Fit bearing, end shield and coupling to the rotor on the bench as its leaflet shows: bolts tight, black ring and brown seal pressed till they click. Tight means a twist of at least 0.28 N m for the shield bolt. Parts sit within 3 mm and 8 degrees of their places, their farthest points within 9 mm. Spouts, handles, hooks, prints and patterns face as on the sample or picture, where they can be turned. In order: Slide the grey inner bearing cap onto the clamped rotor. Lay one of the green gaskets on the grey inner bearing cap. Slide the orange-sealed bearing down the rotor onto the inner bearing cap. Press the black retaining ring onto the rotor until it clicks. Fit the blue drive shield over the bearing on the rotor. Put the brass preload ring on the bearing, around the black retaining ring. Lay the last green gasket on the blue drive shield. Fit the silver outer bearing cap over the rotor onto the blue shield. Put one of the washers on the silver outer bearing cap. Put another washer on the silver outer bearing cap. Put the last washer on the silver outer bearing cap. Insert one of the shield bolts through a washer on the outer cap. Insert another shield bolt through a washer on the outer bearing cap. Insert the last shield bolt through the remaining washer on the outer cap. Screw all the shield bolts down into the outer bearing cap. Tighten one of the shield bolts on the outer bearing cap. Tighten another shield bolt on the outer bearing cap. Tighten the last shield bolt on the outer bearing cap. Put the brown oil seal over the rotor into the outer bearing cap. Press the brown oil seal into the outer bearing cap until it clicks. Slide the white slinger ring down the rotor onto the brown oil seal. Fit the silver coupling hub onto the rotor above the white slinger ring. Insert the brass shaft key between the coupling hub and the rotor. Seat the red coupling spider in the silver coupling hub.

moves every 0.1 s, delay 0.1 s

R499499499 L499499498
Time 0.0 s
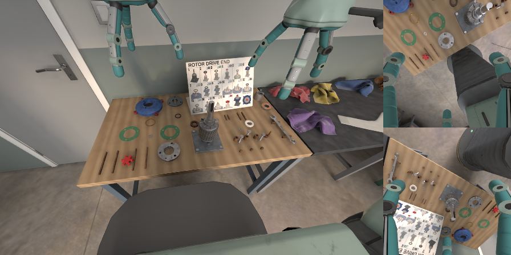C547 R554537325500600500401500488142t500418647i571541647m429541647e610496287 L474530334500600500599500513142t500582647i571459647m429459647e422491291 E493548

B501500497
B502500489
L499499499 B504500478
B506500467
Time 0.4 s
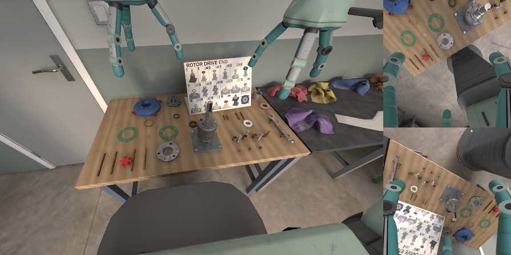C547 R554537325500600500401500488142t500418647i571541647m429541647e611496287 L474530334500600500599500512142t500582647i571459647m429459647e422491291 E493548

R500499499 B508501457
B510501447
B512500439
B513500433
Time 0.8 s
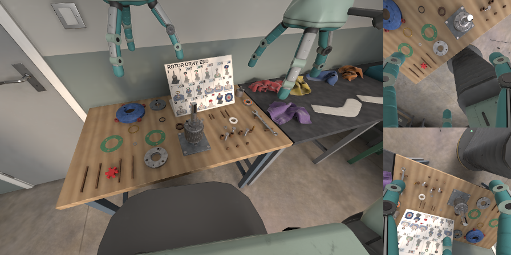C547 R554537325500600500401500488142t500418647i571541647m429541647e611496287 L474530334500600500599500513142t500582647i571459647m429459647e422491291 E493548

B514500428
B515500424
B515500421
B515500420
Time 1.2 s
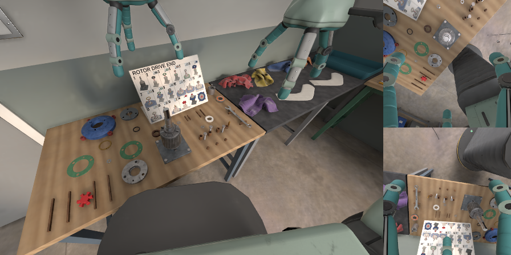C548 R554537325500600500401500488142t500418647i571541647m429541647e610496287 L474530334500600500599500513142t500582647i571459647m429459647e422491291 E493548

B515500421
B514500424
B513500429
B513500434
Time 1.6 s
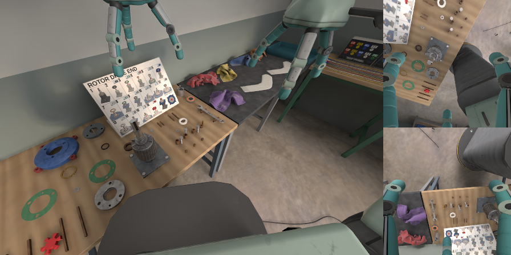C548 R554537324500600500401500488142t500418647i571541647m429541647e610496287 L474530334500600500599500513142t500582647i571459647m429459647e422491291 E493548

B512500441
B510500449
B508500459
B506500469
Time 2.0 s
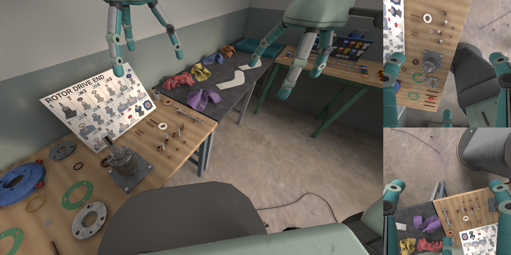C548 R554537324500600500401500488142t500418647i571541647m429541647e610496287 L474530334500600500599500512142t500582647i571459647m429459647e422491290 E493548

B503500480
B501500490
hold
hold
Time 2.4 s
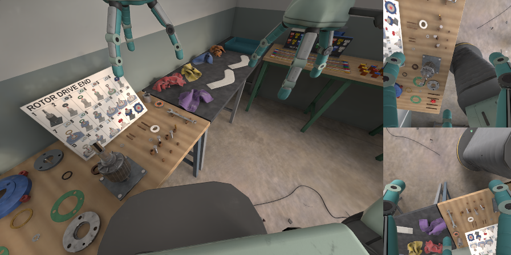C547 R554537324500600500401500488142t500418647i571541647m429541647e610496287 L474529334500600500599500512142t500582647i571459647m429459647e421491291 E493548

hold
hold
hold
hold
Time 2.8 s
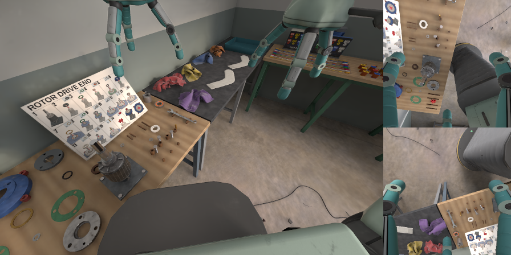C548 R554537325500600500401500488142t500418647i571541647m429541647e610496287 L474530334500600500599500513142t500582647i571459647m429459647e422491291 E493548

hold
hold
E514501
E541502
E576503
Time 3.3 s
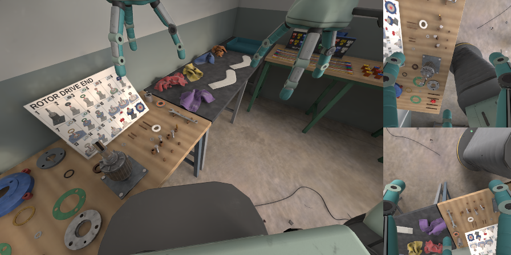C548 R559537322500600500400500493142t500418647i571541647m429541647e613496281 L480530335500600500600500507142t500582647i571459647m429459647e425491295 E496548

E605504
E621505
E619505
E599505
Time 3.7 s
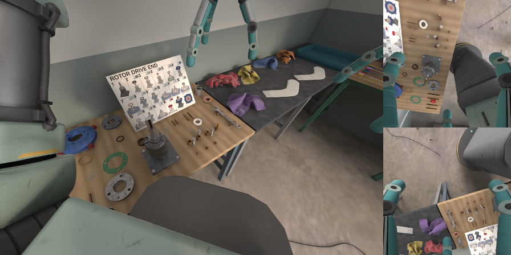C549 R594536286500600500408500539142t500418647i571541647m429541647e624496225 L530529334500600500592500461142t500582647i571459647m429459647e463490323 E523549

E565503
hold
hold
hold
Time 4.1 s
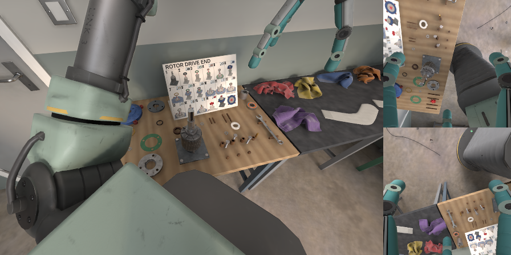C549 R604536264500600500419500559142t500418647i571541647m429541647e620496198 L552529325500600500581500442142t500582647i571459647m429459647e484490329 E536550

hold
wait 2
L491502506500497500500t500497500i498501500m502501500
L483505513500493500500t500495500i496503500m504503500
L468510526500487500500t500495500i496502500m504502500
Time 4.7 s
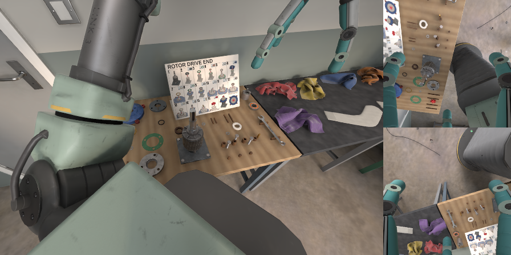C549 R604536263500600500419500559142t500418647i571541647m429541647e619496198 L551529326500600500582500442142t500580647i570460647m430460647e483491330 E536550

L455514536500481500500t500496500i496502500m504502500
L444518546500476500500t500497500i496502500m504502500
L438520551500473500500t500497500
L435522553500472500500t500493502i489506503m511506503
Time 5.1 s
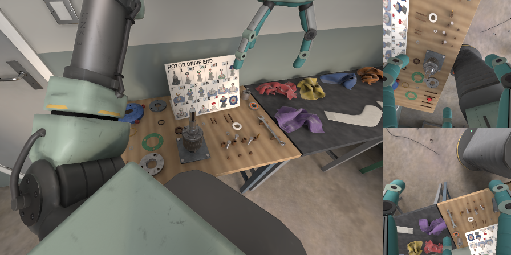C549 R604536263500600500419500559142t500418647i571541647m429541647e619496198 L538534337500600500592500460132t500575647i564463647m436463647e468495338 E536550

L434522553500472500500t500499500i499500500m501500500
L434522553500472500500t500493502i489506502m511506502
L434522553500471500500t500483502i478513501m522513501
L434522553500471500500t500503499i505498499m495498499
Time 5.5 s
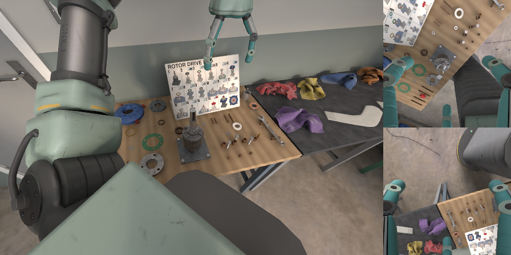C549 R604536263500600500419500559142t500418647i571541647m429541647e620496197 L518541354500600500599500490115t500568648i556468649m444468649e449502342 E536550

L434522554500471500500i512493497m488493497
L434522554501471501500
L435523554501472501500
L435522553501472501500
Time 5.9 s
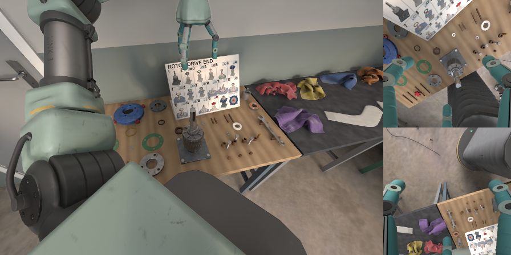C549 R604536263500600500419500559142t500418647i571541647m429541647e620496197 L498548372501600500598499521128t500573647i562464647m438464647e435509343 E536550

L435522553500472500500
L434522553500471500500
L434522553500471500500
L435522553501471501500
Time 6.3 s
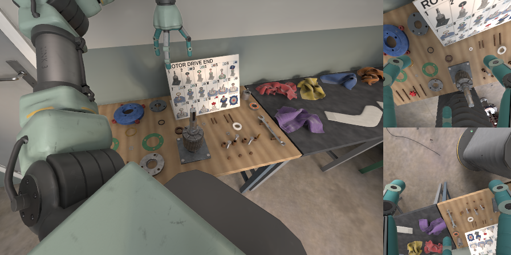C549 R604536263500600500419500559142t500418647i571541647m429541647e620496197 L478556389501600499586500550130t500573647i563463646m437463646e426516343 E536550

L436522552501472501500
L441520548501474501500
L448519542501478501500
L461521531501483501500
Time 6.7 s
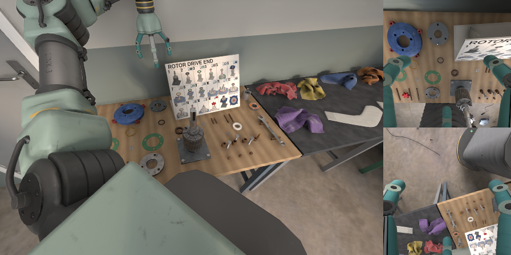C549 R604536263500600500419500559142t500418647i571541647m429541647e620496197 L458563406501600499568500574130t500573647i563463646m437463646e427520345 E536550

L473528520501488501500
L484543512
L490558506501496500500
L494572504500497500500
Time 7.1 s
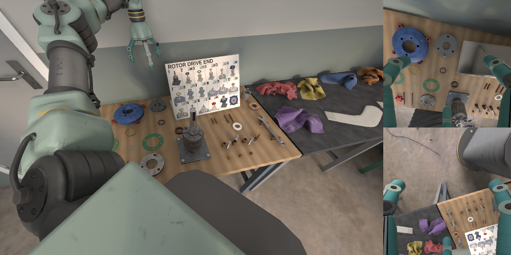C549 R604536263500600500419500559142t500418647i571541647m429541647e620496197 L450574413500600500557500582130t500573647i563463646m437463646e426527347 E536550

L496579502
L497582501
L498581500501499500500
L499574499
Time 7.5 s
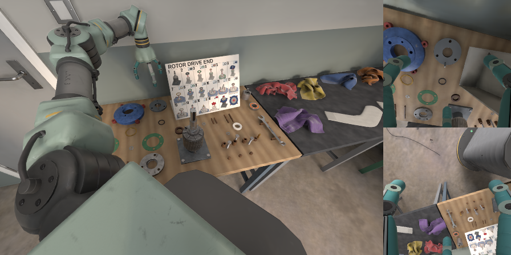C549 R604536263500600500419500559142t500418647i571541647m429541647e620496197 L448599414500600499556501583130t500573647i563463646m437463646e423540349 E536550

L500563498
L500548497
L500533498
L500518498
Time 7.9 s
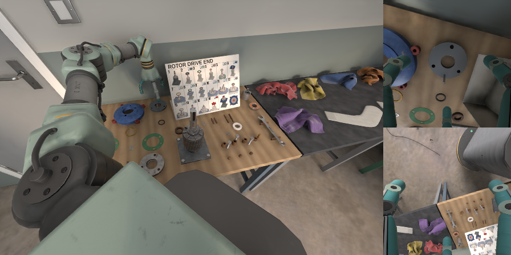C549 R604536263500600500419500559142t500418647i571541647m429541647e620496197 L448619414500600500555500583130t500573647i563463646m437463646e423548349 E536550

hold
hold
hold
L500499498
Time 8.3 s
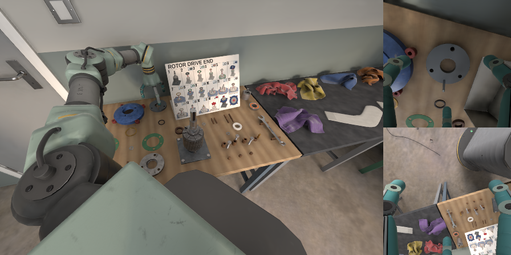C549 R604536263500600500419500559142t500418647i571541647m429541647e620496197 L448622414500600500555500583130t500573647i563463646m437463646e423550349 E536550

hold
hold
L501504499
L501512499
L502523499
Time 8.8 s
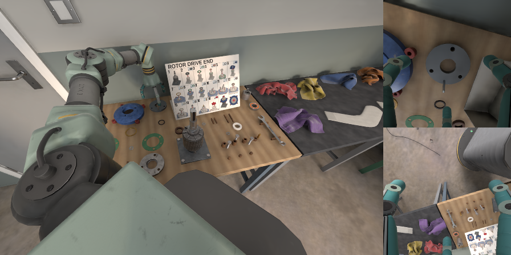C549 R604536263500600500419500559142t500418647i571541647m429541647e620496197 L448624414500600500555500583130t500573647i563463646m437463646e423550350 E536550

L502530499500499500500
L501532498
L501529499
L501523499
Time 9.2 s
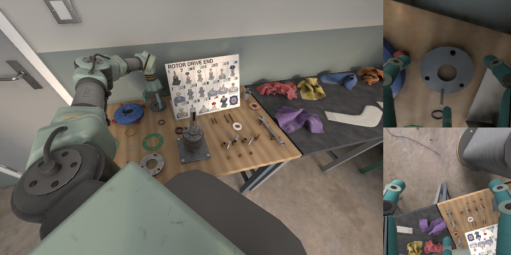C549 R604536263500600500419500559142t500418647i571541647m429541647e620496197 L449635414500600500554500584130t500573647i563463646m437463646e426555350 E536550

L501516498
L500509498
hold
hold
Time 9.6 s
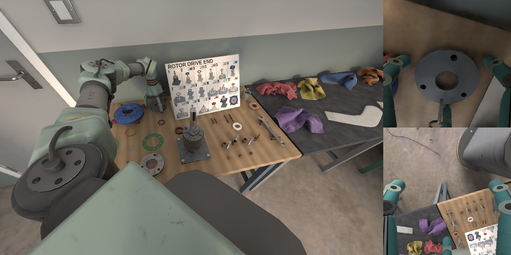C549 R604536263500600500419500559142t500418647i571541647m429541647e620496197 L449638415500600500554500584130t500573647i563463646m437463646e427558351 E536550

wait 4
L500497498
L501496497
hold
L500497497
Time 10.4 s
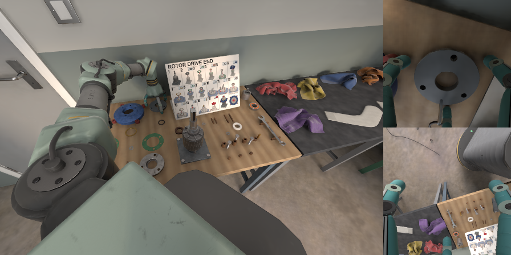C549 R604536263500600500419500559142t500418647i571541647m429541647e620496197 L449638414500600500554500584130t500573647i563463646m437463646e426558350 E536550

hold
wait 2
Lt500497500i498501500m502501500
Lt500493500i495503500m505503500
Lt500494500
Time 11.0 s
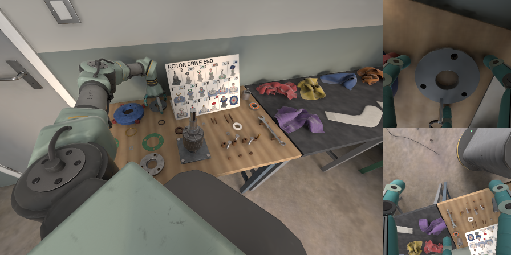C549 R604536263500600500419500559142t500418647i571541647m429541647e620496197 L449638414500600500554500584127t500572647i562464646m438464646e426557350 E536550

Lt500497500i495503500m505503500
Lt500499500i495503500m505503500
Li495503500m505503500
Lt500498499i495503500m505503500
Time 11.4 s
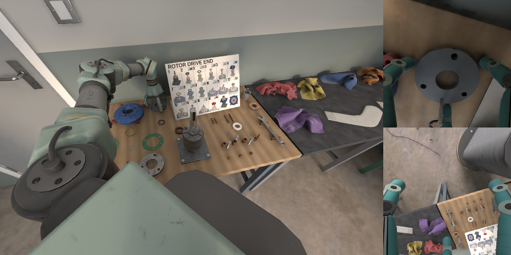C549 R604536263500600500419500559142t500418647i571541647m429541647e620496197 L449638414500600500554500584114t500567647i555468646m445468646e426557350 E536550

Lt500497499i495503500m505503500
Lt500496500i499501500m505503500
Lt500496500m505503500
Lt500496500m501501500
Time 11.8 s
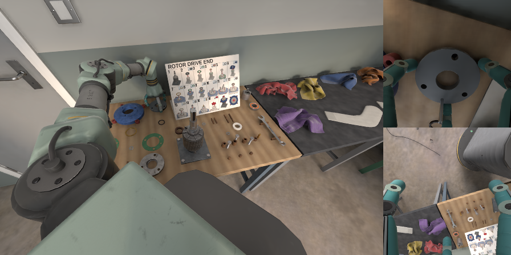C549 R604536263500600500419500559142t500418647i571541647m429541647e620496197 L449638414500600500554500584106t500563646i553469646m450471646e426557350 E536550

Lt500499501i496502501m503502501
Lt500492501i486508500m512507500
Lt500485500i478513499m521512498
Lt500481500i475514498m525514497
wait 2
L500490499m523513497
L500480499
L501462499
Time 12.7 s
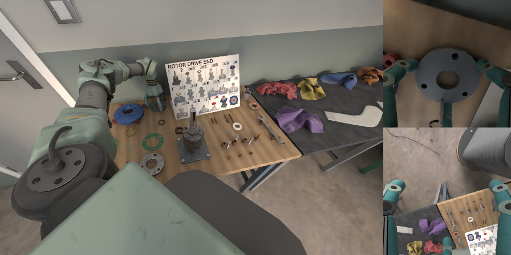C549 R604536263500600500419500559142t500418647i571541647m429541647e620496197 L449638414500600500554500584102t500561647i551471647m451472646e426557350 E536550

L501442499
L501423497
L501414497
L500410497
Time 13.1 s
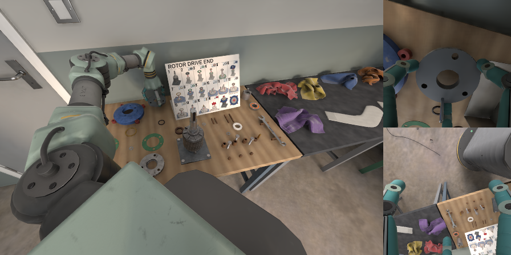C549 R604536263500600500419500559142t500418647i571541647m429541647e620496196 L449621414500600500554500584102t500561647i551471647m451472646e422548348 E536550

L501410498
L501410498
L501411498
L501415497
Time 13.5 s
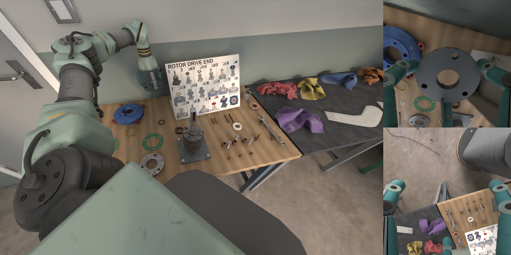C549 R604536263500600500419500559142t500418647i571541647m429541647e620496196 L449595414500600500554500584102t500561647i551471647m451472646e423536347 E536550

L501422496
L504434491
L510447484
L519463472
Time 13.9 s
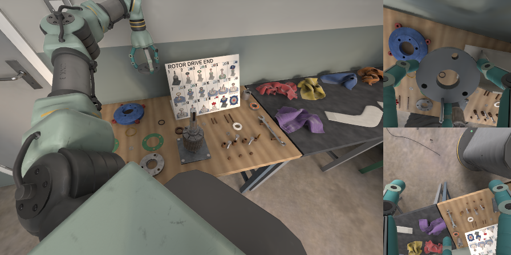C549 R604536263500600500419500559142t500418647i571541647m429541647e620496196 L449573413500600500554500584102t500561647i551471647m451472646e427525346 E536550

L528476459
L536487446
L543493437
L546498431
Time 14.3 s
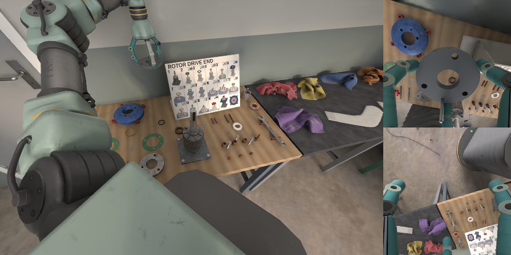C549 R604536263500600500419500559142t500418647i571541647m429541647e620496196 L458566401500600500554500584102t500561647i551471647m451472646e420524342 E536550

L548500429t500482499i477515497m524513497
L548502429
L548503429
L548503429e508501505
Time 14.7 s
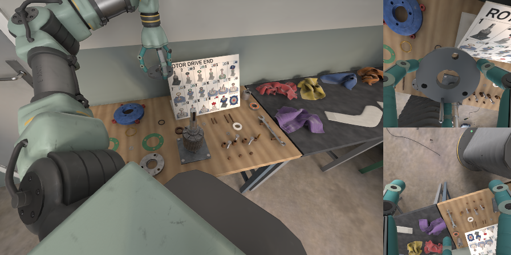C549 R604536263500600500419500559142t500418647i571541647m429541647e620496197 L473568380500600500555500584102t500562647i551471647m451472647e416526342 E536550

L549503428499501499500e516498508
L549503428e524496511
L549503429e531496514
L545503434e536496515
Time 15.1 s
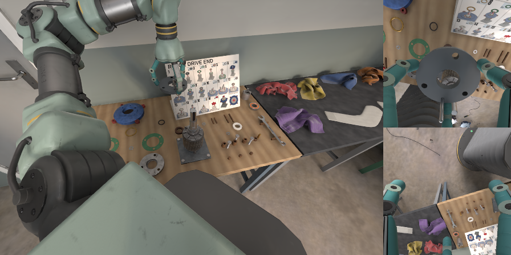C549 R604536263500600500419500559142t500418647i571541647m429541647e620496197 L488570359500600500555500583102t500562647i551471647m452472647e422525344 E536550

L541503440e538495514
L533506450e535498513
L526512462e529502511
L517521475
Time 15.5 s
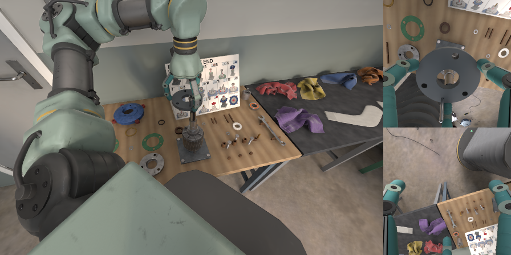C549 R604536263500600500419500559142t500418647i571541647m429541647e620496197 L500572341500600500555500583102t500562647i551471647m452472647e432525349 E536550

L509529486i476513497m523513497
L504528493
L501523497
L500513498
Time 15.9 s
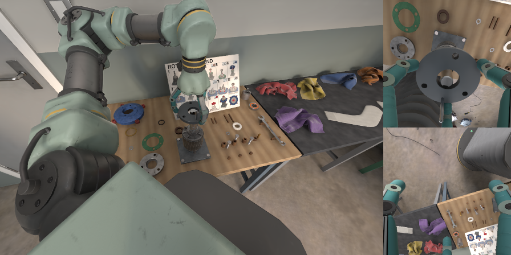C549 R604536263500600500419500559142t500418647i571541647m429541647e620496197 L503581336500600500555500583102t500562647i551471647m451472647e435530351 E536550

hold
hold
hold
hold
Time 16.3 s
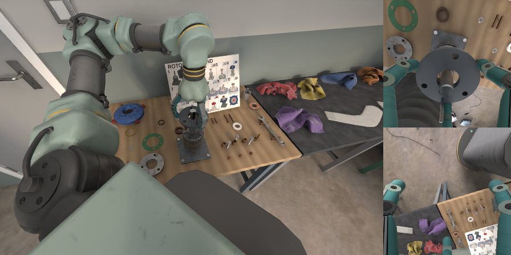C549 R604536263500600500419500559142t500418647i571541647m429541647e620496197 L503585336500600499555500583102t500562647i551471647m451472647e435531351 E536550

L499502498
L498510497
L498520497
L498525497501500500500
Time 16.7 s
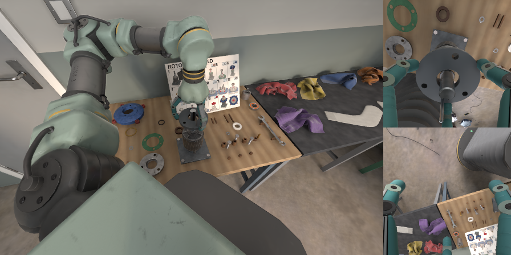C549 R604536263500600500419500559142t500418647i571541647m429541647e620496197 L503589336500600499555500583102t500562647i551471647m451472647e434533352 E536550

L499525498
L499521498
L500517499
L500513499
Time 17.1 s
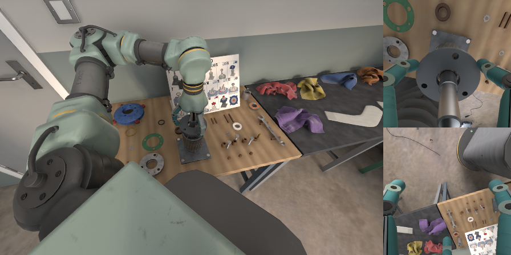C549 R604536263500600500419500559142t500418647i571541647m429541647e620496197 L503597336500600500555500583102t500562647i551471647m451472647e434538352 E536550

L500511498
L500509498
hold
hold
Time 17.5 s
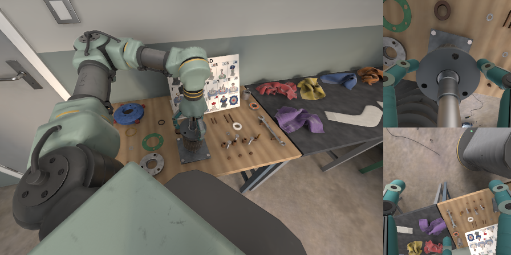C549 R604536263500600500419500559142t500418647i571541647m429541647e620496197 L503601336500600500555500583102t500562647i551471647m451472647e435540353 E536550

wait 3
L499497499
hold
hold
L499500499t500491500i488507500m512507500
Lt500499500i500500501m500500501
Lt500501500i501499500m499499500
Lt500503500i502499500m498499500
Lt500503500i503498500m497498500
Lt500507500i506496500m492495500
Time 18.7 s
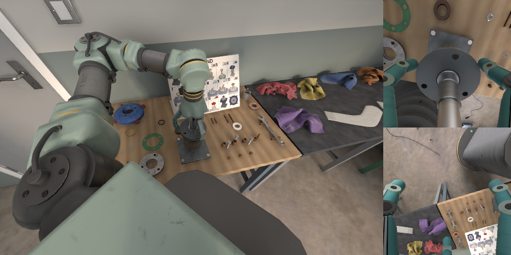C549 R604536263500600500419500559142t500418647i571541647m429541647e620496197 L503601336500600500555500583108t500565647i554469647m449471647e434540353 E536550

Lt500504500i505497500
hold
Lt500499500
hold
hold
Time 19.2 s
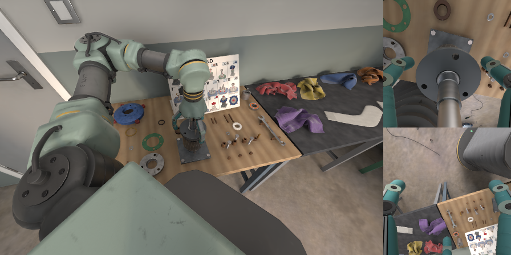C549 R604536263500600500419500559142t500418647i571541647m429541647e620496197 L503602336500600500555500583120t500568647i558466647m442466647e434540353 E536550

hold
L499497499
L499492499
L499484499
L500474499
L500464499
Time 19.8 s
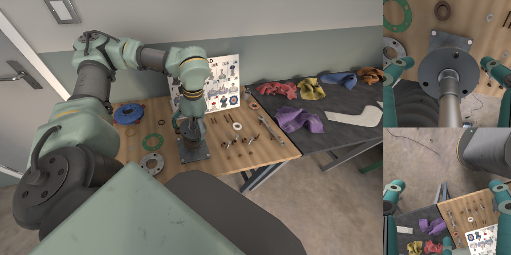C549 R604536263500600500419500559142t500418647i571541647m429541647e620496197 L502598336500600500555500583120t500568647i558466647m442466647e434539353 E536550

L500455499
L500452499
L500454498
L499462498e502478495
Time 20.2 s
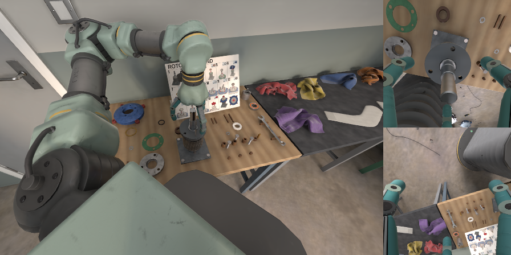C549 R604536263500600500419500559142t500418647i571541647m429541647e620496197 L503584336500600500555499583120t500568647i558466647m442466647e434531351 E536550

L499471499e501483496
L499481499e501487497
hold
hold
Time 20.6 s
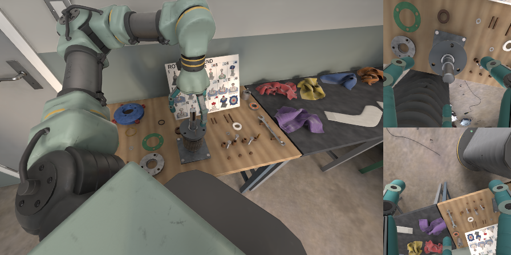C549 R604536263500600500419500559142t500418647i571541647m429541647e620496197 L503577336500600500555500583120t500568647i558466647m442466647e434527350 E536550

hold
hold
L499492499
L499485499
L500476499
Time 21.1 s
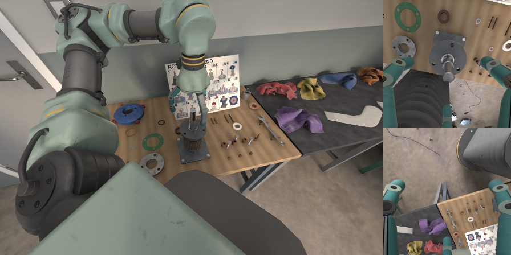C549 R604536263500600500419500559142t500418647i571541647m429541647e620496197 L502576336500600500555500583120t500568647i558466647m442466647e434526350 E536550

L500471499
L500472499
L499478498
L499486499
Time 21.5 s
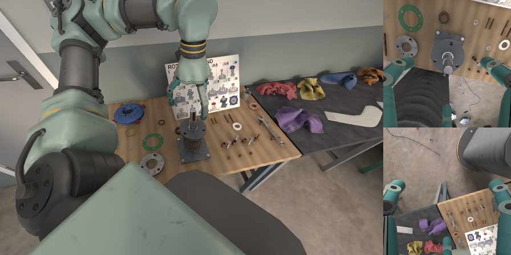C549 R604536263500600500419500559142t500418647i571541647m429541647e620496197 L503568336500600500555500583120t500568647i558466647m442466647e434521349 E536550

hold
hold
hold
hold
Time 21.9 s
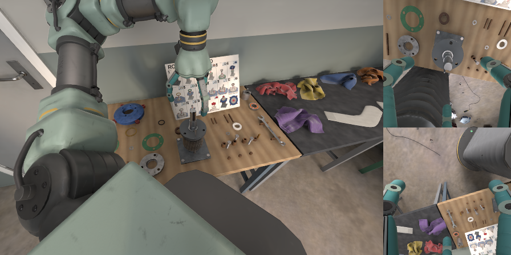C549 R604536263500600500419500559142t500418647i571541647m429541647e620496197 L502566336500600500555500583120t500568647i558466647m442466647e434521348 E536550

B500499504
B502498515
B503496531
B505493546
B506491558
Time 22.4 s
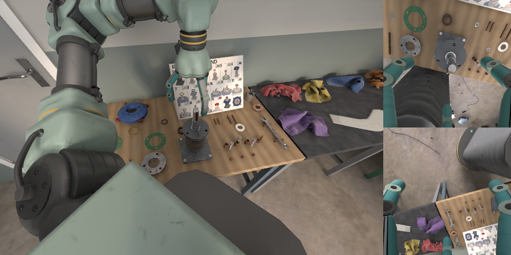C549 R604536264500600500419500559142t500418647i571541647m429541647e621496200 L503566336500600500555500583120t500568647i558466647m442466647e433520347 E536550

B507490566
B508490570
B508490569
B507491564
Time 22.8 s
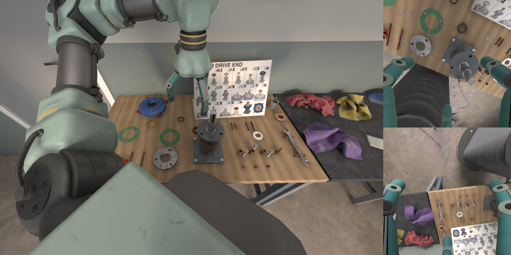C549 R604536264500600500419500559142t500418647i571541647m429541647e621496201 L502566336500600500555500583120t500568647i558466647m442466647e432521347 E536550

B506493555
B505494543
B503496528
B501498513
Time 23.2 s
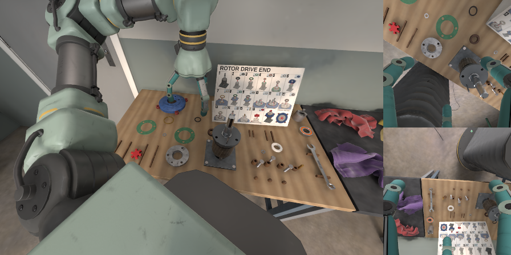C549 R604536263500600499419500559142t500418647i571541647m429541647e620496198 L502566336500600500555500583120t500568647i558466647m442466647e434521347 E536550

B502499510
B506497521
B511495538
B515494553
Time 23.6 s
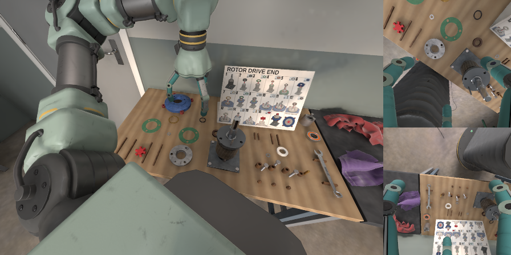C549 R604536264500600500419500559142t500418647i571541647m429541647e622496201 L503566336500600501555499583120t500568647i558466647m442466647e434521348 E536550

L502500501 B518493563
B519493568
B519493569
B519493567
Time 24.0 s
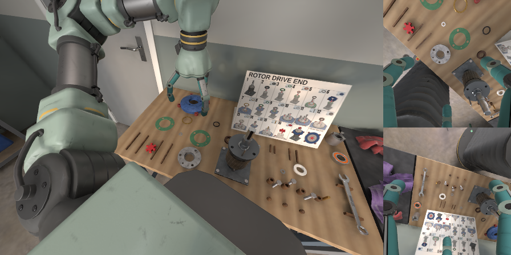C549 R604537264500600499419500559142t500418647i571541647m429541647e621496201 L503566336500600500555500583120t500568647i558466647m442466647e432520347 E536550

B517493560
B513494549
B509496535
B505498519
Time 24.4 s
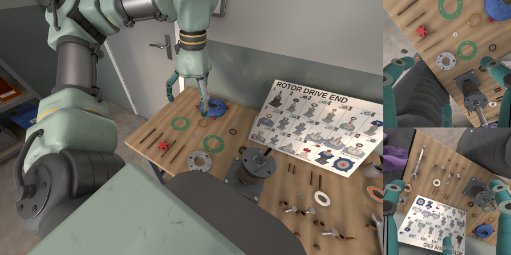C549 R604536263500600499419500559142t500418647i571541647m429541647e620496198 L502566336500600500555500583120t500568647i558466647m442466647e433520347 E536550

hold
hold
hold
hold
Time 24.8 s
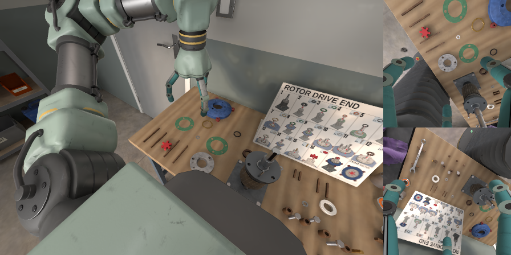C549 R604536263500600500419500559142t500418647i571541647m429541647e620496197 L502566336500600500555500583120t500568647i558466647m442466647e435520348 E536550

hold
E498500
E482502
E453505
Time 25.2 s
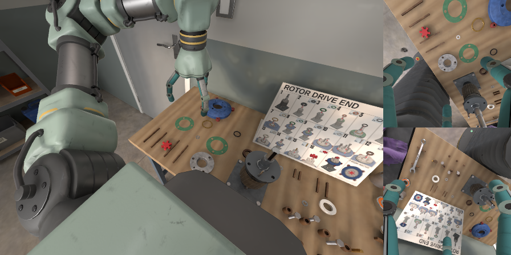C549 R604536264500600500419500559142t500418647i571541647m429541647e620496198 L502566336500600500555500584120t500568647i558466647m442466647e434520348 E536550

E419509
E394512
E385513
E396511
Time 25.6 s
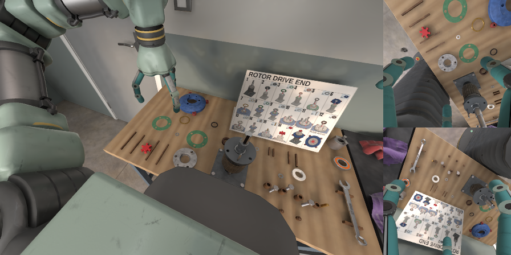C552 R587536297500600500404500529142t500418647i571541647m429541647e624495240 L467565331500600500524500597120t500568647i558466647m442466647e399520320 E516552

E425508
hold
hold
hold
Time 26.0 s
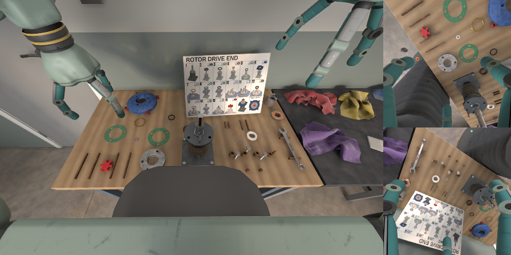C553 R563535321500600500400500498142t500418647i571541647m429541647e616495278 L438565316500600500493500600120t500568647i558466647m442466647e377519284 E498554

hold
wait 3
Lt500501500i501499500m499499500
Lt500504500i504497500m496498500
Lt500509500i508495500m492495500
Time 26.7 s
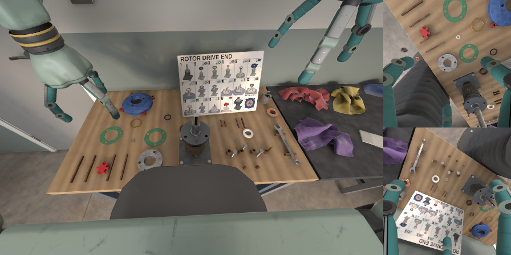C554 R562535321500600500400500496142t500418647i571541647m429541647e615495279 L437565315500600500492500600123t500570647i560465647m440465647e376519283 E498554

Lt500509501i510494500m490494500
Lt500508500i508495500m492495500
Lt500505500
hold
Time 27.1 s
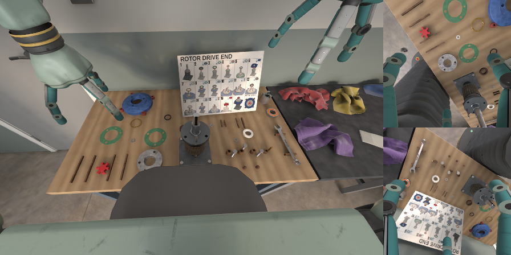C554 R562535321500600500400500496142t500418647i571541647m429541647e615495279 L437565315500600500492500600142t500581647i571459647m429459647e376519283 E498554

hold
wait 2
R502499498
R506498498501502500500
R510498497501503499500
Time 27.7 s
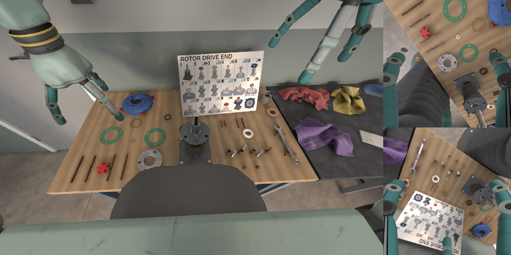C554 R562535321500600500400500497142t500418647i571541647m429541647e615495279 L437565315500600500492500600142t500582647i571459647m429459647e376519283 E498554

R515498497502504499500
R520499496502506499500e508499486
R525499495503507499500e511499481
R530499494503509499500e513500477
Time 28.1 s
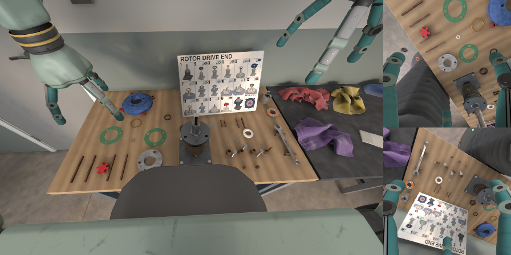C554 R568535321501600502400501502142t500418647i571541647m429541647e618495275 L437565315500600500492500600142t500582647i571459647m429459647e376519283 E498554

R534499492503510499500e515502475
R538501491503510499500e517504472
R541503489503511500500e518507470
R543506487503512500500e520510468
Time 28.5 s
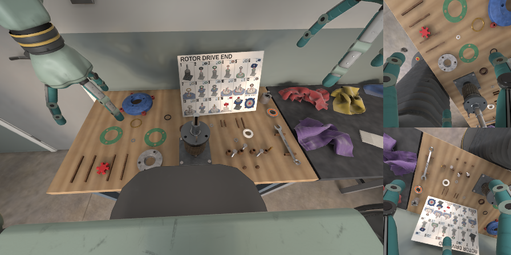C554 R579535318502600505401502513142t500418647i571541647m429541647e624496265 L437565315500600500492500600142t500582647i571459647m429459647e376519283 E498554

R545508485502512501500e521514466
R546512483502512502500e522517466
R545516482502512503500e523522466
R543520481501512504500e523526467
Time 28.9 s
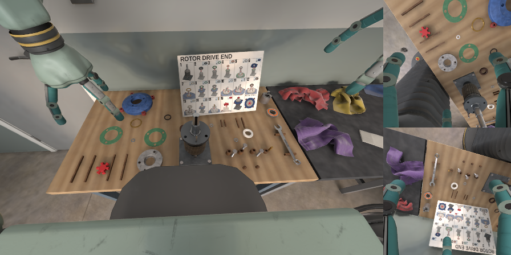C554 R595540313501600508404498528142t500418647i571541647m429541647e631501254 L437565315500600500492500600142t500582647i571459647m429459647e376519283 E498554

R540525481501511505500e522530469
R536529481500510506500e522535471
R531534482500508507500e521539475
R525538484499506507500e519541480
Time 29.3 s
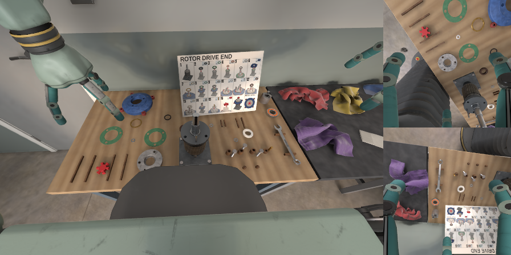C554 R605548308495600508408492537142t500418647i571541647m429541647e638512244 L437565315500600500492500600142t500582647i571459647m429459647e376519283 E498554

R518541487499504508500e518546485
R511544490498502508500e516547490
R503545494498499509500e513547498
R495545497498497508500e511547503
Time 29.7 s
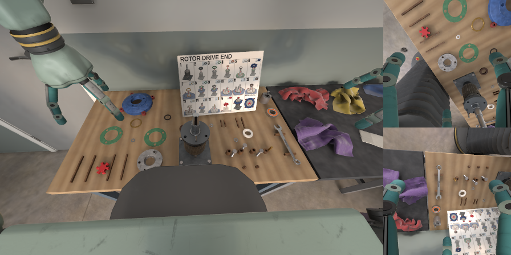C553 R610561305486599507410484540142t500418647i571541647m429541647e644527240 L437565315500600500492500600142t500582647i571459647m429459647e376519283 E498554

R488544501498495508500e508546512
R481543504498493507500e506545518
R475540507498490506500e503543525
R469537509499488505500e500540530
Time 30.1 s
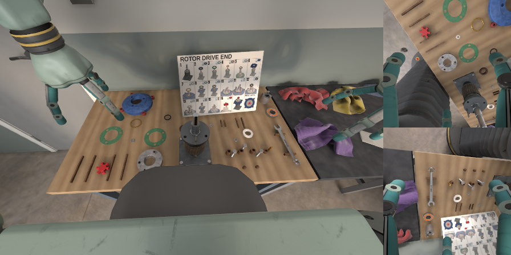C553 R605575306477597504409477535142t500418647i571541647m429541647e646541244 L437565315500600500492500600142t500582647i571459647m429459647e376519283 E498554

R465532511499487504500e498537535 Le501500501
R462528512500486502500e496531539
R460523513500484500500e492525542 Le500500500
R458520513501483499500e490518546
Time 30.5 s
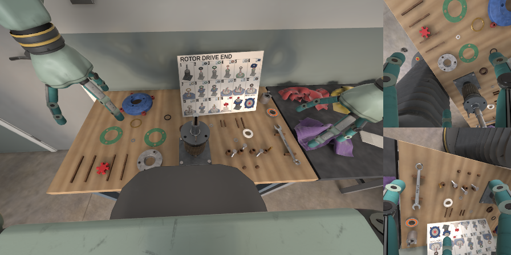C554 R594585310474596500406474521142t500418647i571541647m429541647e645552254 L437565315500600500492500600142t500582647i571459647m429459647e376519283 E498554

R460515512501483497500e489512545
R462512510502484496500e488507542
R465508509502484495500e486501542
R467506508503484494500e486497539
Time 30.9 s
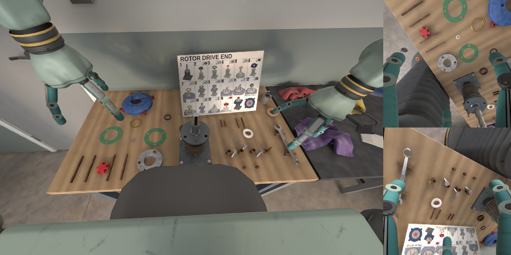C554 R582590314478597497403478503142t500418647i571541647m429541647e642554267 L437565315500600500492500600142t500582647i571459647m429459647e376519283 E498554

R470504507503485494500e484492538
R474502506503486493500e485489535
R477501505503487492500e485488533
R481500504503488492500e485486529 Le501502501
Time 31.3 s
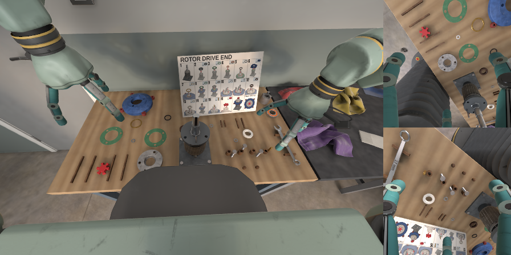C554 R574592316486599496402485487142t500418647i571541647m429541647e637552278 L437565315500600500492500600142t500582647i571459647m429459647e376519283 E498554

R484499503503489492500e486485525
R487498502503491493500e487485521
R489498502502492493500e490486518
R491498501502494494500e491488515
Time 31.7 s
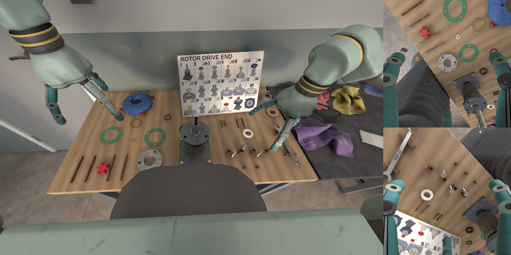C554 R570592318494600498403494476142t500418647i571541647m429541647e633547285 L437565315500600500492500600142t500582647i571459647m429459647e376519283 E498554

R494498501502495495500e491487512
R495498500502496496500
R497498500501497497500
hold
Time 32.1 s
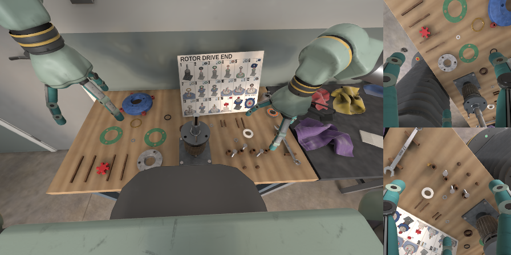C554 R568591318499600500404499471142t500418647i571541647m429541647e631544288 L437565315500600500492500600142t500582647i571459647m429459647e376519283 E498554

hold
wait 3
R500498499
R499497498
hold
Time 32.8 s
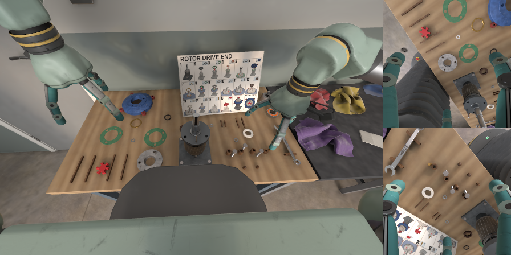C554 R568591318500600500404500471142t500418647i571541647m429541647e631543289 L437565315500600500492500600142t500582647i571459647m429459647e376519283 E498554

hold
hold
L501507503t500498500i499501500m501501500
L503517508t500490500i491505500m508505500
L506534516500501500500t500489500i490506500m510506500
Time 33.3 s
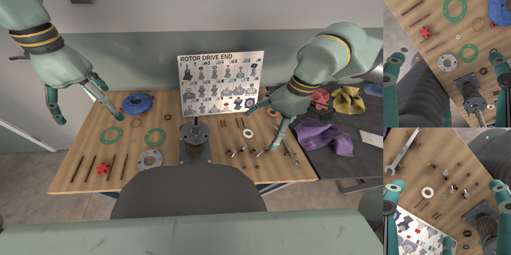C554 R568591318500600500404500471142t500418647i571541647m429541647e631543289 L437566316500600500492500600142t500580647i570459647m430459647e376520284 E498554

L509549524500502500500t500490499i491505499m509505499
L511563530t500493499i492505499m508505499
L512570534500502500500t500494500i491506500m509505500
L513574536501502500500t500495500i490506500m510506500
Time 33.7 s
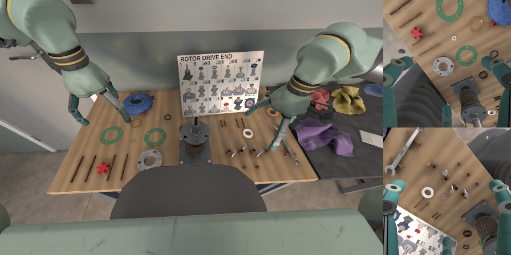C554 R568591318500600500404500471142t500418647i571541647m429541647e631543289 L440581324500600500493500600116t500567646i557467647m443467647e379529291 E498554

L513575536501502500500t500494500i490506500m510506500
L513575536501502500500t500493500i490506500m510506500
L512573534501502500500t500492500i490506500m510506500
L511566531501502500500t500492500i490506497m510506497
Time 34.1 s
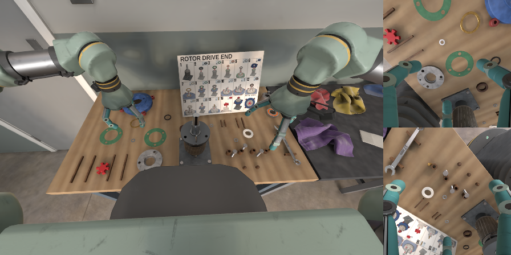C554 R568591318500600500404500471142t500418647i571541647m429541647e631543289 L444605335500600500495500600093t500559647i545474647m455474647e385542300 E498554

L509556526t500492500i490506493m510506493
L506542518501501499500t500491500i490506489m510506489
L504530510t500491500i489506489m511506489
L502517504t500488493i496502494m504502494
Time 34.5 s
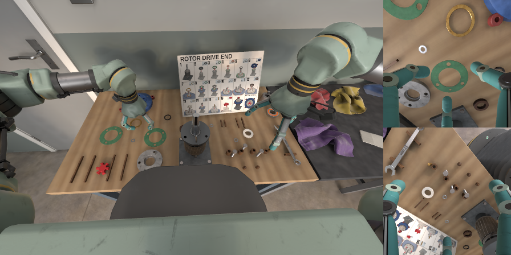C554 R568591318500600500404500471142t500418647i571541647m429541647e631543289 L447622343500600500497500600064t500548647i531482638m469482638e389551305 E498554

Lt500488489i497502496m504502496
Lt500488488i498501499
R500499499 L499500499t500491494i500500499m501500499
Lt500497501i494503497m506503497
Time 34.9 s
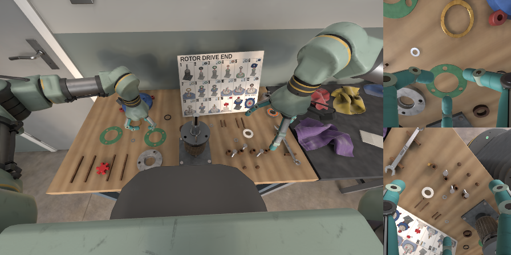C554 R568591318500600500404500471142t500418647i571541647m429541647e631543289 L447626344500600500497500600047t500533635i526485633m474485632e390553305 E498554

Lt500502501i499501500m501501500
Lt500500497
Lt500497496
Lt500497498i495502498m504503498
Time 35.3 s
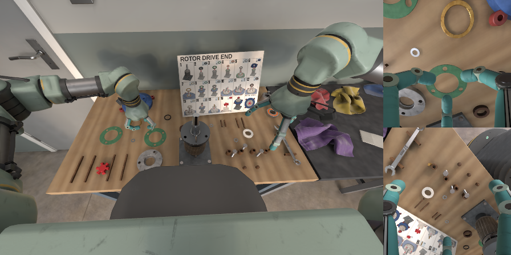C554 R568591318500600500404500471142t500418647i571541647m429541647e631543289 L447626344500600500497500600043t500531633i525486633m475486632e390553305 E498554

Li500499500m500500501
Li501499500m499499501
hold
hold
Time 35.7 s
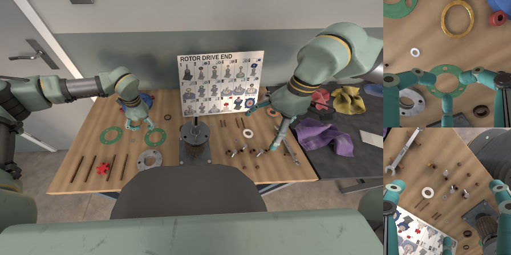C554 R568591318500600500404500471142t500418647i571541647m429541647e631543289 L447626344500600500497500600041t500529633i524486632m475486633e390553305 E498554

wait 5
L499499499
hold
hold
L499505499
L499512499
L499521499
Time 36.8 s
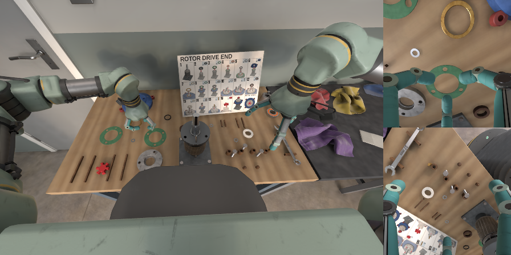C554 R568591318500600500404500471142t500418647i571541647m429541647e631543289 L447627344501600500497500600042t500529633i525485632m475485633e390554305 E498554

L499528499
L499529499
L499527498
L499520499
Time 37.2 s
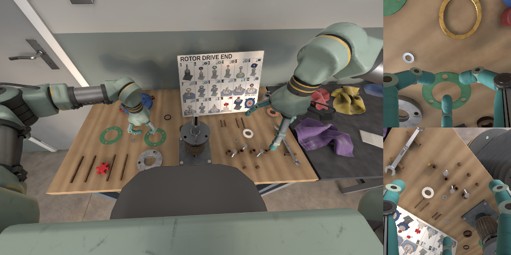C554 R568591318500600500404500471142t500418647i571541647m429541647e631543289 L447636344500600500497500600042t500529633i525485632m475485633e390559305 E498554

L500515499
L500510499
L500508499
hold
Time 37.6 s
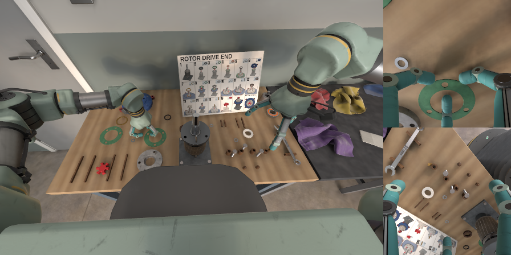C554 R568591318500600500404500471142t500418647i571541647m429541647e631543289 L447641344500600500497500600042t500529633i525485632m475485633e391562305 E498554

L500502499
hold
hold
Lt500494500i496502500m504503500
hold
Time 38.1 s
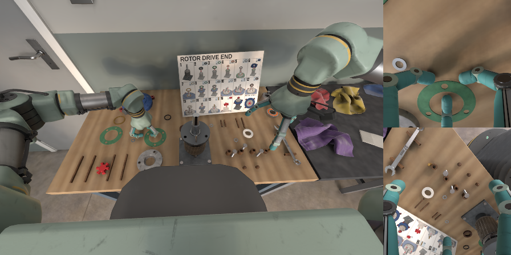C554 R568591318500600500404500471142t500418647i571541647m429541647e631543289 L447641344501600500497500600040t500528633i524486632m476486632e391562305 E498554

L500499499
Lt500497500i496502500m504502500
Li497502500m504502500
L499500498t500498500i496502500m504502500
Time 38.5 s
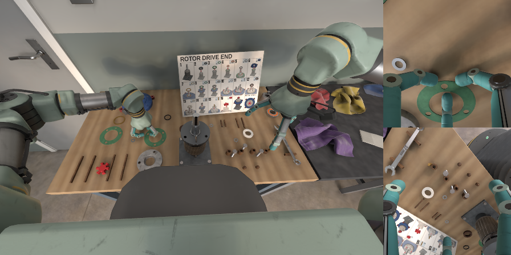C554 R568591318500600500404500471142t500418647i571541647m429541647e631543289 L447641344500600500497500600029t500522632i520488632m481489632e391562305 E498554

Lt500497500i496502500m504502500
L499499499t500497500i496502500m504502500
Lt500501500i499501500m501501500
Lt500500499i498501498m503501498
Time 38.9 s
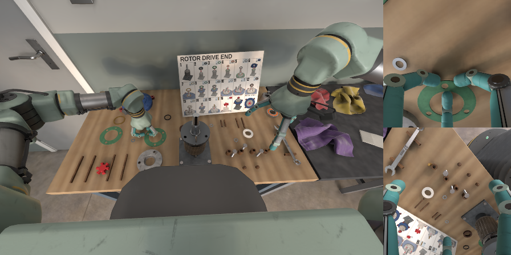C554 R568591318500600500404500471142t500418647i571541647m429541647e631543289 L447641344501600500497500600025t500521633i518490633m482490633e391562305 E498554

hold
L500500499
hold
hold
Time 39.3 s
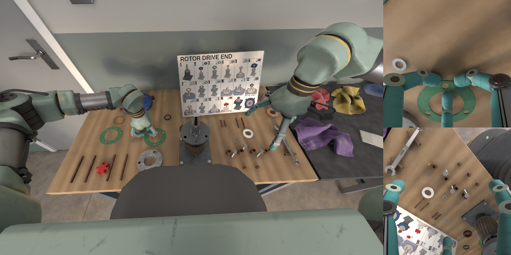C554 R568591318500600500404500471142t500418647i571541647m429541647e631543289 L447641344500600500497500600025t500521632i518491632m482490632e391562305 E498554

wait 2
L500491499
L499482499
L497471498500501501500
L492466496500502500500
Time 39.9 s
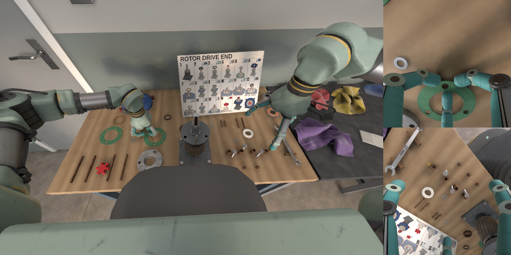C554 R568591318500600500404500471142t500418647i571541647m429541647e631543289 L447638344500600500497500600025t500521632i518491632m482490632e390560305 E498554

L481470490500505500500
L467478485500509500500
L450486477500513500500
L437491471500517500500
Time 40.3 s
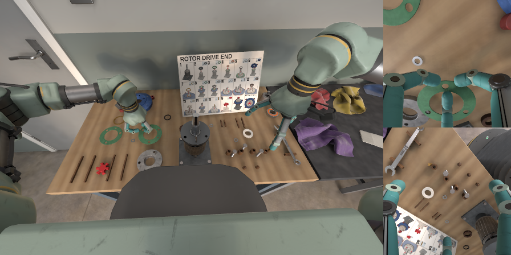C554 R568591318500600500404500471142t500418647i571541647m429541647e631543289 L440630341500600500503500600025t500521632i518491632m482490632e383554299 E498554

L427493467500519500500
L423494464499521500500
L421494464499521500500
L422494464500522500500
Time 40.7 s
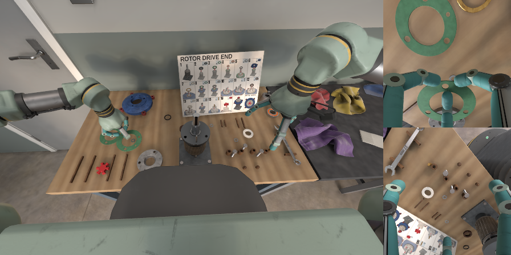C554 R568591318500600500404500471142t500418647i571541647m429541647e631543289 L418628332500600500524500597025t500521632i518491632m482490632e368551280 E498554

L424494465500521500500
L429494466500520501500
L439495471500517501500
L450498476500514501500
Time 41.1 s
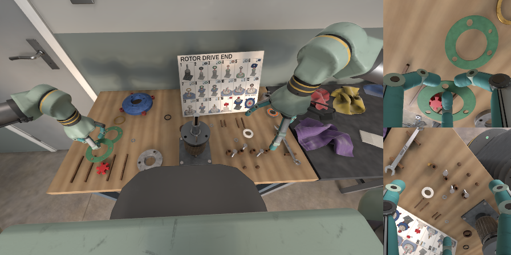C554 R568591318500600500404500471142t500418647i571541647m429541647e631543289 L394626322500600500544500590025t500521632i518491632m482490632e359550260 E498554

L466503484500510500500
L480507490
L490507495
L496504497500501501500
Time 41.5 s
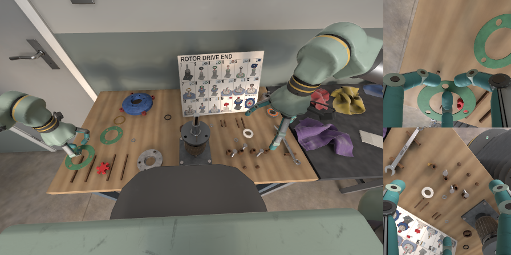C554 R568591318500600500404500471142t500418647i571541647m429541647e631543289 L384628317501600500554499584025t500521632i518491632m482490632e358551253 E498554

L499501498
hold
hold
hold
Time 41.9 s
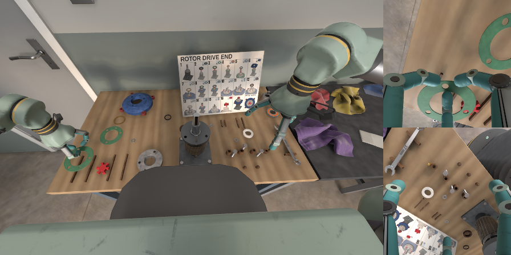C554 R568591318500600500404500471142t500418647i571541647m429541647e631543289 L383629316500600500554500584025t500521632i518491632m482490632e358551253 E498554

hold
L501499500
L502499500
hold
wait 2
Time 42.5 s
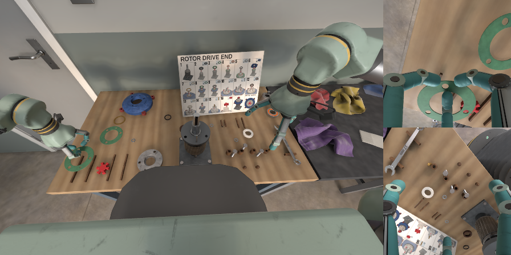C554 R568591318500600500404500471142t500418647i571541647m429541647e631543289 L383629316500600500554500584025t500521632i518491632m482490632e358551253 E498554

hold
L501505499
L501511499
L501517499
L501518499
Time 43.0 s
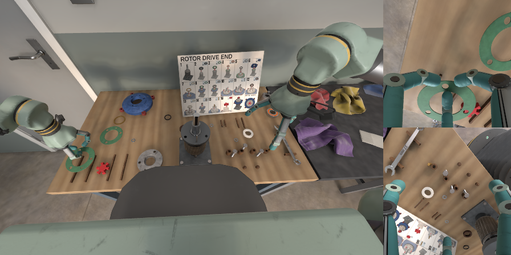C554 R568591318500600500404500471142t500418647i571541647m429541647e631543289 L383632317500600500554500584025t500521632i518491632m482490632e358552254 E498554

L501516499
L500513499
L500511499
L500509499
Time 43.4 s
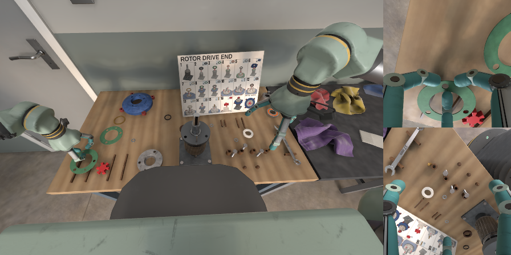C554 R568591318500600500404500471142t500418647i571541647m429541647e631543289 L383637316500600500554500584025t500521632i518491632m482490632e358553255 E498554

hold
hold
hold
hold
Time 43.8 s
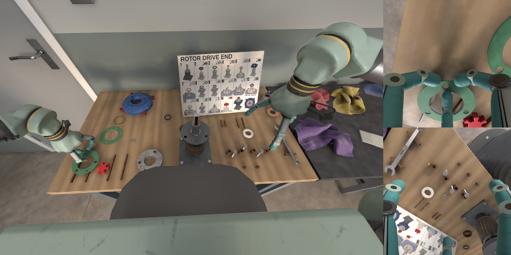C554 R568591318500600500404500471142t500418647i571541647m429541647e631543289 L383638316500600500554500584025t500521632i518491632m482490632e358553256 E498554

Li498500500m502501499
Lt500509505i506495506m493496506
Lt500526513i524485514m474485514
Lt500542513i538477513m460477513
Lt500536508i530482507m467481507
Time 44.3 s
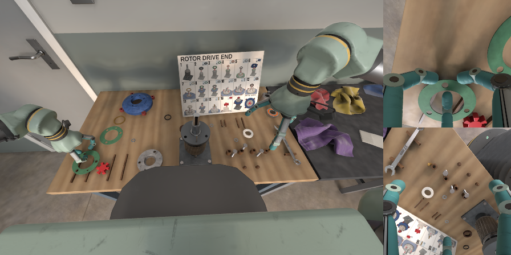C554 R568591318500600500404500471142t500418647i571541647m429541647e631543289 L383638317500600500554500584057t500538642i531482642m470483642e358553256 E498554

Lt500525501i527485501m471483501
Lt500509499i515491499m477487498
L500504497500500500500t500503500i505497500m481489498
hold
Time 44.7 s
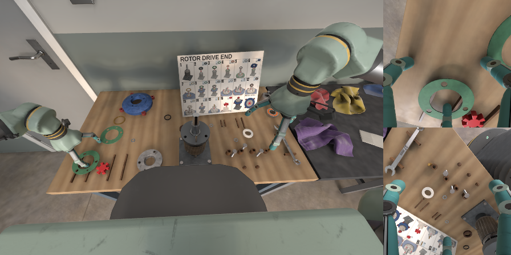C554 R568591318500600500404500471142t500418647i571541647m429541647e631543289 L383638317500600500554500584126t500569646i561465646m437464646e358553256 E498554

Lm503502501
Li498501501m509505502
L500502498t500498500i497501501m504502502
L500501498t500495501i494503502m505503503
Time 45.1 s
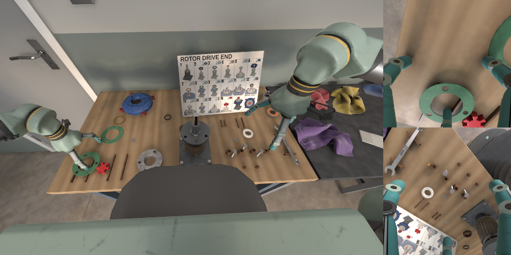C553 R568591318500600500404500471142t500418647i571541647m429541647e631543289 L383638317500600501554500584128t500570647i562465646m435462646e358553256 E498554

L500496498
L500490498
L500483498500499500500t500497500
L500478498500497500500m502501500
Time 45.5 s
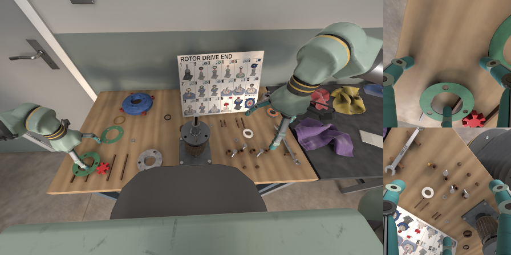C554 R568591318500600500404500471142t500418647i571541647m429541647e631543289 L383636317500600500554500584119t500566648i557467648m438464648e358553255 E498554

L501480497500492500500
L502484496500488500500t500504499i504498498m500500498
L503489495500483500500m500500498e499496499
L503492495500480500500i502499499m498499499e499497498
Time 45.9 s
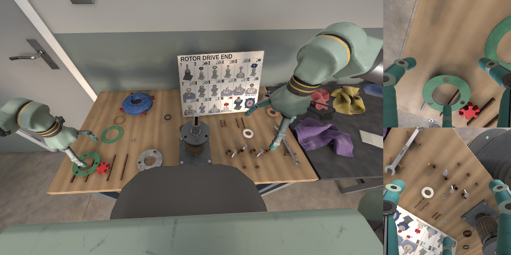C554 R568591318500600500404500471142t500418647i571541647m429541647e631543289 L383631316500600500547500588119t500567647i558467647m440465647e358552253 E498554

L503493494500477500500i501499500m501500500e499497498
L503494493500476500500
L504494493500476500500
L504494493500476500500
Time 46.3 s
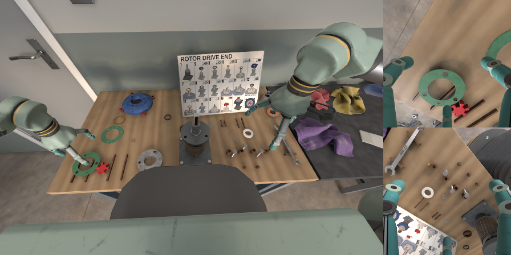C554 R568591318500600500404500471142t500418647i571541647m429541647e631543289 L384629314500600500524500597122t500569646i560466647m440465647e357551251 E498554

L504494493500476500500
L503494493500476500500
L503494493500476500500
L503493494500476500500
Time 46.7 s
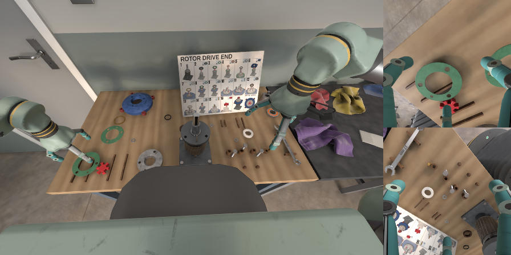C554 R568591318500600500404500471142t500418647i571541647m429541647e631543289 L385627312500600500495500600122t500569646i560466647m440465647e357551250 E498554

L503493493500476500500
L504494493500476500500
L504494493500476500500
L504494494500476500500
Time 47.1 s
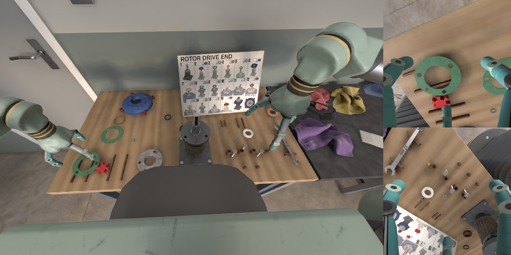C554 R568591318500600500404500471142t500418647i571541647m429541647e631543289 L386626311500600500472500596122t500569646i560466647m440465647e357551248 E498554

L503494494500476500500
L503494493500475500500
L503493493500475500500
L503493493500476500500
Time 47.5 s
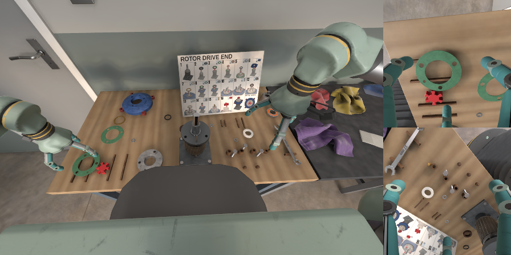C554 R568591318500600500404500471142t500418647i571541647m429541647e631543289 L387624309500600500448500585122t500569646i560466647m440465647e356551246 E498554

L504494493500477500500
L504494494500477500500
L503495495500479500500
L502495495500482500500
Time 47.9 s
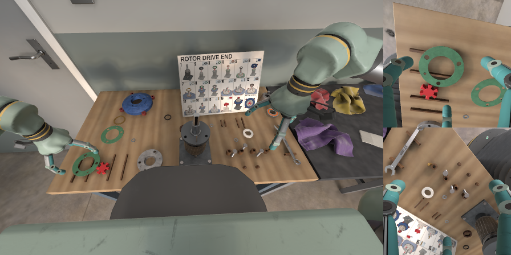C554 R568591318500600500404500471142t500418647i571541647m429541647e631543289 L388623307500600500428500569122t500569646i560466647m440465647e356551245 E498554

L502496496500487500500
L502497497500491500500
L501497498
hold
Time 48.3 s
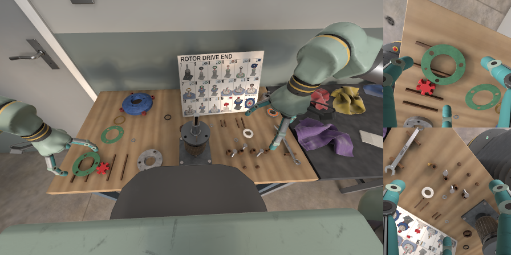C554 R568591318500600500404500471142t500418647i571541647m429541647e631543289 L389622306500600500418500558122t500569646i560466647m440465647e356551245 E498554

L500498499500499500500
hold
hold
R506502505500496500500t500504500i497498500m503498500 L501505498
R512506514500493500500t500512500i490494500m510494500 L502512497
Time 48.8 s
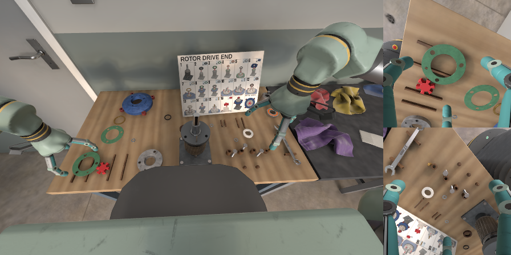C554 R568591318500600500404500471142t500418647i571541647m429541647e631543289 L388622306500600500418500557122t500569646i560466647m440465647e356551244 E498554

R523514527500486500500i490494500m510494500 L503522495500501500500
R532520539501481500500t500509499i491495499m509495499 L504529495500502500500
R540526550501476500500t500506500i491495500m509495500 L504531495
R546528557501473500500t500505500i490495500m510495500 L503528496
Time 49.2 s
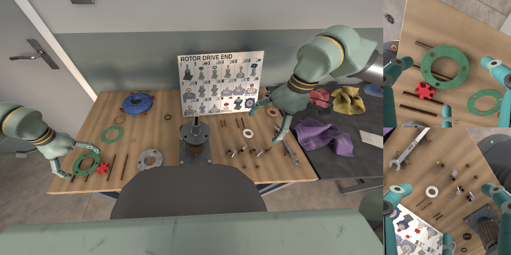C553 R575595327500600500410499457119t500432647i558534647m442534647e632545287 L389629305500600500418500558122t500569646i560466647m440465647e356553246 E498554

R549530559501471499500t500506500i490494500m510494500 L502522497
R550531560501470499500t500507500i490494500m510494500 L502516498
R550531561501470499500t500508500i491495500m509495500
R550531561501470499500t500508500i496498500m504498500 L501504499
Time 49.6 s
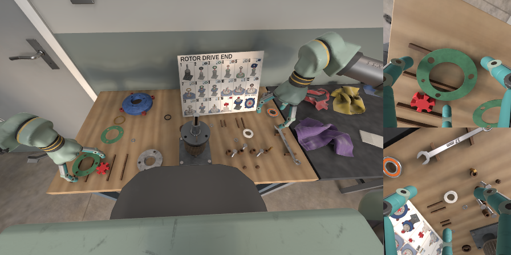C554 R589605346500600499427499431096t500440647i546527647m454527647e631547290 L390636304500600500419500558122t500569646i560466647m440465647e356554247 E498554

R549531560501471499500t500508500i497498500m503498500
R547530558501471500500t500508500i498499500
R542526552502474500500t500504500i488493499m512493499
R535522544502478500500t500500499i499499500m501499500
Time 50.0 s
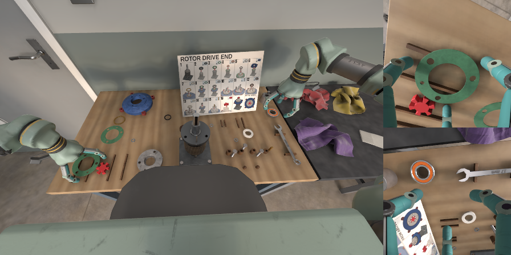C554 R605615365500600499452499412083t500450647i542524647m458524647e623550299 L390637304500600500419500558122t500569646i560466647m440465647e356554247 E498554

R526516533502483499500t500507499i493496499m507496499
R518511523501488499500t500502500i505503500m496503500
R510506513i504502500m496502500
R505502506
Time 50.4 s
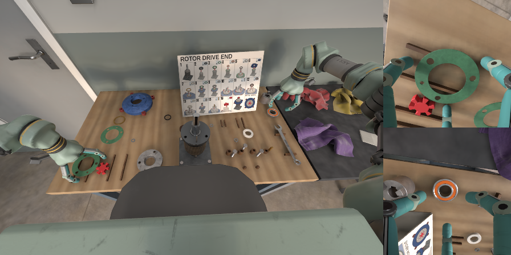C554 R613620375500600500469500405074t500453646i538522646m462522646e616552306 L390637304500600500419500558122t500569646i560466647m440465647e356554246 E498554

hold
hold
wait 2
Lt500494501i496502500m503502500
hold
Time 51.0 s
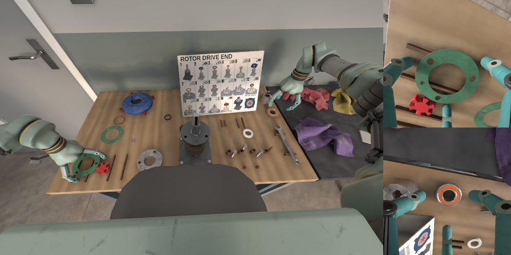C554 R614621376500600500470500404079t500452646i541524646m459524646e616553306 L390637304500600500419500558120t500567647i559466647m441466647e356554247 E498554

Lt500496500i496502500m503502500
Li496502500m503502500
Lt500499500i496502500m503502500
Li496503500m503502500
Lt500497500i496503500m504502500
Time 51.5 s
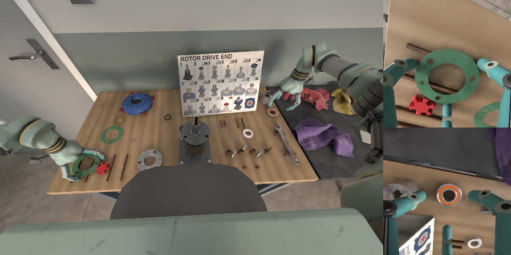C554 R614621376500600500470500404080t500452646i541524646m459524646e616553306 L390637304500600500419500558109t500563647i553469647m445468647e356554247 E498554

Lt500497500i496503500m504502500
Lt500501500i499500500m504502500
Lt500501500i498501500m501501500
hold
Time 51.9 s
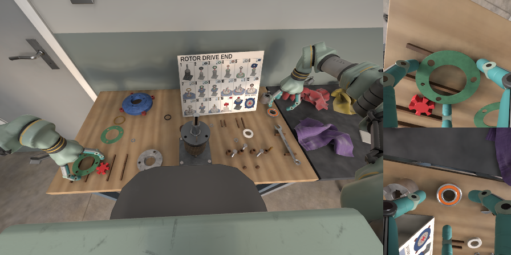C554 R614621376500600500470500404080t500452646i541524646m459524646e616553306 L390637304500600500419500558105t500562647i551470647m448470647e356554247 E498554

Lt500499500
hold
Li499501500
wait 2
L500491499
L501483499
L508474500501501500500
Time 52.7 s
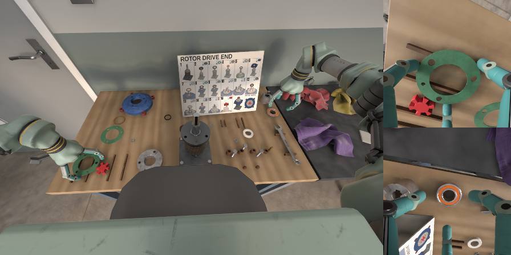C554 R614621376500600500470500404080t500452646i541524646m459524646e616553306 L390636304500600500419500558105t500563647i551471646m447470647e356554246 E498554

L517470501500502500500e500492508
L533466504500504500500i498500500e502492521
L549463506500506500500e505490535
L561460508500508500500e510488546
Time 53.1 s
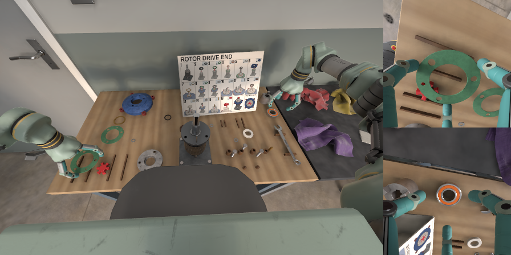C554 R614621377500600500470500404080t500452646i541524646m459524646e616553306 L396627305500600500420500560105t500563647i551471646m447470647e357552250 E498554

L567457508500509500500
L570455508500509500500i499501500
L571455508500508500500
L571455508500508500500m501500500
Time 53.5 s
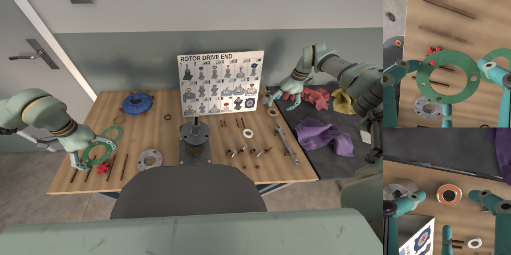C554 R614621376500600500470500404080t500452646i541524646m459524646e616553306 L419612308500600500427500568105t500563647i551471646m447470647e362546268 E498554

L571455508500509500500
L572455508500509500500e545470568
L572455508500509500500
L572455508499509500500
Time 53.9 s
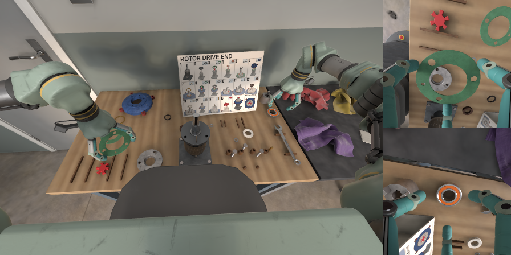C554 R614621376500600500470500404080t500452646i541524646m459524646e616553306 L439600311500600501432499574106t500563647i551471646m447470647e375538289 E498554

L572456508499509499500
L571456508500509499500
L571456508500509499500
L571455508500509499500
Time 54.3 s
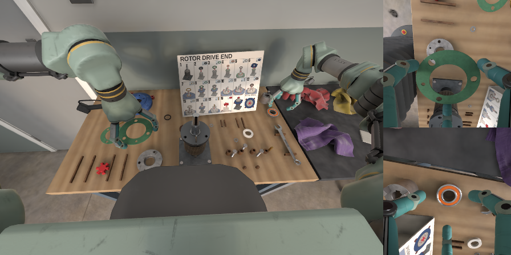C554 R614621376500600500470500404080t500452646i541524646m459524646e616553306 L461586314500600500440500580106t500563647i551471646m447470647e395528305 E498554

L570457507500508500500
L569465507500508500500
L567475507500508500500
L564488507500508499500
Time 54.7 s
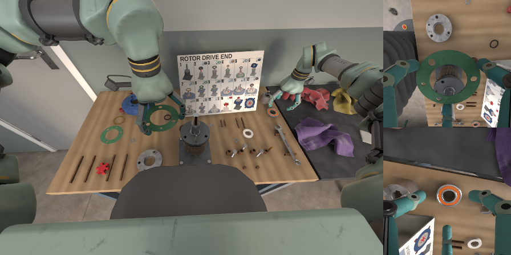C554 R614621376500600500470500404080t500452646i541524646m459524646e616553306 L484574317499600500447500585106t500563647i551471646m447470647e417518314 E498554

L559499507500508499500
L547511505
L533521503501504499500
L519530501
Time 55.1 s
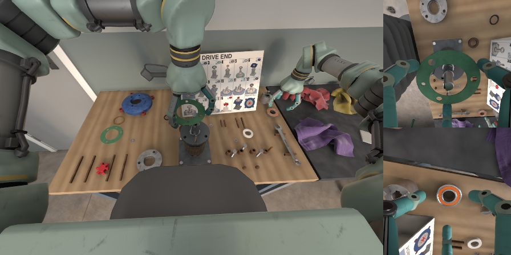C554 R614621376500600500470500404080t500452646i541524646m459524646e615552306 L501574319499600499454500589106t500563647i551471646m447470647e432519318 E498554

L508536500
L502534499
L500527499
L499516498
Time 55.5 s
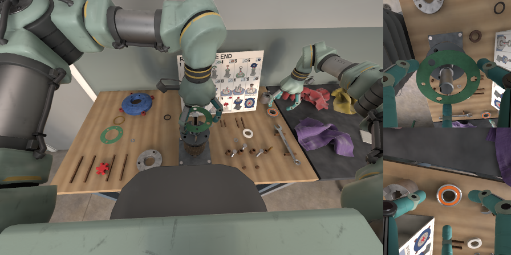C554 R613621376500600500470500404080t500452646i541524646m459524646e616552306 L505585319500600500455500589106t500563647i551471646m447470647e435526321 E498554

Lm502500500
L499502498
L499500499
Lm501501500
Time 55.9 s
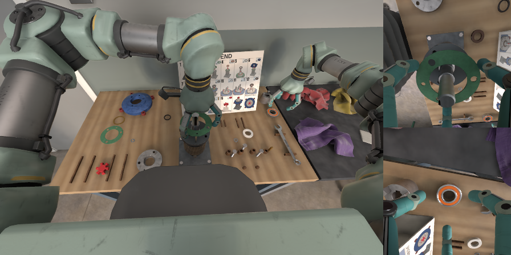C554 R614621376500600500470500404080t500452646i541524646m459524646e615552306 L505588319500600500455500589105t500563647i551471646m448469647e435527321 E498554

hold
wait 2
L498499499
L497499499
hold
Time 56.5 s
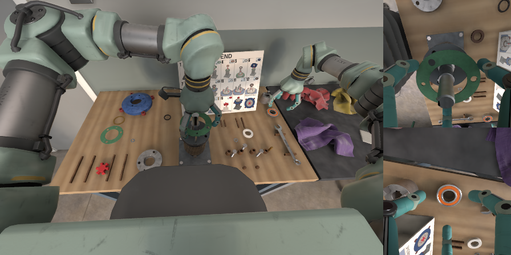C554 R614621376500600500470500404080t500452646i541524646m459524646e615552306 L505588319500600500455500589105t500563647i551471646m447470647e435527321 E498554

hold
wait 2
L499499497
L499501496
L499502496
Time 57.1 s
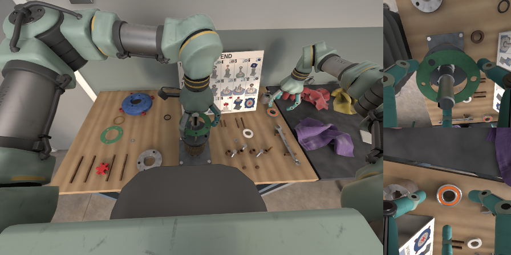C554 R614621376500600500470500404080t500452646i541524646m459524646e615552306 L505588319500600500455500589105t500563647i551471646m447470647e434528321 E498554

L499503496
L499503497
L499504498
L499504498
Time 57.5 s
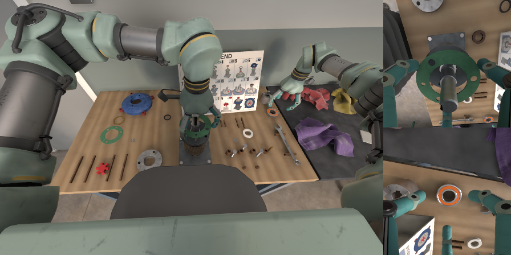C554 R614621376500600500470500404080t500452646i541524646m459524646e616552306 L505589319500600500455500589105t500563647i551471646m447470647e434529321 E498554

L499504498
L499503498
hold
L499500499
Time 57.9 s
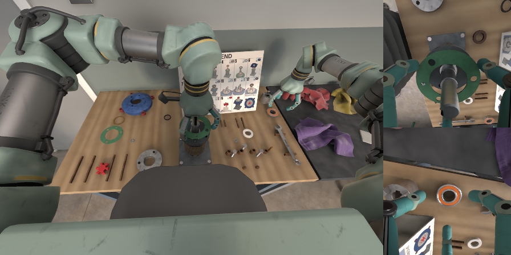C554 R614621376500600500470500404080t500452646i541524646m459524646e616552306 L505591318500600500455500589105t500563647i551471646m447470647e434529322 E498554

hold
hold
L499503499
L499507499
L499511499
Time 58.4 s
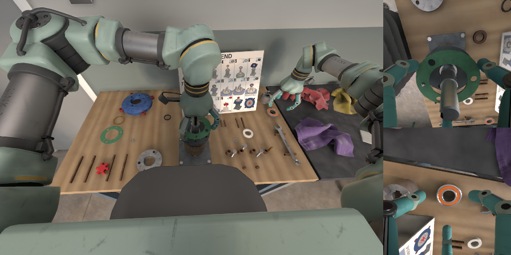C554 R614621376500600500470500404080t500452646i541524646m459524646e615552306 L505592318500600500455500589105t500563647i551471646m447470647e434530322 E498554

L499512499
L499513499
L499513499
L499512498
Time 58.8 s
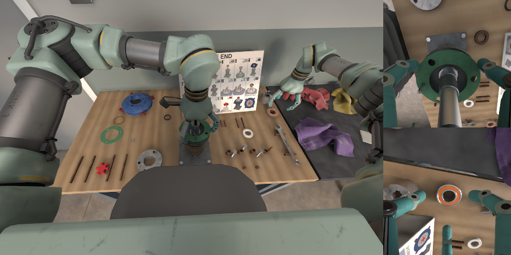C554 R614621376500600500470500404080t500452646i541524646m459524646e616552306 L505597319500600500455500589105t500563647i551471646m447470647e434533322 E498554

L499511498
hold
hold
hold
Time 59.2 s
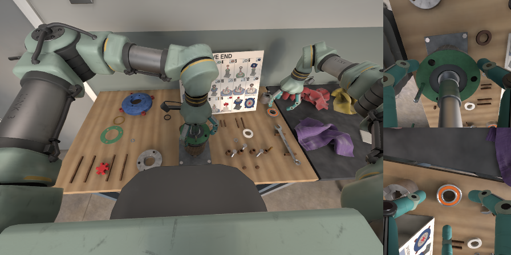C554 R614621376500600500470500404080t500452646i541524646m459524646e616552306 L505599318500600500455500589105t500563647i551471646m448470647e435535323 E498554

hold
Li499500500m501500500
Lt500499500
Lt500501500i501500500m499500500
Lt500502500i502499500m498499500
Lt500504500i503498500m497498500
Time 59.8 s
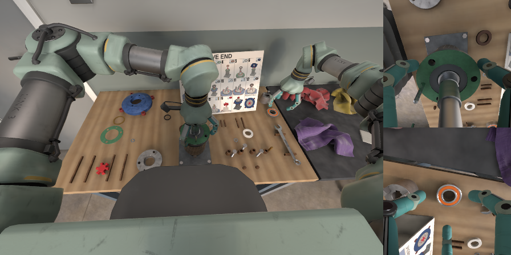C554 R614621376500600500470500404080t500452646i541524646m459524646e616552306 L505599318500600500455500589107t500564647i552470646m447470647e435535323 E498554

Lt500505500i504497500m496497500
L499499499i507496500m495497500
Li505497500
hold
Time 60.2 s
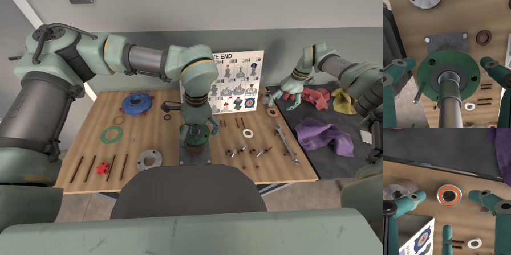C554 R614621376500600500470500404080t500452646i541524646m459524646e616552306 L505599318500600500455500589120t500568647i558466647m442466647e435535323 E498554

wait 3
L499498499
L499495499
L499489499
L499480499
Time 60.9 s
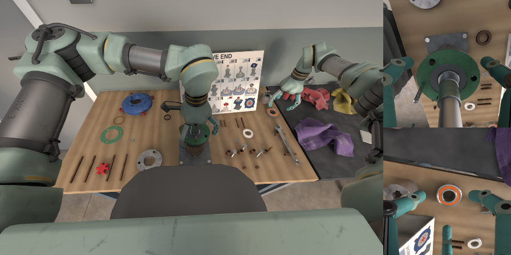C554 R614621376500600500470500404080t500452646i541524646m459524646e616552306 L504598318500600500455500589120t500568647i558466647m441466647e434535323 E498554

L499471499
L499460499
L499454498
L499453498
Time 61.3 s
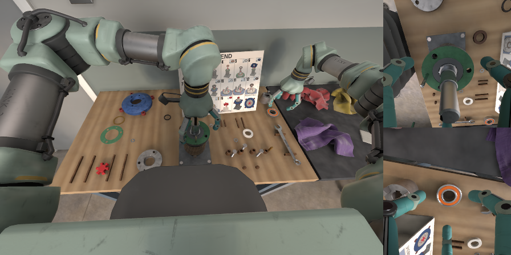C554 R614621376500600500470500404080t500452646i541524646m459524646e616552306 L505588318500600500455500589120t500568647i558466647m441466647e434527321 E498554

L499458498
L499468499
L499477499
L499486499
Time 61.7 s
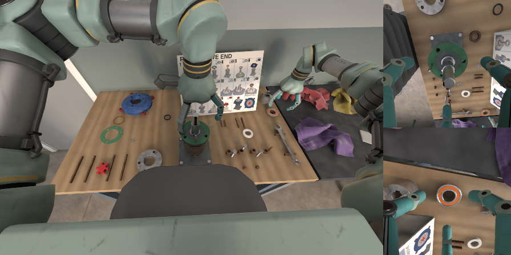C554 R614621376500600500470500404080t500452646i541524646m459524646e615552306 L504577318500600500455500589120t500568647i558466647m441466647e434520319 E498554

hold
hold
hold
hold
R498504498500499500500 L493501505t500494500i496502500m504502500
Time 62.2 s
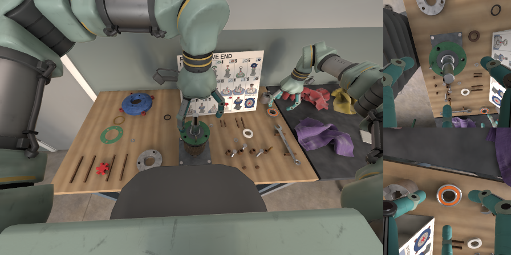C554 R614621376500600500470500404080t500452646i541524646m459524646e615552306 L504575318500600500455500589120t500568647i558466647m441466647e434519318 E498554

R497511497 L484504512t500486500i490506500m510506500
R496521495500498500500 L470508525500501500500i490506500m510506500
R495528495500497500500 L458512536i490506500m510506500
R496529495 L448515545t500497500i490506500m510506500
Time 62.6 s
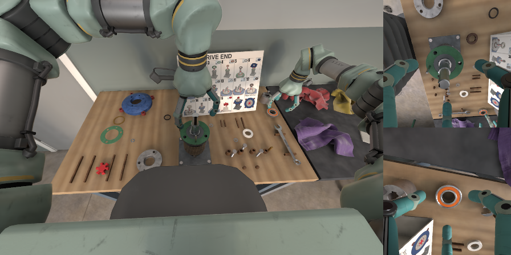C554 R613625376500600500472500404080t500452646i541524646m459524646e615555306 L499577323500600500456500590098t500556647i549471647m450471647e427520318 E498554

R497527496 L442517551500501500500t500497500i490506500m510506500
R498520497501499500500 L438518553t500495500i490506496m510506496
R499515498 L437518554t500493500i490506492m510506492
L437518554500501500500t500491499i489507487m511506487
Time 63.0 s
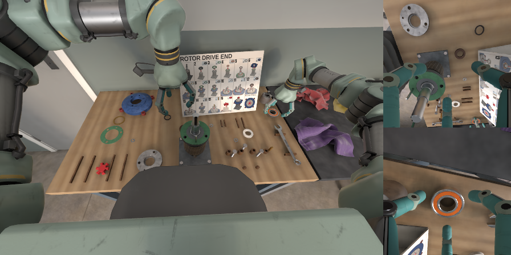C554 R612634375500600500474500403080t500452646i541524646m459524646e615560305 L482582339500600500457500590075t500551647i537479644m463479644e414524315 E498554

R499503498 L439518552t500489493i496502494m504502494
L445516547t500488490i497502494m504502494
L453513540501501501500t500489488i498501497
L464510530t500494497i498501498m502501498
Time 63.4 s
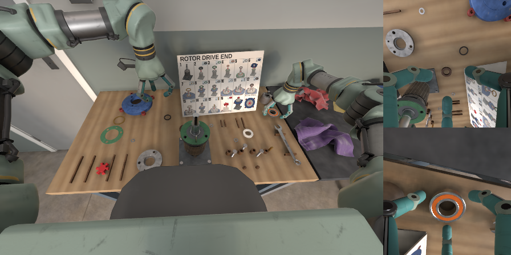C554 R613636375500600500474500403080t500452646i541524646m459524646e615560305 L464588356501600499457501590053t500537639i529483634m471483634e407528313 E498554

L474506521t500502502i499500499m501500499
L485503511t500500499
Lt500498497
Lt500500499i499501499m501501499
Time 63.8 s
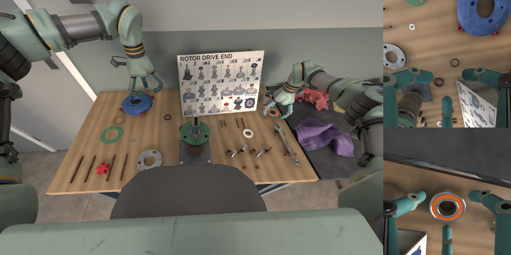C554 R613636375500600500474500403080t500452646i541524646m459524646e615560305 L456591363500600500458500591049t500534636i527484633m473484633e406529312 E498554

L498499499t500500499i500501500m500501500
Lt500499499i499501500m501501500
L499499499i500500501m499500500
Lt500498499
Lt500499499i501499500m500499500
hold
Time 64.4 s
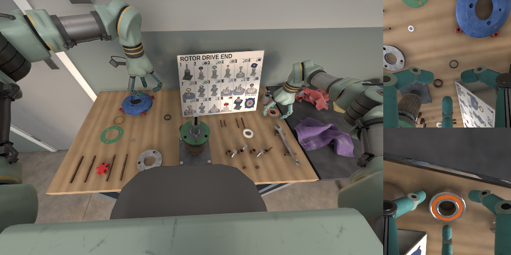C554 R613636375500600500474500403080t500452646i541524646m459524646e615560305 L456591363500600500458500591047t500532633i527484633m473484632e406529312 E498554

R498498498 L500499499t500500499
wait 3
Rt500504500i496498500m504498500
Rt500505500
Rt500505500i496498500m504498500
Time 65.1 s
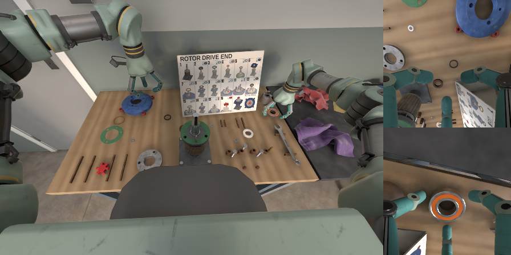C554 R612636375500600500474500403076t500454647i540523647m460523647e616560305 L456591363500600500458500591048t500532633i528484633m473484632e407529313 E498554

Rt500505500i496498500m504498500
Rt500505500i496498500m504498500
Rt500505500i496498500m504498500
Rt500505500i496497500m504498500
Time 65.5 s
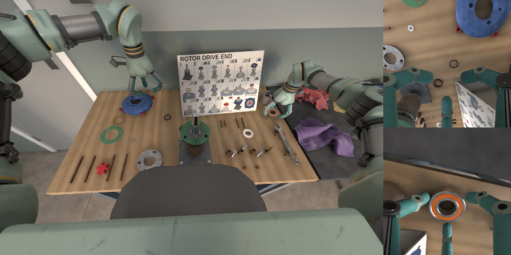C554 R612636375500600500474500403065t500460647i535521647m465521647e616560305 L456591363500600500458500591048t500532633i528484633m473484632e407529313 E498554

Rt500502500i496497500m504497500
Rt500499500i496497500m504497500
Rt500499500i500500499m504497500
Rt500507498i493496498m507496498
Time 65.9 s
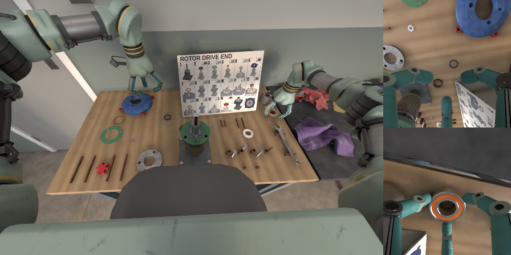C554 R612636375500600500474500403059t500461647i533519647m469517647e616560305 L456591363500600500458500591048t500532633i528484633m473484632e407529313 E498554

R499498499t500521494i476487491m523488491
Rt500533487i462478480m536480480
Rt500535484i459476474m540477474
Ri460475475
hold
Rt500533485m539477475
hold
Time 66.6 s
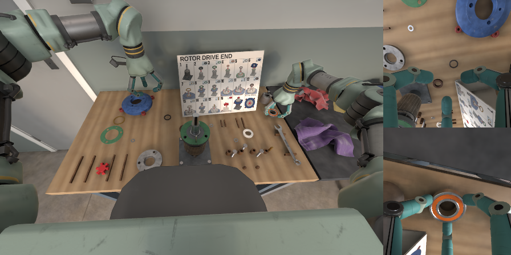C554 R612636375500600500474500403054t500465646i531519646m470517646e615561305 L456591363500600500458500591048t500532633i528484633m473484632e406529312 E498554

hold
R499489498
R498481498
R492473495500499500500
R482469490500498500500
R467465481500497500500
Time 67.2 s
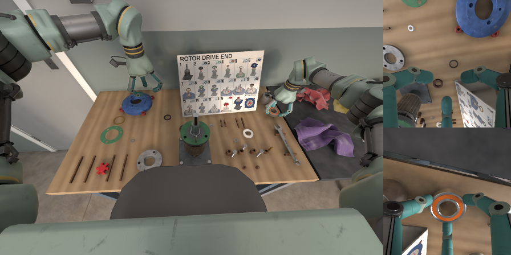C554 R611631374500600500475500403054t500465646i531519646m470517646e617557304 L456591363500600500458500591048t500532633i528484633m473484632e406529312 E498554

R453462474500495500500
R441460468500494500500
R436459465500493500500
R433458463500493500500
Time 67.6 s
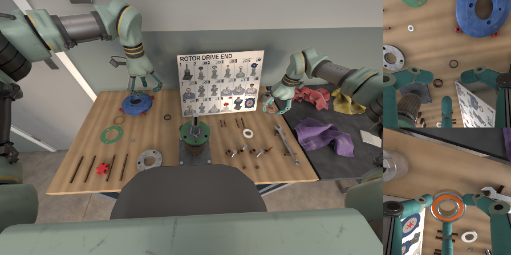C554 R597620367500600501480501402054t500465646i531519646m470517646e621551300 L456591363500600500458500591048t500532633i528484633m473484632e406529313 E498554

R432457462499493500500
R431457462499493500500
R431457462499493500500
R431457462500493500500
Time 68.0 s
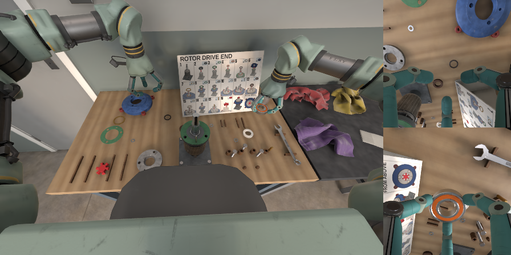C554 R576607356500600500487501401054t500465646i531519646m470517646e620545301 L456591363500600500458500591048t500532633i528484633m473484632e407529313 E498554

R431457463500493500500
R431457463500493500500e471475522
R431458462499493500500
R432457462499493500500
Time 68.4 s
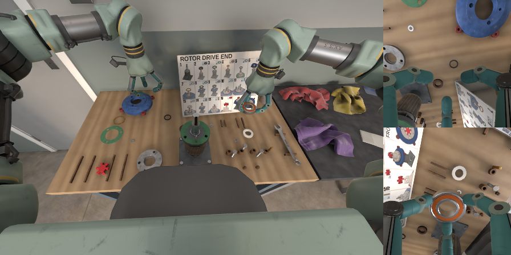C554 R554594344500600501494501400054t500465646i531519646m470517646e612537308 L456591363500600500458500591048t500532633i528484633m473484632e407529313 E498554

R432457462499493501500
R432457462500493501500
R432458462500493500500
R432460462500493500500
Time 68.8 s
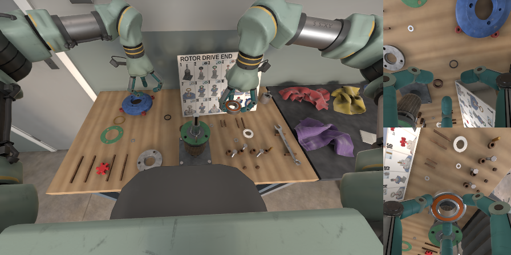C554 R533581333500600501502501400054t500465646i531519646m470517646e598529315 L456591363500600500458500591048t500532633i528484633m473484632e407529313 E498554

R434463463499493500500
R439472465499493500500
R447482469499494500500
R461493477500496501500
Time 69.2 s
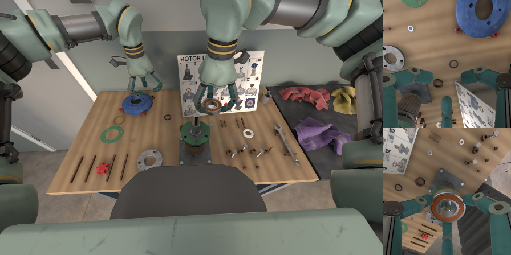C554 R513571323501600500510500400054t500465646i531519646m470517646e580522321 L456591363500600500458500591048t500532633i528484633m473484632e407529313 E498554

R474500484500497501500
R487503491
hold
hold
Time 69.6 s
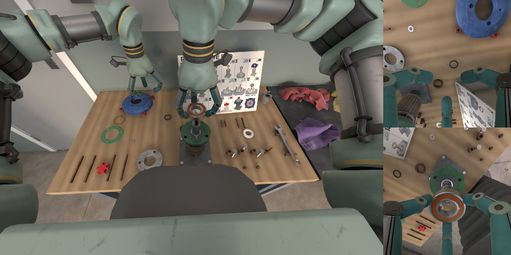C554 R504571318500600500513500401054t500465646i531519646m470517646e573522323 L456591363500600500458500591048t500532633i528484633m473484632e407529313 E498554

hold
R500498499
Ri461474475m540478475
hold
R502502500
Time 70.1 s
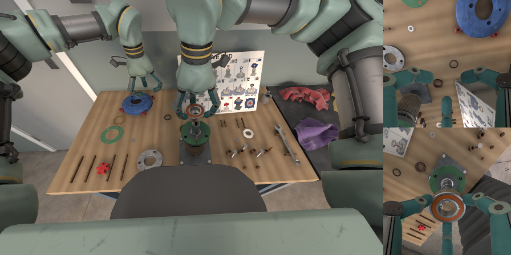C554 R504571318500600500513500401054t500465646i531518646m471518646e573522323 L456591363500600500458500591048t500532633i528484633m473484632e407529313 E498554

R504506501
R505513502
R505517502
R503524501
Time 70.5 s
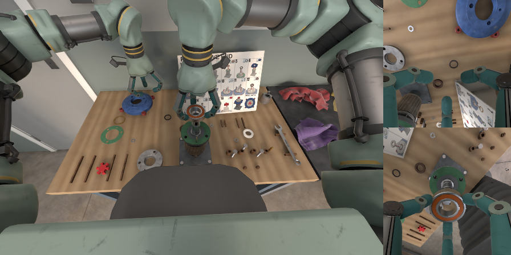C554 R505574318500600500513500401054t500465646i532518646m471518646e574524323 L456591363500600500458500591048t500532633i528484633m473484632e407529313 E498554

R502529500
R501528499
R501525498
R501523499
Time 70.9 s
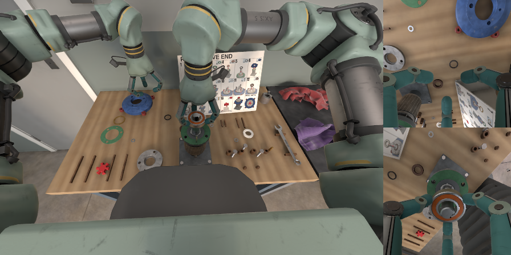C554 R505583319500600500513500401054t500465646i532518646m471518646e575531325 L456591363500600500458500591048t500532633i528484633m473484632e407529313 E498554

R501523498
R501521499i459475475m538476475
R501519499
R501517499
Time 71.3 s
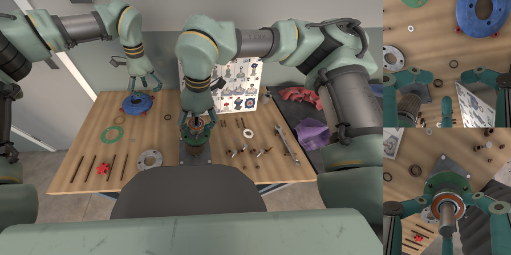C554 R505590319500600500513500401054t500465646i532518646m471518646e575535326 L456591363500600500458500591048t500532633i528484633m473484632e407529313 E498554

R500516499
R501516499
R501519499 L501499499
R501520499
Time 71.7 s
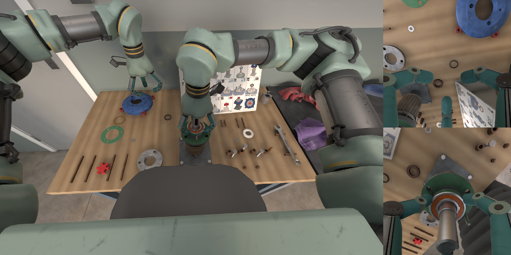C554 R505594319500600500513500401054t500465646i531518646m471517646e575538326 L456591364500600500458500591048t500532633i528484633m473484632e407529313 E498554

R501520499
R501518499
R501519499i459476476m539477476
R501515499
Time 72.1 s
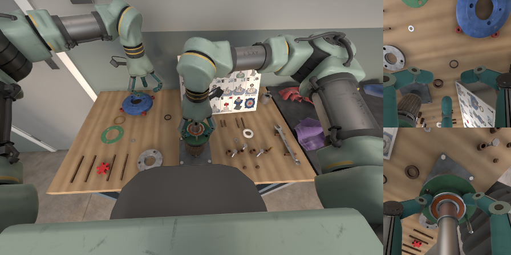C553 R505597320500600501513501401054t500465645i531518645m471517645e575540327 L456591364500600500458500591048t500532633i528484633m473484632e407529314 E498554

R501510499
R501505499
R501501499
R501500499
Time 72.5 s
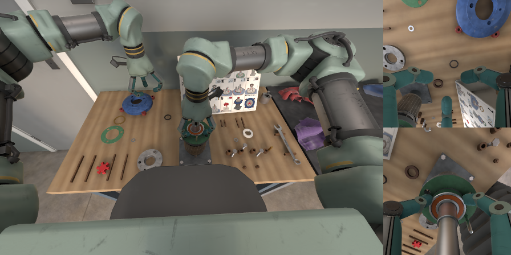C553 R505597320500600501513501401054t500465645i531518645m471518645e575539327 L456591364500600500458500591048t500532633i528484633m473484632e407529314 E498554

hold
hold
hold
R501499499
hold
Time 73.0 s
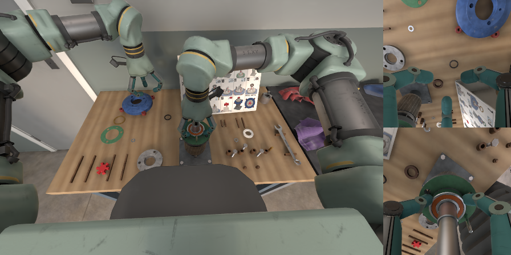C554 R505596319500600500513500401054t500465645i531519646m471517646e575539326 L456591363500600500458500591048t500532633i528484633m473484632e407529313 E498554

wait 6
Rt500531486i461477477m538478477
Rt500516495i480488492m520488492
Rt500499500i500500501m500500501
Rt500498500i501501500m499501500
Rt500498500i502501500m498501500
Rt500497500i502501500m498501500
Rt500494500i504502500m494503500
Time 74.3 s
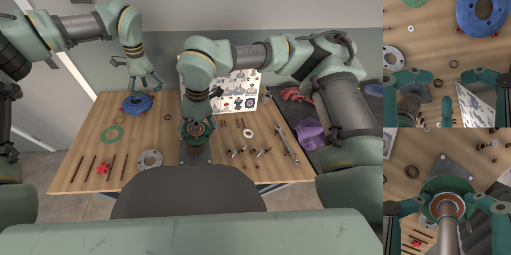C554 R505596319500600500513500401060t500462646i534520646m468519646e575539326 L456591363500600500458500591048t500532633i528484633m473484632e407529313 E498554

Rt500495501i504502500m493504500
Rm495502500
Rm498501500
hold
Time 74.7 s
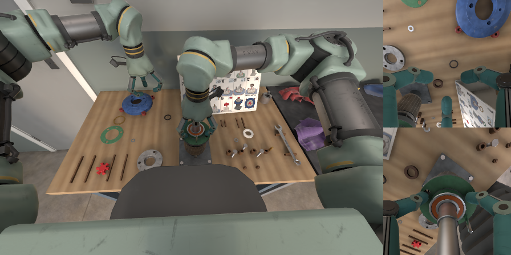C554 R505596319500600500513500401071t500457646i537522646m462522646e575539326 L456591363500600500458500591048t500532633i528484633m473484632e407529313 E498554

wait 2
R500496499
R500493499
R500485498
R501475498
R501468498
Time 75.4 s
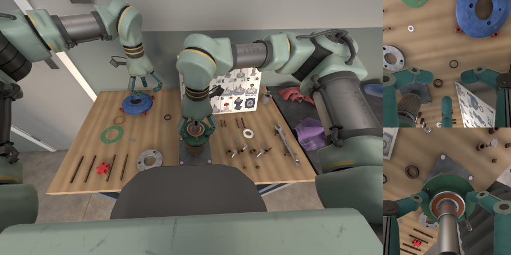C554 R505594319500600500513500401071t500457646i537522646m462522646e575537326 L456591363500600500458500591048t500532633i528484633m473484632e407529313 E498554

R501464499
R500467499
R500473499
R500482499
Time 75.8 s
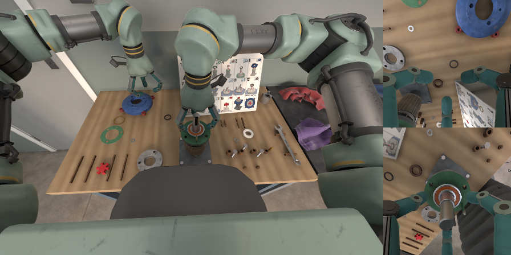C554 R505584319500600500513500401071t500457646i537522646m462522646e575530325 L456591363500600500458500591048t500532633i528484633m473484632e407529313 E498554

hold
hold
hold
hold
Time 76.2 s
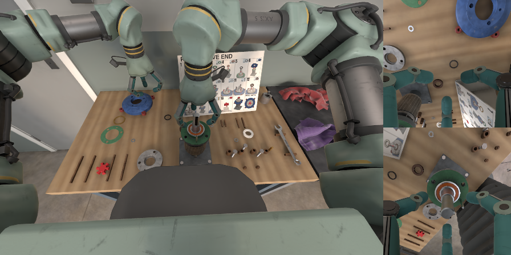C554 R505581319500600500513500401071t500457646i537522646m462522646e575528324 L456591363500600500458500591048t500532633i528484633m473484632e407529313 E498554

hold
hold
R502499499
R502500499
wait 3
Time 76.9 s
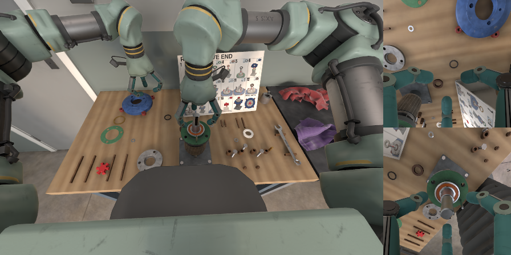C554 R506581319500600500513500401071t500457646i537522646m462522646e575528324 L456591363500600500458500591048t500532633i528484633m473484632e407529313 E498554

R501497499 L501500499
R503490499 L503506500
R507481499 L507515501
R515474501 L514531503
R524471502 L520545504
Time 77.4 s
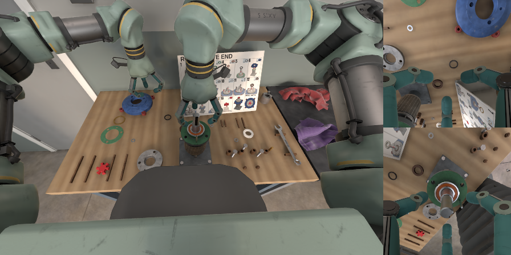C554 R507578319500600500513500401071t500457646i537522646m462522646e577525323 L457594364500600500458500591048t500532633i528484633m473484632e408531314 E498554

R537478504 L525557506500501500500
R549489506 L527561506
R560504508 L525558506
R569517508 L521550504
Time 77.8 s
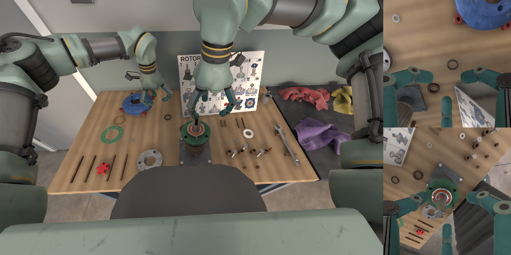C554 R518572321500600500513500401071t500457646i537522646m462522646e590523318 L465611366500600500459500591048t500532633i528484633m473484632e415543319 E498554

R574525509 L514538503
R577530509 L508527501
R577530509 L504515500
R574530508
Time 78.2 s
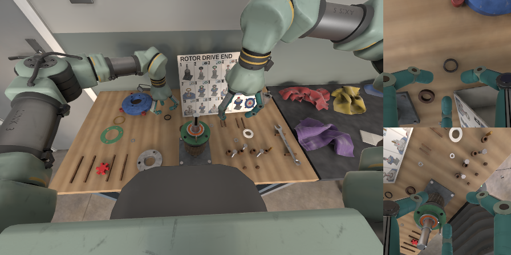C554 R541580324499600500513500401071t500457646i537522646m462522646e611530306 L469623367500600500459500591048t500532633i528484633m473484632e418550320 E498554

R566526508
R557523506
R543517505
R530511503
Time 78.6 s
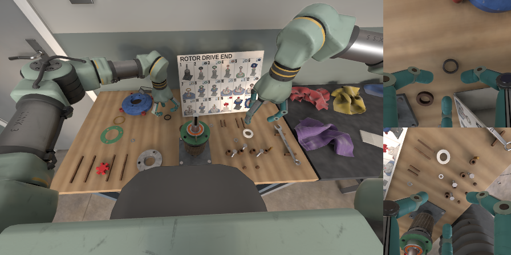C554 R561588327499600500513500401071t500457646i537522646m462522646e625535294 L469625367500600500459500591048t500532633i528484633m473484632e418551320 E498554

R516506501
R507502500
hold
hold
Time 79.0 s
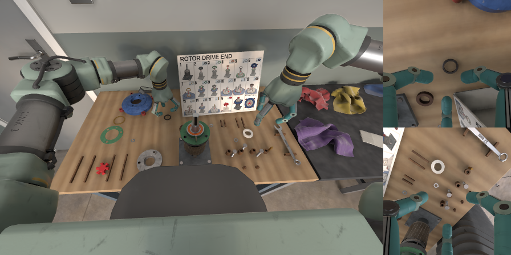C554 R567591327500600500513500401071t500457646i537522646m462522646e628537291 L469625367500600500459500591048t500532633i528484633m473484632e418551320 E498554

L499499498
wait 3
R498498499
R497497499
hold
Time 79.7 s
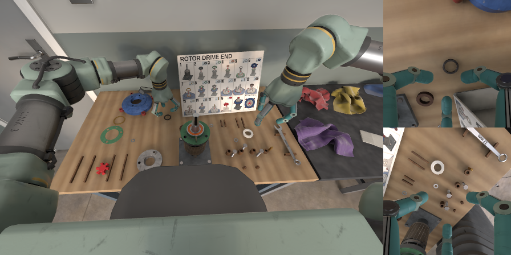C554 R567591328500600500513500401071t500457646i537522646m462522646e627537292 L469625367500600500459500591048t500532633i528484633m473484632e418551320 E498554

R498498499
hold
hold
L499505501500501500500
L499512502500502500500
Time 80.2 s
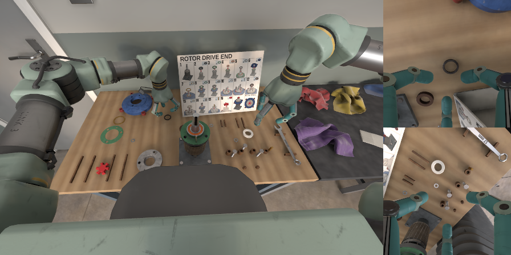C554 R567591328500600500513500401071t500457646i537522646m462522646e627536292 L469625367500600500459500591048t500532633i528484633m473484632e418551320 E498554

L499523504500503500500
L500529505500503500500
L500531504
L500528503
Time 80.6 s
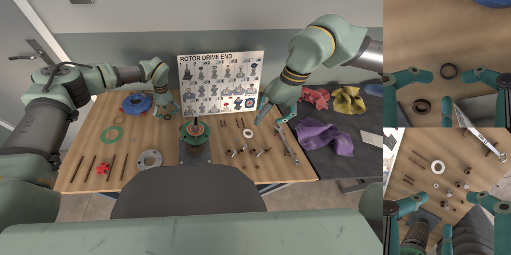C554 R567591328500600500513500401071t500457646i537522646m462522646e627537292 L469633369499600499462500592048t500532633i528484633m473484632e421556321 E498554

L499522501
L499516499
L499511499
L499508498
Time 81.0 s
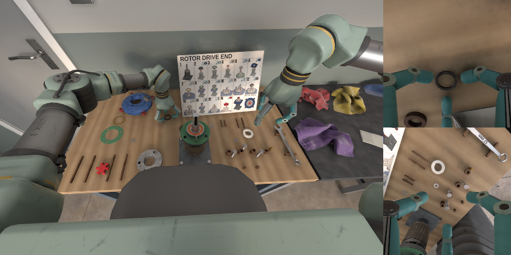C554 R567591328500600500513500401071t500457646i537522646m462522646e627536292 L469640370499600500462500592048t500532633i528484633m473484632e422560321 E498554

L499505499
hold
hold
Li499500500
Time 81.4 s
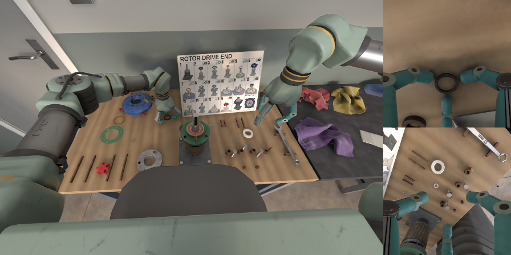C554 R567591328500600500513500401071t500457646i537522646m462522646e627537292 L469641370500600500462500592047t500531632i528484632m473484632e422561321 E498554

Lt500499501m499501501
hold
Lt500497500i496502500m503503500
L499500498t500497500i496503500
Lm504502500
L499499498t500494500i496502500m504502500
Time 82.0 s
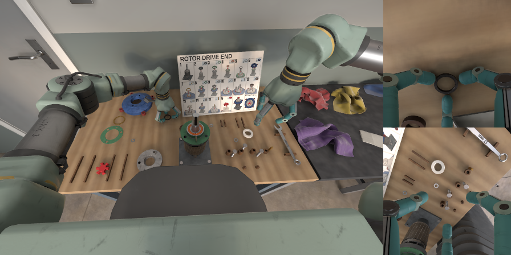C554 R567591328500600500513500401071t500457646i537522646m462522646e627537292 L469641370500600500462500592040t500528632i524486632m476486632e422561321 E498554

Li496502501m504502501
Lm504502501
L499500499t500502500i499501500m501501500
L499500499t500500499i498502498m502501498
Lt500498498i496503497m504502497
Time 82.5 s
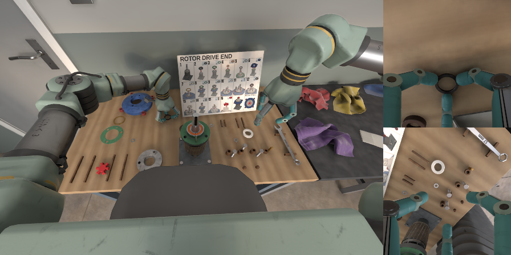C554 R567591328500600500513500401071t500457646i537522646m462522646e627536292 L469641370500600500462500592034t500525632i521488633m479488633e422561321 E498554

hold
Lt500497499i495502498
Lm504502499
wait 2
L499492499
L500483498
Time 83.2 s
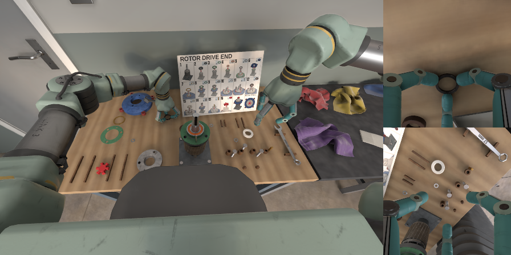C554 R567591328500600500513500401071t500457646i537522646m462522646e627536292 L469640370499600500462500592032t500525632i520488632m479488632e422561321 E498554

L502471495500501499500
L505461490500502499500t500497499m505503497
L512453480500503500500i495503498m506503497
L520447470500505500500t500496498
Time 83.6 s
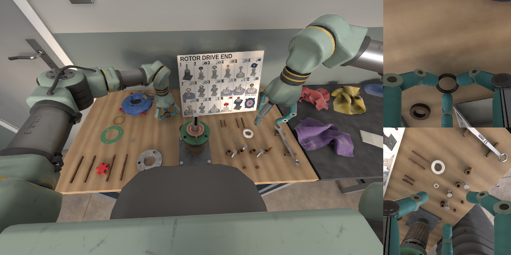C554 R567591328500600500513500401071t500457646i537522646m462522646e627536292 L471631367500600500463500593032t500524632i520488632m479488632e420554321 E498554

L526444462500506500500
L529441457500507500500i494503497
L530440455500507500500
L531439454500507500500
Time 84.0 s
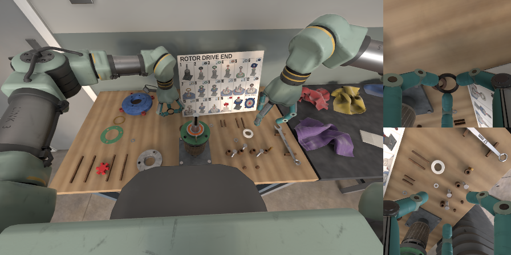C554 R567591328500600500513500401071t500457646i537522646m462522646e627536292 L479613355500600500470500595032t500524632i520488632m479488632e419542320 E498554

L531439454499507500500
L531439453499507500500
L531439453499507500500
L531440453499507500500
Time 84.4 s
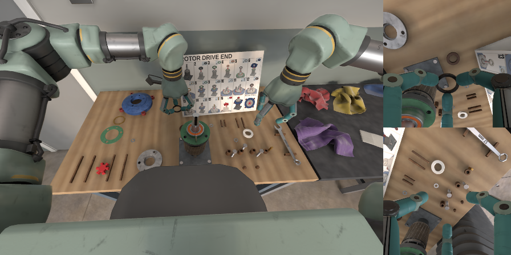C554 R567591328500600500513500401071t500457646i537522646m462522646e627536292 L490594341500600500477500597032t500524632i520488632m479488632e423530319 E498554

L530445454500507500500
L529452455500507500500
L528465457500507500500
L526477460499506500500
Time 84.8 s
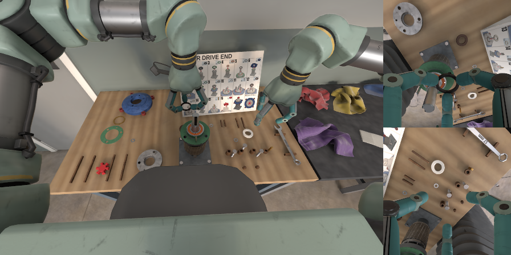C554 R567591328500600500513500401071t500457646i537522646m462522646e627537292 L499578327500600500485500599032t500524632i520488632m479488632e430519318 E498554

L520489469499505500500
L513498478
L507501487500502500500
hold
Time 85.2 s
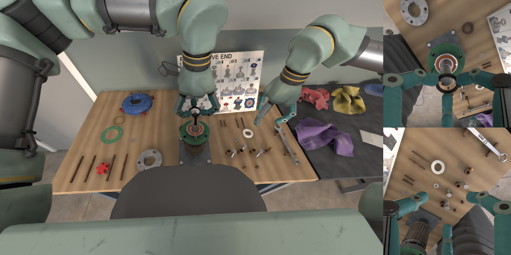C554 R567591328500600500513500401071t500457646i537522646m462522646e627536292 L505576319500600500489500599032t500524632i520488632m479488632e435518318 E498554

hold
hold
hold
L498503500499500499500
L498508500
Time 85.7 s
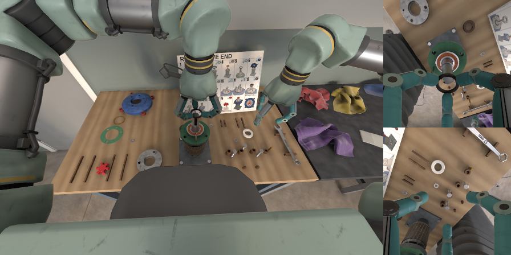C554 R567591328500600500513500401071t500457646i537522646m462522646e627536292 L505577319500600500489500599032t500524632i520488632m479488632e435518318 E498554

L497516500
L498522500
L498526499
L499527499
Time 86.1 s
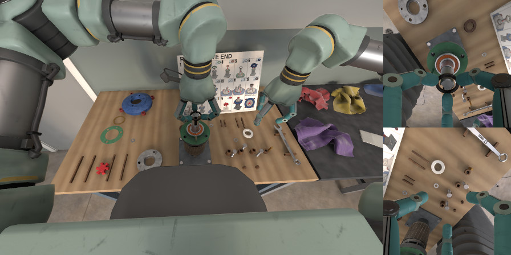C554 R567591328500600500513500401071t500457646i537522646m462522646e627536292 L505582319500600499489501599032t500524632i520488632m479488632e434522320 E498554

L499524499
L499520498
L499519499
L499520499
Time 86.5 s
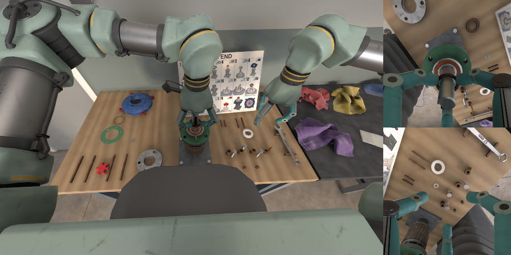C554 R567591328500600500513500401071t500457646i537522646m462522646e627536292 L505590319500600499489501599032t500524632i520488632m479488632e434527321 E498554

L499520499
L499517499
L500515499
L500514499
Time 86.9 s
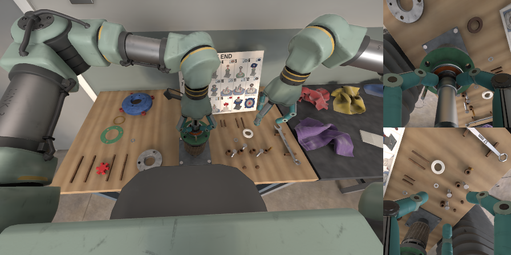C554 R567591328500600500513500401071t500457646i537522646m462522646e627536292 L505596319500600499489501599032t500524632i520488632m479488632e435531322 E498554

L499514499
L499517499
L499519499
L499520499
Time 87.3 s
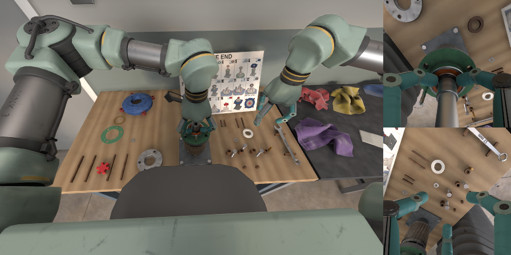C553 R567591328500600500513500401071t500457646i537522646m462522646e627537293 L505597320501600500489500599033t500525630i521488630m479488630e435532323 E498554

L499515499
L499509499
L499503499
L499499499
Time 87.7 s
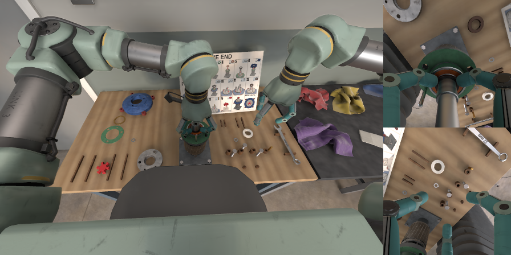C553 R567591328500600500513500401071t500457646i537522646m462522646e627537293 L505598320501600500489500599033t500525630i521488629m479488629e435532323 E498554

L499499499
hold
Lt500498500i496503499m504503499
hold
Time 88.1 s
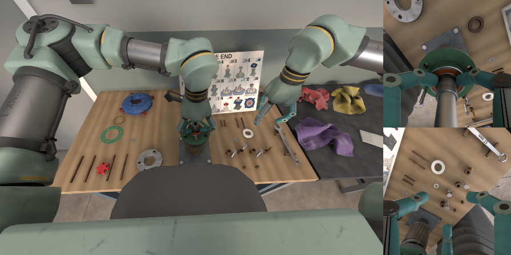C554 R567591328500600500513500401071t500457646i537522646m462522646e627537292 L505597319500600499489501599032t500524631i521488631m480488631e435532322 E498554

hold
L499499499
hold
hold
hold
L499499499
hold
hold
hold
L499499499
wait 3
Lm503502498
Lt500499500i499501500m501501500
Lt500501500i501500500m499500500
Lt500502500i502499500m498499500
Lt500504500i503498500m497498500
Lt500505500i505497500m495497500
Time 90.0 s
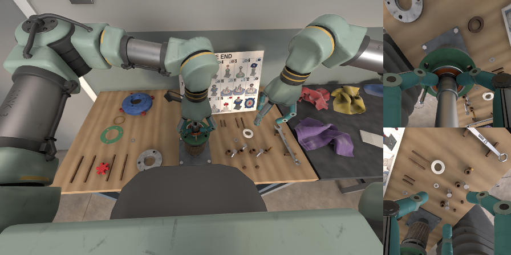C554 R567591328500600500513500401071t500457646i537522646m462522646e627536292 L505597319500600499489501599035t500526632i522488632m478488632e435531322 E498554

Lt500504500
Li503498501m497498501
Lt500501501
hold
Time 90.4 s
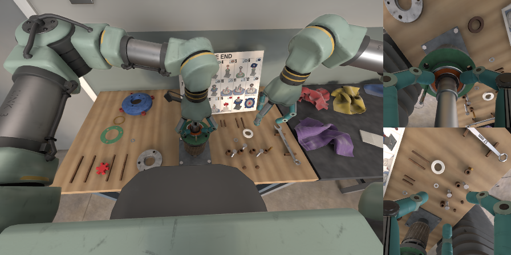C554 R567591328500600500513500401071t500457646i537522646m462522646e627536292 L505597319500600499489501599045t500531633i526485633m474485633e435531322 E498554

L499498499
L499495499
L499489499
L499476499
L500463499
L500454498
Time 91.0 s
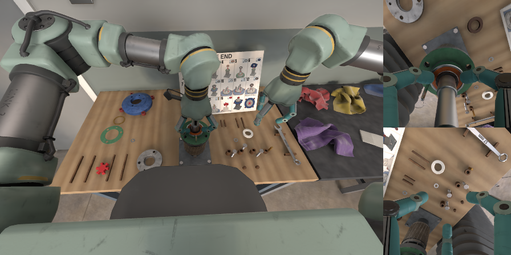C554 R567591328500600500513500401071t500457646i537522646m462522646e627536292 L505593319500600499489501599045t500531633i526485633m474485633e434528321 E498554

L499452498501500500500
L499458498
L499468498
L499480499
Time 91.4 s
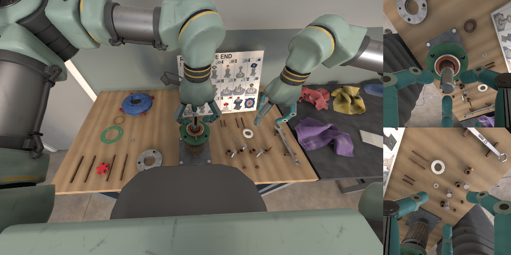C554 R567591328500600500513500401071t500457646i537522646m462522646e627536292 L505579319500600500489500599045t500531633i526485633m474485633e434519319 E498554

hold
hold
hold
hold
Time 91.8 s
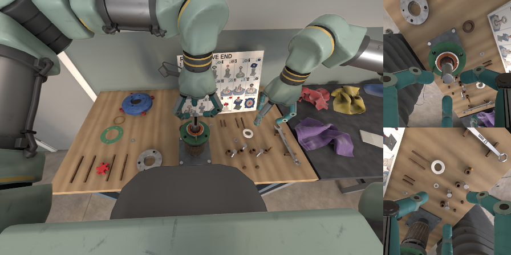C554 R567591328500600500513500401071t500457646i537522646m462522646e627536292 L505576319500600500489500599045t500531633i526485633m474485633e434517318 E498554

R499490499 L497491499
R499479499 L494484499
R499461499 L483481498
R498447498 L470482497
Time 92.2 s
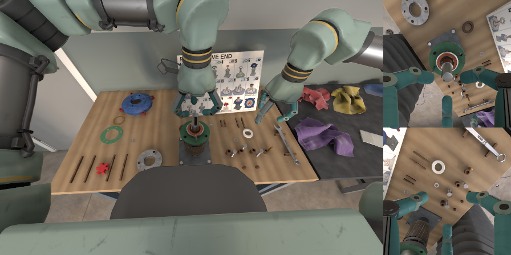C554 R567584328500600500513500401071t500457646i537522646m462522646e626534292 L502572319500600500489500599045t500531633i526485633m474485633e432515317 E498554

R498441498 L452485496
R498444498 L437486496
R498455498 L428487496
R499467498 L425488495
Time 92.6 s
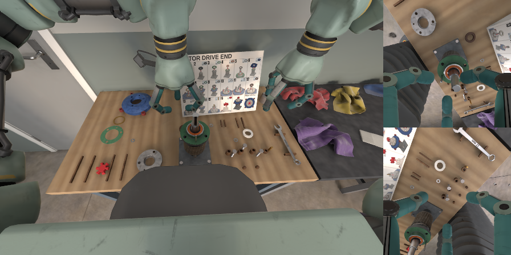C554 R567569328500600500513500401071t500457646i537522646m462522646e625525291 L486568319501600500489500599045t500531633i526485633m474485633e416513311 E498554

R499480498 L432489495
L441491496500500501500
L456493496
L469495497
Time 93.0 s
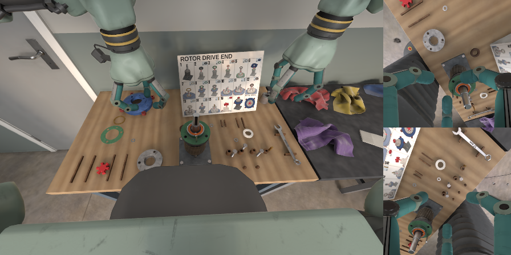C554 R567564328500600500513500401071t500457646i537522646m462522646e624522291 L467565318501600500489500599045t500531633i526485633m474485633e399513302 E498554

L482497498
hold
hold
hold
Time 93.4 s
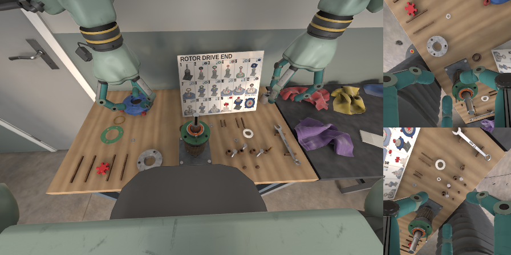C554 R567564328500600500513500401071t500457646i537522646m462522646e624522291 L463565318500600500489500599045t500531633i526485633m474485633e395513299 E498554

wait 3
R500499499
hold
hold
R500499499 B499502496
B495509484
B490518467
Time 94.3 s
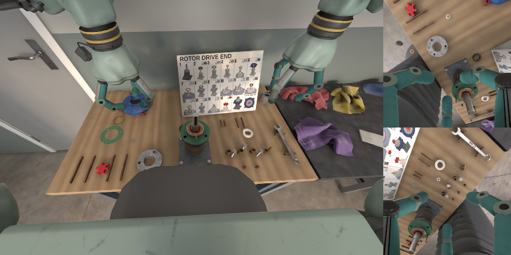C554 R567565328500600500513500401071t500457646i537522646m462522646e623522290 L463565318500600500489500599045t500531633i526485633m474485633e394513299 E498554

B486526451
B483532440
B482536435
B482536434
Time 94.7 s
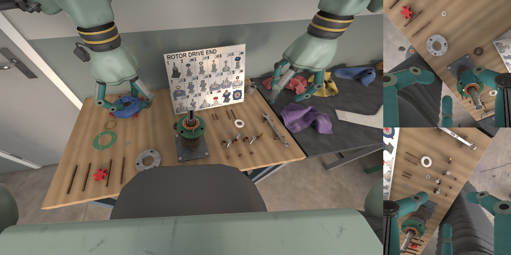C553 R567564328500600500513500401071t500457646i537522646m462522646e624522291 L462564317500600500489500599045t500531633i526485633m474485633e394513299 E498554

B483534438
B485528447
B489521461
B494512477
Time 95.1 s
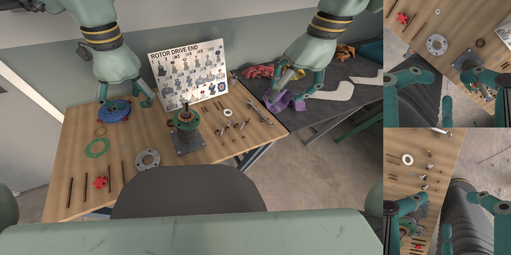C553 R567564328500600500513500401071t500457646i537522646m462522646e625523292 L463565318500600500489500599045t500531633i526485633m474485633e396513300 E498554

hold
hold
hold
hold
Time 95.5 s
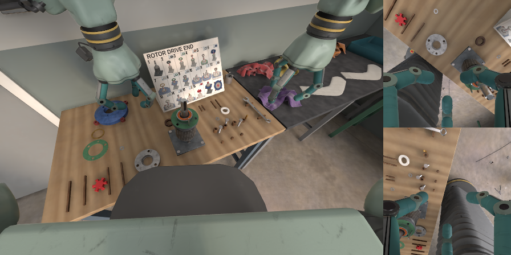C554 R567565328500600500513500401071t500457646i537522646m462522646e624522291 L463565318500600500489500599045t500531633i526485633m474485633e395513299 E498554

hold
hold
hold
hold
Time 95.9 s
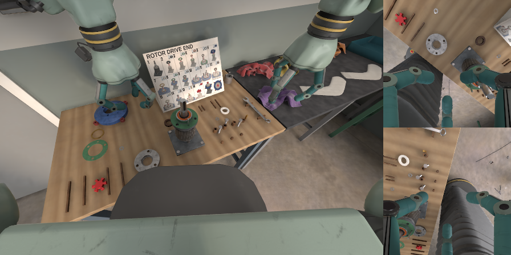C554 R567564328500600500513500401071t500457646i537522646m462522646e625522291 L463565318500600500489500599045t500531633i526485633m474485633e396513300 E498554

hold
hold
hold
hold
Lt500503502i503498502m497498502
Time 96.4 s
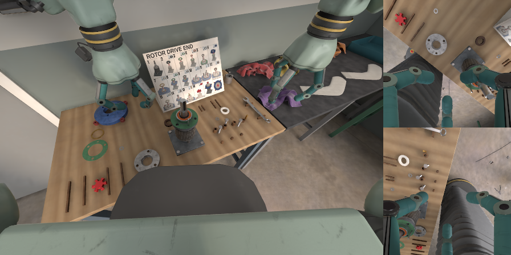C554 R567564328500600500513500401071t500457646i537522646m462522646e624522291 L463565318500600500489500599045t500531633i526485633m474485633e395513299 E498554

Lt500519508i517490509m483490509
Lt500547508i542476510m458476510
Lt500562497i558467497m442467497
Lt500554488i549472488m451472488
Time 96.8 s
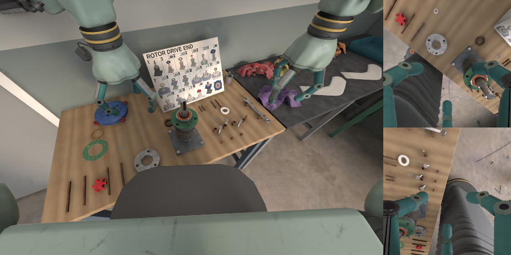C554 R567564328500600500513500401071t500457646i537522646m462522646e624522291 L463565318500600500489500599135t500576642i565462644m435463644e395513299 E498554

Lt500531487i530482484m469482484
Lt500515491
Li505497496m495497496
hold
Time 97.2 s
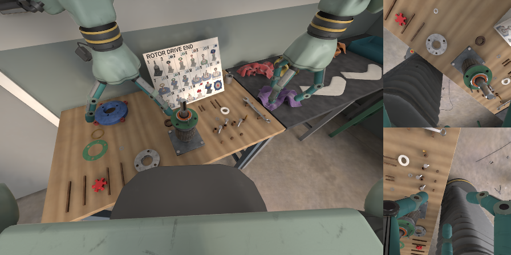C554 R567564328500600500513500401071t500457646i537522646m462522646e624522291 L463565318500600500489500599142t500609627i594445629m404445629e395513299 E498554

Rt500498501i502501501m499501501
Rt500490503i509505503m492505503
Rt500479503i520511503m480511503
Rt500469500i528515500m473516500
Rt500474497i524514497m476514497
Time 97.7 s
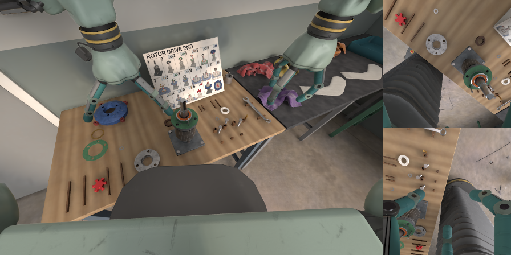C554 R567564328500600500513500401103t500441650i551530650m448530650e624522291 L463565318500600500489500599142t500609627i595445629m404445629e395513299 E498554

Rt500484497
Rt500492498
hold
Rt500499500i501500500
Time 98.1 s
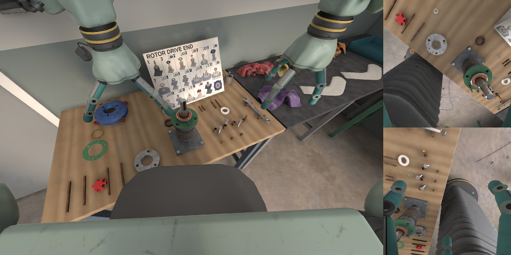C554 R567564328500600500513500401142t500418647i570541646m430541647e624522291 L463565318500600500489500599142t500609627i595445629m404445629e395513299 E498554

hold
Rt500511500i493495500m507496500 L497501501500499500500t500495504i495503504m505503504
Rt500512500i489494500m511494500 L491505506500498500500
Rt500511500i490494500m510494500 L481512514500496500500
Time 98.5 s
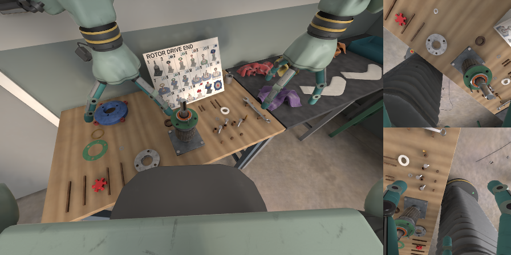C554 R567564328500600500513500401131t500427647i564537647m436537647e624522291 L462565318500600500489500599142t500606630i592447631m408447632e395513299 E498554

Rt500507500i490495500m509494500 L468520524500493500500i500501500m500500499
Rt500506500i490494500m510494500 L457528533500490500500t500496503i497502503m503502503
Rt500505500i490494500m510494500 L448533540500488500500t500498502i498501501m502501501
Rt500506500i490494500m510495500 L444537543500487500500t500498501i498501502m503501502
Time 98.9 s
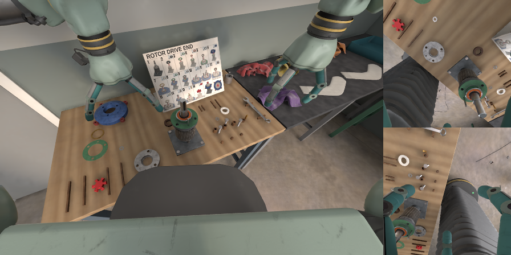C554 R567564328500600500513500401107t500435647i552530647m448530647e624522291 L451573328500600499480501598142t500602633i589449634m410448633e388519297 E498554

Rt500507500i490494500m510494500 L442538545501487500500i500500499m501500500
Rt500508500i490494500m510494500 L441539545501487500500t500498502i499501501m501501501
Rt500508500i490494497m510494497 L441539546501487501500t500495503i495503503m505503503
Rt500509499i490494492m510494492 L441539546501487501500t500501500i500500499m500500499
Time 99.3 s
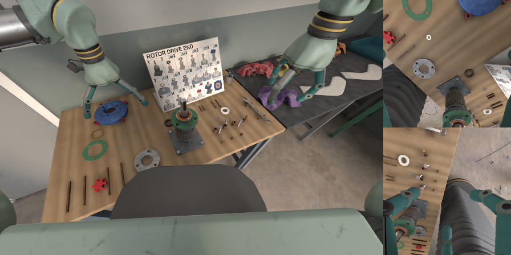C554 R567564328500600500513500401082t500445647i540523646m460523646e625522291 L433585343501600499466501594142t500600634i588450635m413450635e382528294 E498554

Rt500509500i489494489m510494489 L441539546501486501500i501499499m499499499
Rt500508500i489494489m511494489 L441539546501486500500
Rt500512493i490494493m510494493 L441539546501486500500
Rt500512490i491495497m509495497 L442539545501487501500
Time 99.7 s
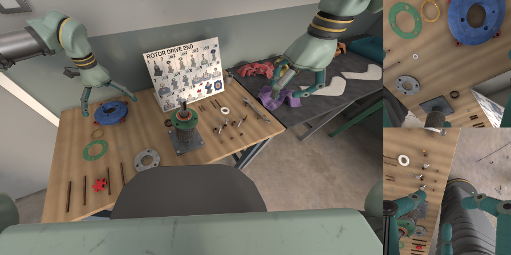C554 R567564328500600500513500401053t500457645i526515634m474515634e625522291 L415598358501600499452501588142t500602633i589449634m412449634e381535295 E498554

Rt500512487 L443538544501487501500
Rt500511492 L447535542501488501500
Rt500509496 L454531537501489501500
Rt500507499 L465526528501492500500
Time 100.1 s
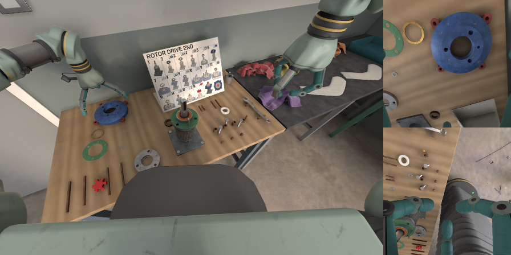C554 R567564328500600500513500401034t500472633i520512633m479512633e625522290 L397610371500600499441501581142t500602633i589449634m412449634e387543302 E498554

Rt500505500 L478521518501495500500
Rt500497500i494496496m507496496 L488516509501497500500
Rt500502500i500500499m501500500
Ri501501501
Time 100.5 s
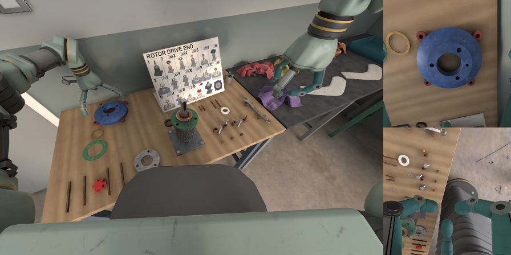C554 R567564328500600500513500401028t500474633i517510631m483510631e625522290 L391616376501600500437501578142t500602633i589449634m412449634e391548306 E498554

Ri503502502
hold
Rm499500500
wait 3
L501498499
hold
hold
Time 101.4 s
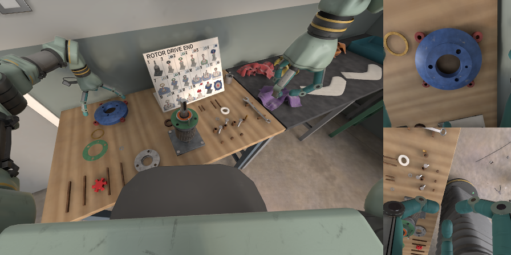C554 R567564328500600500513500401030t500477633i520512633m480511633e625522290 L391616376500600500437500578142t500602633i589449634m412449634e391548306 E498554

L501498498
hold
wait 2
L500506499
L500514500500499500500
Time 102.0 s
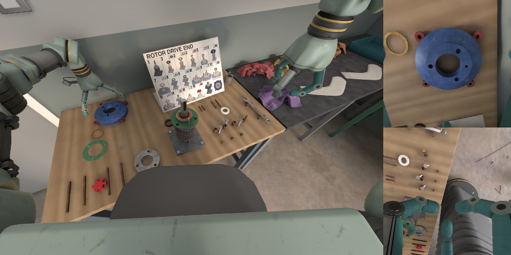C554 R567564328500600500513500401030t500477633i520512633m480511633e625522290 L392616376500600500437500578142t500602633i589449634m412449634e391548306 E498554

L501525501500498500500
L501532501
L500534500500498501500
L500532499
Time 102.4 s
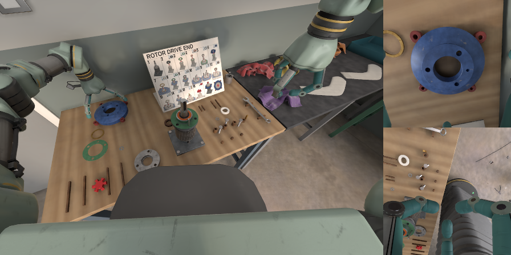C554 R567564328500600500513500401030t500477633i520512633m480511633e625522290 L392624377501600500436500577142t500602633i589449634m412449634e393553307 E498554

L500529499
L501527499
L500522498
L501517498
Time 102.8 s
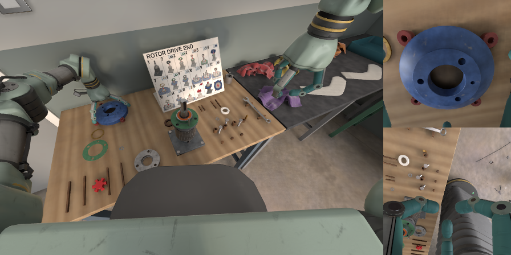C554 R567564328500600500513500401030t500477633i520512633m480511633e625522290 L392634377500600500435500576142t500602633i589449634m412449634e396559309 E498554

L500510498
hold
hold
hold
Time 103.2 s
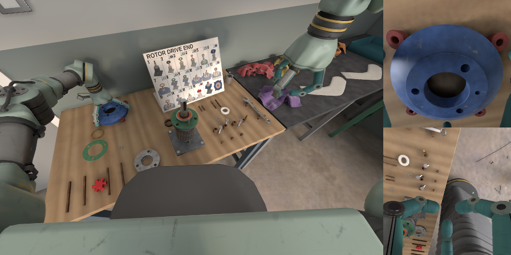C554 R567564328500600500513500401030t500477633i520512633m480511633e625522290 L391637377500600500435500576142t500602633i589449634m412449634e396561309 E498554

hold
Lt500494505i496502503m504503503
hold
Lt500493505
Lt500493504i496502503m505503504
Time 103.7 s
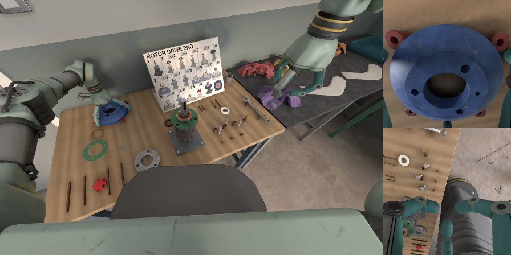C554 R567564328500600500513500401030t500477633i520512633m480511633e625522290 L391638377500600500435500576142t500596638i585450636m415451636e396561309 E498554

Lt500494504i494503505
Li495503504m504502503
Lt500502499i495503504m504502503
Li499501501
L501499498t500499500i498502501m500499500
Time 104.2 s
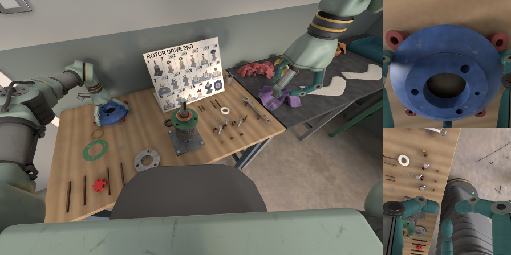C554 R567564328500600500513500401030t500477633i520512633m480511633e625522290 L391637377500600500435500576142t500592640i581453640m420454640e396561309 E498554

Lt500485506i480512508m517509507
Lt500471509i461522511m536520510
Lt500461509i448530508m550529508
Li448530508
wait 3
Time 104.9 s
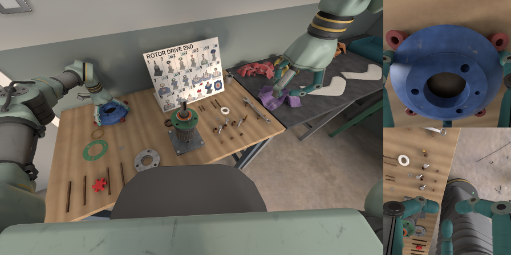C554 R567564328500600500513500401030t500477633i520512633m480511633e625522291 L391637378499600500435499576142t500589642i579454641m422455641e396561309 E498554

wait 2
L501492498
L502484498500501499500
L506475496500504499500
L511469494500508500500
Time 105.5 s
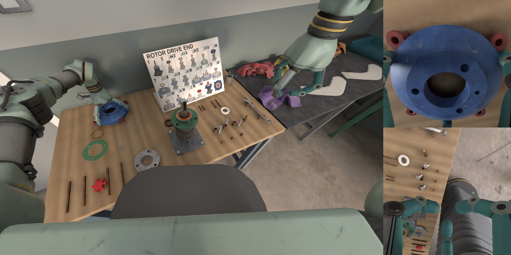C554 R567564328500600500513500401030t500477633i520512633m480511633e625522290 L392635377500600500436500577142t500589642i578454641m422455641e395559308 E498554

L519466490500514500500
L526467488500520500500
L530469486500524500500
L532470486500525500500
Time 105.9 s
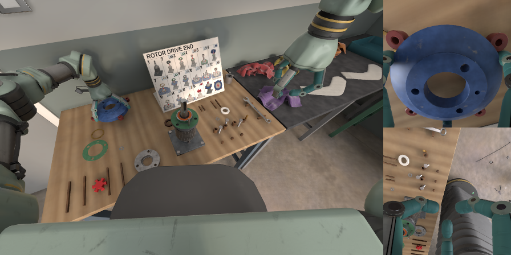C554 R567564327500600500513500401030t500477633i520512633m480511633e625522290 L399626374500600500451500587142t500589642i578454641m422455641e391552305 E498554

L533471486500526500500t500464508i449531508m549527508
L533471485500526500500
L533471485500526499500
L533472485500526499500
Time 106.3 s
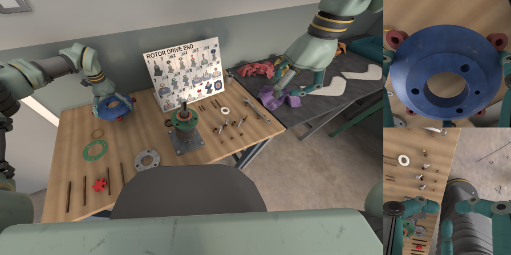C554 R567564327500600500513500401030t500477633i520512633m480511633e625522290 L409618370500600500478500598142t500589642i579454641m422455641e388546303 E498554

L533472486500526500500
L533472486500526500500
L533471486500526500500
L533471485500526500500
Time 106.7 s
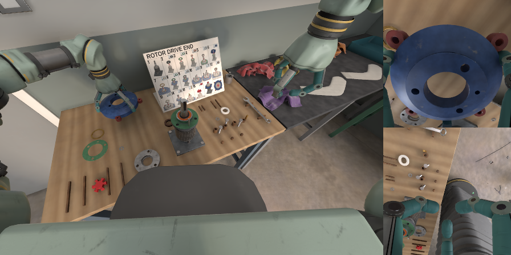C554 R567564328500600500513500401030t500477633i520512633m480511633e625522290 L419610366500600500506500600142t500589642i579455641m422455641e388541303 E498554

L533471485500526500500
L533472485499526500500
L533472486499526500500
L533472486500526500500
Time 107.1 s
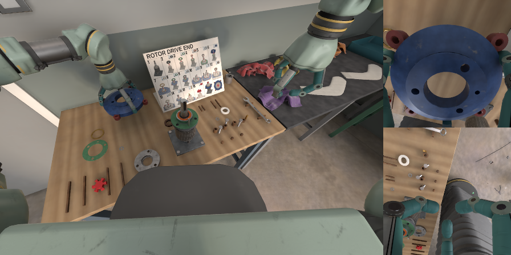C554 R567564328500600500513500401030t500477633i520512633m480511633e625522290 L429602362500600500534500594142t500589642i579455641m423455641e390535303 E498554

L533472486500526500500
L533471486500526500500
L533472486500526500500
L533472485500526500500
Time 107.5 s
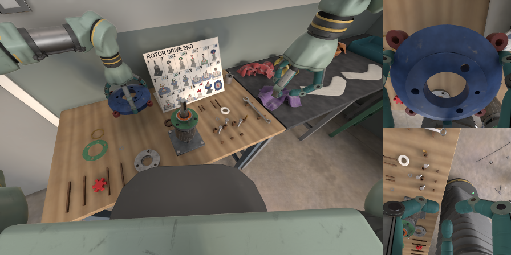C554 R567564328500600500513500401030t500477633i520512633m480511633e625522290 L440594358500600500559500580142t500589642i579455641m422455641e394529305 E498554

L533472485500526500500
L533472485500526499500
L532472486500526500500
L532472486500526500500
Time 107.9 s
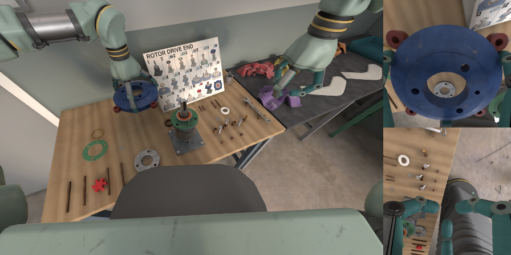C554 R567564328500600500513500401030t500477633i520512633m480511633e625522290 L450587354500600500580500560142t500589642i579455641m422455641e398524306 E498554

L532472486500526500500
L533472486500526500500t500465508i448531508m550527508
L532472485500525500500
L532474485500526500500
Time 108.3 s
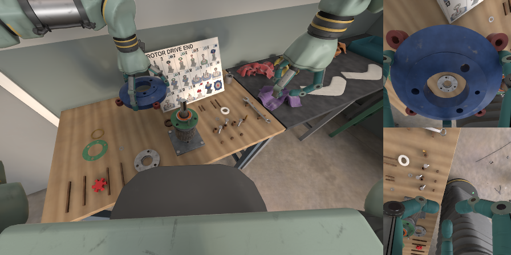C554 R567564328500600500513500401030t500477633i520512633m480511633e624522290 L460579350500600500594500535142t500589642i579455641m423455641e404518307 E498554

L532477485500526500500
L532481486500526499500
L532487486500526499500
L532491486500526500500
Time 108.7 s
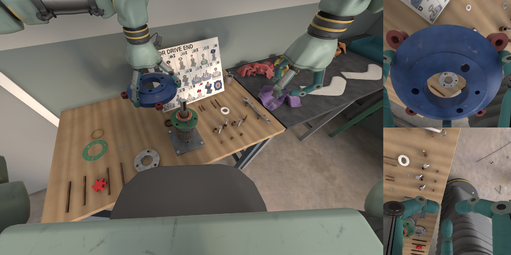C554 R567564328500600500513500401030t500477633i520512633m480511633e624522290 L470573346500600500600500508142t500589642i579455641m423455641e410513309 E498554

L532494486500526500500
L532495486500526500500
L532496486500526500500
L532497485500526500500
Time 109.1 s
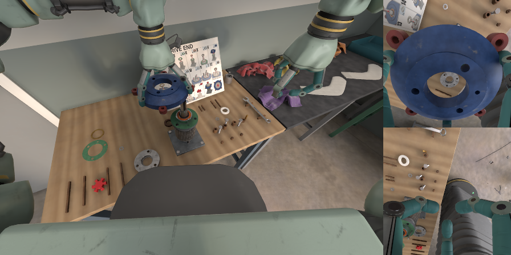C554 R567564328500600500513500401030t500477633i520512633m480511633e624522290 L481573342500600500598500479142t500589642i579455641m423455641e417512311 E498554

L531497485500525500500
L530497486500525499500
L527498487500523499500i447531508
L524502489500520499500
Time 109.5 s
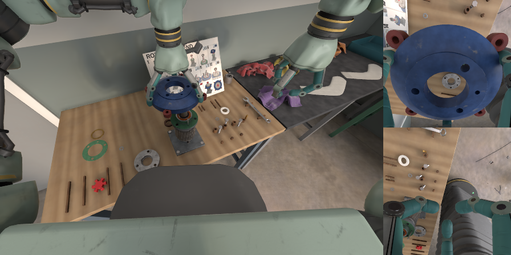C554 R567564328500600500513500401030t500477633i520512633m480511633e624522290 L490573338500600500588500453142t500589642i579455641m423455641e424511313 E498554

L517512491500514500500
L511524494500509500500
L505534496
L501539498
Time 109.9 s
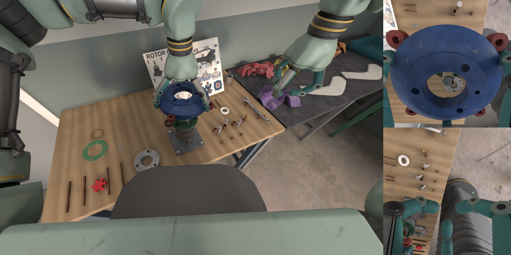C554 R567564328500600500513500401030t500477633i520512633m480511633e624522290 L495579336500600500582500442142t500589642i579455641m423455641e428514316 E498554

L500534498
L499525498
L499514498
hold
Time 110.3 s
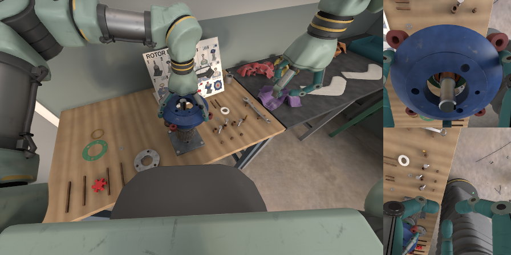C554 R567564328500600500513500401030t500477633i520512633m480511633e624522290 L495589336500600500581500442142t500589642i579455641m423455641e428521318 E498554

L499500498
hold
hold
Lt501466508i446531508
hold
L498497499
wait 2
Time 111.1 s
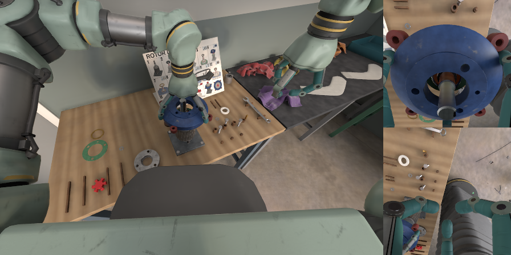C554 R567564328500600500513500401030t500477633i520512633m480511633e624522290 L495590336500600500581500442142t500589642i579455641m423455641e428521318 E498554

L495498497
L493500495
L493502495500499500500
L494505496
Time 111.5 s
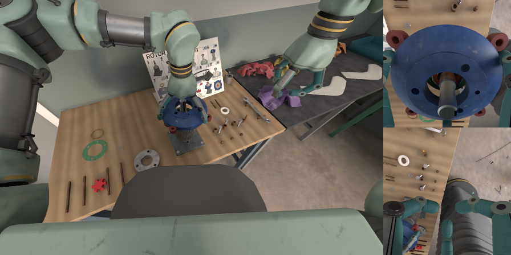C554 R567564328500600500513500401030t500477633i520512633m480511633e624522290 L494591335500600500581500442142t500589642i579455641m423455641e426522318 E498554

L496509497
L498513498
L499515498
L499515498
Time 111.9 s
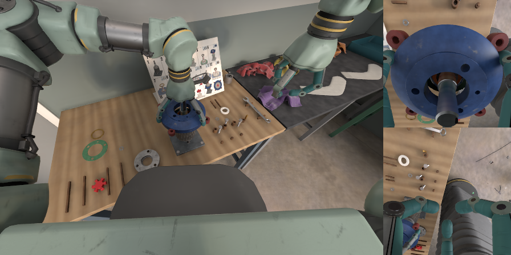C554 R567564328500600500513500401030t500477633i520512633m480511633e624522290 L493595335500600500582500443142t500589642i579455641m423455641e426524319 E498554

L499514498
L499514498
L499519498
L498524499t500462508i449530508m548528507
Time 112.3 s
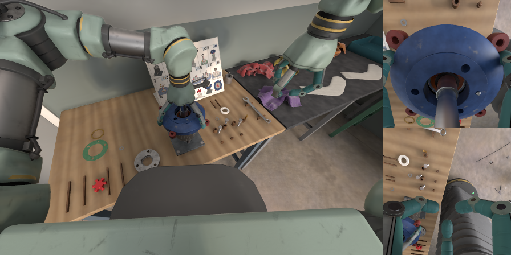C553 R567564328500600500513500401030t500477633i520512633m480511633e624523291 L493597336501600501582500443142t500590641i579455641m422455641e425526320 E498554

L498528499
L498530499
L498527498
L498523498
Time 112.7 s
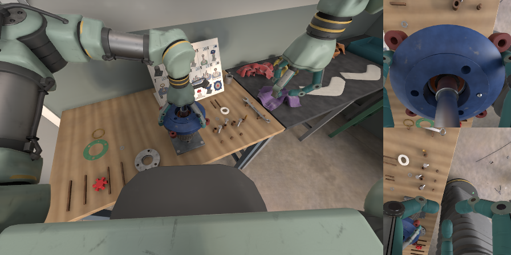C553 R567564329500600500513500401030t500477633i520512633m480511633e624523293 L494598337503600502582498443142t500590641i578454640m422456640e424528321 E498554

L498518498
L498513498
L499513498498500504500
L499513498
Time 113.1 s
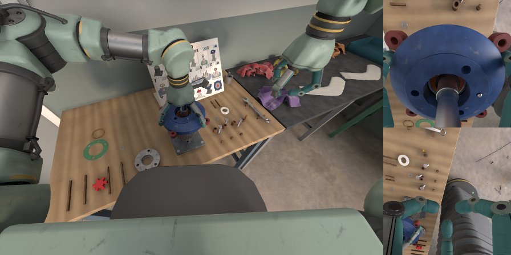C553 R567565329500600500513500401030t500477633i520512633m480511633e624523292 L494598337503600502582498443142t500590641i578455641m422456640e424527320 E498554

hold
hold
L499509498
L499504498
L499500498
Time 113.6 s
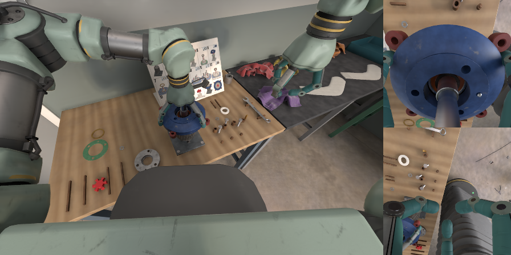C553 R567564328500600500513500401030t500477633i520512633m480511633e624523292 L493598336503600502582499443142t500590641i578455641m422456641e425526320 E498554

L499496498
L500494499
L501494499
L502494499
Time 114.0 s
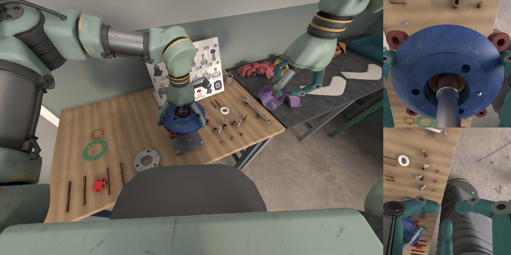C554 R567564328500600500513500401030t500477633i520512633m480511633e624522290 L493597335501600500582500443142t500590641i578455641m422456641e426525319 E498554

hold
hold
hold
L499496499
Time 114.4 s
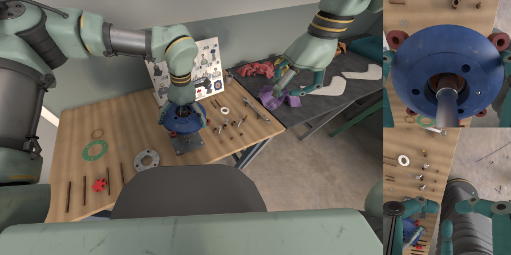C554 R567564328500600500513500401030t500477633i520512633m480511633e624522290 L494596335500600500582500443142t500590641i578455641m422456641e426525319 E498554

hold
L499497499
L499501499
L499505499
L499510499
L499512499
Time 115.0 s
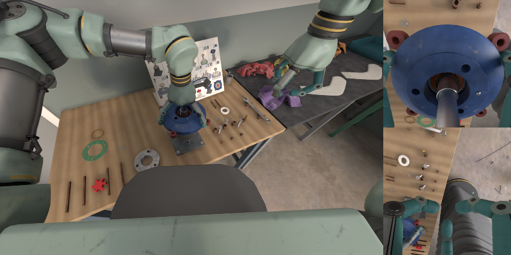C554 R567564328500600500513500401030t500477633i520512633m480511633e624522290 L494597336500600500582500443142t500590641i578455641m422456641e426526319 E498554

L498515499
L498517499
L498518499
L498517499
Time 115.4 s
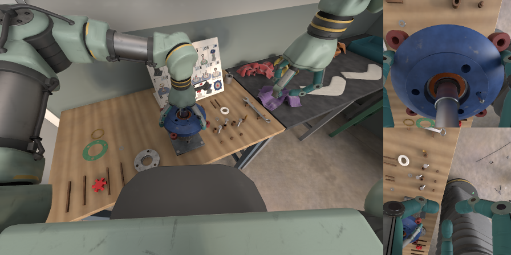C554 R567564328500600500513500401030t500477633i520512633m480511633e624522291 L494601336500600500582500443142t500590641i578455641m422456641e426528320 E498554

L498513499
L498509499
L498504499
L498500499
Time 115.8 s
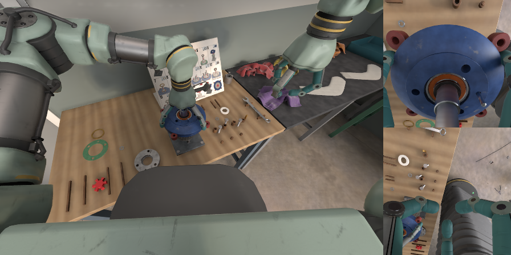C553 R567564328500600500513500401030t500477633i520512633m480511633e624523292 L494601337501600501582500443142t500590641i578455641m422456641e427528321 E498554

L498499498
hold
hold
hold
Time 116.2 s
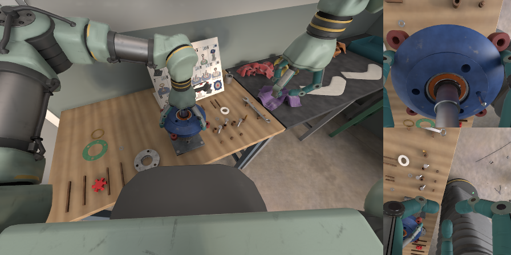C554 R567564328500600500513500401030t500477633i520512633m480511633e624522291 L494601336500600501582500443142t500590641i578455641m422456641e426528320 E498554

L499497498500500500500
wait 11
L499499499t500469509i459523510m538522509
Lt500489504i485509506m514508506
Lt500501500i501500500m499500500
Lt500502499i502499499m498499499
Lt500502498i502499498m498498498
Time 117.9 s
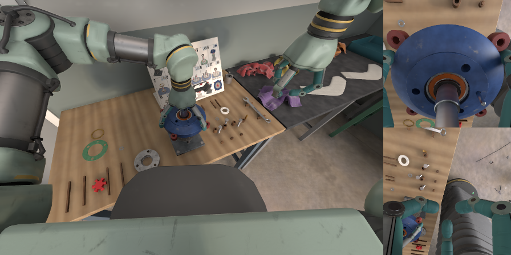C554 R567564328500600500513500401030t500477633i520512633m480511633e624522290 L494601336500600500582500443142t500593640i580454640m420455640e427528320 E498554

Lt500503497i503498497m497498497
Lt500510491i509495493m491494493
Lt500508495i508495495m492495495
Lt500504497i503498497m496497497
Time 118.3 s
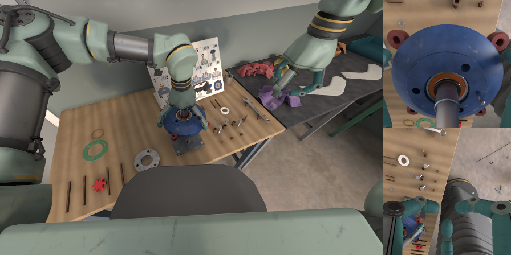C554 R567564328500600500513500401030t500477633i520512633m480511633e624522291 L494601336500600500582500443142t500601633i587450634m413450635e427528320 E498554

Lt500500501i499500500m501500500
Lt500499501
hold
L499499498
L499497499
L498492499
L498482499
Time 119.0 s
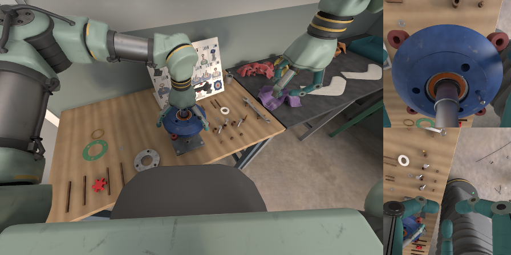C554 R567564328500600500513500401030t500477633i520512633m480511633e624522290 L494600336500600500582500443142t500600634i587450634m414451635e427527320 E498554

L498471499500500500500
L499459499
L499450498
L499449499
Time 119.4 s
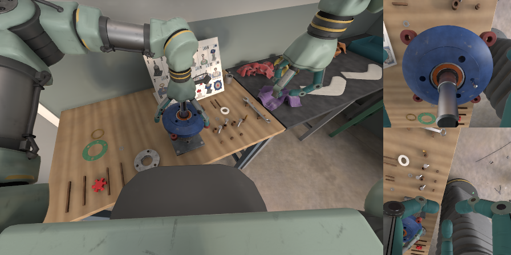C554 R567564328500600500513500401030t500477633i520512633m480511633e624522290 L494589336500600500582500443142t500600634i587450634m414451635e426520317 E498554

L499453498
L499464498
L499474499
L499484499
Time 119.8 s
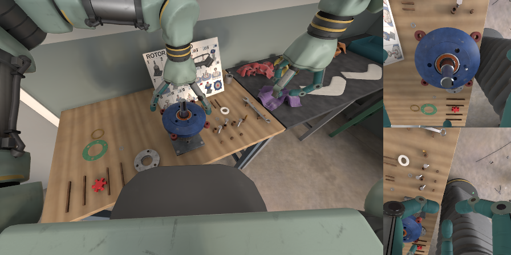C554 R567564328500600500513500401030t500477633i520512633m480511633e624522291 L494577336500600500582500443142t500600634i587450634m414451635e426513315 E498554

hold
hold
hold
hold
hold
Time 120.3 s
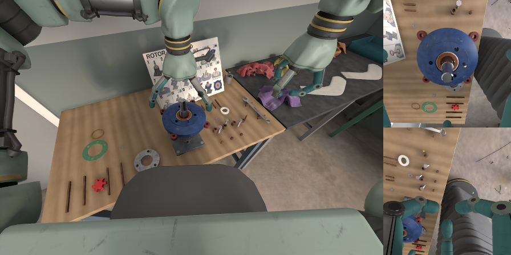C554 R567564328500600500513500401030t500477633i520512633m480511633e624522291 L494575336500600500582500442142t500600634i587450634m414451635e427511314 E498554

Lt500497502i498501502m501500502
Lt500492506i493504506m506503505
Lt500486510i488507510m512506510
Lt500485510i487508510m514508510
Li490506507
hold
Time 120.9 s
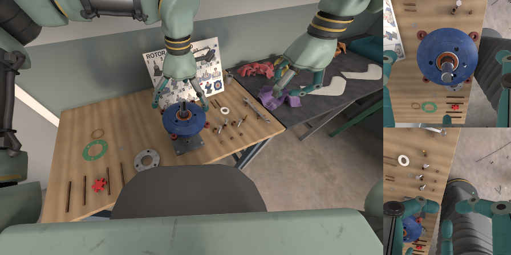C554 R567564328500600500513500401030t500477633i520512633m480511633e624522291 L494575336500600500582500442142t500585645i575457644m425457644e427511314 E498554

hold
hold
L492496499500496500500t500496500i497502500m504502500
L482493500500490500500t500488500i489506500m511506500
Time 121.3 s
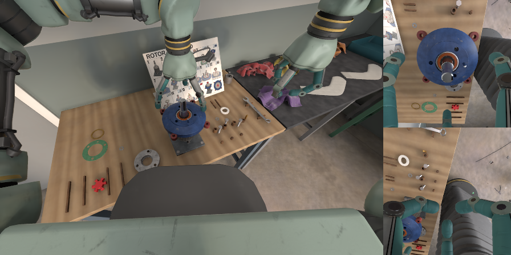C554 R567564328500600500513500401030t500477633i520512633m480511633e624522291 L493575336500600500582500443142t500581647i570459647m430459647e426511314 E498554

L466487501500481500500i490506500m511506500
L452484501500473500500t500491500i490506500m510506500
L442486502500467500500t500494500i490506500m510506500
L438494502500464500500t500494500i490506500m510506500
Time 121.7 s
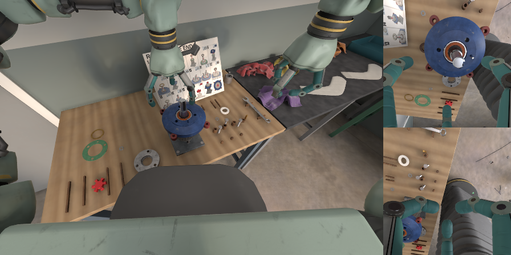C554 R567564328500600500513500401030t500477633i520512633m480511633e624522291 L481571336500600500594500465116t500568647i557467647m444467647e416510310 E498554

L435508502500462500500t500494500i490506500m510506500
L433523502500461500500t500493500i490506500m510506500
L431534502500459500500t500493500i490506500m510506500
L429540503500459500500t500492500i490506499m510506498
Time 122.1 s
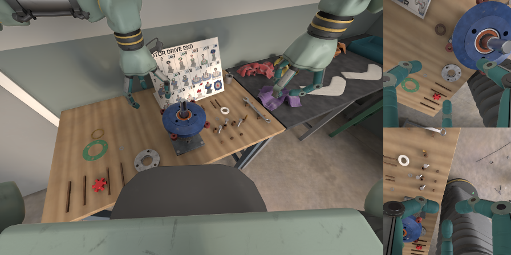C554 R567564328500600500513500401030t500477633i520512633m480511633e624522291 L461576338501600500600499507092t500559647i544475647m456475647e399515303 E498554

L428542503500458501500t500491500i490506495m510506495
L428543503500458501500t500491499i496502498m504503498
L428543502500458501500t500491500i496502496m503502497
L428543502500458500500t500489495
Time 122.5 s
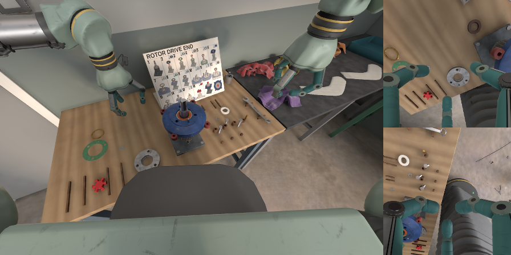C554 R567564328500600500513500401030t500477633i520512633m480511633e625522291 L439590339500600500587500550071t500548647i536479643m464480643e384525295 E498554

L428543502500457500500t500493499i489506496m511506496
L427543502500457500500t500498499i500500499m500500499
L428543502500458501500t500494499i495503498m505503498
L428542503500458501500t500484495i487508494m513508494
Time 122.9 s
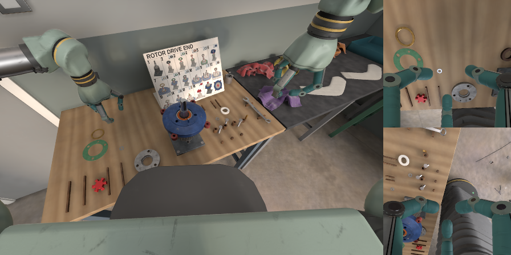C554 R567564328500600500513500401030t500477633i520512633m480511633e625522291 L416604341501600500555500584058t500541644i531482640m469482641e373536285 E498554

L429542502500459501500t500498500i499500500m501500500
L432540502500460501500t500505499i508496503m493495503
L439536502501464501500m489493504
L449531501501470501500
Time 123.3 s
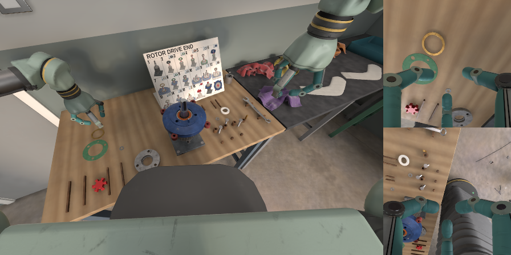C554 R567564328500600500513500401030t500477633i520512633m480511633e625522291 L395617342500600499514501599059t500538642i532482641m469481641e367544278 E498554

L464525501501479501500t500501499i502498500
L479520500500487500500
L490513499
hold
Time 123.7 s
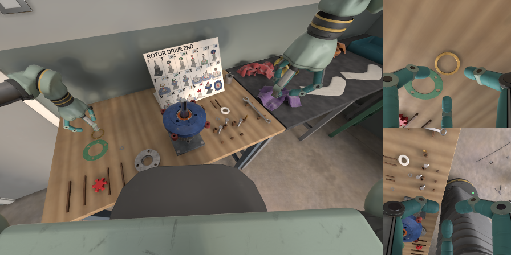C554 R567564328500600500513500401030t500477633i520512633m480511633e625522291 L385624342500600500495500600063t500539641i534480641m466480642e366548277 E498554

hold
hold
L501498499
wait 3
L502498500
hold
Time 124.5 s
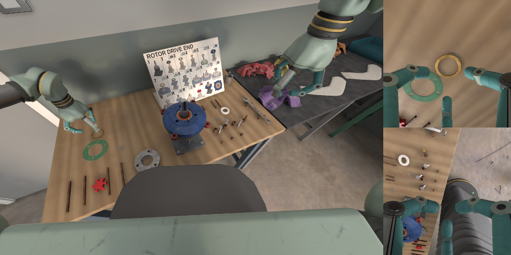C554 R567564328500600500513500401030t500477633i520512633m480511633e625522291 L385625342500600500494500600063t500539641i534480641m466480642e366548276 E498554

L502498500
hold
hold
hold
L501505499
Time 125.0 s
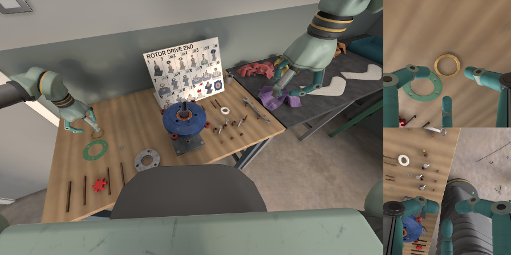C554 R567564328500600500513500401030t500477633i520512633m480511633e625522291 L385625343500600500494500600063t500539641i534480641m466480642e366548277 E498554

L500512499
L500521500
L500527500
L500529500500499501500
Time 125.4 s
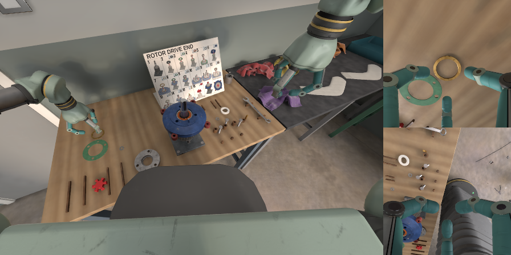C554 R567564328500600500513500401030t500477633i520512633m480511633e625522291 L385632343500600500494500600063t500539641i534480641m466480642e367551278 E498554

L500527500
L500520500
L501514499501500500500
L501510499
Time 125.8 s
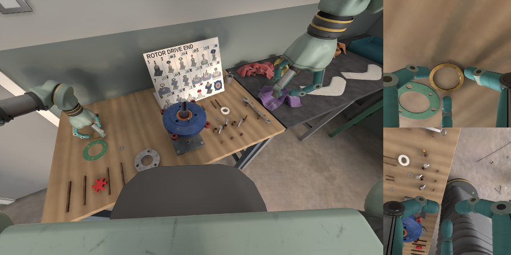C554 R567564328500600500513500401030t500477633i520512633m480511633e625522291 L385638343500600500494500600063t500539641i534480641m466480641e368554279 E498554

L500507498
L500507498
hold
Lm499501501
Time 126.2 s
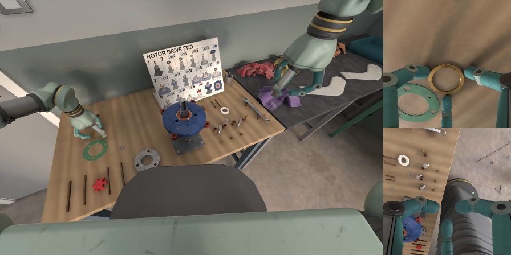C553 R567564328500600500513500401030t500477633i520512633m480511633e624523291 L385639344500600501494499600063t500539641i534480641m467480641e367555280 E498554

L500507498
Li500501501m498501501
Lt500501501
Lt500498499i496503496m503503496
Lt500495494i495503494m504504494
Li495503494m504503494
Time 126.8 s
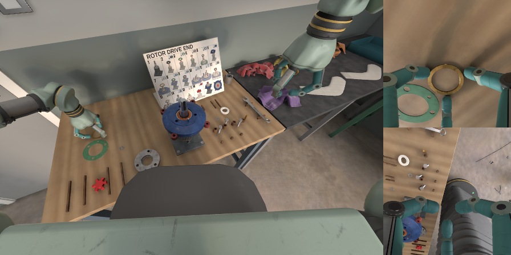C553 R567564328500600500513500401030t500477633i520512633m480511633e624523291 L385639344500600501494499600057t500538639i531482637m469482637e368555280 E498554

Lt500496496i496502495m504502495
Li500500501m500499501
Lt500498499
Lt500498498
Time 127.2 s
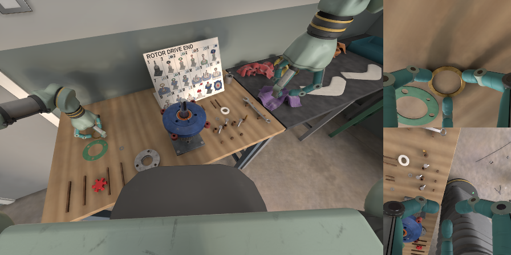C554 R567564328500600500513500401030t500477633i520512633m480511633e625522291 L385640344500600501494499600053t500534635i530483635m470483635e368555279 E498554

Lt500498501i496501498m504502498
Lt500498503i493503497m507503497
hold
hold
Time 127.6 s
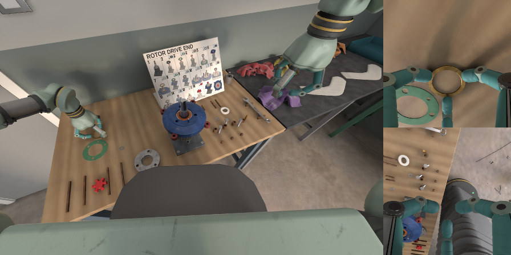C554 R567564328500600500513500401030t500477633i520512633m480511633e624522291 L385640344500600501494499600052t500534636i530483635m470483635e368555279 E498554

Lt500498501i494504498
Lt500498500
hold
hold
L499494498
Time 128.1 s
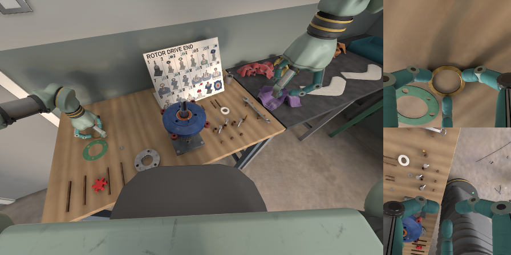C554 R567564328500600500513500401030t500477633i520512633m480511633e624522291 L385640344500600501494499600052t500534636i530483635m471483635e368555279 E498554

L501486497
L507478497t500497500m505504498e500487501
L516471497t500495498i494504497m505504498
L533465497t500494498i493504497m506504498
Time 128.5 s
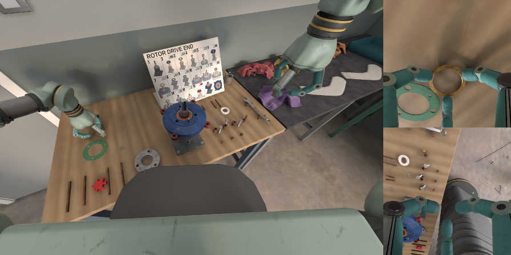C554 R567564328500600500513500401030t500477633i520512633m480511633e625522291 L386636343500600501494499600052t500535637i529484635m471484634e368552278 E498554

L548462496t500493497i493505497m507504497
L560459496
L566457495499500500500
L570456495
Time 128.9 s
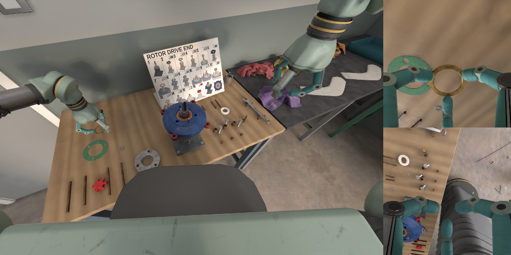C554 R567565328500600500513500401030t500477633i520512633m480511633e625523291 L401625342500600501494499600052t500535637i529484635m471484635e370547282 E498554

L571456494
L571456493
L571455493e530474533
L571455493e533475534
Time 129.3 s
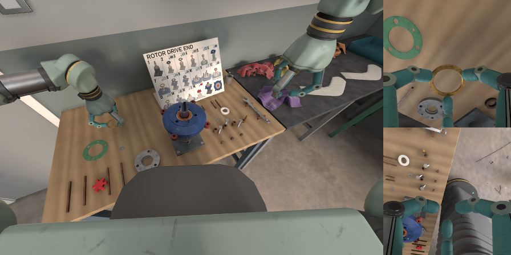C554 R567565328500600500513500401030t500477633i520512633m480511633e625523291 L423612341500600500494500600052t500535637i529484635m471484635e376541291 E498554

L571455494e538473535
L571455494
L571456494
L571456494
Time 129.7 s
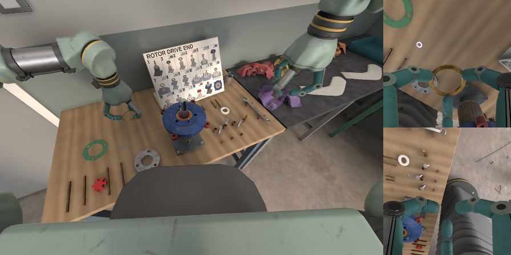C554 R567564328500600500513500401030t500477633i520512633m480511633e624522291 L445597339500600500494500600052t500535637i529484635m471484635e388532301 E498554

L571456494
L571456493
L570456493t500492497i494506498m506505498
L569461493
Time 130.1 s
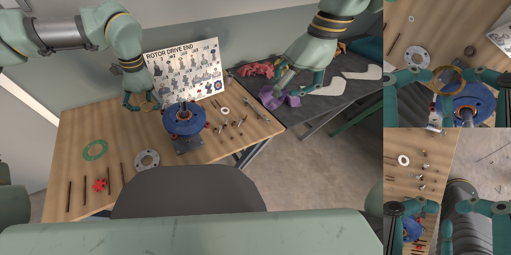C554 R567564328500600500513500401030t500477633i520512633m480511633e624522291 L467584338500600500494500600052t500535637i529484635m471484635e405523310 E498554

L566467494
L559477494
L549487495
L534501496
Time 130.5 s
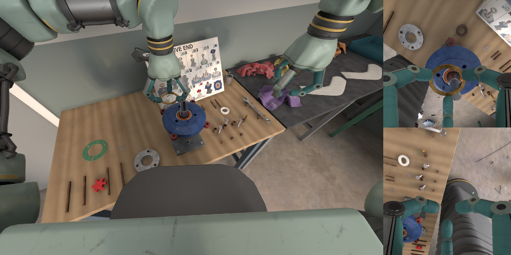C554 R567564328500600500513500401030t500477633i520512633m480511633e624522291 L488574336499600500494500600052t500534637i530484636m471485635e422517315 E498554

L520513497
L509526498
L502533499i492506496m506503498
L500533499
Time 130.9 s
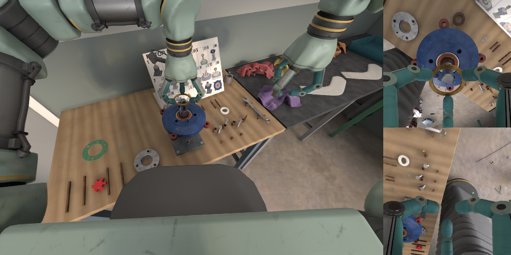C554 R567564328500600500513500401030t500477633i520512633m480511633e624522291 L495579335500600500494500600052t500534637i530484636m471485635e427521318 E498554

L499526499
L499516499
hold
hold
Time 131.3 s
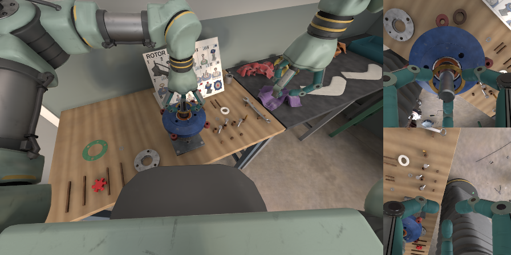C554 R567564328500600500513500401030t500477633i520512633m480511633e624522290 L495587335500600500494500600052t500534637i530484636m471485635e426526319 E498554

hold
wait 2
Lm507502498
L498499498
L497499498
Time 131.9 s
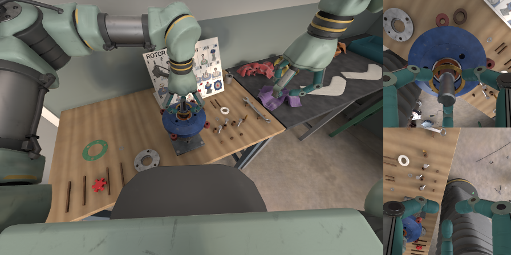C554 R567564328500600500513500401030t500477633i520512633m480511633e624522290 L495587335500600500494500600052t500534637i530484636m471485635e426526319 E498554

hold
L498499499
hold
hold
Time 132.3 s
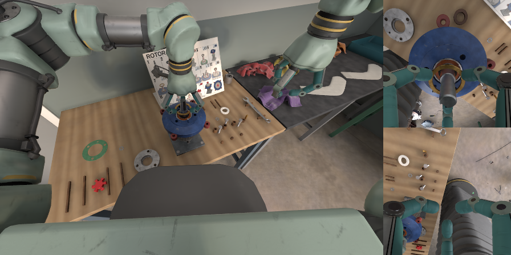C554 R567564328500600500513500401030t500477633i520512633m480511633e624522291 L494588335500600500494500600052t500534637i531484636m471484635e426526319 E498554

L499504499502500500500
L500509498503501500500
L500514498504501501500
L500515498504500501500
L500514499
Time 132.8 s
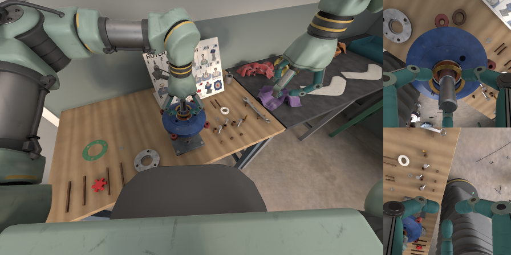C554 R567564328500600500513500401030t500477633i520512633m480511633e624522291 L494591335499600503494497600052t500534637i531484636m471484635e426528320 E498554

L499511499502500500500
hold
hold
hold
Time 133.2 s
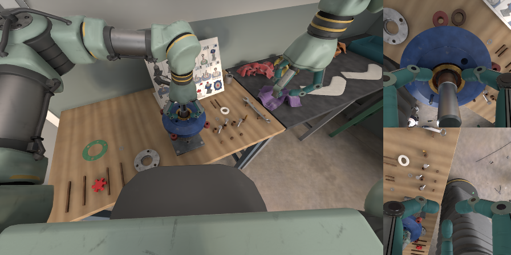C554 R567564328500600500513500401030t500477633i520512633m480511633e624522290 L494594336499600505494495600052t500534637i531484636m471484635e426530320 E498554

hold
Lt500495498i493505497m505502498
Lt500498499i498502499m502501499
Lt500501501i501499501m499499501
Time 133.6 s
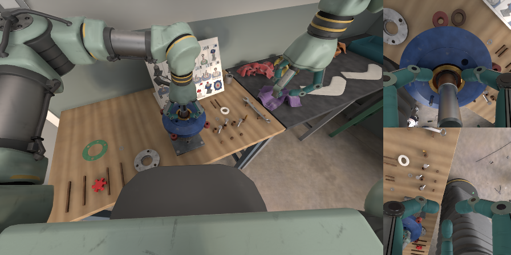C554 R567564328500600500513500401030t500477633i520512633m480511633e624522291 L494594336499600505494495600047t500532636i529486635m474486634e426530320 E498554

Lt500504503i504497504m495497505
Lt500504502m495497504
Li502498502
Li501498501m497498501
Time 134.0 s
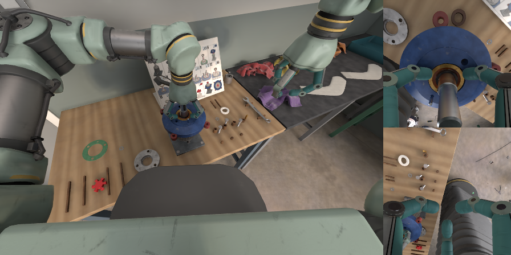C554 R567564328500600500513500401030t500477633i520512633m480511633e624522291 L494594336499600505494495600054t500536639i531484638m470483637e426530320 E498554

Lm497498501
Li501498501
L499499499i502497501m497498501
Lm497498502
L499498499m497498502
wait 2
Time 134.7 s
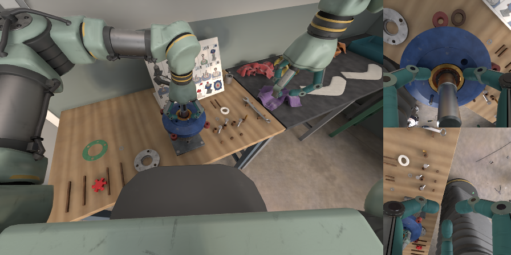C554 R567564328500600500513500401030t500477633i520512633m480511633e624522291 L494594336499600505494495600058t500536639i533481639m468482639e426529320 E498554

Li500501500
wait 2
L499496498t500502501i500500501m497498502
L499491498
L499483499499500500500t500501501
L499476499498500500500m501500500
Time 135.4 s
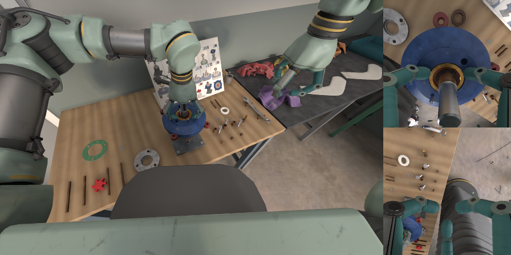C554 R567564328500600500513500401030t500477633i520512633m480511633e624522290 L494593335499600505494495600061t500538639i533481640m465480640e426528320 E498554

L500472499497500499500m502501499
L500471499497500499500
L499475499497500499500
L499481499
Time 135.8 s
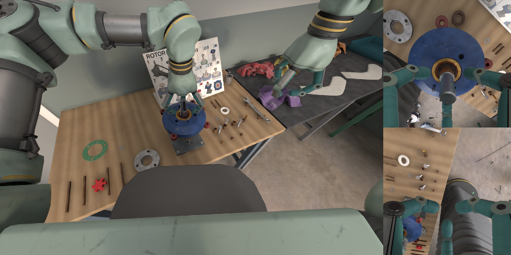C554 R567564328500600500513500401030t500477633i520512633m480511633e624522291 L495584336500600502494498600060t500538640i533481640m467481640e426523318 E498554

hold
hold
L499497499
hold
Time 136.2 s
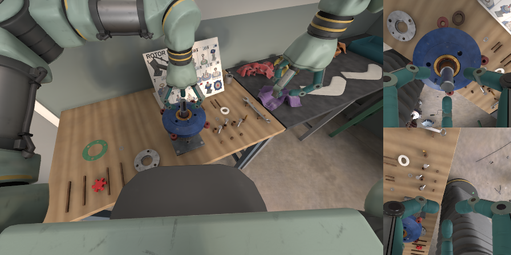C554 R567564328500600500513500401030t500477633i520512633m480511633e624522291 L494581336500600500494500600060t500538640i533481640m467481640e426522318 E498554

hold
hold
L499491498t500496496i495502494m504503494
L498483498t500496494
L491477498i496502494m504502494
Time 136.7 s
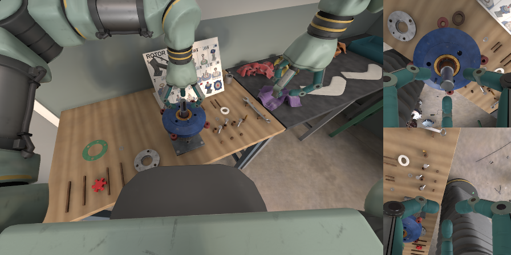C554 R567564328500600500513500401030t500477633i520512633m480511633e624522290 L494579335500600500494500600052t500534636i529483635m471483635e426520318 E498554

L482477497t500499497i496502497m504502497
L466486496t500499499i497502499
L453497495t500498499
L439512494t500497499
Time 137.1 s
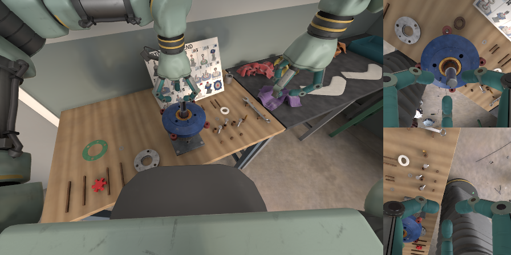C554 R567564328500600500513500401030t500477633i520512633m480511633e624522291 L484575335500600500494500600045t500532633i525485633m474485632e419517314 E498554

L431523494t500496499
L427530493t500499501i497502499m503502499
L426533493t500499500i500501500m501500500
L425534492500501500500i501500500
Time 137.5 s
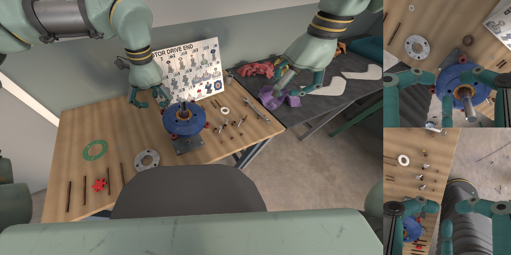C554 R567564328500600500513500401030t500477633i520512633m480511633e624522290 L465582334500600500494500600041t500530633i524486632m476486632e399523307 E498554

L425535492i501499500
L425535492
L425535492
L425535492
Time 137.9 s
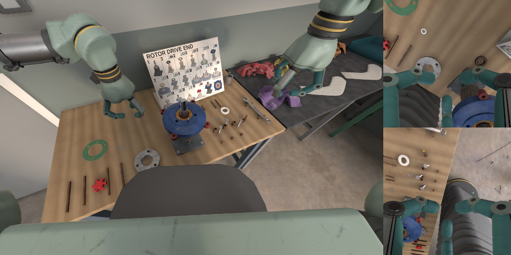C554 R567564328500600500513500401030t500477633i520512633m480511633e625522291 L441594332501600500495500600042t500530633i525485632m475485632e381531294 E498554

L425535492
L425535493500501501500
L425535492
L425535493
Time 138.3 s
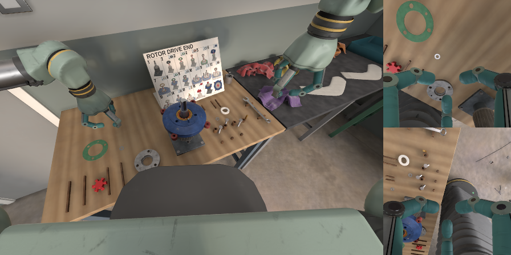C554 R567564328500600500513500401030t500477633i520512633m480511633e625522291 L418605330501600500496500600042t500530633i525485632m475485632e369539280 E498554

L426535492
L427534493
L430532493
L438529493
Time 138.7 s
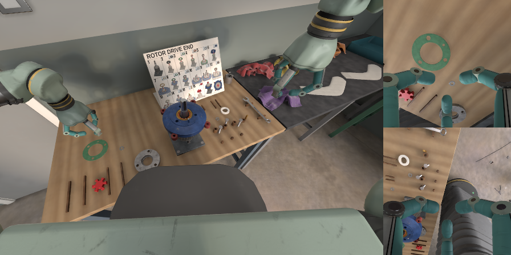C554 R567564328500600500513500401030t500477633i520512633m480511633e625522291 L395616328500600500496500600042t500530633i525485632m475485632e362545267 E498554

L448525494
L464521495
L479517497
L491511498
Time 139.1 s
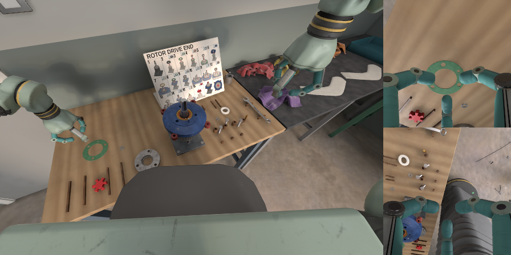C554 R567564328500600500513500401030t500477633i520512633m480511633e625522291 L381624327500600500496500600042t500530633i525485632m475485632e360548262 E498554

L497505499
hold
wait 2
L501499499500501500500
hold
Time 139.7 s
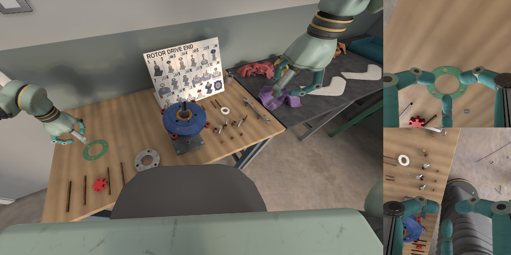C554 R567564328500600500513500401030t500477633i520512633m480511633e625522291 L380626327500600500496500600042t500530633i525485632m475485632e360549262 E498554

L501505499
L501511499
L502520499e502504508
L502527499e503505510
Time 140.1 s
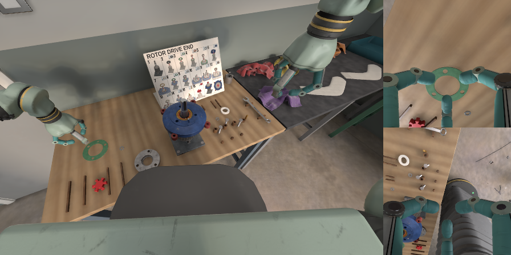C554 R567564328500600500513500401030t500477633i520512633m480511633e625522291 L380629327500600500497500600042t500530633i525485632m475485632e360550262 E498554

L502528499
L502526499
L501520498
L501515499
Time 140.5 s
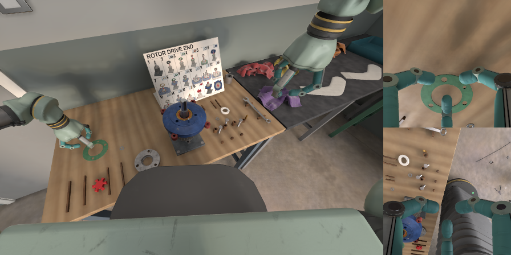C554 R567564328500600500513500401030t500477633i520512633m480511633e625522291 L381638327500600500497500600042t500530633i525485632m475485632e361552265 E498554

L501510499
L501507499
hold
hold
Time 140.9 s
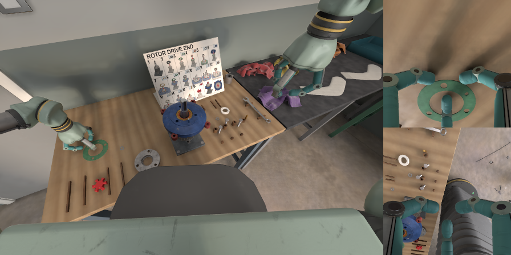C554 R567564328500600500513500401030t500477633i520512633m480511633e625522291 L381641327500600500497500600042t500529632i525485632m475485632e361553265 E498554

hold
Lt500495500i497502500m503502500
Lt500494500
Li496502500m504503500
Lt500497501i496502501m503502501
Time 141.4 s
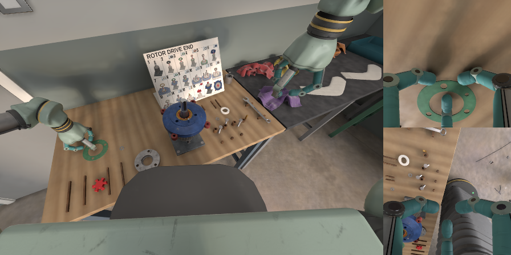C554 R567564328500600500513500401030t500477633i520512633m480511633e625522291 L381641327500600500497500600035t500525632i523487632m478487632e361553265 E498554

L500499499i497502501m503502501
Lt500498500i496502500m504502500
Lt500497500i496503500m504503500
Lt500496500i496503500m504503500
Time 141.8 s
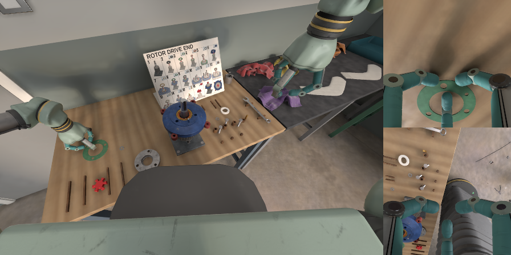C554 R567564328500600500513500401030t500477633i520512633m480511633e625522291 L381641327500600500497500600027t500522633i518489632m482489632e361553265 E498554

Li501500500m499500500
Lt500500499i498501498m502501498
Li497500498m503502498
L501499499t500500499i496501499m504502499
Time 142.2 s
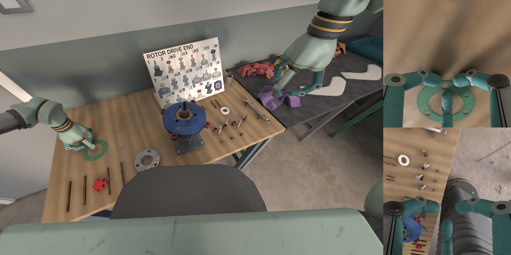C554 R567564328500600500513500401030t500477633i520512633m480511633e625522291 L381641327500600500497500600025t500520632i518491632m482490632e361553265 E498554

Lm504502499
hold
hold
hold
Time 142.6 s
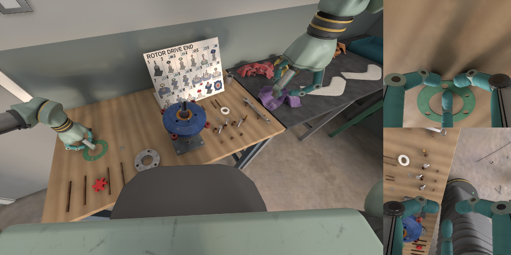C554 R567564328500600500513500401030t500477633i520512633m480511633e625522291 L381641327500600500497500600025t500520632i518491633m482490633e361553266 E498554

L500492499
L500484499
L500473497
L501466494500502500500
L503468484500507500500
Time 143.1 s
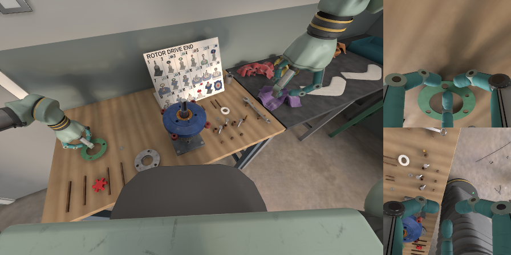C554 R567564328500600500513500401030t500477633i520512633m480511633e625522291 L381635326500600500497500600024t500520632i518491633m482490633e361551263 E498554

L504475473500513500500
L506482456500522500500
L507487442500529500500
L507489435500532500500
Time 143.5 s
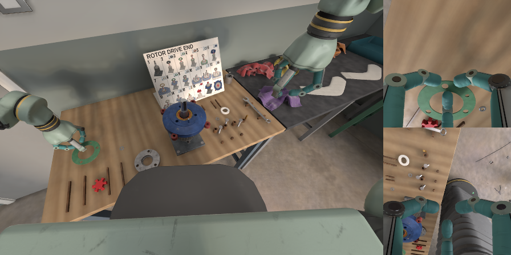C554 R567564328500600500513500401030t500477633i520512633m480511633e625522291 L382628315500600500517500599024t500520632i517491633m482490633e357550252 E498554

L508491434500532500500m505502497
L507493443500528500500
L506496454499523500500i496500498
L504502469499515500500
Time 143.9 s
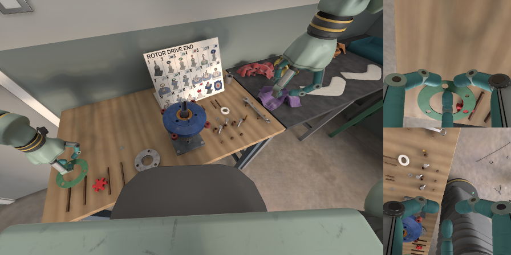C553 R567564328500600500513500401030t500477633i520512633m480511633e625522291 L384626296500600501549500587024t500520632i518492633m482490633e356552234 E498554

L503507481499509500500
L502507490
hold
hold
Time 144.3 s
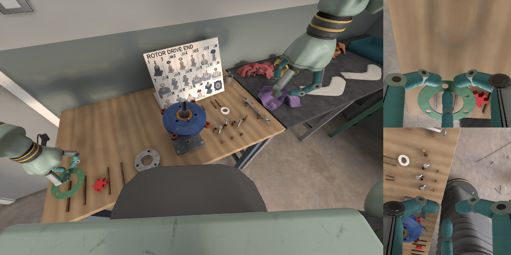C554 R567564328500600500513500401030t500477633i520512633m480511633e625523291 L385628292500600500554500584024t500520632i518492633m482490633e356553230 E498554

hold
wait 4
L502499500
hold
hold
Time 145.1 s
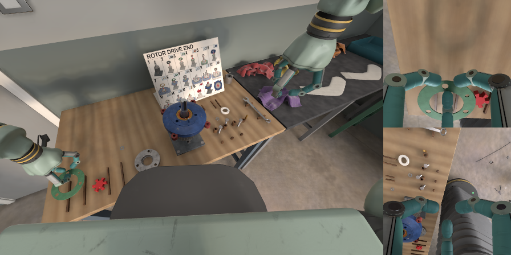C553 R567564328500600500513500401030t500477633i520512633m480511633e625522291 L385629292500600500554500584024t500520632i518492633m482490633e356553231 E498554

hold
hold
L501505499
L501511499
L501516500
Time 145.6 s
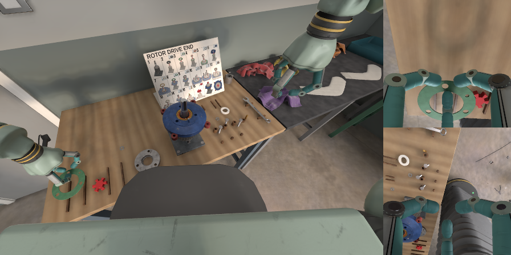C553 R567564328500600500513500401030t500477633i520512633m480511633e625522291 L385629293500600500554500584024t500520632i518492633m482490633e356553231 E498554

L501518500
L501516500
L500514499
L500511499
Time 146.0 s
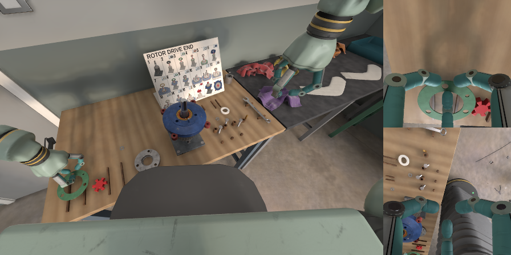C554 R567564328500600500513500401030t500477633i520512633m480511633e625522291 L385635293500600500554500584024t500520632i518492633m482490633e356553233 E498554

L500509499
hold
hold
hold
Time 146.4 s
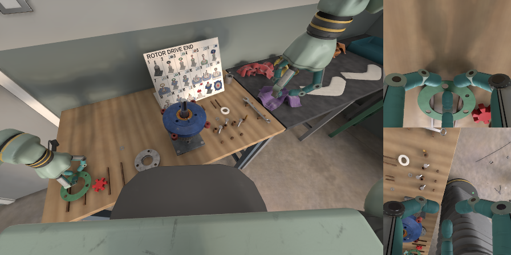C554 R567564328500600500513500401030t500477633i520512633m480511633e625522291 L385638293500600500554500584024t500520632i518492633m482490633e356553234 E498554

hold
Li497500499m504501498
Li499500499m501500499
Lt500501500i501500500m499500500
Lt500503500i502499500m498499500
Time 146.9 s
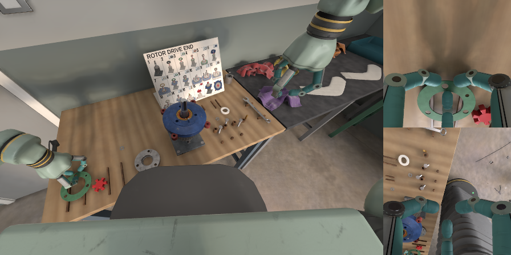C554 R567564328500600500513500401030t500477633i520512633m480511633e625522291 L385638293500600500554500584024t500520632i518492632m482490633e356553234 E498554

Lt500504500i503498500m497498500
Lt500510500i509494500m491494500
Lt500512505i516490509m485491509
Lt500519513i517489512m483490512
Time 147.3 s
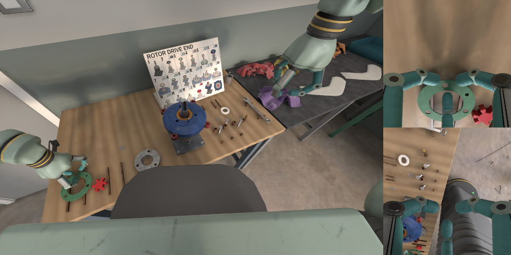C554 R567564328500600500513500401030t500477633i520512633m480511633e625522291 L385638293500600500554500584038t500528632i523488633m476487633e356553234 E498554

Lt500524513i521487511m479488511
Lt500528508i524485506m477486506
Lt500528503i527484503m472484503
Lt500525500i523486500m475485500
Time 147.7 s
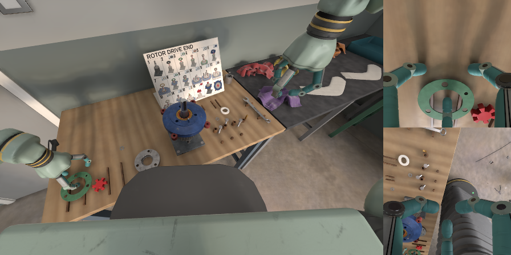C553 R567564328500600500513500401030t500477633i520512633m480511633e624523291 L385637293500600500554500584094t500555647i549472646m453473646e355553234 E498554

Lt500512499i516490498m479487498
Lt500501499i502499499m485491496
Lt500497500i497501500m500500499
Lt500496501i495503501m507505501
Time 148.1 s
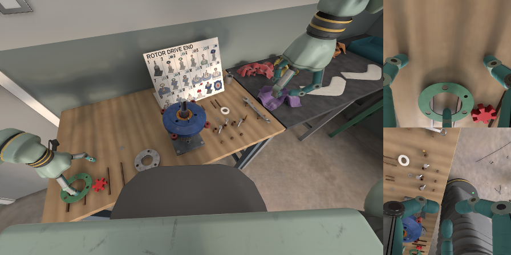C554 R567564328500600500513500401030t500477633i520512633m480511633e624522291 L385638293500600500554500584137t500572646i566462646m430459645e355553234 E498554

L500500498t500495501i497502501m504503502
L500495498t500492502i493504503m506503503
L500489498
L501482498500499500500
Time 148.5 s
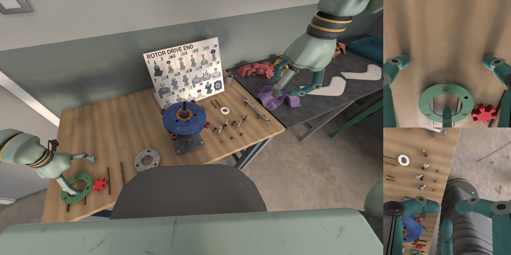C554 R567564328500600500513500401030t500477633i520512633m480511633e624522291 L385637293500600500554500584126t500568647i562464647m436463647e355553233 E498554

L501477499500497500500m502501501
L502480498500492500500
L502485497500487500500t500504499i501499498m501501498
L502490495500482500500m500501498
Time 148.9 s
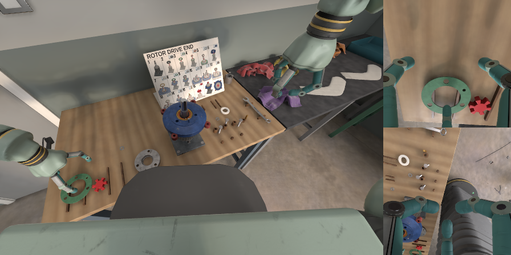C553 R567564328500600500513500401030t500477633i520512633m480511633e625522291 L385632292500600500550500587119t500565648i558466648m439465648e356553231 E498554

L502493495500478500500m501501498
L503494495500476500500
L503494494500475500500e501503496
L503495494500475500500e501503496
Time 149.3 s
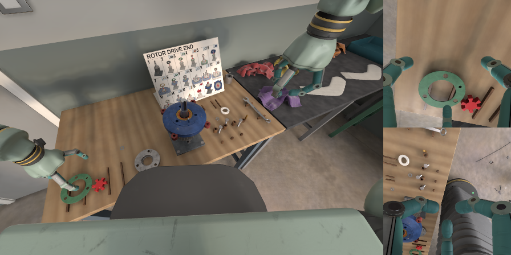C554 R567564328500600500513500401030t500477633i520512633m480511633e625523291 L386630291500600500529500596122t500569647i559465646m441466646e356553230 E498554

L503495494500475500500e501504495
L503494494500475500500
L503494494500475500500
L503495494500475500500
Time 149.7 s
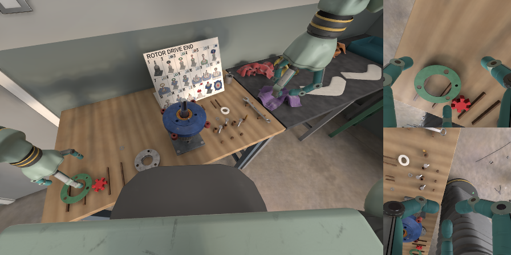C553 R567564328500600500513500401030t500477633i520512633m480511633e625522291 L387628290500600500501500600122t500569647i560465646m441466646e356554228 E498554

L503495494500475500500
L503495494500475500500
L503494494500475500500
L503494494500475500500
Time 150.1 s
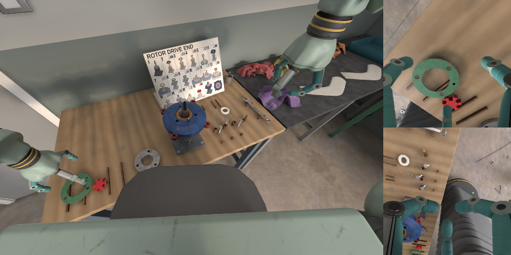C553 R567564328500600500513500401030t500477633i520512633m480511633e625522291 L387627288500600500474500597122t500569647i560465646m441466646e356554226 E498554

L503494494500475500500
L503495494500475500500
L503495494500475500500
L503495494500475500500
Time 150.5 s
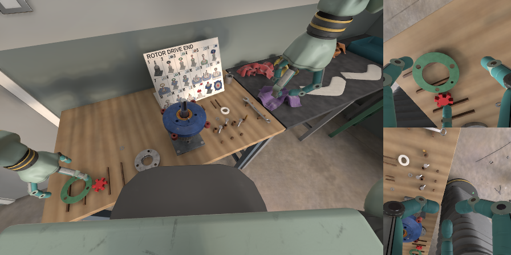C553 R567564328500600500513500401030t500477633i520512633m480511633e625522291 L388626286500600500449500586122t500569647i560465646m441466646e356555224 E498554

L503494495500476500500e501503498
L503494495500476500500e501505498
L503494494500475500500
L503495494500475500500
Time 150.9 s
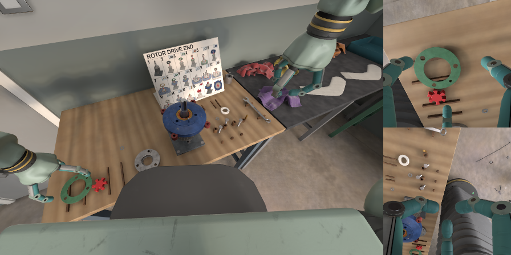C553 R567564328500600500513500401030t500477633i520512633m480511633e625523291 L389624285500600500428500569122t500569647i560465646m441466646e356556223 E498554

L503495494500475500500
L503495494500476500500
L503495494500476500500
L503495495500478500500
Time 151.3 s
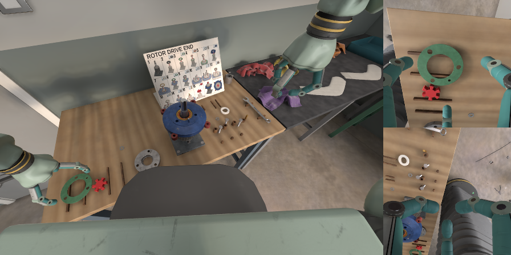C553 R567564328500600500513500401030t500477633i520512633m480511633e625523291 L390623283500600500412500547122t500569647i560465646m441466646e357557221 E498554

L503495495500481500500
L502496497500486500500
L502497497500490500500
hold
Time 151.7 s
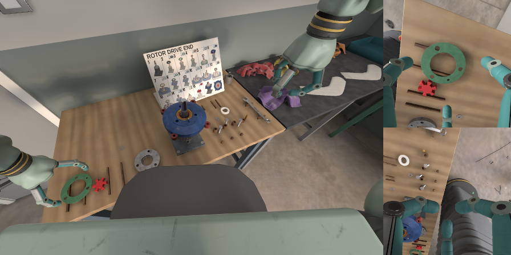C553 R567564328500600500513500401030t500477633i520512633m480511633e625522291 L390622282500600500404500529122t500569647i560465646m441466646e357557220 E498554

hold
hold
hold
L501505498
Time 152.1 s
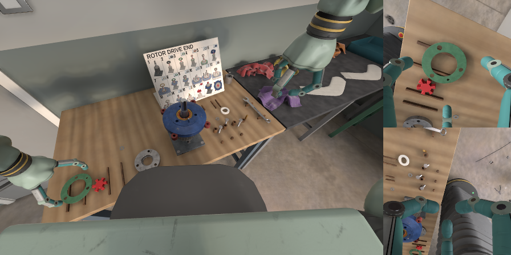C553 R567564328500600500513500401030t500477633i520512633m480511633e625522291 L391622282500600500403500526122t500569647i560465646m441466646e357557220 E498554

L501512497
L502522496
L502528495500501500500
L502530495
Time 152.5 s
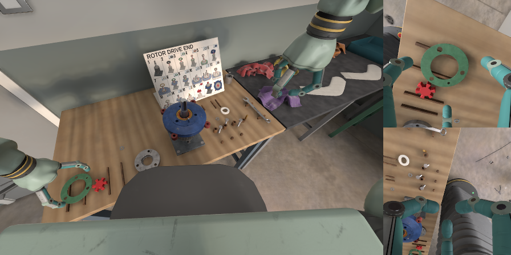C553 R567564328500600500513500401030t500477633i520512633m480511633e625522291 L391628281500600500403500526122t500569647i560465646m441466646e357557221 E498554

L502527496
L502522497e498494511
L501516498
hold
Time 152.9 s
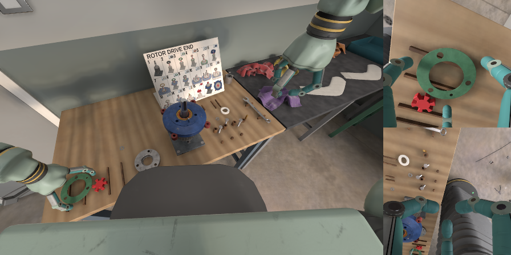C553 R567564328500600500513500401030t500477633i520512633m480511633e625522291 L391636280500600500404500526122t500569647i560465646m441466646e356555223 E498554

hold
L501500499
hold
hold
Lt500495500i496503500m505503500
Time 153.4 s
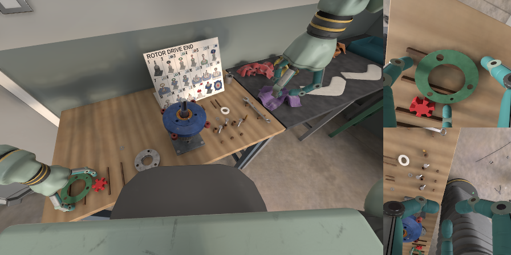C553 R567564328500600500513500401030t500477633i520512633m480511633e625522291 L391637280500600500404500526121t500569647i559465646m441466646e356555223 E498554

Lt500494500i495503500m506503500
Li495503500m506503501
Li495503500m506503501
Lt500499500i495503500m505503500
Lt500498500i495503500m504503500
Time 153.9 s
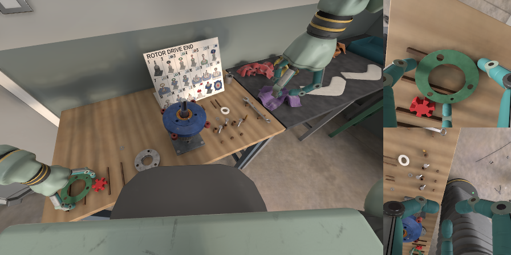C553 R567564328500600500513500401030t500477633i520512633m480511633e625522291 L391637280500600500404500526107t500563647i553469646m448470647e356555223 E498554

Lt500497500i499500500m499500500
Lt500500501i498501500m502500500
Lt500501500
Lm503501500
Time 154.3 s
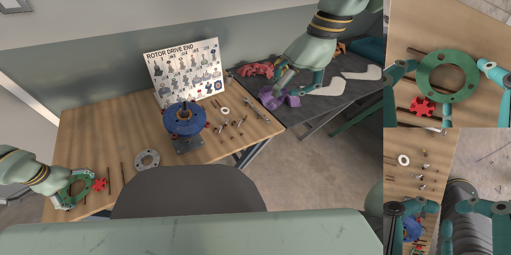C553 R567564328500600500513500401030t500477633i520512633m480511633e625522291 L391637280500600500404500526106t500563647i552470646m449470646e356555223 E498554

Li498501501
hold
hold
L500491499
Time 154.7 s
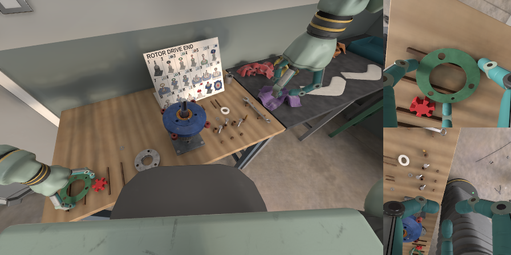C553 R567564328500600500513500401030t500477633i520512633m480511633e625522291 L391637280500600500404500526106t500564647i552470647m449470646e356555223 E498554

L501482500500501501500
L507474506500505501500
L516470513500510500500
L529466525500519500500
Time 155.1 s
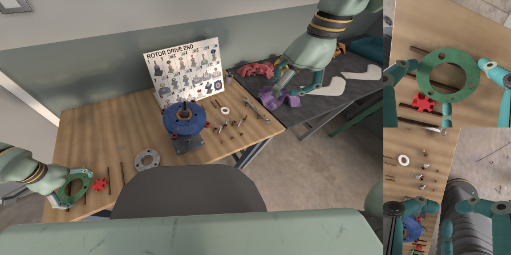C553 R567564328500600500513500401030t500477633i520512633m480511633e625522291 L392632281500600500404500529106t500564647i552470647m449471646e356554224 E498554

L541462536500528500500
L550458544500534500500
L556456547500538500500e510473590
L559455547500539500500
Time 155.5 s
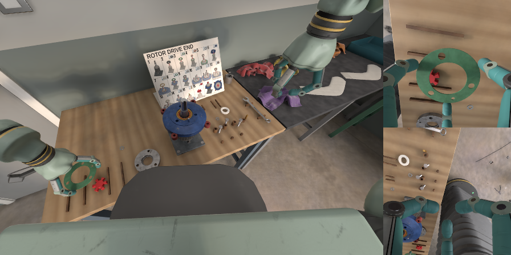C553 R567564328500600500513500401030t500477633i520512633m480511633e625522291 L404620292500600500417500555106t500564647i552470647m449471646e356550246 E498554

L560454545500540500500
L562454543500540500500
L564454542500540500500
L566454539500540500500
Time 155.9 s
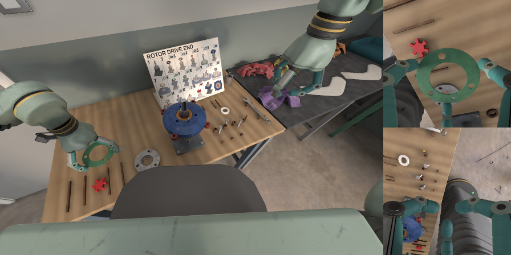C554 R567565328500600500513500401030t500477633i520512633m480511633e625523291 L423607307499600500448500585106t500564647i552470647m449471646e365539273 E498554

L567454537500540500500e551459567
L568454534500541499500
L569454532500541499500
L571454529500540499500
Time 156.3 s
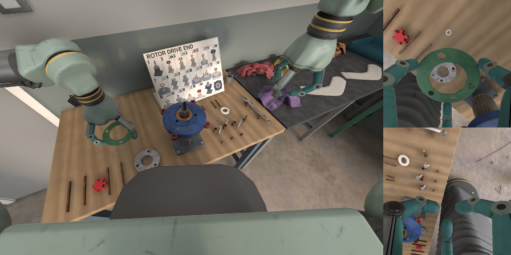C554 R567564328500600500513500401030t500477633i520512633m480511633e624522291 L444592319499600500489500599106t500564647i552470647m449471646e382526293 E498554

L572454526500540499500
L573456524500540500500
L574459523500541500500
L574468521500541500500
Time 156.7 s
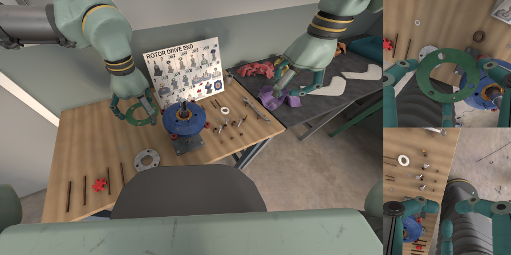C554 R567564328500600500513500401030t500477633i520512633m480511633e624522291 L466578328499600500532501595106t500564647i552470647m449471646e403515306 E498554

L572477519500539499500
L562487515500534499500
L550495512501527499500
L533508507501518499500
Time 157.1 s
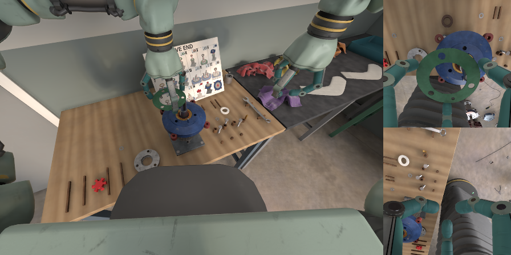C554 R567564328500600500513500401030t500477633i520512633m480511633e624522291 L488572334499600499567501574106t500564647i552470647m449471646e423510312 E498554

L518522503501510499500
L507534501
L501540500
L500537499500501500500
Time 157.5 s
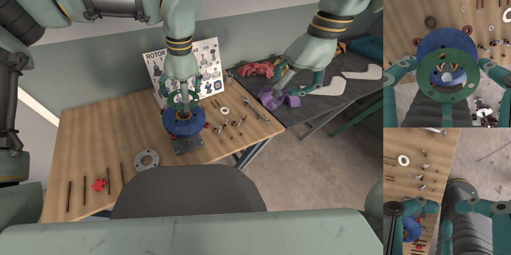C554 R567564328500600500513500401030t500477633i520512633m480511633e624522291 L495578336500600500576500565106t500564647i552470647m449471646e427515316 E498554

L499529499
L500517498
L499508498
hold
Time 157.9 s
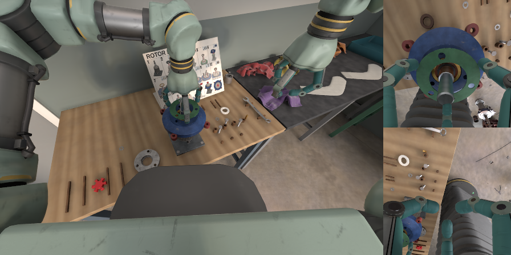C554 R567564328500600500513500401030t500477633i520512633m480511633e624522290 L495587335499600500576501565106t500564647i552470647m449471646e428520318 E498554

hold
hold
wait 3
L498499498
hold
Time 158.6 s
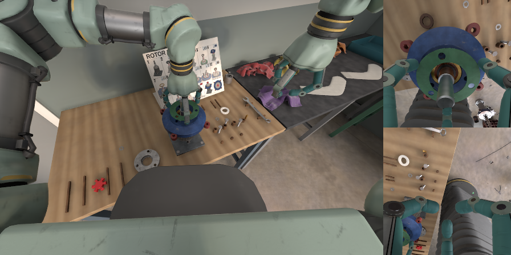C554 R567564328500600500513500401030t500477633i520512633m480511633e624522291 L495588335499600500576501565106t500564647i552470647m449471646e427520318 E498554

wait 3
L498499499
L497499499
L497500498
L497502498
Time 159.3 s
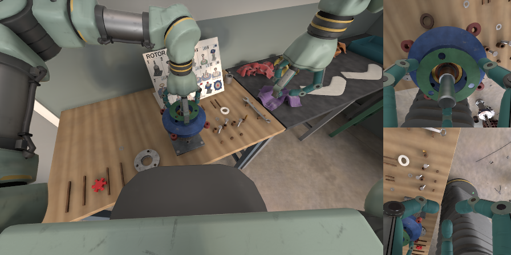C554 R567564328500600500513500401030t500477633i520512633m480511633e624522291 L494588335499600500576501565106t500564647i552470647m449471646e427520318 E498554

L498503498
L499504499
L499505499
L499504499
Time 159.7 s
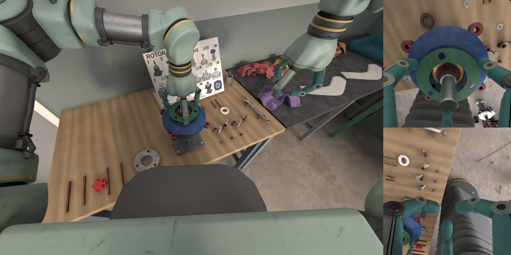C554 R567564328500600500513500401030t500477633i520512633m480511633e624522291 L494589335499600500576500565106t500564647i552470647m449471646e427521318 E498554

L499503499
hold
hold
hold
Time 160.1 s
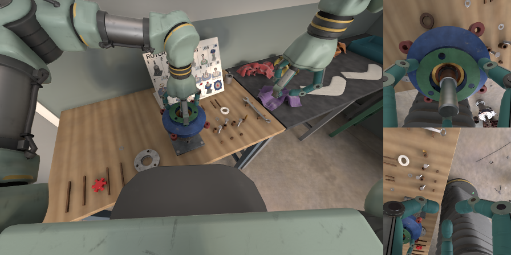C554 R567564328500600500513500401030t500477633i520512633m480511633e624522291 L494591335499600500576501565106t500564647i552470647m449471646e427522318 E498554

L499502498
L499505498
L499507498
L499507499
hold
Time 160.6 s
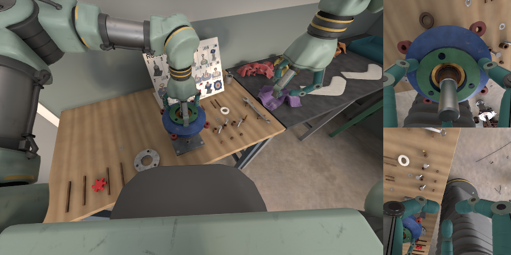C554 R567564328500600500513500401030t500477633i520512633m480511633e624522291 L494592335499600500576501565106t500564647i552470647m449471646e427523318 E498554

hold
hold
Lm501501500
Li499500500m501500500
Lt500501500i501500500m499500500
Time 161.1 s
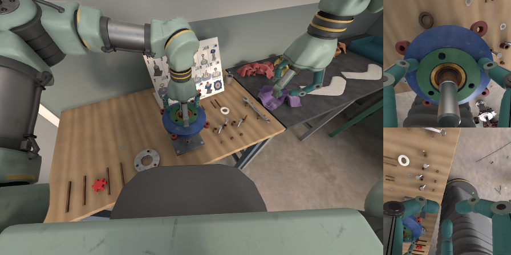C554 R567564328500600500513500401030t500477633i520512633m480511633e624522291 L494593335499600500576500565106t500564646i552470647m449470646e427523319 E498554

Lt500502500i502499500m498499500
Lt500504500i503498500m497498500
Lt500505500i504497500m496497500
Li505497500m493496500
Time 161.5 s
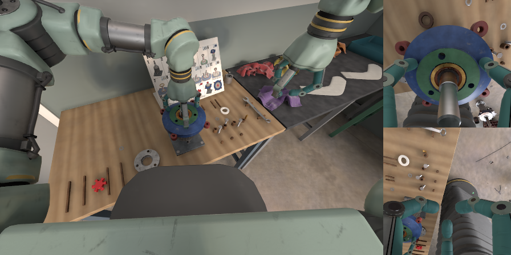C554 R567564328500600500513500401030t500477633i520512633m480511633e624522291 L494594335499600500576501565113t500568647i555468647m446469646e427523319 E498554

L499499499t500501500
hold
Lt500499500m499500500
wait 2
L499498499
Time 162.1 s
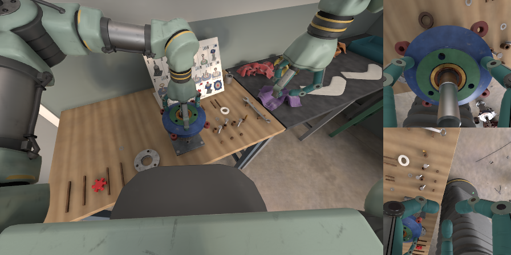C554 R567564328500600500513500401030t500477633i520512633m480511633e624522291 L494594335499600500576501565120t500568647i558466647m441466646e427523319 E498554

L499494499
L499487498
L499476498
L499467499
L499460499
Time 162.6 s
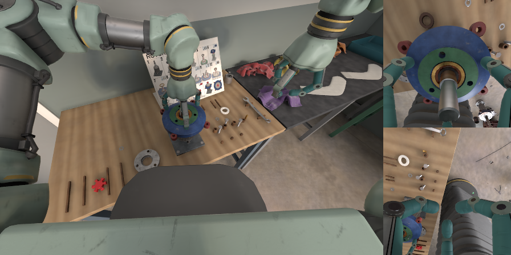C554 R567564328500600500513500401030t500477633i520512633m480511633e624522290 L494589335499600500576500565120t500568647i558466647m441466646e426520317 E498554

L499459499
L499465498500500499500
L499474498
L499484498
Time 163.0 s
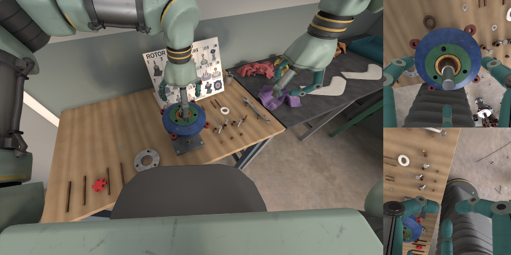C554 R567564328500600500513500401030t500477633i520512633m480511633e624522291 L494578335500600500576500565120t500568647i558466647m441466646e426513315 E498554

hold
hold
hold
hold
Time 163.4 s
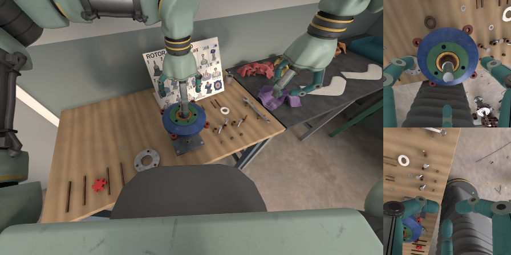C554 R567564328500600500513500401030t500477633i520512633m480511633e624522291 L494575335500600500576500565120t500568647i558466647m441466646e426512314 E498554

L493496494500499500500t500504500i504498500m497498500
L485492489500498500500
L472487480500495500500
L461484472500493500500
L454488467500492500500
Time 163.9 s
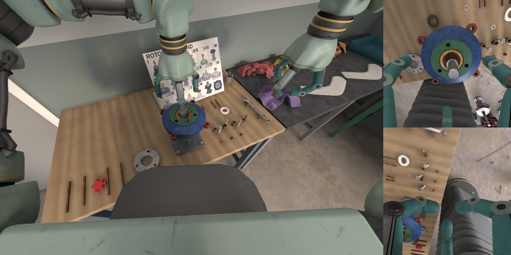C554 R567564328500600500513500401030t500477633i520512633m480511633e624522290 L489573332500600500574500567127t500572646i562465647m438464646e419510311 E498554

L452498465500492500500
L454514466500492500500
L456530468500492500500
L458544469500492500500
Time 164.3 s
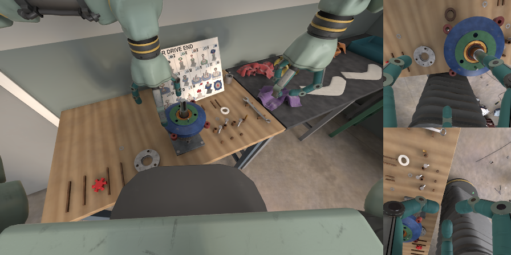C554 R567564328500600500513500401030t500477633i520512633m480511633e624522291 L475573322500600501568499573128t500572646i562464647m438464646e404512305 E498554

L458554470500492500500
L461562472499493500500
L466567474499494500500
L472570478499495500500
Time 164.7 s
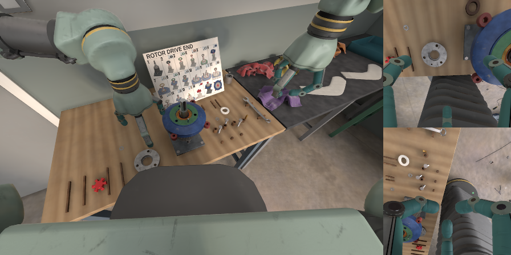C554 R567564328500600500513500401030t500477633i520512633m480511633e624522291 L462591313500600500562500579128t500572646i562464647m438464646e392525302 E498554

L478570482500496500500e483544498
L484563486500497500500
L488554489
L492541492
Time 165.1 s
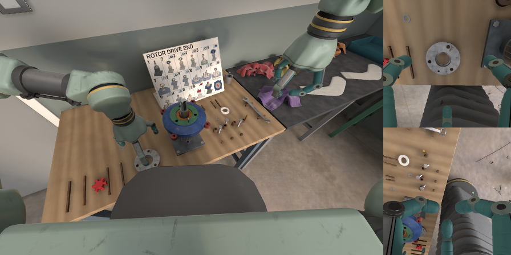C554 R567564328500600500513500401030t500477633i520512633m480511633e624522291 L455612308500600500558500581128t500572646i562464647m438464646e387538302 E498554

L495529495501499500500
hold
L499507498
hold
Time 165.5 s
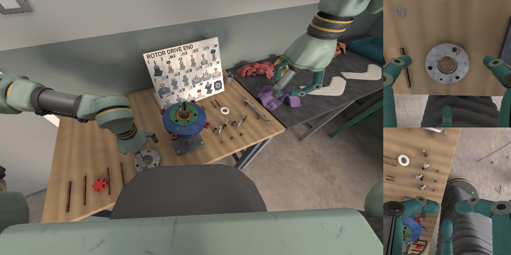C554 R567565328500600500513500401030t500477633i520512633m480511633e624523291 L454622307500600500557500582128t500572646i562464647m438464646e386543302 E498554

hold
hold
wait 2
L500505499
L500512500
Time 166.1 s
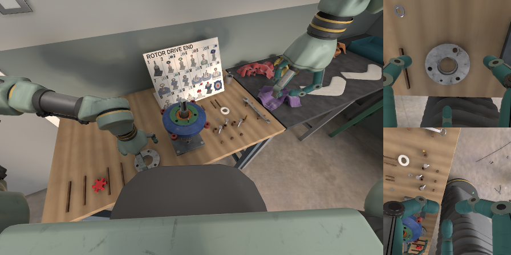C554 R567565328500600500513500401030t500477633i520512633m480511633e624523291 L453622307500600500557500582128t500572646i562464647m438464646e386544302 E498554

L501522500
L501529500500500500500
L501530499
L500528499
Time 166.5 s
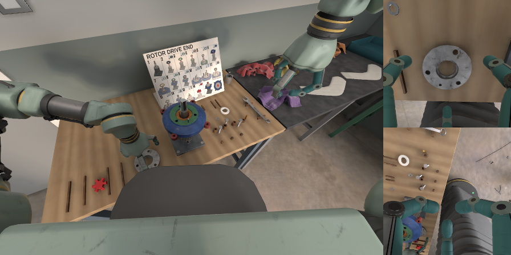C554 R567565328500600500513500401030t500477633i520512633m480511633e624523291 L454629307500600500557500582128t500572646i562464647m438464646e387549303 E498554

L500522499
L500516499
L500509499
hold
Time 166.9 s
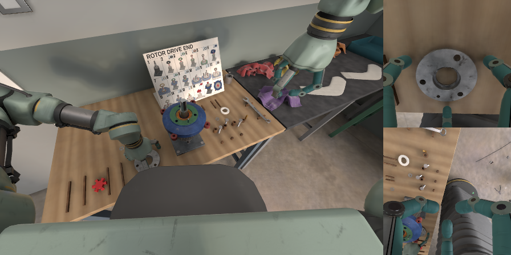C554 R567565328500600500513500401030t500477633i520512633m480511633e624523291 L454636307500600500557500582128t500572646i562464647m438464646e388554303 E498554

hold
hold
hold
Lt500492500i496502500m505503500
hold
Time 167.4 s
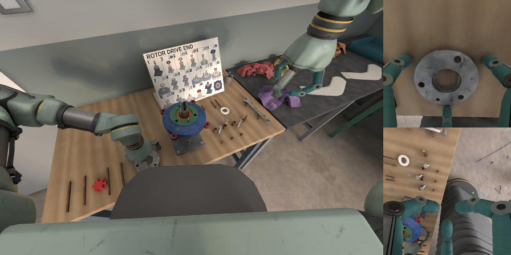C554 R567565328500600500513500401030t500477633i520512633m480511633e624523291 L454637307500600500557500582125t500571647i561465647m439465646e388554304 E498554

Lm505503500
Li496502500m505503500
Lm505503500
Lt500499500i496502500m505503500
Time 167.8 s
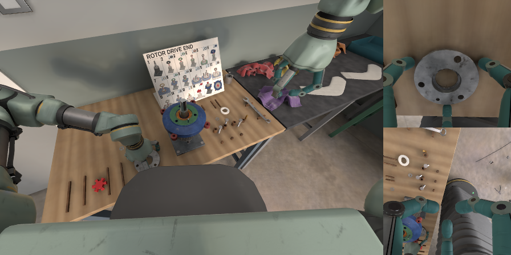C554 R567565328500600500513500401030t500477633i520512633m480511633e624523291 L454637307500600500557500582112t500564647i557467647m446469646e388554304 E498554

Lt500498500i496502500m505503500
Lt500497500i496502500m505503500
Lt500496500i496502500m501500500
Lt500496500i501500500
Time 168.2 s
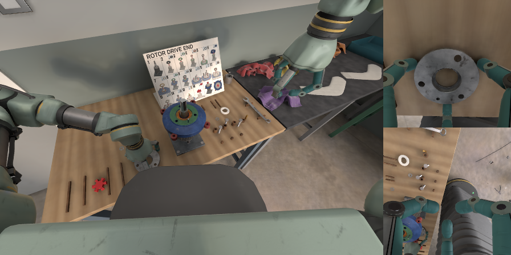C554 R567565328500600500513500401030t500477633i520512633m480511633e624523291 L454637307500600500557500582105t500561646i554469647m449471646e388554304 E498554

Lt500499500
Lt500495500i491505500m510506500
Lt500489500i481511499m519511499
Lt500483500i474514498m525515497
Lt500483500
Li476512499
Lm524512497
Lt500482499
hold
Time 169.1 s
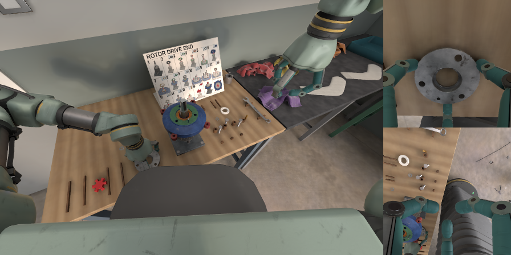C554 R567565328500600500513500401030t500477633i520512633m480511633e624523291 L454637307500600500557500582101t500559647i552470647m451472646e388554303 E498554

hold
L499492499
L500482499
L503465501500499500500
L506449504500498500500e502464501
L510434506500497500500
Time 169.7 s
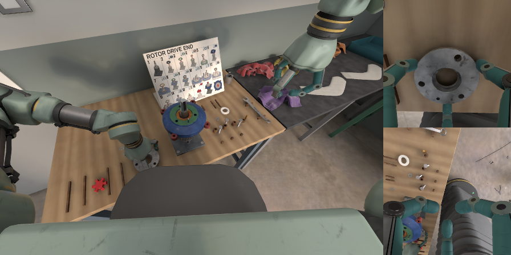C554 R567565328500600500513500401030t500477633i520512633m480511633e625523291 L454631307500600500557500582101t500559647i552470647m451472646e388549303 E498554

L513425508500497500500
L516420510500496500500
L519420512500495500500
L524423515500494500500
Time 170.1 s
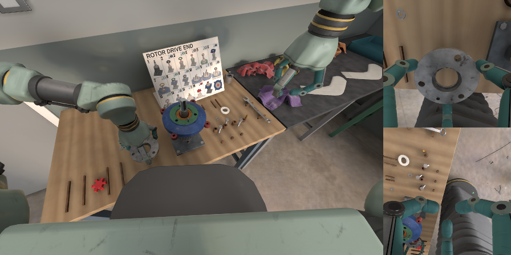C554 R567564328500600500513500401030t500477633i520512633m480511633e624522291 L458608310500600500554500584101t500559647i552470647m451472646e391532303 E498554

L530426519500493500500
L536430524500491500500
L541434527500489500500
L545441530500488500500
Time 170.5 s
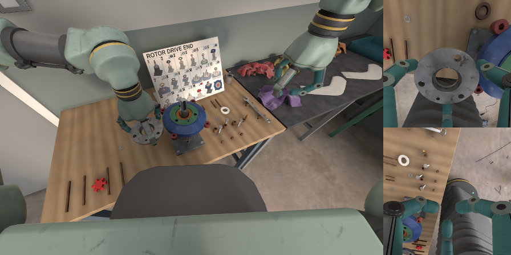C554 R567564328500600500513500401030t500477633i520512633m480511633e624522291 L468585317500600500546500589101t500559647i552470647m451472646e401519306 E498554

L547449531500488500500
L549462532500488500500
L549475533500488500500
L544486530500489500500
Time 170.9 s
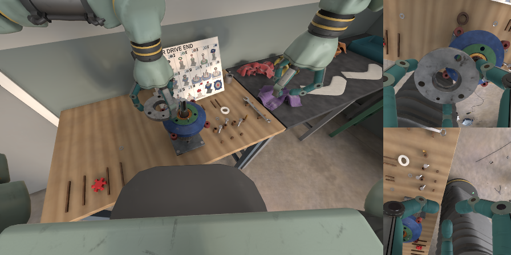C554 R567564328500600500513500401030t500477633i520512633m480511633e624522291 L483571327500600500534500594101t500559647i552470647m451472646e417511310 E498554

L536495525500490500500
L523508516
L512520508501496499500
L504531503
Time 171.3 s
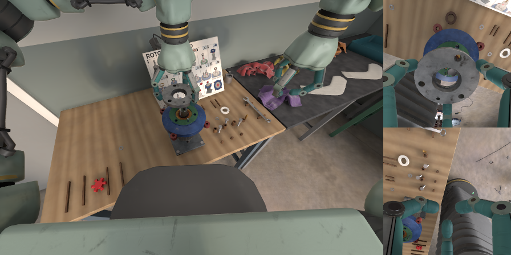C554 R567564328500600500513500401030t500477633i520512633m480511633e624522290 L494570335499600499525501597101t500559647i552470647m451472646e427512314 E498554

L501536500
L500532499
L500525498
L499515498
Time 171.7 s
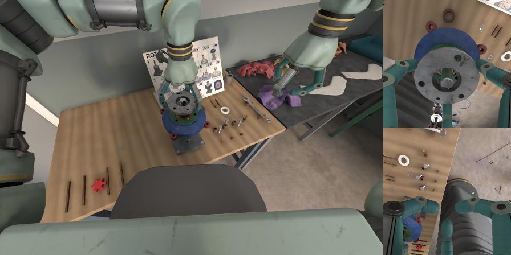C554 R567564328500600500513500401030t500477633i520512633m480511633e624522290 L495581335500600500524500597101t500559647i552470647m451472646e427518317 E498554

L499507498
hold
hold
hold
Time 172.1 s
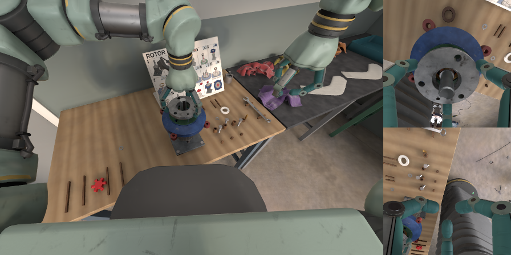C554 R567564328500600500513500401030t500477633i520512633m480511633e624522290 L495584335500600500524500597101t500559647i552470647m451472646e427520317 E498554

L499501499500501500500
L499504499
L499506499
L499507498
L499508498
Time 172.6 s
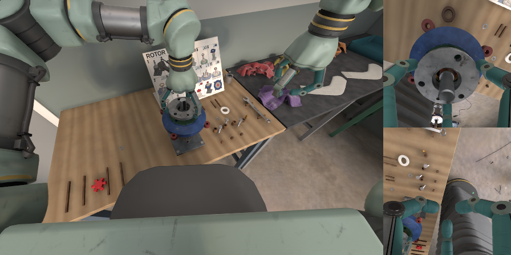C554 R567564328500600500513500401030t500477633i520512633m480511633e624522290 L495586335500600500525500597101t500559647i552470647m451472646e427521318 E498554

L499509499
L499510499
L499511499
hold
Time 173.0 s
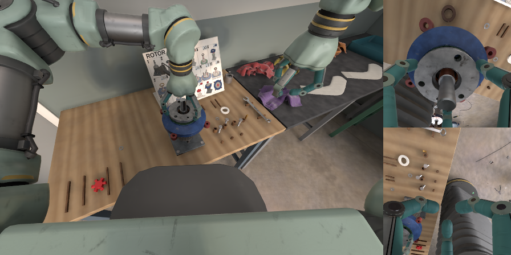C554 R567564328500600500513500401030t500477633i520512633m480511633e624522290 L495589335500600500525500597101t500559647i552470647m451472646e427523319 E498554

hold
hold
hold
L499500499t500492500i487506500m512506499
Lt500499500i500500501m500500501
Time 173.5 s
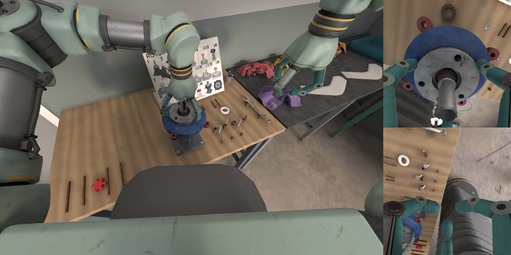C554 R567564328500600500513500401030t500477633i520512633m480511633e624522291 L495591336500600500525500597105t500561646i554469647m449471647e426524319 E498554

Lt500501500i501499500m499499500
Lt500503500i502499500m498499500
Lt500504500i503499500m497499500
Lt500507500i507496500m492495500
Li505497500
Li502499500
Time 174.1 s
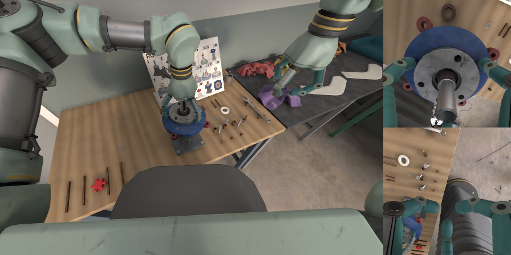C554 R567564328500600500513500401030t500477633i520512633m480511633e624522290 L495591336500600500525500597119t500567647i559466647m443467647e427524319 E498554

hold
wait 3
L499496498
L499492498
L499484498
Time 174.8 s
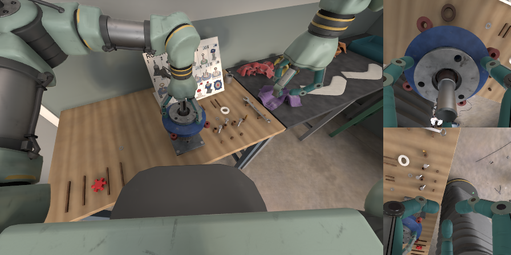C554 R567564328500600500513500401030t500477633i520512633m480511633e624522290 L495591335500600500525500597120t500568646i559466647m441466647e427524319 E498554

L499474499
L499467499
L499463499
L499465499
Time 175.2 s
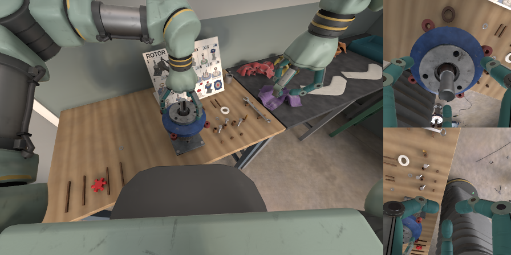C554 R567564328500600500513500401030t500477633i520512633m480511633e624522290 L495582335500600500525500597120t500568646i559466647m441466647e427518317 E498554

L499472499
L499481499
hold
hold
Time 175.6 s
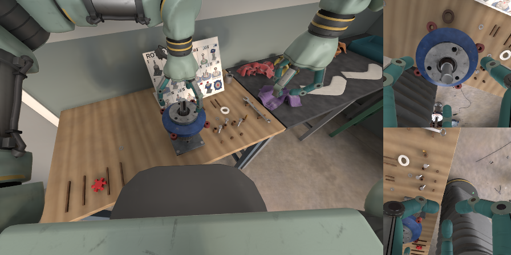C554 R567564328500600500513500401030t500477633i520512633m480511633e624522291 L495575336500600500525500597120t500568646i559466647m441466647e427514315 E498554

hold
L499498498
hold
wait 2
L492503498t500493500i497501500m504502500
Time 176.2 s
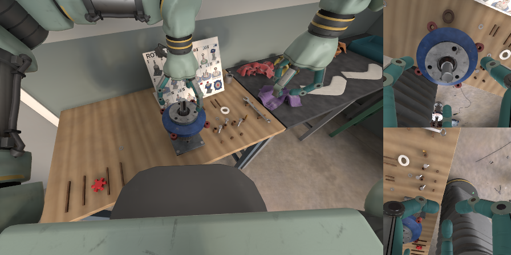C554 R567564328500600500513500401030t500477633i520512633m480511633e624522291 L495575335500600500525500597120t500568646i559466647m441466647e427514315 E498554

L482508496t500485500i490505500m511506500
L466517494m511506500
L452525491t500493500i491505500m510506500
L440533489t500498500i491506500m510506500
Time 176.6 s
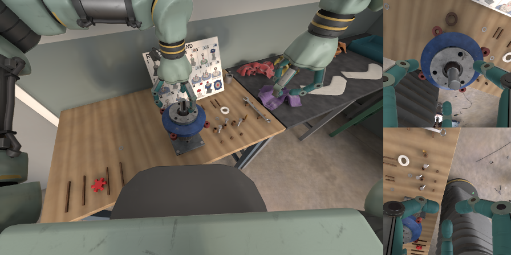C554 R567564328500600500513500401030t500477633i520512633m480511633e624522291 L486579334500600500525500597096t500554647i550471647m452472646e419517314 E498554

L434538487t500498500i490506500m511506499
L431541486t500495500i490506499m510506496
L431543486t500493500i490506494m510506491
L431544486t500491499i489506490m512507488
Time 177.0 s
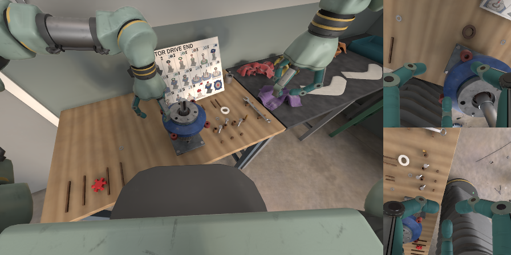C554 R567564328500600500513500401030t500477633i520512633m480511633e624522290 L466592331500600500525500597073t500550647i537479645m465480642e400525308 E498554

L431545486t500488493i489506487m510506490e446527467
L431546486t500488490i491505491m509506495
L431545487t500488488i491505495m507504498
L432545487t500490492i493504499
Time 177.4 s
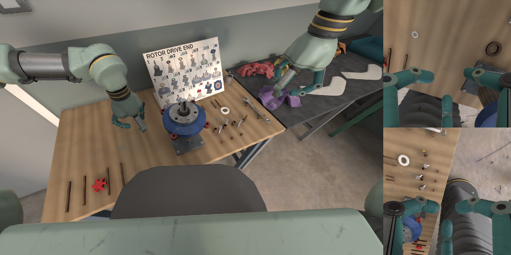C554 R567564328500600500513500401030t500477633i520512633m480511633e624522291 L444607327500600500525500597043t500534637i525486633m477487633e382534296 E498554

L435543487t500493496
L442539488t500494499
L452533490t500502502m501501500
L467526493t500500499i495503498m505503498
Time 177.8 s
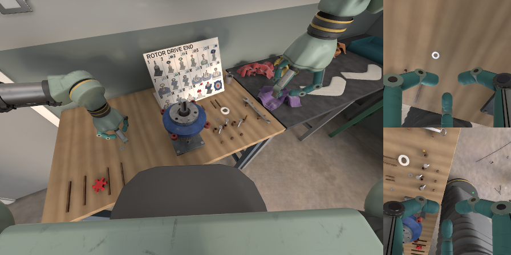C554 R567564328500600500513500401030t500477633i520512633m480511633e625523291 L426620324501600500525500597033t500527633i520488633m480488632e371542284 E498554

L480520495t500496499i500500499m501500500
L491513497t500494497i496502498m504502498
Lt500496500i502499501m498499501
hold
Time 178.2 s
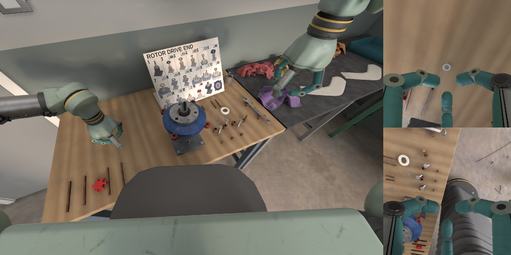C554 R567564328500600500513500401030t500477633i520512633m480511633e625522291 L421626323500600500525500597026t500523632i517490631m483490631e369545280 E498554

Lt500500501
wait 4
L501499499
hold
hold
L501504499
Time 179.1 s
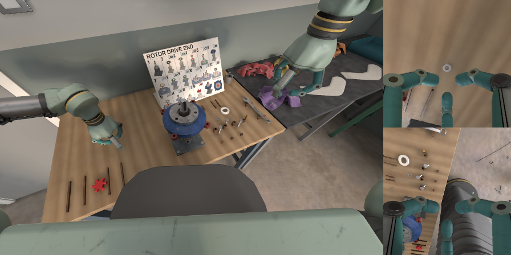C554 R567564328500600500513500401030t500477633i520512633m480511633e625522291 L421626323500600500525500597029t500523633i520489633m480489632e369545281 E498554

L501511499
L501521499
L501528499
L501529499e505514509
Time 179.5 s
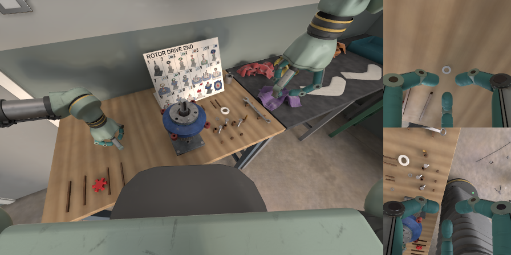C554 R567564328500600500513500401030t500477633i520512633m480511633e625522291 L421631323500600500525500597029t500523633i520489633m480489632e369548282 E498554

L501526499e505511508
L500520499
L500515499
L500510499
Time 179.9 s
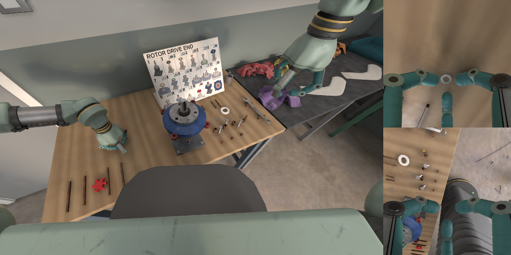C554 R567564328500600500513500401030t500477633i520512633m480511633e625522291 L421639323500600500525500597029t500523633i520489633m480489632e370551283 E498554

L500507499
L500505499
L500502499
hold
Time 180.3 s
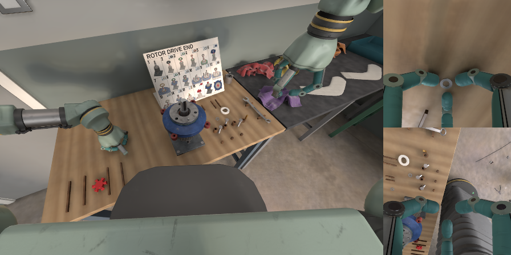C554 R567564328500600500513500401030t500477633i520512633m480511633e624522291 L421641323500600500525500597029t500523632i520489632m480489632e370552284 E498554

hold
Lt500495500i496502500m504502500
hold
Lt500495500i496502500m504502500
Lt500497500i496502500m504502500
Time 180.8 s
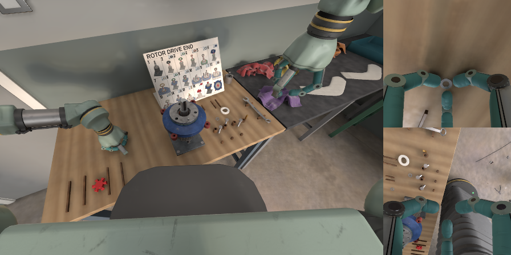C554 R567564328500600500513500401030t500477633i520512633m480511633e624522291 L421641323500600500525500597021t500518632i516491632m484490632e370552284 E498554

L500499499t500497500i496502500m504502500
Lt500497500i496502500m504502500
Lt500497501i496502501m504502501
Lt500501500i500501500m500501500
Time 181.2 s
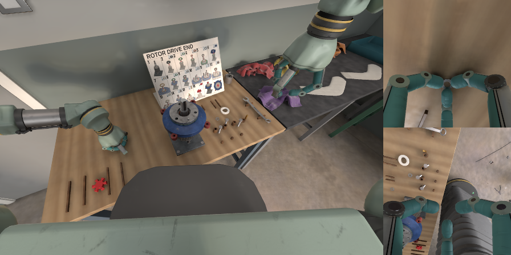C554 R567564328500600500513500401030t500477633i520512633m480511633e624522291 L421641323500600500525500597014t500515633i513492633m487492633e370552284 E498554

L500500499t500499499i497502498m503502498
Lt500498497i496503496m504503496
Li496502497m504502497
L500499499
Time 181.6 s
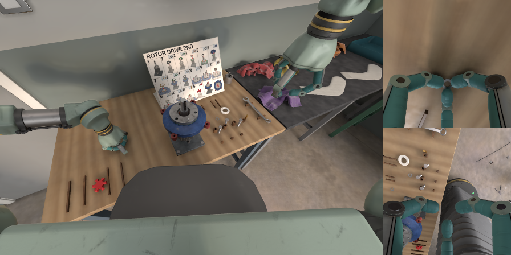C554 R567564328500600500513500401030t500477633i520512633m480511633e624522291 L421641323500600500525500597014t500516632i513493632m487493632e371552284 E498554

hold
Lt500497499
hold
hold
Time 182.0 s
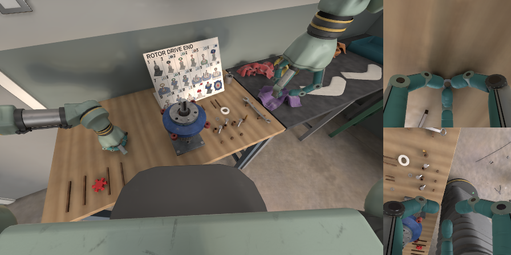C554 R567564328500600500513500401030t500477633i520512633m480511633e625522291 L421641323500600500525500597014t500516632i513493632m487493632e370552284 E498554

L500492499
L502484499500499500500
L508474500
L516468500500497500500
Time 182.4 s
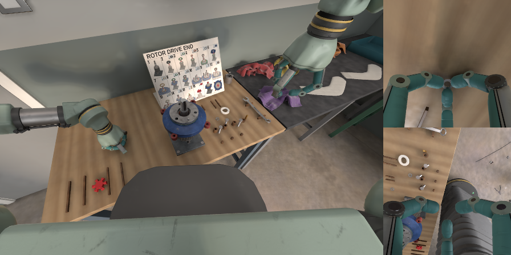C554 R567564328500600500513500401030t500477633i520512633m480511633e625522291 L422637323500600500524500597014t500516632i513493632m487493632e370550283 E498554

L530461501500495500500
L543456502500493500500
L554451503500492500500
L560448503500491501500
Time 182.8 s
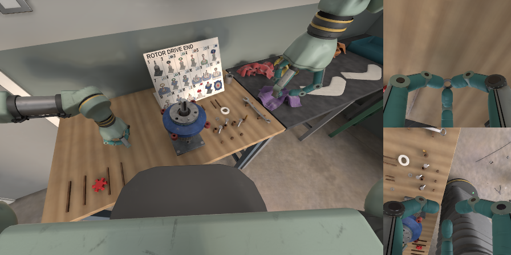C554 R567564328500600500513500401030t500477633i520512633m480511633e625522291 L433625324500600500518500598014t500516632i513493632m487493632e375545290 E498554

L563447502500491501500e541470541
L563446502500491500500
L563447502500491500500
L563446502500491500500
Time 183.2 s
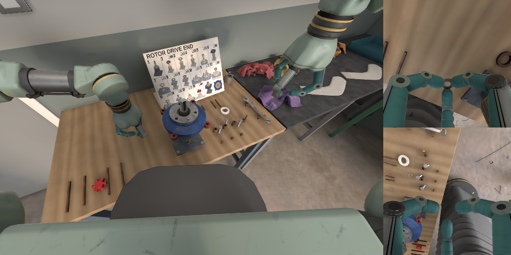C554 R567564328500600500513500401030t500477633i520512633m480511633e624522291 L452608325500600500508500600014t500516632i513493632m487493632e388535302 E498554

L563447502499490500500
L563447502499490499500
L559450502500491499500
L554455502500492499500
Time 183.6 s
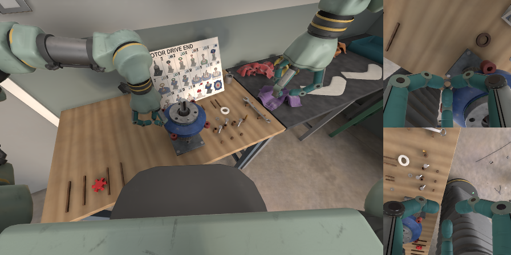C554 R567564328500600500513500401030t500477633i520512633m480511633e624522291 L472592326500600500497500600014t500516632i513493632m487493632e404526311 E498554

L546465501500493500500
L538477500500494500500
L529495500
L520510500500497500500
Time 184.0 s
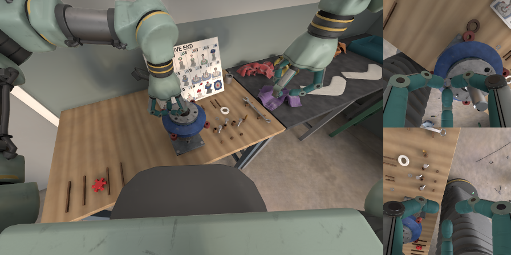C554 R567564328500600500513500401030t500477633i520512633m480511633e624522291 L485583327499600500491500600014t500516632i513493632m487493632e416521315 E498554

L511518500
L505519500500499499500
L501513499
hold
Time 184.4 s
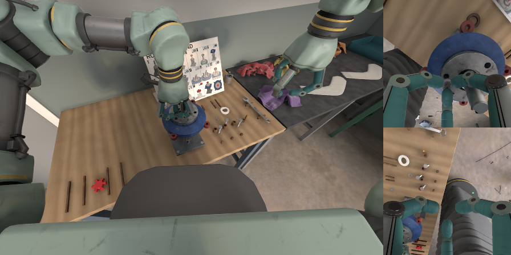C554 R567564328500600500513500401030t500477633i520512633m480511633e624522290 L488589327500600500489500599014t500516632i513493632m487493632e419524317 E498554

hold
hold
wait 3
L498499499
hold
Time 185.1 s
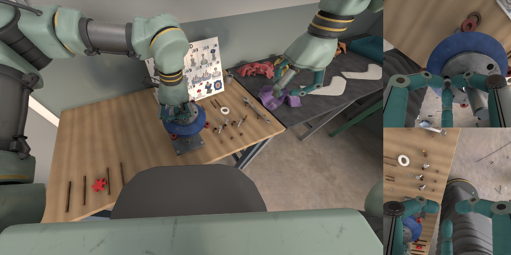C554 R567564328500600500513500401030t500477633i520512633m480511633e624522291 L488590327500600500489500599014t500516632i513493632m487493632e419525317 E498554

L498499499
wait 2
L498503499
L498506498
L498508498
L498507498
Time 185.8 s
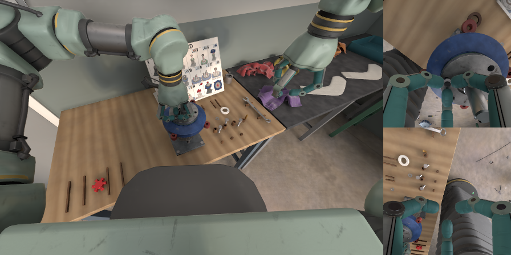C554 R567564328500600500513500401030t500477633i520512633m480511633e624522291 L488591327500600500489500599014t500516632i513493632m487493632e419526317 E498554

hold
L499502499
hold
hold
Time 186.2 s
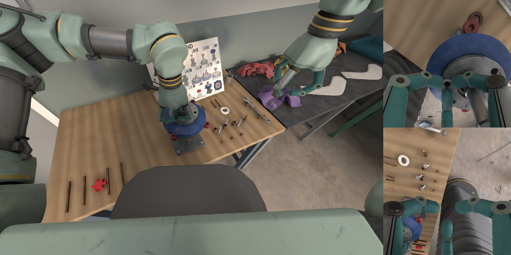C554 R567564328500600500513500401030t500477633i520512633m480511633e624522291 L488592327500600500489500599014t500515632i513493632m487493632e419527317 E498554

Lt500499499i498501499m502501499
Lt500500501i500501500m500501500
Lt500502500i501499500m499499500
Lt500503500i503498500m497498500
Lt500505500i504498500m496498500
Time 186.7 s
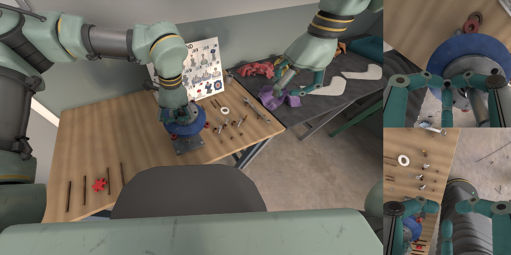C554 R567564328500600500513500401030t500477633i520512633m480511633e624522291 L488593327500600500489500599015t500516632i513492632m487492632e419527318 E498554

Lt500506501i506497501m494497501
Lt500506501i506497501m494497501
Lt500505502i503498501m494497502
Lt500504501i501499500
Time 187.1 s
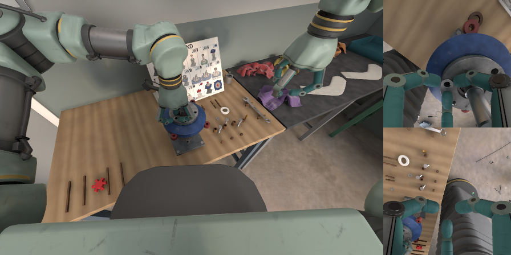C554 R567564328500600500513500401030t500477633i520512633m480511633e624522291 L488593327500600500489500599027t500521632i519489633m482490632e419527317 E498554

Lt500503502m496498502
Lt500503502m497498502
hold
L499498499t500502502
L499493499t500501501
L499486499t500498499i497502498m503501499
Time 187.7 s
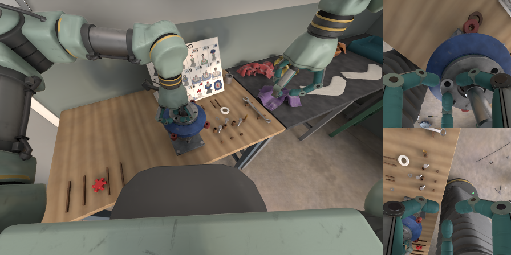C554 R567564328500600500513500401030t500477633i520512633m480511633e624522291 L488592327500600500489500599031t500524633i519489633m479488633e419527317 E498554

L499477499t500495498i495503498m506503497
L499473498
L499475498t500500501i502499502m499500501
L499481498i504498502
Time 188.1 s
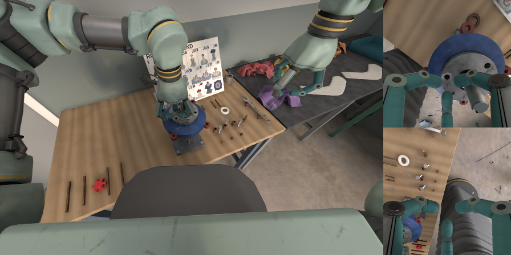C554 R567564328500600500513500401030t500477633i520512633m480511633e624522291 L488585327500600500489500599022t500520632i516491631m484490631e418522316 E498554

Lt500502501
hold
hold
hold
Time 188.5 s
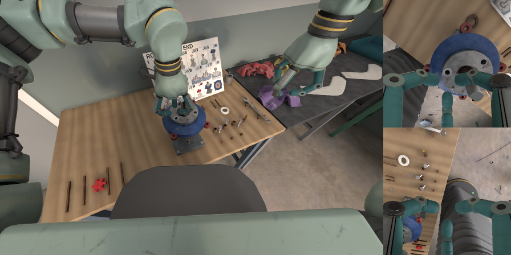C554 R567564328500600500513500401030t500477633i520512633m480511633e624522291 L488583327500600500489500599028t500522633i519489633m481489633e419520315 E498554

hold
Lt500507506i506496506m494496506
Lt500522513i522487514m478487514
Lt500545515i537479515m463478515
Lt500548508i543475507m457475507
Lt500535501i529483501m471483501
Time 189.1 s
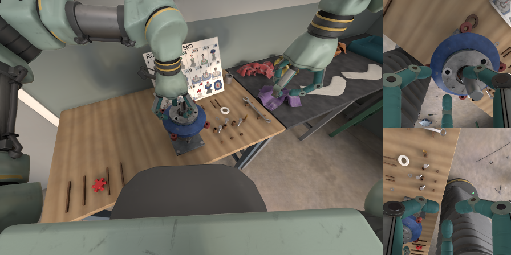C554 R567564328500600500513500401030t500477633i520512633m480511633e624522291 L488583327500600500489500599093t500556649i547473649m453473649e419520315 E498554

Lt500517497i514492498m486492498
Lt500507498i506496498m493496498
hold
Lt500501500i503498499
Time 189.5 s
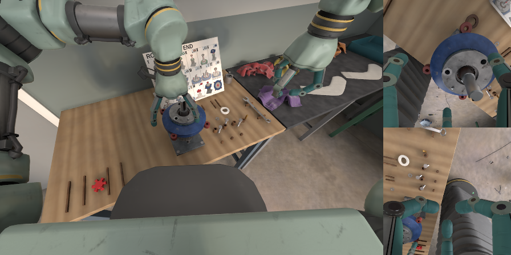C554 R567564328500600500513500401030t500477633i520512633m480511633e624522291 L488583327500600500489500599142t500581647i569460647m431460647e419520315 E498554

R498499500 L498498499t500495500i497502499m503502499
R492502504 L493494503500499500500t500487500i490506500m510506500
R484507510 L486489508500498500500i490506500m510506500
R471515520 L475480515500496500500t500491500i490506500m510506500
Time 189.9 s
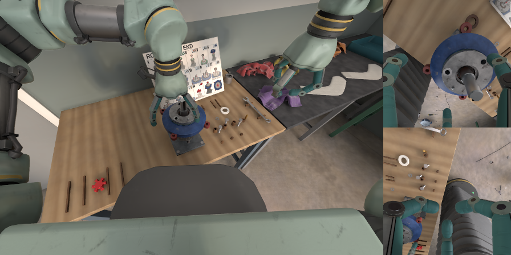C554 R566565329500600500513500401030t500477633i520512633m480511633e623522292 L487582328500600500489500599130t500573647i563463647m436463647e417520315 E498554

R459522530 L466474521500495500500t500494500i491506500m510505500
R448529537 L461475524501495500500t500495500i490506500m510506500
R442532542 L458482526500494500500t500495500i490506500m510506500
R439534544501501500500 L454496528500494500500t500494500i490505500m510506500
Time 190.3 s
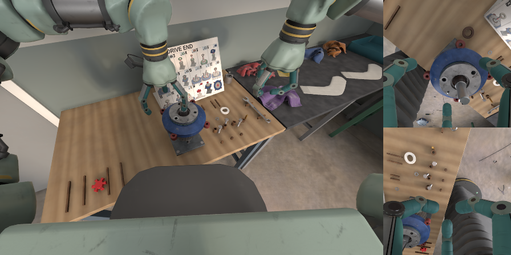C554 R554572338500600499513499401030t500477633i520512633m480511633e611525305 L477575334500600500484500599106t500564647i552470647m448470647e410516310 E498554

R438535545 L450509532500493500500t500492500i490505500m510506500
R438536545 L444520535500492500500t500491500i490506500m510506500
R438536546 L440525538501492500500t500491500i491505500m509505500
R438536545 L438528539501491501500t500492500i496503500m504502500
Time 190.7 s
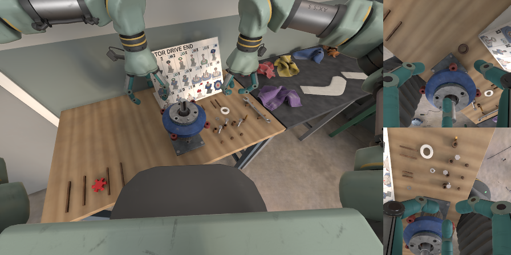C554 R535583353500600499512499401030t500477633i520512633m480511633e593531319 L462578345500600499476501597082t500555647i540477647m460477647e401520307 E498554

R439537545 L439527538501492501500t500492500i497502500m503502500
R442542542 L446525534500492501500i499501500m501501500
R448549539 L455520528500494500500t500498499i494504499m506504499
R457558532501501500500 L466515521501495500500t500497500i499500500m501500500
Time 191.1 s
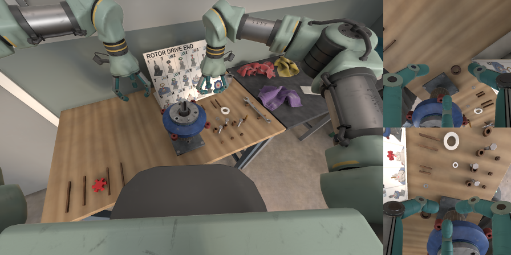C554 R517596367500600499512499401030t500477633i520512633m480511633e571539327 L444587357500600499468501595070t500546647i536479647m464479647e396526305 E498554

R467564526 L477510514t500497499i498501499m502501499
R476562519 L487505508501498501500t500493499i495503499m505503499
R483555513 Lt500497500i502499500m498499500
R490543507
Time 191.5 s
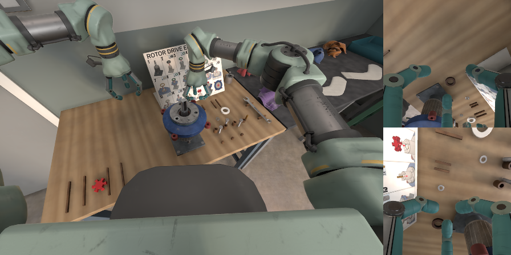C554 R506615376501600499511499401030t500477633i520512633m480511633e557551329 L436590361500600500464500593060t500541646i532482646m468482646e395528304 E498554

R495530503
R498517501
hold
hold
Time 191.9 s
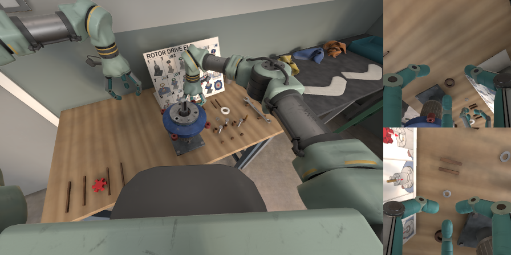C554 R503625377501600500511500401030t500477633i520512633m480511633e554556328 L436590362500600500464500593066t500541647i535480646m464480646e395528304 E498554

hold
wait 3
R502499498 L502498498
R503499498 L503498498
hold
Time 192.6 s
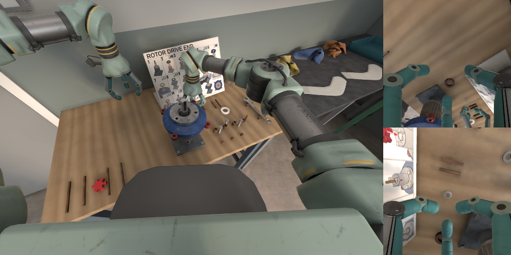C554 R503625378500600500511500401030t500477633i520512633m480511633e554557328 L436590362500600500464500593066t500541647i536480646m464480646e395528304 E498554

L503498499
hold
hold
hold
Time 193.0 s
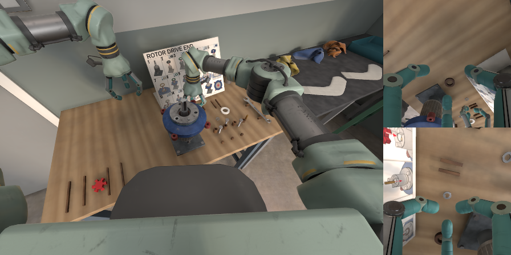C554 R504625377500600500512500401030t500477633i520512633m480511633e554557328 L437590362500600500464500593066t500541647i536480646m464480646e395527305 E498554

R501504498
R501511498
R501521498
R501527498
R501529498
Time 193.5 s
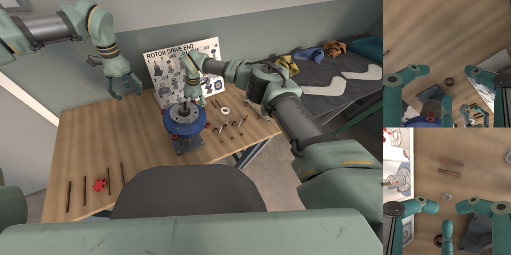C554 R504630377501600500511500401030t500477633i520512633m480511633e553560328 L437590362500600500464500593066t500541647i536480646m464480646e395527305 E498554

R501526498
R501520499
R501515499
R501510499
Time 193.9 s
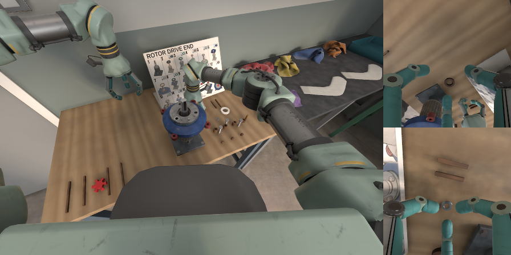C554 R504638377500600500511500401030t500477633i520512633m480511633e552565327 L437590362500600500464500593066t500541647i536480646m464480646e395527305 E498554

R501507498
R501504498
hold
hold
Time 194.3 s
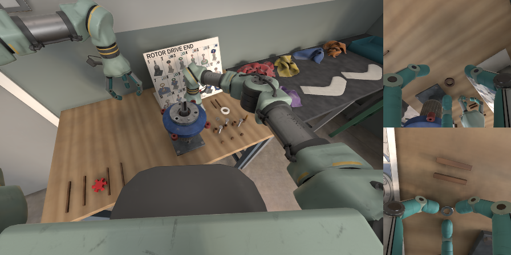C554 R504641377500600500512500401030t500477633i520512633m480511633e551566327 L437590362500600500464500593066t500541647i536480646m464480646e395527305 E498554

Rt500504500i496498500m504498500
Rt500505500
Ri496497500m504498500
Rt500504500i496497500m504498500
Rt500503500i496497500m504498500
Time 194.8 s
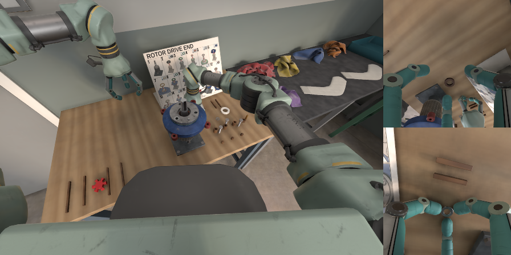C554 R504641377500600500512500401021t500482633i516509632m484509632e551566327 L437590362500600500464500593066t500541647i536480646m464480646e395527305 E498554

R501500498t500503500i496498500m504498500
Rt500504500i496498500m504497500
Rt500499500i499500500m500499500
R501500499t500501499i497498498m503498498
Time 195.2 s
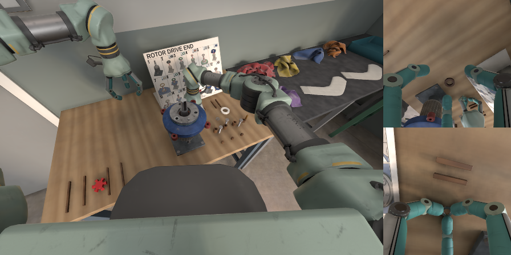C554 R503640378500600500512500401014t500485633i513507633m487508633e551566327 L437590362500600500464500593066t500541647i536480646m464480646e395528305 E498554

R501500499t500503497i495498496m505497496
Rt500503498
hold
hold
hold
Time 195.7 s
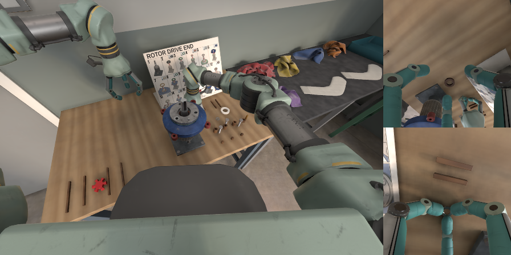C554 R503641378500600500512500401014t500485632i513507632m487507632e551566327 L437590362500600500464500593066t500541647i536480646m464480646e395528305 E498554

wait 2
R501492499
R501482498
R502463496
R502447493
R502432489
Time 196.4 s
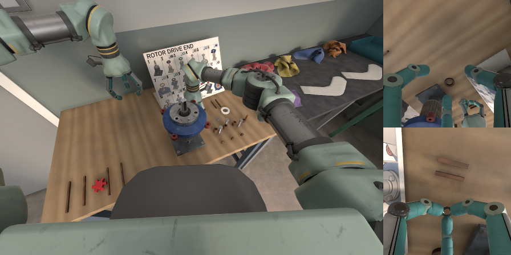C554 R504632377501600501511500401014t500485632i513507632m487507632e554561328 L437590362500600500464500593066t500541647i536480646m464480646e395527304 E498554

R501424486
R502419481
R502419475499499501500
R503423465
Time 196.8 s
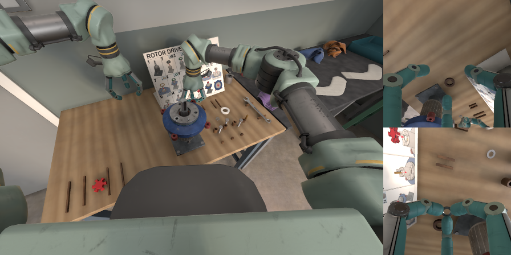C554 R504608372500600501512501401014t500485632i513507632m487507632e560545328 L437590362500600500464500593066t500541647i536480646m464480646e395527305 E498554

R503428456
R504432449
R504436445
R504445445
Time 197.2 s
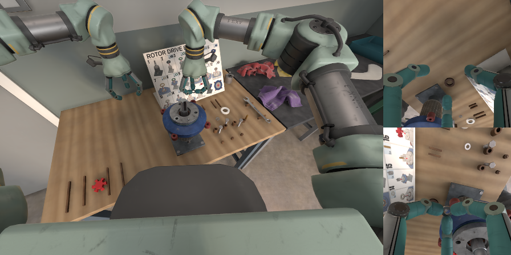C554 R504587358499600500512500401014t500485632i513507632m487507632e568531326 L437590362500600500464500593066t500541647i536480646m464480646e395527305 E498554

R504455447e515476492
R504470448e513486494
R504484451e511495497
R504500459e509506500
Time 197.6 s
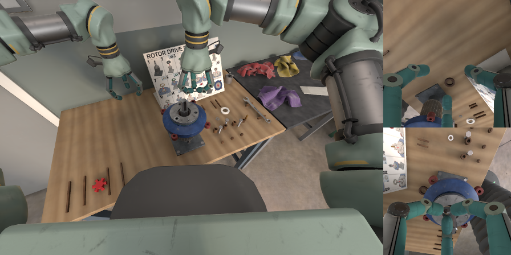C554 R505576342500600500512500401014t500485632i513507632m487507632e573524324 L437591362500600500464500593066t500541647i536480646m464480646e395528305 E498554

R503514470
R502528482
R501536491500499500500
R501535496
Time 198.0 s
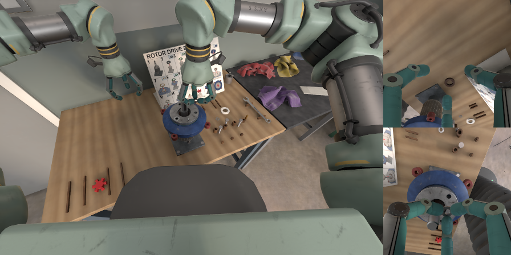C554 R505582335500600500512500401014t500485632i513507632m487507632e575530325 L437591362500600500464500593066t500541647i536480646m464480646e395528305 E498554

R501528498
R501517498
hold
hold
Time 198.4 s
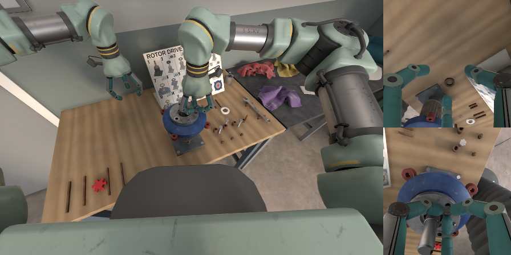C554 R505590334500600500513500401014t500485632i513507632m487507632e575535325 L437591362500600500464500593066t500541647i536480646m464480646e395528305 E498554

hold
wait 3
R502503498
R502506498
R502508498
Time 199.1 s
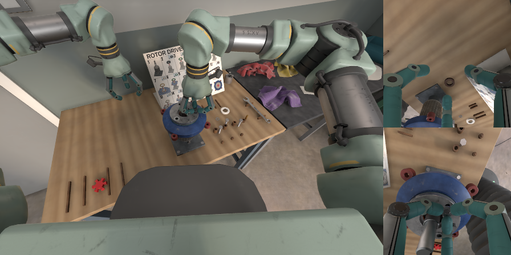C554 R506590334500600500513500401014t500485632i513507632m487507632e575536325 L437591362500600500464500593066t500541647i536480646m464480646e395528305 E498554

R502507499
hold
R501502499
hold
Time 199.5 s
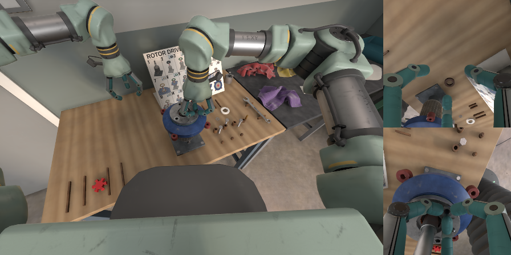C554 R506593334500600500513500401014t500485632i513507632m487507632e576537326 L437591362500600500464500593066t500541647i536480646m464480646e395528305 E498554

hold
Rt500501499i498499498m503499498
Rt500501500i499500500m501500500
Rt500498500i501501500m499501500
Rt500497500i503502500m497502500
Rt500495500i504502500m496502500
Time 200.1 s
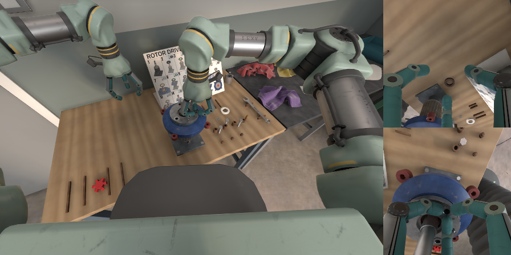C554 R506593334500600500513500401015t500484632i513507632m487508632e576537326 L437591362500600500464500593066t500541647i536480646m464480646e395528305 E498554

Rt500494501i506503501m494503501
Rt500494501m494503501
Rt500495501i502502500m495503501
Rt500496501m496503501
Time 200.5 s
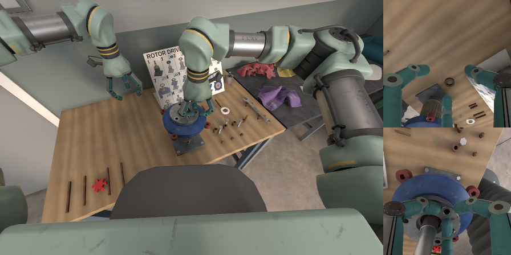C554 R506593334500600500513500401027t500478632i519510633m482510632e576537326 L437591362500600500464500593066t500541647i536480646m464480646e395528305 E498554

Rm497502501
hold
Rt500499501
R501497499t500501501m500500501
R501492499t500502499i497498498m502499499
R501484499t500504499i495497498m505497498
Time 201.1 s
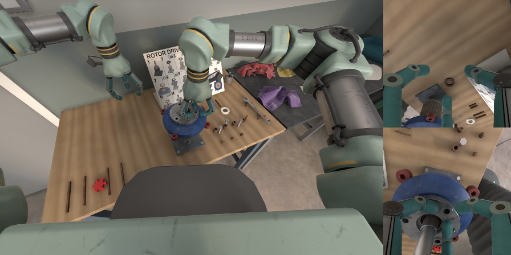C554 R506593334500600500513500401030t500477633i519511632m480512633e576537326 L437591362500600500464500593066t500541647i536480646m464480646e395528305 E498554

R500475499t500501500i501500500m501499500
R500472498
R501475498
R501482498
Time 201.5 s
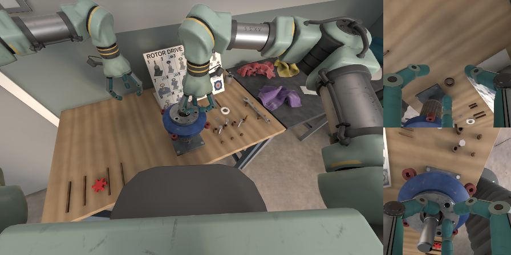C554 R506586334500600500513500401027t500478632i518510632m482510632e575531325 L437591362500600500464500593066t500541647i536480646m464480646e395528305 E498554

R501489499
Ri500500501
hold
hold
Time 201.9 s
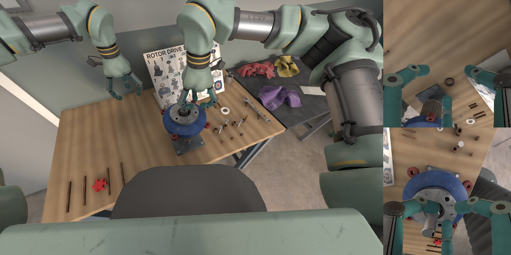C554 R506583334500600500513500401028t500478633i519511633m481511632e575530324 L437591362500600500464500593066t500541647i536480646m464480646e395528305 E498554

hold
R502492500t500499500i501501500m499501500
R505486502
R511486509
R518493517
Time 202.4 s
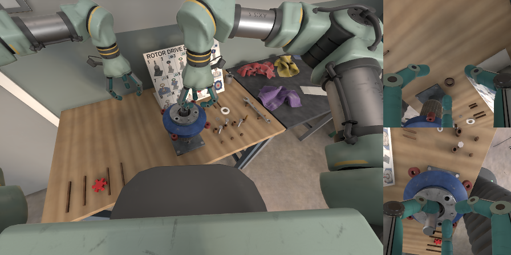C554 R507580335500600500513500401029t500477633i520511633m480511632e576528324 L437591362500600500464500593066t500541647i536480646m464480646e395528305 E498554

R526510525
R533526532
R538540537500499500500
R541549540
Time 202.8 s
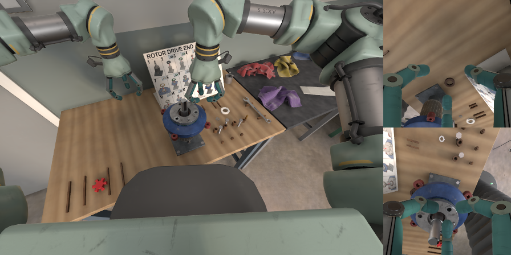C554 R516586344500600500513500401030t500477633i520512633m480511632e583531323 L437591362500600500464500593066t500541647i536480646m464480646e395528305 E498554

R541556540
R540561539
R538564536
R535564533501499499500
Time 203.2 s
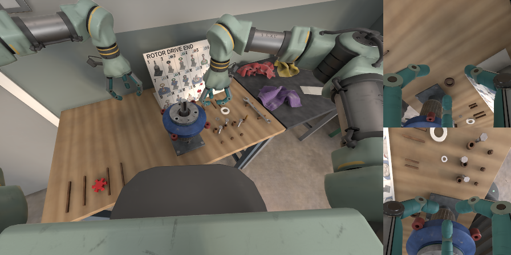C554 R526602355499600499514499401030t500477633i520512633m480511632e589542322 L437591362500600500464500593066t500541647i536480646m464480646e395528305 E498554

R530558528
R524550522
R517538515
R510528508
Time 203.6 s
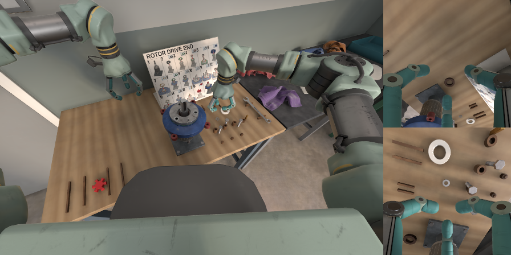C554 R535620364500600500515500401030t500477633i520512633m480511632e591552322 L437591362500600500464500593066t500541647i536480646m464480646e395528305 E498554

R505516503
hold
hold
hold
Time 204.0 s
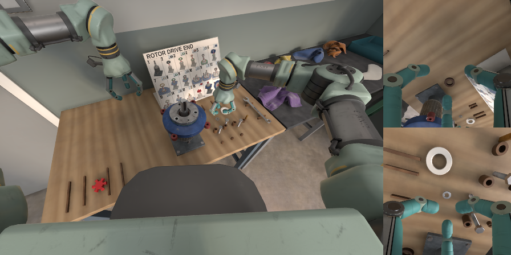C554 R537626366500600500515500401030t500477633i520512633m480511632e591555321 L437591362500600500464500593066t500541647i536480646m464480646e395528305 E498554

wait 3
R500499499
hold
hold
R499505499
R499512499
R499521499
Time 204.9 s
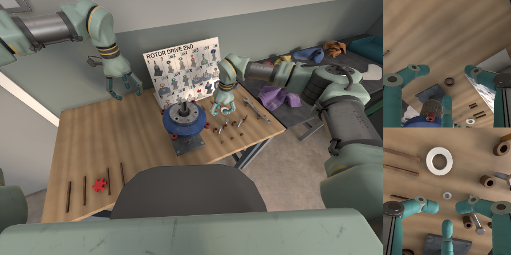C554 R537627366500600500515500401030t500477633i520512633m480511632e590556322 L437591362500600500464500593066t500541647i536480646m464480646e395528305 E498554

R499527498
R500529498
R500526498
R500520499500499501500
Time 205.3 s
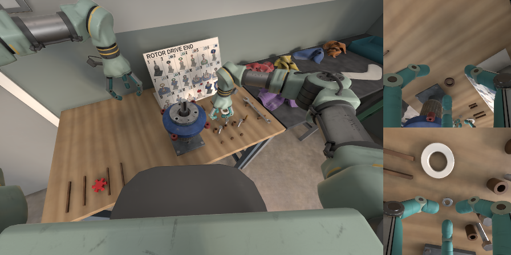C554 R537636366500600500515500401030t500477633i520512633m480511632e589561321 L437591362500600500464500593066t500541647i536480646m464480646e395528305 E498554

R500515499
R500510499
R500507499
hold
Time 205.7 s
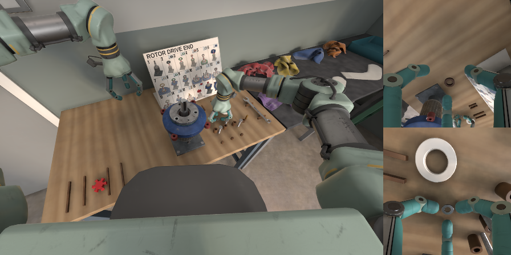C554 R537640366500600500516500401030t500477633i520512633m480511632e589564321 L437591362500600500464500593066t500541647i536480646m464480646e395528305 E498554

R500502499
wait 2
Rt500505500i497498500m503498500
Ri496498500m504498500
Rt500505500i496498500m504498500
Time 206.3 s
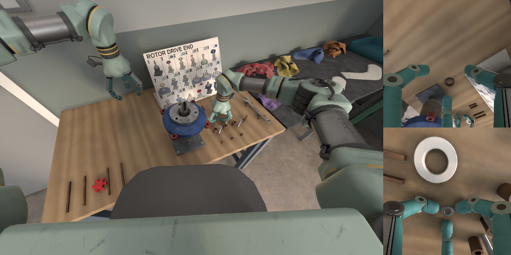C554 R537641366500600500516500401024t500481632i518510632m482510632e589564321 L437591362500600500464500593066t500541647i536480646m464480646e395528305 E498554

Rt500503500i496498500m504498500
Rt500503500i496498500m504498500
Rt500503500i496498500m504498500
R501500498t500503500i496498500m504498500
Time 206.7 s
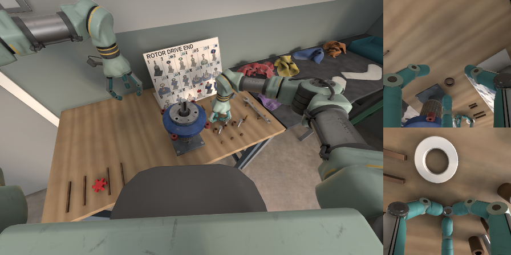C554 R537641366500600500516500401016t500484632i514508632m486508632e589564321 L437591362500600500464500593066t500541647i536480646m464480646e395528305 E498554

Rt500504500i496498500m504497500
Rt500500499i499499499m502499499
R501500499t500502497i496497496m504497496
R501500499
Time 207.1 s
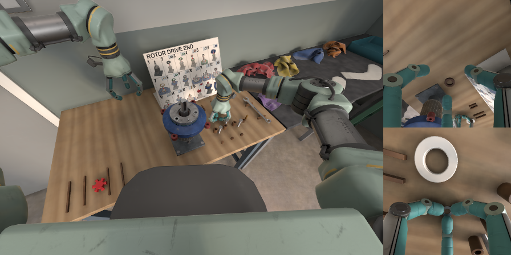C554 R537641366500600500516500401014t500485633i513507633m487507633e589564321 L437591362500600500464500593066t500541647i536480646m464480646e395528305 E498554

Rt500503498i496498497m504498497
Ri496498498
hold
R501500499
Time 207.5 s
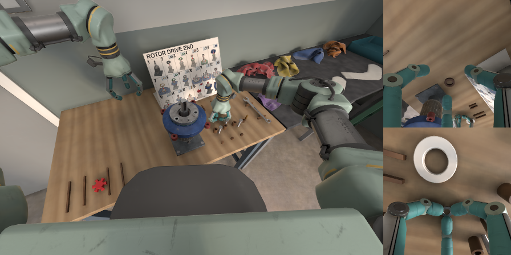C554 R537641366500600500516500401014t500485632i513507632m487507632e589564321 L437591362500600500464500593066t500541647i536480646m464480646e395528305 E498554

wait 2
R501491499
R500481498
R496465497
R491451495500499500500
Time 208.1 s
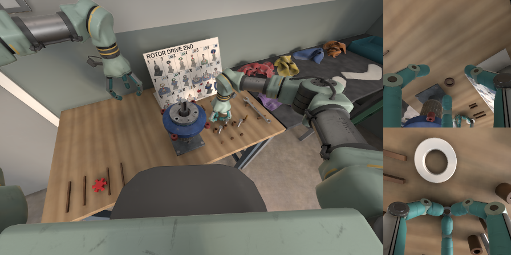C554 R537638366500600500516500401014t500485632i513507632m487507632e589562321 L437591362500600500464500593066t500541647i536480646m464480646e395528305 E498554

R482438491500497500500
R473430486500496500500
R466426483500495500500
R462425481500495500500
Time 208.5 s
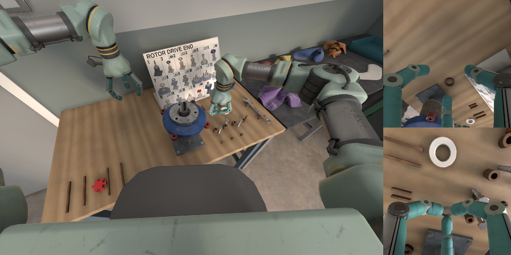C554 R529617363500600500519500402014t500485632i513507632m487507632e587549323 L437591362500600500464500593066t500541647i536480646m464480646e395528305 E498554

R457428479500494500500
R453431477500493500500
R450435475500492500500
R449438474499492500500
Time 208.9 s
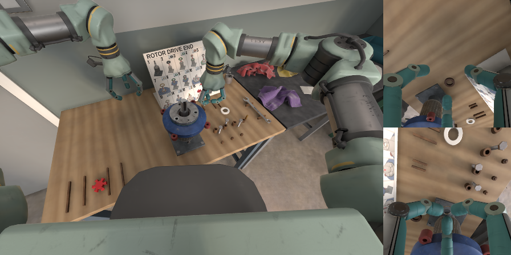C554 R517598358500600500525501403014t500485632i513507632m487507632e579535325 L437591362500600500464500593066t500541647i536480646m464480646e395528305 E498554

R451447475499493500500
R454457477499493500500
R459474480500494500500
R464491482500494500500
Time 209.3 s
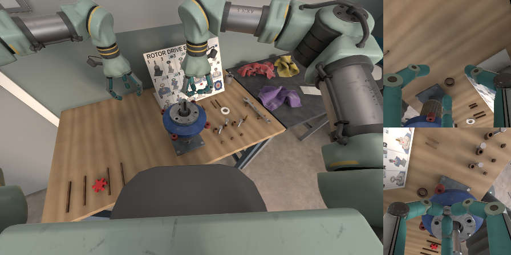C554 R502582351500600500532500405014t500485632i513507632m487507632e566526325 L437591362500600500464500593066t500541647i536480646m464480646e395528305 E498554

R471510485
R477524488500496500500
R484528491
R491525494
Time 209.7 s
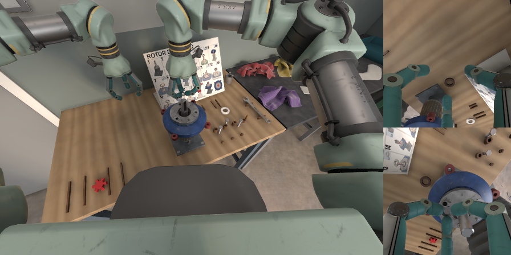C554 R492585346500600500537500407014t500485632i513507632m487507632e559529326 L437591362500600500464500593066t500541647i536480646m464480646e395528305 E498554

R496515496
R499507497
R500502498
hold
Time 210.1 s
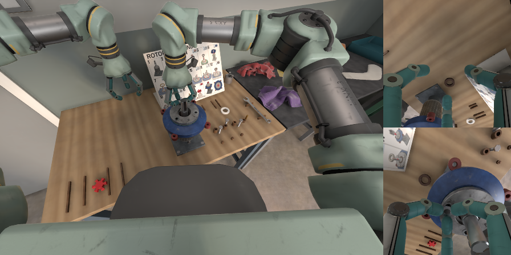C554 R491590345500600500538500407014t500485632i513507632m487507632e558531327 L437591362500600500464500593066t500541647i536480646m464480646e395528305 E498554

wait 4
R502499499
hold
hold
R503502498
R504506498
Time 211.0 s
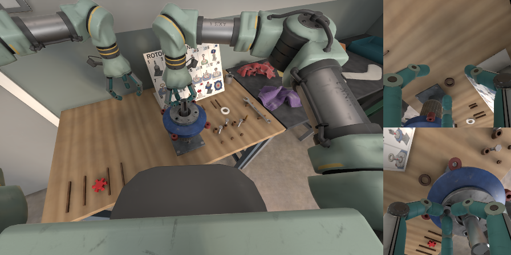C554 R491590345500600500538500407014t500485632i513507632m487507632e559531327 L437591362500600500464500593066t500541647i536480646m464480646e395528305 E498554

R505508498t500502499i495498497m504499498
R504507499
R502504499
hold
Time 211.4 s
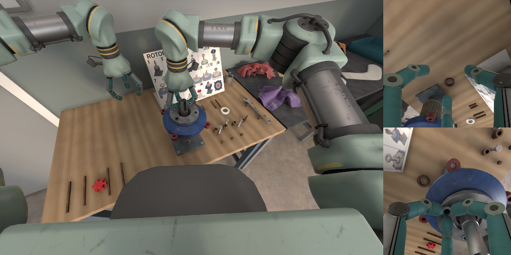C554 R492593345500600500538500407014t500485632i513508632m487507632e559533327 L437591362500600500464500593066t500541647i536480646m464480646e395528305 E498554

hold
Ri496498497m503499498
Rt500501499i499499499m501500499
Rt500499500i501500500m499500500
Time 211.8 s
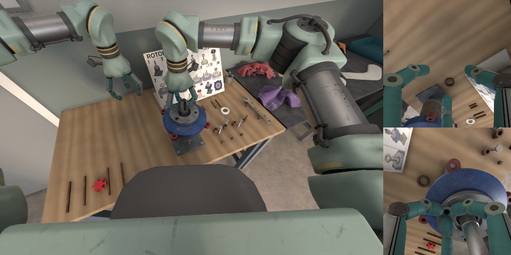C554 R491593345500600500538500407014t500485632i513508632m487507632e559533327 L437591362500600500464500593066t500541647i536480646m464480646e395528305 E498554

Rt500498500i502501500m498501500
Rt500496500i503502500m497502500
Rt500495500i505503500m495503500
Rt500495500i505503501m494503501
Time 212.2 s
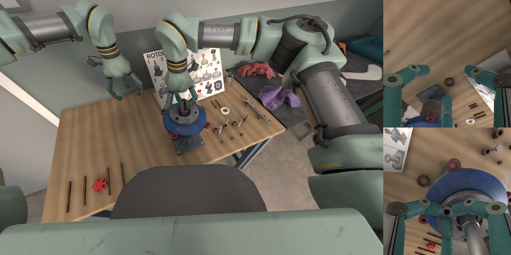C554 R491593345500600500538500407021t500481632i516509631m485509631e559533327 L437591362500600500464500593066t500541647i536480646m464480646e395528305 E498554

Ri505503501m495503501
Rt500499501m496503502
Ri503502501
hold
R502495499i502501501
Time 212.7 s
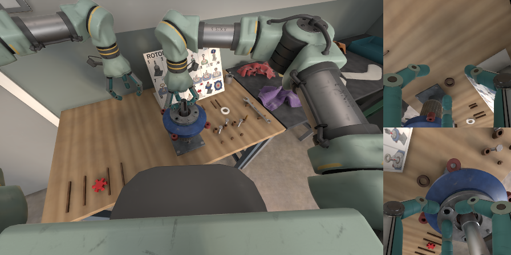C554 R491593345500600500538500407029t500478633i520512632m481511632e559533327 L437591362500600500464500593066t500541647i536480646m464480646e395528305 E498554

R502489498
R501480499i500500501
R501473498i498499500m501499500
R501473499
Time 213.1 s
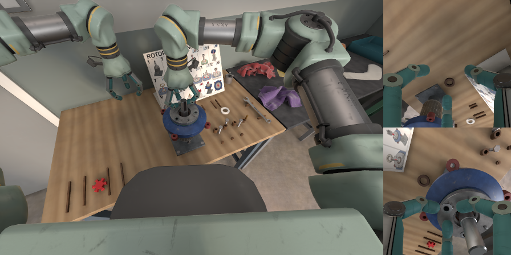C554 R492588345500600500538500407031t500478633i521512633m479512633e559530326 L437591362500600500464500593066t500541647i536480646m464480646e395528305 E498554

R501477498
R501485499
hold
hold
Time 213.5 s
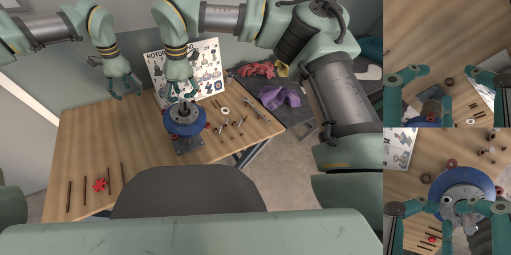C554 R492583345500600500538500407029t500478633i519511633m480511633e559526326 L437591362500600500464500593066t500541647i536480646m464480646e395528305 E498554

hold
hold
R501491498t500498500i501501500m499501500
R503483499e500494498
R509476500500503500500e505491497
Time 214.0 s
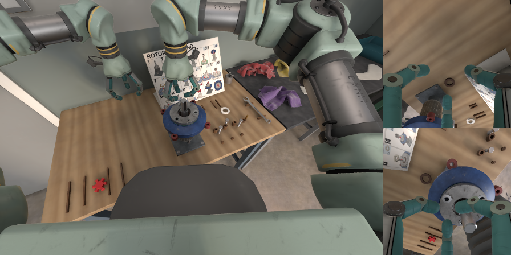C554 R492581345500600500538500407031t500477633i520512633m480512633e559525325 L437591362500600500464500593066t500541647i536480646m464480646e395528305 E498554

R518476502500507500500
R532483504500514500500
R545494506500520500500
R555508508500524500500
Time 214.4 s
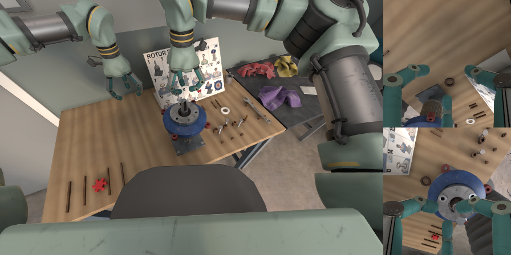C554 R499576347500600500527500404032t500476633i520512633m479512633e566523324 L437591362500600500464500593066t500541647i536480646m464480646e395528305 E498554

R559522509500525500500
R560536509500526500500
R559547509500525500500
R558553508500525500500
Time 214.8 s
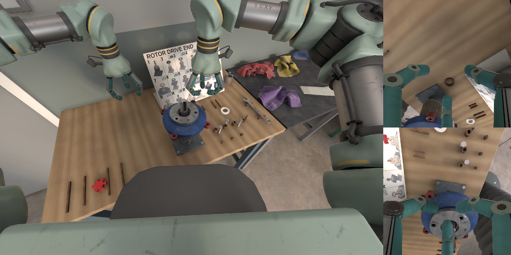C554 R517585350500600500499500400032t500476633i520512633m479512633e582530323 L437591362500600500464500593066t500541647i536480646m464480646e395528305 E498554

R557555508500525500500
R556555508500525500500
R554553508500524500500
R548548507500521500500
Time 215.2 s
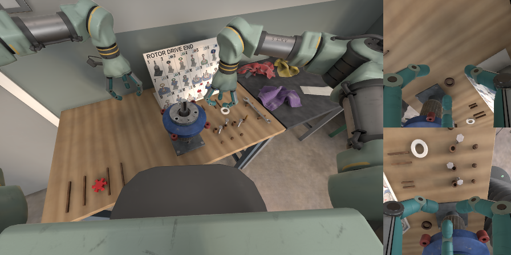C554 R535602353499600500472500404032t500476633i520512633m479512633e597543319 L437591362500600500464500593066t500541647i536480646m464480646e395528305 E498554

R540541505500517500500
R527531503500512499500
R516523501
R507513500
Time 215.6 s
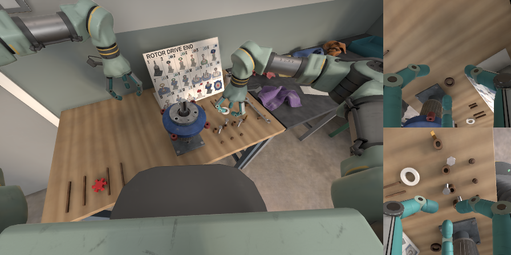C554 R545614354500600499458499409032t500476633i520512633m479512633e603550315 L437591362500600500464500593066t500541647i536480646m464480646e394528305 E498554

hold
hold
hold
hold
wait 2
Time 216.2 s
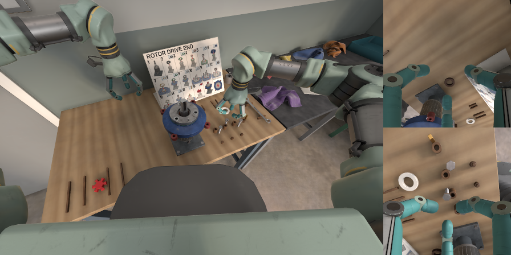C554 R546616354500600500457500410032t500476633i520512633m479512633e604551315 L437591362500600500464500593066t500541647i536480646m464480646e395528305 E498554

R499499499
hold
hold
R499498499
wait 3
R500506499501499500500
R500514499501497500500
R500522499500496500500
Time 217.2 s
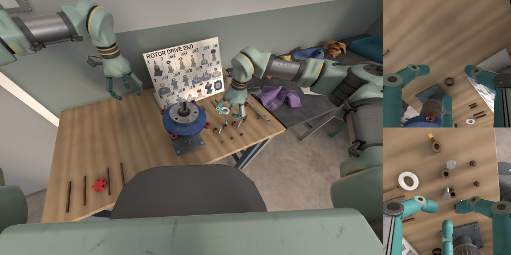C554 R545617355500600500458500409032t500476633i520512633m479512633e603552315 L437591362500600500464500593066t500541647i536480646m464480646e395528305 E498554

R501527499500496501500
R500528499
R501527499
R500522499
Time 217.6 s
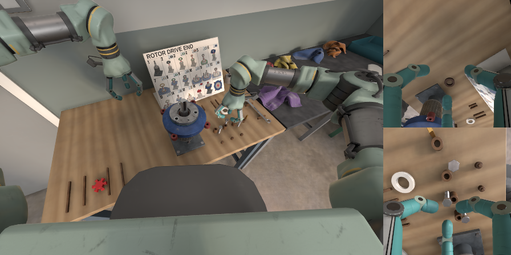C554 R545625355500600500461500408032t500476633i520512633m479512633e603558315 L437591362500600500464500593066t500541647i536480646m464480646e395528305 E498554

R500517499
R500510499
hold
hold
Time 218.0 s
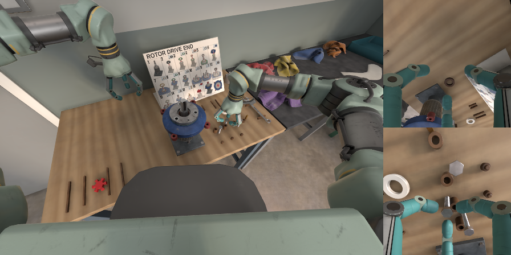C554 R545631355499600500461500408032t500476633i520512633m479512633e603560315 L437591362500600500464500593066t500541647i536480646m464480646e395528305 E498554

hold
hold
Rt500505500i496498500m504497500
Rt500506500i495497500m505497500
hold
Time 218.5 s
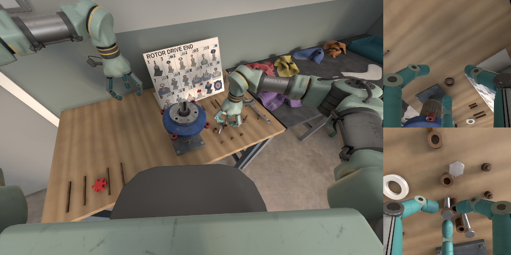C554 R545631355499600500461500408027t500479633i519511633m481511633e603560315 L437591362500600500464500593066t500541647i536480646m464480646e395528305 E498554

Rt500504500i495497500m505497500
Rt500504500i495497500m505497500
Ri495497500m505497500
Rt500504499i495497499m505497499
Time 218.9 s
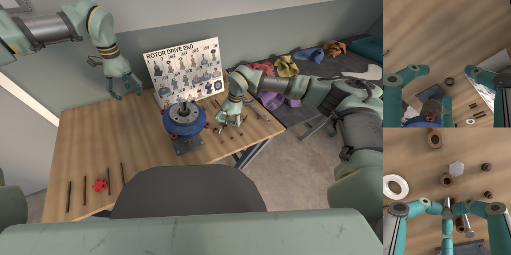C554 R545631355499600500461500408015t500484633i513508633m487508634e603560315 L437591362500600500464500593066t500541647i536480646m464480646e395528305 E498554

Rt500501498i497498497m503498497
Rt500504497i494496495m506496495
Rt500506495i491495492m509495492
Ri491495494
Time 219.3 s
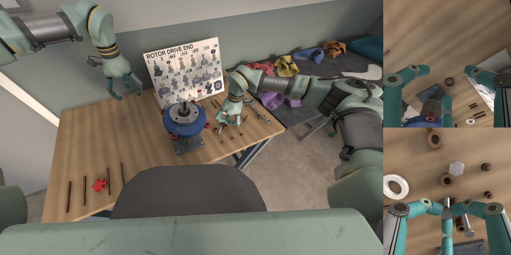C554 R545631355499600500461500408012t500485632i512507632m488507632e603560315 L437591362500600500464500593066t500541647i536480646m464480646e395528305 E498554

Rm509496494
Ri492496495m508496495
hold
Rt500505497
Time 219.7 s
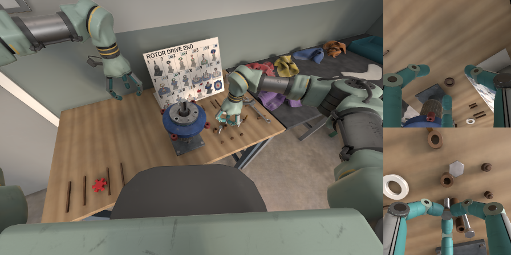C554 R545631355499600500461500408012t500485632i512507632m488507632e603560315 L437591362500600500464500593066t500541647i536480646m464480646e395528305 E498554

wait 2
R500490499
R500480498
R499463497
R496450494500503500500
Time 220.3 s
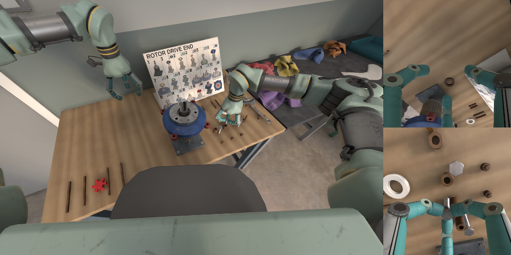C554 R545628355499600500461500408012t500485632i512507632m488507632e603558315 L437591362500600500464500593066t500541647i536480646m464480646e395528305 E498554

R489441485500509500500
R480439475500515499500
R471438465499522499500
R463437460499527500500
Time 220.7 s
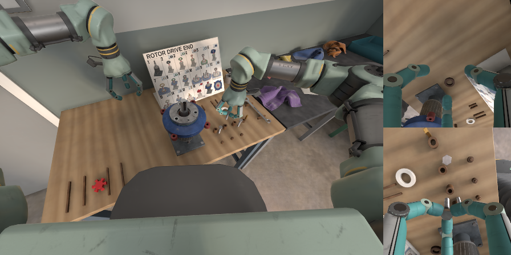C554 R541610350500600501452500412012t500485632i512507632m488507632e603548316 L437591362500600500464500593066t500541647i536480646m464480646e395528305 E498554

R459436458499530500500
R456435458500531500500
R453436461499533500500
R449437464499534500500
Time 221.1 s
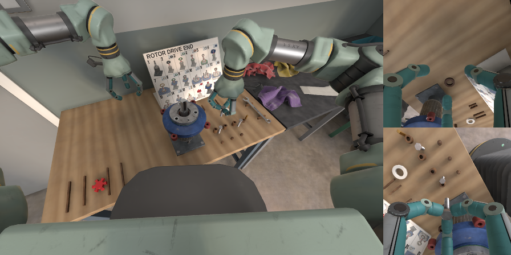C554 R529591338500600500427500432012t500485632i512507632m488507632e594539319 L437591362500600500464500593066t500541647i536480646m464480646e395528305 E498554

R444439471499535500500
R440441477499535500500
R439447483500533500500
R441455487500532500500
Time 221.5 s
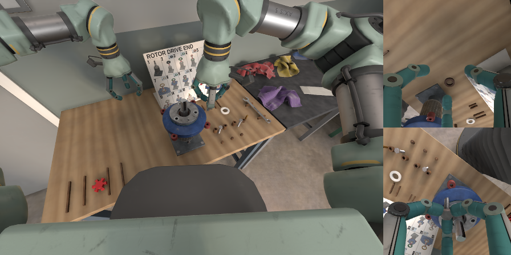C554 R511572329500600500407500463012t500485632i512507632m488507632e576528324 L437591362500600500464500593066t500541647i536480646m464480646e395528305 E498554

R445470490500529500500
R450486494500526501500
R461505496500520501500
R474520498500514501500i492495494m508495495e474523507
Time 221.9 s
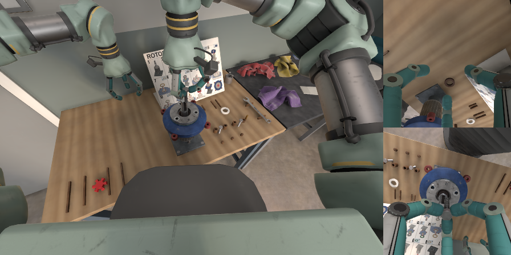C554 R494563327500600500400500494012t500485632i512507632m488507632e559524325 L437591362500600500464500593066t500541647i536480646m464480646e395528305 E498554

R487535499
R495543499
R499540499
R500531498
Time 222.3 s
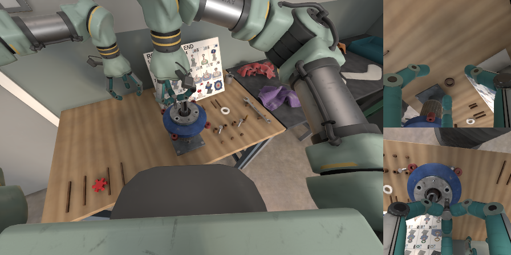C554 R489574327500600500400500503012t500485632i512507632m488506632e556534327 L437591362500600500464500593066t500541647i536480646m464480646e395528305 E498554

R501518498
hold
hold
hold
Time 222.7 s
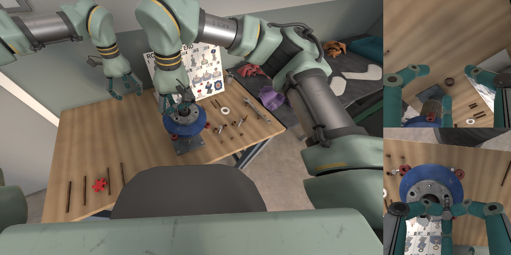C554 R488580327500600500400500503012t500485632i512507632m488506632e557538328 L437591362500600500464500593066t500541647i536480646m464480646e395528305 E498554

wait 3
R502499499
hold
hold
R502500499
R502502499
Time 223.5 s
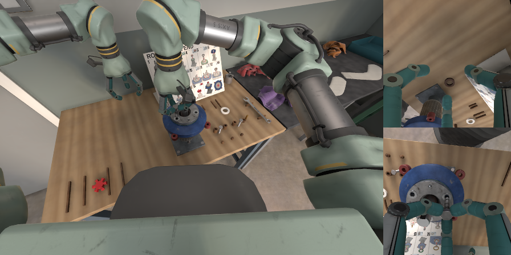C554 R489580327500600500400500503012t500485632i512507632m488506632e557538328 L437591362500600500464500593066t500541647i536480646m464480646e395528305 E498554

R502504499
R502505498
R502506498
R502506498
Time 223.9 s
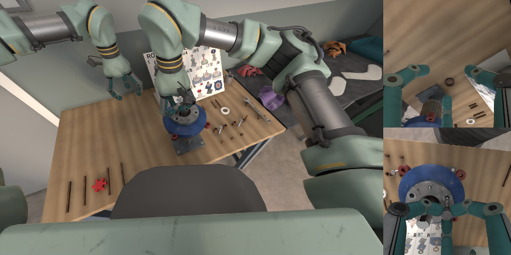C554 R489582327500600500400500503012t500485632i512507632m488506632e557539328 L437591362500600500464500593066t500541647i536480646m464480646e395528305 E498554

R502506499
R501506499
R501506499
R501507499
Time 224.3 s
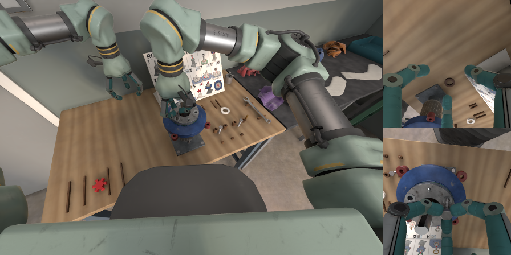C554 R489584327500600500400500503012t500485632i512507632m488506632e557541328 L437591362500600500464500593066t500541647i536480646m464480646e395528305 E498554

R501507499
R501507499
R501506499
R501506499
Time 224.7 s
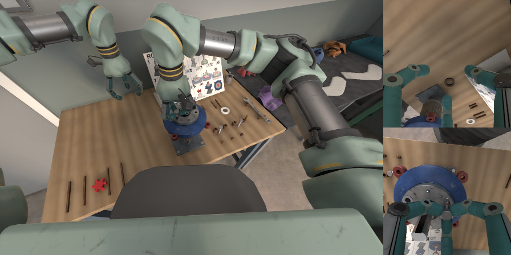C554 R489587327500600500400500503012t500485632i512507632m488506632e558543329 L437591362500600500464500593066t500541647i536480646m464480646e395528305 E498554

R501506499
R501506499
R501506499
R501506499
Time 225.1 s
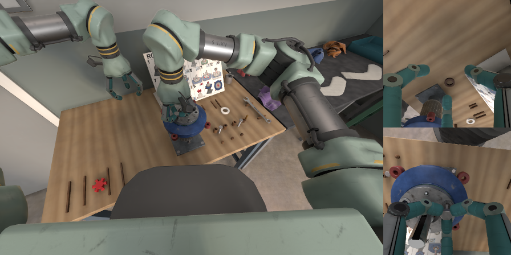C554 R489589327500600500400500503012t500485632i512507632m488506632e558545329 L437591362500600500464500593066t500541647i536480646m464480646e395528305 E498554

R502506499
R502506499
R501505499
hold
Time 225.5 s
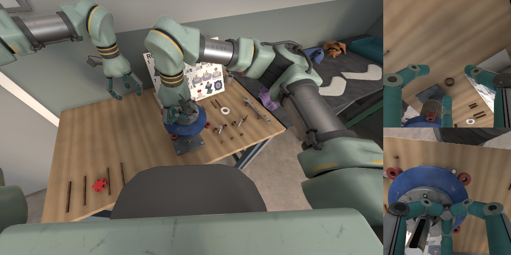C554 R489591327500600500400500503012t500485632i512507632m488506632e558546329 L437591362500600500464500593066t500541647i536480646m464480646e395528305 E498554

hold
hold
R502499499
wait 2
Rt500503499i496497498m504497498
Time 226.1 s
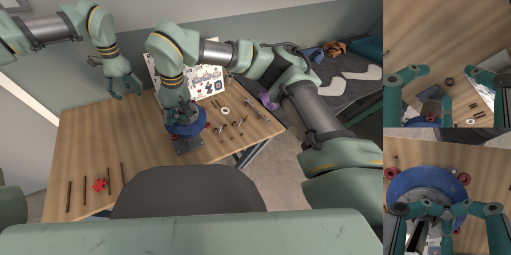C554 R489592327500600500400500503012t500485632i512507632m488507632e558547329 L437591362500600500464500593066t500541647i536480646m464480646e395528305 E498554

Rt500499500i499500500m501500500
Rt500498500i501501500m499501500
Rt500497499i502501499m498501499
Rt500496499i503501499m497501499
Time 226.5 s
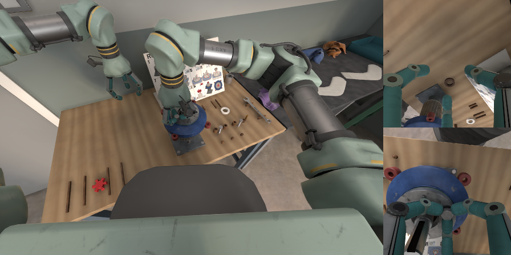C554 R489592327500600500400500503016t500483632i514508633m487508633e558547329 L437591362500600500464500593066t500541647i536480646m464480646e395528305 E498554

Rt500497500m497501500
Ri502501500
Ri502501500m497502500
R500496498
R501492498
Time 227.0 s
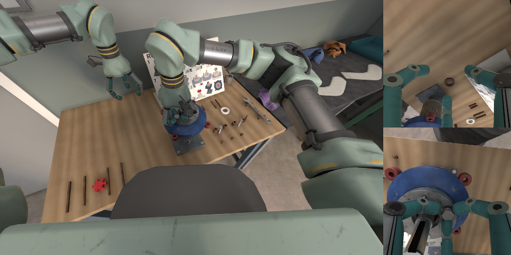C554 R489592327500600500400500503023t500480632i517509632m483509632e558547329 L437591362500600500464500593066t500541647i536480646m464480646e395528305 E498554

R501485499t500499501i501501501
R501479499
R501476499
R501478498
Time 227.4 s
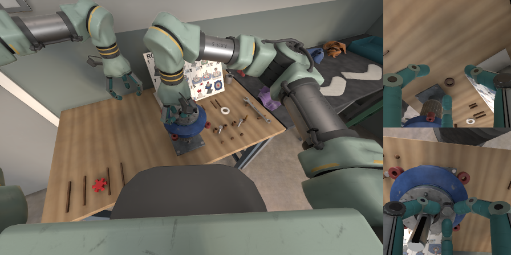C554 R489588327500600500400500503025t500479633i518510633m482510632e558543329 L437591362500600500464500593066t500541647i536480646m464480646e395528305 E498554

R501483499
R501490499
hold
hold
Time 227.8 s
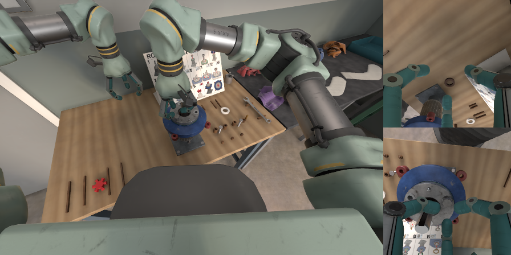C554 R489583327500600500400500503025t500479633i518510633m482510632e557540328 L437591362500600500464500593066t500541647i536480646m464480646e395528305 E498554

hold
R501490499t500497500i503502500m497502501
R503481499500499500500
R510474502500495500500m498501500
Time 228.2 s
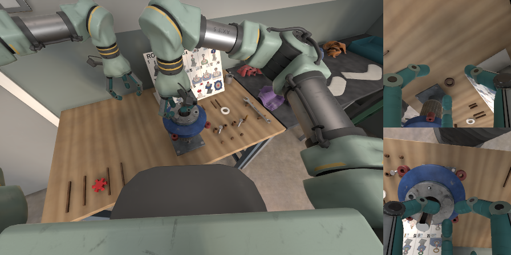C554 R489581327500600500400500502030t500477633i520511633m480511633e557538328 L437591362500600500464500593066t500541647i536480646m464480646e395528305 E498554

R520473506500488500500
R535479512500479500500
R549489516500470500500
R560504520500463500500
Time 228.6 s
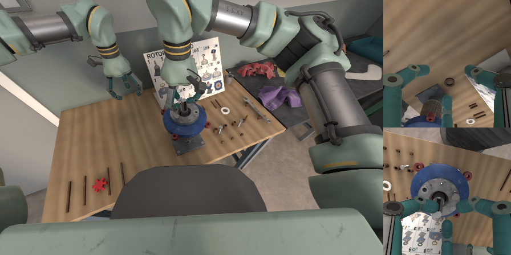C554 R498574330500600500401500484031t500476633i521512633m480512632e566532327 L437591362500600500464500593066t500541647i536480646m464480646e395528305 E498554

R565518523500459500500
R567531524500457500500
R568540523500457500500
R568544523501457500500
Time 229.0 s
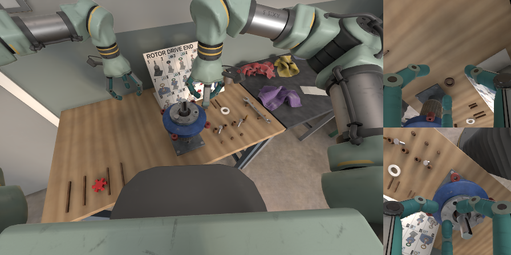C554 R518582338500600499418499443031t500476633i521512633m480512632e585534322 L437591362500600500464500593066t500541647i536480646m464480646e395528305 E498554

R568545523501457500500
R568546523501456500500
R568546523501456500500
R568545523501457500500
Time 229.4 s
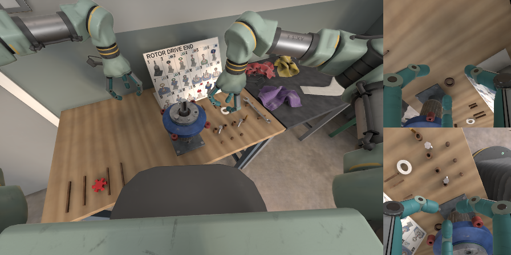C554 R539597345499600500453499412031t500476633i521512633m480512632e603540315 L437590362500600500464500593066t500541647i536480646m464480646e395528305 E498554

R565544523501458499500
R558540520501463499500
R549534517501468499500
R535527511501478500500
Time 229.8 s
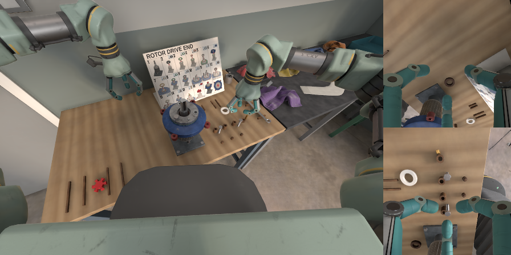C554 R558610352500600500493500400031t500476633i521512633m480512632e613545308 L437590362500600500464500593066t500541647i536480646m464480646e394528305 E498554

R521521506500486500500
R510513502
hold
hold
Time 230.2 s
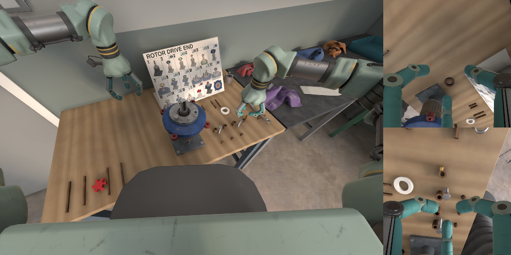C554 R563616354499600499505499400031t500476633i521512633m480512632e615547307 L437590362500600500464500593066t500541647i536480646m464480646e395528305 E498554

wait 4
R498499499
hold
hold
R499498500
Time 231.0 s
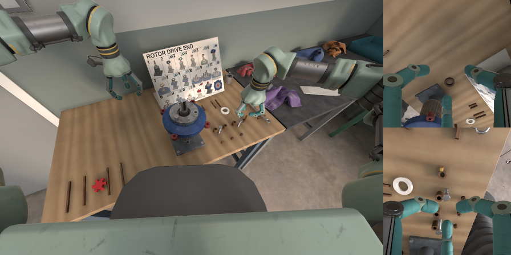C554 R563616354500600499505499400031t500476633i521512633m480512632e615548307 L437590362500600500464500593066t500541647i536480646m464480646e395528305 E498554

hold
hold
hold
R499506498501499500500
R498513498501498500500
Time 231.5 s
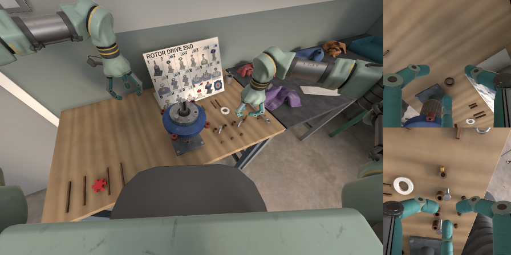C554 R563616354500600500505500400031t500476633i521512633m480512632e614548307 L437590362500600500464500593066t500541647i536480646m464480646e395528305 E498554

R498522497500497500500
R498526498500497500500
R499528498
R499526499
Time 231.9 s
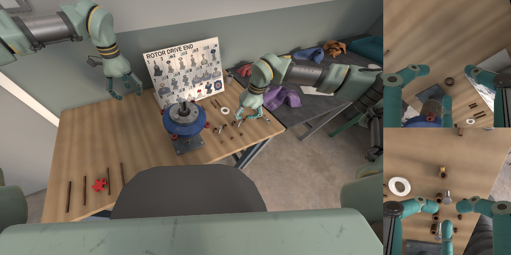C554 R562623354500600500508500400031t500476633i521512633m480512632e614552307 L437590362500600500464500593066t500541647i536480646m464480646e395528305 E498554

R499522499
R500516499
R500510499
hold
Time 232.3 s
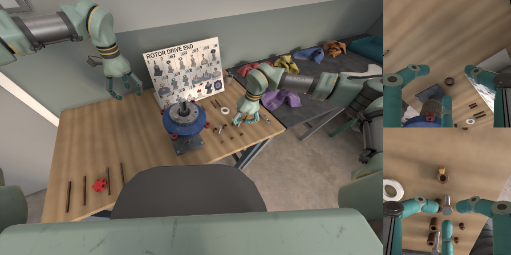C554 R562630354500600500508500400031t500476633i521512633m480512632e613556308 L437590362500600500464500593066t500541647i536480646m464480646e395528305 E498554

hold
hold
hold
Rt500505500i496498500m503498500
Rt500506500i495497500m504498500
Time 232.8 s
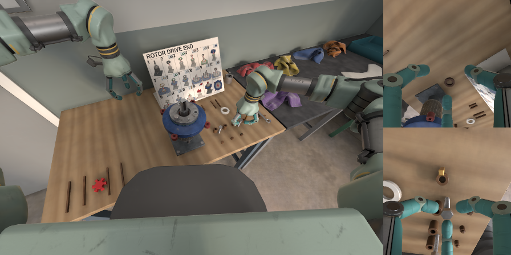C554 R562631354500600500508500400031t500477633i521512633m480512632e613556308 L437590362500600500464500593066t500541647i536480646m464480646e395528305 E498554

Rm504498500
Rt500504500i495497500m504498500
Rt500503500i495497500m504498500
Rt500503500i495497500m504498500
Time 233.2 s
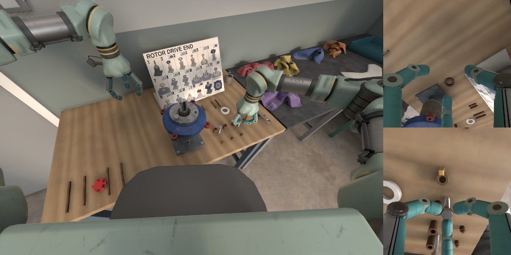C554 R562631354500600500508500400019t500483633i515509633m484509632e613556308 L437590362500600500464500593066t500541647i536480646m464480646e395528305 E498554

Rt500504500i495497500m504498500
Rt500499499i500500499m504497500
Rt500501498i496498497m503498498
Rt500504496i493496494m506497495
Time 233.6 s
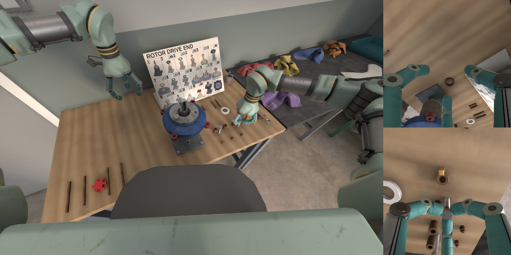C554 R562631354500600500508500400014t500484633i513507634m487507633e613556308 L437590362500600500464500593066t500541647i536480646m464480646e395528305 E498554

hold
hold
R500490499t500504498i494496496
R499480499
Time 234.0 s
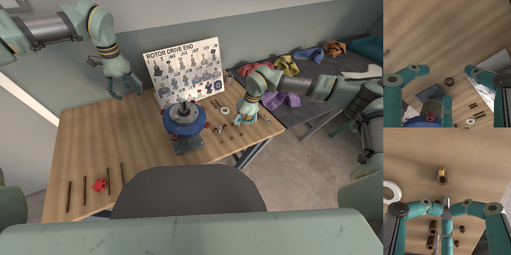C554 R562631354500600500508500400013t500485632i512507632m488507632e613556308 L437590362500600500464500593066t500541647i536480646m464480646e395528305 E498554

R498464498
R494452497500499500500
R484445493500497500500
R472444489500495500500
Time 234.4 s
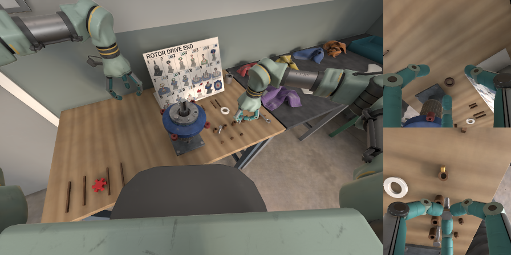C554 R561620354499600500509500400013t500485632i512506632m488507632e614549308 L437590362500600500464500593066t500541647i536480646m464480646e395528305 E498554

R458444484500493499500
R448444481500492499500
R442443478500491500500
R440443477500491500500
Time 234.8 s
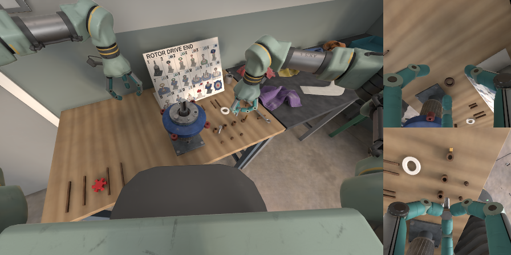C554 R548603349500600500516500401013t500485632i512506632m488507632e606539312 L437590362500600500464500593066t500541647i536480646m464480646e395528305 E498554

R439442477500491500500
R439443477500491500500
R440443477499491500500
R442445477499491500500
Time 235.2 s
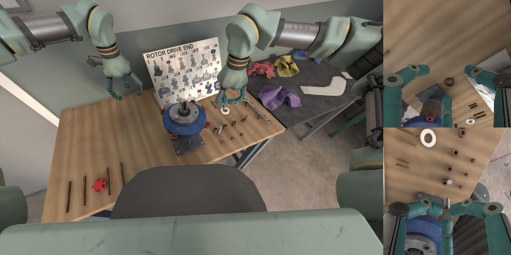C554 R529585343500600501525501403013t500485632i512506632m488507632e593528318 L437591362500600500464500593066t500541647i536480646m464480646e395528305 E498554

R447451479500491500500
R453460481500492500500
R461476484500494501500
R469492487500495501500
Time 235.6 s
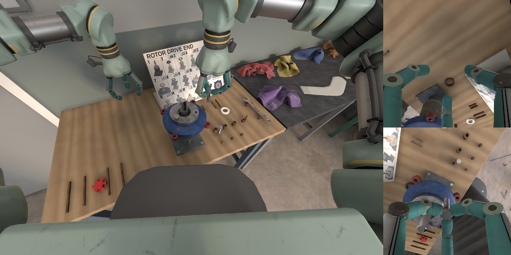C554 R513571337501600500534500406013t500485632i512506632m488507632e579518320 L437591362500600500464500593066t500541647i536480646m464480646e395528305 E498554

R479512491
R487526494500498500500
R494530496
R498526497m504497497
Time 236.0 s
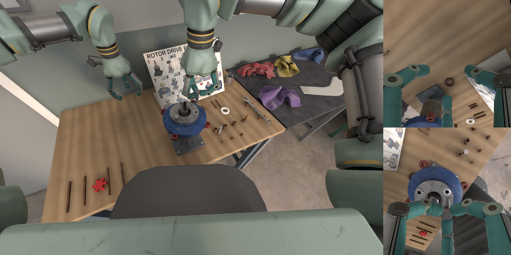C554 R506576334500600500538500407013t500485632i512506632m488507632e574522322 L437591362500600500464500593066t500541647i536480646m464480646e395528305 E498554

R500516498
R501508498500500501500
hold
hold
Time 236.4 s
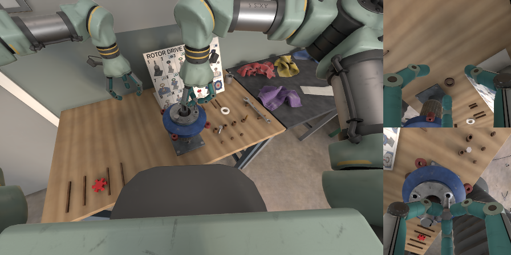C554 R505580334500600500538500407013t500485632i512506632m488507632e575525323 L437591362500600500464500593066t500541647i536480646m464480646e395528305 E498554

hold
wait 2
R502499499
hold
hold
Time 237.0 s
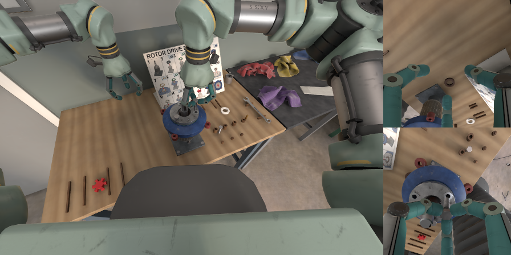C554 R506580334500600500538500407013t500485632i512506632m488507632e575525323 L437591362500600500464500593066t500541647i536480646m464480646e395528305 E498554

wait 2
R502500499
R503501499
R503504499
R502505499
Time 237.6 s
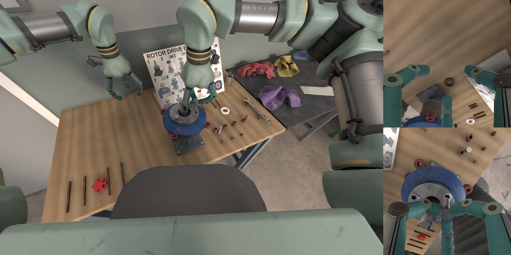C554 R506581334500600500538500407013t500485632i512506632m488507632e576525323 L437591362500600500464500593066t500541647i536480646m464480646e395528305 E498554

R502506498
R501506499
R501506499
R501506499
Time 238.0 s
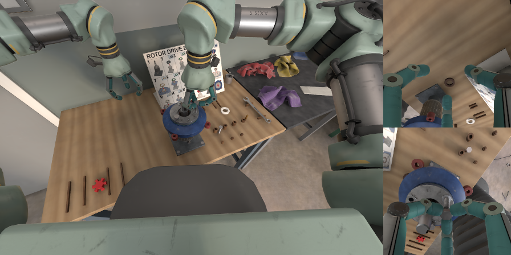C554 R506583334500600500538500407013t500485632i512506632m488507632e576527324 L437591362500600500464500593066t500541647i536480646m464480646e395528305 E498554

R501506499i495496497m505497496
R501507499
R501507499
R501507498
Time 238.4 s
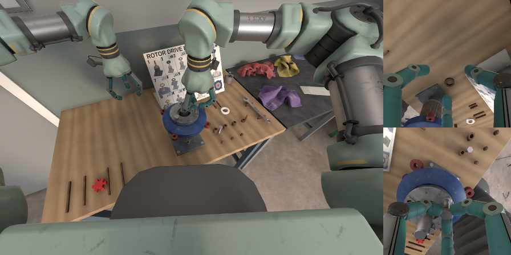C554 R506586334500600500538500407013t500485632i512506632m488506631e576528324 L437591362500600500464500593066t500541647i536480646m464480646e395528305 E498554

R501506498
R501506498
R501506499
R501506499
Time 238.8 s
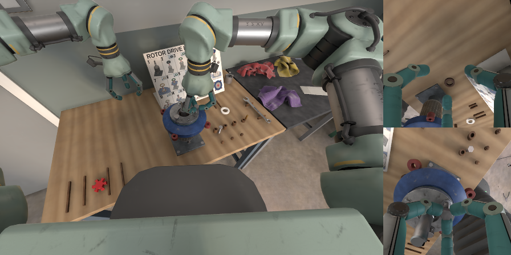C554 R506588334500600500538500407013t500485632i512506632m488506631e576530324 L437591362500600500464500593066t500541647i536480646m464480646e395528305 E498554

R501506499
R501506499
R500506499
R500506499
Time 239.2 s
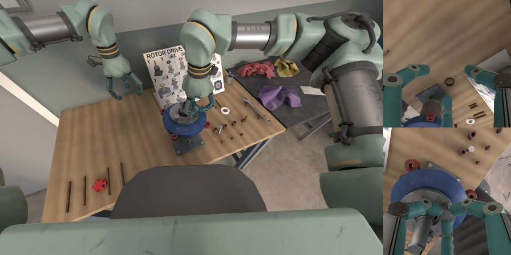C554 R506590334500600500538500407013t500485632i512506632m488506631e576532325 L437591362500600500464500593066t500541647i536480646m464480646e395528305 E498554

R500505499
hold
hold
hold
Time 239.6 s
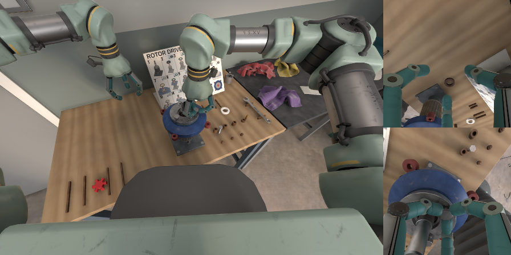C554 R506592334500600500538500407013t500485632i512506632m488507631e576533325 L437591362500600500464500593066t500541647i536480646m464480646e395528305 E498554

hold
Rt500502499i497498498m502498499
Rt500500499i499500500m501500500
Rt500498500i501501500m499501500
Rt500497500i503501500m498501500
Rt500496500i504502499m497502499
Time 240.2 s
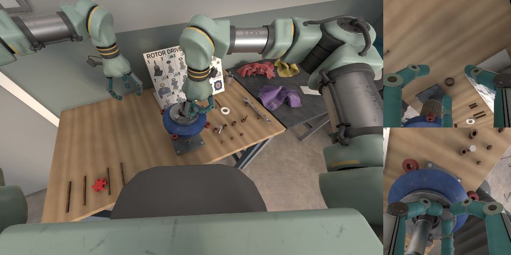C554 R506592334500600500538500407016t500483632i513507633m486508632e576533325 L437591362500600500464500593066t500541647i536480646m464480646e395528305 E498554

Rt500498500
Rt500499500i503502500m498501500
Rm498501501
R501496498t500499500i501502500
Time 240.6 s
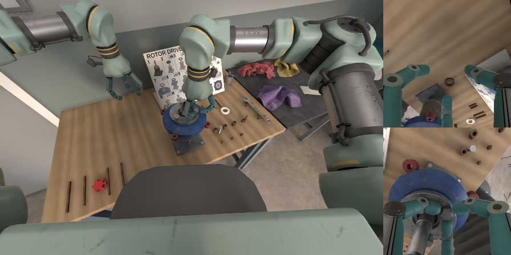C554 R506592334500600500538500407023t500480632i517509632m484509632e576533325 L437591362500600500464500593066t500541647i536480646m464480646e395528305 E498554

R501492498
R501485499i500501500
R501478499e499490498
R501476499e498489498
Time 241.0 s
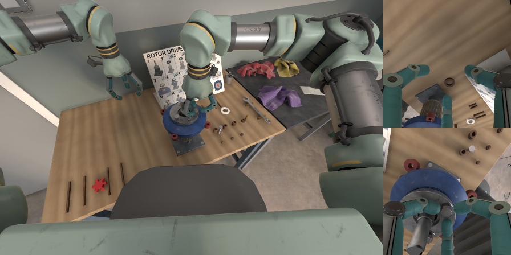C554 R506588334500600500538500407024t500479632i518510632m483510632e576530324 L437591362500600500464500593066t500541647i536480646m464480646e395528305 E498554

R501478499
R501484498
hold
R501495498
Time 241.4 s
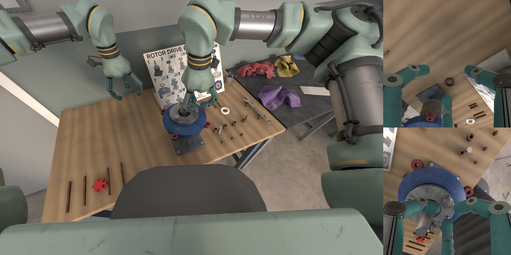C554 R506583334500600500538500407024t500479632i518510632m483510632e576528324 L437591362500600500464500593066t500541647i536480646m464480646e395528305 E498554

R501497499
hold
hold
hold
R507503501t500497501i503502501m496502501
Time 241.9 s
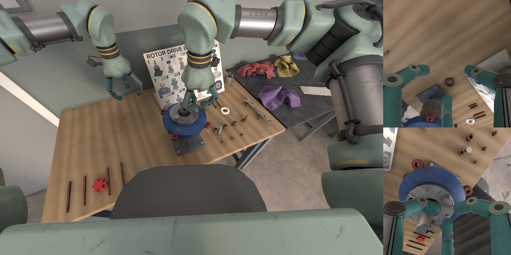C554 R506583334500600500538500407024t500479632i518510632m483510632e576527324 L437591362500600500464500593066t500541647i536480646m464480646e395528305 E498554

R516507504
R529516508t500497500i503502500
R541524512m499501500
R549535514
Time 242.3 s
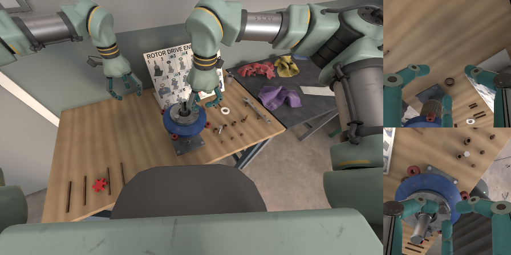C554 R513587336500600500538500407032t500476633i521512633m479512633e582530323 L437591362500600500464500593066t500541647i536480646m464480646e395528305 E498554

R553543516
R551550514
R546553513
R537550510
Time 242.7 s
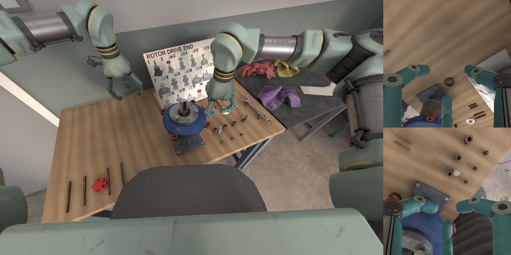C554 R529602341499600500538500407032t500476632i521512632m479512633e595539319 L437591362500600500464500593066t500541647i536480646m464480646e395528305 E498554

R529544508
R519534505
R511524502
R505514500
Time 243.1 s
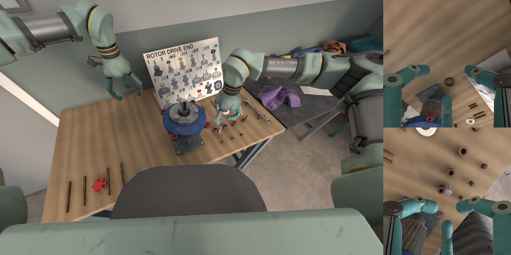C554 R536614344499600500538500407032t500476632i521512632m479512633e601547317 L437591362500600500464500593066t500541647i536480646m464480646e395528305 E498554

hold
hold
hold
hold
hold
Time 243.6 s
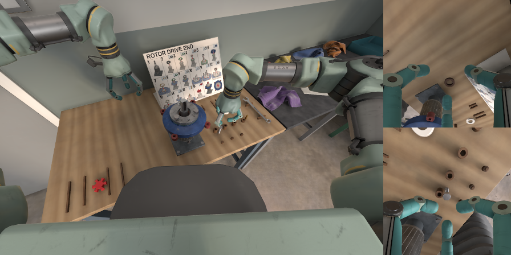C554 R537616344499600500538500407032t500476632i521512632m479512633e601548316 L437591362500600500464500593066t500541647i536480646m464480646e395528305 E498554

hold
R499498499
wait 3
R500506499
R500514499
R500523499
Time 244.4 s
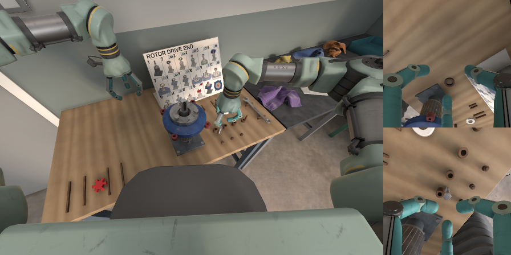C554 R536617344499600500538500407032t500476632i521512632m479512633e601549317 L437591362500600500464500593066t500541647i536480646m464480646e395528305 E498554

R500527499
R500528499
R500527499
R500522499
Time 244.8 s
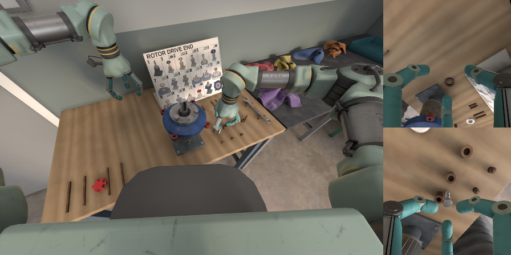C554 R536625344499600500538500407032t500476632i521512632m479512633e600554317 L437591362500600500464500593066t500541647i536480646m464480646e395528305 E498554

R500517499
R500510499
hold
hold
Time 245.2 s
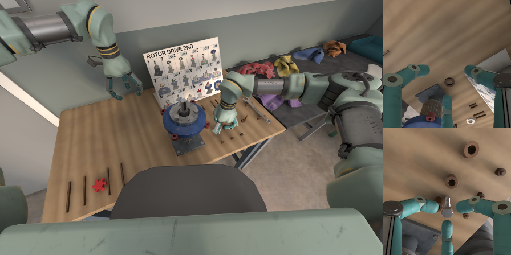C554 R536631344500600500538500407032t500476632i521512632m479512633e600557317 L437591362500600500464500593066t500541647i536480646m464480646e395528305 E498554

hold
hold
Rt500505500i496498500m504497500
hold
Rt500505500i496498500m505498500
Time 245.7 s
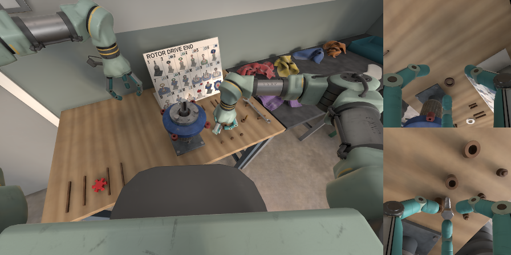C554 R536631344499600500538500407026t500480632i518511632m482510633e600557317 L437591362500600500464500593066t500541647i536480646m464480646e395528305 E498554

Rt500503500i496497500m505498500
Rt500503500i496497500m505498500
Rt500503500i496497500m504497500
Rt500504500i496498500m504497500
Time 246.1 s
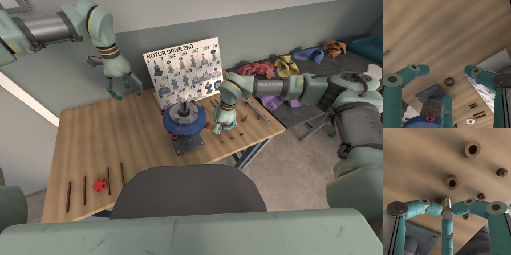C554 R536631344499600500538500407016t500483632i514508633m487508633e600557317 L437591362500600500464500593066t500541647i536480646m464480646e395528305 E498554

Rt500504500i499500500m501500500
Rt500500499i498499498m503499498
Rt500502498i494497496m506496495
Rt500504496i491495494m509494493
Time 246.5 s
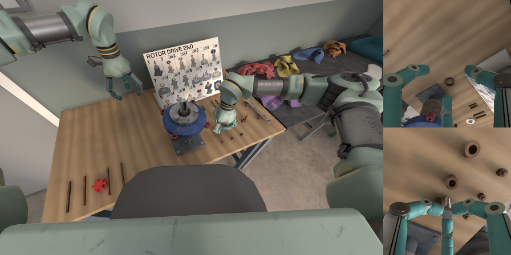C554 R536631344499600500538500407014t500484632i513507632m488507633e600557317 L437591362500600500464500593066t500541647i536480646m464480646e395528305 E498554

Rt500506496i491495494
hold
Rt500505497
hold
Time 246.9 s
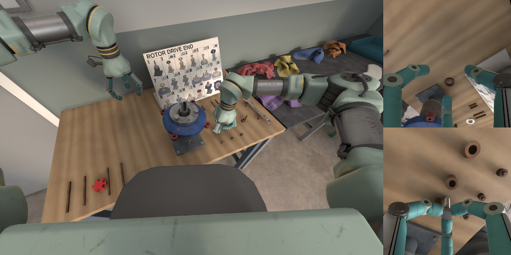C554 R536631344499600500538500407012t500485632i512507632m489506632e600557317 L437591362500600500464500593066t500541647i536480646m464480646e395528305 E498554

hold
R500490499
R500480499
R500462499
R500446499
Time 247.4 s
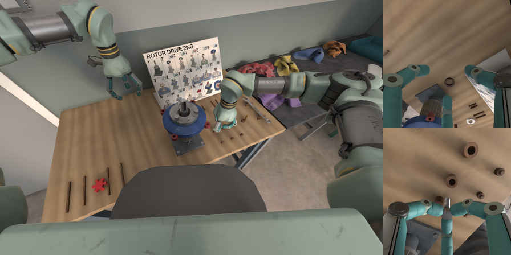C554 R536626344499600500538500407012t500485632i512507632m489506632e600554317 L437591362500600500464500593066t500541647i536480646m464480646e395528305 E498554

R495431499
R489423499500500499500
R478421499
R467422499
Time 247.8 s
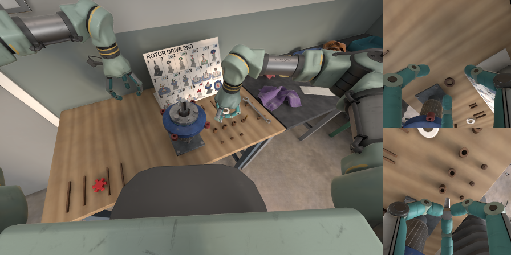C554 R533604344500600500538500407012t500485632i512507632m489506632e598541318 L437591362500600500464500593066t500541647i536480646m464480646e395528305 E498554

R457426499
R451429499
R445433499
R442438499
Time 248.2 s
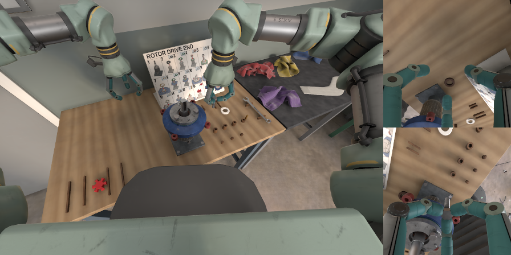C554 R519582345500600500538500407012t500485632i512507632m489506632e585526320 L437591362500600500464500593066t500541647i536480646m464480646e395528305 E498554

R442444499
R444452500
R448465500
R453481500
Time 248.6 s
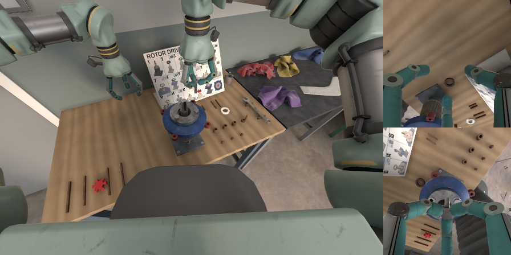C554 R501566345501600500538500407012t500485632i512507632m489506632e567515321 L437591362500600500464500593066t500541647i536480646m464480646e395528305 E498554

R464500499
R475516499
R487531499500500501500
R495539499
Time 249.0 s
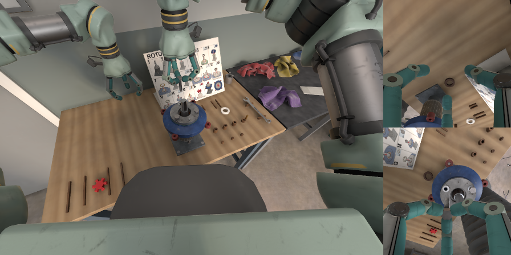C554 R491569345501600500538500407012t500485632i512507632m489506632e558517323 L437591362500600500464500593066t500541647i536480646m464480646e395528305 E498554

R499537499
R501529499
R501517499
hold
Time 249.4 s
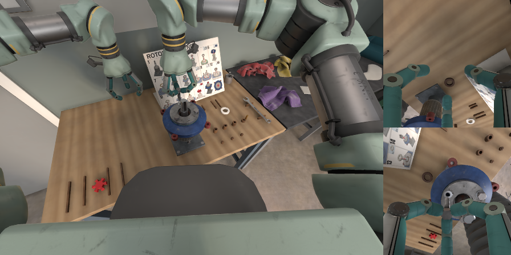C554 R491579345500600500538500407012t500485632i512507632m489506632e558524325 L437591362500600500464500593066t500541647i536480646m464480646e395528305 E498554

R501502498
hold
hold
hold
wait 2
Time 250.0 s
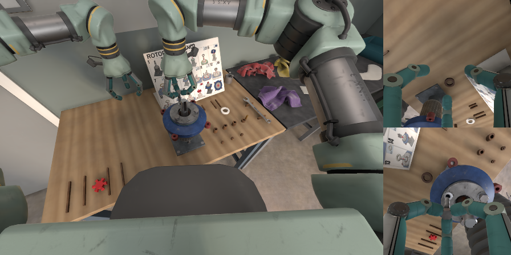C554 R491580345500600500538500407012t500485632i512507632m489506632e558524325 L437591362500600500464500593066t500541647i536480646m464480646e395528305 E498554

R502499499
hold
Ri493495495m509497495
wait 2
R501500498
R502502498
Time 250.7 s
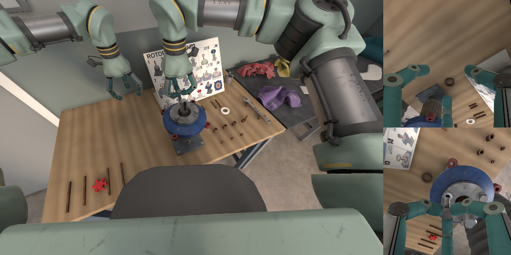C554 R491580345500600500538500407012t500485632i513506632m489507632e558524325 L437591362500600500464500593066t500541647i536480646m464480646e395528305 E498554

R502504498
R502505498
R501506498
R501506499i492496495m507495495
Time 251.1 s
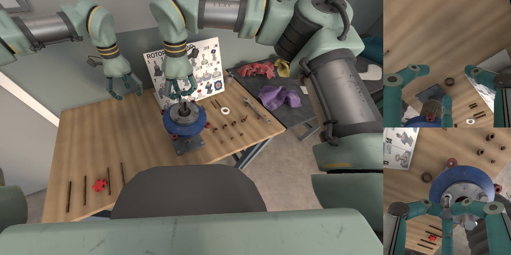C554 R491582345500600500538500407012t500485632i513506632m489507632e559525325 L437591362500600500464500593066t500541647i536480646m464480646e395528305 E498554

R501506499
R501506499
R501506499
R501506499
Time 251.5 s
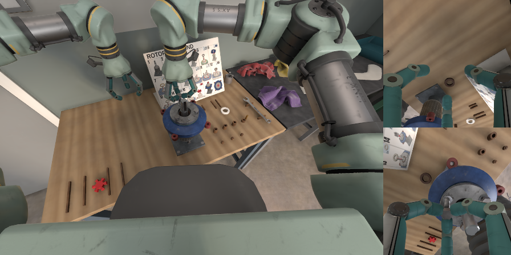C554 R491584345500600500538500407012t500485632i513506632m489506632e559527326 L437591362500600500464500593066t500541647i536480646m464480646e395528305 E498554

R501506499
R501506499
R501506498
R502506498
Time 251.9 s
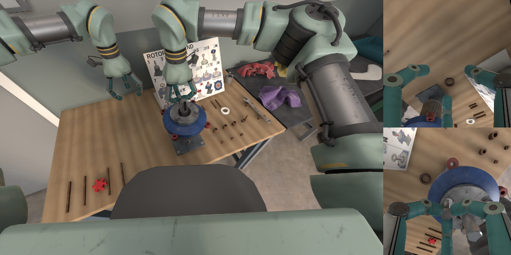C554 R491587345500600500538500407012t500485632i513506632m489506632e559528326 L437591362500600500464500593066t500541647i536480646m464480646e395528305 E498554

R502506498e500509502
R501506499e499510502
R501506499
R501506499
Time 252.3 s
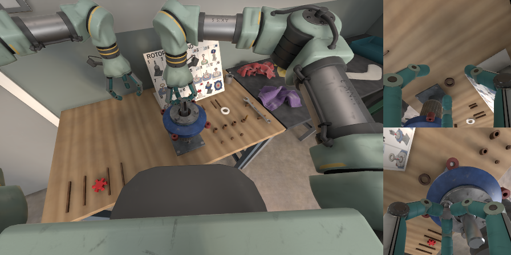C554 R491589345500600500538500407012t500485632i513506632m489506632e559531327 L437591362500600500464500593066t500541647i536480646m464480646e395528305 E498554

R501506499
R501506499
R501505499
hold
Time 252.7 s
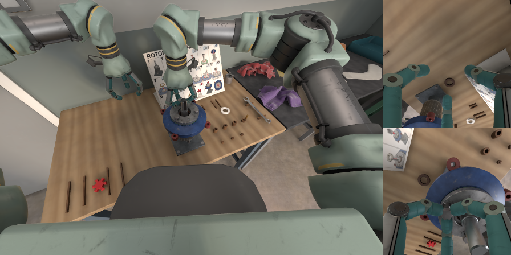C554 R491591345500600500538500407012t500485632i513506632m489506632e559532327 L437590362500600500464500593066t500541647i536480646m464480646e395528305 E498554

hold
hold
hold
hold
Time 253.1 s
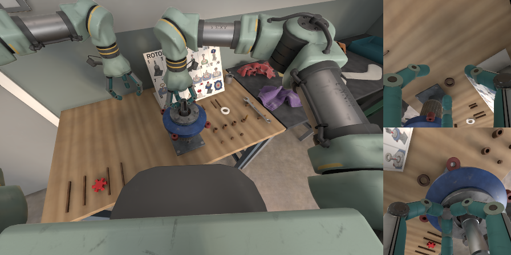C554 R491592345500600500538500407012t500485632i513506632m489506632e559533327 L437590362500600500464500593066t500541647i536480646m464480646e395528305 E498554

R501493499t500503499i496498498m504498498
R501488499t500499500i499500500m501500500
R501481499t500498500i501501500m499501500
R501477499t500497499i502501499m498501499
R501478498t500496500i503502499m497501499
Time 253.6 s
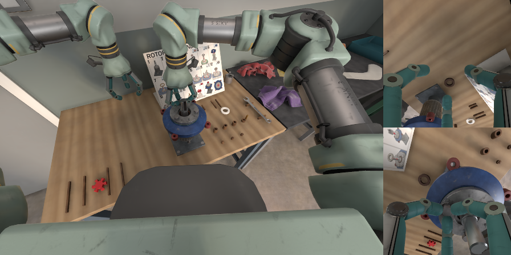C554 R491587345500600500538500407015t500483632i514507632m488507633e559530326 L437590362500600500464500593066t500541647i536480646m464480646e395527305 E498554

R502484497t500489500i510506500m489506500
R502490495t500485504i517510506m482510505
R502494492t500482511i520512514m480512512
R502497489500499500500t500485512i514509511m485509511
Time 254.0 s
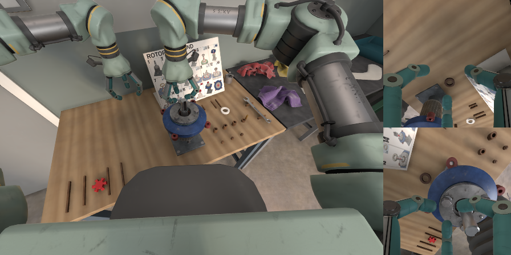C554 R491584344500600500538500407051t500467637i529517639m471516638e559527326 L437590362500600500464500593066t500541647i536480646m464480646e395528305 E498554

R502498486i508505507m492505507
R503499486
R503499485
R503499486500499500500
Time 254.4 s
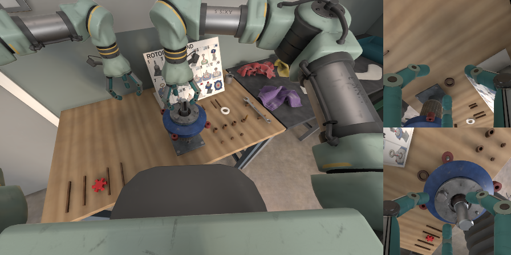C554 R492584340500600500539500408069t500458645i537522646m463521645e560527326 L437590362500600500464500593066t500541647i536480646m464480646e395528305 E498554

R502499486t500499500
R502499486
R502499486
R503499486
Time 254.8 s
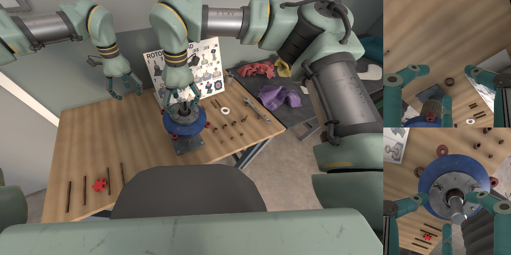C554 R492584336500600500539500408070t500457645i537522646m463521645e561527326 L437590362500600500464500593066t500541647i536480646m464480646e395528305 E498554

R503499486500499500500
R502499486
R502499487
hold
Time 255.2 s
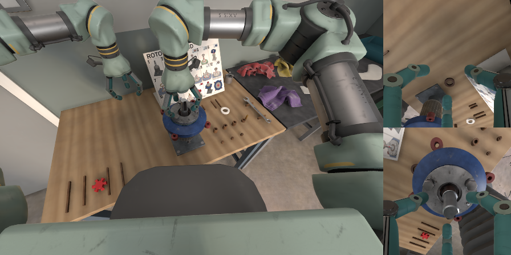C554 R492584332500600500540500408070t500457645i537522646m463521645e562527326 L437590362500600500464500593066t500541647i536480646m464480646e395528305 E498554

hold
hold
hold
R501503498
R501507498
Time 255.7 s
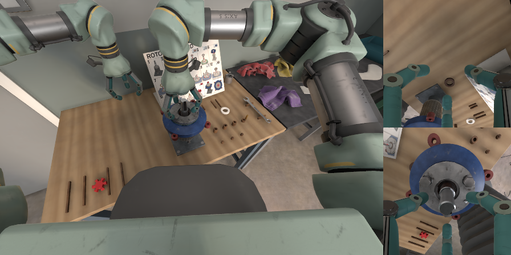C554 R492584331500600500540500408070t500457645i537522646m463521645e562527326 L437590362500600500464500593066t500541647i536480646m464480646e395528305 E498554

R501511498
R501511499
R501507499
hold
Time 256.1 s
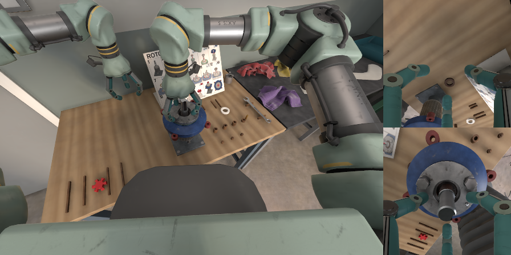C554 R492587331500600500540500408070t500457645i537522646m463521645e562529326 L437590362500600500464500593066t500541647i536480646m464480646e395528305 E498554

hold
hold
hold
R499499506
R498499512
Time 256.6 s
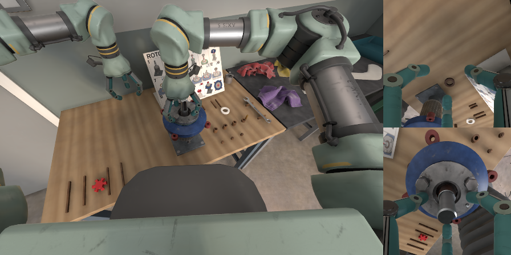C554 R492588332500600500540500408070t500457645i537522646m463521645e562530326 L437590362500600500464500593066t500541647i536480646m464480646e395528305 E498554

R499499517
R503499517
R508500517
R514500515t500497501i503497500
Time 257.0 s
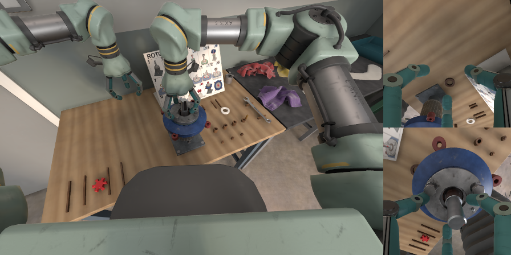C554 R492588337500600500540499409068t500459645i533523645m462522645e562529327 L437590362500600500464500593066t500541647i536480646m464480646e396528305 E498554

R519500509i505497500
R522500503t500498500i508498500
R521500495i508500501m506499500
R518500487500501500500i507503501
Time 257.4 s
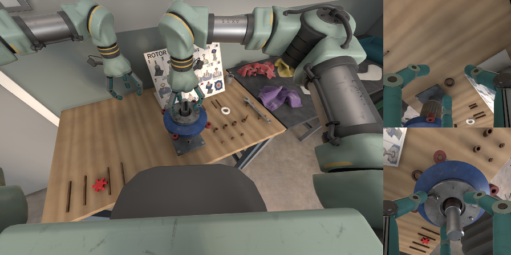C554 R497588338500600500540500408072t500455646i538519645m460517645e567529326 L437591362500600500464500593066t500541647i536480646m464480646e396527305 E498554

R510499482t500502500i501502501m505502500
R503499479m503505500
R495500481i498502500m500507501
R489500484i497501500m497508501
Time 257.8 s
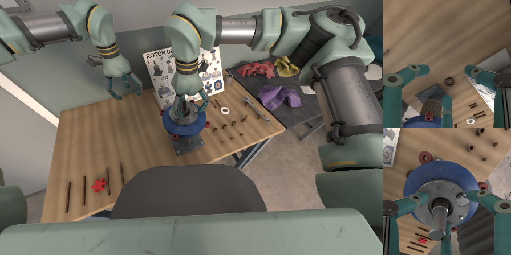C554 R498588334500600500539500408067t500457646i539521646m470519644e568529326 L437590362500600500464500593066t500541647i536480646m464480646e395527305 E498554

R484500490m494506502
R482499496m494503501
R482499504t500498500m492503501
R485499510m491500500
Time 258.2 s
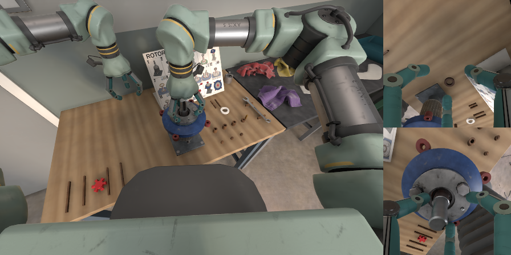C554 R494588332500600500539500408067t500461645i537522646m467526646e563529326 L437590362500600500464500593066t500541647i536480646m464480646e395528305 E498554

R491500515t500494500m493498500
R498500518t500492501m497497500
R507500518t500491501i501497499m501497500
R514500515t500492502i503497500m502497500
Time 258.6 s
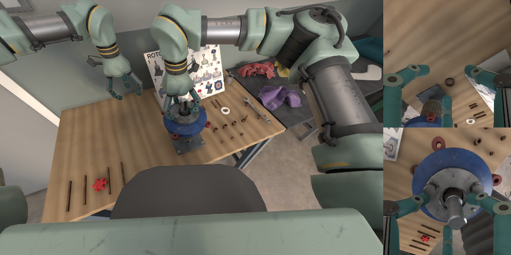C554 R492588337501600500540499408069t500458645i533523645m460524646e562529327 L437590362500600500464500593066t500541647i536480646m464480646e396528305 E498554

R519500509t500494501
R521500502i508499501m503498500
R520500494t500502499i508502501m506499499
R516500487t500504499i508504501e515507500
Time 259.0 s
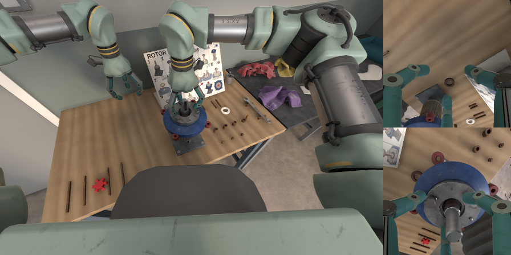C554 R497588339500600500539500408072t500453646i537518645m460518645e566529326 L437591362500600500464500593066t500541647i536480646m464480646e396527305 E498554

R509499482t500504500i505504501m505503500e510505500
R502499479m502505500e503505501
R495500481i499502500m500507501
R490500484i496500500m497507502
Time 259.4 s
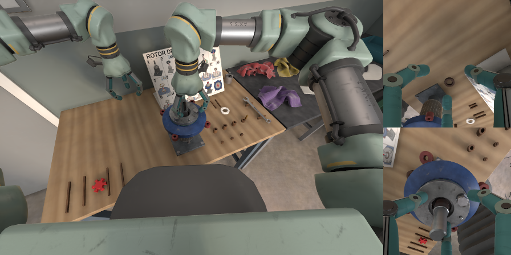C554 R498588334500600500539500408069t500456646i541522646m468520644e568530326 L437590362500600500464500593066t500541647i536480646m464480646e395528305 E498554

R484500490m495504502
R481500495m493503502
R481500503t500499500m492503501
R484499510t500497500
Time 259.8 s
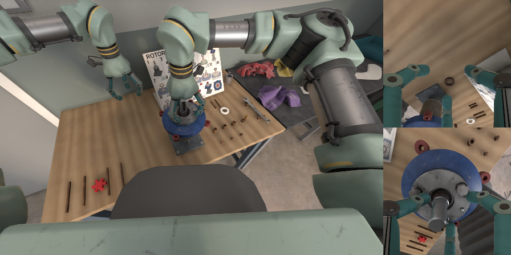C554 R494588332500600500539500408067t500462645i538522646m467527646e563531327 L437590362500600500464500593066t500541647i536480646m464480646e394528305 E498554

R491499515t500494501m494499500
R498499518t500490502m497495500
R507499518t500489501i500498499m500495499
R514499516t500490501
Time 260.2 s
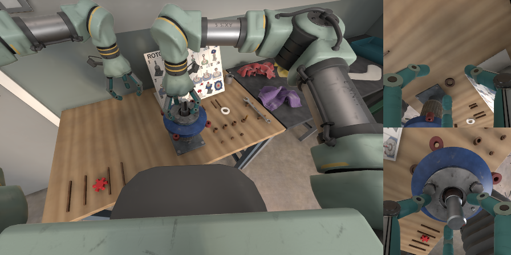C554 R492588336500600499540499408069t500460645i534524645m461523646e562530327 L437591362500600500464500593066t500541647i536480646m464480646e396528306 E498554

R519500510t500492501i504497500m502498500
R521500503i507498501
R520501494t500501500i508500502m506499500
R516500487t500504500i507503502m507501500
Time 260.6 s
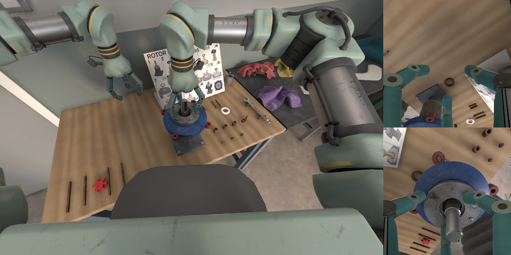C554 R497588338500600500539500408073t500452646i537519645m460518645e566530326 L437591362500600500464500593066t500541647i536480646m464480646e395528305 E498554

R509499481i502503501m505503500
R503499479t500503499m502505500
R495500481i499502499m499504500
R489500485t500502499i498501499m497504500
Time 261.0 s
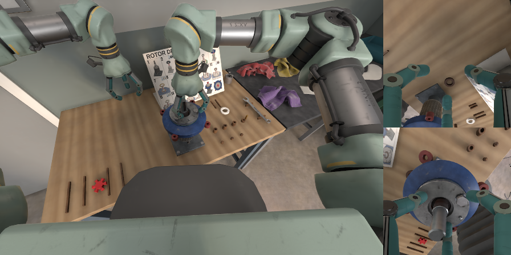C554 R498588334500600500539500408069t500456645i539521646m468521645e568530326 L437591362500600500464500593066t500541647i536480646m464480646e395528305 E498554

R484500490t500502500m495503501
R481499496i499500500m494502501
R481499503m492502501
R484499510m490501502
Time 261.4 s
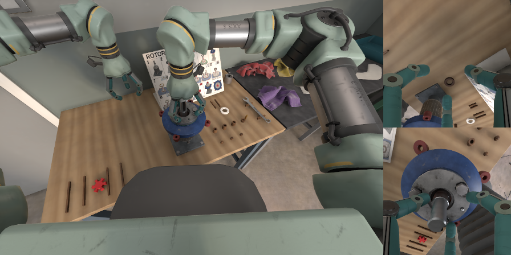C554 R494588332500600500539500408066t500462645i538521645m467526645e563530327 L437590362500600500464500593066t500541647i536480646m464480646e394528305 E498554

R491499515t500495501m493499501
R499499518t500494501m496496500
R507500517m500496500
R514500514t500494501m502497500
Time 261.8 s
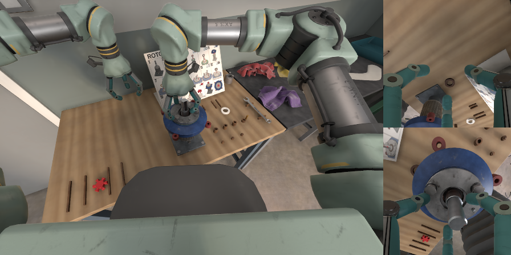C554 R492588337500600500540499408069t500459645i534522645m460523646e562530327 L437591362500600500464500593066t500541647i536480646m464480646e396528305 E498554

R519500508i505499501
R521501502
R520501495t500499500i508501501m506499499
R518501488i508504502m508500499
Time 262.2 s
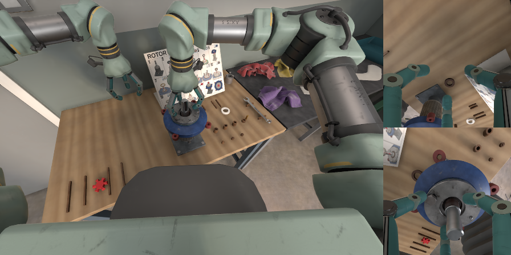C554 R497588338500600500539500408071t500454646i536517645m459517646e567530326 L437591362500600500464500593066t500541647i536480646m464480646e396528305 E498554

R511500482t500502500i506505501m506502499
R504500480t500503499i503505500m503505500
R495500481i500502500m500507501
R489499486t500503500i497500500m499506501
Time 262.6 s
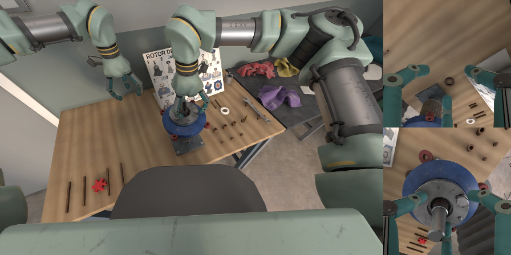C554 R498588334500600500539500408070t500456645i541523646m468520644e568530326 L437590362500600500464500593066t500541647i536480646m464480646e394528305 E498554

R485499492m497504501
R484499499t500501500m496502500
R487500502m495502501
Rt500497500m493499501
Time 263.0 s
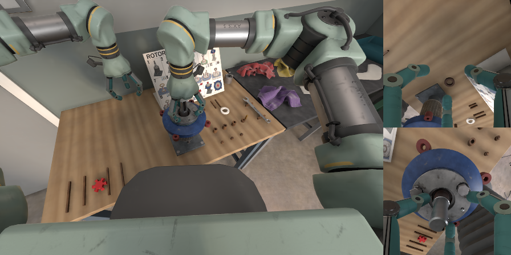C554 R495588332500600500539500408067t500462645i539523646m467526645e564530326 L437591362500600500464500593066t500541647i536480646m464480646e395528305 E498554

R496500502t500495501i498498499m493498501
Rt500493501m494496500
Rt500494501m496497500
Rt500493502m500497500
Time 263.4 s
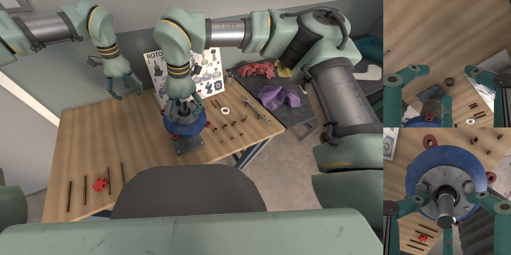C554 R494588333500600500540500408069t500461645i537522645m461523646e563530327 L437591362500600500464500593066t500541647i536480646m464480646e395528305 E498554

Rt500492501m502498500
Rt500492501m502499500
Rt500491501
R499500504
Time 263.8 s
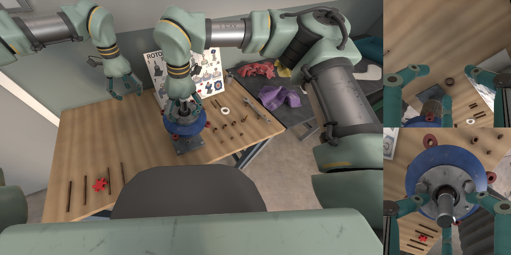C554 R493588332500600500540500408069t500459645i537521645m462522646e563530327 L437591362500600500464500593066t500541647i536480646m464480646e395528305 E498554

R496500509t500491501
R495501514
R499501518i501499500
R504500519t500494501
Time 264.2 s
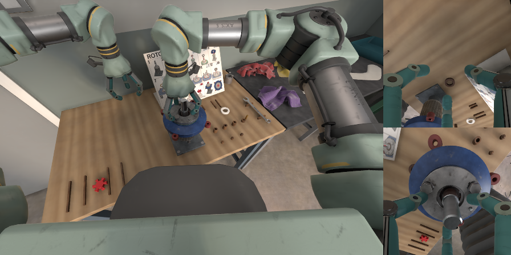C554 R492589336501600499540499408073t500453646i533524645m461523646e562530327 L437591362500600500464500593066t500541647i536480646m464480646e395528306 E498554

R511500518
R516500512t500501500i506498501m503498499
R519500505t500505500i508498502m502499500
R519500497t500506499i509500502
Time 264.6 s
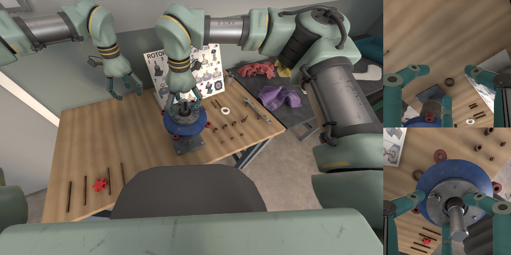C554 R495589339501600500539499408071t500453646i536519645m463521645e564530326 L437591362500600500464500593066t500541647i536480646m464480646e396528305 E498554

R516499490i505501501
R511499485i500501499
R505499482i498502499m500504500
R498500482m498504500
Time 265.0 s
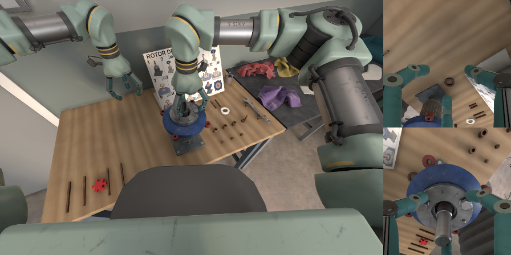C554 R499589336500600500539500408068t500457645i539521645m467518645e568530326 L437591362500600500464500593066t500541647i536480646m464480646e395528305 E498554

R492500484i498501500m496505501
R487500488m493505501
R482499492i497501500m492503501
R480499500i499500500m492501501
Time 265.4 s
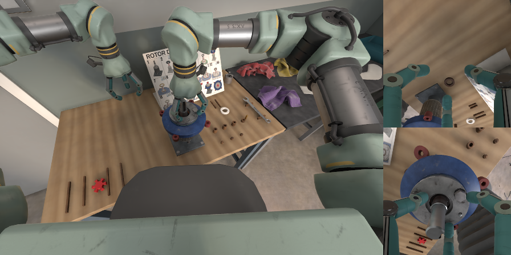C554 R496589332501600500539499408067t500460645i537522645m467526645e565530326 L436590362500600500464500593066t500541647i536480646m464480646e394528305 E498554

R481498507m492501501
R486499514t500495501
R493499519m495497500
R501499521t500489502i499497500m499496500
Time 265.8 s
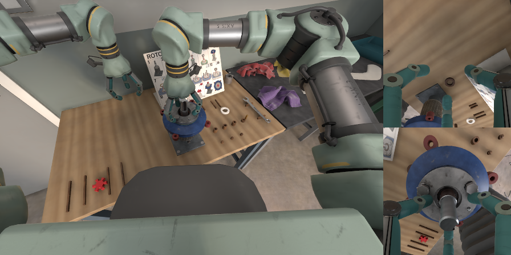C553 R492589335501600499540499408069t500465644i537526645m460525646e562530327 L437591362500600500464500593066t500541647i536480646m464480646e395528306 E498554

R509499520t500487502i500495500m502496500
R517500515t500486502m504497499
R521501507t500491501i506497501m503499500e516506500
R520500498t500501500i507499501m503500500
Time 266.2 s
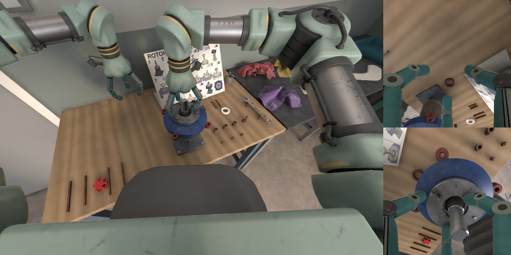C554 R495589339500600500540500408075t500451646i536520645m459521646e565530326 L437591362500600500464500593066t500541647i536480646m464480646e396528305 E498554

R516499490t500505500i502501501m505501500
R511498484t500506499i500502500m505502500
R505499481m503504500
R498499482m500504500
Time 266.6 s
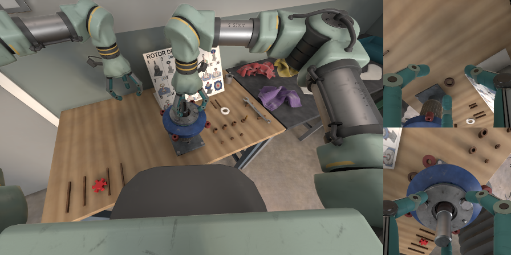C554 R499589336500600500539500408068t500456645i538520646m467519645e568531326 L437591362500600500464500593066t500541647i536480646m464480646e395528305 E498554

R492500484m497504501
R486499488i498503500
R482499492i497503499m496501500
R480499500i498501500m494501501
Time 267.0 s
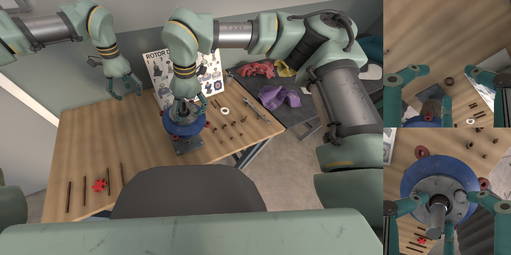C554 R496589332501600500539499408066t500460645i538522645m468524645e565531326 L436591362500600500464500593066t500541647i536480646m464480646e394528305 E498554

R481499507t500497501i500499500m493500501
R486499514t500495501m491497500
R494499519t500493502m494498500
R502499521501500501500t500490502m496496500
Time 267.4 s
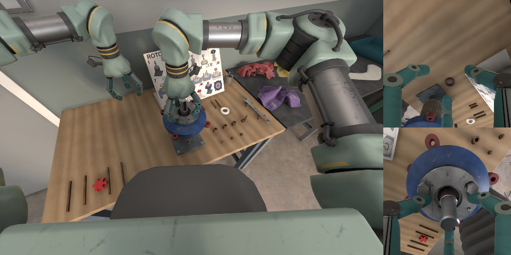C553 R492589335501600499540499408070t500462645i536526645m461524646e562531327 L437591362500600500464500593066t500541647i536480646m464480646e395528306 E498554

R510499520t500490502i501495500m500497500
R517500515t500491501m502498500
R520500507i506497501m503499500
R520500497t500502499i508499501
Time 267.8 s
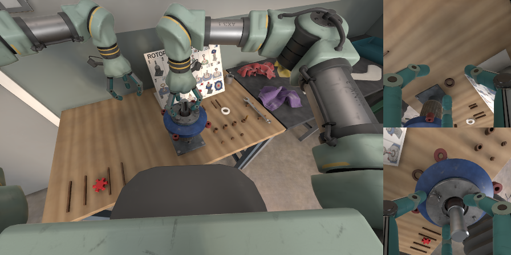C554 R495589339500600500540500408072t500452646i535520645m460521646e565531326 L437591362500600500464500593066t500541647i536480646m464480646e396528305 E498554

R516499489t500504499i504501501
R510498484i501502500m501501500
R504499482t500502500m500503500
R498499482i499501500m499505501
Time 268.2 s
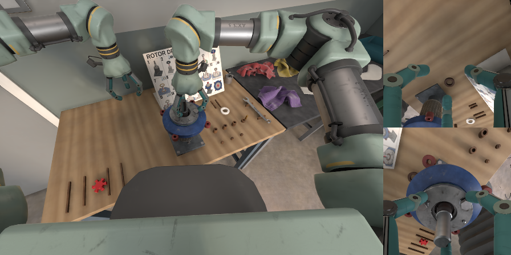C554 R499589336500600500539500408068t500456645i539520646m466517645e568531326 L437591362500600500464500593066t500541647i536480646m464480646e395528305 E498554

R492500484t500501500m496506501
R486500487i498502500m495506501
R481500492i497503500m493505501
R479500498i496502500m490504502
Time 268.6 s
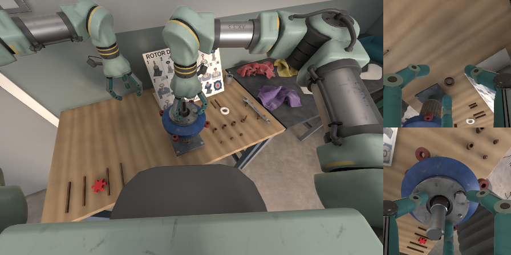C554 R496589333500600500539500408066t500459645i538522646m471524644e565531326 L436591362499600500464500593066t500541647i536480646m464480646e394528305 E498554

R479500506i499500500m489504502
R484500513t500495501m486499502
R492500519t500494501i499495499
R501500521t500491502m496495500
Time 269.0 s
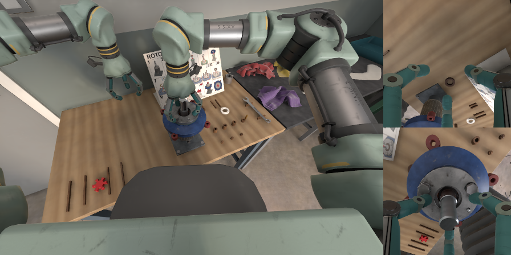C553 R492589335500600499540499408071t500464644i537526646m458525647e562531327 L437591362500600500464500593066t500541647i536480646m464480646e395528306 E498554

R509501519t500489502i499494500m503496499
R517502514t500488502i502495500m505497499
R519501505i503498501
R519499497t500501500m505499500
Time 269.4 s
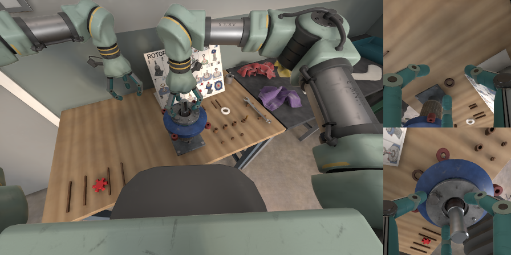C554 R495589339500600500540500408075t500452646i536519645m457521646e565531326 L437591362500600500464500593066t500541647i536480646m464480646e395528305 E498554

R516498490t500504499i502502500m507501499
R511499485t500505499m505502500
R505499482i500503500m503504500
R498500482m500505501
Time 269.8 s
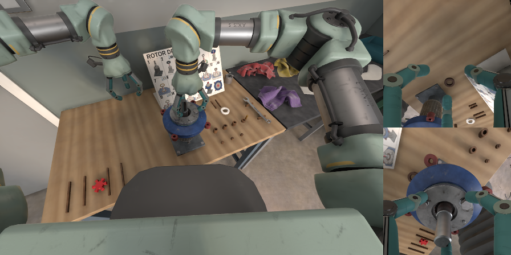C554 R499589336500600500539500408069t500455645i538520645m466519645e568530326 L437591362500600500464500593066t500541647i536480646m464480646e395528305 E498554

R492499483
R487499487t500504500m498503500
R483499494t500503500i498502500m497501500
R484499500i499500500m495500500
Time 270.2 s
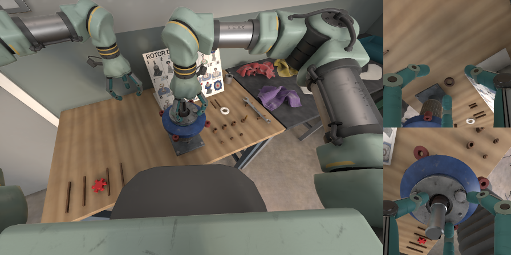C554 R497589333500600500539500408067t500459645i538522646m470525644e566530326 L436591362500600500464500593066t500541647i536480646m464480646e394528305 E498554

R486499501m491498501
Rt500497501i500499500m489497502
Rt500496501m487495502
Rt500495501m486494501
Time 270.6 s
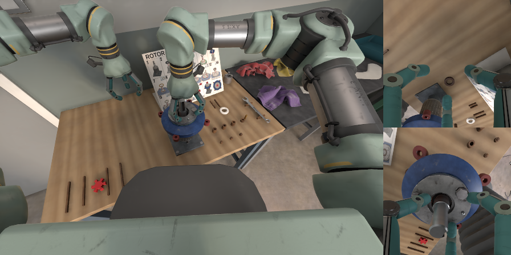C554 R495589333501600500538500407066t500461645i538523645m471527645e563530326 L436590362499600500464500593066t500541647i536480646m464480646e393528305 E498554

Rt500494501i500498500m485494501
Rt500493501m483493501
R489497499t500492501m482492501
R489491500t500492501i499498500m481492501
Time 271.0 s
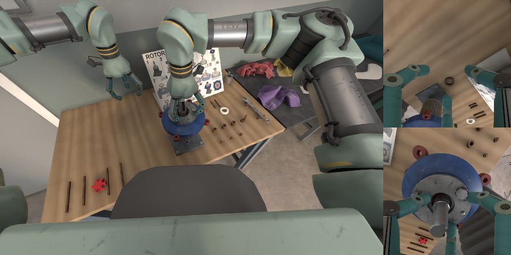C554 R495589333501600500538499407067t500461645i538522645m470527645e563530326 L436591362499600500464500593066t500541647i536480646m464480646e393528305 E498554

R488487500t500491501i499498500m481491501
R489483500m482490500
R494487501m489492499
R500491500t500502500m506501500
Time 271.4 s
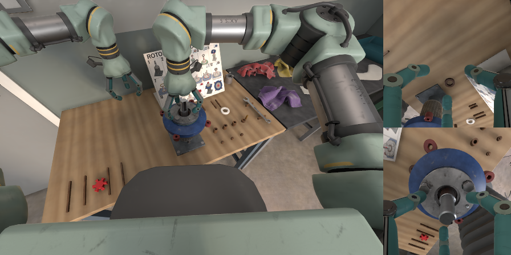C554 R494585333500600500540500408079t500452646i537521645m451518645e564528326 L437591362500600500464500593066t500541647i536480646m464480646e396528305 E498554

Rt500504500i500501500m511503500
Rt500504499m511504500
hold
hold
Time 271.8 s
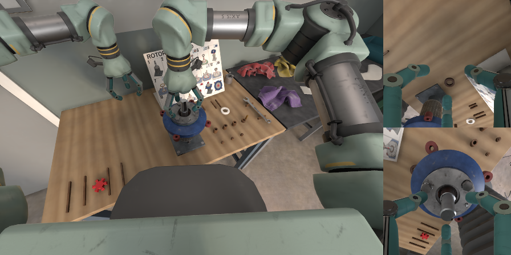C554 R494584333500600500540500408071t500456645i537521645m462522645e563527326 L437591362500600500464500593066t500541647i536480646m464480646e395528305 E498554

Rt500501500
hold
R502499499t500504496i497498495m504497495
R507499500500498500500t500505494i496498494m505497494
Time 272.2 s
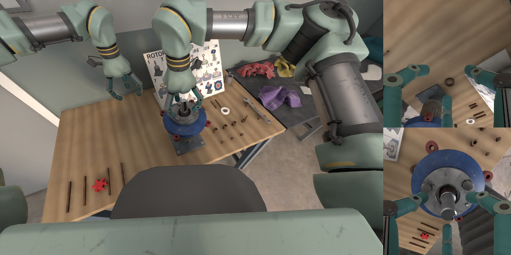C554 R494584334500600500540500408068t500458644i536521644m463521644e563527326 L437591362500600500464500593066t500541647i536480646m464480646e395528305 E498554

R513499501500496500500t500505494i496498494m504497494
R519498503500494500500t500505494i496498494m504498494
R523499504500492500500i496498494m504498494
R522499503500492500500i496497494m504498494
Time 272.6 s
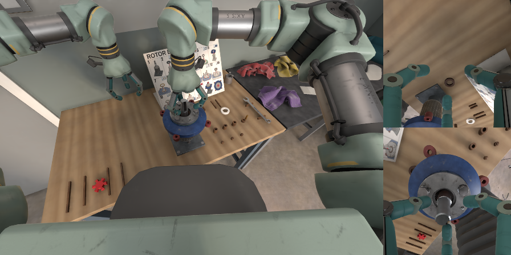C554 R498584335500600500545500410053t500465636i530518636m470517636e568527325 L437591362500600500464500593066t500541647i536480646m464480646e395528305 E498554

R519499502500494500500t500501499i496497497m504498497
R512499501500496500500t500502498i496497499m504498499
Rt500503497i496498500m504498500
Rt500503498i495497500m505497500
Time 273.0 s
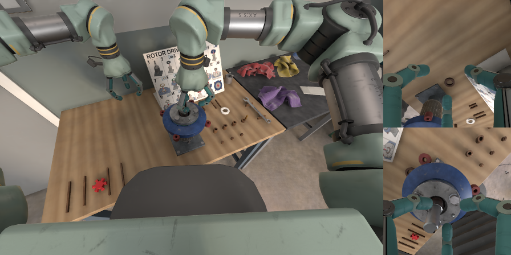C554 R502584335500600500550500413045t500467634i525514633m475515633e572527324 L437591362500600500464500593066t500541647i536480646m464480646e395528305 E498554

Rt500504499i495497500m505497500
Ri495497500m505497500
Rt500503500i495497500m505497500
Rt500506500i495497500m505497500
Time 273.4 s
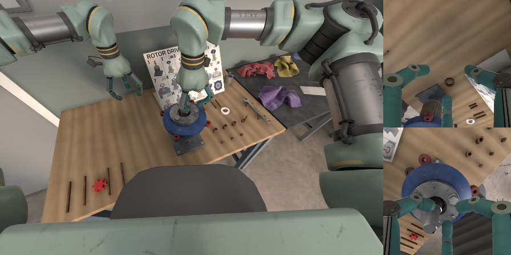C554 R503584335500600500550500413033t500471633i519511633m480511633e572526324 L437591362500600500464500593066t500541647i536480646m464480646e395528305 E498554

Ri495497500m505497500
Rt500505500i495497500m505497500
Rt500505500i495497500m505497500
R501500499500498500500t500505500i495497500m505497500
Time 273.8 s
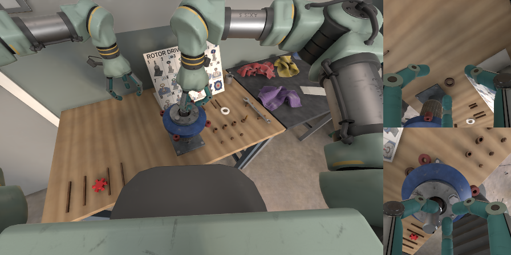C554 R503584335500600500550500413020t500478633i513508633m486508633e572526324 L437591362500600500464500593066t500541647i536480646m464480646e395528305 E498554

R501502499500494500500t500505499i495497499m505497499
R501505499500489500500t500505499i495497499m505497499
R501507499500485501500t500505500i495497500m505497500
R501508499501484501500t500504500i496498500m504497500
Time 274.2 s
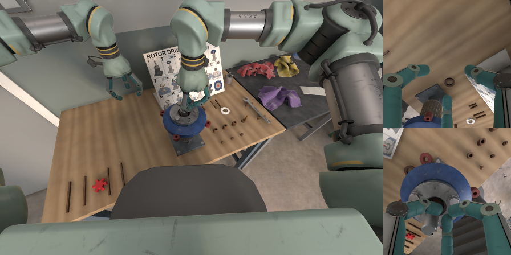C554 R503586335500600500558500418006t500484632i508504633m492505633e572527324 L437591362500600500464500593066t500541647i536480646m464480646e395528305 E498554

R502507499501485500500t500505500i496498500m504497500
R502506499500488500500t500505500
R501504499500491500500t500505500
Rt500505500
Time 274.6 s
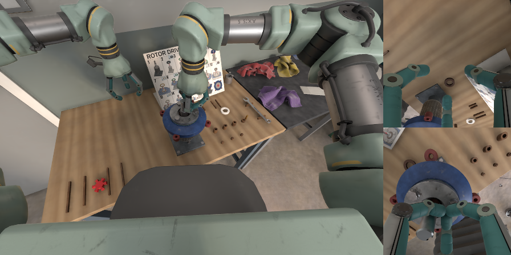C554 R503588336500600500569500427000t500490633i507503634m493503634e572528325 L437591362500600500464500593066t500541647i536480646m464480646e395528305 E498554

Rt500505500
Rt500501499i497499498m503499498
Rt500502498i494497496m506497496
Rt500503498
Rt500503498
R502499498500497500500
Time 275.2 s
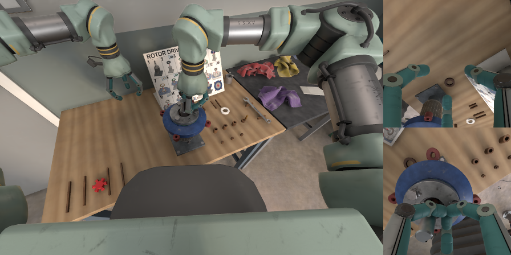C554 R503588336500600500570500429000t500492633i506503634m493503634e572528325 L437591362500600500464500593066t500541647i536480646m464480646e395528305 E498554

R507501497500485500500
R513504496500473500500
R512510497500475500500
R509515497500487500500
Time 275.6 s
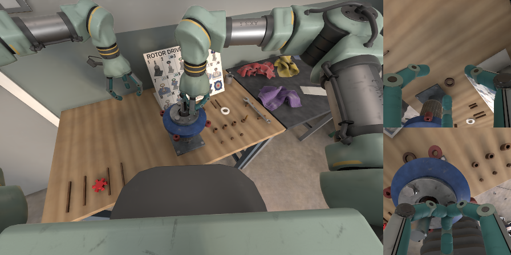C554 R505590335500600500583500444000t500492633i506503634m493503634e575528324 L437591362500600500464500593066t500541647i536480646m464480646e395528305 E498554

R504513499500513500500e503517503
R503513499500538500500m507498497
R503512499499556500500m506499498
R503512499499565500500t500502499i494500498
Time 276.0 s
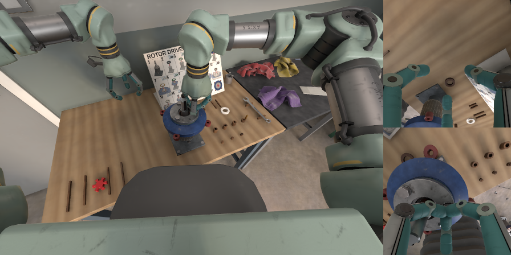C553 R506590336499600501566501425000t500491632i507501632m493502632e576530325 L437590362500600500464500593066t500541647i536480646m464480646e395528306 E498554

R503512499499568500500
R503510499499566500500i495500498
R503503498499549499500t500502500i495501499
R503497498499526499500
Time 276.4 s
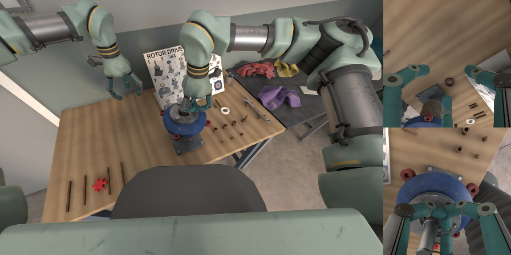C554 R506590336499600501505501400000t500491631i507501632m493502632e576534326 L437590362500600500464500593066t500541647i536480646m464480646e395528306 E498554

R503496498499493499500t500501500
R502496498500465500500
R501497498500446500500
R501497498500437500500t500502499i495500497
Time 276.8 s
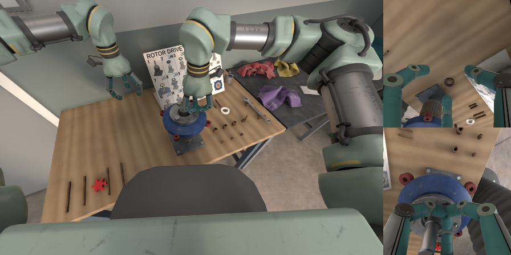C554 R506589335500600500526500403000t500491632i507502634m494503634e576532325 L437590362500600500464500593066t500541647i536480646m464480646e395527305 E498554

R500498499501433500500
R500500499501435500500
R501506499500452500500
R501512499500475500500
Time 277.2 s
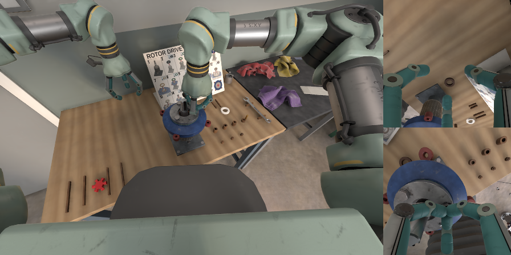C554 R506590335500600500581500441000t500491632i507502634m494503634e575528324 L437590362500600500464500593066t500541647i536480646m464480646e395528305 E498554

R501513499500508500500
R501512499500536500500
R501512499499556500500e501524505
R501511500499565500500
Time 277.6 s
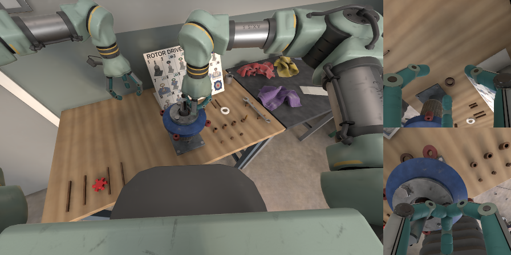C553 R506590336500600501567501425000t500491631i508502632m494503632e575530325 L437590362500600500464500593066t500541647i536480646m464480646e395528306 E498554

R502511499499569500500
R502510499499567500500
R502503499499550500500
R502497499499526500500
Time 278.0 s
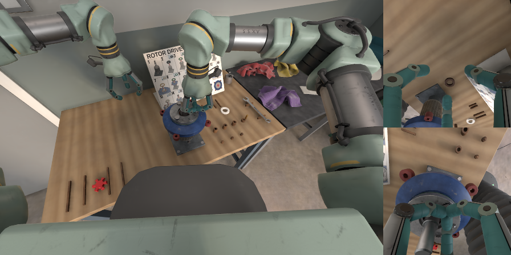C554 R506590335499600501505501400000t500491631i508502632m494503632e575534326 L437590362500600500464500593066t500541647i536480646m464480646e395528306 E498554

R502495499499493500500
R501496499500465500500
R501497498501446500500
R501497498501437500500
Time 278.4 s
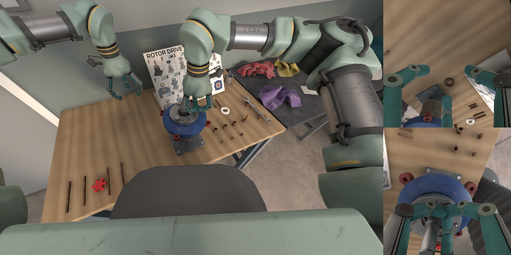C554 R506589335500600500526500403000t500491632i507503633m494503634e576532325 L437590362500600500464500593066t500541647i536480646m464480646e395527305 E498554

R501498498501433500500
R501500499500435500500
R501507499500452500500m504498497
R501513499500475500500t500502499
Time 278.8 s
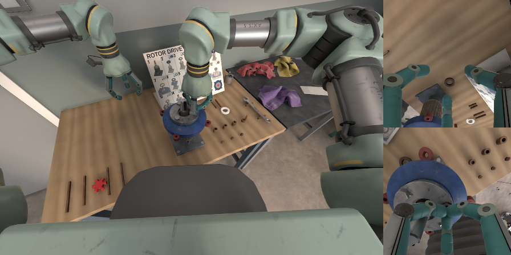C554 R506590335500600500581500441000t500491632i507503633m494503633e575528324 L437590362500600500464500593066t500541647i536480646m464480646e395528305 E498554

R501513499500508500500i496499497
R501512499500536500500
R501511499499556500500
R502511500499565500500m503499499e500524505
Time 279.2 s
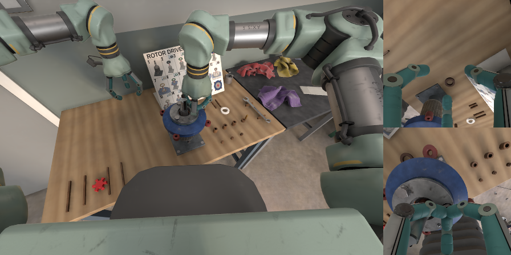C553 R506590335499600501567501426000t500492631i507503631m495503631e575530325 L437590362500600500464500593066t500541647i536480646m464480646e395528306 E498554

R502511499499569500500i497499499e500526505
R502510499499567500500
R502510499499550500500t500503499i493497497m507496497
Rt500506497i489495494m510494494
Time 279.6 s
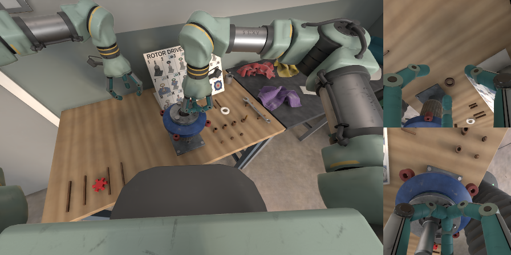C554 R506591335499600501505501400000t500492630i507503631m494503631e576535326 L437591362500600500464500593066t500541647i536480646m464480646e395528306 E498554

R502510499499514499500t500507497i488494493m511493493
Rm512493493
Rt500507497i488494493
hold
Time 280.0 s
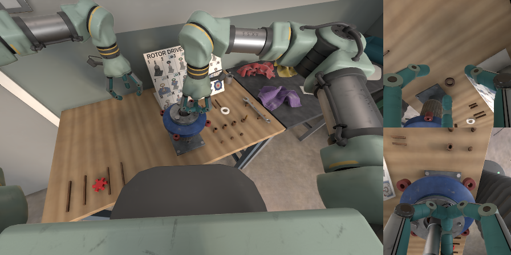C553 R506591335499600500494500400000t500493630i506503631m495503631e575536326 L437590362500600500464500593066t500541647i536480646m464480646e395528306 E498554

R502509499
R502503499t500508497i487493493
R502496499500497500500t500506498i490495495m510495495
R502495499500480500500t500501500i495498499m505498499
R502496499500460500500i496498499m504498499
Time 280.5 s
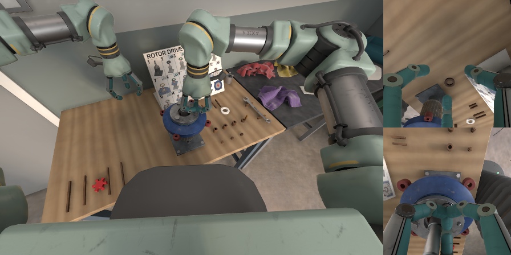C554 R506590335500600500499500400000t500492632i506503633m494503633e576535325 L437591362500600500464500593066t500541647i536480646m464480646e395528305 E498554

R502497498501444500500t500501499i496498498
R501498498501436500500i496498497m504498497
R501498498501433500500
R501499499500435500500i496498497
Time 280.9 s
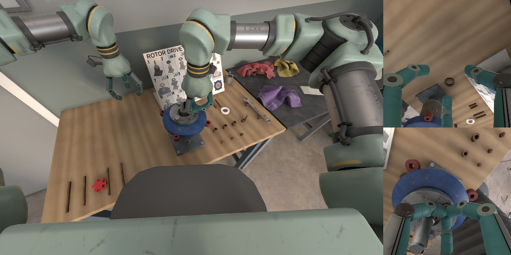C554 R506590335500600500558500419000t500491632i506502633m494503634e576530324 L437590362500600500464500593066t500541647i536480646m464480646e395528305 E498554

R501506499500452500500
R500513499500475500500i497498497
R501513499500509500500m503498497
R501512499500537500500i497498498
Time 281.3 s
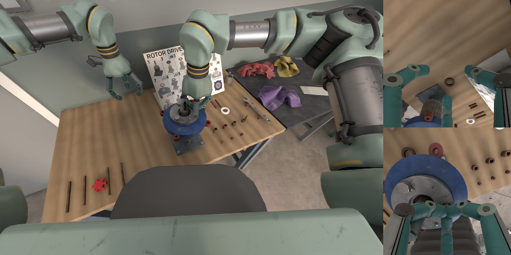C554 R506590335500600500584500445000t500492631i507502631m494503632e575529325 L437590362500600500464500593066t500541647i536480646m464480646e395528305 E498554

R501511500499556500500t500501500
R501511500499565500500e500524505
R501511499499568500500m503499500e500527505
R502509499499566500500e500523504
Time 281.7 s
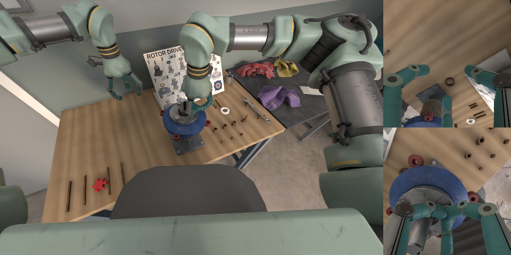C553 R506591335499600500536501407000t500492630i507502631m494503631e576533326 L437591362500600500464500593066t500541647i536480646m464480646e395528306 E498554

R502503499499550499500t500504499i493496497m507497497e498515503
R502496499499527499500t500507497i489494493m511494493
R502495499500493499500i488494493m512494493
R501495499500465500500t500507496i488494492m512494492
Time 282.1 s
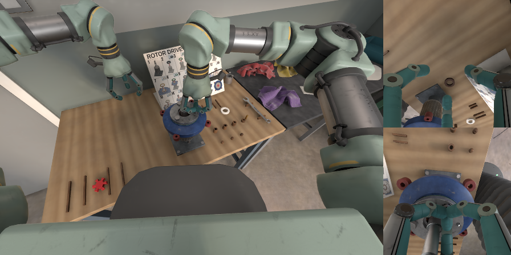C554 R506590335500600500500500400000t500492631i506502632m495503632e575535326 L437591362500600500464500593066t500541647i536480646m464480646e395528305 E498554

R501496498501446500500
R501497498501437500500t500508495i487494491m512494491
R501498498501433500500t500504498i492497496m507496495
R501500499500435500500t500501500i496498498m503498498
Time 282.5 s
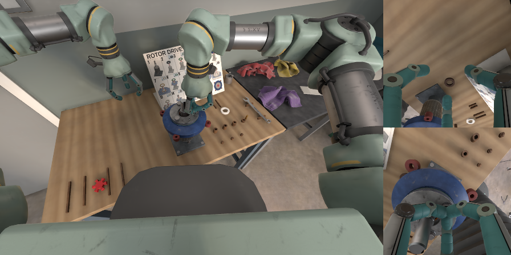C554 R506590335500600500558500419000t500492632i506502632m495503633e575531325 L437591362500600500464500593066t500541647i536480646m464480646e395528305 E498554

R501506499500452500500
R501513499500475500500i497498498
R501513499500508501500
R501512499500536500500t500501499m503498498
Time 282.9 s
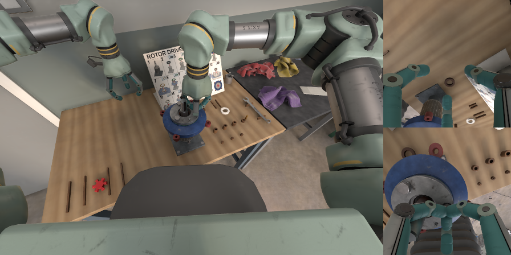C554 R506591335500600501583501445000t500492631i506502632m494503632e575530325 L437591362500600500464500593066t500541647i536480646m464480646e395528305 E498554

R501512499499556500500
R501511500499565500500
R501511500499569500500
R502509499499567500500e499524504
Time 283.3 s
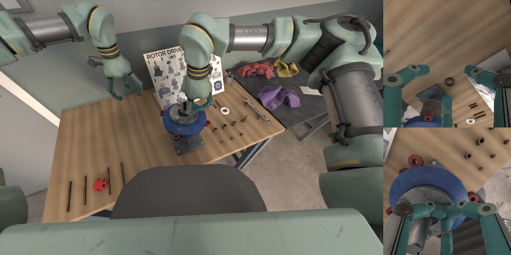C553 R506591335499600501536501407000t500491631i506502631m494502631e575533326 L437591362500600500464500593066t500541647i536480646m464480646e395528306 E498554

R502503499499550500500i497499500
R502497499499526500500
R502495499499493499500
R501496499500465500500t500501500i497499499
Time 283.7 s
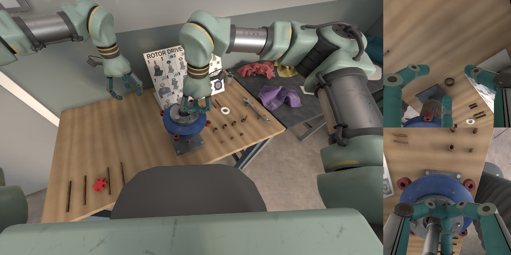C554 R506590335500600500500500400000t500491632i506502632m494503632e576535325 L437591362500600500464500593066t500541647i536480646m464480646e395528305 E498554

R501496498501446500500m503498498
R501497498501437500500
R501498498501433500500
R501500499500435500500
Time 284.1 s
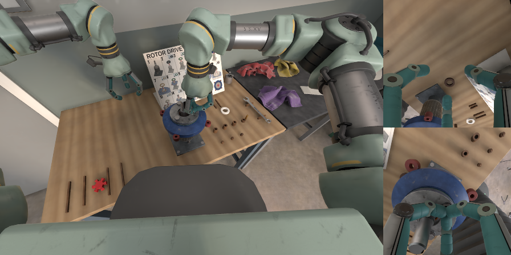C554 R506590335500600500558500419000t500491632i506502632m494503633e576531325 L437590362500600500464500593066t500541647i536480646m464480646e395528305 E498554

R500506499500452500500
R501513499500475500500
R501512499500508500500
R501512499500536500500
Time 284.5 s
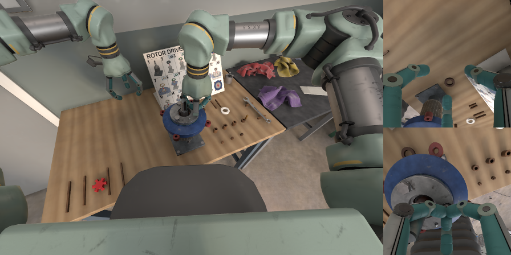C554 R506591335500600500584500445000t500491631i506502631m494502631e575529325 L437590362500600500464500593066t500541647i536480646m464480646e395528305 E498554

R501511500499556500500
R501511500499565500500i497499500e499525505
R502511500499569500500
R502509500499567500500
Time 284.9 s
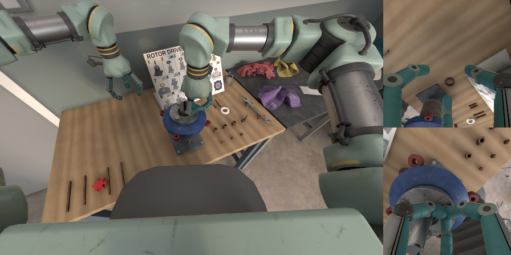C553 R506591335499600500536501407000t500491630i506502631m494502631e575534326 L437591362500600500464500593066t500541647i536480646m464480646e395528306 E498554

R502503499499550499500m502498500
R502496499499526499500
R502495499500493499500i498499500
R502495499500465500500
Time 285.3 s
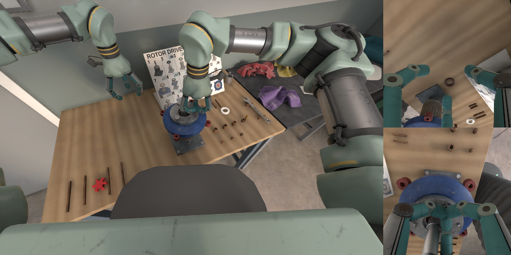C554 R506590335500600500501500400000t500491631i506502632m493502632e575535326 L437591362500600500464500593066t500541647i536480646m464480646e395528305 E498554

R501496498501446500500
R501497498501437500500
R501498498501433500500
R501500499500435500500
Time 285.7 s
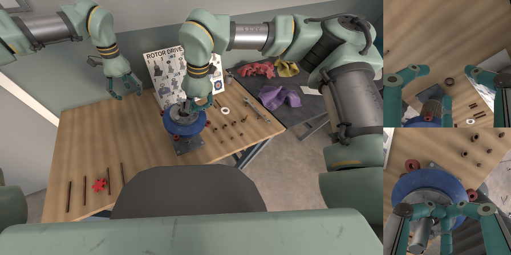C554 R506590335500600500558500419000t500491632i507502632m493502633e575531325 L437590362500600500464500593066t500541647i536480646m464480646e395528305 E498554

R501506499500452500500
R501513499500475500500
R501512499500509501500i497499498m503499498
R501512499500537500500
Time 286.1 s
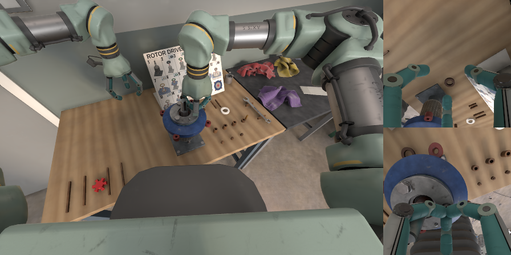C554 R506591335500600501584501445000t500491631i507502631m494502631e575530325 L437590362500600500464500593066t500541647i536480646m464480646e395528305 E498554

R501511500499556500500
R501511500499565500500e498525505
R502510500499568500500
R502510499499566500500
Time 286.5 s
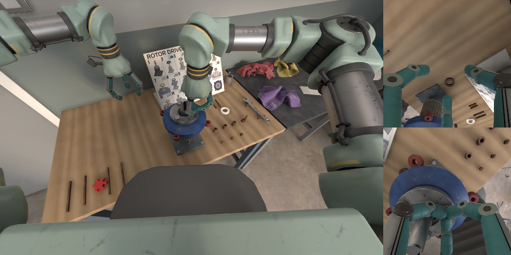C553 R506591335499600501536501407000t500491630i507502630m494502631e576534326 L437591362500600500464500593066t500541647i536480646m464480646e395528306 E498554

R502510499499550500500
hold
hold
Rt500503499i493497497m507497497
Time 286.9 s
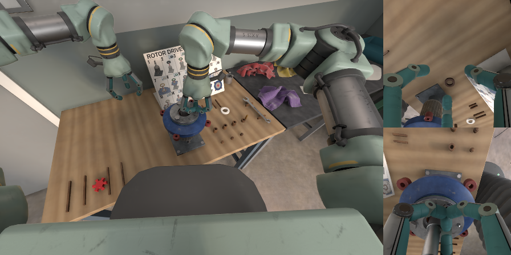C553 R506591335499600501495501400000t500491630i506502630m494502631e576537326 L437590362500600500464500593066t500541647i536480646m464480646e395528306 E498554

Rt500507498i489495494m511494494
Rt500507497i488494493m512494493
R502509499
R502503499t500507497m512494493
R502496499499498499500
R502495499500481499500i488494493
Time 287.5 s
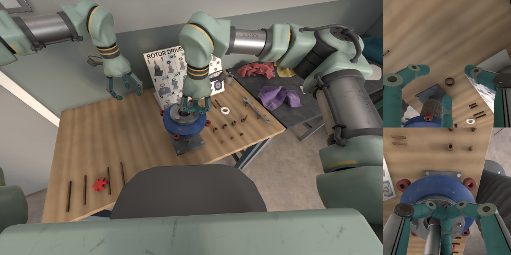C554 R506591335499600500494500400000t500492630i506502631m494502631e575536326 L437590362500600500464500593066t500541647i536480646m464480646e395528306 E498554

R502496499500461499500t500508496
R502496498501444500500t500506497i490495494m510495494
R501497498501436500500t500502500i496498498m504498498
R501498498501433500500t500501499i497498498
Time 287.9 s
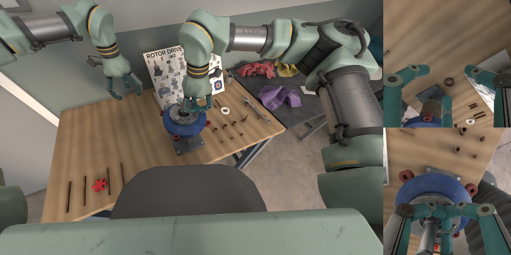C554 R506590335500600500534500406000t500492632i505502633m494502633e575532325 L437590362500600500464500593066t500541647i536480646m464480646e395528305 E498554

R501500499500435500500t500501499m504498497
R501506499500452500500m504498497
R501513499500475500500
R501513499500508500500
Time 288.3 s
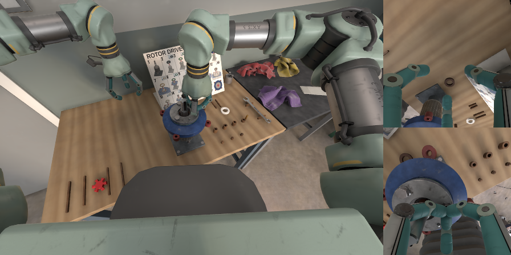C554 R506590335500600500584500446000t500491632i506502632m494502632e575529324 L437590362500600500464500593066t500541647i536480646m464480646e395528305 E498554

R501513499500536500500i497498498m503498498
R501512500499556500500t500501500e500525505
R502512500499565500500m503499499e500526505
R502511499499569500500
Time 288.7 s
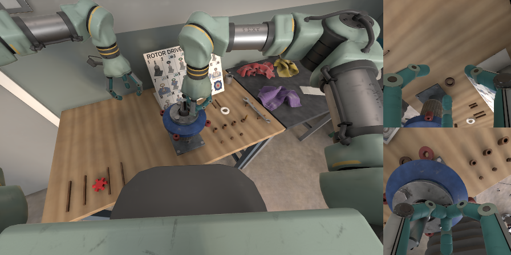C553 R506591336499600501560501420000t500491630i506502631m494502631e575533326 L437590362500600500464500593066t500541647i536480646m464480646e395528306 E498554

R502510499499567500500t500502500i495498498m505498498
R502503499499550500500t500506498i491495495m509495495
R502497499499526500500t500508497i488494493m512494493
R502495499500493499500i488494493
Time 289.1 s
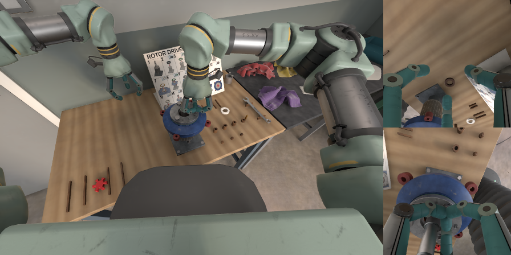C554 R506591335499600500501500400000t500492630i506502631m494502631e576537326 L437591362500600500464500593066t500541647i536480646m464480646e395528306 E498554

R501496499500465499500m512494492
R501497498501446500500i488494491
R501497498500437500500t500508495m513494491
R501498498500433500500i487494491
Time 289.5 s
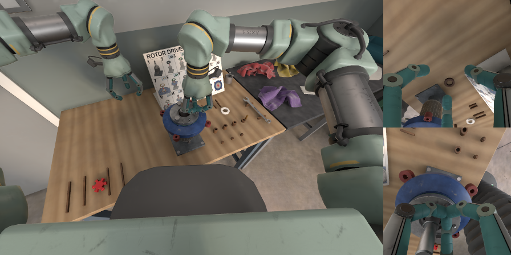C554 R506590335500600500543500410000t500492632i506502632m494502633e575533325 L437591362500600500464500593066t500541647i536480646m464480646e395528305 E498554

R501499499500435500500t500504498i492497496m508496495
R501506499500452500500t500501499i496499498m504498497
R501513499500475501500t500501499m504498497
R501513499500508501500
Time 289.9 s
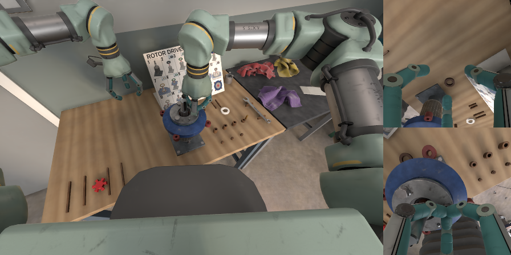C554 R506591335500600500583500444000t500492632i506502633m494502633e575530324 L437591362500600500464500593066t500541647i536480646m464480646e395528305 E498554

R501513499500537500500i497498498m503498498
R501512499499556500500t500501500e500522504
R501512499499565500500e498526505
R501511499499568500500
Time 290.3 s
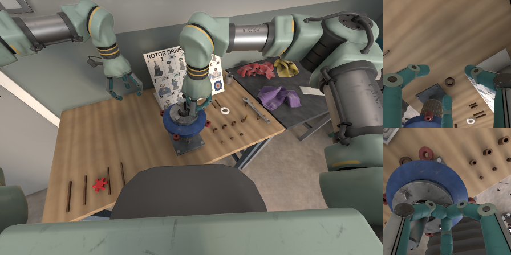C553 R506591336499600501560501420000t500492630i506502631m494502631e576533326 L437591362500600500464500593066t500541647i536480646m464480646e395528306 E498554

R501510499499566499500
R502503499499550499500i497498500m502498500
R502497499499527499500t500504499i493496497m506496497
R502495499500494500500t500507497i489494493m511494493
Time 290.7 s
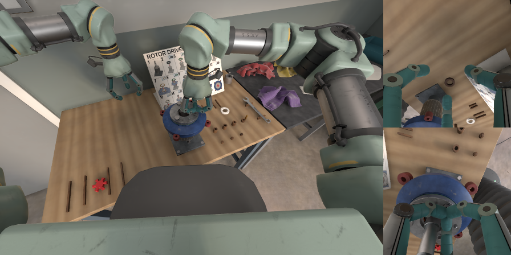C554 R506591335500600500501500400000t500491631i506502631m494502631e575537326 L437591362500600500464500593066t500541647i536480646m464480646e395528306 E498554

R501496499500465500500t500508496i488494492m512493492
R501497498501446500500
R501497498501436500500m512494491
R501498498501433500500i488494491
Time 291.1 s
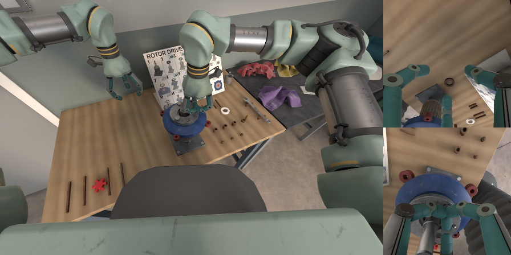C554 R506590335500600500534500406000t500492632i506502632m494502633e575533325 L437591362500600500464500593066t500541647i536480646m464480646e395528305 E498554

R501499499500435500500t500508495
R501506499500452500500t500506496i490495493m510495492
R501513499500475500500t500502500i496498498m504498498
R500513499500508500500t500501499i497498498
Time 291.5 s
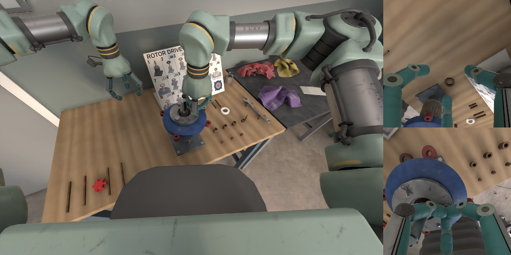C554 R506591335500600500583500444000t500492632i506502632m494502632e576530324 L437591362500600500464500593066t500541647i536480646m464480646e395528305 E498554

R501512499499537500500t500501500m503498499
R501512499499556500500t500501500i497498499m503498499e499525505
R501512499499565500500t500501500m502498499e499527505
R501511499499569500500i497498499
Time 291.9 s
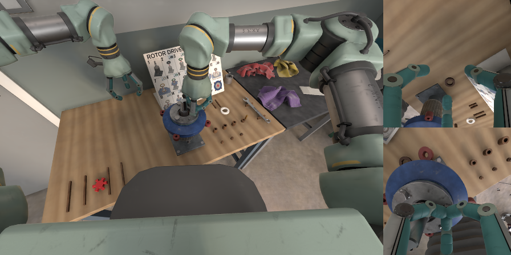C553 R506591336499600500560501420000t500492631i506502631m494502631e575534326 L437591362500600500464500593066t500541647i536480646m464480646e395528306 E498554

R501510499499566500500t500500501i498498500
R501503499499550500500m502498500
R501497499499526499500
R501495499500493499500m501498500
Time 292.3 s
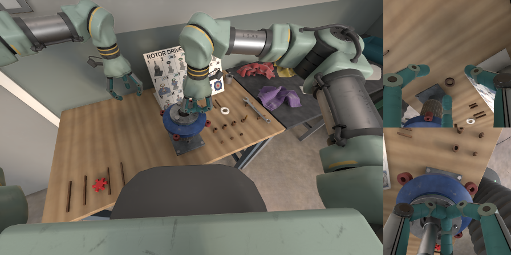C554 R506591335499600500501500400000t500491630i506502631m494502631e576537326 L437591362500600500464500593066t500541647i536480646m464480646e395528306 E498554

R501496499500465500500i499499499
R501497498501446500500
R501497498501437500500
R501497498501433500500i498498498
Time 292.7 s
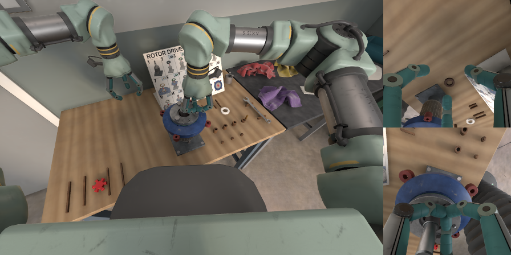C554 R506590335500600500543500410000t500491632i507502632m493502632e576533325 L437591362500600500464500593066t500541647i536480646m464480646e395528305 E498554

R501499499500435500500
R501507499500452500500
R501513499500475500500
R501513499500509500500
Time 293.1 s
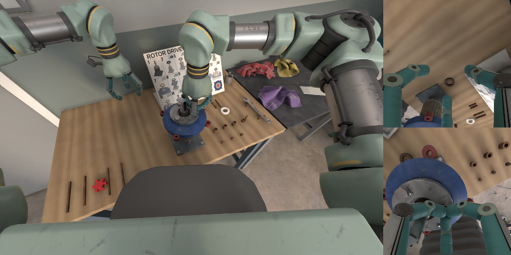C554 R506591335500600500584500446000t500491631i507502631m493502632e575530325 L437591362500600500464500593066t500541647i536480646m464480646e395528305 E498554

R501512499500537500500
R501511499499556500500
R501511499499565500500e501524504
R501511499499568500500e501525504
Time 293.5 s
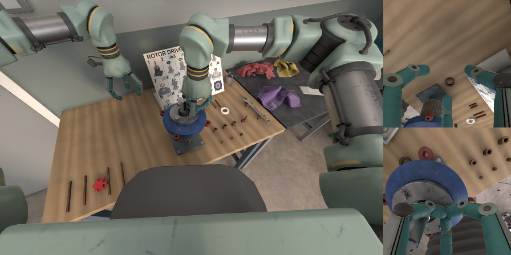C553 R506591335499600501560501420000t500491630i507502630m493502631e575533326 L437591362500600500464500593066t500541647i536480646m464480646e395528306 E498554

R502511499499566500500e499526504
R502511499499550500500t500502501i495497499m504498499
Rt500505499i491495496m509496496
R502510499499514499500t500507497i488494493m512494493
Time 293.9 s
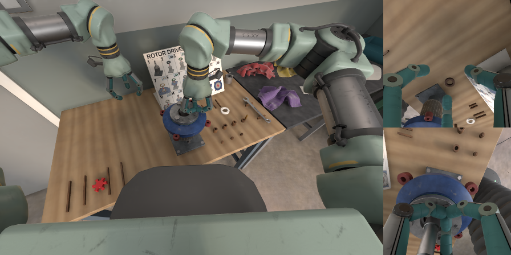C553 R506591335499600501498501400000t500492630i506502630m494502630e576537326 L437590362500600500464500593066t500541647i536480646m464480646e395528306 E498554

Rt500507497
Ri488494493
Rt500508497m512494493
R502509499
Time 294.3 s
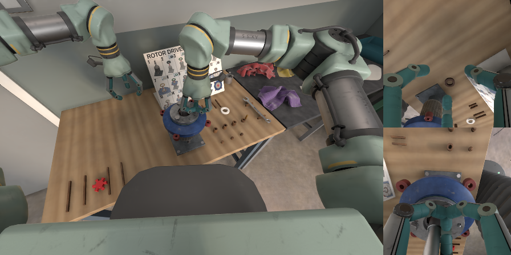C553 R506591335499600500494500400000t500492630i506502631m494502631e575538327 L437590362500600500464500593066t500541647i536480646m464480646e395528306 E498554

R502504499t500503499i494498496m506498496
R502498499t500493501i505504500m495504500
R502494499500498500500t500486503i512508502m488508502
R501490498500494500500t500486504i513508503m486509503
R501490498500488500500t500491502i510506502m488508502
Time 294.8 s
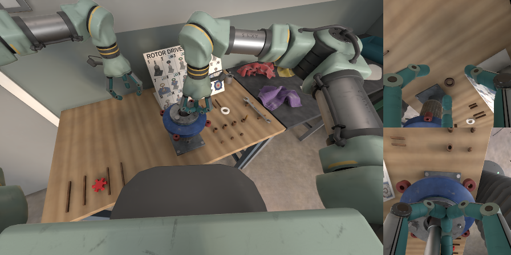C554 R506591335500600500495500400014t500483632i512507631m488507631e576536325 L437591362500600500464500593066t500541647i536480646m464480646e395528305 E498554

R501493497500483500500t500498500i504503501m496503501
R501497498500479500500i501501500
R501498499500477500500m501499500
R501499500501476500500
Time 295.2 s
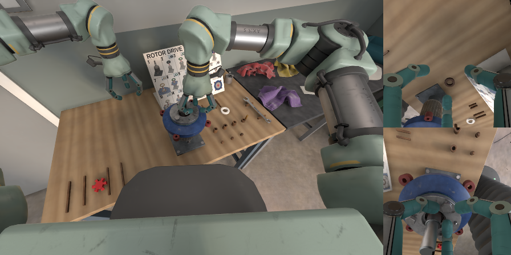C554 R506589335500600500513500401028t500478633i519511633m481511633e575534325 L437590362500600500464500593066t500541647i536480646m464480646e395528305 E498554

R501498500501476500500
R501499499501476500500
R500499498500476500500
R501499498500476500500
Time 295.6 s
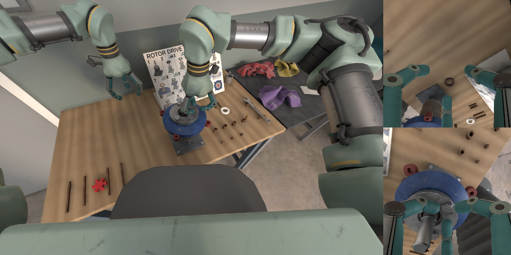C554 R506589335500600500539500408027t500479633i519511633m481511633e575532325 L437590362500600500464500593066t500541647i536480646m464480646e395528305 E498554

R501499499500477500500
R501499499500479500500
R501499499500482500500
R501499499500487500500
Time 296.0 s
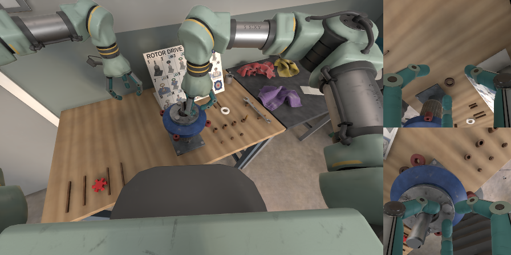C554 R506589335500600500560500420027t500479633i519511633m481511633e575531325 L437590362500600500464500593066t500541647i536480646m464480646e395528305 E498554

R500499499500491501500
hold
R501499499500497500500
hold
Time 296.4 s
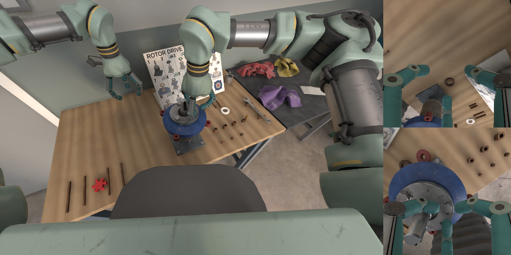C554 R506589335500600500568500426027t500479633i519511633m481511633e576530324 L437590362500600500464500593066t500541647i536480646m464480646e395528305 E498554

hold
hold
hold
R500499499500497501500
R500500499500494501500
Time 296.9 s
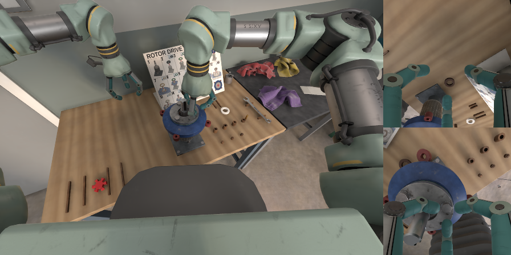C554 R506589335500600500568500427027t500479633i519511633m481511633e575530324 L437590362500600500464500593066t500541647i536480646m464480646e395528305 E498554

R500501499500490500500
R501502499500487500500
R500502499501487500500
R501503499500489500500
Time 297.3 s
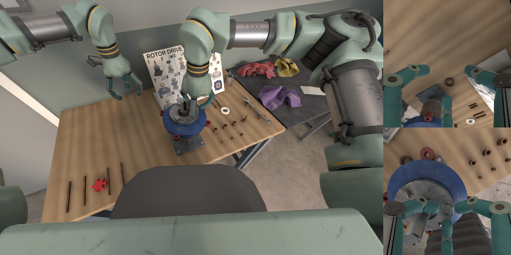C554 R506589335500600500576500435027t500479633i519511633m481511633e575530324 L437590362500600500464500593066t500541647i536480646m464480646e395528305 E498554

R501505499500493500500
R501506499500496500500
R501505499
hold
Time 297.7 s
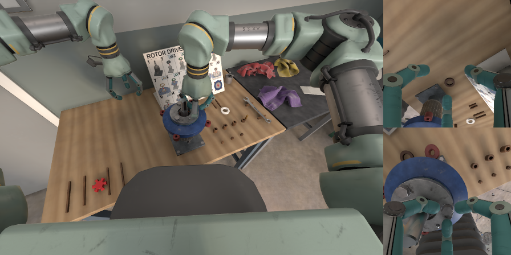C554 R506591335500600500581500441027t500479633i519511633m481511633e575531325 L437590362500600500464500593066t500541647i536480646m464480646e395528305 E498554

hold
hold
hold
Rt500505500i496498500m505497500
hold
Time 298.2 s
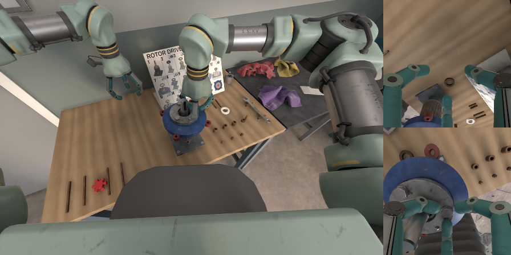C554 R506592335500600500581500441025t500480633i518510633m482510633e575531325 L437590362500600500464500593066t500541647i536480646m464480646e395528305 E498554

Ri496498500m505497500
Rt500504500i496497500m505497500
Rt500504500i496497500m505497500
Rt500504500i495497500m500500499
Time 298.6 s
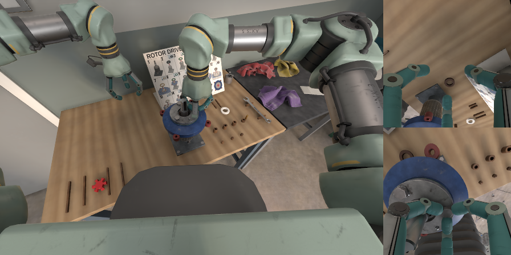C554 R506592335500600500581500441014t500485633i513507633m487507634e575531325 L437590362500600500464500593066t500541647i536480646m464480646e395528305 E498554

Rt500502498i495497497m506497496
Rt500509492i486492488m516491487
R500500498t500513489i481489482m521488482
Rt500514490m521488482
Rt500513491i482490484m519489484
Rt500513490i481490483m520488482
Rt500515488i479488480m523487479
Rt500517487i477487477m524486477
Rt500518486i476487475m525485475
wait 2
R500499499500506500500
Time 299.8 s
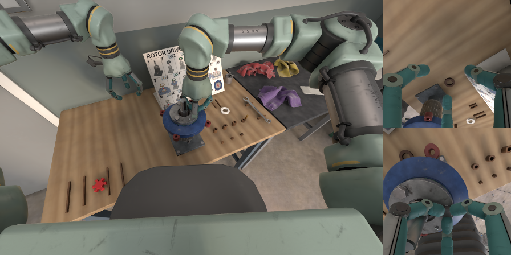C554 R506592335500600500581500441011t500487632i512507632m488507632e575531325 L437590362500600500464500593066t500541647i536480646m464480646e395528305 E498554

R500499499500511500500
R500499500500516500500
R500499500500518500500
R500499500500519500500
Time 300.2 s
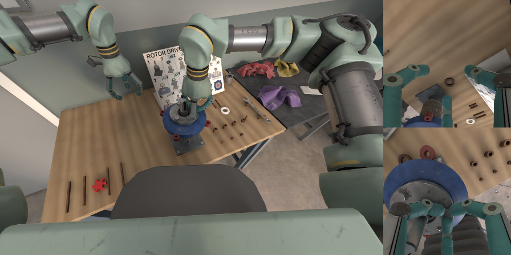C554 R506592335500600500572500431011t500487632i512507632m488507633e575532325 L437590362500600500464500593066t500541647i536480646m464480646e395528305 E498554

R501499501500519500500
R501499501500519500500
R501499501500519500500
R500499501500520500500
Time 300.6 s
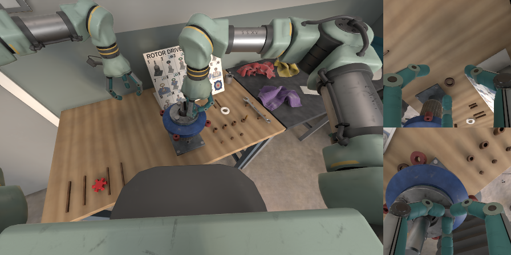C554 R506592335500600500557500418011t500487632i512507632m488507633e575533325 L437590362500600500464500593066t500541647i536480646m464480646e395528305 E498554

R500499502500520500500
R500499502500520500500
R501499502501519500500
R501499502501519500500
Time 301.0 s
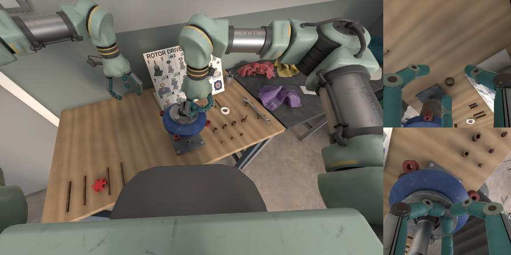C554 R506592336500600500539500408011t500487632i512507632m488507633e575534326 L437590362500600500464500593066t500541647i536480646m464480646e395528305 E498554

R501499502500519500500
R500499502500520500500e498509502
R500499502500520500500
R500499502500520500500
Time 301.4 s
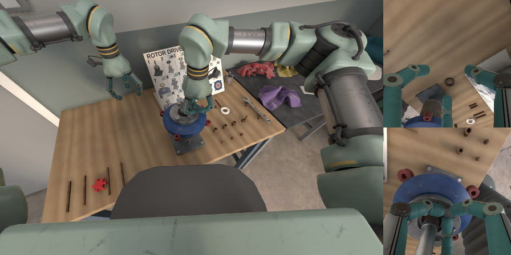C554 R506592336500600500519500402011t500487632i512507632m488507633e575536326 L437591362500600500464500593066t500541647i536480646m464480646e395528305 E498554

R500499502500519500500
R500499502501514500500
hold
Ri475486474
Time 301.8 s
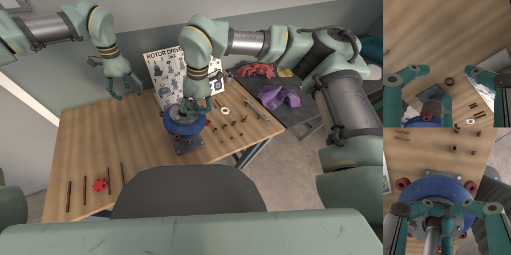C554 R506592336500600500503500400011t500487632i512507632m488507633e575538326 L437591362500600500464500593066t500541647i536480646m464480646e395528305 E498554

hold
hold
hold
R500499499500500500500
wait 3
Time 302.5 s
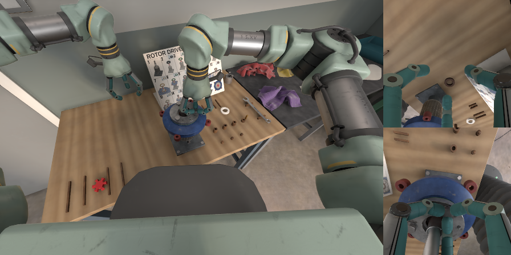C554 R506592336500600500503500400011t500487632i512507632m488507633e575537326 L437591362500600500464500593066t500541647i536480646m464480646e395528305 E498554

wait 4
Rt500512491i481490483m519488484
Rt500504498i493497496m506496496
Rt500499500i501500500m499500500
R500499499t500497500i502501500m498501500
Rt500496500i503502500m497502500
Rt500495500i503502500m496502500
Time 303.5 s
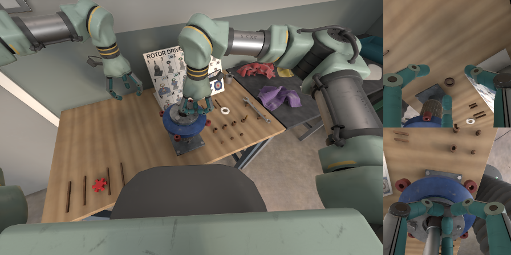C554 R506592336500600500503500400015t500485632i514508633m487508633e575537326 L437591362500600500464500593066t500541647i536480646m464480646e395528305 E498554

R501499499t500495500i505503500m494503500
hold
Ri502501500m496502500
Rm497501500
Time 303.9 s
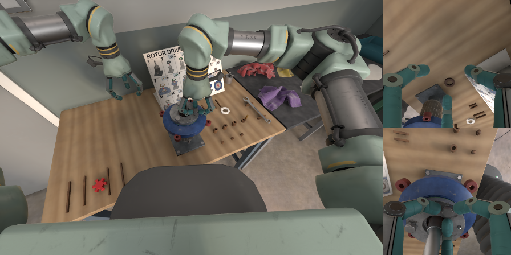C554 R506592336500600500503500400026t500480632i518511633m482511633e575537326 L437591362500600500464500593066t500541647i536480646m464480646e395528305 E498554

R501497499t500499501m499500500
R501492501m501499500
R501487502500499500500
R501488501500495500500
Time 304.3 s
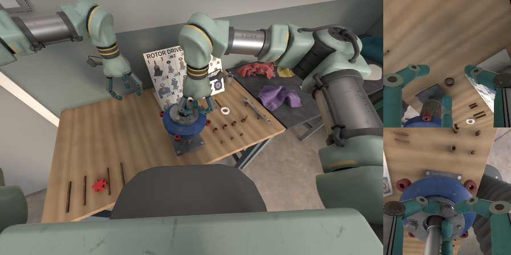C554 R506591336500600500503500400027t500478633i518511633m481511632e575536326 L437591362500600500464500593066t500541647i536480646m464480646e395528305 E498554

R501492499500489500500
R501496498500484500500
R501498498500479500500
R501499497500477501500
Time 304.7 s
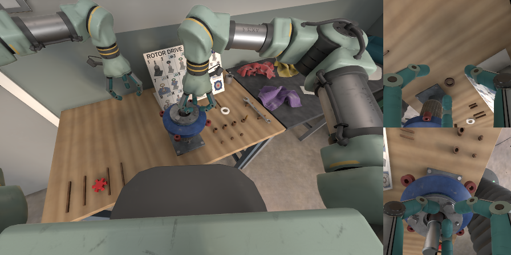C554 R506589336500600500517500401027t500478633i518511633m482511632e575534325 L437591362500600500464500593066t500541647i536480646m464480646e395528305 E498554

R501499497500476501500
R501499497501476500500
R501499497501476500500
R501499497500476500500
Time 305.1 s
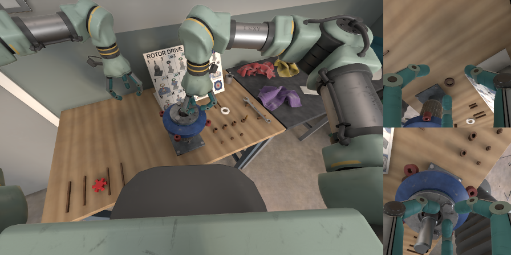C554 R506589336500600500542500409027t500478633i518511633m482511632e575533325 L437591362500600500464500593066t500541647i536480646m464480646e395528305 E498554

R501499497500477500500
R501498498500479500500
R501498498500483500500
R501499498500487500500
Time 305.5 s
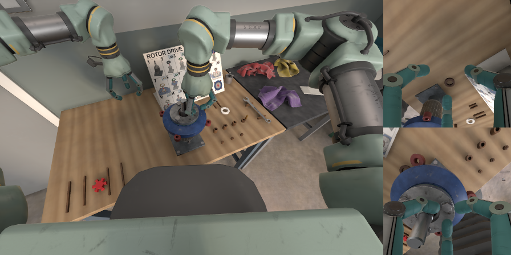C554 R506589335500600500562500422027t500478633i518511633m482511632e575531325 L437591362500600500464500593066t500541647i536480646m464480646e395528305 E498554

R500499498500491500500
hold
hold
hold
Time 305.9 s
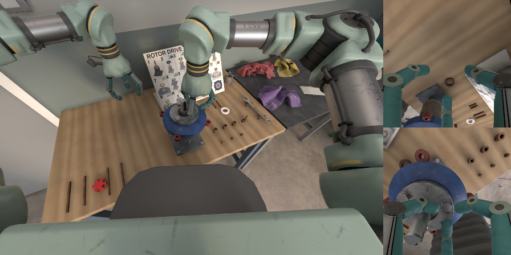C554 R506589335500600500568500427027t500478633i518511633m482511632e575531325 L437591362500600500464500593066t500541647i536480646m464480646e395528305 E498554

hold
R501499499500498500500
R501500499500495500500
R501501499500490500500
R501501500501486501500
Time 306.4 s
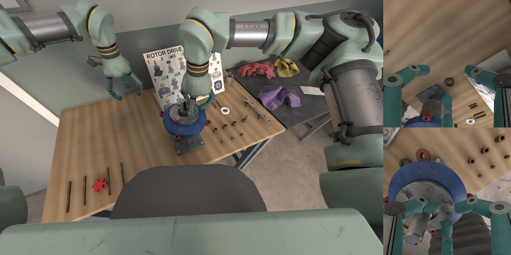C554 R506589335500600500571500430027t500478633i518511633m482511632e575530325 L437591362500600500464500593066t500541647i536480646m464480646e395528305 E498554

R501501500501485501500
R502501500500485500500
R502502500500488500500
R501503500500491500500
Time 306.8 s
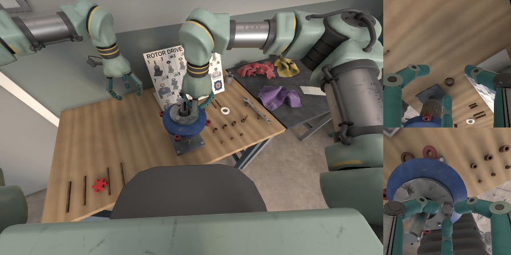C554 R506590335500600500582500442027t500478633i518511633m482511632e575530324 L437591362500600500464500593066t500541647i536480646m464480646e395528305 E498554

R500505499
R501506499500497500500
R501505498
hold
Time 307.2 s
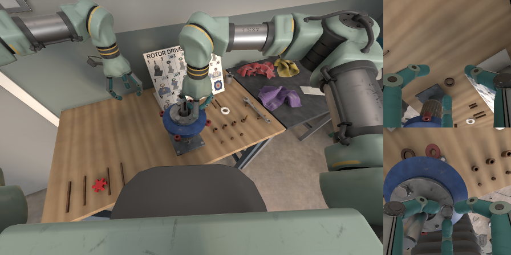C554 R506592335500600500584500446027t500478633i518511633m482511632e575531325 L437591362500600500464500593066t500541647i536480646m464480646e395528305 E498554

hold
R501499499
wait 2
Rt500505500i495497500m504498500
hold
Rt500505500i495497500m504498500
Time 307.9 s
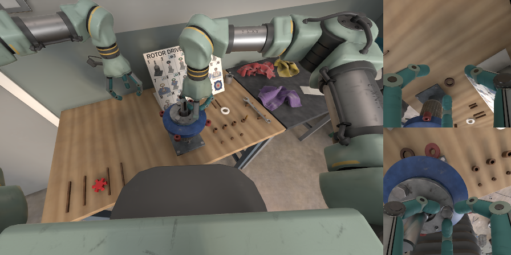C554 R506592335500600500584500446022t500481633i516509633m483510633e575531325 L437591362500600500464500593066t500541647i536480646m464480646e395528305 E498554

Rt500504500i495497500m504498500
Rt500504500i495497500m504497500
Rt500499499i500500499m504497500
Rt500503497i494497495m505497496
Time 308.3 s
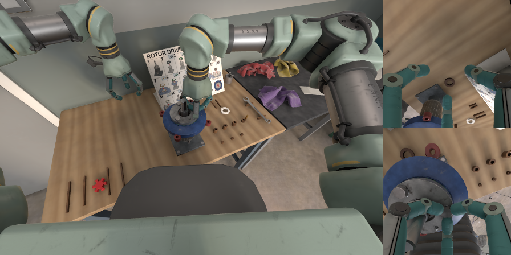C554 R506592335500600500584500446014t500484633i513507633m487507633e575531325 L437591362500600500464500593066t500541647i536480646m464480646e395528305 E498554

Rt500512491i484491486m515492487
Rt500515490i480489483m518490484
Rt500515490i480489483m519489483
Rt500516488i478487480m521488480
Rt500518486i477485477m523487477
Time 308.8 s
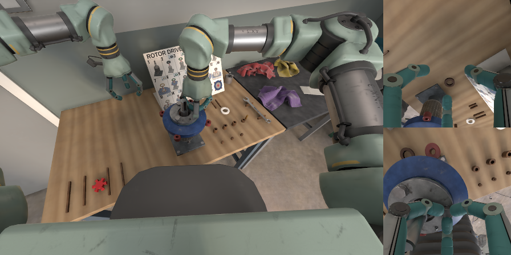C554 R506592335500600500584500446012t500486632i511507632m488507632e575531325 L437591362500600500464500593066t500541647i536480646m464480646e395528305 E498554

Ri476485475m524487475
hold
hold
R500499500500506500500
R500499500500512500500
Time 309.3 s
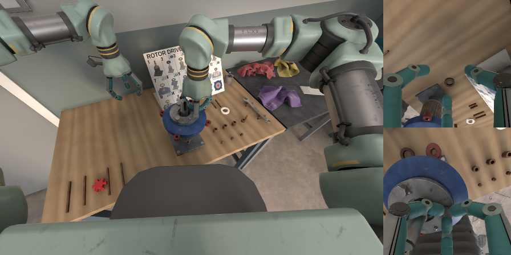C554 R506592335500600500584500447012t500486632i511507632m487507632e575531325 L437591362500600500464500593066t500541647i536480646m464480646e395528305 E498554

R500499500500517500500
R500499501500519500500
R500499501500520500500
R501499501500520500500
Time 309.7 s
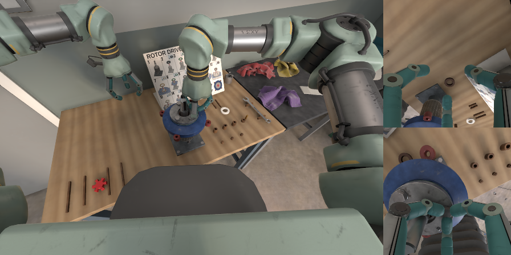C554 R506592336500600500575500434012t500486632i511507632m487507632e575532325 L437591362500600500464500593066t500541647i536480646m464480646e395528305 E498554

R501499502500521500500
R501499502500521500500
R501499502500521500500
R501499503500520501500
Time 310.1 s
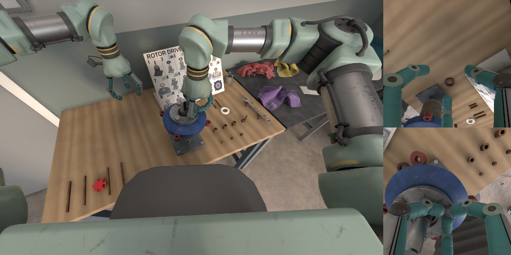C554 R506592336500600500559499419012t500486632i511508632m488507632e575533325 L437591362500600500464500593066t500541647i536480646m464480646e395528305 E498554

R501499503501517501500
R501499503501513501500
R501499503501510500500
R501499503500509500500
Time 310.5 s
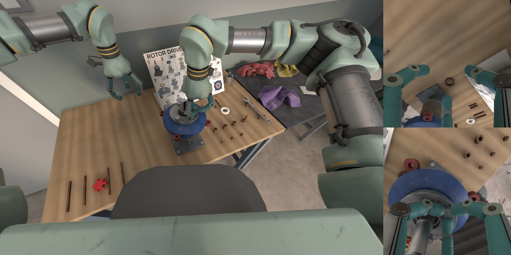C554 R506592336500600500546500411012t500487632i512508633m488508632e575534326 L437591362500600500464500593066t500541647i536480646m464480646e395528306 E498554

R501499500500498500500
hold
Ri475483474m524485474
hold
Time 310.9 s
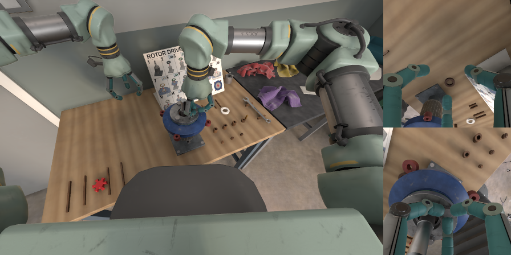C554 R506592336500600500546500411012t500487632i511507633m488508632e575534326 L437591362500600500464500593066t500541647i536480646m464480646e395528305 E498554

hold
R501499500500505500500
R501499500500509500500
R501499500500512500500
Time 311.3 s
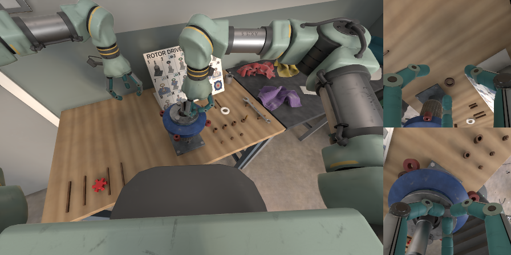C554 R506592336500600500546500411012t500486632i512507633m488508632e575534325 L437591362500600500464500593066t500541647i536480646m464480646e395528305 E498554

R501499501500513500500
hold
R501499501500507501500
hold
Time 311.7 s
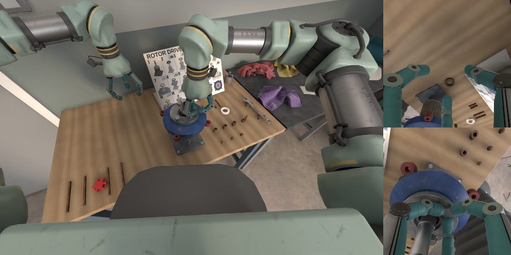C554 R506592335500600500536499407012t500486632i513507633m488509633e575534326 L437591362500600500464500593066t500541647i536480646m464480646e395528305 E498554

hold
hold
hold
R501499499500500500500
hold
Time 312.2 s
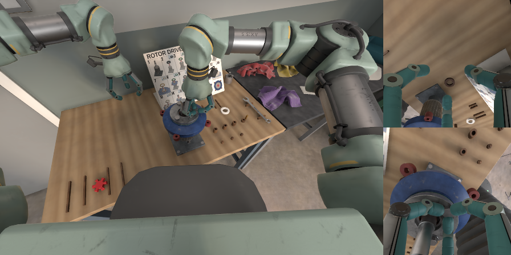C554 R506592335500600499534500406013t500486632i513507633m488509633e575535326 L437591362500600500464500593066t500541647i536480646m464480646e395528305 E498554

hold
hold
R501499499500500500500
hold
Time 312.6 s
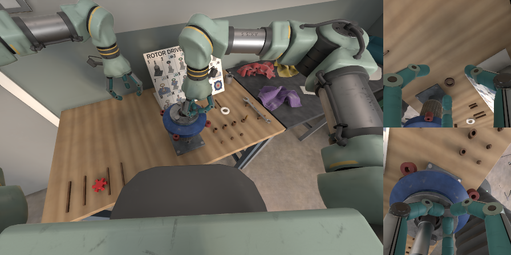C554 R506592335500600499535499406012t500486632i512507633m488508633e575535326 L437591362500600500464500593066t500541647i536480646m464480646e395528305 E498554

hold
hold
Rt500513491i481488483m519488482
Rt500504498i494496496m506496496
Rt500499500i501500500m499500500
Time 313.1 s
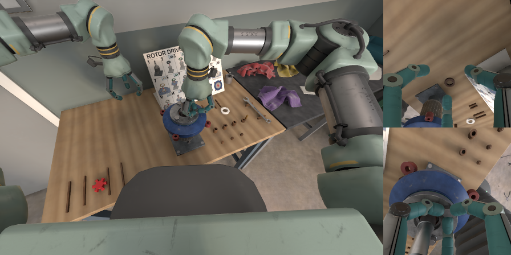C554 R506592335500600499536499407012t500486632i512507633m488508633e575534325 L437591362500600500464500593066t500541647i536480646m464480646e395528305 E498554

Rt500497500i502501500m498501500
Rt500496500i503502500m497502500
Rt500495500i504503500m496502500
Rt500496500i504503500m495502500
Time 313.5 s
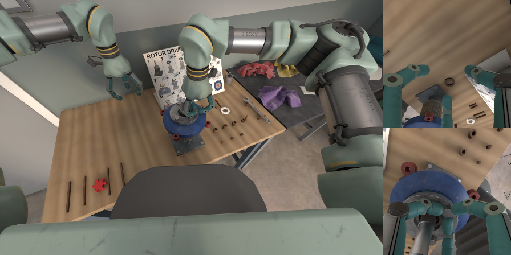C554 R506592335500600499535499406018t500483633i514508633m486510633e575534325 L437591362500600500464500593066t500541647i536480646m464480646e395528305 E498554

Rm497501500
Rm499500500
hold
R501497499
R501493500501501500500
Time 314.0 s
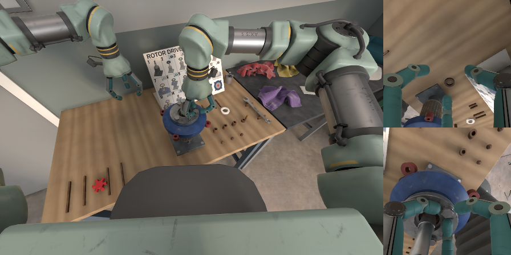C554 R506592335500600499535499406025t500480633i518511633m482511633e575534325 L437591362500600500464500593066t500541647i536480646m464480646e395528305 E498554

R501486501501502501500
R500476501
R501468500
R501464499
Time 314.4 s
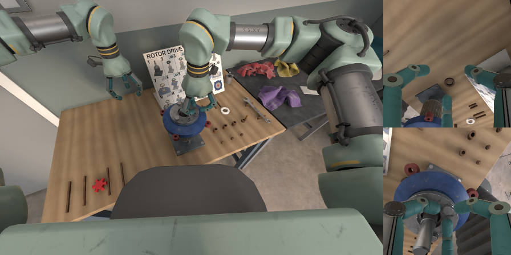C554 R506588336499600500534500406025t500480633i518511633m483511633e576531324 L437591362500600500464500593066t500541647i536480646m464480646e395528305 E498554

R501465499
R501471499
R501478499
hold
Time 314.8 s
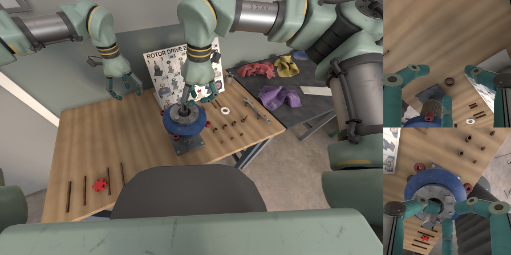C554 R506578336499600500534500406025t500480633i518511633m483511633e575524323 L437591362500600500464500593066t500541647i536480646m464480646e395528305 E498554

hold
hold
hold
R499498498t500501500i499499500m501499500
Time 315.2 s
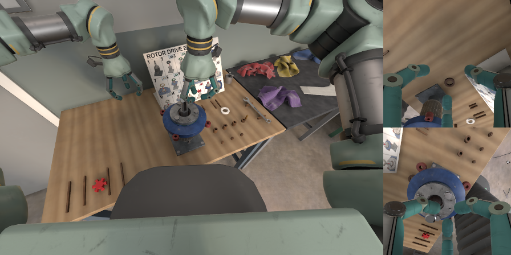C554 R506576336499600500534500406025t500480633i518511633m483511633e575523323 L437591362500600500464500593066t500541647i536480646m464480646e395528305 E498554

R494498495500498500500t500505500i495497500m504497500
R486498490500496500500t500505500m504497500
R474499483500492500500t500505500i495497499m505497500
R465499477500489500500t500504500i495497499m505497500
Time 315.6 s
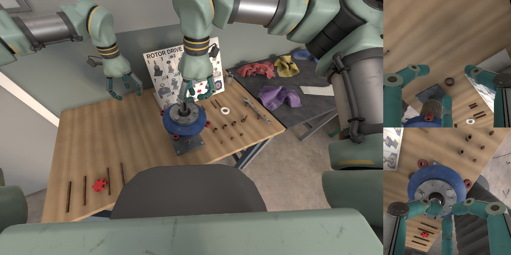C554 R502575334499600500537500407015t500485633i513508633m486508633e571523323 L437591362500600500464500593066t500541647i536480646m464480646e395528305 E498554

R462500476500488500500t500504500i495497500m505497500
R466503478500489500500t500504500i496497500m505497500
R477513485t500504500i496497500m505497500
R488523491500496500500t500504500i495497500m505497500
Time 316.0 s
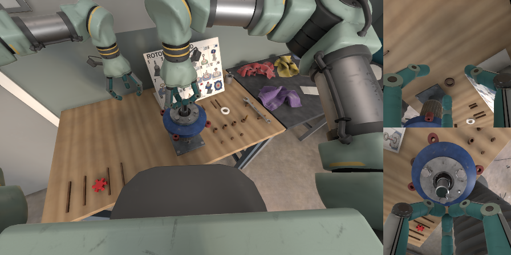C554 R491577327500600500548500412003t500490633i508505633m492505633e562523325 L437591362500600500464500593066t500541647i536480646m464480646e395528305 E498554

R496528496500496500500t500505500i495497500m504497499
R500527498500495500500t500505500
R500520499501490501500t500502498i496498497m505498497
R501513498501486501500t500503497i495497496m506497496
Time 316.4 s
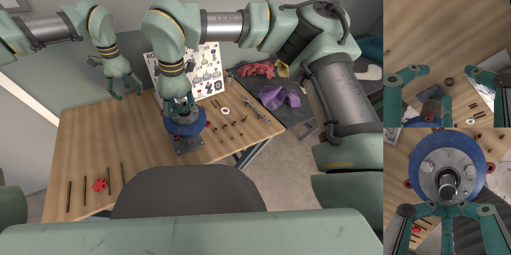C554 R490585326500600500553500415000t500492634i506504635m493504634e560528326 L437591362500600500464500593066t500541647i536480646m464480646e395528305 E498554

R501508498501484500500
R501505498500484500500
R501504499500487500500m506497496
R501502499500490500500
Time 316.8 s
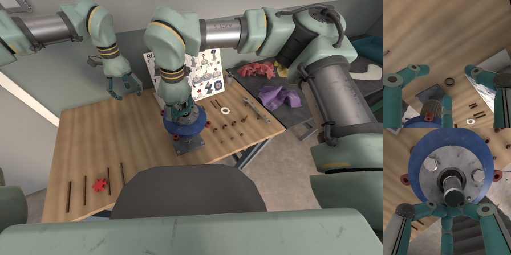C554 R490588326500600500566500425000t500492633i507503634m494503634e560529326 L437591362500600500464500593066t500541647i536480646m464480646e395528305 E498554

hold
R501500499500497500500
R501499499
hold
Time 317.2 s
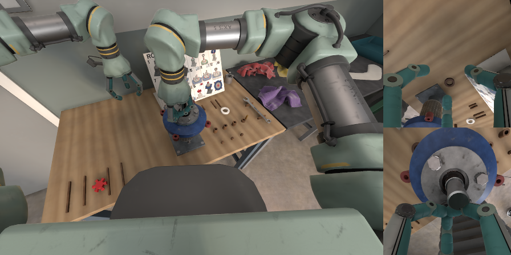C554 R490588326500600500570500428000t500492633i507503634m494503634e560529326 L437591362500600500464500593066t500541647i536480646m464480646e395528305 E498554

hold
R500501499500486500500
R499505499500475500500
R499511498500475500500
R500516499500487500500
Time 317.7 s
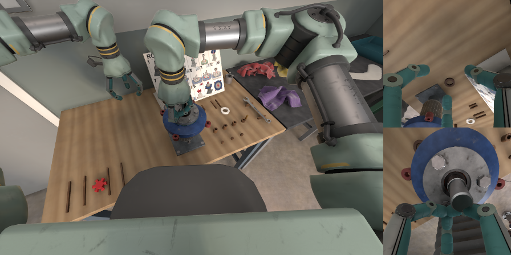C554 R490589326500600500580500440000t500492633i507503634m494503634e560529326 L437591362500600500464500593066t500541647i536480646m464480646e395528305 E498554

R501513498500513500500t500503498i495498496e500519504
R501512499500538500500e500521504
R501511499499556500500i494499498e500525505
R501511500499565500500
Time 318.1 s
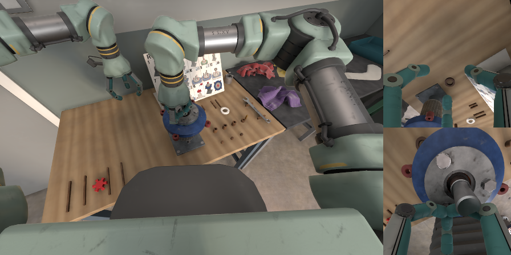C553 R489591327500600501570501429000t500492632i507502632m494503632e559532328 L437590362500600500464500593066t500541647i536480646m464480646e395528306 E498554

R501511500499568500500t500504499i492498497m507497497
R502509500499566500500t500507497i489496494m511494494
R502503499499549500500t500509495i486494491m513492491
R502497499500526500500
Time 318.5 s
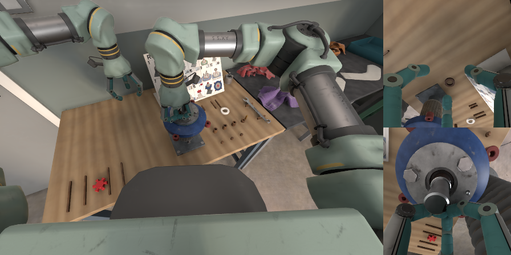C553 R489591327499600500509500400000t500493631i507502632m494503632e559537329 L437591362500600500464500593066t500541647i536480646m464480646e395528306 E498554

R502495499500493500500
R501495499501465500500
R501496498501446500500
R501496498501437500500
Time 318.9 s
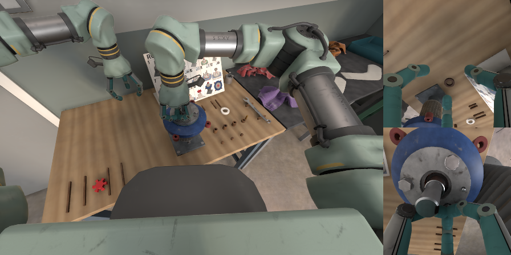C554 R489590326500600500516500401000t500493632i506502633m495503633e560534327 L437591362500600500464500593066t500541647i536480646m464480646e395528305 E498554

R501498498500433500500
R501499499500435500500t500507496i489495493m510494492
R501507499500452500500t500502499i495499497m505497497
R501513499500475500500t500501499i496499498m504498497
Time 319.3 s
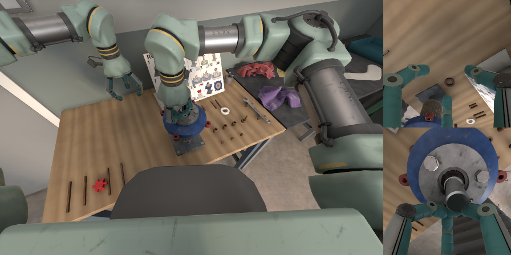C554 R489590326500600500576500434000t500493632i506503633m495503633e560530327 L437591362500600500464500593066t500541647i536480646m464480646e395528305 E498554

R501513499500509500500e500516503
R502512499500537500500m503498498e500522504
R502511499499556500500
R502510499499565500500t500501500i496499499
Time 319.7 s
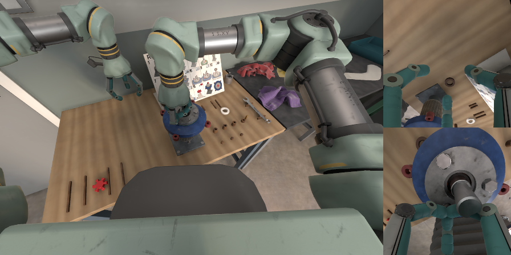C553 R489591327499600501570501429000t500493631i506503631m494503632e560533328 L437591362500600500464500593066t500541647i536480646m464480646e395528306 E498554

R502510499499568500500t500504498i492497496m507496496
R502509499499566499500t500507496i489495493m511493493
R502502499499550499500t500508496i488494492m512493492
R502496499499527499500i488494493
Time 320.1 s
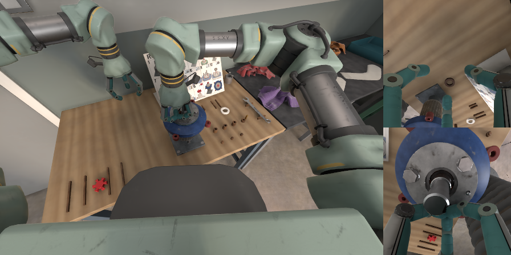C554 R489591327499600500509500400000t500493630i506502631m494503631e559537328 L437591362500600500464500593066t500541647i536480646m464480646e395528306 E498554

R502494499500493500500
R501495499501465500500t500508496i487494492m512493492
R501496498501446500500
R501496498501437500500t500509495
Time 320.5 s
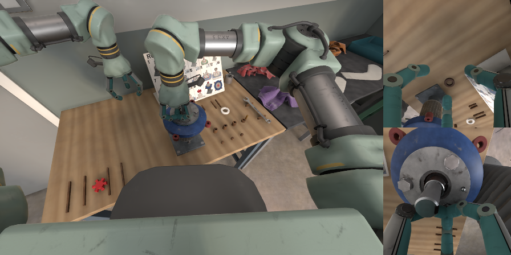C554 R489590326500600500516500401000t500493632i506502633m495503633e559534327 L437591362500600500464500593066t500541647i536480646m464480646e395528305 E498554

R501498498500433500500t500506496i490495493m510494492
R501499499500435500500t500502499i495499497m504497497e501491498
R501507500500452500500t500501499i496499498m503497497
R501513500500475501500
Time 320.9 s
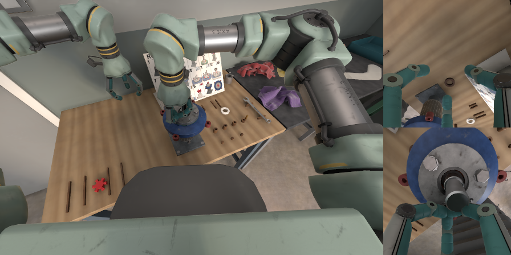C554 R489590326500600500575500434000t500493633i506503633m494503634e559530327 L437591362500600500464500593066t500541647i536480646m464480646e395528305 E498554

R501513499500508501500i496499497
R502512499500536500500
R502511499499556500500
R502510499499565499500t500501500i496500499
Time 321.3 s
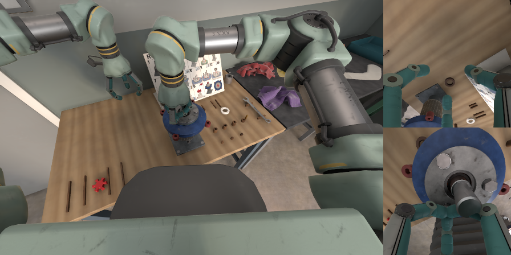C553 R489591327499600501571501429000t500492631i507503631m494503632e560532328 L437590362500600500464500593066t500541647i536480646m464480646e395528306 E498554

R502510499499569500500t500503499i494498498m505497498
R502510499499567499500t500506498i490496495m509494495
R502510499499550500500t500508496i488494492m512493492
hold
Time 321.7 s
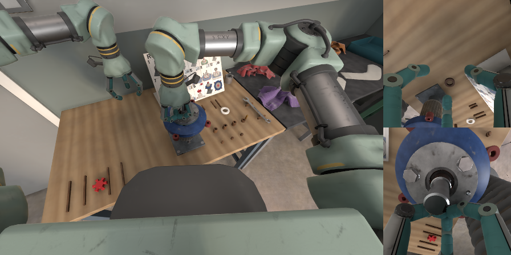C554 R489591327499600500508501400000t500493631i506503631m494503631e560537328 L437591362500600500464500593066t500541647i536480646m464480646e395528306 E498554

hold
Ri488494493
R502510499500503499500t500508497i487494493m513493493
hold
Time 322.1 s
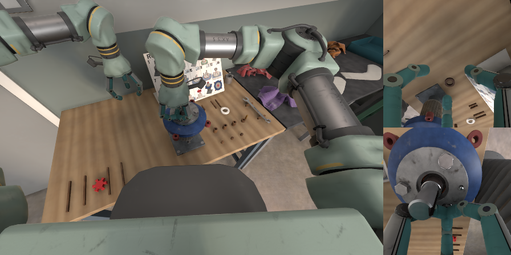C554 R489591327499600500492500400000t500493631i506503631m494503631e560537329 L437591362500600500464500593066t500541647i536480646m464480646e395528306 E498554

Rt500508496m513493492
hold
R502509499
R502502499
R502496499499497499500
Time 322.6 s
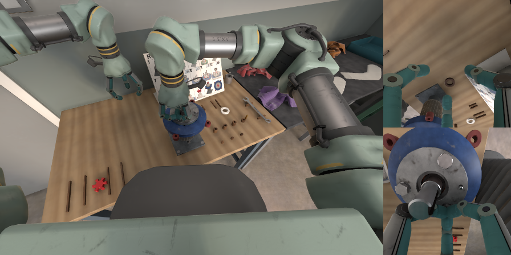C554 R489591327499600501491501400000t500493631i506503632m495503632e559537328 L437591362500600500464500593066t500541647i536480646m464480646e395528306 E498554

R502495499500480499500e500495499
R502495499500460500500e501493499
R502496498501444500500
R501496498501436500500
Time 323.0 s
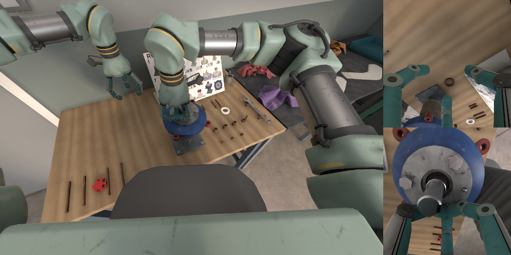C554 R489590326500600500524500403000t500493632i506503633m495503633e560535327 L437591362500600500464500593066t500541647i536480646m464480646e395528305 E498554

R501498498501433500500
R501500499500435500500
R501507499500452500500t500505497i492496495m508496494
R501513500500475500500t500502499i496498498m504497497
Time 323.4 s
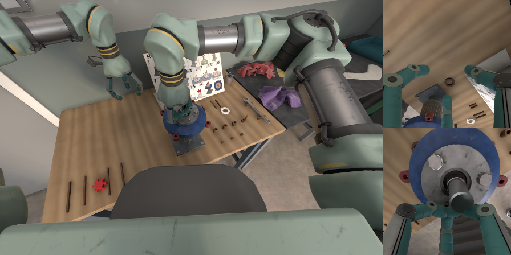C554 R489590326500600500579500439000t500493632i506503633m495503633e560530327 L437591362500600500464500593066t500541647i536480646m464480646e395528305 E498554

R501512499500508501500
R502512499500536500500t500502499i497498498m503497498
R502511499499556500500t500501499
R502511500499565500500e499524504
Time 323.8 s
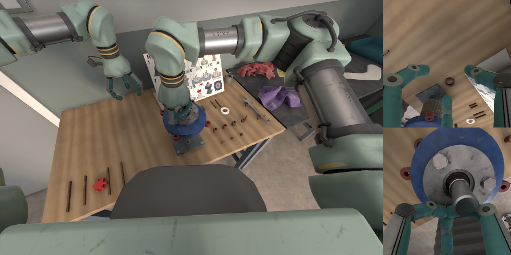C553 R489591327499600501565501424000t500492631i506502631m494503632e559532328 L437591362500600500464500593066t500541647i536480646m464480646e395528306 E498554

R502510500499569500500i497498499e499526504
R502509500499567500500i498499499m502498499e499526504
R502502500499550500500
R502495499499527499500t500501501
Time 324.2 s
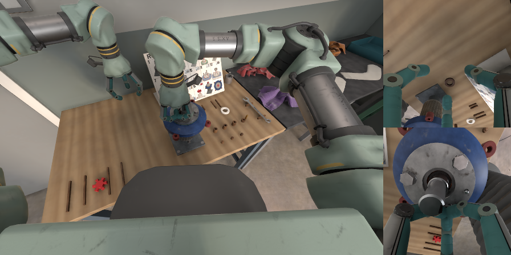C554 R489591327499600500503500400000t500492630i506502631m494503631e560538329 L437591362500600500464500593066t500541647i536480646m464480646e395528306 E498554

R502494499500493499500t500504499i494496497m506495497
R501494499500465500500t500507496i490494493m511493492
R501496498501446500500t500508495i488494491m512493491
R501497498501437500500t500508495
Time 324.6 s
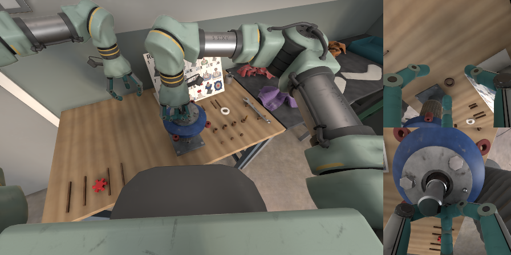C554 R489590326500600500532500405000t500492631i506502632m495503632e559535327 L437591362500600500464500593066t500541647i536480646m464480646e395528305 E498554

R501498498501433500500m512493491
R501500499500435500500t500508495
R501506499500452500500t500504498i493497496m507496495
R501512499500475501500t500502500i496499499m504498498
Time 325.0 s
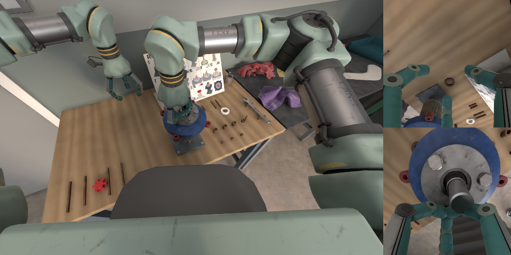C554 R489591326500600500579500439000t500493632i506502632m495503633e559531327 L437591362500600500464500593066t500541647i536480646m464480646e395528305 E498554

R501512499500508501500e501517503
R502511499500536500500t500501499i497498498m503498498
R502511499499556500500
R502510499499565499500t500501500
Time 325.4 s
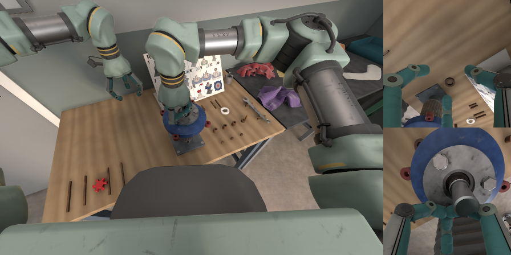C553 R489591327499600501565501424000t500492631i506502631m494503631e560533328 L437591362500600500464500593066t500541647i536480646m464480646e395528306 E498554

R502510499499569500500
R502508499499567500500i498499500m502499500
R502502499499550500500
R502495499499526499500t500503500i496498499m504497499
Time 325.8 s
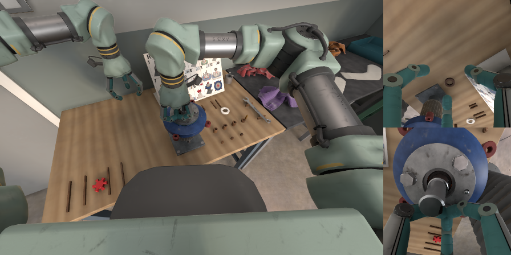C554 R489591327499600501503501400000t500492630i506502631m494503631e560537328 L437591362500600500464500593066t500541647i536480646m464480646e395528306 E498554

R502494499500493499500t500506498i491495495m509495495
R501495499500465500500t500508496i488494492m512493492
R501496498501446500500t500508495m512493491
R501496498501437500500t500508495e501488498
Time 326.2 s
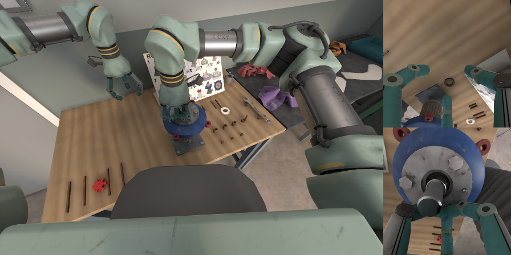C554 R489590326500600500524500403000t500493632i506502632m495503633e560535327 L437591362500600500464500593066t500541647i536480646m464480646e395528305 E498554

R501497498501433500500i488494491
R501500499500435500500
R501507499500452500500t500507496i490495493m510494492
R501513499500475500500t500502499i496498498m504497497
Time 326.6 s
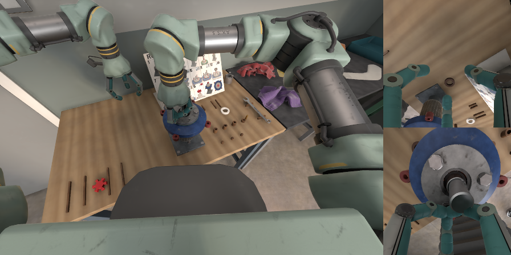C554 R489591326500600500579500439000t500493632i506502632m495503633e560531327 L437591362500600500464500593066t500541647i536480646m464480646e395528305 E498554

R501512499500508500500
R502511499500536500500t500501499i497499498m503498498
R502511499499556500500t500501500
R502510499499565500500i497499499m502498499
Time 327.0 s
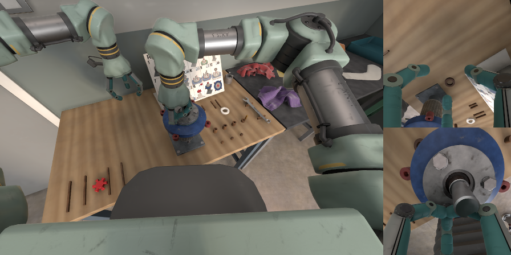C553 R489591327499600501565501424000t500492631i506502631m495503631e560533328 L437591362500600500464500593066t500541647i536480646m464480646e395528306 E498554

R502510499499569500500
R502508499499567500500t500501501i498499500
R502502499499550500500t500504499i494496497m506496497e498516502
R502495499499526499500t500507497i490494494m510494494
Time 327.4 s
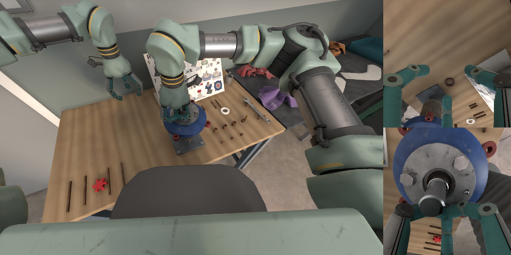C554 R489591327499600500503500400000t500492630i506502631m494503631e560537328 L437591362500600500464500593066t500541647i536480646m464480646e395528306 E498554

R502494499500493499500t500508497i489494493m511493493
R502494499500465500500t500508496i488494492m512493492
R501495498501446500500
R501497498501437500500t500508495
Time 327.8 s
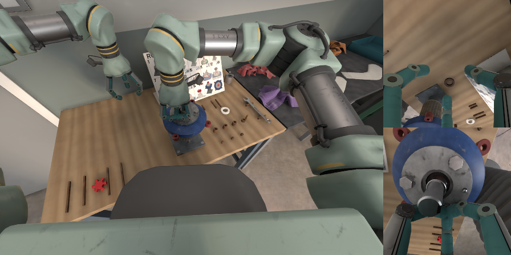C554 R490590326500600500524500403000t500493632i506502632m495503633e560534327 L437590362500600500464500593066t500541647i536480646m464480646e395527305 E498554

R501498498501433500500
R501500499500435500500t500509495i487494491m513493490e500490498
R501506499500452500500t500504498i492497496m507496495
R501513500500475501500t500501499i496499498m504498497
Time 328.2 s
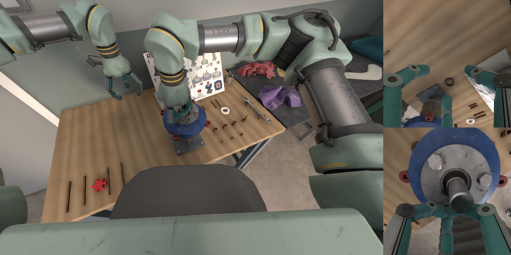C554 R489590326500600500579500439000t500493632i506503633m495503633e560530327 L437590362500600500464500593066t500541647i536480646m464480646e395527305 E498554

R501512499500509500500
R501511499500537500500m503497498
R501511499499556500500i497499499
R501510499499565500500
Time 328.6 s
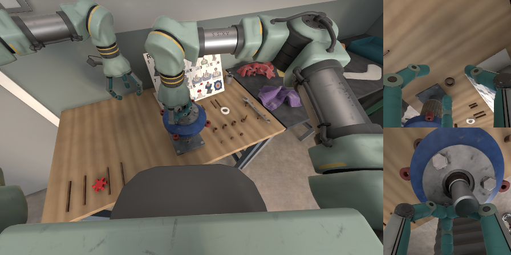C553 R489591327499600501564501423000t500492631i506503631m494503631e559533328 L437590362500600500464500593066t500541647i536480646m464480646e395528306 E498554

R502510500499568500500t500501500e499525504
R502510500499566499500t500503500i495498498m505497498e499526504
R502510499499550499500t500506498i491495495m509494495
Rt500508496i488494492m511493492
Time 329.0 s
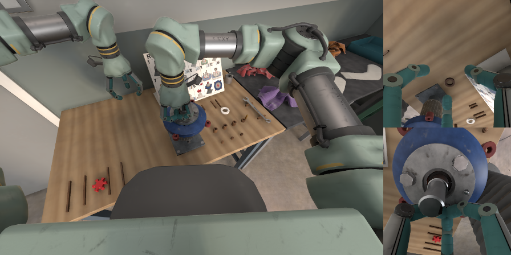C553 R489591327499600500503500400000t500493631i506503631m495503631e559538329 L437591362500600500464500593066t500541647i536480646m464480646e395528306 E498554

hold
R501509499500506500500i488494493m512493493
hold
Rt500508497i487494493
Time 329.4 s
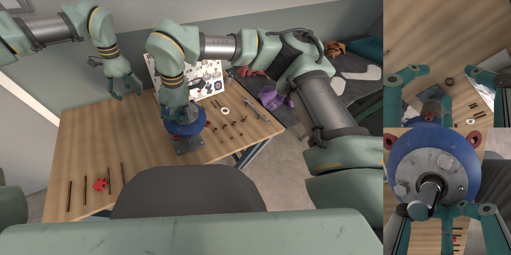C553 R489591327499600500491500400000t500493631i506502631m495503631e559539329 L437591362500600500464500593066t500541647i536480646m464480646e395528306 E498554

hold
R501508500m512493492
R501502500
R501496500500497499500t500508496
R501495499500480499500
R501496499500460500500
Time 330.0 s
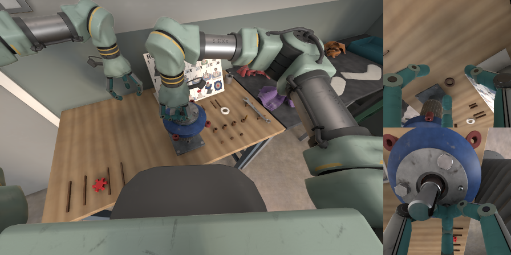C554 R489591327500600500493500400000t500494632i506503632m495504633e559538328 L437591362500600500464500593066t500541647i536480646m464480646e395528305 E498554

R501496498500444500500i487493491
R502497498501436500500
R502497498501433500500
R501500499501435500500
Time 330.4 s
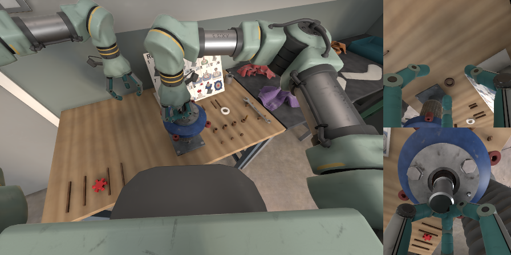C554 R489590326500600500549500413000t500493632i506503633m495503633e560533327 L437591362500600500464500593066t500541647i536480646m464480646e395528305 E498554

R501506499500452500500t500507496i489495493m511494492
R501513499500476501500t500502499i496498497m504497497
R501513499500509501500t500501499e501516503
R502512499500536500500i497498498m503497498e500522504
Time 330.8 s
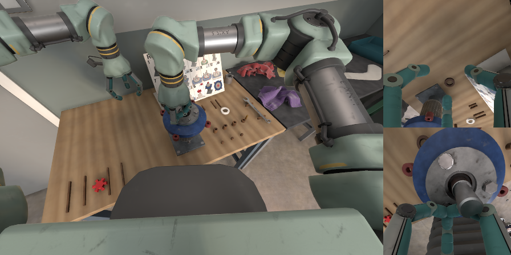C554 R489591327500600500583501444000t500493632i506503632m495503633e560531327 L437591362500600500464500593066t500541647i536480646m464480646e395528305 E498554

R502511500499556500500m503497498
R501511500499565500500t500501500i497498499m502497499
R501511500499569500500
R501509499499566500500t500504498i494496496m506495496
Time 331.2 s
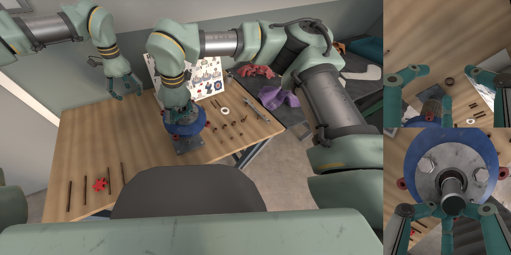C553 R489591327499600501542501409000t500492631i506503631m495503631e560536328 L437591362500600500464500593066t500541647i536480646m464480646e395528306 E498554

R501503499499550499500t500507496i489494493m510493493
R501496499499526499500t500508497m511493493
R501494499500493499500i488494493
R500495499500465500500t500508496m512493492
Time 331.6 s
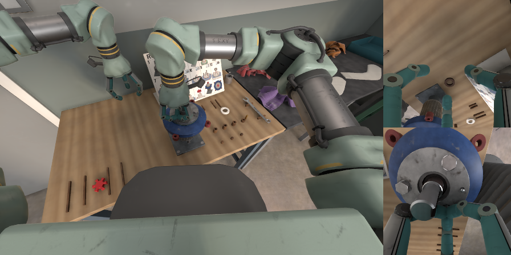C554 R490591327500600500496500400000t500493631i506502632m495503632e559538328 L437591362500600500464500593066t500541647i536480646m464480646e395528305 E498554

R501496498501446500500
R501497498501437500500t500508495i488494491
R501497498501433500500t500509495i487494491
R501500499500435500500t500506496i490495493m510494492e501490498
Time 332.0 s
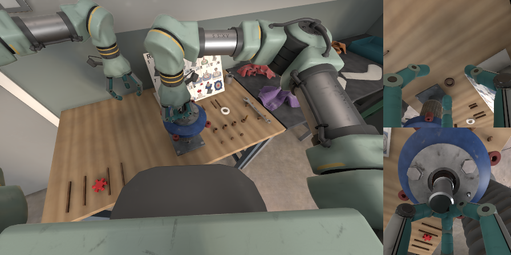C554 R489590326500600500549500413000t500493632i506502633m495503633e559532327 L437591362500600500464500593066t500541647i536480646m464480646e395528305 E498554

R501507499500452500500t500502499i495498497m504497497
R501513499500476500500t500501499i496499498m503497497
R501512499500509501500
R502512499500536500500t500501499i497499498m503497498
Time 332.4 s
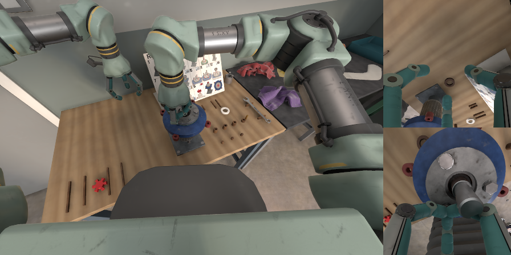C554 R489591327500600501583500445000t500493632i506503632m495503632e559532327 L437590362500600500464500593066t500541647i536480646m464480646e395528305 E498554

R502511499499555500500
R501511499499565500500m502497499
R501510500499569500500e499527504
R501509500499567500500t500501501i497499500
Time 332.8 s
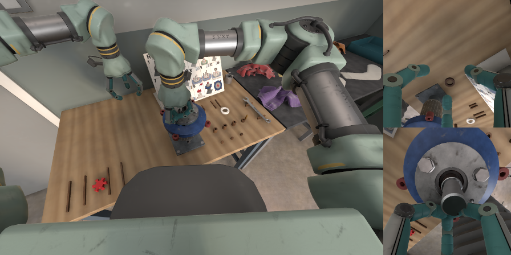C553 R489591327499600501542501409000t500492630i507503631m495503631e559536328 L437591362500600500464500593066t500541647i536480646m464480646e395528306 E498554

R501503499499550500500t500504499i493496497m506495497
R501496499499526499500t500507497i489494494m510493494
R501495499500493499500t500508497i488494493m511492493
R500495499500465500500t500508496m511493492
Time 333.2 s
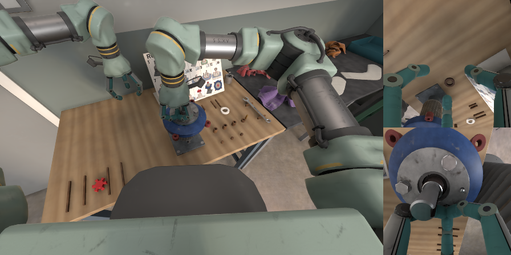C554 R489591327500600500496500400000t500493631i506502632m495503632e559538328 L437591362500600500464500593066t500541647i536480646m464480646e395528305 E498554

R501496498501446500500
R501497498501437500500t500508495i488494491m512493491
R501498498501433500500
R501500499500435500500
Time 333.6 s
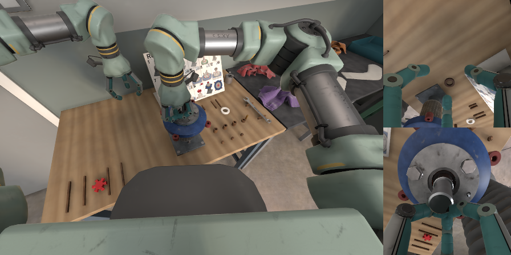C554 R489590326500600500549500413000t500493632i506502632m495503633e560533327 L437590362500600500464500593066t500541647i536480646m464480646e395528305 E498554

R501506499500452500500
R501513499500476500500t500504497i493496495m507495494
R501512499500509500500t500501499i496498498m503497498e501515503
R502512499500536500500i497498498m502497498e501522504
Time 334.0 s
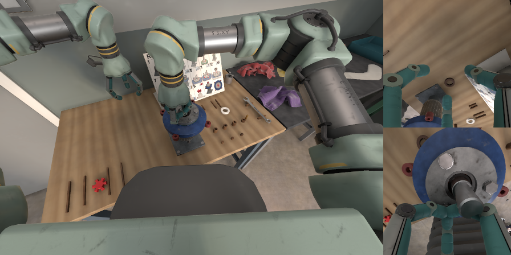C554 R489591327500600500583500444000t500493631i506502632m495503632e559531327 L437590362500600500464500593066t500541647i536480646m464480646e395528305 E498554

R502511500499555500500
R501511500499565500500t500501500
R501511500499569500500i497498500
R501510499499567500500t500504499i493496497m506495497
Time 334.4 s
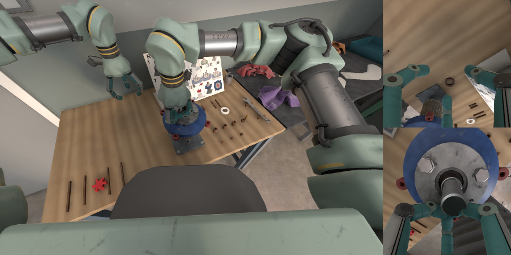C553 R489591327499600500542501409000t500492630i507502631m495503631e559536328 L437590362500600500464500593066t500541647i536480646m464480646e395528306 E498554

R501510499499550500500t500507497i489495494m510493494
Rt500508497i488494493m511493493
R501510499500514499500
Rt500508497
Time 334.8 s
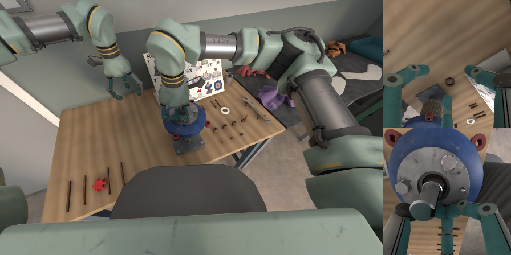C553 R489591327499600500494500400000t500493630i507502631m495503631e559539329 L437590362500600500464500593066t500541647i536480646m464480646e395528306 E498554

hold
Rm511493493
R501509499t500508497i487494493
R501504499t500503499i493497496m506496496
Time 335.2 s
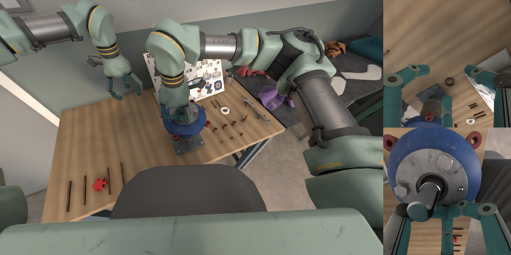C553 R489591327499600501491501400000t500493631i506502631m495503631e559539329 L437590362500600500464500593066t500541647i536480646m464480646e395528306 E498554

R501498499t500493501i504504500m495503500
R501494499500498500500t500486502i511508501m487507501
R501490499500494500500i512508502m486508502
R501490498500488500500t500491502m487507502
R501493498500483500500m495503501
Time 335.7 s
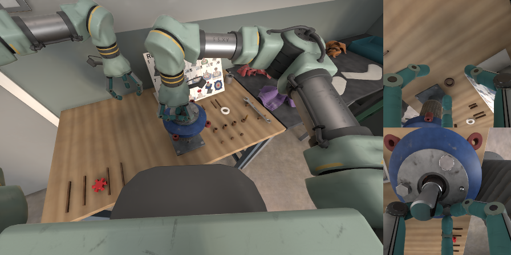C554 R490590326500600500495500400022t500480633i516509632m484510632e559537328 L437591362500600500464500593066t500541647i536480646m464480646e395528305 E498554

R501497498500479500500t500499500
R501498499500477500500m501499500
R501499499500476500500
R501499499500476500500
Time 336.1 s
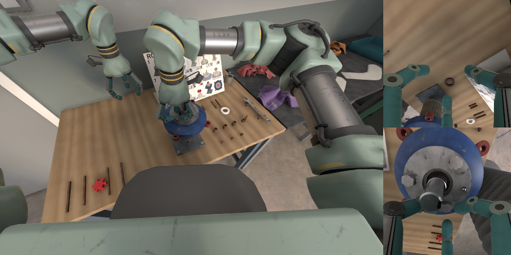C554 R489589326500600500517500401028t500478633i519511633m481511633e559535328 L437590362500600500464500593066t500541647i536480646m464480646e395528305 E498554

R501499499500476500500
R501498499501476500500
R501498499501476500500
R501499499501476500500
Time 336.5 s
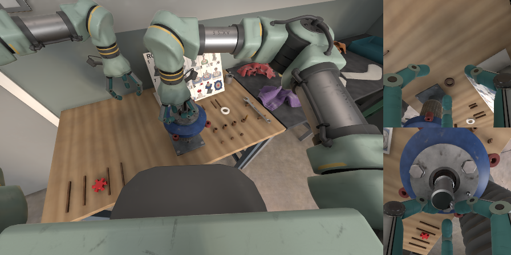C554 R489589326500600500542500409027t500478633i519511633m481511633e559533327 L437590362500600500464500593066t500541647i536480646m464480646e395528305 E498554

R501499499500479500500
R501499498500482500500
R501499499500487501500
R501499499500491501500
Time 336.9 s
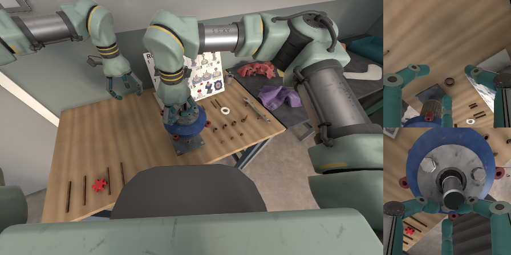C554 R489589326500600500561500421027t500478633i519511633m481511633e559531327 L437590362500600500464500593066t500541647i536480646m464480646e395528305 E498554

hold
R502499499500497500500
hold
hold
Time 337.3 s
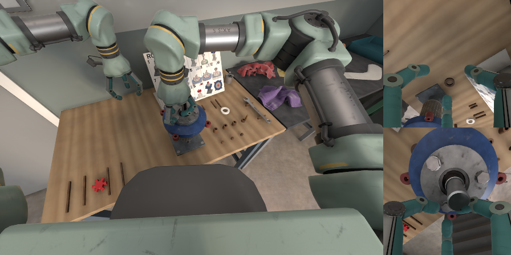C554 R489589326500600500566500425027t500478633i519511633m481511633e560531327 L437590362500600500464500593066t500541647i536480646m464480646e395528305 E498554

hold
hold
R501499498500503500500
R501499498500505500500
R500500499500510500500e499508502
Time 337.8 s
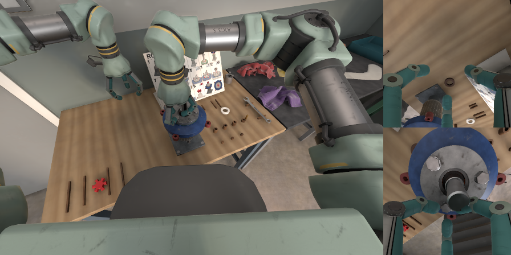C554 R490589326500600500566500425027t500478633i519511633m481511633e560531327 L437590362500600500464500593066t500541647i536480646m464480646e395528305 E498554

R500501499500514500500
R500501499500517500500
R500501499500519500500
R501501499500518500500
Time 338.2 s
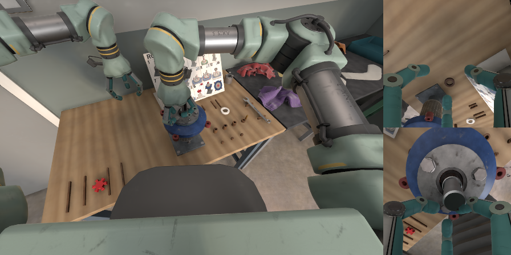C554 R489590326500600500554500416027t500478633i519511633m481511633e559534327 L437591362500600500464500593066t500541647i536480646m464480646e395528305 E498554

R501501499500516500500
R501502499500513500500
R501502498500509500500
R501504498
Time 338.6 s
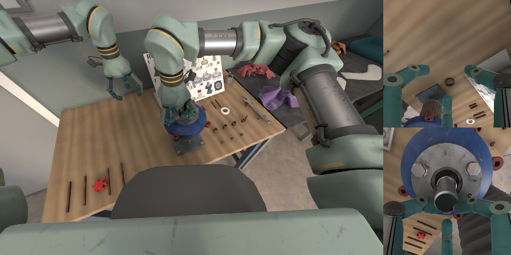C554 R489590326500600500539500408027t500478633i519511633m481511633e559535328 L437591362500600500464500593066t500541647i536480646m464480646e395528305 E498554

R501505499500503500500
R501505499
hold
hold
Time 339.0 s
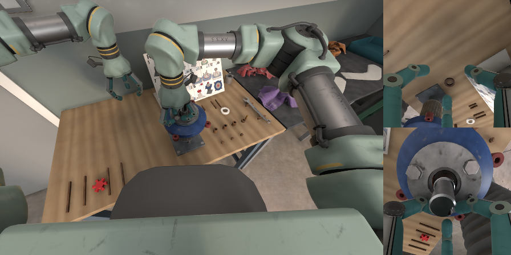C554 R489592326500600500535500406027t500478633i519511633m481511633e559537328 L437591362500600500464500593066t500541647i536480646m464480646e395528305 E498554

hold
hold
Rt500505500i495498500m504498500
hold
Rt500505500i495497500m505498500
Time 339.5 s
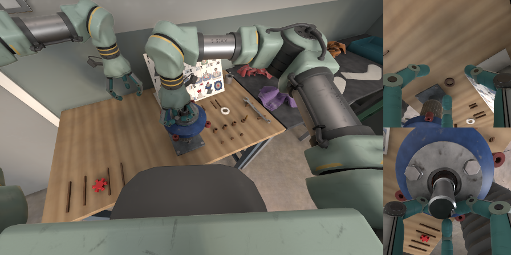C554 R489593326500600500535500406021t500482633i516509633m484509633e559537328 L437591362500600500464500593066t500541647i536480646m464480646e395528305 E498554

Rt500504500i496497500m505497500
Rt500504500i496497500m504497500
Rt500499500i499500500m505497500
Rt500503497i494496495m506497495
Rt500511491i484491486m515491486
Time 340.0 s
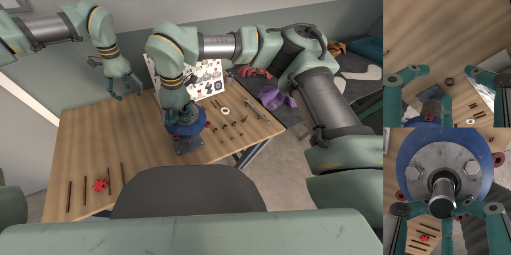C554 R489592326500600500535500406012t500485632i512507632m488507633e559537328 L437591362500600500464500593066t500541647i536480646m464480646e395528305 E498554

Rt500515490i481489483m518490483
Rt500513491i482490485m517490485
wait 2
R501498499500505500500
R502498499500510500500
R502498499500515501500t500514490i481489483m518489483
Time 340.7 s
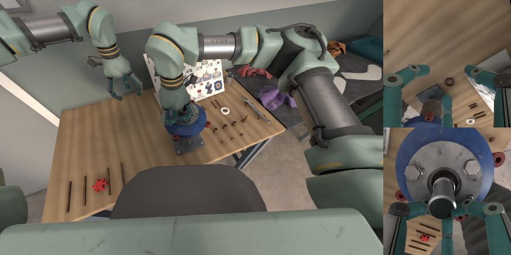C554 R489593326500600500533500406012t500486632i512507632m489507632e559537328 L437591362500600500464500593066t500541647i536480646m464480646e395528305 E498554

R502498498500517501500t500515488i479487480m521488480
R503498498500518500500t500517487i477486477m523487477
R503498498500518500500t500518486i476486476m523486476
R503498498500518500500
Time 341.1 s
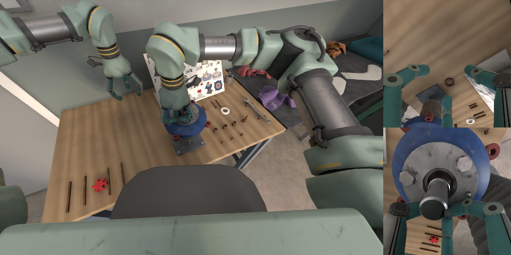C554 R490593326500600500516500401012t500486632i512507632m489507632e560538328 L437591362500600500464500593066t500541647i536480646m464480646e395528305 E498554

R503498498500517500500
R503498498500513500500
hold
hold
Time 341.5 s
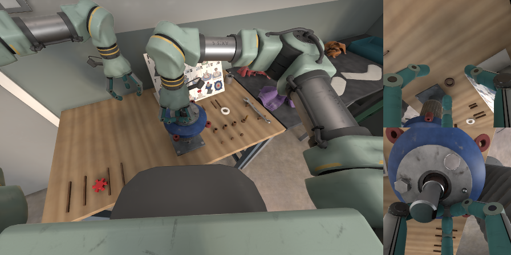C554 R490593326500600500500500400011t500486632i512507632m489507632e560539328 L437591362500600500464500593066t500541647i536480646m464480646e395528305 E498554

hold
hold
R502499499500500500500
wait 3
Rt500516488i479487480m521488479
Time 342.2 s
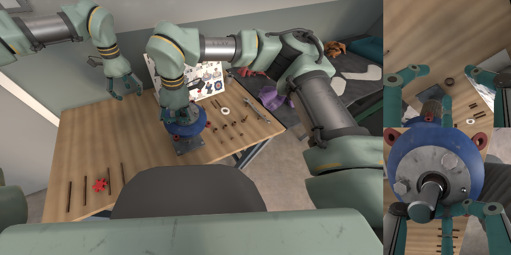C554 R490593326500600501499501400011t500486632i512507632m489507632e560539328 L437591362500600500464500593066t500541647i536480646m464480646e395528305 E498554

Rt500507496i490494493m510494493
Rt500499500i500500501m500500501
Rt500498500i501501500m498501500
Rt500497500i503502500m497502500
R501499499t500496500i504502499m497502499
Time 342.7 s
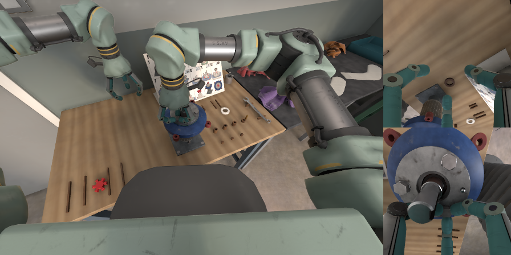C554 R490592326500600500498500400016t500484632i513508632m486508633e560539328 L437591362500600500464500593066t500541647i536480646m464480646e395528305 E498554

Rt500494500i505503500m495503499
Rt500496500
Rm497502500
hold
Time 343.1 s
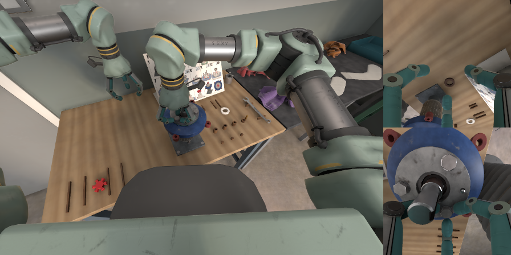C554 R490593326500600500498500400026t500478632i518510632m482511632e559539328 L437591362500600500464500593066t500541647i536480646m464480646e395528305 E498554

Ri501500500
R502494498
R502488498500499500500
R502487498500495500500
R502490498500491500500
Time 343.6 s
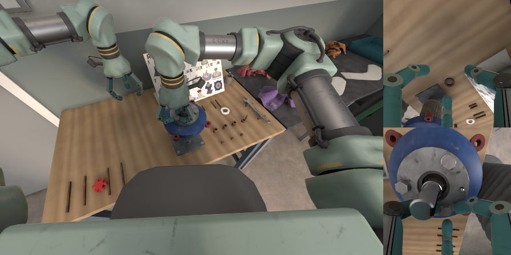C554 R490590326500600500500500400027t500478632i518510632m481511632e559537328 L437591362500600500464500593066t500541647i536480646m464480646e395528305 E498554

R501495499500485500500
R501497499500480500500
R500498499500477500500
R501499499500476500500
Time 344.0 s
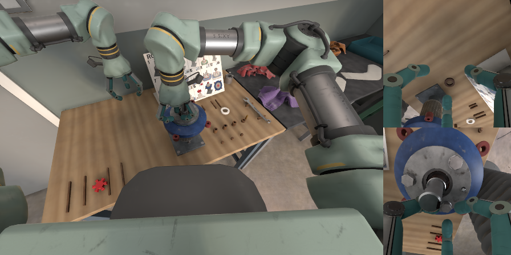C554 R490589326500600500518500402027t500478632i518510632m481511632e559535328 L437591362500600500464500593066t500541647i536480646m464480646e395528305 E498554

R500499499500476500500
R500499499500476501500
R501499499500476500500
R501499499500477500500
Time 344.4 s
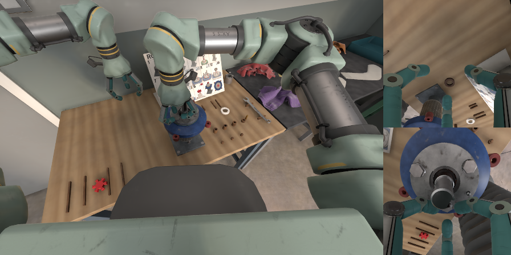C554 R489589326500600500543500410027t500478632i518510632m481511632e559533327 L437591362500600500464500593066t500541647i536480646m464480646e395528305 E498554

R501499500500479500500
R500498499500482500500
R500498499500486500500
R501499499500490501500
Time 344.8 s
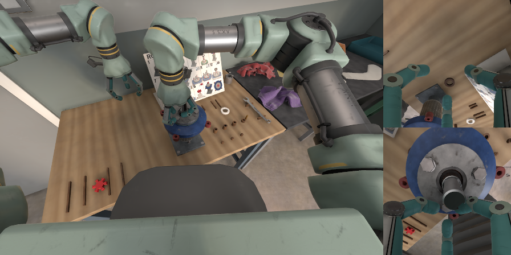C554 R489589326500600500561500421027t500478632i518510632m481511632e559532327 L437591362500600500464500593066t500541647i536480646m464480646e395528305 E498554

R501499499500494501500
hold
hold
hold
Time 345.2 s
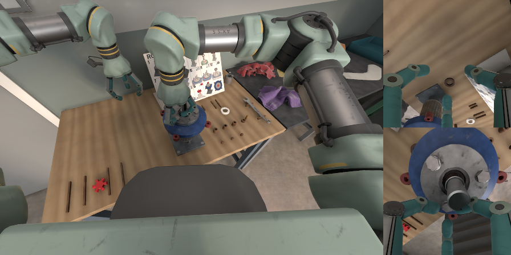C554 R489589326499600500565500424027t500478632i518510632m481511632e560532327 L437591362500600500464500593066t500541647i536480646m464480646e395528305 E498554

R501499499500498500500
R501500499501495500500
R502500499501491500500
R502501499501488500500
R502501499500487500500
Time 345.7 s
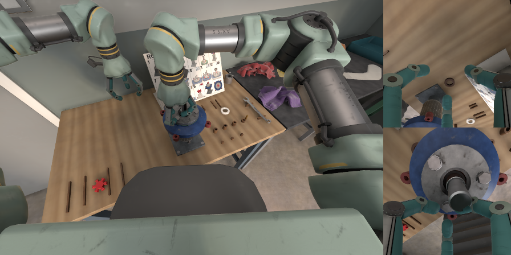C554 R489590326500600500570500428027t500478632i518510632m481511632e560531327 L437591362500600500464500593066t500541647i536480646m464480646e395528305 E498554

R501501499500487500500
R501502499500489500500
R501503499500492500500
R501505499
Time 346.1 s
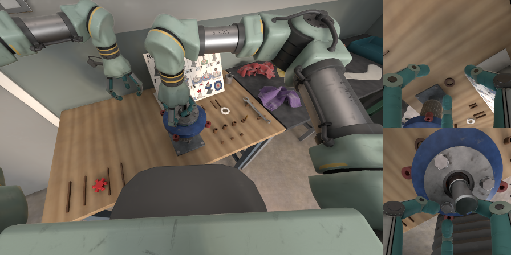C554 R489591326500600500579500439027t500478632i518510632m481511632e560531327 L437591362500600500464500593066t500541647i536480646m464480646e395528305 E498554

R501506499
hold
hold
hold
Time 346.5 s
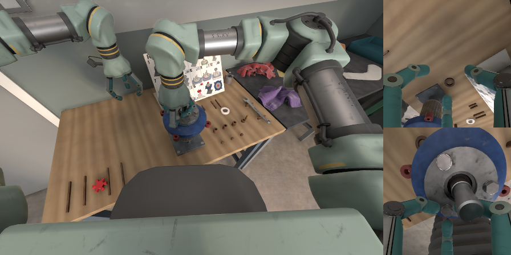C554 R489592326500600500580500440027t500478632i518510632m481511632e560532327 L437591362500600500464500593066t500541647i536480646m464480646e395528305 E498554

hold
Rt500504500i496498500m503498500
Rt500505500
Ri496498500m504498500
Rt500503500i496498500m504498500
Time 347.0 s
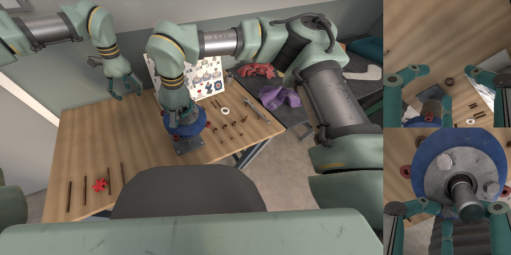C554 R489592326500600500580500440020t500482632i515509633m484509632e560532327 L437591362500600500464500593066t500541647i536480646m464480646e395528305 E498554

Rt500503500i496498500m504498500
Rt500503500i496498500m504498500
Rt500504501i500500499m504498501
Rt500502498i495497496m505497497
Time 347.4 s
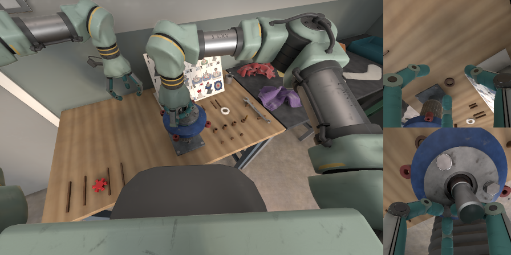C554 R489592326500600500580500440013t500486633i513507633m488508633e560532327 L437591362500600500464500593066t500541647i536480646m464480646e395528305 E498554

Rt500509493i485491488m514492488
Rt500514488i479488482m519488481
Rt500513491i481489485m517490484
Rt500515489i479488482m520489481
Rt500516487i478487479m522488478
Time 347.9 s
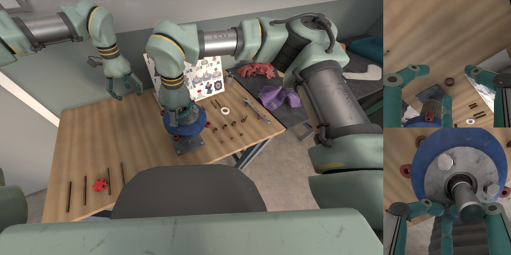C554 R489592327500600500581500441012t500486632i512507632m488507633e560532327 L437591362500600500464500593066t500541647i536480646m464480646e395528305 E498554

Rt500518485i476486476m524487475
hold
hold
R502499498500506500500
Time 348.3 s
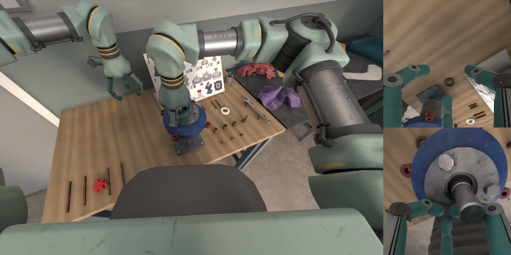C554 R489592327500600500581500441012t500486632i511507632m487506632e560532327 L437591362500600500464500593066t500541647i536480646m464480646e395528305 E498554

R502499498500512500500
R503499498500517500500
R503499498500519500500
R503499497500520500500
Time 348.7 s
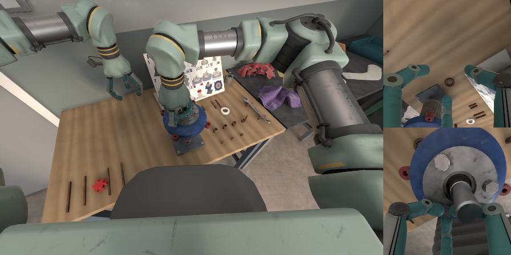C554 R490592326500600500574500432012t500486632i511507632m487506632e560533327 L437591362500600500464500593066t500541647i536480646m464480646e395528305 E498554

R503499497500520500500
R504499497500521500500i477485477m525488474
R504499497499521500500e501511502
R504499497499521500500e501511502
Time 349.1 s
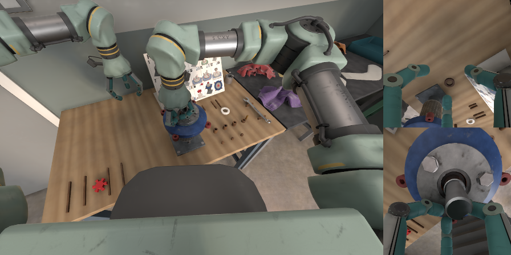C554 R490592326500600501558501419012t500486632i511507632m488506632e560534327 L437591362500600500464500593066t500541647i536480646m464480646e395528305 E498554

R504499497499520500500
R504499498500517500500
R505499498500513500500
R505499498500510500500
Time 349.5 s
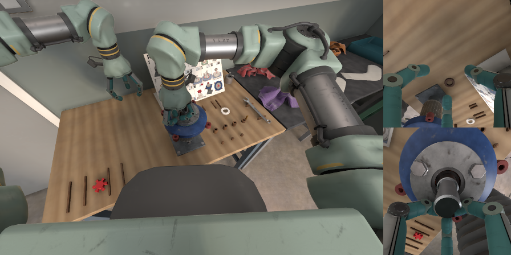C554 R490593326500600500542501409012t500485632i512506632m488507632e560536328 L437591362500600500464500593066t500541647i536480646m464480646e395528305 E498554

R505499498500509500500
R505499498499509500500
R505499498499509500500
R505500498499508500500
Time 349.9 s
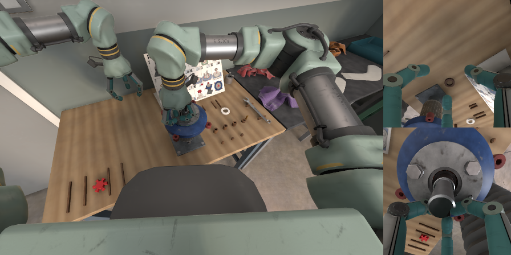C554 R490592326500600501535501406013t500485632i513505632m488507633e561537328 L437591362500600500464500593066t500541647i536480646m464480646e396528305 E498554

R505500498500508500500
R505500497500508500500
R505500497500509500500
R505500498499509500500t500520484i475488477
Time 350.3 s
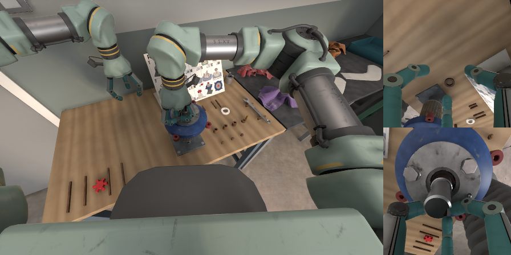C554 R490592326500600501528501404013t500484633i513505632m488507633e561537328 L437591362500600500464500593066t500541647i536480646m464480646e396528305 E498554

R505500498499509500500
R502499499500500500500
hold
hold
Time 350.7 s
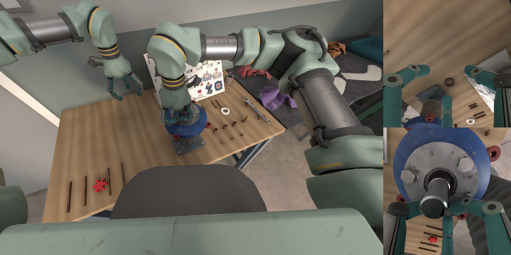C554 R490592326500600501524501403013t500484633i513505632m488508633e560537328 L437591362500600500464500593066t500541647i536480646m464480646e396528305 E498554

hold
Ri474489477m524486474
R501499499500500500500
hold
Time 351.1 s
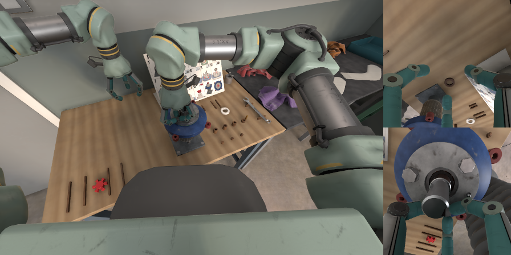C554 R490592326500600501527501404013t500485633i513505632m488508633e560537328 L437591362500600500464500593066t500541647i536480646m464480646e395528305 E498554

hold
hold
hold
R501499499500500500500
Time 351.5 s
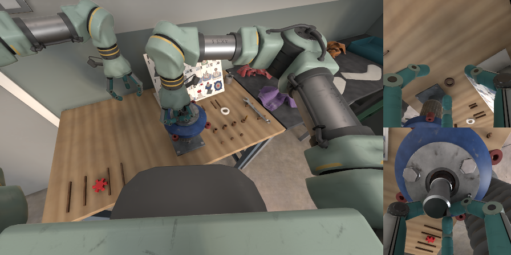C554 R489592326500600501527501404013t500485633i513505632m488507633e559537328 L437591362500600500464500593066t500541647i536480646m464480646e395528305 E498554

Rt500520483i474490478m524485474
hold
hold
Rt500514490i482493487m517489484
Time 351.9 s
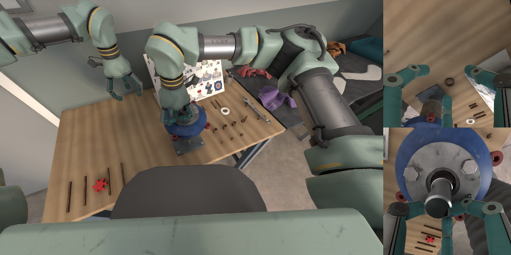C554 R489592326500600501528501404013t500485633i512505632m488507633e559537328 L437591362500600500464500593066t500541647i536480646m464480646e395528305 E498554

Rt500503498i495498498m505497497
Rt500499500i501500500m500501500
R502499498t500497500i502501500m498502500
Rt500496500i504502500m497502500
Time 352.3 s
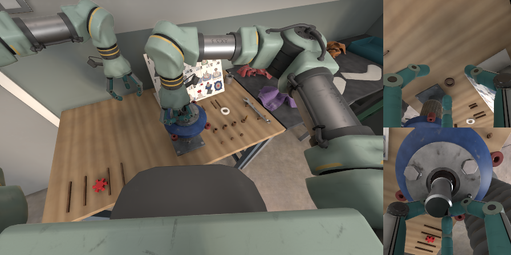C554 R489592326500600501527501404015t500483633i513505633m487508633e559537328 L437591362500600500464500593066t500541647i536480646m464480646e395528305 E498554

Rt500495500i505504500m495503500
Rt500496500i504504500
Rt500499500
R501497499
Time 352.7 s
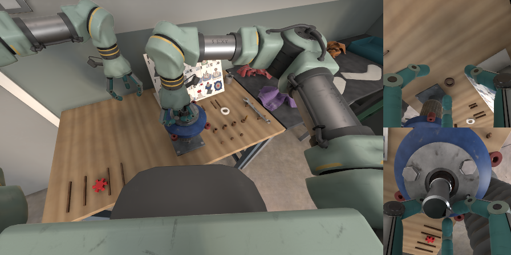C554 R489593326500600501527501404025t500478633i518509633m483510633e559537328 L437591362500600500464500593066t500541647i536480646m464480646e395528305 E498554

R501492498500501501500t500501500i500501500
R502485498500502501500
R502474498
R502467499
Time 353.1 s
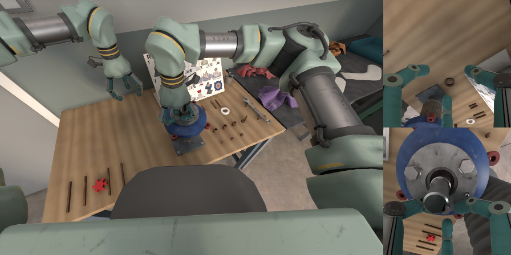C554 R490589326499600500526501403025t500479633i518510633m482511633e560535327 L437591362500600500464500593066t500541647i536480646m464480646e395528305 E498554

R501463499
R501465498
R501472498
R501480499
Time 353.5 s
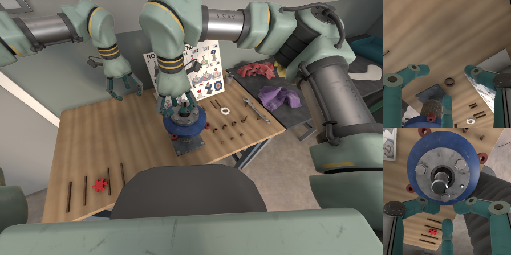C554 R490579326499600501525501403025t500479633i518510633m482511633e560528326 L437591362500600500464500593066t500541647i536480646m464480646e395528305 E498554

R501488499
hold
hold
hold
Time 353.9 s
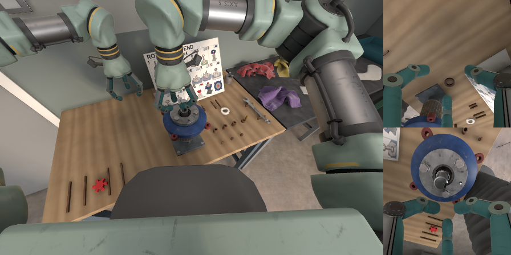C554 R490576326499600501525501403025t500479633i518510633m482511633e560526325 L437591362500600500464500593066t500541647i536480646m464480646e395528305 E498554

hold
R502499507500498500500t500505500i496498500m504497500
R503499516500496500500
R504499531500492500500t500505500i496498500m504497500
R505499541500489500500t500504500i496497500m505497500
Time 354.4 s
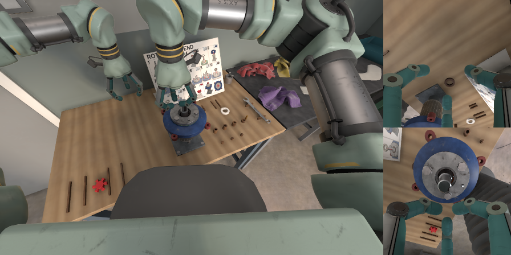C554 R490576330499600500529500404016t500484633i514508633m486508633e560525325 L437591362500600500464500593066t500541647i536480646m464480646e395528305 E498554

R506500544500489500500t500504500i496497500m505497500
R506502540500490500500t500504500i496497500m505497500
R504512527501493500500t500504500i495498500m505497500
R502522515501495500500t500504500i495498500m505497500
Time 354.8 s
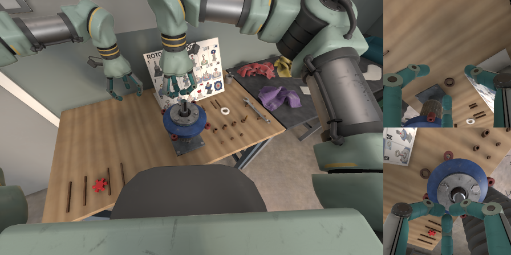C554 R491578344499600500540500408004t500490633i509505633m492504633e559524325 L437591362500600500464500593066t500541647i536480646m464480646e395528305 E498554

R502528505501496500500t500505500i495498500m505497500
R501527502500495500500t500505500i495497500
R501520500500491500500t500501499i498499498m503499498
R501514499500486500500t500503498i495497497m506497496
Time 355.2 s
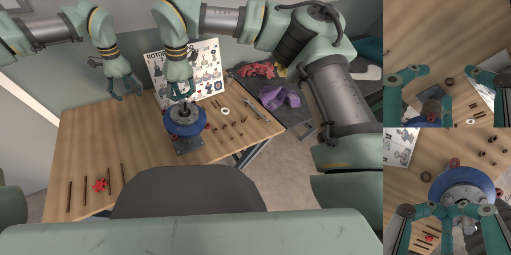C554 R491585345500600500545500410000t500492634i507504634m494504635e559529326 L437591362500600500464500593066t500541647i536480646m464480646e395528305 E498554

R501508498501483500500t500504497i495497496
R501506498500484500500t500504498
R501503498500487500500
R501502499500491500500
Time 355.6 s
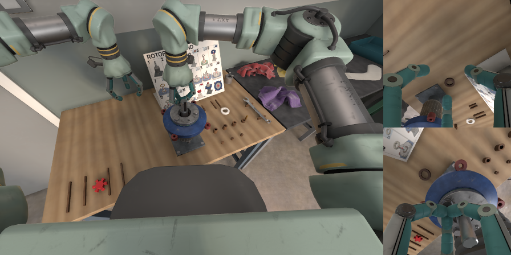C554 R491588345500600500559500419000t500492633i507504634m494503634e559530327 L437591362500600500464500593066t500541647i536480646m464480646e395528305 E498554

R501501499500494500500
hold
hold
hold
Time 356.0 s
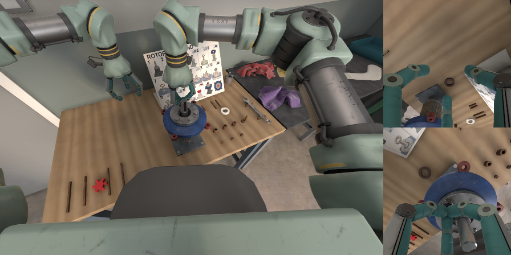C554 R491589345500600500563500423000t500492633i507504634m494503634e559530327 L437591362500600500464500593066t500541647i536480646m464480646e395528305 E498554

Rt500503498i496497497m505497496
hold
R502499499500498500500
R502502499501487500500
R502505499501476500500
R501512499501476501500m504497496
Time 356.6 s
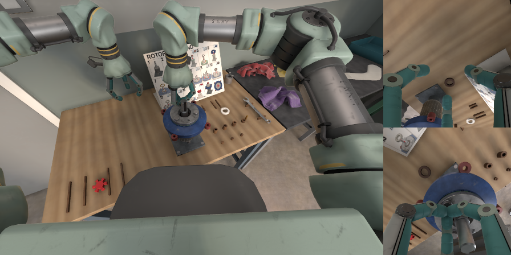C554 R491590345500600500571500430000t500492633i507504634m494503634e559530327 L437591362500600500464500593066t500541647i536480646m464480646e395528305 E498554

R501516499500488501500e500515503
R501514499500513500500e501518503
R502511499499538500500t500502498i497497497
R502511499499556500500t500505497i493495495m508495495
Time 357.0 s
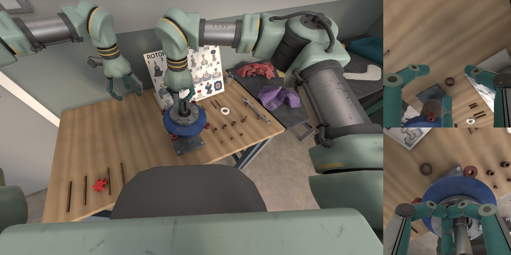C553 R491591346499600501569501428000t500492632i506504632m494503632e560533328 L437591362500600500464500593066t500541647i536480646m464480646e395528306 E498554

R502510500499565500500t500508495i489493492m512493492
R501510500499569500500t500509496m512493492
R501508500499566499500t500508496i488494493
R501501500499549499500t500508496
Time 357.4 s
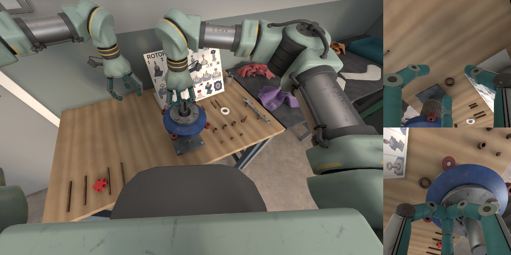C553 R491592346499600500507500400000t500494631i506503631m495504631e560537329 L437591362500600500464500593066t500541647i536480646m464480646e395528306 E498554

R501495500499526499500m512492492
R501494500500493500500
R501494499501465500500
R501495498501446500500
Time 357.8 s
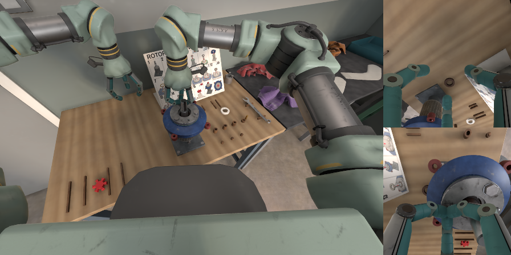C554 R491591345500600500499500400000t500493632i506503632m495503633e560536327 L437591362500600500464500593066t500541647i536480646m464480646e395528305 E498554

R502496497501437500500e500489498
R501498498500433500500e498493499
R501500499500435500500
R501507500500452500500
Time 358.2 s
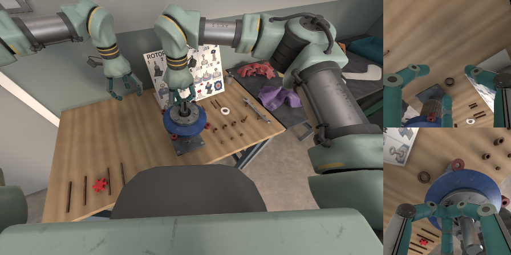C554 R491590345500600500563500422000t500493632i506503632m495503633e560532327 L437591362500600500464500593066t500541647i536480646m464480646e395528305 E498554

R501513499500475500500
R501512499500508500500t500505497i493496496m508496495
R502511499500536500500t500504498i494497497m506496496
R502511499499556500500t500507496i490495494m510494493
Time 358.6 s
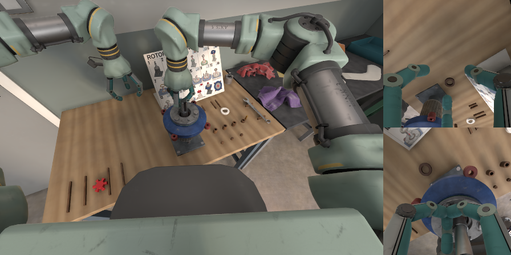C554 R491592346500600500569501428000t500493632i506503632m495503632e559533328 L437591362500600500464500593066t500541647i536480646m464480646e395528306 E498554

R501510499499565500500t500509495i488494492m512493491
R501510499499569500500
R501509499499567500500t500508495
R501502499499550499500
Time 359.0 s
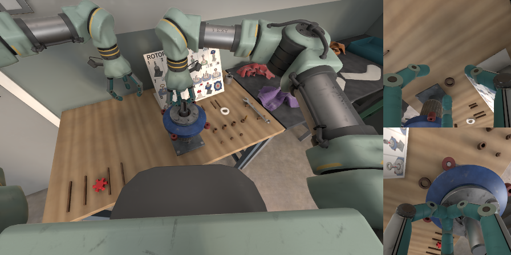C553 R491592346499600500507500400000t500494632i506503631m495503632e560537328 L437591362500600500464500593066t500541647i536480646m464480646e395528306 E498554

R501496499500526499500
R501494499500493499500
R500495499501465500500
R501495498500446500500e498492499
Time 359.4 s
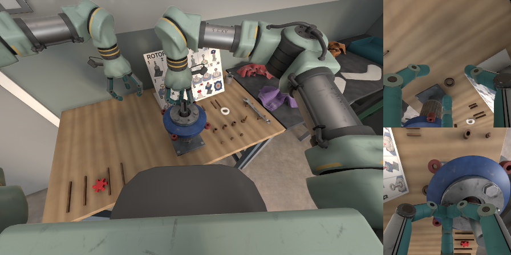C554 R492591345500600500499500400000t500493632i506503632m495503633e560536327 L437591362500600500464500593066t500541647i536480646m464480646e395528305 E498554

R501496498500437500500e500491498
R501498498500433500500
R501500499501435501500
R501506499501452501500
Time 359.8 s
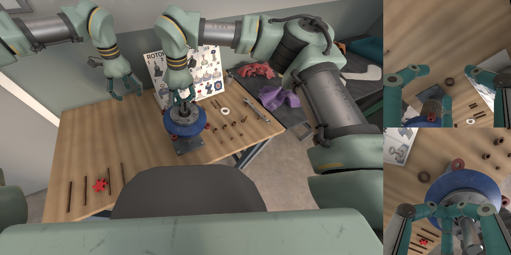C554 R491590345500600500563500422000t500493632i506503632m495503633e559532327 L437591362500600500464500593066t500541647i536480646m464480646e395528305 E498554

R501513499500475500500
R501512499500508500500t500507495i490495493m511494492
R502511499499537500500t500506497i492496495m509495494
R502511499499556500500t500509495i488494492m512493491
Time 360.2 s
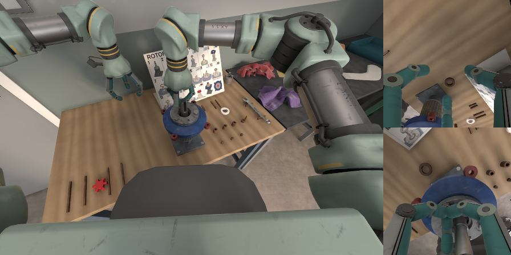C553 R491592346499600501569501428000t500493632i506503632m495503632e560533328 L437591362500600500464500593066t500541647i536480646m464480646e395528306 E498554

R502510499499565500500
R501510500499569499500
R501510500499567499500t500508495e499523503
R501510500499550499500
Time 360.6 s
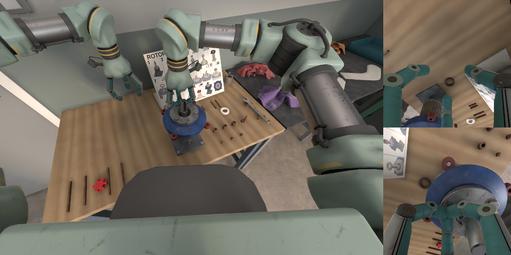C553 R491592346499600500507500400000t500494632i506503632m495503632e560536328 L437591362500600500464500593066t500541647i536480646m464480646e395528306 E498554

hold
hold
hold
hold
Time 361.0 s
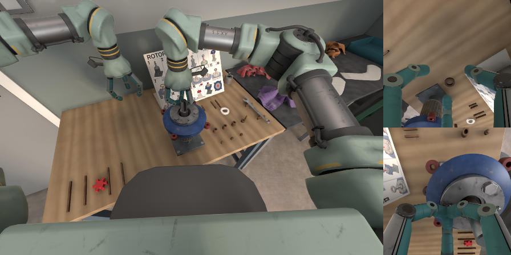C553 R491592346499600500483500401000t500493631i506503631m495503632e560539329 L437591362500600500464500593066t500541647i536480646m464480646e395528306 E498554

hold
R501502499
R501496499500498500500
R501495499500481500500
R501495499500461500500
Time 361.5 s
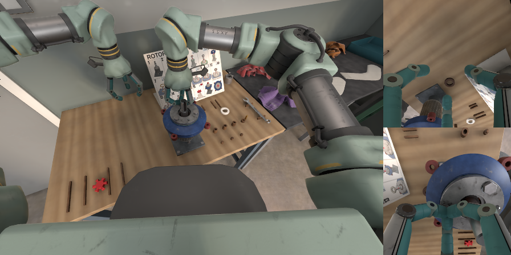C554 R491591345499600500487500401000t500493632i506503632m495503633e560538328 L437591362500600500464500593066t500541647i536480646m464480646e395528305 E498554

R501495498501444500500
R501496498501436500500
R501497498501433500500
R501500499500435500500
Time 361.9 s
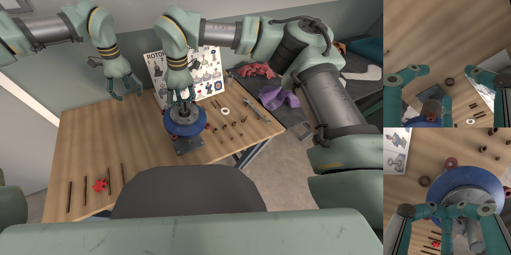C554 R491590345500600500548500412000t500493632i506503632m495503633e560533327 L437591362500600500464500593066t500541647i536480646m464480646e395528305 E498554

R501506499500452500500
R501513499500475500500
R501512499500508500500t500507495i490495493m511494492e499516503
R501511499500536500500t500506497i492496495m509495494e501519503
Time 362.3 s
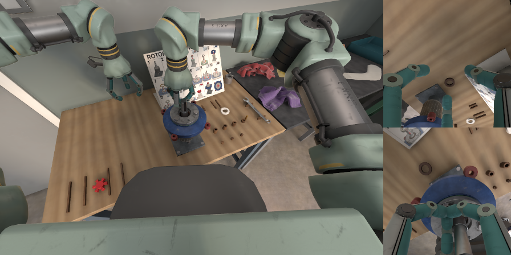C554 R491592345500600500576500436000t500493632i506503632m495503632e560532327 L437591362500600500464500593066t500541647i536480646m464480646e395528305 E498554

R502511499499556500500t500509495i488494492m512493491e499523504
R501511499499565500500
R501510499499569500500t500508495
R501509500499567499500
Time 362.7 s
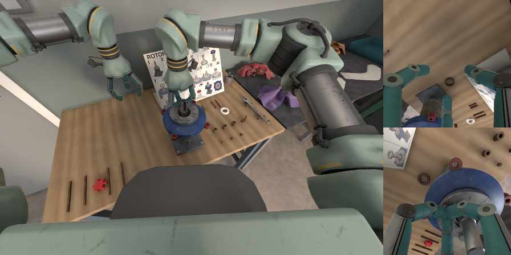C553 R491591346499600500525501403000t500494632i506503632m495503632e560536328 L437591362500600500464500593066t500541647i536480646m464480646e395528306 E498554

R501503500499550499500
R501496500500526499500
R501495500500493500500
R501495499500465500500
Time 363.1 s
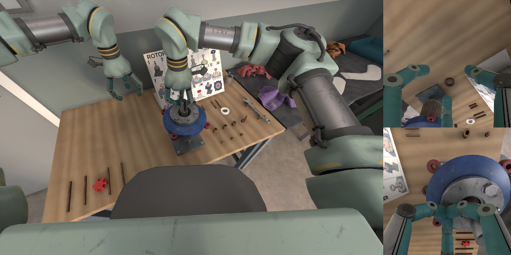C554 R491591345500600500489500401000t500493632i506503632m495503633e560537328 L437591362500600500464500593066t500541647i536480646m464480646e395528305 E498554

R501496498500446500500
R501496498501437500500i488494491
R501497498501433500500
R501499498501435501500
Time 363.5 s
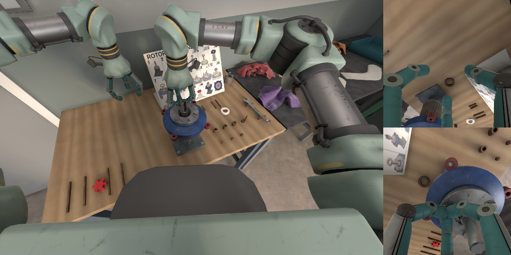C554 R491590345500600500548500412000t500493632i506503632m495503633e560533327 L437591362500600500464500593066t500541647i536480646m464480646e395528305 E498554

R501507499500452500500
R501513499500476500500
R501512499500509500500t500505497i493496496m508496495e499516503
R501511499500536500500t500504498i494497497m506497496
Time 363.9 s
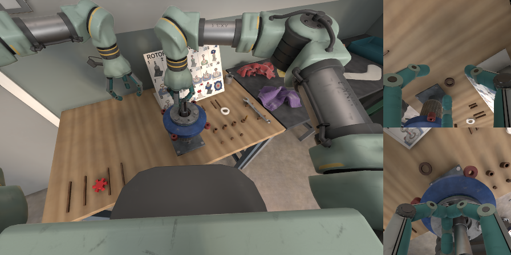C554 R491591345500600500576501435000t500493632i506503632m495503632e560532327 L437591362500600500464500593066t500541647i536480646m464480646e395528305 E498554

R502511499499555500500t500507496i491495494m510494493
R501511499499565500500t500509495i488494492m512493491
R501510499499569500500t500508495
R501509500499567500500
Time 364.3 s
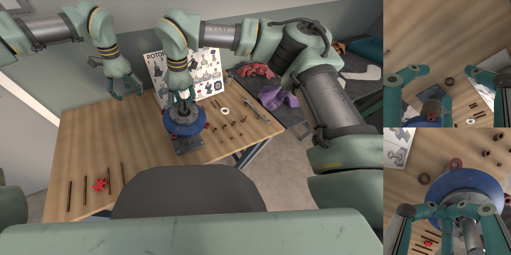C553 R491591346499600501525501403000t500494631i506503631m495503632e560536328 L437591362500600500464500593066t500541647i536480646m464480646e395528306 E498554

R501503500499550499500
R501496500499526499500
R501495500500493499500
R501495499500465500500
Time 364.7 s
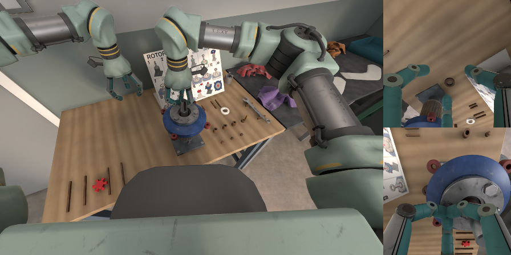C554 R491591345500600500489500401000t500493632i506503632m495503632e560537328 L437591362500600500464500593066t500541647i536480646m464480646e395528305 E498554

R501496498501446500500
R501496497501437501500
R501497498501433500500e498492499
R501499499500435500500
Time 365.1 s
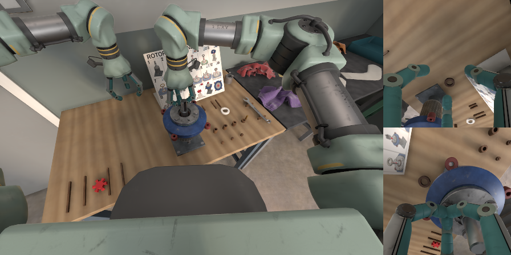C554 R491590345500600500548500412000t500493632i506503632m495503633e560533327 L437591362500600500464500593066t500541647i536480646m464480646e395528305 E498554

R501507499500452500500
R501513499500475500500
R501513499500509500500t500505497i493496496m508495495
R502511499500537500500t500504498i494497497m506496497
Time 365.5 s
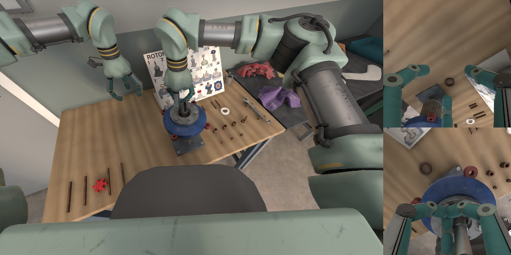C554 R491592345500600500576501435000t500493632i506503632m495503632e560533327 L437591362500600500464500593066t500541647i536480646m464480646e395528305 E498554

R502511499499556500500t500507496i491495494m510494493
R501511499499565500500t500509495i488494492m512493491
R501511500499568500500
R501509500499566499500
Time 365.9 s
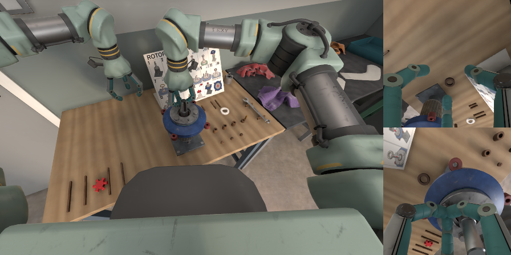C553 R491592346499600500525501403000t500493631i506503631m495503632e560536328 L437591362500600500464500593066t500541647i536480646m464480646e395528306 E498554

R501503499499550499500
R501496499499527499500
R501495499500493500500
R501495499501465500500
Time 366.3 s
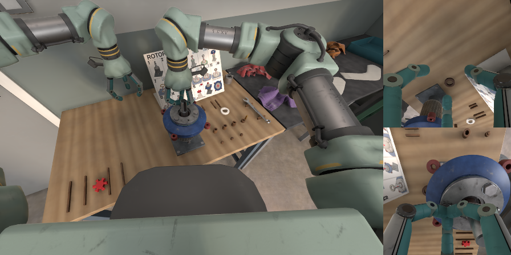C554 R491591345500600500488500401000t500494632i506503632m495503633e560537328 L437591362500600500464500593066t500541647i536480646m464480646e395528305 E498554

R501496498501446500500
R501496498501437500500e500490498
R501498498500433500500
R501500499500435500500
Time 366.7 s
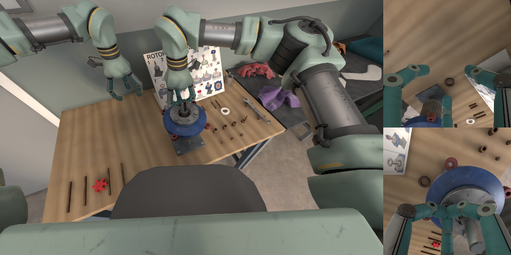C554 R491591345500600500548500412000t500493632i506503632m495503633e560534327 L437591362500600500464500593066t500541647i536480646m464480646e395528305 E498554

R501507500500452500500
R501513499500475500500
R501512499500508500500t500507495i490495493m510494492
R502512499500536500500t500508495i488494492m512493491
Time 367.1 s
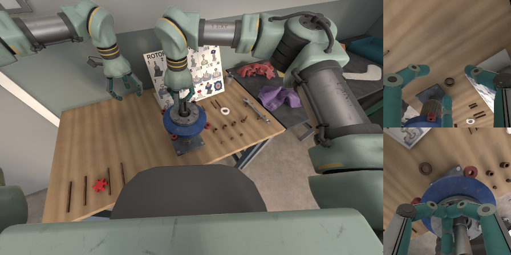C554 R491591346500600500576500436000t500493632i506503632m495503632e559532327 L437591362500600500464500593066t500541647i536480646m464480646e395528305 E498554

R502511499499556500500t500508495i488494492
R501511499499565500500
R501511499499569500500e498525504
R501511499499567500500
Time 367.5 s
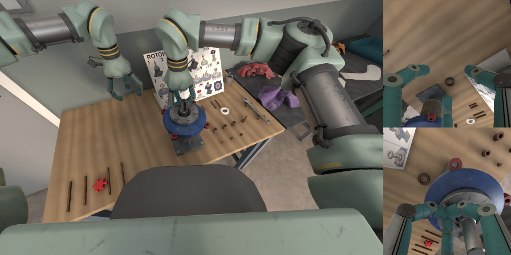C553 R491592346499600500525501403000t500494632i506503632m495503632e560536328 L437591362500600500464500593066t500541647i536480646m464480646e395528306 E498554

R501511499499550499500
hold
hold
R501511500500506499500
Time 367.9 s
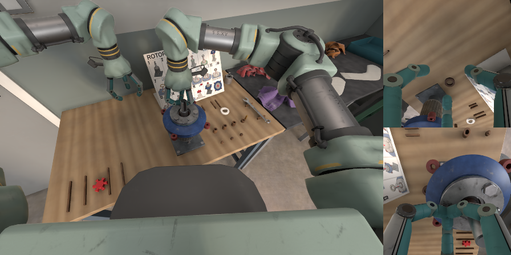C553 R491592346499600500484500401000t500494632i506503631m495503632e560539329 L437591363500600500464500593066t500541647i536480646m464480646e395528306 E498554

hold
hold
hold
R501504500
R501498500499500500500t500502497i494497495m506496495
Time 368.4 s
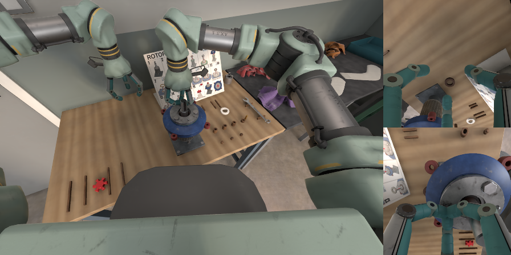C553 R491592346499600501482500402000t500494632i506503632m495503632e559539329 L437591363500600500464500593066t500541647i536480646m464480646e395528306 E498554

R500494500499498500500t500492500i504503499m495502499
R501491500500494500500t500486502i512507501m487507501
R501491498501488500500t500487503i512508502m487507501
R501493497501483500500t500492501
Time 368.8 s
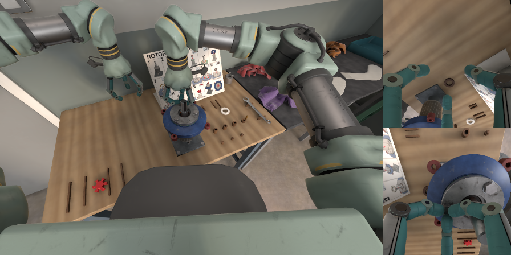C554 R491590345500600500488500401019t500481633i515508632m486508632e560537327 L437591362500600500464500593066t500541647i536480646m464480646e395528305 E498554

R501496497500479500500
R501498499500477500500
R501499500500476500500
R501499500500476500500
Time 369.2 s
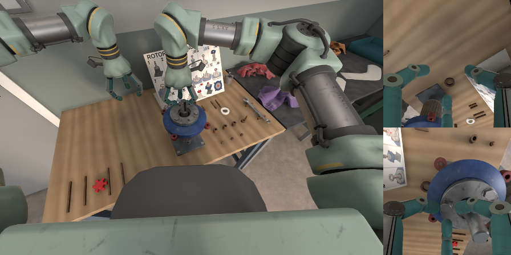C554 R491590345500600500511500401027t500478633i519511633m481510633e560535328 L437591362500600500464500593066t500541647i536480646m464480646e395528305 E498554

R501499499500476500500
R501499498500476500500
R501498498501476500500
R501498498501477501500
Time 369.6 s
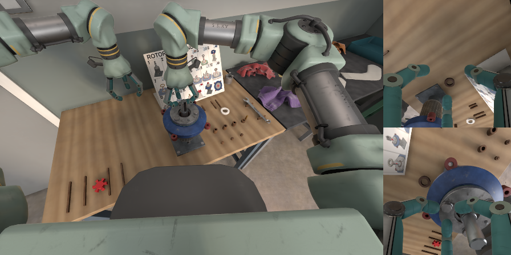C554 R491590345500600500537500407027t500478633i519511633m481510633e559533327 L437591362500600500464500593066t500541647i536480646m464480646e395528305 E498554

R501499499500479501500
R502499499500483500500
R501499499500487500500
R501499499500491500500
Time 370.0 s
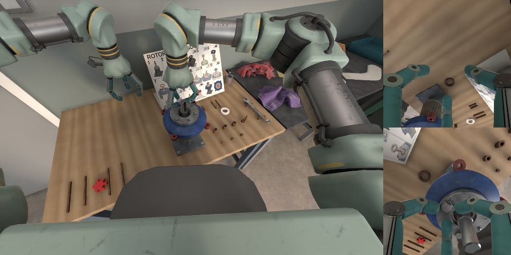C554 R491589345500600500555500416027t500478633i519511633m481510633e560532327 L437591362500600500464500593066t500541647i536480646m464480646e395528305 E498554

hold
R501499499500497500500
hold
hold
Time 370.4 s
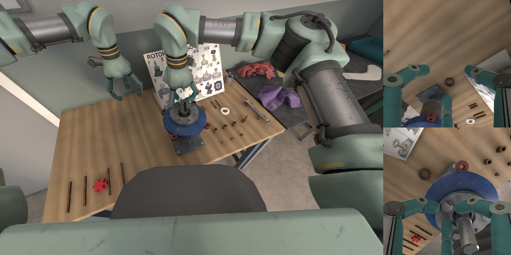C554 R491590345500600500559500419027t500478633i519511633m481510633e560532327 L437591362500600500464500593066t500541647i536480646m464480646e395528305 E498554

hold
R501499499500497500500
R501500499500494500500
R501501499500490500500
R501502500501486500500
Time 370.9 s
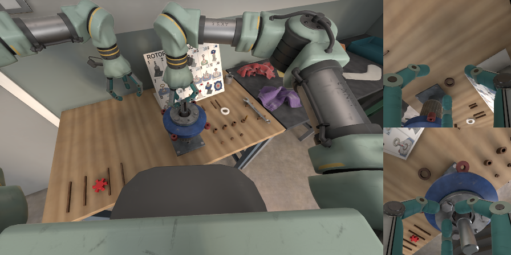C554 R491590345500600500562500422027t500478633i519511633m481510633e559532327 L437591362500600500464500593066t500541647i536480646m464480646e395528305 E498554

R501502500501486500500
R501503500500488500500
R501505499
R501507499500496501500
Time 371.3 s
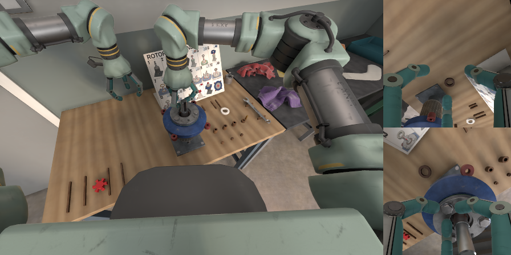C554 R491591346500600500572500431027t500478633i519511633m481510633e559532327 L437591362500600500464500593066t500541647i536480646m464480646e395528305 E498554

hold
hold
R501500499500500500500
hold
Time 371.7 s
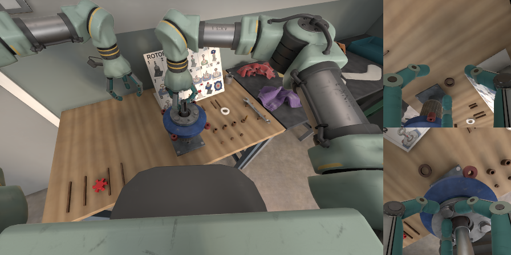C554 R491593346499600500574500433027t500478633i519511633m481510633e560533327 L437591362500600500464500593066t500541647i536480646m464480646e395528305 E498554

hold
hold
Rt500506500i495497500m505498500
hold
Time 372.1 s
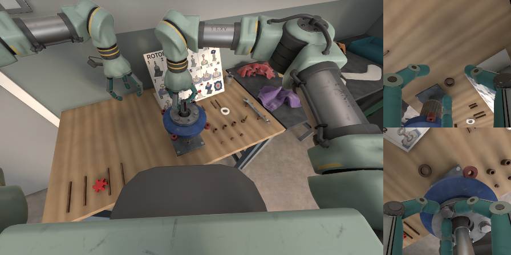C554 R491593346500600500574500433025t500480633i518510633m482510633e559533327 L437591362500600500464500593066t500541647i536480646m464480646e395528305 E498554

Rt500505500i495497500m505498500
R501499498t500504500i495497500m505497500
Rt500504500i495497500m500500499
Rt500500499i498499499m501499499
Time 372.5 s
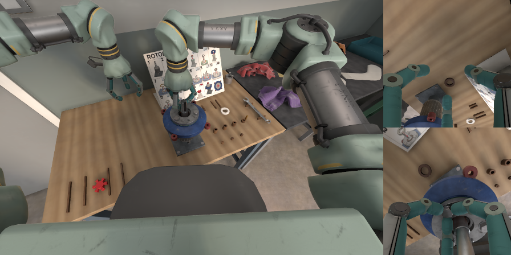C554 R491593346500600500574500433015t500485634i513507634m485509633e559533327 L437591362500600500464500593066t500541647i536480646m464480646e395528305 E498554

Rt500507494i489494490m511493491
Rt500514488i480489481m521488482
Rt500515489i480489481m521488482
Ri479488481
Rt500516488i478487478m524487479
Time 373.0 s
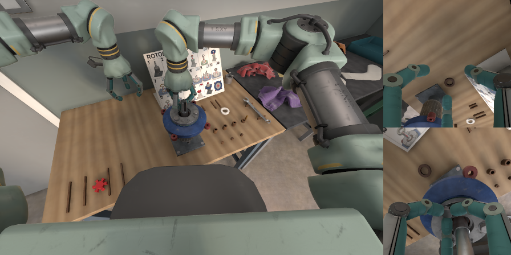C554 R491593345500600500574500433013t500486632i512507632m486507632e559533327 L437591362500600500464500593066t500541647i536480646m464480646e395528305 E498554

Rt500518486i476485475m526487476
hold
Ri478484476
hold
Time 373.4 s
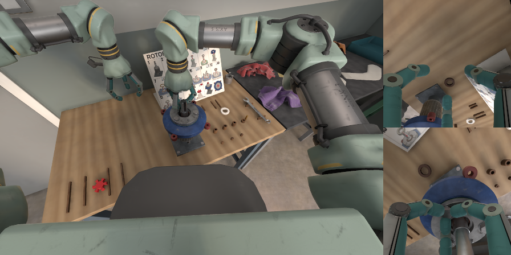C554 R491593345500600500574500433012t500487632i510508632m485505632e559533327 L437591362500600500464500593066t500541647i536480646m464480646e395528305 E498554

hold
R500498498500506500500
R500498498500512500500
R500498498500516500500m527490477
R500498498500518500500
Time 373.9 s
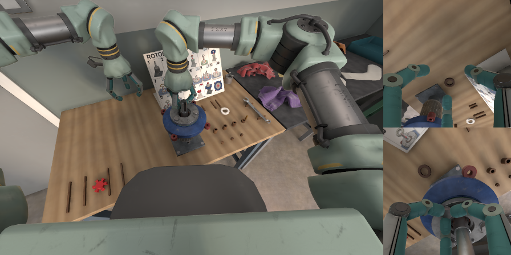C554 R491593345500600500569500428012t500487632i510508632m486505632e559534327 L437591362500600500464500593066t500541647i536480646m464480646e395528305 E498554

R499498498500519500500
R499498498500520500500
R499498498500520500500i479483475m527490476
R499498498500520500500e495508502
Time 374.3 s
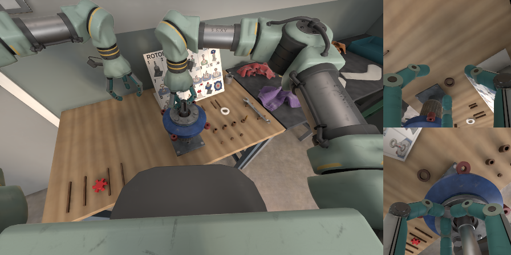C554 R491593345500600500554500416012t500487632i511508632m486506632e559534327 L437591362500600500464500593066t500541647i536480646m464480646e395528305 E498554

R498498498500520500500
R498498498500520500500
R498498498500520500500
R498498498500520500500
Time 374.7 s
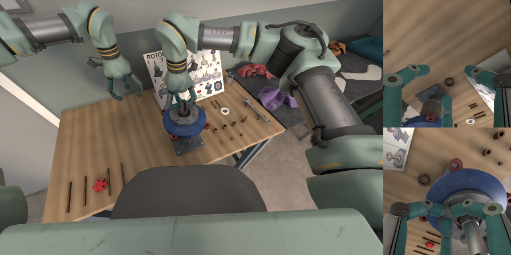C554 R491593345500600500535500406012t500486632i512508633m487506632e559537328 L437591362500600500464500593066t500541647i536480646m464480646e395528305 E498554

R498499498500520500500
R498499498500520500500i476483474m526490476
R498499498500520500500
R498499498500520500500
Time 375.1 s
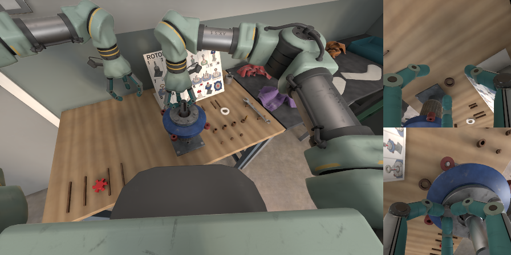C554 R491593345500600500515500401013t500486632i514507633m488508632e559538328 L437591362500600500464500593066t500541647i536480646m464480646e395528305 E498554

R498499498500520500500
R498499498500519500500
R498499498500515500500i473485473m523488477
hold
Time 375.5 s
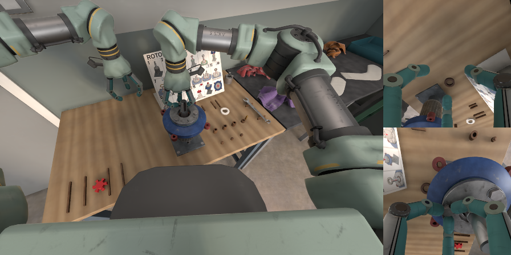C554 R490593345500600500495500400014t500486633i516506633m490509632e558538328 L437591362500600500464500593066t500541647i536480646m464480646e395528305 E498554

hold
Rm521486478
hold
Ri471487472
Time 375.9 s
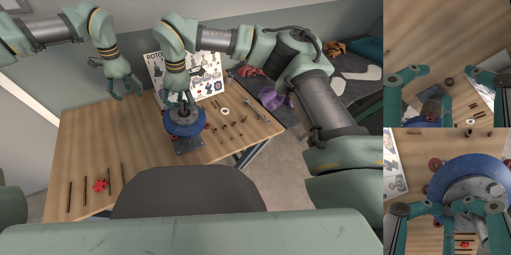C554 R490593345500600500489500401014t500486633i517505633m490509632e558539328 L437591362500600500464500593066t500541647i536480646m464480646e395528305 E498554

R500499499500500500500
hold
hold
hold
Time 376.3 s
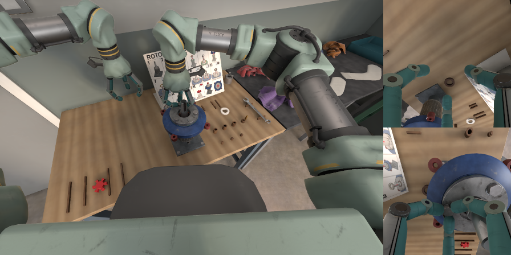C554 R490593345500600500489500401014t500486633i516506633m490509632e558539328 L437591362500600500464500593066t500541647i536480646m464480646e395528305 E498554

Rt500516487i474488477m518487482
Rt500507495i487494492m509494493
Rt500499500i500500501m500501500
R500499499t500498500i502501500m499501500
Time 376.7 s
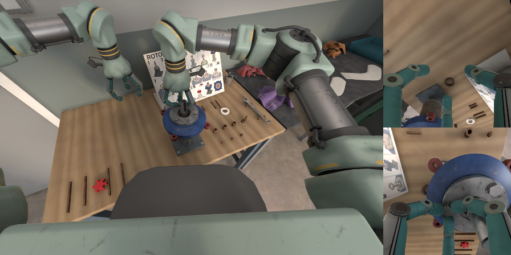C554 R490593345500600500489500401014t500485633i516505633m490509632e558539328 L437591362500600500464500593066t500541647i536480646m464480646e395528305 E498554

Rt500497500i503502500m497502500
Rt500496500i504502500m496502500
Rt500495500i504504499m494502500
Ri502505499m494501500
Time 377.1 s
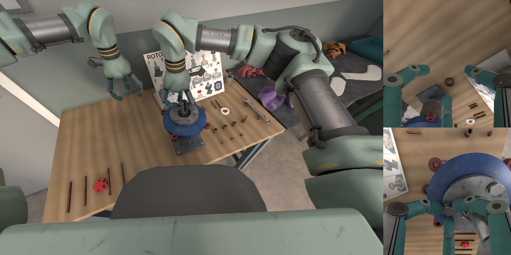C554 R490593345500600500489500401022t500482633i520507633m487511632e558539328 L437592362500600500464500593066t500541647i536480646m464480646e395528305 E498554

Ri499503499m496500500
Ri498501500
Rm499499500
R501493498
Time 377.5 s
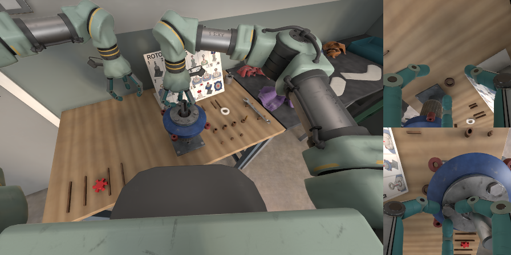C554 R490593345500600500489500401027t500479633i520511633m482511632e558539328 L437591362500600500464500593066t500541647i536480646m464480646e395528305 E498554

R500488497
R500487497500496501500
R501491498500491501500
R502495499500485501500
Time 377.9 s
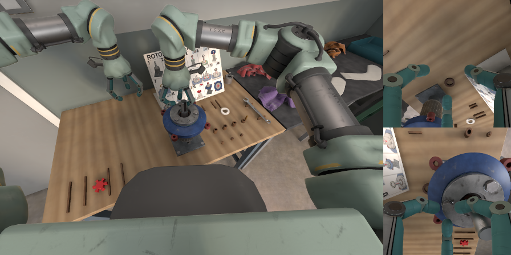C554 R490590345500600500493500400027t500479633i519511633m482511632e558537328 L437591362500600500464500593066t500541647i536480646m464480646e395528305 E498554

R503497499501480500500
R503498499501477500500
R503498499501476500500
R503499499500476500500
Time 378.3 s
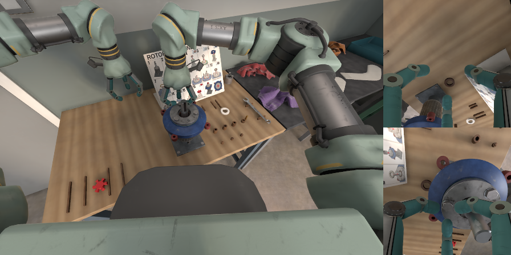C554 R490590345500600500515500401027t500479633i519511633m482511632e559535327 L437591362500600500464500593066t500541647i536480646m464480646e395528305 E498554

R503499499500476500500
R503499499500476500500
R503498499500476500500
R503498499500478500500
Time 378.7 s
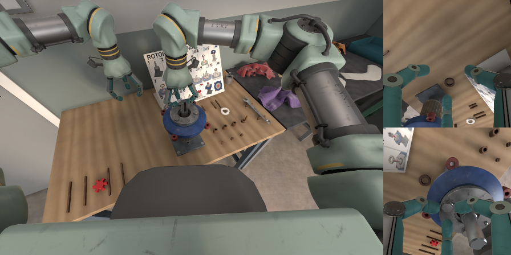C554 R491590345500600500541500409027t500479633i519511633m482511632e559533327 L437591362500600500464500593066t500541647i536480646m464480646e395528305 E498554

R502499499500481500500
R502499499500486500500
R502499499500490500500
hold
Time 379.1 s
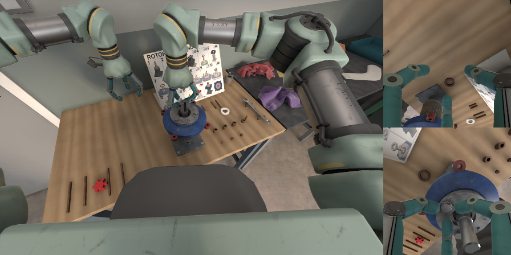C554 R491590345500600500556500417027t500479633i519511633m482511632e559532327 L437591362500600500464500593066t500541647i536480646m464480646e395528305 E498554

hold
hold
hold
R501499499500502501500
R500500499500506501500
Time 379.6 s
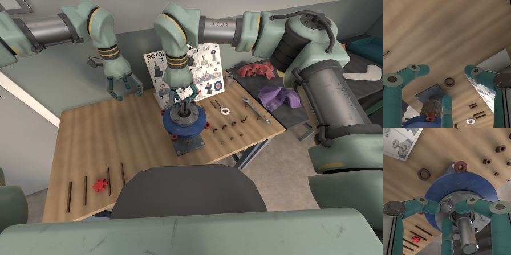C554 R492590345500600500558500419027t500479633i519511633m482511632e560532327 L437591362500600500464500593066t500541647i536480646m464480646e395528305 E498554

R500501499500511500500
R500501499500516500500
R500502499500518500500
R500502499500518500500
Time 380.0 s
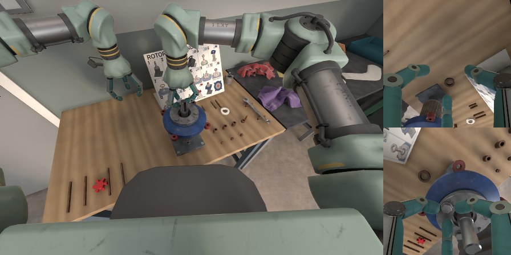C554 R491590345500600500548500412027t500479633i519511633m482511632e559533327 L437591362500600500464500593066t500541647i536480646m464480646e395528305 E498554

R500502499500515500500
R500502499500512500500
R500504499
R501506499
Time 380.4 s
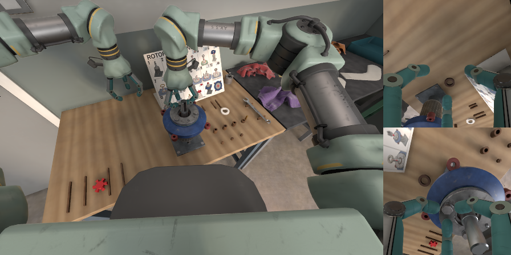C554 R491591345500600500533500406027t500479633i519511633m482511632e559535327 L437591362500600500464500593066t500541647i536480646m464480646e395528305 E498554

R501505499
hold
hold
hold
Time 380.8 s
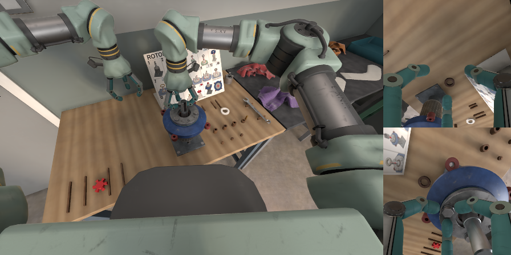C554 R491593345500600500531500405027t500479633i519511633m482511632e559536328 L437591362500600500464500593066t500541647i536480646m464480646e395528305 E498554

hold
Rt500505500i495498500m504498500
hold
Rt500505500i495498500m504498500
Rt500504500i495497500m504497500
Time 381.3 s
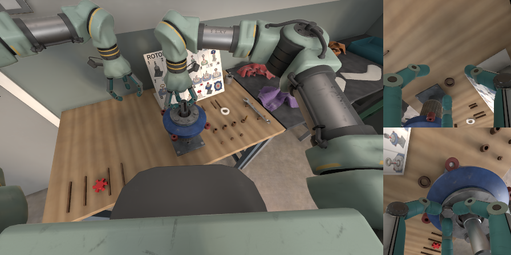C554 R491593345500600500531500405018t500483633i515509633m485509632e559536328 L437591362500600500464500593066t500541647i536480646m464480646e395528305 E498554

Rt500504500i496497500m504497500
Rt500504500i500499500m502499500
Rt500503498i494497496m505497497
Rt500510492i484491487m514492488
Rt500513489i479488482m519489483
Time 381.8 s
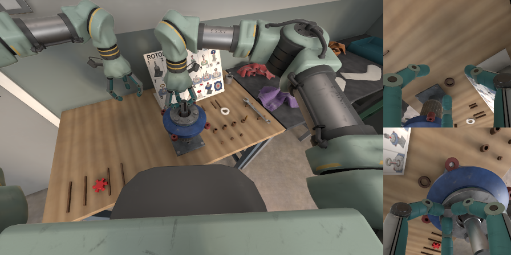C554 R491593345500600500531500405012t500487632i512507633m488507632e559536328 L437591362500600500464500593066t500541647i536480646m464480646e395528305 E498554

Rt500513489i478487480m520489482
Rt500512491i481489484m518490485
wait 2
R501499499500506500500
R500499499500512500500
R500499498500516500500t500513490i480489482m519489483
R500499498500518500500t500515488i477488479m521487480
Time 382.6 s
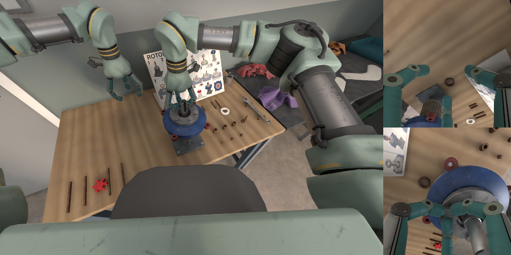C554 R491593345500600500525500403012t500487632i513507633m488508632e559536328 L437591362500600500464500593066t500541647i536480646m464480646e395528305 E498554

R500499498500519500500t500517486i475487476m523486477e499508501
R499499498500519500500t500518485i473487474m523485476
R498499498500516500500
R498500497500512500500
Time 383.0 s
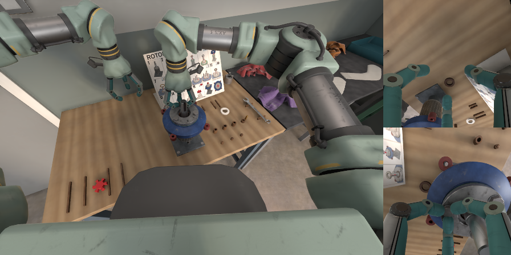C554 R491593345500600500506500400013t500487632i515506633m489509632e558537328 L437592362500600500464500593066t500541647i536480646m464480646e395528305 E498554

R498500497500510500500
R500499499500498500500
hold
Ri470489474m521483476
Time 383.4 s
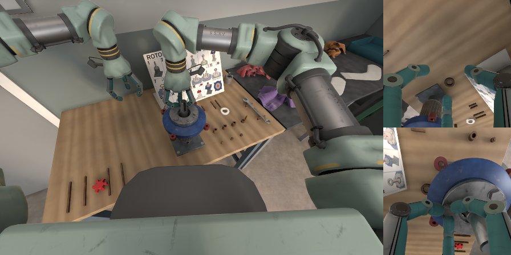C554 R491593345500600500501500400013t500487632i516506633m490509632e558537328 L437591362500600500464500593066t500541647i536480646m464480646e395528305 E498554

hold
hold
R499499498500498500500
R498499498500496500500i470489473m521483475
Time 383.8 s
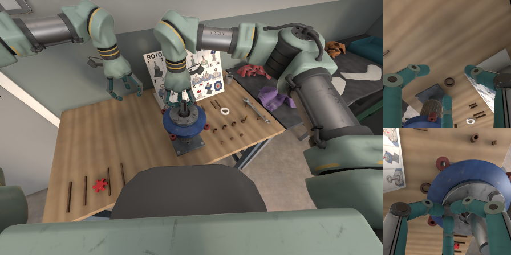C554 R491593346500600500504500400013t500487632i515506633m490509632e558537328 L437591362500600500464500593066t500541647i536480646m464480646e395528305 E498554

R497499497500494500500
R497499497500494501500
R497499497500497501500
R498499498500501501500
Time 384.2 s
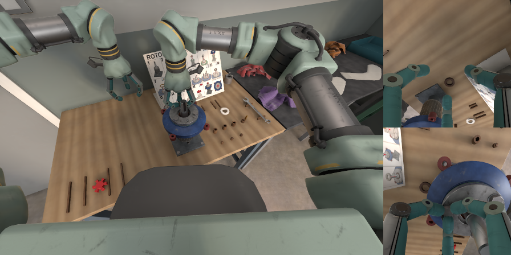C554 R491593345500600500510500400012t500487632i514506633m489508632e558537328 L437591362500600500464500593066t500541647i536480646m464480646e394528305 E498554

hold
Ri471490473m521483475
hold
hold
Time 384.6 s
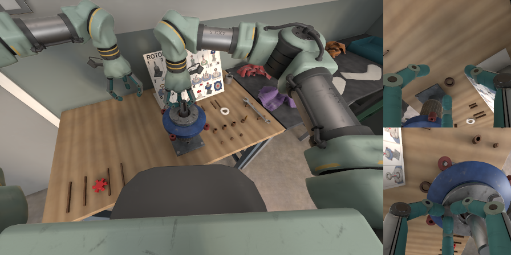C554 R491593345500600500509500400012t500487632i514506633m489508632e558537328 L437591362500600500464500593066t500541647i536480646m464480646e394528305 E498554

R497499497500498500500
R496499497500496500500
R495499496500494500500
R494499496500494500500i470491473m521482475
R495498497500497500500
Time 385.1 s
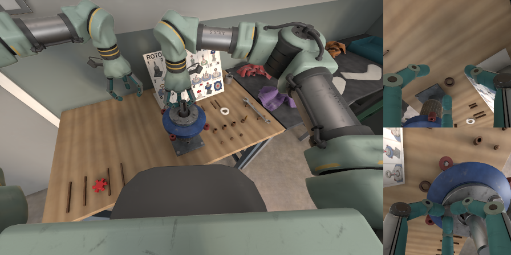C554 R490593345500600500514500401012t500487632i514506633m489508632e558537328 L437591362500600500464500593066t500541647i536480646m464480646e394528305 E498554

R496499497500500500500
R497499497500502500500
hold
hold
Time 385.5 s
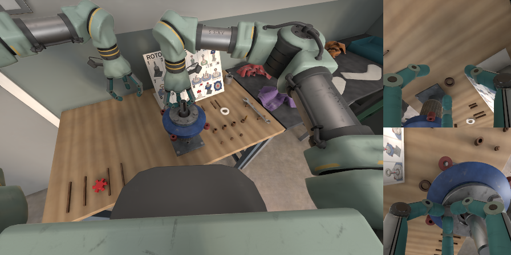C554 R490593345501600500514500401012t500487632i514506633m489508632e558537328 L437591362500600500464500593066t500541647i536480646m464480646e394528305 E498554

hold
R500499499500500500500
hold
hold
hold
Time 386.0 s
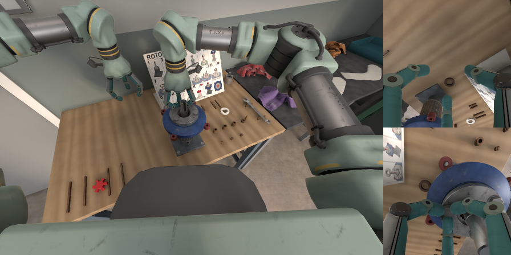C554 R491593345501600500515500401012t500487632i514506633m489508632e558537328 L437591362500600500464500593066t500541647i536480646m464480646e395528305 E498554

R500499499500500500500
Rt501518484i470492473
hold
hold
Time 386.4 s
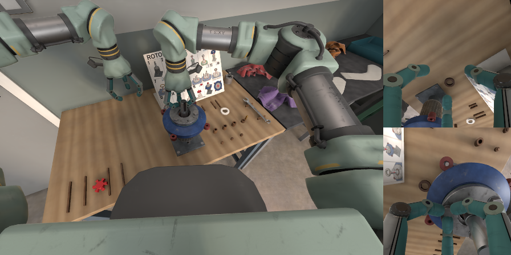C554 R491593345501600500516499401012t500487632i514507633m489507632e558536328 L437591362500600500464500593066t500541647i536480646m464480646e395528305 E498554

Rt501517486i471491474m521483476
Rt500509494i485494490m511490490
Rt500499500i500499500m501500500
Rt500498500i501501500m499501500
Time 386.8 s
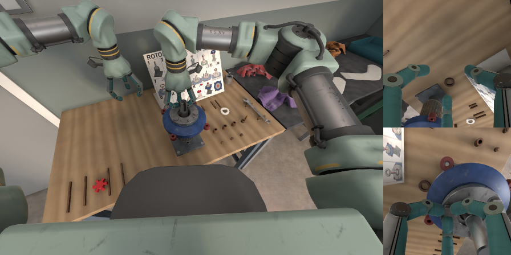C554 R491593345501600499515499401012t500486632i514506633m489507632e558536328 L437591362500600500464500593066t500541647i536480646m464480646e395528305 E498554

Rt500497500i502502500m497502500
R500499499t500496500i503502500m496502500
Rt500495500i504503499m495502500
Ri503504499
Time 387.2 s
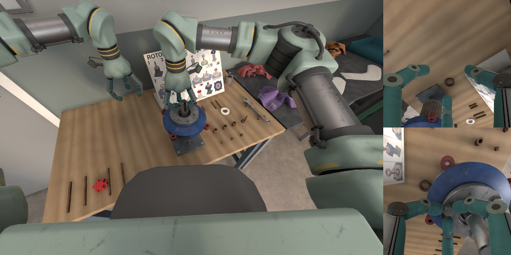C554 R491593345501600500515499401021t500482632i518508633m485509632e558537328 L437592362500600500464500593066t500541647i536480646m464480646e395528305 E498554

Ri501503499m497501500
Ri499501500
hold
R500496498
R499491497500501501500
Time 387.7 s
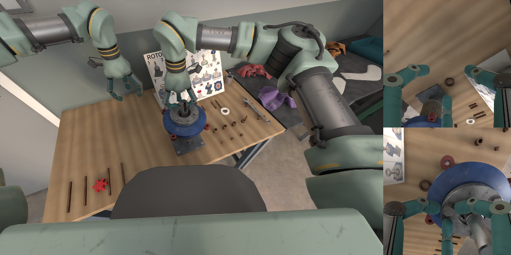C554 R491593345501600500515499401025t500480632i518511632m482510633e558536328 L437592362500600500464500593066t500541647i536480646m464480646e395528305 E498554

R498482497501502501500
R499473498
R500466498
R501463498
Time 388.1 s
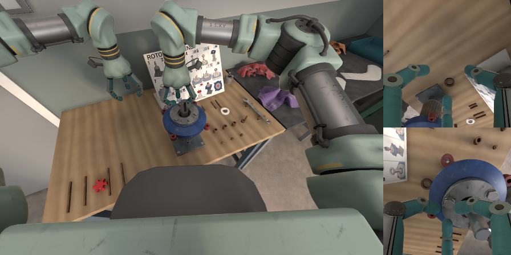C554 R490586345500600500513500401025t500480632i518511632m482511633e558532327 L437592362500600500464500593066t500541647i536480646m464480646e395528305 E498554

R501466498
R501472499
R501481499
hold
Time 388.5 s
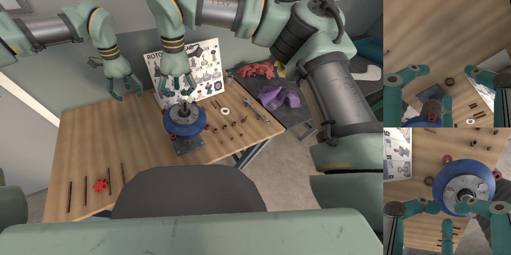C554 R490577345500600500513500401025t500480632i518511632m482511633e557526326 L437591362500600500464500593066t500541647i536480646m464480646e395528305 E498554

hold
hold
hold
R502499499t500499500i501500500m499500500
R507503502t500490500i508504500m492504500
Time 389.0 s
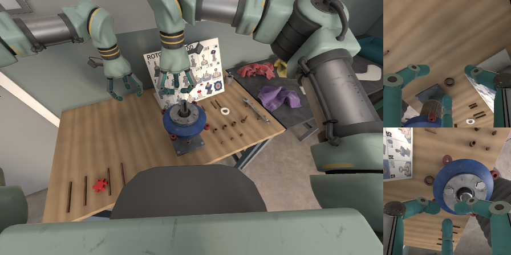C554 R490576345500600500513500401025t500480632i518511632m482510633e557525325 L437592362500600500464500593066t500541647i536480646m464480646e395528305 E498554

R514508506t500486504i513507505m487507505 L502499498
R527518514500501500500t500488504m488507505 L509499497
R538526521 L519501494
R548533527500502501500 L536503489
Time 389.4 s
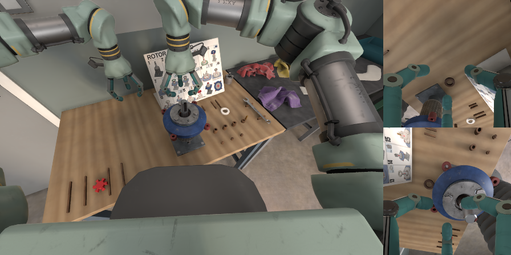C554 R496581349500600500512500401053t500466636i530517637m470517637e563528326 L439592361500600500464500593066t500541647i536480646m464480646e396528306 E498554

R554538530i501501500 L550505485
R557540532500502500500 L559506482
R558542532 L560507481
R557543532500502500500t500499501 L551510483
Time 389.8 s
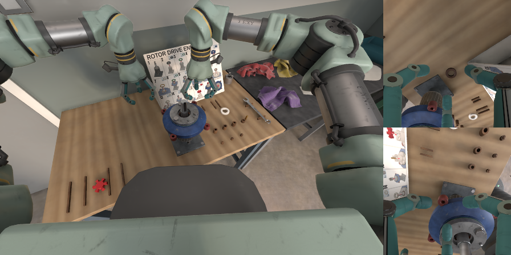C554 R513593359500600500511500401055t500465636i531518637m469518637e575536325 L455594357499600500464500593066t500541647i536480646m464480646e402529310 E498554

R557545531501502500500 L540512487
R555547531501502500500 L526514491
R554549530 L515515494
R552548529500502500500 L507511496
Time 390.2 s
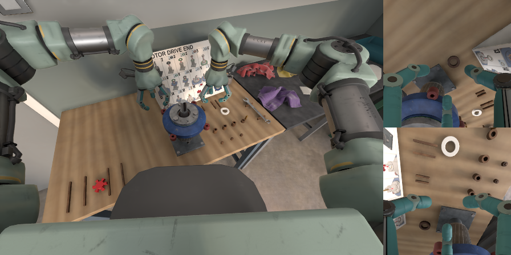C554 R530608369499600500509500400056t500464638i531518637m469518637e585545324 L465598354499600500464500593066t500541647i536480646m464480646e407532314 E498554

R549547527
R544541524501502499500
R537535520
R528525515501501499500
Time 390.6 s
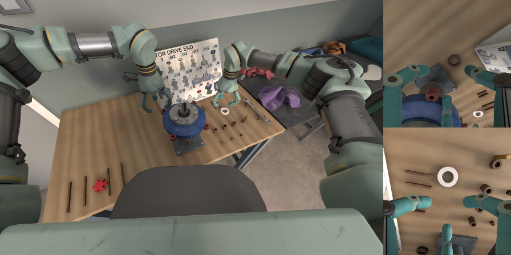C554 R544622377499600500507500400056t500464638i531518637m469518637e588553322 L466600353500600500464500593066t500541647i536480646m464480646e407533314 E498554

R519517510
R511509505
hold
hold
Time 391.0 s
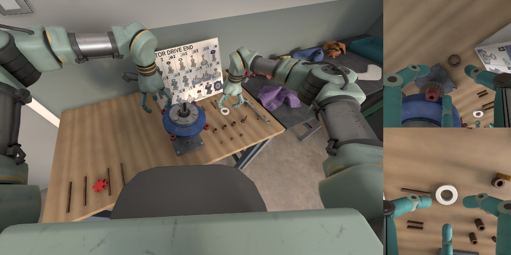C554 R549627380500600500507500400056t500464638i531518637m469518637e589556322 L465600353500600500464500593066t500541647i536480646m464480646e407533314 E498554

hold
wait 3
R498499498 L499499499
R497498498 L498499499
hold
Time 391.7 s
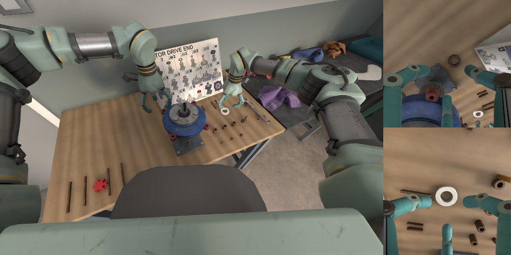C554 R549627380500600500507500400056t500464638i531518637m469518637e589556322 L465600353500600500464500593066t500541647i536480646m464480646e407533314 E498554

hold
hold
R500499499
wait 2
L499499496
L497499494
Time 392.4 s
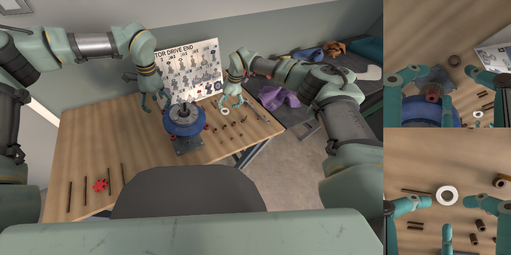C554 R549627380500600500507500400056t500464638i531518637m469518637e588556322 L465600353500600500464500593066t500541647i536480646m464480646e407533314 E498554

L497499493
L497499493
L497499494
L497499495
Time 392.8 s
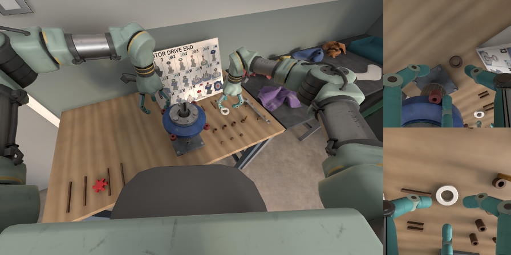C554 R549627380500600500507500400056t500464638i531518637m469518637e588556322 L464600352500600500464500593066t500541647i536480646m464480646e405533313 E498554

L497499495
L498499495
Lm501500500
hold
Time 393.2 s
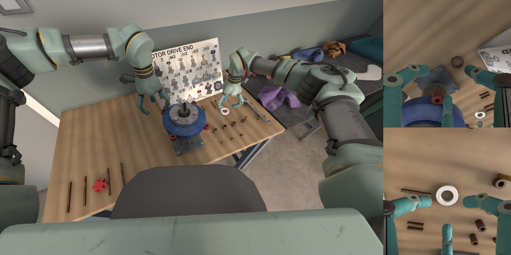C554 R549627380500600500507500400056t500464638i531518637m469518637e588556322 L463600350500600500464500593067t500541647i536480646m463480646e404533312 E498554

Lm502499500
L499498498
Lm502498500
hold
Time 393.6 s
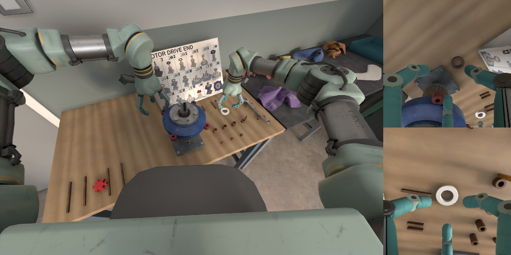C554 R549627380500600500507500400056t500464638i531518637m469518637e588556322 L463600350500600500464500593066t500541647i536480646m463480647e404533312 E498554

Lm503498500
hold
L502499503
L506500511
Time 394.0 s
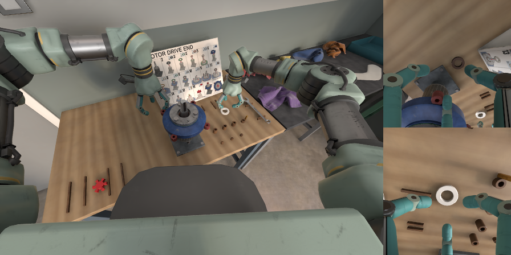C554 R549627380500600500507500400056t500464638i531518637m469518637e588556322 L463600350500600500464500593066t500541647i536480646m464479647e404533312 E498554

L510504521
L514508531m499501500
L515518532500499500500
L512530526
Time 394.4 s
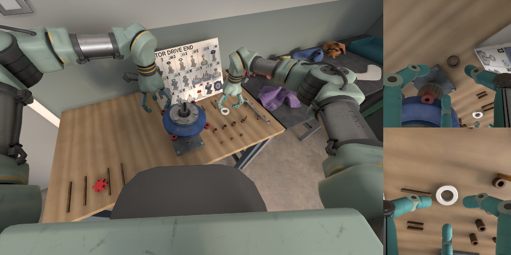C554 R549627380500600500507500400056t500464638i531518637m469518637e588556322 L466602357500600500464500593066t500541647i536480646m466479647e411535316 E498554

L507541515
L503548507
L501545502
L500537500
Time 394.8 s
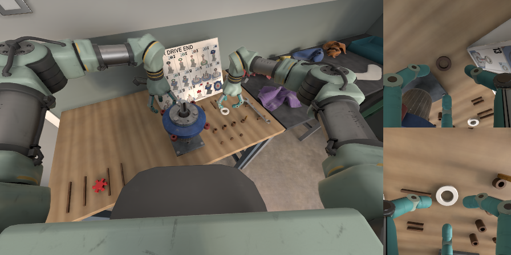C554 R549627380500600500507500400056t500464638i531518637m469518637e588556322 L469615363500600499463500593066t500541647i536480646m465479647e415544319 E498554

L500525499
hold
hold
hold
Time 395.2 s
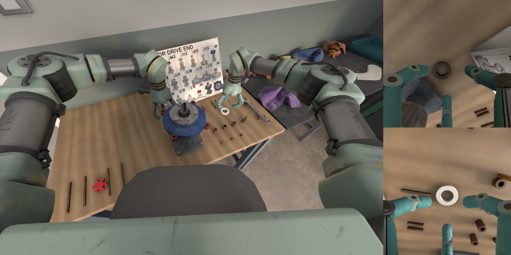C554 R549627380500600500507500400056t500464638i531518637m469518637e588556322 L469623363500600500463500593066t500541647i536480646m465479647e416548319 E498554

hold
hold
L501505497500500499500
L503512495499500499500
L505522491498500498500
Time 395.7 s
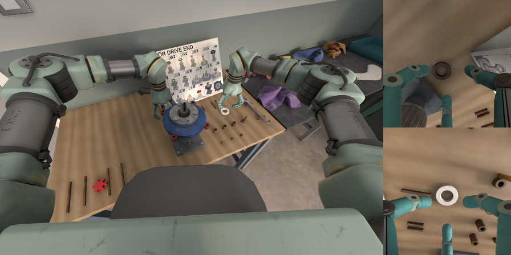C554 R549627380500600500507500400056t500464638i531518637m469518637e588556322 L469624363500600500463500593066t500541647i536480646m465479647e416549319 E498554

L507528489497500497500
L507529490
L506527492498500498500
L504522495
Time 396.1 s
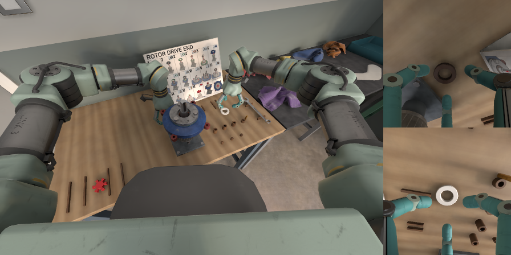C554 R549627380500600500507500400056t500464638i531518637m469518637e588556322 L471633360502600497463504593066t500541647i536480646m465479647e416556319 E498554

L502516496
L501510497
L500504498
hold
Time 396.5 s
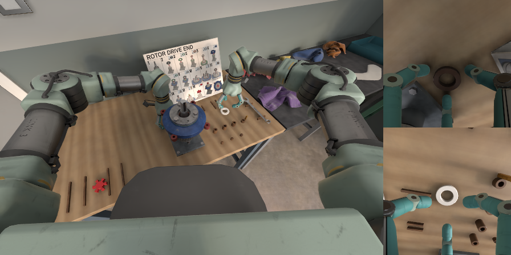C554 R549627380500600500507500400056t500464638i531518637m469518637e588556322 L472638359503600496463504593066t500541646i536480646m465479647e417558319 E498554

hold
Lt500496500i496502500m503502500
Lt500495500m504503500
Li496502500m504503500
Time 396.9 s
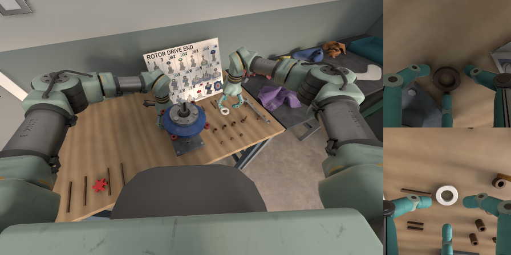C554 R549627380500600500507500400056t500464638i531518637m469518637e588556322 L472638360503600497463504593061t500539646i533481647m467481647e417558319 E498554

Lt500495500i496502500m504503500
Lt500495500i496502500m504503500
Li496502500m504502500
Lt500495500i496502500m505502500
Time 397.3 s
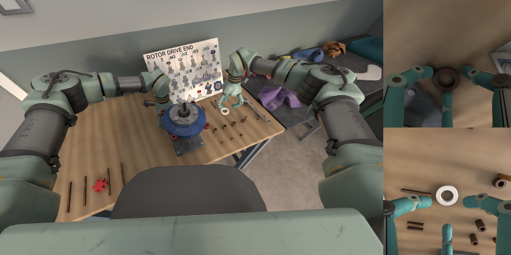C554 R549627380500600500507500400056t500464638i531518637m469518637e588556322 L472638360503600497463504593052t500536646i529483646m472484647e417558319 E498554

Lt500495500i496502500m505502500
Lt500495500i496503500m504503500
Lt500495500i501500500m500500499
Lt500495500i501499500m499499500
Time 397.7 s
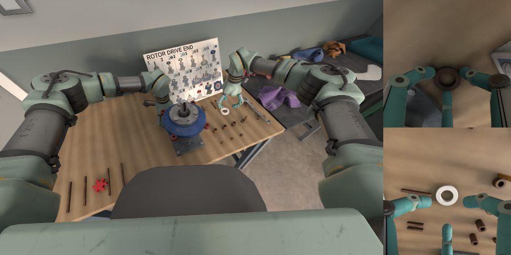C554 R549627380500600500507500400056t500464638i531518637m469518637e588556322 L472638360503600497463504593046t500532647i527485647m474486647e417558319 E498554

Lt500499500i498500500m502500500
Lt500496499i491504498m508504498
Lt500492497i486508495m514508495
Lt500489496i484509493m516509493
Li485508494m515507494
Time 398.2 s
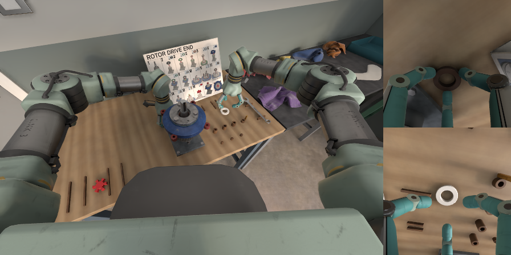C554 R549627380500600500507500400056t500464638i531518637m469518637e588556322 L472638359503600497463504593042t500530646i526486646m475486646e417558319 E498554

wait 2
L499493498
L498485499
L495474503501500501500
L493464507502500502500
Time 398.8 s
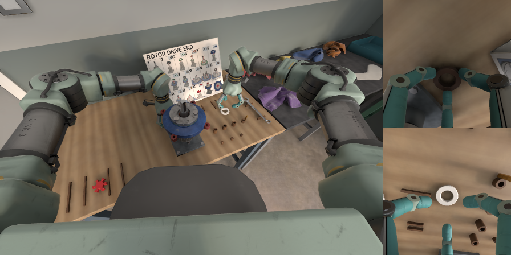C554 R549627380500600500507500400056t500464638i531518637m469518637e588556322 L471635359503600497463504593042t500530646i526486646m475486646e416556319 E498554

L491458508503500503500
L492452507503501503500
L494442504
L499432500501502501500
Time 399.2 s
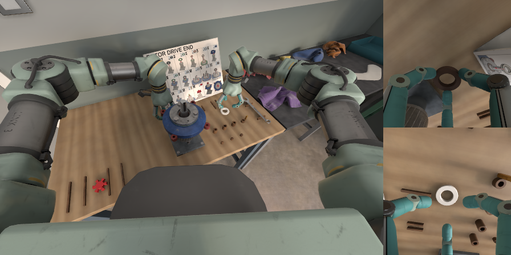C554 R549627380500600500507500400056t500464638i531518637m469518637e588556322 L469621362500600500464500593042t500530646i526486646m475486646e415547319 E498554

L506424493501504500500i486509495
L513420485500509500500
L522422475500514500500
L529426467500518500500
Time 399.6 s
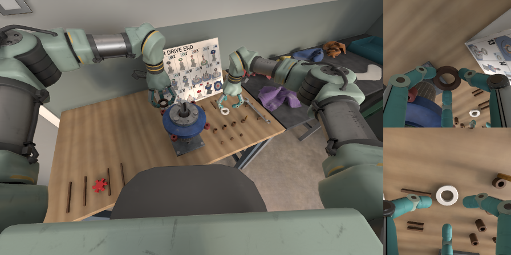C554 R549627380500600500507500400056t500464638i531518637m469518637e589556322 L472597359500600500471500596042t500530646i526486647m476486646e416531317 E498554

L534431462500521500500
L536436459500523500500
L537447458499524500500
L538459458499525500500
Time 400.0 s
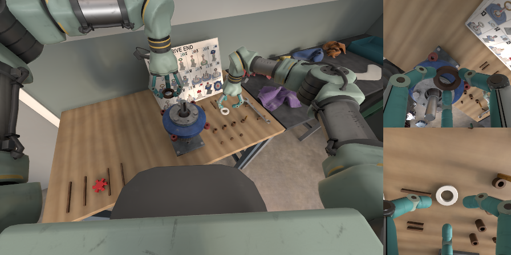C554 R549627380500600500507500400056t500464638i531518637m469518637e588556322 L483577348500600501494499600042t500530646i527486647m476486646e420517314 E498554

L535476460499523501500
L530490465500520500500
L521502475500514500500
L513509484
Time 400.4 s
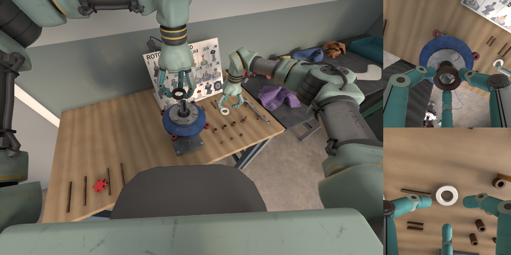C554 R549627380500600500507500400056t500464638i531518637m469518637e588556322 L493571337500600500517500599042t500530646i527486647m476486646e426513314 E498554

L506509492
hold
L500502498
hold
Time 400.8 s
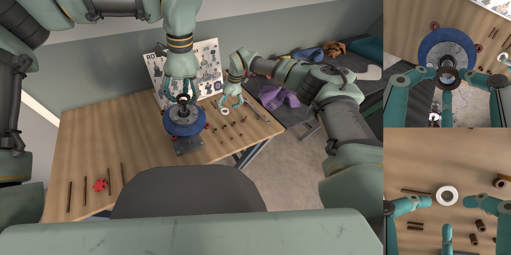C554 R549627380500600500507500400056t500464638i531518637m469518637e588556322 L495574335500600500520500598042t500530646i527486647m476486646e427514315 E498554

hold
Li484508494
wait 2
L498502500498500500500
L498506501496500499500
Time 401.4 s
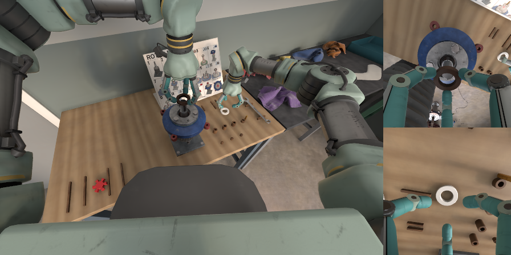C554 R549627380500600500507500400056t500464638i531518637m469518637e588556322 L495574335500600500520500598042t500530646i526486647m476486646e427514315 E498554

L498515501
L498522501
L499526500
L499527499
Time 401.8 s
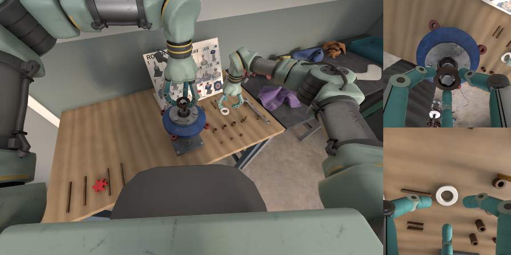C554 R549627380500600500507500400056t500464638i531518637m469518637e588556322 L494580335500600496520504598042t500530646i526486647m476486646e427519317 E498554

L499523499
L499519498
L499515498
L499513498
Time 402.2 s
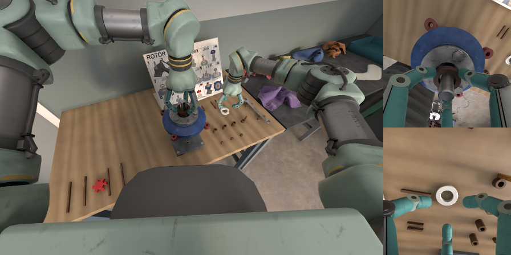C554 R549627380500600500507500400056t500464638i531518637m469518637e588556322 L494587335501600496520503598042t500530646i526486647m476486646e427523318 E498554

L499509499
hold
hold
hold
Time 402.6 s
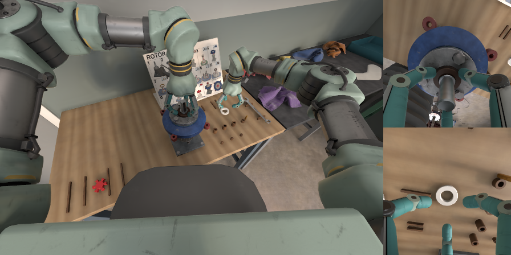C554 R549627380500600500507500400056t500464638i531518637m469518637e588556322 L494590335501600497520503598042t500530646i526486647m476486646e426525319 E498554

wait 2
Lt500493498i488506496m510506497
Lt500498499i496502499m503502499
Lt500501500i501500500m499500500
Lt500504501i505497501m496497501
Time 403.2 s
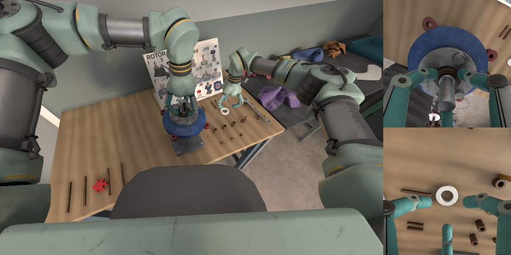C554 R549627380500600500507500400056t500464638i531518637m469518637e588556322 L494590335501600496520503598038t500528646i523487646m478487646e426525319 E498554

Lt500505501i506497501m495497501
Lt500504500
Lm497498500
L500500499t500501500i502498500m497498500
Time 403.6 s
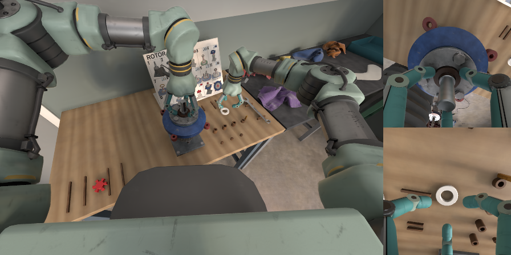C554 R549627380500600500507500400056t500464638i531518637m469518637e588556322 L494590335501600497520503598049t500533646i529484647m473484647e426525319 E498554

L500499499t500501501
L500495499m498499500
L500492498501501500500
L500491498502501501500
L499492498504500501500
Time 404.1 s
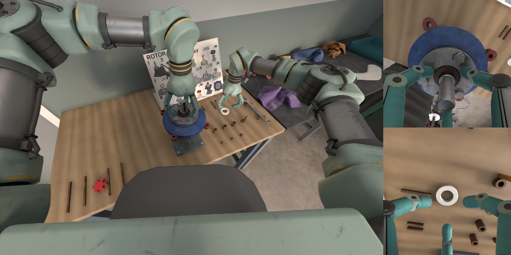C554 R549627380500600500507500400056t500464638i531518637m469518637e588556322 L495589335500600497520503598053t500534647i530483647m470483647e427524318 E498554

hold
hold
hold
hold
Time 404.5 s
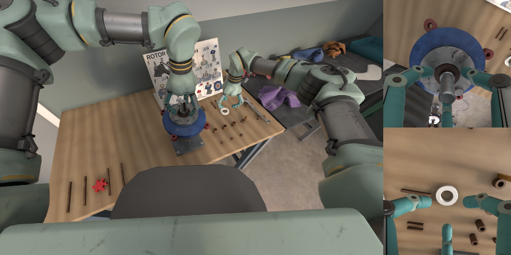C554 R549627380500600500507500400056t500464638i531518637m469518637e588556322 L494587335500600500520500598053t500534647i530483647m470483647e427522318 E498554

Lt500495500i496502500m504502500
Lt500489500i490506500m510506500
Lt500491497i489506496m511506496
Lt500497500i498501500m502501500
Lt500497499i496502499m503502499
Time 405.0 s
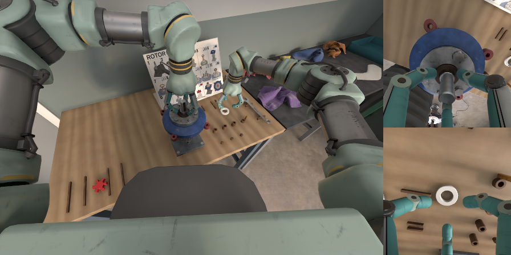C554 R549627380500600500507500400056t500464638i531518637m469518637e588556322 L494587335500600500520500598032t500525645i521488645m480488645e427522318 E498554

Lt500485494i482510492m517510492
Lt500499501i499500501m501501501
Lt500496499i494503498m506504498
Lt500492497i489506494m511506494
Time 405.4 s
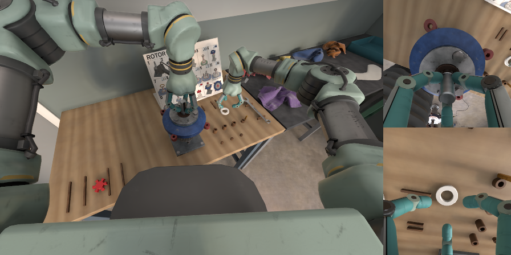C554 R549627380500600500507500400056t500464638i531518637m469518637e588556322 L494587335500600500520500598022t500519645i516491644m484491644e427522318 E498554

Lt500503501i504498502m496498502
Lt500506503i506496504m494496504
Lt500507503i507496504m493496504
Lt500503501i504498501m497498501
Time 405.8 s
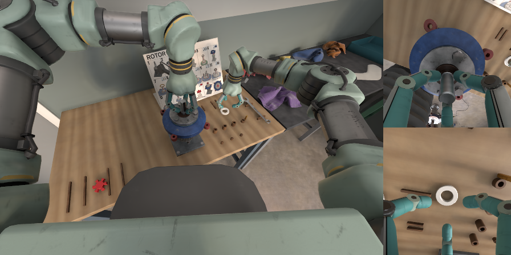C554 R549627380500600500507500400056t500464638i531518637m469518637e588556322 L494587335500600500520500598030t500523647i520488647m480489647e427522318 E498554

L500503499i501500500
L500507499i499501499m501500499
L499511498t500499500
L499513498
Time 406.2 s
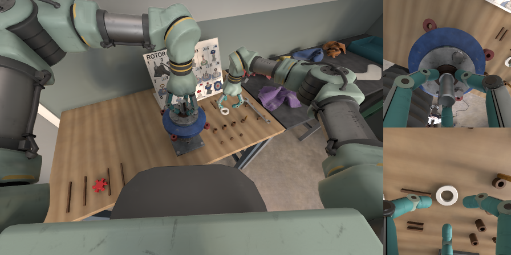C554 R549627380500600500507500400056t500464638i531518637m469518637e588556322 L495589335500600500520500598031t500523647i520489646m480488646e427524318 E498554

L499514499
L499518499i500499501m500500501
L499521500
L499524500t500497499i497500500m502501500
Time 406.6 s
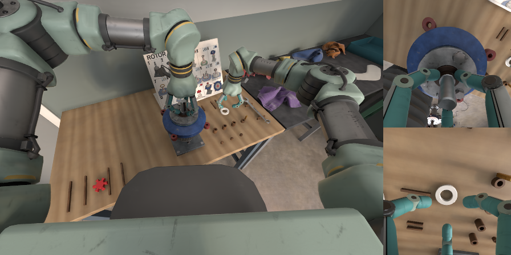C553 R549627381500600501507501400056t500464638i531518637m469518637e588556324 L495590336500600501520499598030t500523647i521490645m480489645e427525320 E498554

L499525500t500492497i492503498m507504498
L498524500t500487495i485507495m513507495
L498518499t500481492i478512490m521512490
L498509498t500476488i473516485m525516485
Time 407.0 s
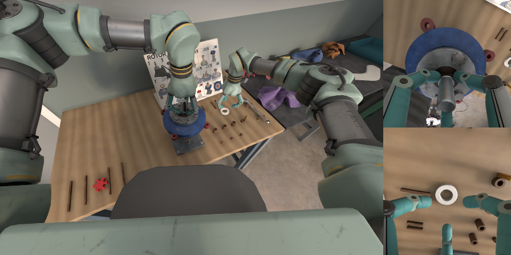C553 R549627381500600500507500400056t500464638i531518637m469518637e588556324 L495590337500600502520498598024t500520645i518489643m484489643e427525320 E498554

L498500498i473516484m526516484
L498491498m525515484
L498479498t500478489i475515486m523514486
L498469497t500480491i478513488m520513488
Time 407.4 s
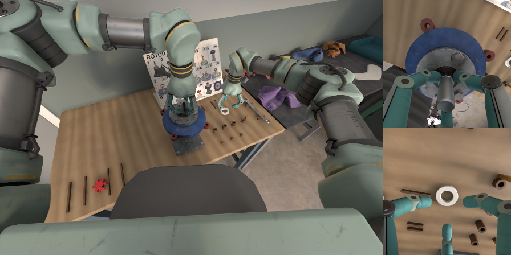C554 R549627380500600500507500400056t500464638i531518637m469518637e588556322 L494589336499600500520500598022t500518645i517490645m484490644e427524318 E498554

L499464497t500505502i503499502m496498502
L500463497t500508503i505498502m496498502
Lt500511503i508496503m494496503
Lt500504501i504498501m497498501
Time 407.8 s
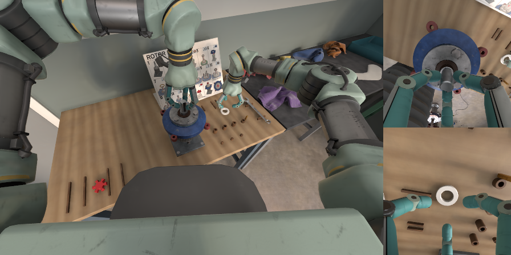C554 R549627380500600501507501400056t500464638i531518637m469518637e589556322 L495580335500600501520499598030t500524647i520489647m480489647e427518317 E498554

Lt500500499i501500500
Lt500498499i499500499m501500499
hold
L499499498i499500500
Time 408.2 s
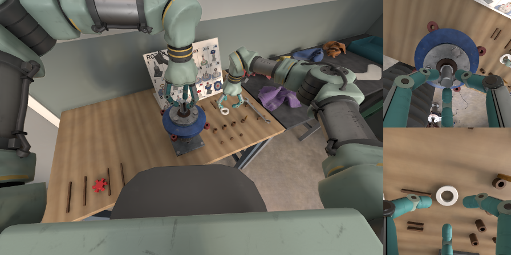C554 R549627380500600500507500400056t500464638i531518637m469518637e588556322 L495580335500600500520500598031t500524646i520488646m480488646e427517316 E498554

hold
hold
L500498498
hold
hold
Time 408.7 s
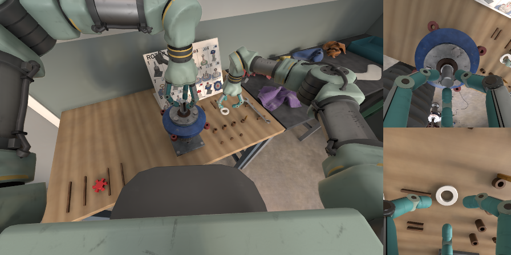C554 R549627380500600500507500400056t500464638i531518637m469518637e588556322 L495579335500600500520500598031t500523646i520488647m480488646e427517316 E498554

hold
R499505498 L499490498
R499512499 L499481499
R499520499 L496471500
R500525499 L492467502
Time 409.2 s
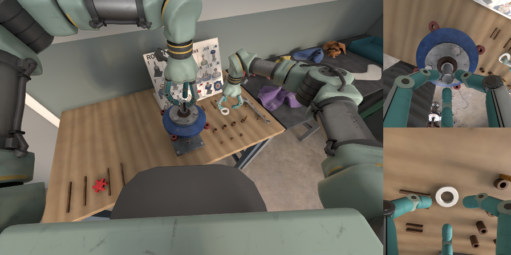C554 R549630380500600500507500400056t500464638i531518637m469518637e588558322 L494575335500600500520500598031t500523646i520488647m480488646e427515315 E498554

R500526499 L482472507
R500525499 L470482512
R499520499 L455497518
R498516499 L444510523
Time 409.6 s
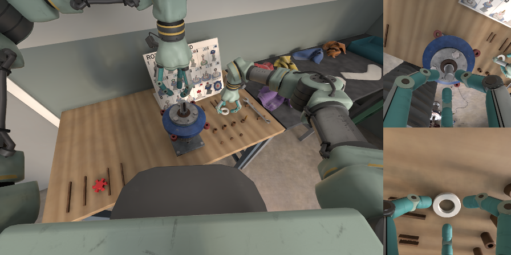C554 R549638380500600500507500400056t500464638i531518637m469518637e586563322 L487569339500600500520500598031t500523646i520488647m480488646e422511312 E498554

R499511498 L436521527
R499507498 L432528528
R500506498 L431532529
L431533529
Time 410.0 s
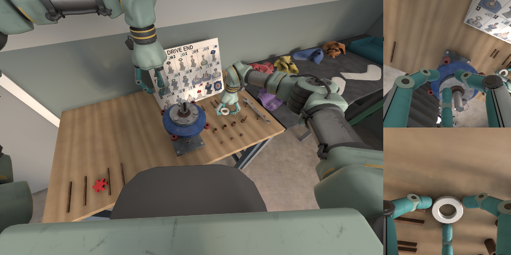C554 R549640381500600501506501400056t500465637i531518637m469518637e586564323 L467576348500600500520500598031t500523646i520488647m480488646e408517309 E498554

L433533529500500500500
Ri500500501 L435532528
Rt500499501 L442528525
Rm500499501 L451524521
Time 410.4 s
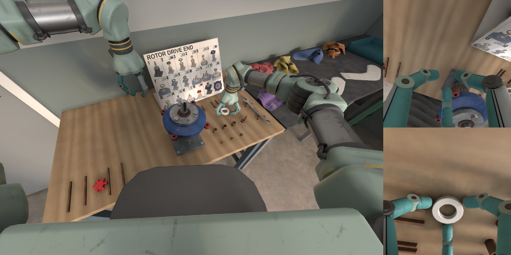C554 R549641381500600501506501400056t500465637i531518637m469519637e586564323 L447587357500600500520500598031t500523646i520488647m480488646e398524306 E498554

Rt500498501 L464518516
L475512511
L486507506
Ri500499502m499499501 L493502503
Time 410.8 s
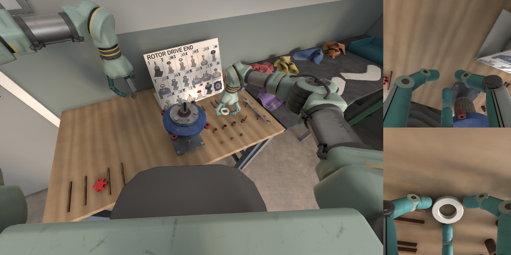C554 R549641381500600501506501400056t500465637i531518637m469518637e586564323 L437592362500600500520500598031t500523646i520488647m480488646e395527305 E498554

hold
R500505498t500498501
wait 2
Ri500500502 L501499499
Rt500501499i496498496m503497496
Rt500505496i495497496m504497496
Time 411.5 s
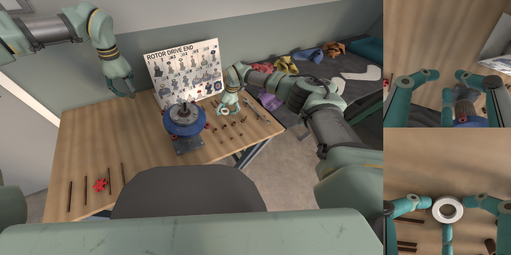C554 R549640381500600500506500400056t500464637i531518637m469518637e586564323 L436592362500600500520500598031t500523646i520488647m480488646e395527305 E498554

Rm504498496
Ri496498498m504498498
Ri501501501m500501501
Rt500500502i496498498m504498498
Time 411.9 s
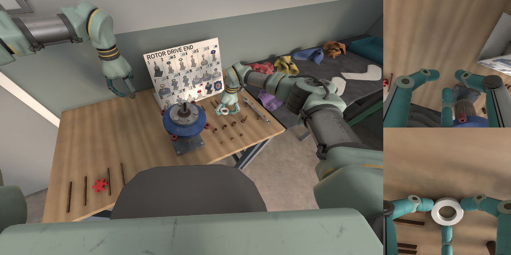C554 R549642381500600501507501400047t500468633i527515633m473515633e586565322 L436592362500600500520500598031t500523646i520488647m480488646e395527304 E498554

Rt500505501i491496496m509495496
Rt500509498i487493493m513493493
R501501497t500509498i488494494m512494494
hold
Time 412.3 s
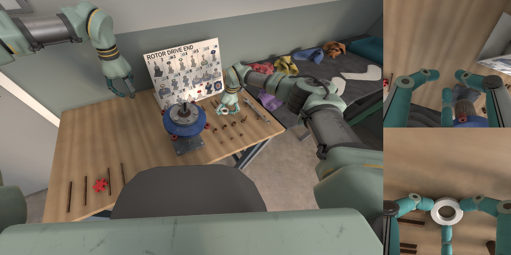C554 R549641381500600501507501400044t500469634i526514632m474514632e586565322 L436592362500600500520500598031t500523646i520488647m480488646e395527304 E498554

Ri489494495
Rm511494495
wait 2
R501493497
R500485497
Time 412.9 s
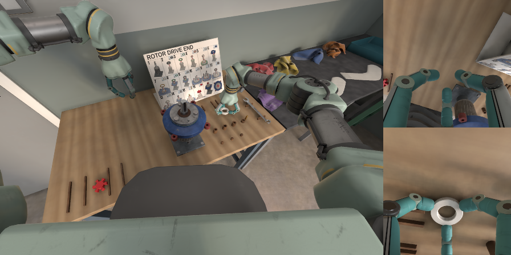C554 R549641381500600501507501400044t500469634i526514632m474514632e586565322 L436592362500600500520500598031t500523646i520488647m480488646e395527304 E498554

R496472494
R490462490500499500500
R480452481500498500500
R471445474500497500500
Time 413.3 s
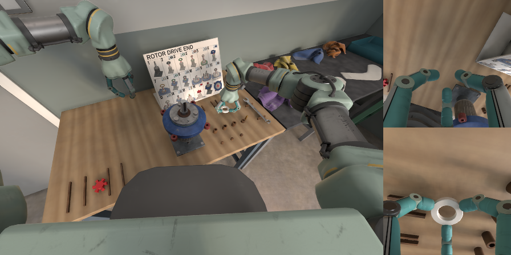C554 R547634379500600501507501400044t500469635i526514632m474514632e588559322 L436592362500600500520500598031t500523646i520488647m480488646e394527304 E498554

R464440468500496500500
R461438465499496500500t500509496i489494496
R459437464499496500500
R459436463499496500500
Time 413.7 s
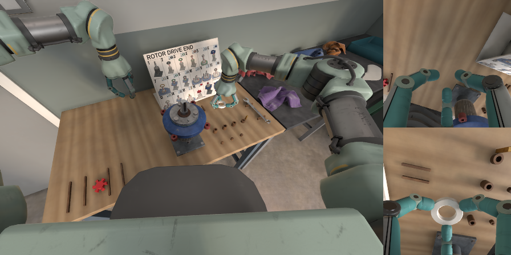C554 R536616370500600501511501401044t500470635i526514632m474514632e588547323 L436592362500600500520500598031t500523646i520488647m480488646e394527304 E498554

R459436463500496500500
R459436463500496500500
R459436464500496500500
R459437464499496500500
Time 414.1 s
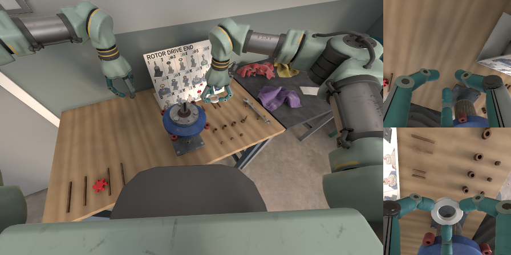C554 R523596359500600501515501401044t500470634i526514633m474514632e583535323 L436592362500600500520500598031t500523646i520488647m480488646e395527304 E498554

R459443464499496500500
R459450463499496500500
R457463461500495500500t500509496m510494496
R456475460500495500500
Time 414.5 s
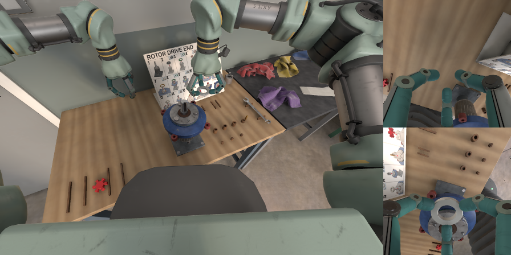C554 R510578348500600500519500402044t500470634i526514633m474514632e574524323 L436592362500600500520500598031t500523646i520488647m480488646e395527304 E498554

R459487463
R466496469499497500500
R477505479
R487510487
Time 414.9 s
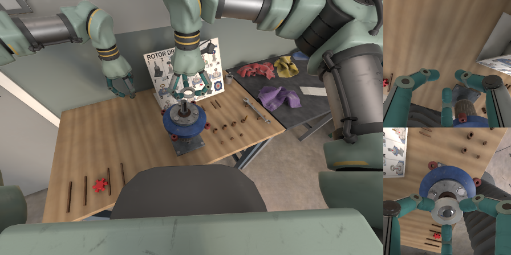C554 R497574337501600500524500403044t500470634i526515633m474514633e565522324 L436592362500600500520500598031t500523646i520488647m480488646e395527305 E498554

R495509493500499501500
hold
hold
hold
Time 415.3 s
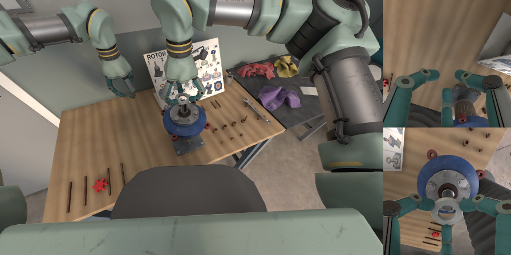C554 R495577335500600500524500403044t500470634i526515633m474514633e564524325 L436592362500600500520500598031t500523646i520488647m480488646e395527305 E498554

hold
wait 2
R503500500e501504501
Rt500509495i490493496e501504501
hold
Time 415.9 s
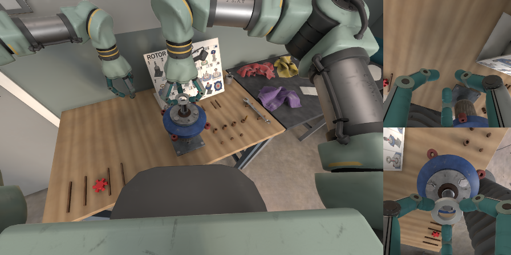C554 R495577335500600500525500403044t500470634i526515633m474514633e564524325 L436592362500600500520500598031t500523646i520488647m480488646e395527305 E498554

hold
hold
R502502498499500499500
R502506498497500498500
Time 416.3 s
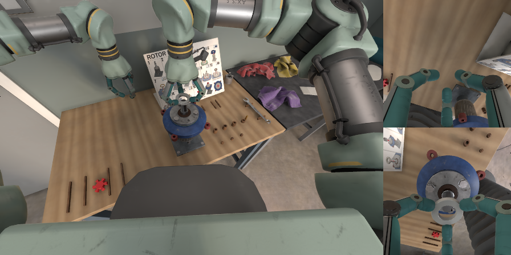C554 R495578335500600500525500403043t500471633i526515634m474515633e564525325 L436592362500600500520500598031t500523646i520488647m480488646e395527304 E498554

R502514498496500498500
R502521499497500498500
R502525499
R502525499
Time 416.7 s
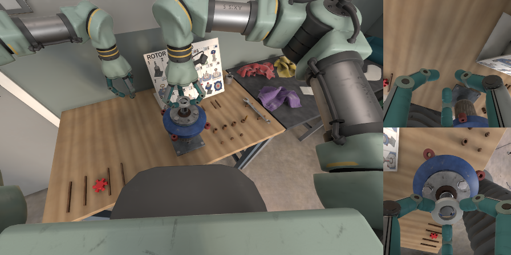C554 R495582335502600497525496403043t500471633i526515634m474515633e563528326 L436592362500600500520500598031t500523646i520488647m480488646e395527305 E498554

R502519499500502500500
R501512499500504500500
R501507499500508500500
R501504499500513500500
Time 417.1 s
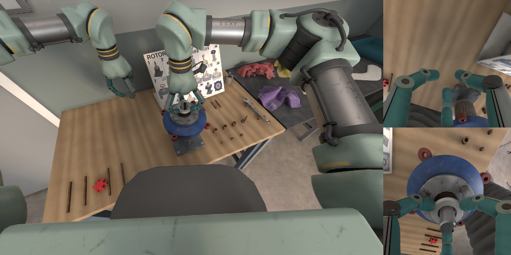C554 R495588335502600496522496403043t500471633i526515634m474515633e563532327 L436592362500600500520500598031t500523646i520488647m480488646e395527304 E498554

R501503499500518500500
R501502499500521501500i489493494m510493496
R501502499500521501500
R502502499500520500500
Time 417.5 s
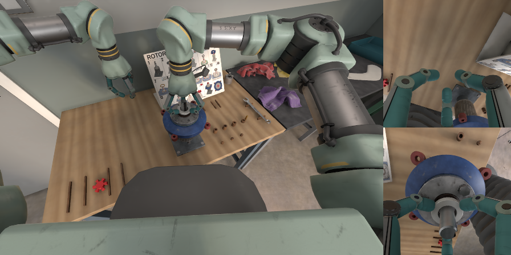C554 R495590335501600496504496400043t500471633i526515634m474515633e564534327 L436592362500600500520500598031t500523646i520488647m480488646e395527304 E498554

R502502498500518500500
R501502499500515500500e499511502
R501504499500510500500
R501507500
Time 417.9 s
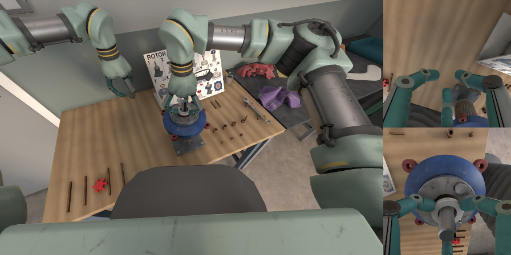C554 R495590335500600496485496401043t500471633i526515633m474515633e565537328 L436592362500600500520500598031t500523646i520488647m480488646e395527305 E498554

R501510499
R501513499500501500500
R501514499
hold
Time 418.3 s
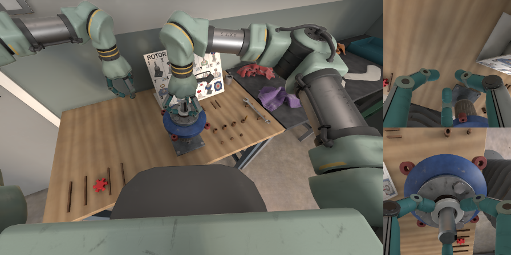C554 R495592336500600496481496402044t500471631i527515633m474516633e565538328 L436592362500600500520500598031t500523646i520488647m480488646e395527305 E498554

R502509499t500505502i487493494m512493494
R502505499
R502504499
hold
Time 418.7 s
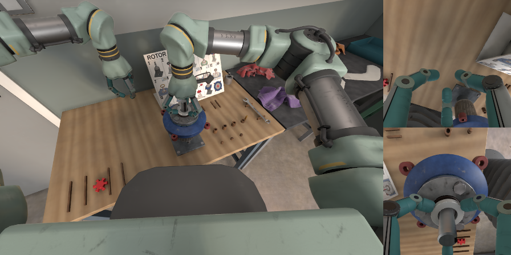C553 R495592336500600496481497402044t500471632i526515632m474516632e565538328 L436592362500600500520500598031t500523646i520488647m480488646e395527305 E498554

hold
hold
R501499499500500500500
hold
hold
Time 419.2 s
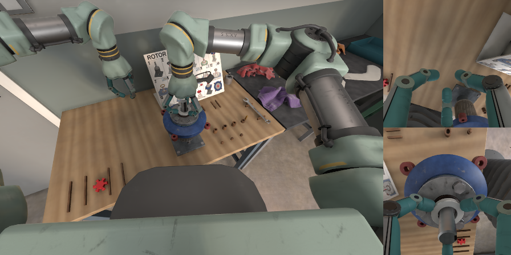C554 R495591336500600497481497402043t500471633i526515632m475516632e565537328 L436592362500600500520500598031t500523646i520488647m480488646e395527305 E498554

hold
R501499499500500500500
hold
hold
hold
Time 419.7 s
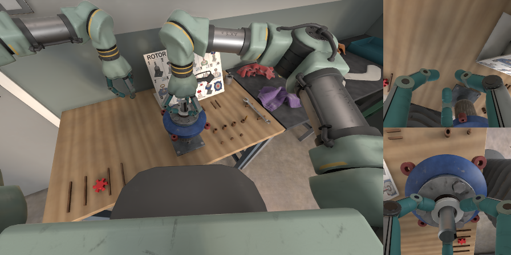C554 R495591335500600497480497402043t500471634i526515633m475515632e565537328 L436592362500600500520500598031t500523646i520488647m480488646e395527305 E498554

hold
R501499499500500500500t500507498i488493494m511493495
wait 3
Rt500505497i493496497m507495497
Rt500501500i499499500m501499500
Rt500499500i501501500m499501500
Rt500497500i502501500m498501500
Rt500496501i503502502m497502502
Rt500497501i503501503
Rt500498502i503501503
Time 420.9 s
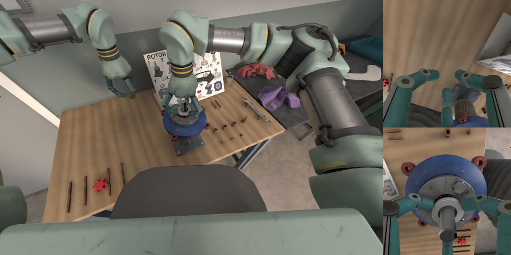C554 R495591335500600497480497402050t500467634i528516634m472517634e565537328 L436592362500600500520500598031t500523646i520488647m480488646e395527305 E498554

R501500499499499500500i501500500m500500501
R501499499m500499500
R501493498501499500500
R501488498503500500500t500500499i499500500
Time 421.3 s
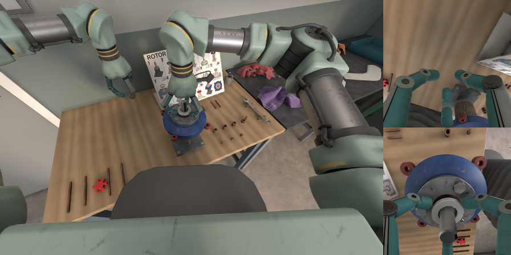C554 R495591335500600496481496402052t500466636i530517635m471517635e564537327 L436592362500600500520500598031t500523646i520488647m480488646e395527304 E498554

R501485498504500500500
R502487499
R502492499502500500500
hold
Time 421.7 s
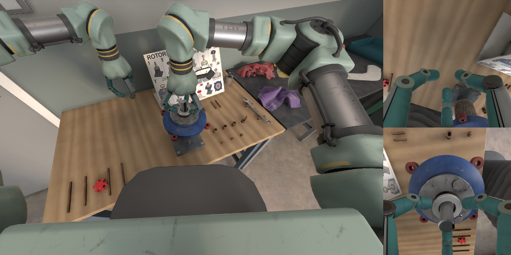C554 R495587335500600500481500402052t500466635i529517635m471517635e565534327 L436592362500600500520500598031t500523646i520488647m480488646e395527305 E498554

R501498499
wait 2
Rt500505498i496498498m504497498
hold
R501499499i496498498
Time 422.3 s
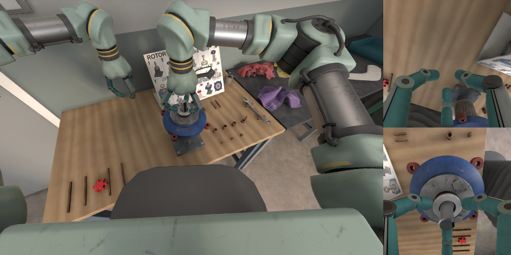C554 R495587335501600500481500402045t500470633i527515633m473515633e565534327 L436592362500600500520500598031t500523646i520488647m480488646e395527305 E498554

Ri496498499m504498499
Ri496498500m504498500
R501500499t500501500i497498500
R501501499500503501500t500502499i495497498m505497498
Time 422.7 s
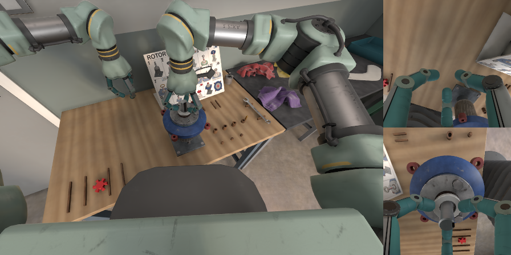C554 R495587335500600500481500402038t500471633i522513633m477513633e565534327 L436592362500600500520500598031t500523646i520488647m480488646e395527305 E498554

R501503499500506501500t500507496i490494494m511494494
R501505499500511500500t500502499i498499499m502499499
R501508499500516500500t500505499i495497498m505497498
R501509498500517500500t500499502i506503503m494504503
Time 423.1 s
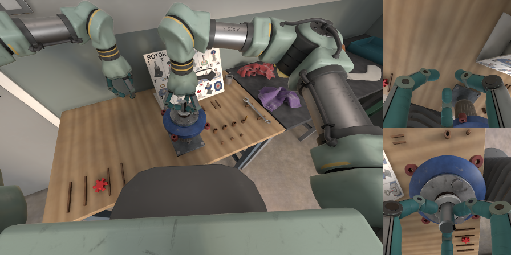C554 R495589335500600500472500404026t500476631i517510630m483510630e565536327 L436592362500600500520500598031t500523646i520488647m480488646e395527305 E498554

R501508498500517500500i505503503m495503503
R501507498500512500500t500498502
R502508498t500498503m496502502
R502510498499498500500t500498503m495502502
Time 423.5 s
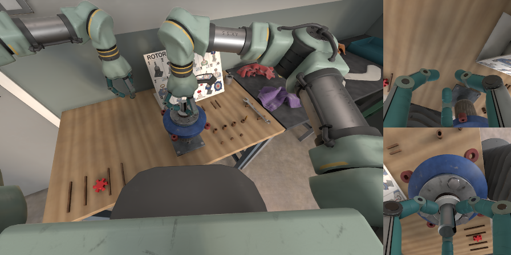C554 R495590336500600501458501409030t500476630i520511632m482511631e565537328 L436592362500600500520500598031t500523646i520488647m480488646e395527305 E498554

R502512499499491500500t500497504m494502503
R502512499500485500500i502502502
R501510499500482500500i503502502m496502503
R501509498500483499500
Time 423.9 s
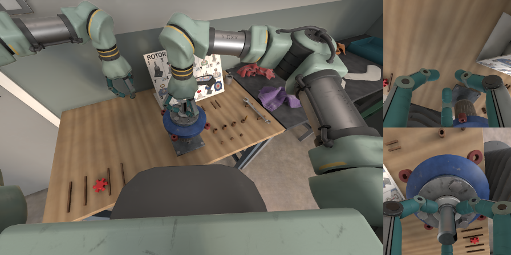C554 R495592336499600501469501405032t500476632i519513631m478512632e565538328 L436592362500600500520500598031t500523646i520488647m480488646e395527305 E498554

R501511498499486499500t500497503i504500503
R501513499i505500503
R502516499499494500500m498504503
R502518499i506500504m498505504
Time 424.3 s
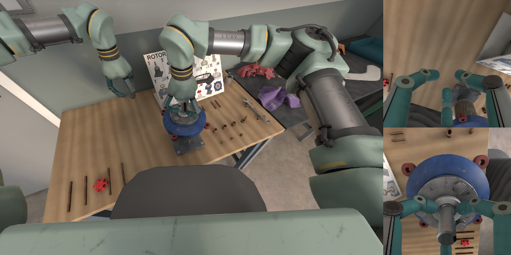C553 R495592336500600501479501402033t500476631i520513631m478510631e565537328 L436592362500600500520500598031t500523646i520488647m480488646e395527305 E498554

R502520499t500496504i506499504m498506504
R502521499
Rt500499502i501498502m502502502
Rt500503500i497496500m506499499
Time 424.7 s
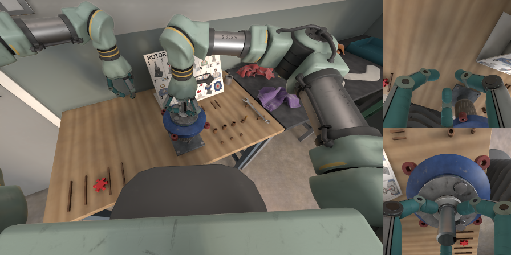C553 R495592337499600502480501402033t500476631i520513630m478511630e565538329 L436592363500600500520500598031t500523646i520488647m480488646e395528306 E498554

Rt500506499i492494498m510497497
R502519498t500508498i490493496m511495495
Rt500504500i493495498m507497498
R502516498t500502502i495496501m504498500 L500498499t500504500i504498500m496498500
R502511498t500501502i496497501m503499501 L497495494t500509500i508496500m492496500
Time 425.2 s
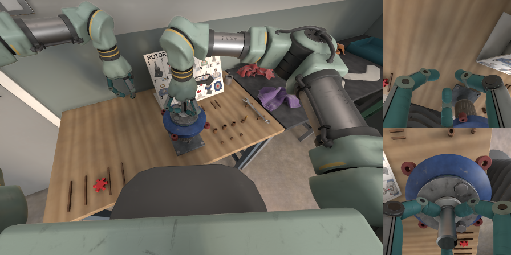C553 R495593336499600501481501402024t500480627i518511627m483509627e565538329 L436592363500600500520500598031t500523646i520488647m480488646e395528306 E498554

R502505498t500500503i498498502m502500502 L493489487
R502497498t500498503i499499503m500501502 L486480475
R502488498t500497504i501500504m499502503 L479471463
R502475498i502500503m498502503 L473464451
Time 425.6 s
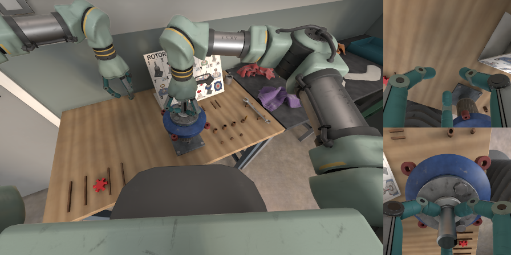C554 R495592336500600500481500402024t500480629i517511629m483509629e565537328 L433589358500600500520500598048t500532646i527484647m473484646e390525300 E498554

R501462498 L470459444
R501451497t500497501i504502502m496502502 L469458441
R501447497i503502502 L470460444
R501460498t500498501 L479472460
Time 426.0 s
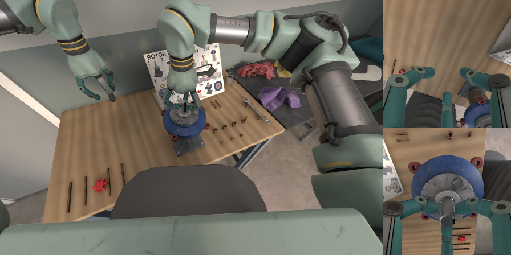C554 R495581335500600500481500402031t500476632i520511632m480511632e565528326 L424576341500600501520499598048t500532646i528484647m472484646e378519284 E498554

R501476499 L489484477
hold
hold
L501498499
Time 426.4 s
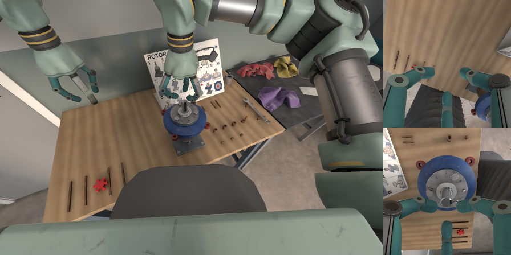C554 R495574336500600500481500402034t500475633i522512633m478512632e565524325 L420571334500600500520500598048t500532646i528484647m472484646e375518279 E498554

hold
R501498498
R501491498 L497493491
R502481498 L493485481
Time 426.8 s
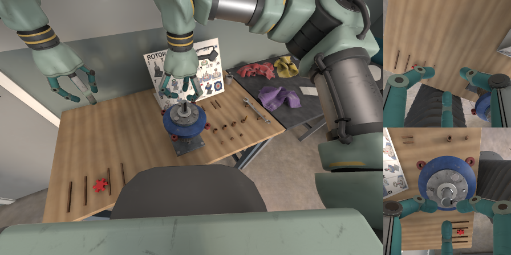C554 R495573335500600500481500402034t500475633i522512633m478512632e564524325 L419571333500600500520500598048t500532646i528484647m472484646e375518279 E498554

R502476499 L490482477
R502477498 L491483478
R501483498 L494488484
hold
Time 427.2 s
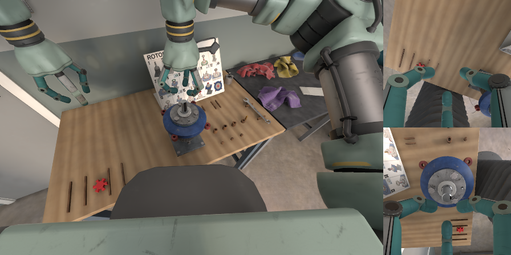C554 R496567335500600500481500402034t500475633i522512633m478512632e564519323 L416567327500600500520500598048t500532646i528484647m472484646e372517273 E498554

hold
hold
hold
hold
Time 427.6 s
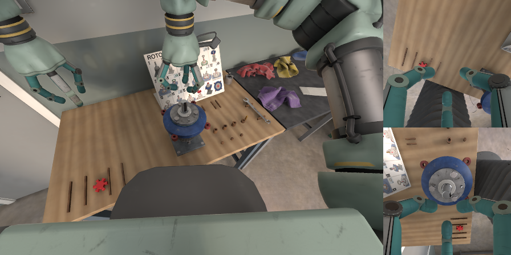C554 R496566335500600500481500402034t500475633i522512633m478512632e564518323 L416566326500600500520500598048t500532646i528484647m472484646e371517272 E498554

hold
hold
hold
L502498499
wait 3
B500499501
B500495508
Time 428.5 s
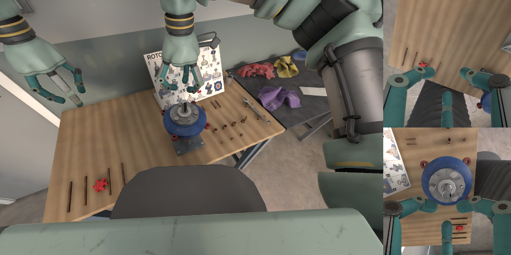C554 R496566335500600500481500402034t500475633i522512633m478512632e564518323 L416565326500600500520500598048t500532646i528484647m472484646e372517272 E498554

B500488519
B500480531
B500473541
B501466551
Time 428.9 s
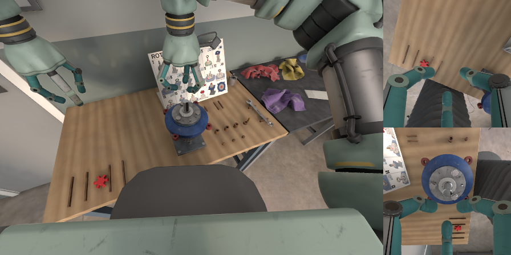C554 R496566335500600500481500402034t500475633i522512633m478512632e566518324 L417566326500600500520500598048t500532646i528484647m472484646e374517270 E498554

B501461560
B502457567
B502453572
B502450576
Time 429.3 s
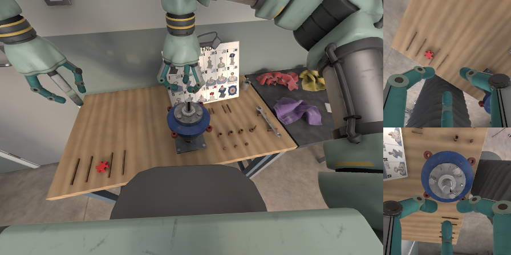C554 R496566335500600500481500402034t500475633i522512633m478512632e564518325 L416565326500600500520500598048t500532646i528484647m472484646e373517269 E498554

B502450579
B503450579
B503451576
B502453572
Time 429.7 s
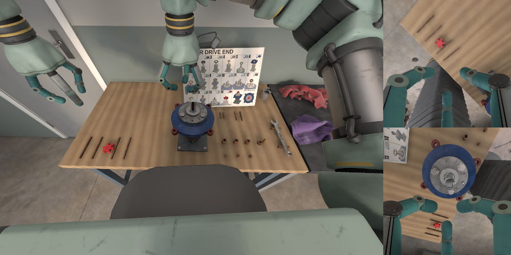C553 R496565336500600500481500402034t500475633i522512633m478512632e564518325 L416565326500600500520500598048t500532646i528484647m472484646e373517269 E498554

B502456567
B501461560
B501467552
B501473542
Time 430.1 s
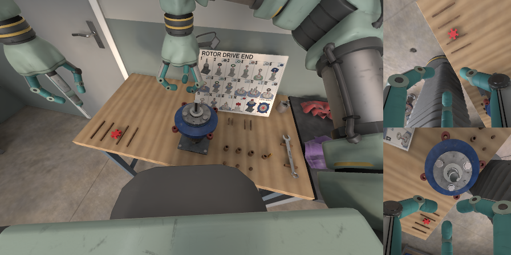C554 R495566335500600500481500402034t500475633i522512633m478512632e563518324 L416565326500600500520500598048t500532646i528484647m472484646e371517270 E498554

B500480531
B500488519
B500495508
hold
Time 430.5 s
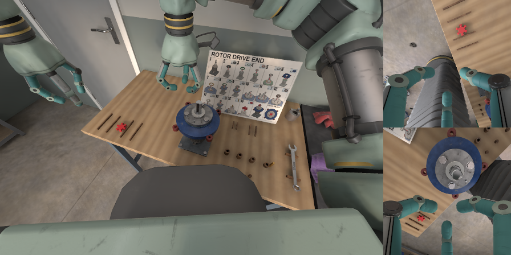C554 R495566335500600500481500402034t500475633i522512633m478512632e563518323 L416565326500600500520500598048t500532646i528484647m472484646e371517272 E498554

hold
hold
hold
hold
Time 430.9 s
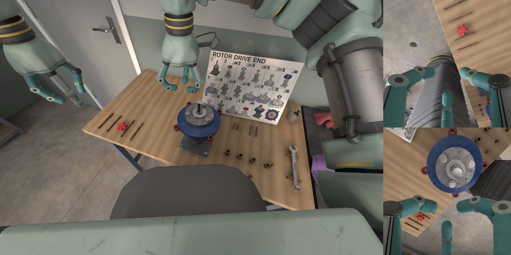C554 R495566335500600500481500402034t500475633i522512633m478512632e564518323 L416566326500600500520500598048t500532646i528484647m472484646e372517272 E498554

hold
L501499499
hold
hold
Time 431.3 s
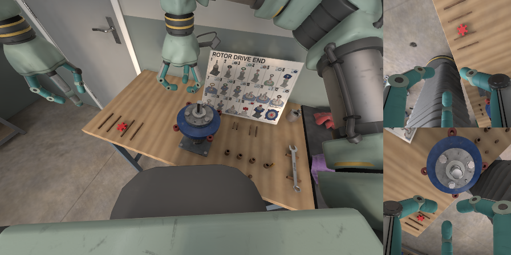C554 R495566335500600500481500402034t500475633i522512633m478512632e564518323 L416565326500600500520500598048t500532646i528484647m472484646e371517272 E498554

hold
hold
Rm500501501
Rt500494506i506504506m494504506
Rt500479513i521512514m479512514
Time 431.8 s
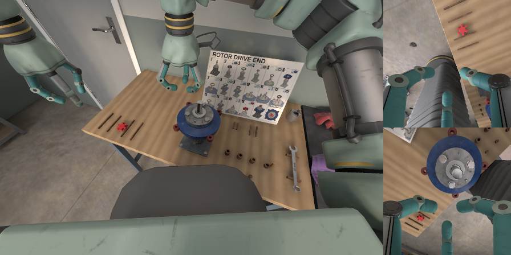C554 R496566335500600500481500402037t500473634i523513634m477513634e564518323 L416566326500600500520500598048t500532646i528484647m472484646e371517272 E498554

Rt500459515i533519515m467519515
Rt500458508i538522508m462522508
Rt500467501i527516501m473516501
Rt500482497i518510497m482510497
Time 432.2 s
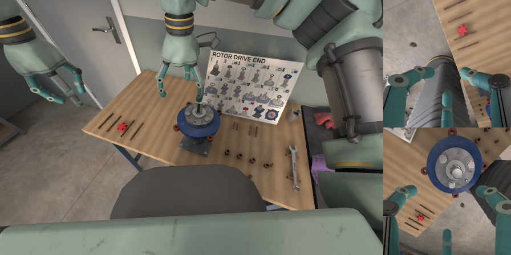C554 R496566335500600500481500402130t500427649i563536649m437536649e564518323 L416566326500600500520500598048t500532646i528484647m472484646e372517272 E498554

Rm492505498
hold
hold
Rt500499500
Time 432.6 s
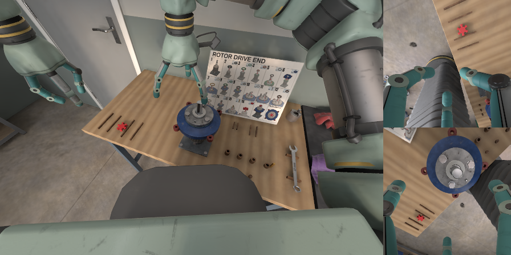C554 R496566335500600500481500402142t500418646i571541647m429541647e564518323 L416566326500600500520500598048t500532646i528484647m472484646e372517272 E498554

R503499499t500505500i496498500m504498500
R510500501500499500500t500513500i489494500m510494500
R520501503500497500500t500512500m510494500
R538504508500494500500t500510500i490495500m509494500
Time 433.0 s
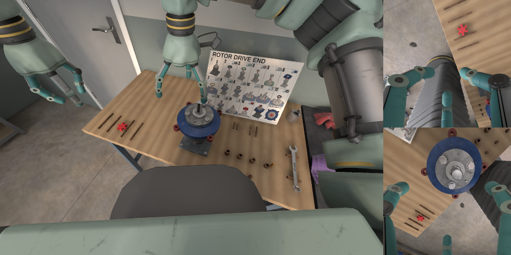C554 R498566336500600500482500402126t500429647i562536647m438536647e566518323 L416566326500600500520500598048t500532646i528484647m472484646e372517272 E498554

R555506512500492500500t500506500i490494500m509494500
R569508515500490500500t500505500i490494500m510494500
R577509517500488500500t500504500i491494500m510495500
R581510518500487500500t500506500i490494500m510495500
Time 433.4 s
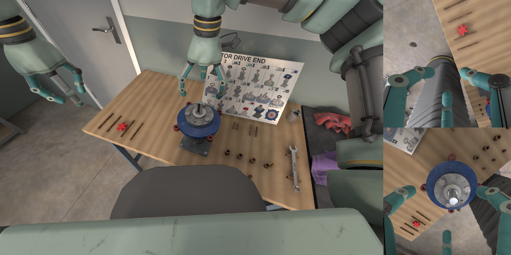C554 R516568340500600500492500400104t500437647i550529647m449529647e583520320 L416566326500600500520500598048t500532646i528484647m472484646e371517272 E498554

R582510518500487500500t500507500i490494500m510494500
R583510518501487500500t500509500i490495500m510494500
R583510518501487500500t500509500i496498500m504497500
R583510518501487499500t500509500i497498500m504498500
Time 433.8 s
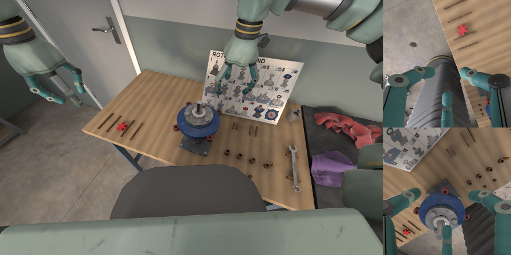C554 R542572346499600500507500400081t500447647i540523647m460523647e602522311 L416566326500600500520500598048t500532646i528484647m472484646e371517272 E498554

R583511518500487499500t500508500
R583511518500487499500t500502500i495497499m505497499
R583510518500487500500t500513498i481489495m519489495
R583510518500487500500t500505499i495497499m505497499
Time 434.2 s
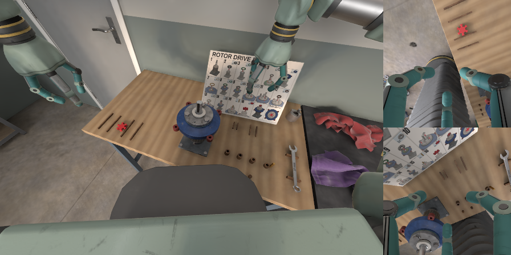C554 R567576353499600500520500402065t500455646i533519646m467519646e616524301 L416566326500600500520500598048t500532646i528484647m472484646e371517272 E498554

R583510518501487500500t500501500i505503501m495503501
R583510518501487499500
R582510518501487499500
R582510518500487499500
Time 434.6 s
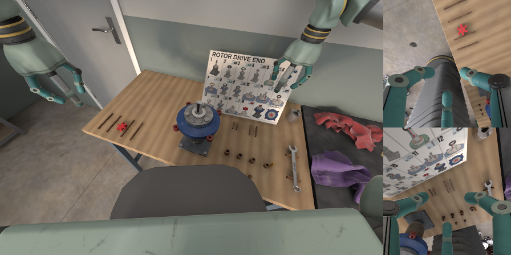C554 R593579359499600500534500406070t500457646i537521647m463521647e623527295 L416565326500600500520500598048t500532646i528484647m472484646e371517272 E498554

R582511518500487499500
R582510517500487499500
R580511516501487499500
R572511515501488499500
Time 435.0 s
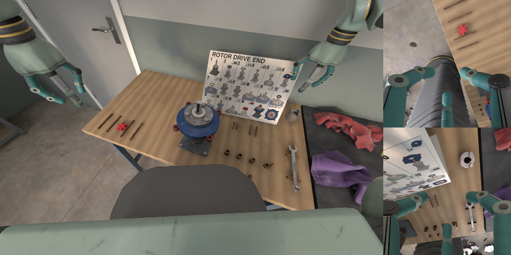C554 R619583365499600499546500411071t500457646i538522647m462522647e624529294 L416565326500600500520500598048t500532646i528484647m472484646e371517272 E498554

R562513513501490499500
R547521509501492499500
R533530506501494499500
R519545503
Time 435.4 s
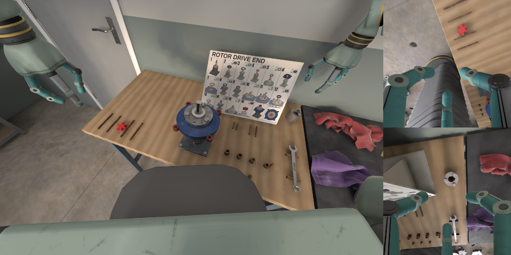C554 R636589368499600500555500416071t500457646i538522647m462522647e621533299 L416565326500600500520500598048t500532646i528484647m472484646e371517272 E498554

R509556501
R503559499
R500555498
R499543498
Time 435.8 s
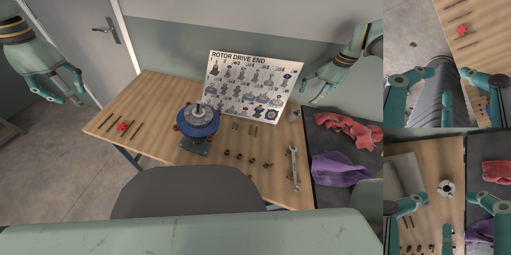C554 R638607369500600500556500417071t500457646i538522647m462522647e621543300 L416565326500600500520500598048t500532646i528484647m472484646e371517272 E498554

R499530498
R499517498
hold
hold
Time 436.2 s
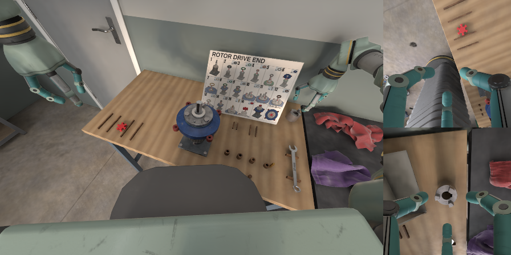C554 R638615369500600500556500417071t500457646i538522647m462522647e622547300 L416565326500600500520500598048t500532646i528484647m472484646e371517272 E498554

hold
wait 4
R498497498
hold
hold
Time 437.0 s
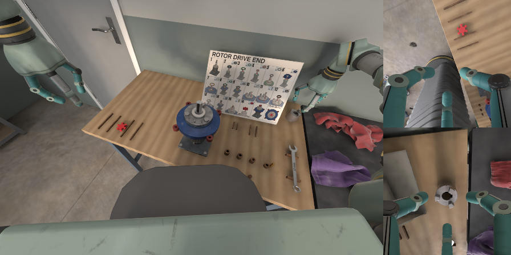C554 R638615369500600500556500417071t500457646i538522647m462522647e622547300 L416565326500600500520500598048t500532646i528484647m472484646e371517272 E498554

hold
R498504498500499500500
R497511497
R497519496500498500500
R497524496500498500500
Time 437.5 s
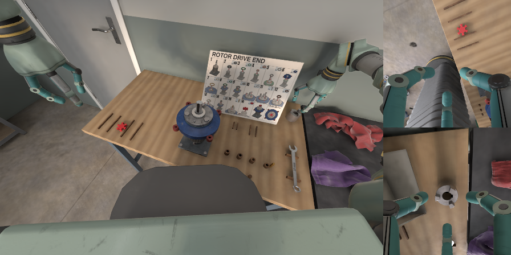C554 R638617369500600500557500418071t500457646i538522647m462522647e622548300 L416565326500600500520500598048t500532646i528484647m472484646e371517272 E498554

R498526496500498500500
R498526497
R499525498
R499522498
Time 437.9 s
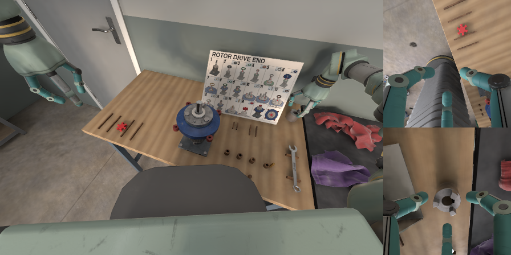C554 R637626368500600500558500419071t500457646i538522647m462522647e622553300 L416565326500600500520500598048t500532646i528484647m472484646e371517272 E498554

R499518498
R499514498
hold
hold
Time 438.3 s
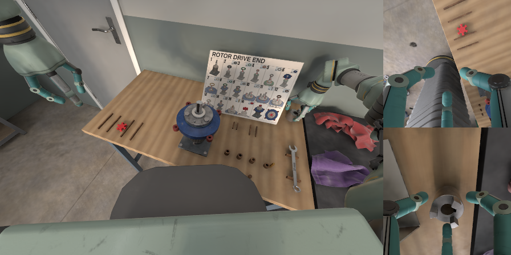C554 R637632368500600500558500419071t500457646i538522647m462522647e621556301 L416565326500600500520500598048t500532646i528484647m472484646e371517272 E498554

hold
R499499499
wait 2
Rt500504500i496498500m504498500
Rt500505500m504497500
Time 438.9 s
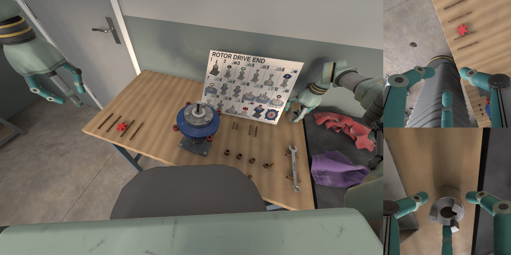C554 R637633368500600500558500419071t500457646i538522647m462522647e621556301 L416565326500600500520500598048t500532646i528484647m472484646e371517272 E498554

Rt500505500i496498500m504497500
Rt500505500i496498500m504497500
Rt500505500i496497500m505498500
Rt500505500i496497500m505498500
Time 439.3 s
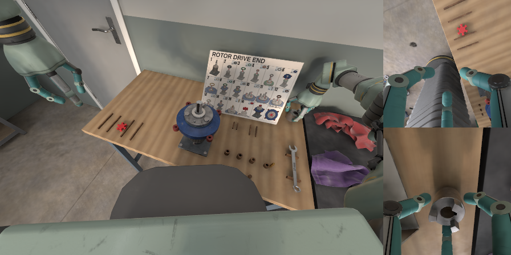C554 R637633368500600500558500419059t500463646i533519647m467518647e621556301 L416565326500600500520500598048t500532646i528484647m472484646e371517272 E498554

Rt500505500i496497500m505498500
Rt500505500i495498500m504497500
Rt500499500i500501500m504497500
Rt500506498i491495497m508495497
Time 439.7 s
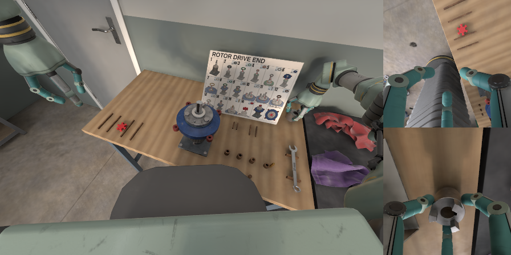C554 R637632368500600500558500419051t500467647i530517647m472516647e621556301 L416565326500600500520500598048t500532646i528484647m472484646e371517272 E498554

Rt500520492i475485488m524486488
Rt500532485i462478477m536479477
Rt500534483i459477473m539478473
Ri460477474
Ri461476474
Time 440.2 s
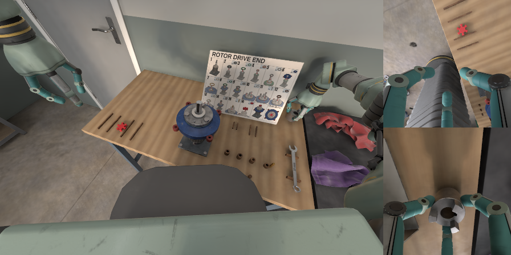C554 R637633368500600500558500419047t500469646i528517646m474516646e621556301 L416565326500600500520500598048t500532646i528484647m472484646e371517272 E498554

Rt500532484
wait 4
R500497498
hold
hold
R499489498
R499480498
R499463499
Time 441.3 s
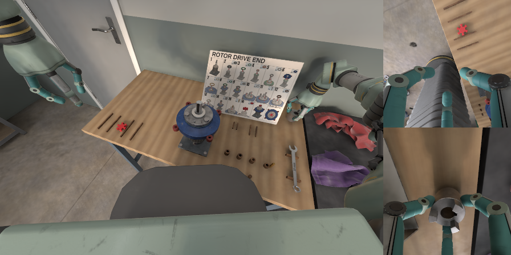C554 R637631368500600500558500419047t500469646i528517646m474516646e621555300 L416565326500600500520500598048t500532646i528484647m472484646e370517272 E498554

R499448498
R498433498
R498425498
R498422498
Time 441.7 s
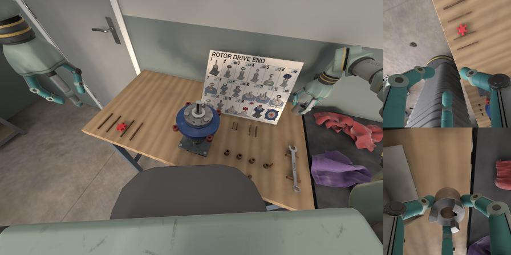C554 R637614368500600500558500419047t500469646i528517646m474516646e623546298 L416565326500600500520500598048t500532646i528484647m472484646e370517272 E498554

R498422498
R495425498
R491429497500502500500
R481438493500505500500
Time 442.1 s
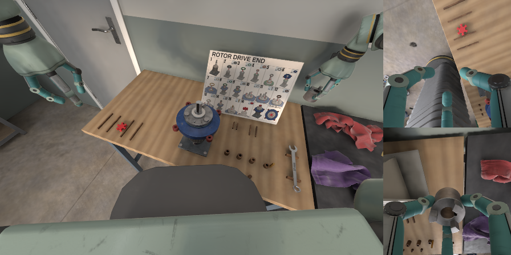C554 R636592368500600500558500418047t500469646i528517646m474516646e622534298 L416565326500600500520500598048t500532646i528484647m472484646e370517272 E498554

R469448490500509500500
R455462486500514500500
R443472483500519500500
R434479481500521500500
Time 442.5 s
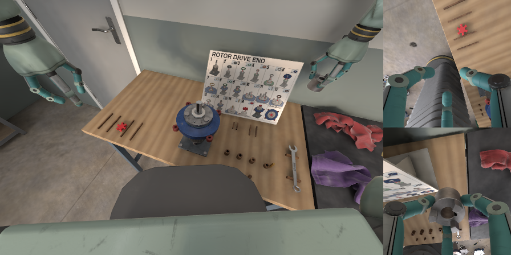C554 R625579365500600500547501412047t500469646i528517646m474516646e623527294 L416565326500600500520500598048t500532646i528484647m472484646e371517272 E498554

R430483480500523500500
R429484479499523500500
R429485479499523500500
R429485479500523500500
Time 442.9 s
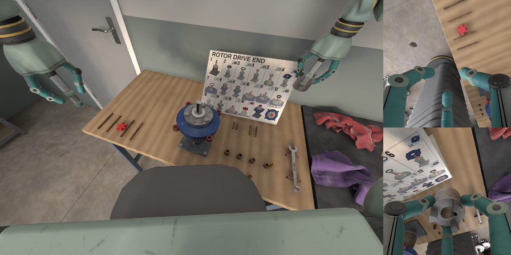C554 R603575359500600500524500403047t500469646i528517646m474516646e624525292 L416565326500600500520500598048t500532646i528484647m472484646e371517272 E498554

R428485479500524500500
R428486479500524501500i461475474
R429486479500524501500
R429486479500524501500
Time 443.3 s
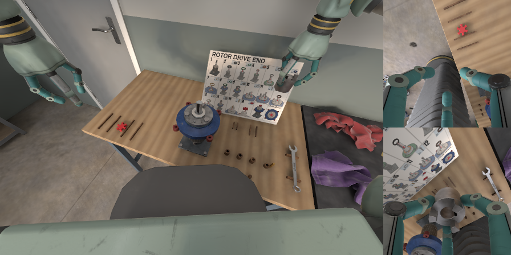C554 R581571353500600500499500400047t500469646i529516646m474516646e621524296 L416565326500600500520500598048t500532646i528484647m472484646e371517272 E498554

R429485479500524501500
R429485479499524501500
R429486479499523500500
R429486479500523500500
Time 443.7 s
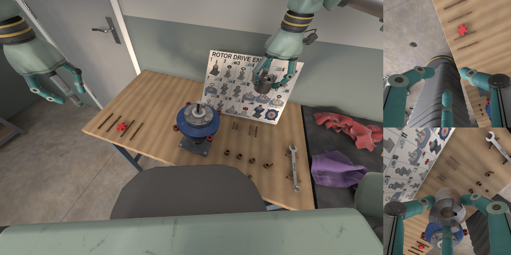C554 R559568347500600500474500404047t500469646i529516646m474516646e612522303 L416566326500600500520500598048t500532646i528484647m472484646e371517272 E498554

R429486479500523500500
R430486479500524501500
R430485479500524501500
R430485479500524501500
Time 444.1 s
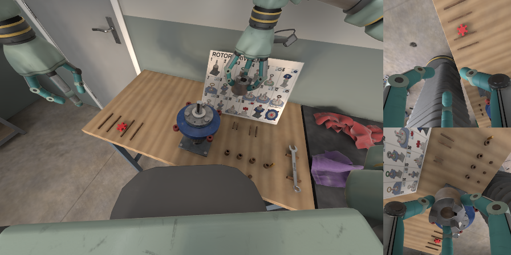C554 R537564342500600500450501413047t500469646i529516646m474516646e599520312 L416566326500600500520500598048t500532646i528484647m472484646e371517272 E498554

R432487479499523501500
R437490481499521500500
R445494483500518500500
R458502487500514500500
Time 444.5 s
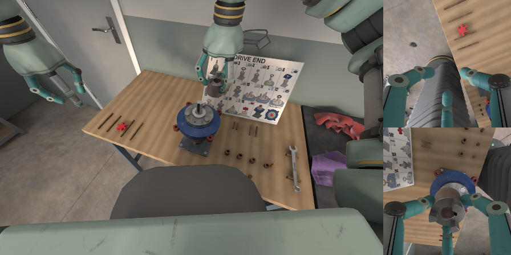C554 R516562336501600500432500427047t500469646i529516646m474516646e582519319 L416566326500600500520500598048t500532646i528484647m472484646e371517272 E498554

R472511490500510501500
R485515494500506501500
R494515496
R498510498
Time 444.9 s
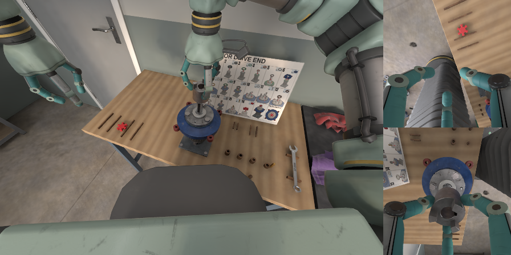C554 R509566334500600500425500433047t500469646i529516646m474516646e576523322 L416566326500600500520500598048t500532646i528484647m472484646e372517272 E498554

R500504498
hold
hold
hold
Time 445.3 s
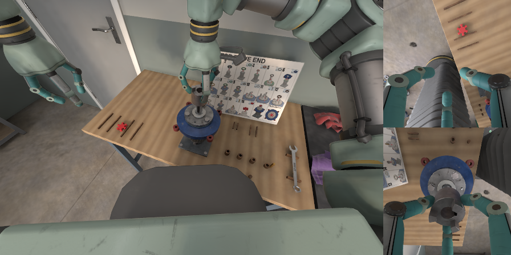C554 R508568334500600500425500433047t500469646i529516646m474516646e576524323 L416566326500600500520500598048t500532646i528484647m472484646e371517272 E498554

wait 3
R503498499
hold
R503498499
hold
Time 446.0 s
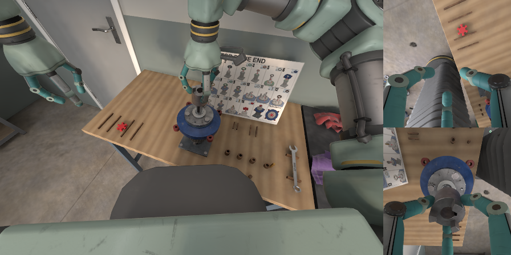C554 R509568334500600500425500433047t500469646i529516646m474516646e577524323 L416566326500600500520500598048t500532646i528484647m472484646e371517272 E498554

hold
hold
R501500499
R501502500
R501505500
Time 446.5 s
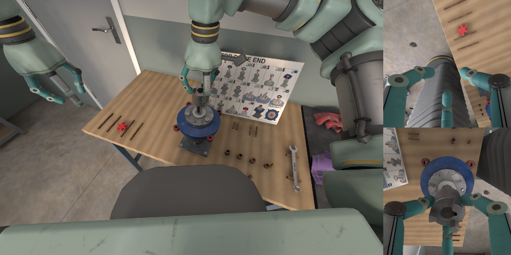C554 R509569334500600500425500433047t500469646i529516646m474516646e577525323 L416566326500600500520500598048t500532646i528484647m472484646e371517272 E498554

R501507500
R501510499
R501512499
R501517498
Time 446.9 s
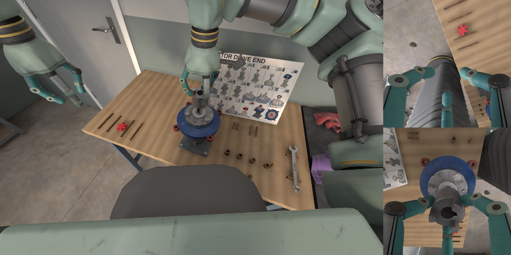C554 R509572335500600500425500433047t500469646i529516646m474516646e577527323 L416566326500600500520500598048t500532646i528484647m472484646e371517272 E498554

R502522499
R502526499
R502530499i460478475
R502532499
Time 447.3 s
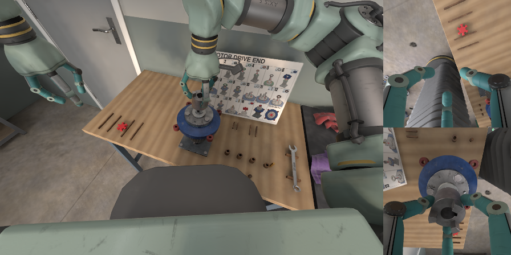C553 R509577335499600501425500433046t500470645i529516646m475516645e577530325 L416566326500600500520500598048t500532646i528484647m472484646e371517273 E498554

R502533499
R502531499
R502527498
R502518498
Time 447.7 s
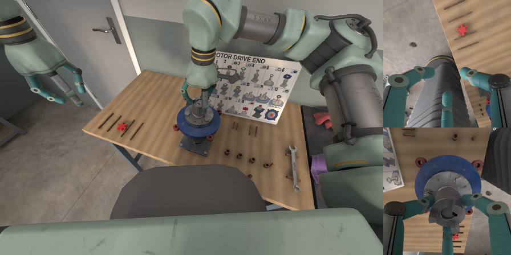C553 R509582335499600501425500433046t500470645i529517645m474516645e578534326 L416566326500600500520500598048t500532646i528484647m472484646e371517273 E498554

R502510498
R502505499
R502501499
R502500498
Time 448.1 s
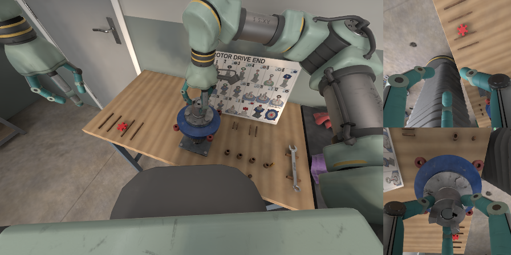C553 R509582335500600500426500433046t500470645i528517645m474516645e578533325 L416566326500600500520500598048t500532646i528484647m472484646e372517273 E498554

hold
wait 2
R502499499
R501497499
hold
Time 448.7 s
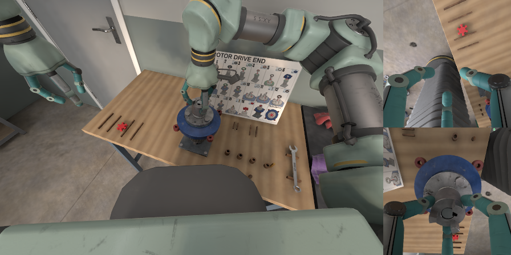C554 R509581335500600500426500433047t500470645i528517646m474516645e578533325 L416566326500600500520500598048t500532646i528484647m472484646e372517272 E498554

hold
hold
R501498499500498500500
R501499499500496500500
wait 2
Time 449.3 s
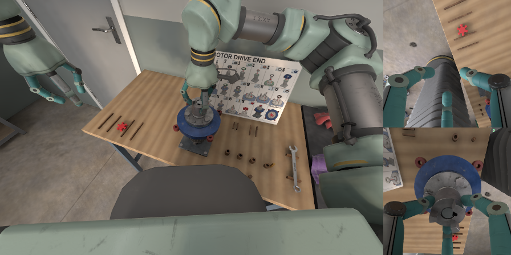C554 R509581335500600500427500432047t500470645i528517646m474516645e577533325 L416566326500600500520500598048t500532646i528484647m472484646e371517272 E498554

hold
hold
R502499499500496500500
R502499499500493500500i461475474
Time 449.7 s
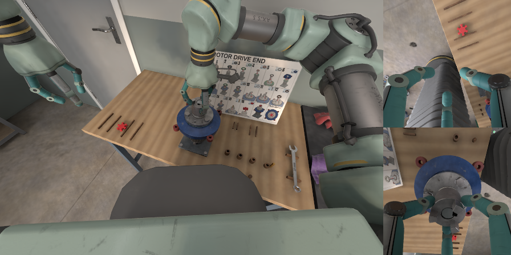C554 R509582335500600500428500431047t500470645i528518646m473515646e577533325 L416566326500600500520500598048t500532646i528484647m472484646e371517272 E498554

hold
hold
hold
hold
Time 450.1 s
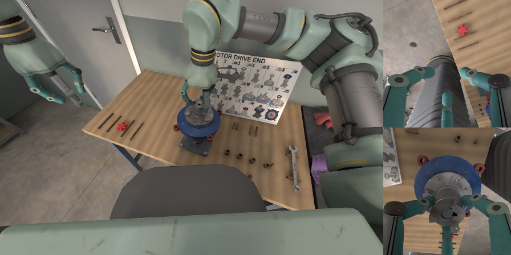C554 R509582335500600500432500427047t500470645i528517646m474516646e578532325 L416566326500600500520500598048t500532646i528484647m472484646e371517272 E498554

hold
R502499498500503501500
R502499498500507501500
R502499498500509500500
R502499498500508500500
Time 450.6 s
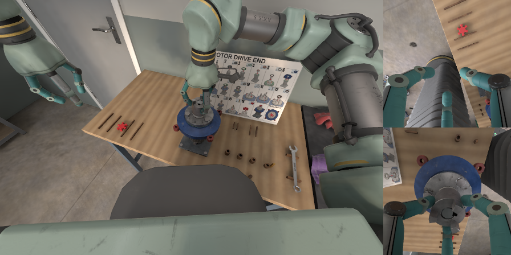C554 R509582335500600500429500430047t500470645i529517646m474516646e578533325 L416566326500600500520500598048t500532646i528484647m472484646e372517272 E498554

R502499498500506500500
hold
hold
hold
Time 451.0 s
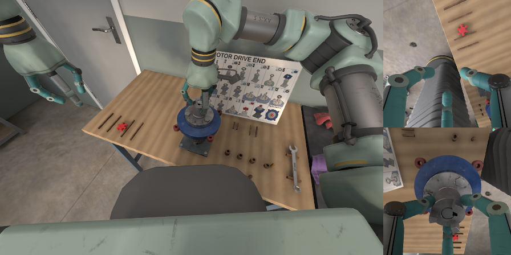C554 R509582335500600500425500434047t500470645i529517646m474516646e578533325 L416566326500600500520500598048t500532646i528484647m472484646e372517272 E498554

hold
R501497499500500500500
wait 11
R501499499t500526489i467479481m533481481
Rt500510497i486491495m514492495
Rt500499500i500500501m500500501
Rt500498500i501501500m499501500
Rt500498500i502501500m498501500
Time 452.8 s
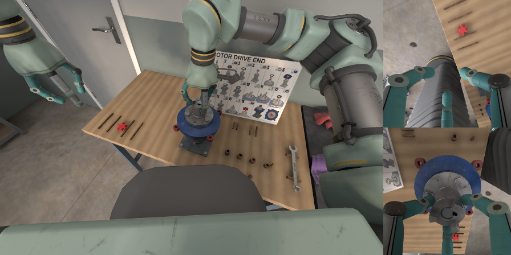C554 R509581335500600500425500434050t500468646i530518647m473517647e578533325 L416566326500600500520500598048t500532646i528484647m472484646e371517272 E498554

Rt500497499i503502499m497502499
Rt500493500i505503500m493504500
Rt500494501m494503500
Rt500496501i502501500
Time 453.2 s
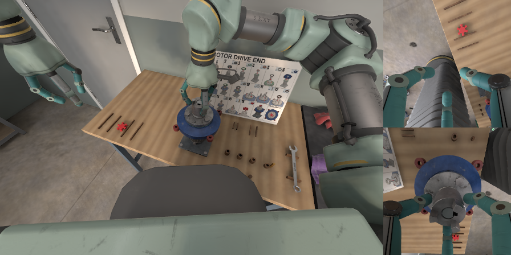C554 R509581335500600500425500434063t500461646i535520646m467520646e578533325 L416566326500600500520500598048t500532646i528484647m472484646e371517272 E498554

Rt500498501
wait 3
R502496498
R502492498
R502484498
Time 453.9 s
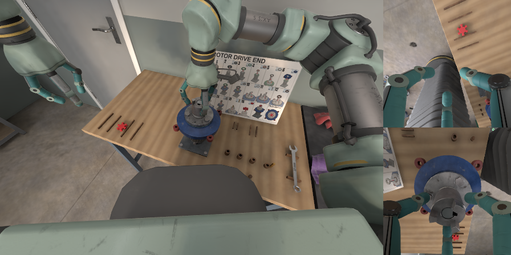C554 R509581335500600500425500434065t500459647i535521646m465521646e578533325 L416566326500600500520500598048t500532646i528484647m472484646e371517272 E498554

R501476499
R501471499
R501469499
R501473498
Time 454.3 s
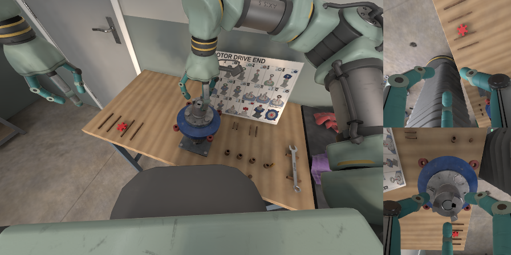C554 R509573335500600500425500434065t500459647i535521646m465521646e577527324 L416566326500600500520500598048t500532646i528484647m472484646e371517272 E498554

R501479499
R501487499
hold
hold
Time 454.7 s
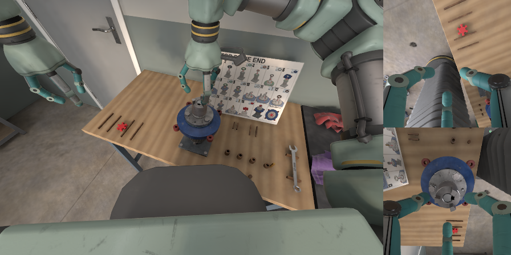C554 R509568335500600500425500434065t500459647i535521646m465521646e577523323 L416566326500600500520500598048t500532646i528484647m472484646e371517272 E498554

hold
hold
R507497496500496500500t500508500i494496500m506496500 L501506502500501500500t500498500i497502499m502501500
R515497492500491500500t500512500i490494500m510494500 L500515507500502500500t500491497i488507495m511507496
R529497487500482500500t500512500i490494500m510494500 L499531514500504500500t500497499i495502499m504502499
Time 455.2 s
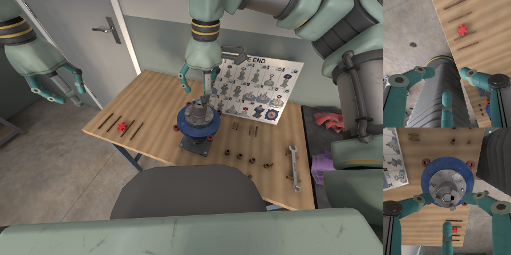C554 R510568334500600500427500432053t500466647i530518646m470518646e578523322 L416567327500600500521500598041t500529646i524487645m475486646e371518273 E498554

R542500482501473500500t500512500i490494500m510494500 L498545522500506500500t500490497i488507495m512507495
R553509477501465500500t500505500i491495500m509495500 L498558527500507500500t500504502i506497503m495497502
R559519474500460500500t500505500i496498500m504497500 L497566531501508500500t500504502
R562530472500458500500t500503500i496498500m503498500 L497570533501509500500t500506502i508495503
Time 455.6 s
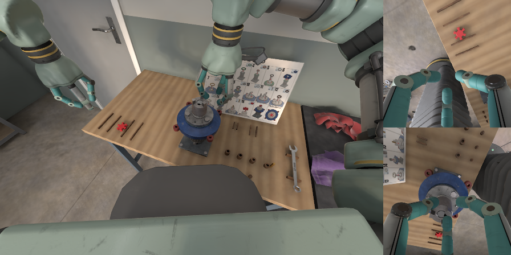C554 R525570328500600501453501412031t500476647i520512646m480512646e593524317 L415584335500600499527501596038t500528646i523487646m477487645e372525279 E498554

R563538471500457500500t500508497i492495496m508495496 L497571534501509500500m497498501
R563543471500457500500t500501500i498499500m501499500 L497570533501509500500
R564545471500457500500t500506498i493496497m507496497 L497568531501508500500
R564546471500457500500t500498501i503502502m497502502 L497560528501507501500
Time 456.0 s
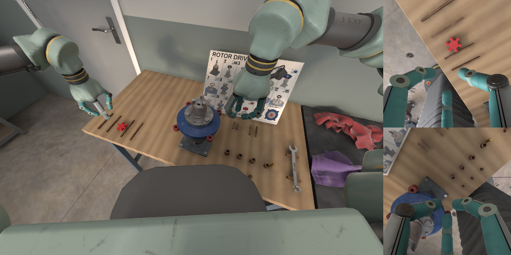C554 R544583319500600501498501400021t500481646i515509645m484509645e613531306 L413606346500600499537500593044t500530646i526485647m474485646e375536288 E498554

R564546470500456499500 L497551523501506501500
R563547470500456499500i504502502m496502502 L498538517501505500500
R563546470500456499500 L499526511
R561545471500457499500 L499515506
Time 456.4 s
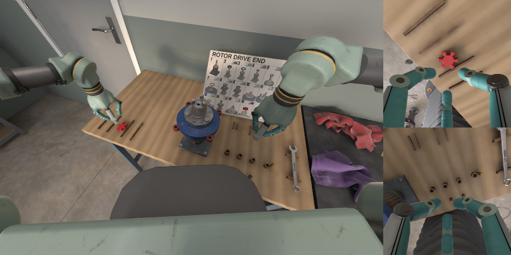C554 R564598311500600500544500410025t500480646i518510646m482510646e631540288 L412620352500600500542500591044t500530646i526485647m474485646e378543293 E498554

R559543472500459500500
R553539475500463500500
R545534479500469500500
R531528485500478499500
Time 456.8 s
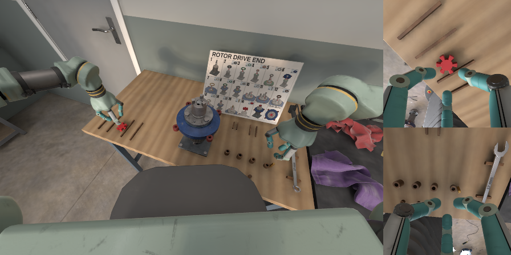C554 R581611303499600500576501435025t500480646i518510646m482510646e642547267 L412622353500600500542500591044t500530646i526485647m474485646e378544294 E498554

R518521491500486499500
R508513496
R503506498
hold
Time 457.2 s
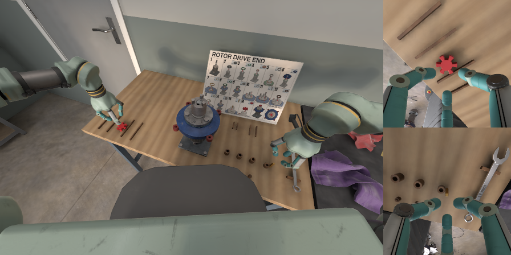C554 R585617301500600500584500445025t500480646i518510646m482510646e643550262 L412623354500600500542500591044t500530646i526485647m474485646e378544294 E498554

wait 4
R499499499
R498499500 L499499500
hold
hold
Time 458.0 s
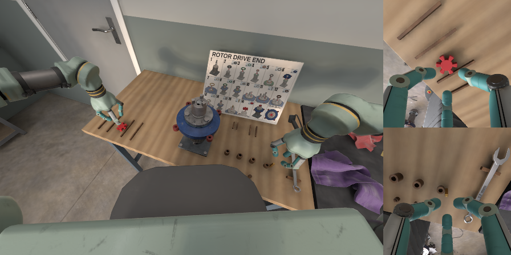C554 R585617301500600500584500445025t500480646i518510646m482510646e643550262 L412623354500600500542500591044t500530646i526485647m474485646e378544294 E498554

hold
hold
R499505498500501500500
R499512498500503500500
R499522497500505500500
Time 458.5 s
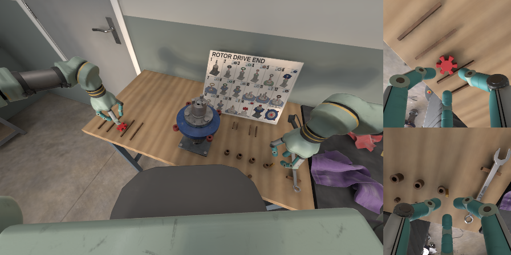C554 R585618301500600500583500445025t500480646i518510646m482510646e643550263 L412623354500600500542500591044t500530646i526485647m474485646e378544294 E498554

R500529497500506500500
R500530497501505500500
R500527498501504500500
R500521498
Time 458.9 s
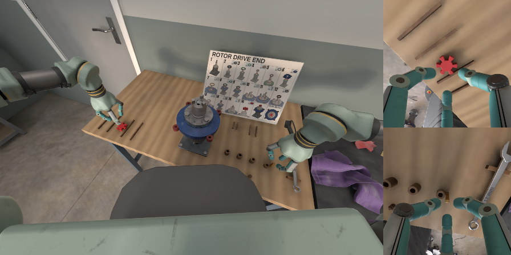C554 R585626301500600500580500440025t500480646i518510646m482510646e643553264 L412623354500600500542500591044t500530646i526485647m474485646e378544294 E498554

R499515499
R499509499
hold
hold
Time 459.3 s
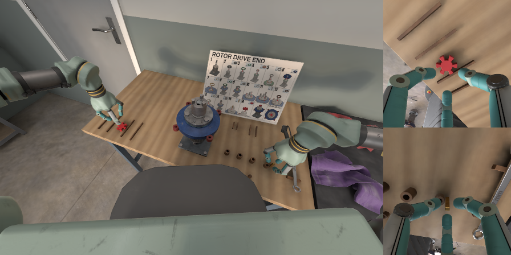C554 R585632300500600500579500439025t500480646i518510646m482510646e643554265 L412623354500600500542500591044t500530646i526485647m474485646e378544294 E498554

hold
R500499499
hold
Rt500503500i497498500m503498500
Rt500504500i496498500m504498500
Rt500504500i496498500m504498500
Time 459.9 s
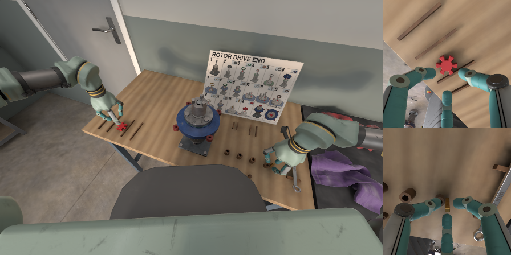C554 R585632300500600500579500439021t500482646i516509647m484509646e643554265 L412623354500600500542500591044t500530646i526485647m474485646e378544294 E498554

Rt500504500i496498500m504498500
Rt500504500i496498500m504498500
Rt500504500i496498500m504498500
Rt500504500i496497500m504497500
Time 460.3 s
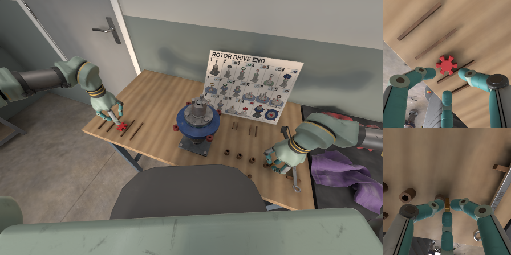C554 R585632300500600500579500439011t500487646i512507647m488507647e643554265 L412623354500600500542500591044t500530646i526485647m474485646e378544294 E498554

Rt500504500i496497500m504497500
Rt500504500i498498500m504497500
Rt500501500i498499499m502499499
Rt500505497i492496495m506496496
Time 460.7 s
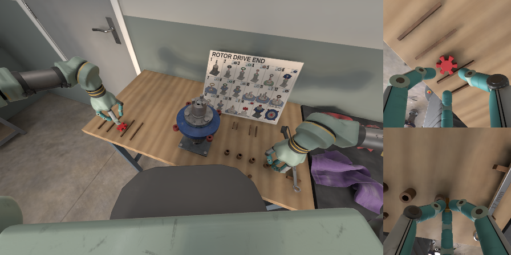C554 R585632300500600500579500439006t500489647i510506648m491505647e643554265 L412623354500600500542500591044t500530646i526485647m474485646e379544294 E498554

Rt500509495i487493492m511494493
Rt500508496i490494494m510495494
Rt500507496
hold
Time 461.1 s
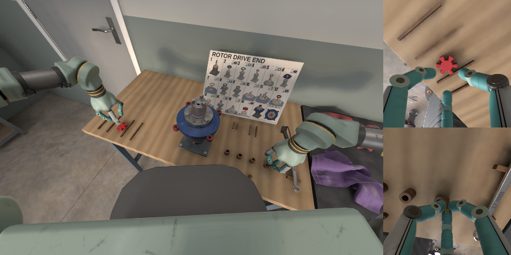C554 R585632300500600500579500439005t500490646i509506646m491505646e643554265 L412623354500600500542500591044t500530646i526485647m474485646e378544294 E498554

hold
R500491499
R500482499
R498467500
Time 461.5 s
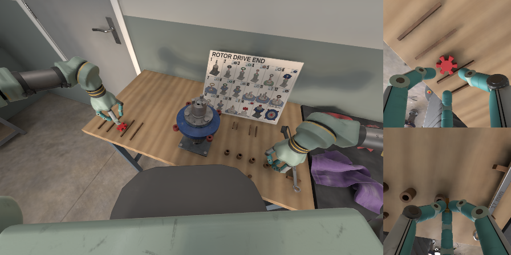C554 R585630300500600500579500439005t500490646i509506646m492505646e643554264 L412623354500600500542500591044t500530646i526485647m474485646e378544294 E498554

R495457503
R487451510500501500500e495483517 Le502502502
R477451519500503500500 Le503496503
R466450528499504500500i491493495m509496495 L499499499
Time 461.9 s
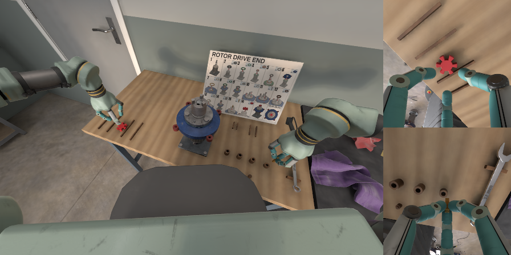C554 R582617303500600501579501438005t500490646i509506646m492505646e642549267 L412623354500600500542500591044t500530646i526485647m474485646e378544294 E498554

R457449534499505500500
R451448537500505500500
R447447536500505500500
R445446534500505500500
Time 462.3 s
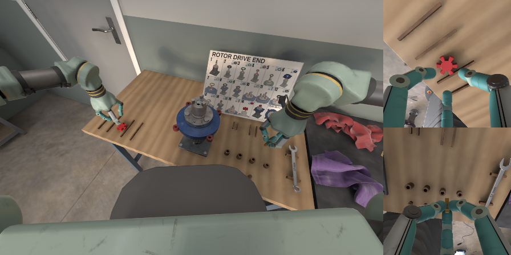C554 R568601315500600500575500434005t500490646i509505647m492505646e632541286 L412623354500600500542500591044t500530646i526485647m474485646e379543294 E498554

R443446531500505500500
R442446527500505501500
R440446524500505501500
R439446520500505501500
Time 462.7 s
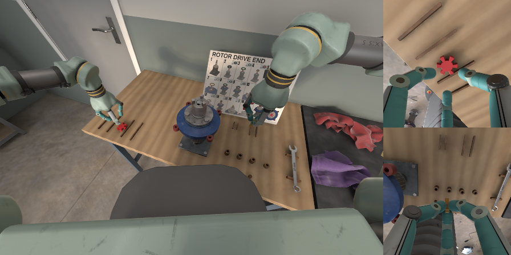C554 R550584324500600500571500430005t500490646i509505647m492505646e617530302 L412623353500600500542500591044t500530646i526485647m474485646e379543294 E498554

R438446516500505500500
R436447512500505500500
R436448510500505500500
R437454507500505500500
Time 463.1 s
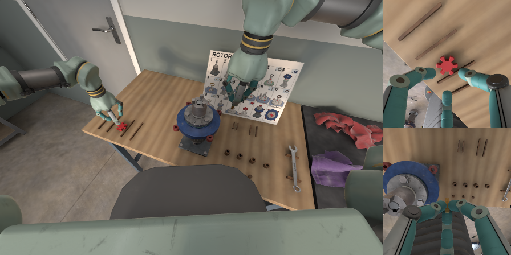C554 R531568330500600500567500426005t500490646i509505647m492505646e598519312 L412623353500600500542500591044t500530646i526485647m474485646e379543294 E498554

R439463505500505500500
R446478502500504501500
R455492501501504501500
R469509500
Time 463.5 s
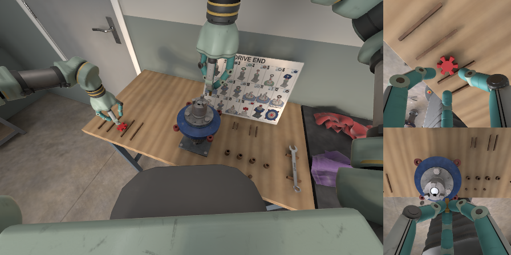C554 R513559331500600500563500423005t500490646i509505647m492505646e581512317 L412623353500600500542500591044t500530646i526485647m474485646e379543294 E498554

R481521500
R491525499
R497522499
R500515498
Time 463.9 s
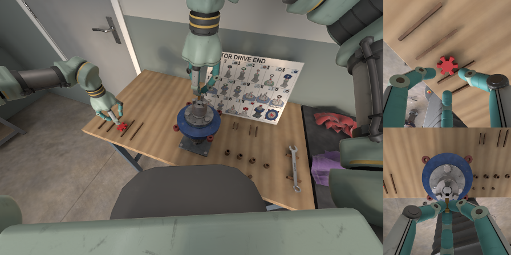C554 R508566332500600500562500422005t500490646i509505647m492505646e577516320 L412623353500600500542500591044t500530646i526485647m474485646e379543294 E498554

hold
hold
hold
hold
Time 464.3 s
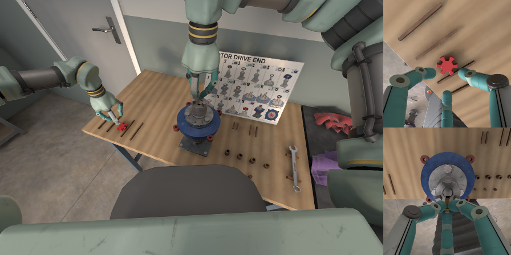C554 R508568332500600500563500422005t500490646i509505647m492505646e577518320 L412623353500600500542500591044t500530646i526485647m474485646e379543294 E498554

hold
hold
R502499499
R503499499i490493494m508495495
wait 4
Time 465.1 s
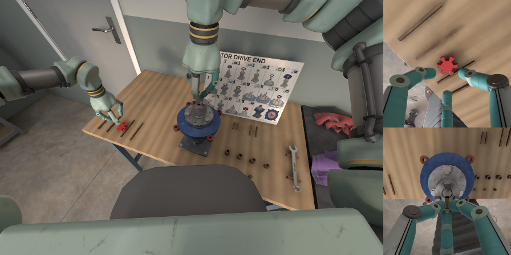C554 R508568332500600500563500422005t500489646i509505647m491504646e577518320 L412623353500600500542500591044t500530646i526485647m474485646e379543294 E498554

R501499499500499500500
R501500499500497500500
R502502499500495500500
R502503499500495500500
R502505499
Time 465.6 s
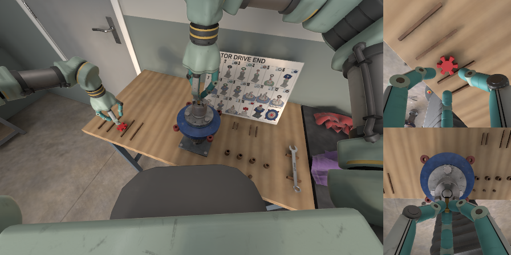C554 R508569332500600500566500424005t500489646i509505647m491504646e577518320 L412623353500600500542500591044t500530646i526485647m474485646e379543294 E498554

R501505499500498500500
R501506499
R501506499
R501507499
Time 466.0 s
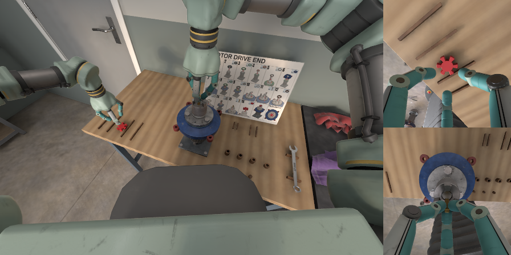C554 R508571332500600500567500426005t500489646i509505647m491504646e577519321 L412623353500600500542500591044t500530646i526485647m474485646e379543294 E498554

R501506499
R501505499i491492494m508497496
hold
hold
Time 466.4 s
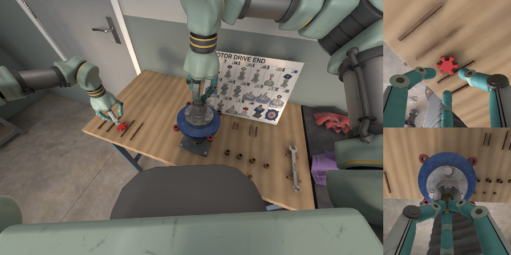C554 R508573332500600500567500426004t500490646i509505647m492505646e577521321 L412623353500600500542500591044t500530646i526485647m474485646e379543294 E498554

hold
Rt500505498i493495496m506497497
Rt500502499i497498499m502499499
Rt500499500i501500500m499500500
Rt500498500i502501500m498501500
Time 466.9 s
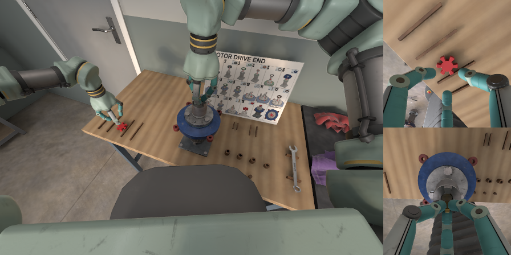C554 R508573332500600500567500426006t500489646i510505647m491505647e577521321 L412623353500600500542500591044t500530646i526485647m474485646e379543294 E498554

Rt500496500i503502500m497502500
Rt500495500i504502500m497502500
Rt500495501i504502500
Rt500494501i504502500
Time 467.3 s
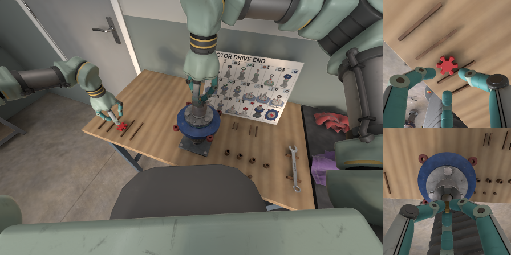C554 R508573332500600500567500426012t500487645i513506646m488507647e577521321 L412623353500600500542500591044t500530646i526485647m474485646e379543294 E498554

Ri503502500
Rt500494502i501501500
R500498499t500494502i499500500
R500493499t500494503
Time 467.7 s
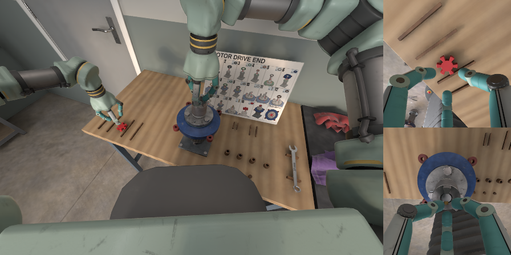C554 R508573332500600500567500426015t500486644i515508646m487507647e577521321 L412623353500600500542500591044t500530646i526485647m474485646e379543294 E498554

R500487499t500493503
R500483499
R501482498t500501500i500501500m499501500
R502486498t500503499m498501500
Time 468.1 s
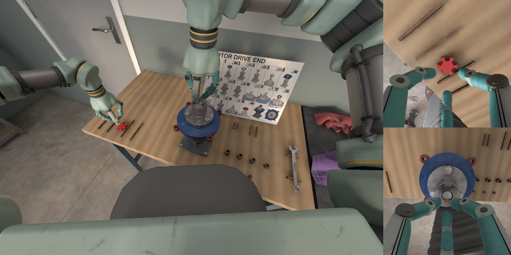C554 R508569332500600500567500426018t500480647i515508646m487507647e577518320 L412623353500600500542500591044t500530646i526485647m474485646e379543294 E498554

hold
hold
R501498499t500501500
hold
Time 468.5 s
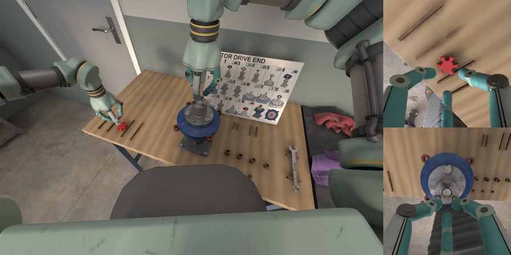C554 R508567332500600500567500426018t500483646i515508647m485508647e577517320 L412623353500600500542500591044t500530646i526485647m474485646e379543294 E498554

hold
R507501503 L505500499500500498500t500503500i503498500m497498500
R516503508 L509502500501499495500
R529508517 L514505501501498490500
R541513525 L518508502502497487500
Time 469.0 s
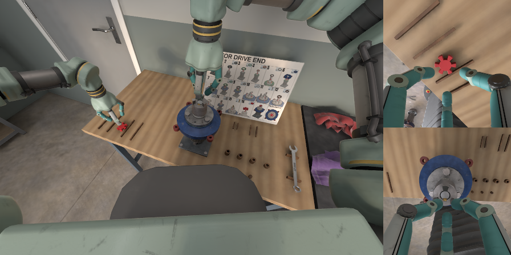C554 R512568334500600500567500426018t500483646i515508647m485508647e580517319 L414624354505600501542497591050t500533646i528483647m472484646e379544294 E498554

R551518531 L518512501502497486500
R558523535 L516514501501497488500
R561525537 L511516500501498492500
R563527538 L506517500
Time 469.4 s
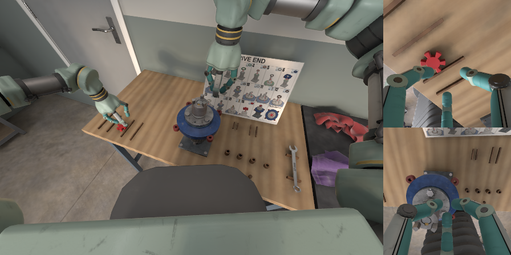C554 R528575345500600500567500426018t500483646i515508647m485508647e593522316 L419628354518598502538491592050t500533646i529483647m471483646e378550293 E498554

R563528538 L503516499
R563528537 L502514499
R561527536 L501511499
R559526535 L500508499
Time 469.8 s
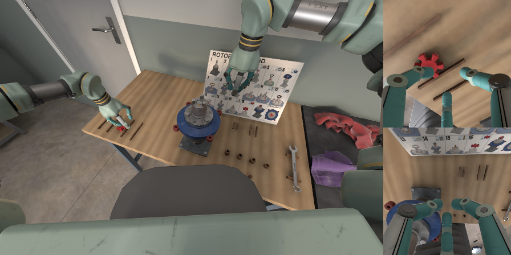C554 R547584357499600500567500426018t500483646i515508647m485508647e603527312 L420633354519598502538490592050t500533646i529483647m471483646e378553293 E498554

R552523531 L498504502
R544519526 L496502505
R532513519 L494501507
R522509513 L493501507i503500501
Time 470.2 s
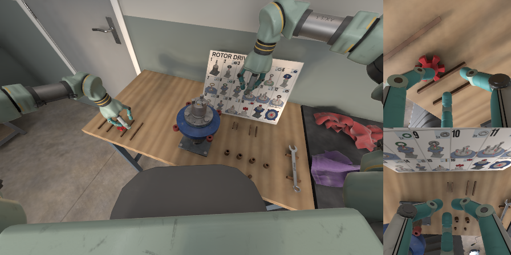C554 R562591366499600500567500426018t500483646i515508647m485508647e606532311 L419634356519598503538490592048t500533646i526484646m471483646e378554294 E498554

R513504507 L494501505
L497500502i505499502
L498495500
L499488499i506498502
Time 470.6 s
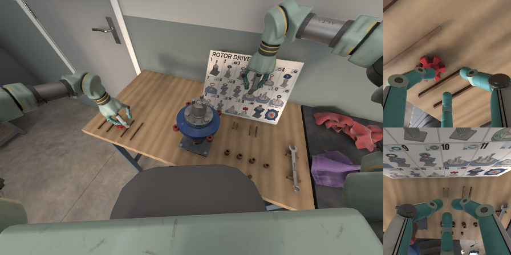C554 R565592368500600500567500426018t500483646i515508647m485508647e607532311 L418634357519598503538490592049t500533646i527485646m471483646e379554294 E498554

L498481499500500501500i505498502
L497476499500500503500i501499500
L492476498499500507500i498500499
L487479497498500511500
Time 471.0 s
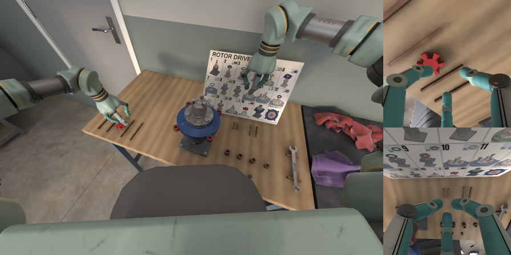C554 R565592368500600500567500426018t500483646i515508647m485508647e607532311 L416628357517599502538491592051t500533646i530483647m471483646e378550294 E498554

R500499499 L485482496498500513500
L485485497498500512500
L488489497499500510500
L491492498499500507500
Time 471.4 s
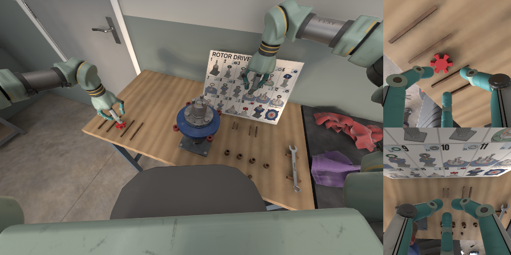C554 R565592368500600500567500426018t500483646i515508647m485508647e607532311 L411624357504600500539498592050t500533646i529483646m471483646e379545295 E498554

L495494498500500505500
hold
hold
hold
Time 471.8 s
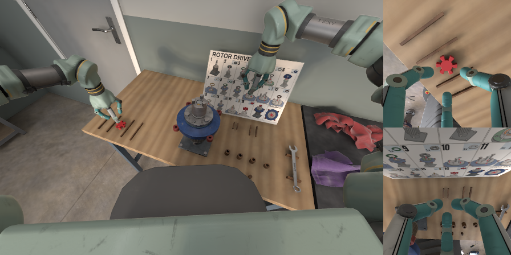C554 R565592368500600500567500426018t500483646i515508647m485508647e607532311 L410622356500600500539500592050t500533646i529483646m471483646e380544295 E498554

L500499499
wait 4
R499499498
hold
hold
R500498499
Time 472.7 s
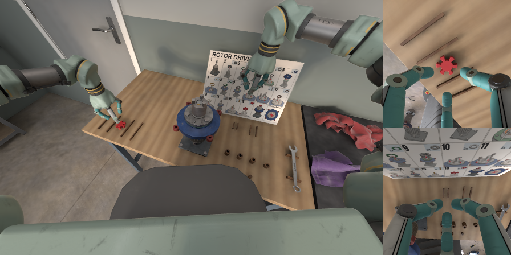C554 R565592368500600500567500426018t500483646i515508647m485508647e607532311 L410623356500600500539500592050t500533646i529483646m471483646e380544295 E498554

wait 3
L500505499t500497499i497502499m503502499
L500512499500501500500t500487496i484510494m516509494
L500522499500503500500t500497499i496502499m504502499
L501529498500504500500t500488496i484509494m516509494
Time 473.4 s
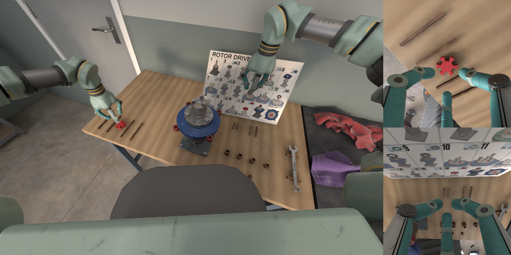C554 R565592368500600500567500426018t500483646i515508647m485508647e607532311 L410625357500600500539500592033t500525644i521488644m479488644e380546295 E498554

L501530499t500505502i506496503m494496503
L501527499500502500500m493496503
L500521499t500508503
L500515499500501500500
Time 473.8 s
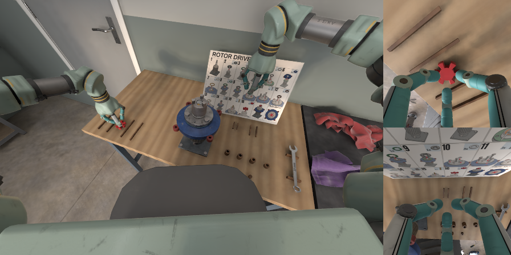C554 R565592368500600500567500426018t500483646i515508647m485508647e607532311 L410634356500600500542500591039t500528646i523486646m477486646e381551297 E498554

L500509498
hold
hold
hold
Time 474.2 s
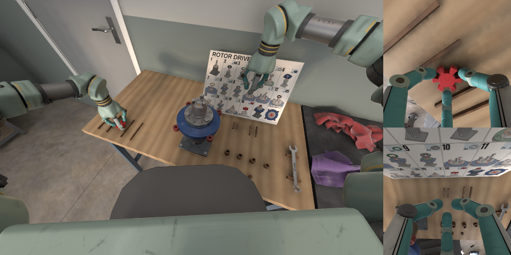C554 R565592368500600500567500426018t500483646i515508647m485508647e607532311 L410638356500600500543500590043t500530646i525485646m475485646e381552297 E498554

hold
Lt500495500i496502500m504502500
hold
Lt500495500i496502500m504502500
Lt500495500i496503500m504503500
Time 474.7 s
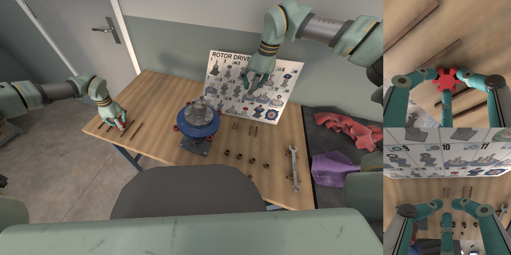C554 R565592368500600500567500426018t500483646i515508647m485508647e607532311 L410638356500600500543500590036t500526647i523487647m477486646e381552297 E498554

Lt500495500i496503500m504503500
Lt500495500i496503500m504503500
Lt500494500i495503500m505503500
Lt500493499i494504499m506504499
Lt500492499i493504499m507504499
Lt500491499i493505499m507505499
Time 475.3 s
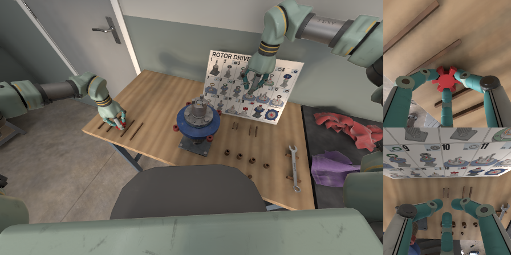C554 R565592368500600500567500426018t500483646i515508647m485508647e607532311 L410637356500600500543500590031t500522648i520487648m480487648e381552297 E498554

Lt500491498i492505498m508505498
L500500499t500489498i491506498m509506498
Lt500489498
Lt500488497i490507497m509507497
Lt500489497m510508497
Lt500492497i489508497
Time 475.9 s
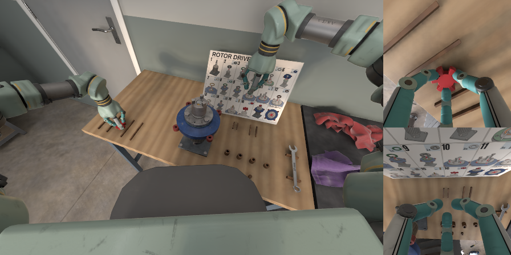C554 R565592368500600500567500426018t500483646i515508647m485508647e607532311 L410637357500600500543500590028t500519650i519487650m481487650e381552297 E498554

Lm511508497
hold
Li488509496m512509496
Li487509496m513509496
hold
Li486509496m513509496
Lt500488495i487508494m512508494
Lt500484493i483510491m517510491
Lt500481491i479513488m521512488
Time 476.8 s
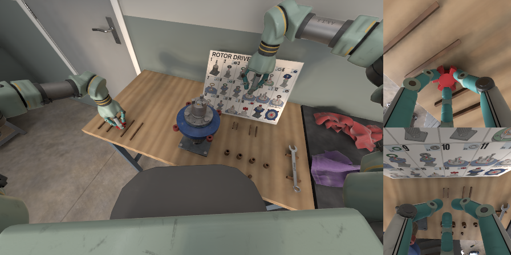C554 R565592368500600500567500426018t500483646i515508647m485508647e607532311 L410637357500600500543500590026t500520650i518489651m482489651e381552297 E498554

hold
hold
Lt500482492
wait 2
L500492498
L502483498
L509473497500497500500
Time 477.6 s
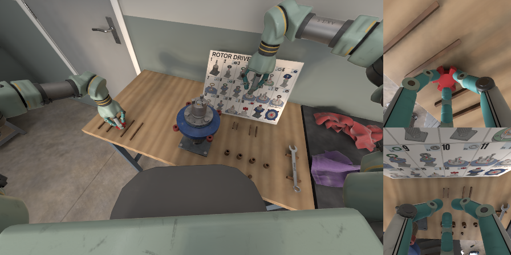C554 R565592368500600500567500426018t500483646i515508647m485508647e607532311 L410636356500600500543500590025t500519649i518489650m482489650e381551297 E498554

L520466495500494500500
L537459491500488500500
L552453488500484500500
L562449485500480500500
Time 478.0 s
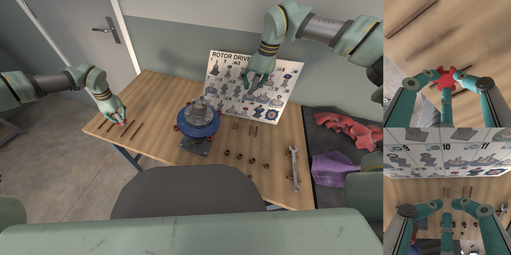C554 R565592368500600500567500426018t500483646i515508647m485508647e607532311 L419624355500600500533500594025t500519649i518489650m482489650e382545297 E498554

L567448483500478500500
L569447483500478500500
L569446483500477500500
L569446483500477500500
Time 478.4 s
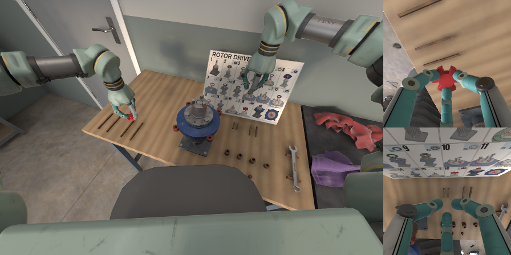C554 R565592368500600500567500426018t500483646i515508647m485508647e607532311 L440608350500600500510500599025t500519649i518489650m482489650e389537303 E498554

L570446483499477500500
L570446482499477500500
L570446482500477500500e548468521
L569446482500477500500
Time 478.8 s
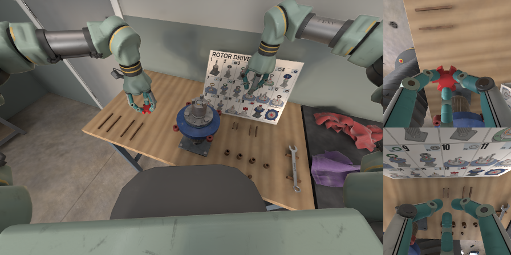C554 R565592368500600500567500426018t500483646i515508647m485508647e607532311 L462591345500600500485500599025t500519649i518489650m482489650e401528309 E498554

L569446482500477500500
L570447483500477500500
L570449483500477500500
L570457482500477499500
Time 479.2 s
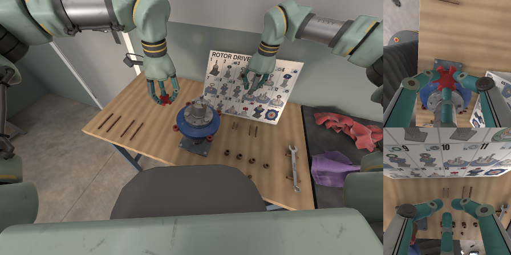C554 R565592368500600500567500426018t500483646i515508647m485508647e607532311 L484575340499600500461499592025t500519649i518489650m482489650e419517314 E498554

L568468482500478499500
L560481484500481499500
L549492487500484500500
L532503491500489500500
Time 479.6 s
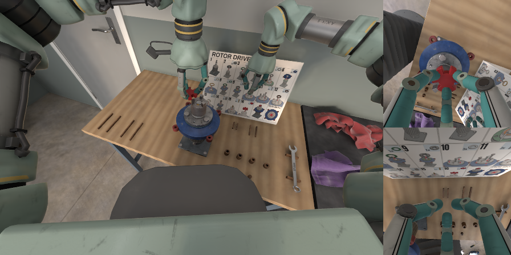C554 R565592368500600500567500426018t500483646i515508647m485508647e606532311 L504567335499600500442500581025t500519649i518489650m482489650e436513316 E498554

L519509494500493499500
L508509497
hold
L500502498
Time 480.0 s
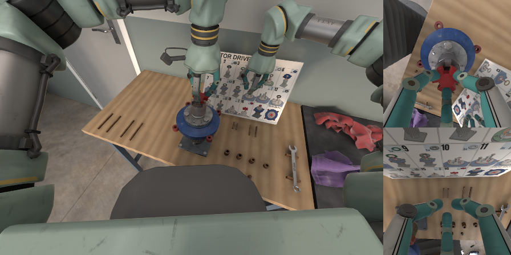C554 R565592368500600500567500426018t500483646i515508647m485508647e606532311 L509570334500600500437500578025t500519649i518489650m482489650e440515317 E498554

hold
hold
hold
hold
hold
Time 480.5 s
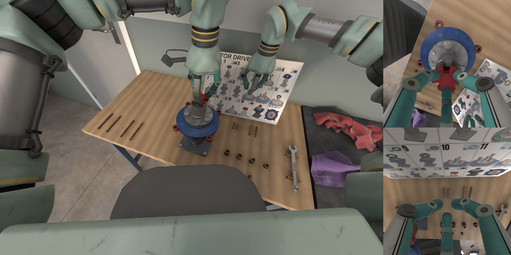C554 R565592368500600500567500426018t500483646i515508647m485508647e607532311 L509570334500600500437500578025t500519649i518489650m482489650e440515317 E498554

L498499499
L497499499
hold
hold
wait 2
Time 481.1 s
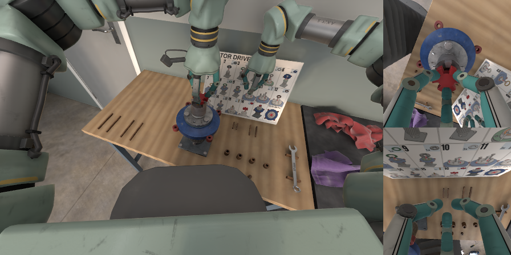C554 R565592368500600500567500426018t500483646i515508647m485508647e607532311 L508571334500600500437500578025t500519649i518489650m482489650e440515317 E498554

L497499500
L495499500
L495502500
L496505500
L497509499
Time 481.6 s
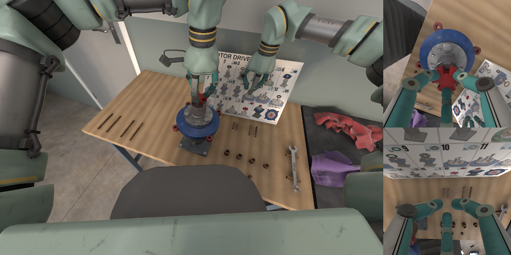C554 R565592368500600500567500426018t500483646i515508647m485508647e607532311 L507571334500600500437500578025t500519649i518489650m482489650e439515318 E498554

L498511499
L499515499
L499516499
L498511499
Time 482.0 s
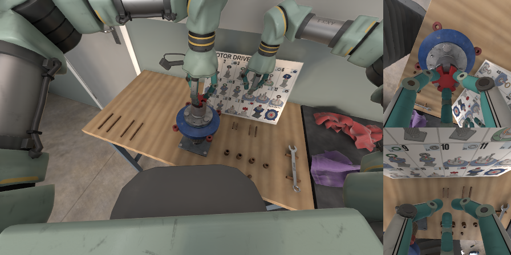C554 R565592368500600500567500426018t500483646i515508647m485508647e606532311 L507574335501600500437500578025t500519649i517489650m482489650e439517319 E498554

L498504499
hold
R499499499 L498501498500500501500
hold
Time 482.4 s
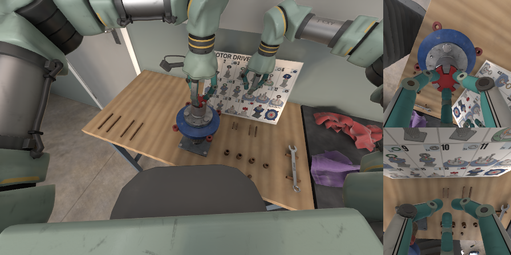C554 R565592368500600500567500426018t500483646i515508647m485508647e606532311 L507574335500600500437500578025t500519649i517488650m482488650e438517318 E498554

hold
hold
L499499499500500500500
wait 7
Lt500488496i485510493m515509494
Lt500497499i496503499m504503499
Lt500501500i501500500m499500500
Lt500502499i502499499m498499499
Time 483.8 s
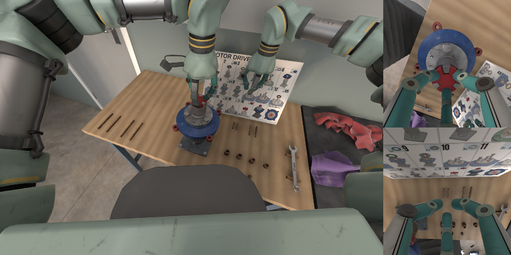C554 R565592368500600500567500426018t500483646i515508647m485508647e607532311 L507574334500600500437500578028t500520650i518487651m481488650e439517318 E498554

Lt500503499i502499499m498499499
Lt500504499i504498499m497498499
Lt500510499i509496498m492496498
Lt500516498i513494497m487494497
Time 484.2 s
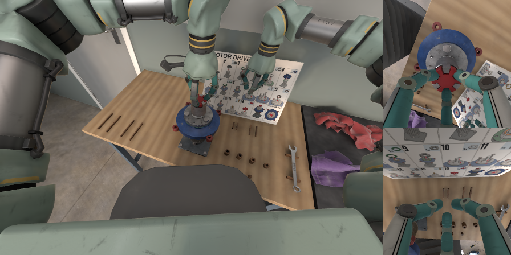C554 R565592368500600500567500426018t500483646i515508647m485508647e606532311 L507574334500600500437500578032t500524648i520486648m480487648e439517318 E498554

Lt500515498i514495497m487494497
Lt500504499i509497498m492497498
Lt500497500i500501500m500501500
Li496502501m503502501
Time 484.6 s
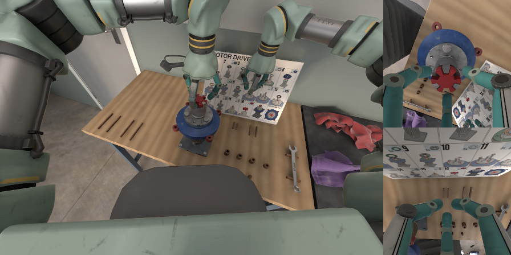C554 R565592368500600500567500426018t500483646i515508647m485508647e607532311 L507574334500600500437500578056t500535646i532482646m468482646e439517318 E498554

Lm504502501
Lt500499500
L499498498
L499494498
L498489498
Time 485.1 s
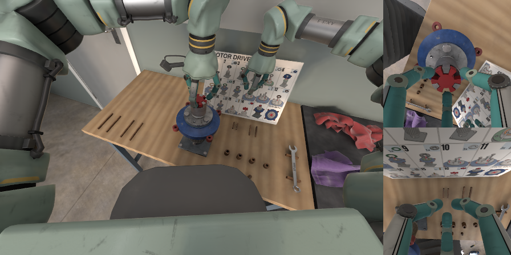C554 R565592368500600500567500426018t500483646i515508647m485508647e607532311 L507574334500600500437500578049t500532647i528484647m472484647e439517318 E498554

L498485498
L499484498
L499488499
hold
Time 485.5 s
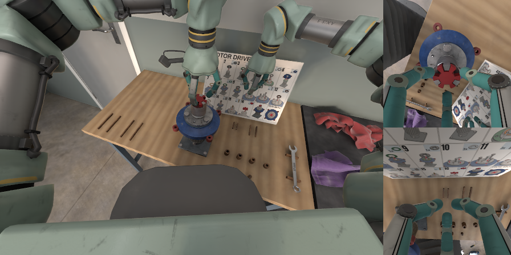C554 R565592368500600500567500426018t500483646i515508647m485508647e607532311 L507570334500600500437500578049t500532647i528484647m472484647e439514317 E498554

hold
hold
Lt500499500i499500500
L500501498t500495500i496502500m504502500
L500504498
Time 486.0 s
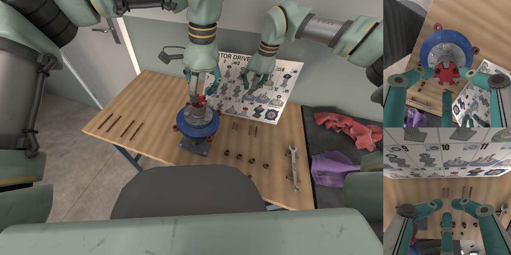C554 R565592368500600500567500426018t500483646i515508647m485508647e607532311 L507569334500600500437500578046t500531647i527484647m473484647e439514317 E498554

L501506498t500495500i496503500m504502500
L501506499t500495500i496503500m504502500
L500504499t500495500i496503500m504502500
Lt500495500i495502500m504503500
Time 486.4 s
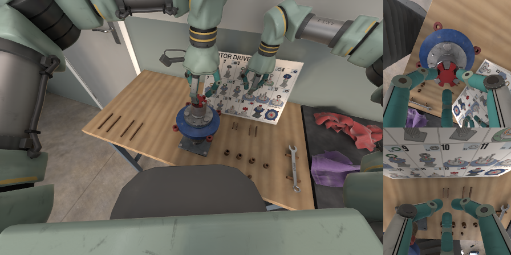C554 R565592368500600500567500426018t500483646i515508647m485508647e607532311 L508571334500600500437500578034t500524647i522488647m478487647e440515317 E498554

Lt500495500i495502500m504503500
Lt500495500i495502500m504503500
Lt500495500i496503500m504502500
Lt500495500i496503500m504502500
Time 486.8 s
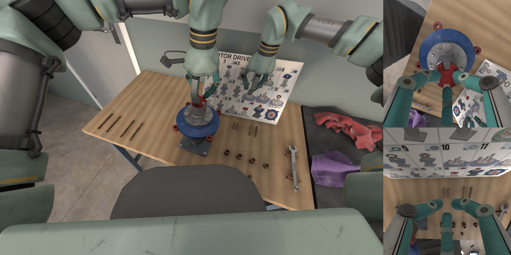C554 R565592368500600500567500426018t500483646i515508647m485508647e607532311 L508571334500600500437500578022t500518647i517490647m482490647e439515318 E498554

Lt500495500i495503500m505502500
Lt500495500i495503500m504502500
Lt500496500i495503500m505503500
L499500499t500497500i496502500m505503500
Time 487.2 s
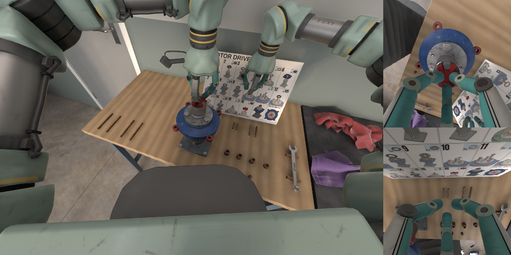C554 R565592368500600500567500426018t500483646i515508647m485508647e607532311 L508571334500600500437500578010t500512647i511494647m487493647e439515318 E498554

L499503499t500498499i496502498m503502498
L499506499t500490495i488507493m511507493
L499509498t500500501i499500500m501501500
L499511498t500502502i502499502
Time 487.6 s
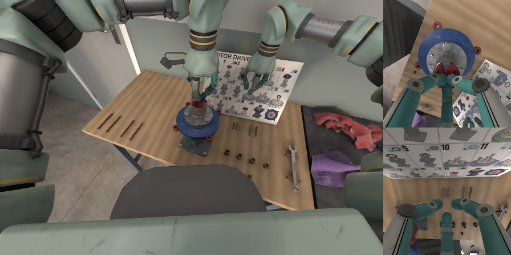C554 R565592368500600500567500426018t500483646i515508647m485508647e607532311 L508572335500600500437500578000t500507645i506496645m492496645e439516318 E498554

L499515498t500502501i501500501m499499501
L499519498t500496498i494504497m506503497
L499521498t500492496i489507493m511506493
L499523498
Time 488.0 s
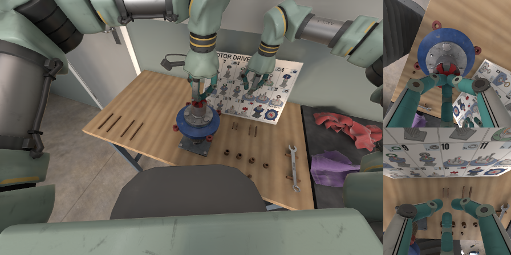C553 R565592368500600500567500426018t500483646i515508647m485508647e607533312 L508573335500600502437499578000t500506644i505496644m493496644e439517319 E498554

Lt500490495i486508491m513508491
Lt500487494i483511489m517510489
L499516498t500486492i481512486m519511486
L499510498t500484491i479513484m521512485
L499502498
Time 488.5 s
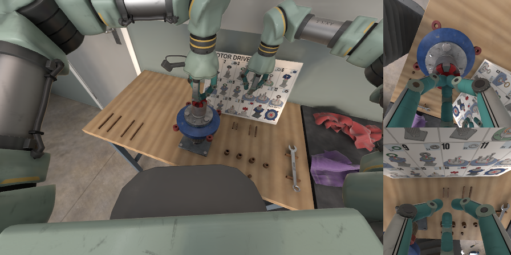C553 R565592369500600500567500426018t500483646i515508647m485508647e607533312 L508574335500600502437499578000t500506643i505496643m494496643e440517319 E498554

L499494498m521512484
L499485498
L499477498t500485491i480513485m520512485
L499475497500500500500t500487492i482511487m517510488
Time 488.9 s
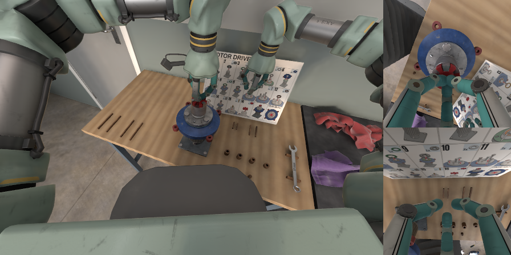C554 R565592368500600500567500426018t500483646i515508647m485508647e606532310 L508572334500600500437500578000t500506644i505496644m494496644e440515317 E498554

L499479497t500489494i484510489m515509490
L499487498t500491495i487509491m513508492
Lt500504502i504499502m498499502
Lt500504502
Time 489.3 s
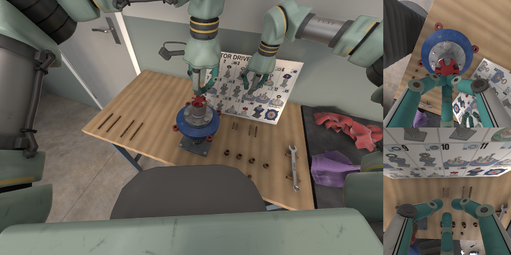C554 R565592368500600500567500426018t500483646i515508647m485508647e607532311 L508566334500600500437500578000t500506645i505496645m494496645e440511316 E498554

hold
Lm499499501
R499498498
hold
L499498499500500499500
hold
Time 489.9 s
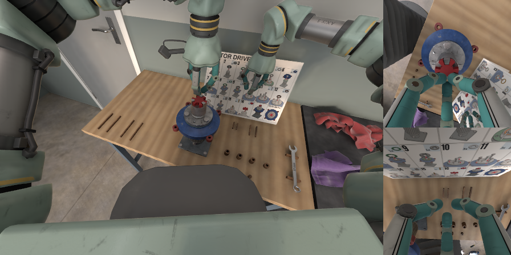C554 R565592368500600500567500426018t500483646i515508647m485508647e607532311 L508566334500600500437500578004t500510646i509495646m491495647e440511316 E498554

hold
hold
Lt500506500i505497500m495497500
Lt500515500i513492500m487493500
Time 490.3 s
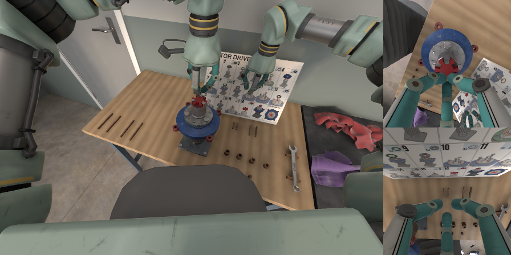C554 R565592368500600500567500426018t500483646i515508647m485508647e607532311 L508566334500600500437500578004t500510646i509495646m491495647e440511316 E498554

Lt500517500i515491500m485491500
hold
hold
Lm498499500
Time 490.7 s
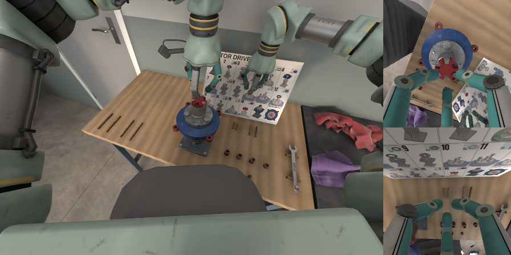C554 R565592368500600500567500426018t500483646i515508647m485508647e607532311 L508566334500600500437500578038t500527646i523487646m477487647e440511316 E498554

hold
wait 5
L490502499
L479505501
L461512503
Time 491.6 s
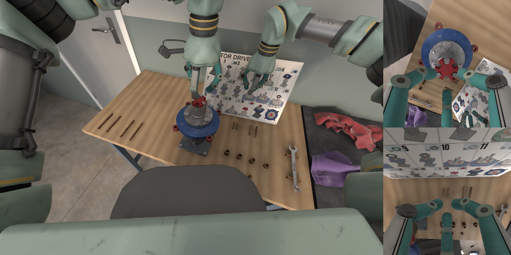C554 R565592368500600500567500426018t500483646i515508647m485508647e606532311 L507566334500600500437500578040t500528646i524486646m476486647e438512316 E498554

L445518506
L432524507
L425529508
L422532508
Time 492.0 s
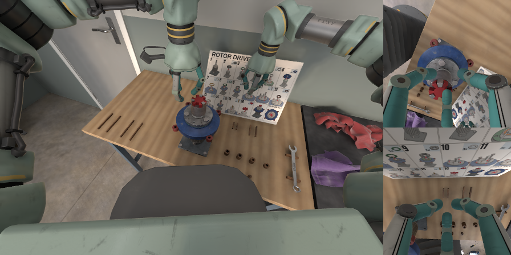C554 R565592368500600500567500426018t500483646i515508647m485508647e607532311 L490572337501600500437500578040t500528646i524486646m476486647e420517314 E498554

L422534508
L423534508
L425533508
L432530506
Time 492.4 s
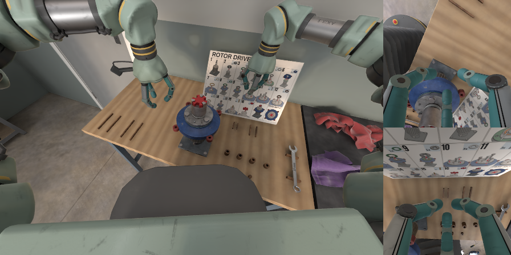C554 R565592368500600500567500426018t500483646i515508647m485508647e607532311 L466583340501600500437501578040t500528646i524486646m476486647e401524308 E498554

L442526505
L456519503
L470513502
L483507501
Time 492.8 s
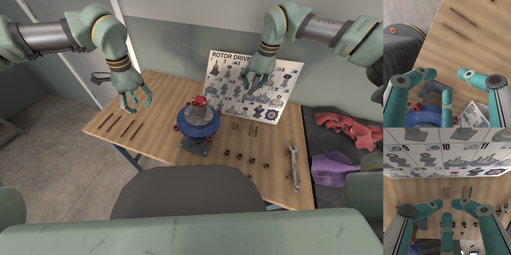C554 R565592368500600500567500426018t500483646i515508647m485508647e607532311 L449591342501600500437501578040t500528646i524486646m476486647e390529302 E498554

hold
L497500500
hold
hold
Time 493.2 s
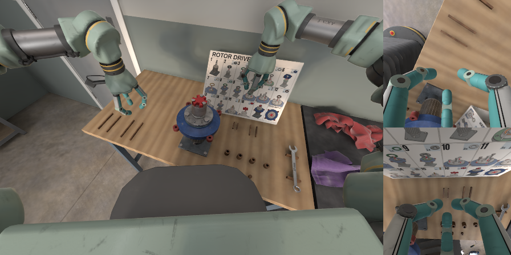C554 R565592368500600500567500426018t500483646i515508647m485508647e607532311 L446592343500600500437500578040t500528646i524486646m476486647e389530301 E498554

hold
hold
hold
L501498499
L502498499
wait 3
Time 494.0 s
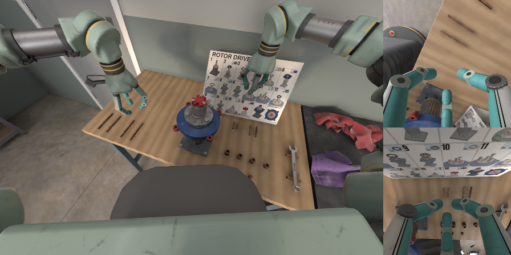C554 R565592368500600500567500426018t500483646i515508647m485508647e607532311 L446592343500600500437500578040t500528646i524486646m476486647e389529301 E498554

hold
hold
hold
hold
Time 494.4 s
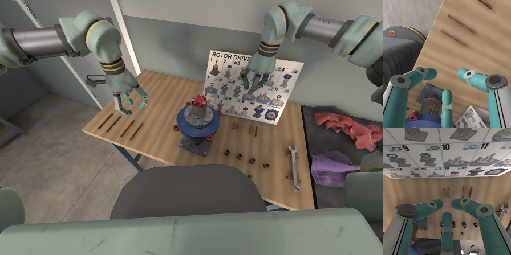C554 R565592368500600500567500426018t500483646i515508647m485508647e607532311 L446592343500600500437500578040t500528646i524486646m476486647e389529301 E498554

hold
hold
hold
hold
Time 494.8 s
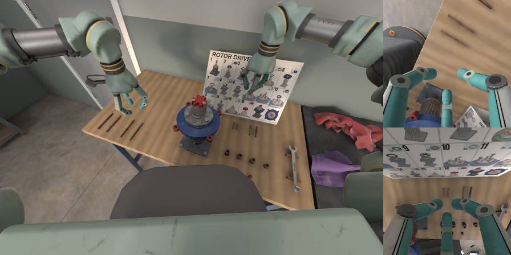C554 R565592368500600500567500426018t500483646i515508647m485508647e607532311 L446592343500600500437500578040t500528646i524486646m476486647e389529301 E498554

done
